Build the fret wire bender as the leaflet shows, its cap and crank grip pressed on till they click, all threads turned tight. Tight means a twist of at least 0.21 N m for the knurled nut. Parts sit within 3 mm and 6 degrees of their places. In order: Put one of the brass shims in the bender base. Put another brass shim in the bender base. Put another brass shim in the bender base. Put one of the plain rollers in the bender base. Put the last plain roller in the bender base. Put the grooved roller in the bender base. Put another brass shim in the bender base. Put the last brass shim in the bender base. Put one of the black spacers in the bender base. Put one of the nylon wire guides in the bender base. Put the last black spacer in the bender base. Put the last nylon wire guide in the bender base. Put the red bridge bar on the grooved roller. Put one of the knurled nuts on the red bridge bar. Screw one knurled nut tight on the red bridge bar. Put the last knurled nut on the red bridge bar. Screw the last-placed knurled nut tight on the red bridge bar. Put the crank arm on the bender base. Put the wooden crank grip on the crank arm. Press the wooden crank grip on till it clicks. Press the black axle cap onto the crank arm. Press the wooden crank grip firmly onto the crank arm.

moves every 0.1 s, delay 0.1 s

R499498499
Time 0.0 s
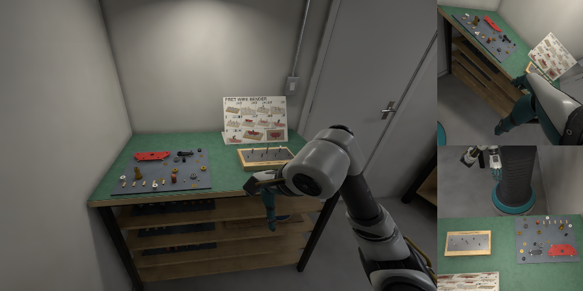C530 R527591330500600500471500596096t515488623i521606624m504606625r487607622l472604602e589598296

R499496499
R499491499e504491497
R498484498e503484496
R498476498501500500500e503477494
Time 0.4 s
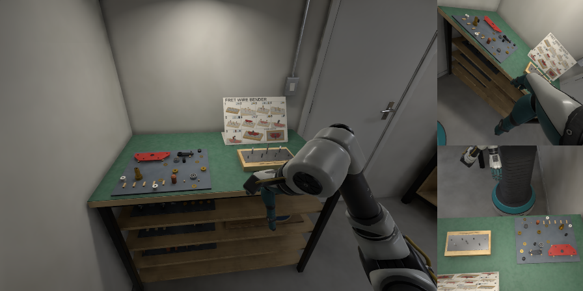C529 R527591331500600500471500596096t515488623i521606624m504606625r487607622l472604602e589598297

R499472498e502475496
R499470499e501474498
R499472499e501475498
R498475499e502476496
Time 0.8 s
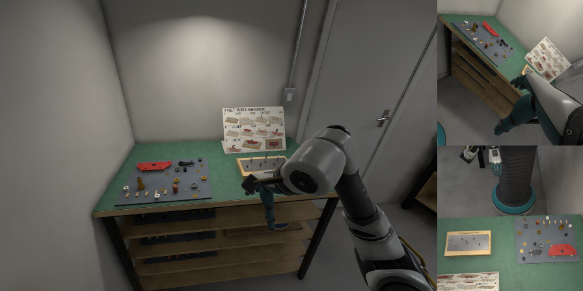C528 R526590334499600501471499596096t515488623i521606624m504606625r487607622l472604602e587600300

R498476499e503476495
R498475499e503475495
R499476499e503476495
R499476500e504476496
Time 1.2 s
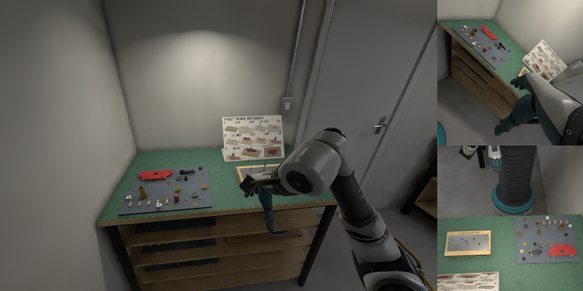C527 R525591336499600501471499596096t515488623i521606624m504606625r487607622l472604602e585601301

R499477500e503477496
R498477500e503477496
R498478499e503477496
R498480499e505478495
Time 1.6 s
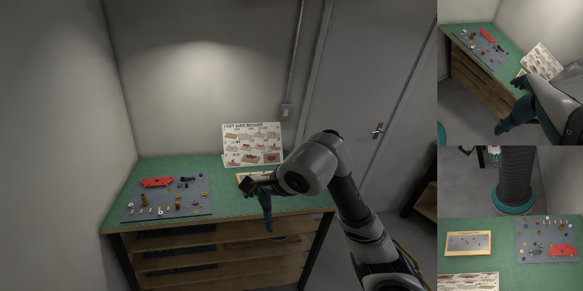C526 R525591338499600501471499596096t515488623i521606624m504606625r487607622l472604602e584601302

R499485499e508481493
R499492499e507488494
Re505495496
hold
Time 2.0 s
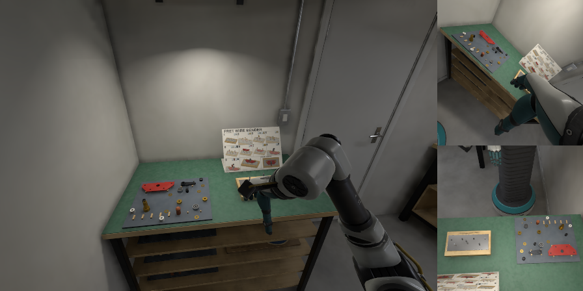C526 R525593338500600501471499596096t515488623i521606624m504606625r487607622l472604602e585601301

hold
hold
hold
hold
Ri498500500m500487500r500495501
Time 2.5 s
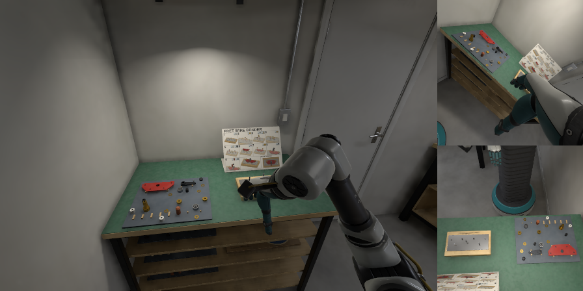C526 R525593338500600500471499596096t515488623i521606624m504606625r487607622l472604602e585601301

Ri496500500m500461491r500472499l501485506
Ri495500500m501444468r501440477l505454502
Rm502455454r502442452l507437477
Ri498500500m502479461r505468448l506454454
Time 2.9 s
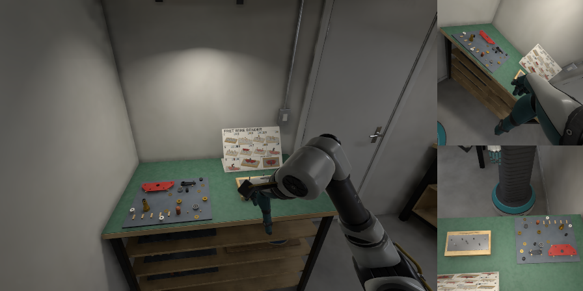C526 R525593338499600501471499596082t515488623i517606624m504565614r485572618l473584609e585601301

Rm501495480r502494469l504483458
Rr500500490l500500480
Rr500500498l500502495
Rr500500499l501501498 B502500502
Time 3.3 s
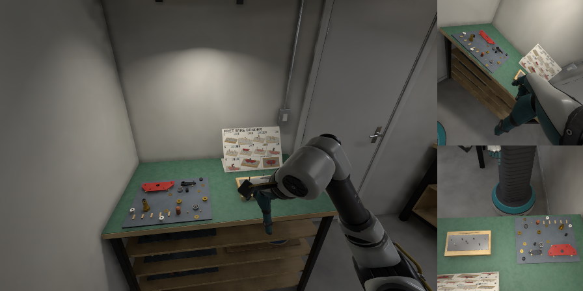C526 R525593338500600501471499596072t515488623i515605624m506544575r490540567l478538562e585601301

B509498509
B519495520
R498500504499500500500 B530493530
B538492538
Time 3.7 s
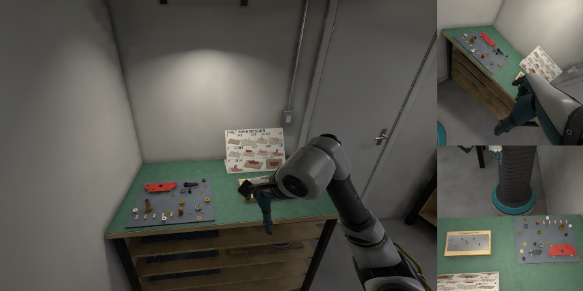C526 R525593339499600501471499596072t515488623i515606624m506544575r490540567l479539560e585601304

B541492541
B540492541
B536493536
B527495527
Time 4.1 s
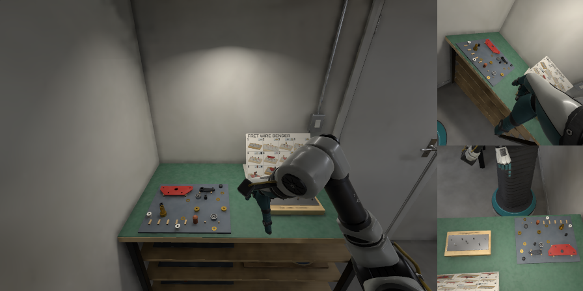C526 R525594338499600500471500596072t515488623i515606624m506544575r490540567l479539560e584601300

B516497516
B507498509
B510496511
B519491521
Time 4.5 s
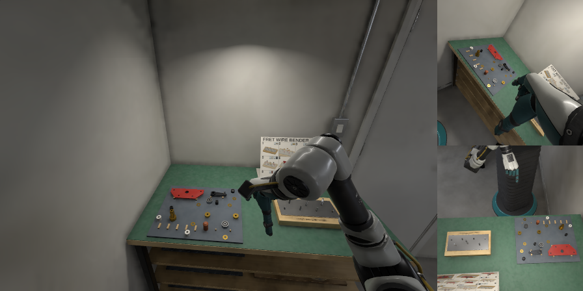C526 R525593336499600500471500596072t515488623i515606624m506544575r490540567l479539560e586601299

B530487532
B537484540
B541483542
B539484540
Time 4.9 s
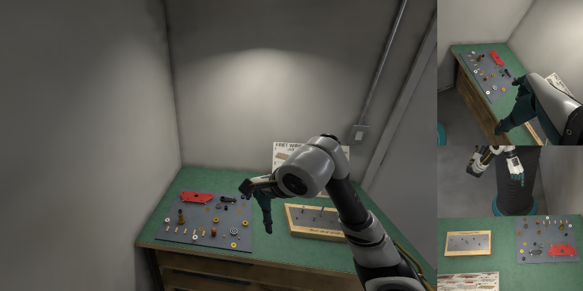C526 R525593340499600500471499596072t515488623i515606624m506544575r490540567l479539560e585602303

B532487534
B522491525
B511495513
hold
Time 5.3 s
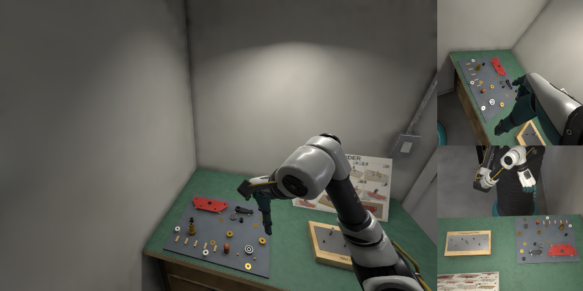C526 R524594337499600499471500596072t515488623i515606624m506544575r490540567l479539560e584601300

hold
hold
hold
hold
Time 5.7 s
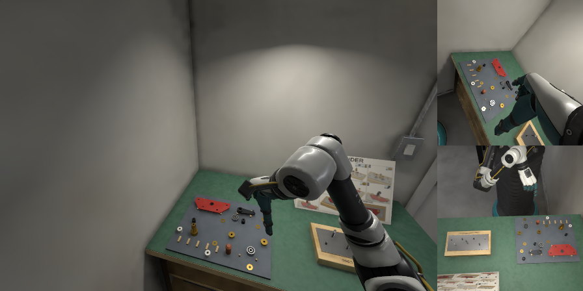C526 R525593338499600500471499596072t515488623i515606624m506544575r490540567l479539560e585601302

hold
hold
hold
hold
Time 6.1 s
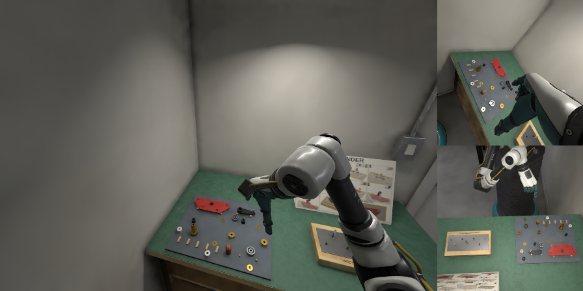C526 R525593338499600500471500596072t515488623i515606624m506544575r490540567l479539560e585601301

hold
R498499499
R497499499499500501500
R495499498498501503500
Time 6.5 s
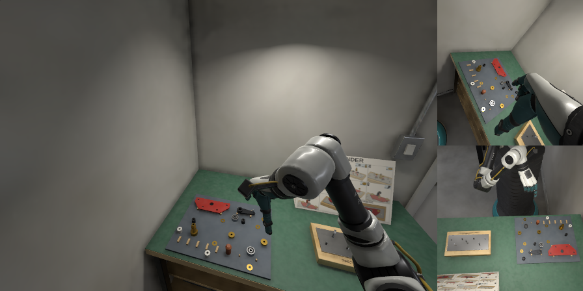C526 R525593338499600500471500596072t515488623i515606624m506544575r490540567l479539560e585601301

R494499497498501504500
R492499496497501506500
R491499496496501507500
R489499495495502508500
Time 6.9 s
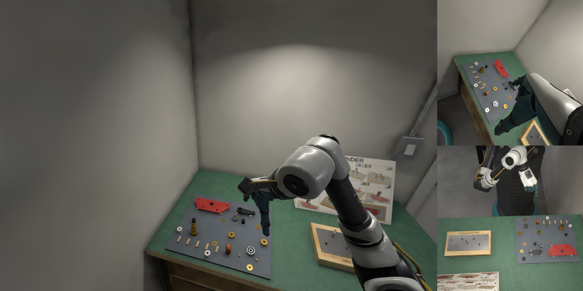C526 R523594337495600498472501596072t515488623i515606624m506544575r490540567l479539560e585602301

R488499495494503509500
R486498494493503510500
R485498493492503512500
R484497492490503513500
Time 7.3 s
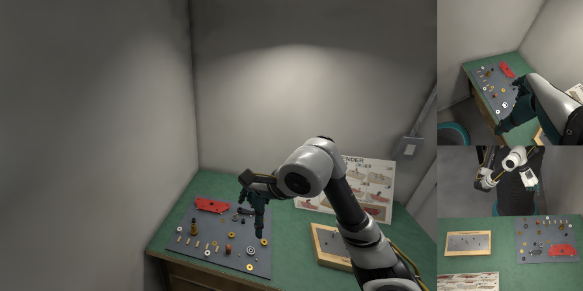C526 R518594335481598489475506597072t515488623i515606624m506544575r490540567l479539560e584603301

R484496491489504514500
R482494490488505515500
R482493490486506516500
R482491490484506517500
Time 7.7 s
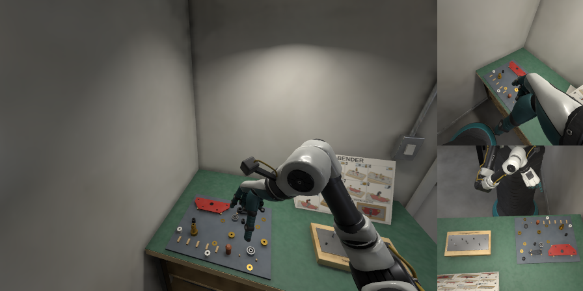C526 R511592331462589477478516596072t515488623i515606624m506544575r490540567l479539560e583604300

R482490490482506517500
R483488489481506518500
R483485490479507518500
R484483490476508519500
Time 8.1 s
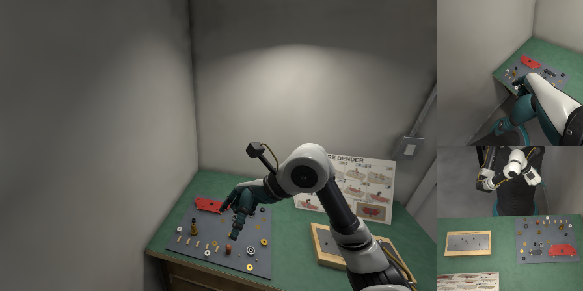C526 R504589327442573463480531593072t515488623i515606624m506544575r490540567l479539560e582607299

R485481491473508519500
R487479493471508519500
R489476495469508519500
R491475497467508518500
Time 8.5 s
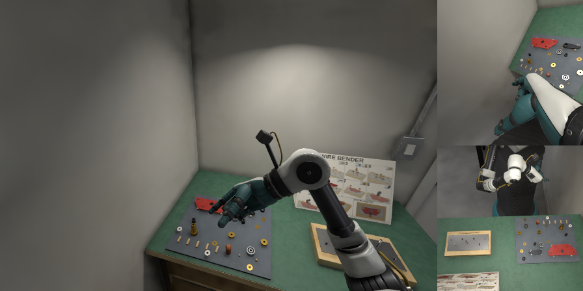C526 R497579323420534450478560577072t515488623i515606624m506544575r490540567l479539560e581609297

R494474500464508518500
R497473503462507518500
R500472506460506518500
R503473510458504517500
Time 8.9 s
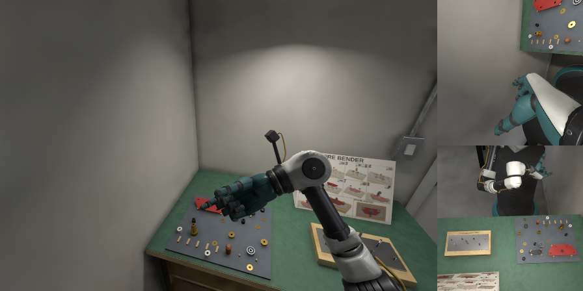C526 R495567323412488454466583543072t515488623i515606624m506544575r490540567l479539560e580612296

R506474514456503517500
R509476518454502516500
R512479521452500516500
R515482524451498516500
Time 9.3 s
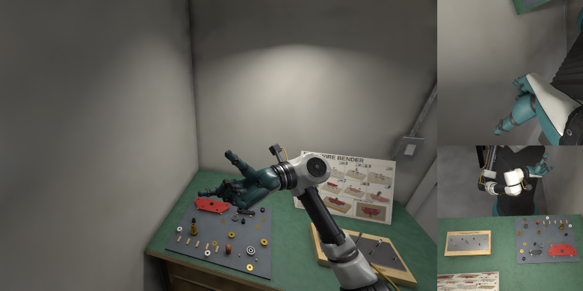C526 R497557329417450476449586499072t515488623i515606624m506544575r490540567l479539560e578615293

R518485528450496516500
R520489531449493516500
R522494533448491517500
R523499535448489518500
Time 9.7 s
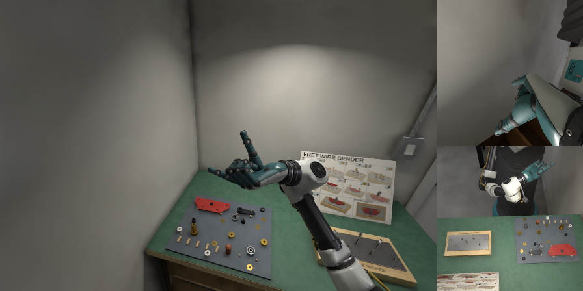C526 R506549343432430522434545440072t515488623i515606624m506544575r490540567l479539560e577619291

R525504536448487519500
R527510537448485521500
R528515537449483522500
R528520537450481524500
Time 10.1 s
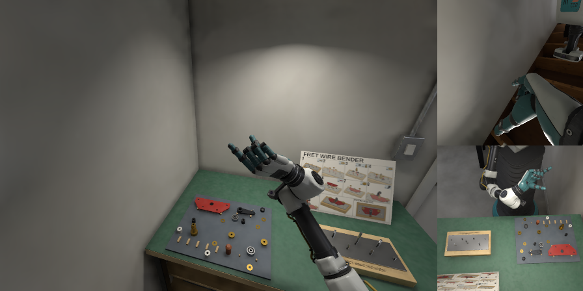C526 R515550357440441555442484420072t515488623i515606624m506544575r490540567l479539560e575622287

R528524536452480526500
R528530536452479528500
R528534535454479529500
R526539536455480531500
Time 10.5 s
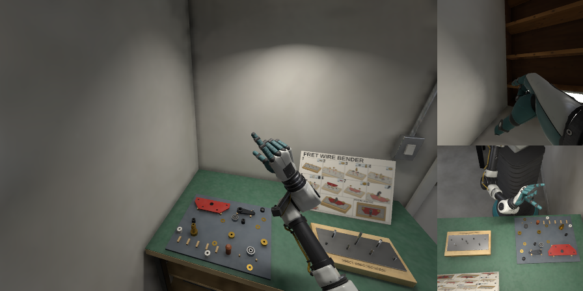C526 R529563376436470571486414451072t515488623i515606624m506544575r490540567l479539560e573626283

R522545540454482533500
R513548543455487530500
R500545543460494522500
R490538541466500512500
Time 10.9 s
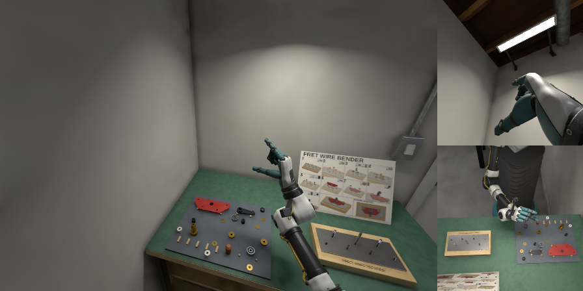C526 R537579390429483568529404506072t515488623i515606624m506544575r490540567l479539560e568629281

R483530537472505504500
R482525532476507499500
R482523528477508498500
R483521525478508497500
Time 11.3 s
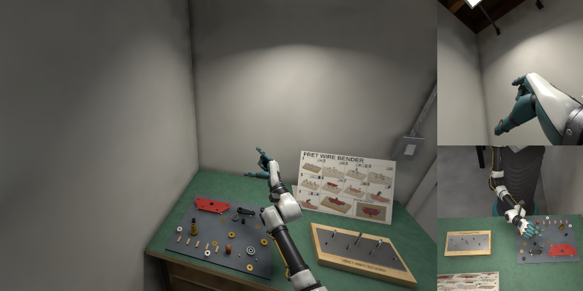C526 R533597408431506572544425549072t515488623i515606624m506544575r490540567l479539560e558630285

R483520522478508497500
R485519519479509497500
R487517514480509498500
R487515510481510498500
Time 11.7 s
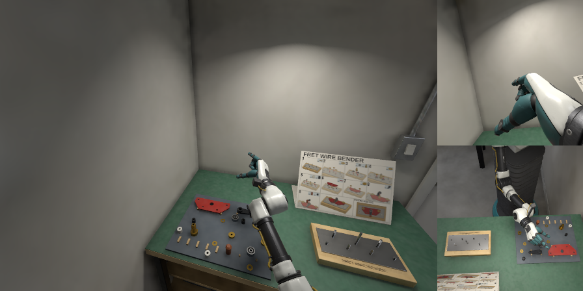C526 R527607417439531573549441565072t515488623i515606624m506544575r490540567l479539560e548629290

R488511507483510497500
R489509505483510496500
R491507502484509496500
R492505500485509496500
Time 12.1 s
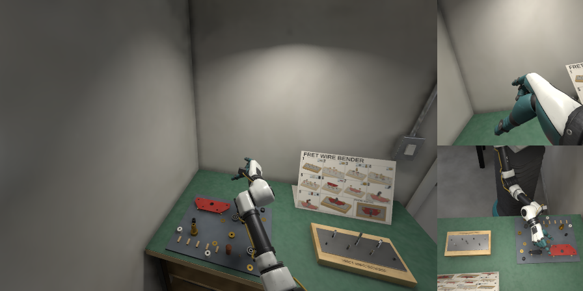C526 R523614421451551571556457570072t515488623i515606624m506544575r490540567l479539560e538627294

R495505498486510495500
R498506496486510494500
R503509494485510494500
R508513493484509494500
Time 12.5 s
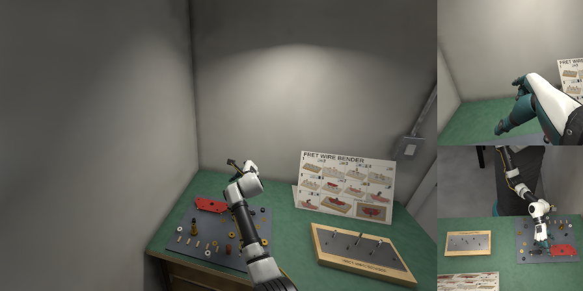C526 R522618421464568564563468570072t515488623i515606624m506544575r490540567l479539560e531623298

R512518492484509494500
R516523490483509493500
R520526489482508493500
R524528487482508493500
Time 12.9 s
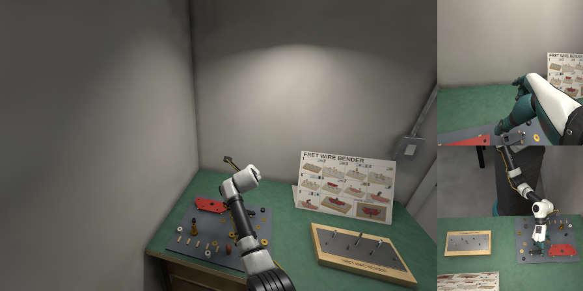C526 R526625418476581553569476568072t515488623i515606624m506544575r490540567l479539560e528620301

R526528486483507494500
R526527484483507494500
R525524484484506495500
R523521484485506496500
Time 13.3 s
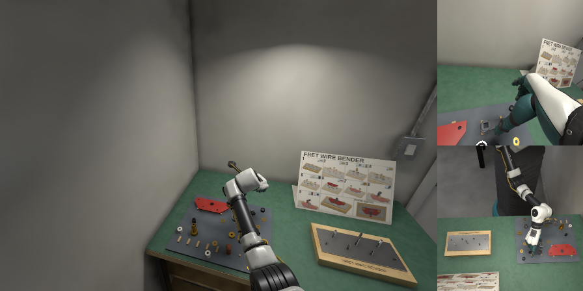C526 R538639412490595530575488565072t515488623i515606624m506544575r490540567l479539560e531618303

R521518484486506496500
R519514485488505496500
R516512486490504497500
R513509488492503498500
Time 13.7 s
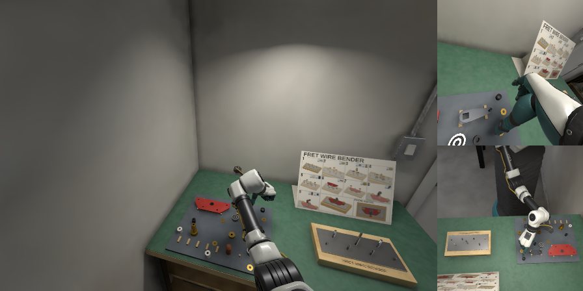C526 R547648405497599512580496560072t515488623i515606624m506544575r490540567l479539560e533617305

R510506489493503498500
R507504492495502498500
R505502494496501499500
R502500496
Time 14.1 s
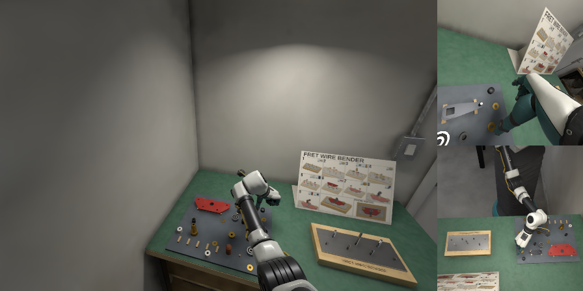C526 R552651401499600502582499557072t515488623i515606624m506544575r490540567l479539560e535616305

hold
hold
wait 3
R499497498
hold
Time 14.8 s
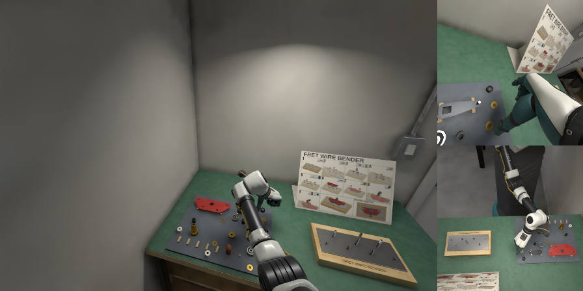C526 R553652400500600500582500557072t515488623i515606624m506544575r490540567l479539560e535616306

R499497498
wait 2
Rt500501500i500499500
R499502498500501499500t500512501i500489501
R499508498t500512501i500487501
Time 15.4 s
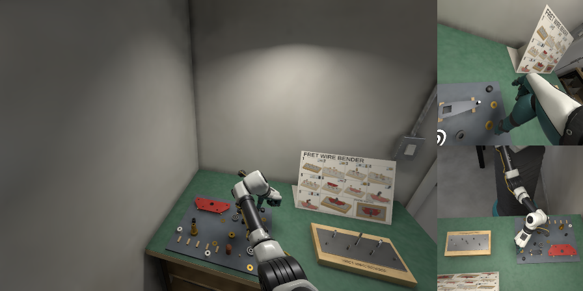C526 R553652400500600500582500557070t515489623i515604624m506544575r490540567l479539560e535616305

R499518499t500513499i500485495
R500525499t500511493i500486487
R499529498t500513486i500487484
R499527498t501511485i501490489
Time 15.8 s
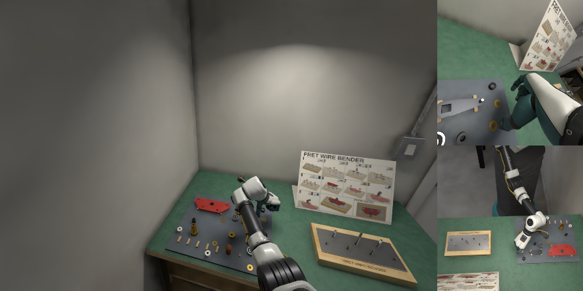C526 R553660400500600499583500556040t515507620i515582616m506544575r490540567l479539560e535616305

R499520498t501511489i501490495
R500511499t500506497i500500499r500500499
R500504499t500511496i501490496m500500498r500500498l500500498
Rt500504499i500497500m500500499r499500500l500500499
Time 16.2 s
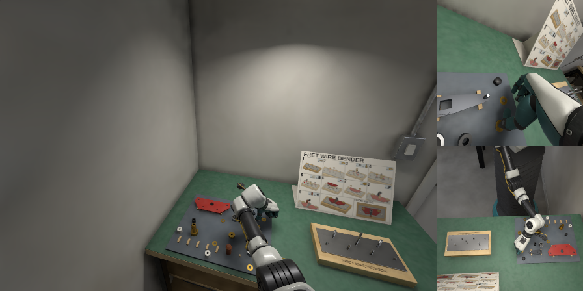C526 R553669400500600499583500556024t516520608i516574608m506544575r490540566l479539560e534617304

hold
Rm500500501r500500501l500500501
Rt500500499i500498499
Rt501508497i502490496m500500498r500501498l500500498
Rt501500500i500501500m500500501r500501500l501500500
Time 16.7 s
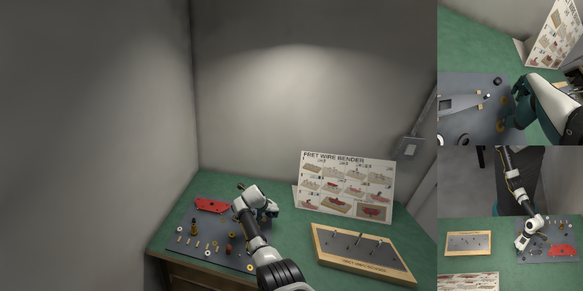C526 R553669400500600500583500556017t516524606i517568607m506544574r490540566l479539560e534617304

Rm500500501
Rr500500501l500500501
R500500500
R501504501
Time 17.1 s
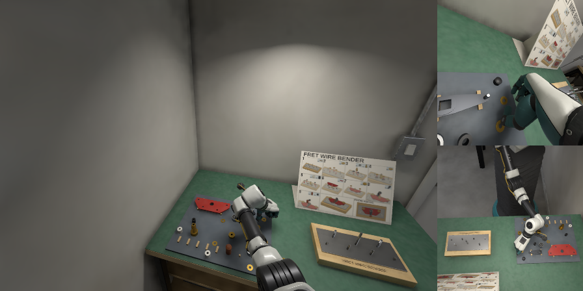C526 R553669400500600500583500556018t517524606i517570608m506544574r490541566l479539559e534617304

R501507501501500500500
R501509500
R501509500
R500506500
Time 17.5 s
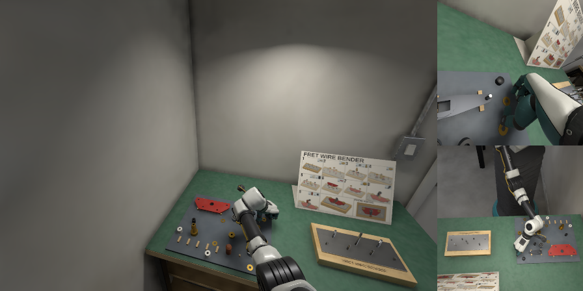C526 R553673400500600500583500556018t517524606i517570608m506544574r490541566l478539559e534616305

R500503499
R499501499
hold
hold
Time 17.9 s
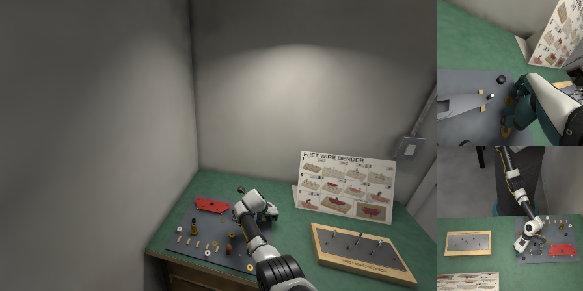C526 R554675401500600500583500556018t517524606i517570608m506544574r490541566l478539559e534615306

R499498498
hold
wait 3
R500499499
R500500499
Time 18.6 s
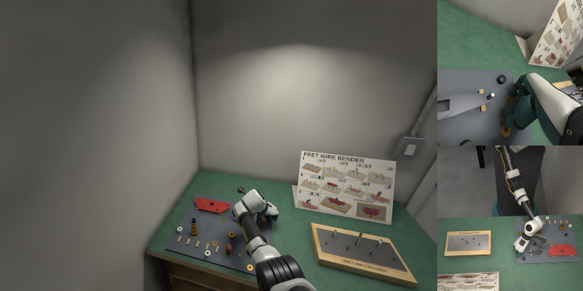C526 R553675401500600500583500556018t517524606i517570608m506544574r490541566l478539559e534615306

hold
R499499499
R499500498
hold
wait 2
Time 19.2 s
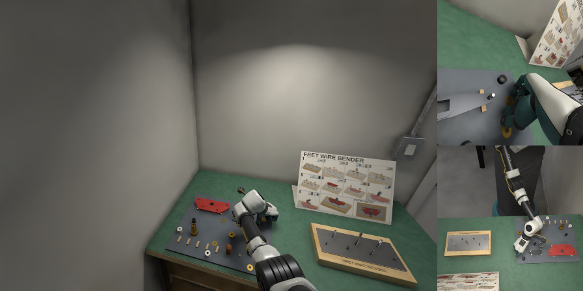C526 R553675401500600501583499556018t517524606i517570607m506544574r490541566l478539559e534615306

Rt500505500i500495500
hold
hold
Ri500496500
Ri500496501
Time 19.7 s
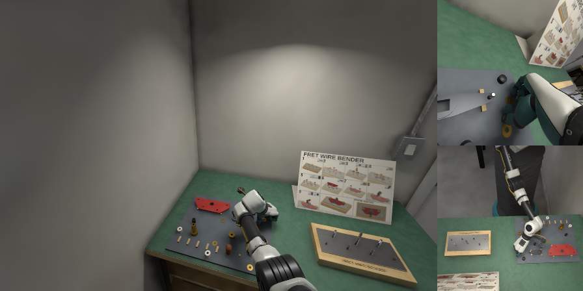C526 R553675401500600501583499556012t517528606i517566607m506544574r490541566l478539559e534615306

Rt500502501i500496501
Rt500503501i500496501
Rt500504500i500495500
Rt500504500i500495500
Rt500501499i500498499
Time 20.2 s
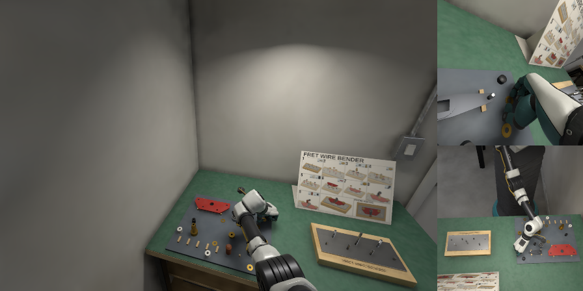C526 R553675401500600501583499556007t517530607i518561608m506544574r490541566l478539559e534615306

Rt501503498i501496498m500500497r500500497l501500498
hold
Rt501504498i501495498m500500497r500500497l501500497
Rt500504498m500500497r500500497
Rm500500497l500500498
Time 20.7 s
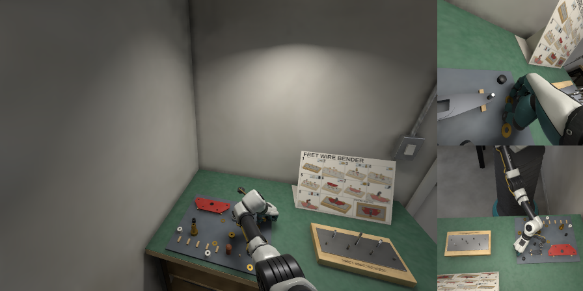C526 R554675401500600501583499556007t518530607i518561608m506544571r490540563l479539557e534615306

Rm500500497r500500497l500500498
hold
R500498499t500505498i501494498m500500497r500501497l500501498
R501495498t500507497i501492497m500500497l500501498
R504491496499501501500i501492496m500500497r500501498
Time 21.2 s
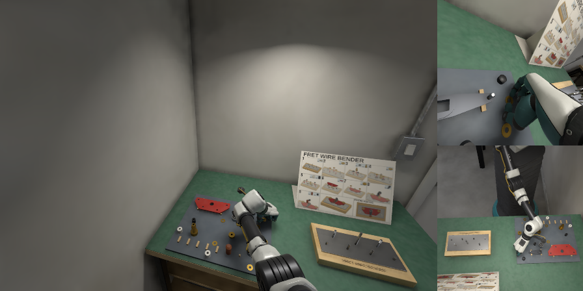C526 R554675401500600501583499556007t518531607i518561608m506544567r490541559l479540554e534615306

R512486491499503501500t500508496i501491496m500501498r500501498l500501498
R521481486500506500500m500501498
R532481479500509500500
R540480475500511500500r499501499l500501499
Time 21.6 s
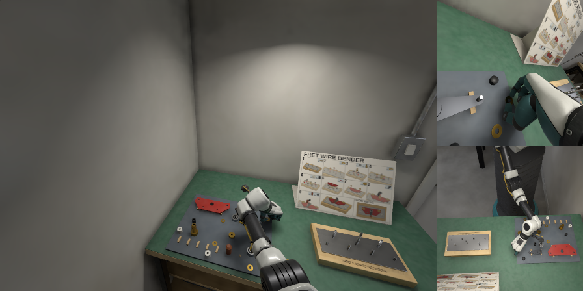C526 R558671398499600500585501553007t517530607i518561609m506545564r490542557l478541552e538618303

R543482472500512500500
R544482472500513500500
R544483472499513500500
R544482473499513500500
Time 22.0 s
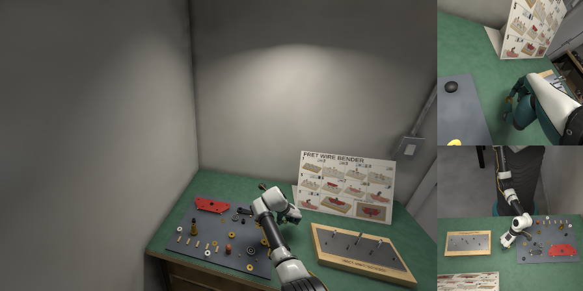C526 R575664388499600500593501538007t517530607i518561609m506545563r490543556l478542551e550624297

R544482472500513499500
R544482472500513499500
R544483472499513500500
R545483472499513500500
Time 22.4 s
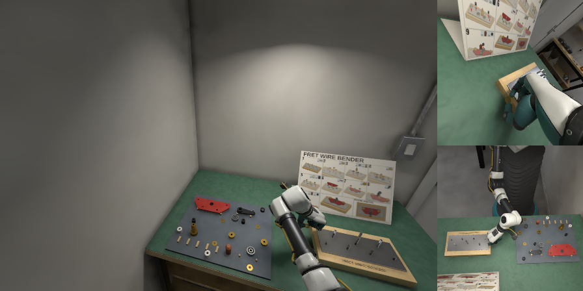C526 R593658377500600500598500520007t517530607i518561609m506545563r490543556l478542551e565624291

R545483471500513500500
R544484472500512500500
R540490474500511500500
R535497477500510500500
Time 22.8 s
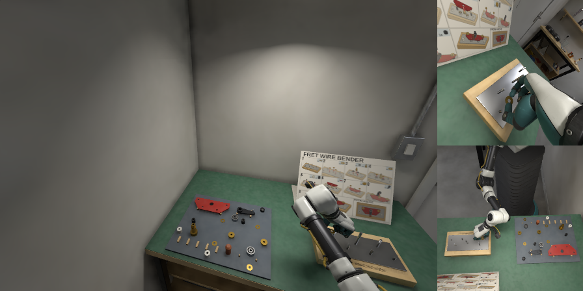C526 R611652366499600500600501503007t517530607i518561609m506545563r490543556l478542551e582619285

R525507483499508500500
R515514490499505500500
R506515495
R501511498
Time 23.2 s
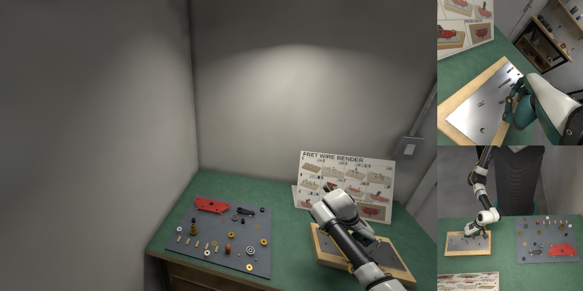C526 R622654360499600500600501492007t517530607i518561609m506545563r490543556l478542551e591615281

R499506499
hold
hold
hold
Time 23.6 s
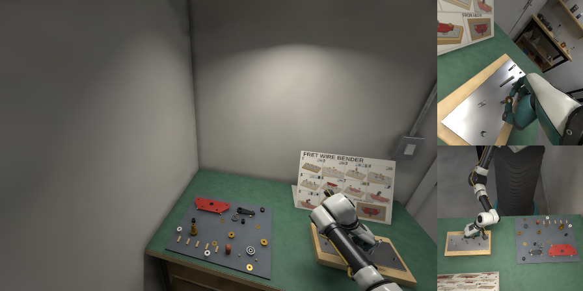C526 R623658359499600500600501491007t517530607i518561609m506545563r490543556l478542551e590616280

hold
R499498500
hold
hold
R499498499
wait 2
R499499499
R500500499501501499500
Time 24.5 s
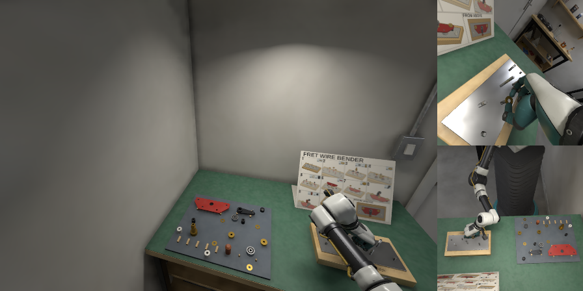C526 R623658359499600500600501491007t517530607i518561609m506545563r490543556l478542551e590616280

R500502500
R499503500
R499502499
R499501499
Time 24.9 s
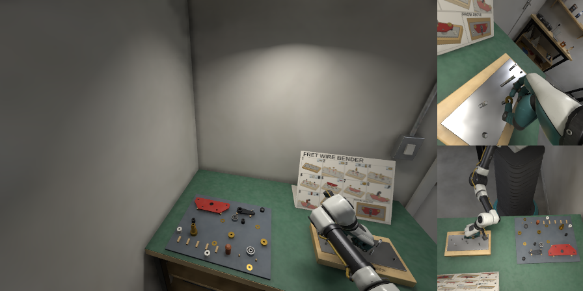C526 R624660359500600500600500490007t517530607i518561609m506545563r490543556l478542551e589617280

R500501499
R499501499
R499501499
R499501499
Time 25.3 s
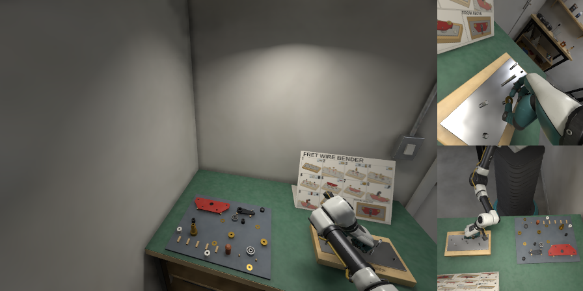C526 R624661359500600500600500490007t517530607i518561609m506545563r490543556l478542551e589617280

R499502499
R499504499
R499505499
R499505499
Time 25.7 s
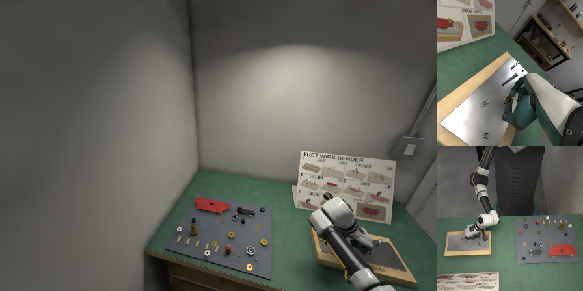C526 R624663359500600500600500490007t517530607i518561609m506545563r490543556l478542551e588618280

R499504499
R499504499
R499504499
R500504499
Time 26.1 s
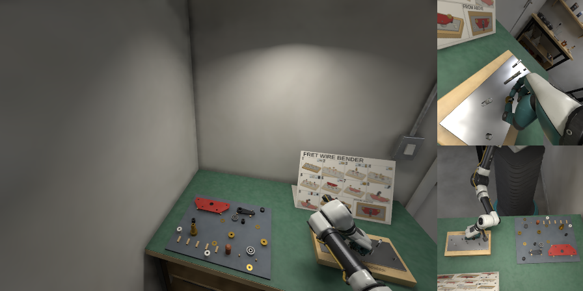C526 R624665359500600500600500490007t517530607i518561609m506545563r490543556l478542551e587618280

R500503499
R499502499
R499501499
R499500499
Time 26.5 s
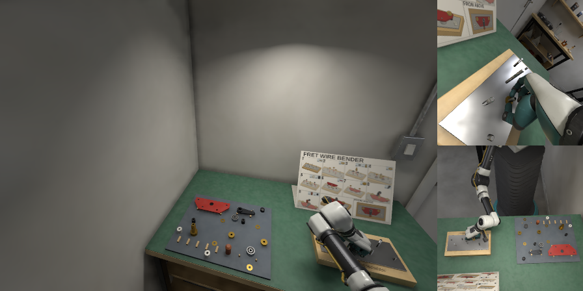C526 R624667359500600500600500490007t517530607i518561609m506545563r490543556l478542551e586619280

hold
hold
Rt500504498i501495497
Rt500499500i500499500
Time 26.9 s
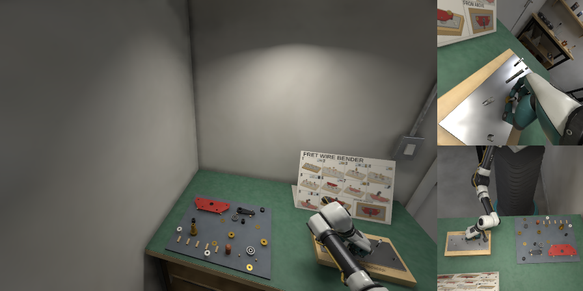C526 R624667359500600500600500490007t517530607i518561609m506545563r490543556l478542551e586619280

Rt500498500i500502500
Rt500495500i500505500
Rt500493500i499510500m500499503r500499502l500499501
Rt500495499i499508499m500500506r501497503l501497503
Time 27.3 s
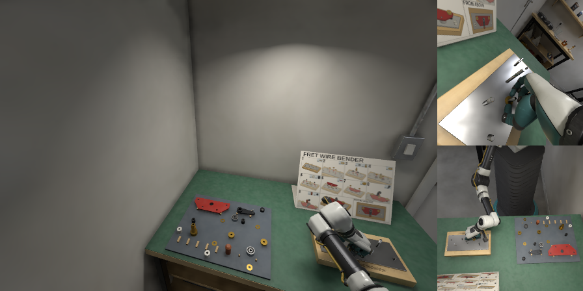C526 R624667359500600500600500490013t517527607i518564608m506545563r490543556l478542551e586619280

Rm500500506r500498506l501498506
Rm500500506r500499504l501498505
R499496499m500499505r500500503l500500502
R499491499t499501500i500499500m500499504r500500502l500500502
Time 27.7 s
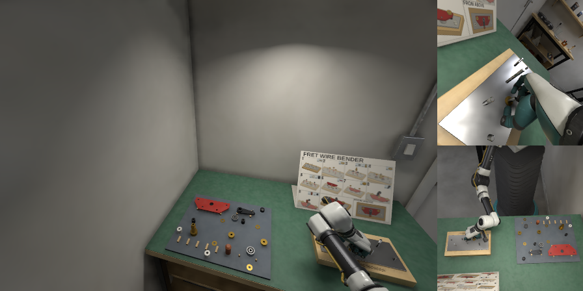C526 R624667359500600500600500490019t517523606i517571608m506544570r490540561l478539556e586619280

R499483499r500500502
R499473500r500500502
R497467500r500500502l501500502
R492467502499498500500r500500502
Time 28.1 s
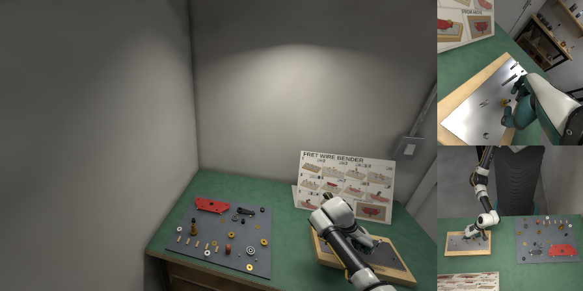C526 R624660359500600501600500490018t517524606i517570608m506543574r490540564l478539558e588617280

R482474505499495500500
R469484510500492500500
R458495513500489500500
R451502516500487500500
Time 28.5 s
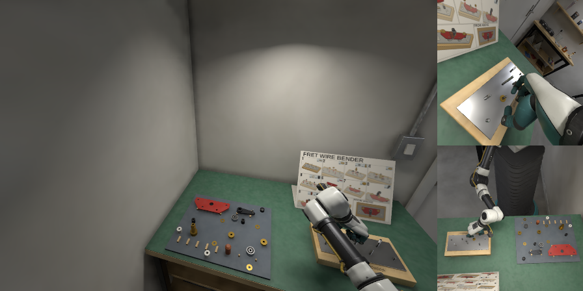C526 R615652362500600500600500498017t516524606i517570608m506543574r490540566l479539559e588617282

R447506517500486500500
R446507517500486500500
R446507517500485500500
R447506517500485500500
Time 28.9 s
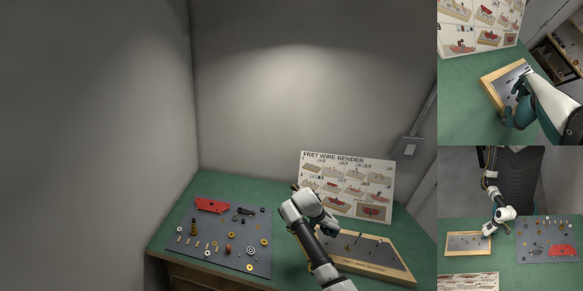C526 R597654368500600500599500515017t516524606i517570608m506543574r490540566l479539559e572625285

R447507517500486500500
R446507517500486500500
R446507517500486500500
R446506517501485500500
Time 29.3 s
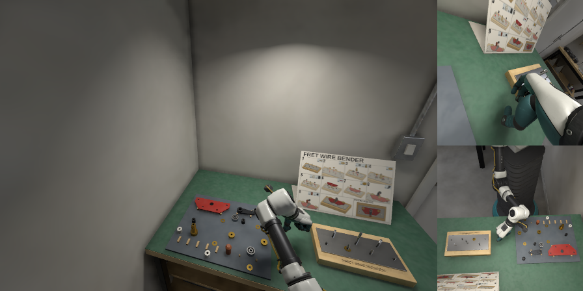C526 R573658376500600499593500537017t516524606i517570608m506543574r490540566l479539559e555629288

R447506516501485501500
R447506516501486501500
R447506517500486500500
R447507517500486500500
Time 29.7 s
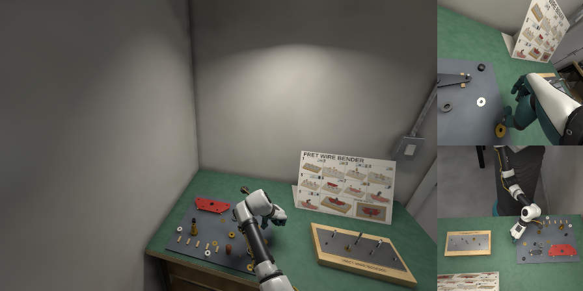C526 R551661383500600500583500555017t516524606i517570608m506543574r490540566l479539559e539629290

R447506517501485500500
R447506516501485500500
R447506516501486500500
R447506516500486501500
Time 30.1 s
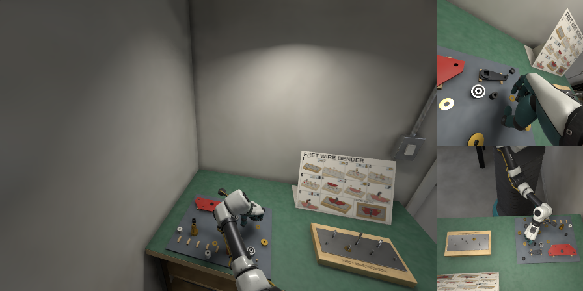C526 R530664391501600500570500572017t516524606i517570608m506543574r490540566l479539559e525626293

R449506516500486501500
R453505515501487500500
R462504511501490500500
R473502507501493501500
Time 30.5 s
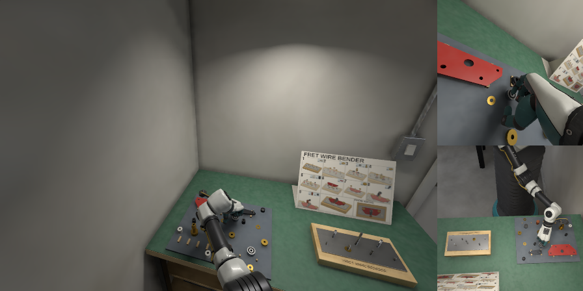C526 R510667397501600500555500583017t516524606i517570608m506543574r490540566l479539559e515618298

R485500504501496501500
hold
hold
R500498499500500500500
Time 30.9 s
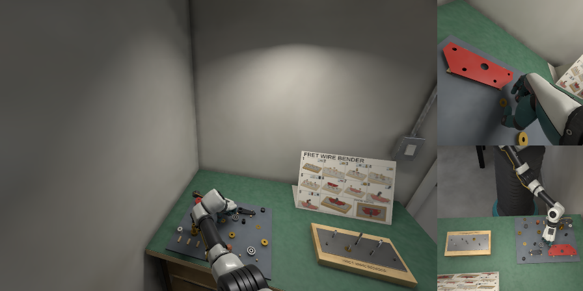C526 R505668399500600500551500586017t516524606i517570608m506543574r490540566l479539559e512615300

hold
hold
hold
R500504498
R500509498
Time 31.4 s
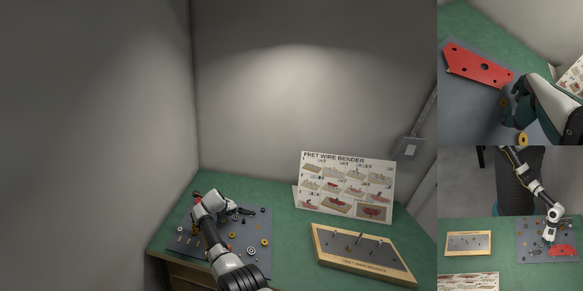C526 R505668399500600500551500586017t516524606i517570608m506543574r490540566l479539559e512615300

R500513498
R499512499
R499510499
R499507499
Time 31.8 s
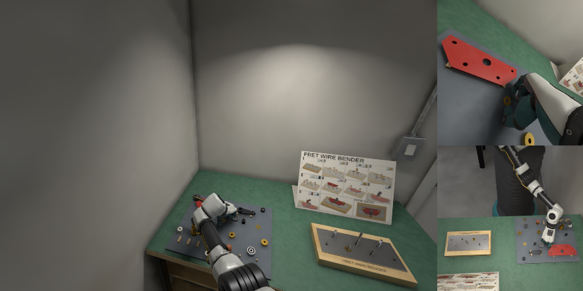C526 R505673399500600500551500586017t516524606i517570608m506543574r490540566l479539559e512615300

R500503498
R500501498
R499500498
hold
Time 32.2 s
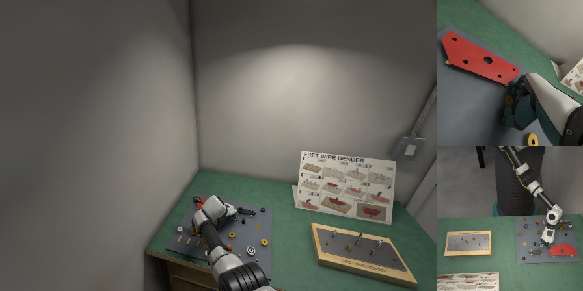C526 R505675399500600500551500586017t516524606i517569607m506543574r490540566l479539559e512614300

Ri500501501
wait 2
Rt501505500i500496501
hold
Ri501495500
Ri500495500
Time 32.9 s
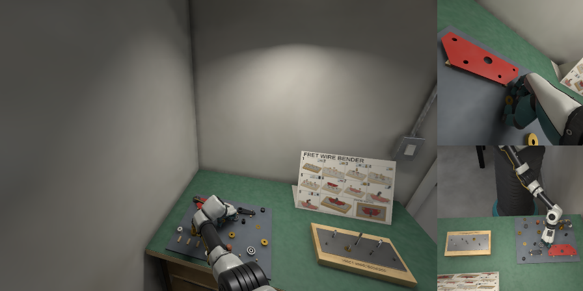C526 R505675399500600500551500586012t517528606i517567608m506543574r490540566l479539559e512614301

Rt500501500i500495500
Rt500502500i500496500
Rt500503500i500496500
Rt500502500i500498500
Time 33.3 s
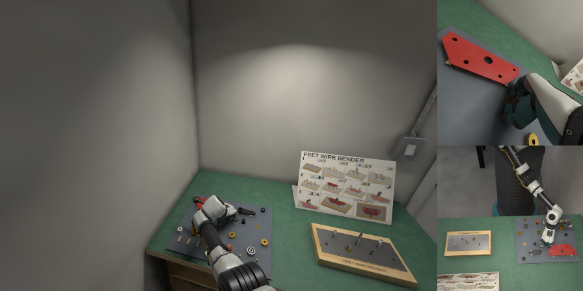C526 R504675399500600500551500586007t517530606i518562607m506543574r490540566l479539559e512614301

Rt500501499
Rt501502498i501496498m500500497r500500497l500500497
hold
Rt500504498i501495498m500500497r500500497
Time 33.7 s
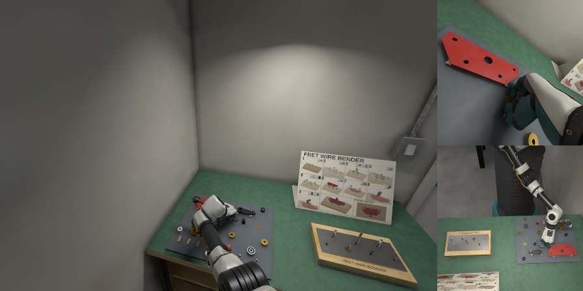C526 R504675399500600500551500586007t518530606i518562608m506543573r490540565l479539559e512614301

Rm500500497r500500497l501501498
Rm500500497l501501498
Rm500500497r500500497l500501498
R500498499i501494498m500500497r500501497l500500498
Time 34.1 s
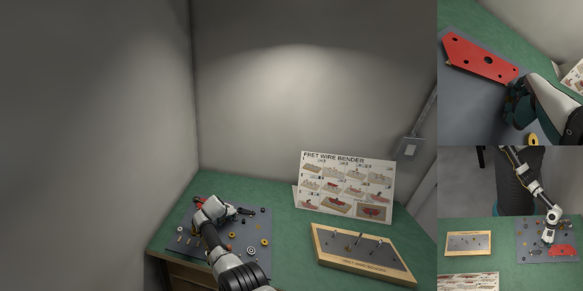C526 R504675399500600500551500586007t518531606i518562608m506543568r490540561l479540555e512614301

R501494498t500506497i501492497m500500497l500500498
R503490498r500501498l500501498
R512483495500502500500t500507497m500501498r500501498l500501498
R523479493500505500500i502492496m500501498
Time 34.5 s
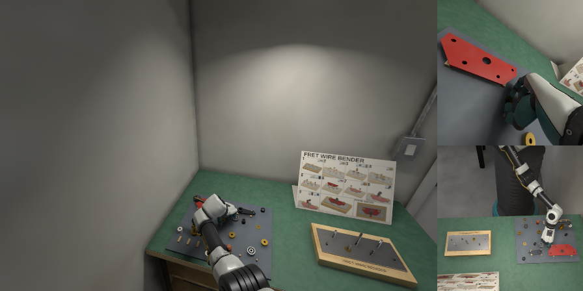C526 R506673399500600500551500586007t518531607i518562608m506543565r490541558l478541553e513615300

R536479489500508500500
R547482486500510499500m500501499r499501499
R553486484500511500500
R556487484500512500500
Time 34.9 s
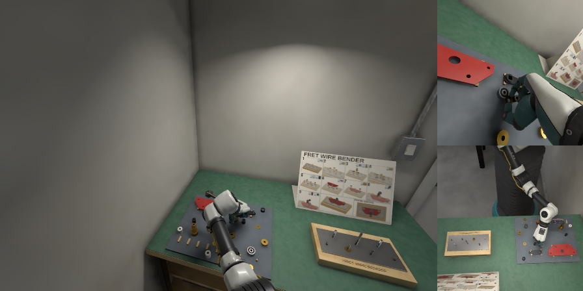C526 R521666394500600500561500579007t518531607i519561608m506545563r490542556l478541552e519622296

R556488484500512500500
R556488484499512499500
R556488483499512499500
R556488483500512499500
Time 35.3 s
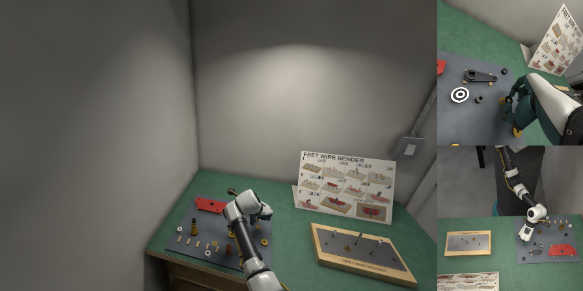C526 R544662388500600500573500568007t518531607i519561608m506545563r490542556l478541551e532627292

R556488483500512500500
R556488484500512500500
R556488484500512500500
R556488483499512499500
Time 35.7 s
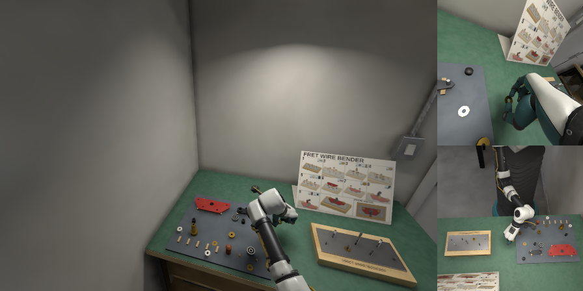C526 R567658382500600500584500555007t518531607i519561608m506545563r490542556l478541551e548629290

R556488483499512499500
R556488484500512500500
R555487484500511500500
R556487483500512500500
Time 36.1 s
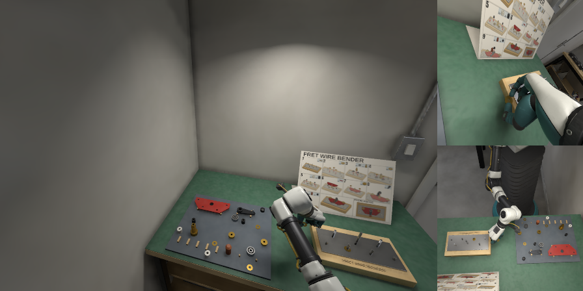C526 R587655377500600500591500542007t518531607i519561608m506545563r490542556l478541551e566626287

R556488483500512500500
R556488484500512500500
R556488484500512499500
R554488484500511499500
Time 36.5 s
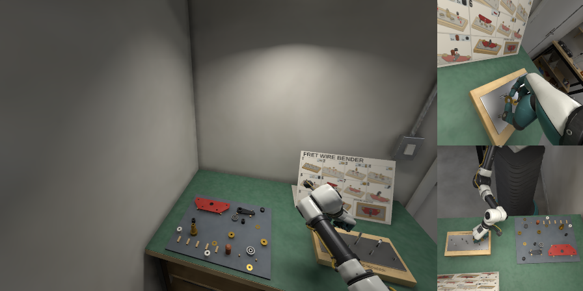C526 R613650370499600500597501524007t518531607i519561608m506545563r490542556l478541551e584618284

R549491485500510500500
R542494487500509500500
R529498490500507500500
R516500494500504499500
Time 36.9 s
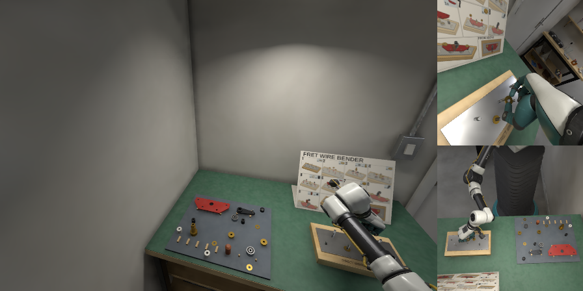C526 R631648365499600500599501512007t518531607i519561608m506545563r490542556l478541551e596608281

hold
R501499499
hold
hold
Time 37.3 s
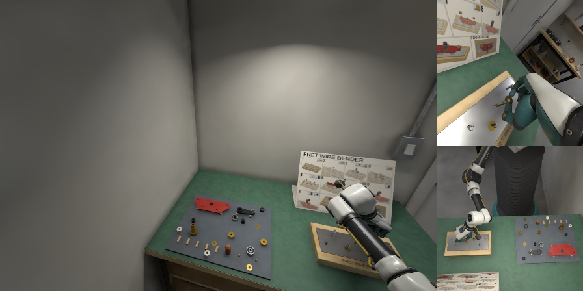C526 R635648364500600500600500508007t518531607i519561608m506545563r490542556l478541551e598607280

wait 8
R498499499
R497500499
R497502499
R498503499
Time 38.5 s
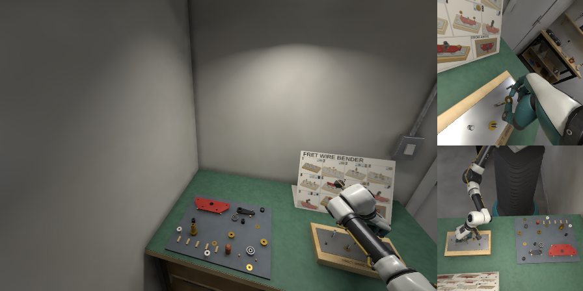C526 R635649364500600500600500508007t518531607i519561608m506545563r490542556l478541551e597607280

R499503499
R499502499
R499501499
R499501499
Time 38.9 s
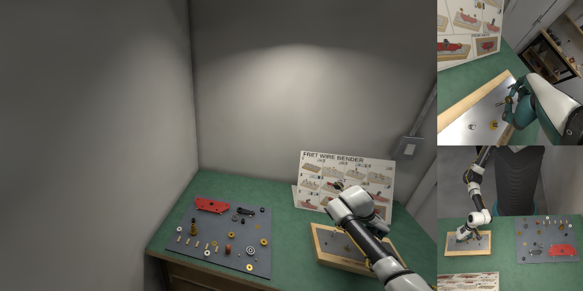C526 R635650364500600500600500508007t518531607i519561608m506545563r490542556l478541551e597608280

R499501499
R498501500
hold
R499499499
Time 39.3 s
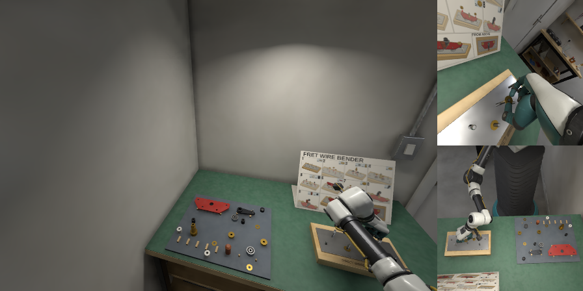C526 R635651364500600500600500508007t518531607i519561608m506545563r490542556l478541551e596609281

hold
hold
hold
R499506499
R499514499
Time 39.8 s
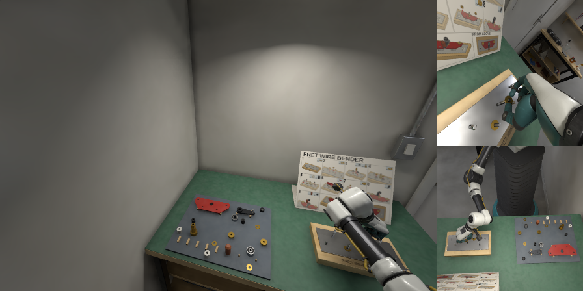C526 R635652364500600500600500508007t518531607i519561608m506545563r490542556l478541551e596609281

R499522499500501501500
R499523499
R499524499
R498521499
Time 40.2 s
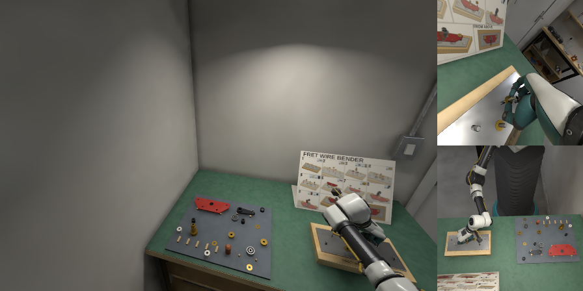C526 R635660364499600500600501507007t518531607i519561608m506545563r490542556l478541551e593612281

R499515499
R499507499
R499502499
hold
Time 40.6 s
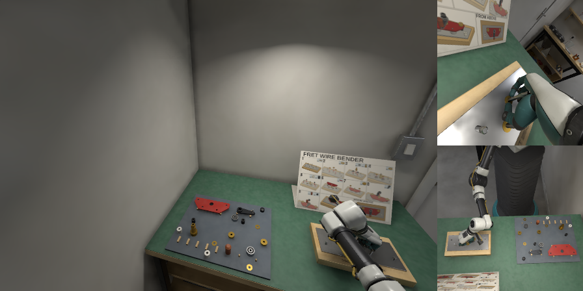C526 R635667364499600500600501507007t518531607i519561608m506545563r490542556l478541551e589615282

hold
hold
Rt500504498i500496498
Rt500501500i500499500
Rt500498500i500502500
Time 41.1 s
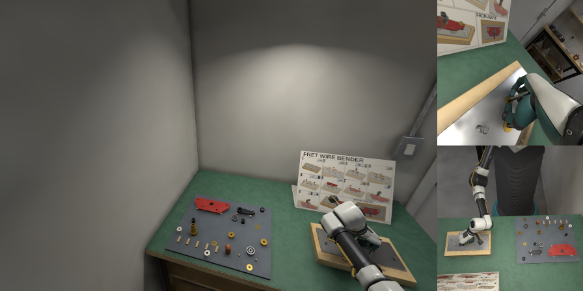C526 R635667364499600500600501507007t518531607i519561608m506545563r490542556l478541551e589615282

Rt500495501i500505500
Rt499492500i499509500m500499503r500499502l500500502
Rt499495499m500499507r501497503l500499504
Rt499497499m500498507r500499506l500499503
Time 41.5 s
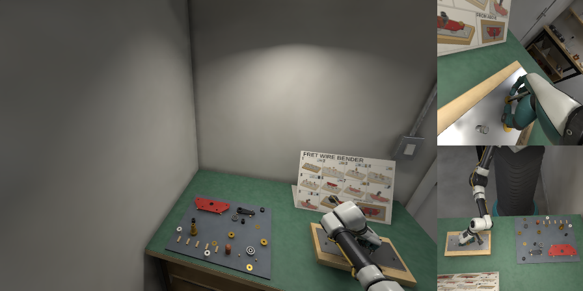C526 R635667364499600500600501507015t518526608i518566608m506545564r490542557l478541552e589615282

Ri499501499m500500506r500500504l501498504
R499495499t499500499m500500504r500500503
R499491498500500499500m500500503r500500503l501499504
R499482498m500500502r500500503l500500502
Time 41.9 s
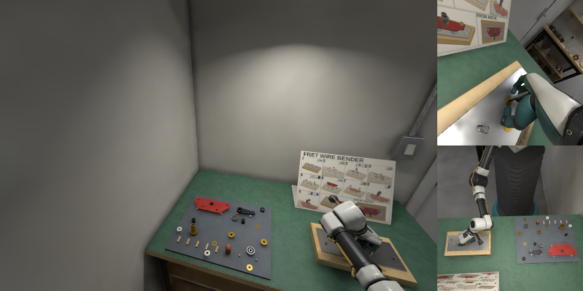C526 R635667364499600500600501507018t517523607i517570608m506543571r490540562l478539556e589615282

R499472499l500500502
R499464499500499500500r500500502
R496461499500498500500
R491466499500495500500
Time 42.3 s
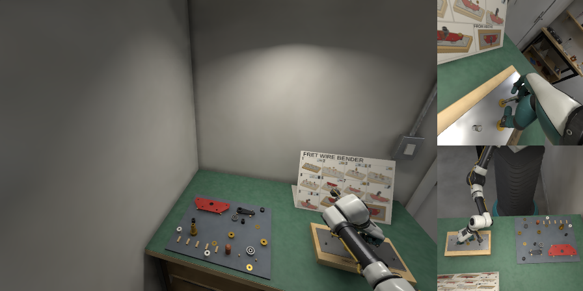C526 R635658364500600500600500508018t517524606i517570607m506543574r490540565l478539559e593612281

R483474500500491500500
R475486500500487501500
R468494501500483501500
R465500501500481500500
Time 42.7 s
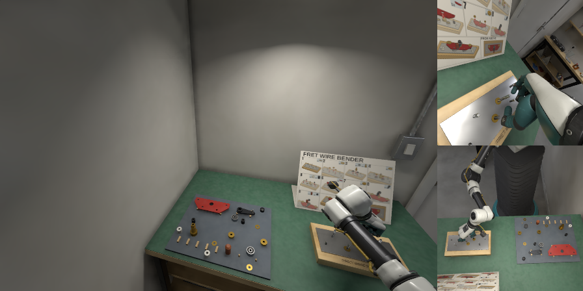C526 R629647364501600500598499519018t516524606i517570607m506543574r490540566l478539560e599607277

R463502502500479500500
R463502502500479500500
R463503502500479501500
R464503502500480501500
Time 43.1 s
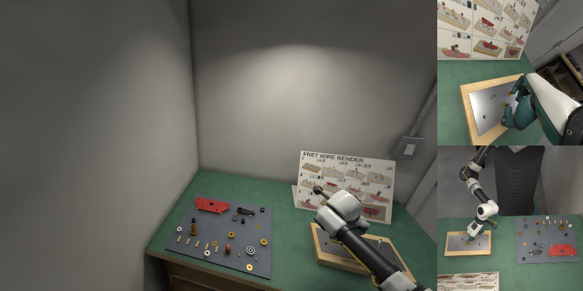C526 R616648365501600500591499542018t516524606i517570607m506543574r490540566l478539560e601609272

R464503501500480500500
R464502502500480500500
R463503502500480500500
R464503502500480500500
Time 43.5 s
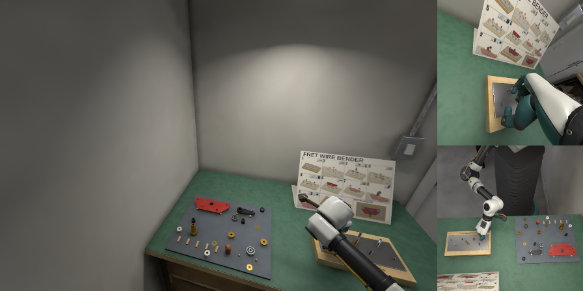C526 R600650365501600500572499569018t516524606i517570607m506543574r490540566l478539560e599613269

R463503502500479501500
R463503501500479501500
R463503502500480500500
R463503502500480500500
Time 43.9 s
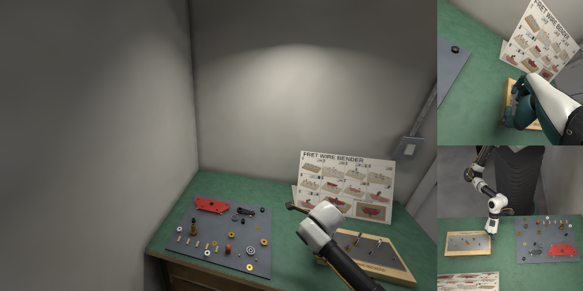C526 R588651366500600500553500585018t516524606i517570607m506543574r490540566l478539560e595618267

R464503502500480500500
R464502502500480500500
R463503502500480501500
R463503502500480501500
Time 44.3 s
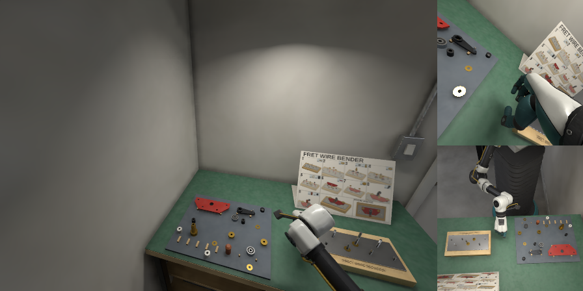C526 R573653367501600500527500596018t516524606i517570607m506543574r490540566l478539560e586625268

R464503501500480500500
R464503501500479500500
R464502502500479500500
R464503502500480500500
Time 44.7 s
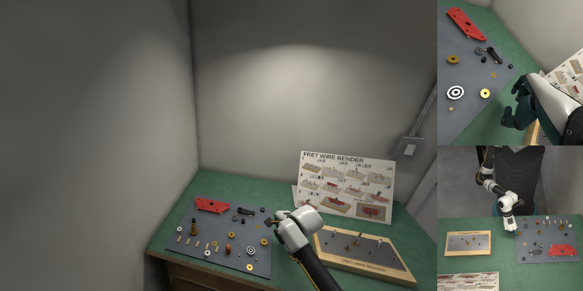C526 R558655368500600500498500600018t516524606i517570607m506543574r490540566l478539560e577630269

R464503501500480500500
R463503501500480501500
R464502501500480501500
R464502502500480500500
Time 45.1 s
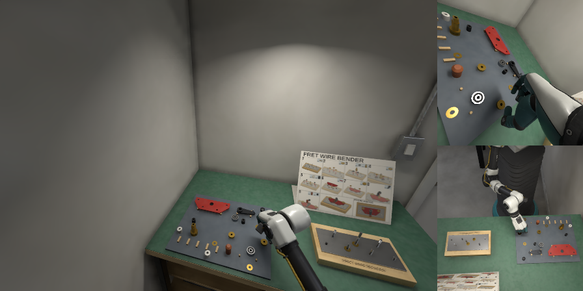C526 R544657368501600500470500595018t516524606i517570607m506543574r490540566l478539560e567634272

R464503501500480500500
R463502501500479500500
R464503501500480500500
R464502501500480501500
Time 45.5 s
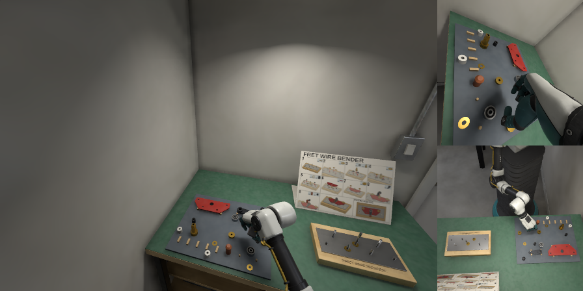C526 R528659369500600500441500581018t516524606i517570607m506543574r490540566l478539560e555635277

R464503501500480501500
R464502501500479500500
R464502501500480500500
R463502501501480500500
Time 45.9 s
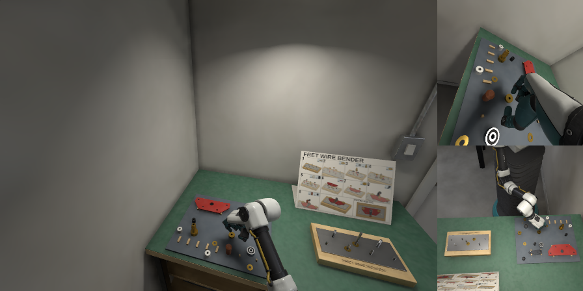C526 R515660370500600500423500563018t516524606i517570607m506543574r490540566l478539560e544634282

R464504501500480500500
R468507501500482500500
R474510501500486500500
R482511499500490500500
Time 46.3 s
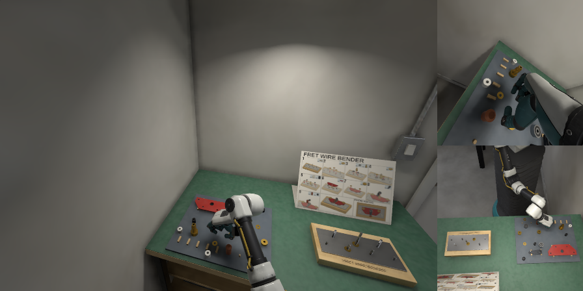C526 R501662371500600500408500539018t516524606i517570607m506543574r490540566l478539560e533630288

R490510499
R496506499501498501500
hold
hold
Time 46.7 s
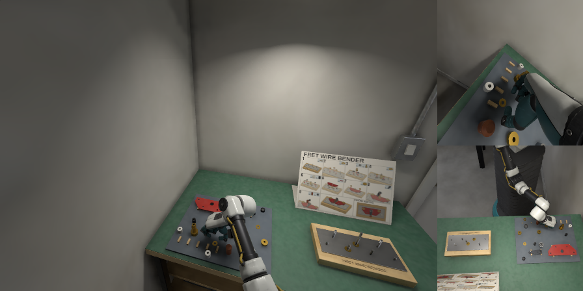C526 R495667371500600500404500527018t516524606i517570607m506543574r490540566l478539560e530629290

hold
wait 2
R500504499
R500510499500500499500
R500514498
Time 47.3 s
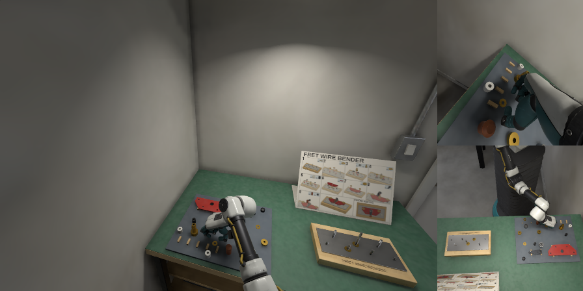C526 R495668371499600500404499527018t516524606i517570607m506543574r490540566l478539560e530629290

R499513499
R499511499
R499507499500500500500
R499503498
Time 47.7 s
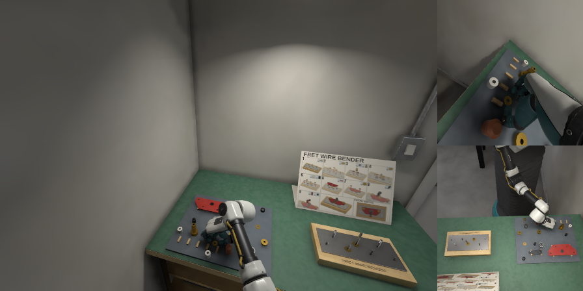C526 R495674371500600500404500527018t516524606i517570607m506543574r490540566l478539560e529629289

R499501499
R499500499t500500501
Ri500500501
hold
hold
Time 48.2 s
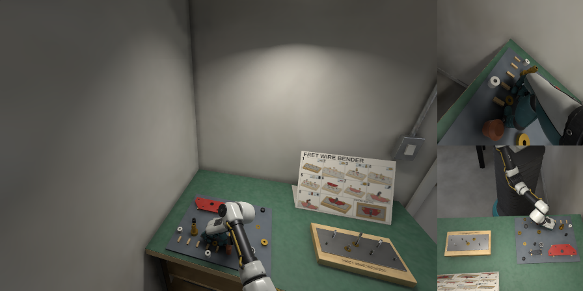C526 R495675371500600500404500527018t516524606i517570607m506543574r490540566l478539560e529629289

Rt501505500i500496501
hold
Ri501495501
Rt500502500i500495500
Ri500495500
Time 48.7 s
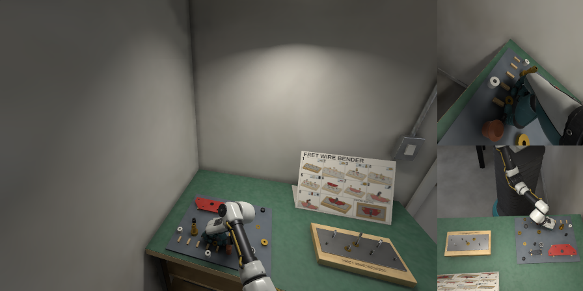C526 R494675371500600500404500527012t517528607i517566608m506543574r490540566l478539560e529629290

Rt500502500i500495500
Rt500503500i500496501
hold
Rt500501499i500498499r500500499l501500499
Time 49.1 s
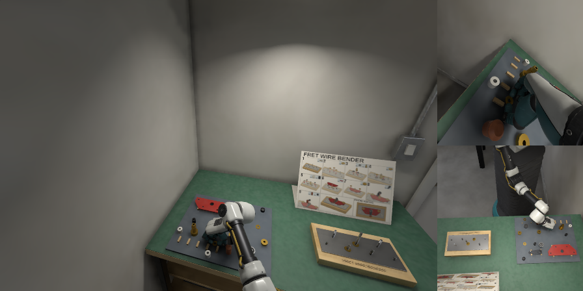C526 R494675371500600500404500527007t517530607i518561608m506543574r490540566l478539560e529629290

Rt501503498i501497498m500500497r500500497l501500497
hold
Rt501504498i501495498m500500497r500500497l501500497
Rt500504498m500500497r500500497l501500497
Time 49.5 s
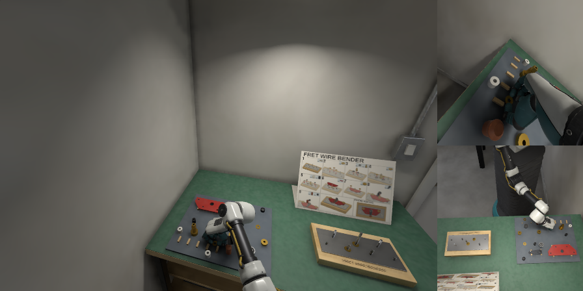C526 R495675371500600500404500527007t518530607i518561608m506544571r490540563l479539557e529629290

Rm500500497
Rm500500497r500500497l500501498
R499498499t500505498i501494498m500500497r500501498
R500494499t500507497i501492497m500500497r500501498l500501498
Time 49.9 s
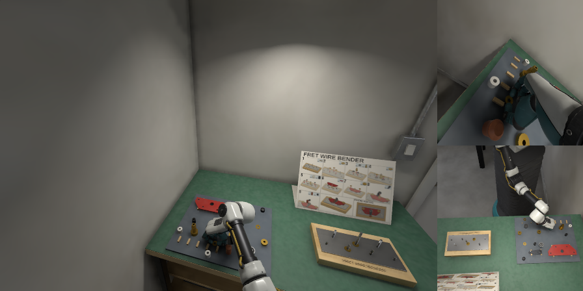C526 R495675371500600500404500527007t518530607i518561608m506544568r490540560l479539554e529629290

R500488498m500500497r500501498
R502479498500501500500i502491496m500501498l500501498
R506473498500503500500i502492496m500501498r499501498
R513472497500508500500t501504497i501494497
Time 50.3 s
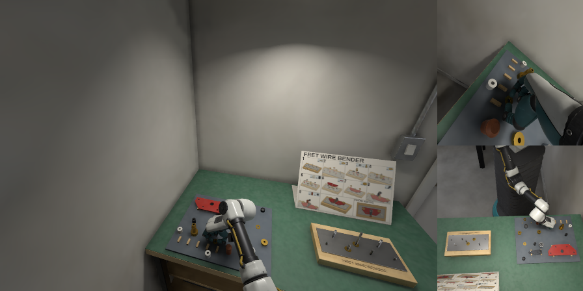C526 R495671371500600500404500527007t517530607i518561608m506544564r490541558l479540552e530629289

R521476496500513500500r500502499
R528483495500517500500
R532489495500519500500t500505497r500501500
R534493495500520500500t500506497i501493497l500501500
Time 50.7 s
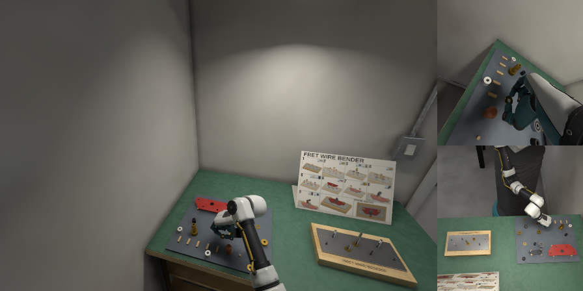C526 R505662370500600500411500546007t518530607i518561608m506545563r490543556l479541551e536632286

R534495495500520499500t500503498i501495498
R534495495500521500500m500500501r500500501l500500501
R533495495500521500500m500500502
R534495495500521500500
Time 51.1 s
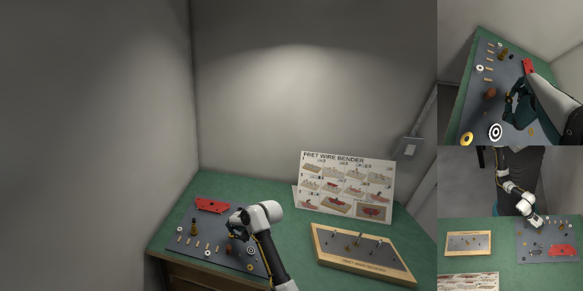C526 R519660368500600500428500570007t518531607i518561609m506545564r490543557l478542552e547635279

R534496495500520500500r500499501l501499501
R534496494500520499500m500500501
R534495494500520499500
R534495495500521500500
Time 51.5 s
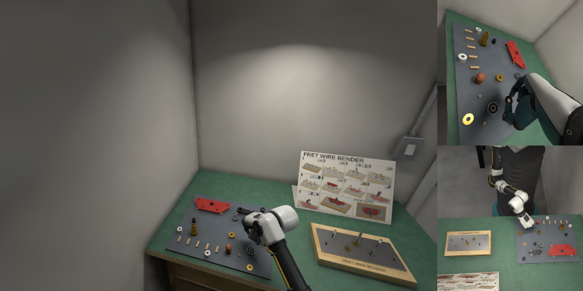C526 R533659366500600500451500587007t518531607i518561609m506545565r490542558l479540553e558636273

R534495496500521500500
R534495495500521500500i500494497
R533495495500520499500
R534496495500520499500
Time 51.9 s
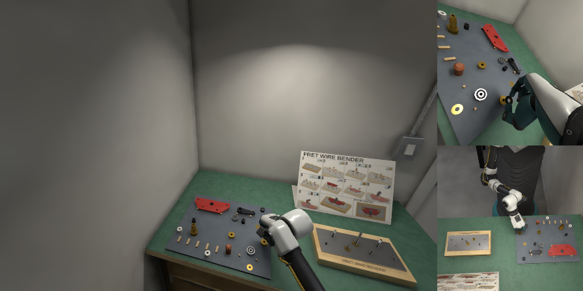C526 R547657365499600500479500598007t518530607i518561609m506545566r490542558l479540553e570634268

R534496495500521500500i501495497
R534495495500521500500
R533495496500521499500
R533496496500520499500
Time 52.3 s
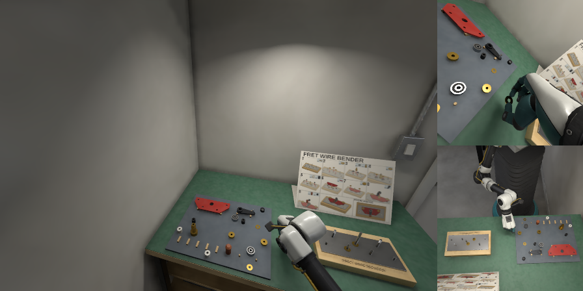C526 R561656363499600500508500600007t518530607i518561608m506545566r490542558l479540553e581629265

R534496495500520500500
R534495495500521500500
R534495495499521500500
R534495496500521499500
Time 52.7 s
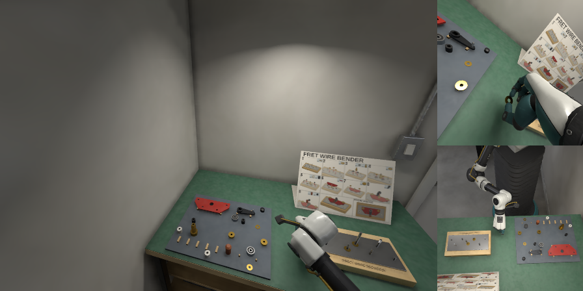C526 R574655362499600500532500595007t518530607i518561608m506545566r490542558l479540553e591623263

R534495496500521499500
R533495496500521500500
R533495495499520500500
R533495495500520499500
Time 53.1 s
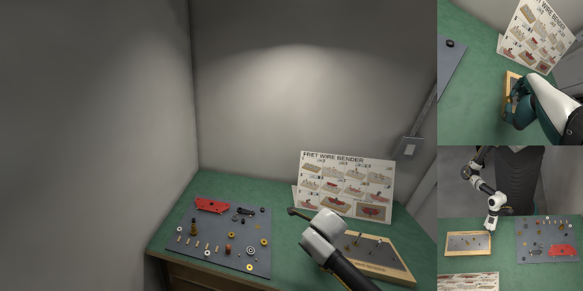C526 R590653360499600500562501579007t518530607i518561608m506545566r490542558l479540553e599615263

R534495496500520499500
R534495496500521500500
R534495496500521500500
R533495495500521499500
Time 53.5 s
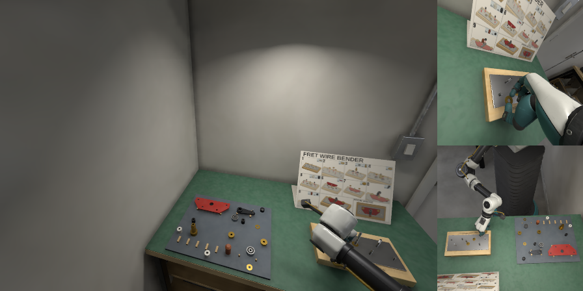C526 R604652358499600500582501558007t518530607i518561608m506545566r490542558l479540553e605607264

R534495495499521499500
R533495495499520500500
R534496496500520500500
R534500495500520500500
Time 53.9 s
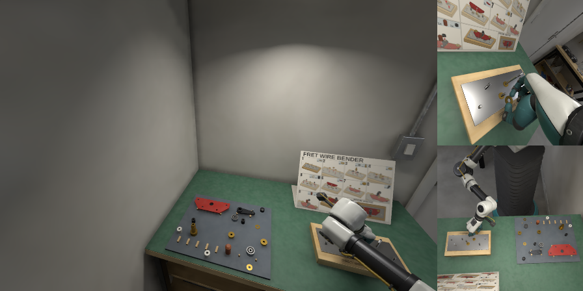C526 R618651356499600500595501532007t518530607i518561608m506545566r490542558l479540553e608602267

R534503495500521499500
R533507495500521499500
R532509496500520499500i501494497
R529511496500518499500t499504498r500501500
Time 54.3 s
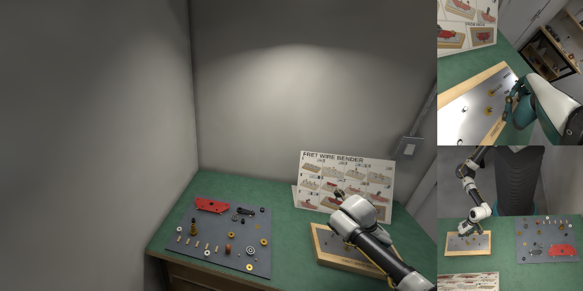C526 R630653355499600500600501506007t518530607i518561608m506545566r490542558l479540553e605604271

R525511496500515500500t500505497i502493496m500500499r500501499l500501499
R516509496500511500500t500506497i502492496m500500498r500501498
R509506497500506499500
R503503498500503499500t500507496i501491496m500500498l500501499
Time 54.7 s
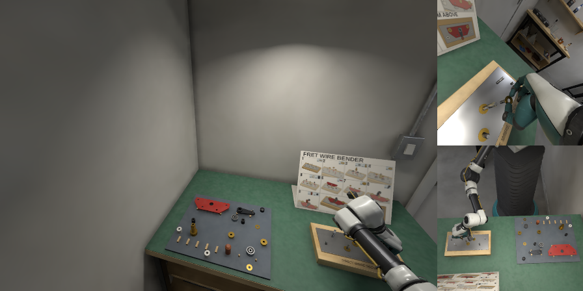C526 R641658353499600500599501484007t517530607i519561608m506545564r490543557l478541552e600607276

hold
hold
hold
hold
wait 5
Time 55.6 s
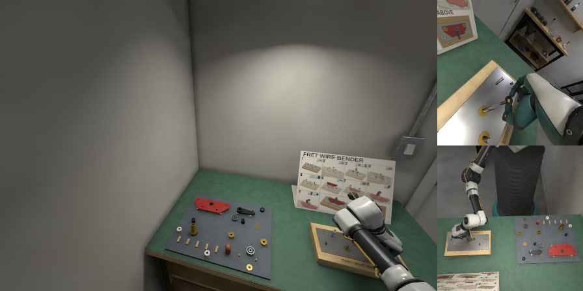C526 R642659353499600500598501482007t517530607i518561608m506545563r490543557l478542551e598608278

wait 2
R498498500
R498500500500500499500
R498502500
R498503500
R498502500
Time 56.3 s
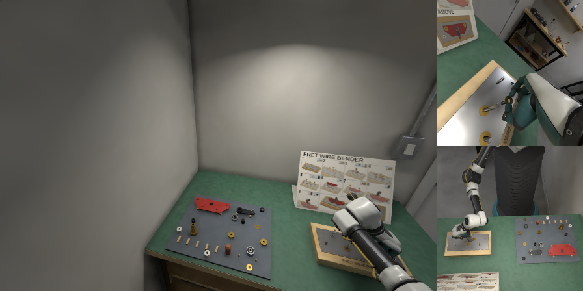C526 R642659354500600500598500482007t517530607i518561608m506545563r490543557l478542551e598609278

R499502499
R499501499
R499501499
R499501499
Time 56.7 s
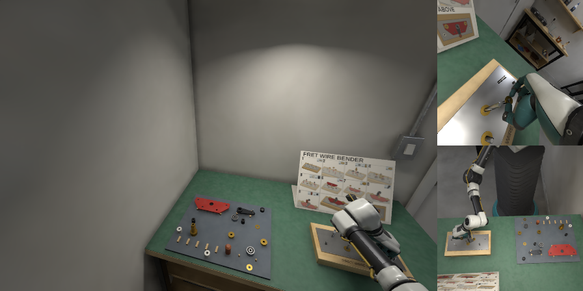C526 R642661354500600500598500482007t517530607i518561608m506545563r490543557l478542551e597610278

R499503499
R499504499
R499504499
R499504499
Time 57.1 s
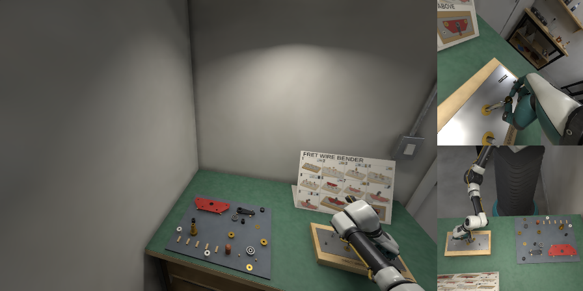C526 R642663354500600500598500482007t517530607i518561608m506545563r490543557l478542551e596611279

R499504499
R499504499
R499504499
R499504499
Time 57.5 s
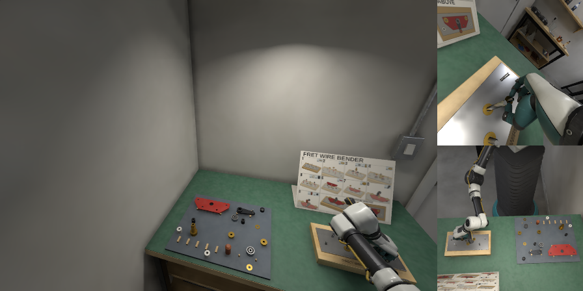C526 R642666354500600500598500482007t517530607i518561608m506545563r490543557l478542551e594612279

R499503499
R499501499
hold
hold
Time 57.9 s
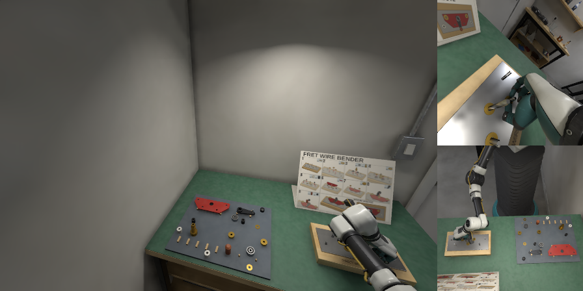C526 R642667354500600500598500482007t517530607i518561608m506545563r490543557l478542551e593613279

Rt501505498i501493497
Rt500502499i500498499
Rt500499500i500501500
Rt500497500i500504500
Rt500494500i500506500
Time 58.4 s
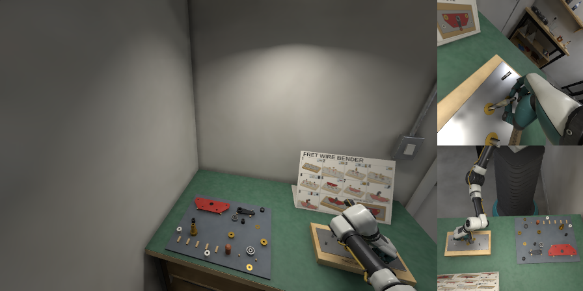C526 R642667354500600500598500482007t517530608i518561609m506545563r490543557l478542551e593613279

Rt499494499i499508499m500499505r500499502l500498503
Rm500498507r500498507l500499503
Rt500499499m500499508r500498506l500499504
Rm500500506r500499503
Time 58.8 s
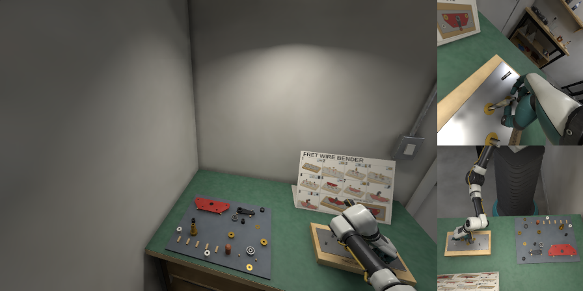C526 R642667354500600500598500482017t517524607i517569608m506543567r490541559l478541554e593613279

R499494499m500501504r500500502l501498504
R498489499r500500502
R497481500m500500501l501499503
R494475501r500500502
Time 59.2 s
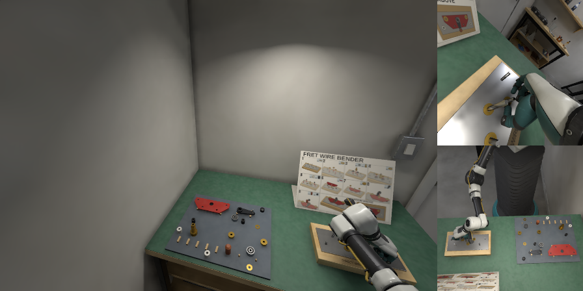C526 R642666354500600500598500482018t517524606i517570607m506543573r490540563l479539557e594612279

R488471503l500500501
R482475506
R480483507
R480493507
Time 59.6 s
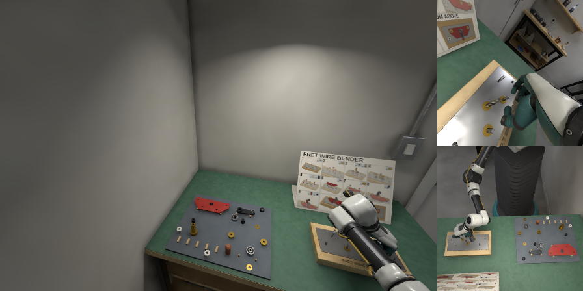C526 R638656355501600500598500482018t517524606i517570607m506543574r490540566l479539559e597610279

R487501504
R493505502
hold
hold
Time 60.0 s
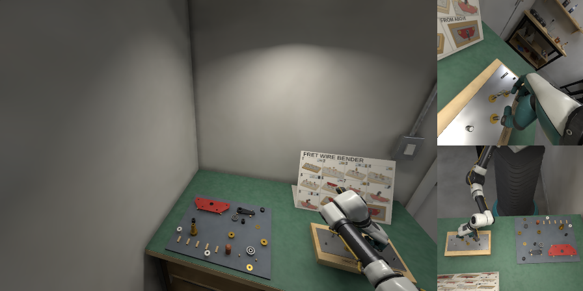C526 R633655357500600500598500482018t517524606i517570607m506543574r490540566l479539560e593612281

hold
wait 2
Rt500499501i499501502m500500501
Rt501494509i499508511m499501512
Rt502482517i501522517m498514535
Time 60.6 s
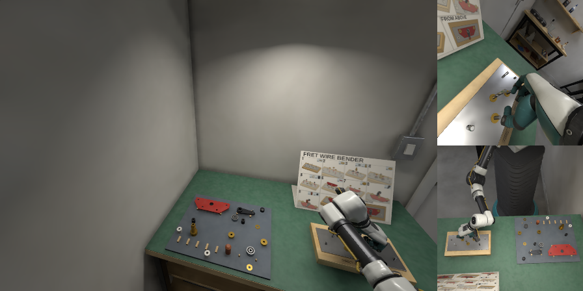C526 R632656358500600500598500482018t517524606i517570608m506543574r490540566l479539560e593612281

Rt499471515i503530513m499537546
Rt500472507i505522505m501557536
Rt498483500i506509500m502542516
Rt498493499i505504499m501527502
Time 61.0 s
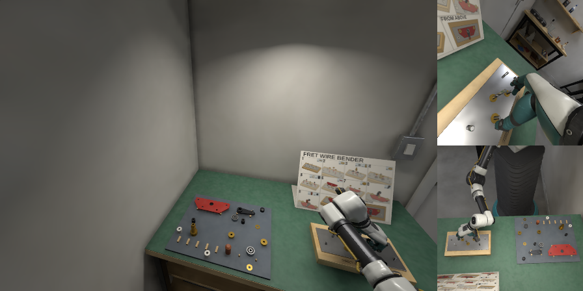C526 R632656358500600500598500482088t518492624i520603625m505588626r490540566l479539560e593612281

Rt498497499m500512499
R499499499m500507499
Rt499504501i500498501m500499500
R498495499t500517501i500485501m500488500
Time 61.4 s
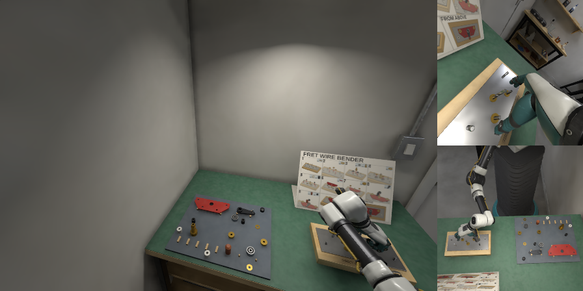C526 R632656357500600500598500482096t515488623i524605624m506606625r490540566l479539560e593612281

R497489500500499501500
R492479502500496501500t500513500i500490499m500489499
R486470504500493500500t500512500i500490500m500488500
R479469507500488500500t500515500i500488500m500488500
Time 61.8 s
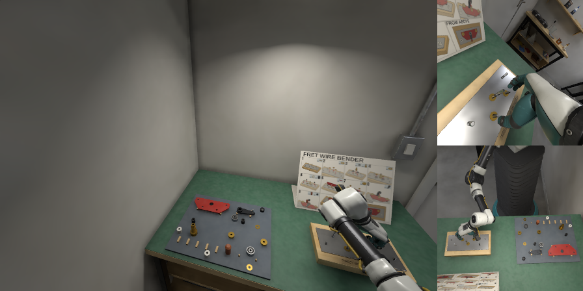C526 R630651358499600500599501486070t515506624i524590625m506592625r490540566l479539560e594611281

R472475509500485500500t500508500i500488500m500488500
R467485511499482500500t500504500i500490500m500488500
R463494513500480500500t500502500i500495500m500495500
R463502514500479500500i500497500m500495500
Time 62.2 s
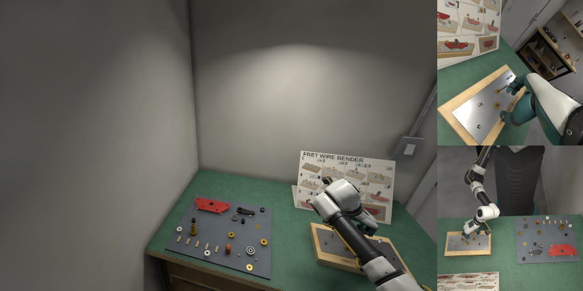C526 R619643362500600499600500508044t515517624i524575626m506576625r490540566l479539560e595610280

R463505514500480500500t500503500m500498500
R463505514500480501500i500498500
R462505514500479501500t500501500i500499500
R463506513500479500500t500501500
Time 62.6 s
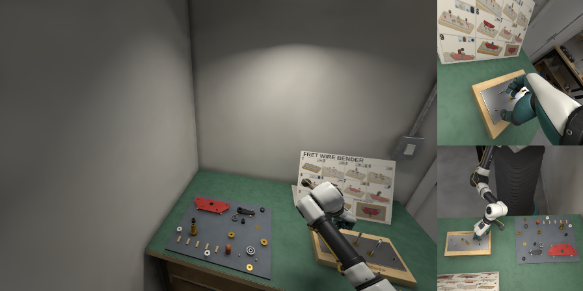C526 R605645368500600499593501536039t515519624i524573625m506574625r490540566l479539560e588617281

R463506513501479500500i500501500
R463505513501480500500
R463505513500480500500
R463506513500480500500
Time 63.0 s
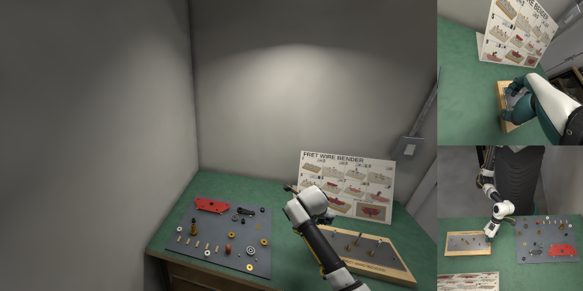C526 R592648373500600499581500559038t515520624i524573626m506574625r490540566l479539560e579623281

R463506513500479500500
R463506513501479500500
R463505513501480501500
R463506513500480501500
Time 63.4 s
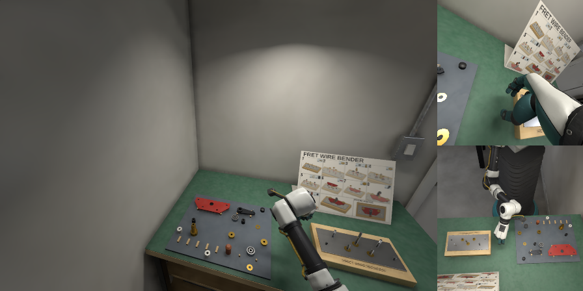C526 R577651379501600499561500580038t515520624i524573626m506574625r490540566l479539560e570628283

R463505513500479500500
R464505513500479500500
R464505513500480500500
R464505513501480500500
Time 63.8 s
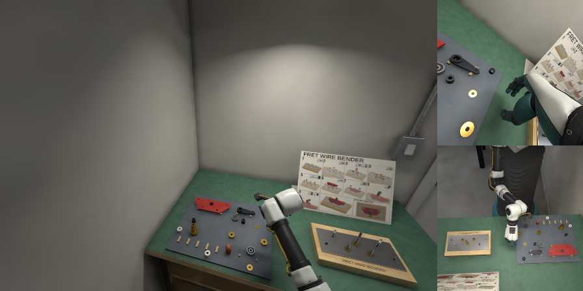C526 R562654384501600499535501594038t515520624i524573626m506574625r490540566l479539560e560629285

R462506513501480501500
R463506512500480501500
R463505512500479500500
R464505512501479500500
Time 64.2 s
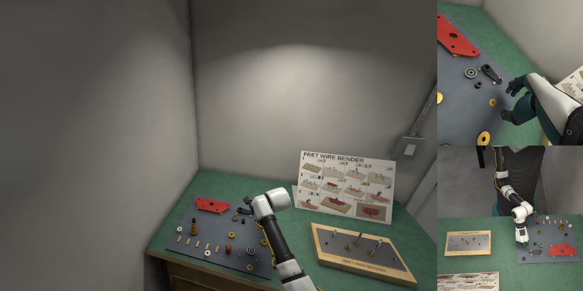C526 R547657390500600499507501600038t515520624i524573626m506574625r490540566l479539560e551629289

R464505513501480500500
R464506513500480500500
R463506513500480501500
R465506512500480501500
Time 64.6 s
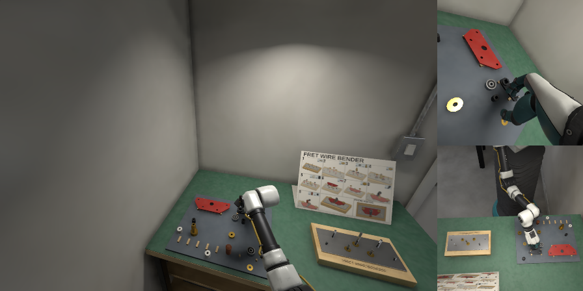C526 R533660396501600499478501598038t515520624i524573626m506574625r490540566l479539560e543626295

R468505510501482500500
R475503507501486500500
R483501505501491500500
R491499502500495500500
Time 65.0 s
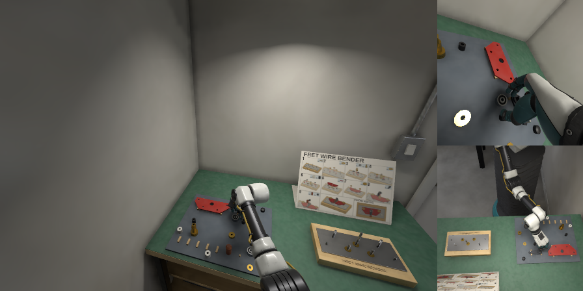C526 R520663401501600500453501588038t515520624i524573626m506574625r490540566l479539560e537621300

hold
hold
hold
hold
hold
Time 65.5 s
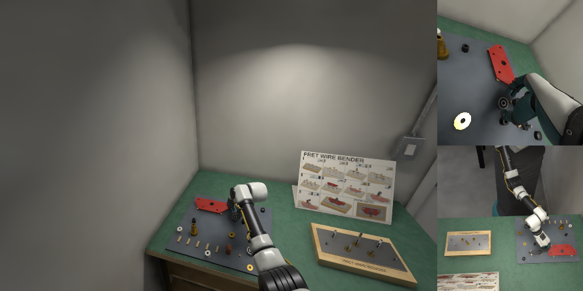C526 R518663401501600500451501587038t515520624i524573626m506574625r490540566l479539560e535620302

R500503499
R501508500501500501500
R501511499
R500512499
R499510499
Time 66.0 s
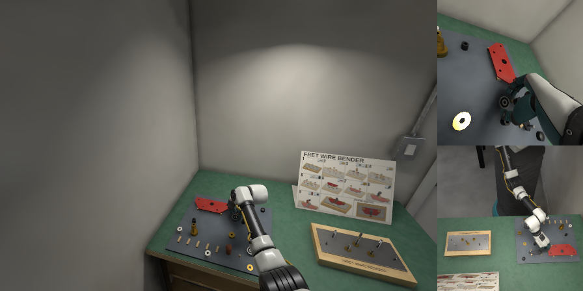C526 R519666402500600500451500587038t515520624i524573626m506574625r490540566l479539560e536620302

R498508499
R499504498
R499502498
hold
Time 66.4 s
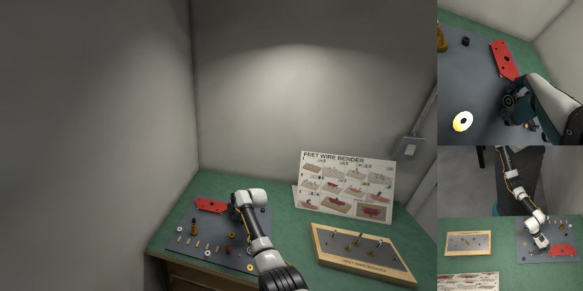C526 R518670402500600500451500587038t515520624i524573626m506574625r490540566l479539560e535620302

hold
hold
Rt500505500i500495500m500495500
hold
Rt500505500i500494500m500495500
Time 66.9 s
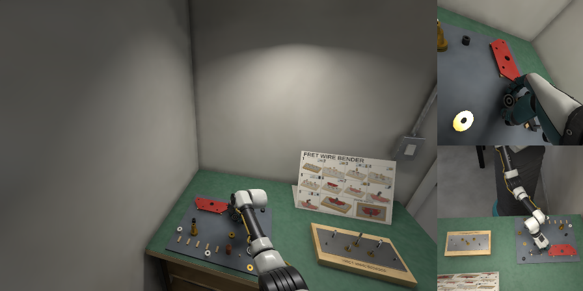C526 R518670401500600500451500587033t515522624i524571626m506571625r490540566l479539560e535620302

Rt500504500i500494500m500495500
Rt500499500i500494500m500495500
Ri500499500m500495500
Rt500505499i499498499m500499499
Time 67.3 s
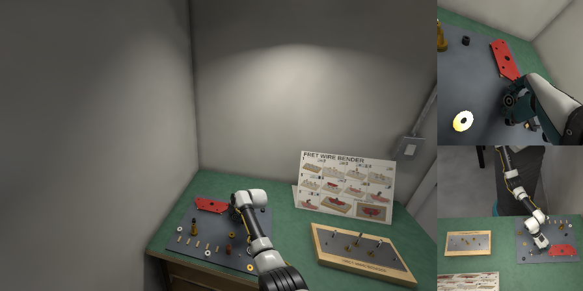C526 R518670402500600500451499587027t515524625i524565626m506565626r490540566l479539560e535620302

Rt501514497i499496498m500498498r500500498l500501498
Rt501516496i499494498m500498498r500500497l501500497
Rt501513497i499493498m500496498l501500497
Rr500500497l501501497
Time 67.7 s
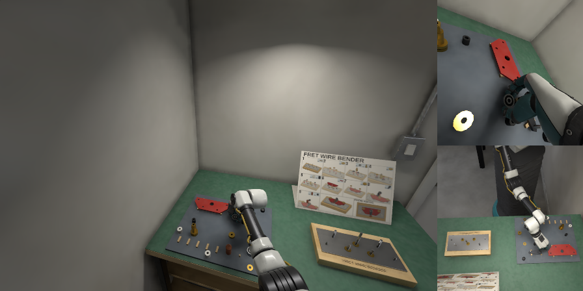C526 R518671401500600500451500587024t515527624i524566625m506566625r490540564l479539557e535620302

Rt501511498r500500497l500500498
Rl500500498
Rr499500497l500500498
hold
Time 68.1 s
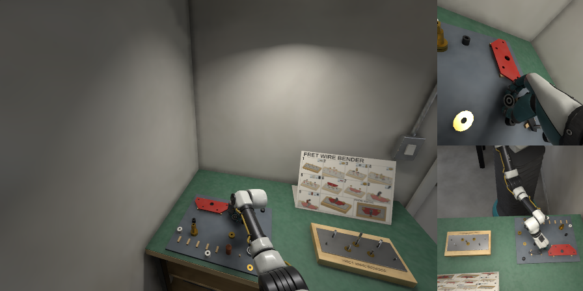C526 R518671401500600500451500587024t515527624i524566625m506566625r491540561l479539555e535620302

Rt501511497r500501497l500501498
hold
hold
Rr500501499l500501499
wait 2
R500493499500501500500m500496499r499501499
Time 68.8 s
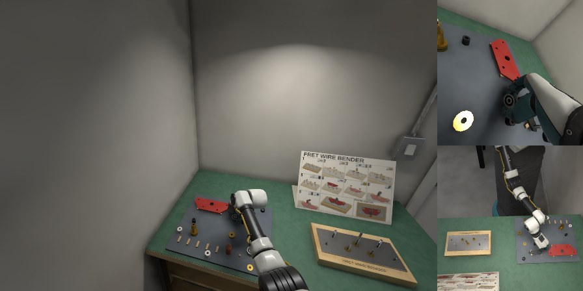C526 R518671401500600500451500587024t515527624i524566625m506566625r490542557l478541551e535620302

R501488498
R506481496500504499500
R513478493500507499500
R522478490500512500500t501513497i499491498m500495498
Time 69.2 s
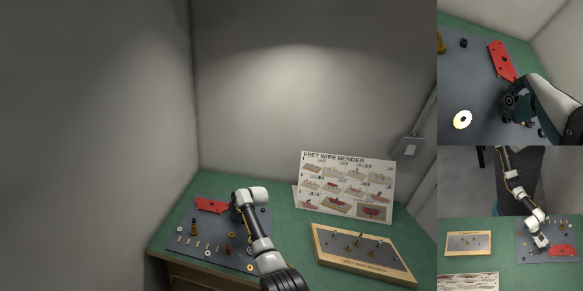C526 R520666401500600500454500589024t515527624i524566625m506566625r490542556l478542551e536621301

R529483488500516500500t501515496m500494498
R534487486500519500500t502516496i499490498m500493498
R536489485500520500500i498490497
R537491484500520500500
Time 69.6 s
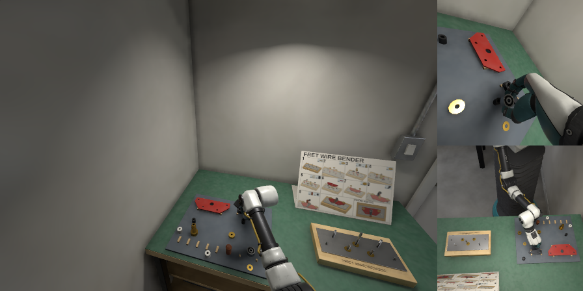C526 R532660396500600500476500597023t515527624i524566626m506565625r490542556l478542551e542625295

R536491484500521500500
R536491485499521500500
R537491485500521500500
R537491485500520499500
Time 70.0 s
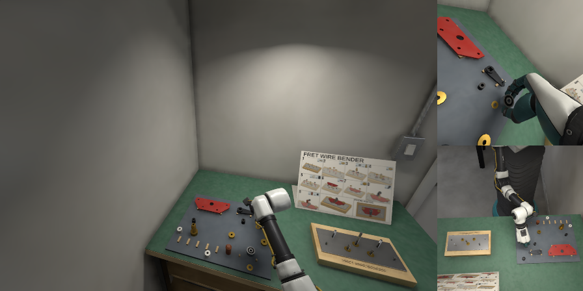C526 R547657390499600500505500600023t516527624i523565625m506565625r490542556l478542551e551629289

R537491484500520499500
R536490484499520500500
R537491484499521500500
R536491485500521500500
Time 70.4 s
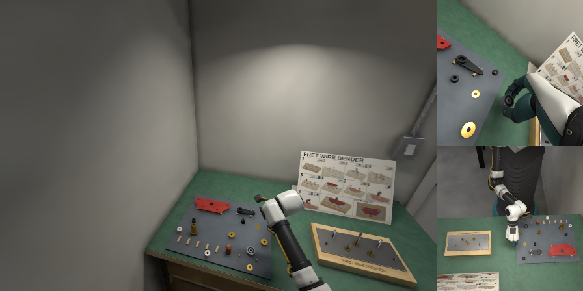C526 R563654384499600500533500594023t516527624i523565625m506565625r490542556l478542551e561630285

R536491485500520499500
R536491485500520499500
R537491484500521499500
R536491484500520500500
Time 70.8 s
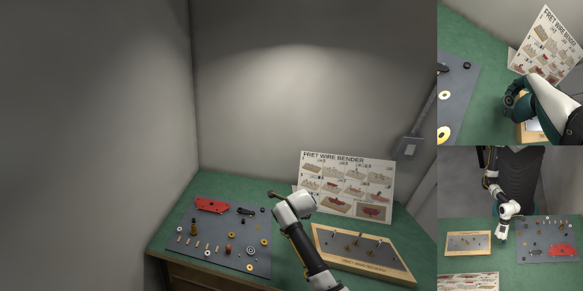C526 R578652379500600500559500581023t516527624i523565625m506565625r490542556l478542551e570628282

R536490485500520500500
R537490485499520500500
R536491485499521500500
R536491484500521499500
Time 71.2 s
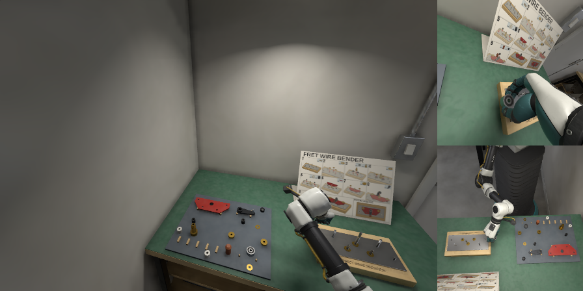C526 R593649373500600500579500561023t516527624i523565625m506565625r490542556l478542551e581623280

R536491484500520499500
R536491485500520500500
R536491485500520500500
R537491485499521500500
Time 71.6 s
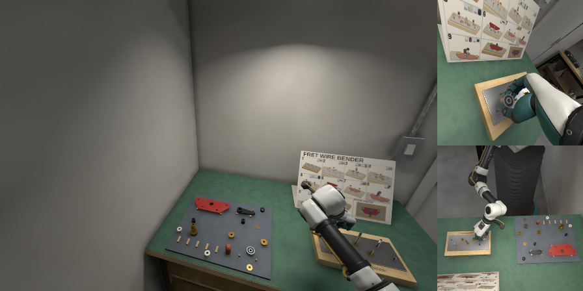C526 R608646367500600500594500535023t516527624i523565625m506565625r490542556l478542551e590617279

R536491485499520500500
R536492485500520500500
R536495485500520499500
R537501484500521499500
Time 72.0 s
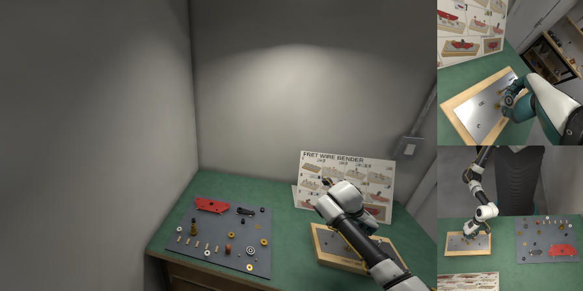C526 R623643361499600500600500507023t516527624i523565625m506565625r490542556l478542551e598609278

R535507485500520500500
R531515486500518500500
R526520489500515499500
R517519492500510499500
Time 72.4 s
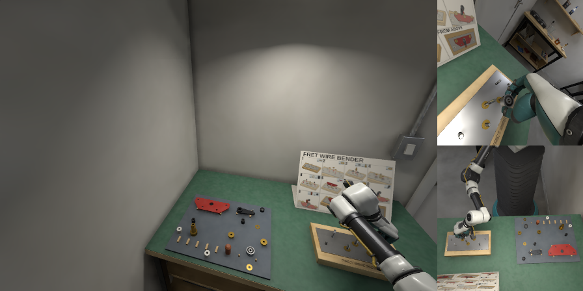C526 R636647356499600500599501483023t516527624i523565625m506565625r490542556l478542551e599606279

R509514495500506500500
R503506497
hold
R499498499500500499500t501517495i499491497
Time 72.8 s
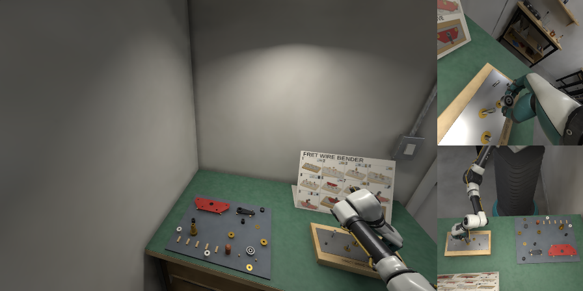C526 R641654354499600500596501473023t516527624i523565625m506565625r490542556l478542551e597608281

hold
hold
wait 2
R498498498
R498499498500499500500
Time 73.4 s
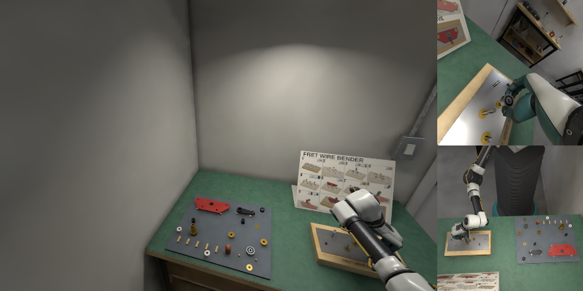C526 R642654354500600500596500473023t516527624i524566625m506565625r490542556l478542551e596608281

R498501499
R499502499
R499502499
R499501499
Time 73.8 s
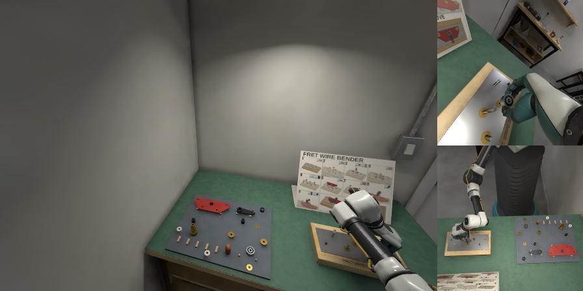C526 R641655354500600500596500473023t516527624i524566625m506565625r490542556l478542551e596608281

R499501499
R499501499
R499501499
R499502499
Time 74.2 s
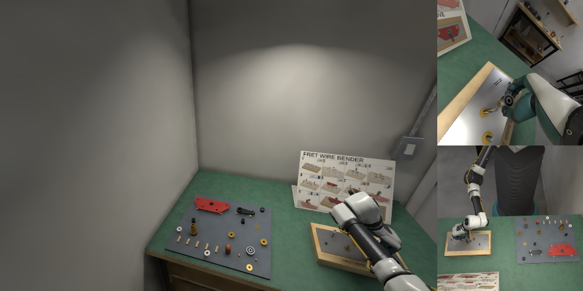C526 R641657354500600500596500473023t516527624i524566625m506565625r490542556l478542551e596609281

R499503499
R499504499
R499504499
R499504499
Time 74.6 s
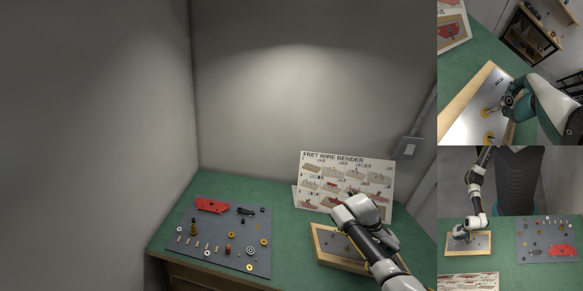C526 R641659354500600500596500473023t515527624i524566625m506565625r490542556l478542551e595610282

R499504499
R499504499
R499503499
R499502498
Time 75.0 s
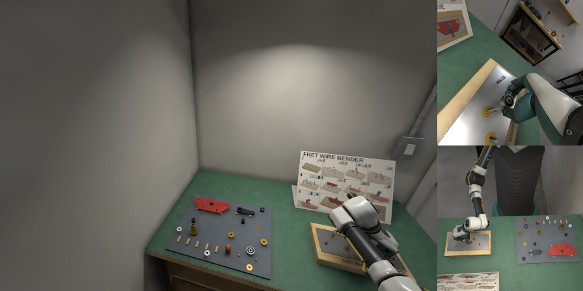C526 R641661354500600500596500473023t515527624i524566625m506565625r490542556l478542551e593611282

hold
R499499499
hold
hold
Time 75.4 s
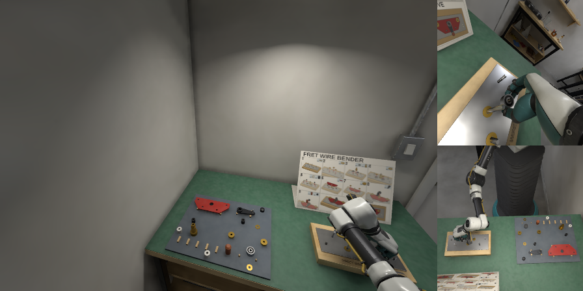C526 R641662354500600500596500473023t515527624i524565625m506565625r490542556l478542551e593611282

hold
R499498499t500508498i500495499m500497499
Rt499500500i500499500m500499500
Rt500498500i500502500m500502500
Rt500496500i500504500m500504500
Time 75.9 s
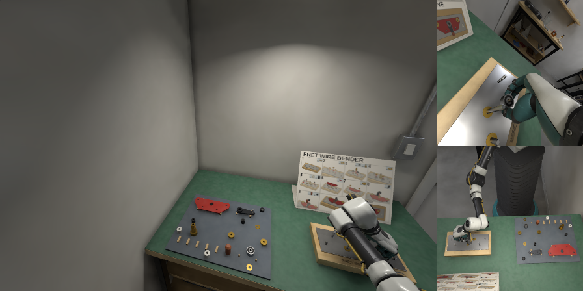C526 R642662354500600500596500473025t515525624i524566625m506565625r490542556l478542551e593611282

Rt500495500i500507500m500508500r500499502l500499502
Rt500495500r501497503l500499504
Rt500498500r500499506l500499503
Rr500499504l501498503
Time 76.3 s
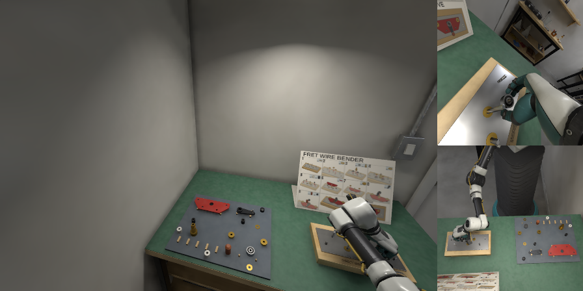C526 R641663354500600500596500473038t515520624i524573625m506573625r490540559l478540554e593611282

R498496498l501498503
R498491498r500500502l501499503
R497485499500500499500r500500502
R494478499500500498500r500500502l500500502
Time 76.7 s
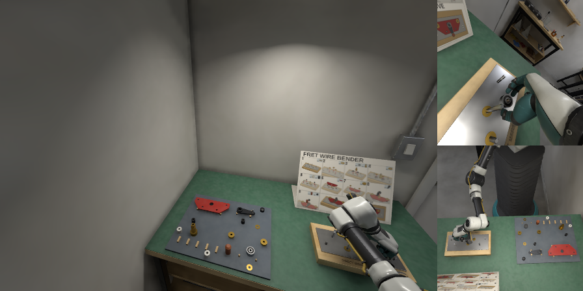C526 R641661354500600500596500473038t515520624i524573625m506573625r490540563l479539558e593611282

R484477500500499496500r500500502
R471480501499498493500r500500502
R458489502498497492500
R449496503497497492500
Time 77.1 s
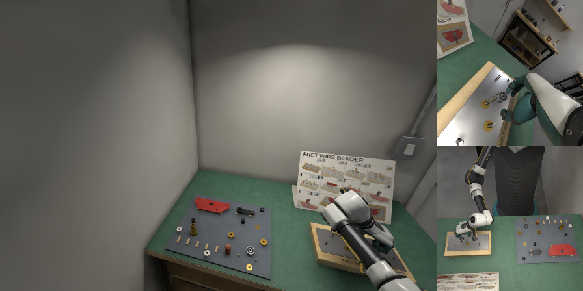C526 R633653355507600499597493475038t515520624i524573625m506573625r490540566l478539559e594611280

R444501503498497493500
R442503503498496494500
R443505503499496495500
R442505503499496497500
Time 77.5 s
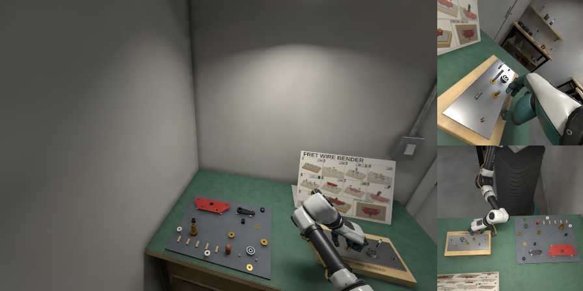C526 R612654356517599497597483481038t515520624i524573625m506573625r490540566l478539559e580622282

R443506503499496498500
R444505503500496498500
R444505502500497499500
R444504502500497500500
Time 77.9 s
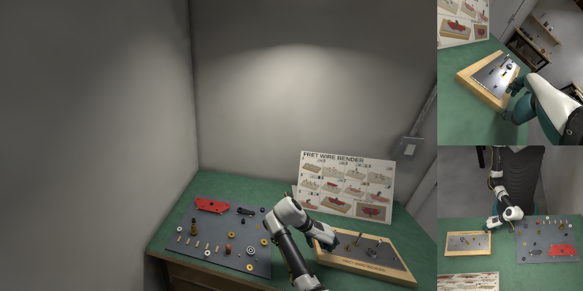C526 R590656357520598498597479486038t515520624i524573625m506573625r490540566l478539559e561631283

R445505502500496501500
R444505502500496502500
R445505502500496503500
R445504503501497504500
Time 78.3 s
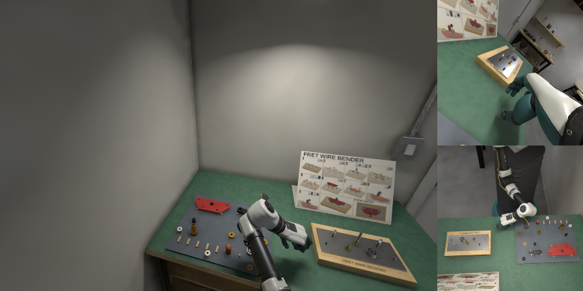C526 R567659358519598498598481491038t515520624i524573625m506573625r490540566l478539559e543633283

R446505502501497505500
R446504502501496507500
R448504502500496508500
R453503501500497509500
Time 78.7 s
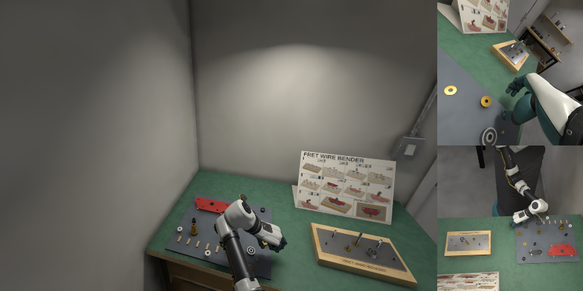C526 R545661360511599500599489496038t515520624i524573625m506573625r490540566l478539559e527632283

R462502501500498508500
R475501500500498507500
R486500500501499505500
hold
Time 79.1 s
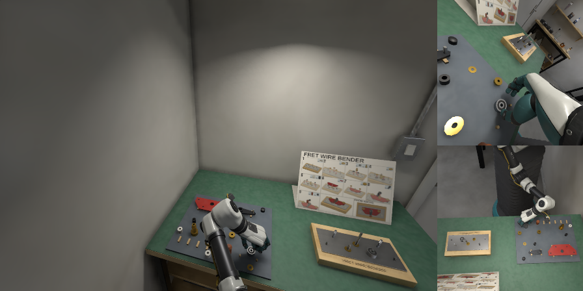C526 R532663360501600500600499499038t515520624i524573625m506573625r490540566l478539559e518630283

hold
hold
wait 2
R500503499
R500507499499499500500
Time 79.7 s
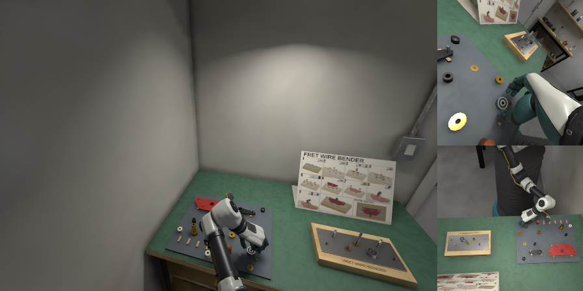C526 R531663361500600501600500499038t515520624i524573625m506573625r490540566l478539559e518630283

R500511499
R500512499
R499511498
R499508499
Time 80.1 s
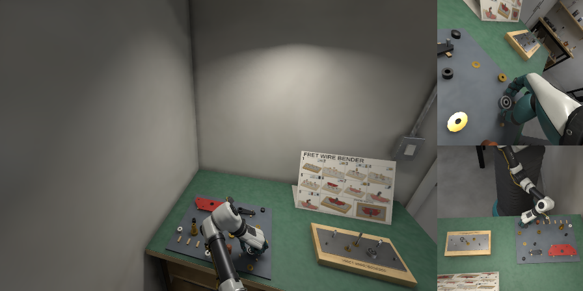C526 R531668361500600500600500500038t515520624i524573625m506573625r490540566l478539559e518631282

R499505499
R500502499500500499500
hold
hold
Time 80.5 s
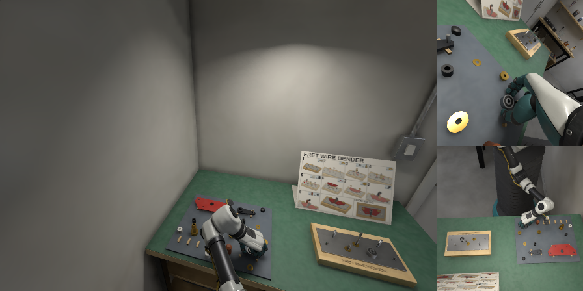C526 R531670361500600500600500500038t515520624i524573625m506573625r490540566l478539559e518631282

hold
Rt500505500i499495500m500495500
hold
Rt500505500i500495500m500495500
Rt500504500i500495500m500495500
Rt500499500i500495500m500495500
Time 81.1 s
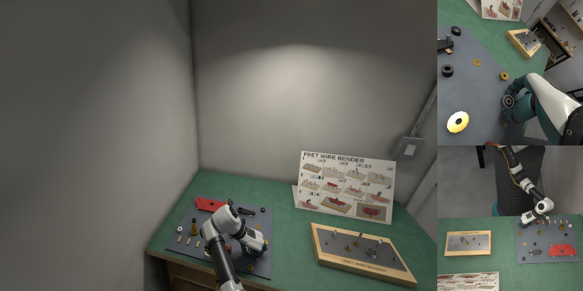C526 R531670361500600500600500500030t515524624i523569625m506569625r490540566l478539559e518631282

Ri500499500m500498500
Rt500507499i500497499m500498499
Rt501516497i499496499m500496498r500500497l501501498
Rt502520495i499493498m500494497
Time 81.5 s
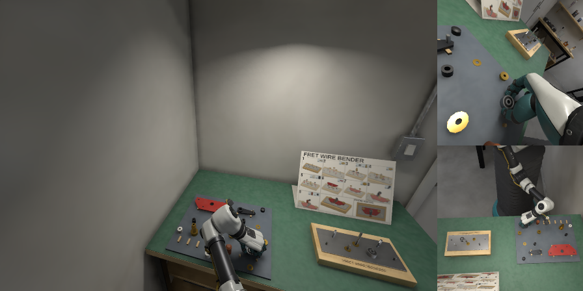C526 R531670361500600500600500500027t515524624i524566626m506566626r490540566l478539559e518631282

Rt502517495m500493497r500500497l501501497
Rt501517495i499490497m500490496r500500497
Rl500500498
Rm499490497r500500497l500500498
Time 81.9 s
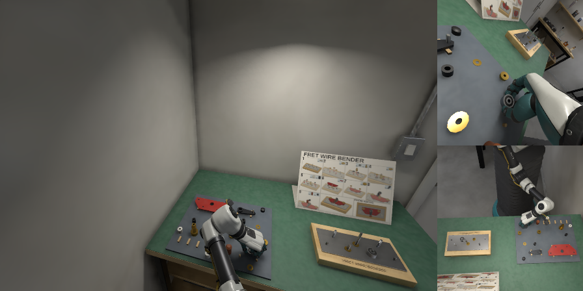C526 R531670361500600500600500500023t515527624i524565625m507566625r490540562l479540556e518631282

hold
Ri498491498r500501497l500501498
hold
R502495499r500501498l500501498
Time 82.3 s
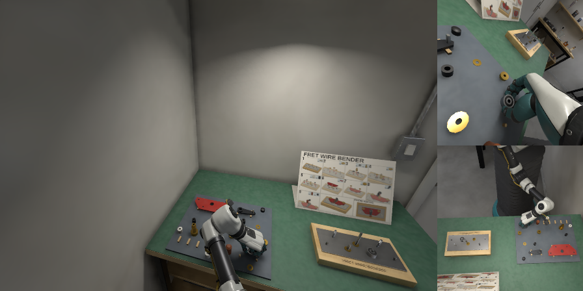C526 R531670361501600500600499500023t515527624i524565625m506566625r490541559l479540553e518631282

R506490500501500501500
R517484503
R529481505r500501499l500501499
R542480508500501500500
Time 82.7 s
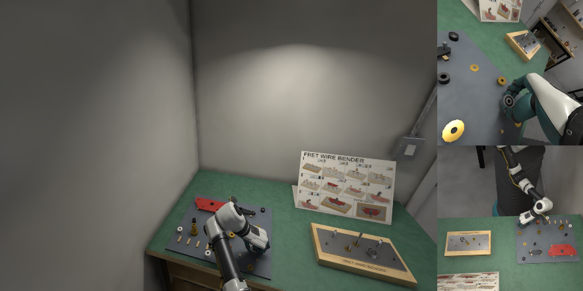C526 R536666362500600500600500500023t515527624i524565626m506566625r490541557l478541552e521631283

R551482509500502500500
R556483509r499501499
R557485508500502499500
R557485505500503499500
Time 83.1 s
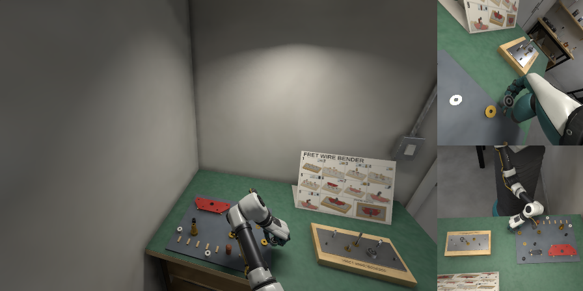C526 R556660366499600500600501498023t515527624i524565626m506566625r490542556l478542551e535631287

R557485503500504500500
R558485500500505500500
R557485498500505500500
R558485494500505499500
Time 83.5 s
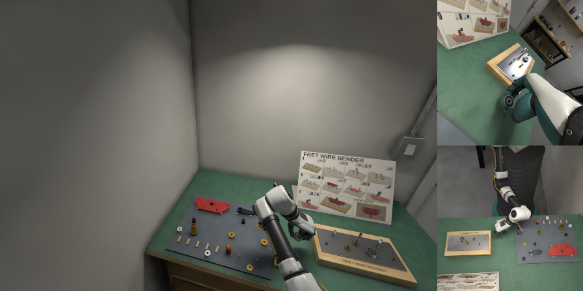C526 R577656367499600500600501493023t515527624i524564626m506566625r490542556l478542551e553628291

R557485492500506499500
R557485489500507499500
R556486488501508500500
R553489487501507500500
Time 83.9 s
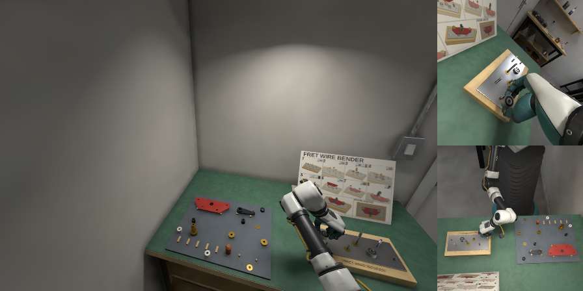C526 R600651365500600500599500484023t515527624i524564626m506566625r490542556l478542551e572622290

R548492487500507500500
R537500489500506500500
R525508492500504499500
R511512496
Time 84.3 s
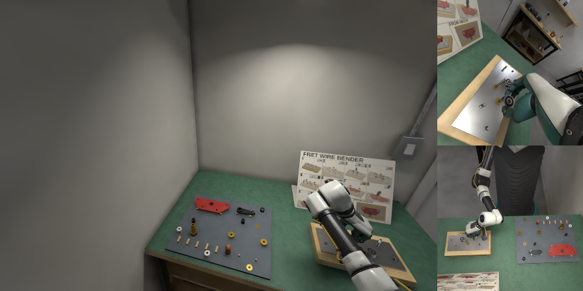C526 R620649360499600500597501475022t515527624i524564626m506566625r490542556l478542551e586615287

R503510498
R499506499500500500500
hold
Rt499517495r500501500
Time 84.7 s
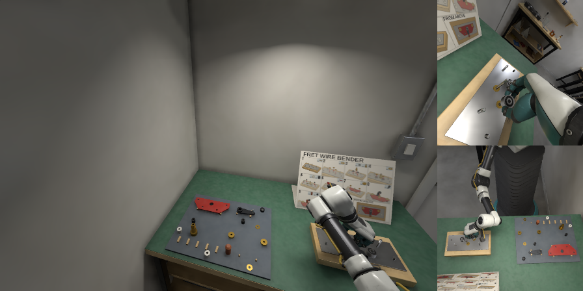C526 R623654359500600500596500473022t515527624i524564626m506566625r490542556l478542551e586615286

hold
hold
hold
hold
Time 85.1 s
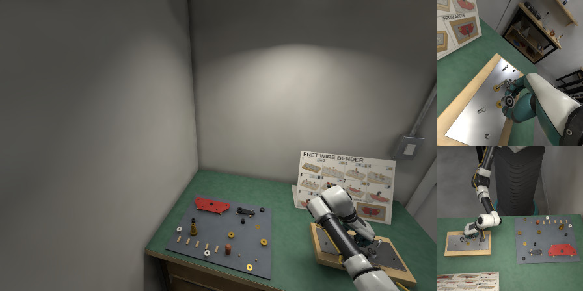C526 R623654359500600500596500473022t514527624i524564625m506566626r490543556l478542551e586615286

R499498499
R500500500
R500501500
R499502500t502517496
R499502499
R499501499
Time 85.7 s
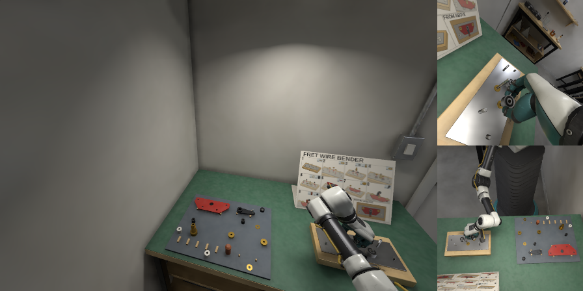C526 R623655360500600500596500473022t514527624i524564625m506566626r490543556l478542551e585615286

R499501499
R499501499
R499501499
R499502499
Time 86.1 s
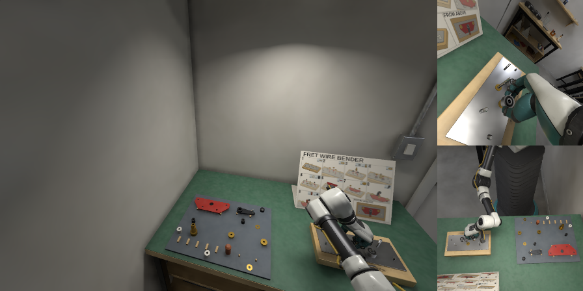C526 R623657360500600500596500473022t515527625i524564625m506566626r490543556l478542551e585616286

R499504499
R499504499
R499504499
R499504499
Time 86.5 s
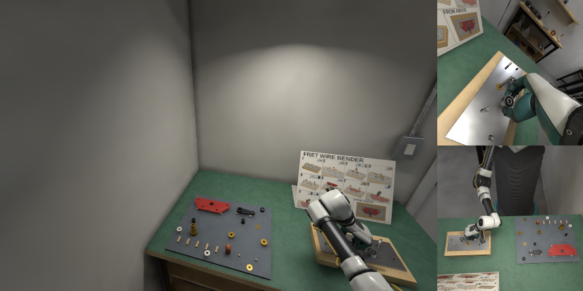C526 R623659360500600500596500473023t515527625i524564625m506566626r490543556l478542551e584616286

R499504499
R499503499
R499503499
hold
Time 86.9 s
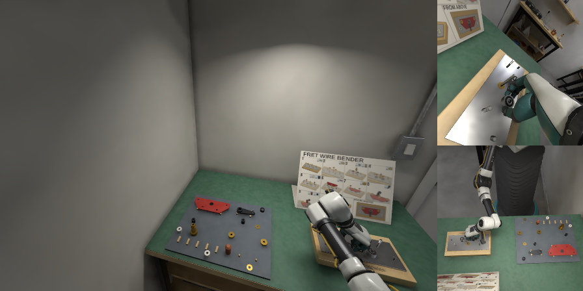C526 R623661360500600500596500473023t515527625i524564625m506566626r490543556l478542551e583617286

hold
Rt501516495i499493498
Rt501508498i499497499m500495498
Rt500499500i500501500m500501500
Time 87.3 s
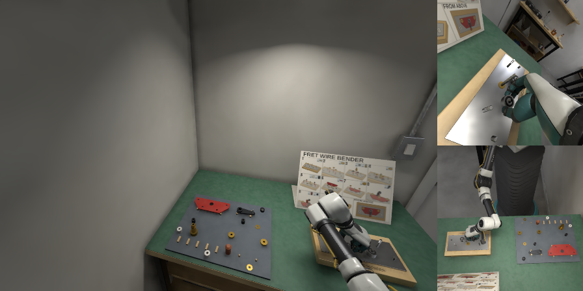C526 R623662360500600500596500473023t515527624i524564625m506566626r490543556l478542551e583617286

Rt500498500i500502500m500502500
Rt500496500i500504500m500504500
Rt500493500i500509500m500508500r500498502l500499502
Rt500495500i500507500m500506500r500498504
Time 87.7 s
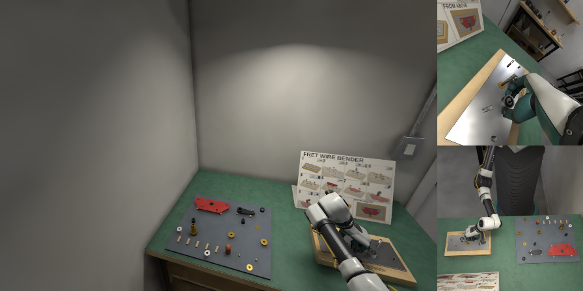C526 R623662360500600500596500473030t515524625i524568626m506569626r490543556l478542551e583617286

Rm500503500r500497504l501498505
Rr500499506l500499504
R500495499t500501500m501499500l500500503
R499490499r500500504l500500502
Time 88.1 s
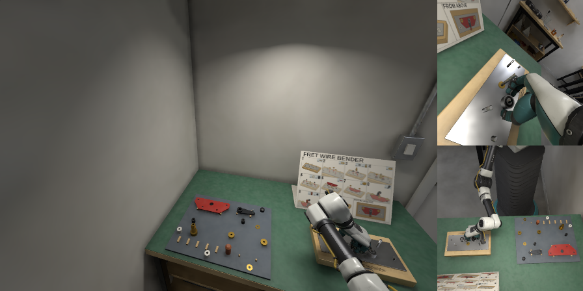C526 R623662360500600500596500473039t514520625i524573626m506574626r490540562l478540556e583617286

R499481499500500499500
R499471499r500500502l501500501
R496466499500499500500l501500501
R492466500500496500500
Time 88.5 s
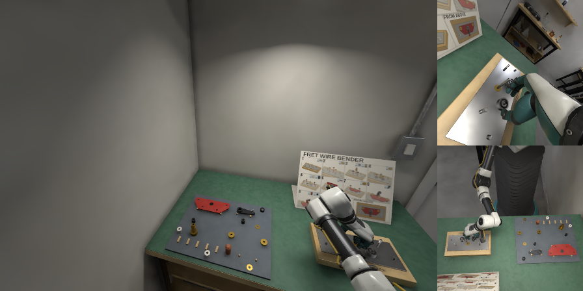C526 R623656360501600500596499473038t515521625i524573626m507573626r490540565l478540558e585616286

R484475501499491500500l500499501
R477484502499487500500
R470493503500483500500
R466497504500481500500l501500501
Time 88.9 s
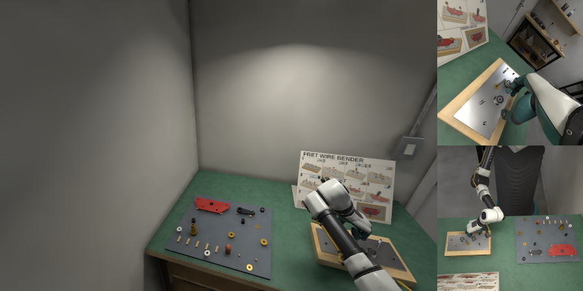C526 R616645361501600500599499487038t515521625i524573626m507573626r490540566l478539559e587615285

R464500505500480500500
R463501505500479501500
R464501505500479501500
R464500504500480500500
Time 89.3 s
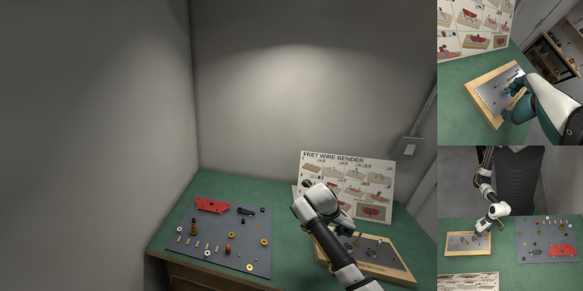C526 R602646363500600500599500516038t515521625i524573626m507573626r490540566l479539560e584620282

R464500505500480500500
R464501505500480500500
R464501505500479500500
R464501504500479501500
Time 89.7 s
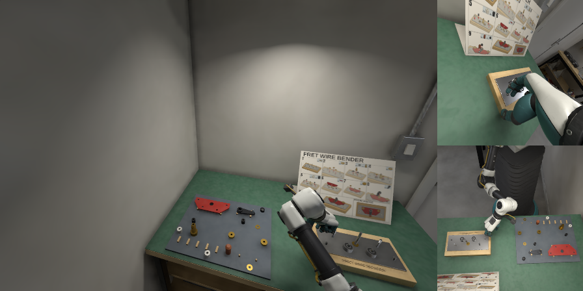C526 R590646365501600500592499540038t515521625i524573626m507573626r490540566l479539560e577626279

R464500504500479501500
R464500504500480500500
R464500505501480500500
R464500505501480500500
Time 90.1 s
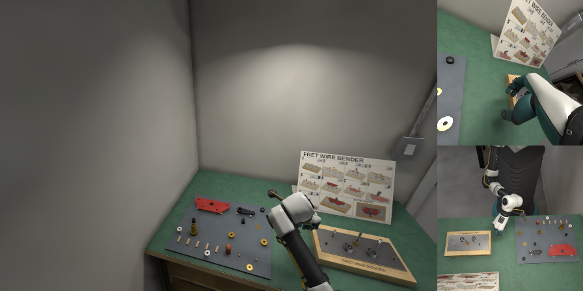C526 R574647367501600500574500567038t515521625i524573626m507573626r490540566l479539560e569630278

R464500505500479500500
R464501505500479500500
R464501504500479501500
R464501504500480501500
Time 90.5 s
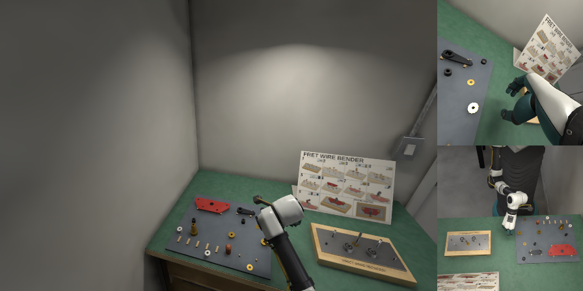C526 R559648369501600500551500586038t515521625i524573626m507573626r490540566l479539560e560634277

R465500504500480501500
R464500505500480500500
R464500505501480500500
R464501504500479500500
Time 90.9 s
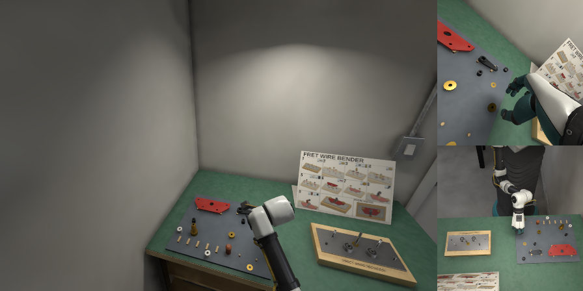C526 R545649372501600500525500597038t515521625i524573626m507573626r490540566l479539560e551636277

R465501504500479501500
R464500504500480501500
R464500504501480501500
R464500504500479500500
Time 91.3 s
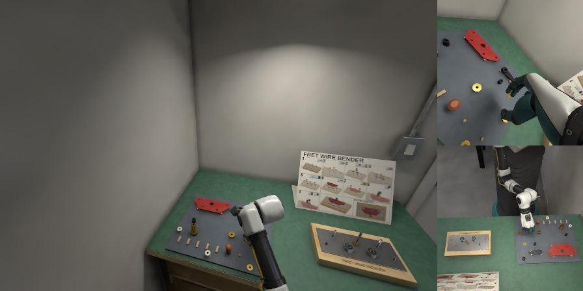C526 R533650373500600500499500600038t515521625i524573626m507573626r490540566l479539560e543636278

R464500505500479500500
R464500505500480500500
R464500504500480501500
R465500504500480501500
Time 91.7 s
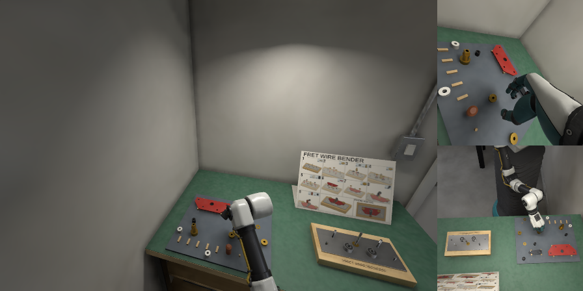C526 R518650375500600500471500596038t515521625i524573626m507573626r490540566l479539560e535634281

R464500504501479500500
R464500504501479500500
R464500504500479500500
R465500504500480501500
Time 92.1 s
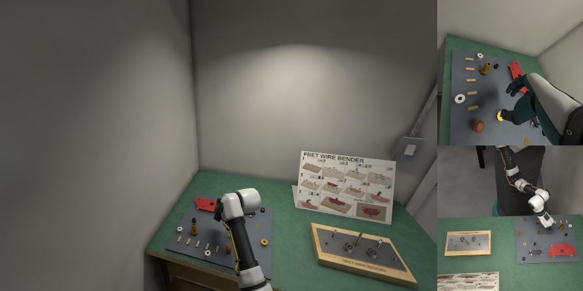C526 R502651378500600500441500581038t515521625i524573626m507573626r490540566l479539560e527631285

R465500504500480501500
R464500504500480500500
R464499504500480500500
R464499504501480500500
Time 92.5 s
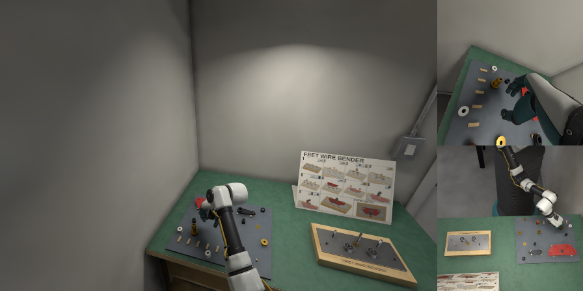C526 R488652380500600500421500561038t515521625i524573626m507573626r490540566l479539560e521626291

R466500503501480501500
R469500503500482501500
R476499502500486500500
R483498501500490500500
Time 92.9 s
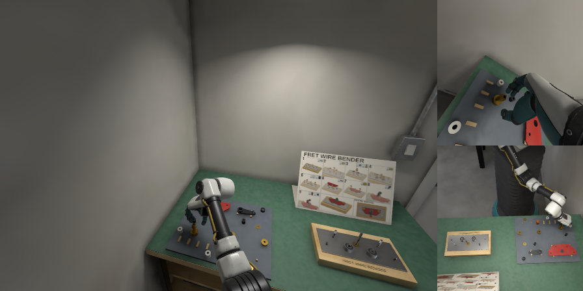C526 R476653381500600500408500540038t515521625i524573626m507573626r490540566l479539560e514618298

R490499500
R496498499501498500500
hold
hold
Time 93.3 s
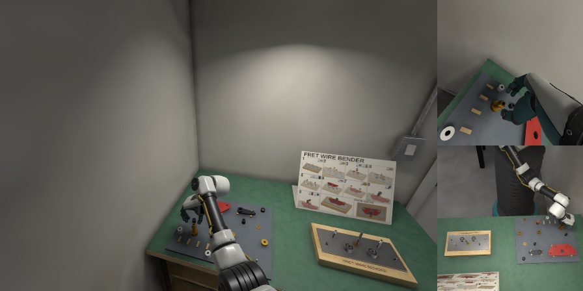C526 R472653382500600500405500531038t515521625i524573626m507573626r490540566l479539560e512614301

hold
R500500499t500502500i500498500m500498500
R500506500500501500500t500506500i500494500m500494500
R500513500499502500500
R500518499t501504499i500498499m500498499
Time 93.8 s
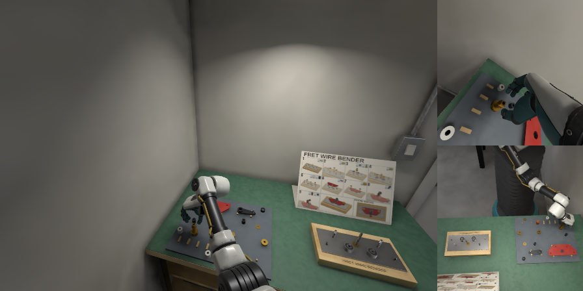C526 R472654382500600500405500531033t515523625i524571626m507571626r490540566l479539560e512614301

R500519499t501509498i499496499m499495498r500500498l500500498
R500518499t501500500i500499500m500499500r501500500l500499500
R499514499t500498501m500500501r500500501l500500501
R499508499r500500501l500500501
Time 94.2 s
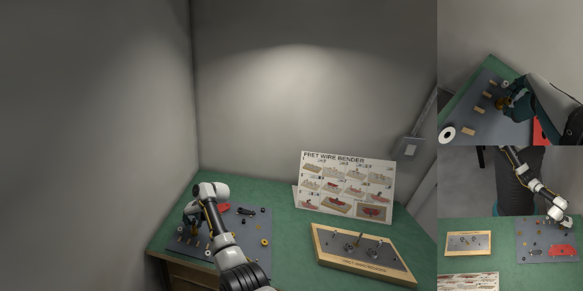C526 R472662382500600499405500533021t516530623i523566625m506565624r490540565l479539559e513615300

R499504499m500501500
hold
hold
hold
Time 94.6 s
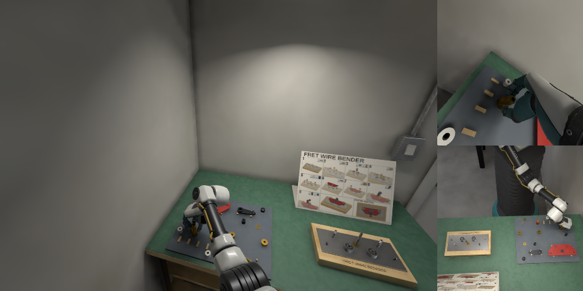C526 R472665383500600499405500533026t515526625i524567625m506567625r490540566l479539560e513615301

Rt500506500i500495500m500495500
hold
Rt500506500i500495500m500495500
Rt500501500i500495500m500495500
Ri500495500m500495500
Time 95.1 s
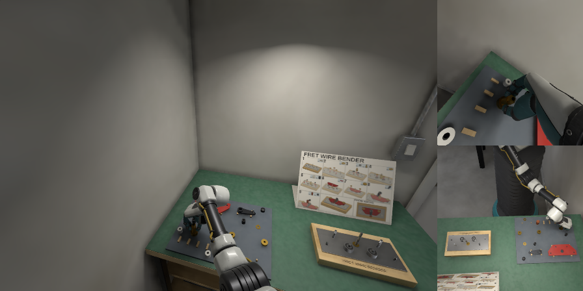C526 R472665383500600499405500533017t515531625i524563625m506563625r490540566l479539560e513615301

Rt500505498i499498499m500499499
Rt501514496i499497498m500497498r500500498l500500498
Rt502522493i499494497m499494496r500500497l501500497
Rt502522493i499491497m499491496r500500497
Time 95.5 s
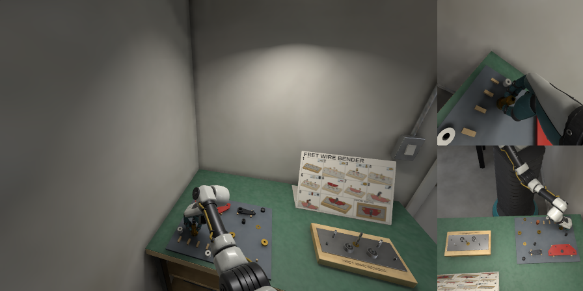C526 R472665383500600499405500533014t515532624i524561625m506561625r490540566l479539559e513615301

Rt502520493i498489497r500500497l501501497
Rt501516495i498490497m500493497r500500497
Rt501512496i498491497m500495498r500500497l500500498
Rt501513496r500500497l500500498
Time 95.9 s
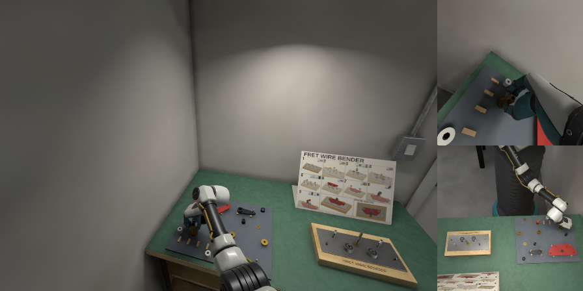C526 R472665383500600499405500533012t515534624i524562626m506560625r490540562l479540555e513615301

R500498498500501500500l500500498
R504497498501503500500i498492498r500501497l500501498
R509496497501505500500
R518494496501510500500
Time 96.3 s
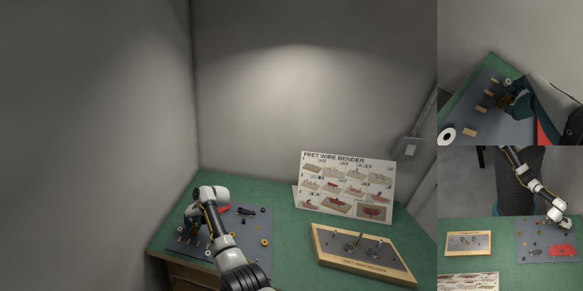C526 R472665382500600499406500534012t515533624i524561625m506560625r490540559l479540553e513616300

R527492496500514500500i499491497r499501499l500501499
R533491495500518500500
R536490495500519499500t501515495i499490497m500494498r500501499l500501499
R537491494500520499500t502517494i498490496m500493497r500501499
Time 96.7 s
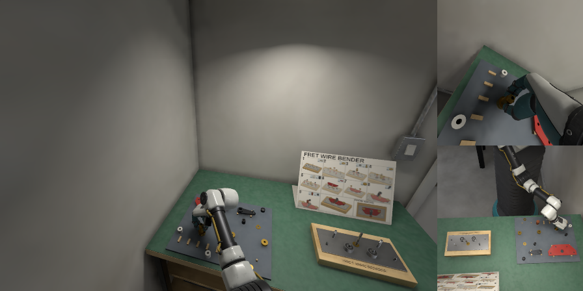C526 R482662381499600500414499551012t515533624i524561626m506560625r490541557l478541552e518623294

R538490495500520500500t502519493i498489496m500492497
R537490494500520500500r500501499
R537490495500521500500
R537491495500521499500
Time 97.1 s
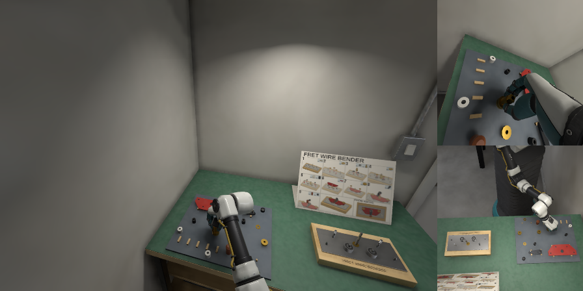C526 R498659379499600500431499573011t515534624i525561625m506560625r490542556l478542551e526630287

R537491495500520499500
R537491494500520499500
R537492494500520500500
R537492494500520500500
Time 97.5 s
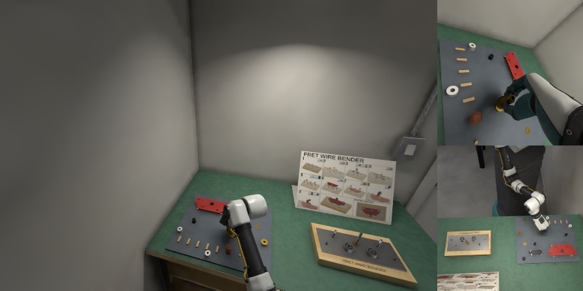C526 R513656378500600500455500589011t515534624i525561625m506560625r490543556l478542551e534634282

R538492495500520500500
R537491495500520499500
R537491495500521499500
R537491494500521500500
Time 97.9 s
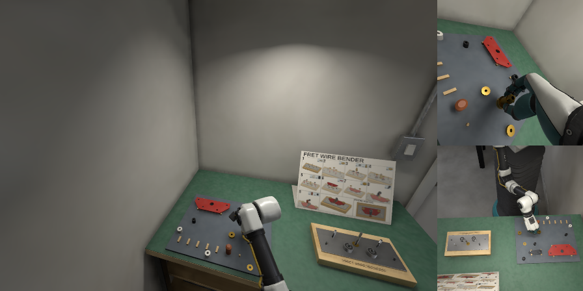C526 R529654376500600500482500598011t515534624i525561625m506560625r490543556l478542551e543635279

R537491494500520500500
R537492494500520499500
R537491495500520499500
R537492495500520500500t503518494i497488496
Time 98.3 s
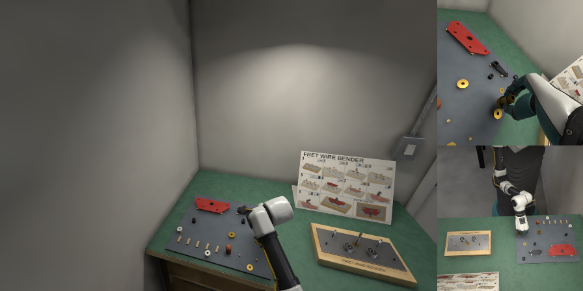C526 R544651374500600501511500599011t515534624i525561625m506560625r490543556l478542551e553635277

R537492495500520500500
R537491494500521499500
R537491494500521499500
R537491494499520500500
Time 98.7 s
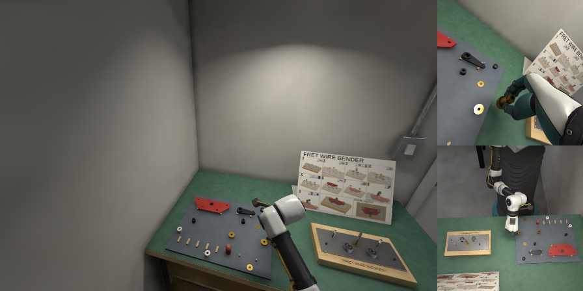C526 R560649373500600501540500592011t515534624i524562626m506559625r490543556l478542551e563633277

R537492495499520500500
R537491495500520499500
R537491495500521499500
R536491495500520500500
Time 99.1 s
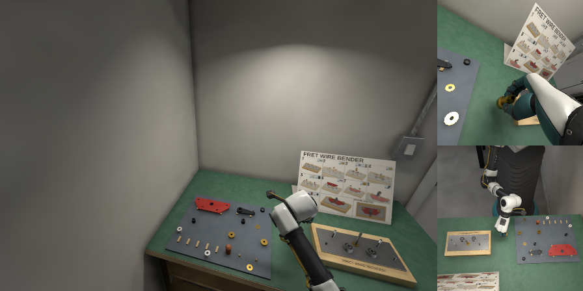C526 R575646371500600500564500577011t516534624i524562626m506559625r490543556l478542551e573629278

R537491495500520500500
R537491494500520499500
R537491495500520499500
R537491495500521500500
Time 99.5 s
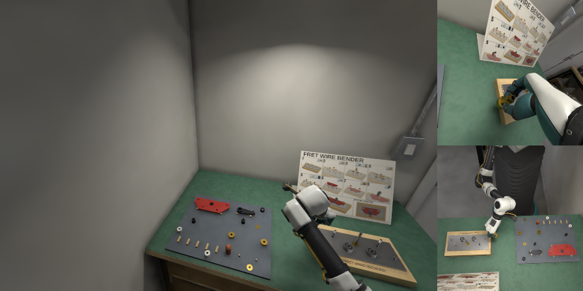C526 R590644369500600500583500556011t516534624i524562626m506559625r490543556l478542551e582623279

R537491495500521500500
R537491494500520499500
R537491494500520499500
R537491495500520500500
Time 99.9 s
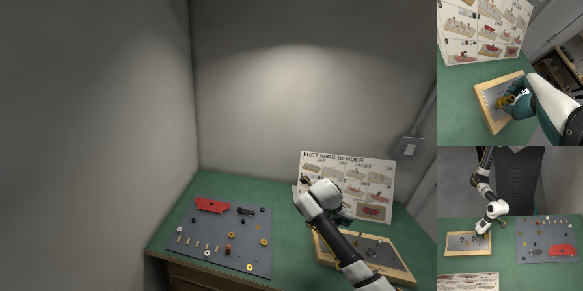C526 R606641367500600500596500529011t516534624i524562626m506559625r490543556l478542551e588616282

R536491495500520500500
R537491495500521500500
R536492494500520499500
R533493495500518499500
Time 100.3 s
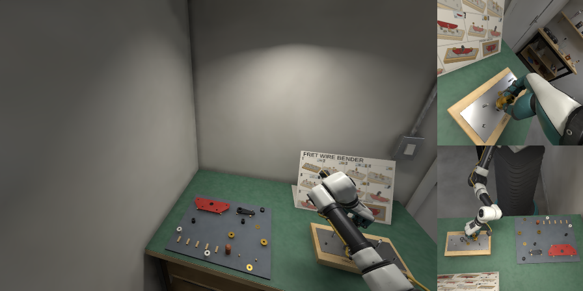C526 R619639366499600500600501505011t516534624i524562626m506559625r490543556l478542551e591610286

R527496495500515499500
R518498496500511500500
R510500497500506499500
Rt501518494m500494497
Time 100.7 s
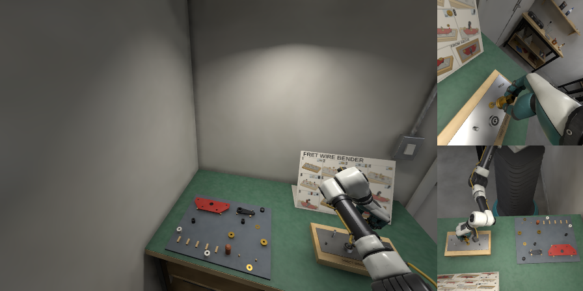C526 R633638364499600500598501479011t516534624i524562626m506559625r490543556l478542551e590606291

hold
R499498499500500500500
hold
hold
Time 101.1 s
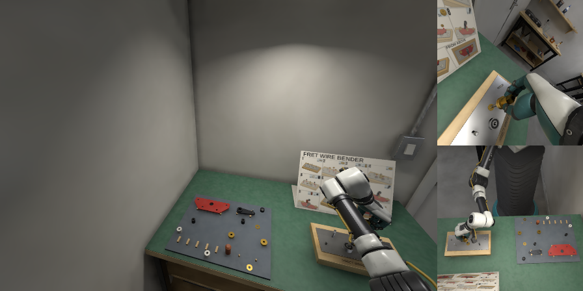C526 R634638364500600500597500477012t515534624i524561625m506559625r490543556l478542551e590606292

hold
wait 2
R499499499501498500500
R499501499
R499502498
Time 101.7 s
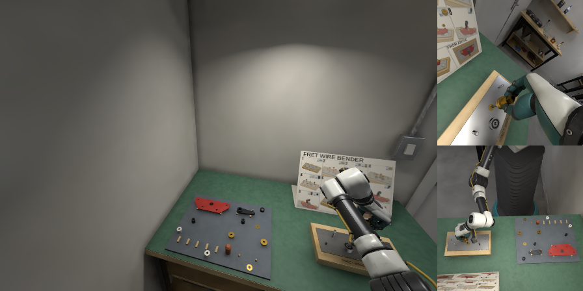C526 R634638364500600500598500478012t515534624i524561625m506559625r490543556l478542551e590606292

R499502498
R499501499
R499501499
R499501499
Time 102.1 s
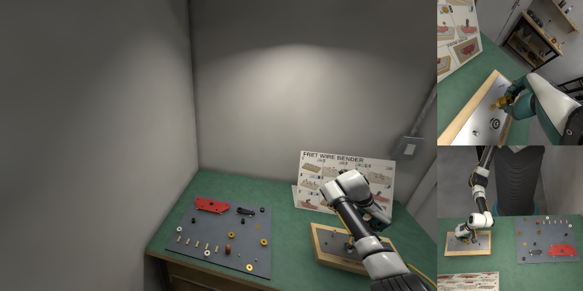C526 R634640364500600500598500479012t515534624i524561625m506559625r490543556l478542551e590607291

hold
hold
hold
R499506498
R499514498
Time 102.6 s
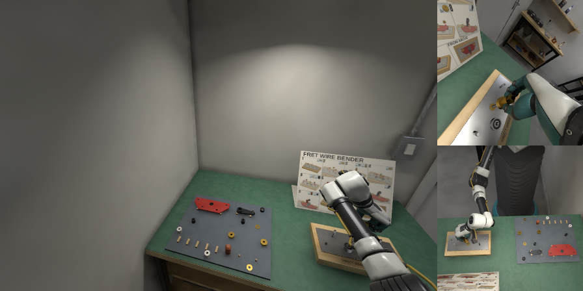C526 R634641364500600500598500479012t515534624i524561625m506559625r490543556l478542551e590607291

R498522498499499500500
R498522499
R498523498
R499520498
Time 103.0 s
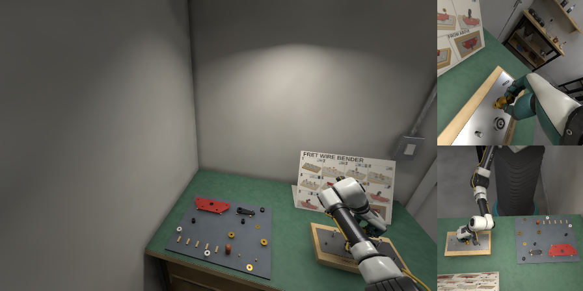C526 R634649364500600499598500480012t515534624i524561625m506559625r490543556l478542551e587610291

R499514498
R499507498
R499501498
hold
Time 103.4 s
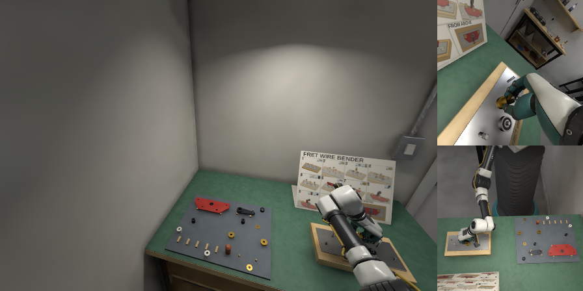C526 R634656364500600499598500480012t515534624i524561625m506559625r490543556l478542551e585612290

Ri498487495
hold
hold
R499499499t501509497i499494498m500497499
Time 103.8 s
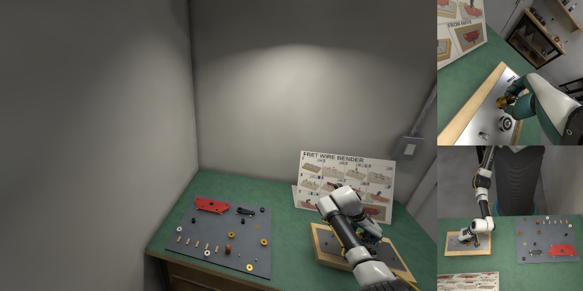C526 R634657364500600500598500480011t515534624i524561625m506559625r490543556l478542551e585612290

Rt501500500i500501500m500500501
Rt500498500i500503500m500502500
Rt500496500i500504500m500504500
Rt500494500i499506500m500507500r500499502l500499501
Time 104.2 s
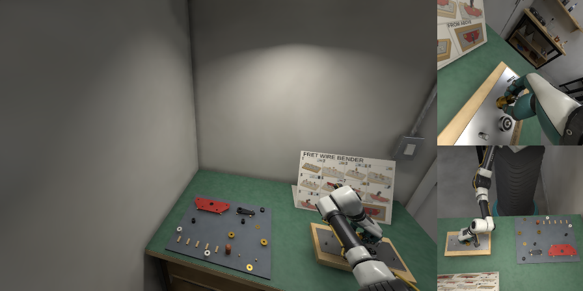C526 R634657364500600500598500480014t515532625i524562625m506560625r490543556l478542551e585612291

R499498499i499504500m500506500r500497503l500500503
Rt500497500r500498506l500499504
Rr500499504
R499495498l501498505
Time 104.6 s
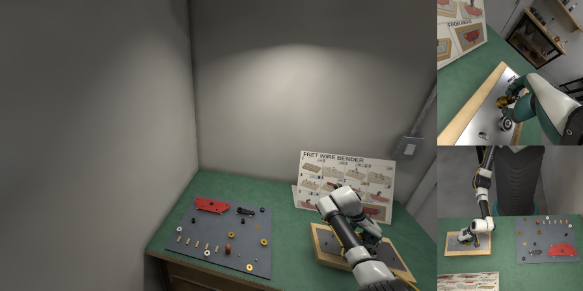C526 R634657364500600500598500480026t515526625i523568625m506567625r490540559l478541554e585612291

R499492498r500500502
R499485499r500500502
R500477499r500500502l500500502
R497472500501500500500r500500502
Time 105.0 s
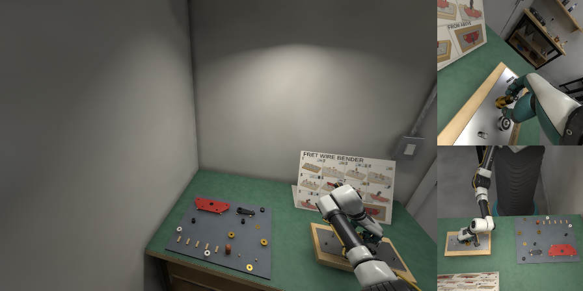C526 R634655364500600499598500480027t515526624i523568625m506568625r490540563l479539558e586611290

R492473500r500500502
R485479502r500500502
R479487505
R478496505
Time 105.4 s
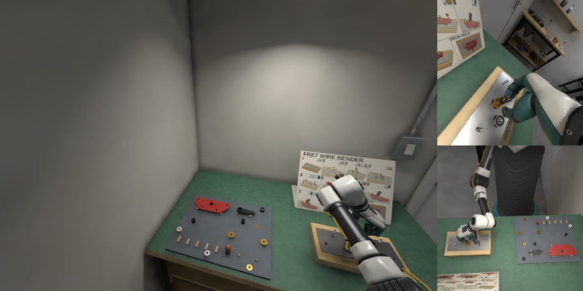C526 R632646364500600500598500480027t515526624i523568625m506568625r490540565l478539560e588609291

R483501504
R489502502
hold
hold
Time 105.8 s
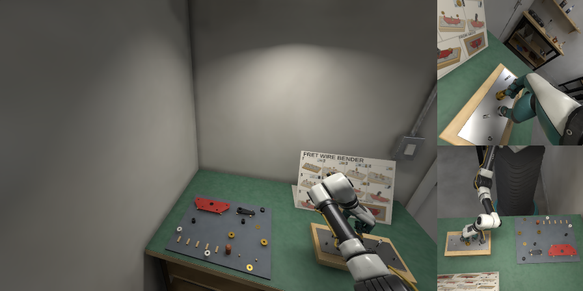C526 R625645367500600500598500480027t515526624i523568625m506568625r490540566l478539560e584611293

hold
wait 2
Rt500499500i500501501m500499500
Rt500491501i499511502m499492496
Rt500478502i497524502m499479477
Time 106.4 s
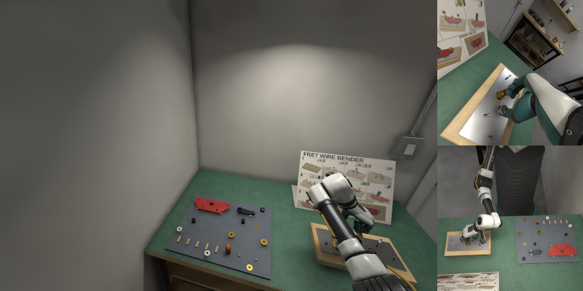C526 R624645367500600500598500480028t515525625i523569626m506567625r490540566l478539560e583611293

Rt500468500i494531499m500478461
Rt500472497i494525496m502488459
Ri495514496m501496477
hold
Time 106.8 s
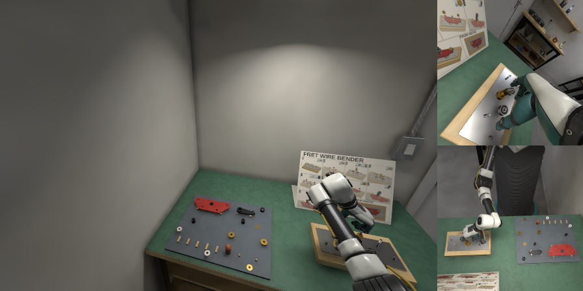C526 R624645367500600500598500480066t515492624i517602625m506544581r490540566l478539560e583611293

Rt500497499m500500496
Rm500501496
Rt500502501i499498501
R496497500t500515501i499483500
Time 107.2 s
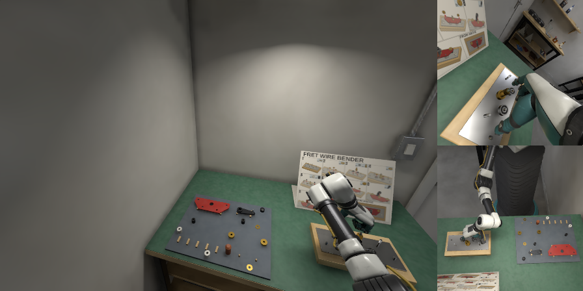C526 R625645367500600500598500480072t515488623i515606624m506544575r490540566l478539560e583611293

R492495501500499500500t501517499i500485500
R483495503500497500500i500489498
R473497506500495500500t500508493i501489487
R462502510500494500500t500511486i501488484
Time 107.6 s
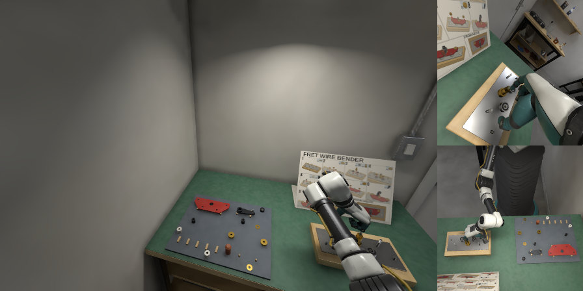C526 R620644368500600500598500482046t516505622i515588623m506544574r490540566l478539560e582612293

R454508512500493500500t500510486i501490487
R450513513500492500500t501511490i501491495
R450514514500492500500t500502498i500501500
R450515513500492500500t501507497i501494498m500500498r500500498l500500498
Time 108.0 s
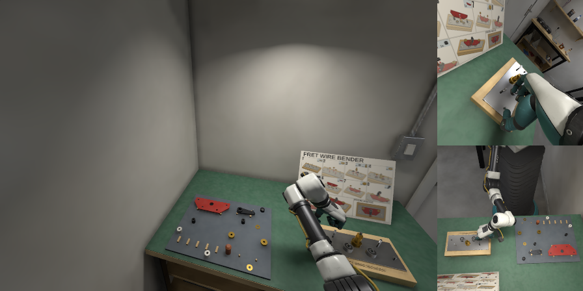C526 R602648373500600500600500493025t516519608i516573608m506544574r490540566l478539560e571618296

R450516513500492500500t501504499i501497499m500499500r499500500l501500500
R450515513500492500500m500500501
R451515513500492500500t500501500m500500501r500500501l500500501
R450515513501492500500t500499500
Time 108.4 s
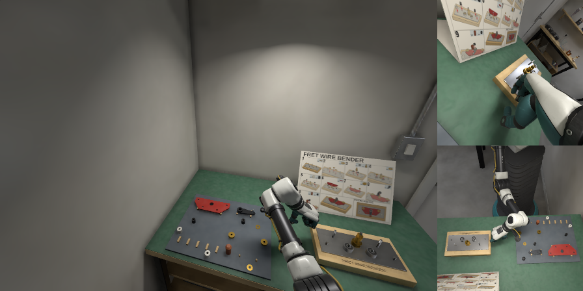C526 R585654378500600500600500502019t517523606i517570607m506543574r490540566l479539559e555621298

R450515513501492500500t500502499i501495499m500500498r500500499l500500499
R451515513500492500500t500499500i499500500m499500500r500501500l501500500
R450515513500492500500t500504499i500497499m500500499r500500499l501500499
R453514512501493500500t500500501i499502501m500500501r500500501l500500501
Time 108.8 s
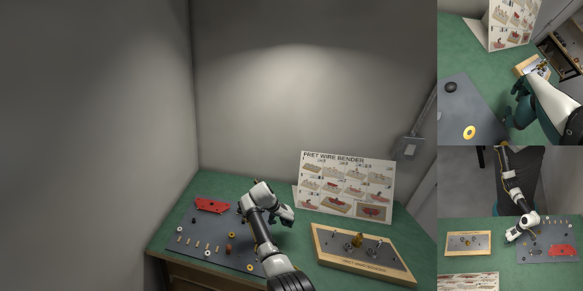C526 R562662385500600499599500515018t517523606i517569607m506544573r490540566l479539559e540622300

R456513511501493500500
R466509509501494500500
R476506506500496500500t500499500
R487503502500498500500
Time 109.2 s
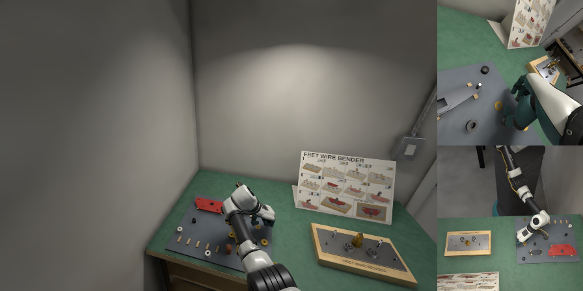C526 R546667389501600500597499524018t517524607i517570608m506544574r490540566l478539560e529618302

Rl500500499
R499498499
hold
hold
R500499499l501500500
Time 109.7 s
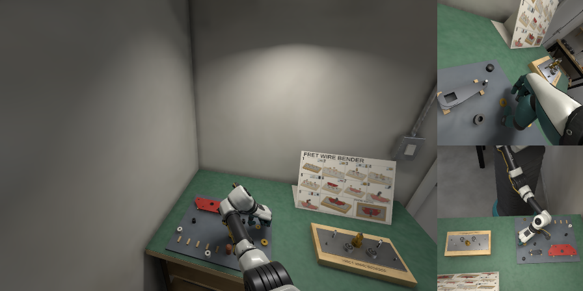C526 R544668390500600500597500525018t517524607i517570608m506544574r490540566l478539559e527617303

R500503499
R500508498501500501500
R500512498
R500512498
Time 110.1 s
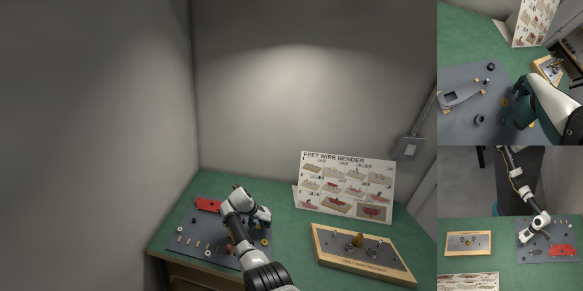C526 R544671390500600500597500525018t517524607i517570608m506544574r490540566l479539559e527617303

R500509499
R499506499
R499504499
hold
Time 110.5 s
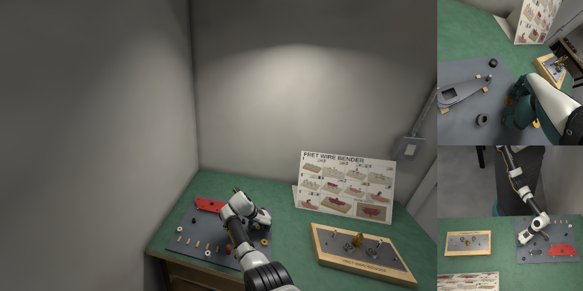C526 R544675390500600500597500525018t517524607i517570608m506544574r490540566l479539559e527617303

hold
Rt501505500i501495500
hold
Ri500495500
Rt500502500i500495500
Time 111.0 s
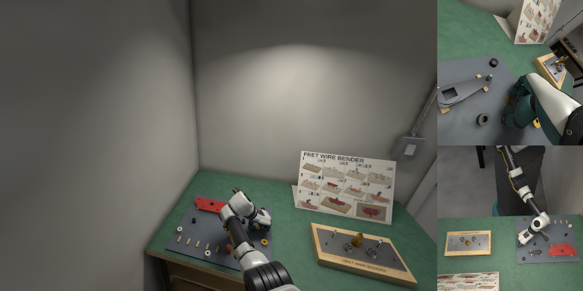C526 R544675390500600501597500525013t518527607i518566608m506544574r490540566l479539559e527617303

Ri501495500
Rt500502499i501495500
R500499499t500503499i501495500
R500500499t500503500i500498500
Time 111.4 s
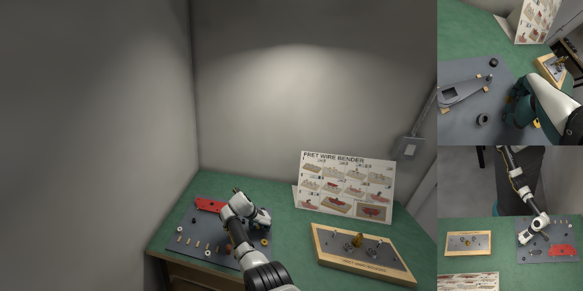C526 R544675390500600500597500525008t518529607i518561608m506543574r490540566l479539559e527617303

Rt500502499i500498499r500500499
R499500498t500504498i500497498m500500497r500500497l500500497
Rt500503498
Rm500500497r500500497
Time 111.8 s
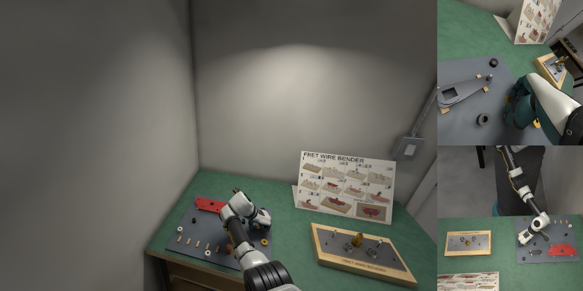C526 R545675390500600501597500525007t518530607i518561608m506544574r490540566l479539559e527617303

Rm500500497r500500497l501500498
hold
Rm500500497r500500497l500501498
hold
R503498497t500504497i501493497m500500497r500501497l500500498
R509496495499502499500t500505497m500500497l500501498
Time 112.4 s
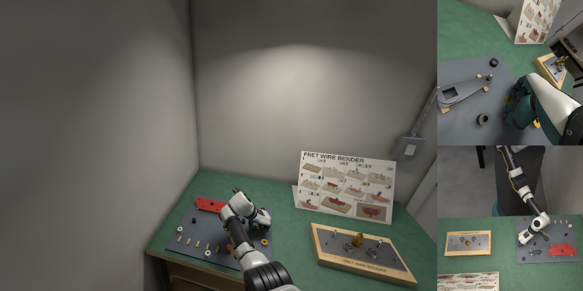C526 R544675390500600501597500525007t518531607i518561608m506544568r490540560l479540554e527617303

R520493491499504499500m500500497r500501498l500501498
R531488487500505500500m500501498r500501498l500501498
R542485482500506500500t500504497m500501498
R548482479500507500500t500502498i501495498r500501499
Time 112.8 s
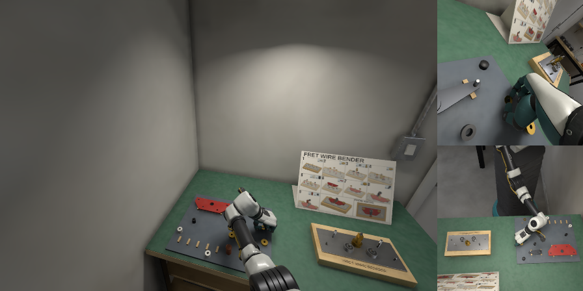C526 R550674388500600500598500522007t518531607i518561608m506544564r490541558l478541552e532620301

R551482478500508500500t500501498m500500501r499501500
R552482478500509500500i501496498r499501501l501500501
R552482479500509500500t500501499m500500502
R552481479500508500500r500500501l500499502
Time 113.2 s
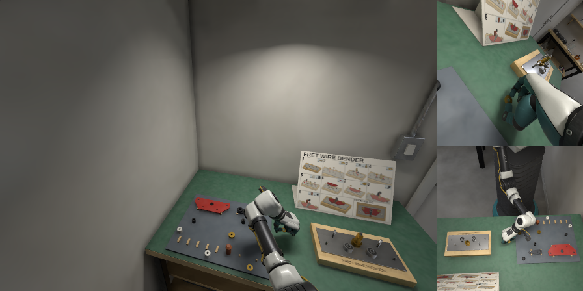C526 R572667379500600500599500510007t518530606i518561608m506544564r490542557l478541551e546625295

R552481478500508499500m500500501r500500501
R552481478499508499500
R552481478499509500500
R551481479500509500500
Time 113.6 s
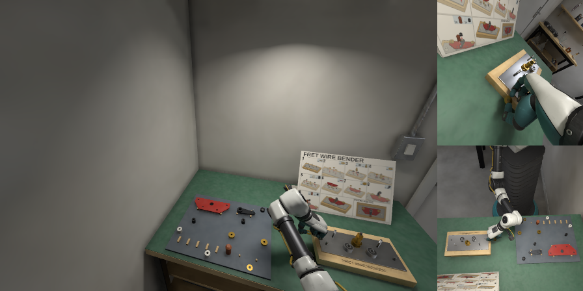C526 R594660371500600500600500498007t518530607i518561608m506545565r490542558l478540553e564625291

R551484479500508500500
R549487479500507500500
R542493482500507500500
R531502486500505500500
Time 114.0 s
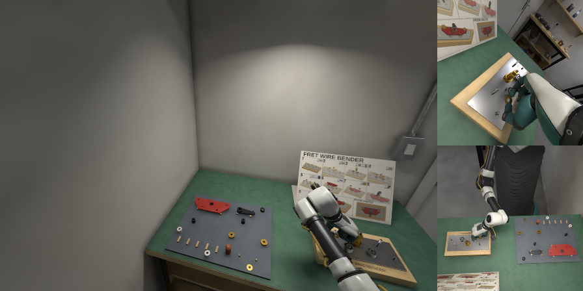C526 R615655363500600500599500487007t518530607i518561608m506545565r490542558l478540553e582619285

R518508491500503500500
R508510496
R501507499
R499504499
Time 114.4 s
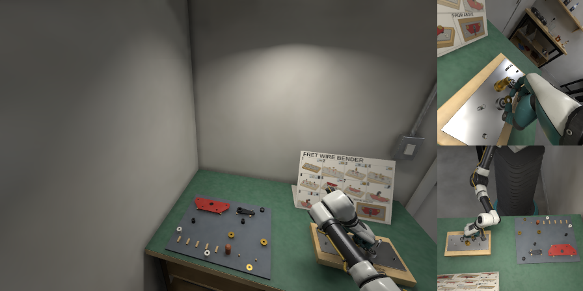C526 R623657359499600500598501482007t518530607i518561608m506545565r490542558l478540553e588616283

R499500499500500499500
hold
hold
hold
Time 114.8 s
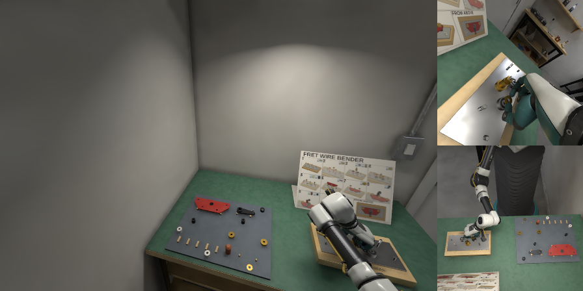C526 R624659359500600500598500482007t518530607i518561608m506545565r490542558l478540553e587616282

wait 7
R498499499
R498500498
R498502497500501501500
R498502498
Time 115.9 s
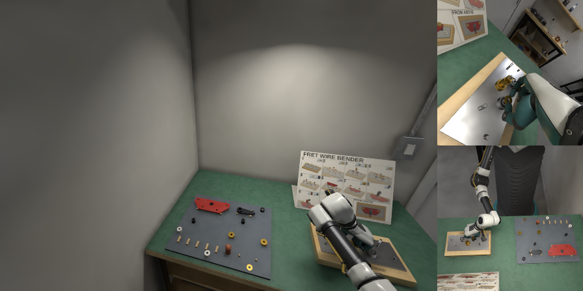C526 R624659358500600500598500482007t518530607i518561608m506545565r490542558l478540553e587617282

R499502499500500500500
R499502499
R499502499
R499501499
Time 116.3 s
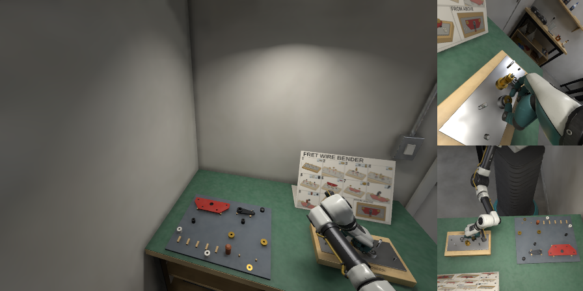C526 R623661358500600500598500481007t518530607i518561608m506545565r490542558l478540553e587617282

R499501499
R499503499
R499503499
R499501499
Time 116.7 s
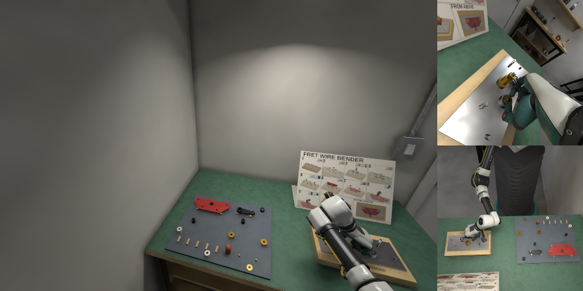C526 R623662358500600500598500481007t518530607i518561608m506545565r490542558l478540553e586618282

R499499499
hold
hold
Rt499501499
Ri500498499
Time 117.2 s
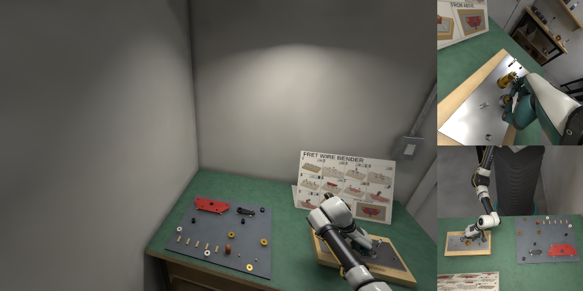C526 R623663358500600500598500481007t518530607i518561608m506545565r490542558l478540553e586618282

Rt500499500i500501500
Rt500497500i500503500
Rt500495500i500505500
Rt500494501i499508500m500499503r500500502l500500502
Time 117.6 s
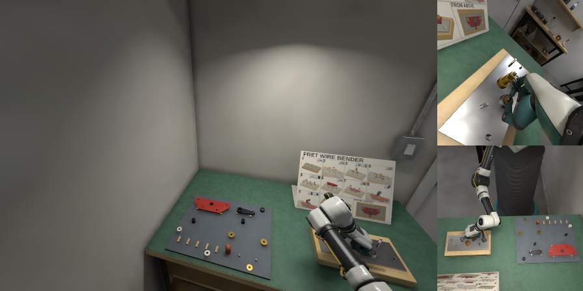C526 R623663358500600500598500481010t518528607i518563608m506545565r490542558l478540553e586618282

Rt500496500m500499505r500500503l501499504
Rt499498500m500500506r500498506
Rm500500505r500498504l501499503
R500495499r500499503
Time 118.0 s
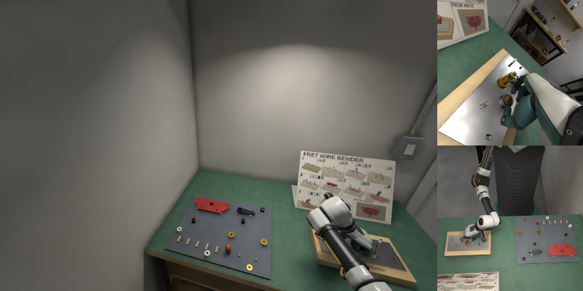C526 R623663358500600500598500481018t517524607i517570608m506544571r490541563l479539557e586618282

R499490499m500500502r500500502l500500502
R498483499500499500500
R495477499500497500500
R489478498500494500500
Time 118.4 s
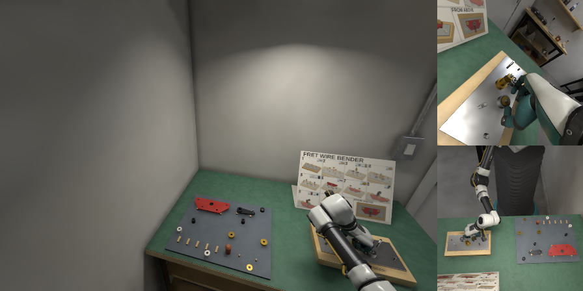C526 R623659358500600500598500482018t517523607i517570608m506544574r490540566l478539559e587617282

R482484497500489500500
R476492496500485500500
R471498496500482500500
R468502496500480500500
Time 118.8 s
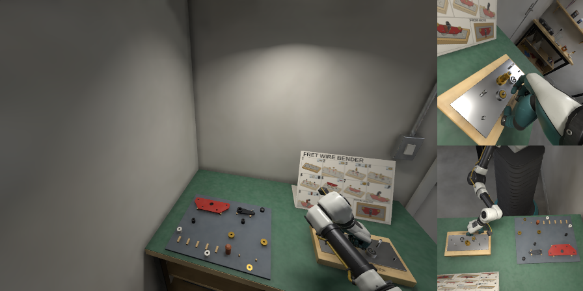C526 R616654357500600500600500499018t517523607i517570608m506544574r490540566l478539559e591616277

R467504496500479500500
R468504496500480501500
R469504496500480501500
R468504496500479500500
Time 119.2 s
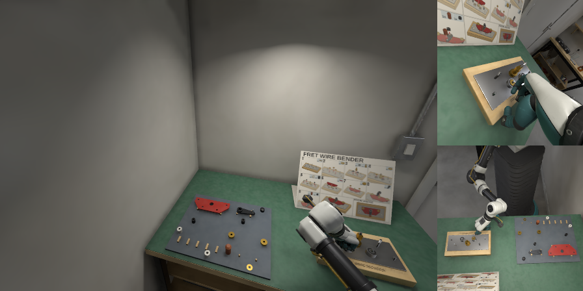C526 R603656356500600500596500527018t517523607i517570608m506544574r490540566l478539559e591620270

R467504496500479500500
R468503496500480500500
R468504496500480500500
R468504497500479500500
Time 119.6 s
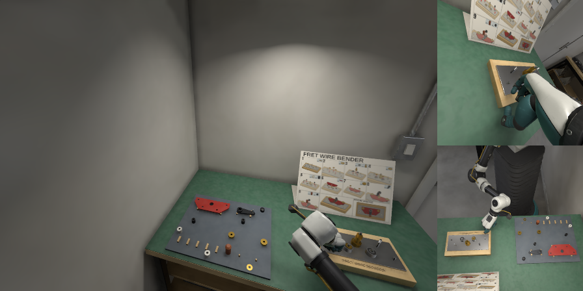C526 R590658354500600500584500554018t517523607i517570608m506544574r490540566l478539559e589624264

R468504497500479501500
R468504496500480501500
R468504496500480500500
R468504496500480500500
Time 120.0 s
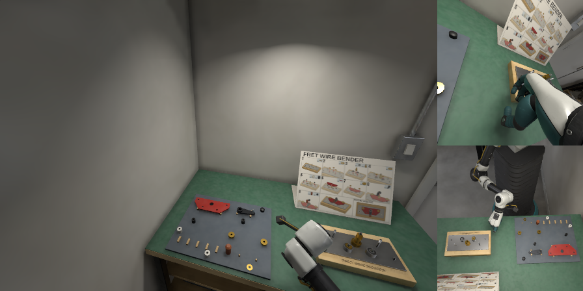C526 R578660353500600500565500576018t517523607i517570608m506544574r490540566l478539559e585628259

R468504496500480500500
R467504496500479500500
R468504497500479501500
R468504497500480501500
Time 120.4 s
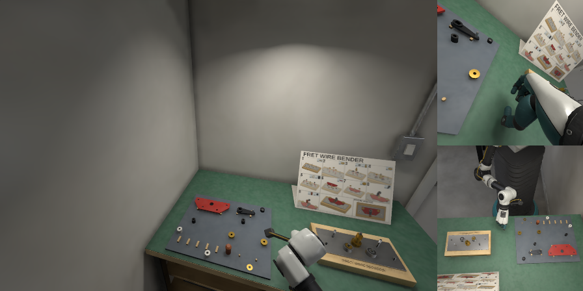C526 R565662351501600500540500591018t517523607i517570608m506544574r490540566l478539559e578633254

R468504496500480500500
R467504496500479500500
R467503497500479501500
R468503497500480501500
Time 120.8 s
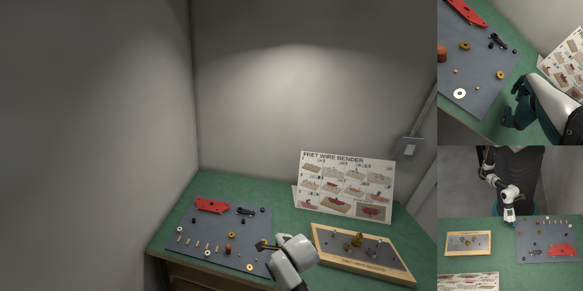C526 R552664350501600500512500599018t517523607i517570608m506544574r490540566l478539559e571637251

R468504496500480500500
R468504496500480500500
R468504496500480500500
R469503497500480501500
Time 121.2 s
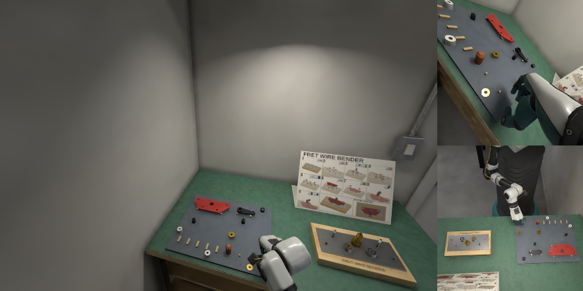C526 R540666348500600500484500599018t517523607i517570608m506544574r490540566l478539559e562640250

R471503497500482501500
R478502497500486500500
R484502497500490500500
R491500499500494500500
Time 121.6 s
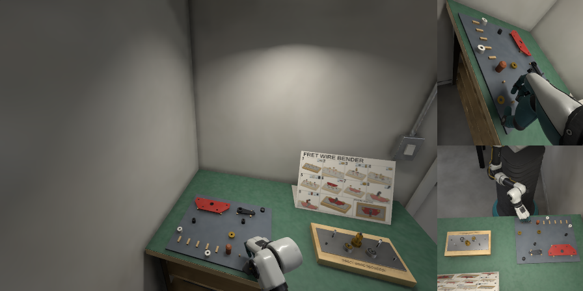C526 R530668347500600500462500592018t517523607i517570608m506544574r490540566l478539559e555642251

hold
R499499500
hold
R499499499
hold
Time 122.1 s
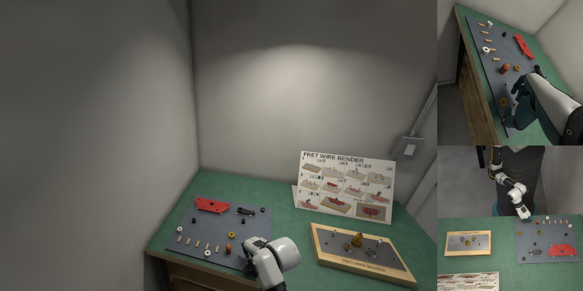C526 R528668347500600500459500591018t517523607i517570608m506544574r490540566l478539559e553642251

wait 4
R499499501
hold
hold
hold
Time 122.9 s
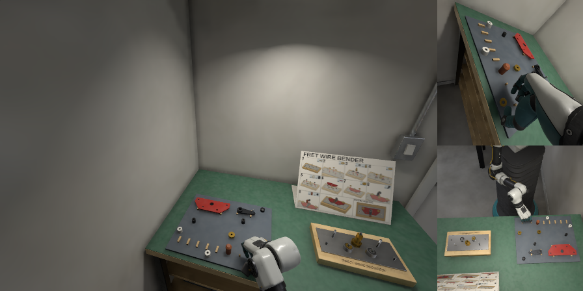C526 R528668347500600500459500591018t517523607i517570608m506544574r490540566l478539559e553642251

R499504500
R499510500
R499513500
R499513500
R499510500
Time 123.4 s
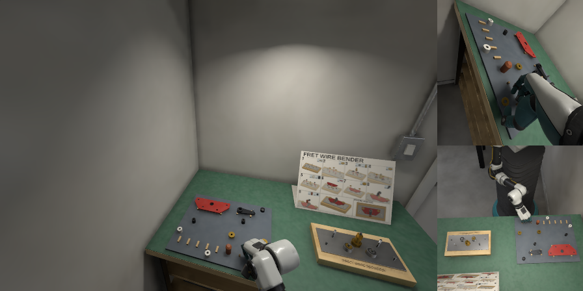C526 R528672347500600500459500591018t517523607i517570608m506544574r490540566l478539559e553642251

R499508500
R499504500
R499502500
hold
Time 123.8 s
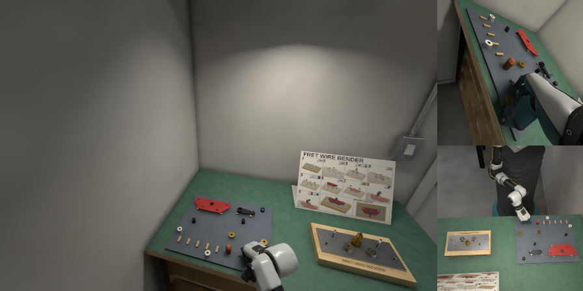C526 R528675348500600500459500591018t517523607i517570608m506544574r490540566l478539559e552642250

hold
Rt501505499i500495500
hold
hold
R499500499t500502500i500496500
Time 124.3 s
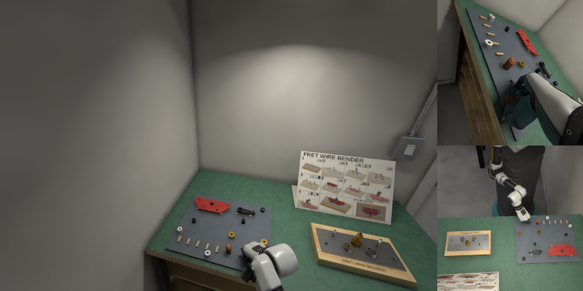C526 R528675348500600500459500591013t517527606i517566607m506544574r490540566l478539559e553642250

Ri500496501
Rt500502501i500496501
Rt500503500i500496500
Rt500504500i500495500
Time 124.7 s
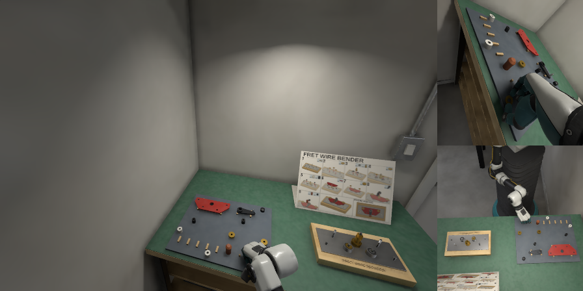C526 R528675348500600500459500591008t517530607i518562608m506544574r490540566l478539559e553642250

Rt500500499i500499499
Rt501502498i501497498m500500498r500500498l501500499
Rt501503498i501496498m500500497r500500497l501500497
Rm500500497
Rm500500497r500500497l501500497
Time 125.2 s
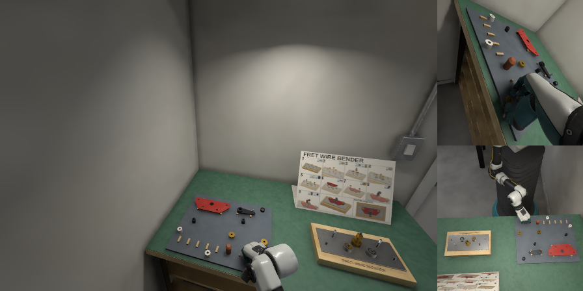C526 R528675348500600500459500591008t518530606i518562607m506544572r490540564l479539558e553642250

R499500500m500500497r500500497
Rm500500497l500500498
Rm500500497r500500497l500500498
R500497500t500505498i501493498m500500497l500501498
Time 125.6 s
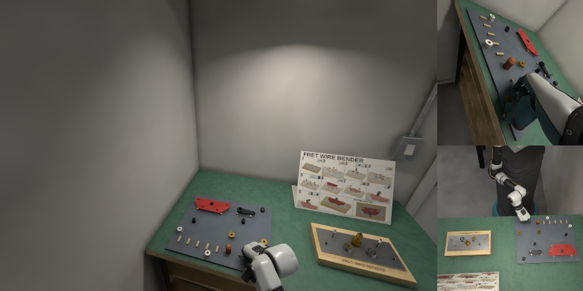C526 R528675348500600500459500591008t518530607i518562608m506544568r490540561l479539555e553642250

R500494500500501500500t500506497i501492497m500500497r500501498l500501498
R504489501500503500500t500507497r500501498
R511485501500507500500i502492496m500501498l500501498
R520484501500511500500t499505497i501494497m500501498r500501498
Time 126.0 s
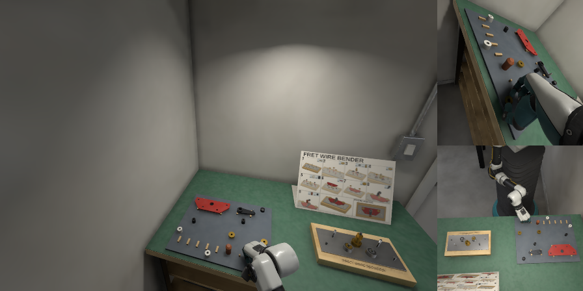C526 R529674348500600500460500592007t518530607i518562608m506544565r490541558l478540553e553642250

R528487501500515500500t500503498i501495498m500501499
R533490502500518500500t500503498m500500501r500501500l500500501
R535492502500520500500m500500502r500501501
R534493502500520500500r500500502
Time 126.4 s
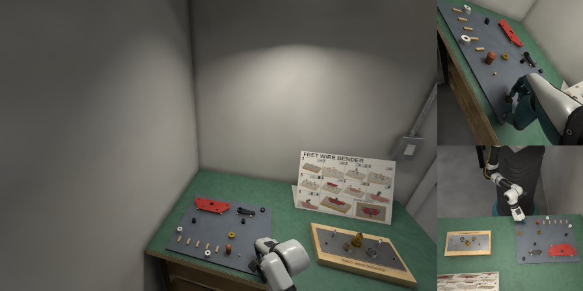C526 R540669348500600500479500598008t518530607i518562608m506545563r490542557l478541551e563640250

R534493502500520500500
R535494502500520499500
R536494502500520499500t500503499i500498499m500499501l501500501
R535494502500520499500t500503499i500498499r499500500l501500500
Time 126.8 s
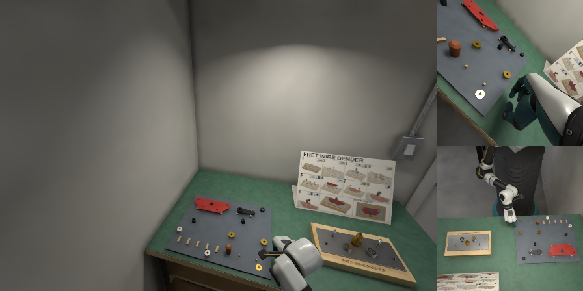C526 R554667349499600500507500600003t518533605i519557606m506545565r490542558l478541552e575635250

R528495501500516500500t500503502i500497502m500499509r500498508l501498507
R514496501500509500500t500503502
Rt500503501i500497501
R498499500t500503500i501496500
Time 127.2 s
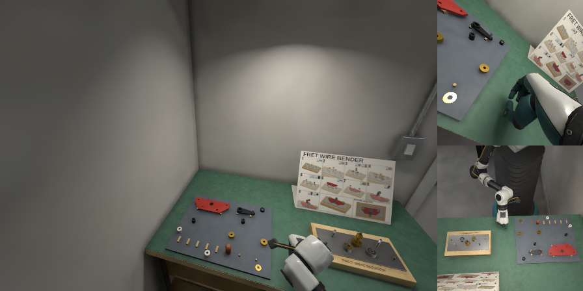C526 R565665350499600500528500596000t518536606i519555608m506543572r490540565l479539558e584630251

R498499500500500500500t500498500i500501500
Rt499486500i498517500
hold
hold
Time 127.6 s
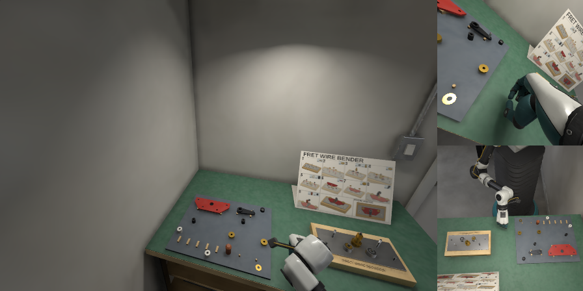C526 R565665350499600500529500596001t518534607i519558608m506544574r490540566l479539559e584630251

hold
R499498500
Rt500499500
hold
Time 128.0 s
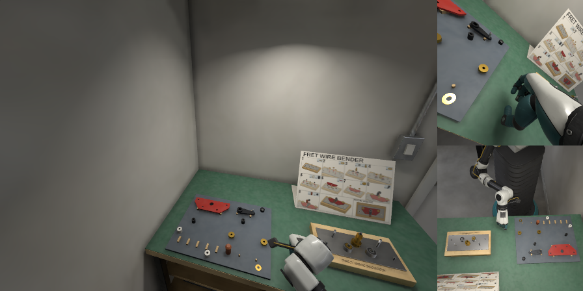C526 R565665350499600500529500596017t517525606i517570608m506544574r490540566l479539559e584630251

hold
hold
R497499500500498499500
R494500500500495499500
R489500499500490499500
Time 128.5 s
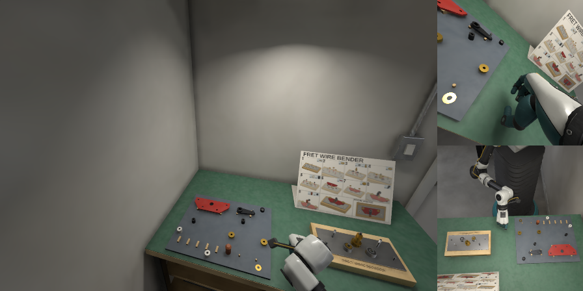C526 R565665350500600500527500596018t517524606i517570608m506544574r490540566l479539559e584630251

R486500499500486499500
R483500499500483500500
R482500498500481500500
R481501498500480500500
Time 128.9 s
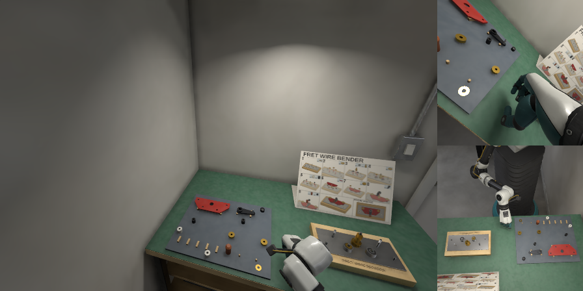C526 R560665350500600500507500600018t517524606i517570608m506544574r490540566l479539560e584631250

R481501499500480500500
R481501499500480501500
R481500499500480501500
R481500498500480500500
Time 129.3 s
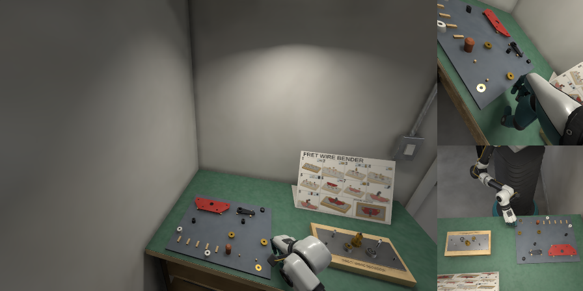C526 R553666349500600500482500598018t517524606i517570608m506544574r490540566l479539559e584630250

R481500499500480500500
R481501499500480500500
R481501499500480501500
R481501498500481501500
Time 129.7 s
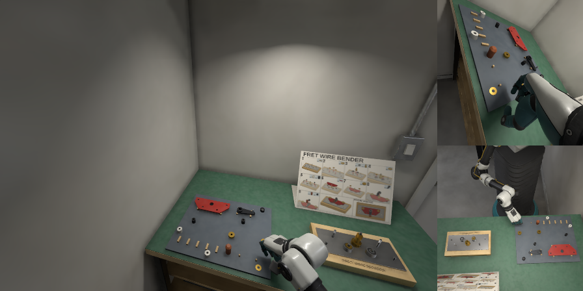C526 R546667348501600500455500589018t517524606i517570608m506544574r490540566l479539560e583631253

R482500498500481500500
R483501498500482500500
R484500499500483500500
R487500499500488500500
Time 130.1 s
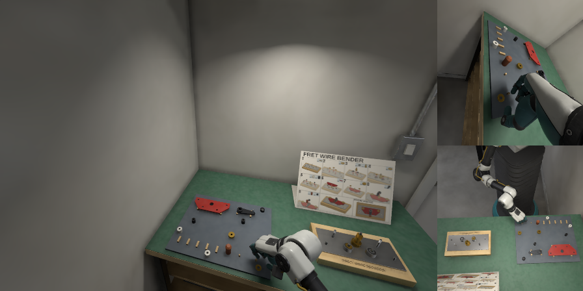C526 R538668347500600500431500572018t517524606i517570608m506544574r490540566l479539560e580632256

R492499500500492500500
R496499499
R498499500
hold
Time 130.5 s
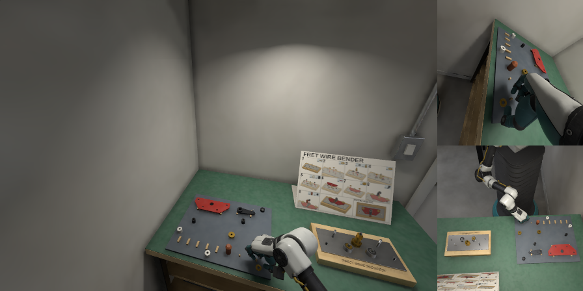C526 R536668347500600500424500565018t517524606i517570608m506544574r490540566l479539560e578633258

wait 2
R499504499
R499509499
R499513499
R500513500
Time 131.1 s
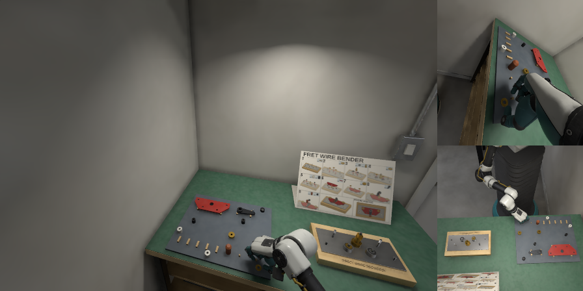C526 R536670347500600500424500565018t517524606i517570608m506544574r490540566l479539560e577633257

R500511500
R499507500
R498504500500500501500
R499502499
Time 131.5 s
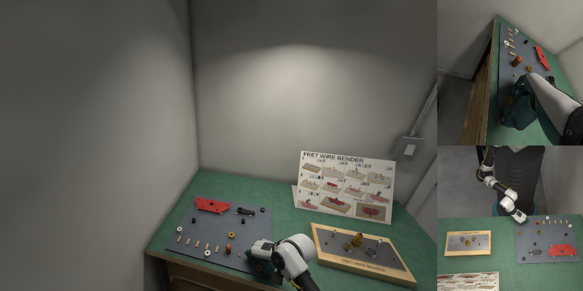C526 R536675347500600500424500565018t517524606i517570608m506544574r490540566l479539560e575634257

hold
hold
hold
Rt500505500i500495500
hold
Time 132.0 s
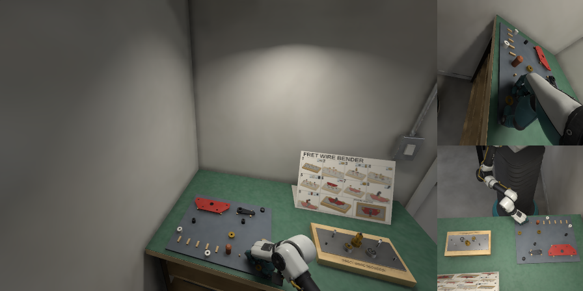C526 R536675347499600501424499565018t517524606i517570608m506544574r490540566l479539560e575634256

Ri500495500
R499500500i500495500
hold
Rt500502500i500496500
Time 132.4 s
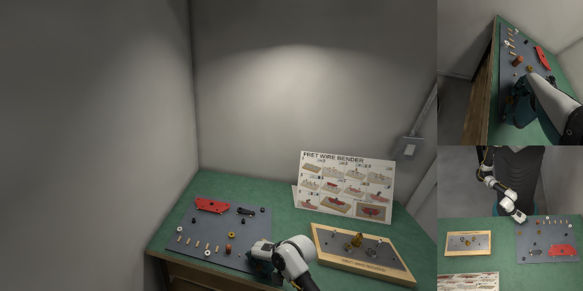C526 R536675347499600500424499565010t517529606i518564607m506544574r490540566l479539560e575634257

Rt500503500i500496500
Rt500503500i500496500
Rt501500500i500499500
Rt501503498i501497498m500500498r500501498l500500498
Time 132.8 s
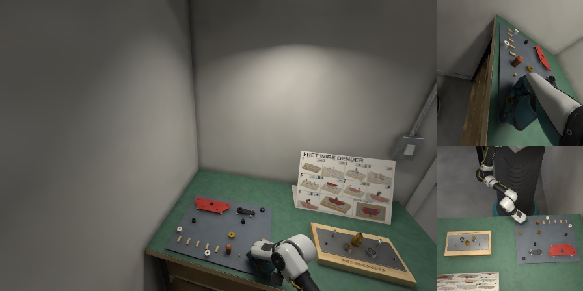C526 R536675348499600500424499565007t517530607i518561608m506544574r490540566l479539560e575634257

Rm500500497r500500497
Rt500504498i500496498m500500497r500500497l501500497
Rm500500497r500500497
Ri501495499m500500497r500500497l501500497
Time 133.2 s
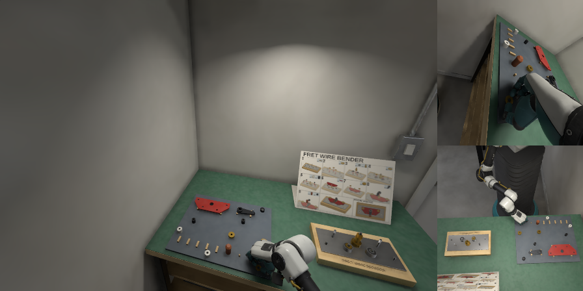C526 R536675347499600500424499565007t518531606i518562607m506544571r490540563l479539557e575634257

hold
R499498500t500504498i501494498m500500497r500500497l500500498
R499495500t500506497i501492497m500500497l500501498
R500491500499501499500i501492496m500500497r500501497
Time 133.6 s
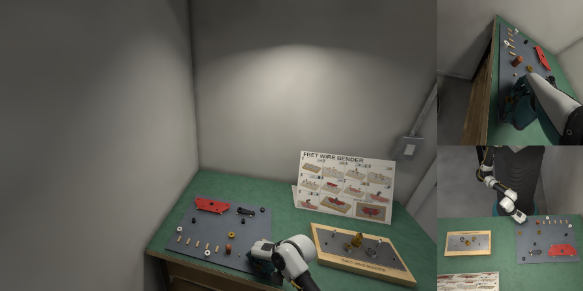C526 R536675347499600500424499565007t518531607i518562608m506544568r491540560l479539554e575634257

R501487500499504499500t500507497i502491496m500500497l500501498
R504485500500508499500m500501498
R508487500500512499500m500501498r499501499l500501499
R511491500500516500500
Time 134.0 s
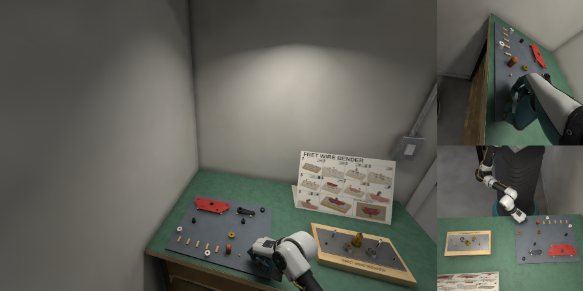C526 R537671347500600500429501571007t518531607i519561608m506544564r491541558l479540552e577634257

R513494501500519500500
R514496501500520500500r500501499l500501499
R514497501500520499500
R514497501500520499500
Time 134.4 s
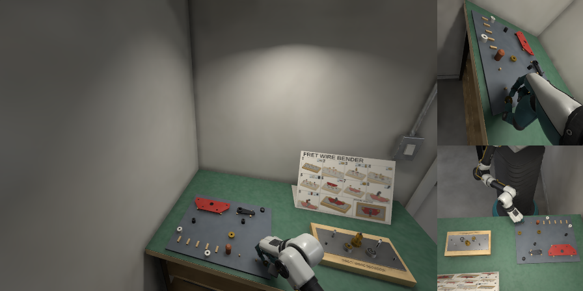C526 R543669348500600499450501587007t518531607i519561608m506545563r490542557l478542551e580632253

R514497501500520500500
R515497501501520500500
R516497500500521499500
R516497500500520499500
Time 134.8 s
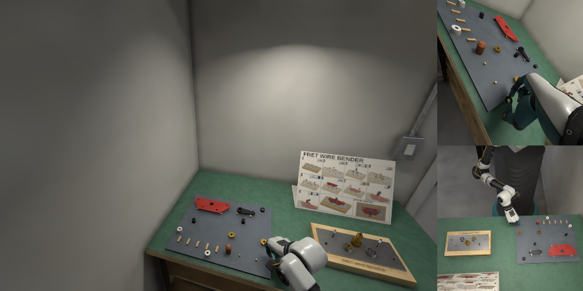C526 R550668348500600500477500597007t518531607i519561608m506545563r490542556l478542551e580632250

R515496501500520499500
R516497501500520499500
R516497502500520500500
R517497501500520500500
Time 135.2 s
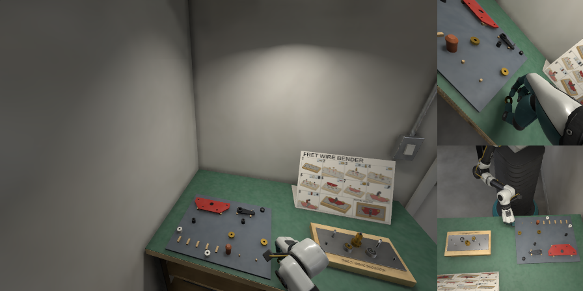C526 R556667349500600499505501600007t518531607i519561608m506545563r490542556l478542551e579633249

R518496501500521499500
R518496501500521499500
R518496502500520499500
R519496502500520499500
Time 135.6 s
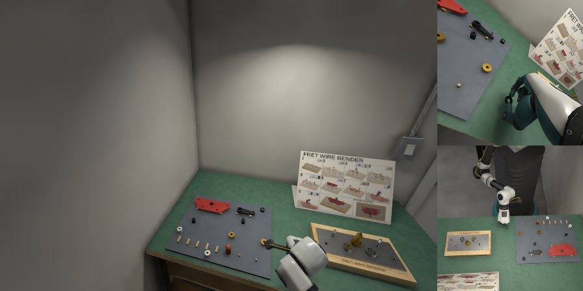C526 R564666349499600500534501594007t518531607i519561608m506545563r490542556l478542551e579633250

R519496501500520500500
R520496501500520500500
R520496501500520500500
R521495502500520499500
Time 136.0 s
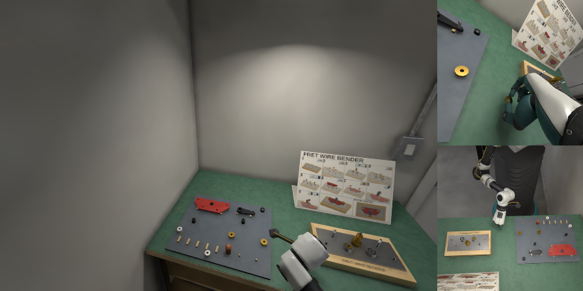C526 R571665349499600500556501583007t518531607i519561608m506545563r490542556l478542551e580632253

R522496501500520499500
R523496501500520499500
R524495501499520500500
R525495502499520500500
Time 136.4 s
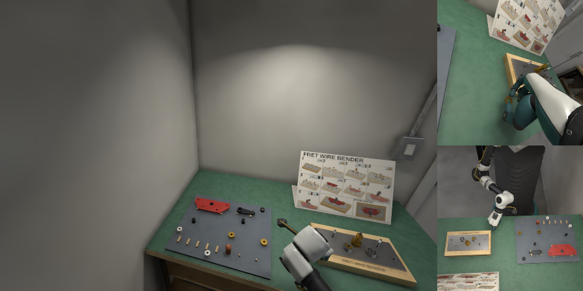C526 R582664350500600500579500561007t518531607i519561608m506545563r490542556l478542551e582631257

R527495502500520500500
R528495502500520499500
R530493502500520499500
R532493502500520500500
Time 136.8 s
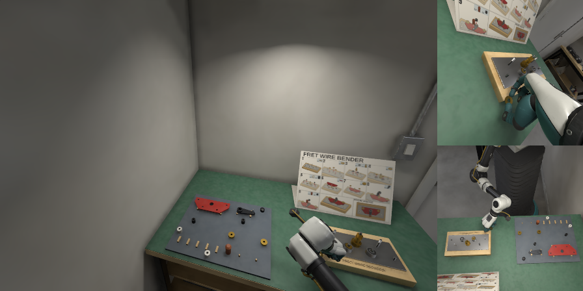C526 R592663351499600500592501540007t518531607i519561608m506545563r490542556l478542551e586627262

R535493502500520500500
R539493502500520499500
R544493502500520499500
R549492503500519499500
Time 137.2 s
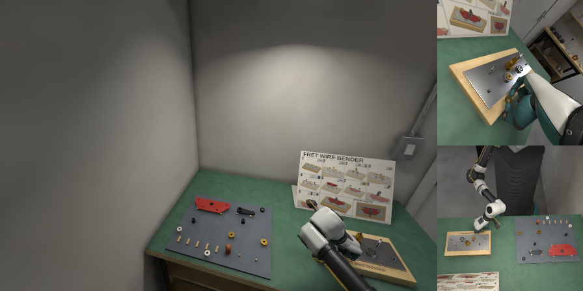C526 R606661352499600500599501512007t518531607i519561608m506545563r490542556l478542551e592620268

R553492503500516500500
R554492503500514500500
R550494502500510500500
R542497501500506499500
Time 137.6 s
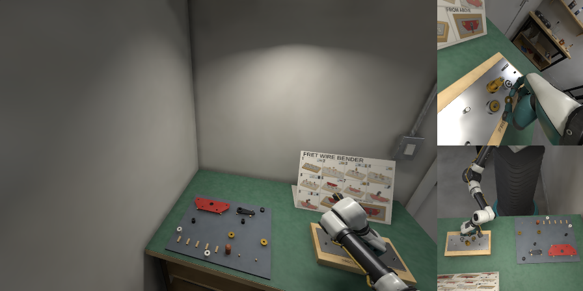C526 R630658353499600500599501486007t518531607i519561608m506545563r490542556l478542551e597612274

R529500501500503499500
R516501500
R505501500
R501499499
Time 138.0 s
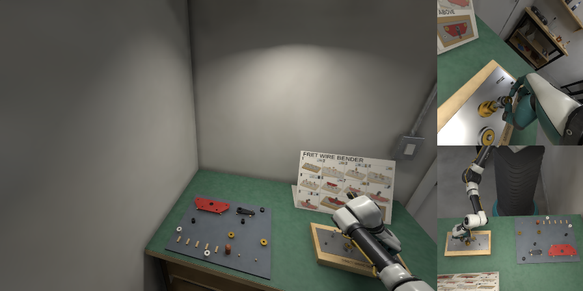C526 R641659354499600500598501482007t518531607i519561608m506545563r490542556l478542551e598609278

hold
hold
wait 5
R498497499
hold
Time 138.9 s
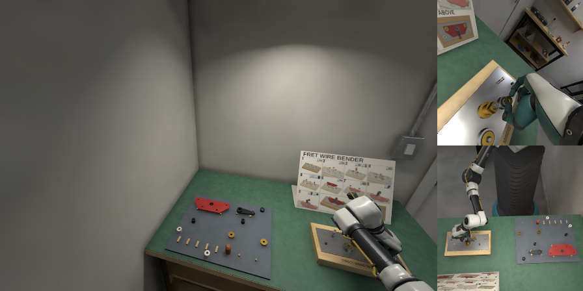C526 R642659354499600500598501482007t518531607i519561608m506545563r490542556l478542551e598609278

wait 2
R499499499
R499500498t501508496i500492496r500501499
R499502498500501499500
R499502499
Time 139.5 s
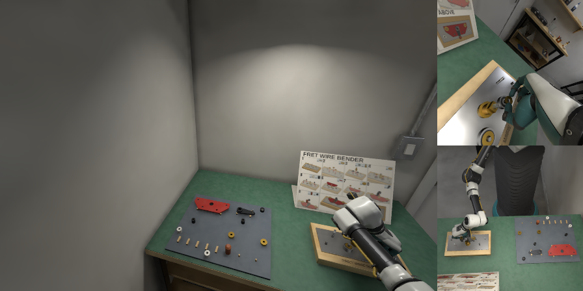C526 R642659354499600500598501482007t518531607i519561608m506545563r490542556l478542551e598609278

R499503499
R499502499
R499501499
R499500499
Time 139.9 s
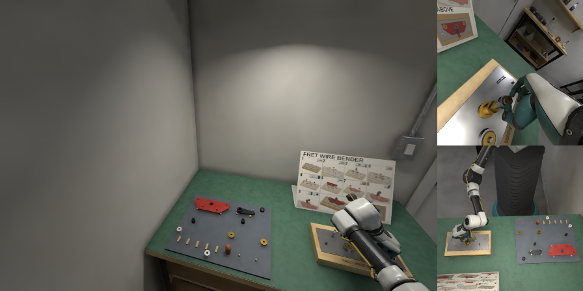C526 R642661353500600500598500481007t518530607i518561608m506545563r490543556l478542551e597610278

R499502499
R499503499
R499503499
hold
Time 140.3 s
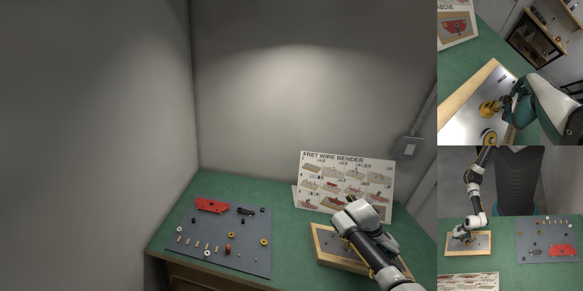C526 R642662354500600500598500481007t518530607i518561608m506545563r490543556l478542551e596611279

hold
hold
Rt500504498i501495498
Rt500501500i500499500
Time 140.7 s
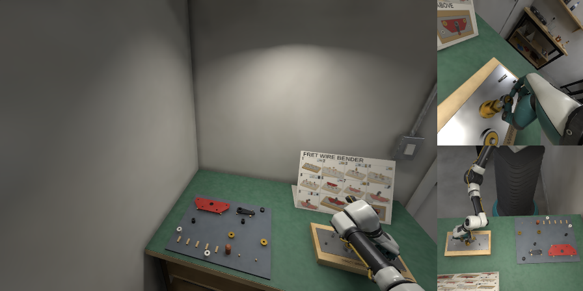C526 R642663354500600500598500481007t518530607i518561608m506545563r490543556l478542551e596611279

Rt500498500i500502500
Rt500495502i500504500
Rt499492501i499510500m500499502r500499502l500499501
Rt499495500i499508500m500499506r500499504l500498504
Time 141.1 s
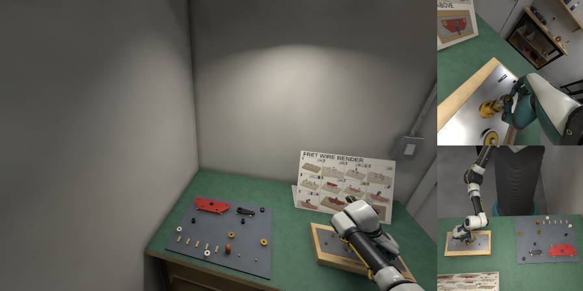C526 R642663354500600500598500481010t518528608i518563608m506545563r490543556l478542551e596611279

Rt499496499i499504499m500498507r500497504l501497504
Rt499500498m500500506r500499505l501499505
R499496499m500500505
R498491499m500501504r500500502l500500502
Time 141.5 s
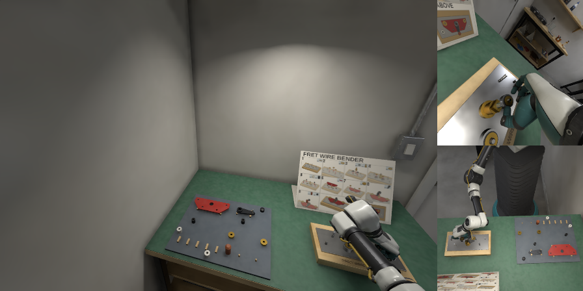C526 R642663354500600500598500481018t517523607i517570608m506543570r490540561l479539555e596611279

R495484500r500500502l500500502
R488478503r500500502
R482477506r500500502l500500502
R478484507r500500502
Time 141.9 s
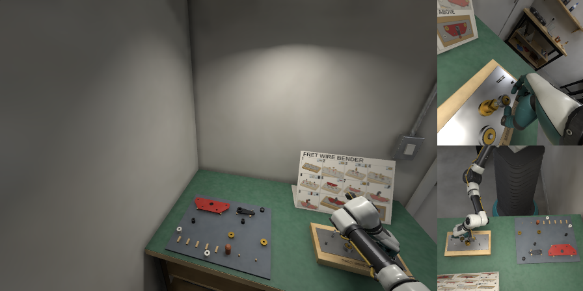C526 R640659354500600500598500481018t517524606i517570608m506544574r490540563l479539558e597609278

R480494506
R487501504
R494504502
R498502500
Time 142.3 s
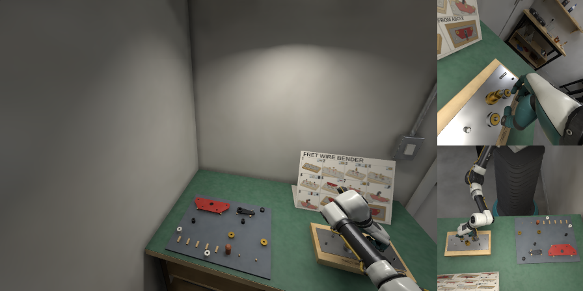C526 R633655357500600500598500481018t517524606i517570608m506544574r490540566l478539559e594611281

hold
hold
hold
hold
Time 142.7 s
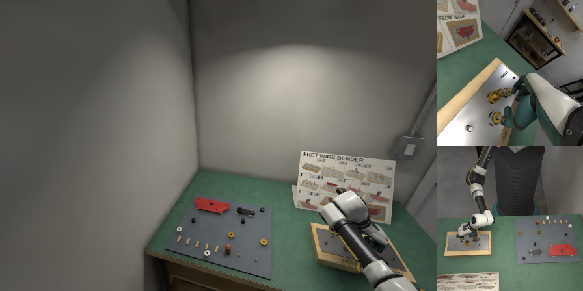C526 R632656357500600500598500481018t517524606i517570608m506544574r490540566l478539559e593612281

Rt500500501i500501502m500500501
Rt501496508i500508510m499500510
Rt502483516i501520517m498511532
Rt499472515i503529513m499540546
Rt500472508i506525505m500553538
Rt498481501i506513500m502543518
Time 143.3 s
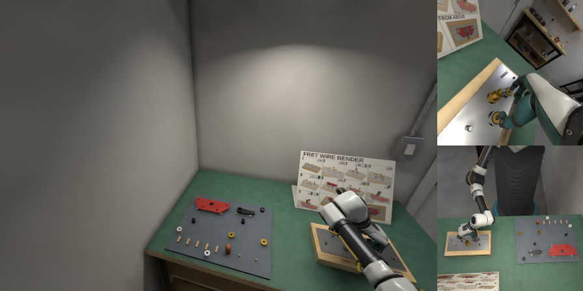C526 R632656357500600500598500481052t518507622i518592625m505556608r490540566l478539559e593612281

Rt498492499i504505499m502526502
Rt498497499m501513499
hold
Rt499503501i500497501m500498500
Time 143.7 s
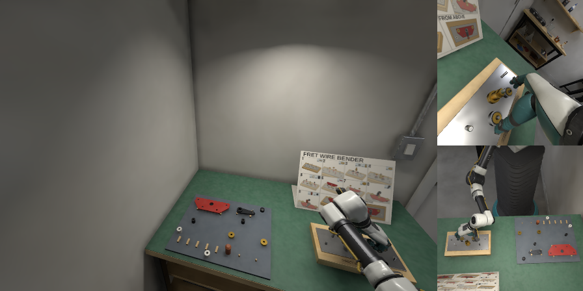C526 R632656357500600500598500481096t516489623i523605624m506601626r490540566l478539559e593612281

R499495499t500516501i500484501m500488500
R498490499501499500500t500516501m500488500
R496481501i500489500m500488500
R491473502500498500500t500510500i500488500m500488500
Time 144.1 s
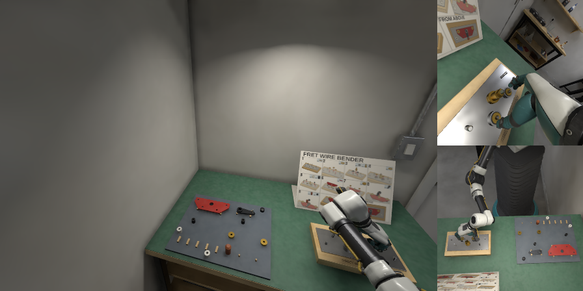C526 R632655357500600500598500482077t515502625i523592625m506595625r490540566l478539559e594611280

R481471506500497501500t500514500i500488500m500488500
R468475511500494501500t500514500i500488500m500488500
R457484516500492500500t500511500i500488500m500488500
R449494518500491500500t500509500i500488500m500488500
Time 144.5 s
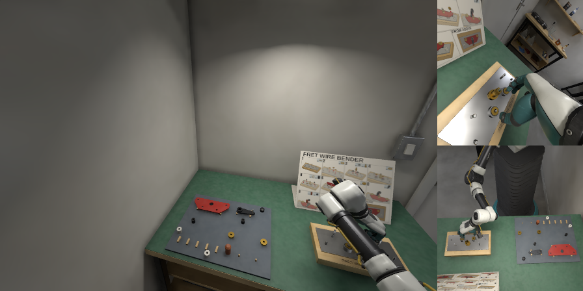C526 R625645360499600501599501486048t515516625i524578625m506580625r490540566l478539559e594610282

R446502519500490500500t500508500i500495500m500493500
R445506520500489500500t500503500i500496500m500495500
R446508520500490500500i500499500m500499500
R446508520500490500500t500503499i500496499m500497499
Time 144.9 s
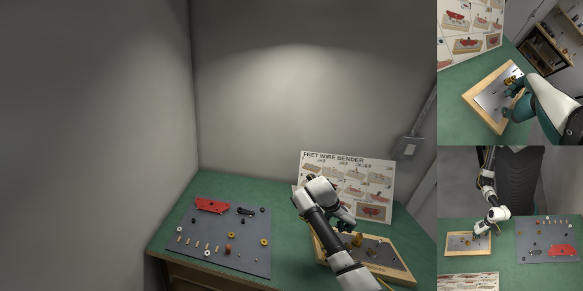C526 R605645367500600500600500500028t515525625i524568626m506569625r490540566l478539559e578619289

R445508519500490500500t500502500i500499500m500499500
R445508519500489500500t500506498i500497499m500497499r500500499
R445508519500489500500t499500500i500501500m500499500r499500500
R446508519501490500500t500499500r500500501
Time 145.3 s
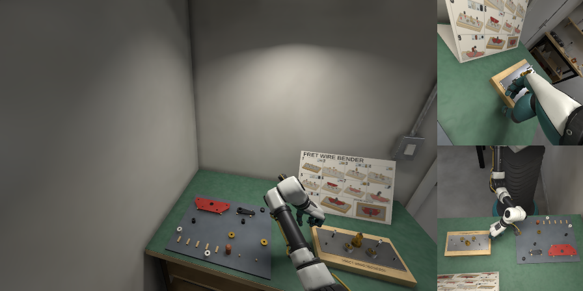C526 R583648375499600500599501514023t515528624i524565625m506567625r490540566l478539559e558624294

R446508519501490500500t500498501r500500501
R446508519501490500500
R445507519500489500500
R446507519500490500500
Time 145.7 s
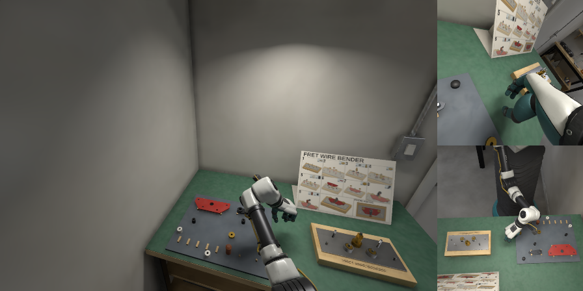C526 R561652384500600500596500529024t515527624i524566625m506566625r490540566l478539559e540623298

R447508519501490500500
R447508519501490501500
R453510516501491501500
R462511513501493500500
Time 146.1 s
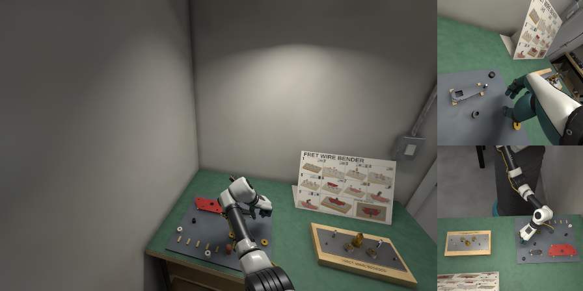C526 R540656392500600500591500542024t515527624i524566625m506566625r490540566l478539559e526618302

R474512508500495500500
R486508504500497500500
R494505500
hold
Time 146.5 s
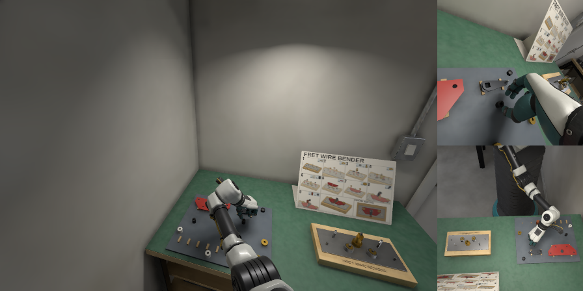C526 R528661396500600500587500549024t515527624i524566625m506566625r490540566l478539559e520614304

hold
hold
hold
R500503499
R500508499
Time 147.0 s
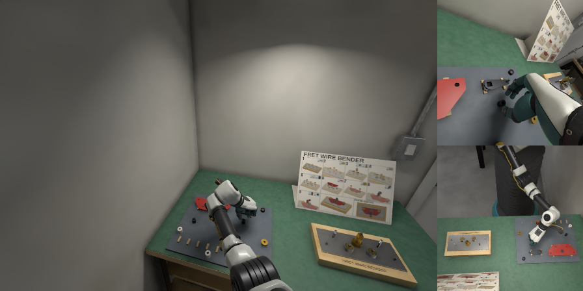C526 R528662396500600500587500549024t515527624i524566625m506566625r490540566l478539559e519614304

R500511498
R500512498501500500500
R500511499
R500509499
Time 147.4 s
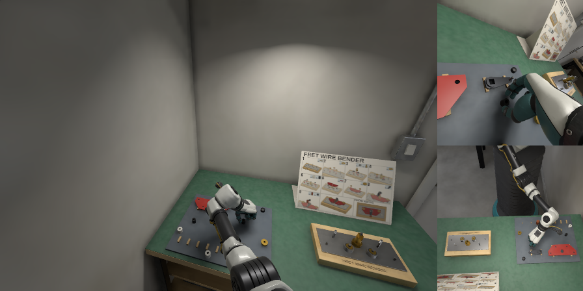C526 R528667396499600500587500549024t515527624i524566625m506566625r490540566l478539559e519614304

R499504499
R499502498
hold
hold
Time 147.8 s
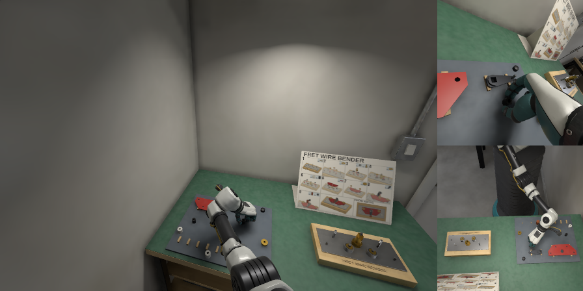C526 R528670396499600501587500549024t515527624i524566625m506566625r490540566l478539559e519614304

hold
hold
hold
R500498498
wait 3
Rt500505500i500496500m500496500
hold
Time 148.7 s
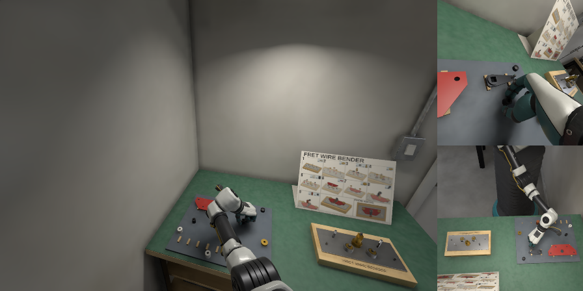C526 R528670396499600501587500549024t515527624i524566625m506566625r490540566l478539559e520614304

Rt500505500i500496500m500496500
Rt500505500i500496500m500496500
Rt500504500i500496500m500496500
Rt500499500i500501500m500496500
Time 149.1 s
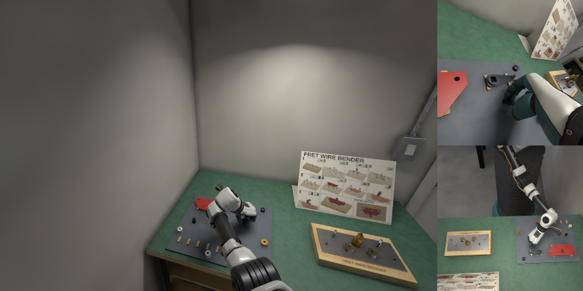C526 R528670396499600501587500549014t515533625i524562625m506561625r490540566l478539559e520614304

Rt500499500i500501500m500495500
Rt500503499i500499500m500501500
Rt501509498i499496499m500500499r500500499
Rt501511497i499495499m500499499r500500497l501500497
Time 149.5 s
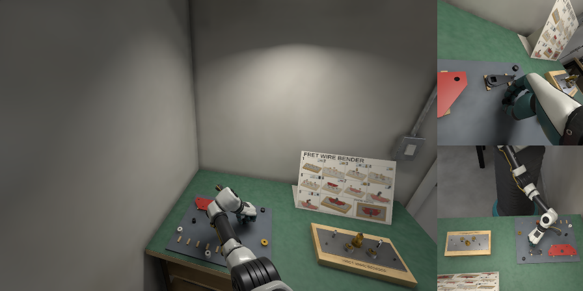C526 R528670396499600501587500549013t515532625i524562625m506557625r490540566l478539559e520614304

Rt501508498m500497499
Rt501508497i499494498m500496498r500500497
Rt501509497m499495498r500500497l500500498
Rt501510497r500500497l500500498
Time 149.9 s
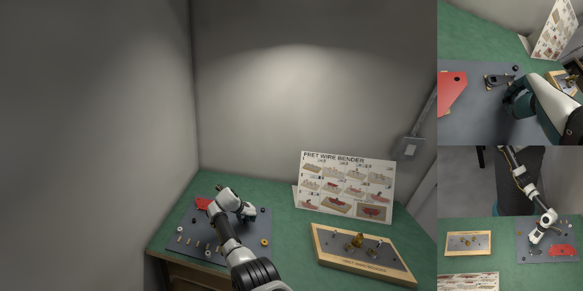C526 R528670396499600501587500549010t515535624i524562626m507558625r490540563l479539557e520614304

Rr500500497l500501498
R500497499t501511497i499494498r500500497l501501498
R503495498500501499500l500501498
R509492496i499493498r500501498l500501498
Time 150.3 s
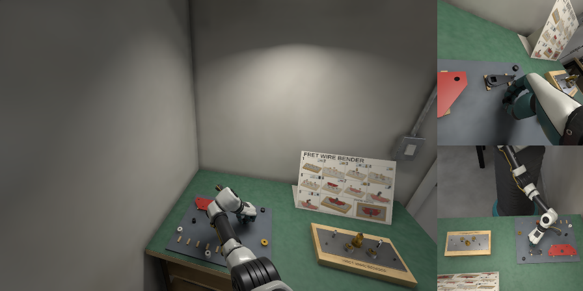C526 R528670396499600500587500549009t515535624i524561625m506558625r490540559l479540554e520614304

R520489493499502499500l500501498
R532487489499504500500t501512496r499501498
R543484487500505500500r499501499l500501499
R549485485500506500500
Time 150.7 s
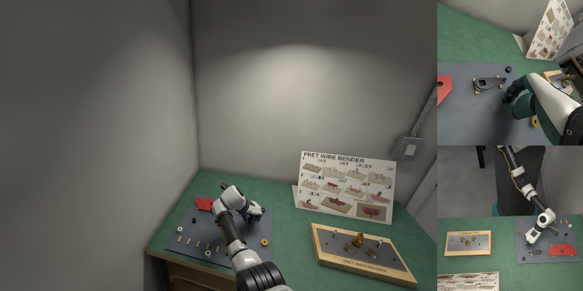C526 R536666394500600500589500547009t515535624i524561625m506558625r490541557l479541552e524617302

R552484484500506500500i499492498m500495498r500502499
R552485484500507500500
R552484484500507499500t502512496
R552484484500506499500t502513496i498492497
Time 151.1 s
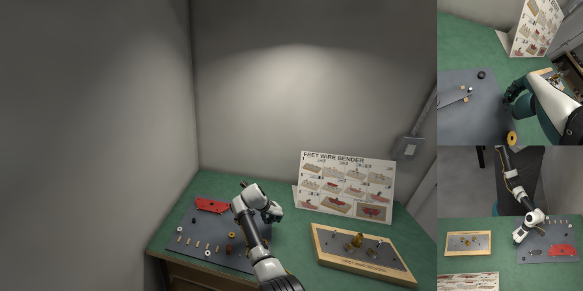C526 R554662389500600500592500540009t514536624i524561626m506558625r490543556l478542551e537623298

R552484484500506500500
R553485484500506500500
R552485485499507500500
R552484485499507499500
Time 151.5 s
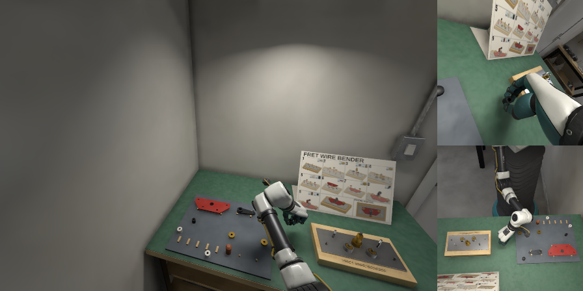C526 R575656383500600500595500532009t514536624i524561625m506558625r490543556l478542551e553625295

R551484484500507500500
R552484484500506500500
R552484484500506500500
R552484484500506499500
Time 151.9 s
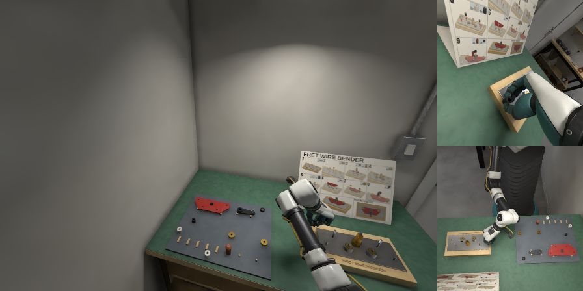C526 R596651377500600500597500522009t514536624i524561625m506558625r490543556l478542551e570621292

R551484484500506499500
R551485484500506500500
R552486484500507500500
R552489484500507500500
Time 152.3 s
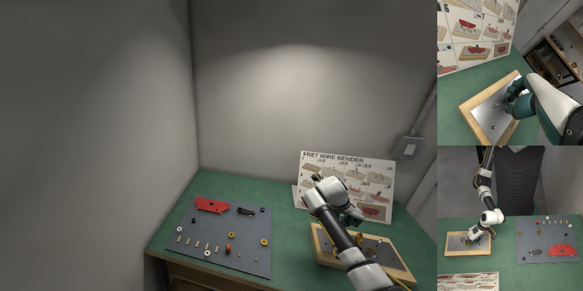C526 R620645371500600500599500513009t514536624i524561625m506558625r490543556l478542551e586613288

R551497485500506500500
R550504485500506499500
R545510486500506499500
R537513488500505499500
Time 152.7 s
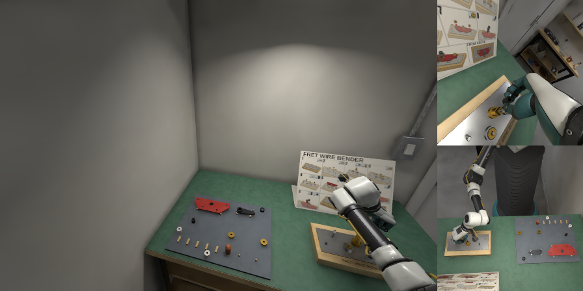C526 R639643366500600499600500505009t514536624i524561625m506558625r490543556l478542551e597605285

R524512492
R513508495500501499500
R504503497
hold
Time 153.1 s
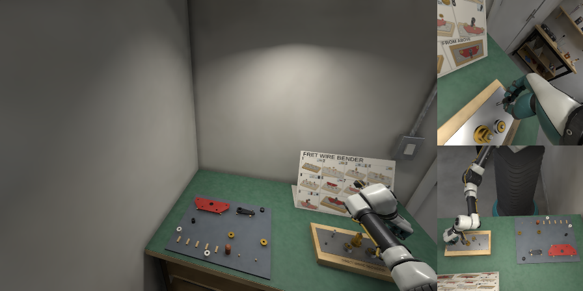C526 R653649362500600499600500500009t514536624i524561625m506558625r490543556l478542551e597603285

hold
R499498499501501500500
hold
R499498498500500500500
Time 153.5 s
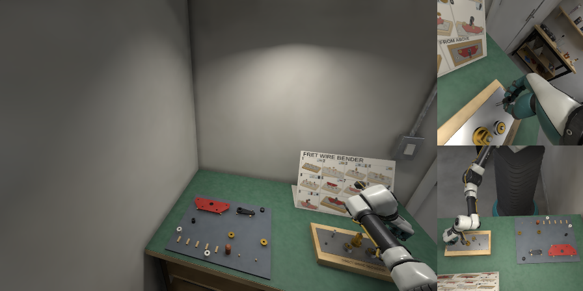C526 R653649362501600499600499499009t514536624i524561625m506558625r490543556l478542551e598603285

hold
hold
R498498499
hold
hold
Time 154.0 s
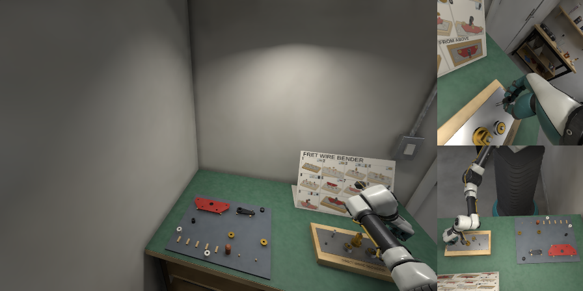C526 R653650362501600499600499499009t514536624i524561625m506558625r490543556l478542551e598603285

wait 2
R499499499501500501500
R499501499
R499502498
R499503498
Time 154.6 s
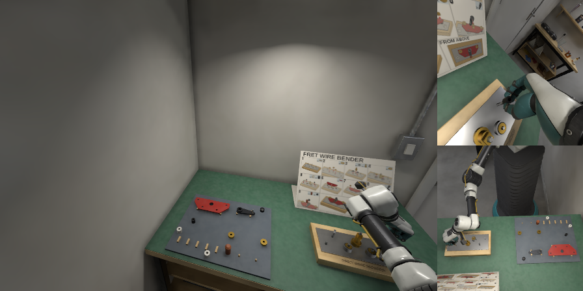C526 R653650362500600500600500499009t514536624i524561625m506558625r490543556l478542551e598603285

R499502498
R498501499
R498501499
hold
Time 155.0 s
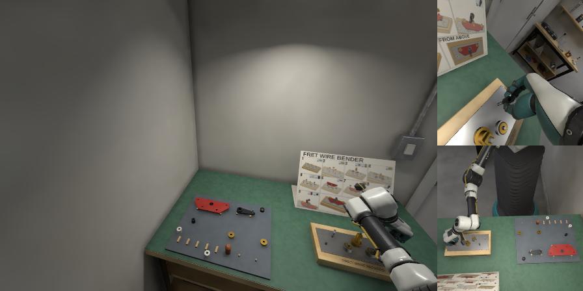C526 R653652362500600500600500499009t514536624i524561625m506558625r490543556l478542551e597604285

R499501499
R499501499
hold
hold
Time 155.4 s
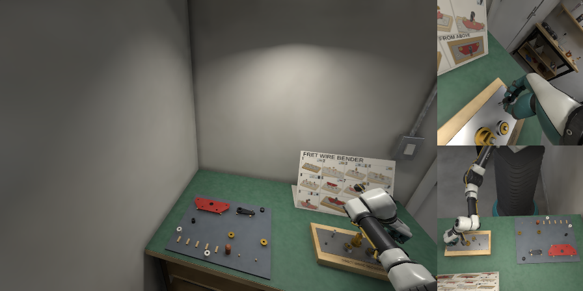C526 R653653362500600500600500499009t514536624i524561625m506558625r490543556l478542551e596604286

hold
R498505498
R498512498
R498517498
R499516499
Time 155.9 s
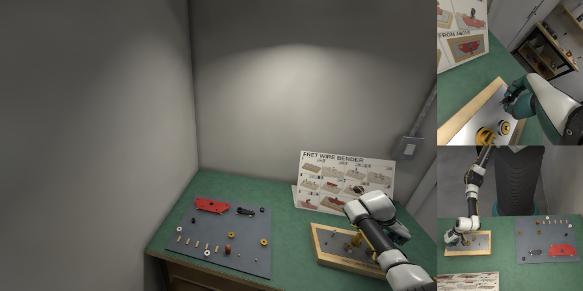C526 R653656362500600500600500499009t514535624i524561625m506558625r490543556l478542551e595605286

R499513499
R499507499
hold
hold
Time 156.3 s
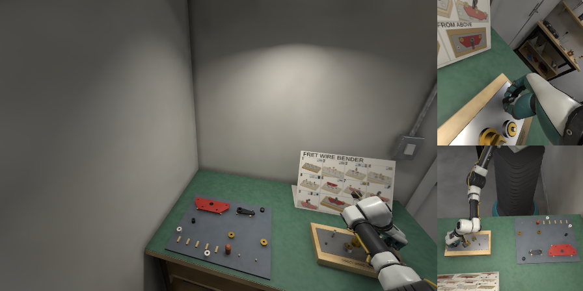C526 R653662362500600500600500499009t515535624i524561625m506557625r490543556l478542551e592607288

hold
Rt501506498i499495499m500498499
Rt500501500i500500501m500499500
Rt500498500i500502500m500502500
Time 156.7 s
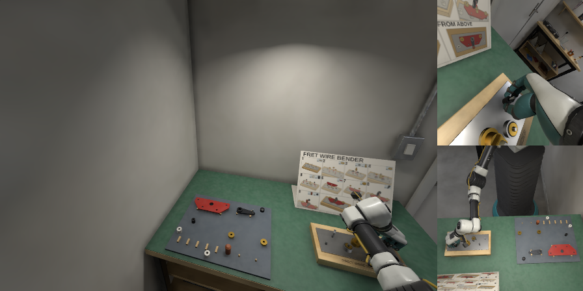C526 R653662362500600500600500499009t514535624i524561626m506558625r490543556l478542551e592607288

Rt500496500i500504499m500504500
Rt500493500i500507499m500508500r500499502l500499501
Ri500505500r500500504l501498505
Rt501497500i500501500r500499505l500499503
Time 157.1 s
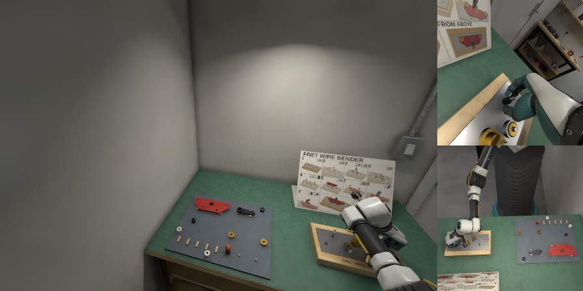C526 R653662362500600500600500499021t514529624i524567625m506564625r490542557l478542552e592607288

Rr500499503l501498505
R498496498r500497504l500499504
R498491499500500499500m501500500
R498482499r500499503
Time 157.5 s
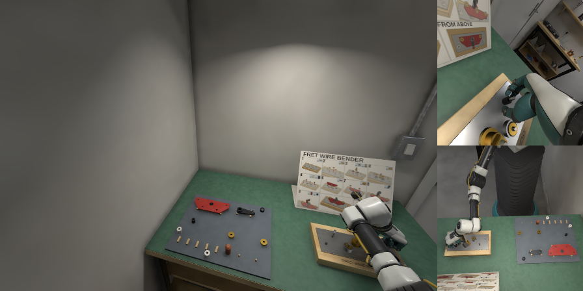C526 R653662362500600500600500499024t515528624i524566625m506566625r490540563l478539558e593607287

R496472499r500500502l501500501
R490466498
R480465498500499500500r500500502
R466469498499498500500l500500501
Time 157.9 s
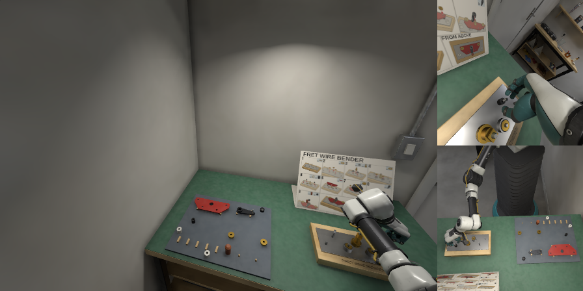C526 R652653362501600500600499499024t515528624i524566625m507566625r490540565l479539559e597605285

R454476497499497501500
R445484498500495501500
R442493498500493501500
R440499498500490501500
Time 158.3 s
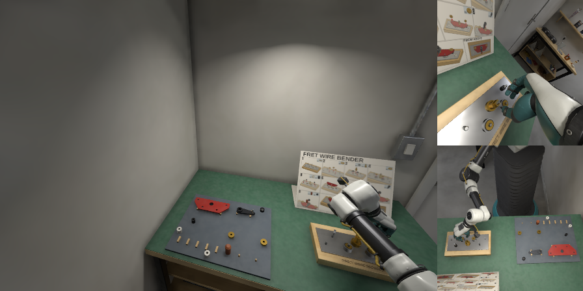C526 R633643361501600500600499505024t515528624i524566625m507566625r490540566l479539560e601604279

R440504498499488501500
R439506498499486500500
R440506499500484500500
R442505499500483501500
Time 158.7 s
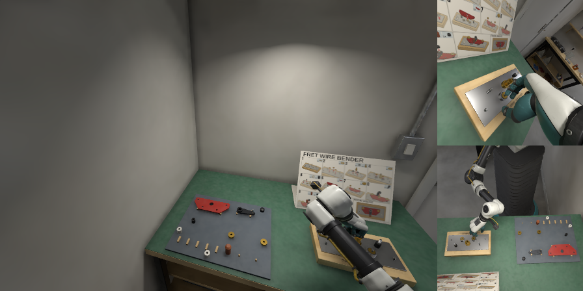C526 R609645360501600500598499522024t515528624i524566625m507566625r490540566l479539560e595613276

R444505498500481501500
R447505498500480500500
R450505498500480500500
R453504499500480501500
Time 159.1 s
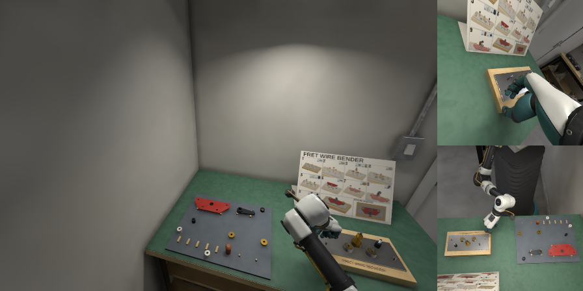C526 R587647360501600500588499547024t515528624i524566625m507566625r490540566l479539560e582625274

R456503499500480501500
R459504499500480500500
R460504499500480500500
R462503499500480500500
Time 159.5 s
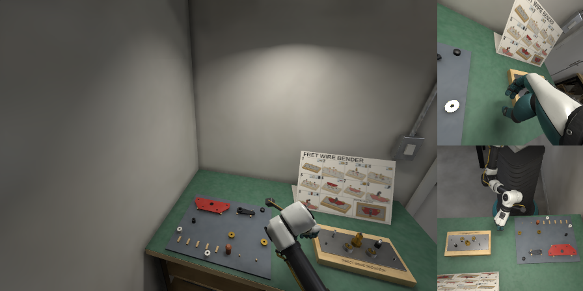C526 R572649360501600500574499567024t515528624i524566625m507566625r490540566l479539560e569633271

R464502499500479500500
R466503498500480500500
R467503498500480501500
R467503499500480501500
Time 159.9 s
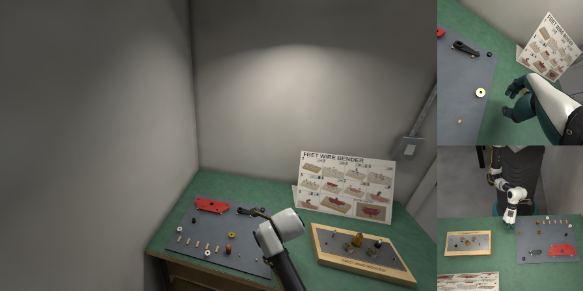C526 R557651359501600500552499586024t515528624i524566625m507566625r490540566l479539560e559638267

R468502499500480500500
R469502499500480500500
R470502499500480501500
R471502499500480501500
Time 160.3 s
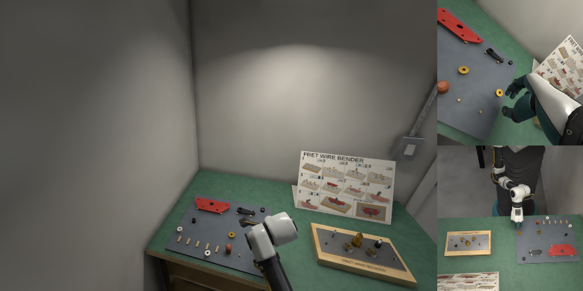C526 R545652359501600500526500597024t515528624i524566625m507566625r490540566l479539560e551640265

R472501499501480500500
R473501499500480500500
R473502499500480501500
R473502499500480501500
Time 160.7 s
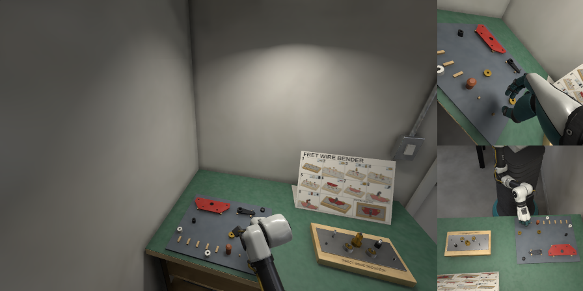C526 R532654359501600500494500600024t515528624i524566625m507566625r490540566l479539560e545641264

R474502498500480500500
R475501498500479500500
R475502499500479500500
R476501499500480501500
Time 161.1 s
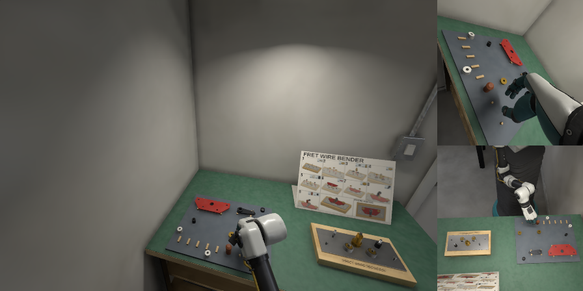C526 R522655358500600500465500594024t515528624i524566625m507566625r490540566l479539560e541641265

R476501499500480501500
R476501499500480500500
R476501499500480500500
R477501499500480500500
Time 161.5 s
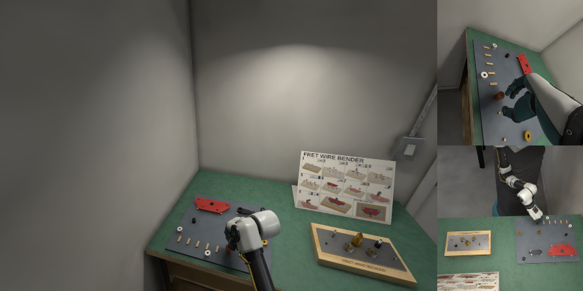C526 R512656358500600500441500580024t515528624i524566625m507566625r490540566l479539560e538640268

R478502498500480500500
R478502499500480501500
R478503499500480501500
R479503499500480500500
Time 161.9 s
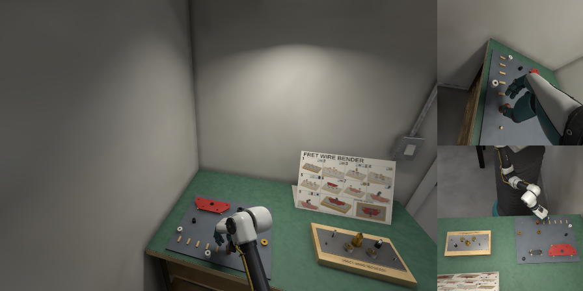C526 R504657358500600500420500560024t515528624i524566625m507566625r490540566l479539560e534638272

R479504498500480500500
R479504498500480500500
R479505499500480501500
R480505499500481500500
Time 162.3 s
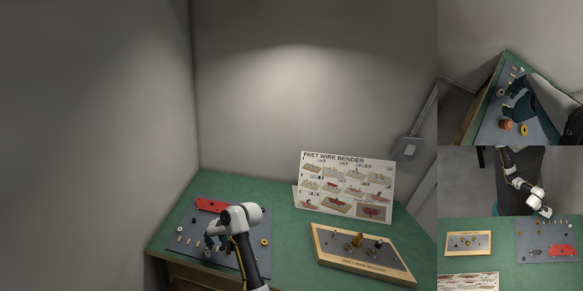C526 R495660358500600500406500535024t515528624i524566625m507566625r490540566l479539560e530636277

R482504499500482500500
R485502499500486500500
R490501498500490500500
R494500498500495500500
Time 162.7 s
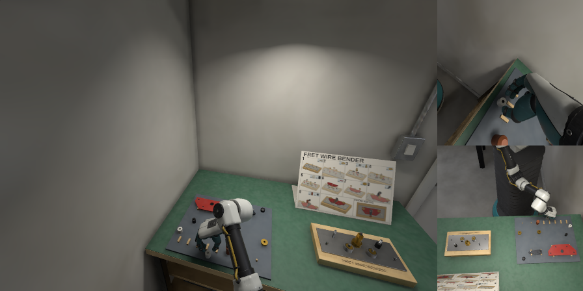C526 R489662358500600500401500513024t515528624i524566625m507566625r490540566l479539560e525633282

hold
hold
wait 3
R500503500500499500500t500498500i500502500m500502500
R500508500
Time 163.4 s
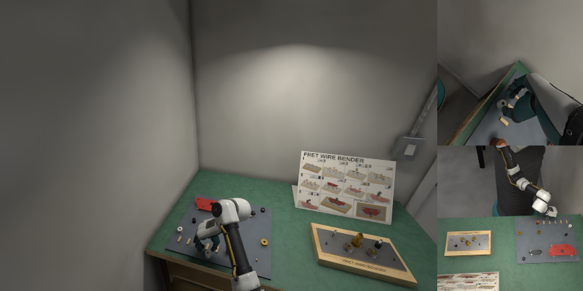C526 R488662358500600500401500510024t515528624i524566625m507566625r490540566l479539560e524632283

R500512500
R500513499
R500512499
R499509499
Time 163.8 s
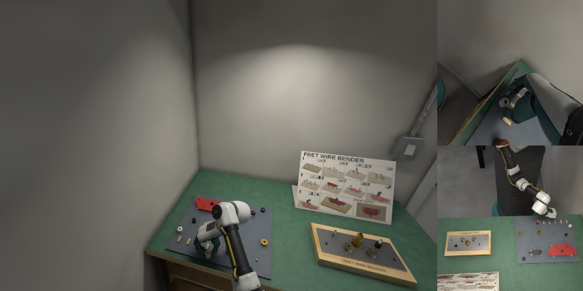C526 R488667358500600500400500509027t515526624i524568625m507568625r490540566l479539560e525632282

R499505499
R499502498
hold
hold
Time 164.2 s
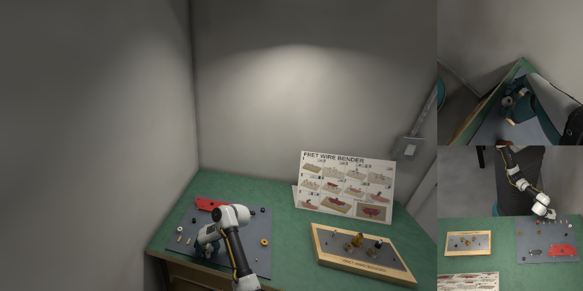C526 R488670358500600500400500509028t515526624i524568625m507568625r490540566l479539560e525632282

hold
Rt500505500i500496500m500495500
hold
Rt500505500i500496500m500495500
Rt500504500i500496500m500495500
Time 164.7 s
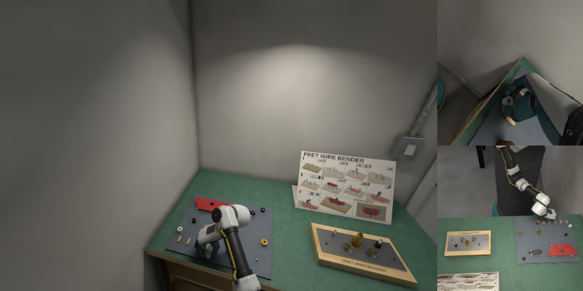C526 R488670358500600500400500509019t515530624i524565625m507564625r490540566l479539560e525633282

Rt500504500i500496500m500495500
Rt500499500i500495500m499500500
Rt500504499i500499500m499498499r500501499
Rt501510497i499498499m500496498r500501498l500500498
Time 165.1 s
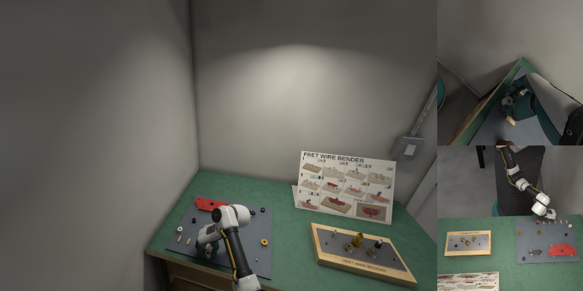C526 R488670358500600500400500509016t515530625i524561626m506561626r490540566l479539560e525633282

Rt501513496i499497498m500495498r500500497l501500497
Rt501510497r500500497
Ri499494498m500495498r500500497l501501497
Rr500500497
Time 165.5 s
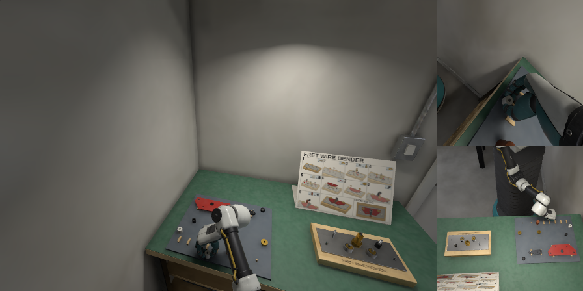C526 R488670358500600500400500509014t515533624i524563625m506561625r490540563l479539557e525633282

Rr500500497l500500498
Ri499495499r500500497l500500498
hold
Rr500501497l500501498
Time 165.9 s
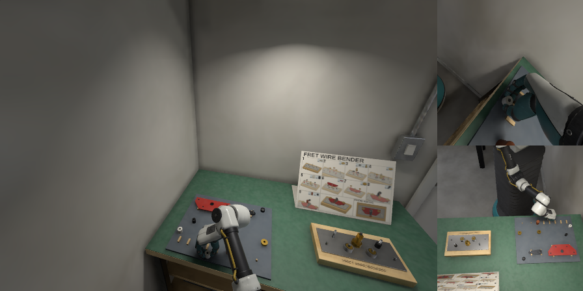C526 R488670358500600500400500509014t515533624i524562625m507561625r490540560l479540554e525633282

R500494499
R501489499500502499500
R503484499501505499500r499501499l500501498
R506482498500508500500
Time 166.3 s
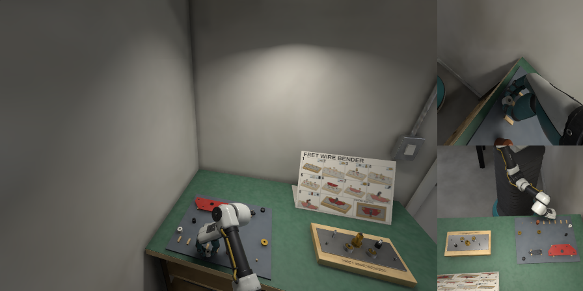C526 R489668358500600500401500510014t515533624i524562625m507561625r490541557l479541552e525633282

R512483498500513500500
R516485498500517500500r500501499
R517487498500519500500
R518488498500520500500
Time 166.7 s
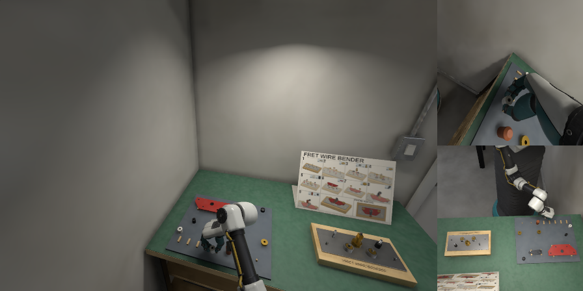C526 R494662358500600500405500530014t515533624i524562625m507560625r490542556l478542551e528635279

R518489498500520500500
R518490498500520500500
R519491498500520500500
R519492498500520499500
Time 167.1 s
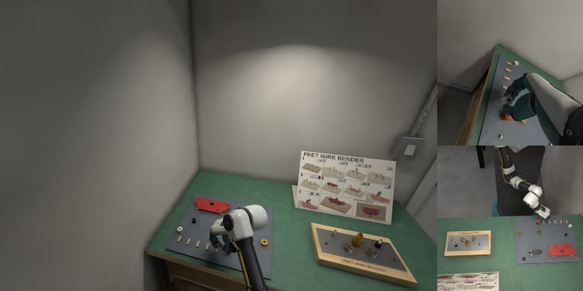C526 R501658357500600500417500556014t515533624i524562625m507560625r490542556l478542551e532637274

R519494498500520499500
R519496498500520499500
R520497498500520500500
R520498498500520500500
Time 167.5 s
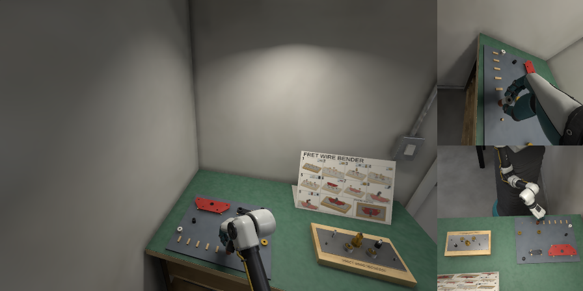C526 R509656357500600500433500575014t515533624i524562625m507560625r490542556l478542551e535639269

R520498498501520500500
R521499498500520499500
R521498498500520499500
R521498499500520499500
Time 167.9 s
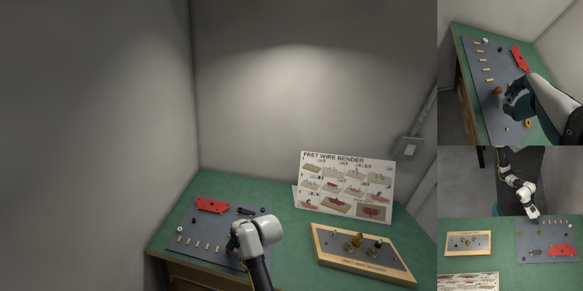C526 R517656357500600500457500590014t515533624i524562625m507560625r490542556l478542551e538641264

R521498498500520499500
R522498498500520499500
R523498498500520500500
R523498499500520500500
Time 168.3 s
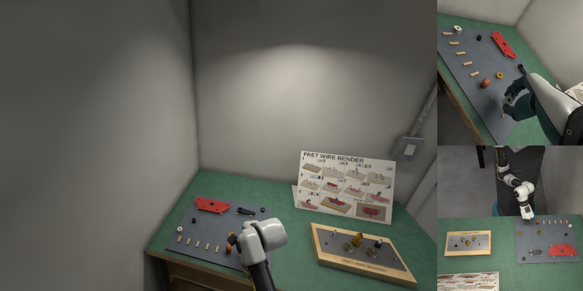C526 R528656356500600500488500599014t515533624i524562625m507560625r490542556l478542551e540641262

R524498498500520500500
R524498498500520499500
R524498498500520499500
R524498498500520499500
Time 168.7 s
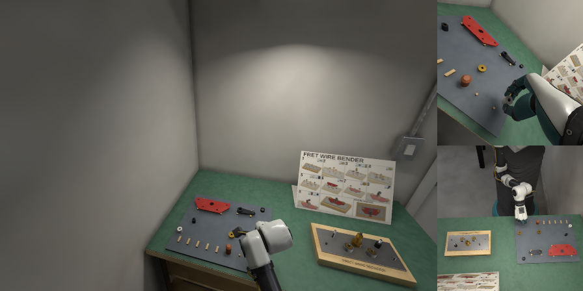C526 R538655356500600500516500599014t515533624i524562625m506560625r490542556l478542551e545641261

R526498498500521500500
R527498498500521500500
R527498498500520499500
R527498498500520499500
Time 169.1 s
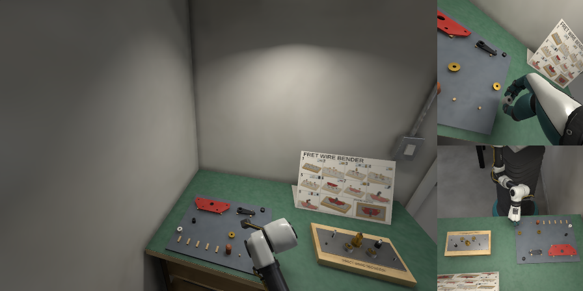C526 R549655355500600500544500590013t515533624i524562625m506560625r490542556l478542551e550641261

R528498498500520499500
R530498499500520500500
R530498498500520500500
R531497498500520500500
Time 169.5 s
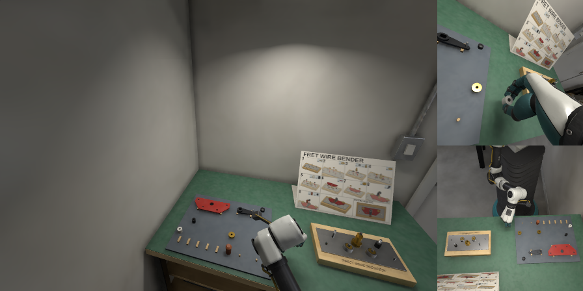C526 R561655355500600500567500574013t516533624i524562625m506560625r490542556l478542551e558639263

R532497498499520499500
R534497498499520499500
R536497498500520499500
R537497497500520500500
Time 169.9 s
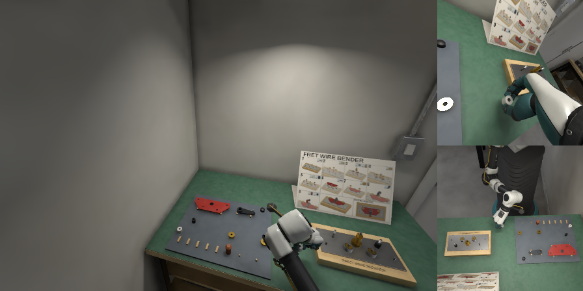C526 R575654354500600499586500552013t516533624i524562625m506560625r490542556l478542551e568635267

R539497497500520500500
R541497497500520500500
R544497497500520499500
R547497497500520499500
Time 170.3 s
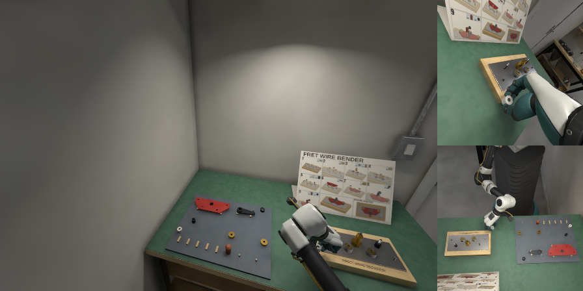C526 R591654353499600500597501526013t516533624i524562625m506560625r490542556l478542551e580628269

R551497497500520500500
R553497497500519500500
R556496497500518500500
R557496497500516500500t500510498i499493498m499495498r500501500
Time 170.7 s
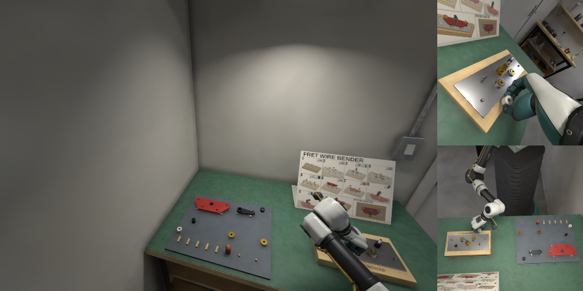C526 R612654352499600500600501498013t516533624i524562625m506560625r490542556l478542551e594617272

R558496496500513499500t500511497m499494498
R557497496500511499500t500513496i499492497
R557499496500509499500t501513496
R556501497500507500500i499493498
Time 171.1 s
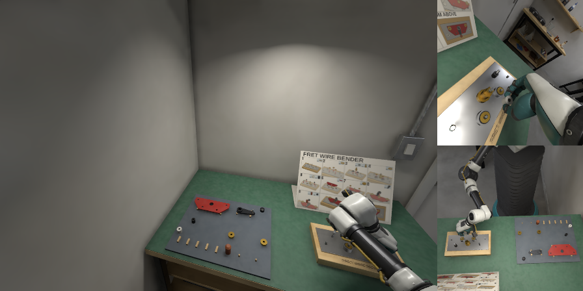C526 R636653351499600500598501480012t515533624i524561625m505560625r490543556l478542551e602606274

R550504497500505499500
R543506497500503499500
R528507497
R515505498500500499500
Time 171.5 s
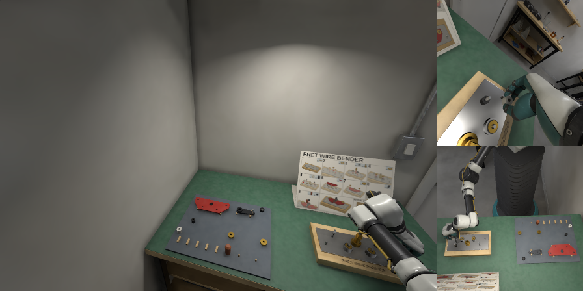C526 R656656350499600499596501473011t515534624i524561625m505559625r490543556l478542551e601603280

R505502499
Rt501509498i498494498
Rt501507498i499495498m500496498
hold
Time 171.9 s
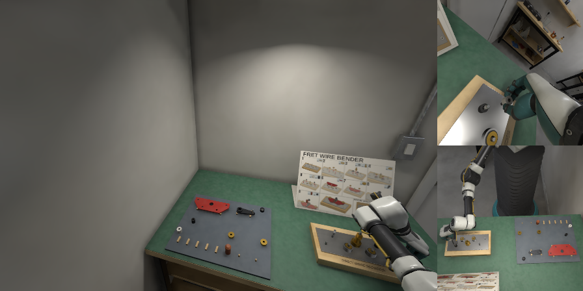C526 R659657350499600499596500473011t515534624i524561625m505559625r490543556l478542551e599603282

hold
Rm501497499
hold
hold
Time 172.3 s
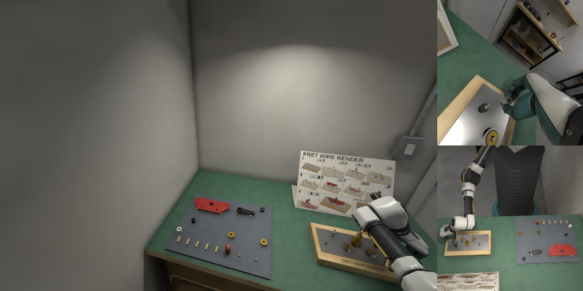C526 R659657350500600499596500473012t515533624i525561625m506559625r490543556l478542551e599604282

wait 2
R497498499
hold
R498497498
R499497498
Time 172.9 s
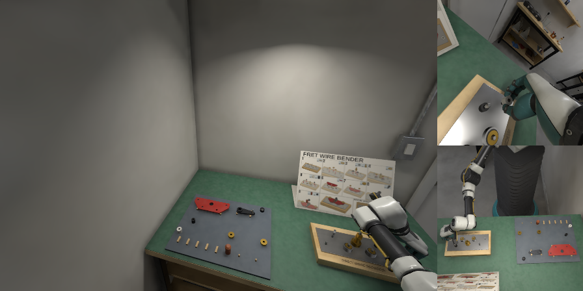C526 R659657350500600499596500473013t515532624i525561625m506559625r490543556l478542551e599604282

hold
hold
R498499498
R499500497501500500500
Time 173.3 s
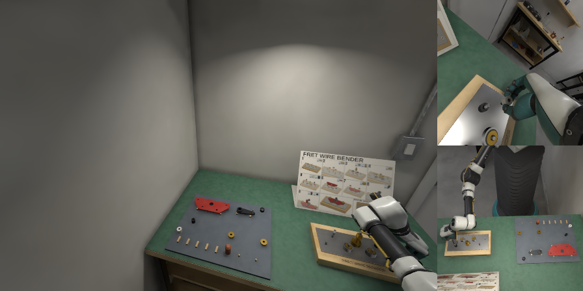C526 R659657350500600499596500473013t515532624i525561625m506559625r490543556l478542551e599604282

R499501496
R500502496
R499502498
R499502499
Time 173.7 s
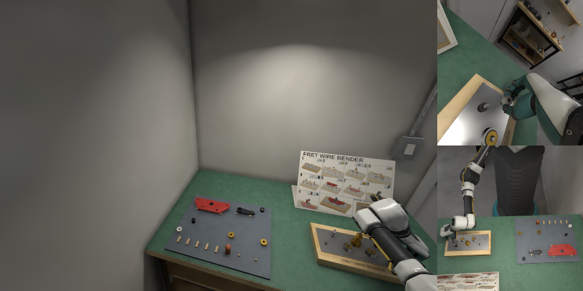C526 R659659349500600500596500473013t515532624i525561625m506559625r490543556l478542551e600604281

R498501499
R498501499
R499502498
R499503499
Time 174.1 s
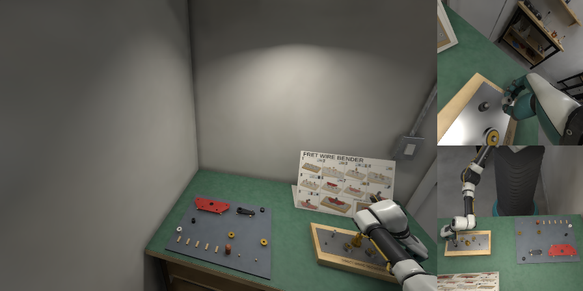C526 R659660349500600500596500473013t515532624i525561625m506559625r490543556l478542551e600604281

R499503498
R499503498
R499503498
Rt501511497
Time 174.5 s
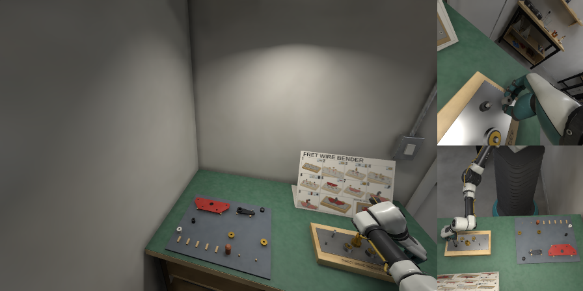C526 R659662349500600500596500473013t516532624i525561625m506559625r490543556l478542551e598605282

hold
hold
Rt500505498i499498499m500498499
Rt499500500i500499500m500499500
Rt500498500i500502500m500502500
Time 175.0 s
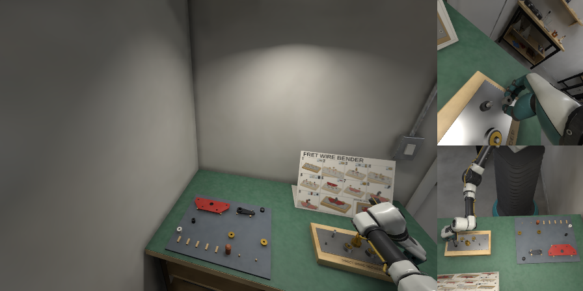C526 R659663349500600500596500473014t516531624i525561625m506559625r490543556l478542551e598606282

Rt500496500i500504500m500505500
Rt500494500i500507500m500509500r500499502l500499501
Rr500500504l501497503
Rt500498500i499503501r500499504l501498505
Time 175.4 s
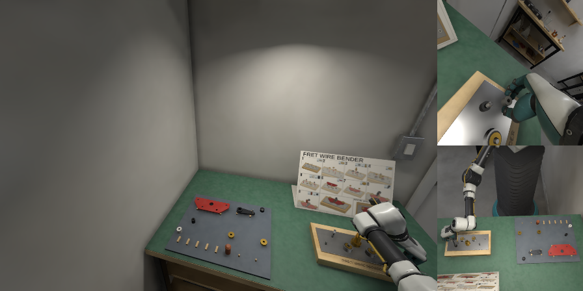C526 R659663349500600500596500473022t515527624i525565625m506564625r490543556l478542551e598606282

R498497499
R498495499r500497504l500500502
R498490499r500498504l500500503
R495484499500499499500r500499505
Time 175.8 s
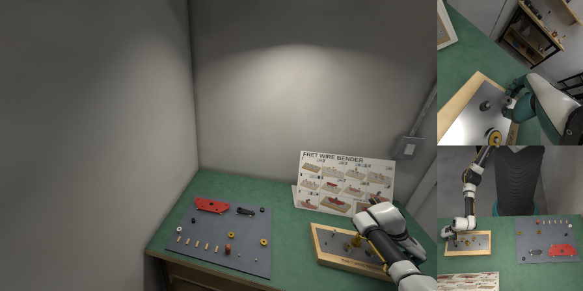C526 R659662349500600500596500473028t515525624i524569626m506568625r490541561l479539556e598606282

R490478500500497497500r500500502l500500503
R480476502499493496500r500500502
R468478505499488495500
R458481506499484494500
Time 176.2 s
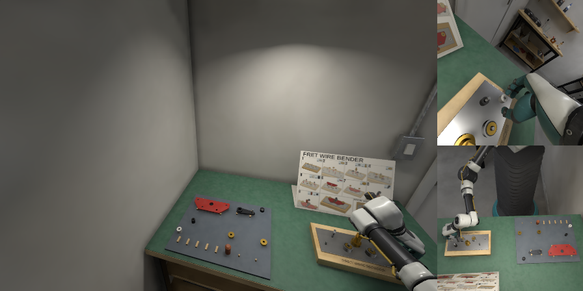C526 R654654350504600500598496480028t515525624i524569626m506568625r490540566l478539559e602603277

R451484507499482494500
R448487508499481495500
R447489509500480496500
R447493508500480497500
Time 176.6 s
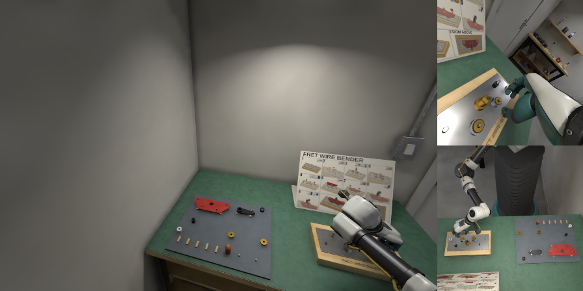C526 R635649353513599501599487505028t515525624i524569626m506568625r490540566l478539559e606602270

R447498508501480497500
R447502509501479497500
R448503509501479498500
R447503509501480498500
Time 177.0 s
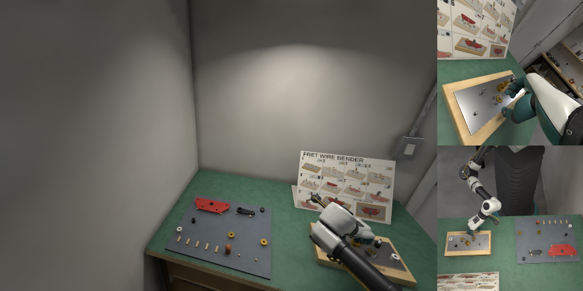C526 R617648356516599505594483530028t515525624i524569626m506568625r490540566l478539559e601612266

R447504509501480499500
R447504509501480499500
R448504509501479499500
R447504509501479499500
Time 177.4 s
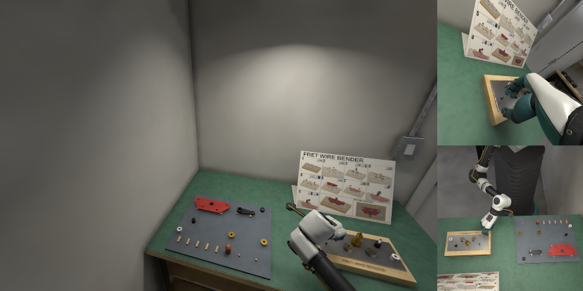C526 R596650360516598511581481555028t515525624i524569626m506568625r490540566l478539559e588625264

R448504508501479500500
R448504508500480500500
R448504509500480500500
R448504509500479500500
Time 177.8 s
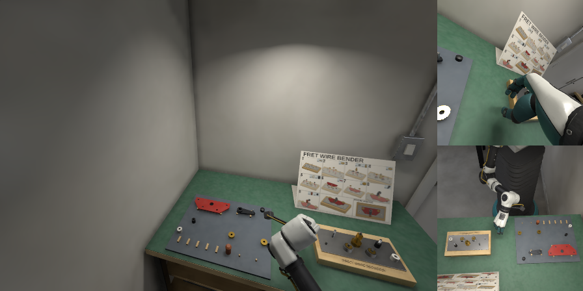C526 R575652364513598516562479576028t515525624i524569626m506568625r490540566l478539559e571635263

R448504509500479501500
R448504509500479501500
R448503509500480501500
R448503509499480501500
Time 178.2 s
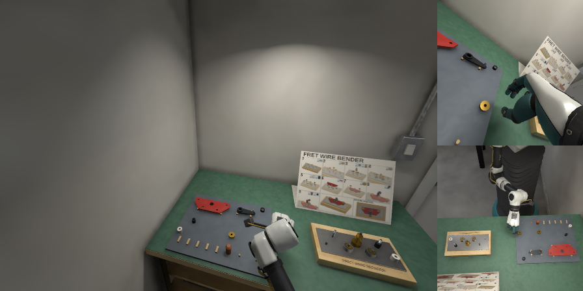C526 R554654368508598519537480590028t515525624i524569626m506568625r490540566l478539559e555640263

R448504509498480501500
R449504509498479501500
R449503509498479501500
R449503509498480500500
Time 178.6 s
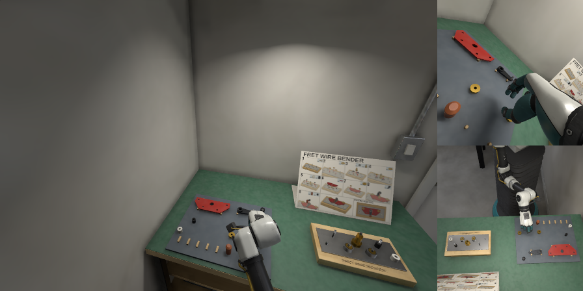C526 R533656372502598518511482598028t515525624i524569626m506568625r490540566l478539559e540640265

R449504509497480500500
R448503509497480500500
R449503509497480500500
R449503509496480499500
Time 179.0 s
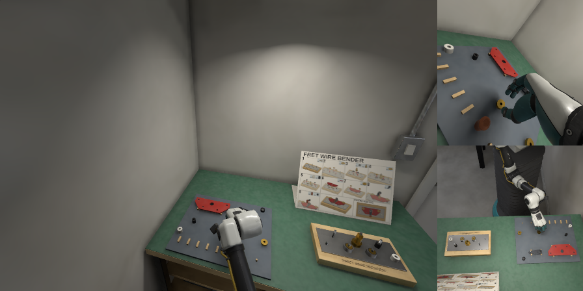C526 R510658376497599513479487597028t515525624i524569626m506568625r490540566l478539559e527638271

R450503509495480499500
R453502508495481498500
R457502508494483498500
R465501506495487498500
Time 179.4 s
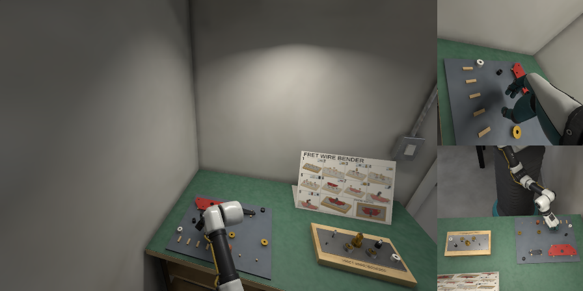C526 R490660380498600505453494588028t515525624i524569626m506568625r490540566l478539559e517632279

R476500503496491498500
R487499501498495498500
hold
hold
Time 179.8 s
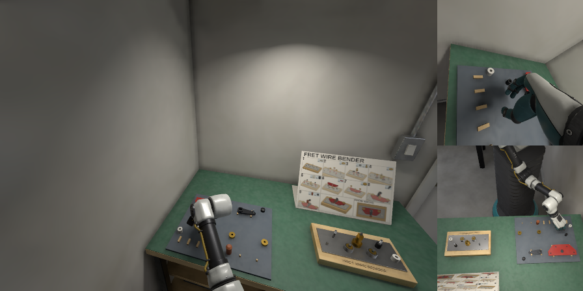C526 R482661381500600500443500582028t515525624i524569626m506568625r490540566l478539559e512626286

hold
hold
R499499499
R500500499
hold
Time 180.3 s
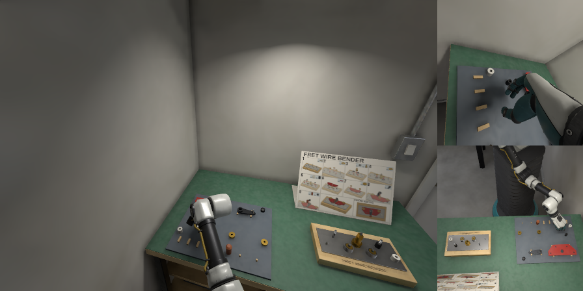C526 R482661381500600500443500582028t515525624i524569626m506568625r490540566l478539559e511626286

R500499499
hold
hold
B503501500
B511505499
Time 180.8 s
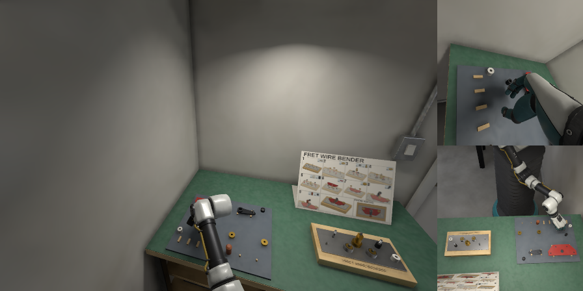C526 R482661381500600500443500582028t515525624i524569626m506568625r490540566l478539559e512626286

B522509499
B531513499
B535515498
B533514498
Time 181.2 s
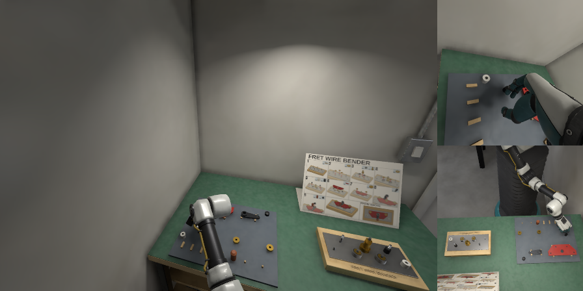C526 R481661382500600500443500582028t515525624i524569626m506568625r490540566l478539559e512626286

B526511499
B515506499
hold
hold
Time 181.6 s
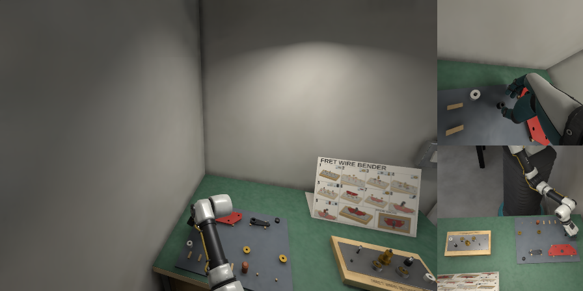C526 R483662380501600499443501582028t515525624i524569626m506568625r490540566l478539559e514626283

hold
hold
hold
hold
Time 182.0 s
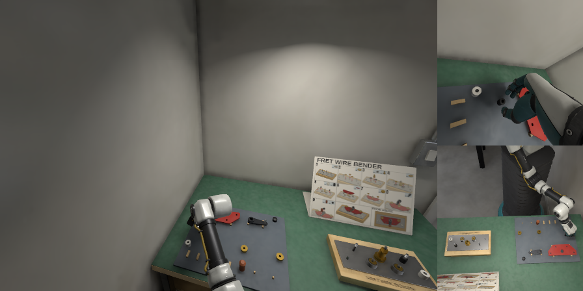C526 R481661382500600500443500582028t515525624i524569626m506568625r490540566l478539559e511626287

hold
hold
hold
hold
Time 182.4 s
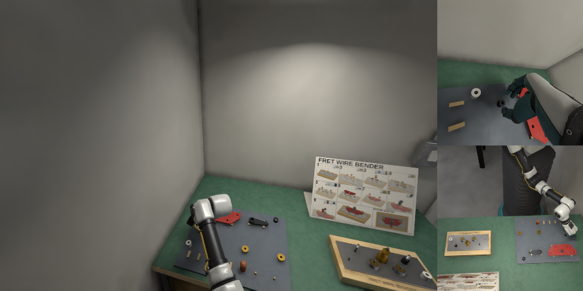C526 R482661381500600500443500582028t515525624i524569626m506568625r490540566l478539559e512626286

R499499499t500501500i500499500
R498500500t500505499i500497499m500498500r500500499
R498501500t500502500i500498500r500500499
Rt500505499i500497499
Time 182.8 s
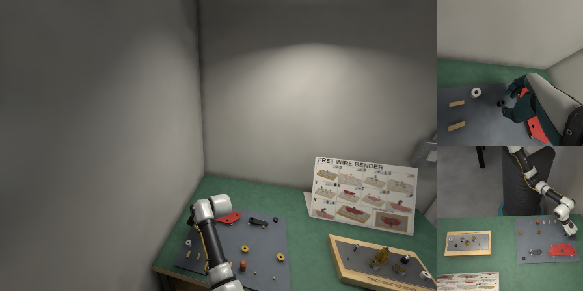C526 R482662381500600500443500582024t515528624i524567625m506567625r490540566l478539559e512626286

Rt500499500i500501500m500501500r500500501
Ri500501500m500500501r500500501
hold
Rm500499500
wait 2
R499503499500499500500i500499500
R499508499
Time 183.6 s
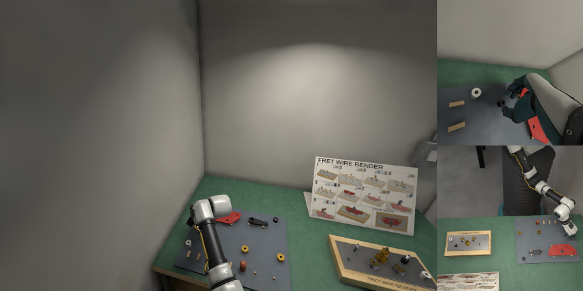C526 R481662381500600500443500582024t515527624i524567625m506566625r490540566l478539559e512626286

R500512499
R500513499
R500512498
R499509498
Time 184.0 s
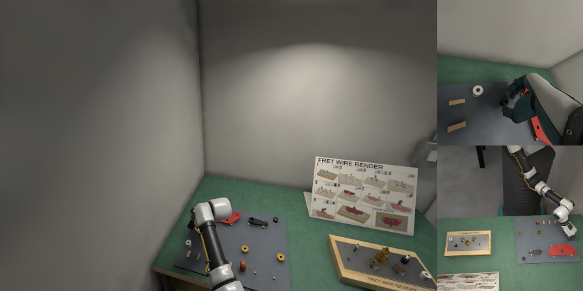C526 R482667382500600500442500582024t515527624i524566625m506566625r490540566l478539559e512626286

R499505499
R499502500501500500500
hold
R500499498
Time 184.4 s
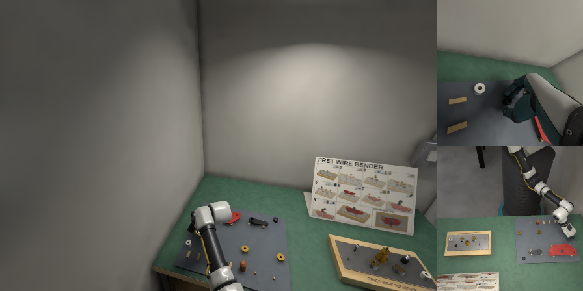C526 R481670382500600500442500582024t515527624i524566625m506566625r490540566l478539559e513626286

hold
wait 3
Rt500504500i500496500m500495500
hold
Ri500495500m500495500
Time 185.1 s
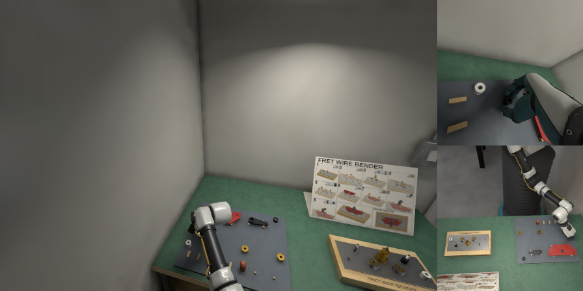C526 R482670381500600500442500582023t515527624i524566625m506566625r490540566l478539559e513627285

Rt500503500i500495500m500495500
Rt500503500i500495500m500495500
Rt500503500i500495500m500495500
Rt500501500i500499500m500499500
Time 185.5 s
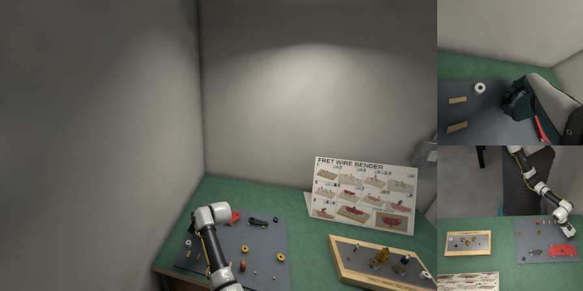C526 R481670381500600500442500582012t515532624i524559626m506559626r490540566l478539559e513627285

Rt500506498i499498499m500498498r500500499l501500499
Rt501512496i499496498m499496497r500500497l501500497
Rt501514496i499494498m499494497
Rr500500497l501500497
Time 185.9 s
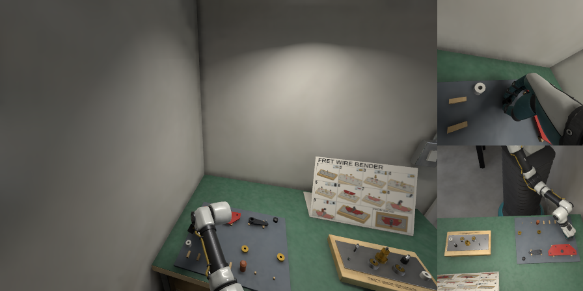C526 R481670381500600500442500582010t515533624i524558625m506558625r490540565l479539558e513627285

Ri498492497m500493497r500500497l501500498
Rr500500497l500500498
Rr500500497l500500498
hold
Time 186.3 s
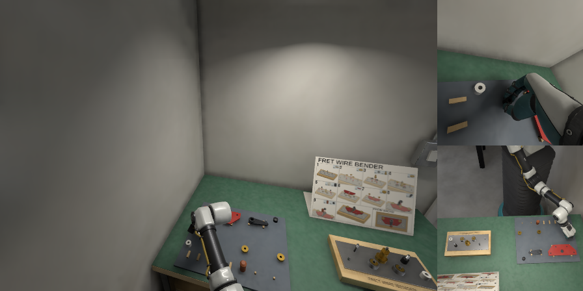C526 R481670381500600500442500582008t516534624i524558625m506557625r490540561l479539555e513627285

Rm500495498r500501497l500501498
R502498499500501500500
R507497498500503499500
R515496496500507499500m500494498r499501498l500501499
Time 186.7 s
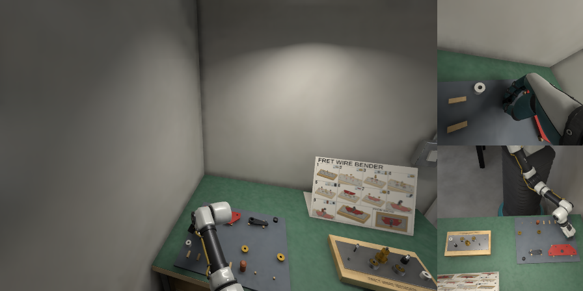C526 R482670381500600500443500582008t516534624i524558625m506557625r491540558l479540552e513627285

R525494494500512500500
R534494493500516500500
R539492492500518500500r500502499l500501499
R541492492500519500500
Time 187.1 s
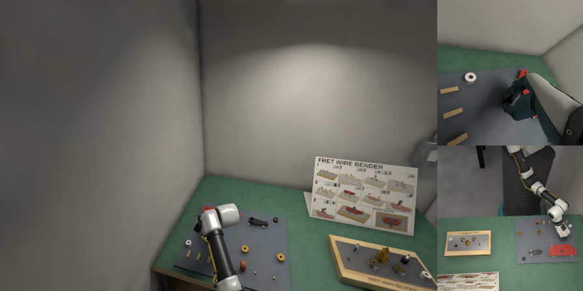C526 R493668380500600500459500591008t516534624i524558625m506557625r490541556l478541551e517630282

R542492492500519500500
R542493492500520499500
R542492492500520499500
R542492492500519499500
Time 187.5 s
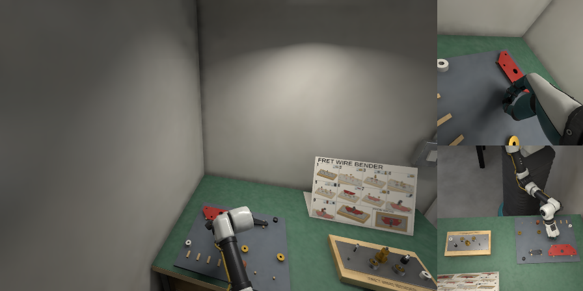C526 R510666377500600500485500599008t516534624i524558625m506557625r490543556l478542551e524635277

R541492492500519500500
R542493492500520500500
R542492492500520499500
R542492492500519499500
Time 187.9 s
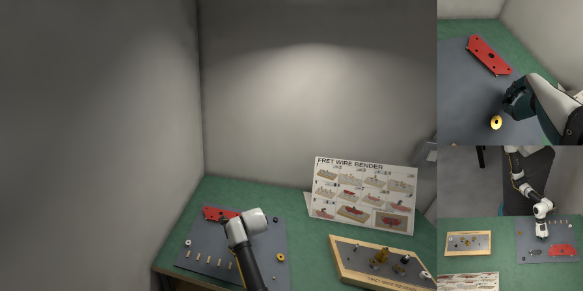C526 R526663374500600500509500600008t516534624i524558625m506557625r490543556l478542551e533637274

R542492492500519499500
R542492492499520500500
R542492492500520500500
R541492492500519500500
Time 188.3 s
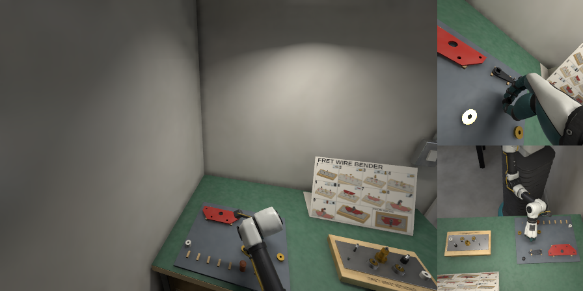C526 R545660371500600500539500592008t516534624i524558625m506557625r490543556l478542551e544638273

R542492492500519499500
R542491492500520499500
R542492492499520499500
R541493492499520500500
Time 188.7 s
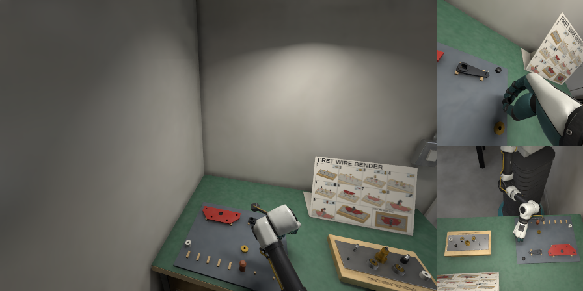C526 R562658368500600500563500578008t516534624i524558625m506557625r490543556l478542551e556636273

R541492492500519500500
R542492492500519499500
R542491492500519499500
R542492492500520500500
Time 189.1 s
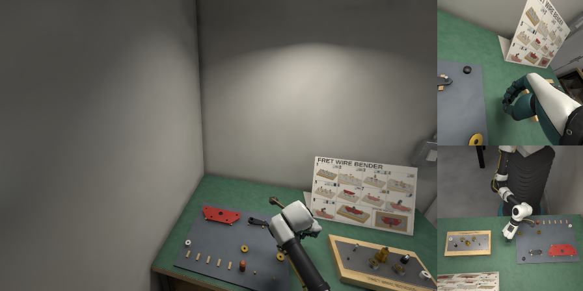C526 R577656366500600500580500561008t516534624i524558625m506557625r490543556l478542551e569632274

R541492492500520500500t500513496i499493498
R541492493500520500500
R541492493500519499500
R542492492499519499500
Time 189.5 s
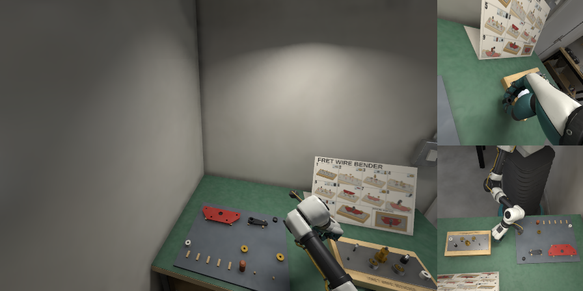C526 R597653362500600500595500533008t515534624i524558625m506557625r490543556l478542551e581625275

R541492492499519500500
R542491493500520500500
R542491492500520500500
R539493492500518499500
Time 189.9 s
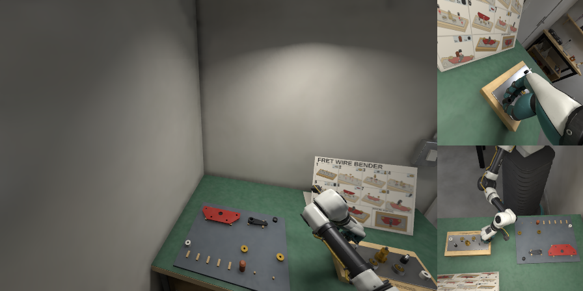C526 R614650360499600500600501506008t515534624i524558625m506557625r490543556l478542551e590617277

R534495493500516499500
R526497495500513500500
R516499497500508500500
R508500498500504499500
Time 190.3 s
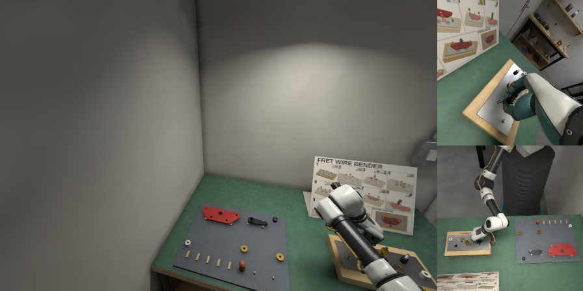C526 R627649357499600500599501485008t515534624i524558625m506557625r490543556l478542551e595611280

hold
hold
hold
R499498499
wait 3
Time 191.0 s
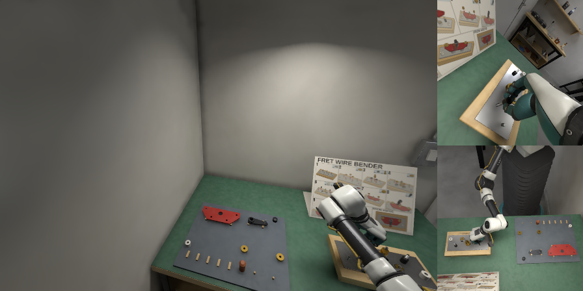C526 R629650357500600500598500483008t515534624i524558625m506557625r490543556l478542551e594611281

hold
hold
R498497499
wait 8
R499499500
R500500500t502512496
R500502500
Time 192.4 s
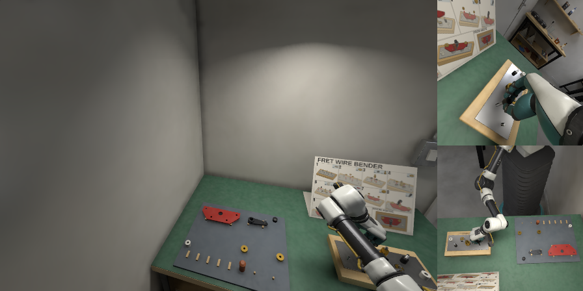C526 R628650357500600500598500483008t515534624i524558625m506557625r490543556l478542551e594611281

R499503499
R499503499
R499502499
R499501499
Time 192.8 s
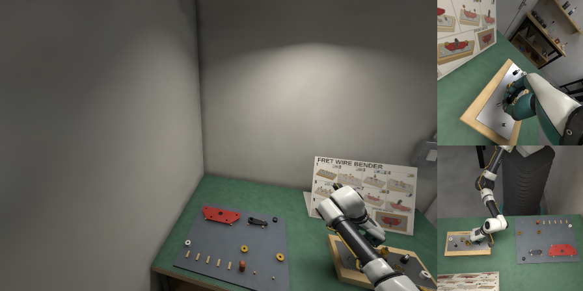C526 R629651357500600500598500483008t516534624i524558626m506557625r490543556l478542551e594612281

R498501499
R499502499
R499502499
R499501499
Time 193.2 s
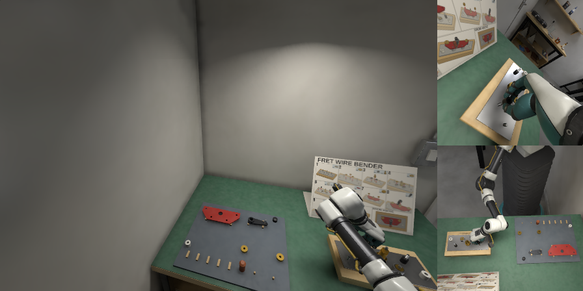C526 R629652357500600500599500483008t516534624i524558626m506557625r490543556l478542551e593612281

hold
hold
hold
R499505499
R499512499
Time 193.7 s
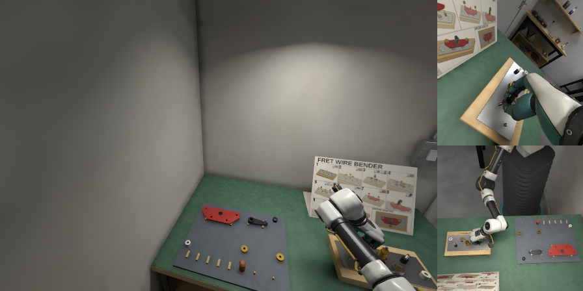C526 R629653357500600500598500483008t516534624i524558626m506557625r490543556l478542551e593612281

R499517499501500501500
R499516500
R499513499
R499507499
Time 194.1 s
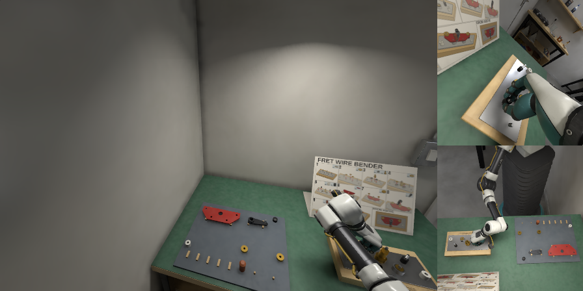C526 R629660357499600500598501483008t516534624i524558626m506557625r490543556l478542551e591615281

R499502499
R499500499
hold
Rt500512496i498492497
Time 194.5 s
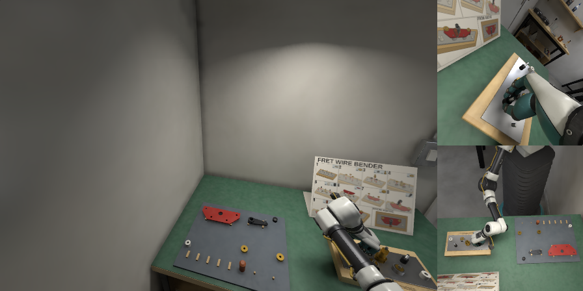C526 R629662357499600500598501483008t516534624i524558626m506557625r490543556l478542551e590616281

hold
Rt500506499i499496499m500497499
Rt501500500i500501500m500499500
Rt500498500i500503500m500502500
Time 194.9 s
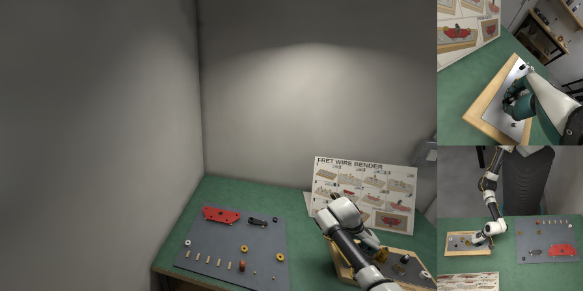C526 R629662357499600500598501483009t516533624i524558625m506557625r490543556l478542551e590616281

Rt500497500i500505500m500505500
Rt500494500i500508500m500510500r500499502l500499501
Rt499494500m500509500r500497503l501497503
Rt499498500m500505500r500498506l500499504
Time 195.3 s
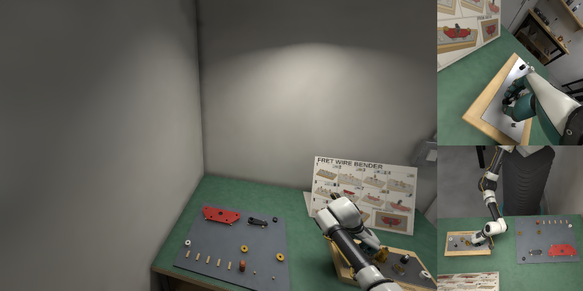C526 R629662357499600500598501483018t516529624i524563626m506562625r490543556l478542551e590616281

Ri500501500m500501500r500499504l500499503
R499495499500500499500l501499505
R499490499r500500502
R498483499r500500502l501500504
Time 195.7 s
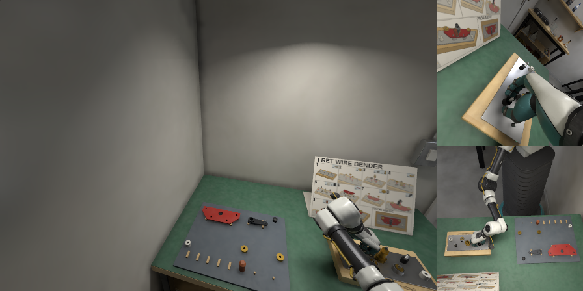C526 R629662357499600500598501483025t515527624i524567626m506567625r490540561l478539556e590616281

R497475500r500500502l500500502
R493471500499497500500r500500502
R486474500499492500500r500500502
R478482500500487500500r500500502
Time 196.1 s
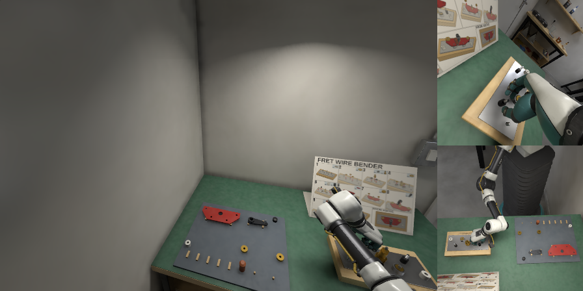C526 R628655357500600500599500483025t515527624i524567626m506567625r490540564l479539559e593613280

R470492501500484500500
R465498502500481500500
R462501502500480500500
R462502502500479500500
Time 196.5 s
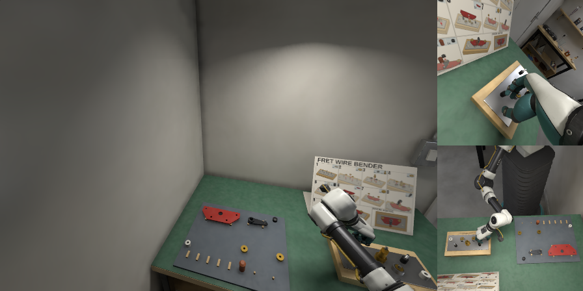C526 R617650358501600500600499505025t515527624i524567626m506567625r490540566l479539560e594614276

R463502503500480500500
R463502503500480501500
R462502502500480501500
R462501502500479500500
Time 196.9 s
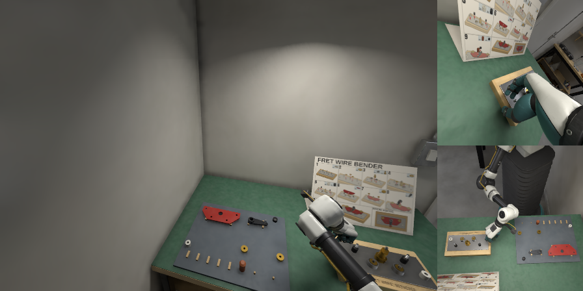C526 R602651359500600500594500533025t515527624i524567626m506567625r490540566l479539560e591619272

R462502502500479500500
R462502502500479500500
R463502502500480500500
R463502503500480500500
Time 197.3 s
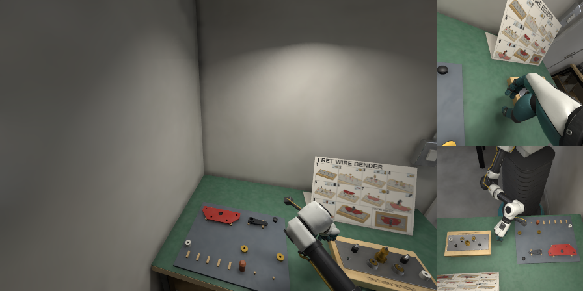C526 R587652360501600500580500559025t515527624i524567626m506567625r490540566l479539560e584626269

R462502503500480501500
R463502502500480501500
R463501502500480500500
R463501502500480500500
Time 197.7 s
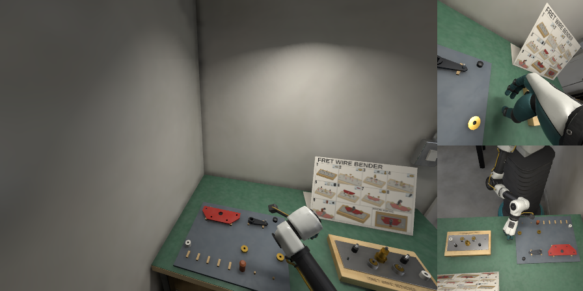C526 R574653361500600500563500577025t515527624i524567626m506567625r490540566l479539560e575632267

R462501503501479500500
R462502502501479501500
R462502502500479501500
R463502502500480500500
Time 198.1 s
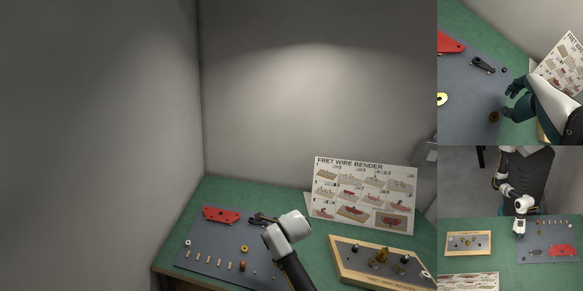C526 R557655362500600500535499594025t515527624i524567626m506567625r490540566l479539560e565636266

R463502503500480500500
R463502502500480500500
R463502502500480501500
R462502502500480501500
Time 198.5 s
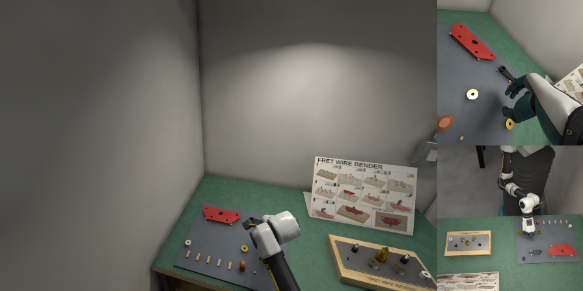C526 R543656364501600500507500600025t515527624i524567626m506567625r490540566l479539560e555639267

R463502502500480500500
R462501502500479500500
R463501502500479500500
R463502502500480501500
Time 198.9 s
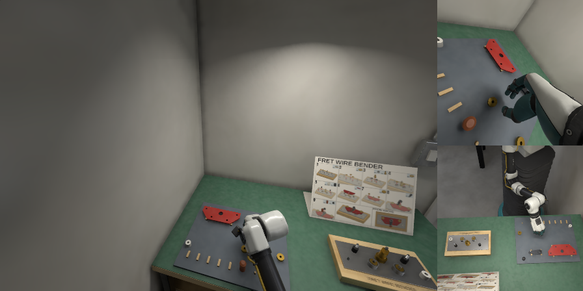C526 R528657365500600500478500598025t515527624i524567626m506567625r490540566l479539560e544639269

R463502502500480501500
R463501502500480500500
R463501501500480500500
R463501502500480500500
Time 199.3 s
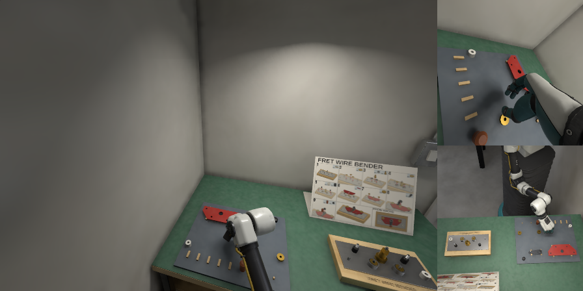C526 R513659366500600500451500587025t515527624i524567626m506567625r490540566l479539560e535638272

R463502502500480500500
R463502502500479501500
R463502501500479501500
R463501502501480500500
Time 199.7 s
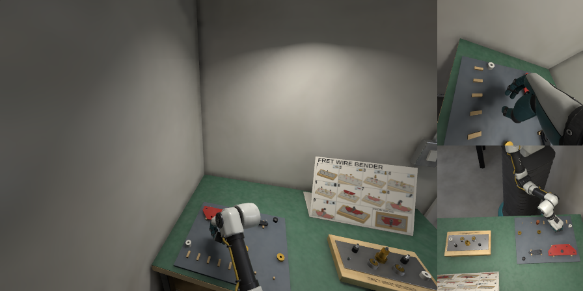C526 R498660367500600500428500570025t515527624i524567626m506567625r490540566l479539560e526635277

R462501501501480500500
R463501501500480500500
R464501501500480501500
R465501502500481501500
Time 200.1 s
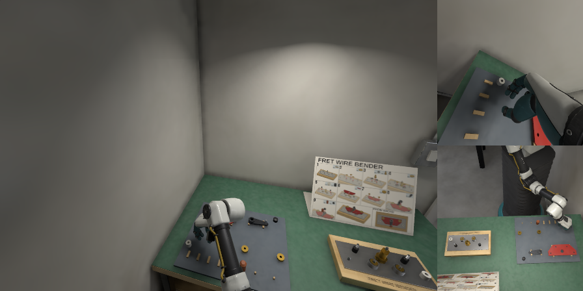C526 R483661368500600500411500546025t515527624i524567626m506567625r490540566l479539560e518630283

R468501501500482500500
R473500501500485500500
R481499500500490500500
R489498499501495500500
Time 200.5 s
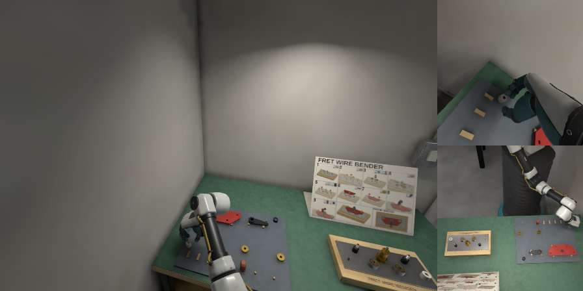C526 R470662368500600500403500523025t515527624i524567626m506567625r490540566l479539560e511623290

hold
R499498499
R500499499500500500500
hold
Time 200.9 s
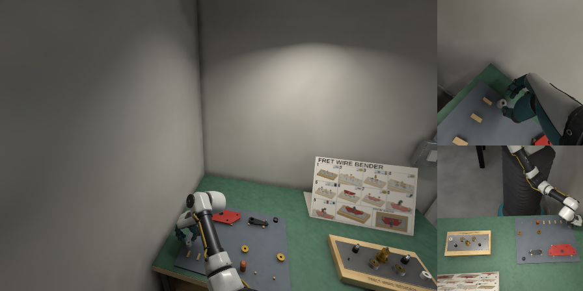C526 R468662369500600500402500518025t515527624i524567626m506567625r490540566l479539560e510622291

hold
R499503499t500498500i500501500m500502500
R499507499
R500512499499499500500
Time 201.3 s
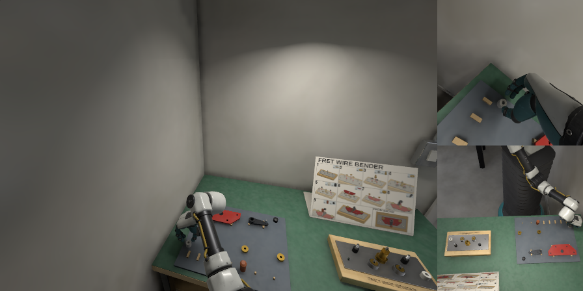C526 R468663369500600500402500518026t515526624i524567626m506568625r490540566l479539560e510622291

R500513499
R500511499
R499508499
R499505499
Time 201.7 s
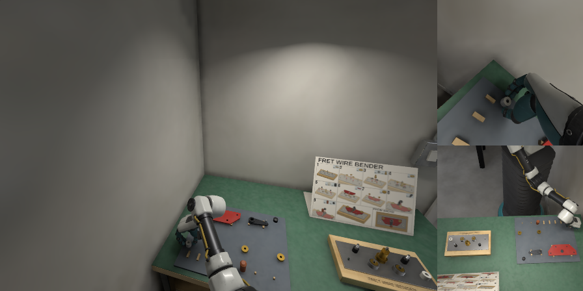C526 R468668369500600499401500517028t515525624i524568626m506569625r490540566l479539560e511622291

R499502499
hold
hold
hold
Rt500506500i500494500m500495500
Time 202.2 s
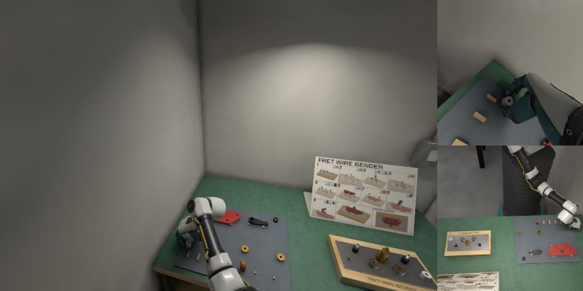C526 R468670369500600499402500517028t515525624i524568626m506569625r490540566l479539560e511622291

hold
Rt500505500i499494500m500494500
Rt500504500i499494500m500494500
Rt500504500i500494500m500494500
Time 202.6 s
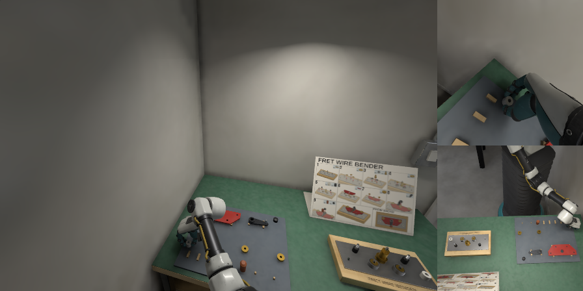C526 R468670369500600499402500517017t515530625i524562626m506563626r490540566l479539560e511622291

Rt500503499i500498499m500499499
Rt501509497i499497498m500498498r500500498l500500499
Rt501515495i499495497m499495497r500500497l501500497
Rt502515495i499493498m499493497r500500497
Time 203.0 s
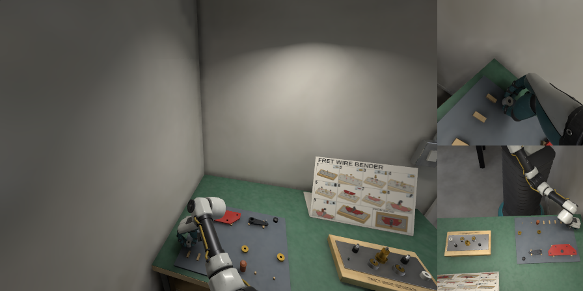C526 R468670369500600499402500517014t515532624i524560625m507562625r490540565l479539559e511622291

Rr500500497l501501497
Ri498492498r500500497l501500497
Rt501512497i498491497r500500497l500500498
Rr500500497l500500498
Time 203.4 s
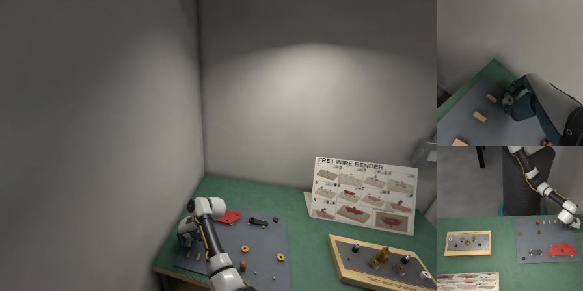C526 R468670369500600499402500517012t515533624i524561626m506561625r490540561l479539555e511622291

hold
R502497499501501500500r500501497l500501498
R506496498501504500500
R513494497501508500500
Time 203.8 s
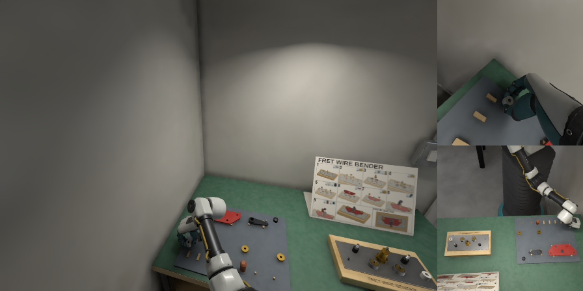C526 R468670369500600500402500518012t515533624i524560626m506560625r490541558l479540553e511622291

R521493496500512500500r499501499l500501499
R527492495500516500500
R532493494500519500500
R533494494500520500500t502513496r500502499l500501499
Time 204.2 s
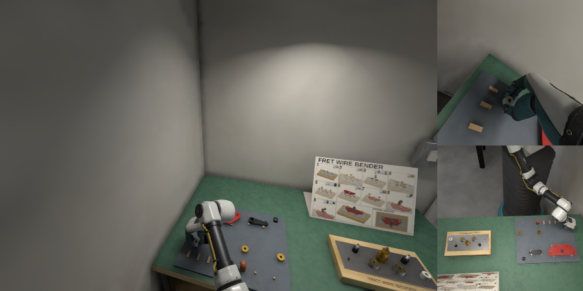C526 R476668368500600500406500533012t515533624i524560626m506560625r490541557l478541552e515627285

R534495494500521500500
R534495495500521500500
R535495494500520500500
R534495495500520499500
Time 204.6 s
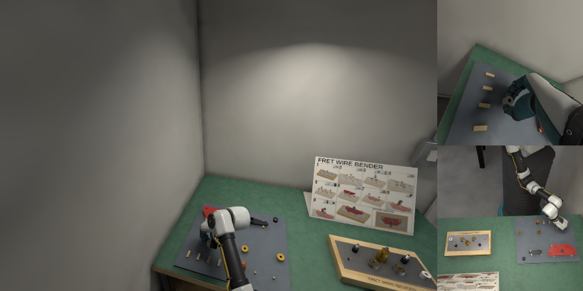C526 R492666366499600500421499562012t515533624i524560626m506560625r490543556l478542551e522634277

R534495494500520499500
R534495494500520500500
R534495494500520500500
R534495495500521499500
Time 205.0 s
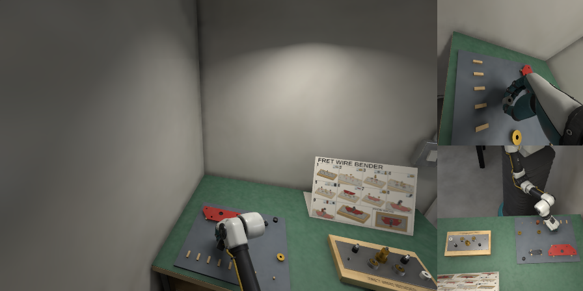C526 R506664364499600501442499581012t515533624i524560626m506560625r490543556l478542551e530638271

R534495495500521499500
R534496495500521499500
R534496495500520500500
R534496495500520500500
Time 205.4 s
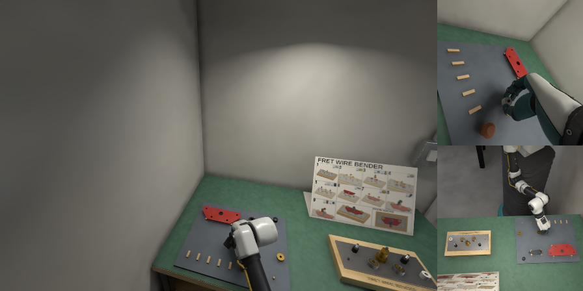C526 R518663362500600501465499594012t515533624i524559625m506560625r490543556l478542551e537640266

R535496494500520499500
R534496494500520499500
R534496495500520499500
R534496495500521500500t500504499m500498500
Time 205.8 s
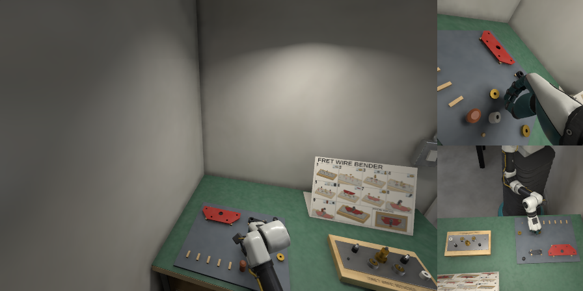C526 R533662360500600501493499600000t516543621i523553623m506556623r490543556l478542551e547641262

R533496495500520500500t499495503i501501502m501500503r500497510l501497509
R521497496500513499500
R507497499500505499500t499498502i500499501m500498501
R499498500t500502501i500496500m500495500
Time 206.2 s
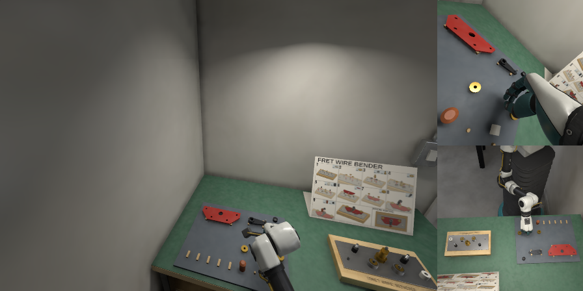C526 R545661359500600501519499598001t515539624i524555625m506555625r490540565l479539559e555640260

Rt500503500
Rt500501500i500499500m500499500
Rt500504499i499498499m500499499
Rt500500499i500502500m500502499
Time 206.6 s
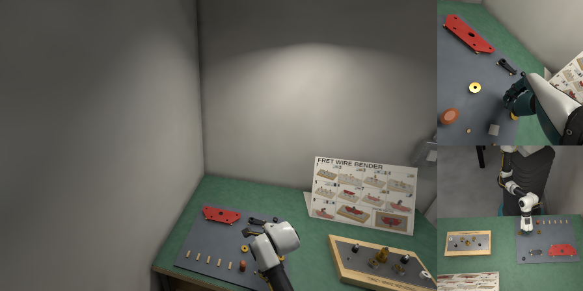C526 R545661359500600501519499598000t515541624i524552625m506551625r490540566l479539560e555640261

Rt500492500i501510501m500510500
Rt500485500i500515500m500516500
Rt500486501i500514500m500514501
hold
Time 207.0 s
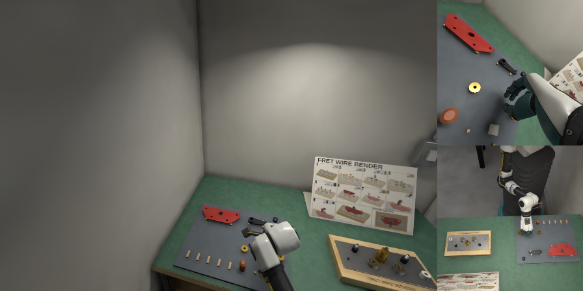C526 R545661359500600501519499598017t515531624i524563625m506564625r490540566l479539560e555640261

hold
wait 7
Rt500499500i500501500
Rt500492501i499510502m499494497
Rt500479502i497523502m499479478
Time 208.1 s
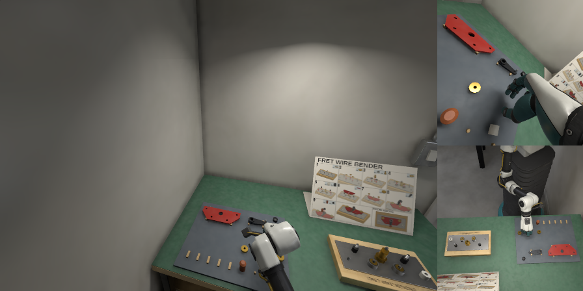C526 R545661359500600501519499598028t515525625i524569625m506568626r490540566l479539560e555640261

Rt500469499i493530499m499477462
Rt500471497i493525496m498486461
Ri494515496m500495476
hold
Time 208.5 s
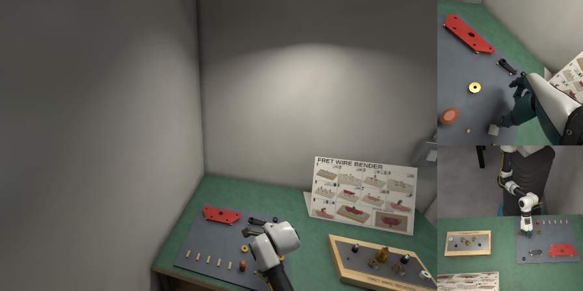C526 R545661359500600501519499598061t515496625i518599626m505544588r490540566l479539560e555640261

Ri499502499m501499494
Rm501500495
hold
hold
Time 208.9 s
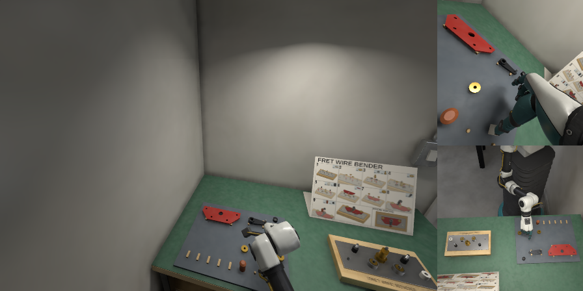C526 R545661359500600501519499598071t515488623i516605624m506543576r490540566l479539560e555640261

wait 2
R498498499500498500500t500516501i499481502
R496498499499495500500
R493497498499491500500t500514501i500485501
R491497498500487500500t500512500i500488500
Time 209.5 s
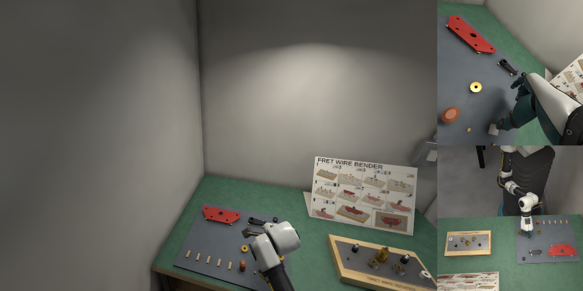C526 R545661359500600500516500599051t515500624i515590625m506543575r490540566l479539560e555640261

R489497497500483500500t500514500i500488500
R487497496500481500500t500513500i500488500
R487496496500480500500t500510500i500495500
R487497496500480501500t500499500i500497500
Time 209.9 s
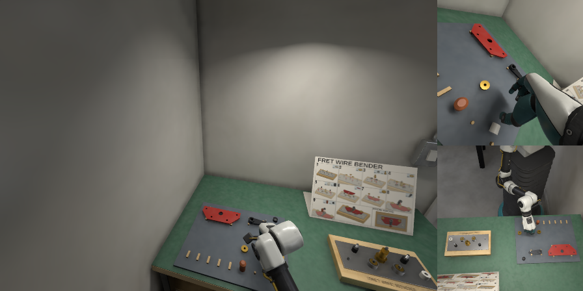C526 R541660358500600500494500600029t515516625i515576626m506543574r490540566l479539560e558640261

R487497497500481501500t501504499i501492499m500500498r500500499l500500499
R486497497500481500500t500500499i500498500m500501500r500500501l501500500
R486496497500480500500t500507499i500494499m500500499r500500499l500500499
R487496496500480500500t499501500i499503500m500500501r500500501l500500501
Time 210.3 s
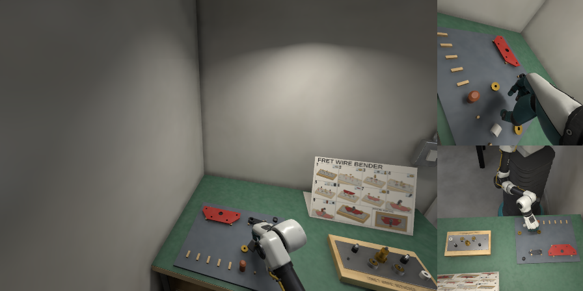C526 R536659357500600500467500594021t516520624i516570625m506543573r490540565l479539559e561639262

R487496496500481501500
R487497496500481501500t500499501
R487497497500481500500
R487497497500480500500
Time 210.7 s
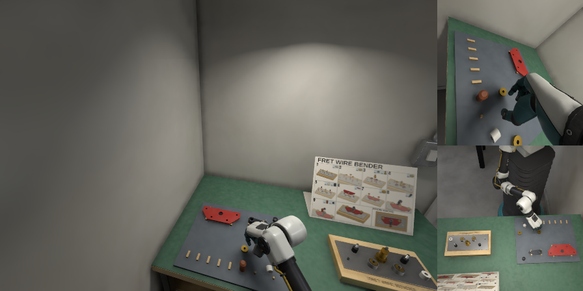C526 R531659355500600500445500584021t515521624i515572625m506543574r490540566l479539560e564637264

R487496497500480500500
R487497496500481500500
R487496497500481500500
R487497496499481501500
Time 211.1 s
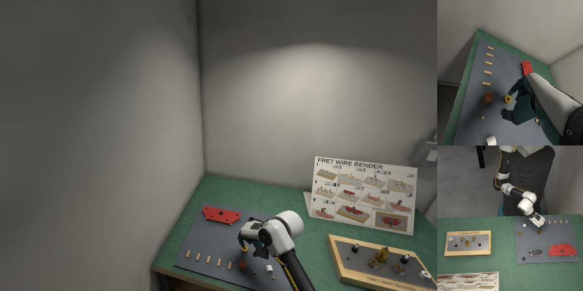C526 R526658354500600500424500565022t515521625i515572625m506543574r490540566l479539560e564636268

R488496497499482501500
R489497497500484500500
R491497498500488500500
R494498498500492500500
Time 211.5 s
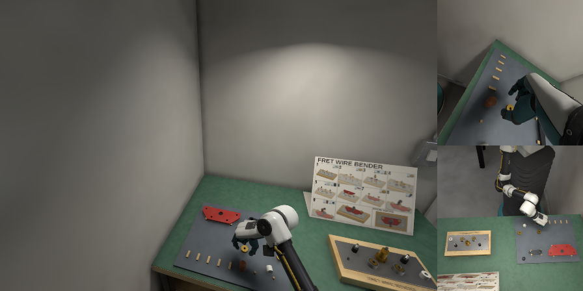C526 R521657353500600500409500541021t515521625i515572625m506543574r490540566l479539560e562635273

hold
hold
hold
hold
hold
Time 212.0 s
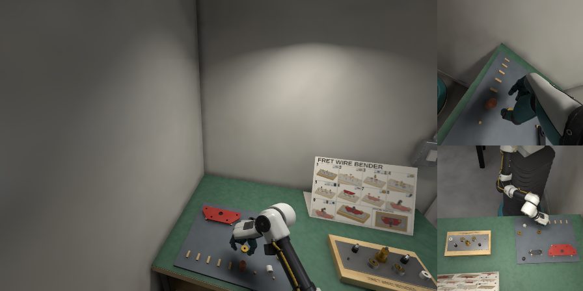C526 R520657352500600500406500535021t515521625i515572625m506543574r490540566l479539560e561635274

R499499499
hold
R499499499
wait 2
B499498497
B495491488
R500499499 B490482477
B486474468
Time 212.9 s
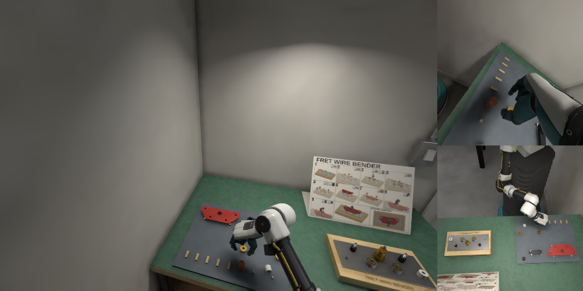C526 R521657352500600500406500535021t515521625i515572625m506543574r490540566l479539560e562635274

B484471464
B485473467
B489480474
B494490486
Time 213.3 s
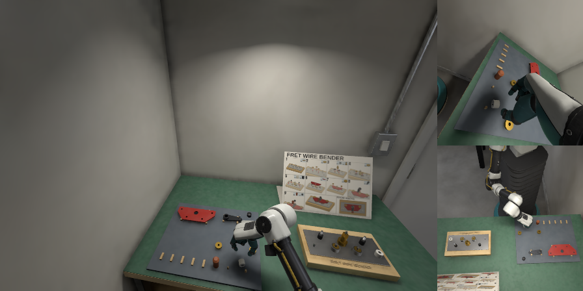C526 R520657352500600500406500535021t515521625i515572625m506543574r490540566l479539560e563635273

hold
hold
hold
hold
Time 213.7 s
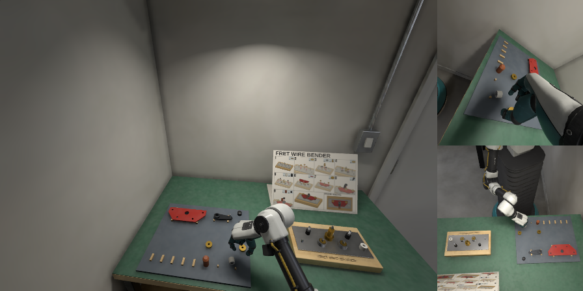C526 R519657352500600500406500535021t515521625i515572625m506543574r490540566l479539560e558635274

hold
hold
hold
hold
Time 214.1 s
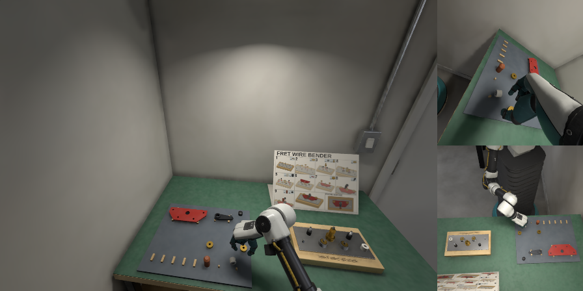C526 R520657352500600500406500535021t515521625i515572625m506543574r490540566l479539560e561635274

hold
hold
R498498499500498500500
R497497498500495500500
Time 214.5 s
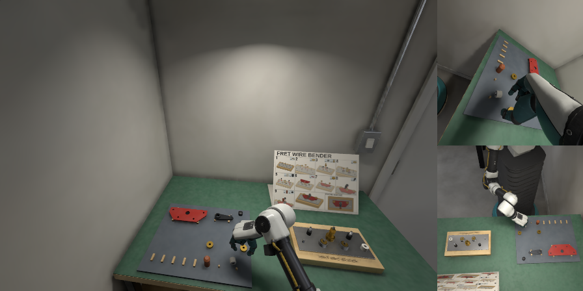C526 R520657352500600500406500535021t515521625i515572625m506543574r490540566l479539560e561635274

R493494498500490500500
R490492497500485500500
R487491497500482500500
R487491497500480500500
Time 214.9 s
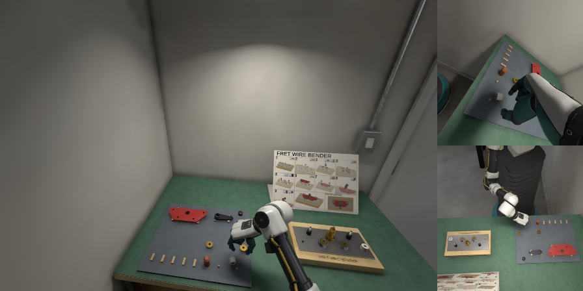C526 R518655352500600500403500522021t515521625i515572625m506543574r490540566l479539560e558634277

R488491497500481500500
R489491497500483500500
R491493497500487500500
R494495498500492500500
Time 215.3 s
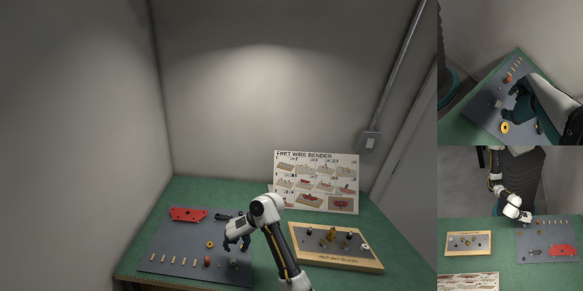C526 R513653351500600500400500496021t515521625i515572625m506543574r490540566l479539560e552633283

R497497498500496500500
hold
hold
hold
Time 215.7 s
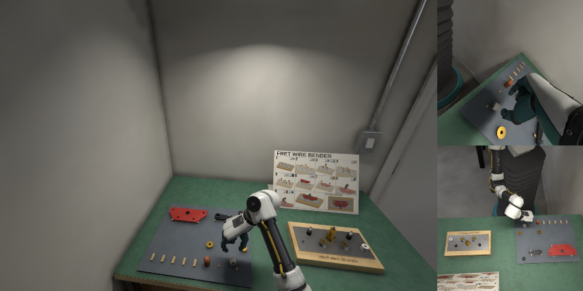C526 R512652350500600500401500488021t515521625i515572625m506543574r490540566l479539560e550632285

hold
R500502496508500500500
R500505493515500501500
R500506490519500502500
R500506491520500503500
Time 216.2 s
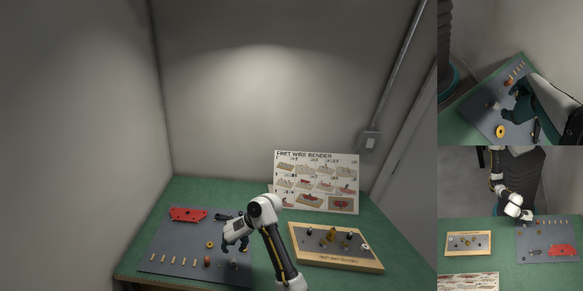C526 R512653349499600510401500488021t515521625i515572625m506543574r490540566l479539560e551634279

R501507491520500503500
R501507492520500502500
R500507492520500502500
R499507492520500502500
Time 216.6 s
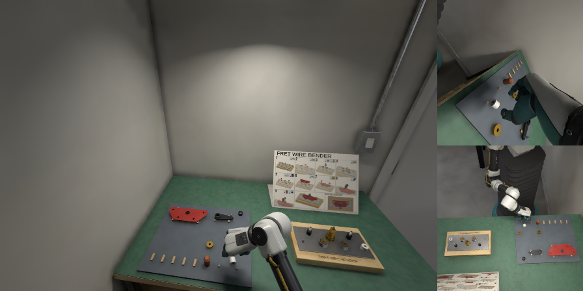C526 R512655348496594533401500488022t515521625i515572625m506543574r490540566l479539560e556639265

R499508492520500502500
R500508492520500502500
R500508492520500502500
R500508494518500502500
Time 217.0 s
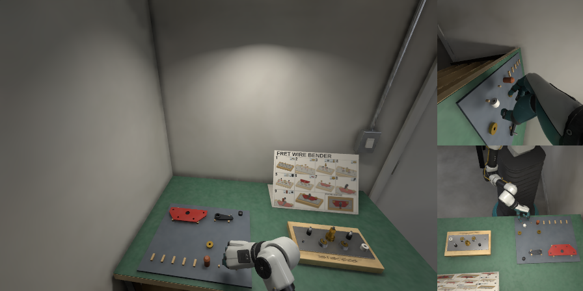C526 R513659346493579561401500488022t515521625i515572625m506543574r490540566l479539560e558641249

R499511499512500502500
R499514505
R498516509501500500500
R497515510
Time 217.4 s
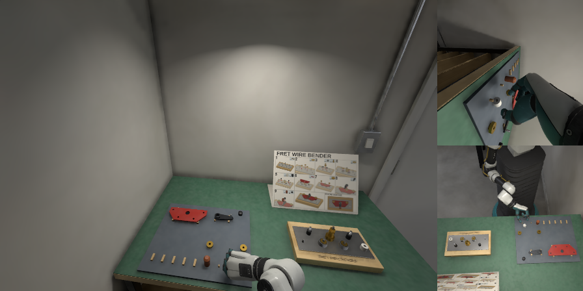C526 R513663346491567574401500488022t515521625i515572625m506543574r490540566l479539560e559641240

R497516510
R498514508
R498509505
hold
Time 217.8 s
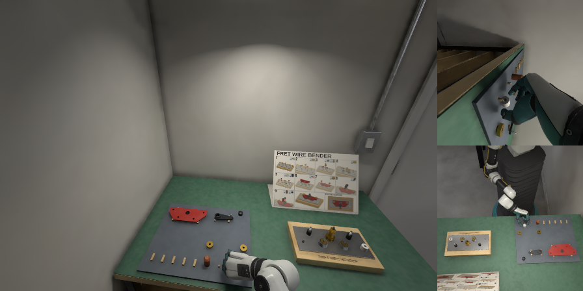C526 R512670350491567574401500488022t515521625i515572625m506543574r490540566l479539560e557641242

R499499500
hold
hold
hold
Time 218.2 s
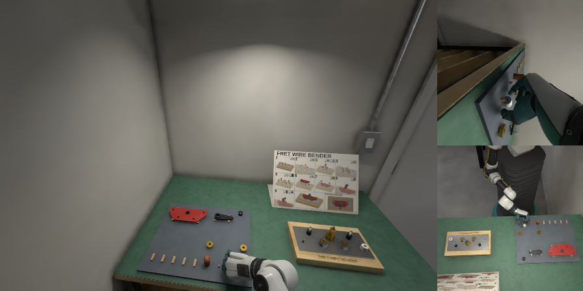C526 R512671350491567574401500488022t515521625i515572625m506543574r490540566l479539560e557641243

Rt500506500i500496500
hold
Rt500506500i500496500
Rt500505500i500496500
Rt500505500i500496500
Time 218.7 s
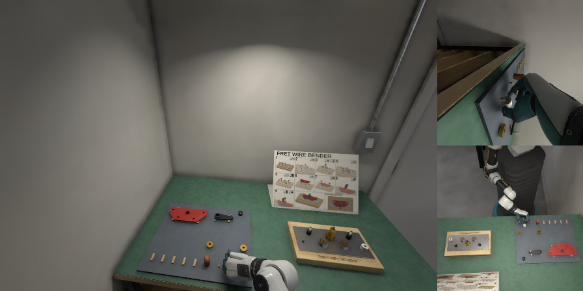C526 R512671350491567574401500488013t515528625i515569625m506543574r490540566l479539560e557641243

Rt500505500i500495500
Rt500505500i500495500
Rt500505500i501495500
Rt500505498i501496498r500500499l500500499
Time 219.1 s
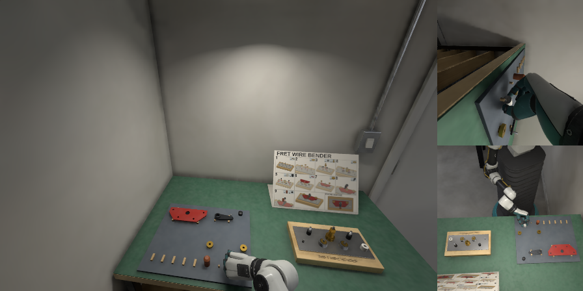C526 R512670350491567574401500488007t515532625i515565626m506543574r490540566l479539560e557641243

Rt501510496i502491497m500500497r500500497l501500497
Rt501514494i502486495
Rt501514495m500500497r500500497l501501497
Rt501513496m500500497r500500497l501500497
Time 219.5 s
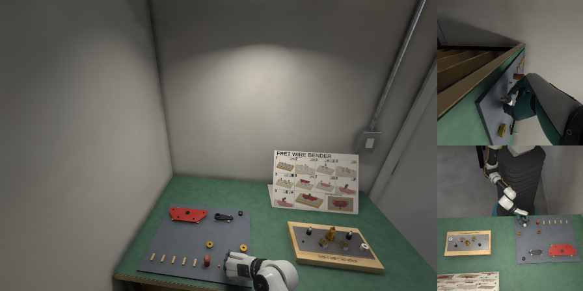C526 R512671350491567574401500488005t515534624i516564625m506543571r490540564l479539557e557641242

Rm500500497r500500497l501500498
Rt501512496m500500497r500500497l500500498
hold
Rm500500497r500501497l500500498
R499498500
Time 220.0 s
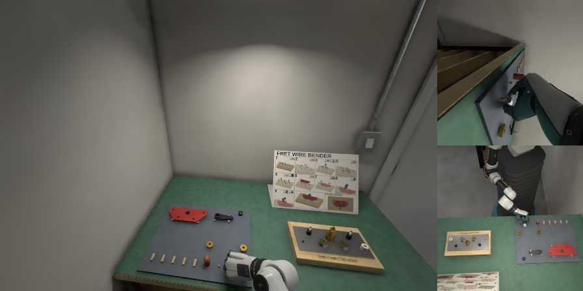C526 R512671350491567574401500488005t515534624i516564625m506544568r490540560l479540554e557641243

R499492501m500500497r500501498l500501498
R499485501500499500500
R499481501
R499481500499500500500t502512496m500501498r499501499l500501499
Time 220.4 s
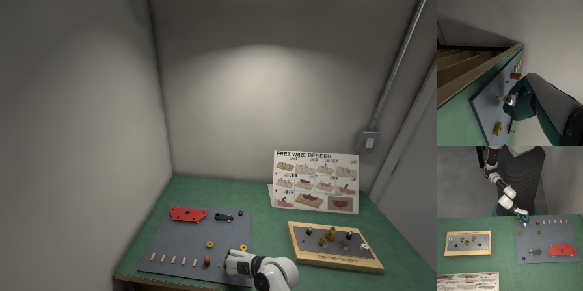C526 R512667350491567574401500488005t515534624i516564625m507544564r490541557l479540552e557641243

R498487501493502500500
R498494503486504501500
R498498504482505502500r500501499
R498498505481505503500
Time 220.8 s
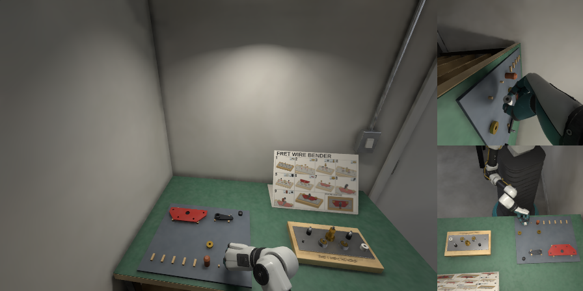C526 R512663351492575565400497491005t516534624i516564625m507545562r490542556l478541551e557641248

R498498504481505503500
R498498504481505503500
R498499503481505502500
R498499504482505502500
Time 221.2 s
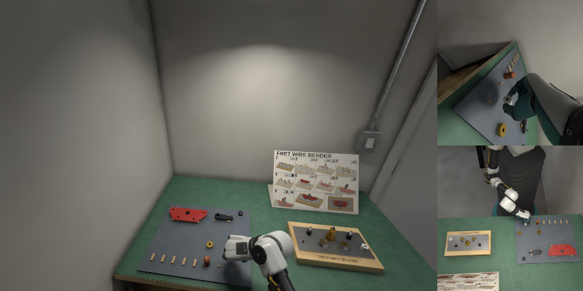C526 R512664351493590543400492500005t516534624i516564625m507545562r490543556l478541551e556640258

R498499504482505503500
R499499504482505503500
R499499504482504503500
R499499504481504502500
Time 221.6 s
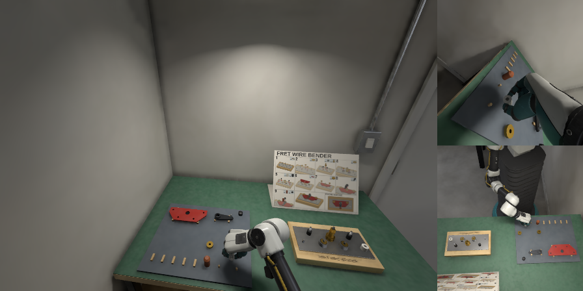C526 R511664352491597523401489508005t516534624i516564625m507545562r490543556l478541551e556638267

R499500504481505502500
R498500504482505503500
R499500503482505503500
R499500503482505503500
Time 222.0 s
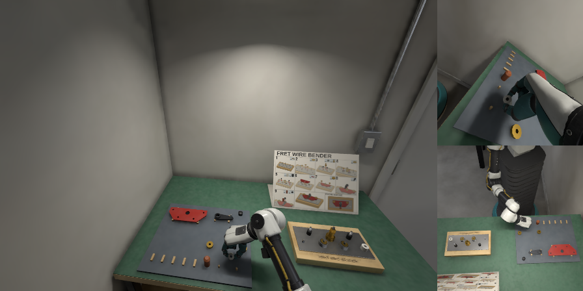C526 R511665353488599494402489518005t516534624i516564625m507545562r490543556l478541551e555635277

R499500503482505502500
R499500503482505502500
R499500503482505502500
R499501503482505503500
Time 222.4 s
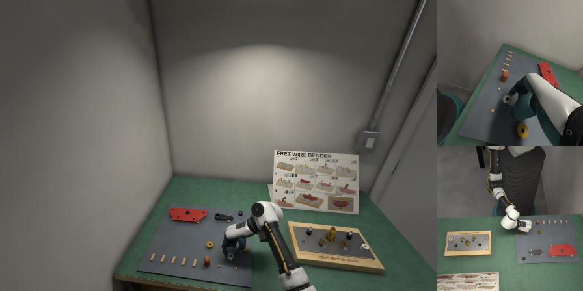C526 R510665353483594470404492528005t516534624i516564625m507545562r490543556l478541551e553631285

R499501503482505503500
R500501503482505502500
R500501503482505502500
R499501503483505502500
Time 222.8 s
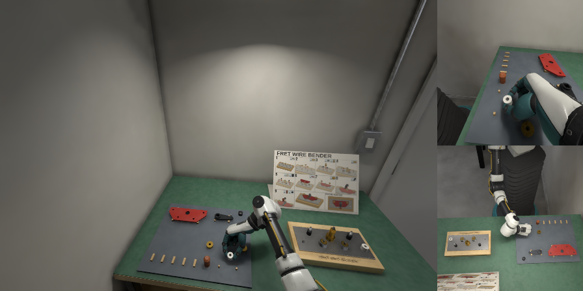C526 R510666354478584450406496535005t516534624i516564625m507545562r490543556l478541551e551627293

R499500501489503502500
hold
hold
hold
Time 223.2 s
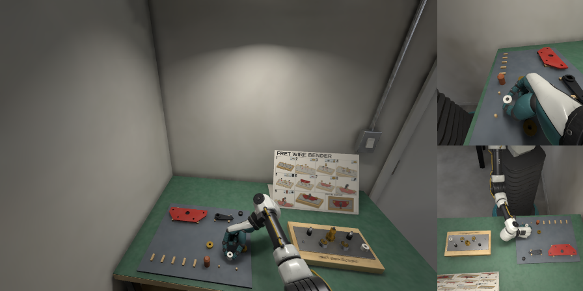C526 R510666354473574438408500539005t516534624i516564625m507545562r490543556l478541551e550623297

hold
hold
R499500499
R499502499
R499504498500500499500
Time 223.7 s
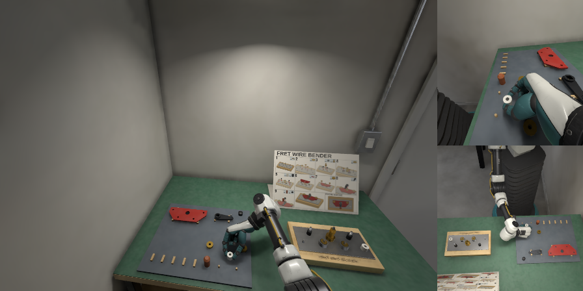C526 R510667354473574439408500539005t516534624i516564625m507545562r490543556l478541551e550623298

R500504498
R500504498
R500504499
R499504499
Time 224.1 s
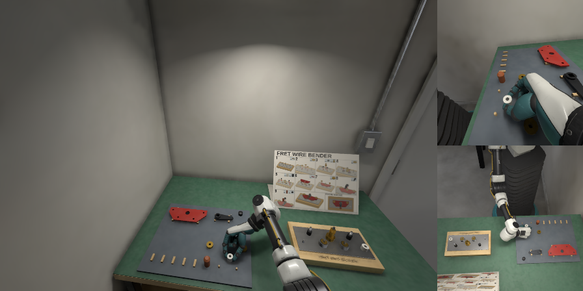C526 R510669354474574438408501539005t516534624i516564625m507545562r490543556l478541551e549623298

R499503499
R499502498
R499501499
R500502498
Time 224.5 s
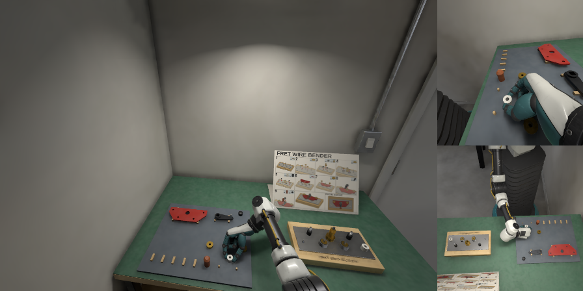C526 R510671354474574438408500539005t516534624i516564625m507545562r490543556l478541551e549623298

R500498499
hold
hold
hold
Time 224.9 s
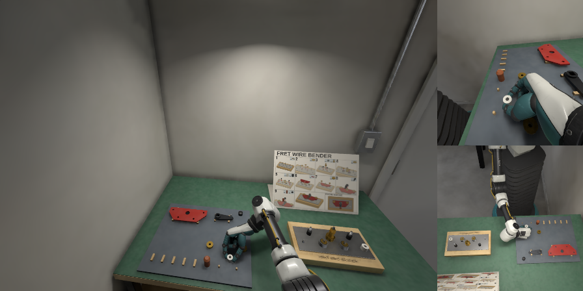C526 R510671355474574439408500539006t516533624i516563625m507545562r490543556l478541551e549623298

hold
hold
Rt500509498i501491498
Rt500503499i500497499
Rt500499500i500501500
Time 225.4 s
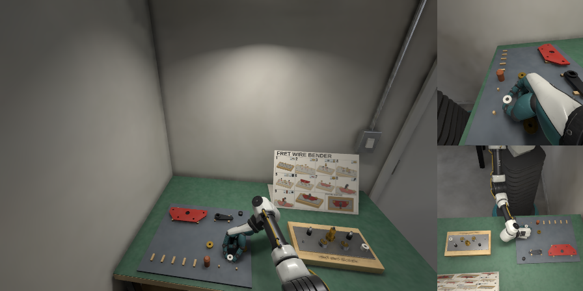C526 R510671354474574438408500539006t516533624i516564625m507545562r490543556l478541551e549623298

Rt500497500i500503500
Rt500494500i500505500m500500501r500500501
Rt500486500i500512500m500499505r500498503l501498503
R499498498t500489500i500508500m500498507r500498506l501498505
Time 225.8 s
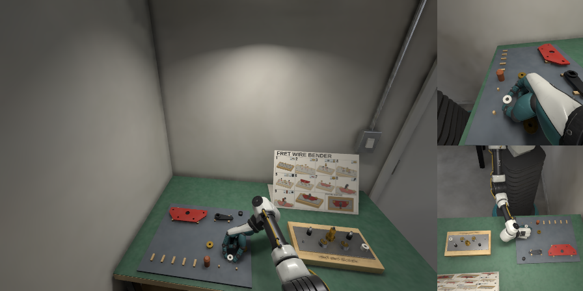C526 R510671354474574438408500539011t516530624i515567625m507545563r490542556l478541551e549623298

Rt499493500m500499507r500499504
Rm500500506
Rm500501504r500500502l500500502
R500497500m500501503
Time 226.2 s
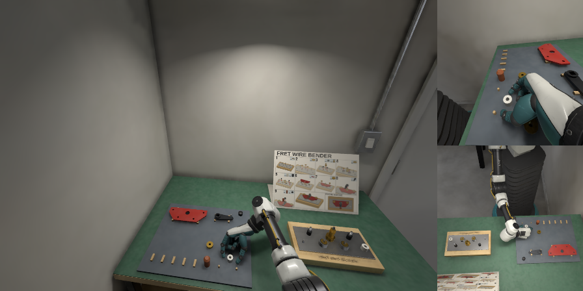C526 R510671354474574438408500539025t515519624i515575625m507543571r490541561l479539556e549623298

R501491502r500500502l500500502
R502485505r500500502l500500502
R503481507500501500500r500500502
R503481508r500500502
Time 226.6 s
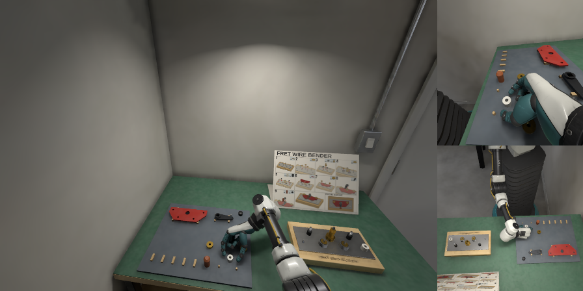C526 R511668355474574438408500539026t515519624i515575625m506544574r490541564l478539558e549622299

R503481507l501500501
R502482505502500500500
R500485501507500498500
R498488496512500495500
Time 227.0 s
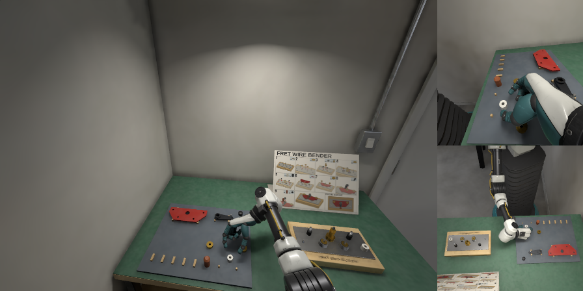C526 R512661359473575439408500540026t515519624i515575625m506544574r490541566l479539559e550620301

R497490492515500493500
R497490491516500493500
R496490491516500493500
R496491492516500493500
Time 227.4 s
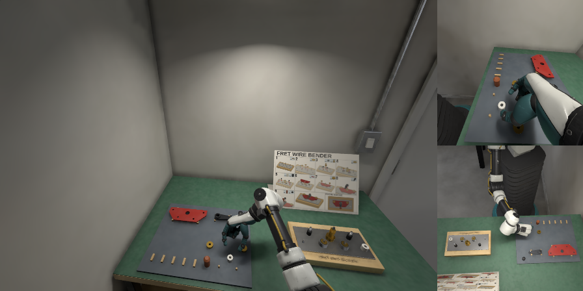C526 R512658358480587455408500540026t515519624i515575625m506544574r490541566l479539560e553626293

R496491492516500493500
R496491492515499494500
R496491492515499493500
R496491492515500493500
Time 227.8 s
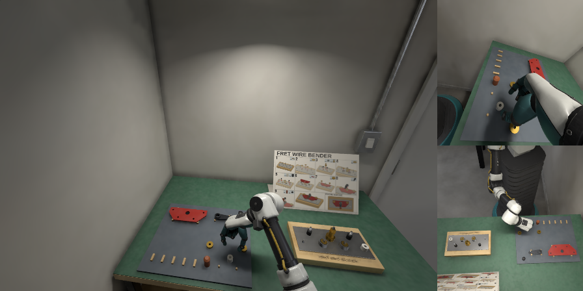C526 R511655356489596476408499540026t515519624i515575625m506544574r490541566l479539560e552631285

R496491492516500493500
R496492493515500494500
R497495495509500496500
hold
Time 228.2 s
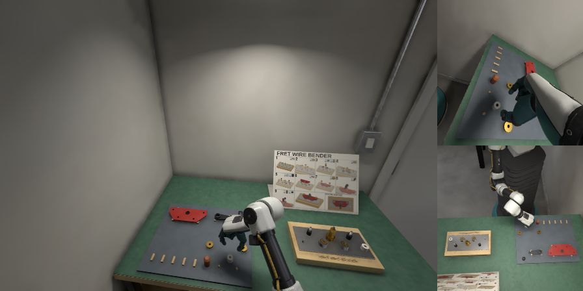C526 R510652354497600495408499540026t515519624i515575625m506544574r490541566l479539560e548636277

hold
R500499500
hold
R499498499
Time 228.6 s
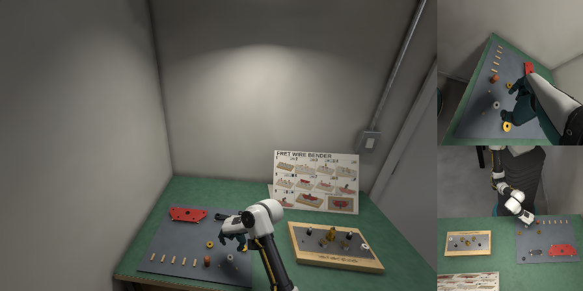C526 R510652354500600500408499540026t515519624i515575625m506544574r490541566l479539560e547637276

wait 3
Rt500499500i500502501m500500501
Rt500492502i501511502m499501514
Rt500481501i504521501m498512534
Rt500474499i506522499m499542546
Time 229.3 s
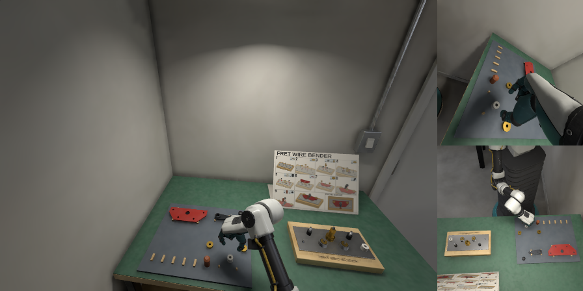C526 R510652354499600500408500540030t515516625i516579626m506543578r490541566l479539560e547637276

Rt500478497i506519497m501554534
Ri505511498m502547515
Rm501526502
Ri501501500
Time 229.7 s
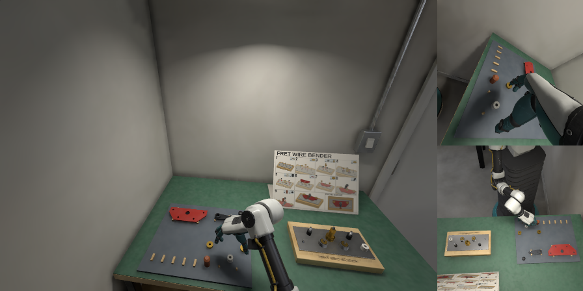C526 R510652354499600500408500540096t515490623i523605624m506596626r490541566l479539560e547637276

hold
R499499499t500510502i500495502m500494500
R499503499t500517502i500488501m500488500
R498509499500499499500t500516501i500489501m500488500
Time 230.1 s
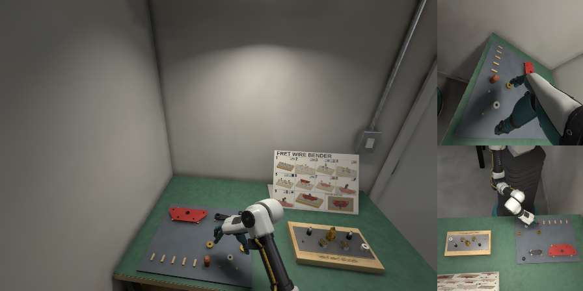C526 R510652354499600500408500540096t515488623i524606624m506606625r490541566l479539560e547637276

R498517499t500511500i500490500m500488500
R498522499t500510500i500490500m500488500
R498520499500499500500t500514500i500490500m500488500
R498514499t500513500i500490500m500488500
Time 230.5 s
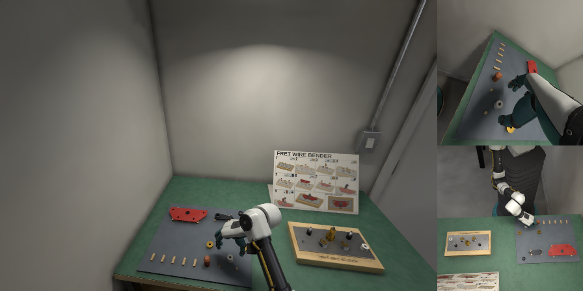C526 R510658354500600500408500539065t515508625i524589626m506588625r490541566l479539560e545637274

R499506499t500510500i500490500m500488500
Rt500508500i500489500m500488500
Rt500502500i500489500m500495500
Rt500503500i500494500m500496500
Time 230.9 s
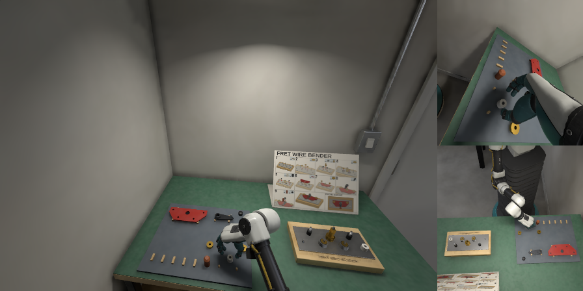C526 R510662354500600500408500538037t515522625i524576626m506572626r490541566l479539560e545638273

Rt500502499i500498499m500498499
Rt500508498i500497499m500495499r500500499l500500499
Rt500501500i500498500m500499500r500499500l499500500
Rl500500501
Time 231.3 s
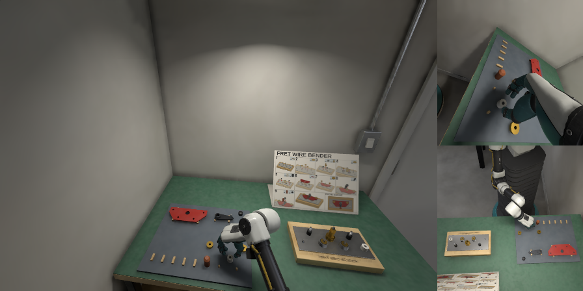C526 R510662354500600500408500538029t515525624i524570625m506569625r490541566l479539560e545638273

Rr500500501l500500501
R499501499
R499505500t500499500
R499510500
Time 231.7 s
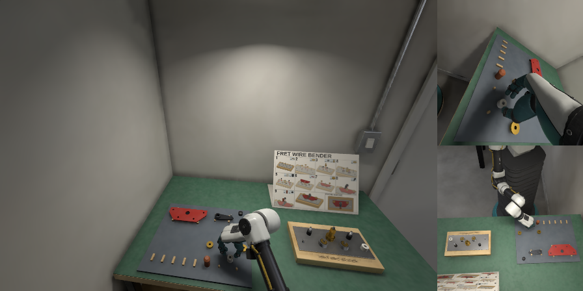C526 R510663354500600500408500538027t515526625i524568626m506568625r490540566l478539560e545638273

R499513499
R499513499
R499510499501500500500
R499506499
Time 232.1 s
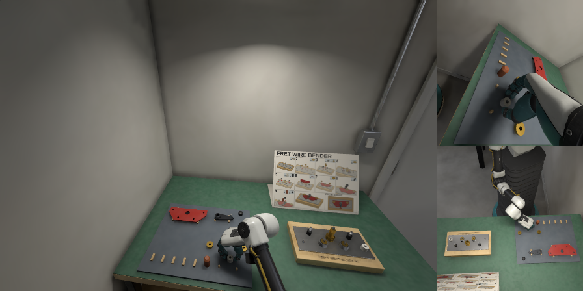C526 R509668354500600500408500538028t515525625i524568626m506568625r490540566l478539560e545638272

R499503499
hold
hold
R500499499
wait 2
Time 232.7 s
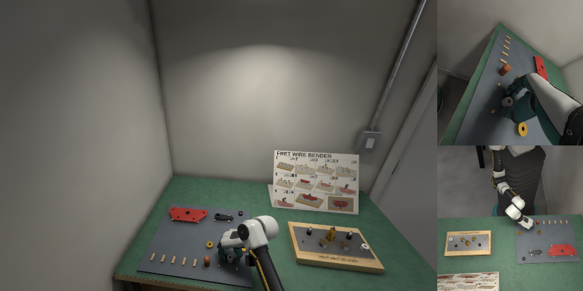C526 R509670354500600500408500538028t515525625i524568626m506568625r490540566l478539560e545639271

Rt500506500i500494500m500495500
hold
Rt500505500i500494500m500495500
Rt500505500i500494500m500495500
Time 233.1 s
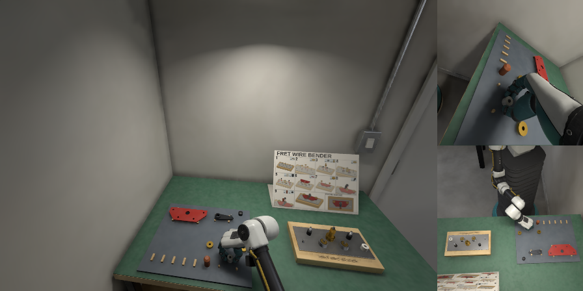C526 R510670354500600500408500538018t515530625i524563626m506564625r490540566l478539560e545639271

Rt500502500i500494500m500495500
Rt500502499i500498499m500499499
R499499500t501508497i499497498m500498498r500500499l501500499
Rt502514496i499495498m500496498r500500497l501500497
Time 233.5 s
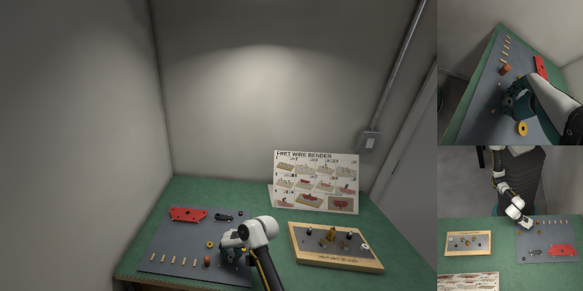C526 R510670354500600500408500538015t515530625i524560626m506561625r490540566l478539560e545639271

Rt502516496i499493498m500494498
Rt501514496r500500497l501500497
Ri498491497m500493497r500500497l501500497
Rr500500497
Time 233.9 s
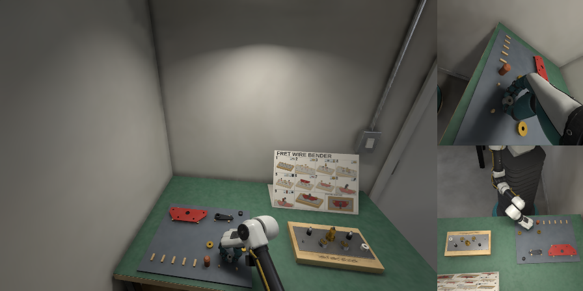C526 R510670354500600500408500538013t515533624i525560626m506561625r490540563l479539557e545639271

Rr500500497l500500498
Ri498492497r500500497l500500498
R502497499
R507494500500499500500r500501498l500501498
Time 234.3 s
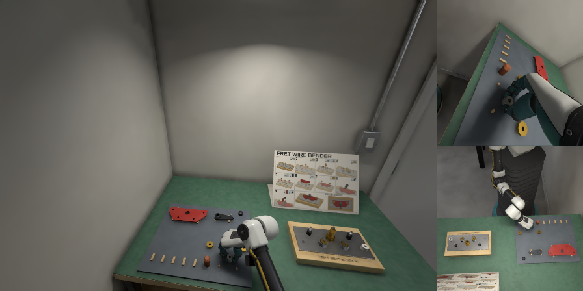C526 R510670354500600500408500538013t515533624i524560625m506561625r490540559l479539554e545639271

R517490502500497500500
R529485505500496500500
R540482507500495500500r499501499l500501499
R546483507499494500500
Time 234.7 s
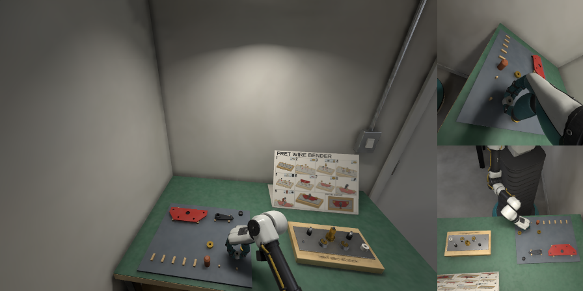C526 R519666355500600500406500534013t515533624i524560625m506561625r490541557l479540552e553637273

R550486508500493500500
R552489508500493500500t502514496r500501499l500501499
R553490508500493500500
R553491508500493500500
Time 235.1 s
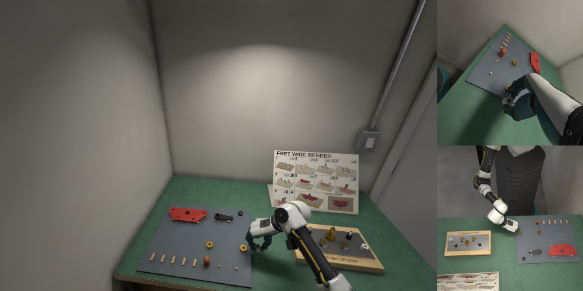C526 R539661359500600500403500525013t515533624i524560625m506561625r490542556l478542551e575628278

R552491509500493500500
R553491508500493500500
R553491508500493500500
R552491508500493500500
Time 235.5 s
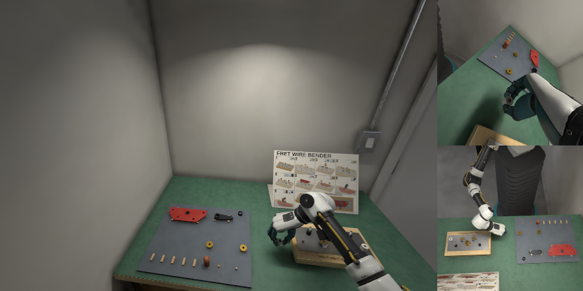C526 R561658362500600500401500515013t515533624i524560625m506561625r490542556l478542551e589615282

R549493508500493500500
R543495507500494500500
R532498505500496499500
R520500502500497499500
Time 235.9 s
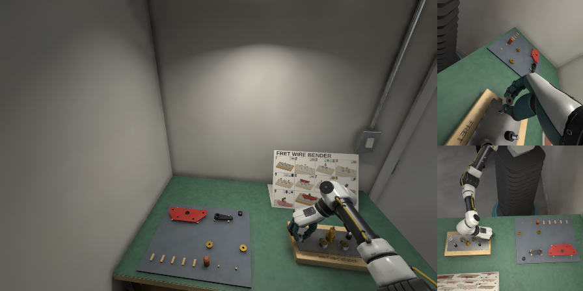C526 R578656366499600500400499507013t515533624i524560625m506561625r490542556l478542551e592607289

R509501500
hold
hold
R499498498
hold
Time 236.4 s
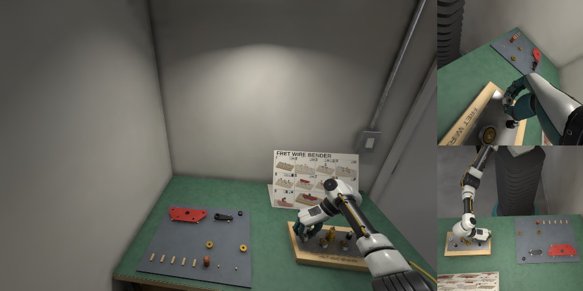C526 R584657367500600500400500505013t515533624i524560625m506561625r490542556l478542551e591605292

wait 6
R499497498
hold
hold
hold
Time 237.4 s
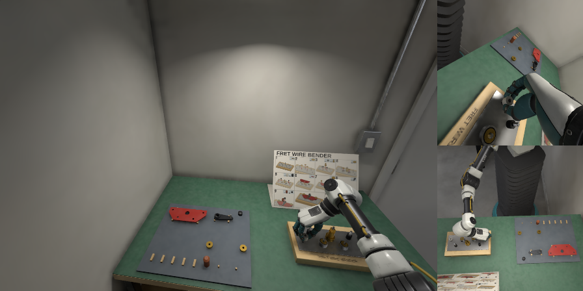C526 R584657366500600500400500505013t515533624i524560625m506561625r490542556l478542551e591605291

R498499499
R498501500
R497502500
R498502500
R499502499
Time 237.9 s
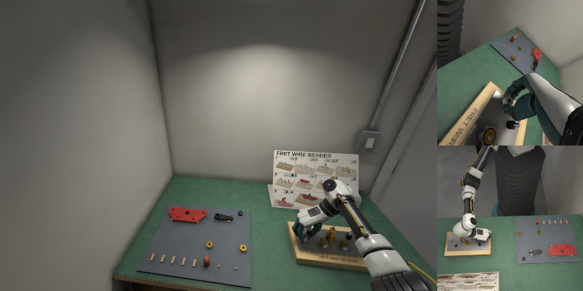C526 R583658367500600500400500505013t515533624i524560625m506561625r490542556l478542551e590606292

R499502499
R499502498
R499501498
R499501498
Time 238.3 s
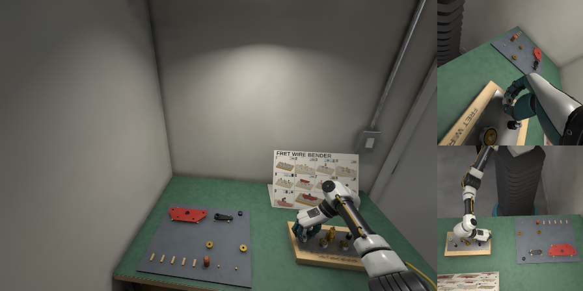C526 R583659367500600500400500505013t515533624i524560625m506561625r490542556l478542551e590606292

R499503499
R499504499
R499504499
R499503499
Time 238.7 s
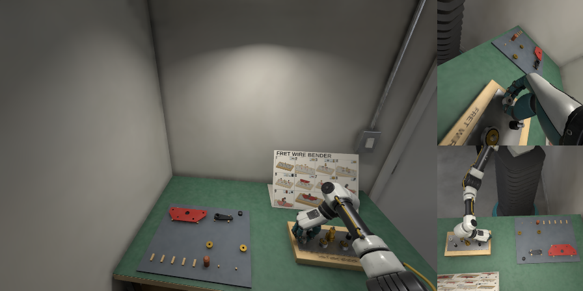C526 R583661367500600500400500505013t515533624i524560625m506561625r490542556l478542551e589607292

R499502499
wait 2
Rt502511497i499494498m500495498r500501500
Rt501504499i500498499m500498499
Rt500499500i500501500m500501500r500499500
Rt500497500i500503500m500503500r500499500
Rt500495500i500505500m500505500
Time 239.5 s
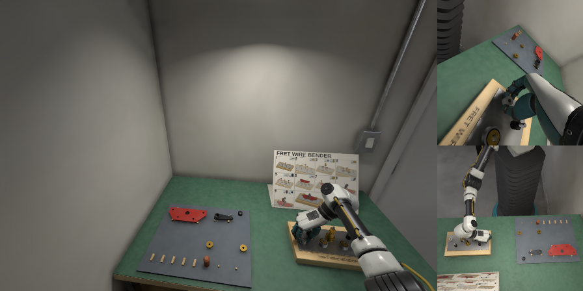C526 R583663367500600500400500505015t515531624i524561625m506562625r490542556l478542551e588607293

Rt500494500i500508500m500508500r500499504l500498504
Ri499506500m500505500l500499503
Rt500498500i499503500m500502500r500499507l501498506
R499497498l501500503
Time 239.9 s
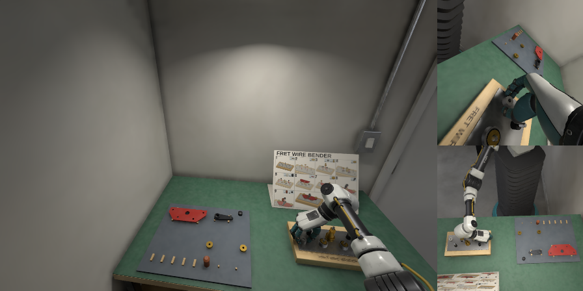C526 R583663367500600500400500505027t515526624i524567625m506568625r490541558l478541553e588607293

R498493498r500500504l500500503
R498488499499500500500r500500502l500500502
R494482501499503500500r500500502
R489480504500506500500
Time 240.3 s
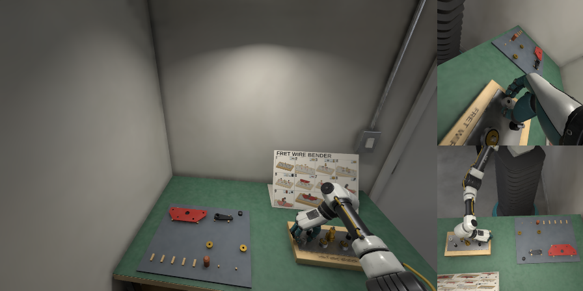C526 R583661367500600500400500504029t515525624i523569625m506569625r490540565l478540558e589607292

R481483507500511500500l500500501
R475490510500515500500
R469495512500519500500
R466498513500520500500l501499501
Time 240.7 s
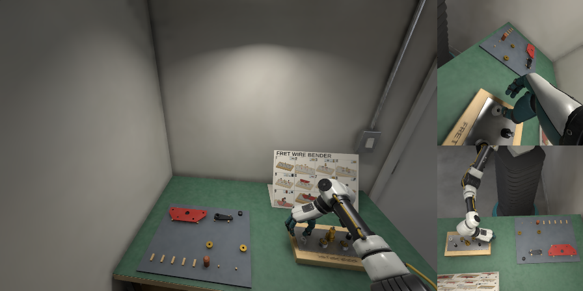C526 R577655370500600499402500518029t515525624i523569625m506569625r490540566l478540559e590608290

R466500514500520500500
R466500514501520500500
R466500514501521500500
R466500514501521500500
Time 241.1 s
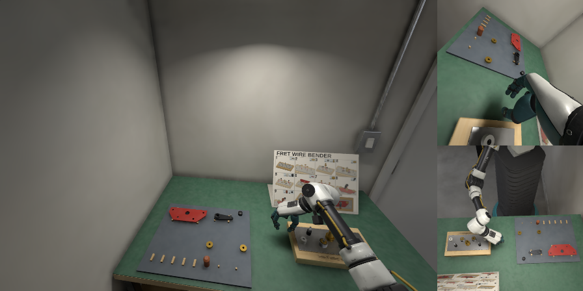C526 R565655375500600499409500542029t515525624i523569625m506569625r490540566l479539560e585614289

R466500514500520500500
R466499514500520500500
R466500514501520499500
R466500514501520499500
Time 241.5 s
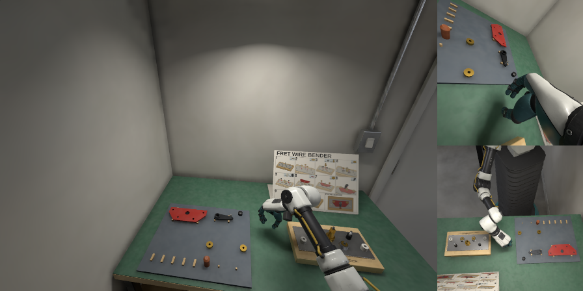C526 R550656382499600499428500569029t515525624i523569625m506569625r490540566l479539560e573622289

R465500514501521500500
R466500514500521500500
R466500514500520499500
R466500514500520499500
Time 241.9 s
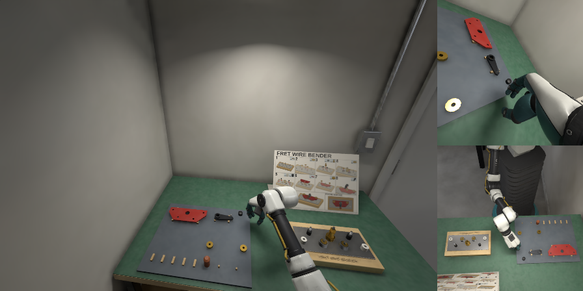C526 R538657387499600499447500585029t515525624i523569625m506569625r490540566l479539560e555627291

R466500514500521499500
R467501514500521499500
R466500514501520499500
R467501513501520499500
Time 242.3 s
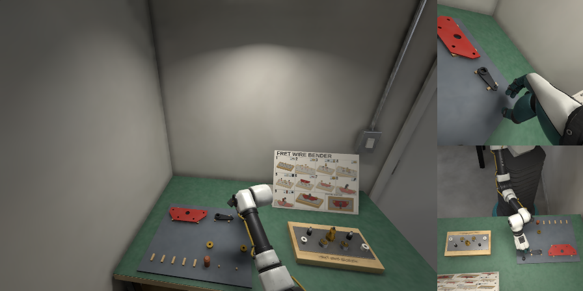C526 R523657394499600499478501598029t515525624i523569625m506569625r490540566l479539560e536626294

R467501513501520500500
R467502514500520500500
R469503513500519499500
R472503511501517499500
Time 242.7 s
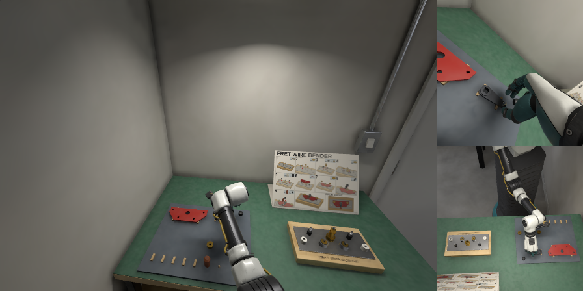C526 R512658400499600499502501600029t515525624i523569625m506569625r490540566l479539560e521621298

R479503507501513499500
R486501504501508500500
R493499501
R498498500
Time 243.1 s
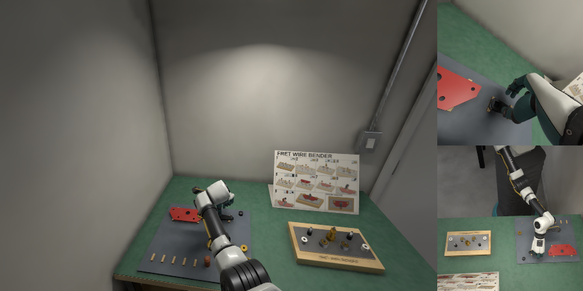C526 R501660404500600500525501597029t515525624i523569625m506569625r490540566l479539560e513613302

hold
hold
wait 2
R500499499500501500500
hold
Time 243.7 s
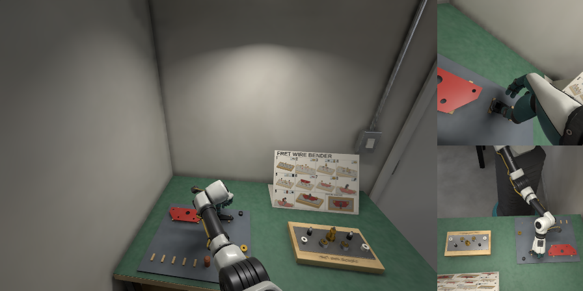C526 R501660405499600500525500597029t515525624i523569625m506569625r490540566l479539560e513613302

hold
hold
B501501501
B504509511
B510522528
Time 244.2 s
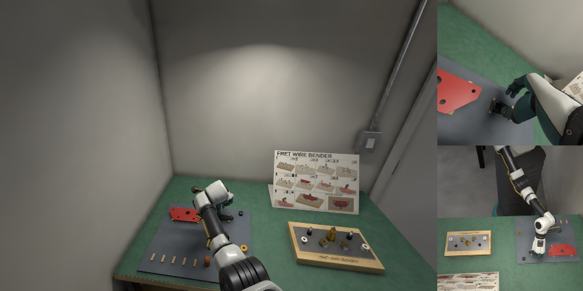C526 R501660405499600500526500597029t515525624i523569625m506569625r490540566l479539560e513612303

B515533543
B517536546
B514529537
R503499499 B507516519
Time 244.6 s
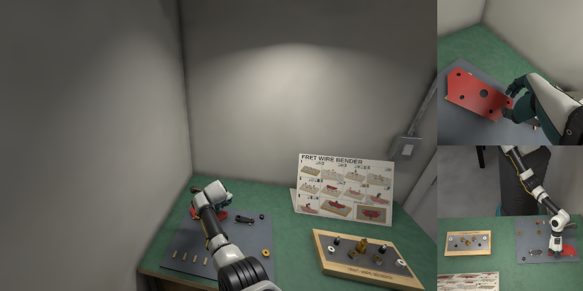C526 R499660404499600500526500597029t515525624i523569625m506569625r490540566l479539560e511612302

hold
hold
hold
hold
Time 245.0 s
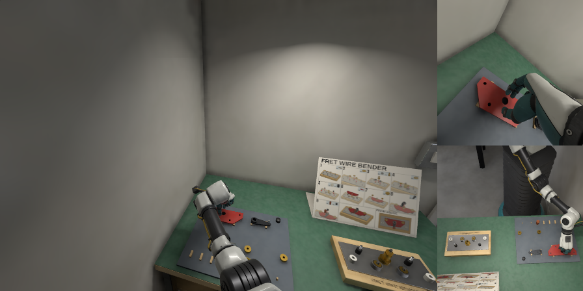C526 R503660404499600500526500597029t515525624i523569625m506569625r490540566l479539560e515614302

hold
hold
hold
hold
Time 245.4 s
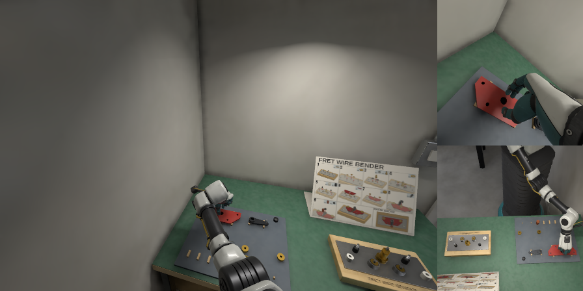C526 R500661405500600500526500597029t515525624i523569625m506569625r490540566l479539560e513612302

hold
hold
R500500499t500489500i500511500m500511500
R499501499500500499500t500477500i500523500m500523500
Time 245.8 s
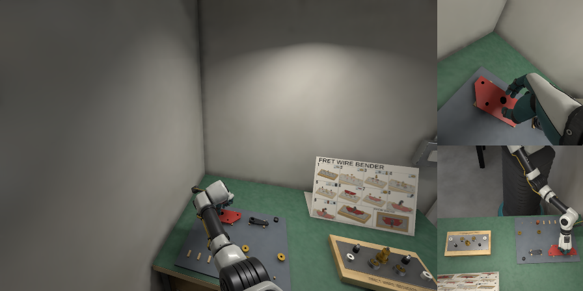C526 R501660405499600500526500597029t515525624i523569625m506569625r490540566l479539560e513613302

R501502499t500473500i500526500m500526500
R501501499
R502500499
hold
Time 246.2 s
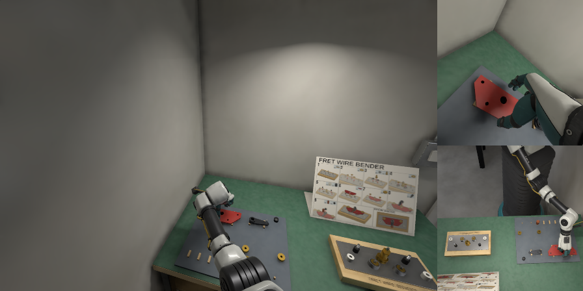C526 R502662405500600500526500597082t515498625i523596626m506595625r490540566l479539560e513613302

hold
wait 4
R498498498
hold
hold
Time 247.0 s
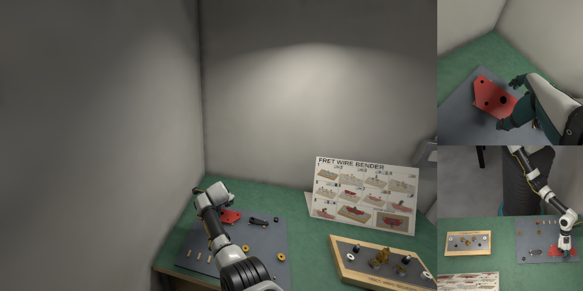C526 R502662405500600500526500597086t515496625i523597626m506597625r490540566l479539560e513613303

hold
R499502499
R499507499501501500500
R499511499
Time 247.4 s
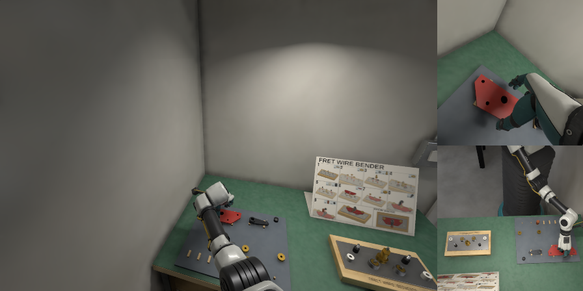C526 R501663405500600500526500597086t515496625i523597626m506597625r490540566l479539560e513613303

R499513498
R499510499
R499508499
R499504499
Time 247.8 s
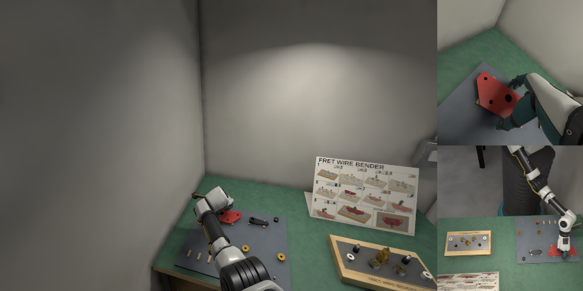C526 R501668405500600500527500596086t515496625i523597626m506597625r490540566l479539560e513612303

R499502499
R500499499
hold
hold
hold
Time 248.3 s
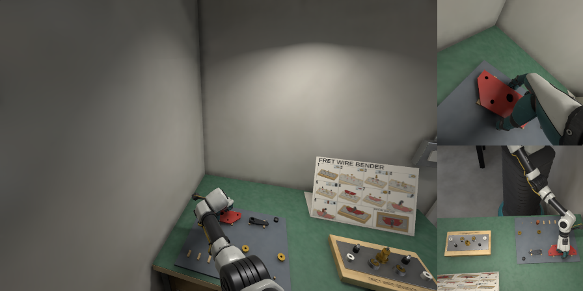C526 R501670405500600500527500596086t515496625i523597626m506597625r490540566l479539560e513612303

Rt500504500i500496500m500494500
hold
Rt500504500i500496500m500495500
Rt500504500i500496500m500495500
Rt500504500i500496500m500495500
Rt500504500i500496500m500500501
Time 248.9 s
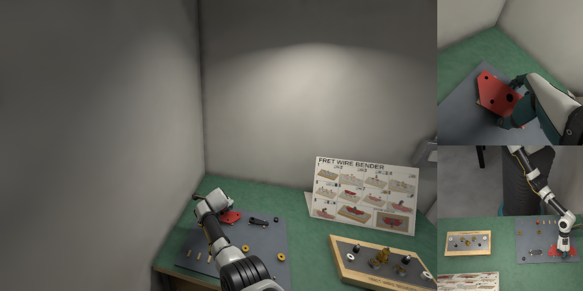C526 R501670405500600500527500596074t515502625i523591626m506590625r490540566l479539560e513612303

Rt500499500i500496500m500501500
Rt499500500i501500500m500499500
Rt500512500i500495500m500493499r500500499l500501499
Rt501526499i499489500m500487499r500500497l500500497
Rt502534496i499484499m500484497
Rr500500497l501500497
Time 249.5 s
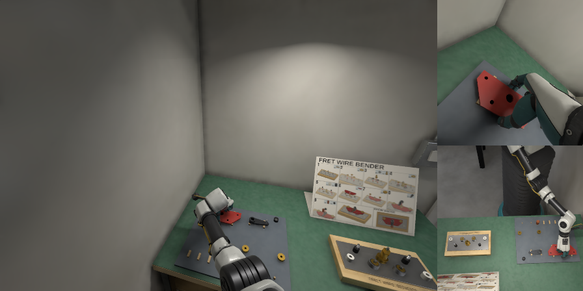C526 R501670405500600500527500596069t515504625i524588625m506588625r490540564l479539558e513612303

Rt502533496i499483499m500483497r500500497
Rr500500497l501501498
Rr500500497l500500498
hold
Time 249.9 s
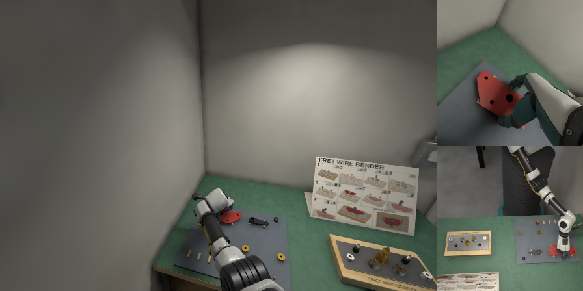C526 R501670405500600500527500596068t515505625i524588625m507588625r490540560l479540555e513612303

Rm499483497r500501497l500500498
hold
R501494498500499500500
R505489497r499501498l500501499
R516484495500498500500
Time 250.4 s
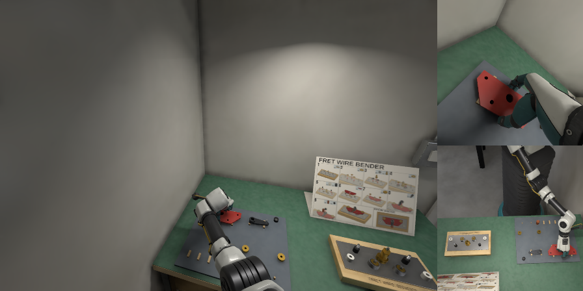C526 R502669405500600500526500597068t515505625i524588625m506588625r490541558l479540553e514612303

R528481493500496500500
R541480490500494500500r500502499l500501499
R550480488500493500500
R554482487500493500500
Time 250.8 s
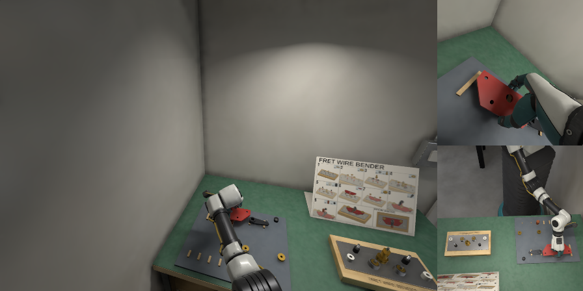C526 R515662402500600500520500598068t515505625i524588625m506588625r490543556l478541551e520619299

R555482487500492499500
R551484487499493499500
R545485489499494500500
R533489491500495500500
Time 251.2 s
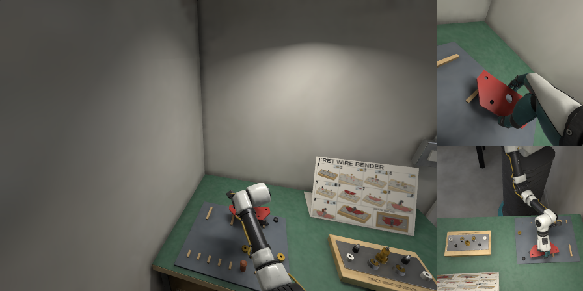C526 R536656397500600500510500599068t515505625i524588625m506588625r490543556l478541551e537626295

R522491494500496500500
R509495496
R503496499
hold
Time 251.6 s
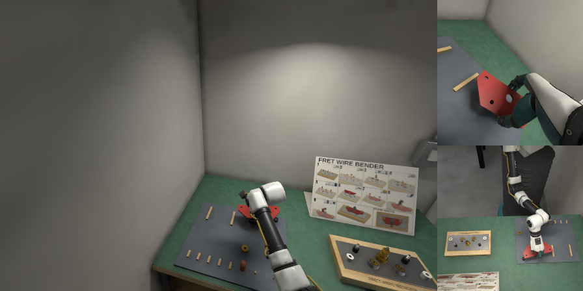C526 R544654396500600500506500600068t515505625i524588625m506588625r490543556l478541551e547626294

hold
hold
hold
B500500499
B502500492
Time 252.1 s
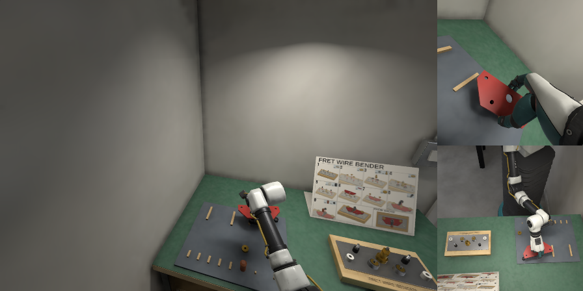C526 R544654396500600500506500600068t515505625i524588625m506588625r490543556l478541551e547626294

B504499478
B507497461
B510495447
B512494437
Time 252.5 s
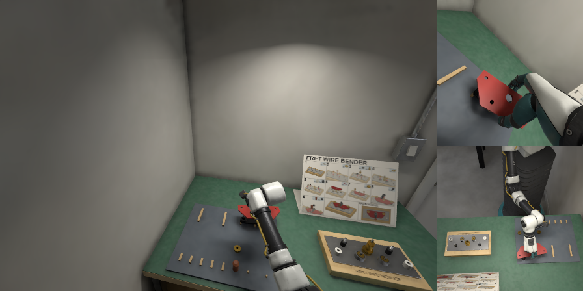C526 R544654396500600500506500600068t515505625i524588625m506588625r490543556l478541551e546626295

R500498499 B513494430
B513494428
B513494430
B511495437
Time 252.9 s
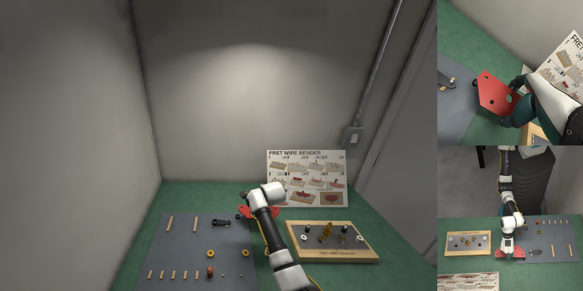C526 R544654395500600500506500600068t515505625i524588625m506588625r490543556l478541551e546626294

B509496448
B507497462
B504498478
hold
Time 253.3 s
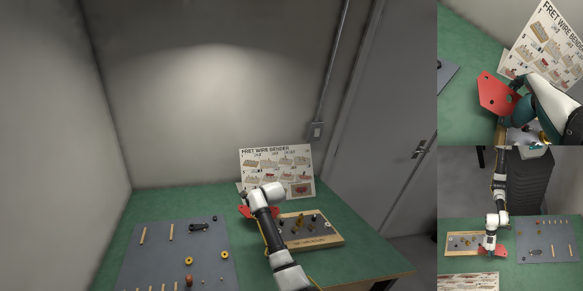C526 R544654395500600500506500600068t515505625i524588625m506588625r490543556l478541551e546626294

hold
hold
hold
hold
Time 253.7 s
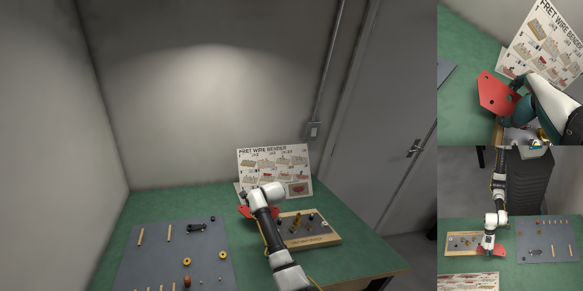C526 R544654395500600500506500600068t515505625i524588625m506588625r490543556l478541551e547626294

hold
hold
hold
R503493497
R509489496500499500500
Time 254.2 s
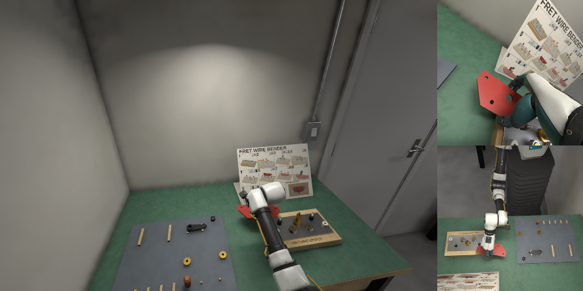C526 R544654395500600500506500600068t515505625i524588625m506588625r490543556l478541551e547626294

R521483494500497500500
R532480492500495500500
R543478490501493500500
R549480488500493500500
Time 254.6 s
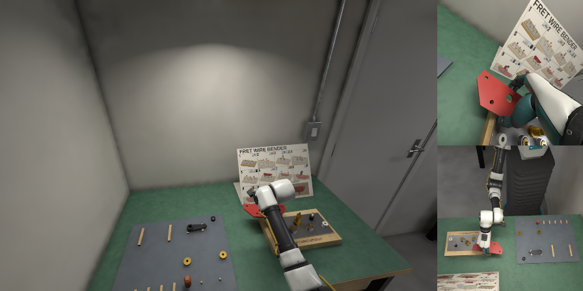C526 R552649394500600500502500600068t515505625i524588625m506588625r490543556l478541551e556625293

R553484488500492500500
R553489488500492500500
R548495488500493500500
R540498490500494500500
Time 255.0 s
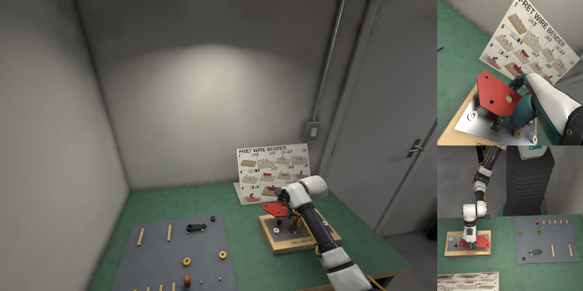C526 R572644390500600500491500600068t515505625i524588625m506588625r490543556l478541551e579618289

R527501493
R515501495500498500500
R506500497
hold
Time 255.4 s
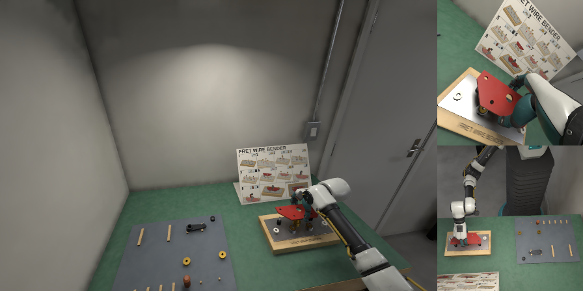C526 R585645387500600500485500599068t515505625i524588625m506588625r490543556l478541551e591611284

hold
hold
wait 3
R499499499
R499500499t501533495
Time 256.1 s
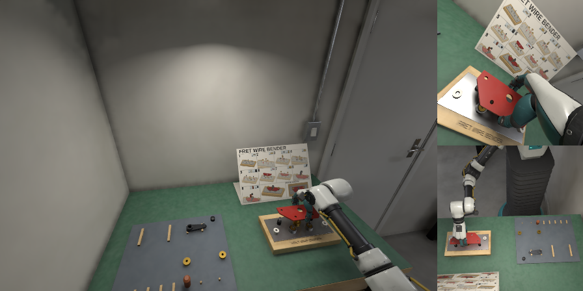C526 R586645387500600500485500599068t515505625i524588625m506588625r490543556l478541551e592611284

R499501499
R499502499
R499503499
R500503498
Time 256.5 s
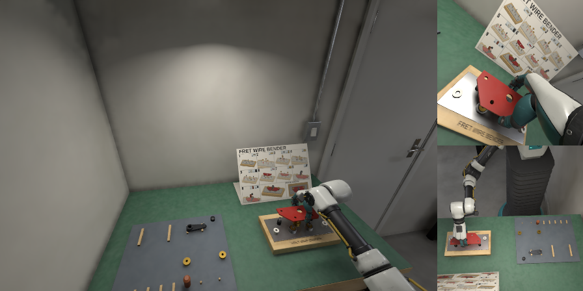C526 R585646387500600500485500599068t515505624i524588625m506588625r490543556l478541551e591612284

R500503498
R499504499
R498503499
R498502499
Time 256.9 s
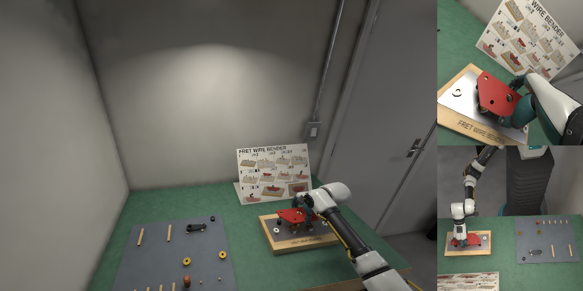C526 R586649387500600500485500599068t515505624i524588625m506588625r490543556l478541551e591613283

R499500499
R499500499
R499500499
R499501499
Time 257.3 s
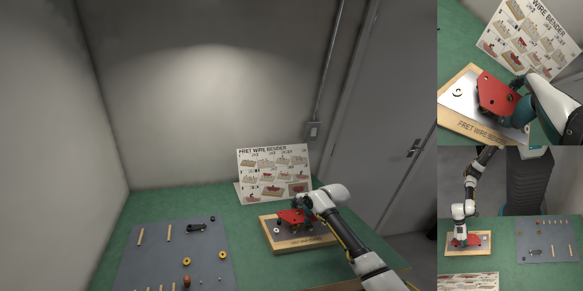C526 R585650387500600500485500599068t515505624i524588625m506588625r490543556l478541551e590613283

R500502499
R500502499
R499503499
R499503498
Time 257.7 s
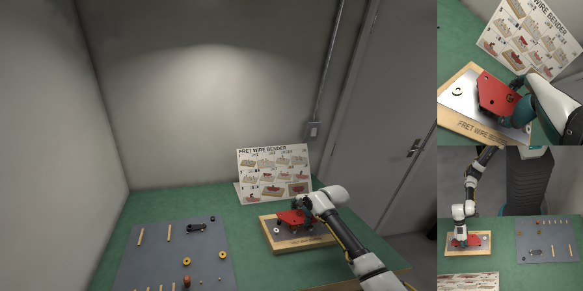C526 R586652387500600500485500599068t515505624i524588625m506588625r490543556l478541551e590614283

R499503498
R499502499
R499501499
R499500499
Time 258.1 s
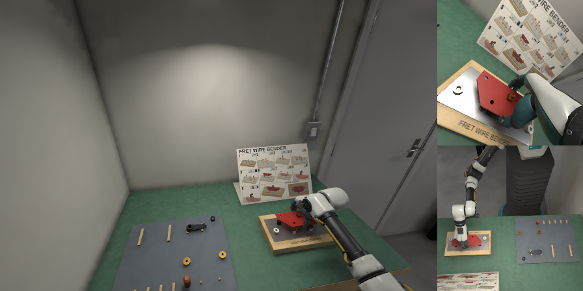C526 R586654387500600500485500599068t515505624i524588625m506588625r490543556l478541551e589615283

R499501499
R499503499
R499503499
R499503499
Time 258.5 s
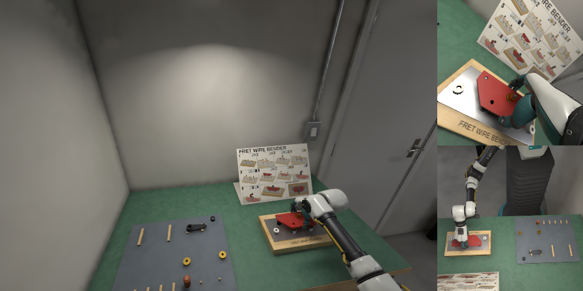C526 R586656387500600500485500599068t515505624i524588625m506588625r490543556l478541551e588615283

R499503499
R499504499
R499504499
R499504498
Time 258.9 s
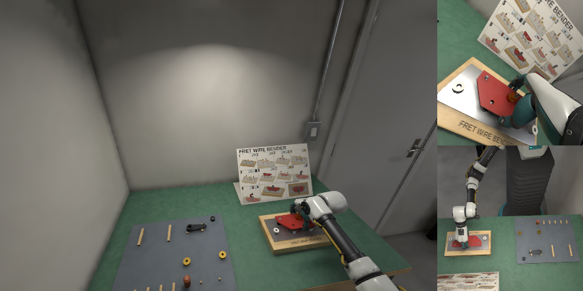C526 R586658387500600500485500599068t514505624i524588625m506588625r490543556l478541551e587616283

R499502499
R499500499
hold
hold
Rt501517499i499491500m500491499
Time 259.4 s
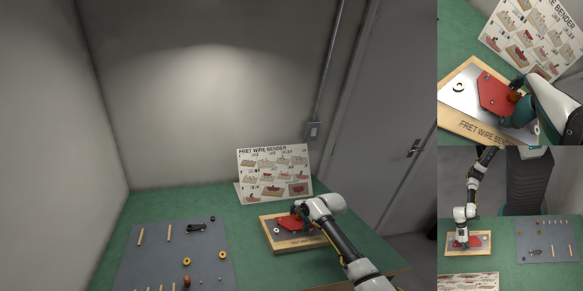C526 R586660387500600500485500599068t514505624i524588625m506588625r490543556l478541551e587617283

Rt500499500i500499500m500499500
Rt500498500i500502500m500502500
Rt500497500i500505500m500504500
Rt500492500i500510500m500510500r500499502l500499501
Ri500508500m500508500r500496503l501497503
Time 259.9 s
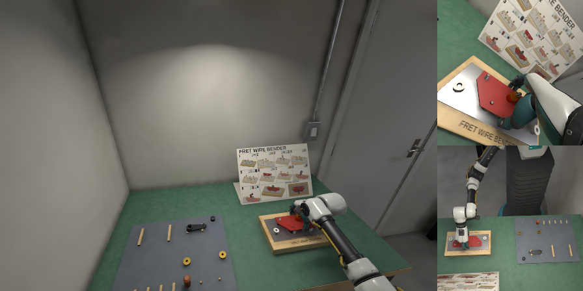C526 R586660387500600500485500599076t514501624i524592625m506591625r490543556l478541551e587617283

Rt501497500i500504500r500499505l501498505
Rm500501500r500499504
R499496499r500501505l500500502
R499492499l500500502
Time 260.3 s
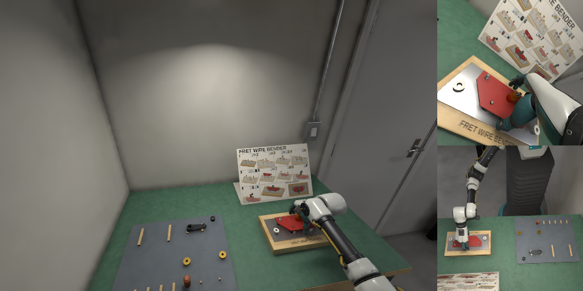C526 R586660387500600500485500599087t515496624i524598625m506598625r490541561l479539556e587617283

R499484499r500500503
R499476498l501500502
R498470498r500500502
R495468497r500499501l500500502
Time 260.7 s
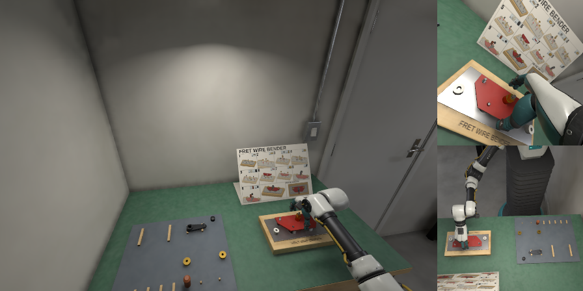C526 R586653387500600500485500599087t515496624i524598625m506598625r490541565l479539558e589615283

R489475496500499501500r500499501
R482488493
R479505492500500500500
R480518493
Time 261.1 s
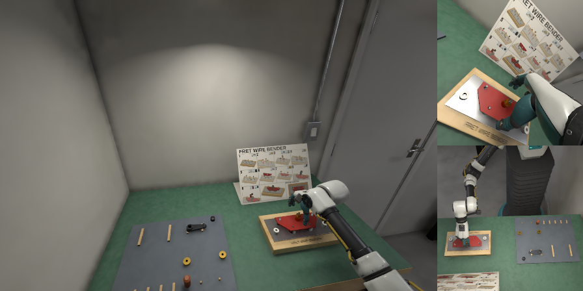C526 R581646385500600500484500599087t515496624i524598625m506598625r490540566l478539560e591612283

R486522495
R493517497
R498510498
hold
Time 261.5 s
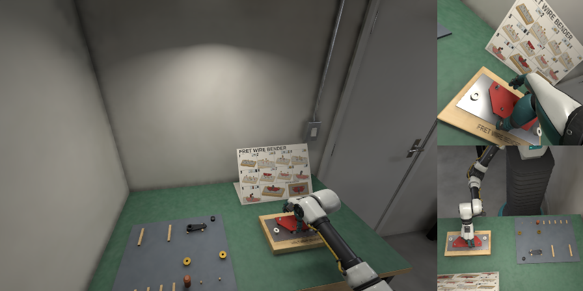C526 R576653383500600500485500599087t515496624i524598625m506598625r490540566l478539560e587618281

hold
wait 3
Rm500499500
Rt500498500i498502500m499486498
Rt500495499i495505499m499460483
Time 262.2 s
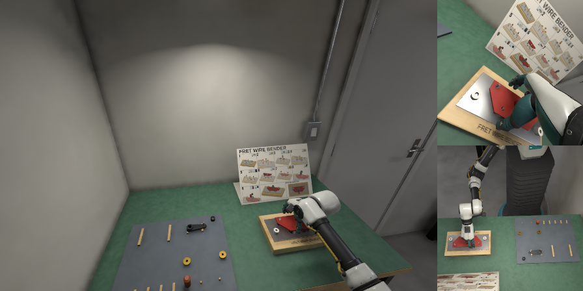C526 R576654383500600500485500599087t515496624i524598625m506598625r490540566l478539560e587618280

Rt500493499i493507498m499453464
Rt500494499i494505499m501465454
Ri498503499m500485469
Ri498501500m501496486
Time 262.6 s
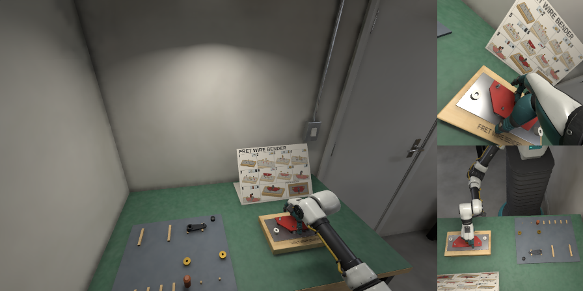C526 R576654383500600500485500599072t515489623i517605624m505547589r490540566l478539560e587618280

Rm500499496
Ri499500500
Rt500502501i500495502
R496496498500499500500t500512501i500487502
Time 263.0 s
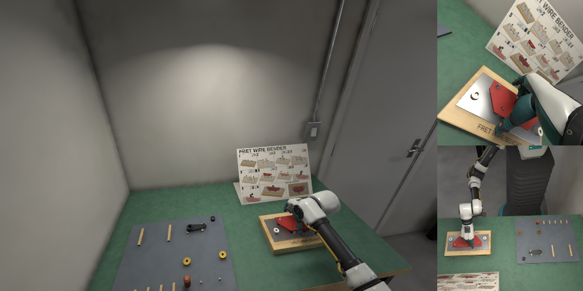C526 R576654383500600500485500599071t515488623i515606624m506543575r490540566l478539560e587618280

R492493497500498500500t500512501i500484501
R482490493500496500500t500513501i500488500
R471488489500493500500i500490500
R460492485500489500500t500505499i500488500
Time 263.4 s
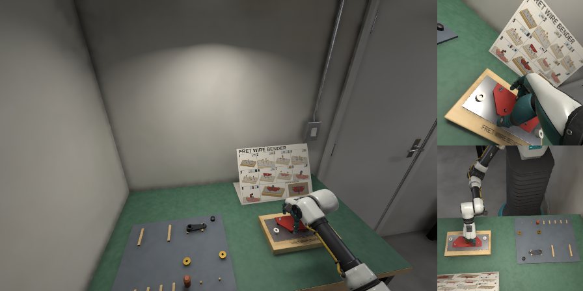C526 R572652382500600500481500598048t515503625i515588625m506543575r490540566l478539560e586619280

R452498483500487500500t500509499i500488500
R448505482500486500500t500510500i500489500
R447508481500486500500t500510500i500495500
R447510481499486500500t500510500i500496500
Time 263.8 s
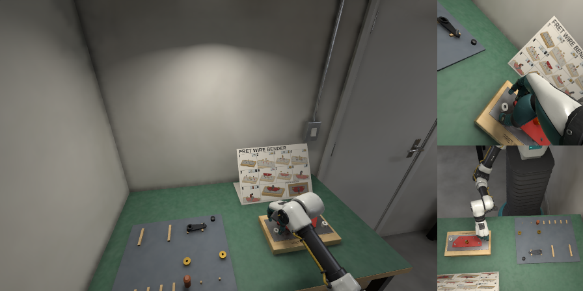C526 R553652375500600501463499593031t515512625i515574626m506543575r490540566l478539560e579625278

R447510481499486500500t500501500
R448509481500486500500t501506499i501488498m500501499r500500499l501500499
R447509480500485500500t500504500i500499500m500501500r499500500l501500500
R448509481500485500500r500500501
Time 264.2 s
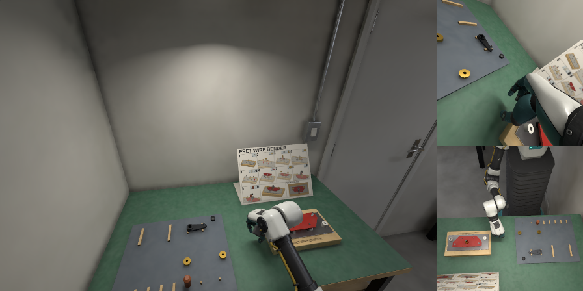C526 R532657367500600500446500584021t516519624i516567625m506543574r490540566l479539559e562634275

R447509481500486501500r500500501
R450509482500487501500
R454508484500488500500
R464506487500490500500
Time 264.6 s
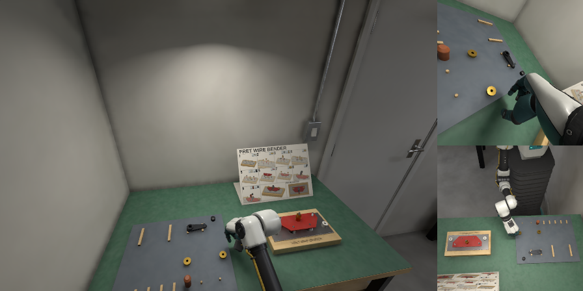C526 R512661360500600500430499572021t515522625i516571626m506544574r490540566l479539560e543639271

R475504491500493500500
R488502495
hold
R499499498
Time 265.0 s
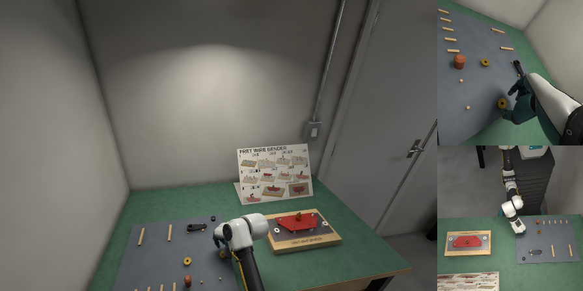C526 R503663357500600500425500566021t515522625i516571626m506544574r490540566l479539560e532639269

hold
R499498499
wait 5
R500499499
hold
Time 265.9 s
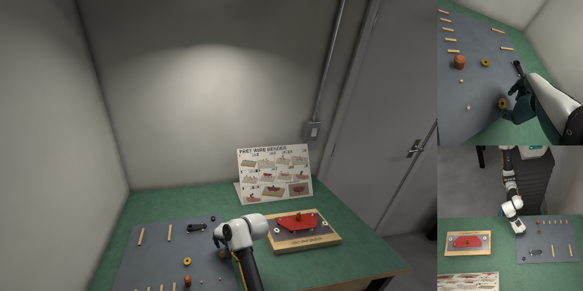C526 R503663357500600500425500566021t515522625i516571626m506544574r490540566l479539560e532639269

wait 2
R499503499500499500500
R500508499
R500512499
R499512499500500499500
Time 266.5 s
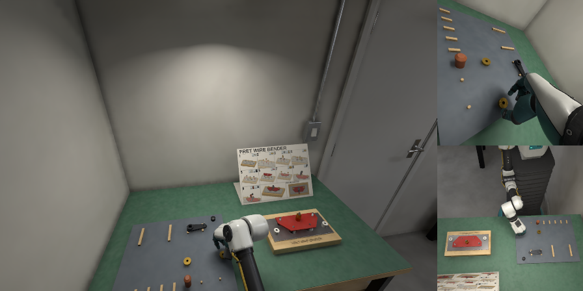C526 R503664357500600500424500565021t515522625i516571626m506544574r490540566l479539560e532639268

R499511499
R499508499
R499504499
R499502499
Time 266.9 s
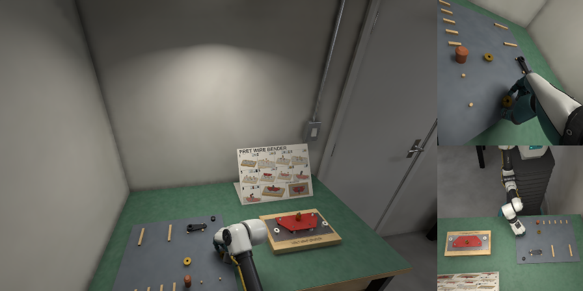C526 R503670357500600500424500565021t515522625i516571626m506544574r490540566l479539560e532640267

hold
hold
Ri499500500
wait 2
Rt500506500i500494500
hold
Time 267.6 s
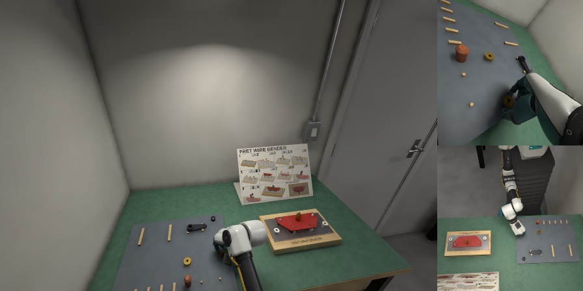C526 R503670357500600500424500565021t515522625i515571626m506544574r490540566l479539560e532640267

Rt500506500i500494500
Rt500505500i500493500
Rt500502499i500496499
Rt500507498i501491497m500500498r500500498l500500499
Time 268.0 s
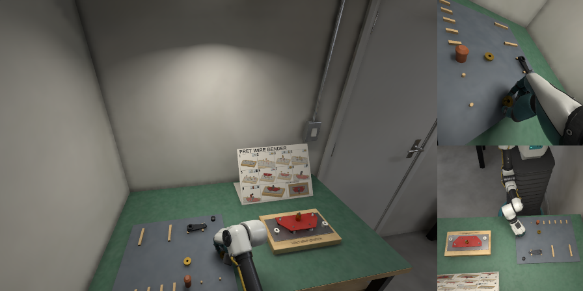C526 R503670357500600500424500565012t515527625i515566626m506544574r490540566l479539560e533640267

Rt501513496i502487495m500500497r500500497l500500497
Rt501516496i502486496r500500497l501500497
Rm500500497r500500497
Rm500500497r500500497l501501497
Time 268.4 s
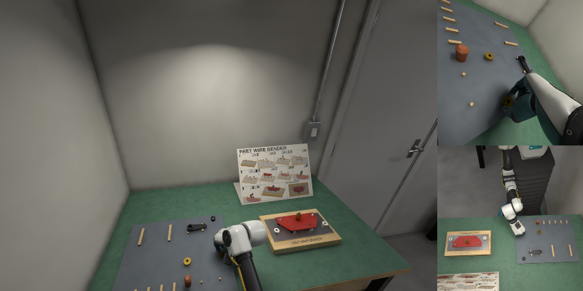C526 R503671357500600500424500565011t515528624i515564625m506544572r490540563l479539557e532640267

Rm500500497r500500497
Rm500500497r500500497l500500498
Rm500500497r500500497l500500498
R500499500
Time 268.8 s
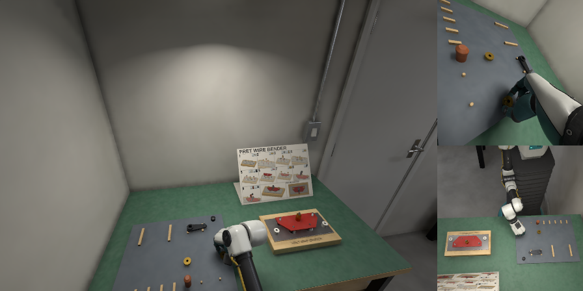C526 R503670357500600500424500565011t515528624i515564625m506544568r490540560l479539554e532640267

R505497502500502500500m500500497r500501498l500501498
R512494504500504501500
R524489508500507501500m500500497l500501499
R535486512500510500500m500501498r499501499l500501499
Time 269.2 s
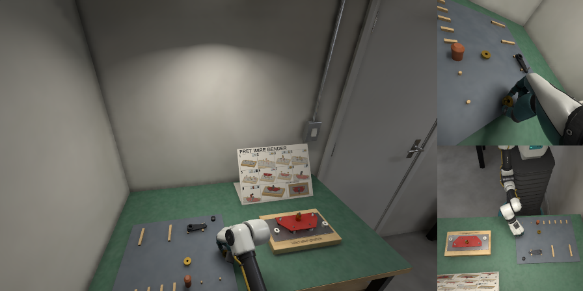C526 R506670358500600500426500567011t515529624i515565625m506544565r491540558l479540552e535640268

R543483516500513500500
R547482517500514500500
R549481517501515499500r500502499l500501500
R549480517501515499500
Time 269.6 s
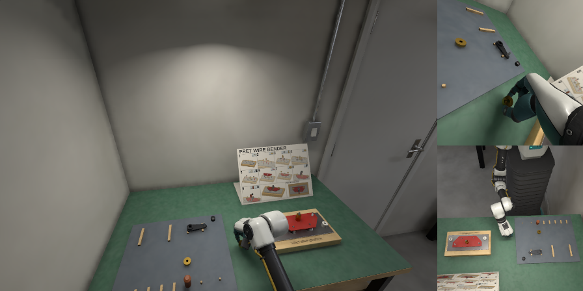C526 R524663365499600500440500580011t515529624i515565625m506545563r490541557l478541551e550638271

R548480517500515500500
R549480518500515500500
R549481518500515500500
R549481518500515500500
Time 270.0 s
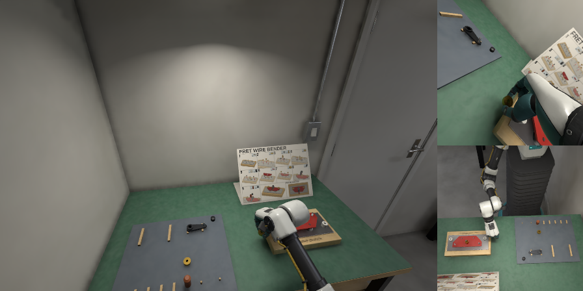C526 R544656372499600500458500591011t515529624i515565625m506545563r490543556l478542551e568632276

R550480518500515499500
R549480518501515499500
R549480518501515499500
R549481518501515500500
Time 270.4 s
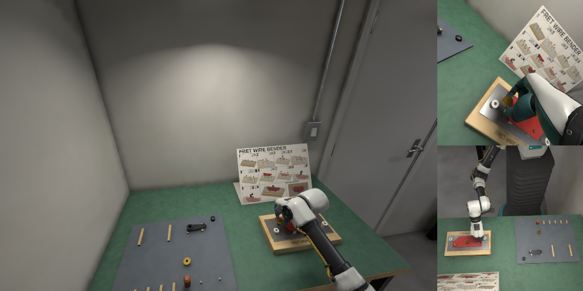C526 R565649380500600500478500598011t515529624i515565625m506545563r490543556l478542551e582623280

R549483517500515500500
R549487517500515500500
R549495517500515499500
R548503517500514499500
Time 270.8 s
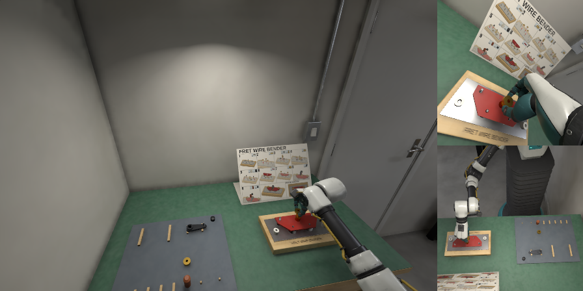C526 R585643388499600500499500600011t515529624i515565625m506545563r490543556l478542551e589614284

R543511516501513499500
R536515513501511499500
R524513508500508499500
R513508504500504499500
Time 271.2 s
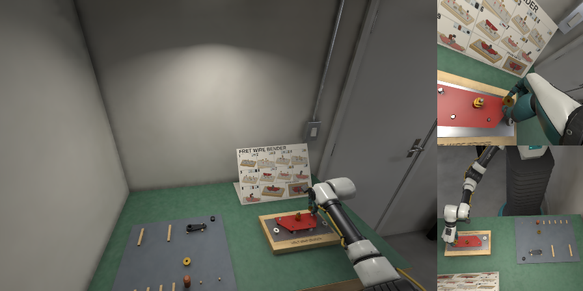C526 R602648394499600500517500599011t515529624i515565625m506545563r490543556l478542551e587611290

R504504501
hold
hold
hold
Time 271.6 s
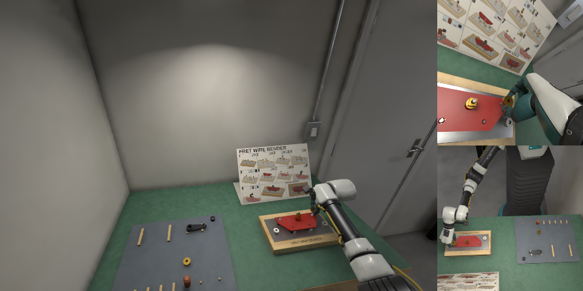C526 R604650395500600500519500598011t515529624i515565625m506545563r490543556l478542551e586610292

hold
R499498499500501500500
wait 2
Rt500514496
hold
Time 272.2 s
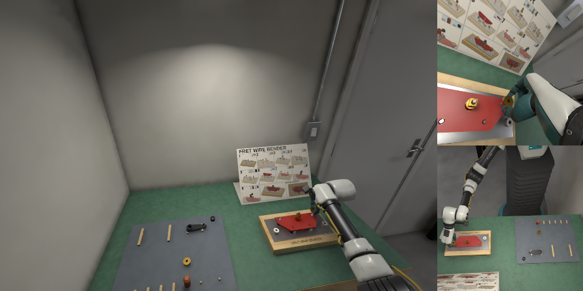C526 R604650395500600500520500598011t515529624i515565625m506545563r490543556l478542551e585611292

hold
hold
hold
R500497498
hold
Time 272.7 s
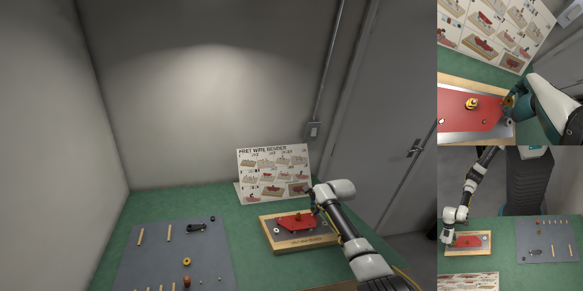C526 R604650395500600500520500598011t515529624i515565625m506545563r490543556l478542551e585611292

hold
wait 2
R499500499
R499501498
R498502498500499500500
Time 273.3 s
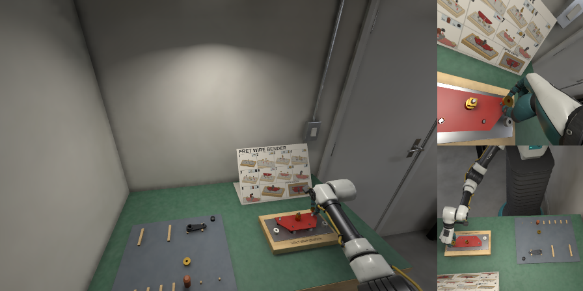C526 R605651395500600500520500598011t515529624i515565625m506545563r490543556l478542551e585610292

R499502499
R499502499
R499501499
R499501498
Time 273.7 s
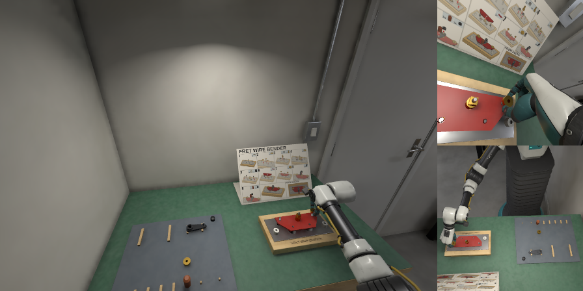C526 R604652395500600500519500598011t515529624i515565625m506545563r490543556l478542551e585611292

R499501498
R499503498
R499503499
R499503499
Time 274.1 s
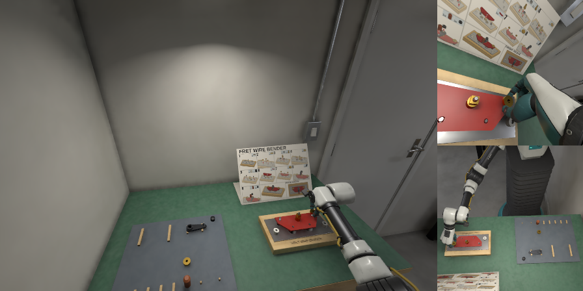C526 R604654395500600500519500598011t515529624i515565625m506545563r490543556l478542551e585611292

hold
hold
hold
R500496498501500500500t500510497i502489497
R501495498t500504499i501496499
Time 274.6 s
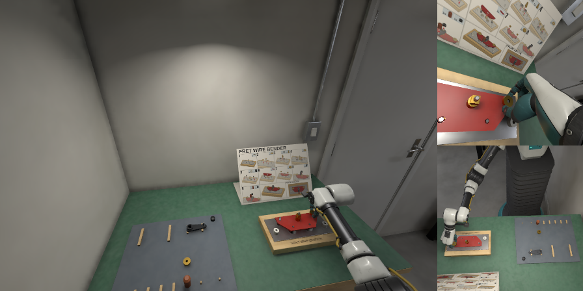C526 R604655395500600500519500598011t515529624i515565625m506545563r490543556l478542551e584612292

R507495497t500499500i500501500
R513495497t500497500i500503500
R515497505t500496500i500504500
R510498513m500500502r500499501l500499501
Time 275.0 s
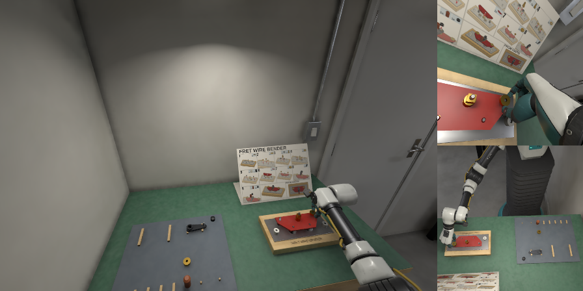C526 R607654394500600500519500598014t515527624i515566626m506545563r490543556l478542551e586611291

R499499509m500499505r500498504l500500503
R490498499m500500506l500499504
R485499494m500500506
R484497497m500500502r500500502
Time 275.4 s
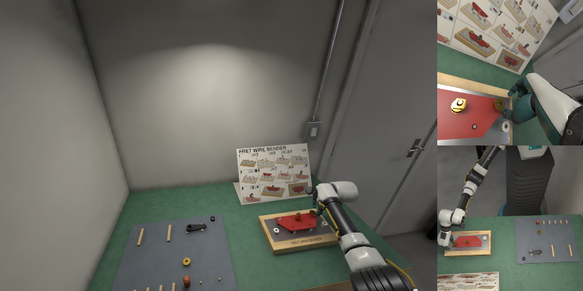C526 R609655397500600500519500598019t514523624i515570626m506545567r490541559l478542554e583609295

R483498502t503502500m500500502r500500502l500500502
R483498507t505503500m500499501
R485498509r500500502
R488498507t505508499m500499501r500500502l501499500
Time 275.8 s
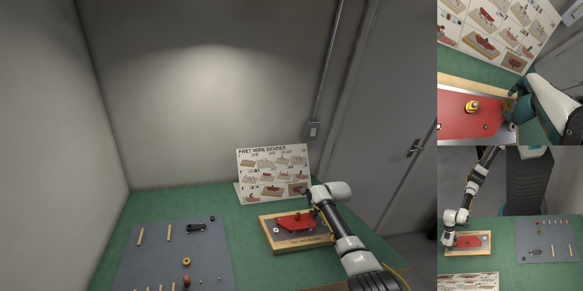C526 R603655398500600500519500598024t512518625i515570626m506544570r490541562l478541556e580611296

R493498488l501499500
R496499468t500502500m500500501r500500502l501499501
R501498471t498499500m500500502
R507497489t498498500r500500502l500500502
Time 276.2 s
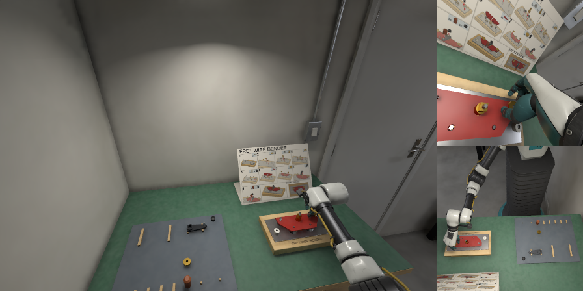C526 R600655394500600500519500598016t517526624i515570626m506543571r490541564l478540557e584614289

R511498501m500500502l500500501
R515498501
R517498496i498496499l500499501
R517498491
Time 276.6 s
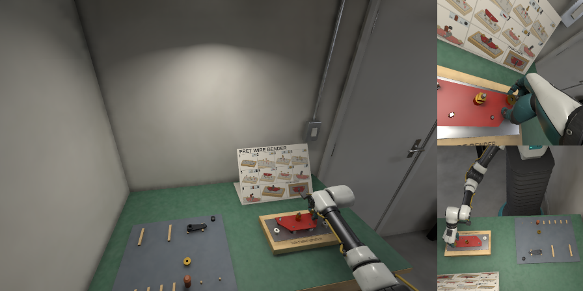C526 R603655392499600501518499598019t515524624i516573626m506543574r490541566l478540559e587612288

R514498487i499494498
R510498489i500493498l501500500
R506497507i500498500
R504498528i500501501
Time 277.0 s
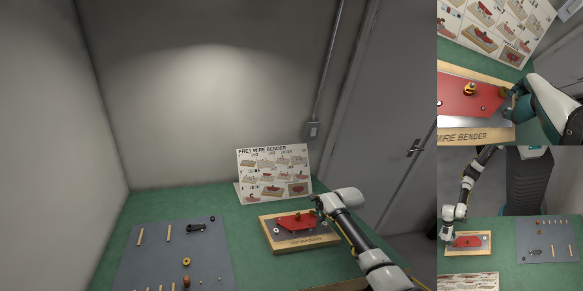C526 R608655390500600500519500598017t515524624i515569625m506543574r490541566l478539559e591610285

R498498530
R491499512
R487499498
R485498494
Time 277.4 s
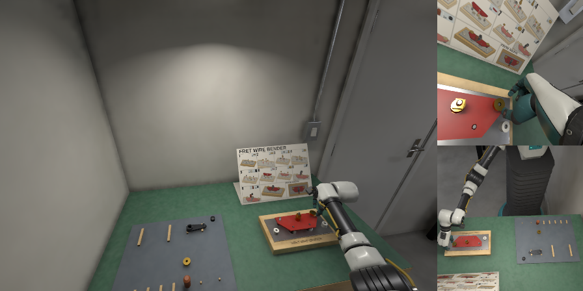C526 R610655398499600500519500598018t515524624i515570625m506543574r490541566l479539559e583609296

R483498498t504500501
R482498504t506501501
R483498509
R486498511t506506500
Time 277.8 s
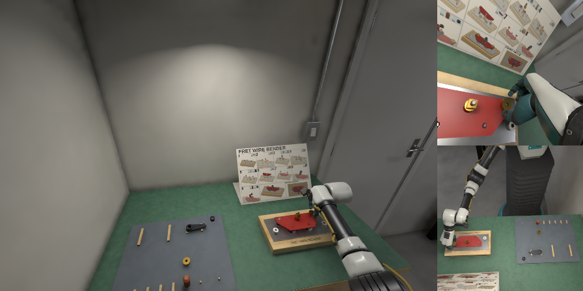C526 R603655398500600500519500598022t512519625i515570625m506543574r490541566l479539559e581611296

R491498497t504508499
R495499474t500503499
R500499467t498500500
R505497481
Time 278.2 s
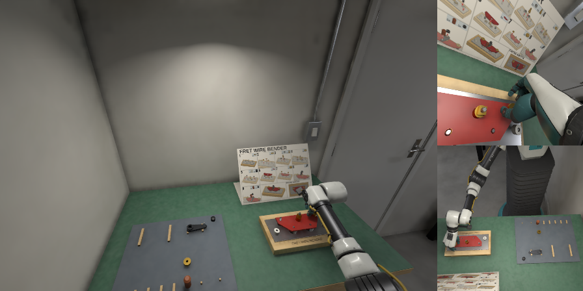C526 R600655395500600500519500598016t518525624i515570625m506543574r490541566l479539559e583613291

R509497497t498499500
R513498502i500495499
R516498498i500494499
R517498493
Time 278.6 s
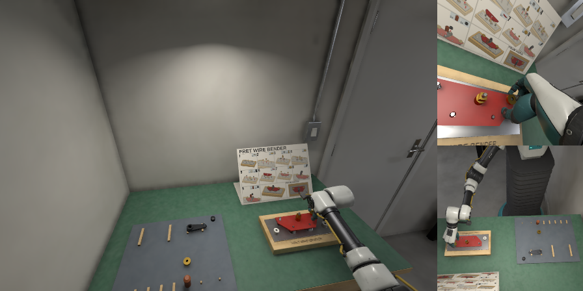C526 R602655392500600501518499598019t515524625i515574626m506543574r490541566l479539559e587613288

R515498488i500493499
R511498487i500492499
R507498499i500493499
R505498521i500499500
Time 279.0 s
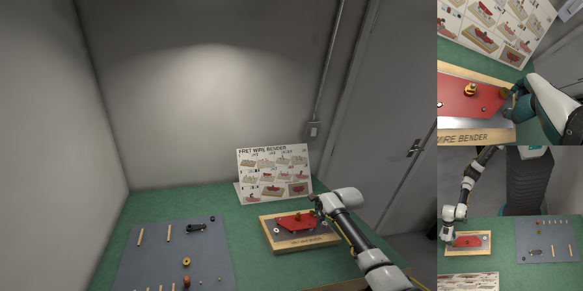C526 R608655390500600500519500598017t515524624i515570625m506543574r490541566l479539559e591611285

R501498532i500503500
R493499520
R489499502
R486498494t501500500
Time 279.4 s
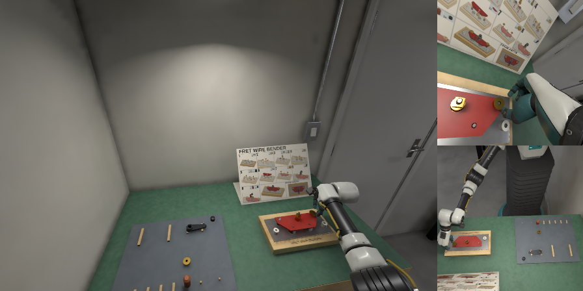C526 R609655398499600500519500598017t514524624i515569625m506543574r490541566l479539559e583608296

R484497497t504500500
R482498503
R483498507t507502500
R485498510t507505500
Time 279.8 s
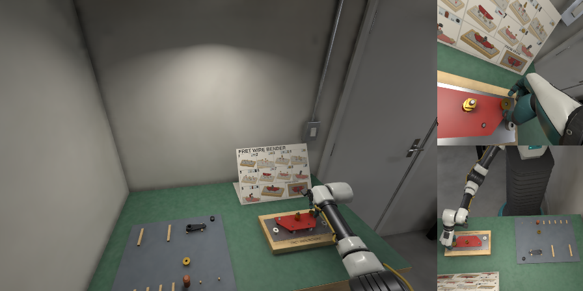C526 R604655398500600500519500598021t511520624i515569625m506543574r490541566l479539559e581611295

R489498504t506507499
R493499483t502505499
R497499466t498501500
R503497474t497499500
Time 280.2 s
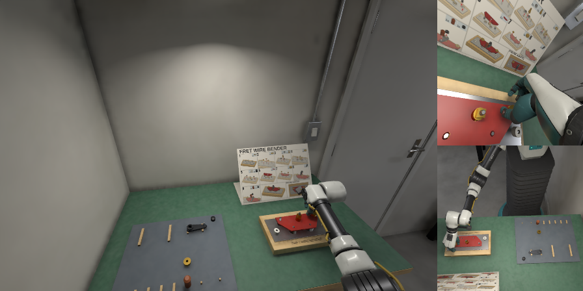C526 R600655397500600500519500598016t518525624i515569625m506543574r490541566l479539559e581613293

R508497492
R513498502
R516498500
R517498495i498495500
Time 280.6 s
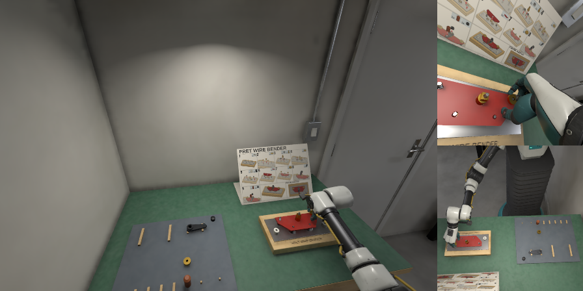C526 R602655392499600501518499598019t516524624i516573626m506543574r490541566l479539559e587613288

R516498490
R513498487i499493499
R509498489i500493499
R503497494i500498499
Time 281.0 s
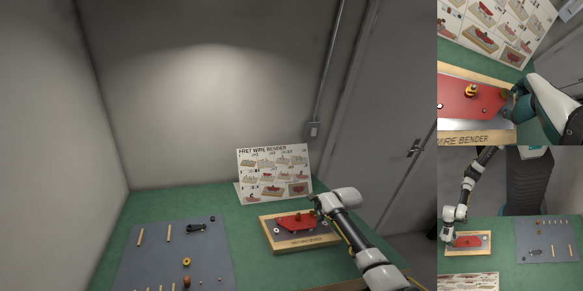C526 R608655390500600500519500598017t516524624i514570626m506543574r490541566l479539559e591611286

Ri500501500
Ri500502500
hold
hold
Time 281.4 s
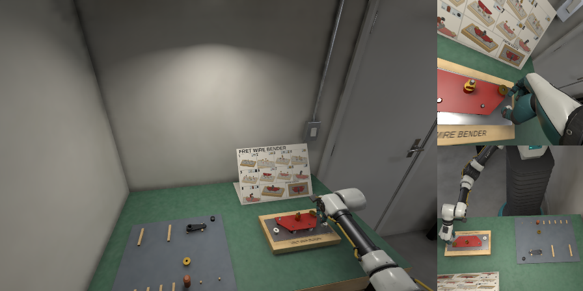C526 R609655389500600501519499598017t516524624i515569625m506543574r490541566l479539559e592610285

R501498509
R503498526
R499498531
R492498517
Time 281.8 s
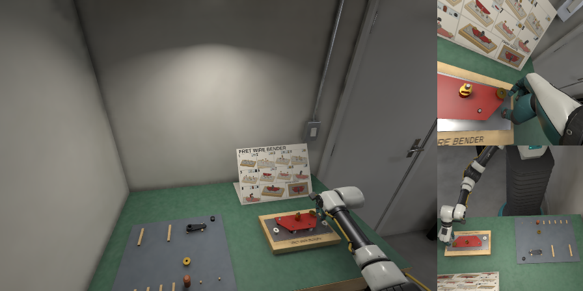C526 R610655394500600501519500598017t516524624i515569625m506543574r490541566l479539559e587610291

R488498500
R486498494
R484498497t504501501
R482498503t505501501
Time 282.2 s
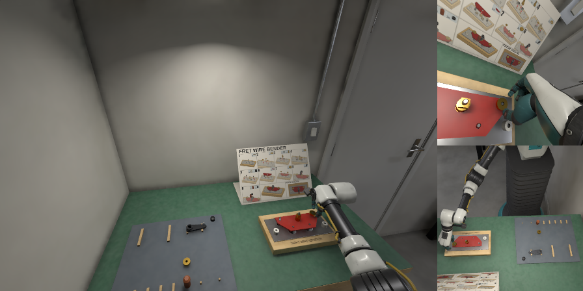C526 R607655397500600500519500598018t511523624i515569625m506543574r490541566l479539559e583610294

R483498508t506503500
R485498510t507505500
R490498502t505508499
R494499481
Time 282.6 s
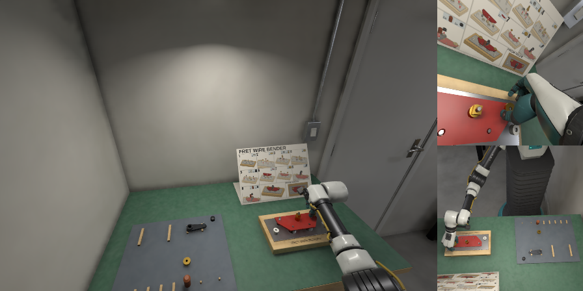C526 R601655399500600500519500598021t516520625i515569625m506543574r490541566l479539559e579611297

R498499466t498501500
R503498476t497499500
R508497493
R513498501t499499500
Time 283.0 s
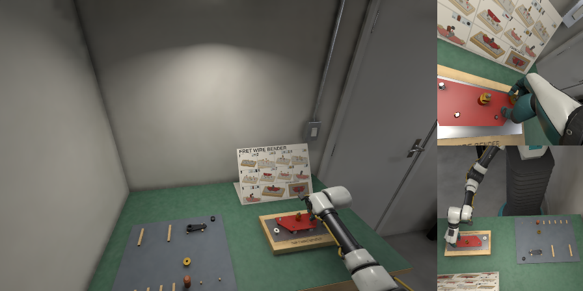C526 R600655392500600501518499598018t516525624i515572626m506543574r490541566l479539559e586614287

R516498499
R517498494i499495500
R516498490
R512498488i500493499
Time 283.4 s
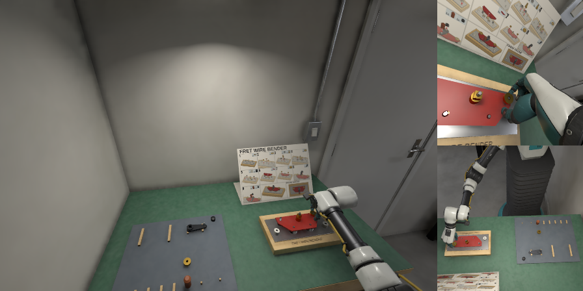C526 R606655392500600501518499598020t515524624i515574626m506543574r490541566l479539559e589612287

R509498494i501493499
R505498514i500499500
R503498531i500501500
R495498525i500502500
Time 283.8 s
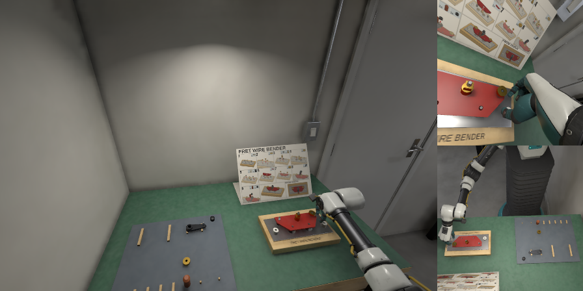C526 R609655390500600501519499598016t515524624i515567625m506543574r490541566l479539559e588610289

R489498506
R487499495
R485498495
R483498501t505500500
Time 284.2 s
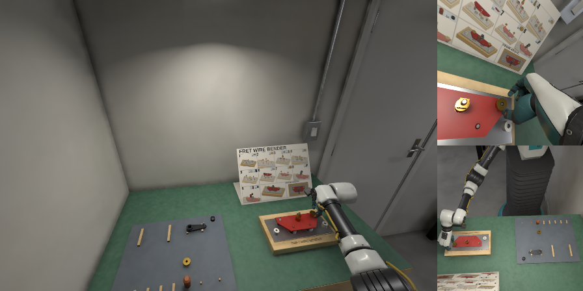C526 R608655397500600500519500598018t511524624i515569625m506543574r490541566l479539559e583610294

R482498506
R484498510t507503500
R487498508t506507499
R492498490t503508499
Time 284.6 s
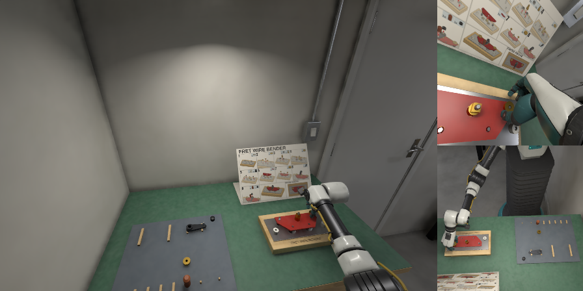C526 R602655399500600500519500598023t514518625i515569625m506543574r490541566l479539559e579611297

R495499469t499502500
R501498470t498499500
R506497487t497498500
R511498500t498499500
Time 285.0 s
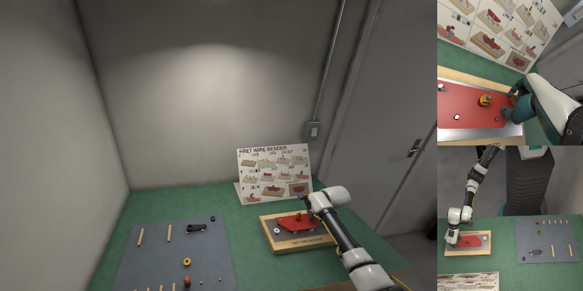C526 R600655392500600501519499598017t517525624i515571626m506543574r490541566l479539559e586614287

R515498501
R517498496
R517498491i499495499
R515498488i499493499
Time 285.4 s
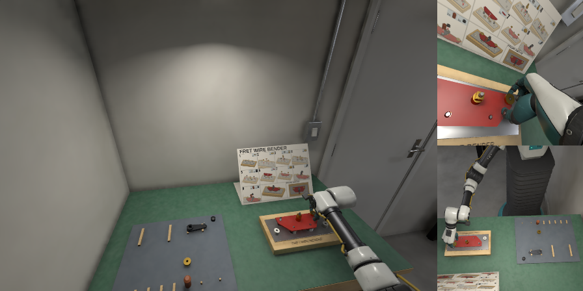C526 R605655392500600501518499598020t515524624i516574626m506543574r490541566l479539559e588612287

R511498489
R506497506
R504498526i500501500
R498498530
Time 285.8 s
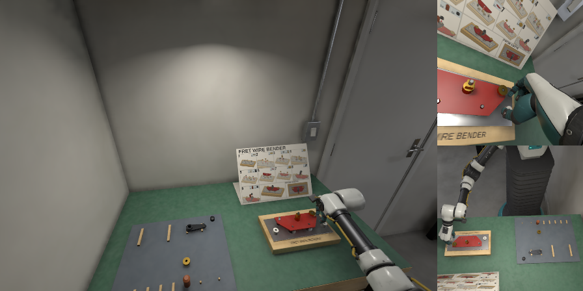C526 R609656391500600501519499598017t515524624i515568625m506543574r490541566l479539559e590611288

R491499514
R488499499
R486498494
R483497498t504501500
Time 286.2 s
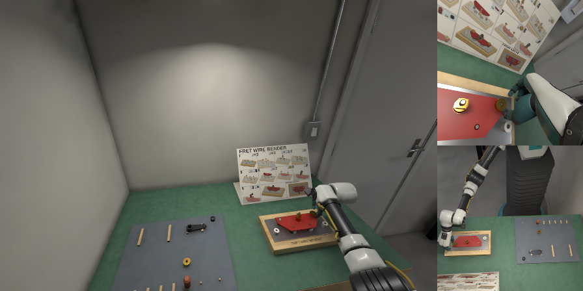C526 R608656397500600500519500598018t511523624i515569625m506543574r490541566l479539559e583610295

R482497504t506501500
R483498509
R486498511t507506500
R491498498t504508500
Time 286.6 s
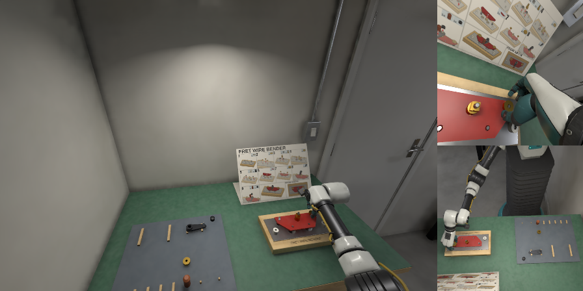C526 R602656399500600500519500598023t514518625i515569625m506543574r490541566l479539559e579611297

R494498476t501504500
R499499466t498500500
R504498480t497498500
R509497496
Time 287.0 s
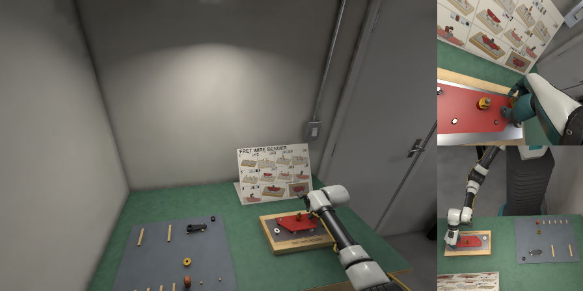C526 R600656393500600500519500598016t518526624i515569625m506543574r490541566l479539559e586614287

R514498502
R517499499i499496500
R517498493
R515498489i500494499
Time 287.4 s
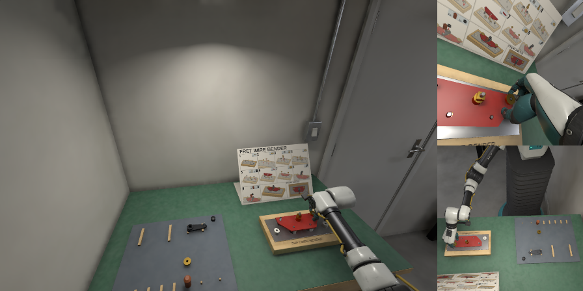C526 R604656392500600501518499598020t515524624i515574626m506543574r490541566l479539559e587612288

R511498488i500492499
R507498490i500493499
Ri500499500
Ri500502500
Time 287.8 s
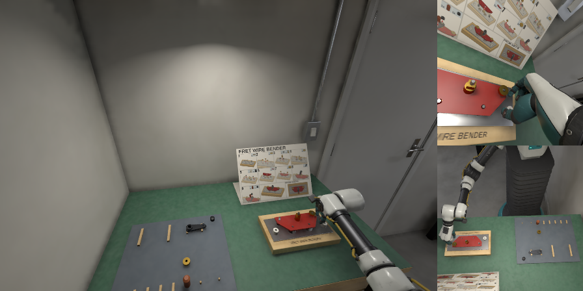C526 R609656389500600500519500598017t515524624i515567625m506543574r490541566l479539559e591611285

Ri500503500
hold
hold
hold
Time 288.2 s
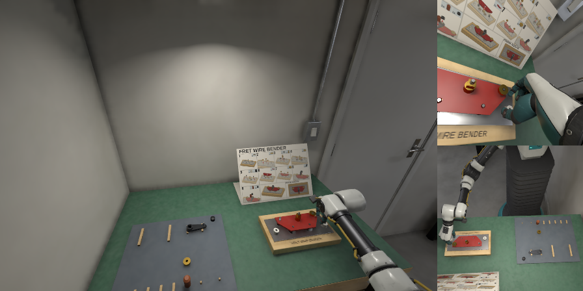C526 R609656389500600500519500598018t515524625i515570625m506543574r490541566l479539559e592611284

R501498516
R503498532
R497498528
R490498510
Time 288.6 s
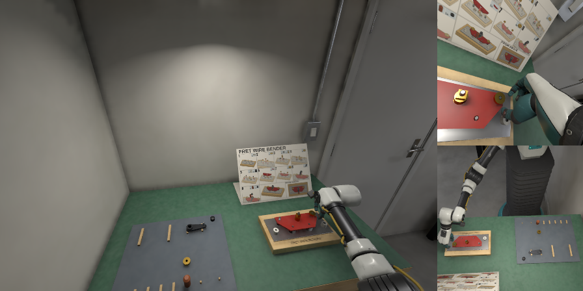C526 R610656395499600501519500598018t515524625i515570625m506543574r490541566l479539559e585610293

R487498497
R485497495
R483498499t505500500
R482498505t506502500
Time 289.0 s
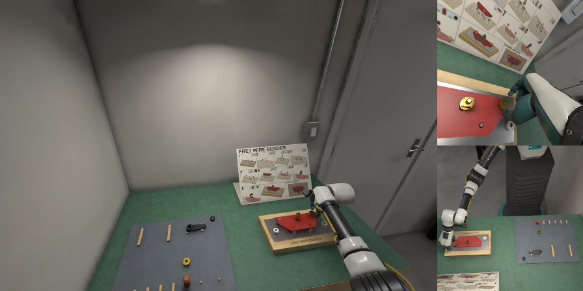C526 R606656397500600500519500598019t511522624i515570625m506543574r490541566l479539559e582610294

R484498509
R487498510t506506499
R492498495t503508499
R495498472t500503500
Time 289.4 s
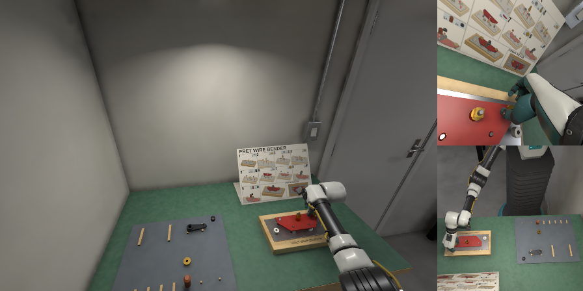C526 R601656400500600500519500598019t517522624i515570625m506543574r490541566l479539559e578611297

R500498467t498500500
R505497484t497498500
R510497499
R514498502i499496499
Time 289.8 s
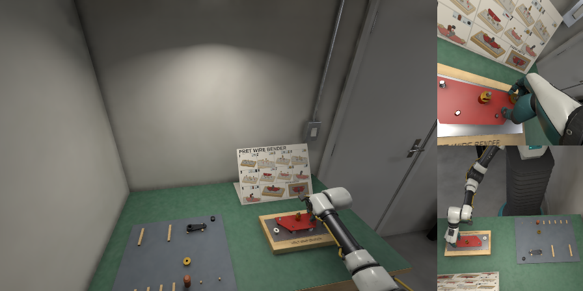C526 R600656392500600501518499598019t515524624i516573626m506543574r490541566l479539559e586614288

R517498498i499495499
R517498493i499494499
R515498488i499493499
R510498487i500492499
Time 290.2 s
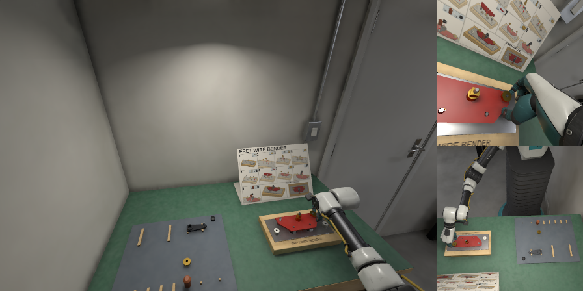C526 R607656391500600500519500598019t515524624i514573625m506543574r490541566l479539559e588612287

R507497502
R505498523i500500501
R500498532i500503500
R492499518i500503500
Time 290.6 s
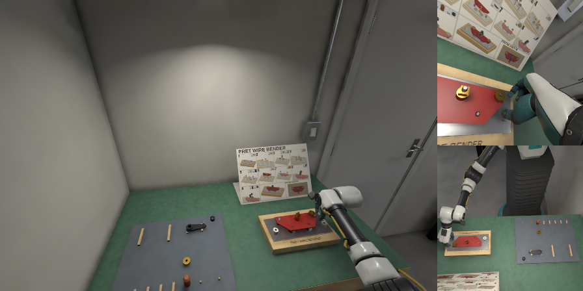C526 R610656396499600501519499598017t515524624i515568625m506543574r490541566l479539559e587610291

R488499501
R486498494
R484497496t504500501
R483498503t506501501
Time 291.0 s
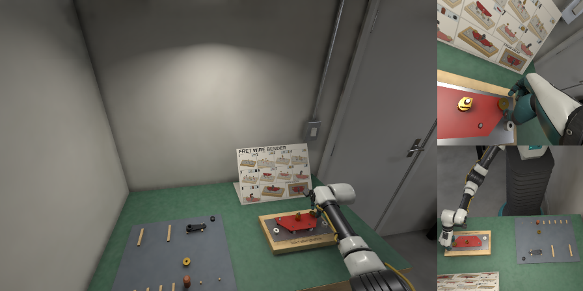C526 R607656397500600500519500598018t511523624i515570625m506543574r490541566l479539559e582610294

R483498508t507503500
R485499510t507505500
R490499502t505508499
R494499481t501505499
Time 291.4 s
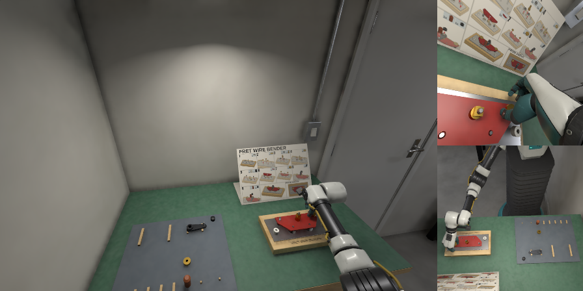C526 R601656399500600500519500598020t517521625i515570625m506543574r490541566l479539559e579611297

R498498466t498501500
R503497475t497499500
R508497493
R513498502t499499500i500497500
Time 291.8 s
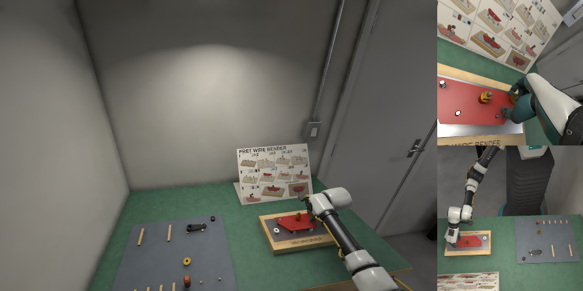C526 R600656391500600501518499598018t516525624i515573626m506543574r490541566l479539559e586614287

R516499500i499495500
R517498494
R515498490i499493499
R512498488i500492499
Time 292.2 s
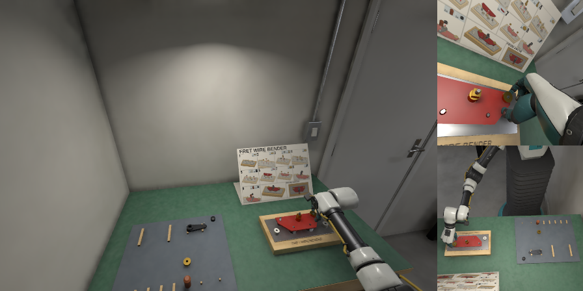C526 R607656391500600500518500598019t515524624i515574626m506543574r490541566l479539559e588612287

R508498494i500493499
R505498514i500498499
R503498531i500502500
R495498525
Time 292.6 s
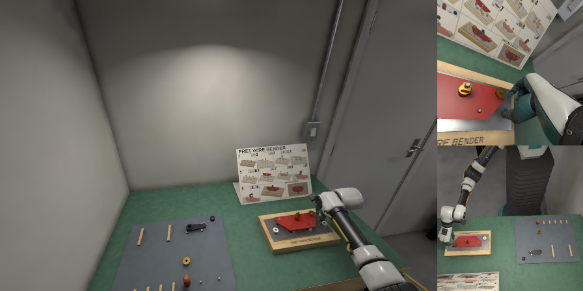C526 R610656392500600501519499598016t515524624i515566625m506543574r490541566l479539559e588611289

R489498506
R487498495i500501500
R485498495i500501500
R483498501t505500500
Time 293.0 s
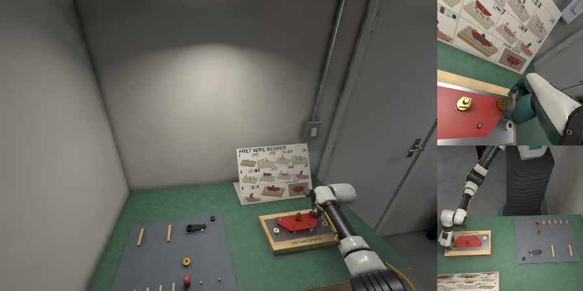C526 R607656397500600500519500598018t511523624i515569625m506543574r490541566l479539559e582610295

R482498506t506501500
R484498510t507503500
R487498508t506507500
R492498490
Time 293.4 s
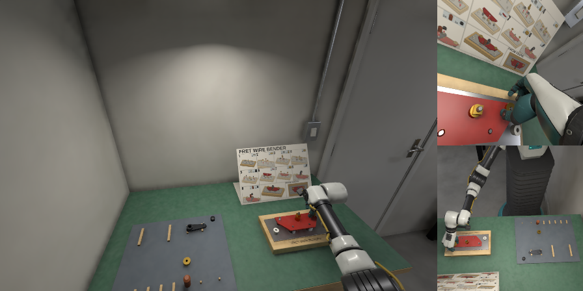C526 R602656399500600500519500598021t516520625i515570625m506543574r490541566l479539559e579612297

R496499469t500503500
R502498470t498500500
R506498487t497498500
R510499500
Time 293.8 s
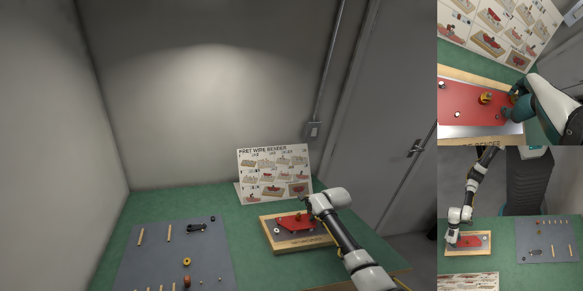C526 R600656392500600501519499598017t517525625i516573626m506543574r490541566l479539559e585614288

R514499501
R517498496i499496500
R518498491
R515498488i500493499
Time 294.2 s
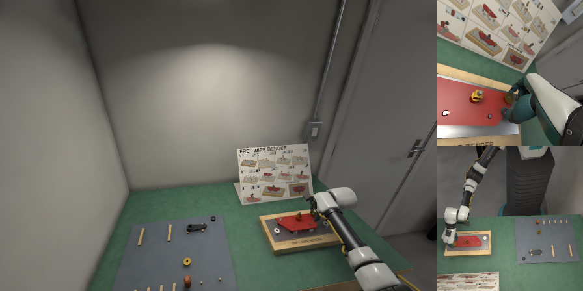C526 R606656391500600500518500598020t515524624i515574626m506543574r490541566l479539559e587612288

R510499489i500492499
R506498506i500496499
R504498526i500501500
R498498530
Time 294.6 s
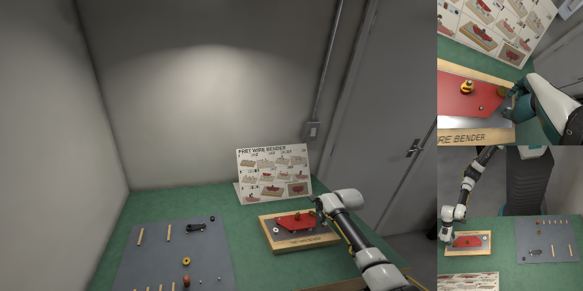C526 R610656393500600501519499598016t515524625i515567625m506543574r490541566l479539559e589611288

R491498514i500502500
R487498499
R485498494i500501500
R483498498t505500500
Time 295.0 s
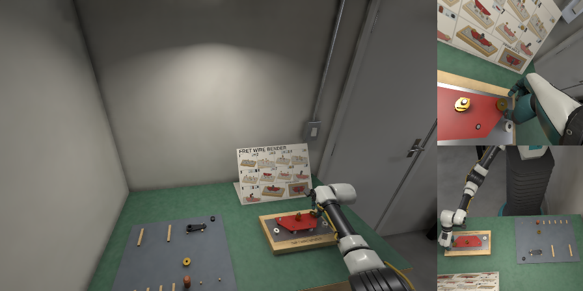C526 R608657397500600500519500598017t510524624i515569625m506543574r490541566l479539559e582610295

R482498503t507501500
R483498508t507503500
R486498511t507506500
R493498503t503507499
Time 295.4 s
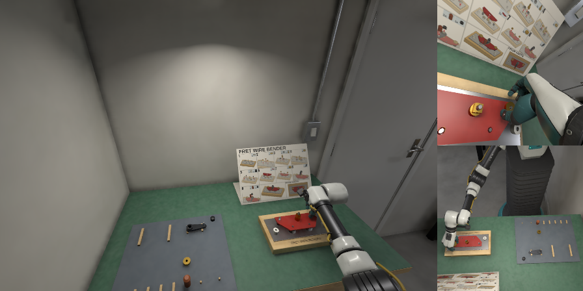C526 R601656399500600500519500598020t517521625i515569625m506543574r490541566l479539559e580612296

R499498488t500502499
R504498480t497500500
Rt497498500
hold
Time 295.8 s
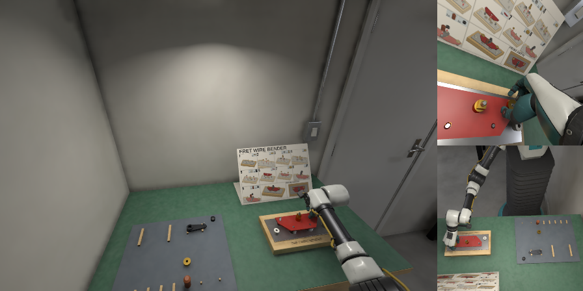C526 R602656395500600501519499598017t517525624i515569625m506543574r490541566l479539559e582613292

Rt499499500
hold
R498499499
hold
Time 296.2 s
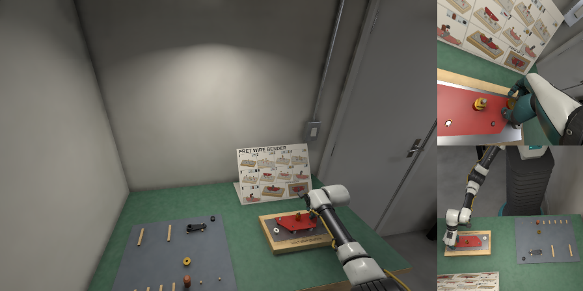C526 R601656395500600501519500598018t515524624i515569625m506543574r490541566l479539559e582613292

R503498497500497500500
R510498496500491500500
R511498496500486500500
R507498498500483500500
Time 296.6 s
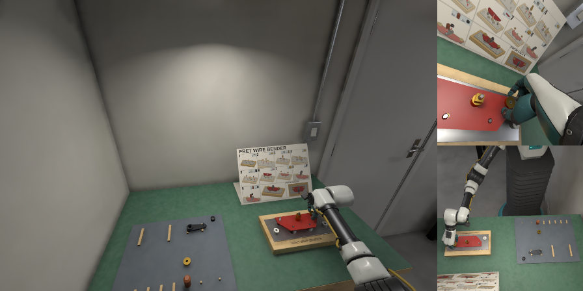C526 R603657395500600500513500599018t515524624i515569625m506543574r490541566l479539559e584612292

R501498499501483500500
R499498499501484500500
R498498498500487500500
hold
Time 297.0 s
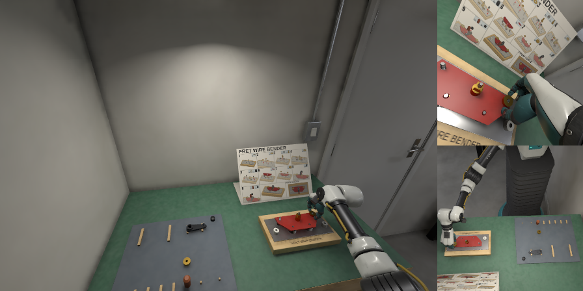C526 R605657395500600501490499600018t516524624i515569625m506543574r490541566l479539559e587608293

hold
Rt499500501
hold
hold
R499498499
Rt499499500
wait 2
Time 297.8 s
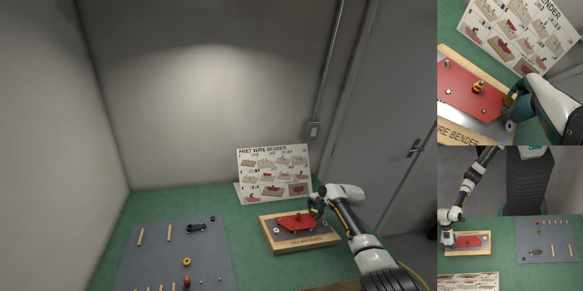C526 R605656395500600500484500599018t515524625i515569625m506543574r490541566l479539559e587607294

hold
R499499498t499499499
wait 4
R499497498500503500500
R499497498500506500500
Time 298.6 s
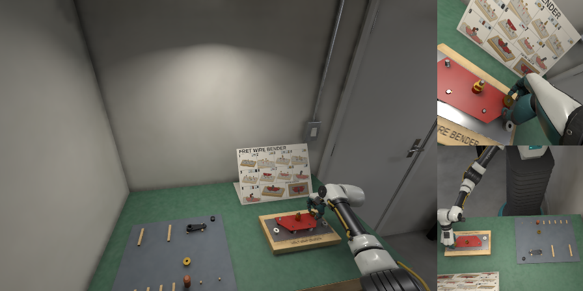C526 R605657395500600500485500599018t515523624i515569625m506543574r490541566l479539559e587607294

hold
R498497499t501501500
hold
hold
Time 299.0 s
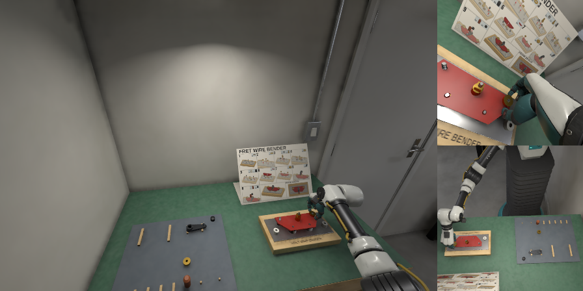C526 R604656394500600500490500599018t514523624i515570625m506543574r490541566l479539559e587608293

hold
Rt500504500i500496500
hold
Ri500496500
Rt500503501i500501500
Rt501511498i502488497m500500499r500500499l500500499
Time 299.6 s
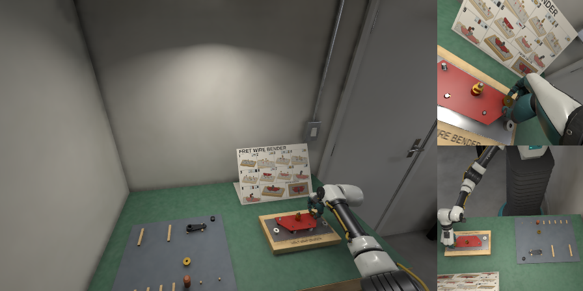C526 R604656395500600500490500599014t515527624i515568626m506543574r490541566l479539559e587608293

Rt502524492i504475491m500500497r500500497l500500498
Rt504533485i506465484l500500497
Rm500500497r500500497
Rt505533485i505466484m500500497r500500497l501501498
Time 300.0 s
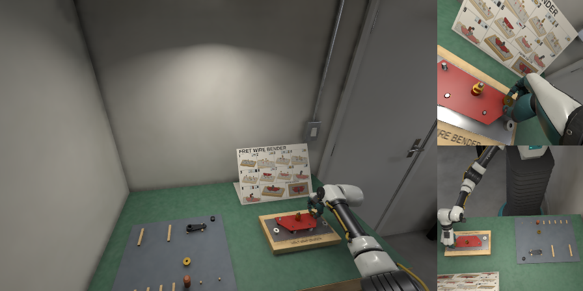C526 R604656394499600500490500599009t514530624i516565625m506543571r490541563l479539557e587608293

Rm500500497r500500497l501501498
Rm500500497r500500497l501501498
hold
Rm500500497r500501497l500500498
hold
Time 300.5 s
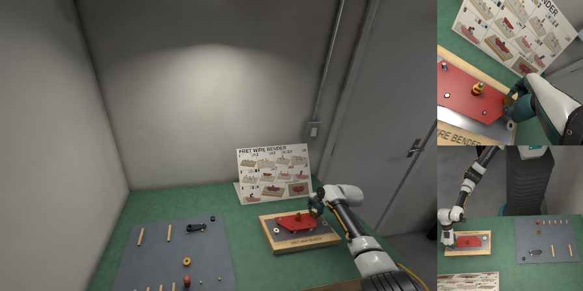C526 R604656395500600500489500599009t514530624i516565625m507544567r490541559l479540554e587608293

R500497498m500500497l500500498
hold
Rm500501498r499501499l500501499
R500497498500501499500
hold
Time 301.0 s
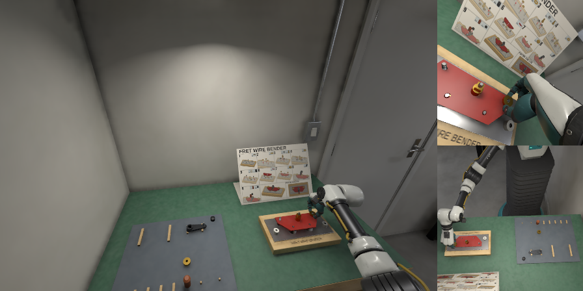C526 R604656394499600500489500599009t515530624i516565625m507544563r490542557l479541552e587608293

hold
R499497498500508500500
R500497498500515500500
R500497498500519500500
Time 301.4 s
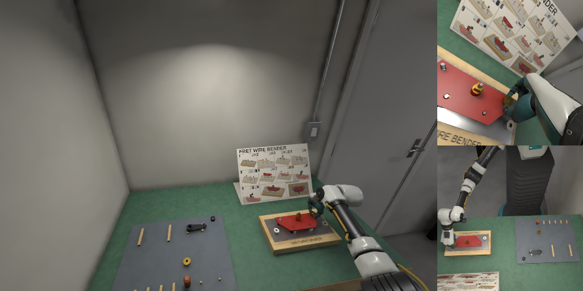C526 R605656394500600500494500600010t514530624i516565625m507545563r490542557l478541551e587609292

R499497498500520500500
R499497498500521500500t506533485r500501499
R500497498500520499500
R500497498500520499500
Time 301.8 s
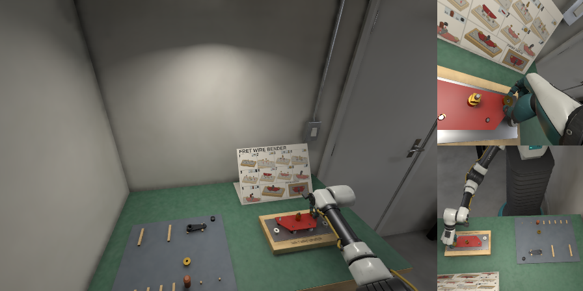C526 R605656394500600500521500598010t514530624i516565625m507545563r490542556l478541551e584612291

R500497498500520499500
R500497498500520500500
R500497498500519500500
R500497498500515500500t508533485
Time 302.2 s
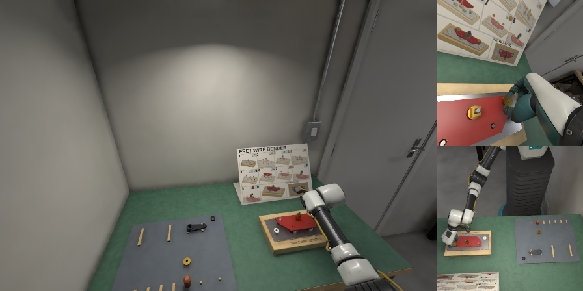C526 R605656394500600500547500588010t513530624i517565625m507545563r490543556l478541551e579615292

R500497498500510499500
R499497499500508500500
R495497500500506500500t509532485i505470486
R495497501500506500500
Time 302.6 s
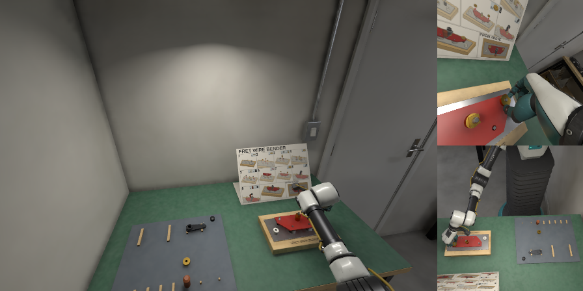C526 R605656394501600500561500579007t513532623i516562624m507545563r490543556l478541551e576615295

R495497501500507500500
R495497501500512501500
R495498501501516501500
R495498502501518501500
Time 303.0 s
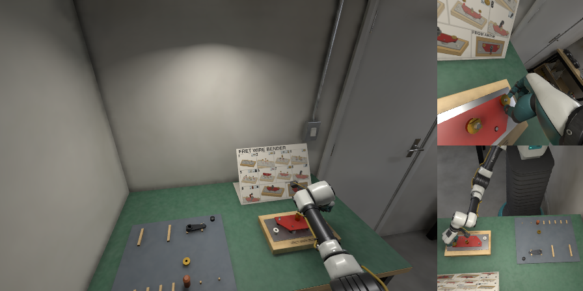C526 R605656394501600500568500573006t512532623i516562624m507545563r490543556l478541551e573615297

R494497502500519500500t513531486
R495497501500520500500
R494497502500519501500
R493497504501514501500t508529487i505471485
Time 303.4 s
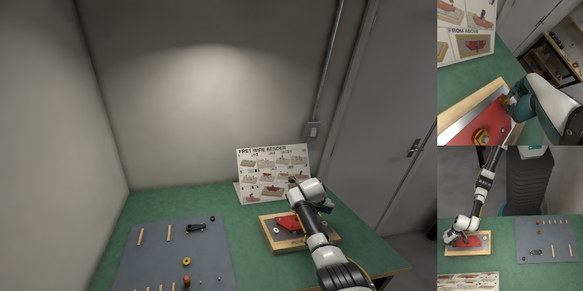C526 R606656393501600499587499549001t510536622i517558623m507545563r490543556l478541551e567614302

R492497506501509501500
R492497506501506501500
R491498504501506501500t505513494i505474486
R491498503501506501500i505473486
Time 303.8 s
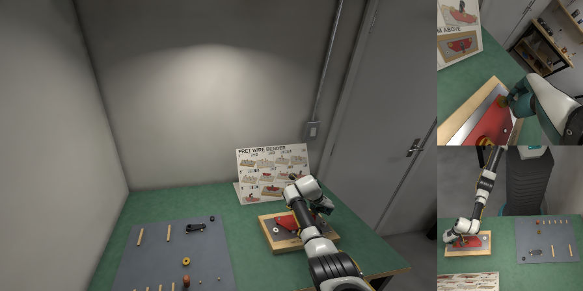C526 R606656393501600499594499535000t513552616i517554623m507544563r490543556l478541551e563611306

R491498503501505501500t506513493i505472485
R491499503500503501500t507514493i506471484
Rt507515492i506471484
Rt507515492
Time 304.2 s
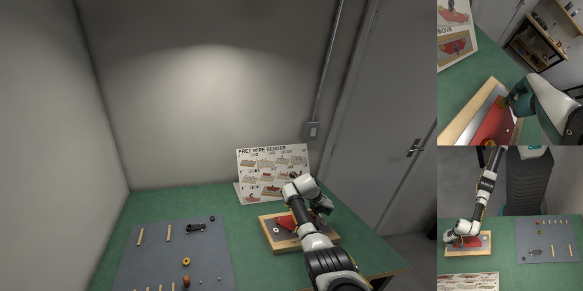C526 R606656394501600499597499526000t512552617i517554624m507544563r490543556l478541551e561609308

Rt507516492i506470483
hold
R498498499500500500500i506470483
hold
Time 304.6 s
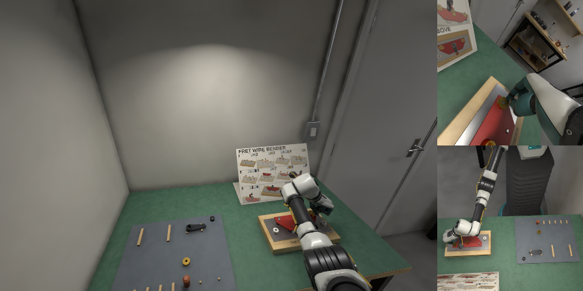C526 R606656394501600499597499526000t510554617i517553624m507545563r490543556l478541551e560609309

Rt509515491
Rt509516491
Ri505473483
R499497498500500500500
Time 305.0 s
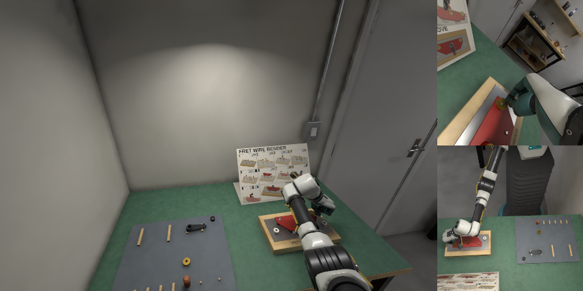C526 R608656393502600499597498525000t509554617i518549623m506545563r490543556l478541551e561608308

Rt509515491i506474484
Ri506476485
Rt508513492i505482490
Ri506483491
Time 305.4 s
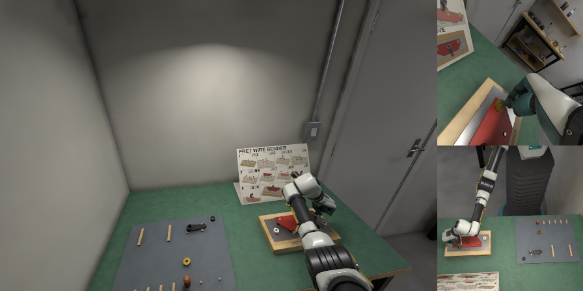C526 R609655393503600499597497524000t509554617i518542620m506545563r490543556l478541551e562608308

Rt507514491i506482490
R500498498500500500500t507515490i507482489
hold
Rt506514490i507483489
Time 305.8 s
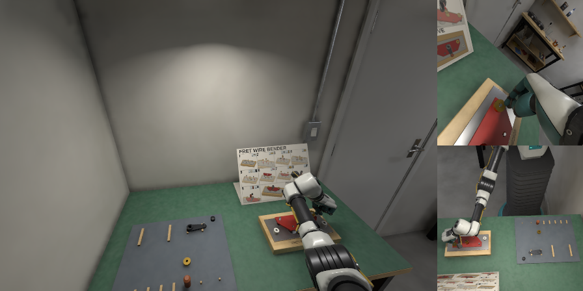C526 R609655393503600499597497523000t509554616i519540620m506545562r490543556l478541551e562608308

Rt506514492i508485490
Rt506513492
Rt505508496i507491493m500500502r500500501
Rt503491504i504508502m500499505r500500503l500499501
Rt499473507i502527506m500500507r500498507l501498505
Rt498469507i501532507m500499506r500498508l501497506
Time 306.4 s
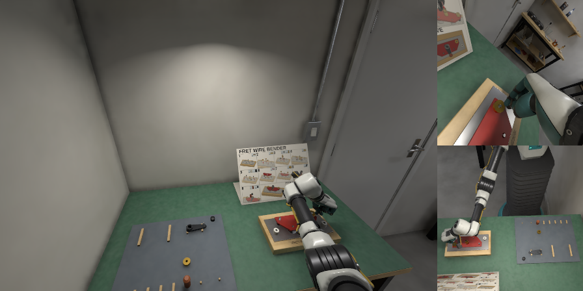C526 R609655393503600499597497523000t508552616i519540619m506545564r490543557l478541552e562608308

Rt500475505i501525505m500500506l500499506
Rt503489502m500500505r500499503
Rt505497501i500502500m500500504
Rt504500501i498500500r500500501
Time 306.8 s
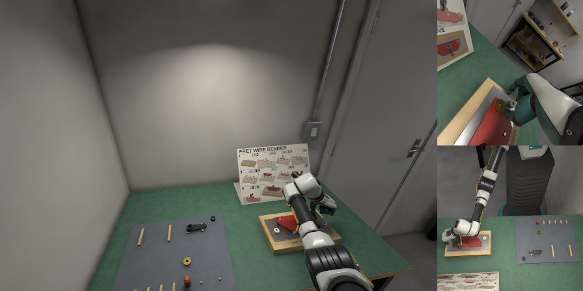C526 R609655393503600499597497524020t508523623i521572626m506544572r490541565l478539559e562608308

Ri498499500l501500501
Rt503501501i498499500
R494500500501493502500t504502501i498499500
R487502503501484503500t504502500
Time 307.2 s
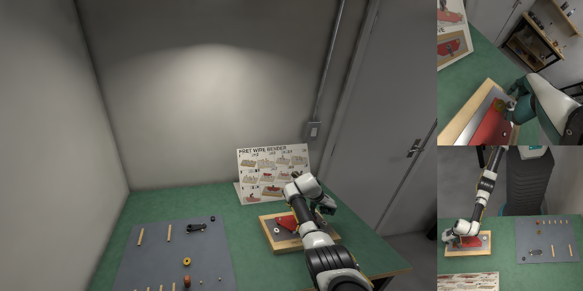C526 R609655393503600499597497524020t512522624i519571626m506544574r490540566l479539560e562608308

R486502503501480502500t505502500i498499500
R492499502500480501500i498499500
R498498499500480500500t501500500
R499497498500480500500t499500500i499500499
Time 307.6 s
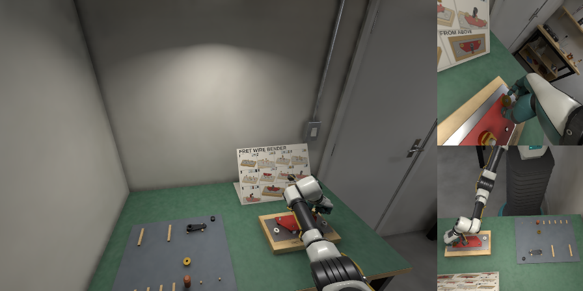C526 R605656394500600500589500546018t516524624i517570626m506544574r490540566l479539560e566613303

R499498498500480500500i499500499
R500497499501481501500
R500498498500481501500
R499497498500481500500
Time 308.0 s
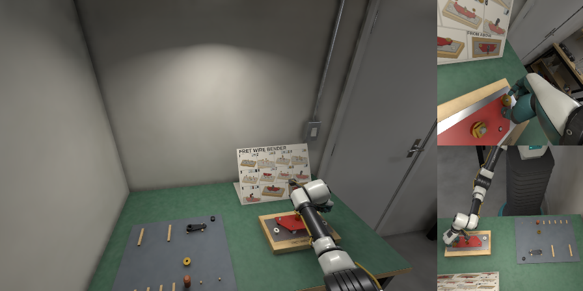C526 R605656394500600500572500569018t516524624i515570625m506544574r490541566l479539560e572615298

R499497499500480500500
R499498499501480500500
R500497499501481500500
R500498498500481500500
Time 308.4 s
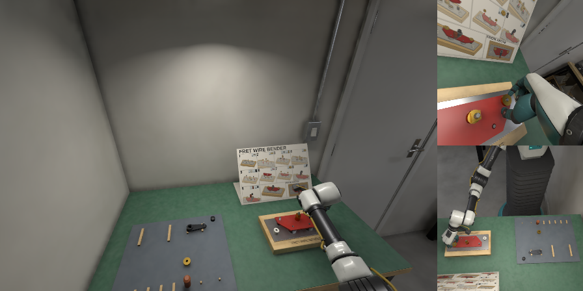C526 R605656394501600500550500586018t516524624i515570625m506544574r490541566l479539560e578615293

R500497499500481500500
R499498499500480501500
R499497499500485501500
hold
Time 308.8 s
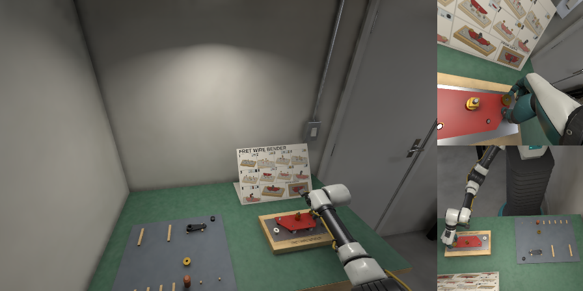C526 R605656395501600500525500597018t516524624i515570625m506544574r490541566l479539560e583613292

hold
hold
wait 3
R499499499
R498499499
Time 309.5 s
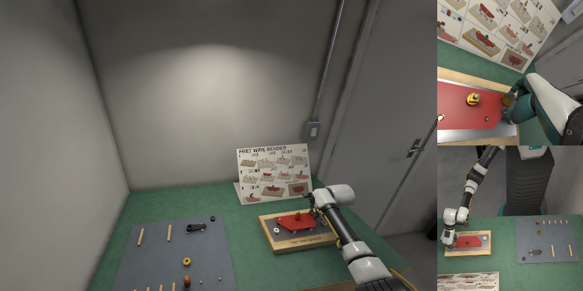C526 R605656394500600500519500598018t516524624i515570625m506544574r490541566l479539560e584612292

hold
hold
hold
R499498499500493500500
R498499500500487500500
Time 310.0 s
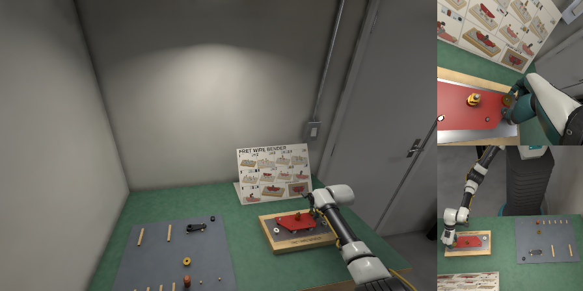C526 R605656395500600500519500598018t516524624i515570625m506544574r490541566l479539560e584612292

R498498501501484500500
R498499500501484500500
R498498500501490500500
R499498499500496500500
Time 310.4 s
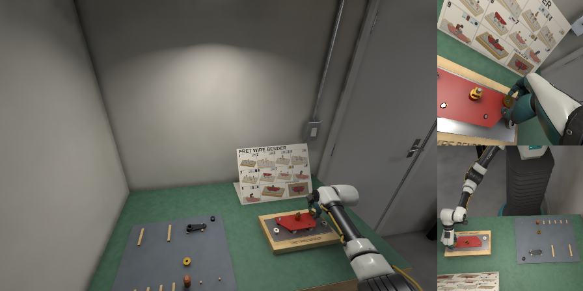C526 R604656395500600500502500600018t516524624i515570625m506544574r490541566l479539560e585610293

hold
hold
Rt500505500i500496500
hold
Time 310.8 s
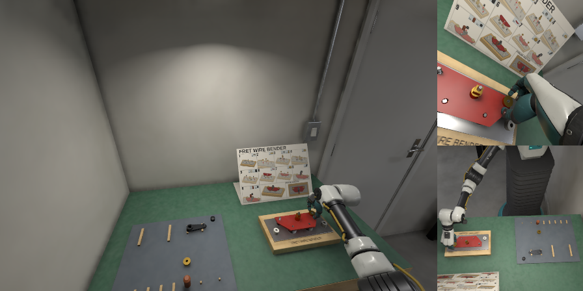C526 R604656395500600500496500600017t516524624i515570625m506544574r490541566l479539560e586609293

Rt500505500i500496500
Rt499500500i500496500
Rt500506498i501495499
Rt501520494i502482495m500500498r500500498l500500498
Rt503532487i505471487m500500497r500500497
Rt504535485i506468485m500500497l501500497
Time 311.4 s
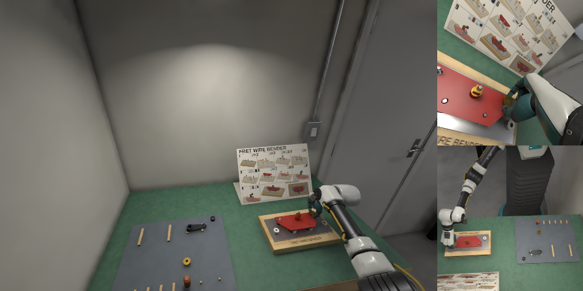C526 R604656395500600500496500600010t516529624i515565625m507544573r490540565l479539559e586609293

Rt503535484i506467484m500500497r500500497
Ri506468485m500500497r500500497l501501497
Rm500500497r500500497
Rm500500497r500500497l500500498
Rm500500497r500500497l500500498
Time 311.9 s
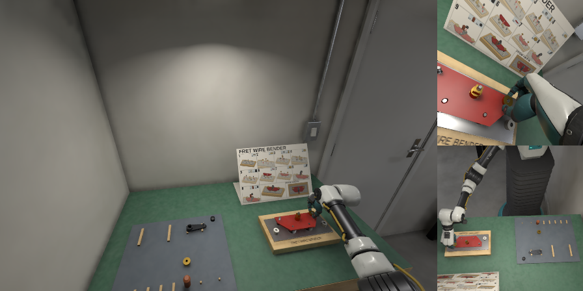C526 R604656395500600500496500600009t516530624i516565625m507544569r490540561l479540555e585609293

hold
Rm500500497r500501498l500501498
R498497499500501500500
R498497499500507500500
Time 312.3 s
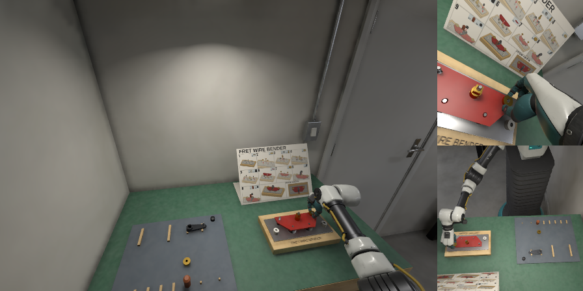C526 R604656395500600500496500600009t516530624i516565625m507544565r490540558l479540553e585609293

R498497499500514500500m500501498r500501498l500501499
R498497499500519500500
R499497499500520499500
R499497499500520499500t506534485r499502499
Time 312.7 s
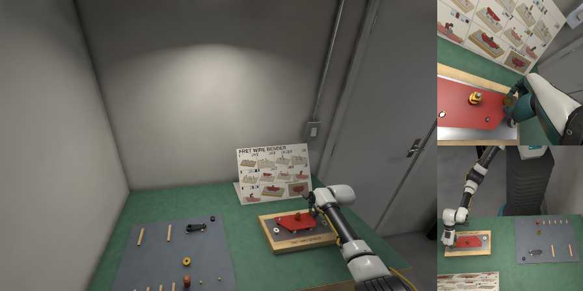C526 R604656395500600500516500599009t512531624i516564625m507545562r490542556l478541551e584611292

R500497499500520499500t509534485
R500497499500520500500
R500497499500520500500t512534485
R500497499500520500500
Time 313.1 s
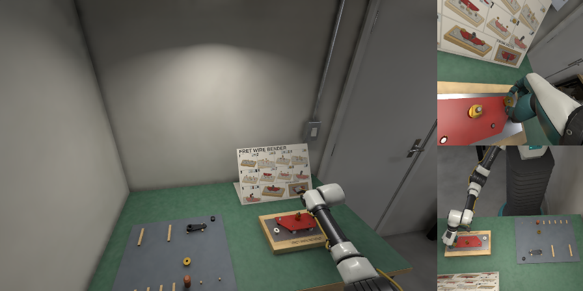C526 R604656395500600500542500591008t508531623i517564625m507545562r490543556l478541551e580614293

R500497498500520499500t515534485
R499498498500497500500t517535484
hold
hold
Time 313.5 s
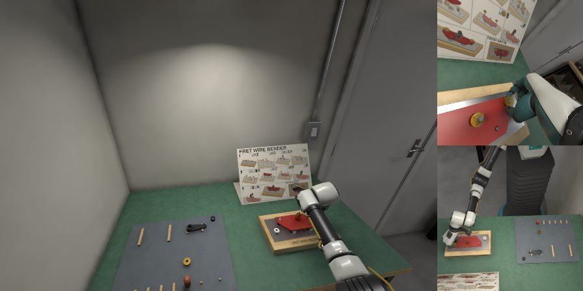C526 R604656395500600500550500586008t509531623i518564625m507545562r490543556l478541551e577615294

hold
hold
R499498499500506500500t516535483
R499497499500512500500
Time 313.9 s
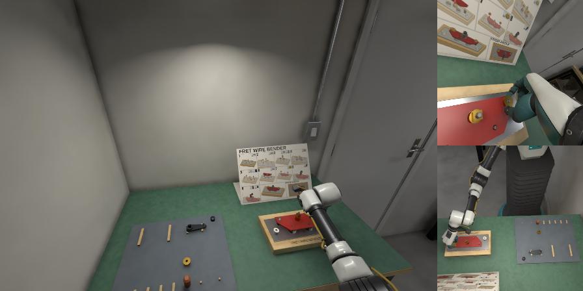C526 R604656395500600500549500587009t510531624i518564625m507545562r490543556l478541551e578615294

R499497498500515499500
R499497498500515499500t517536483
R499497498500510499500
Rt518536483
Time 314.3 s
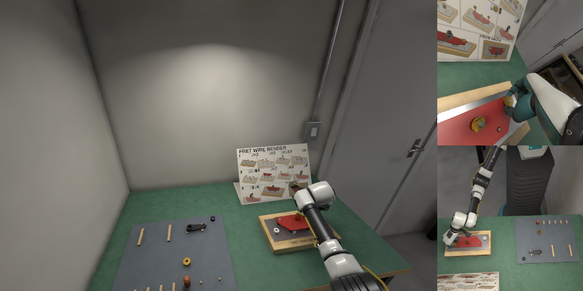C526 R604656395500600500565500576009t510531624i518564625m507545562r490543556l478541551e574615296

hold
hold
Rt519536482
R499497499500502500500
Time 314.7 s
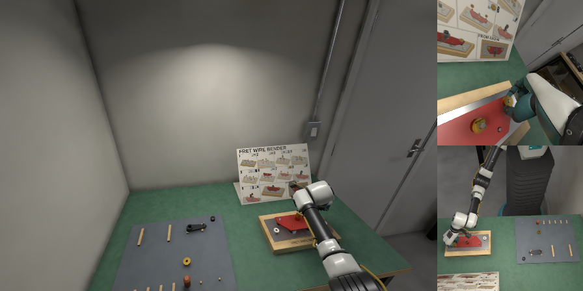C526 R604656395501600500565499576009t512530624i518564625m507545562r490543556l478541551e573615296

R499497498500505501500
R499497498500508501500
hold
R499497499500504500500
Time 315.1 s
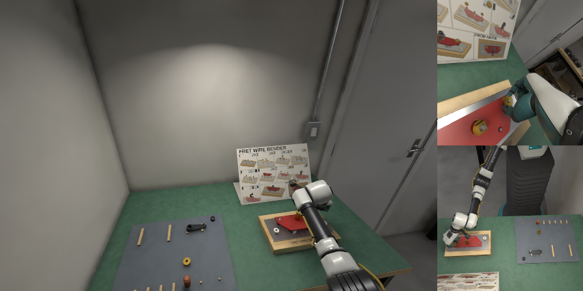C526 R604656395500600500570500572010t516530624i518564625m507545562r490543556l478541551e572615297

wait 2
Rt512528488i502474489
Rt505510498i500491498
Rt500499500i499501500
Rt500497500i499503500
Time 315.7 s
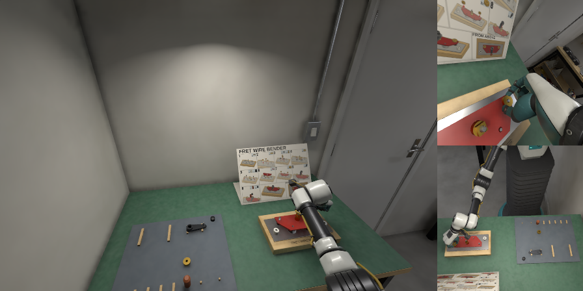C526 R604656395500600500571500571010t516529624i520564625m507545562r490543556l478541551e572615298

Rt501496500i500505500
Rt500492500i498507500m500499505r500498504l500500503
Rt500494500i497505500m500498507r500499503l500499503
Rt500497500i498501500m500499508r500498507l501498506
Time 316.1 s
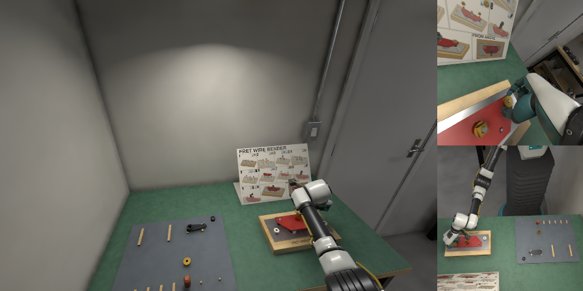C526 R604656395500600500571500570016t515525624i519569625m507545563r490543556l478542551e572615298

R499497498t500501500i499499500m499500506r500499504l500499503
R499493498i499499500m499500505r500500504l500500503
R498488498500499499500m500500503r500500502l500500502
R493480496500497499500r500500502
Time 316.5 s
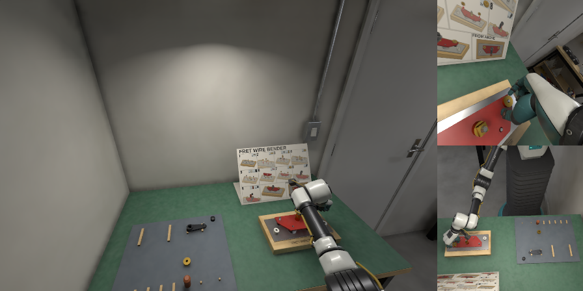C526 R604655395499600500571500570021t515522624i516572625m506543573r490541563l478540557e572615298

R486475495500494500500r500500502
R475474492500489500500l501500501
R466476489500485500500r500499501
R460483487500482500500
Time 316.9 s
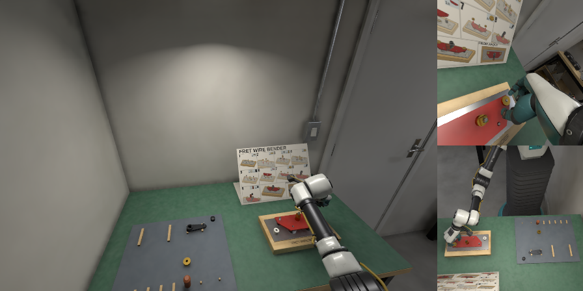C526 R599647394500600500565500576020t515522624i515572625m506543574r490541565l478540559e574616296

R457488487500480500500l500499501
R456496487499480501500
R456502487499480501500
R455507487500480501500
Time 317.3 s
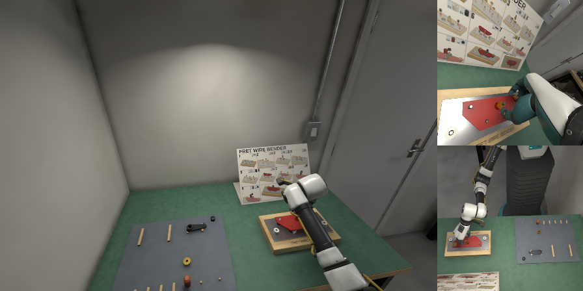C526 R582642389501600500543499590020t515522624i515572625m507543574r490540566l478539560e575620290

R455508487500480500500
R455508488500480500500
R456508488500479501500
R455508487500479501500
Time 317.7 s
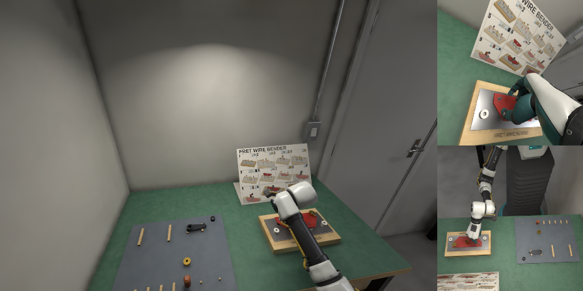C526 R567646385501600500520500598020t515522624i515572625m507543574r490540566l478539560e569626285

R456508487500480500500
R456508487500480500500
R456509487500480501500
R456509487500481501500
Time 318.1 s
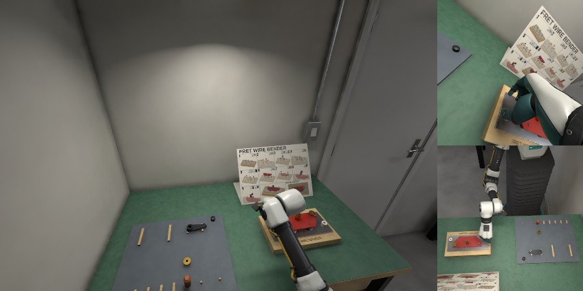C526 R549649380501600501491500600020t515522624i515572625m507543574r490540566l478539560e561631282

R456508487500481500500
R459507488500482500500
R464506490500483500500
R473505492500487500500
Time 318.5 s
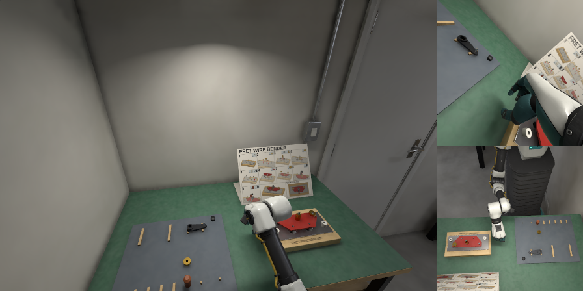C526 R531654375500600500464500593020t515522624i515572625m506543574r490540566l478539560e550635279

R482503494500492500500
R492500497
hold
hold
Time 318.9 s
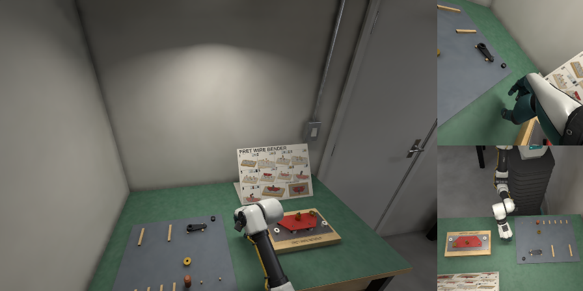C526 R522656372500600501450500587020t515522624i515572625m506543574r490540566l478539560e545636279

hold
hold
B498502505
B491509519
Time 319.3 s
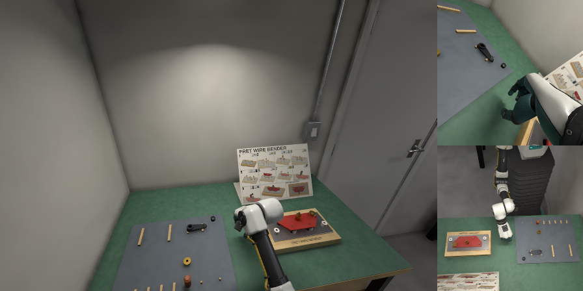C526 R522656372500600501450500587020t515522624i515572625m507543574r490540566l478539560e545636279

R498498498500499500500 B483517536
B478521546
R496496495500500500500 B479520544
B485514530
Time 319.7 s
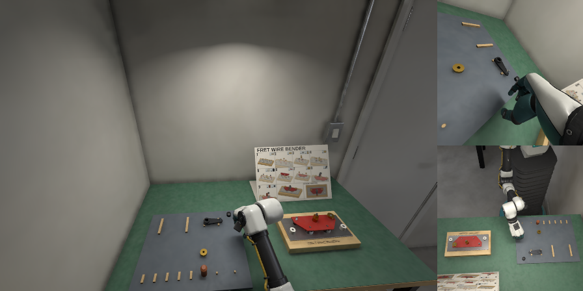C526 R521656371500600500449500586020t515522624i515572625m507543574r490540566l478539560e546636278

hold
hold
R503502505
hold
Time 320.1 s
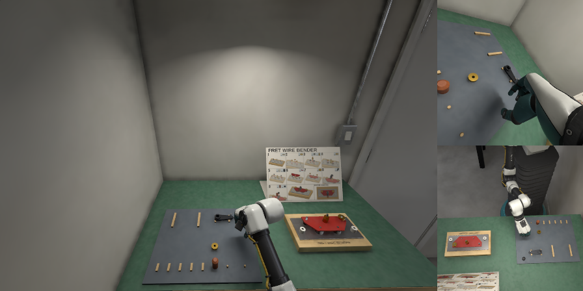C526 R522656373500600500450500587020t515522624i515572625m506543574r490540566l478539560e546635280

hold
hold
hold
hold
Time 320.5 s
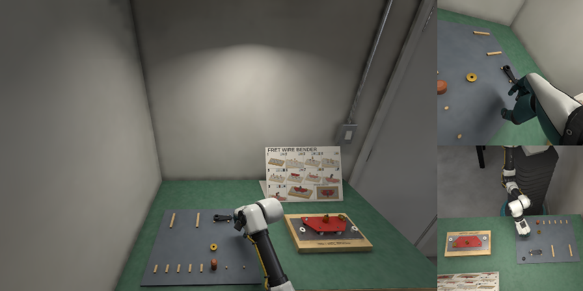C526 R521656372500600500450500586020t515522624i515572625m507543574r490540566l478539560e545636279

hold
hold
R494500498500498500500
R487501496500495499500
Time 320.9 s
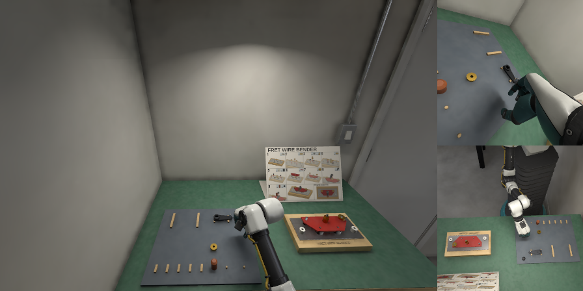C526 R522656372500600500450500586020t515522624i515572625m506543574r490540566l478539560e545635279

R477503493500490499500
R469505491500486500500
R462508489500483500500
R459509488500481500500
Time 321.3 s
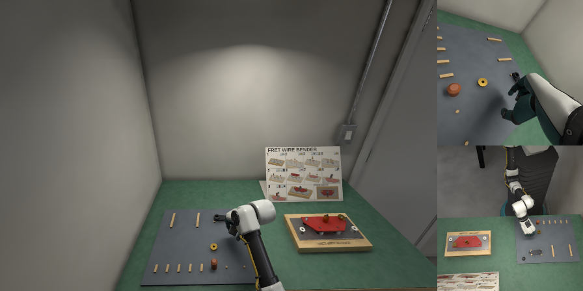C526 R512658370500600500437500578020t515522624i515572625m506543574r490540566l478539560e539636279

R460509489500481500500
R465507490500483500500
R473505492500488500500
R482503494500492501500
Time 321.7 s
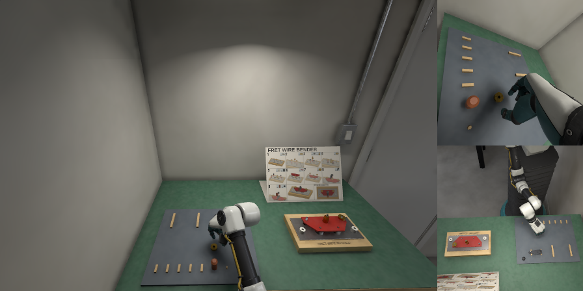C526 R497662366501600500420501560020t515522624i515572625m506543574r490540566l478539560e528635278

hold
R498499498
hold
hold
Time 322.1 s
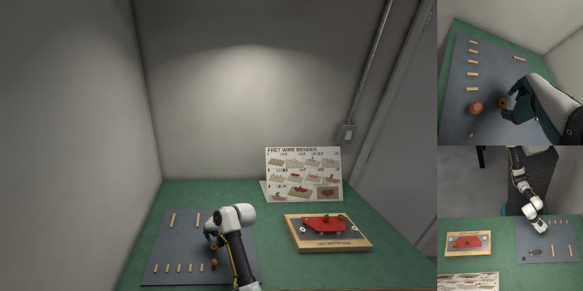C526 R494663365500600500417500556020t515522624i515572625m507543574r490540566l478539560e526634278

hold
R499503499
R499507499501500499500
R499511499
R499511499
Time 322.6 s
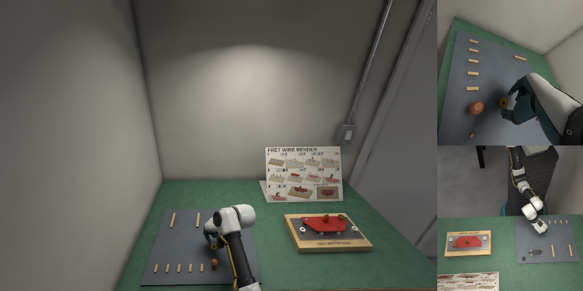C526 R494665365500600500417500556020t515522624i515572625m507543574r490540566l478539560e526635278

R500511498
R500509498
R499505499
R499502499
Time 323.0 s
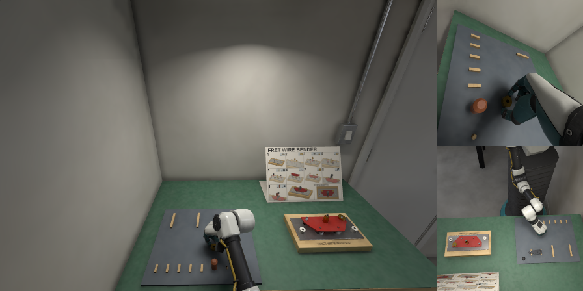C526 R494669365501600500417500556020t515522624i515572625m507543574r490540566l478539560e526635277

hold
hold
hold
Rt500505500i500495500
hold
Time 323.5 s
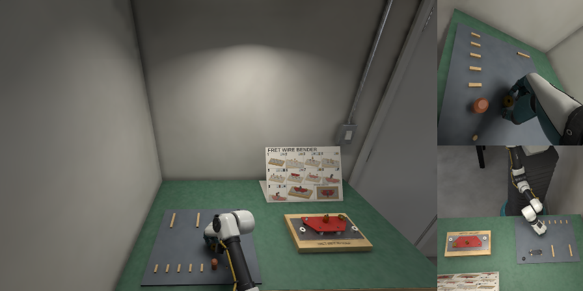C526 R494670365500600501417500556020t515522624i515572625m507543574r490540566l478539560e526635276

Rt500505500i500495500
Rt500505500i500494500
Rt500501500i500498500
Rt500506498i501493498m500500499l501500499
Rt501511497i502488497m500500497r500500497l501500497
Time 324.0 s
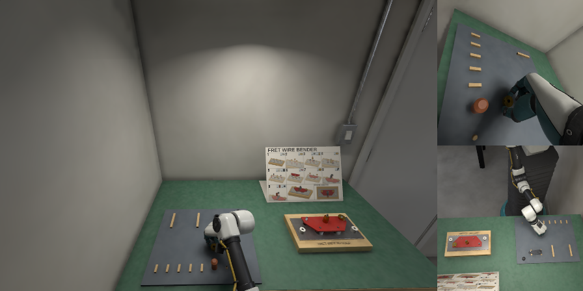C526 R494670365500600501417500556013t515527625i515567626m507543574r490540566l478539560e526635276

Rt501514496i502486496
Rt501514496m500500497r500500497l501500497
Rt501510497i501490497m500500497r500500497l501501497
Rt500506499i500494499m500500497
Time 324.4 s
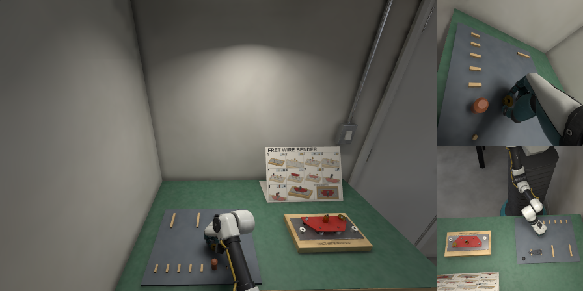C526 R494670365500600501417500556011t515528624i516566625m507543571r490540563l479539557e526635276

Rm500500497r500500497l500500498
Rm500500497r500501498l500501498
R500498500i501493498r500501498
R506497501500502500500
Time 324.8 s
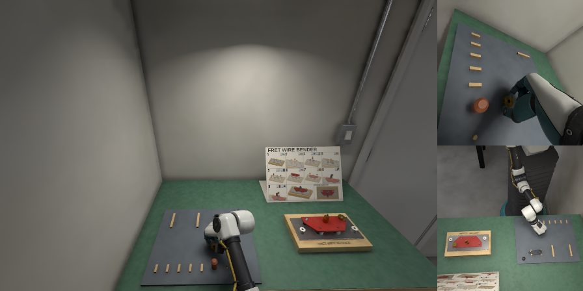C526 R494670365500600501417500556012t515528624i515566626m507544566r490540559l479540553e526635276

R514495503499505501500
R526492505500509501500m500501499r500501499
R538489508500512500500
R547487510500515500500
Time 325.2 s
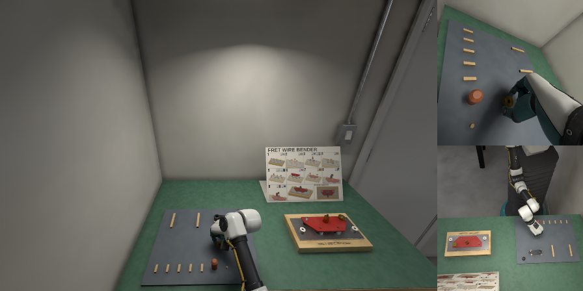C526 R502669367500600500422500563012t515527624i515566625m507544565r490541558l479541553e531636277

R552486512500517500500
R554486512500518500500
R554486512500518500500
R554486512500518499500
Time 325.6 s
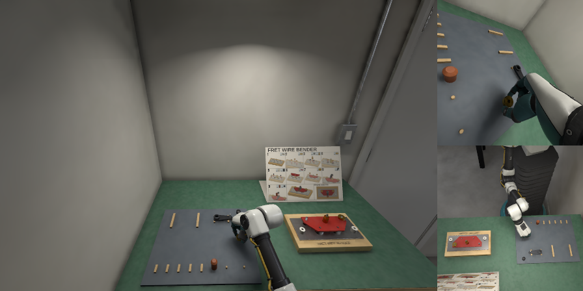C526 R523664372499600500439500580013t515527624i515566625m507544565r490542558l479541553e547636278

R554485512500517499500
R554485512500517499500
R554486512501518500500
R554486512501518500500
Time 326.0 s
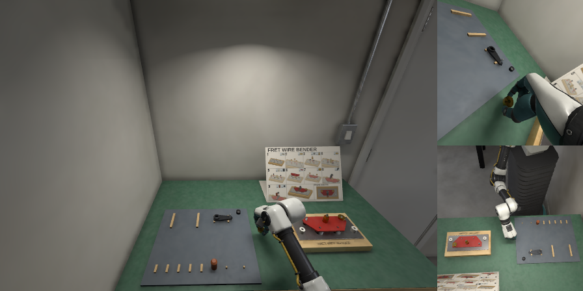C526 R545659377500600500461500592012t515528624i515565625m507544565r490542558l479541553e564631279

R554486512500518499500
R553485512500517499500
R553486513500517500500
R554486513500518500500
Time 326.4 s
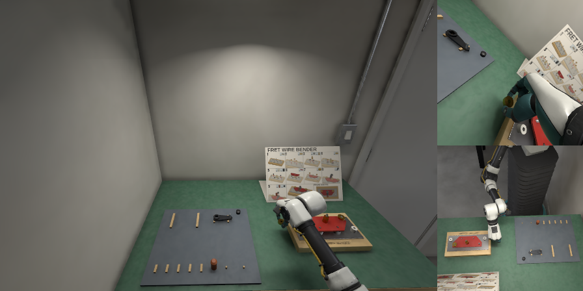C526 R567654383500600500485500599012t515528624i515565625m507544565r490542558l479541553e579624281

R553486512501518499500
R548489510501516499500t500508498
R540493508500513499500t500509498i501493498r499501499
R528497506500509500500t500507499i501494499m500500499l500501499
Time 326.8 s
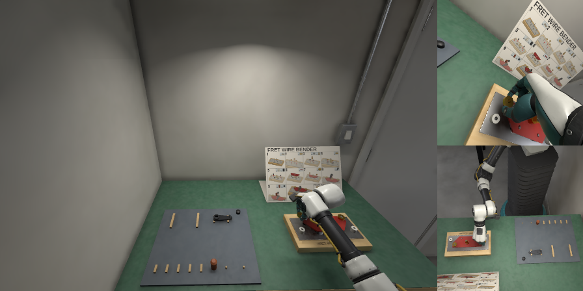C526 R588650388500600500508500600012t515528624i515566625m507544565r490542558l479541553e587616283

R516499503500506499500t500507498i501493498
R507500501
hold
Ri501494499m500500501
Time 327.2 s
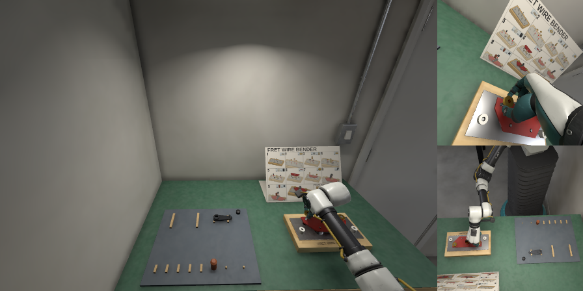C526 R595650389500600500516500599012t515528624i515565625m507544564r490542557l478542552e588614285

Rr500500501
Rl500499501
hold
hold
hold
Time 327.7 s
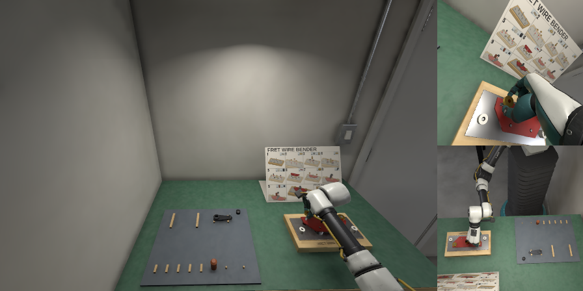C526 R595650389500600500516500599012t515528624i515566626m507544565r490542558l478541553e588614286

R498500497501500501500
R498501497
R499502497
R499502499
R499503499
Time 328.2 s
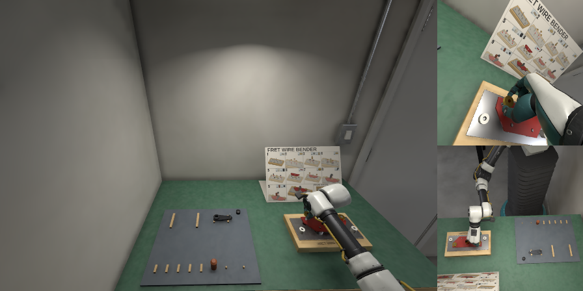C526 R594651389499600501516499599012t515528624i515566626m507544565r490542558l478541553e588614284

R499502499
R499501499
R499501499
R499502499
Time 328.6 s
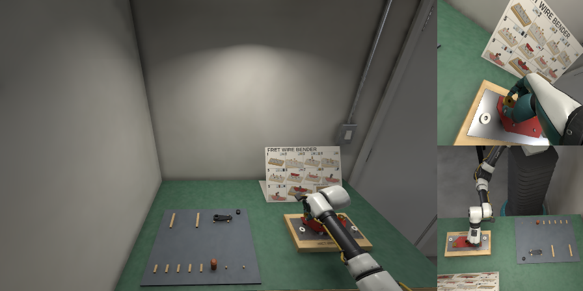C526 R594653389499600500516500599012t515528624i515566626m507544565r490542558l478541553e588615284

R499503499
R499504499
R499502499
hold
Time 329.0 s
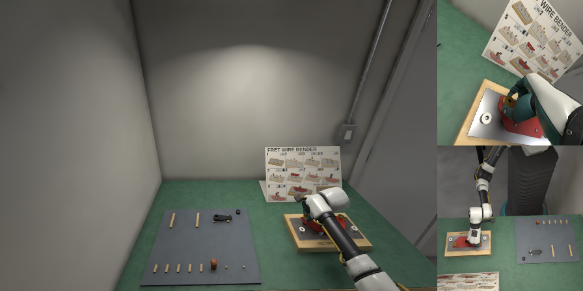C526 R594654389499600501516500599012t515528624i515566626m507544565r490542558l478541553e587615284

hold
R500498499t501504499i501495499
R502496499499500499500t500502500i500498500
R507496498t500499500i500501500
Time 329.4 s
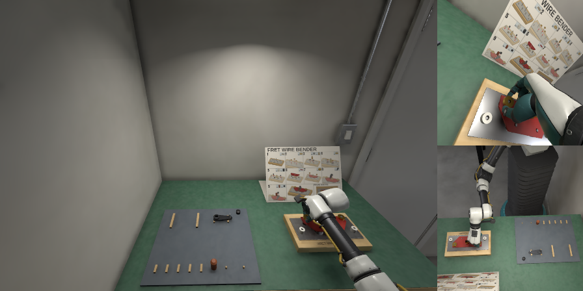C526 R594655389499600500516500599012t515528624i515566625m507544565r490542558l478541553e587616284

R512497498t500497500i500503500
R514498506i500503500
R510498514t500498500i500503500m500499502r500500502l500500502
R499498510m500499505r500500503l501498503
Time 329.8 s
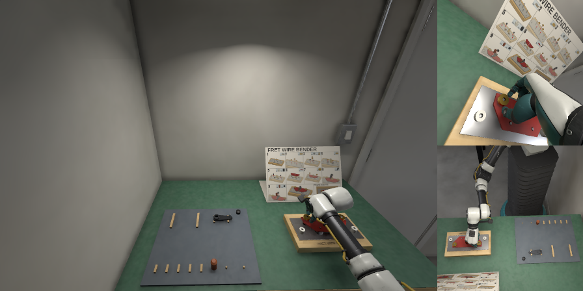C526 R599655389500600499516501599016t515525624i515568626m507544565r490542558l478541553e588614286

R491498499t500499500m500500506r500501503l501498503
R485498495t501501500r500500502l501499502
R483498497t503501500r500500502
R482498501t505502500r500499501l500500501
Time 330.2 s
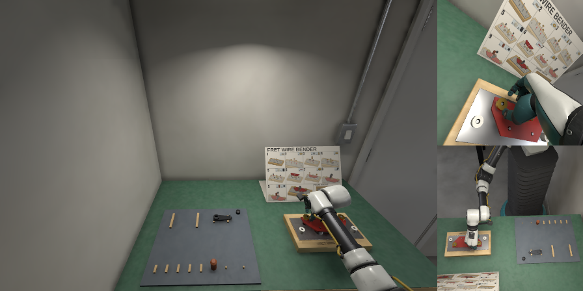C526 R597655391501600499515501599019t511523624i515570626m507544571r490543562l479539556e585614287

R483498506r500499501
R485498509t507506500
R489499506r500499501l500501501
R493499486t502505500
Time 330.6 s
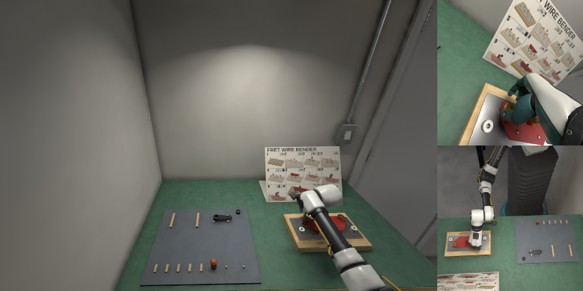C526 R592654393500600500516500599020t516522625i515570626m507544571r490541563l478539557e581616290

R497498468t498500500m499499501r500499501
R502498472m499500502r500500502l501500501
R507497490t498498500r500500502
R511498502t499499500m500500502
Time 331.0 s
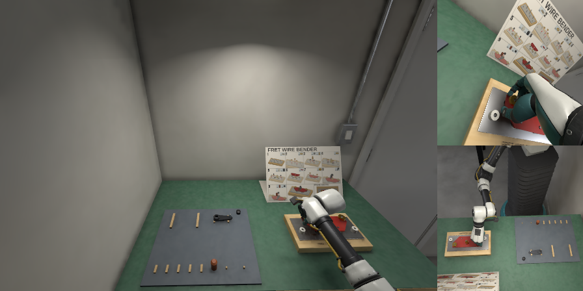C526 R590655385501600500516500599017t516525625i516571626m506543572r490540564l478539558e588617281

R515499502i498498499
R517499497i498497499
R517499491i498495499
R513498488
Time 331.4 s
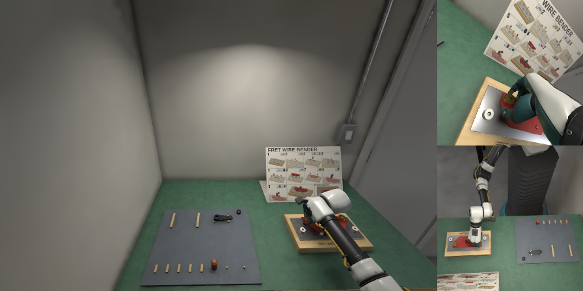C526 R595655386500600500515500599019t515524625i515574626m506543574r490541566l479539559e590615281

R510498491i500493499
R506497512i501495499
R502498531i501499500
R494499526i500501501l500500501
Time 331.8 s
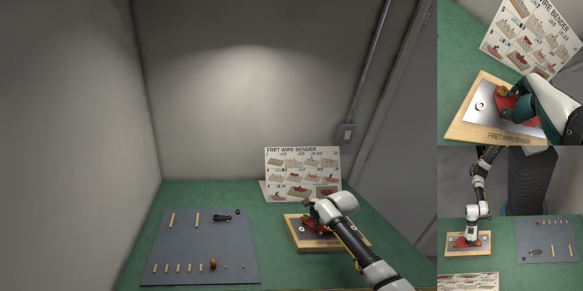C526 R600655386500600500516500599016t515524625i515568625m506543574r490541566l479539559e592613282

R489500508i500502501
R486499497
R484498496
R482498501t506501500
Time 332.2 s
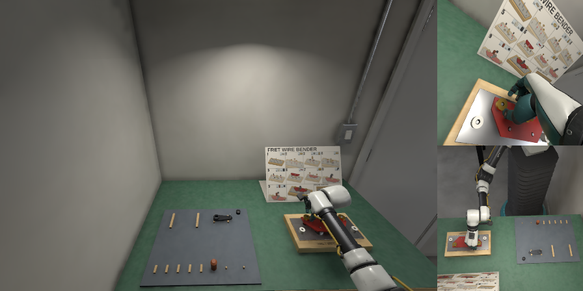C526 R598655391501600499516501599018t511523624i515570626m506543574r490541566l478539560e585614287

R482498506t507503500
R484498510
R488498507t505507499
R493499486t501503500
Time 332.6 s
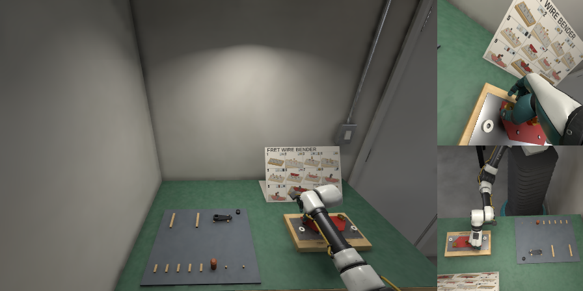C526 R591655393500600500516500599020t516522625i515570626m506543574r490541566l478539560e581616290

R497499467t498500500
R503498472
R508497491
R512498502
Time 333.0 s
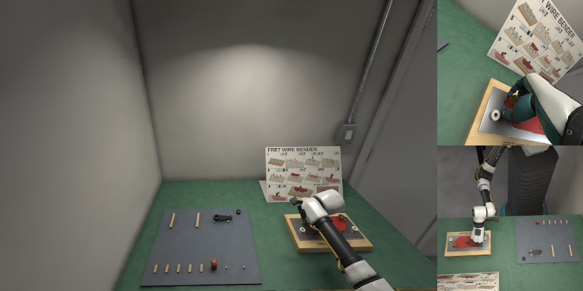C526 R590655385501600500516500599018t516524624i516571626m506543574r490541566l478539560e587617281

R515498502
R517498497i498497499
R516498491i498495499
R513499488i499494498
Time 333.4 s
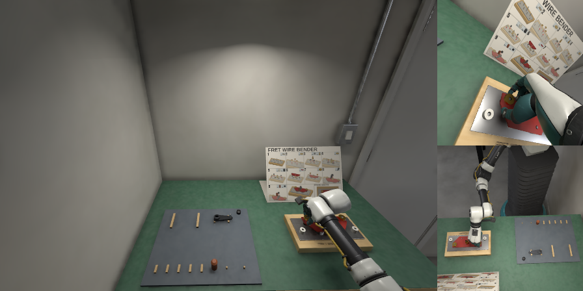C526 R596655386500600500515500599020t515524624i515574626m506543574r490541566l478539560e590615281

R510498492i500493498
R506498512i501495499
R502498531i500500501
R494499526
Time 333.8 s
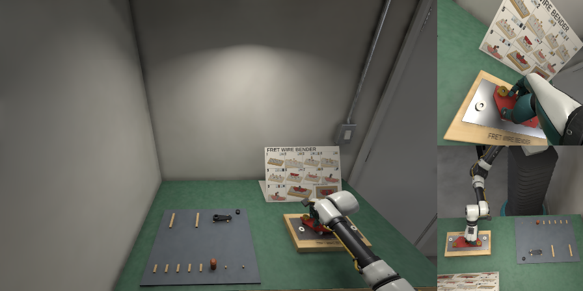C526 R599655384500600500516500599017t515524624i515568624m506543574r490541566l478539560e592613282

R489499508i500502501
R486499496
R484498496
R482498501t506502500
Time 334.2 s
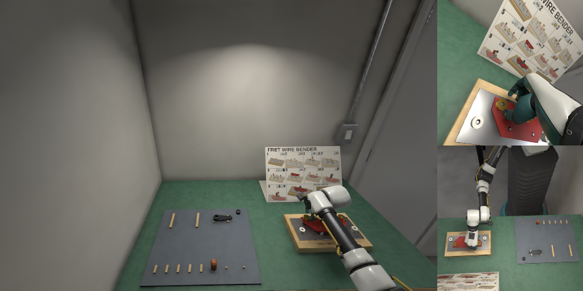C526 R598655391501600499516501599019t511523624i515570626m506543574r490541566l478539560e585614287

R482498506
R485498510t507505500
R489498507t505507499
R493499486
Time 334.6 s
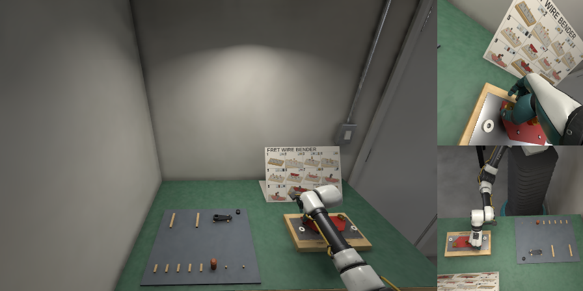C526 R592655393500600499516501599021t515520625i515570626m506543574r490541566l478539560e580617290

R497499467t499500500
R503498472t497498500
R507497491
R511498502t498499500i500498499
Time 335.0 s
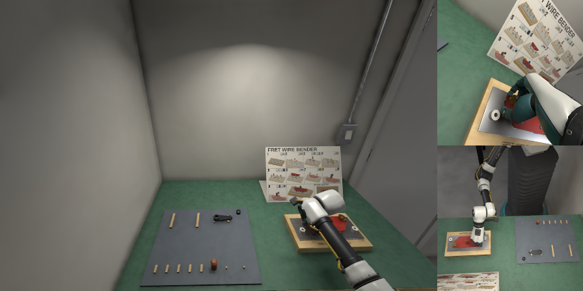C526 R590655385500600500515500599018t517525624i515572626m506543574r490541566l478539560e587617281

R515498501i499497499
R516499496i499496499
R516499492i499494499
R513499489i499493499
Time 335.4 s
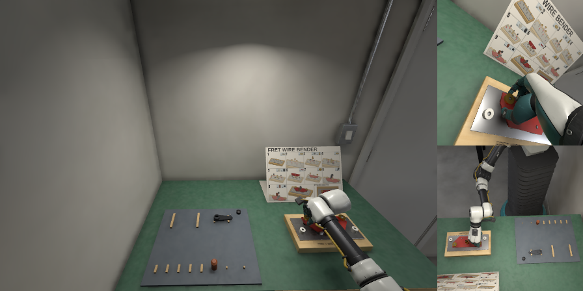C526 R595655386500600500515500599020t515524624i515574626m506543574r490541566l478539560e590615281

R510498488i500492499
Ri500494499
Ri500499500
Ri500502500
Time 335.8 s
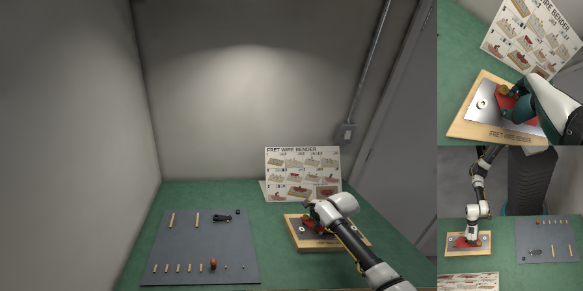C526 R599655383500600500516500599017t515524624i515568625m506543574r490541566l478539560e594612278

hold
hold
hold
R502498518
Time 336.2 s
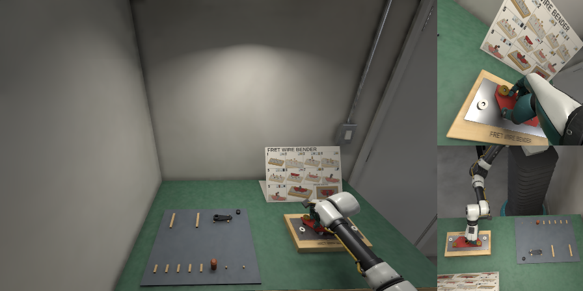C526 R599655383500600499516500599017t515524624i515569625m506543574r490541566l478539560e595612278

R502498534
R494498527
R488499506
R486498495
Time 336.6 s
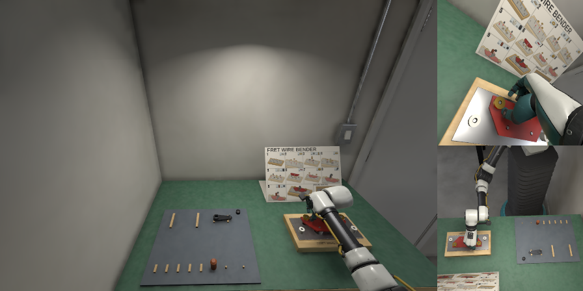C526 R600655392500600499516501599017t515524624i515569625m506544574r490541566l478539560e585614289

R484498496t504501500
R483498501t506501500
R482498506t507503500
R485498510t507505500
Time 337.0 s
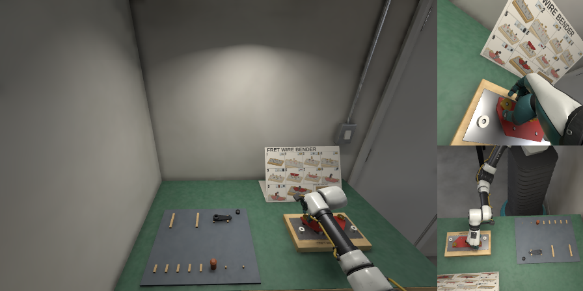C526 R594655392500600499516501599021t511520624i515569625m506544574r490541566l478539560e583616288

R489498507t505507500
R493499486t500503500
R497499467t498500500
R503498472t497498500
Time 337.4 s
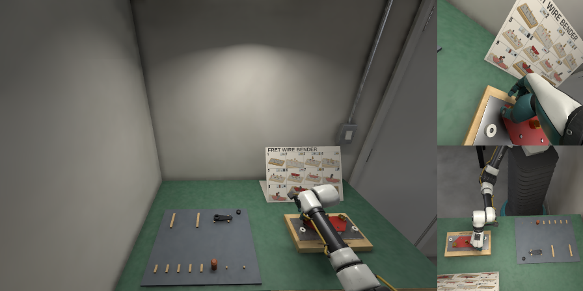C526 R590655393500600499516501599016t518525624i515569625m506544574r490541566l478539560e582617288

R507497491
R512498502i500499500
R515498501i499498500
R517499496i499497500
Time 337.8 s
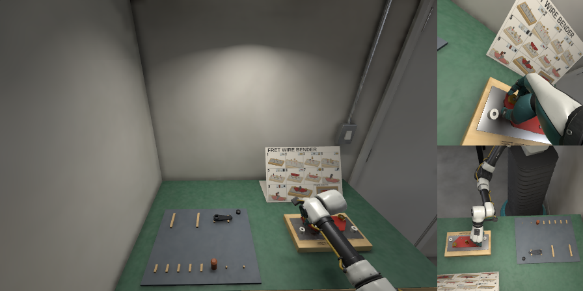C526 R592655387500600500515500599019t515524624i516572625m506544574r490541566l478539560e588617282

R516499491i499495500
R514498488i500493499
R510498492i500492499
R506498513i500494499
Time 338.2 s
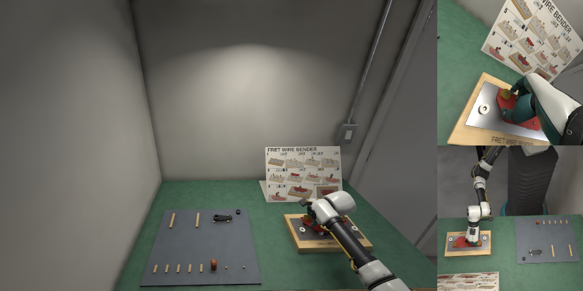C526 R598656385500600500515500599020t515524624i514574626m506543574r490541566l478539560e593613279

R502498532i500500499
R494498526i500502500
R489499507
R486499496
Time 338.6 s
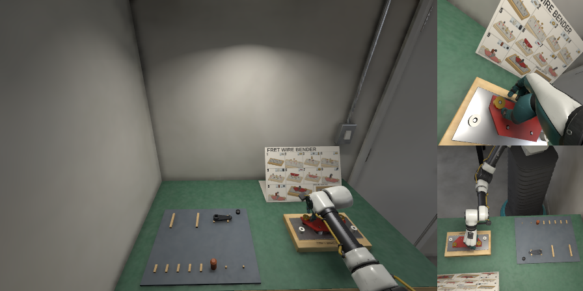C526 R599655392500600499516501599018t514523624i515568625m506543574r490541566l478539560e585614288

R484498496t504501500
R482498500t506502500
R482498506t507504500
R485499510
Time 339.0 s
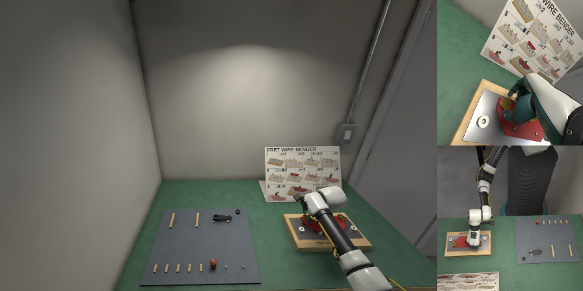C526 R594656391500600499516501599021t512520625i515569625m506544574r490541566l478539560e583616288

R489499507t504507499
R493499486
R497498467t499500500
R503498472t498498500
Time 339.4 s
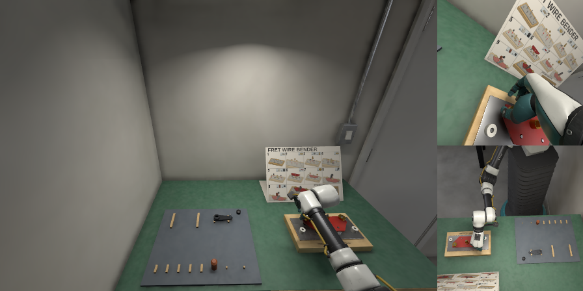C526 R590656393500600499516501599016t517525624i515569625m506544574r490541566l478539560e581617288

R507497490
R511498502
R515498502t499500500
R518498497
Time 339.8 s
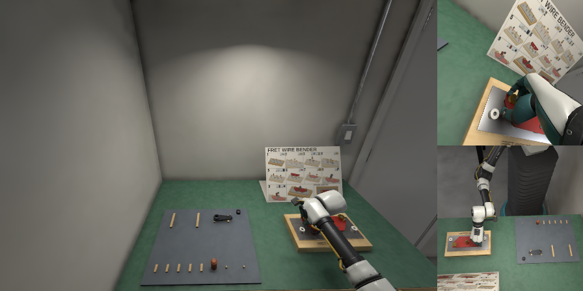C526 R592656386500600500515500599019t516524624i516572626m506544574r490541566l478539560e588617282

R517498491i499496499
R514498488i499494499
R510498491i500493499
R506498512
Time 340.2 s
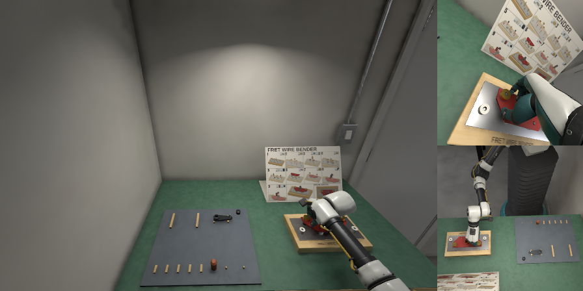C526 R598656385500600500515500599020t515524624i515574626m506544574r490541566l478539560e593613279

R502498531i500499500
R494499526i500501500
R489499507
R486499496
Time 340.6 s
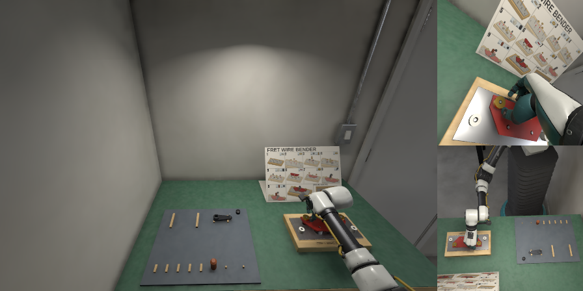C526 R600656392500600500516500599017t515524624i515568625m506543574r490541566l478539560e585614289

R484498496
R483498501t506501501
R483498506
R484498510t507505500
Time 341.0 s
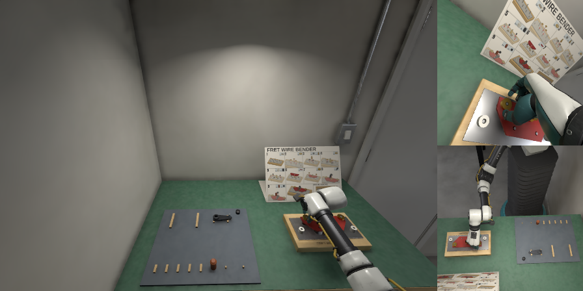C526 R595656391500600499515501599020t511521624i515569625m506543574r490541566l478539560e583616288

R488499507t505507499
R493499487t502505499
R497498467t498500500
R503498472
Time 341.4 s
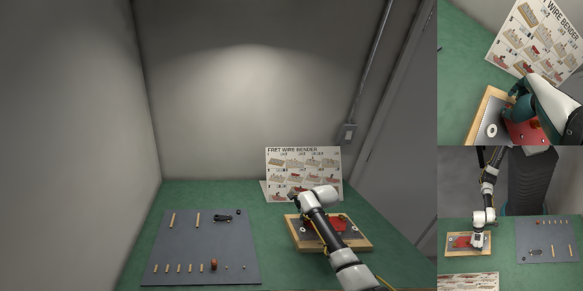C526 R590656393500600499516501599016t518525624i515569625m506543574r490541566l478539560e581617288

R507498490
R512498502t499499500i500499500
R515499501t499499500
R517499496i499497500
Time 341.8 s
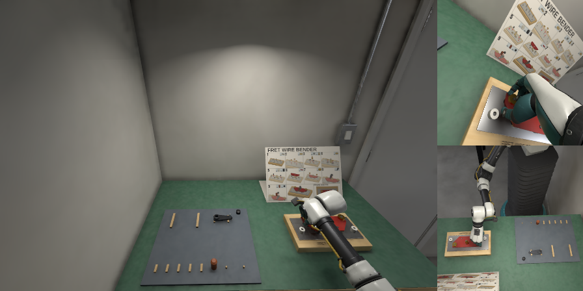C526 R592656387500600500515500599018t516524625i516572625m506543574r490541566l478539560e588617282

R516499491i499495500
R514498489i499493499
R509498489i500492499
R503497493
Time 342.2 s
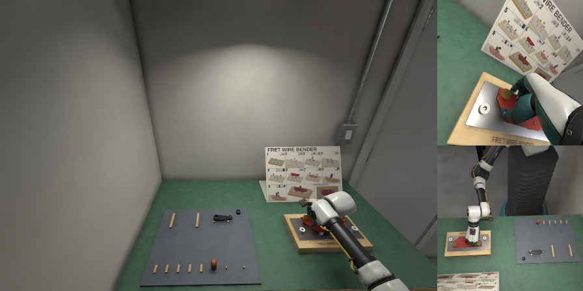C526 R598656385500600500515500599020t515524624i514574626m506543574r490541566l478539560e593614279

R500498497i501500500
Ri500502500
hold
hold
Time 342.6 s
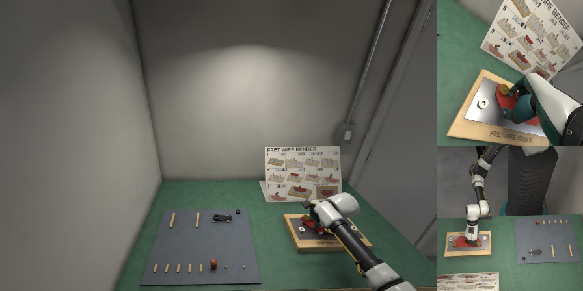C526 R599656383500600500516500599017t515524625i515569625m506543574r490541566l478539560e595613278

hold
R501498519
R501498535
R494498527
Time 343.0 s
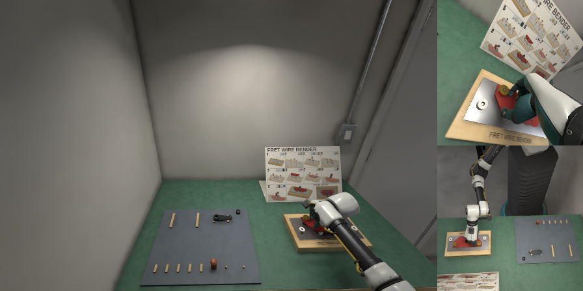C526 R600656385500600500516500599018t515524625i515570625m506544574r490541566l478539560e592613281

R489499506
R486498495
R484498496t504501500
R483498501t506502500
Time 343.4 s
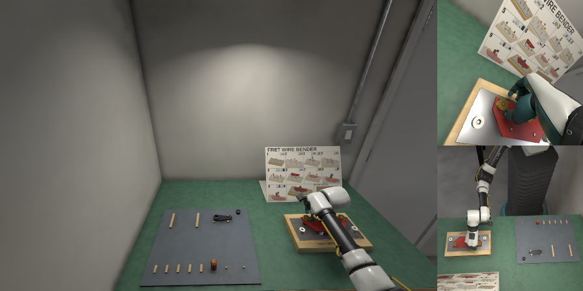C526 R597656391501600499515501599019t511523624i515570625m506544574r490541566l478539560e585615287

R483498506t507503500
R484498510t507505500
R488498507t505507499
R493499486t500503499
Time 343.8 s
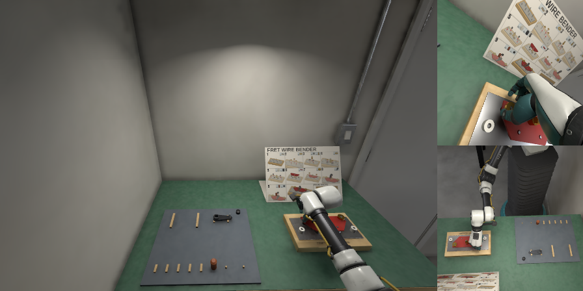C526 R592656393500600500516500599019t517522625i515570625m506544574r490541566l478539560e580617290

R497498467t498500500
R503498472t497498500
R508497491
R512498502
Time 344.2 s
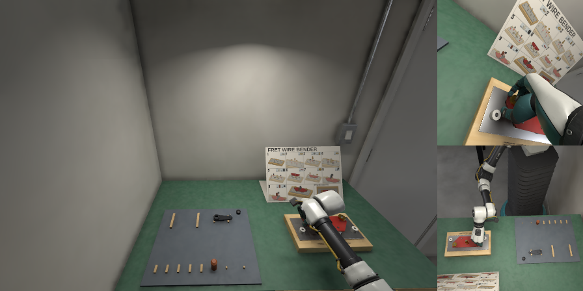C526 R590656385500600500516500599017t516525624i515570625m506544574r490541566l478539560e587618281

R515499502
R517499497
R516499491i499495499
R514498488
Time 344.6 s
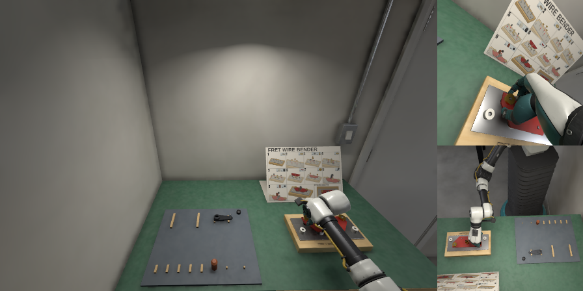C526 R595656386500600500515500599020t515524624i515573626m506544574r490541566l478539560e590615281

R510498491i500493499
R506498512i500494499
R502498531i500499500
R494498526i500501500
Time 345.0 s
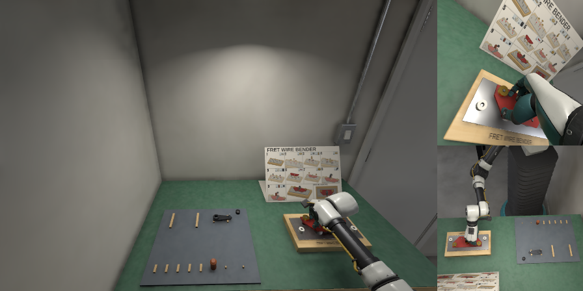C526 R600656386500600500516500599017t515524624i515568625m506543574r490541566l478539560e591614282

R489499508
R487499496
R484498496
R482498501t505502501i500501501
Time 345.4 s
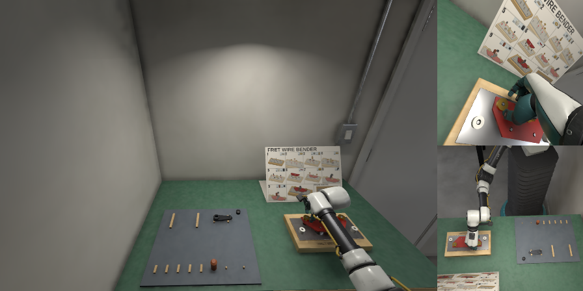C526 R598656391501600499515501599019t511522624i515569625m506543574r490541566l478539560e585615287

R482498506t506504501
R484498509t507506500
R489498507t506508499
R493499487t502504499
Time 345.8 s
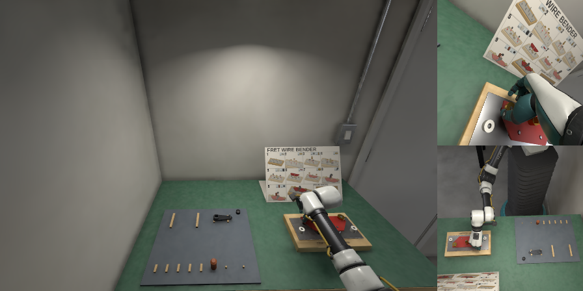C526 R591656393500600500515500599020t516522625i515570626m506543574r490541566l478539560e580617290

R497499467t498500500
R503498472t497498500
R508497490
R511499502i500497499
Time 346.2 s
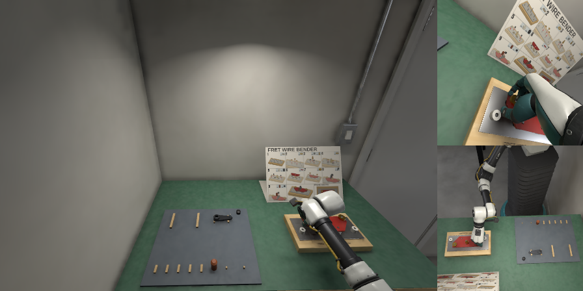C526 R590656385501600500516500599017t516525624i515572626m506543574r490541566l478539560e587618281

R514499502
R516499497i499495499
R516499491
R514498488i499493499
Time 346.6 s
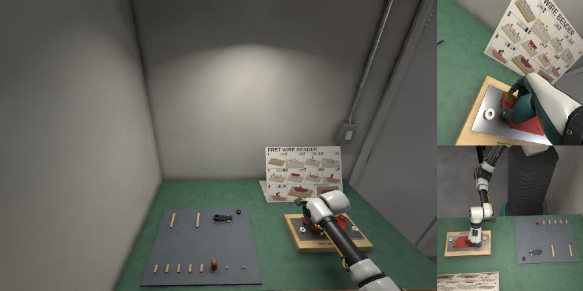C526 R595656386500600500515500599019t515524624i515574626m506543574r490541566l478539560e590615281

R510498491
R506499512i500493498
R502498531i500499499
R494498526i500502500
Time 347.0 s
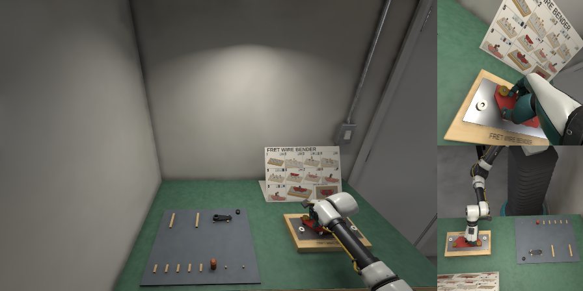C526 R599657384500600500516500599016t515524624i515568625m506543574r490541566l478539560e591614282

R489499507i500503501
R487499496
R484498496
R482498501t505501500
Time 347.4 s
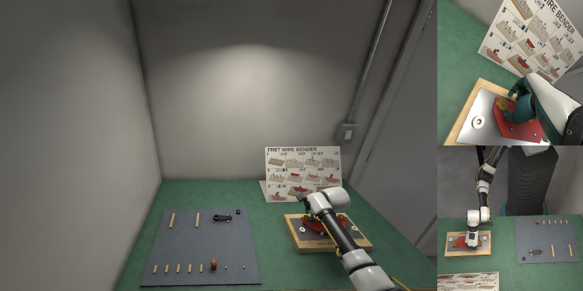C526 R598657391501600499515501599018t511523624i515569625m506543574r490541566l478539560e585615287

R482498506t506503500
R485499510t507505500
R489499507t505507500
R493499487
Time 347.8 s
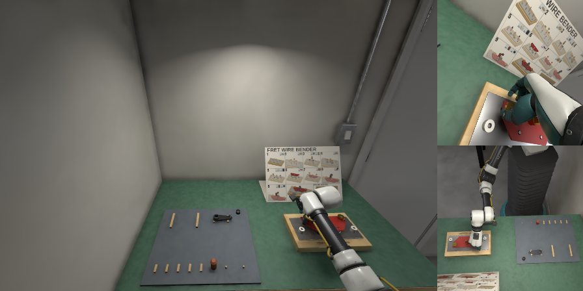C526 R592656393500600500515500599019t516522625i515569625m506543574r490541566l478539560e580617290

R496498467t498500500
R502498472
R508497491
R512499502t499499500
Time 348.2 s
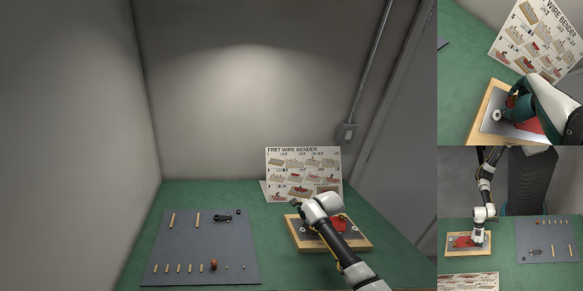C526 R590656386501600500516500599018t516525625i515572626m506543574r490541566l478539560e587618281

R515499501
R516499496i499496500
R516499491
R514498488i500493499
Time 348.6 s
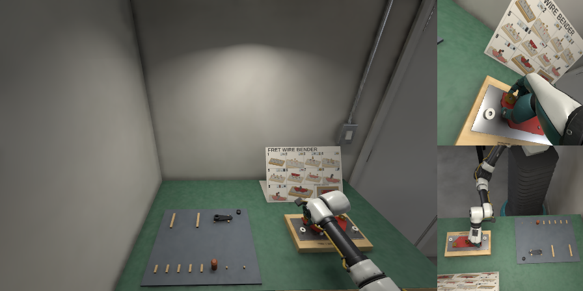C526 R595657386500600500515500599020t515524625i515574626m506543574r490541566l478539560e590616281

R510499488t499500500i500491499
Ri500492499
Ri500495499
R499499500i500498499
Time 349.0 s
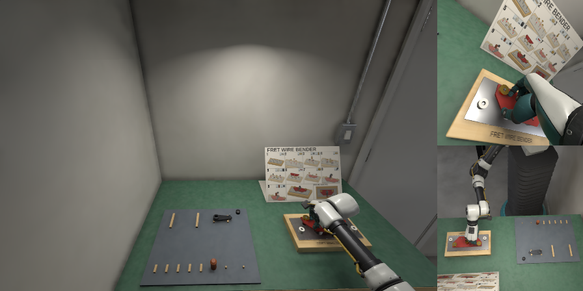C526 R599656383500600500515500599017t515524625i515568625m506543574r490541566l478539560e594613278

hold
Ri500501500
R501498509i500503501
R502498528i500504501
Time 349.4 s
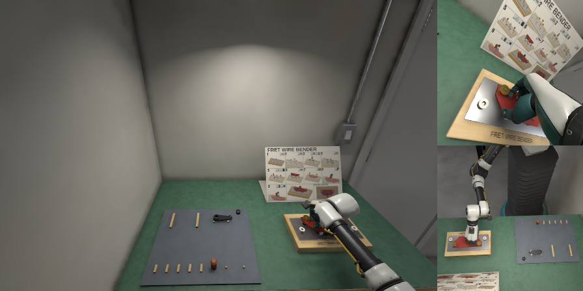C526 R599657383500600499516500599016t515524625i515566624m506543574r490541566l478539560e594613278

R498499532
R491499516
R487499499
R485499495
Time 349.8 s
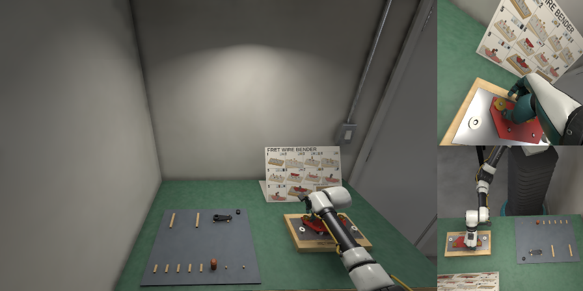C526 R599657392500600499516501599019t513523625i515569625m506544574r490541566l478539560e585614288

R483499498t506501500
R482499503
R482499508t509503500
R485499510t509506500
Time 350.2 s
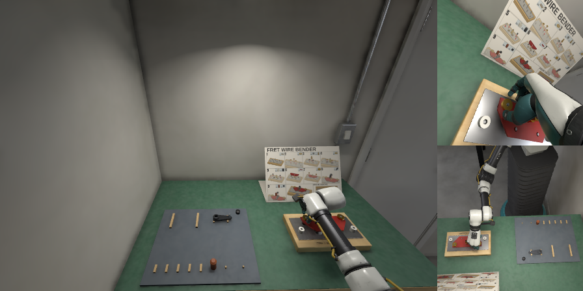C526 R594657392501600499515501599021t510520624i515569625m506544574r490541566l478539560e582616289

R491499498t505506499
R496499474t500502500
R500498467t497499500
R505497482
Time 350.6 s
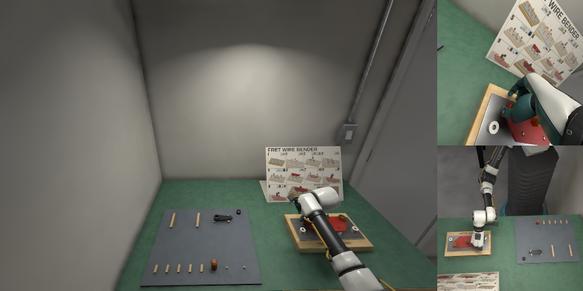C526 R590657389501600499516501599016t519525624i515569625m506544574r490541566l478539560e583618285

R509498498
R512500502t499500500i500496499
R516500499t499500500
R518499494i498497499
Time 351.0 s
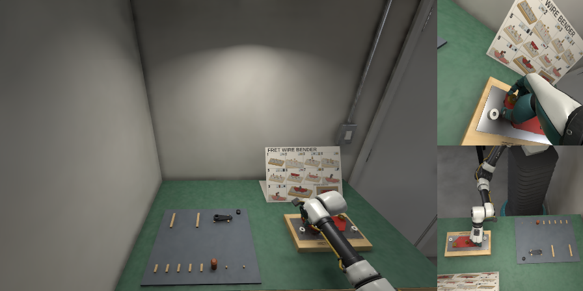C526 R592657387500600500515500599018t516524624i516571626m506544574r490541566l478539560e588617282

R517499489
R513498487i499493499
R508499494t499506499i501493499
R499499510t500509498i502492499m500500497r500500498l501500498
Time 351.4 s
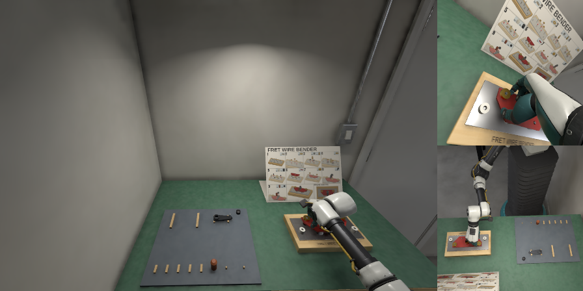C526 R599657384500600500516500599019t516523624i514571625m506543574r490541566l478539560e593614279

R491499518500497500500t500509498i501493499r500500497
R485499514500491500500t499496501i499502501m500500501r500500501l501500500
R486499505500490500500i499505501r500500502l500500501
R492498499500494500500
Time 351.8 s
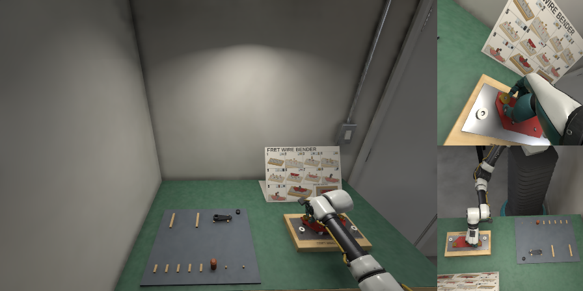C526 R597657388500600500510500599009t515530623i515566625m506543572r490541564l479539558e588615284

R497499498t502496500
Rt502497500
hold
Rt502497501
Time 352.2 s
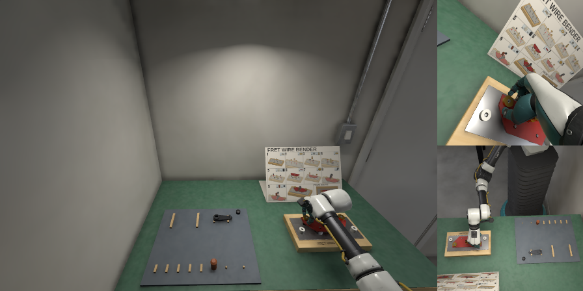C526 R595657389500600500505500600017t514524624i515570625m506543574r490541566l479539559e588615285

hold
Rt503498501
hold
R499499498500501500500
R499499498500504500500
R499499498501508500500
R499498498501510500500
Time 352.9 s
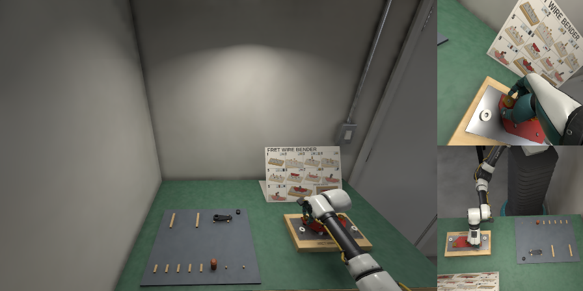C526 R595657389500600499508501600019t516523625i515570625m506543574r490541566l479539559e587615285

R499498498501510500500t501499500
R499498499
R499498499500503500500t499501500
hold
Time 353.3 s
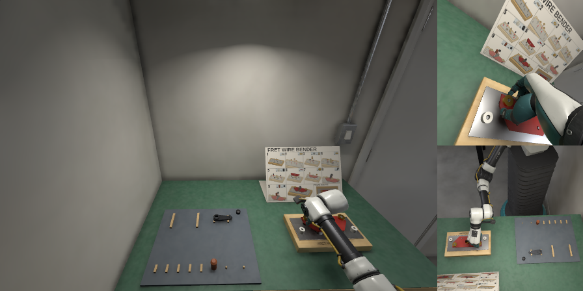C526 R595657388500600500519500598020t517522625i515570625m506543574r490541566l479539559e586616284

hold
Rt499501499
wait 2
Rt500504500i500495500
hold
Ri500495500
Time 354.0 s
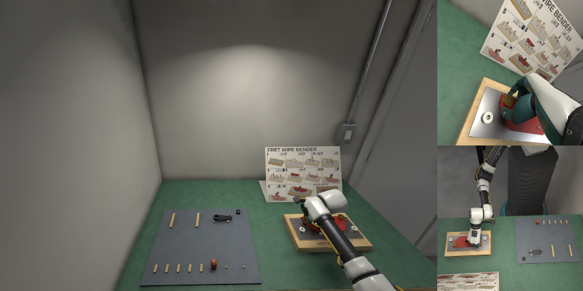C526 R595657388500600500520500598017t515525624i515569625m506543574r490541566l479539559e586617284

Rt499504500i500500499
hold
Rt500501500
Rt501511497i502485497m500500499r500500499l500500499
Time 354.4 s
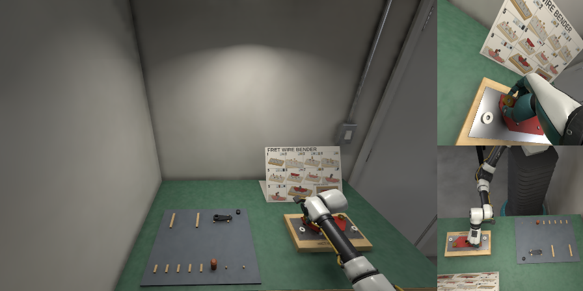C526 R595657388500600500520500598012t515528624i515568625m506543574r490541566l479539559e586616284

Rt502524491i504472491m500500497r500500497l500500497
Rt504533485i507464484l501500497
R499498499i507466484m500500497r500500497
Ri507466484m500500497r500500497l501501498
Rm500500497l501500498
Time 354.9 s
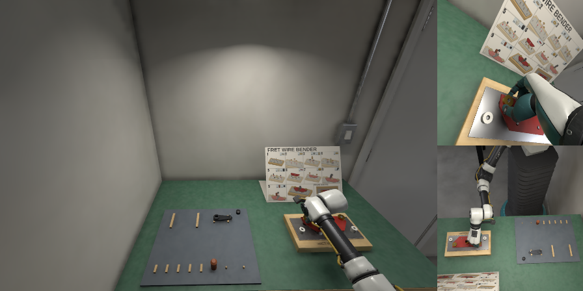C526 R595657388500600500520500598008t516531624i515565625m506543571r490540563l479539557e586616284

Rm500500497r500500497l500500498
Rm500500497l500500498
Rt503532485m500500497r500501497l500500498
R499498499500501500500
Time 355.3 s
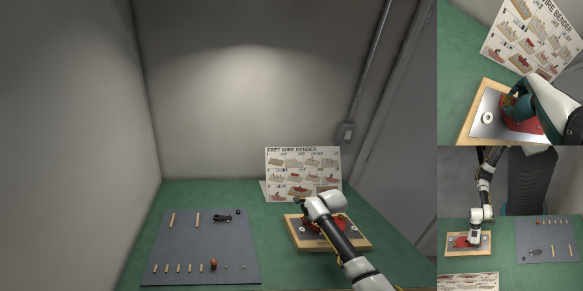C526 R595657388500600500520500598008t516531624i515565625m507543567r490540560l479540554e586617284

R499498499500507500500m500500497r500501498l500501498
R499498499500515499500
R499498499500519499500
R499498499500520500500m500502499r499501499l500501499
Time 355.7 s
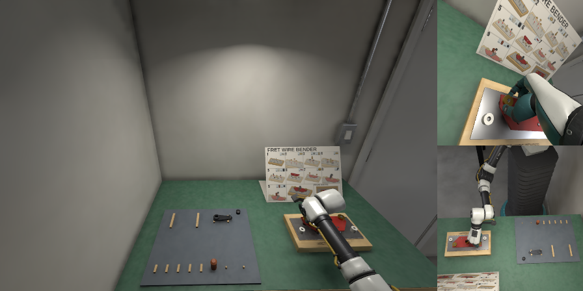C526 R595657388500600500530500596008t515531624i515565625m507544564r490541557l478541552e584618284

R500498499500520500500
R500497499500519500500
R500497499500515499500
R500498498500510499500t508533485r500501499
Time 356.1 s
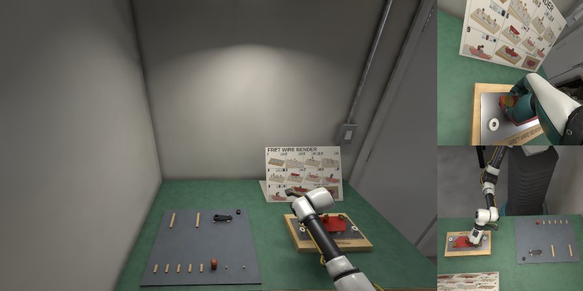C526 R595657389500600500554500584009t512531623i515565625m507545563r490542556l478542551e578620287

R500497498500507500500
R500497498499507500500
R500497498499507500500t510534485i506467485
R500498498500507500500
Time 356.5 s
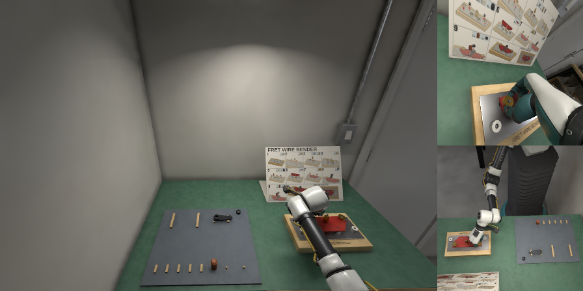C526 R595657388500600500564500577009t511530623i515564625m507545563r490543556l478542551e574621289

R500497498500506500500
R499497498500506500500
R499498498500507499500
R499498498500507499500t511534485
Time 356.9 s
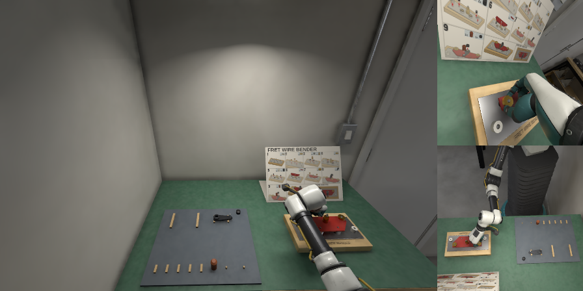C526 R595656388500600500570500572009t512530624i517564625m507545563r490543556l478542551e572621290

R499497498500507500500
R500497498500507500500
R499498499500498500500
hold
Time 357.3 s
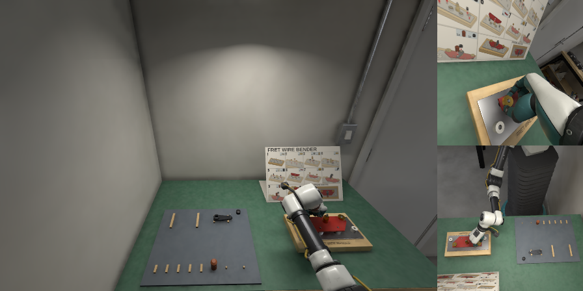C526 R595656388500600500576500565009t512530624i517564625m507545563r490543556l478542551e570621292

Rt512535484i505468485
hold
hold
R499497498500506500500i506469486
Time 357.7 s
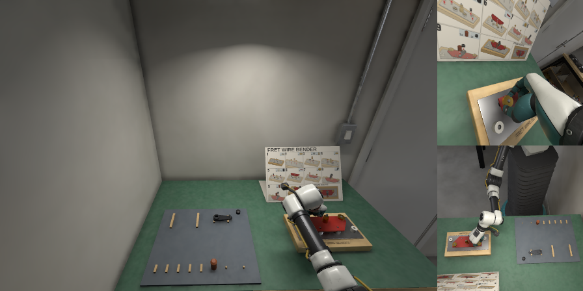C526 R595657389500600500574500567010t514530624i515564625m507545563r490543556l478542551e570621292

R499497498500512500500
R499497499500515500500
R499497499500514500500
R499497499500510500500
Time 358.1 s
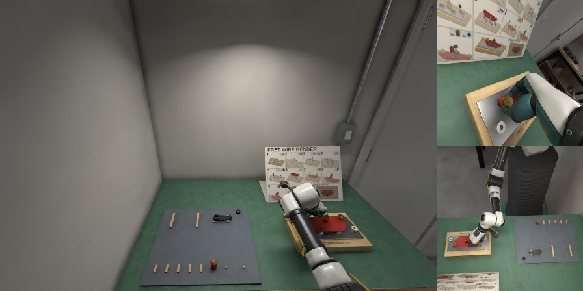C526 R595656388500600500582500557010t515530624i516564625m507545563r490543556l478542551e568621294

hold
hold
R500497498500505500500
R500496498501510500500
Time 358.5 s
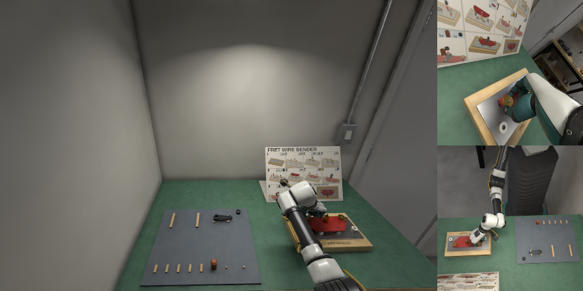C526 R595656388500600500586500550010t514530624i516564625m507545563r490543556l478542551e566620296

R500496498501512500500
R500496499500512499500
R500496499500508499500
R500496498500504500500t512535484
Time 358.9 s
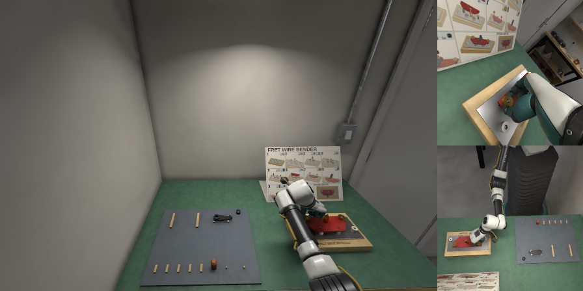C526 R595656388500600500592500538010t514530624i516564625m507545563r490543556l478542551e563619298

R500496498
hold
hold
R499496499500509500500
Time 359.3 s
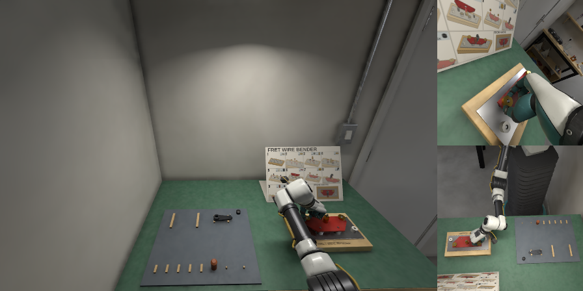C526 R595656388500600500593500536010t514530624i516564625m507545563r490543556l478542551e562619299

R499496499500515500500t513536483
R499495499500512500500
hold
R500496498500502500500
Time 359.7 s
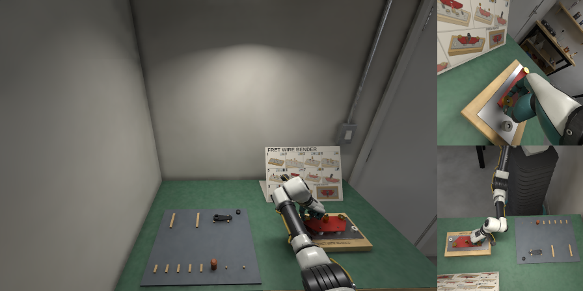C526 R595656388500600500597500524010t514530624i516564625m507545563r490543556l478542551e560616302

hold
hold
R500496499500505500500
R500495499500508500500
R500495499500507500500t514536483
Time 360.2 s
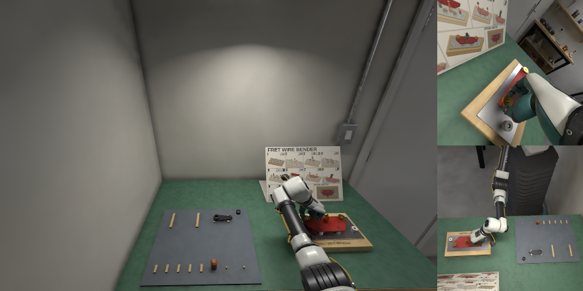C526 R595656388500600500597500522010t514530624i516564625m507545563r490543556l478542551e559616302

hold
hold
R499498498500500500500
hold
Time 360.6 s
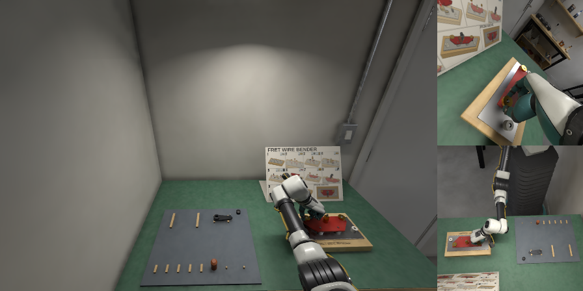C526 R595656388500600500599500516010t514529624i516564625m507545563r490543556l478542551e558615304

hold
hold
R499498499500500500500t515536482
hold
hold
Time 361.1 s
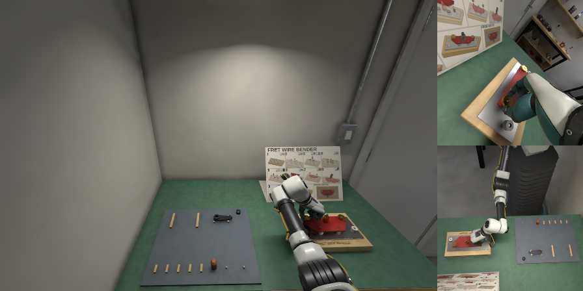C526 R595656388500600499598500518010t515530624i516564625m507545563r490543556l478542551e558615304

hold
Rt514535484i505470487
Rt507517495i501485496
Rt499500500i501500500
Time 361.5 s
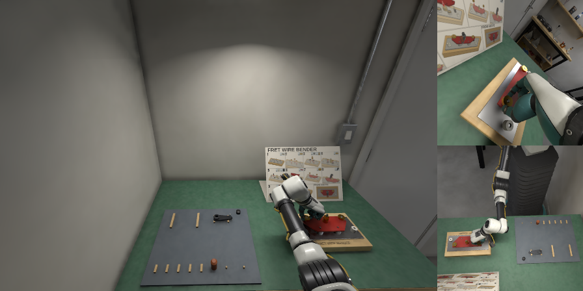C526 R595656389500600500598500518010t516529624i515564625m507545563r490543556l478542551e558615304

Rt499498500i501502500
Rt500496500i501504500
Rt501493500i500507500m500499503r500498502l500499502
R499498498m500498507r500499504l500499503
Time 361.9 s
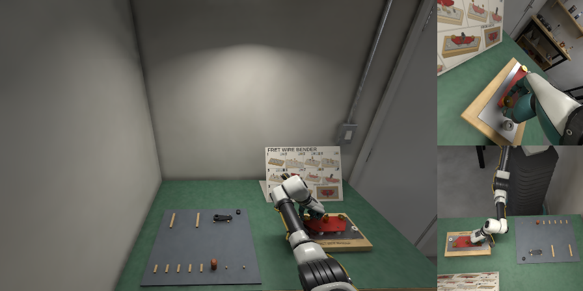C526 R595656389500600500599500517016t515526624i516568625m507545563r490543556l478542551e558615304

Rt500497500i499502500m500498507r500497505l501498506
Rm500499507r500499506l500500504
R500495498t500501500m500500505r500500504l500500502
R500490499501502499500r500501503l500500502
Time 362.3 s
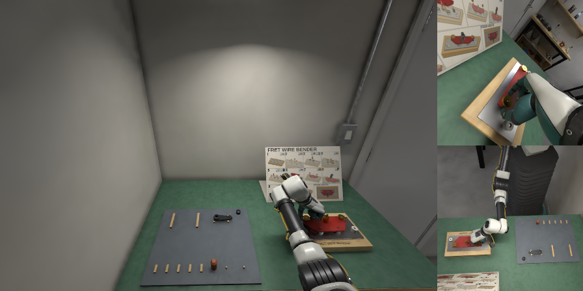C526 R595656388500600499599500517021t515521624i515572625m507543572r490540562l478540556e558615304

R497484499r500500502
R491481500r500500502
R484483501l501500501
R478489502r500500501l501500501
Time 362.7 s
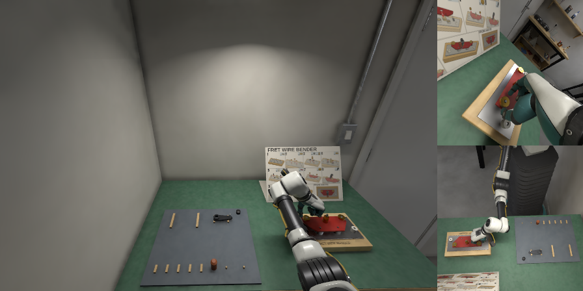C526 R594651389501600500599499515020t516522624i515572625m507543574r490540565l478540558e558614304

R478496501
R483500500l500499501
R491501499
hold
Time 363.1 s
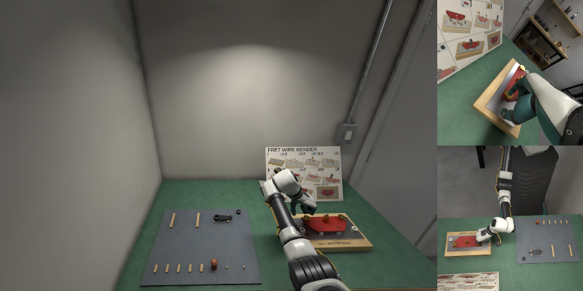C526 R586650390501600500599499515020t516522624i515572625m507543574r490540566l478539559e553615305

hold
hold
R499498499
hold
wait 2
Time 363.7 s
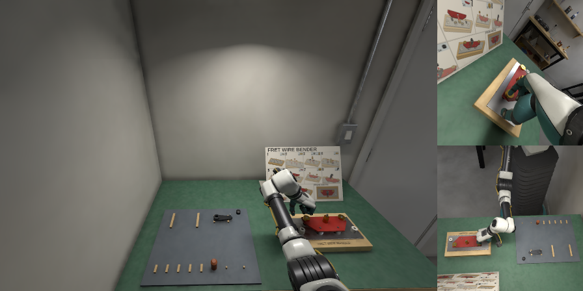C526 R586650390501600500599499515020t516522624i515572625m507543574r490540566l478539559e552615306

hold
Rt499496501i500506501m499500506
Rt499485502i501517502m499503523
Rt500474500i503526500m498525543
Rt500472498i506523499m500557543
Rt500480497i506517497m500558525
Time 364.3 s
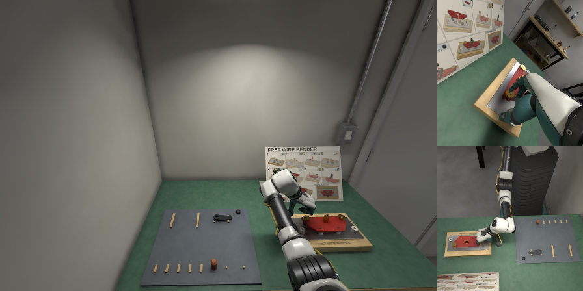C526 R586650390501600500599499515046t515507626i516589627m505548600r490540566l478539559e552615306

Rt500490498i505509498m502534506
Ri503504499m501514499
hold
Rt500506501i500493501m501492500
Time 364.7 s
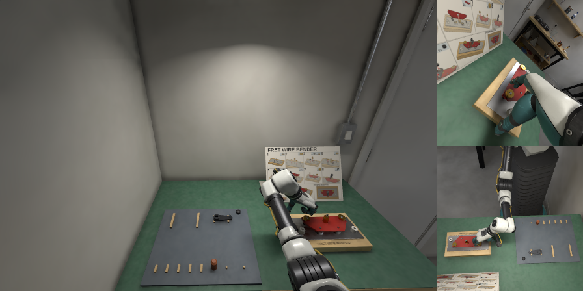C526 R586650390501600500599499515096t515488623i523606624m506603625r490540566l478539559e552615306

R495497499500498500500t500516501i500488501m500488500
R490496500500496501500t500515501i500487500m500488500
R480496501500491501500t500512500i500488500m500488500
R471497502500487500500t500513500i500488500m500488500
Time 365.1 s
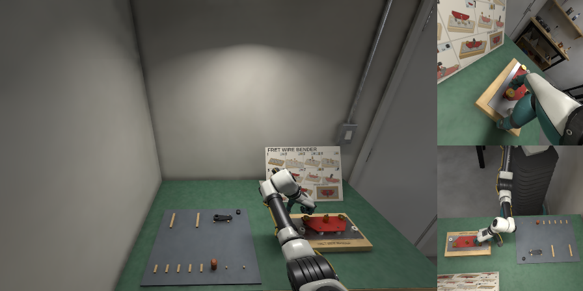C526 R584650390500600500598500518077t515501624i524594625m506594625r490540566l478539559e552615305

R463500503500483500500t500514500i500487500m500488500
R459502504500481500500t500512500i500488500m500488500
R457504504500480500500t500499500i500499500m500499500
R457504504500480500500t501509499i500496500m500495499r500500499l501500499
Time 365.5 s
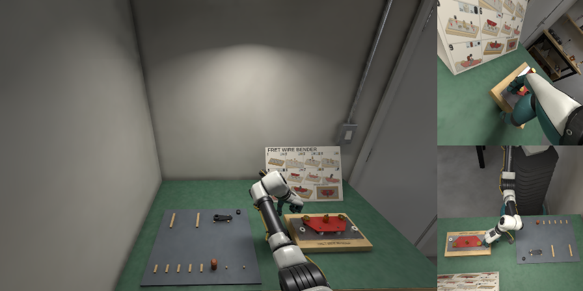C526 R573650391500600500593500536050t515515624i524580625m506581625r490540566l478539559e546619303

R457504504500480500500t500503500i500495500m500495500r500500501l501500500
R457505504501480500500i500495500m500495500
R457504504501480500500t500502500m500499500r500500501
R457504504500480500500t501517496i499493498m500493498r500500498l500501499
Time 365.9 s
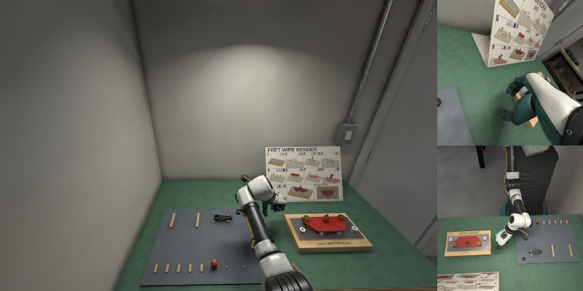C526 R553653394500600500578500563038t515521624i523573625m506573625r490540566l479539559e538622299

R457504504500480501500t500501500i500499500m500499500r500500499l500500501
R457504504500480501500t500508498i500495499m500495499r500500498l500500499
R457504504501480501500t499492502i501503501m500503501r500500501l500500501
R458504505501480500500m500502501
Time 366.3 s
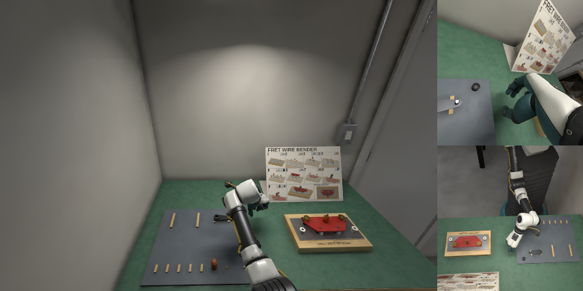C526 R536655396500600499557501582027t515528623i523570625m506570624r490540565l479539559e530623297

R457504504500480500500
R457504504500480500500t500497500
R457504504501480501500
R458506504501480501500
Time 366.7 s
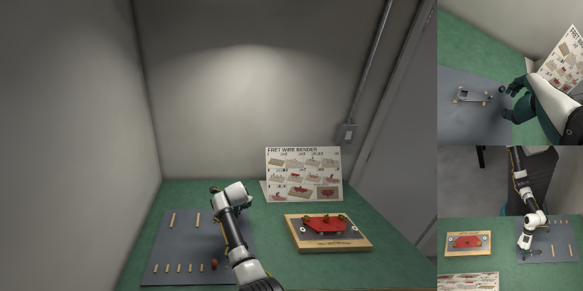C526 R519657398500600499531500595035t515522624i524572625m506572625r490540566l479539560e523622297

R461505504500482500500
R466504503500484500500
R475503502500489500500
R484501501501493501500
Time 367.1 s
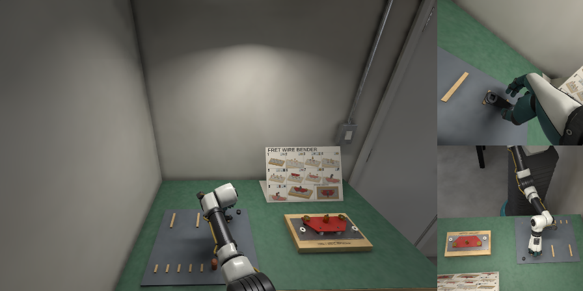C526 R505660400500600499509501600035t515522624i524572625m506572625r490540566l479539560e517619298

R492499499
hold
R500498498500500500500
R500499499
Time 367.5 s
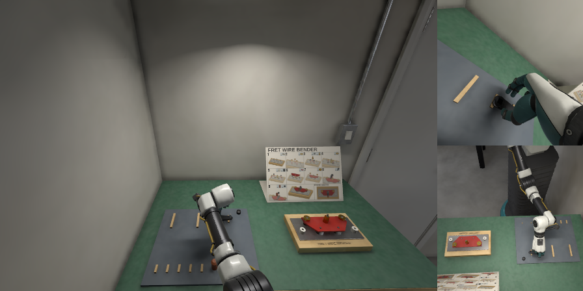C526 R499661401500600500500500600035t515522624i524572625m506572625r490540566l479539560e515618298

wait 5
R500498498
hold
hold
R500499499
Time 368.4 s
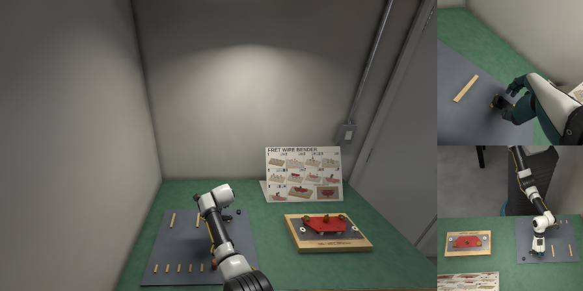C526 R499661401500600500500500600035t515522624i524572625m506572625r490540566l479539560e515618298

R500503499500499500500
R500508499500498499500
R499512499
R499513499
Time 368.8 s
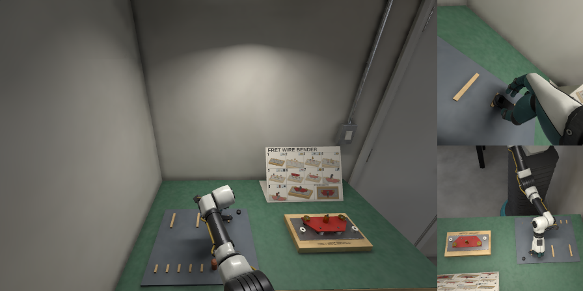C526 R499664401500600500498500600035t515522624i524572625m506572625r490540566l479539560e516618298

R499511499
R500509498
R500506498
R499502499
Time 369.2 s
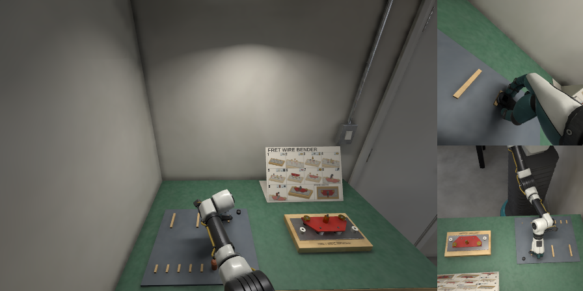C526 R499669401501600500498500600035t515522624i524572625m506572625r490540566l479539560e516618298

R499500499
hold
hold
hold
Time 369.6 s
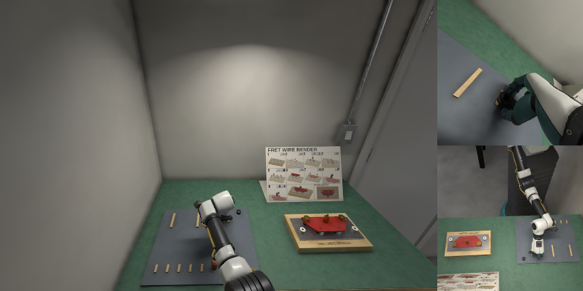C526 R499670401500600500498500600035t515522624i524572625m506572625r490540566l479539560e516618298

Rt500505500i500495500m500495500
hold
Ri500495500m500495500
Rt500501500m500495500
Rt501504499m500498499
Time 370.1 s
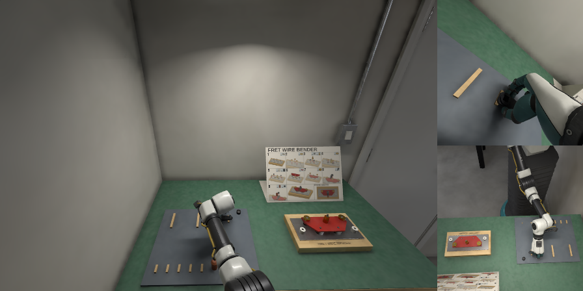C526 R499670401500600500498500600028t515525624i524568626m506568625r490540566l479539560e516618298

Rt501515496i499493498m500494497r500500498l500500498
Rt503526492i498488496m499490495r500500497l501500497
Rt503528491i498486496m499488495r500500497
Ri498486496m499487495r500500497l501501497
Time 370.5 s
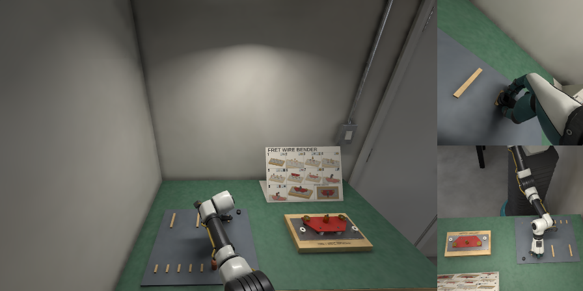C526 R499670401500600500498500600024t515527624i524566625m506566625r490540564l479539558e516618298

Rm500487495r500500497
Rr500500497l500500498
Rr500500497l500500498
hold
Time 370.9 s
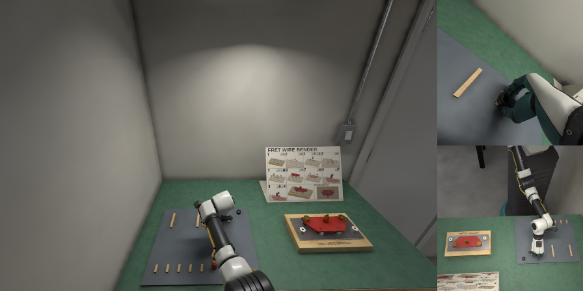C526 R499670401500600500498500600024t515527624i524566625m506566625r490540560l479540555e516618298

Rt502527490r500501497l500501498
R500495499
R502492498501501500500
R508488497501503501500r500501499l500501498
R517485496500507500500
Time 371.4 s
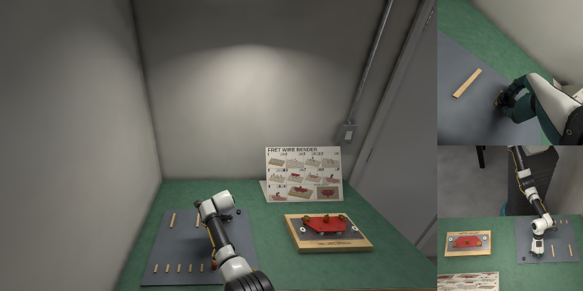C526 R500669401500600500498500600024t515528624i524566625m506566625r490541557l478541552e516619298

R529482495500511500500
R539484493500515500500r499501499
R546486492500517500500
R548487492500519499500
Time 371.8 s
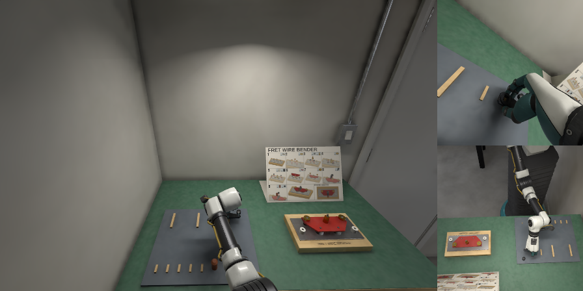C526 R510663399500600500513500599024t514528624i524566625m506566625r490542556l478542551e521622296

R549487492500519499500
R549488491500519500500
R549487492500519500500
R548488492499519500500
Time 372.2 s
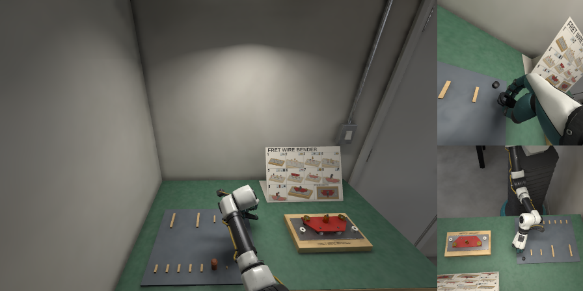C526 R530659396500600501538499592024t514528624i524566625m506566625r490543556l478542551e530626294

R549487492499519499500
R549487491500519499500
R549488491500519499500
R548488492500519500500
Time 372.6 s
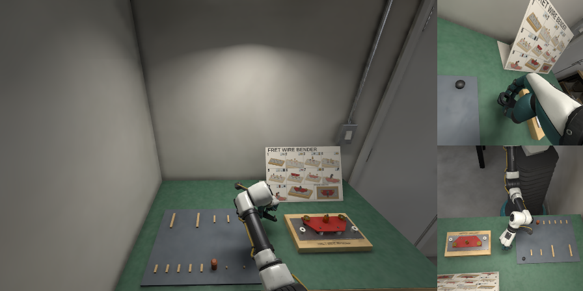C526 R551654393500600500562500579024t514528624i524566625m506566625r490543556l478542551e540626295

R549487492500519500500
R549487492500519499500
R548487491500519499500
R548487491500519500500
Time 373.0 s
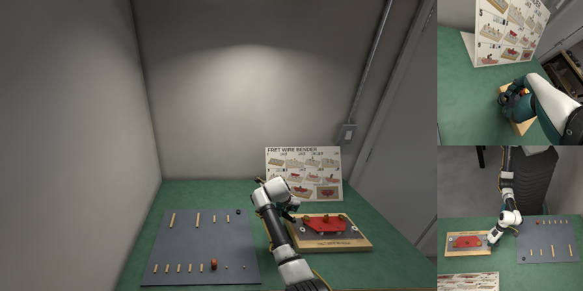C526 R568651391500600501578500562024t514528624i524566625m506566625r490543556l478542551e551623297

R549487491500519500500
R550487491500519499500
R549487492500519499500
R548488492500519500500
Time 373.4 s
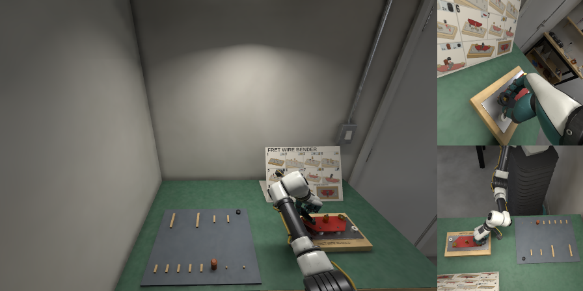C526 R588647388500600501592500539024t514528624i524566625m506566625r490543556l478542551e562618299

R545491492500518500500
R540495492500516500500
R530499493500512499500
R518501495500508499500
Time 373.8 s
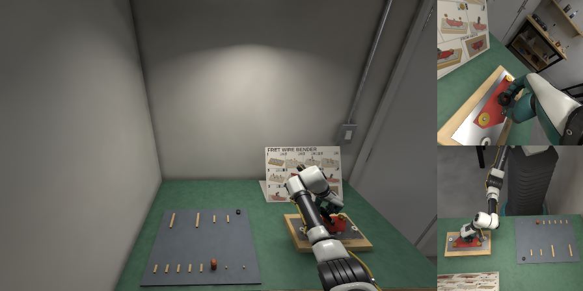C526 R609643385500600500599500511024t514528624i524566625m506566625r490543556l478542551e569611303

R509501497
hold
hold
R499498498500500500500
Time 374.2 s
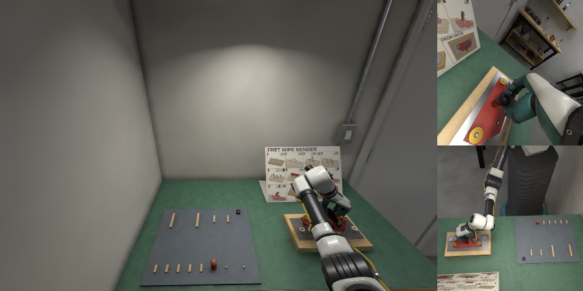C526 R615644384500600500600500504024t514528624i524566625m506566625r490543556l478542551e570609304

Rt504526490r500501500
hold
R499497499
hold
hold
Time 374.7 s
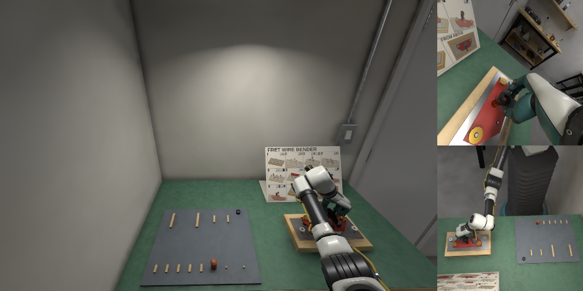C526 R615645384500600500600500504024t515528624i524567625m506566625r490543556l478542551e570609304

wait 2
R499498498
R498499498500501500500
R498501498
R498502498
R499502498
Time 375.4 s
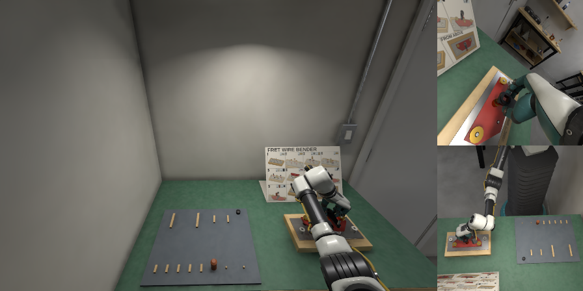C526 R614645384500600500600500503024t515528624i524567625m506566625r490543556l478542551e570609304

R500502498
R500501498
R499501498
R499501499
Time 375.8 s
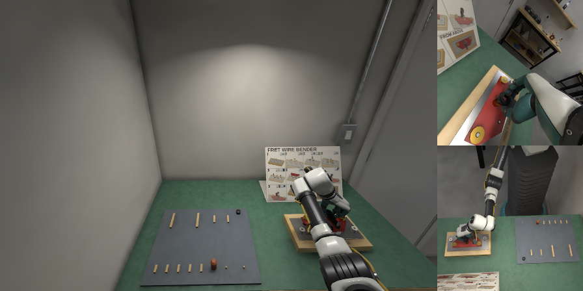C526 R615647384500600500600500503024t515528624i524567625m506566625r490543556l478542551e570610304

R499501499
R499500499
R499501498t502526491
R499503498
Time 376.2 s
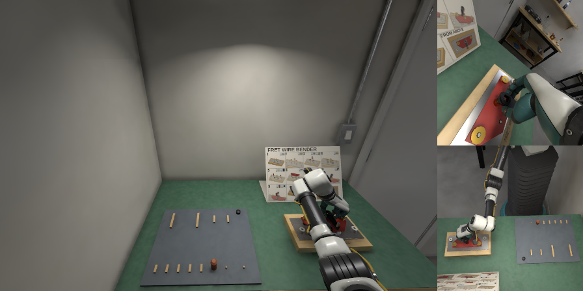C526 R614648384500600500600500503024t515528624i524567625m506566625r490543556l478542551e569610304

R500503498
R500501498
R499500498
R499501498
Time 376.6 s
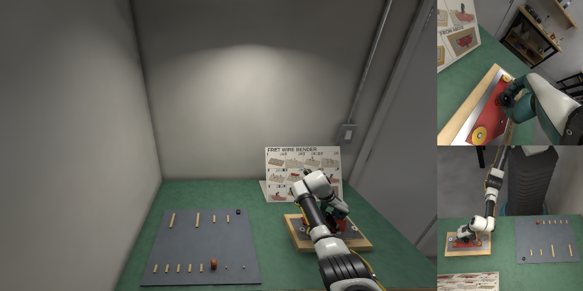C526 R614650384500600500600500503024t515528624i524566625m506566625r490543556l478542551e569610304

R499502499
R499503499
R499503499
R499504498
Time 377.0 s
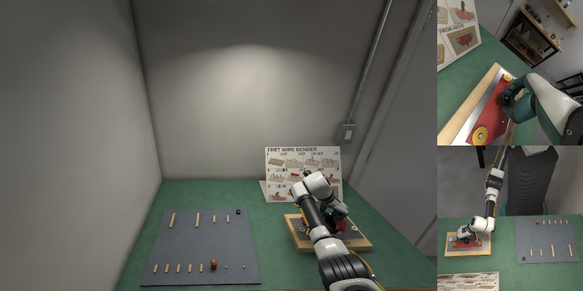C526 R614651384500600500600500503024t515528624i524566625m506566625r490543556l478542551e569610304

hold
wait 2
Rt502521493i499488496m499490496
Rt501508498i500495499m500496499
Rt500499500i500501500m500501500
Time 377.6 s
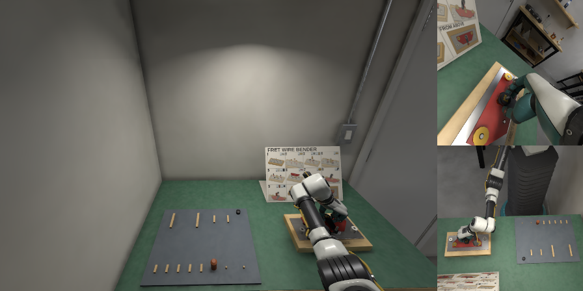C526 R614653384500600500600500503024t515527624i524566625m506566625r490543556l478542551e568611304

Rt500497500i499503500m500503500
Rt500496500i499505500m500505500
Rt500495500i500505500m500505500r500500503l500499501
Rt500497500i500503500m500503500r500498506l501498505
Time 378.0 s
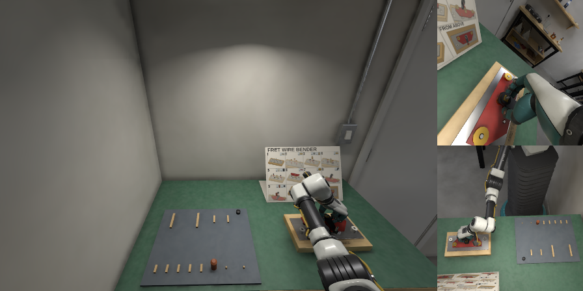C526 R614653384500600500600500503030t515524624i524570625m506569625r490543556l478542551e568611304

Rr500499503l500499504
Ri500499500r500498505l501499506
R499494498r500499504
R499488498500500501500r500498503l501499504
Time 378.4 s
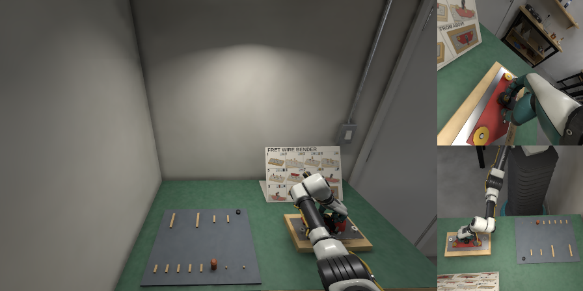C526 R614653384500600500600500503036t515521624i524573625m506572625r490542561l478540556e568611304

R498480498500499501500r500500502
R495474497500497500500r500500502
R488477495500492500500
R480483493500488500500
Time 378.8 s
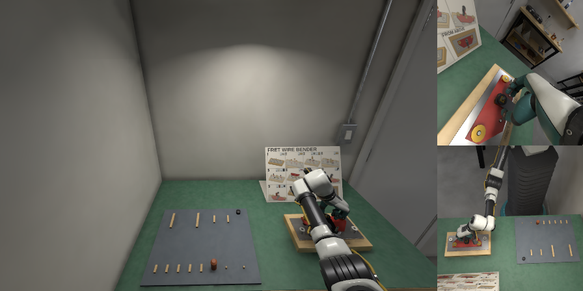C526 R614647383500600500600500505036t515521624i524572625m506572625r490540565l479539559e570610303

R474491491500483500500
R470497490500481500500
R468501489500479500500
R468503489500479500500
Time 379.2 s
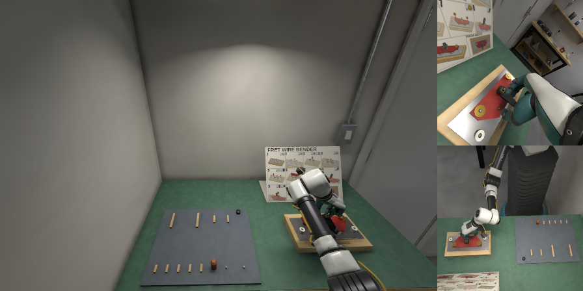C526 R606643381500600500597500523036t515521624i524572625m506572625r490540566l479539560e573616296

R468503489499479501500
R468502490499480501500
R468502490500480501500
R468502490500479500500
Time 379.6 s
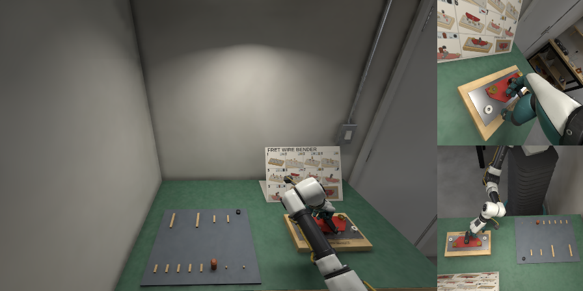C526 R593644377500600499587500550036t515521624i524572625m506572625r490540566l479539560e575622287

R469502490500479500500
R469502490500480500500
R468503490500479501500
R468502490500479501500
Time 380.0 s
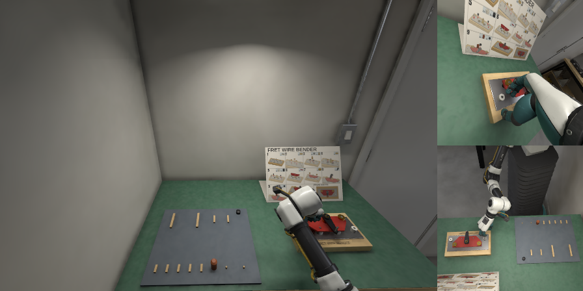C526 R579646373501600499566500575036t515521624i524572625m506572625r490540566l479539560e575627280

R468502490500479500500
R468502490500480500500
R468502490500480501500
R468503490500479501500
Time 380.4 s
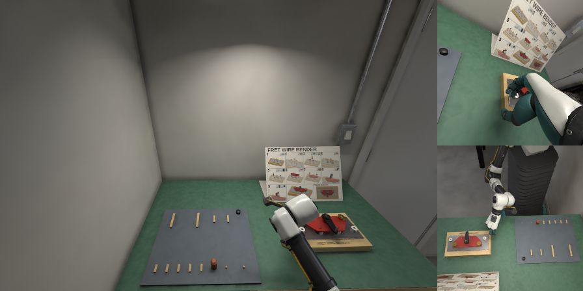C526 R566647369501600500541500591036t515521624i524572625m506572625r490540566l479539560e572630274

R468503490500479500500
R468502490500480500500
R468502490500479500500
R468502490500479501500
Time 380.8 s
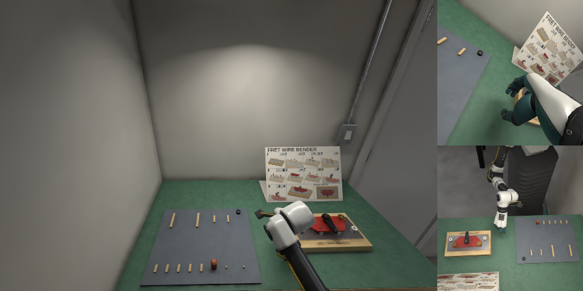C526 R555649366501600500517500599036t515521624i524572625m506572625r490540566l479539560e568634270

R468502490500480501500
R468503490500480500500
R468503490500479500500
R468503490500479500500
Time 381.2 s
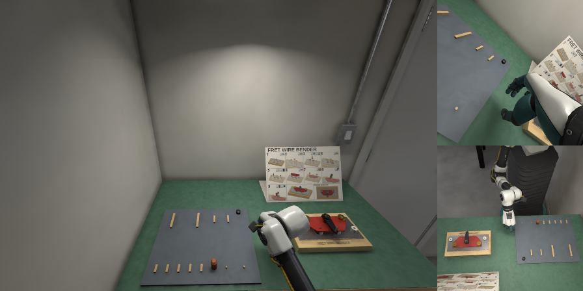C526 R543650362500600500488500599036t515521624i524572625m506572625r490540566l479539560e562637268

R468502490500479500500
R468502490500479501500
R468502491500480501500
R468502491500480500500
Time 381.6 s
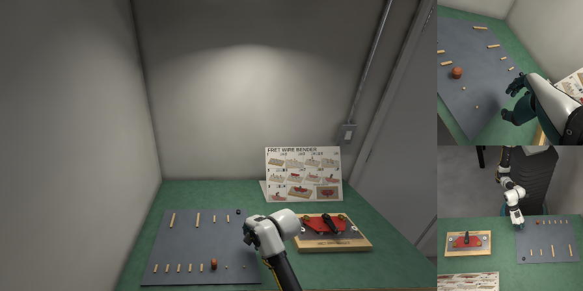C526 R529652357501600500456500590036t515521624i524572625m506572625r490540566l479539560e555639267

R468502490499480500500
R468503490499479500500
R468503490500479500500
R468503490500479500500
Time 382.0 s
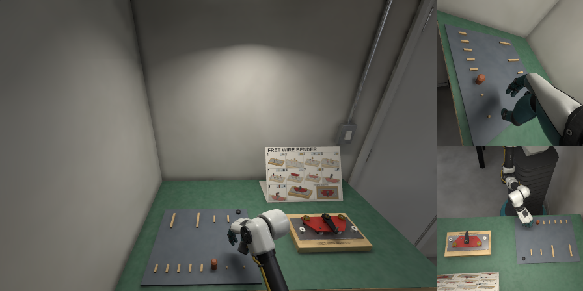C526 R517653354501600500435501576036t515521624i524572625m506572625r490540566l479539560e545640268

R469502490500480500500
R469502490500480501500
R470502490500481501500
R473501491500483500500
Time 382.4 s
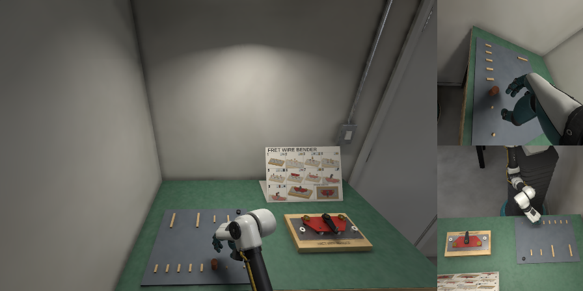C526 R503655350501600500414500550036t515521624i524572625m506572625r490540566l479539560e534639269

R479501493500487500500
R486500495500491500500
hold
R498499499
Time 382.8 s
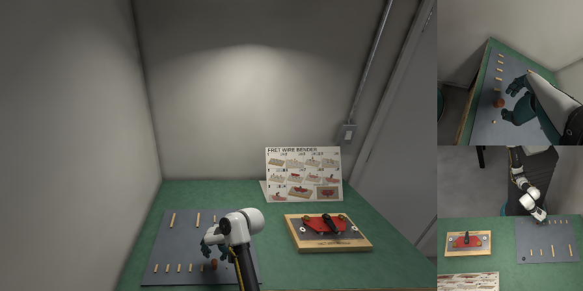C526 R496656347500600501406500534036t515521624i524572625m506572625r490540566l479539560e527638270

hold
hold
hold
R499506499500499500500t500504501i500496500m500496500
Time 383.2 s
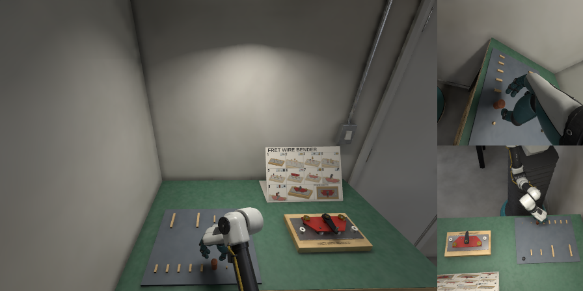C526 R495656347500600500405500532036t515521624i524572625m506572625r490540566l479539560e526638270

R500513499
R500520498t500501500i500499500m500499500
R500521499t501507498i500496499m500496499r500500499l500500499
R499519499500500500500t500501500i500499500m500499500r500499500l500501500
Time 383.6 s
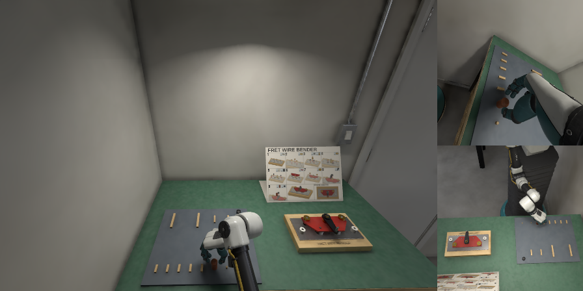C526 R495661347500600500405500531029t515524625i524568625m506569625r490540566l479539560e528638269

R499515499r500500501l500500501
R499510499r500500501l500500501
R500505499i500501500
R500501499500500500500
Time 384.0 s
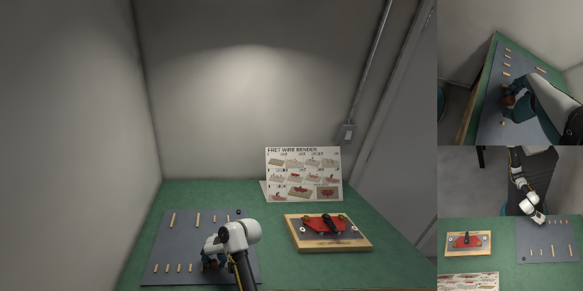C526 R495668347500600500405500531027t515525625i524567625m506568625r490540567l479539560e528639267

hold
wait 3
R498498500
hold
hold
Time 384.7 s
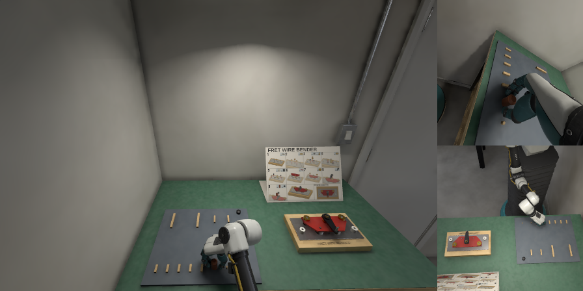C526 R495669347500600500405500531028t515525625i524568625m506568625r490540567l478539560e529639267

hold
Rt500506500i500495500m500495500
hold
Rt500506500i500495500m500495500
Rt500505500i500495500m500495500
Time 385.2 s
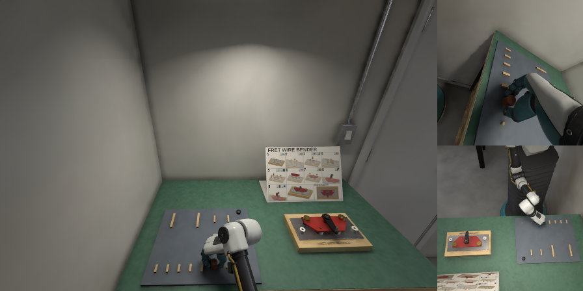C526 R495669347500600500405500531022t515528625i524566625m506565625r490540567l478539560e528639267

Rt500501500i500495500m500498500
Rt500502499i500499499
Rt501510497i499497499m500496498r500500498l500500498
Rt502519494i499494498m500493497r500500497l501500497
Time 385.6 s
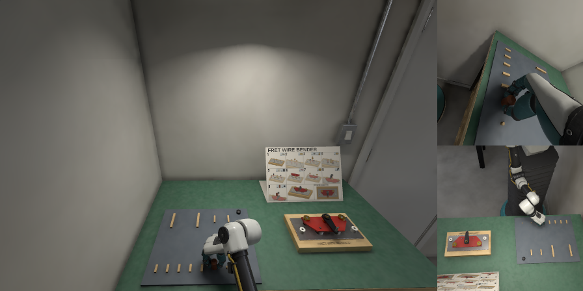C526 R495669347500600500405500531016t515530625i524561626m506562626r490540567l478539560e528639267

Rt502522493i498491497m500491496r500500497
Rt502520493i498490497r500500497l501501497
Ri498489496m499490495r500500497
Rr500500497l500500498
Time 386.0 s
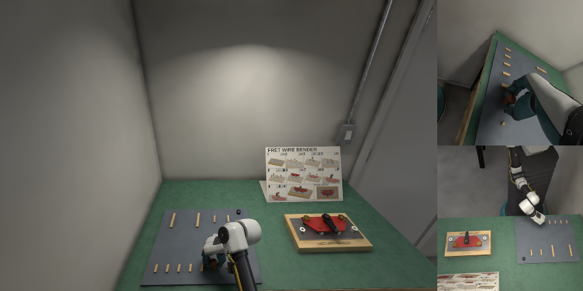C526 R495669347500600500405500531013t515533624i524562625m507562625r490540563l479539557e528639267

Rm499490496r500500497l500500498
hold
Ri498490497r500501497l500501498
hold
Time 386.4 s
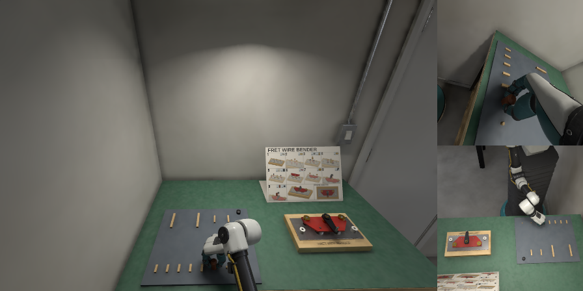C526 R495669347500600500405500531013t515533624i524561625m506561625r490540560l479540554e528639267

R502496500500502500500
R506492501500504500500t501519493r500501498l500501498
R514488502500508500500
R521485503500512500500
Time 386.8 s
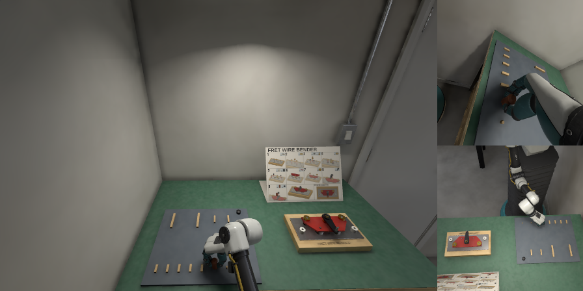C526 R496668347500600500406500534013t515533624i523562626m506561625r490541557l478541552e530639267

R528486504500516500500r499502499
R532487505500518500500
R534489506501519500500
R534490506501520500500
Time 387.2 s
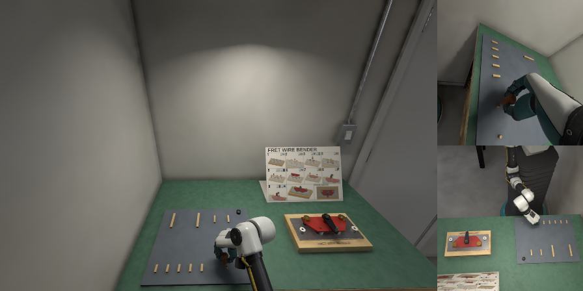C526 R507662349500600500415500552013t515533624i523562625m506562625r490543556l478542551e539640266

R534491506500520500500
R534491506500520500500
R534491507500520499500
R534492507500520499500
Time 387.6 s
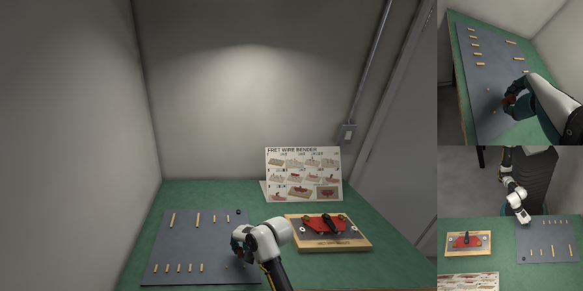C526 R521659352499600500433499574013t515533624i523562625m506562625r490543556l478542551e553640264

R534491506500519500500
R534491506500519500500
R534491506500520499500
R534491506500520499500
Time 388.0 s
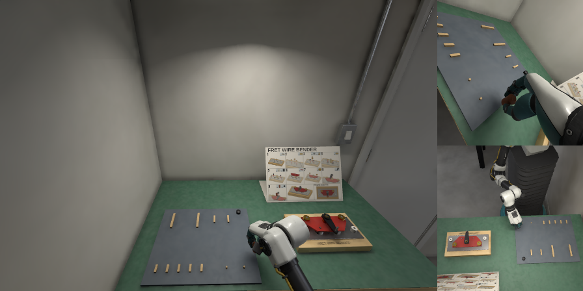C526 R535656355499600500455500589013t515533624i523562625m506562625r490543556l478542551e567636263

R534491506500520500500
R534491507500520500500
R534491507500520499500
R534491506500520499500
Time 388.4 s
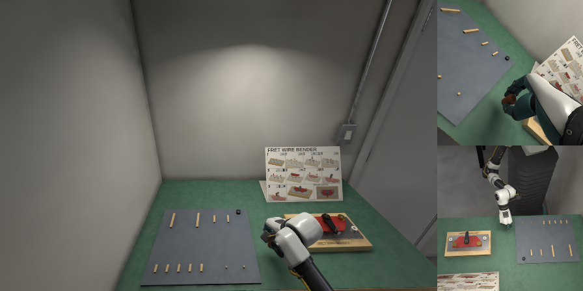C526 R549653358499600500482500598013t515533624i523562625m506562625r490543556l478542551e579631263

R534492506500520499500
R534491507500520500500
R534491507500520500500
R534491506500520499500
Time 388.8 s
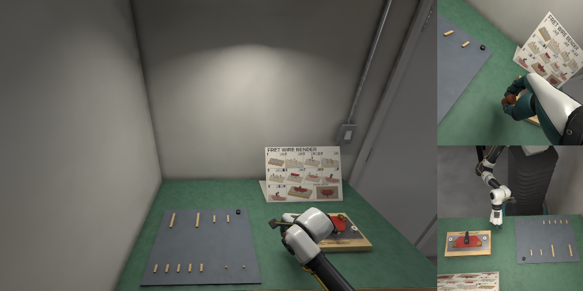C526 R564650361499600500511500599013t515533624i523562625m506562625r490543556l478542551e589624264

R534491506500520499500
R533491507500519499500
R534491507500520500500
R534491507500520500500
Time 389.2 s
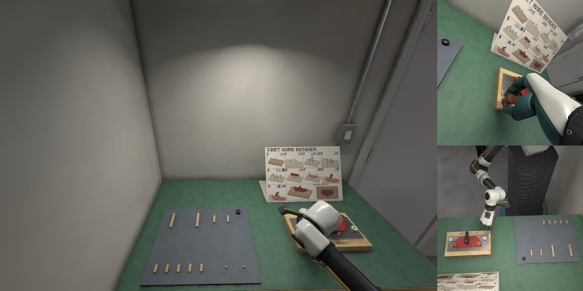C526 R576647363500600500535500594013t515533624i523562625m506562625r490543556l478542551e596617267

R534490506500520499500
R534490506500520499500
R533491506500520499500
R534491507500519499500
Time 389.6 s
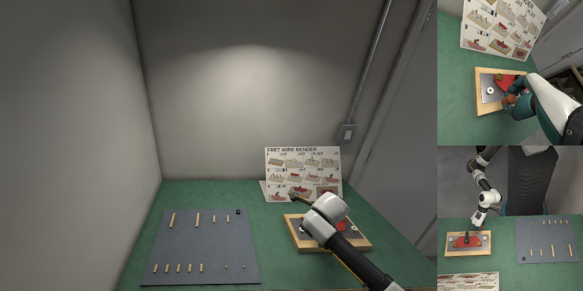C526 R592644366499600500562500578013t515533624i523562625m506562625r490543556l478542551e600611270

R534492507500519499500
R533492506500519500500
R529495505500518500500
R524498504500515499500
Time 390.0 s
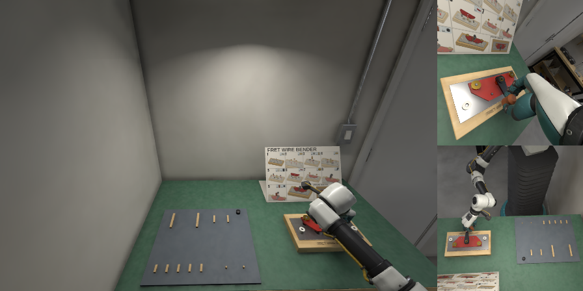C526 R606641369499600500581501559013t515533624i523562625m506562625r490543556l478542551e599609276

R516501503500510499500t500518493
R508502501501505499500
R503500500
R500499499
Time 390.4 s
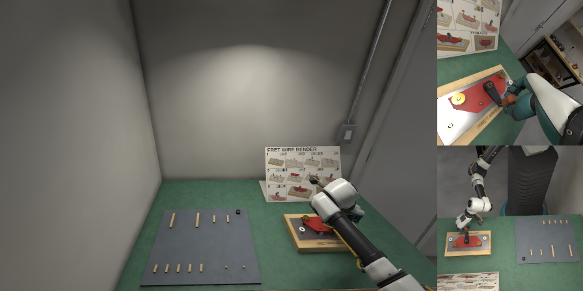C526 R614641371500600500589501546013t514533624i523561625m506562625r490543556l478542551e596610279

hold
Rt503519494
hold
hold
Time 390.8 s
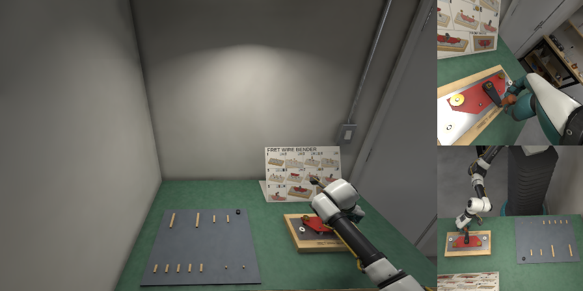C526 R614642371500600500589500545013t513533624i523561625m506562625r490543556l478542551e596610279

hold
R499499499499501500500
R500501499
R500502499
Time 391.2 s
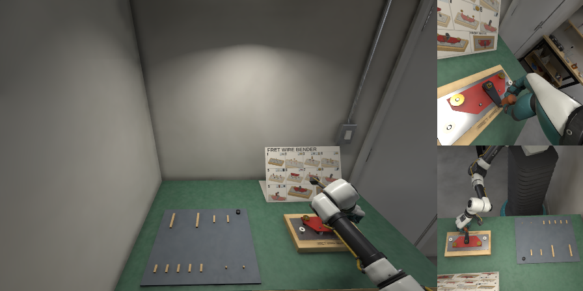C526 R614642371500600500589500545013t514533624i523561625m506562625r490543556l478542551e596610279

R500503499
R500503499
R499502499
R499501499
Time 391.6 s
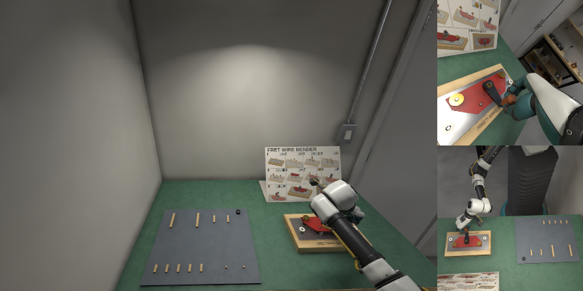C526 R615643371500600499590500544013t514533624i523561625m506562625r490543556l478542551e595611279

R499501499
R499502499
R499503499
R499504500
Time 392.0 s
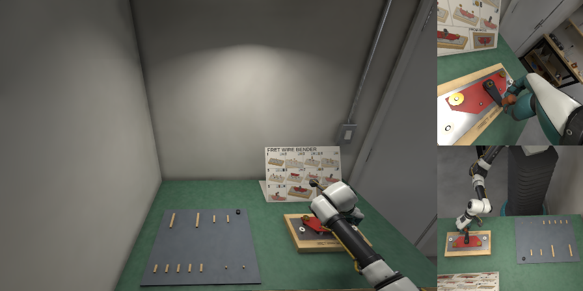C526 R615645371500600500590500544013t514533624i523561625m506562625r490543556l478542551e595612279

R499504500
R499504499
R499504499
R499504499
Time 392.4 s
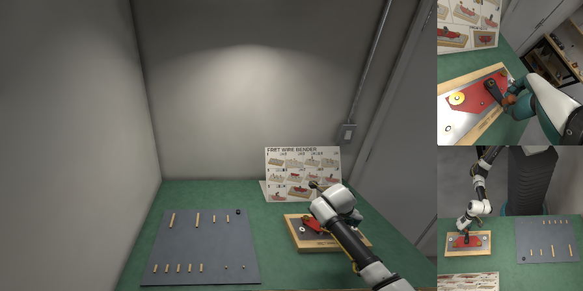C526 R615647371500600499590500544013t514533624i523561625m506562625r490543556l478542551e594613279

hold
hold
hold
R499500500t504526490i498486495m500486493
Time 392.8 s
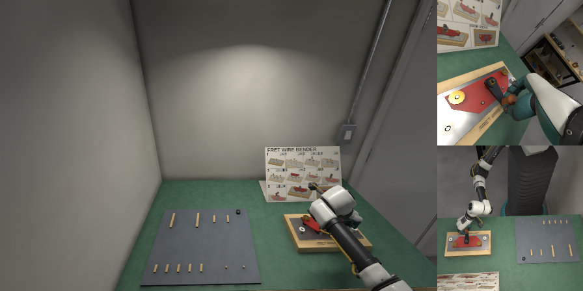C526 R615649371500600500590500544013t514533624i523561625m506562625r490543556l478542551e593613279

R499502500t505531487i498484494m500484492
R499504499t505532486i498484493m499483491
R499505499
R499505499i497488495
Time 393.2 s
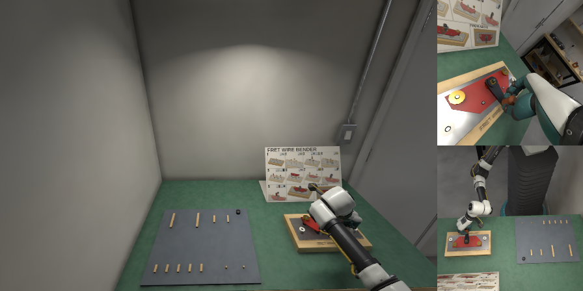C526 R615649371500600500590500544011t516533624i524558624m507561625r490543556l478542551e593614279

R499505499
R499506499
R499506498t499529487m501482492
R499507498
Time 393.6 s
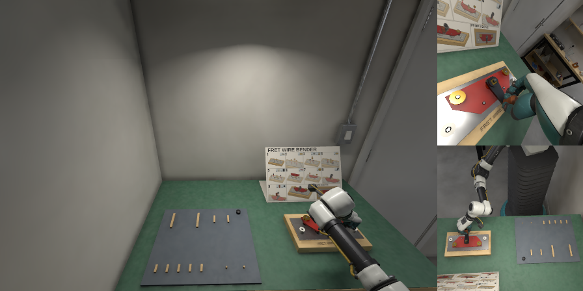C526 R615650371501600500590499545008t518536624i523556624m504561624r490543556l478542551e593614279

R499508498
R499508498
R499508498
R499509497t498529487i498492497m497481490
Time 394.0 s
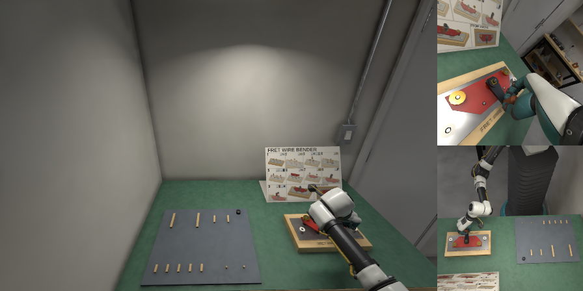C526 R615650372501600501590499545008t518535624i523555623m508562625r490543556l478542551e593615279

hold
hold
Rt496526488m503481491
R499506496
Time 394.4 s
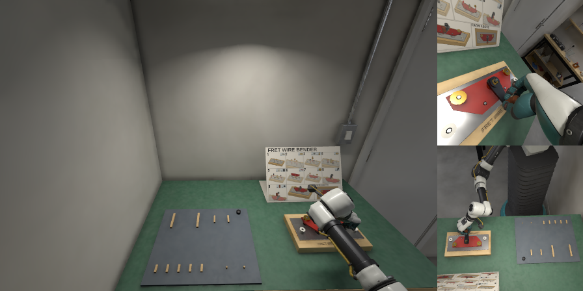C526 R615651371501600501589499545004t519538623i523555623m501561624r490543556l478542551e592615279

Rt494525488m503480490
Rt494525488m499481491
R499499499500500500500t495523490i499495498m496481492
R500499496t496515494i500501500m494485494
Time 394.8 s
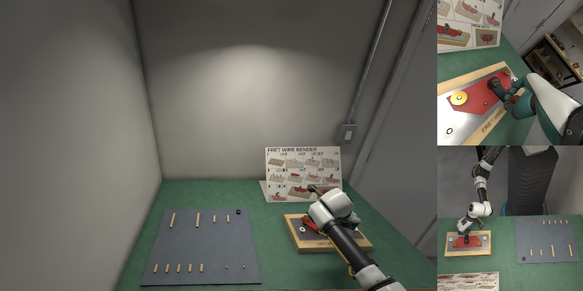C526 R615651372501600501589499545005t516538623i522553623m511564625r490543556l478542551e592615279

R501500494499501501500t496507498i500502501m498487495
R500498493t496503499i500503501m499488495
R500496494t496502499i501503501
Rt496502499i501504501m500489496
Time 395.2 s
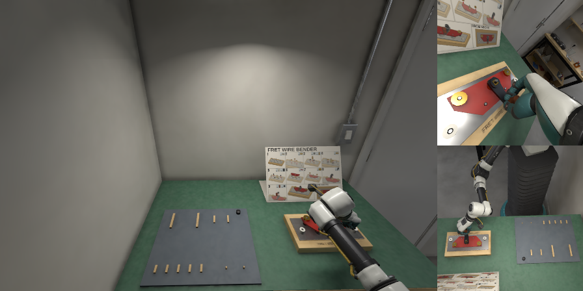C526 R614651371500600501589500545005t516539623i522553623m506565626r490543556l478542551e592614278

Rt496501499i501503501m500490496
Rm499491497
Rt497501500i500502501
Rm499492497r500500501
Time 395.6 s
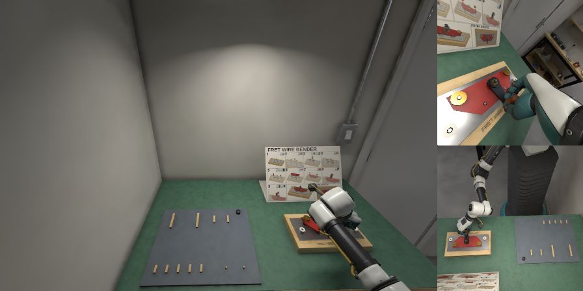C526 R614650371500600501590500544010t516536623i523557624m507565626r490543556l478542551e593614278

Rl501500501
Rt497502499
Rr500499501
Rr500499501l500499501
R499499496
R497499497r500500501
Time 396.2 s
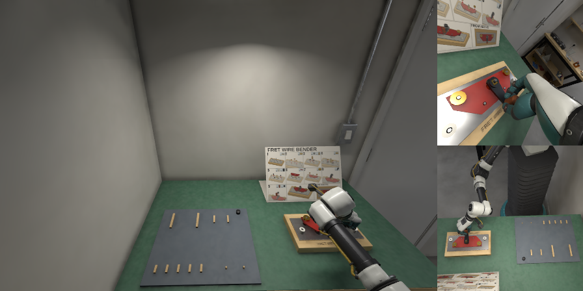C526 R615650371500600500590500544012t517535624i523558625m507565626r490542557l478541552e593614278

R496498498
Rm499493498l501500501
hold
R500499497
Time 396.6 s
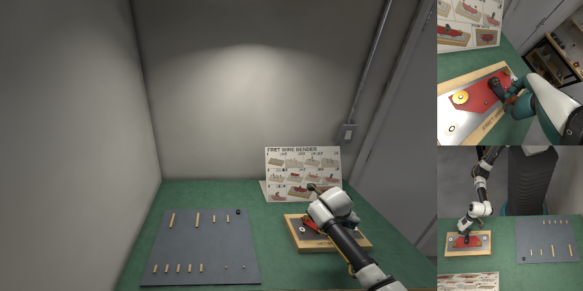C526 R613650371500600500590500544012t517534624i523558625m507564626r490542558l478541553e592615279

hold
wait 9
R501498497
hold
hold
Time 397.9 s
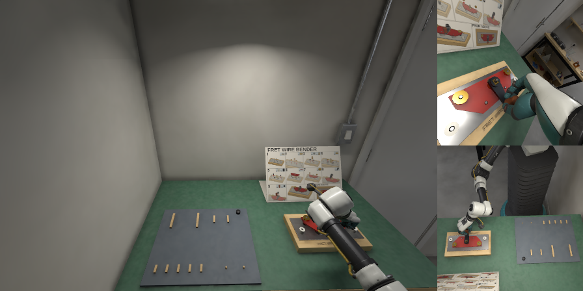C526 R614650371500600500590500544012t517534624i523558625m506564626r490542558l479541553e592615279

R500499497
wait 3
R499498498500500500500
hold
hold
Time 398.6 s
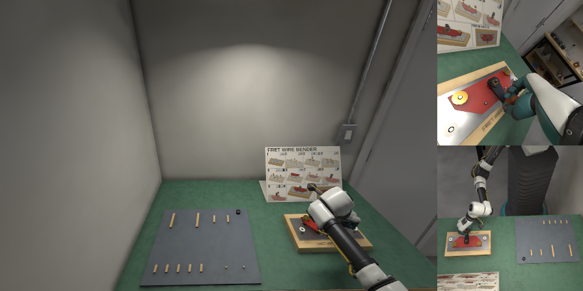C526 R614650371499600500590500544012t516534624i523558625m506564626r490542558l479541553e592615279

hold
Rt498502500m500496499
R500498498t499500500m500499500
Rt500498500i500502500m500502500
Rt500496500i500504500m500504500
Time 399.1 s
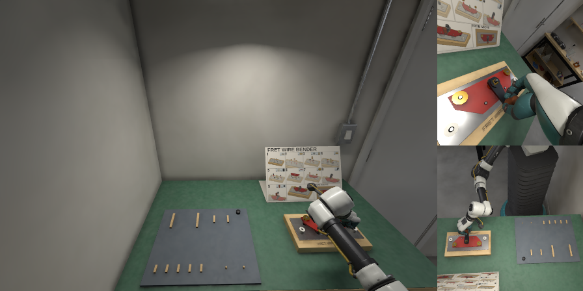C526 R614650371499600500590500544012t516534624i523558625m507564627r490542558l479541553e592615279

Rt500493500i500507500m500506499r500500501l500500501
Rt499494500i500507501m500504499r500498503l500500502
Rm500500499r500498504l500500503
Rt499498500r500498504l500500503
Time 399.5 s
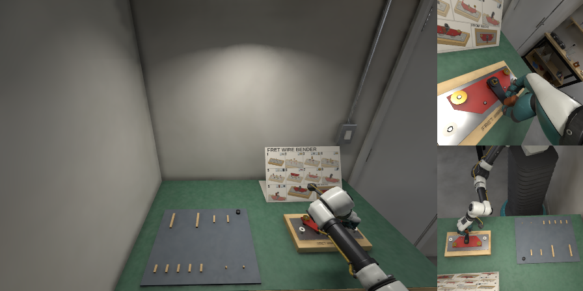C526 R614650371499600500590500544025t516528624i523565625m507570626r490542560l478541554e592614279

R499495499i501501500
R499486499r500500502l500500502
R499478498i500501500r500500502
R500474498
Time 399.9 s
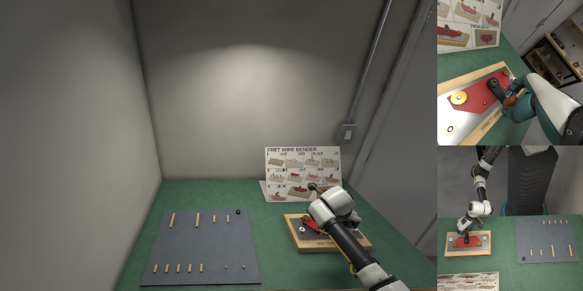C526 R614648371500600500590500544027t515526624i524567625m506569625r490540564l478541557e593614279

R502477497499500500500l501499501
R503483497r500501501
R502490496
Rl500499501
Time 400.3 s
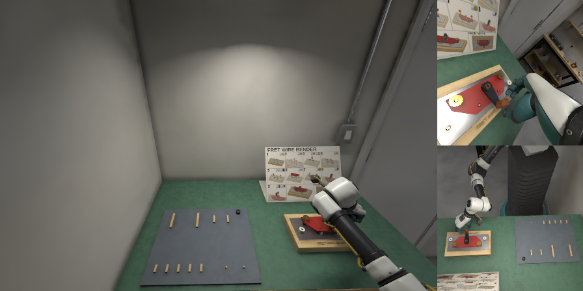C526 R615640371499600500590501544027t515526624i523568625m506568625r490540566l479540559e597609280

hold
hold
Rt500505500i500495500m500495500
hold
Ri500495500m500495500
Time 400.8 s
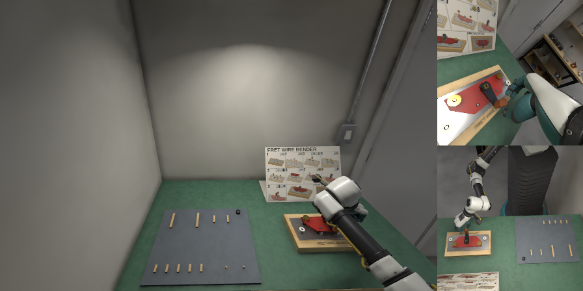C526 R615639370499600499590501544025t515527624i523567625m506567625r490540566l478539560e598608279

Rt500504500i500495500m500495500
Rt499504500i500495500m500495500
Rt499504500i500495500m500495500
Rt500504500i500494500m500495500
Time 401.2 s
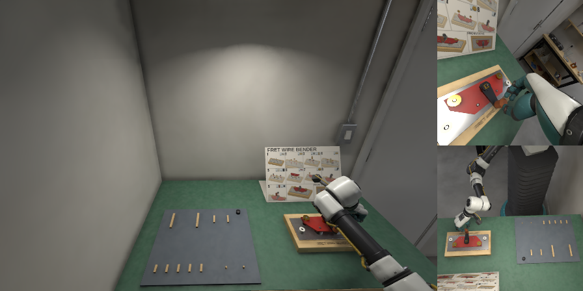C526 R615639370499600499590501544014t516532624i523561626m506561625r490540566l478539560e598608279

Rt500504500i500494500m500495500
Rt500504500i500494500m500495500
R499499499t500505500m500495500
R499502499t500505500
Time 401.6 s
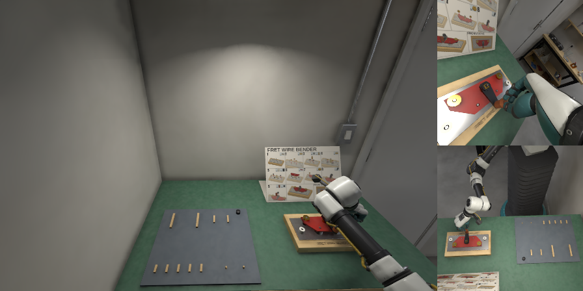C526 R615639370499600499590501544001t515537624i524553626m507554626r490540566l478539560e598608279

R499505500m500499500
R499506500t500505499i499497499m500497499r500500499l501500499
R499505499t501509497i499495498m499495498r500500497l501501498
R499504499t501508497i499493498l501500497
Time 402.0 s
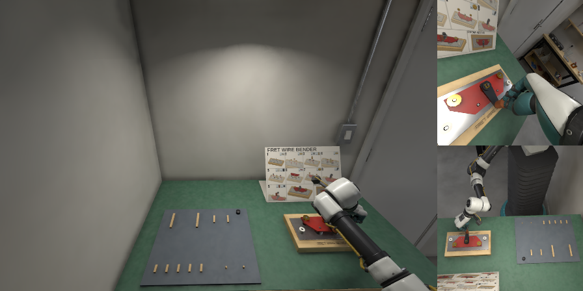C526 R615641370500600499590501544000t515540625i523551626m506550625r490540566l479539560e597609279

R499504500t501507497m500497499r500500497
R499505500r500500497l500500498
R499506500
R499506500i499497499r500501498l500501499
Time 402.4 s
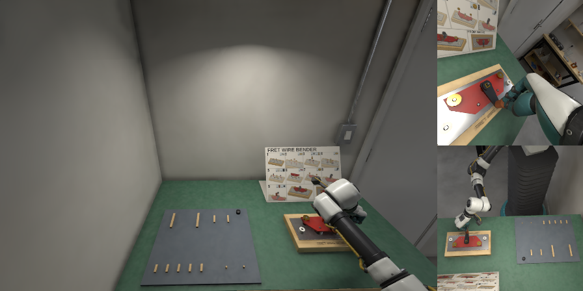C526 R616642370500600500590500544000t515540624i524548625m506548624r490540562l479539556e597609279

R499506500l500501499
R499507500
hold
hold
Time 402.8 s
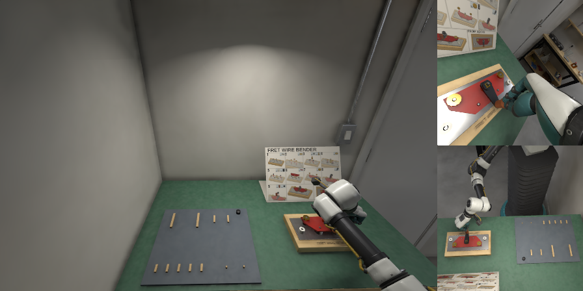C526 R616642371500600500590500544000t514540624i524547625m506548624r490541561l479540555e597610280

R499507500
hold
R499508500
hold
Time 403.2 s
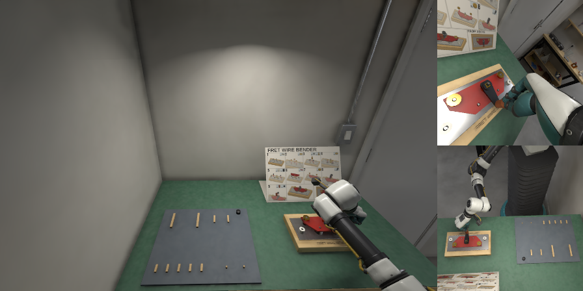C526 R616642371500600500590500544000t514540624i524547625m506548624r490541561l479540555e597610280

hold
hold
R498507500
hold
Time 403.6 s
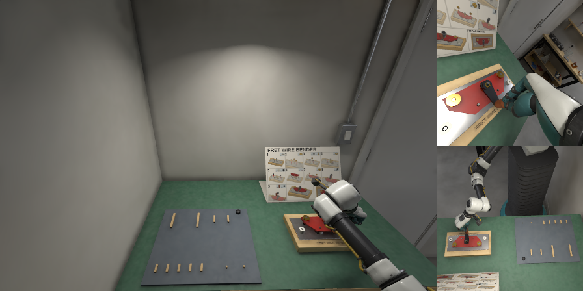C526 R616643371500600500590500544000t514540624i524547625m506548624r490541561l479540555e597610280

R499499501500500500500
R499498501t501504498i500501500m500502500r500500501l500500501
R498498500t501495500i501511502m501511501r500500502l500500502
R492493501500498500500t501487500i501518501m501519501r500501503
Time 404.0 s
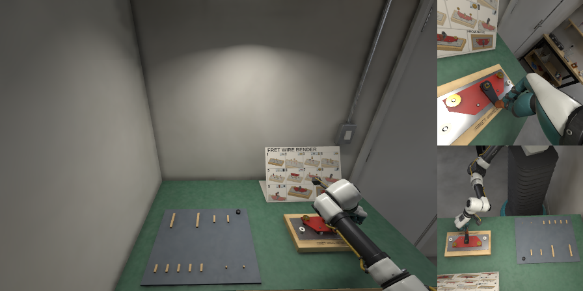C526 R616642370500600500590500544000t514540624i523547625m506549624r490541561l478540555e597609279

R486485504500496499500t501485501i502519501r500500503l500500502
R475485510500493499500i500514498m500516501l500500502
R465491515500490500500t500496500m499506500r500500502
R456501519500486500500i499503500m499501500r500499501
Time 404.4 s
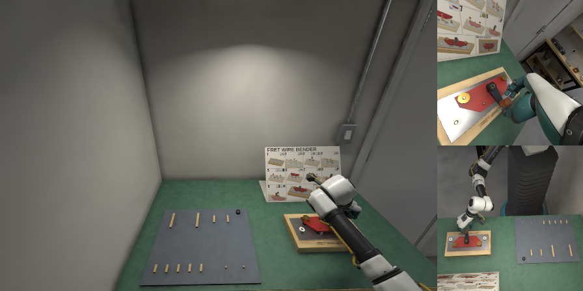C526 R611638372500600500587500549026t515526624i525566626m507568625r490541564l478540558e594611281

R452507521500484500500r500499501l501499501
R450512521500484500500r500499501
R449514522500484500500i500499500
R450514521500484500500
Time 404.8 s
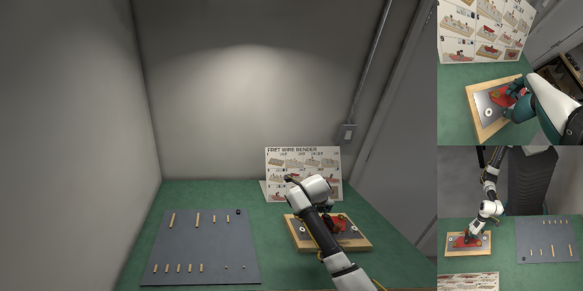C526 R593641380500600500575500566029t515525624i524569626m506569625r490540566l479539559e578620288

R450514521500484500500
R451514521501484500500
R450514521501484500500
R450513520501484500500
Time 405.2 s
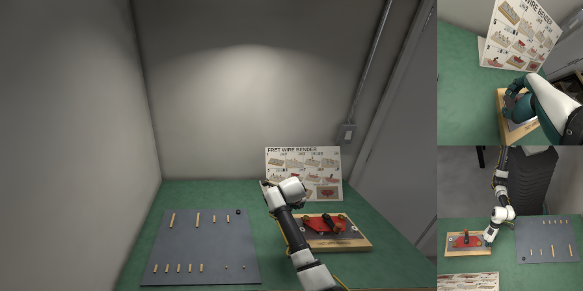C526 R570648390500600499556501583028t515525624i524568626m506569625r490540566l479539559e561624293

R450513520500484500500
R450513521500484500500
R451513521501484500500
R451514521501484500500
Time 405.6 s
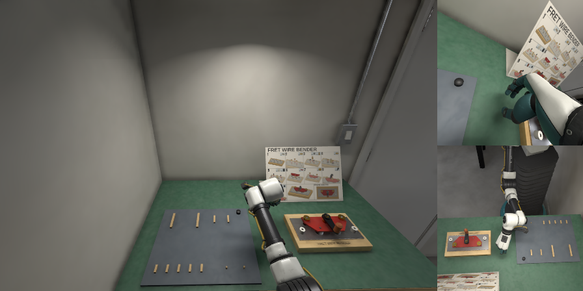C526 R550654399501600499536501593028t515525624i524568626m506569625r490540566l479539559e546623298

R450514520501484501500
R453512519501485501500
R458511517501486500500
R468508513501490500500
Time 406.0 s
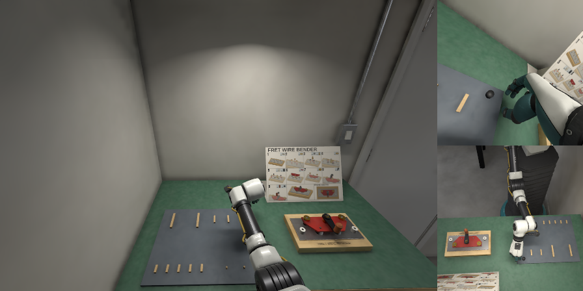C526 R531660408500600499514501599028t515525624i524568626m506569625r490540566l479539559e533618303

R478504508500493500500
R490501503
R496499501
hold
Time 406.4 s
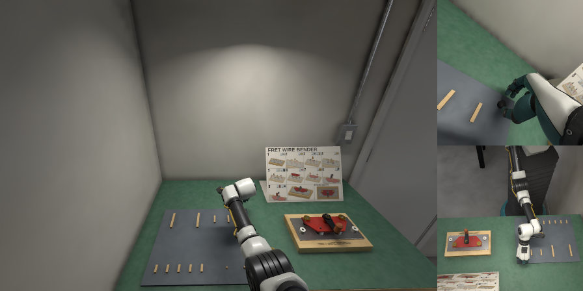C526 R523663411501600499506501600028t515525624i524568626m506569625r490540566l479539559e528612307

hold
R500498498
hold
hold
hold
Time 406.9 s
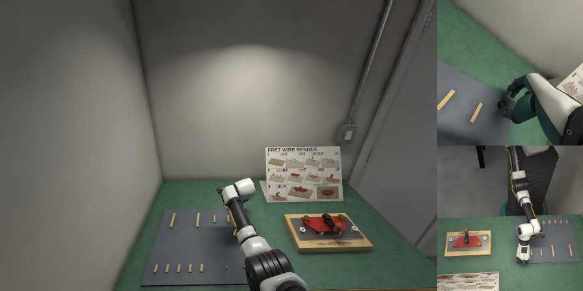C526 R523663411500600499506501600028t515525624i524568626m506569625r490540566l479539559e528612307

hold
hold
R500498498
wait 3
R500502498501500501500
R501506498
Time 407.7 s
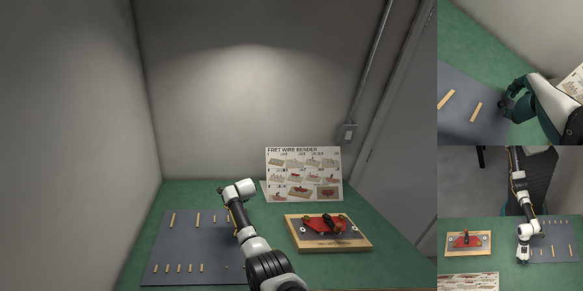C526 R523663411500600500506500600028t515525624i524568626m506569625r490540566l479539559e528613307

R501510497
R500511498
R499511498
R499508498
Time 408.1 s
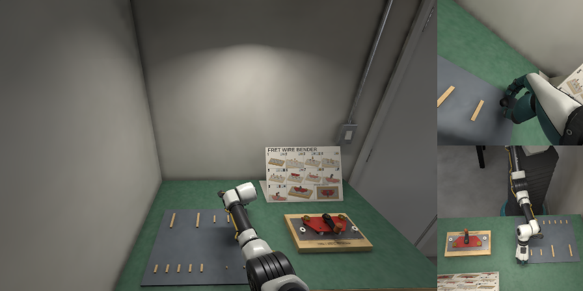C526 R524667411500600500506500600028t515525624i524568626m506569625r490540566l479539559e528613307

R499504498
R500501499
R500499499
hold
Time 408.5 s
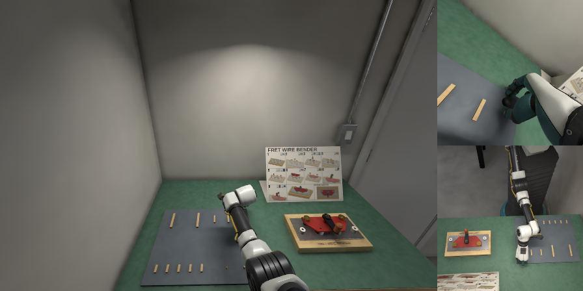C526 R524670411499600500506500600028t515525624i524568626m506569625r490540566l479539559e528613307

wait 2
Rt500505500i500494500m500496500
hold
Ri500494500m500496500
Rt500504500i500494499m500496500
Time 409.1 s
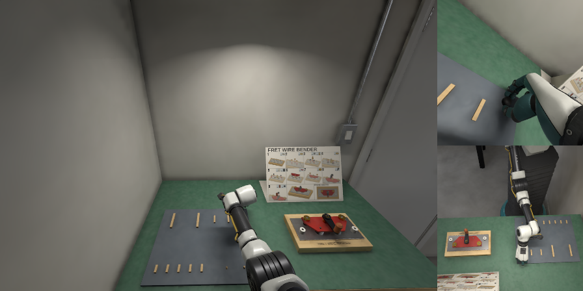C526 R524670411500600500506500600020t515529624i524563626m506565625r490540566l479539559e528613307

Rt500499500i500498499m500496500
Rm500496500
Rm500495500
Rm500495500
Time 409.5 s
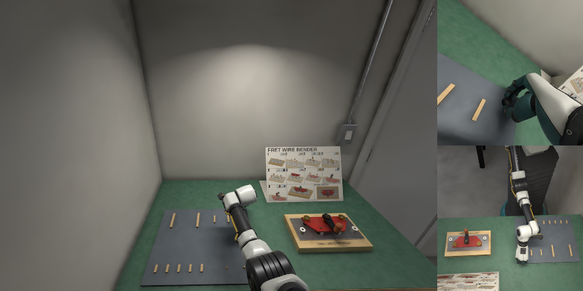C526 R524670411500600500506500600018t515528624i524561625m506561625r490540566l479539559e528613307

Rt500502500i500501500m500500499
Rt500508499i499498500m500499499r500500499
Rt501510498m500498499r500500497l500500497
Ri499497499m500497499
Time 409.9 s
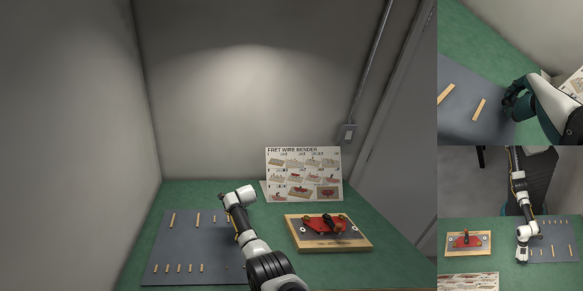C526 R524670411500600500506500600017t515529625i524561625m506560625r490540566l479539559e528613307

Rt501508498i499495499m500495498r500500497
Rt500509497i499494498m499494497r500500497l501501498
Rt500510497l501501498
Rt500512497i499493498m500494498r500500497l501501498
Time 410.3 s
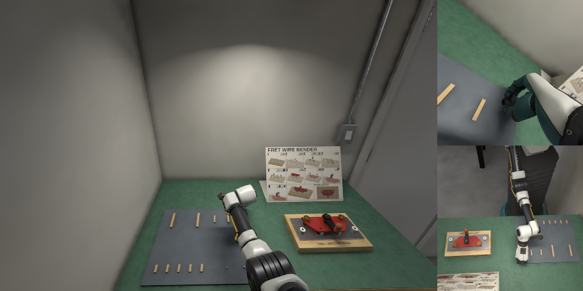C526 R524670411500600500506500600015t515530624i523561625m506559625r490540562l479540556e528613307

Rt501512497r500500497l500500498
Rl500500498
R502497498r499501498l500500498
R508495496500501499500
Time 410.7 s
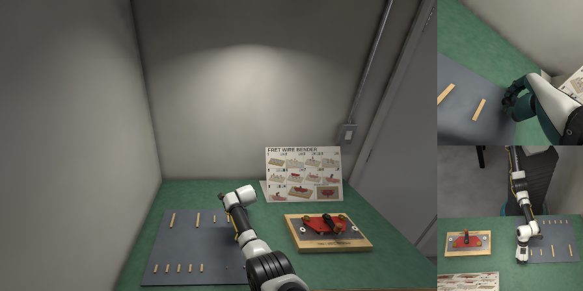C526 R524670411500600500506500600014t515530624i524561625m507559625r491540559l479540553e528613307

R520491493500504499500
R533487490500507500500r500501499l500501499
R545484486500508500500
R552481484500509500500
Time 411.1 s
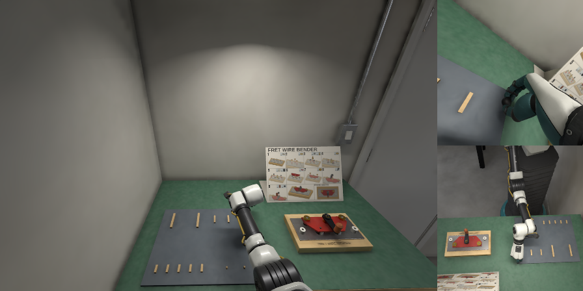C526 R531668409500600500511500599014t515530624i524561625m507559625r490541557l479541552e533617304

R554480484500510500500t501513497r500501499
R555480484500511500500t502514496i499493498m499493497
R555481484500511500500t502516495i499492497m499492496r500501499
R555480484499511500500t501511497i499494498m499494498r500501499
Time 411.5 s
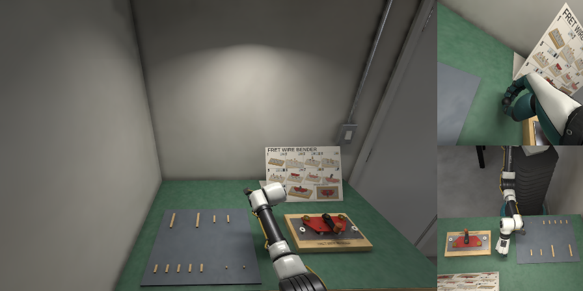C526 R556660402500600500527500596014t515531624i524561625m506559625r490542556l478542551e547622299

R555480484499511500500t501511497
R554480484500511500500m500495498
R555480483500510499500
R555480483500510500500
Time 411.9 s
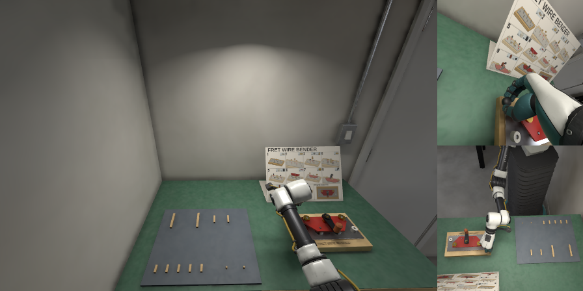C526 R576653397500600500539500592014t515531624i524561625m506558625r490543556l478542551e564621295

R555480484500511500500
R555480484500511500500
R551482485499510499500
R546487486499509499500
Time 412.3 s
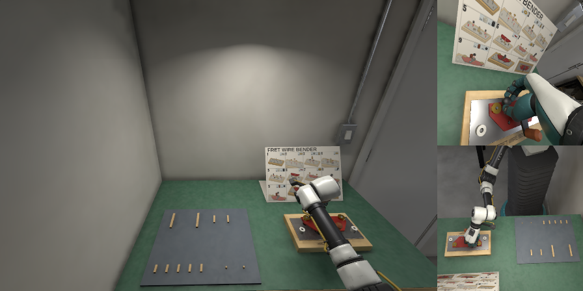C526 R598646391500600500553500585014t515531624i524561625m506558625r490543556l478542551e580616291

R535493489500507500500
R522497493500504500500
R511499496500502500500
hold
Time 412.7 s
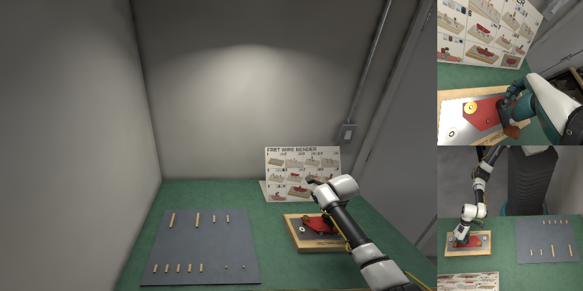C526 R613643387500600500561500579014t515531624i524561625m506558625r490543556l478542551e590610288

hold
hold
hold
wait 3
R499499498501501500500
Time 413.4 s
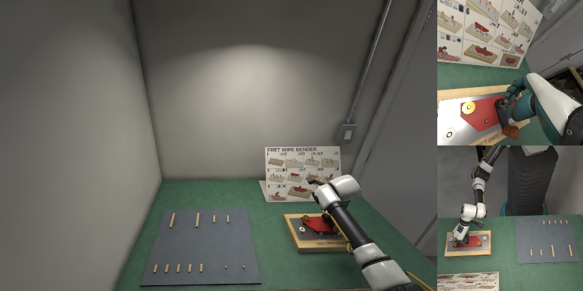C526 R614644387500600500561500579014t515531624i524561625m506558625r490543556l478542551e590610287

R500500498
R501501498
R500502499
R499503499
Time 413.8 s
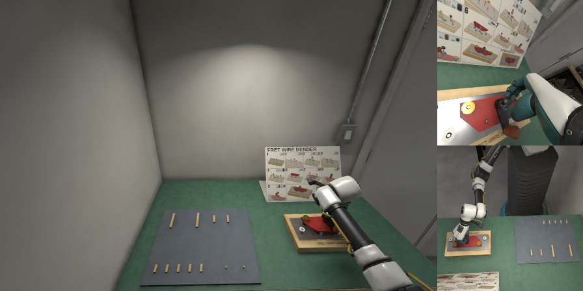C526 R615644386500600500562500579014t515531624i524561625m506558625r490543556l478542551e591610287

R499502499
R499501499
R499501499
R499502499
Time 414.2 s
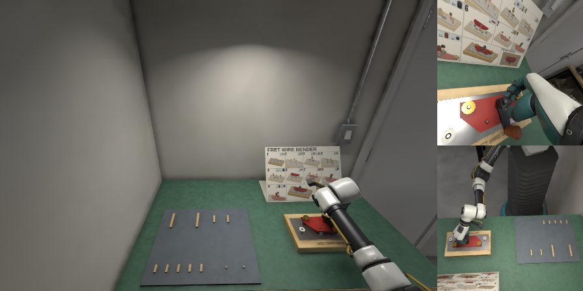C526 R615646386500600500562500579014t515531624i524561625m506558625r490543556l478542551e590610287

R499503499
R499503499
hold
R499499499
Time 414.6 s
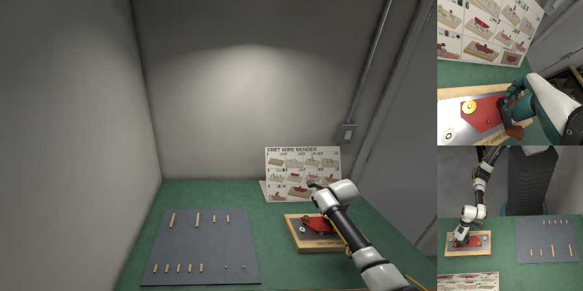C526 R615648386500600500562500579014t515531624i524561625m506558625r490543556l478542551e590611287

hold
hold
R499500499t501516495i498491497m500493497r499500500
R499502499t502522492i498487495m500490495
R499503499
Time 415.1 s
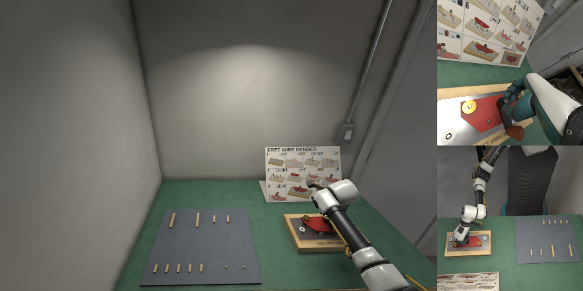C526 R615648387500600500562500579013t515531624i524561625m506558625r490543556l478542551e590611287

R499504498t502526490i497486494m499488494
R499504499t503529488i497485494m499486493
R499505499t504532487i497483494m499485493
R499505499
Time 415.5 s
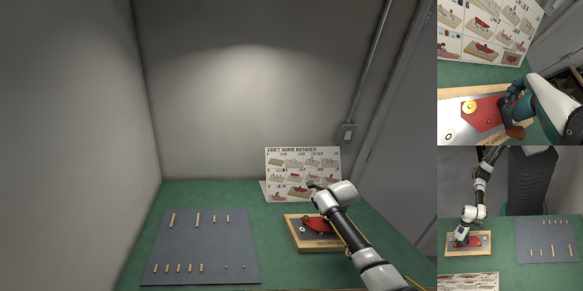C526 R615648387500600501562499579012t514532624i524559625m506558625r489543556l478541551e590612287

R499505499
R499506499t504532486
hold
R499507499
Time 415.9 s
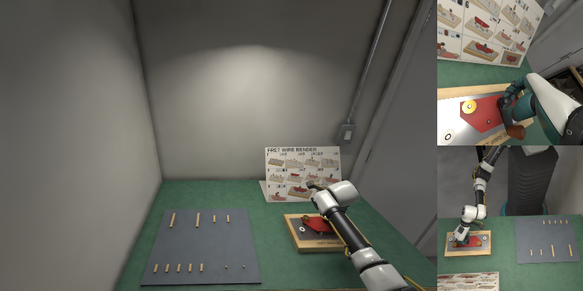C526 R615649387500600501562499579011t514532624i526558625m507558625r489543556l478541551e590612287

hold
hold
hold
R499499501500500500500t503520493i497490496m499491496
Rt500504499i499498499m500498499
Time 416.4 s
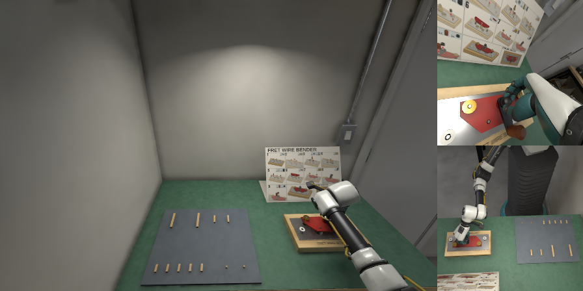C526 R616649387500600501562499579011t514532624i526558625m507558625r489543556l478541551e590612288

Rt500498500i500502500m500502500
R499500500t500497500i500504500m500505500
Rt501495499i501509500m500510500r500499501l500499501
Rt501495500i499508501m500511501r501497503l500499504
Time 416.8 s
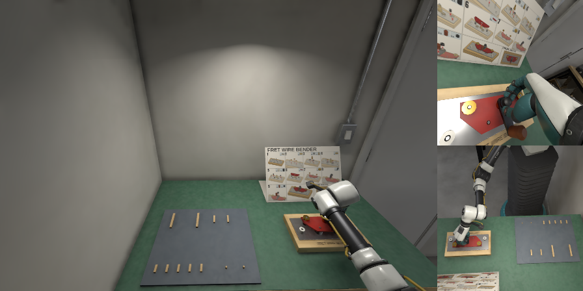C526 R615649387500600501562499579018t514527624i526561625m507560624r489543556l478541551e589612287

Rt501497500m499509501r500498506l500499503
Rt500500501i498502500m499502500r500499504l501499506
R499497498t500501500r500500503
R499496498499500500500r500500502l501499504
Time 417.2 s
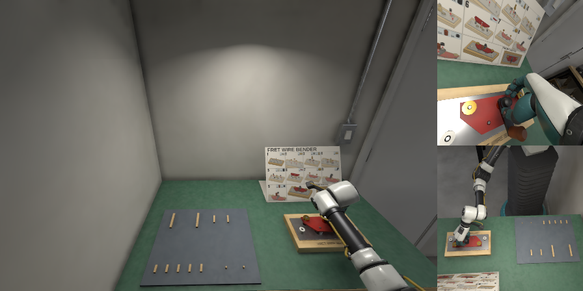C526 R615649387500600501562499579030t515524624i524568626m506570625r490540561l478540555e589612287

R499492497498501501500t500501500r500500502
R497483496r500500502
R496473492499503500500r500500502
R492469485500507500500r500500502
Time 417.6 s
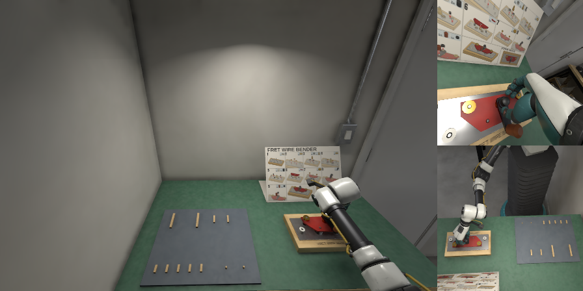C526 R615646386499600500563501578028t515525625i524568625m506569625r490540564l479539559e590611287

R489468477500511500500
R485469470500514500500
R484471467500515500500
R484474467499515500500
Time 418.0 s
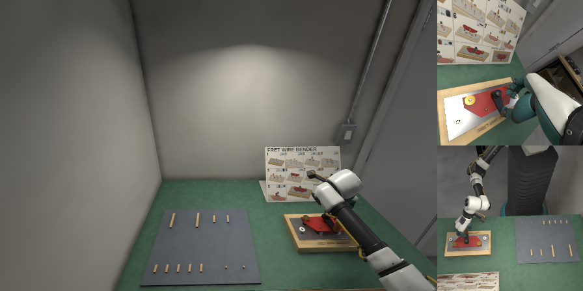C526 R610633377500600500574500567028t515525625i524568625m506569625r490540566l479539559e597607282

R486478472499513500500
R489484480499510501500
R493490488499506501500
R497495494499503500500
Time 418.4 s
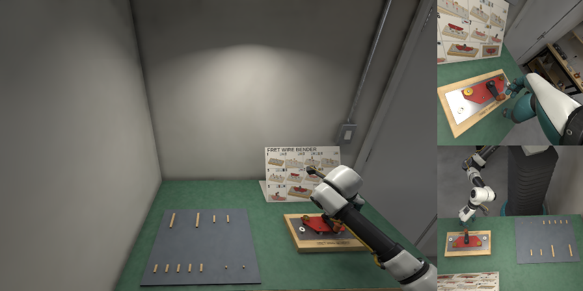C526 R605625367500600500584500554028t515525625i524568625m506569625r490540566l479539559e604601278

hold
hold
hold
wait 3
R498499501
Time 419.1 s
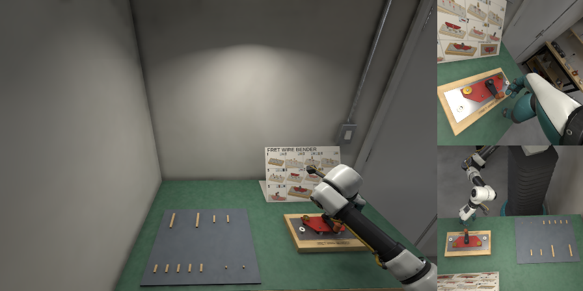C526 R605625366500600499585501552028t515525625i524568625m506569625r490540566l479539559e604600278

hold
hold
hold
R501501501t500499500i500501501m500501501
R505505502501500500500
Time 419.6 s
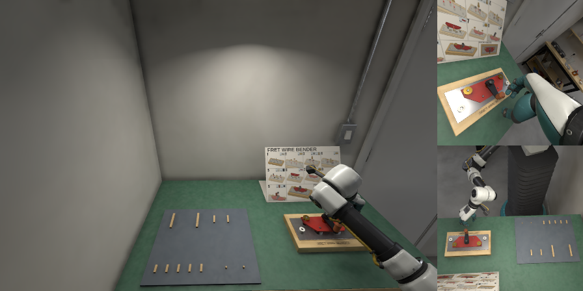C526 R605625366500600499585501552028t515525625i524568625m506569625r490540566l479539559e603601278

R511512505i500501500
R515517507
R517521509
R517520508
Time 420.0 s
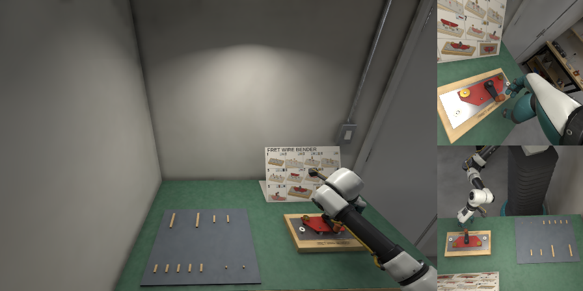C526 R609630368500600500585500552030t515524625i524569625m506570626r490540566l479539559e603602277

R512515506
R507509503
R503503501
hold
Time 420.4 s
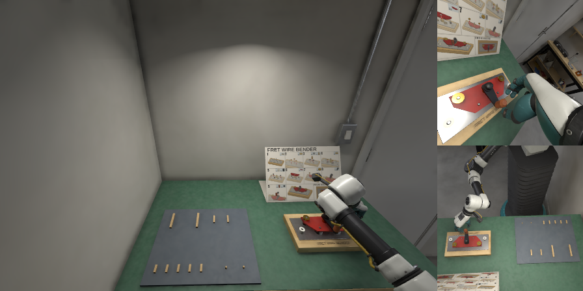C526 R615637371500600500585501552030t515524625i524570625m506570626r490540566l479539559e601605278

hold
hold
hold
R499505499
R500512499
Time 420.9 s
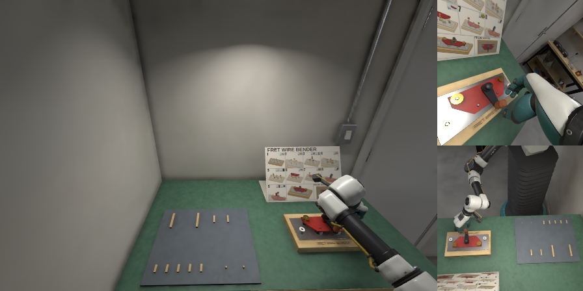C526 R615637371500600500585500552030t515524625i524570625m506570626r490540566l479539559e601605278

R500518499
R500518499
R499517499
R499513499
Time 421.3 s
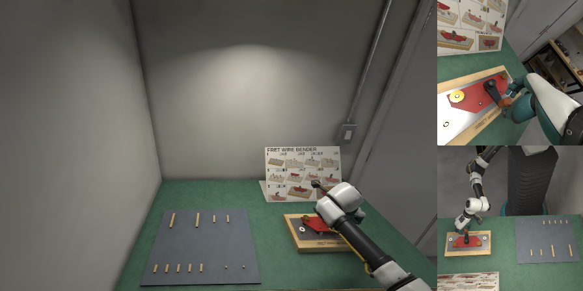C526 R616645371500600500585500552030t515524625i524570625m506570626r490540566l479539559e599608277

R499508499
R499503499
hold
hold
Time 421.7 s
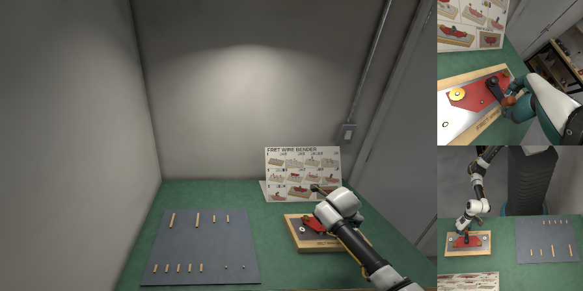C526 R616648371500600500585500552030t515524625i524570625m506570626r490540566l479539559e597611276

Rt500506500i500495500m500494500
hold
Rt500506500i500495500m500494499
Rt500505500i500495500m500494500
Rt500505500i500495500m500494500
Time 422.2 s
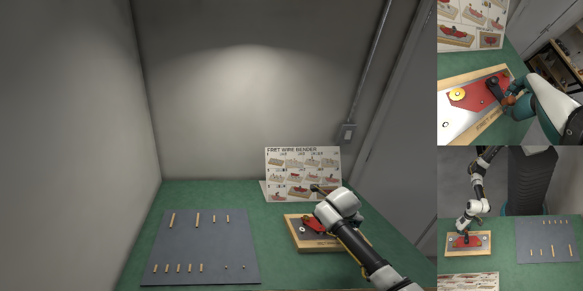C526 R616648371500600500585500552018t515530625i524564625m506563625r490540566l479539559e597611276

Rt500500499i500495500m500499500
R499499499t500503499i500498500m500498499
Rt501508498i499498499m500496498r500500499l500500499
Ri499499499r500501498l500500498
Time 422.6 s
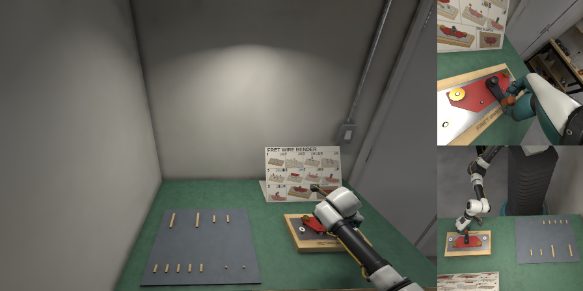C526 R616648371500600500585500552016t515530625i524561626m506561626r490540566l479539559e597611276

Rr500500497l500500497
Rt500506499r500500497
Rr500501498l501501498
hold
hold
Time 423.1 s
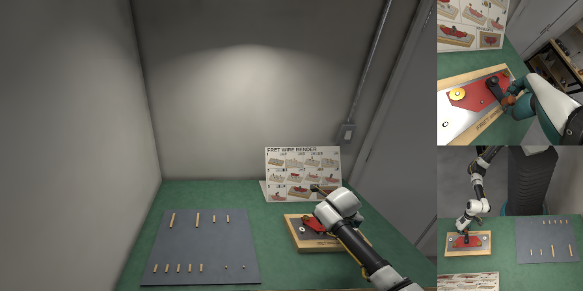C526 R616648371500600500585500552015t515531625i524561625m506561626r490540562l479539556e597611276

R497498501
R496498501
hold
Rt501507498i500498499r500500499l500500499
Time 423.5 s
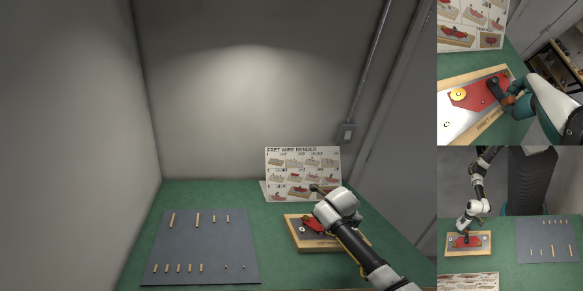C526 R615648371500600500585500552015t515531625i524561625m506561626r490541562l479540556e596611277

R498499501
Rr500500498
Rt501508498l500500499
hold
Rr500501499
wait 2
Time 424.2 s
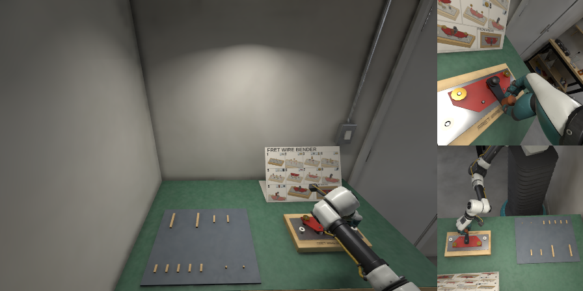C526 R615648371500600500585500552014t515531625i524561625m506561626r490542559l479540554e596612277

R498499500
hold
R498499500
hold
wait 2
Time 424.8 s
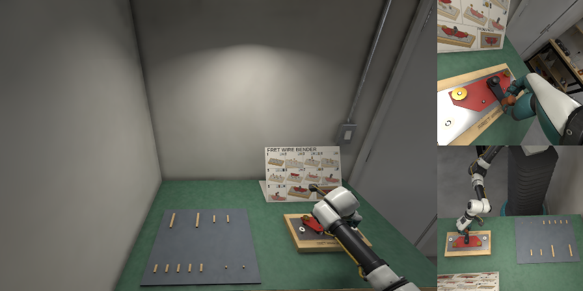C526 R615648371500600500585500552014t515531625i524561625m506561626r490542559l479540554e596612277

hold
Rt500504499i500499500m500498499
Rt499500500i500499500m500499500
Rt500498500i500502500m500502500
Rt500496500i500505500m500505500
Rt500493499i500509500m500509499r500499502l500500501
Ri500506500r500498503l500499502
Rt500497500m500504500r500498503l501498503
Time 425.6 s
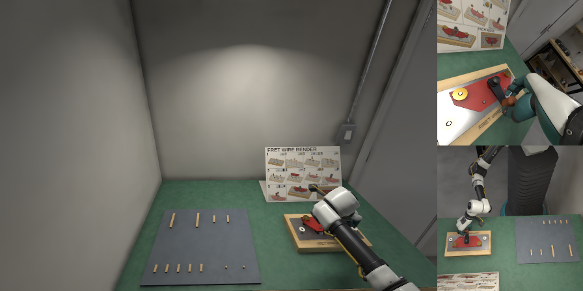C526 R614649371500600500585500552027t514525624i524567625m506568625r490541560l478540555e596612277

Rr500499503l501499503
R499496499m500499500
R499492499r500500502
R498485499r500500502l500500501
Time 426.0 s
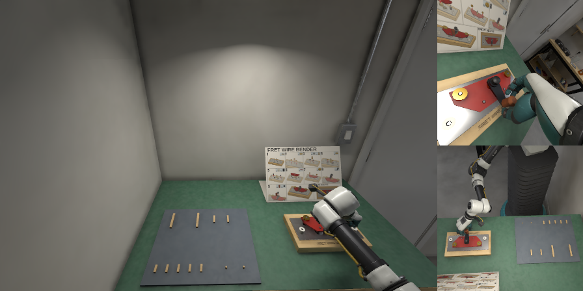C526 R614648371500600500585500552031t514524625i524569625m506570625r491540564l479539558e596612277

R498477499l500500501
R495469498l500500501
R490464495
R484464492
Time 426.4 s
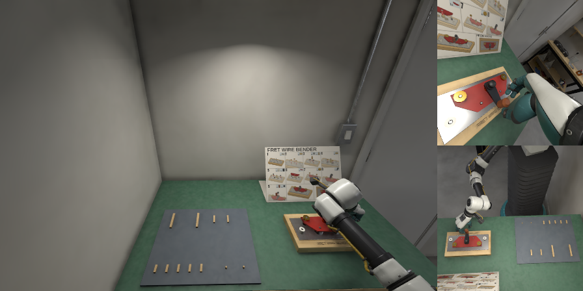C526 R613639371500600500585500552030t514524625i524569625m506569625r491540565l479539559e599608277

R480466490
R480472490
R485480492499500500500
R491489495
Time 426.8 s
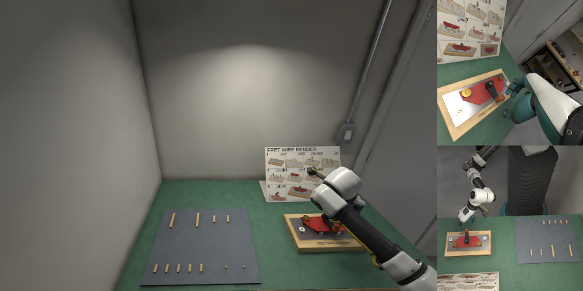C526 R606626367500600500585500552030t514524625i524569625m506569625r491540565l479539559e603602278

hold
hold
R499498500
hold
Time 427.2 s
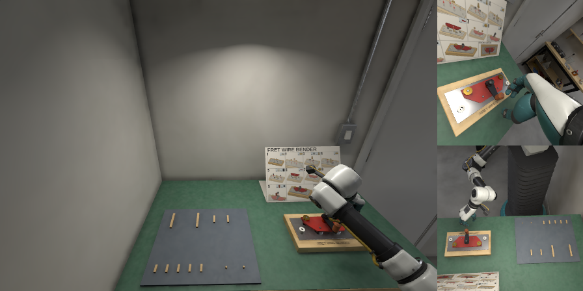C526 R605625366500600500585500552030t514524625i524569625m506569625r491540565l479539559e603601278

hold
hold
hold
hold
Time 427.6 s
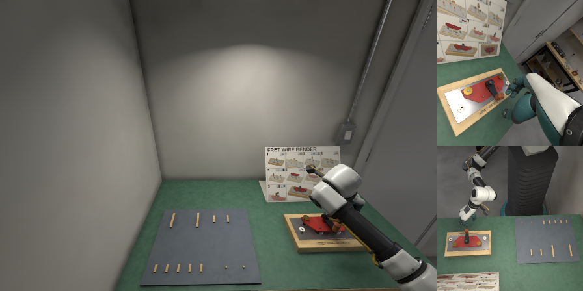C526 R605625366500600500585500552030t514524625i524569625m506569625r491540565l479539559e603602278

hold
hold
hold
hold
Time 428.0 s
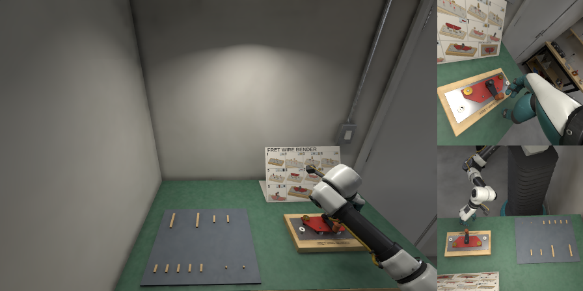C526 R605625366500600500585500552030t514524625i524569625m506569625r491540565l479539559e603602278

done
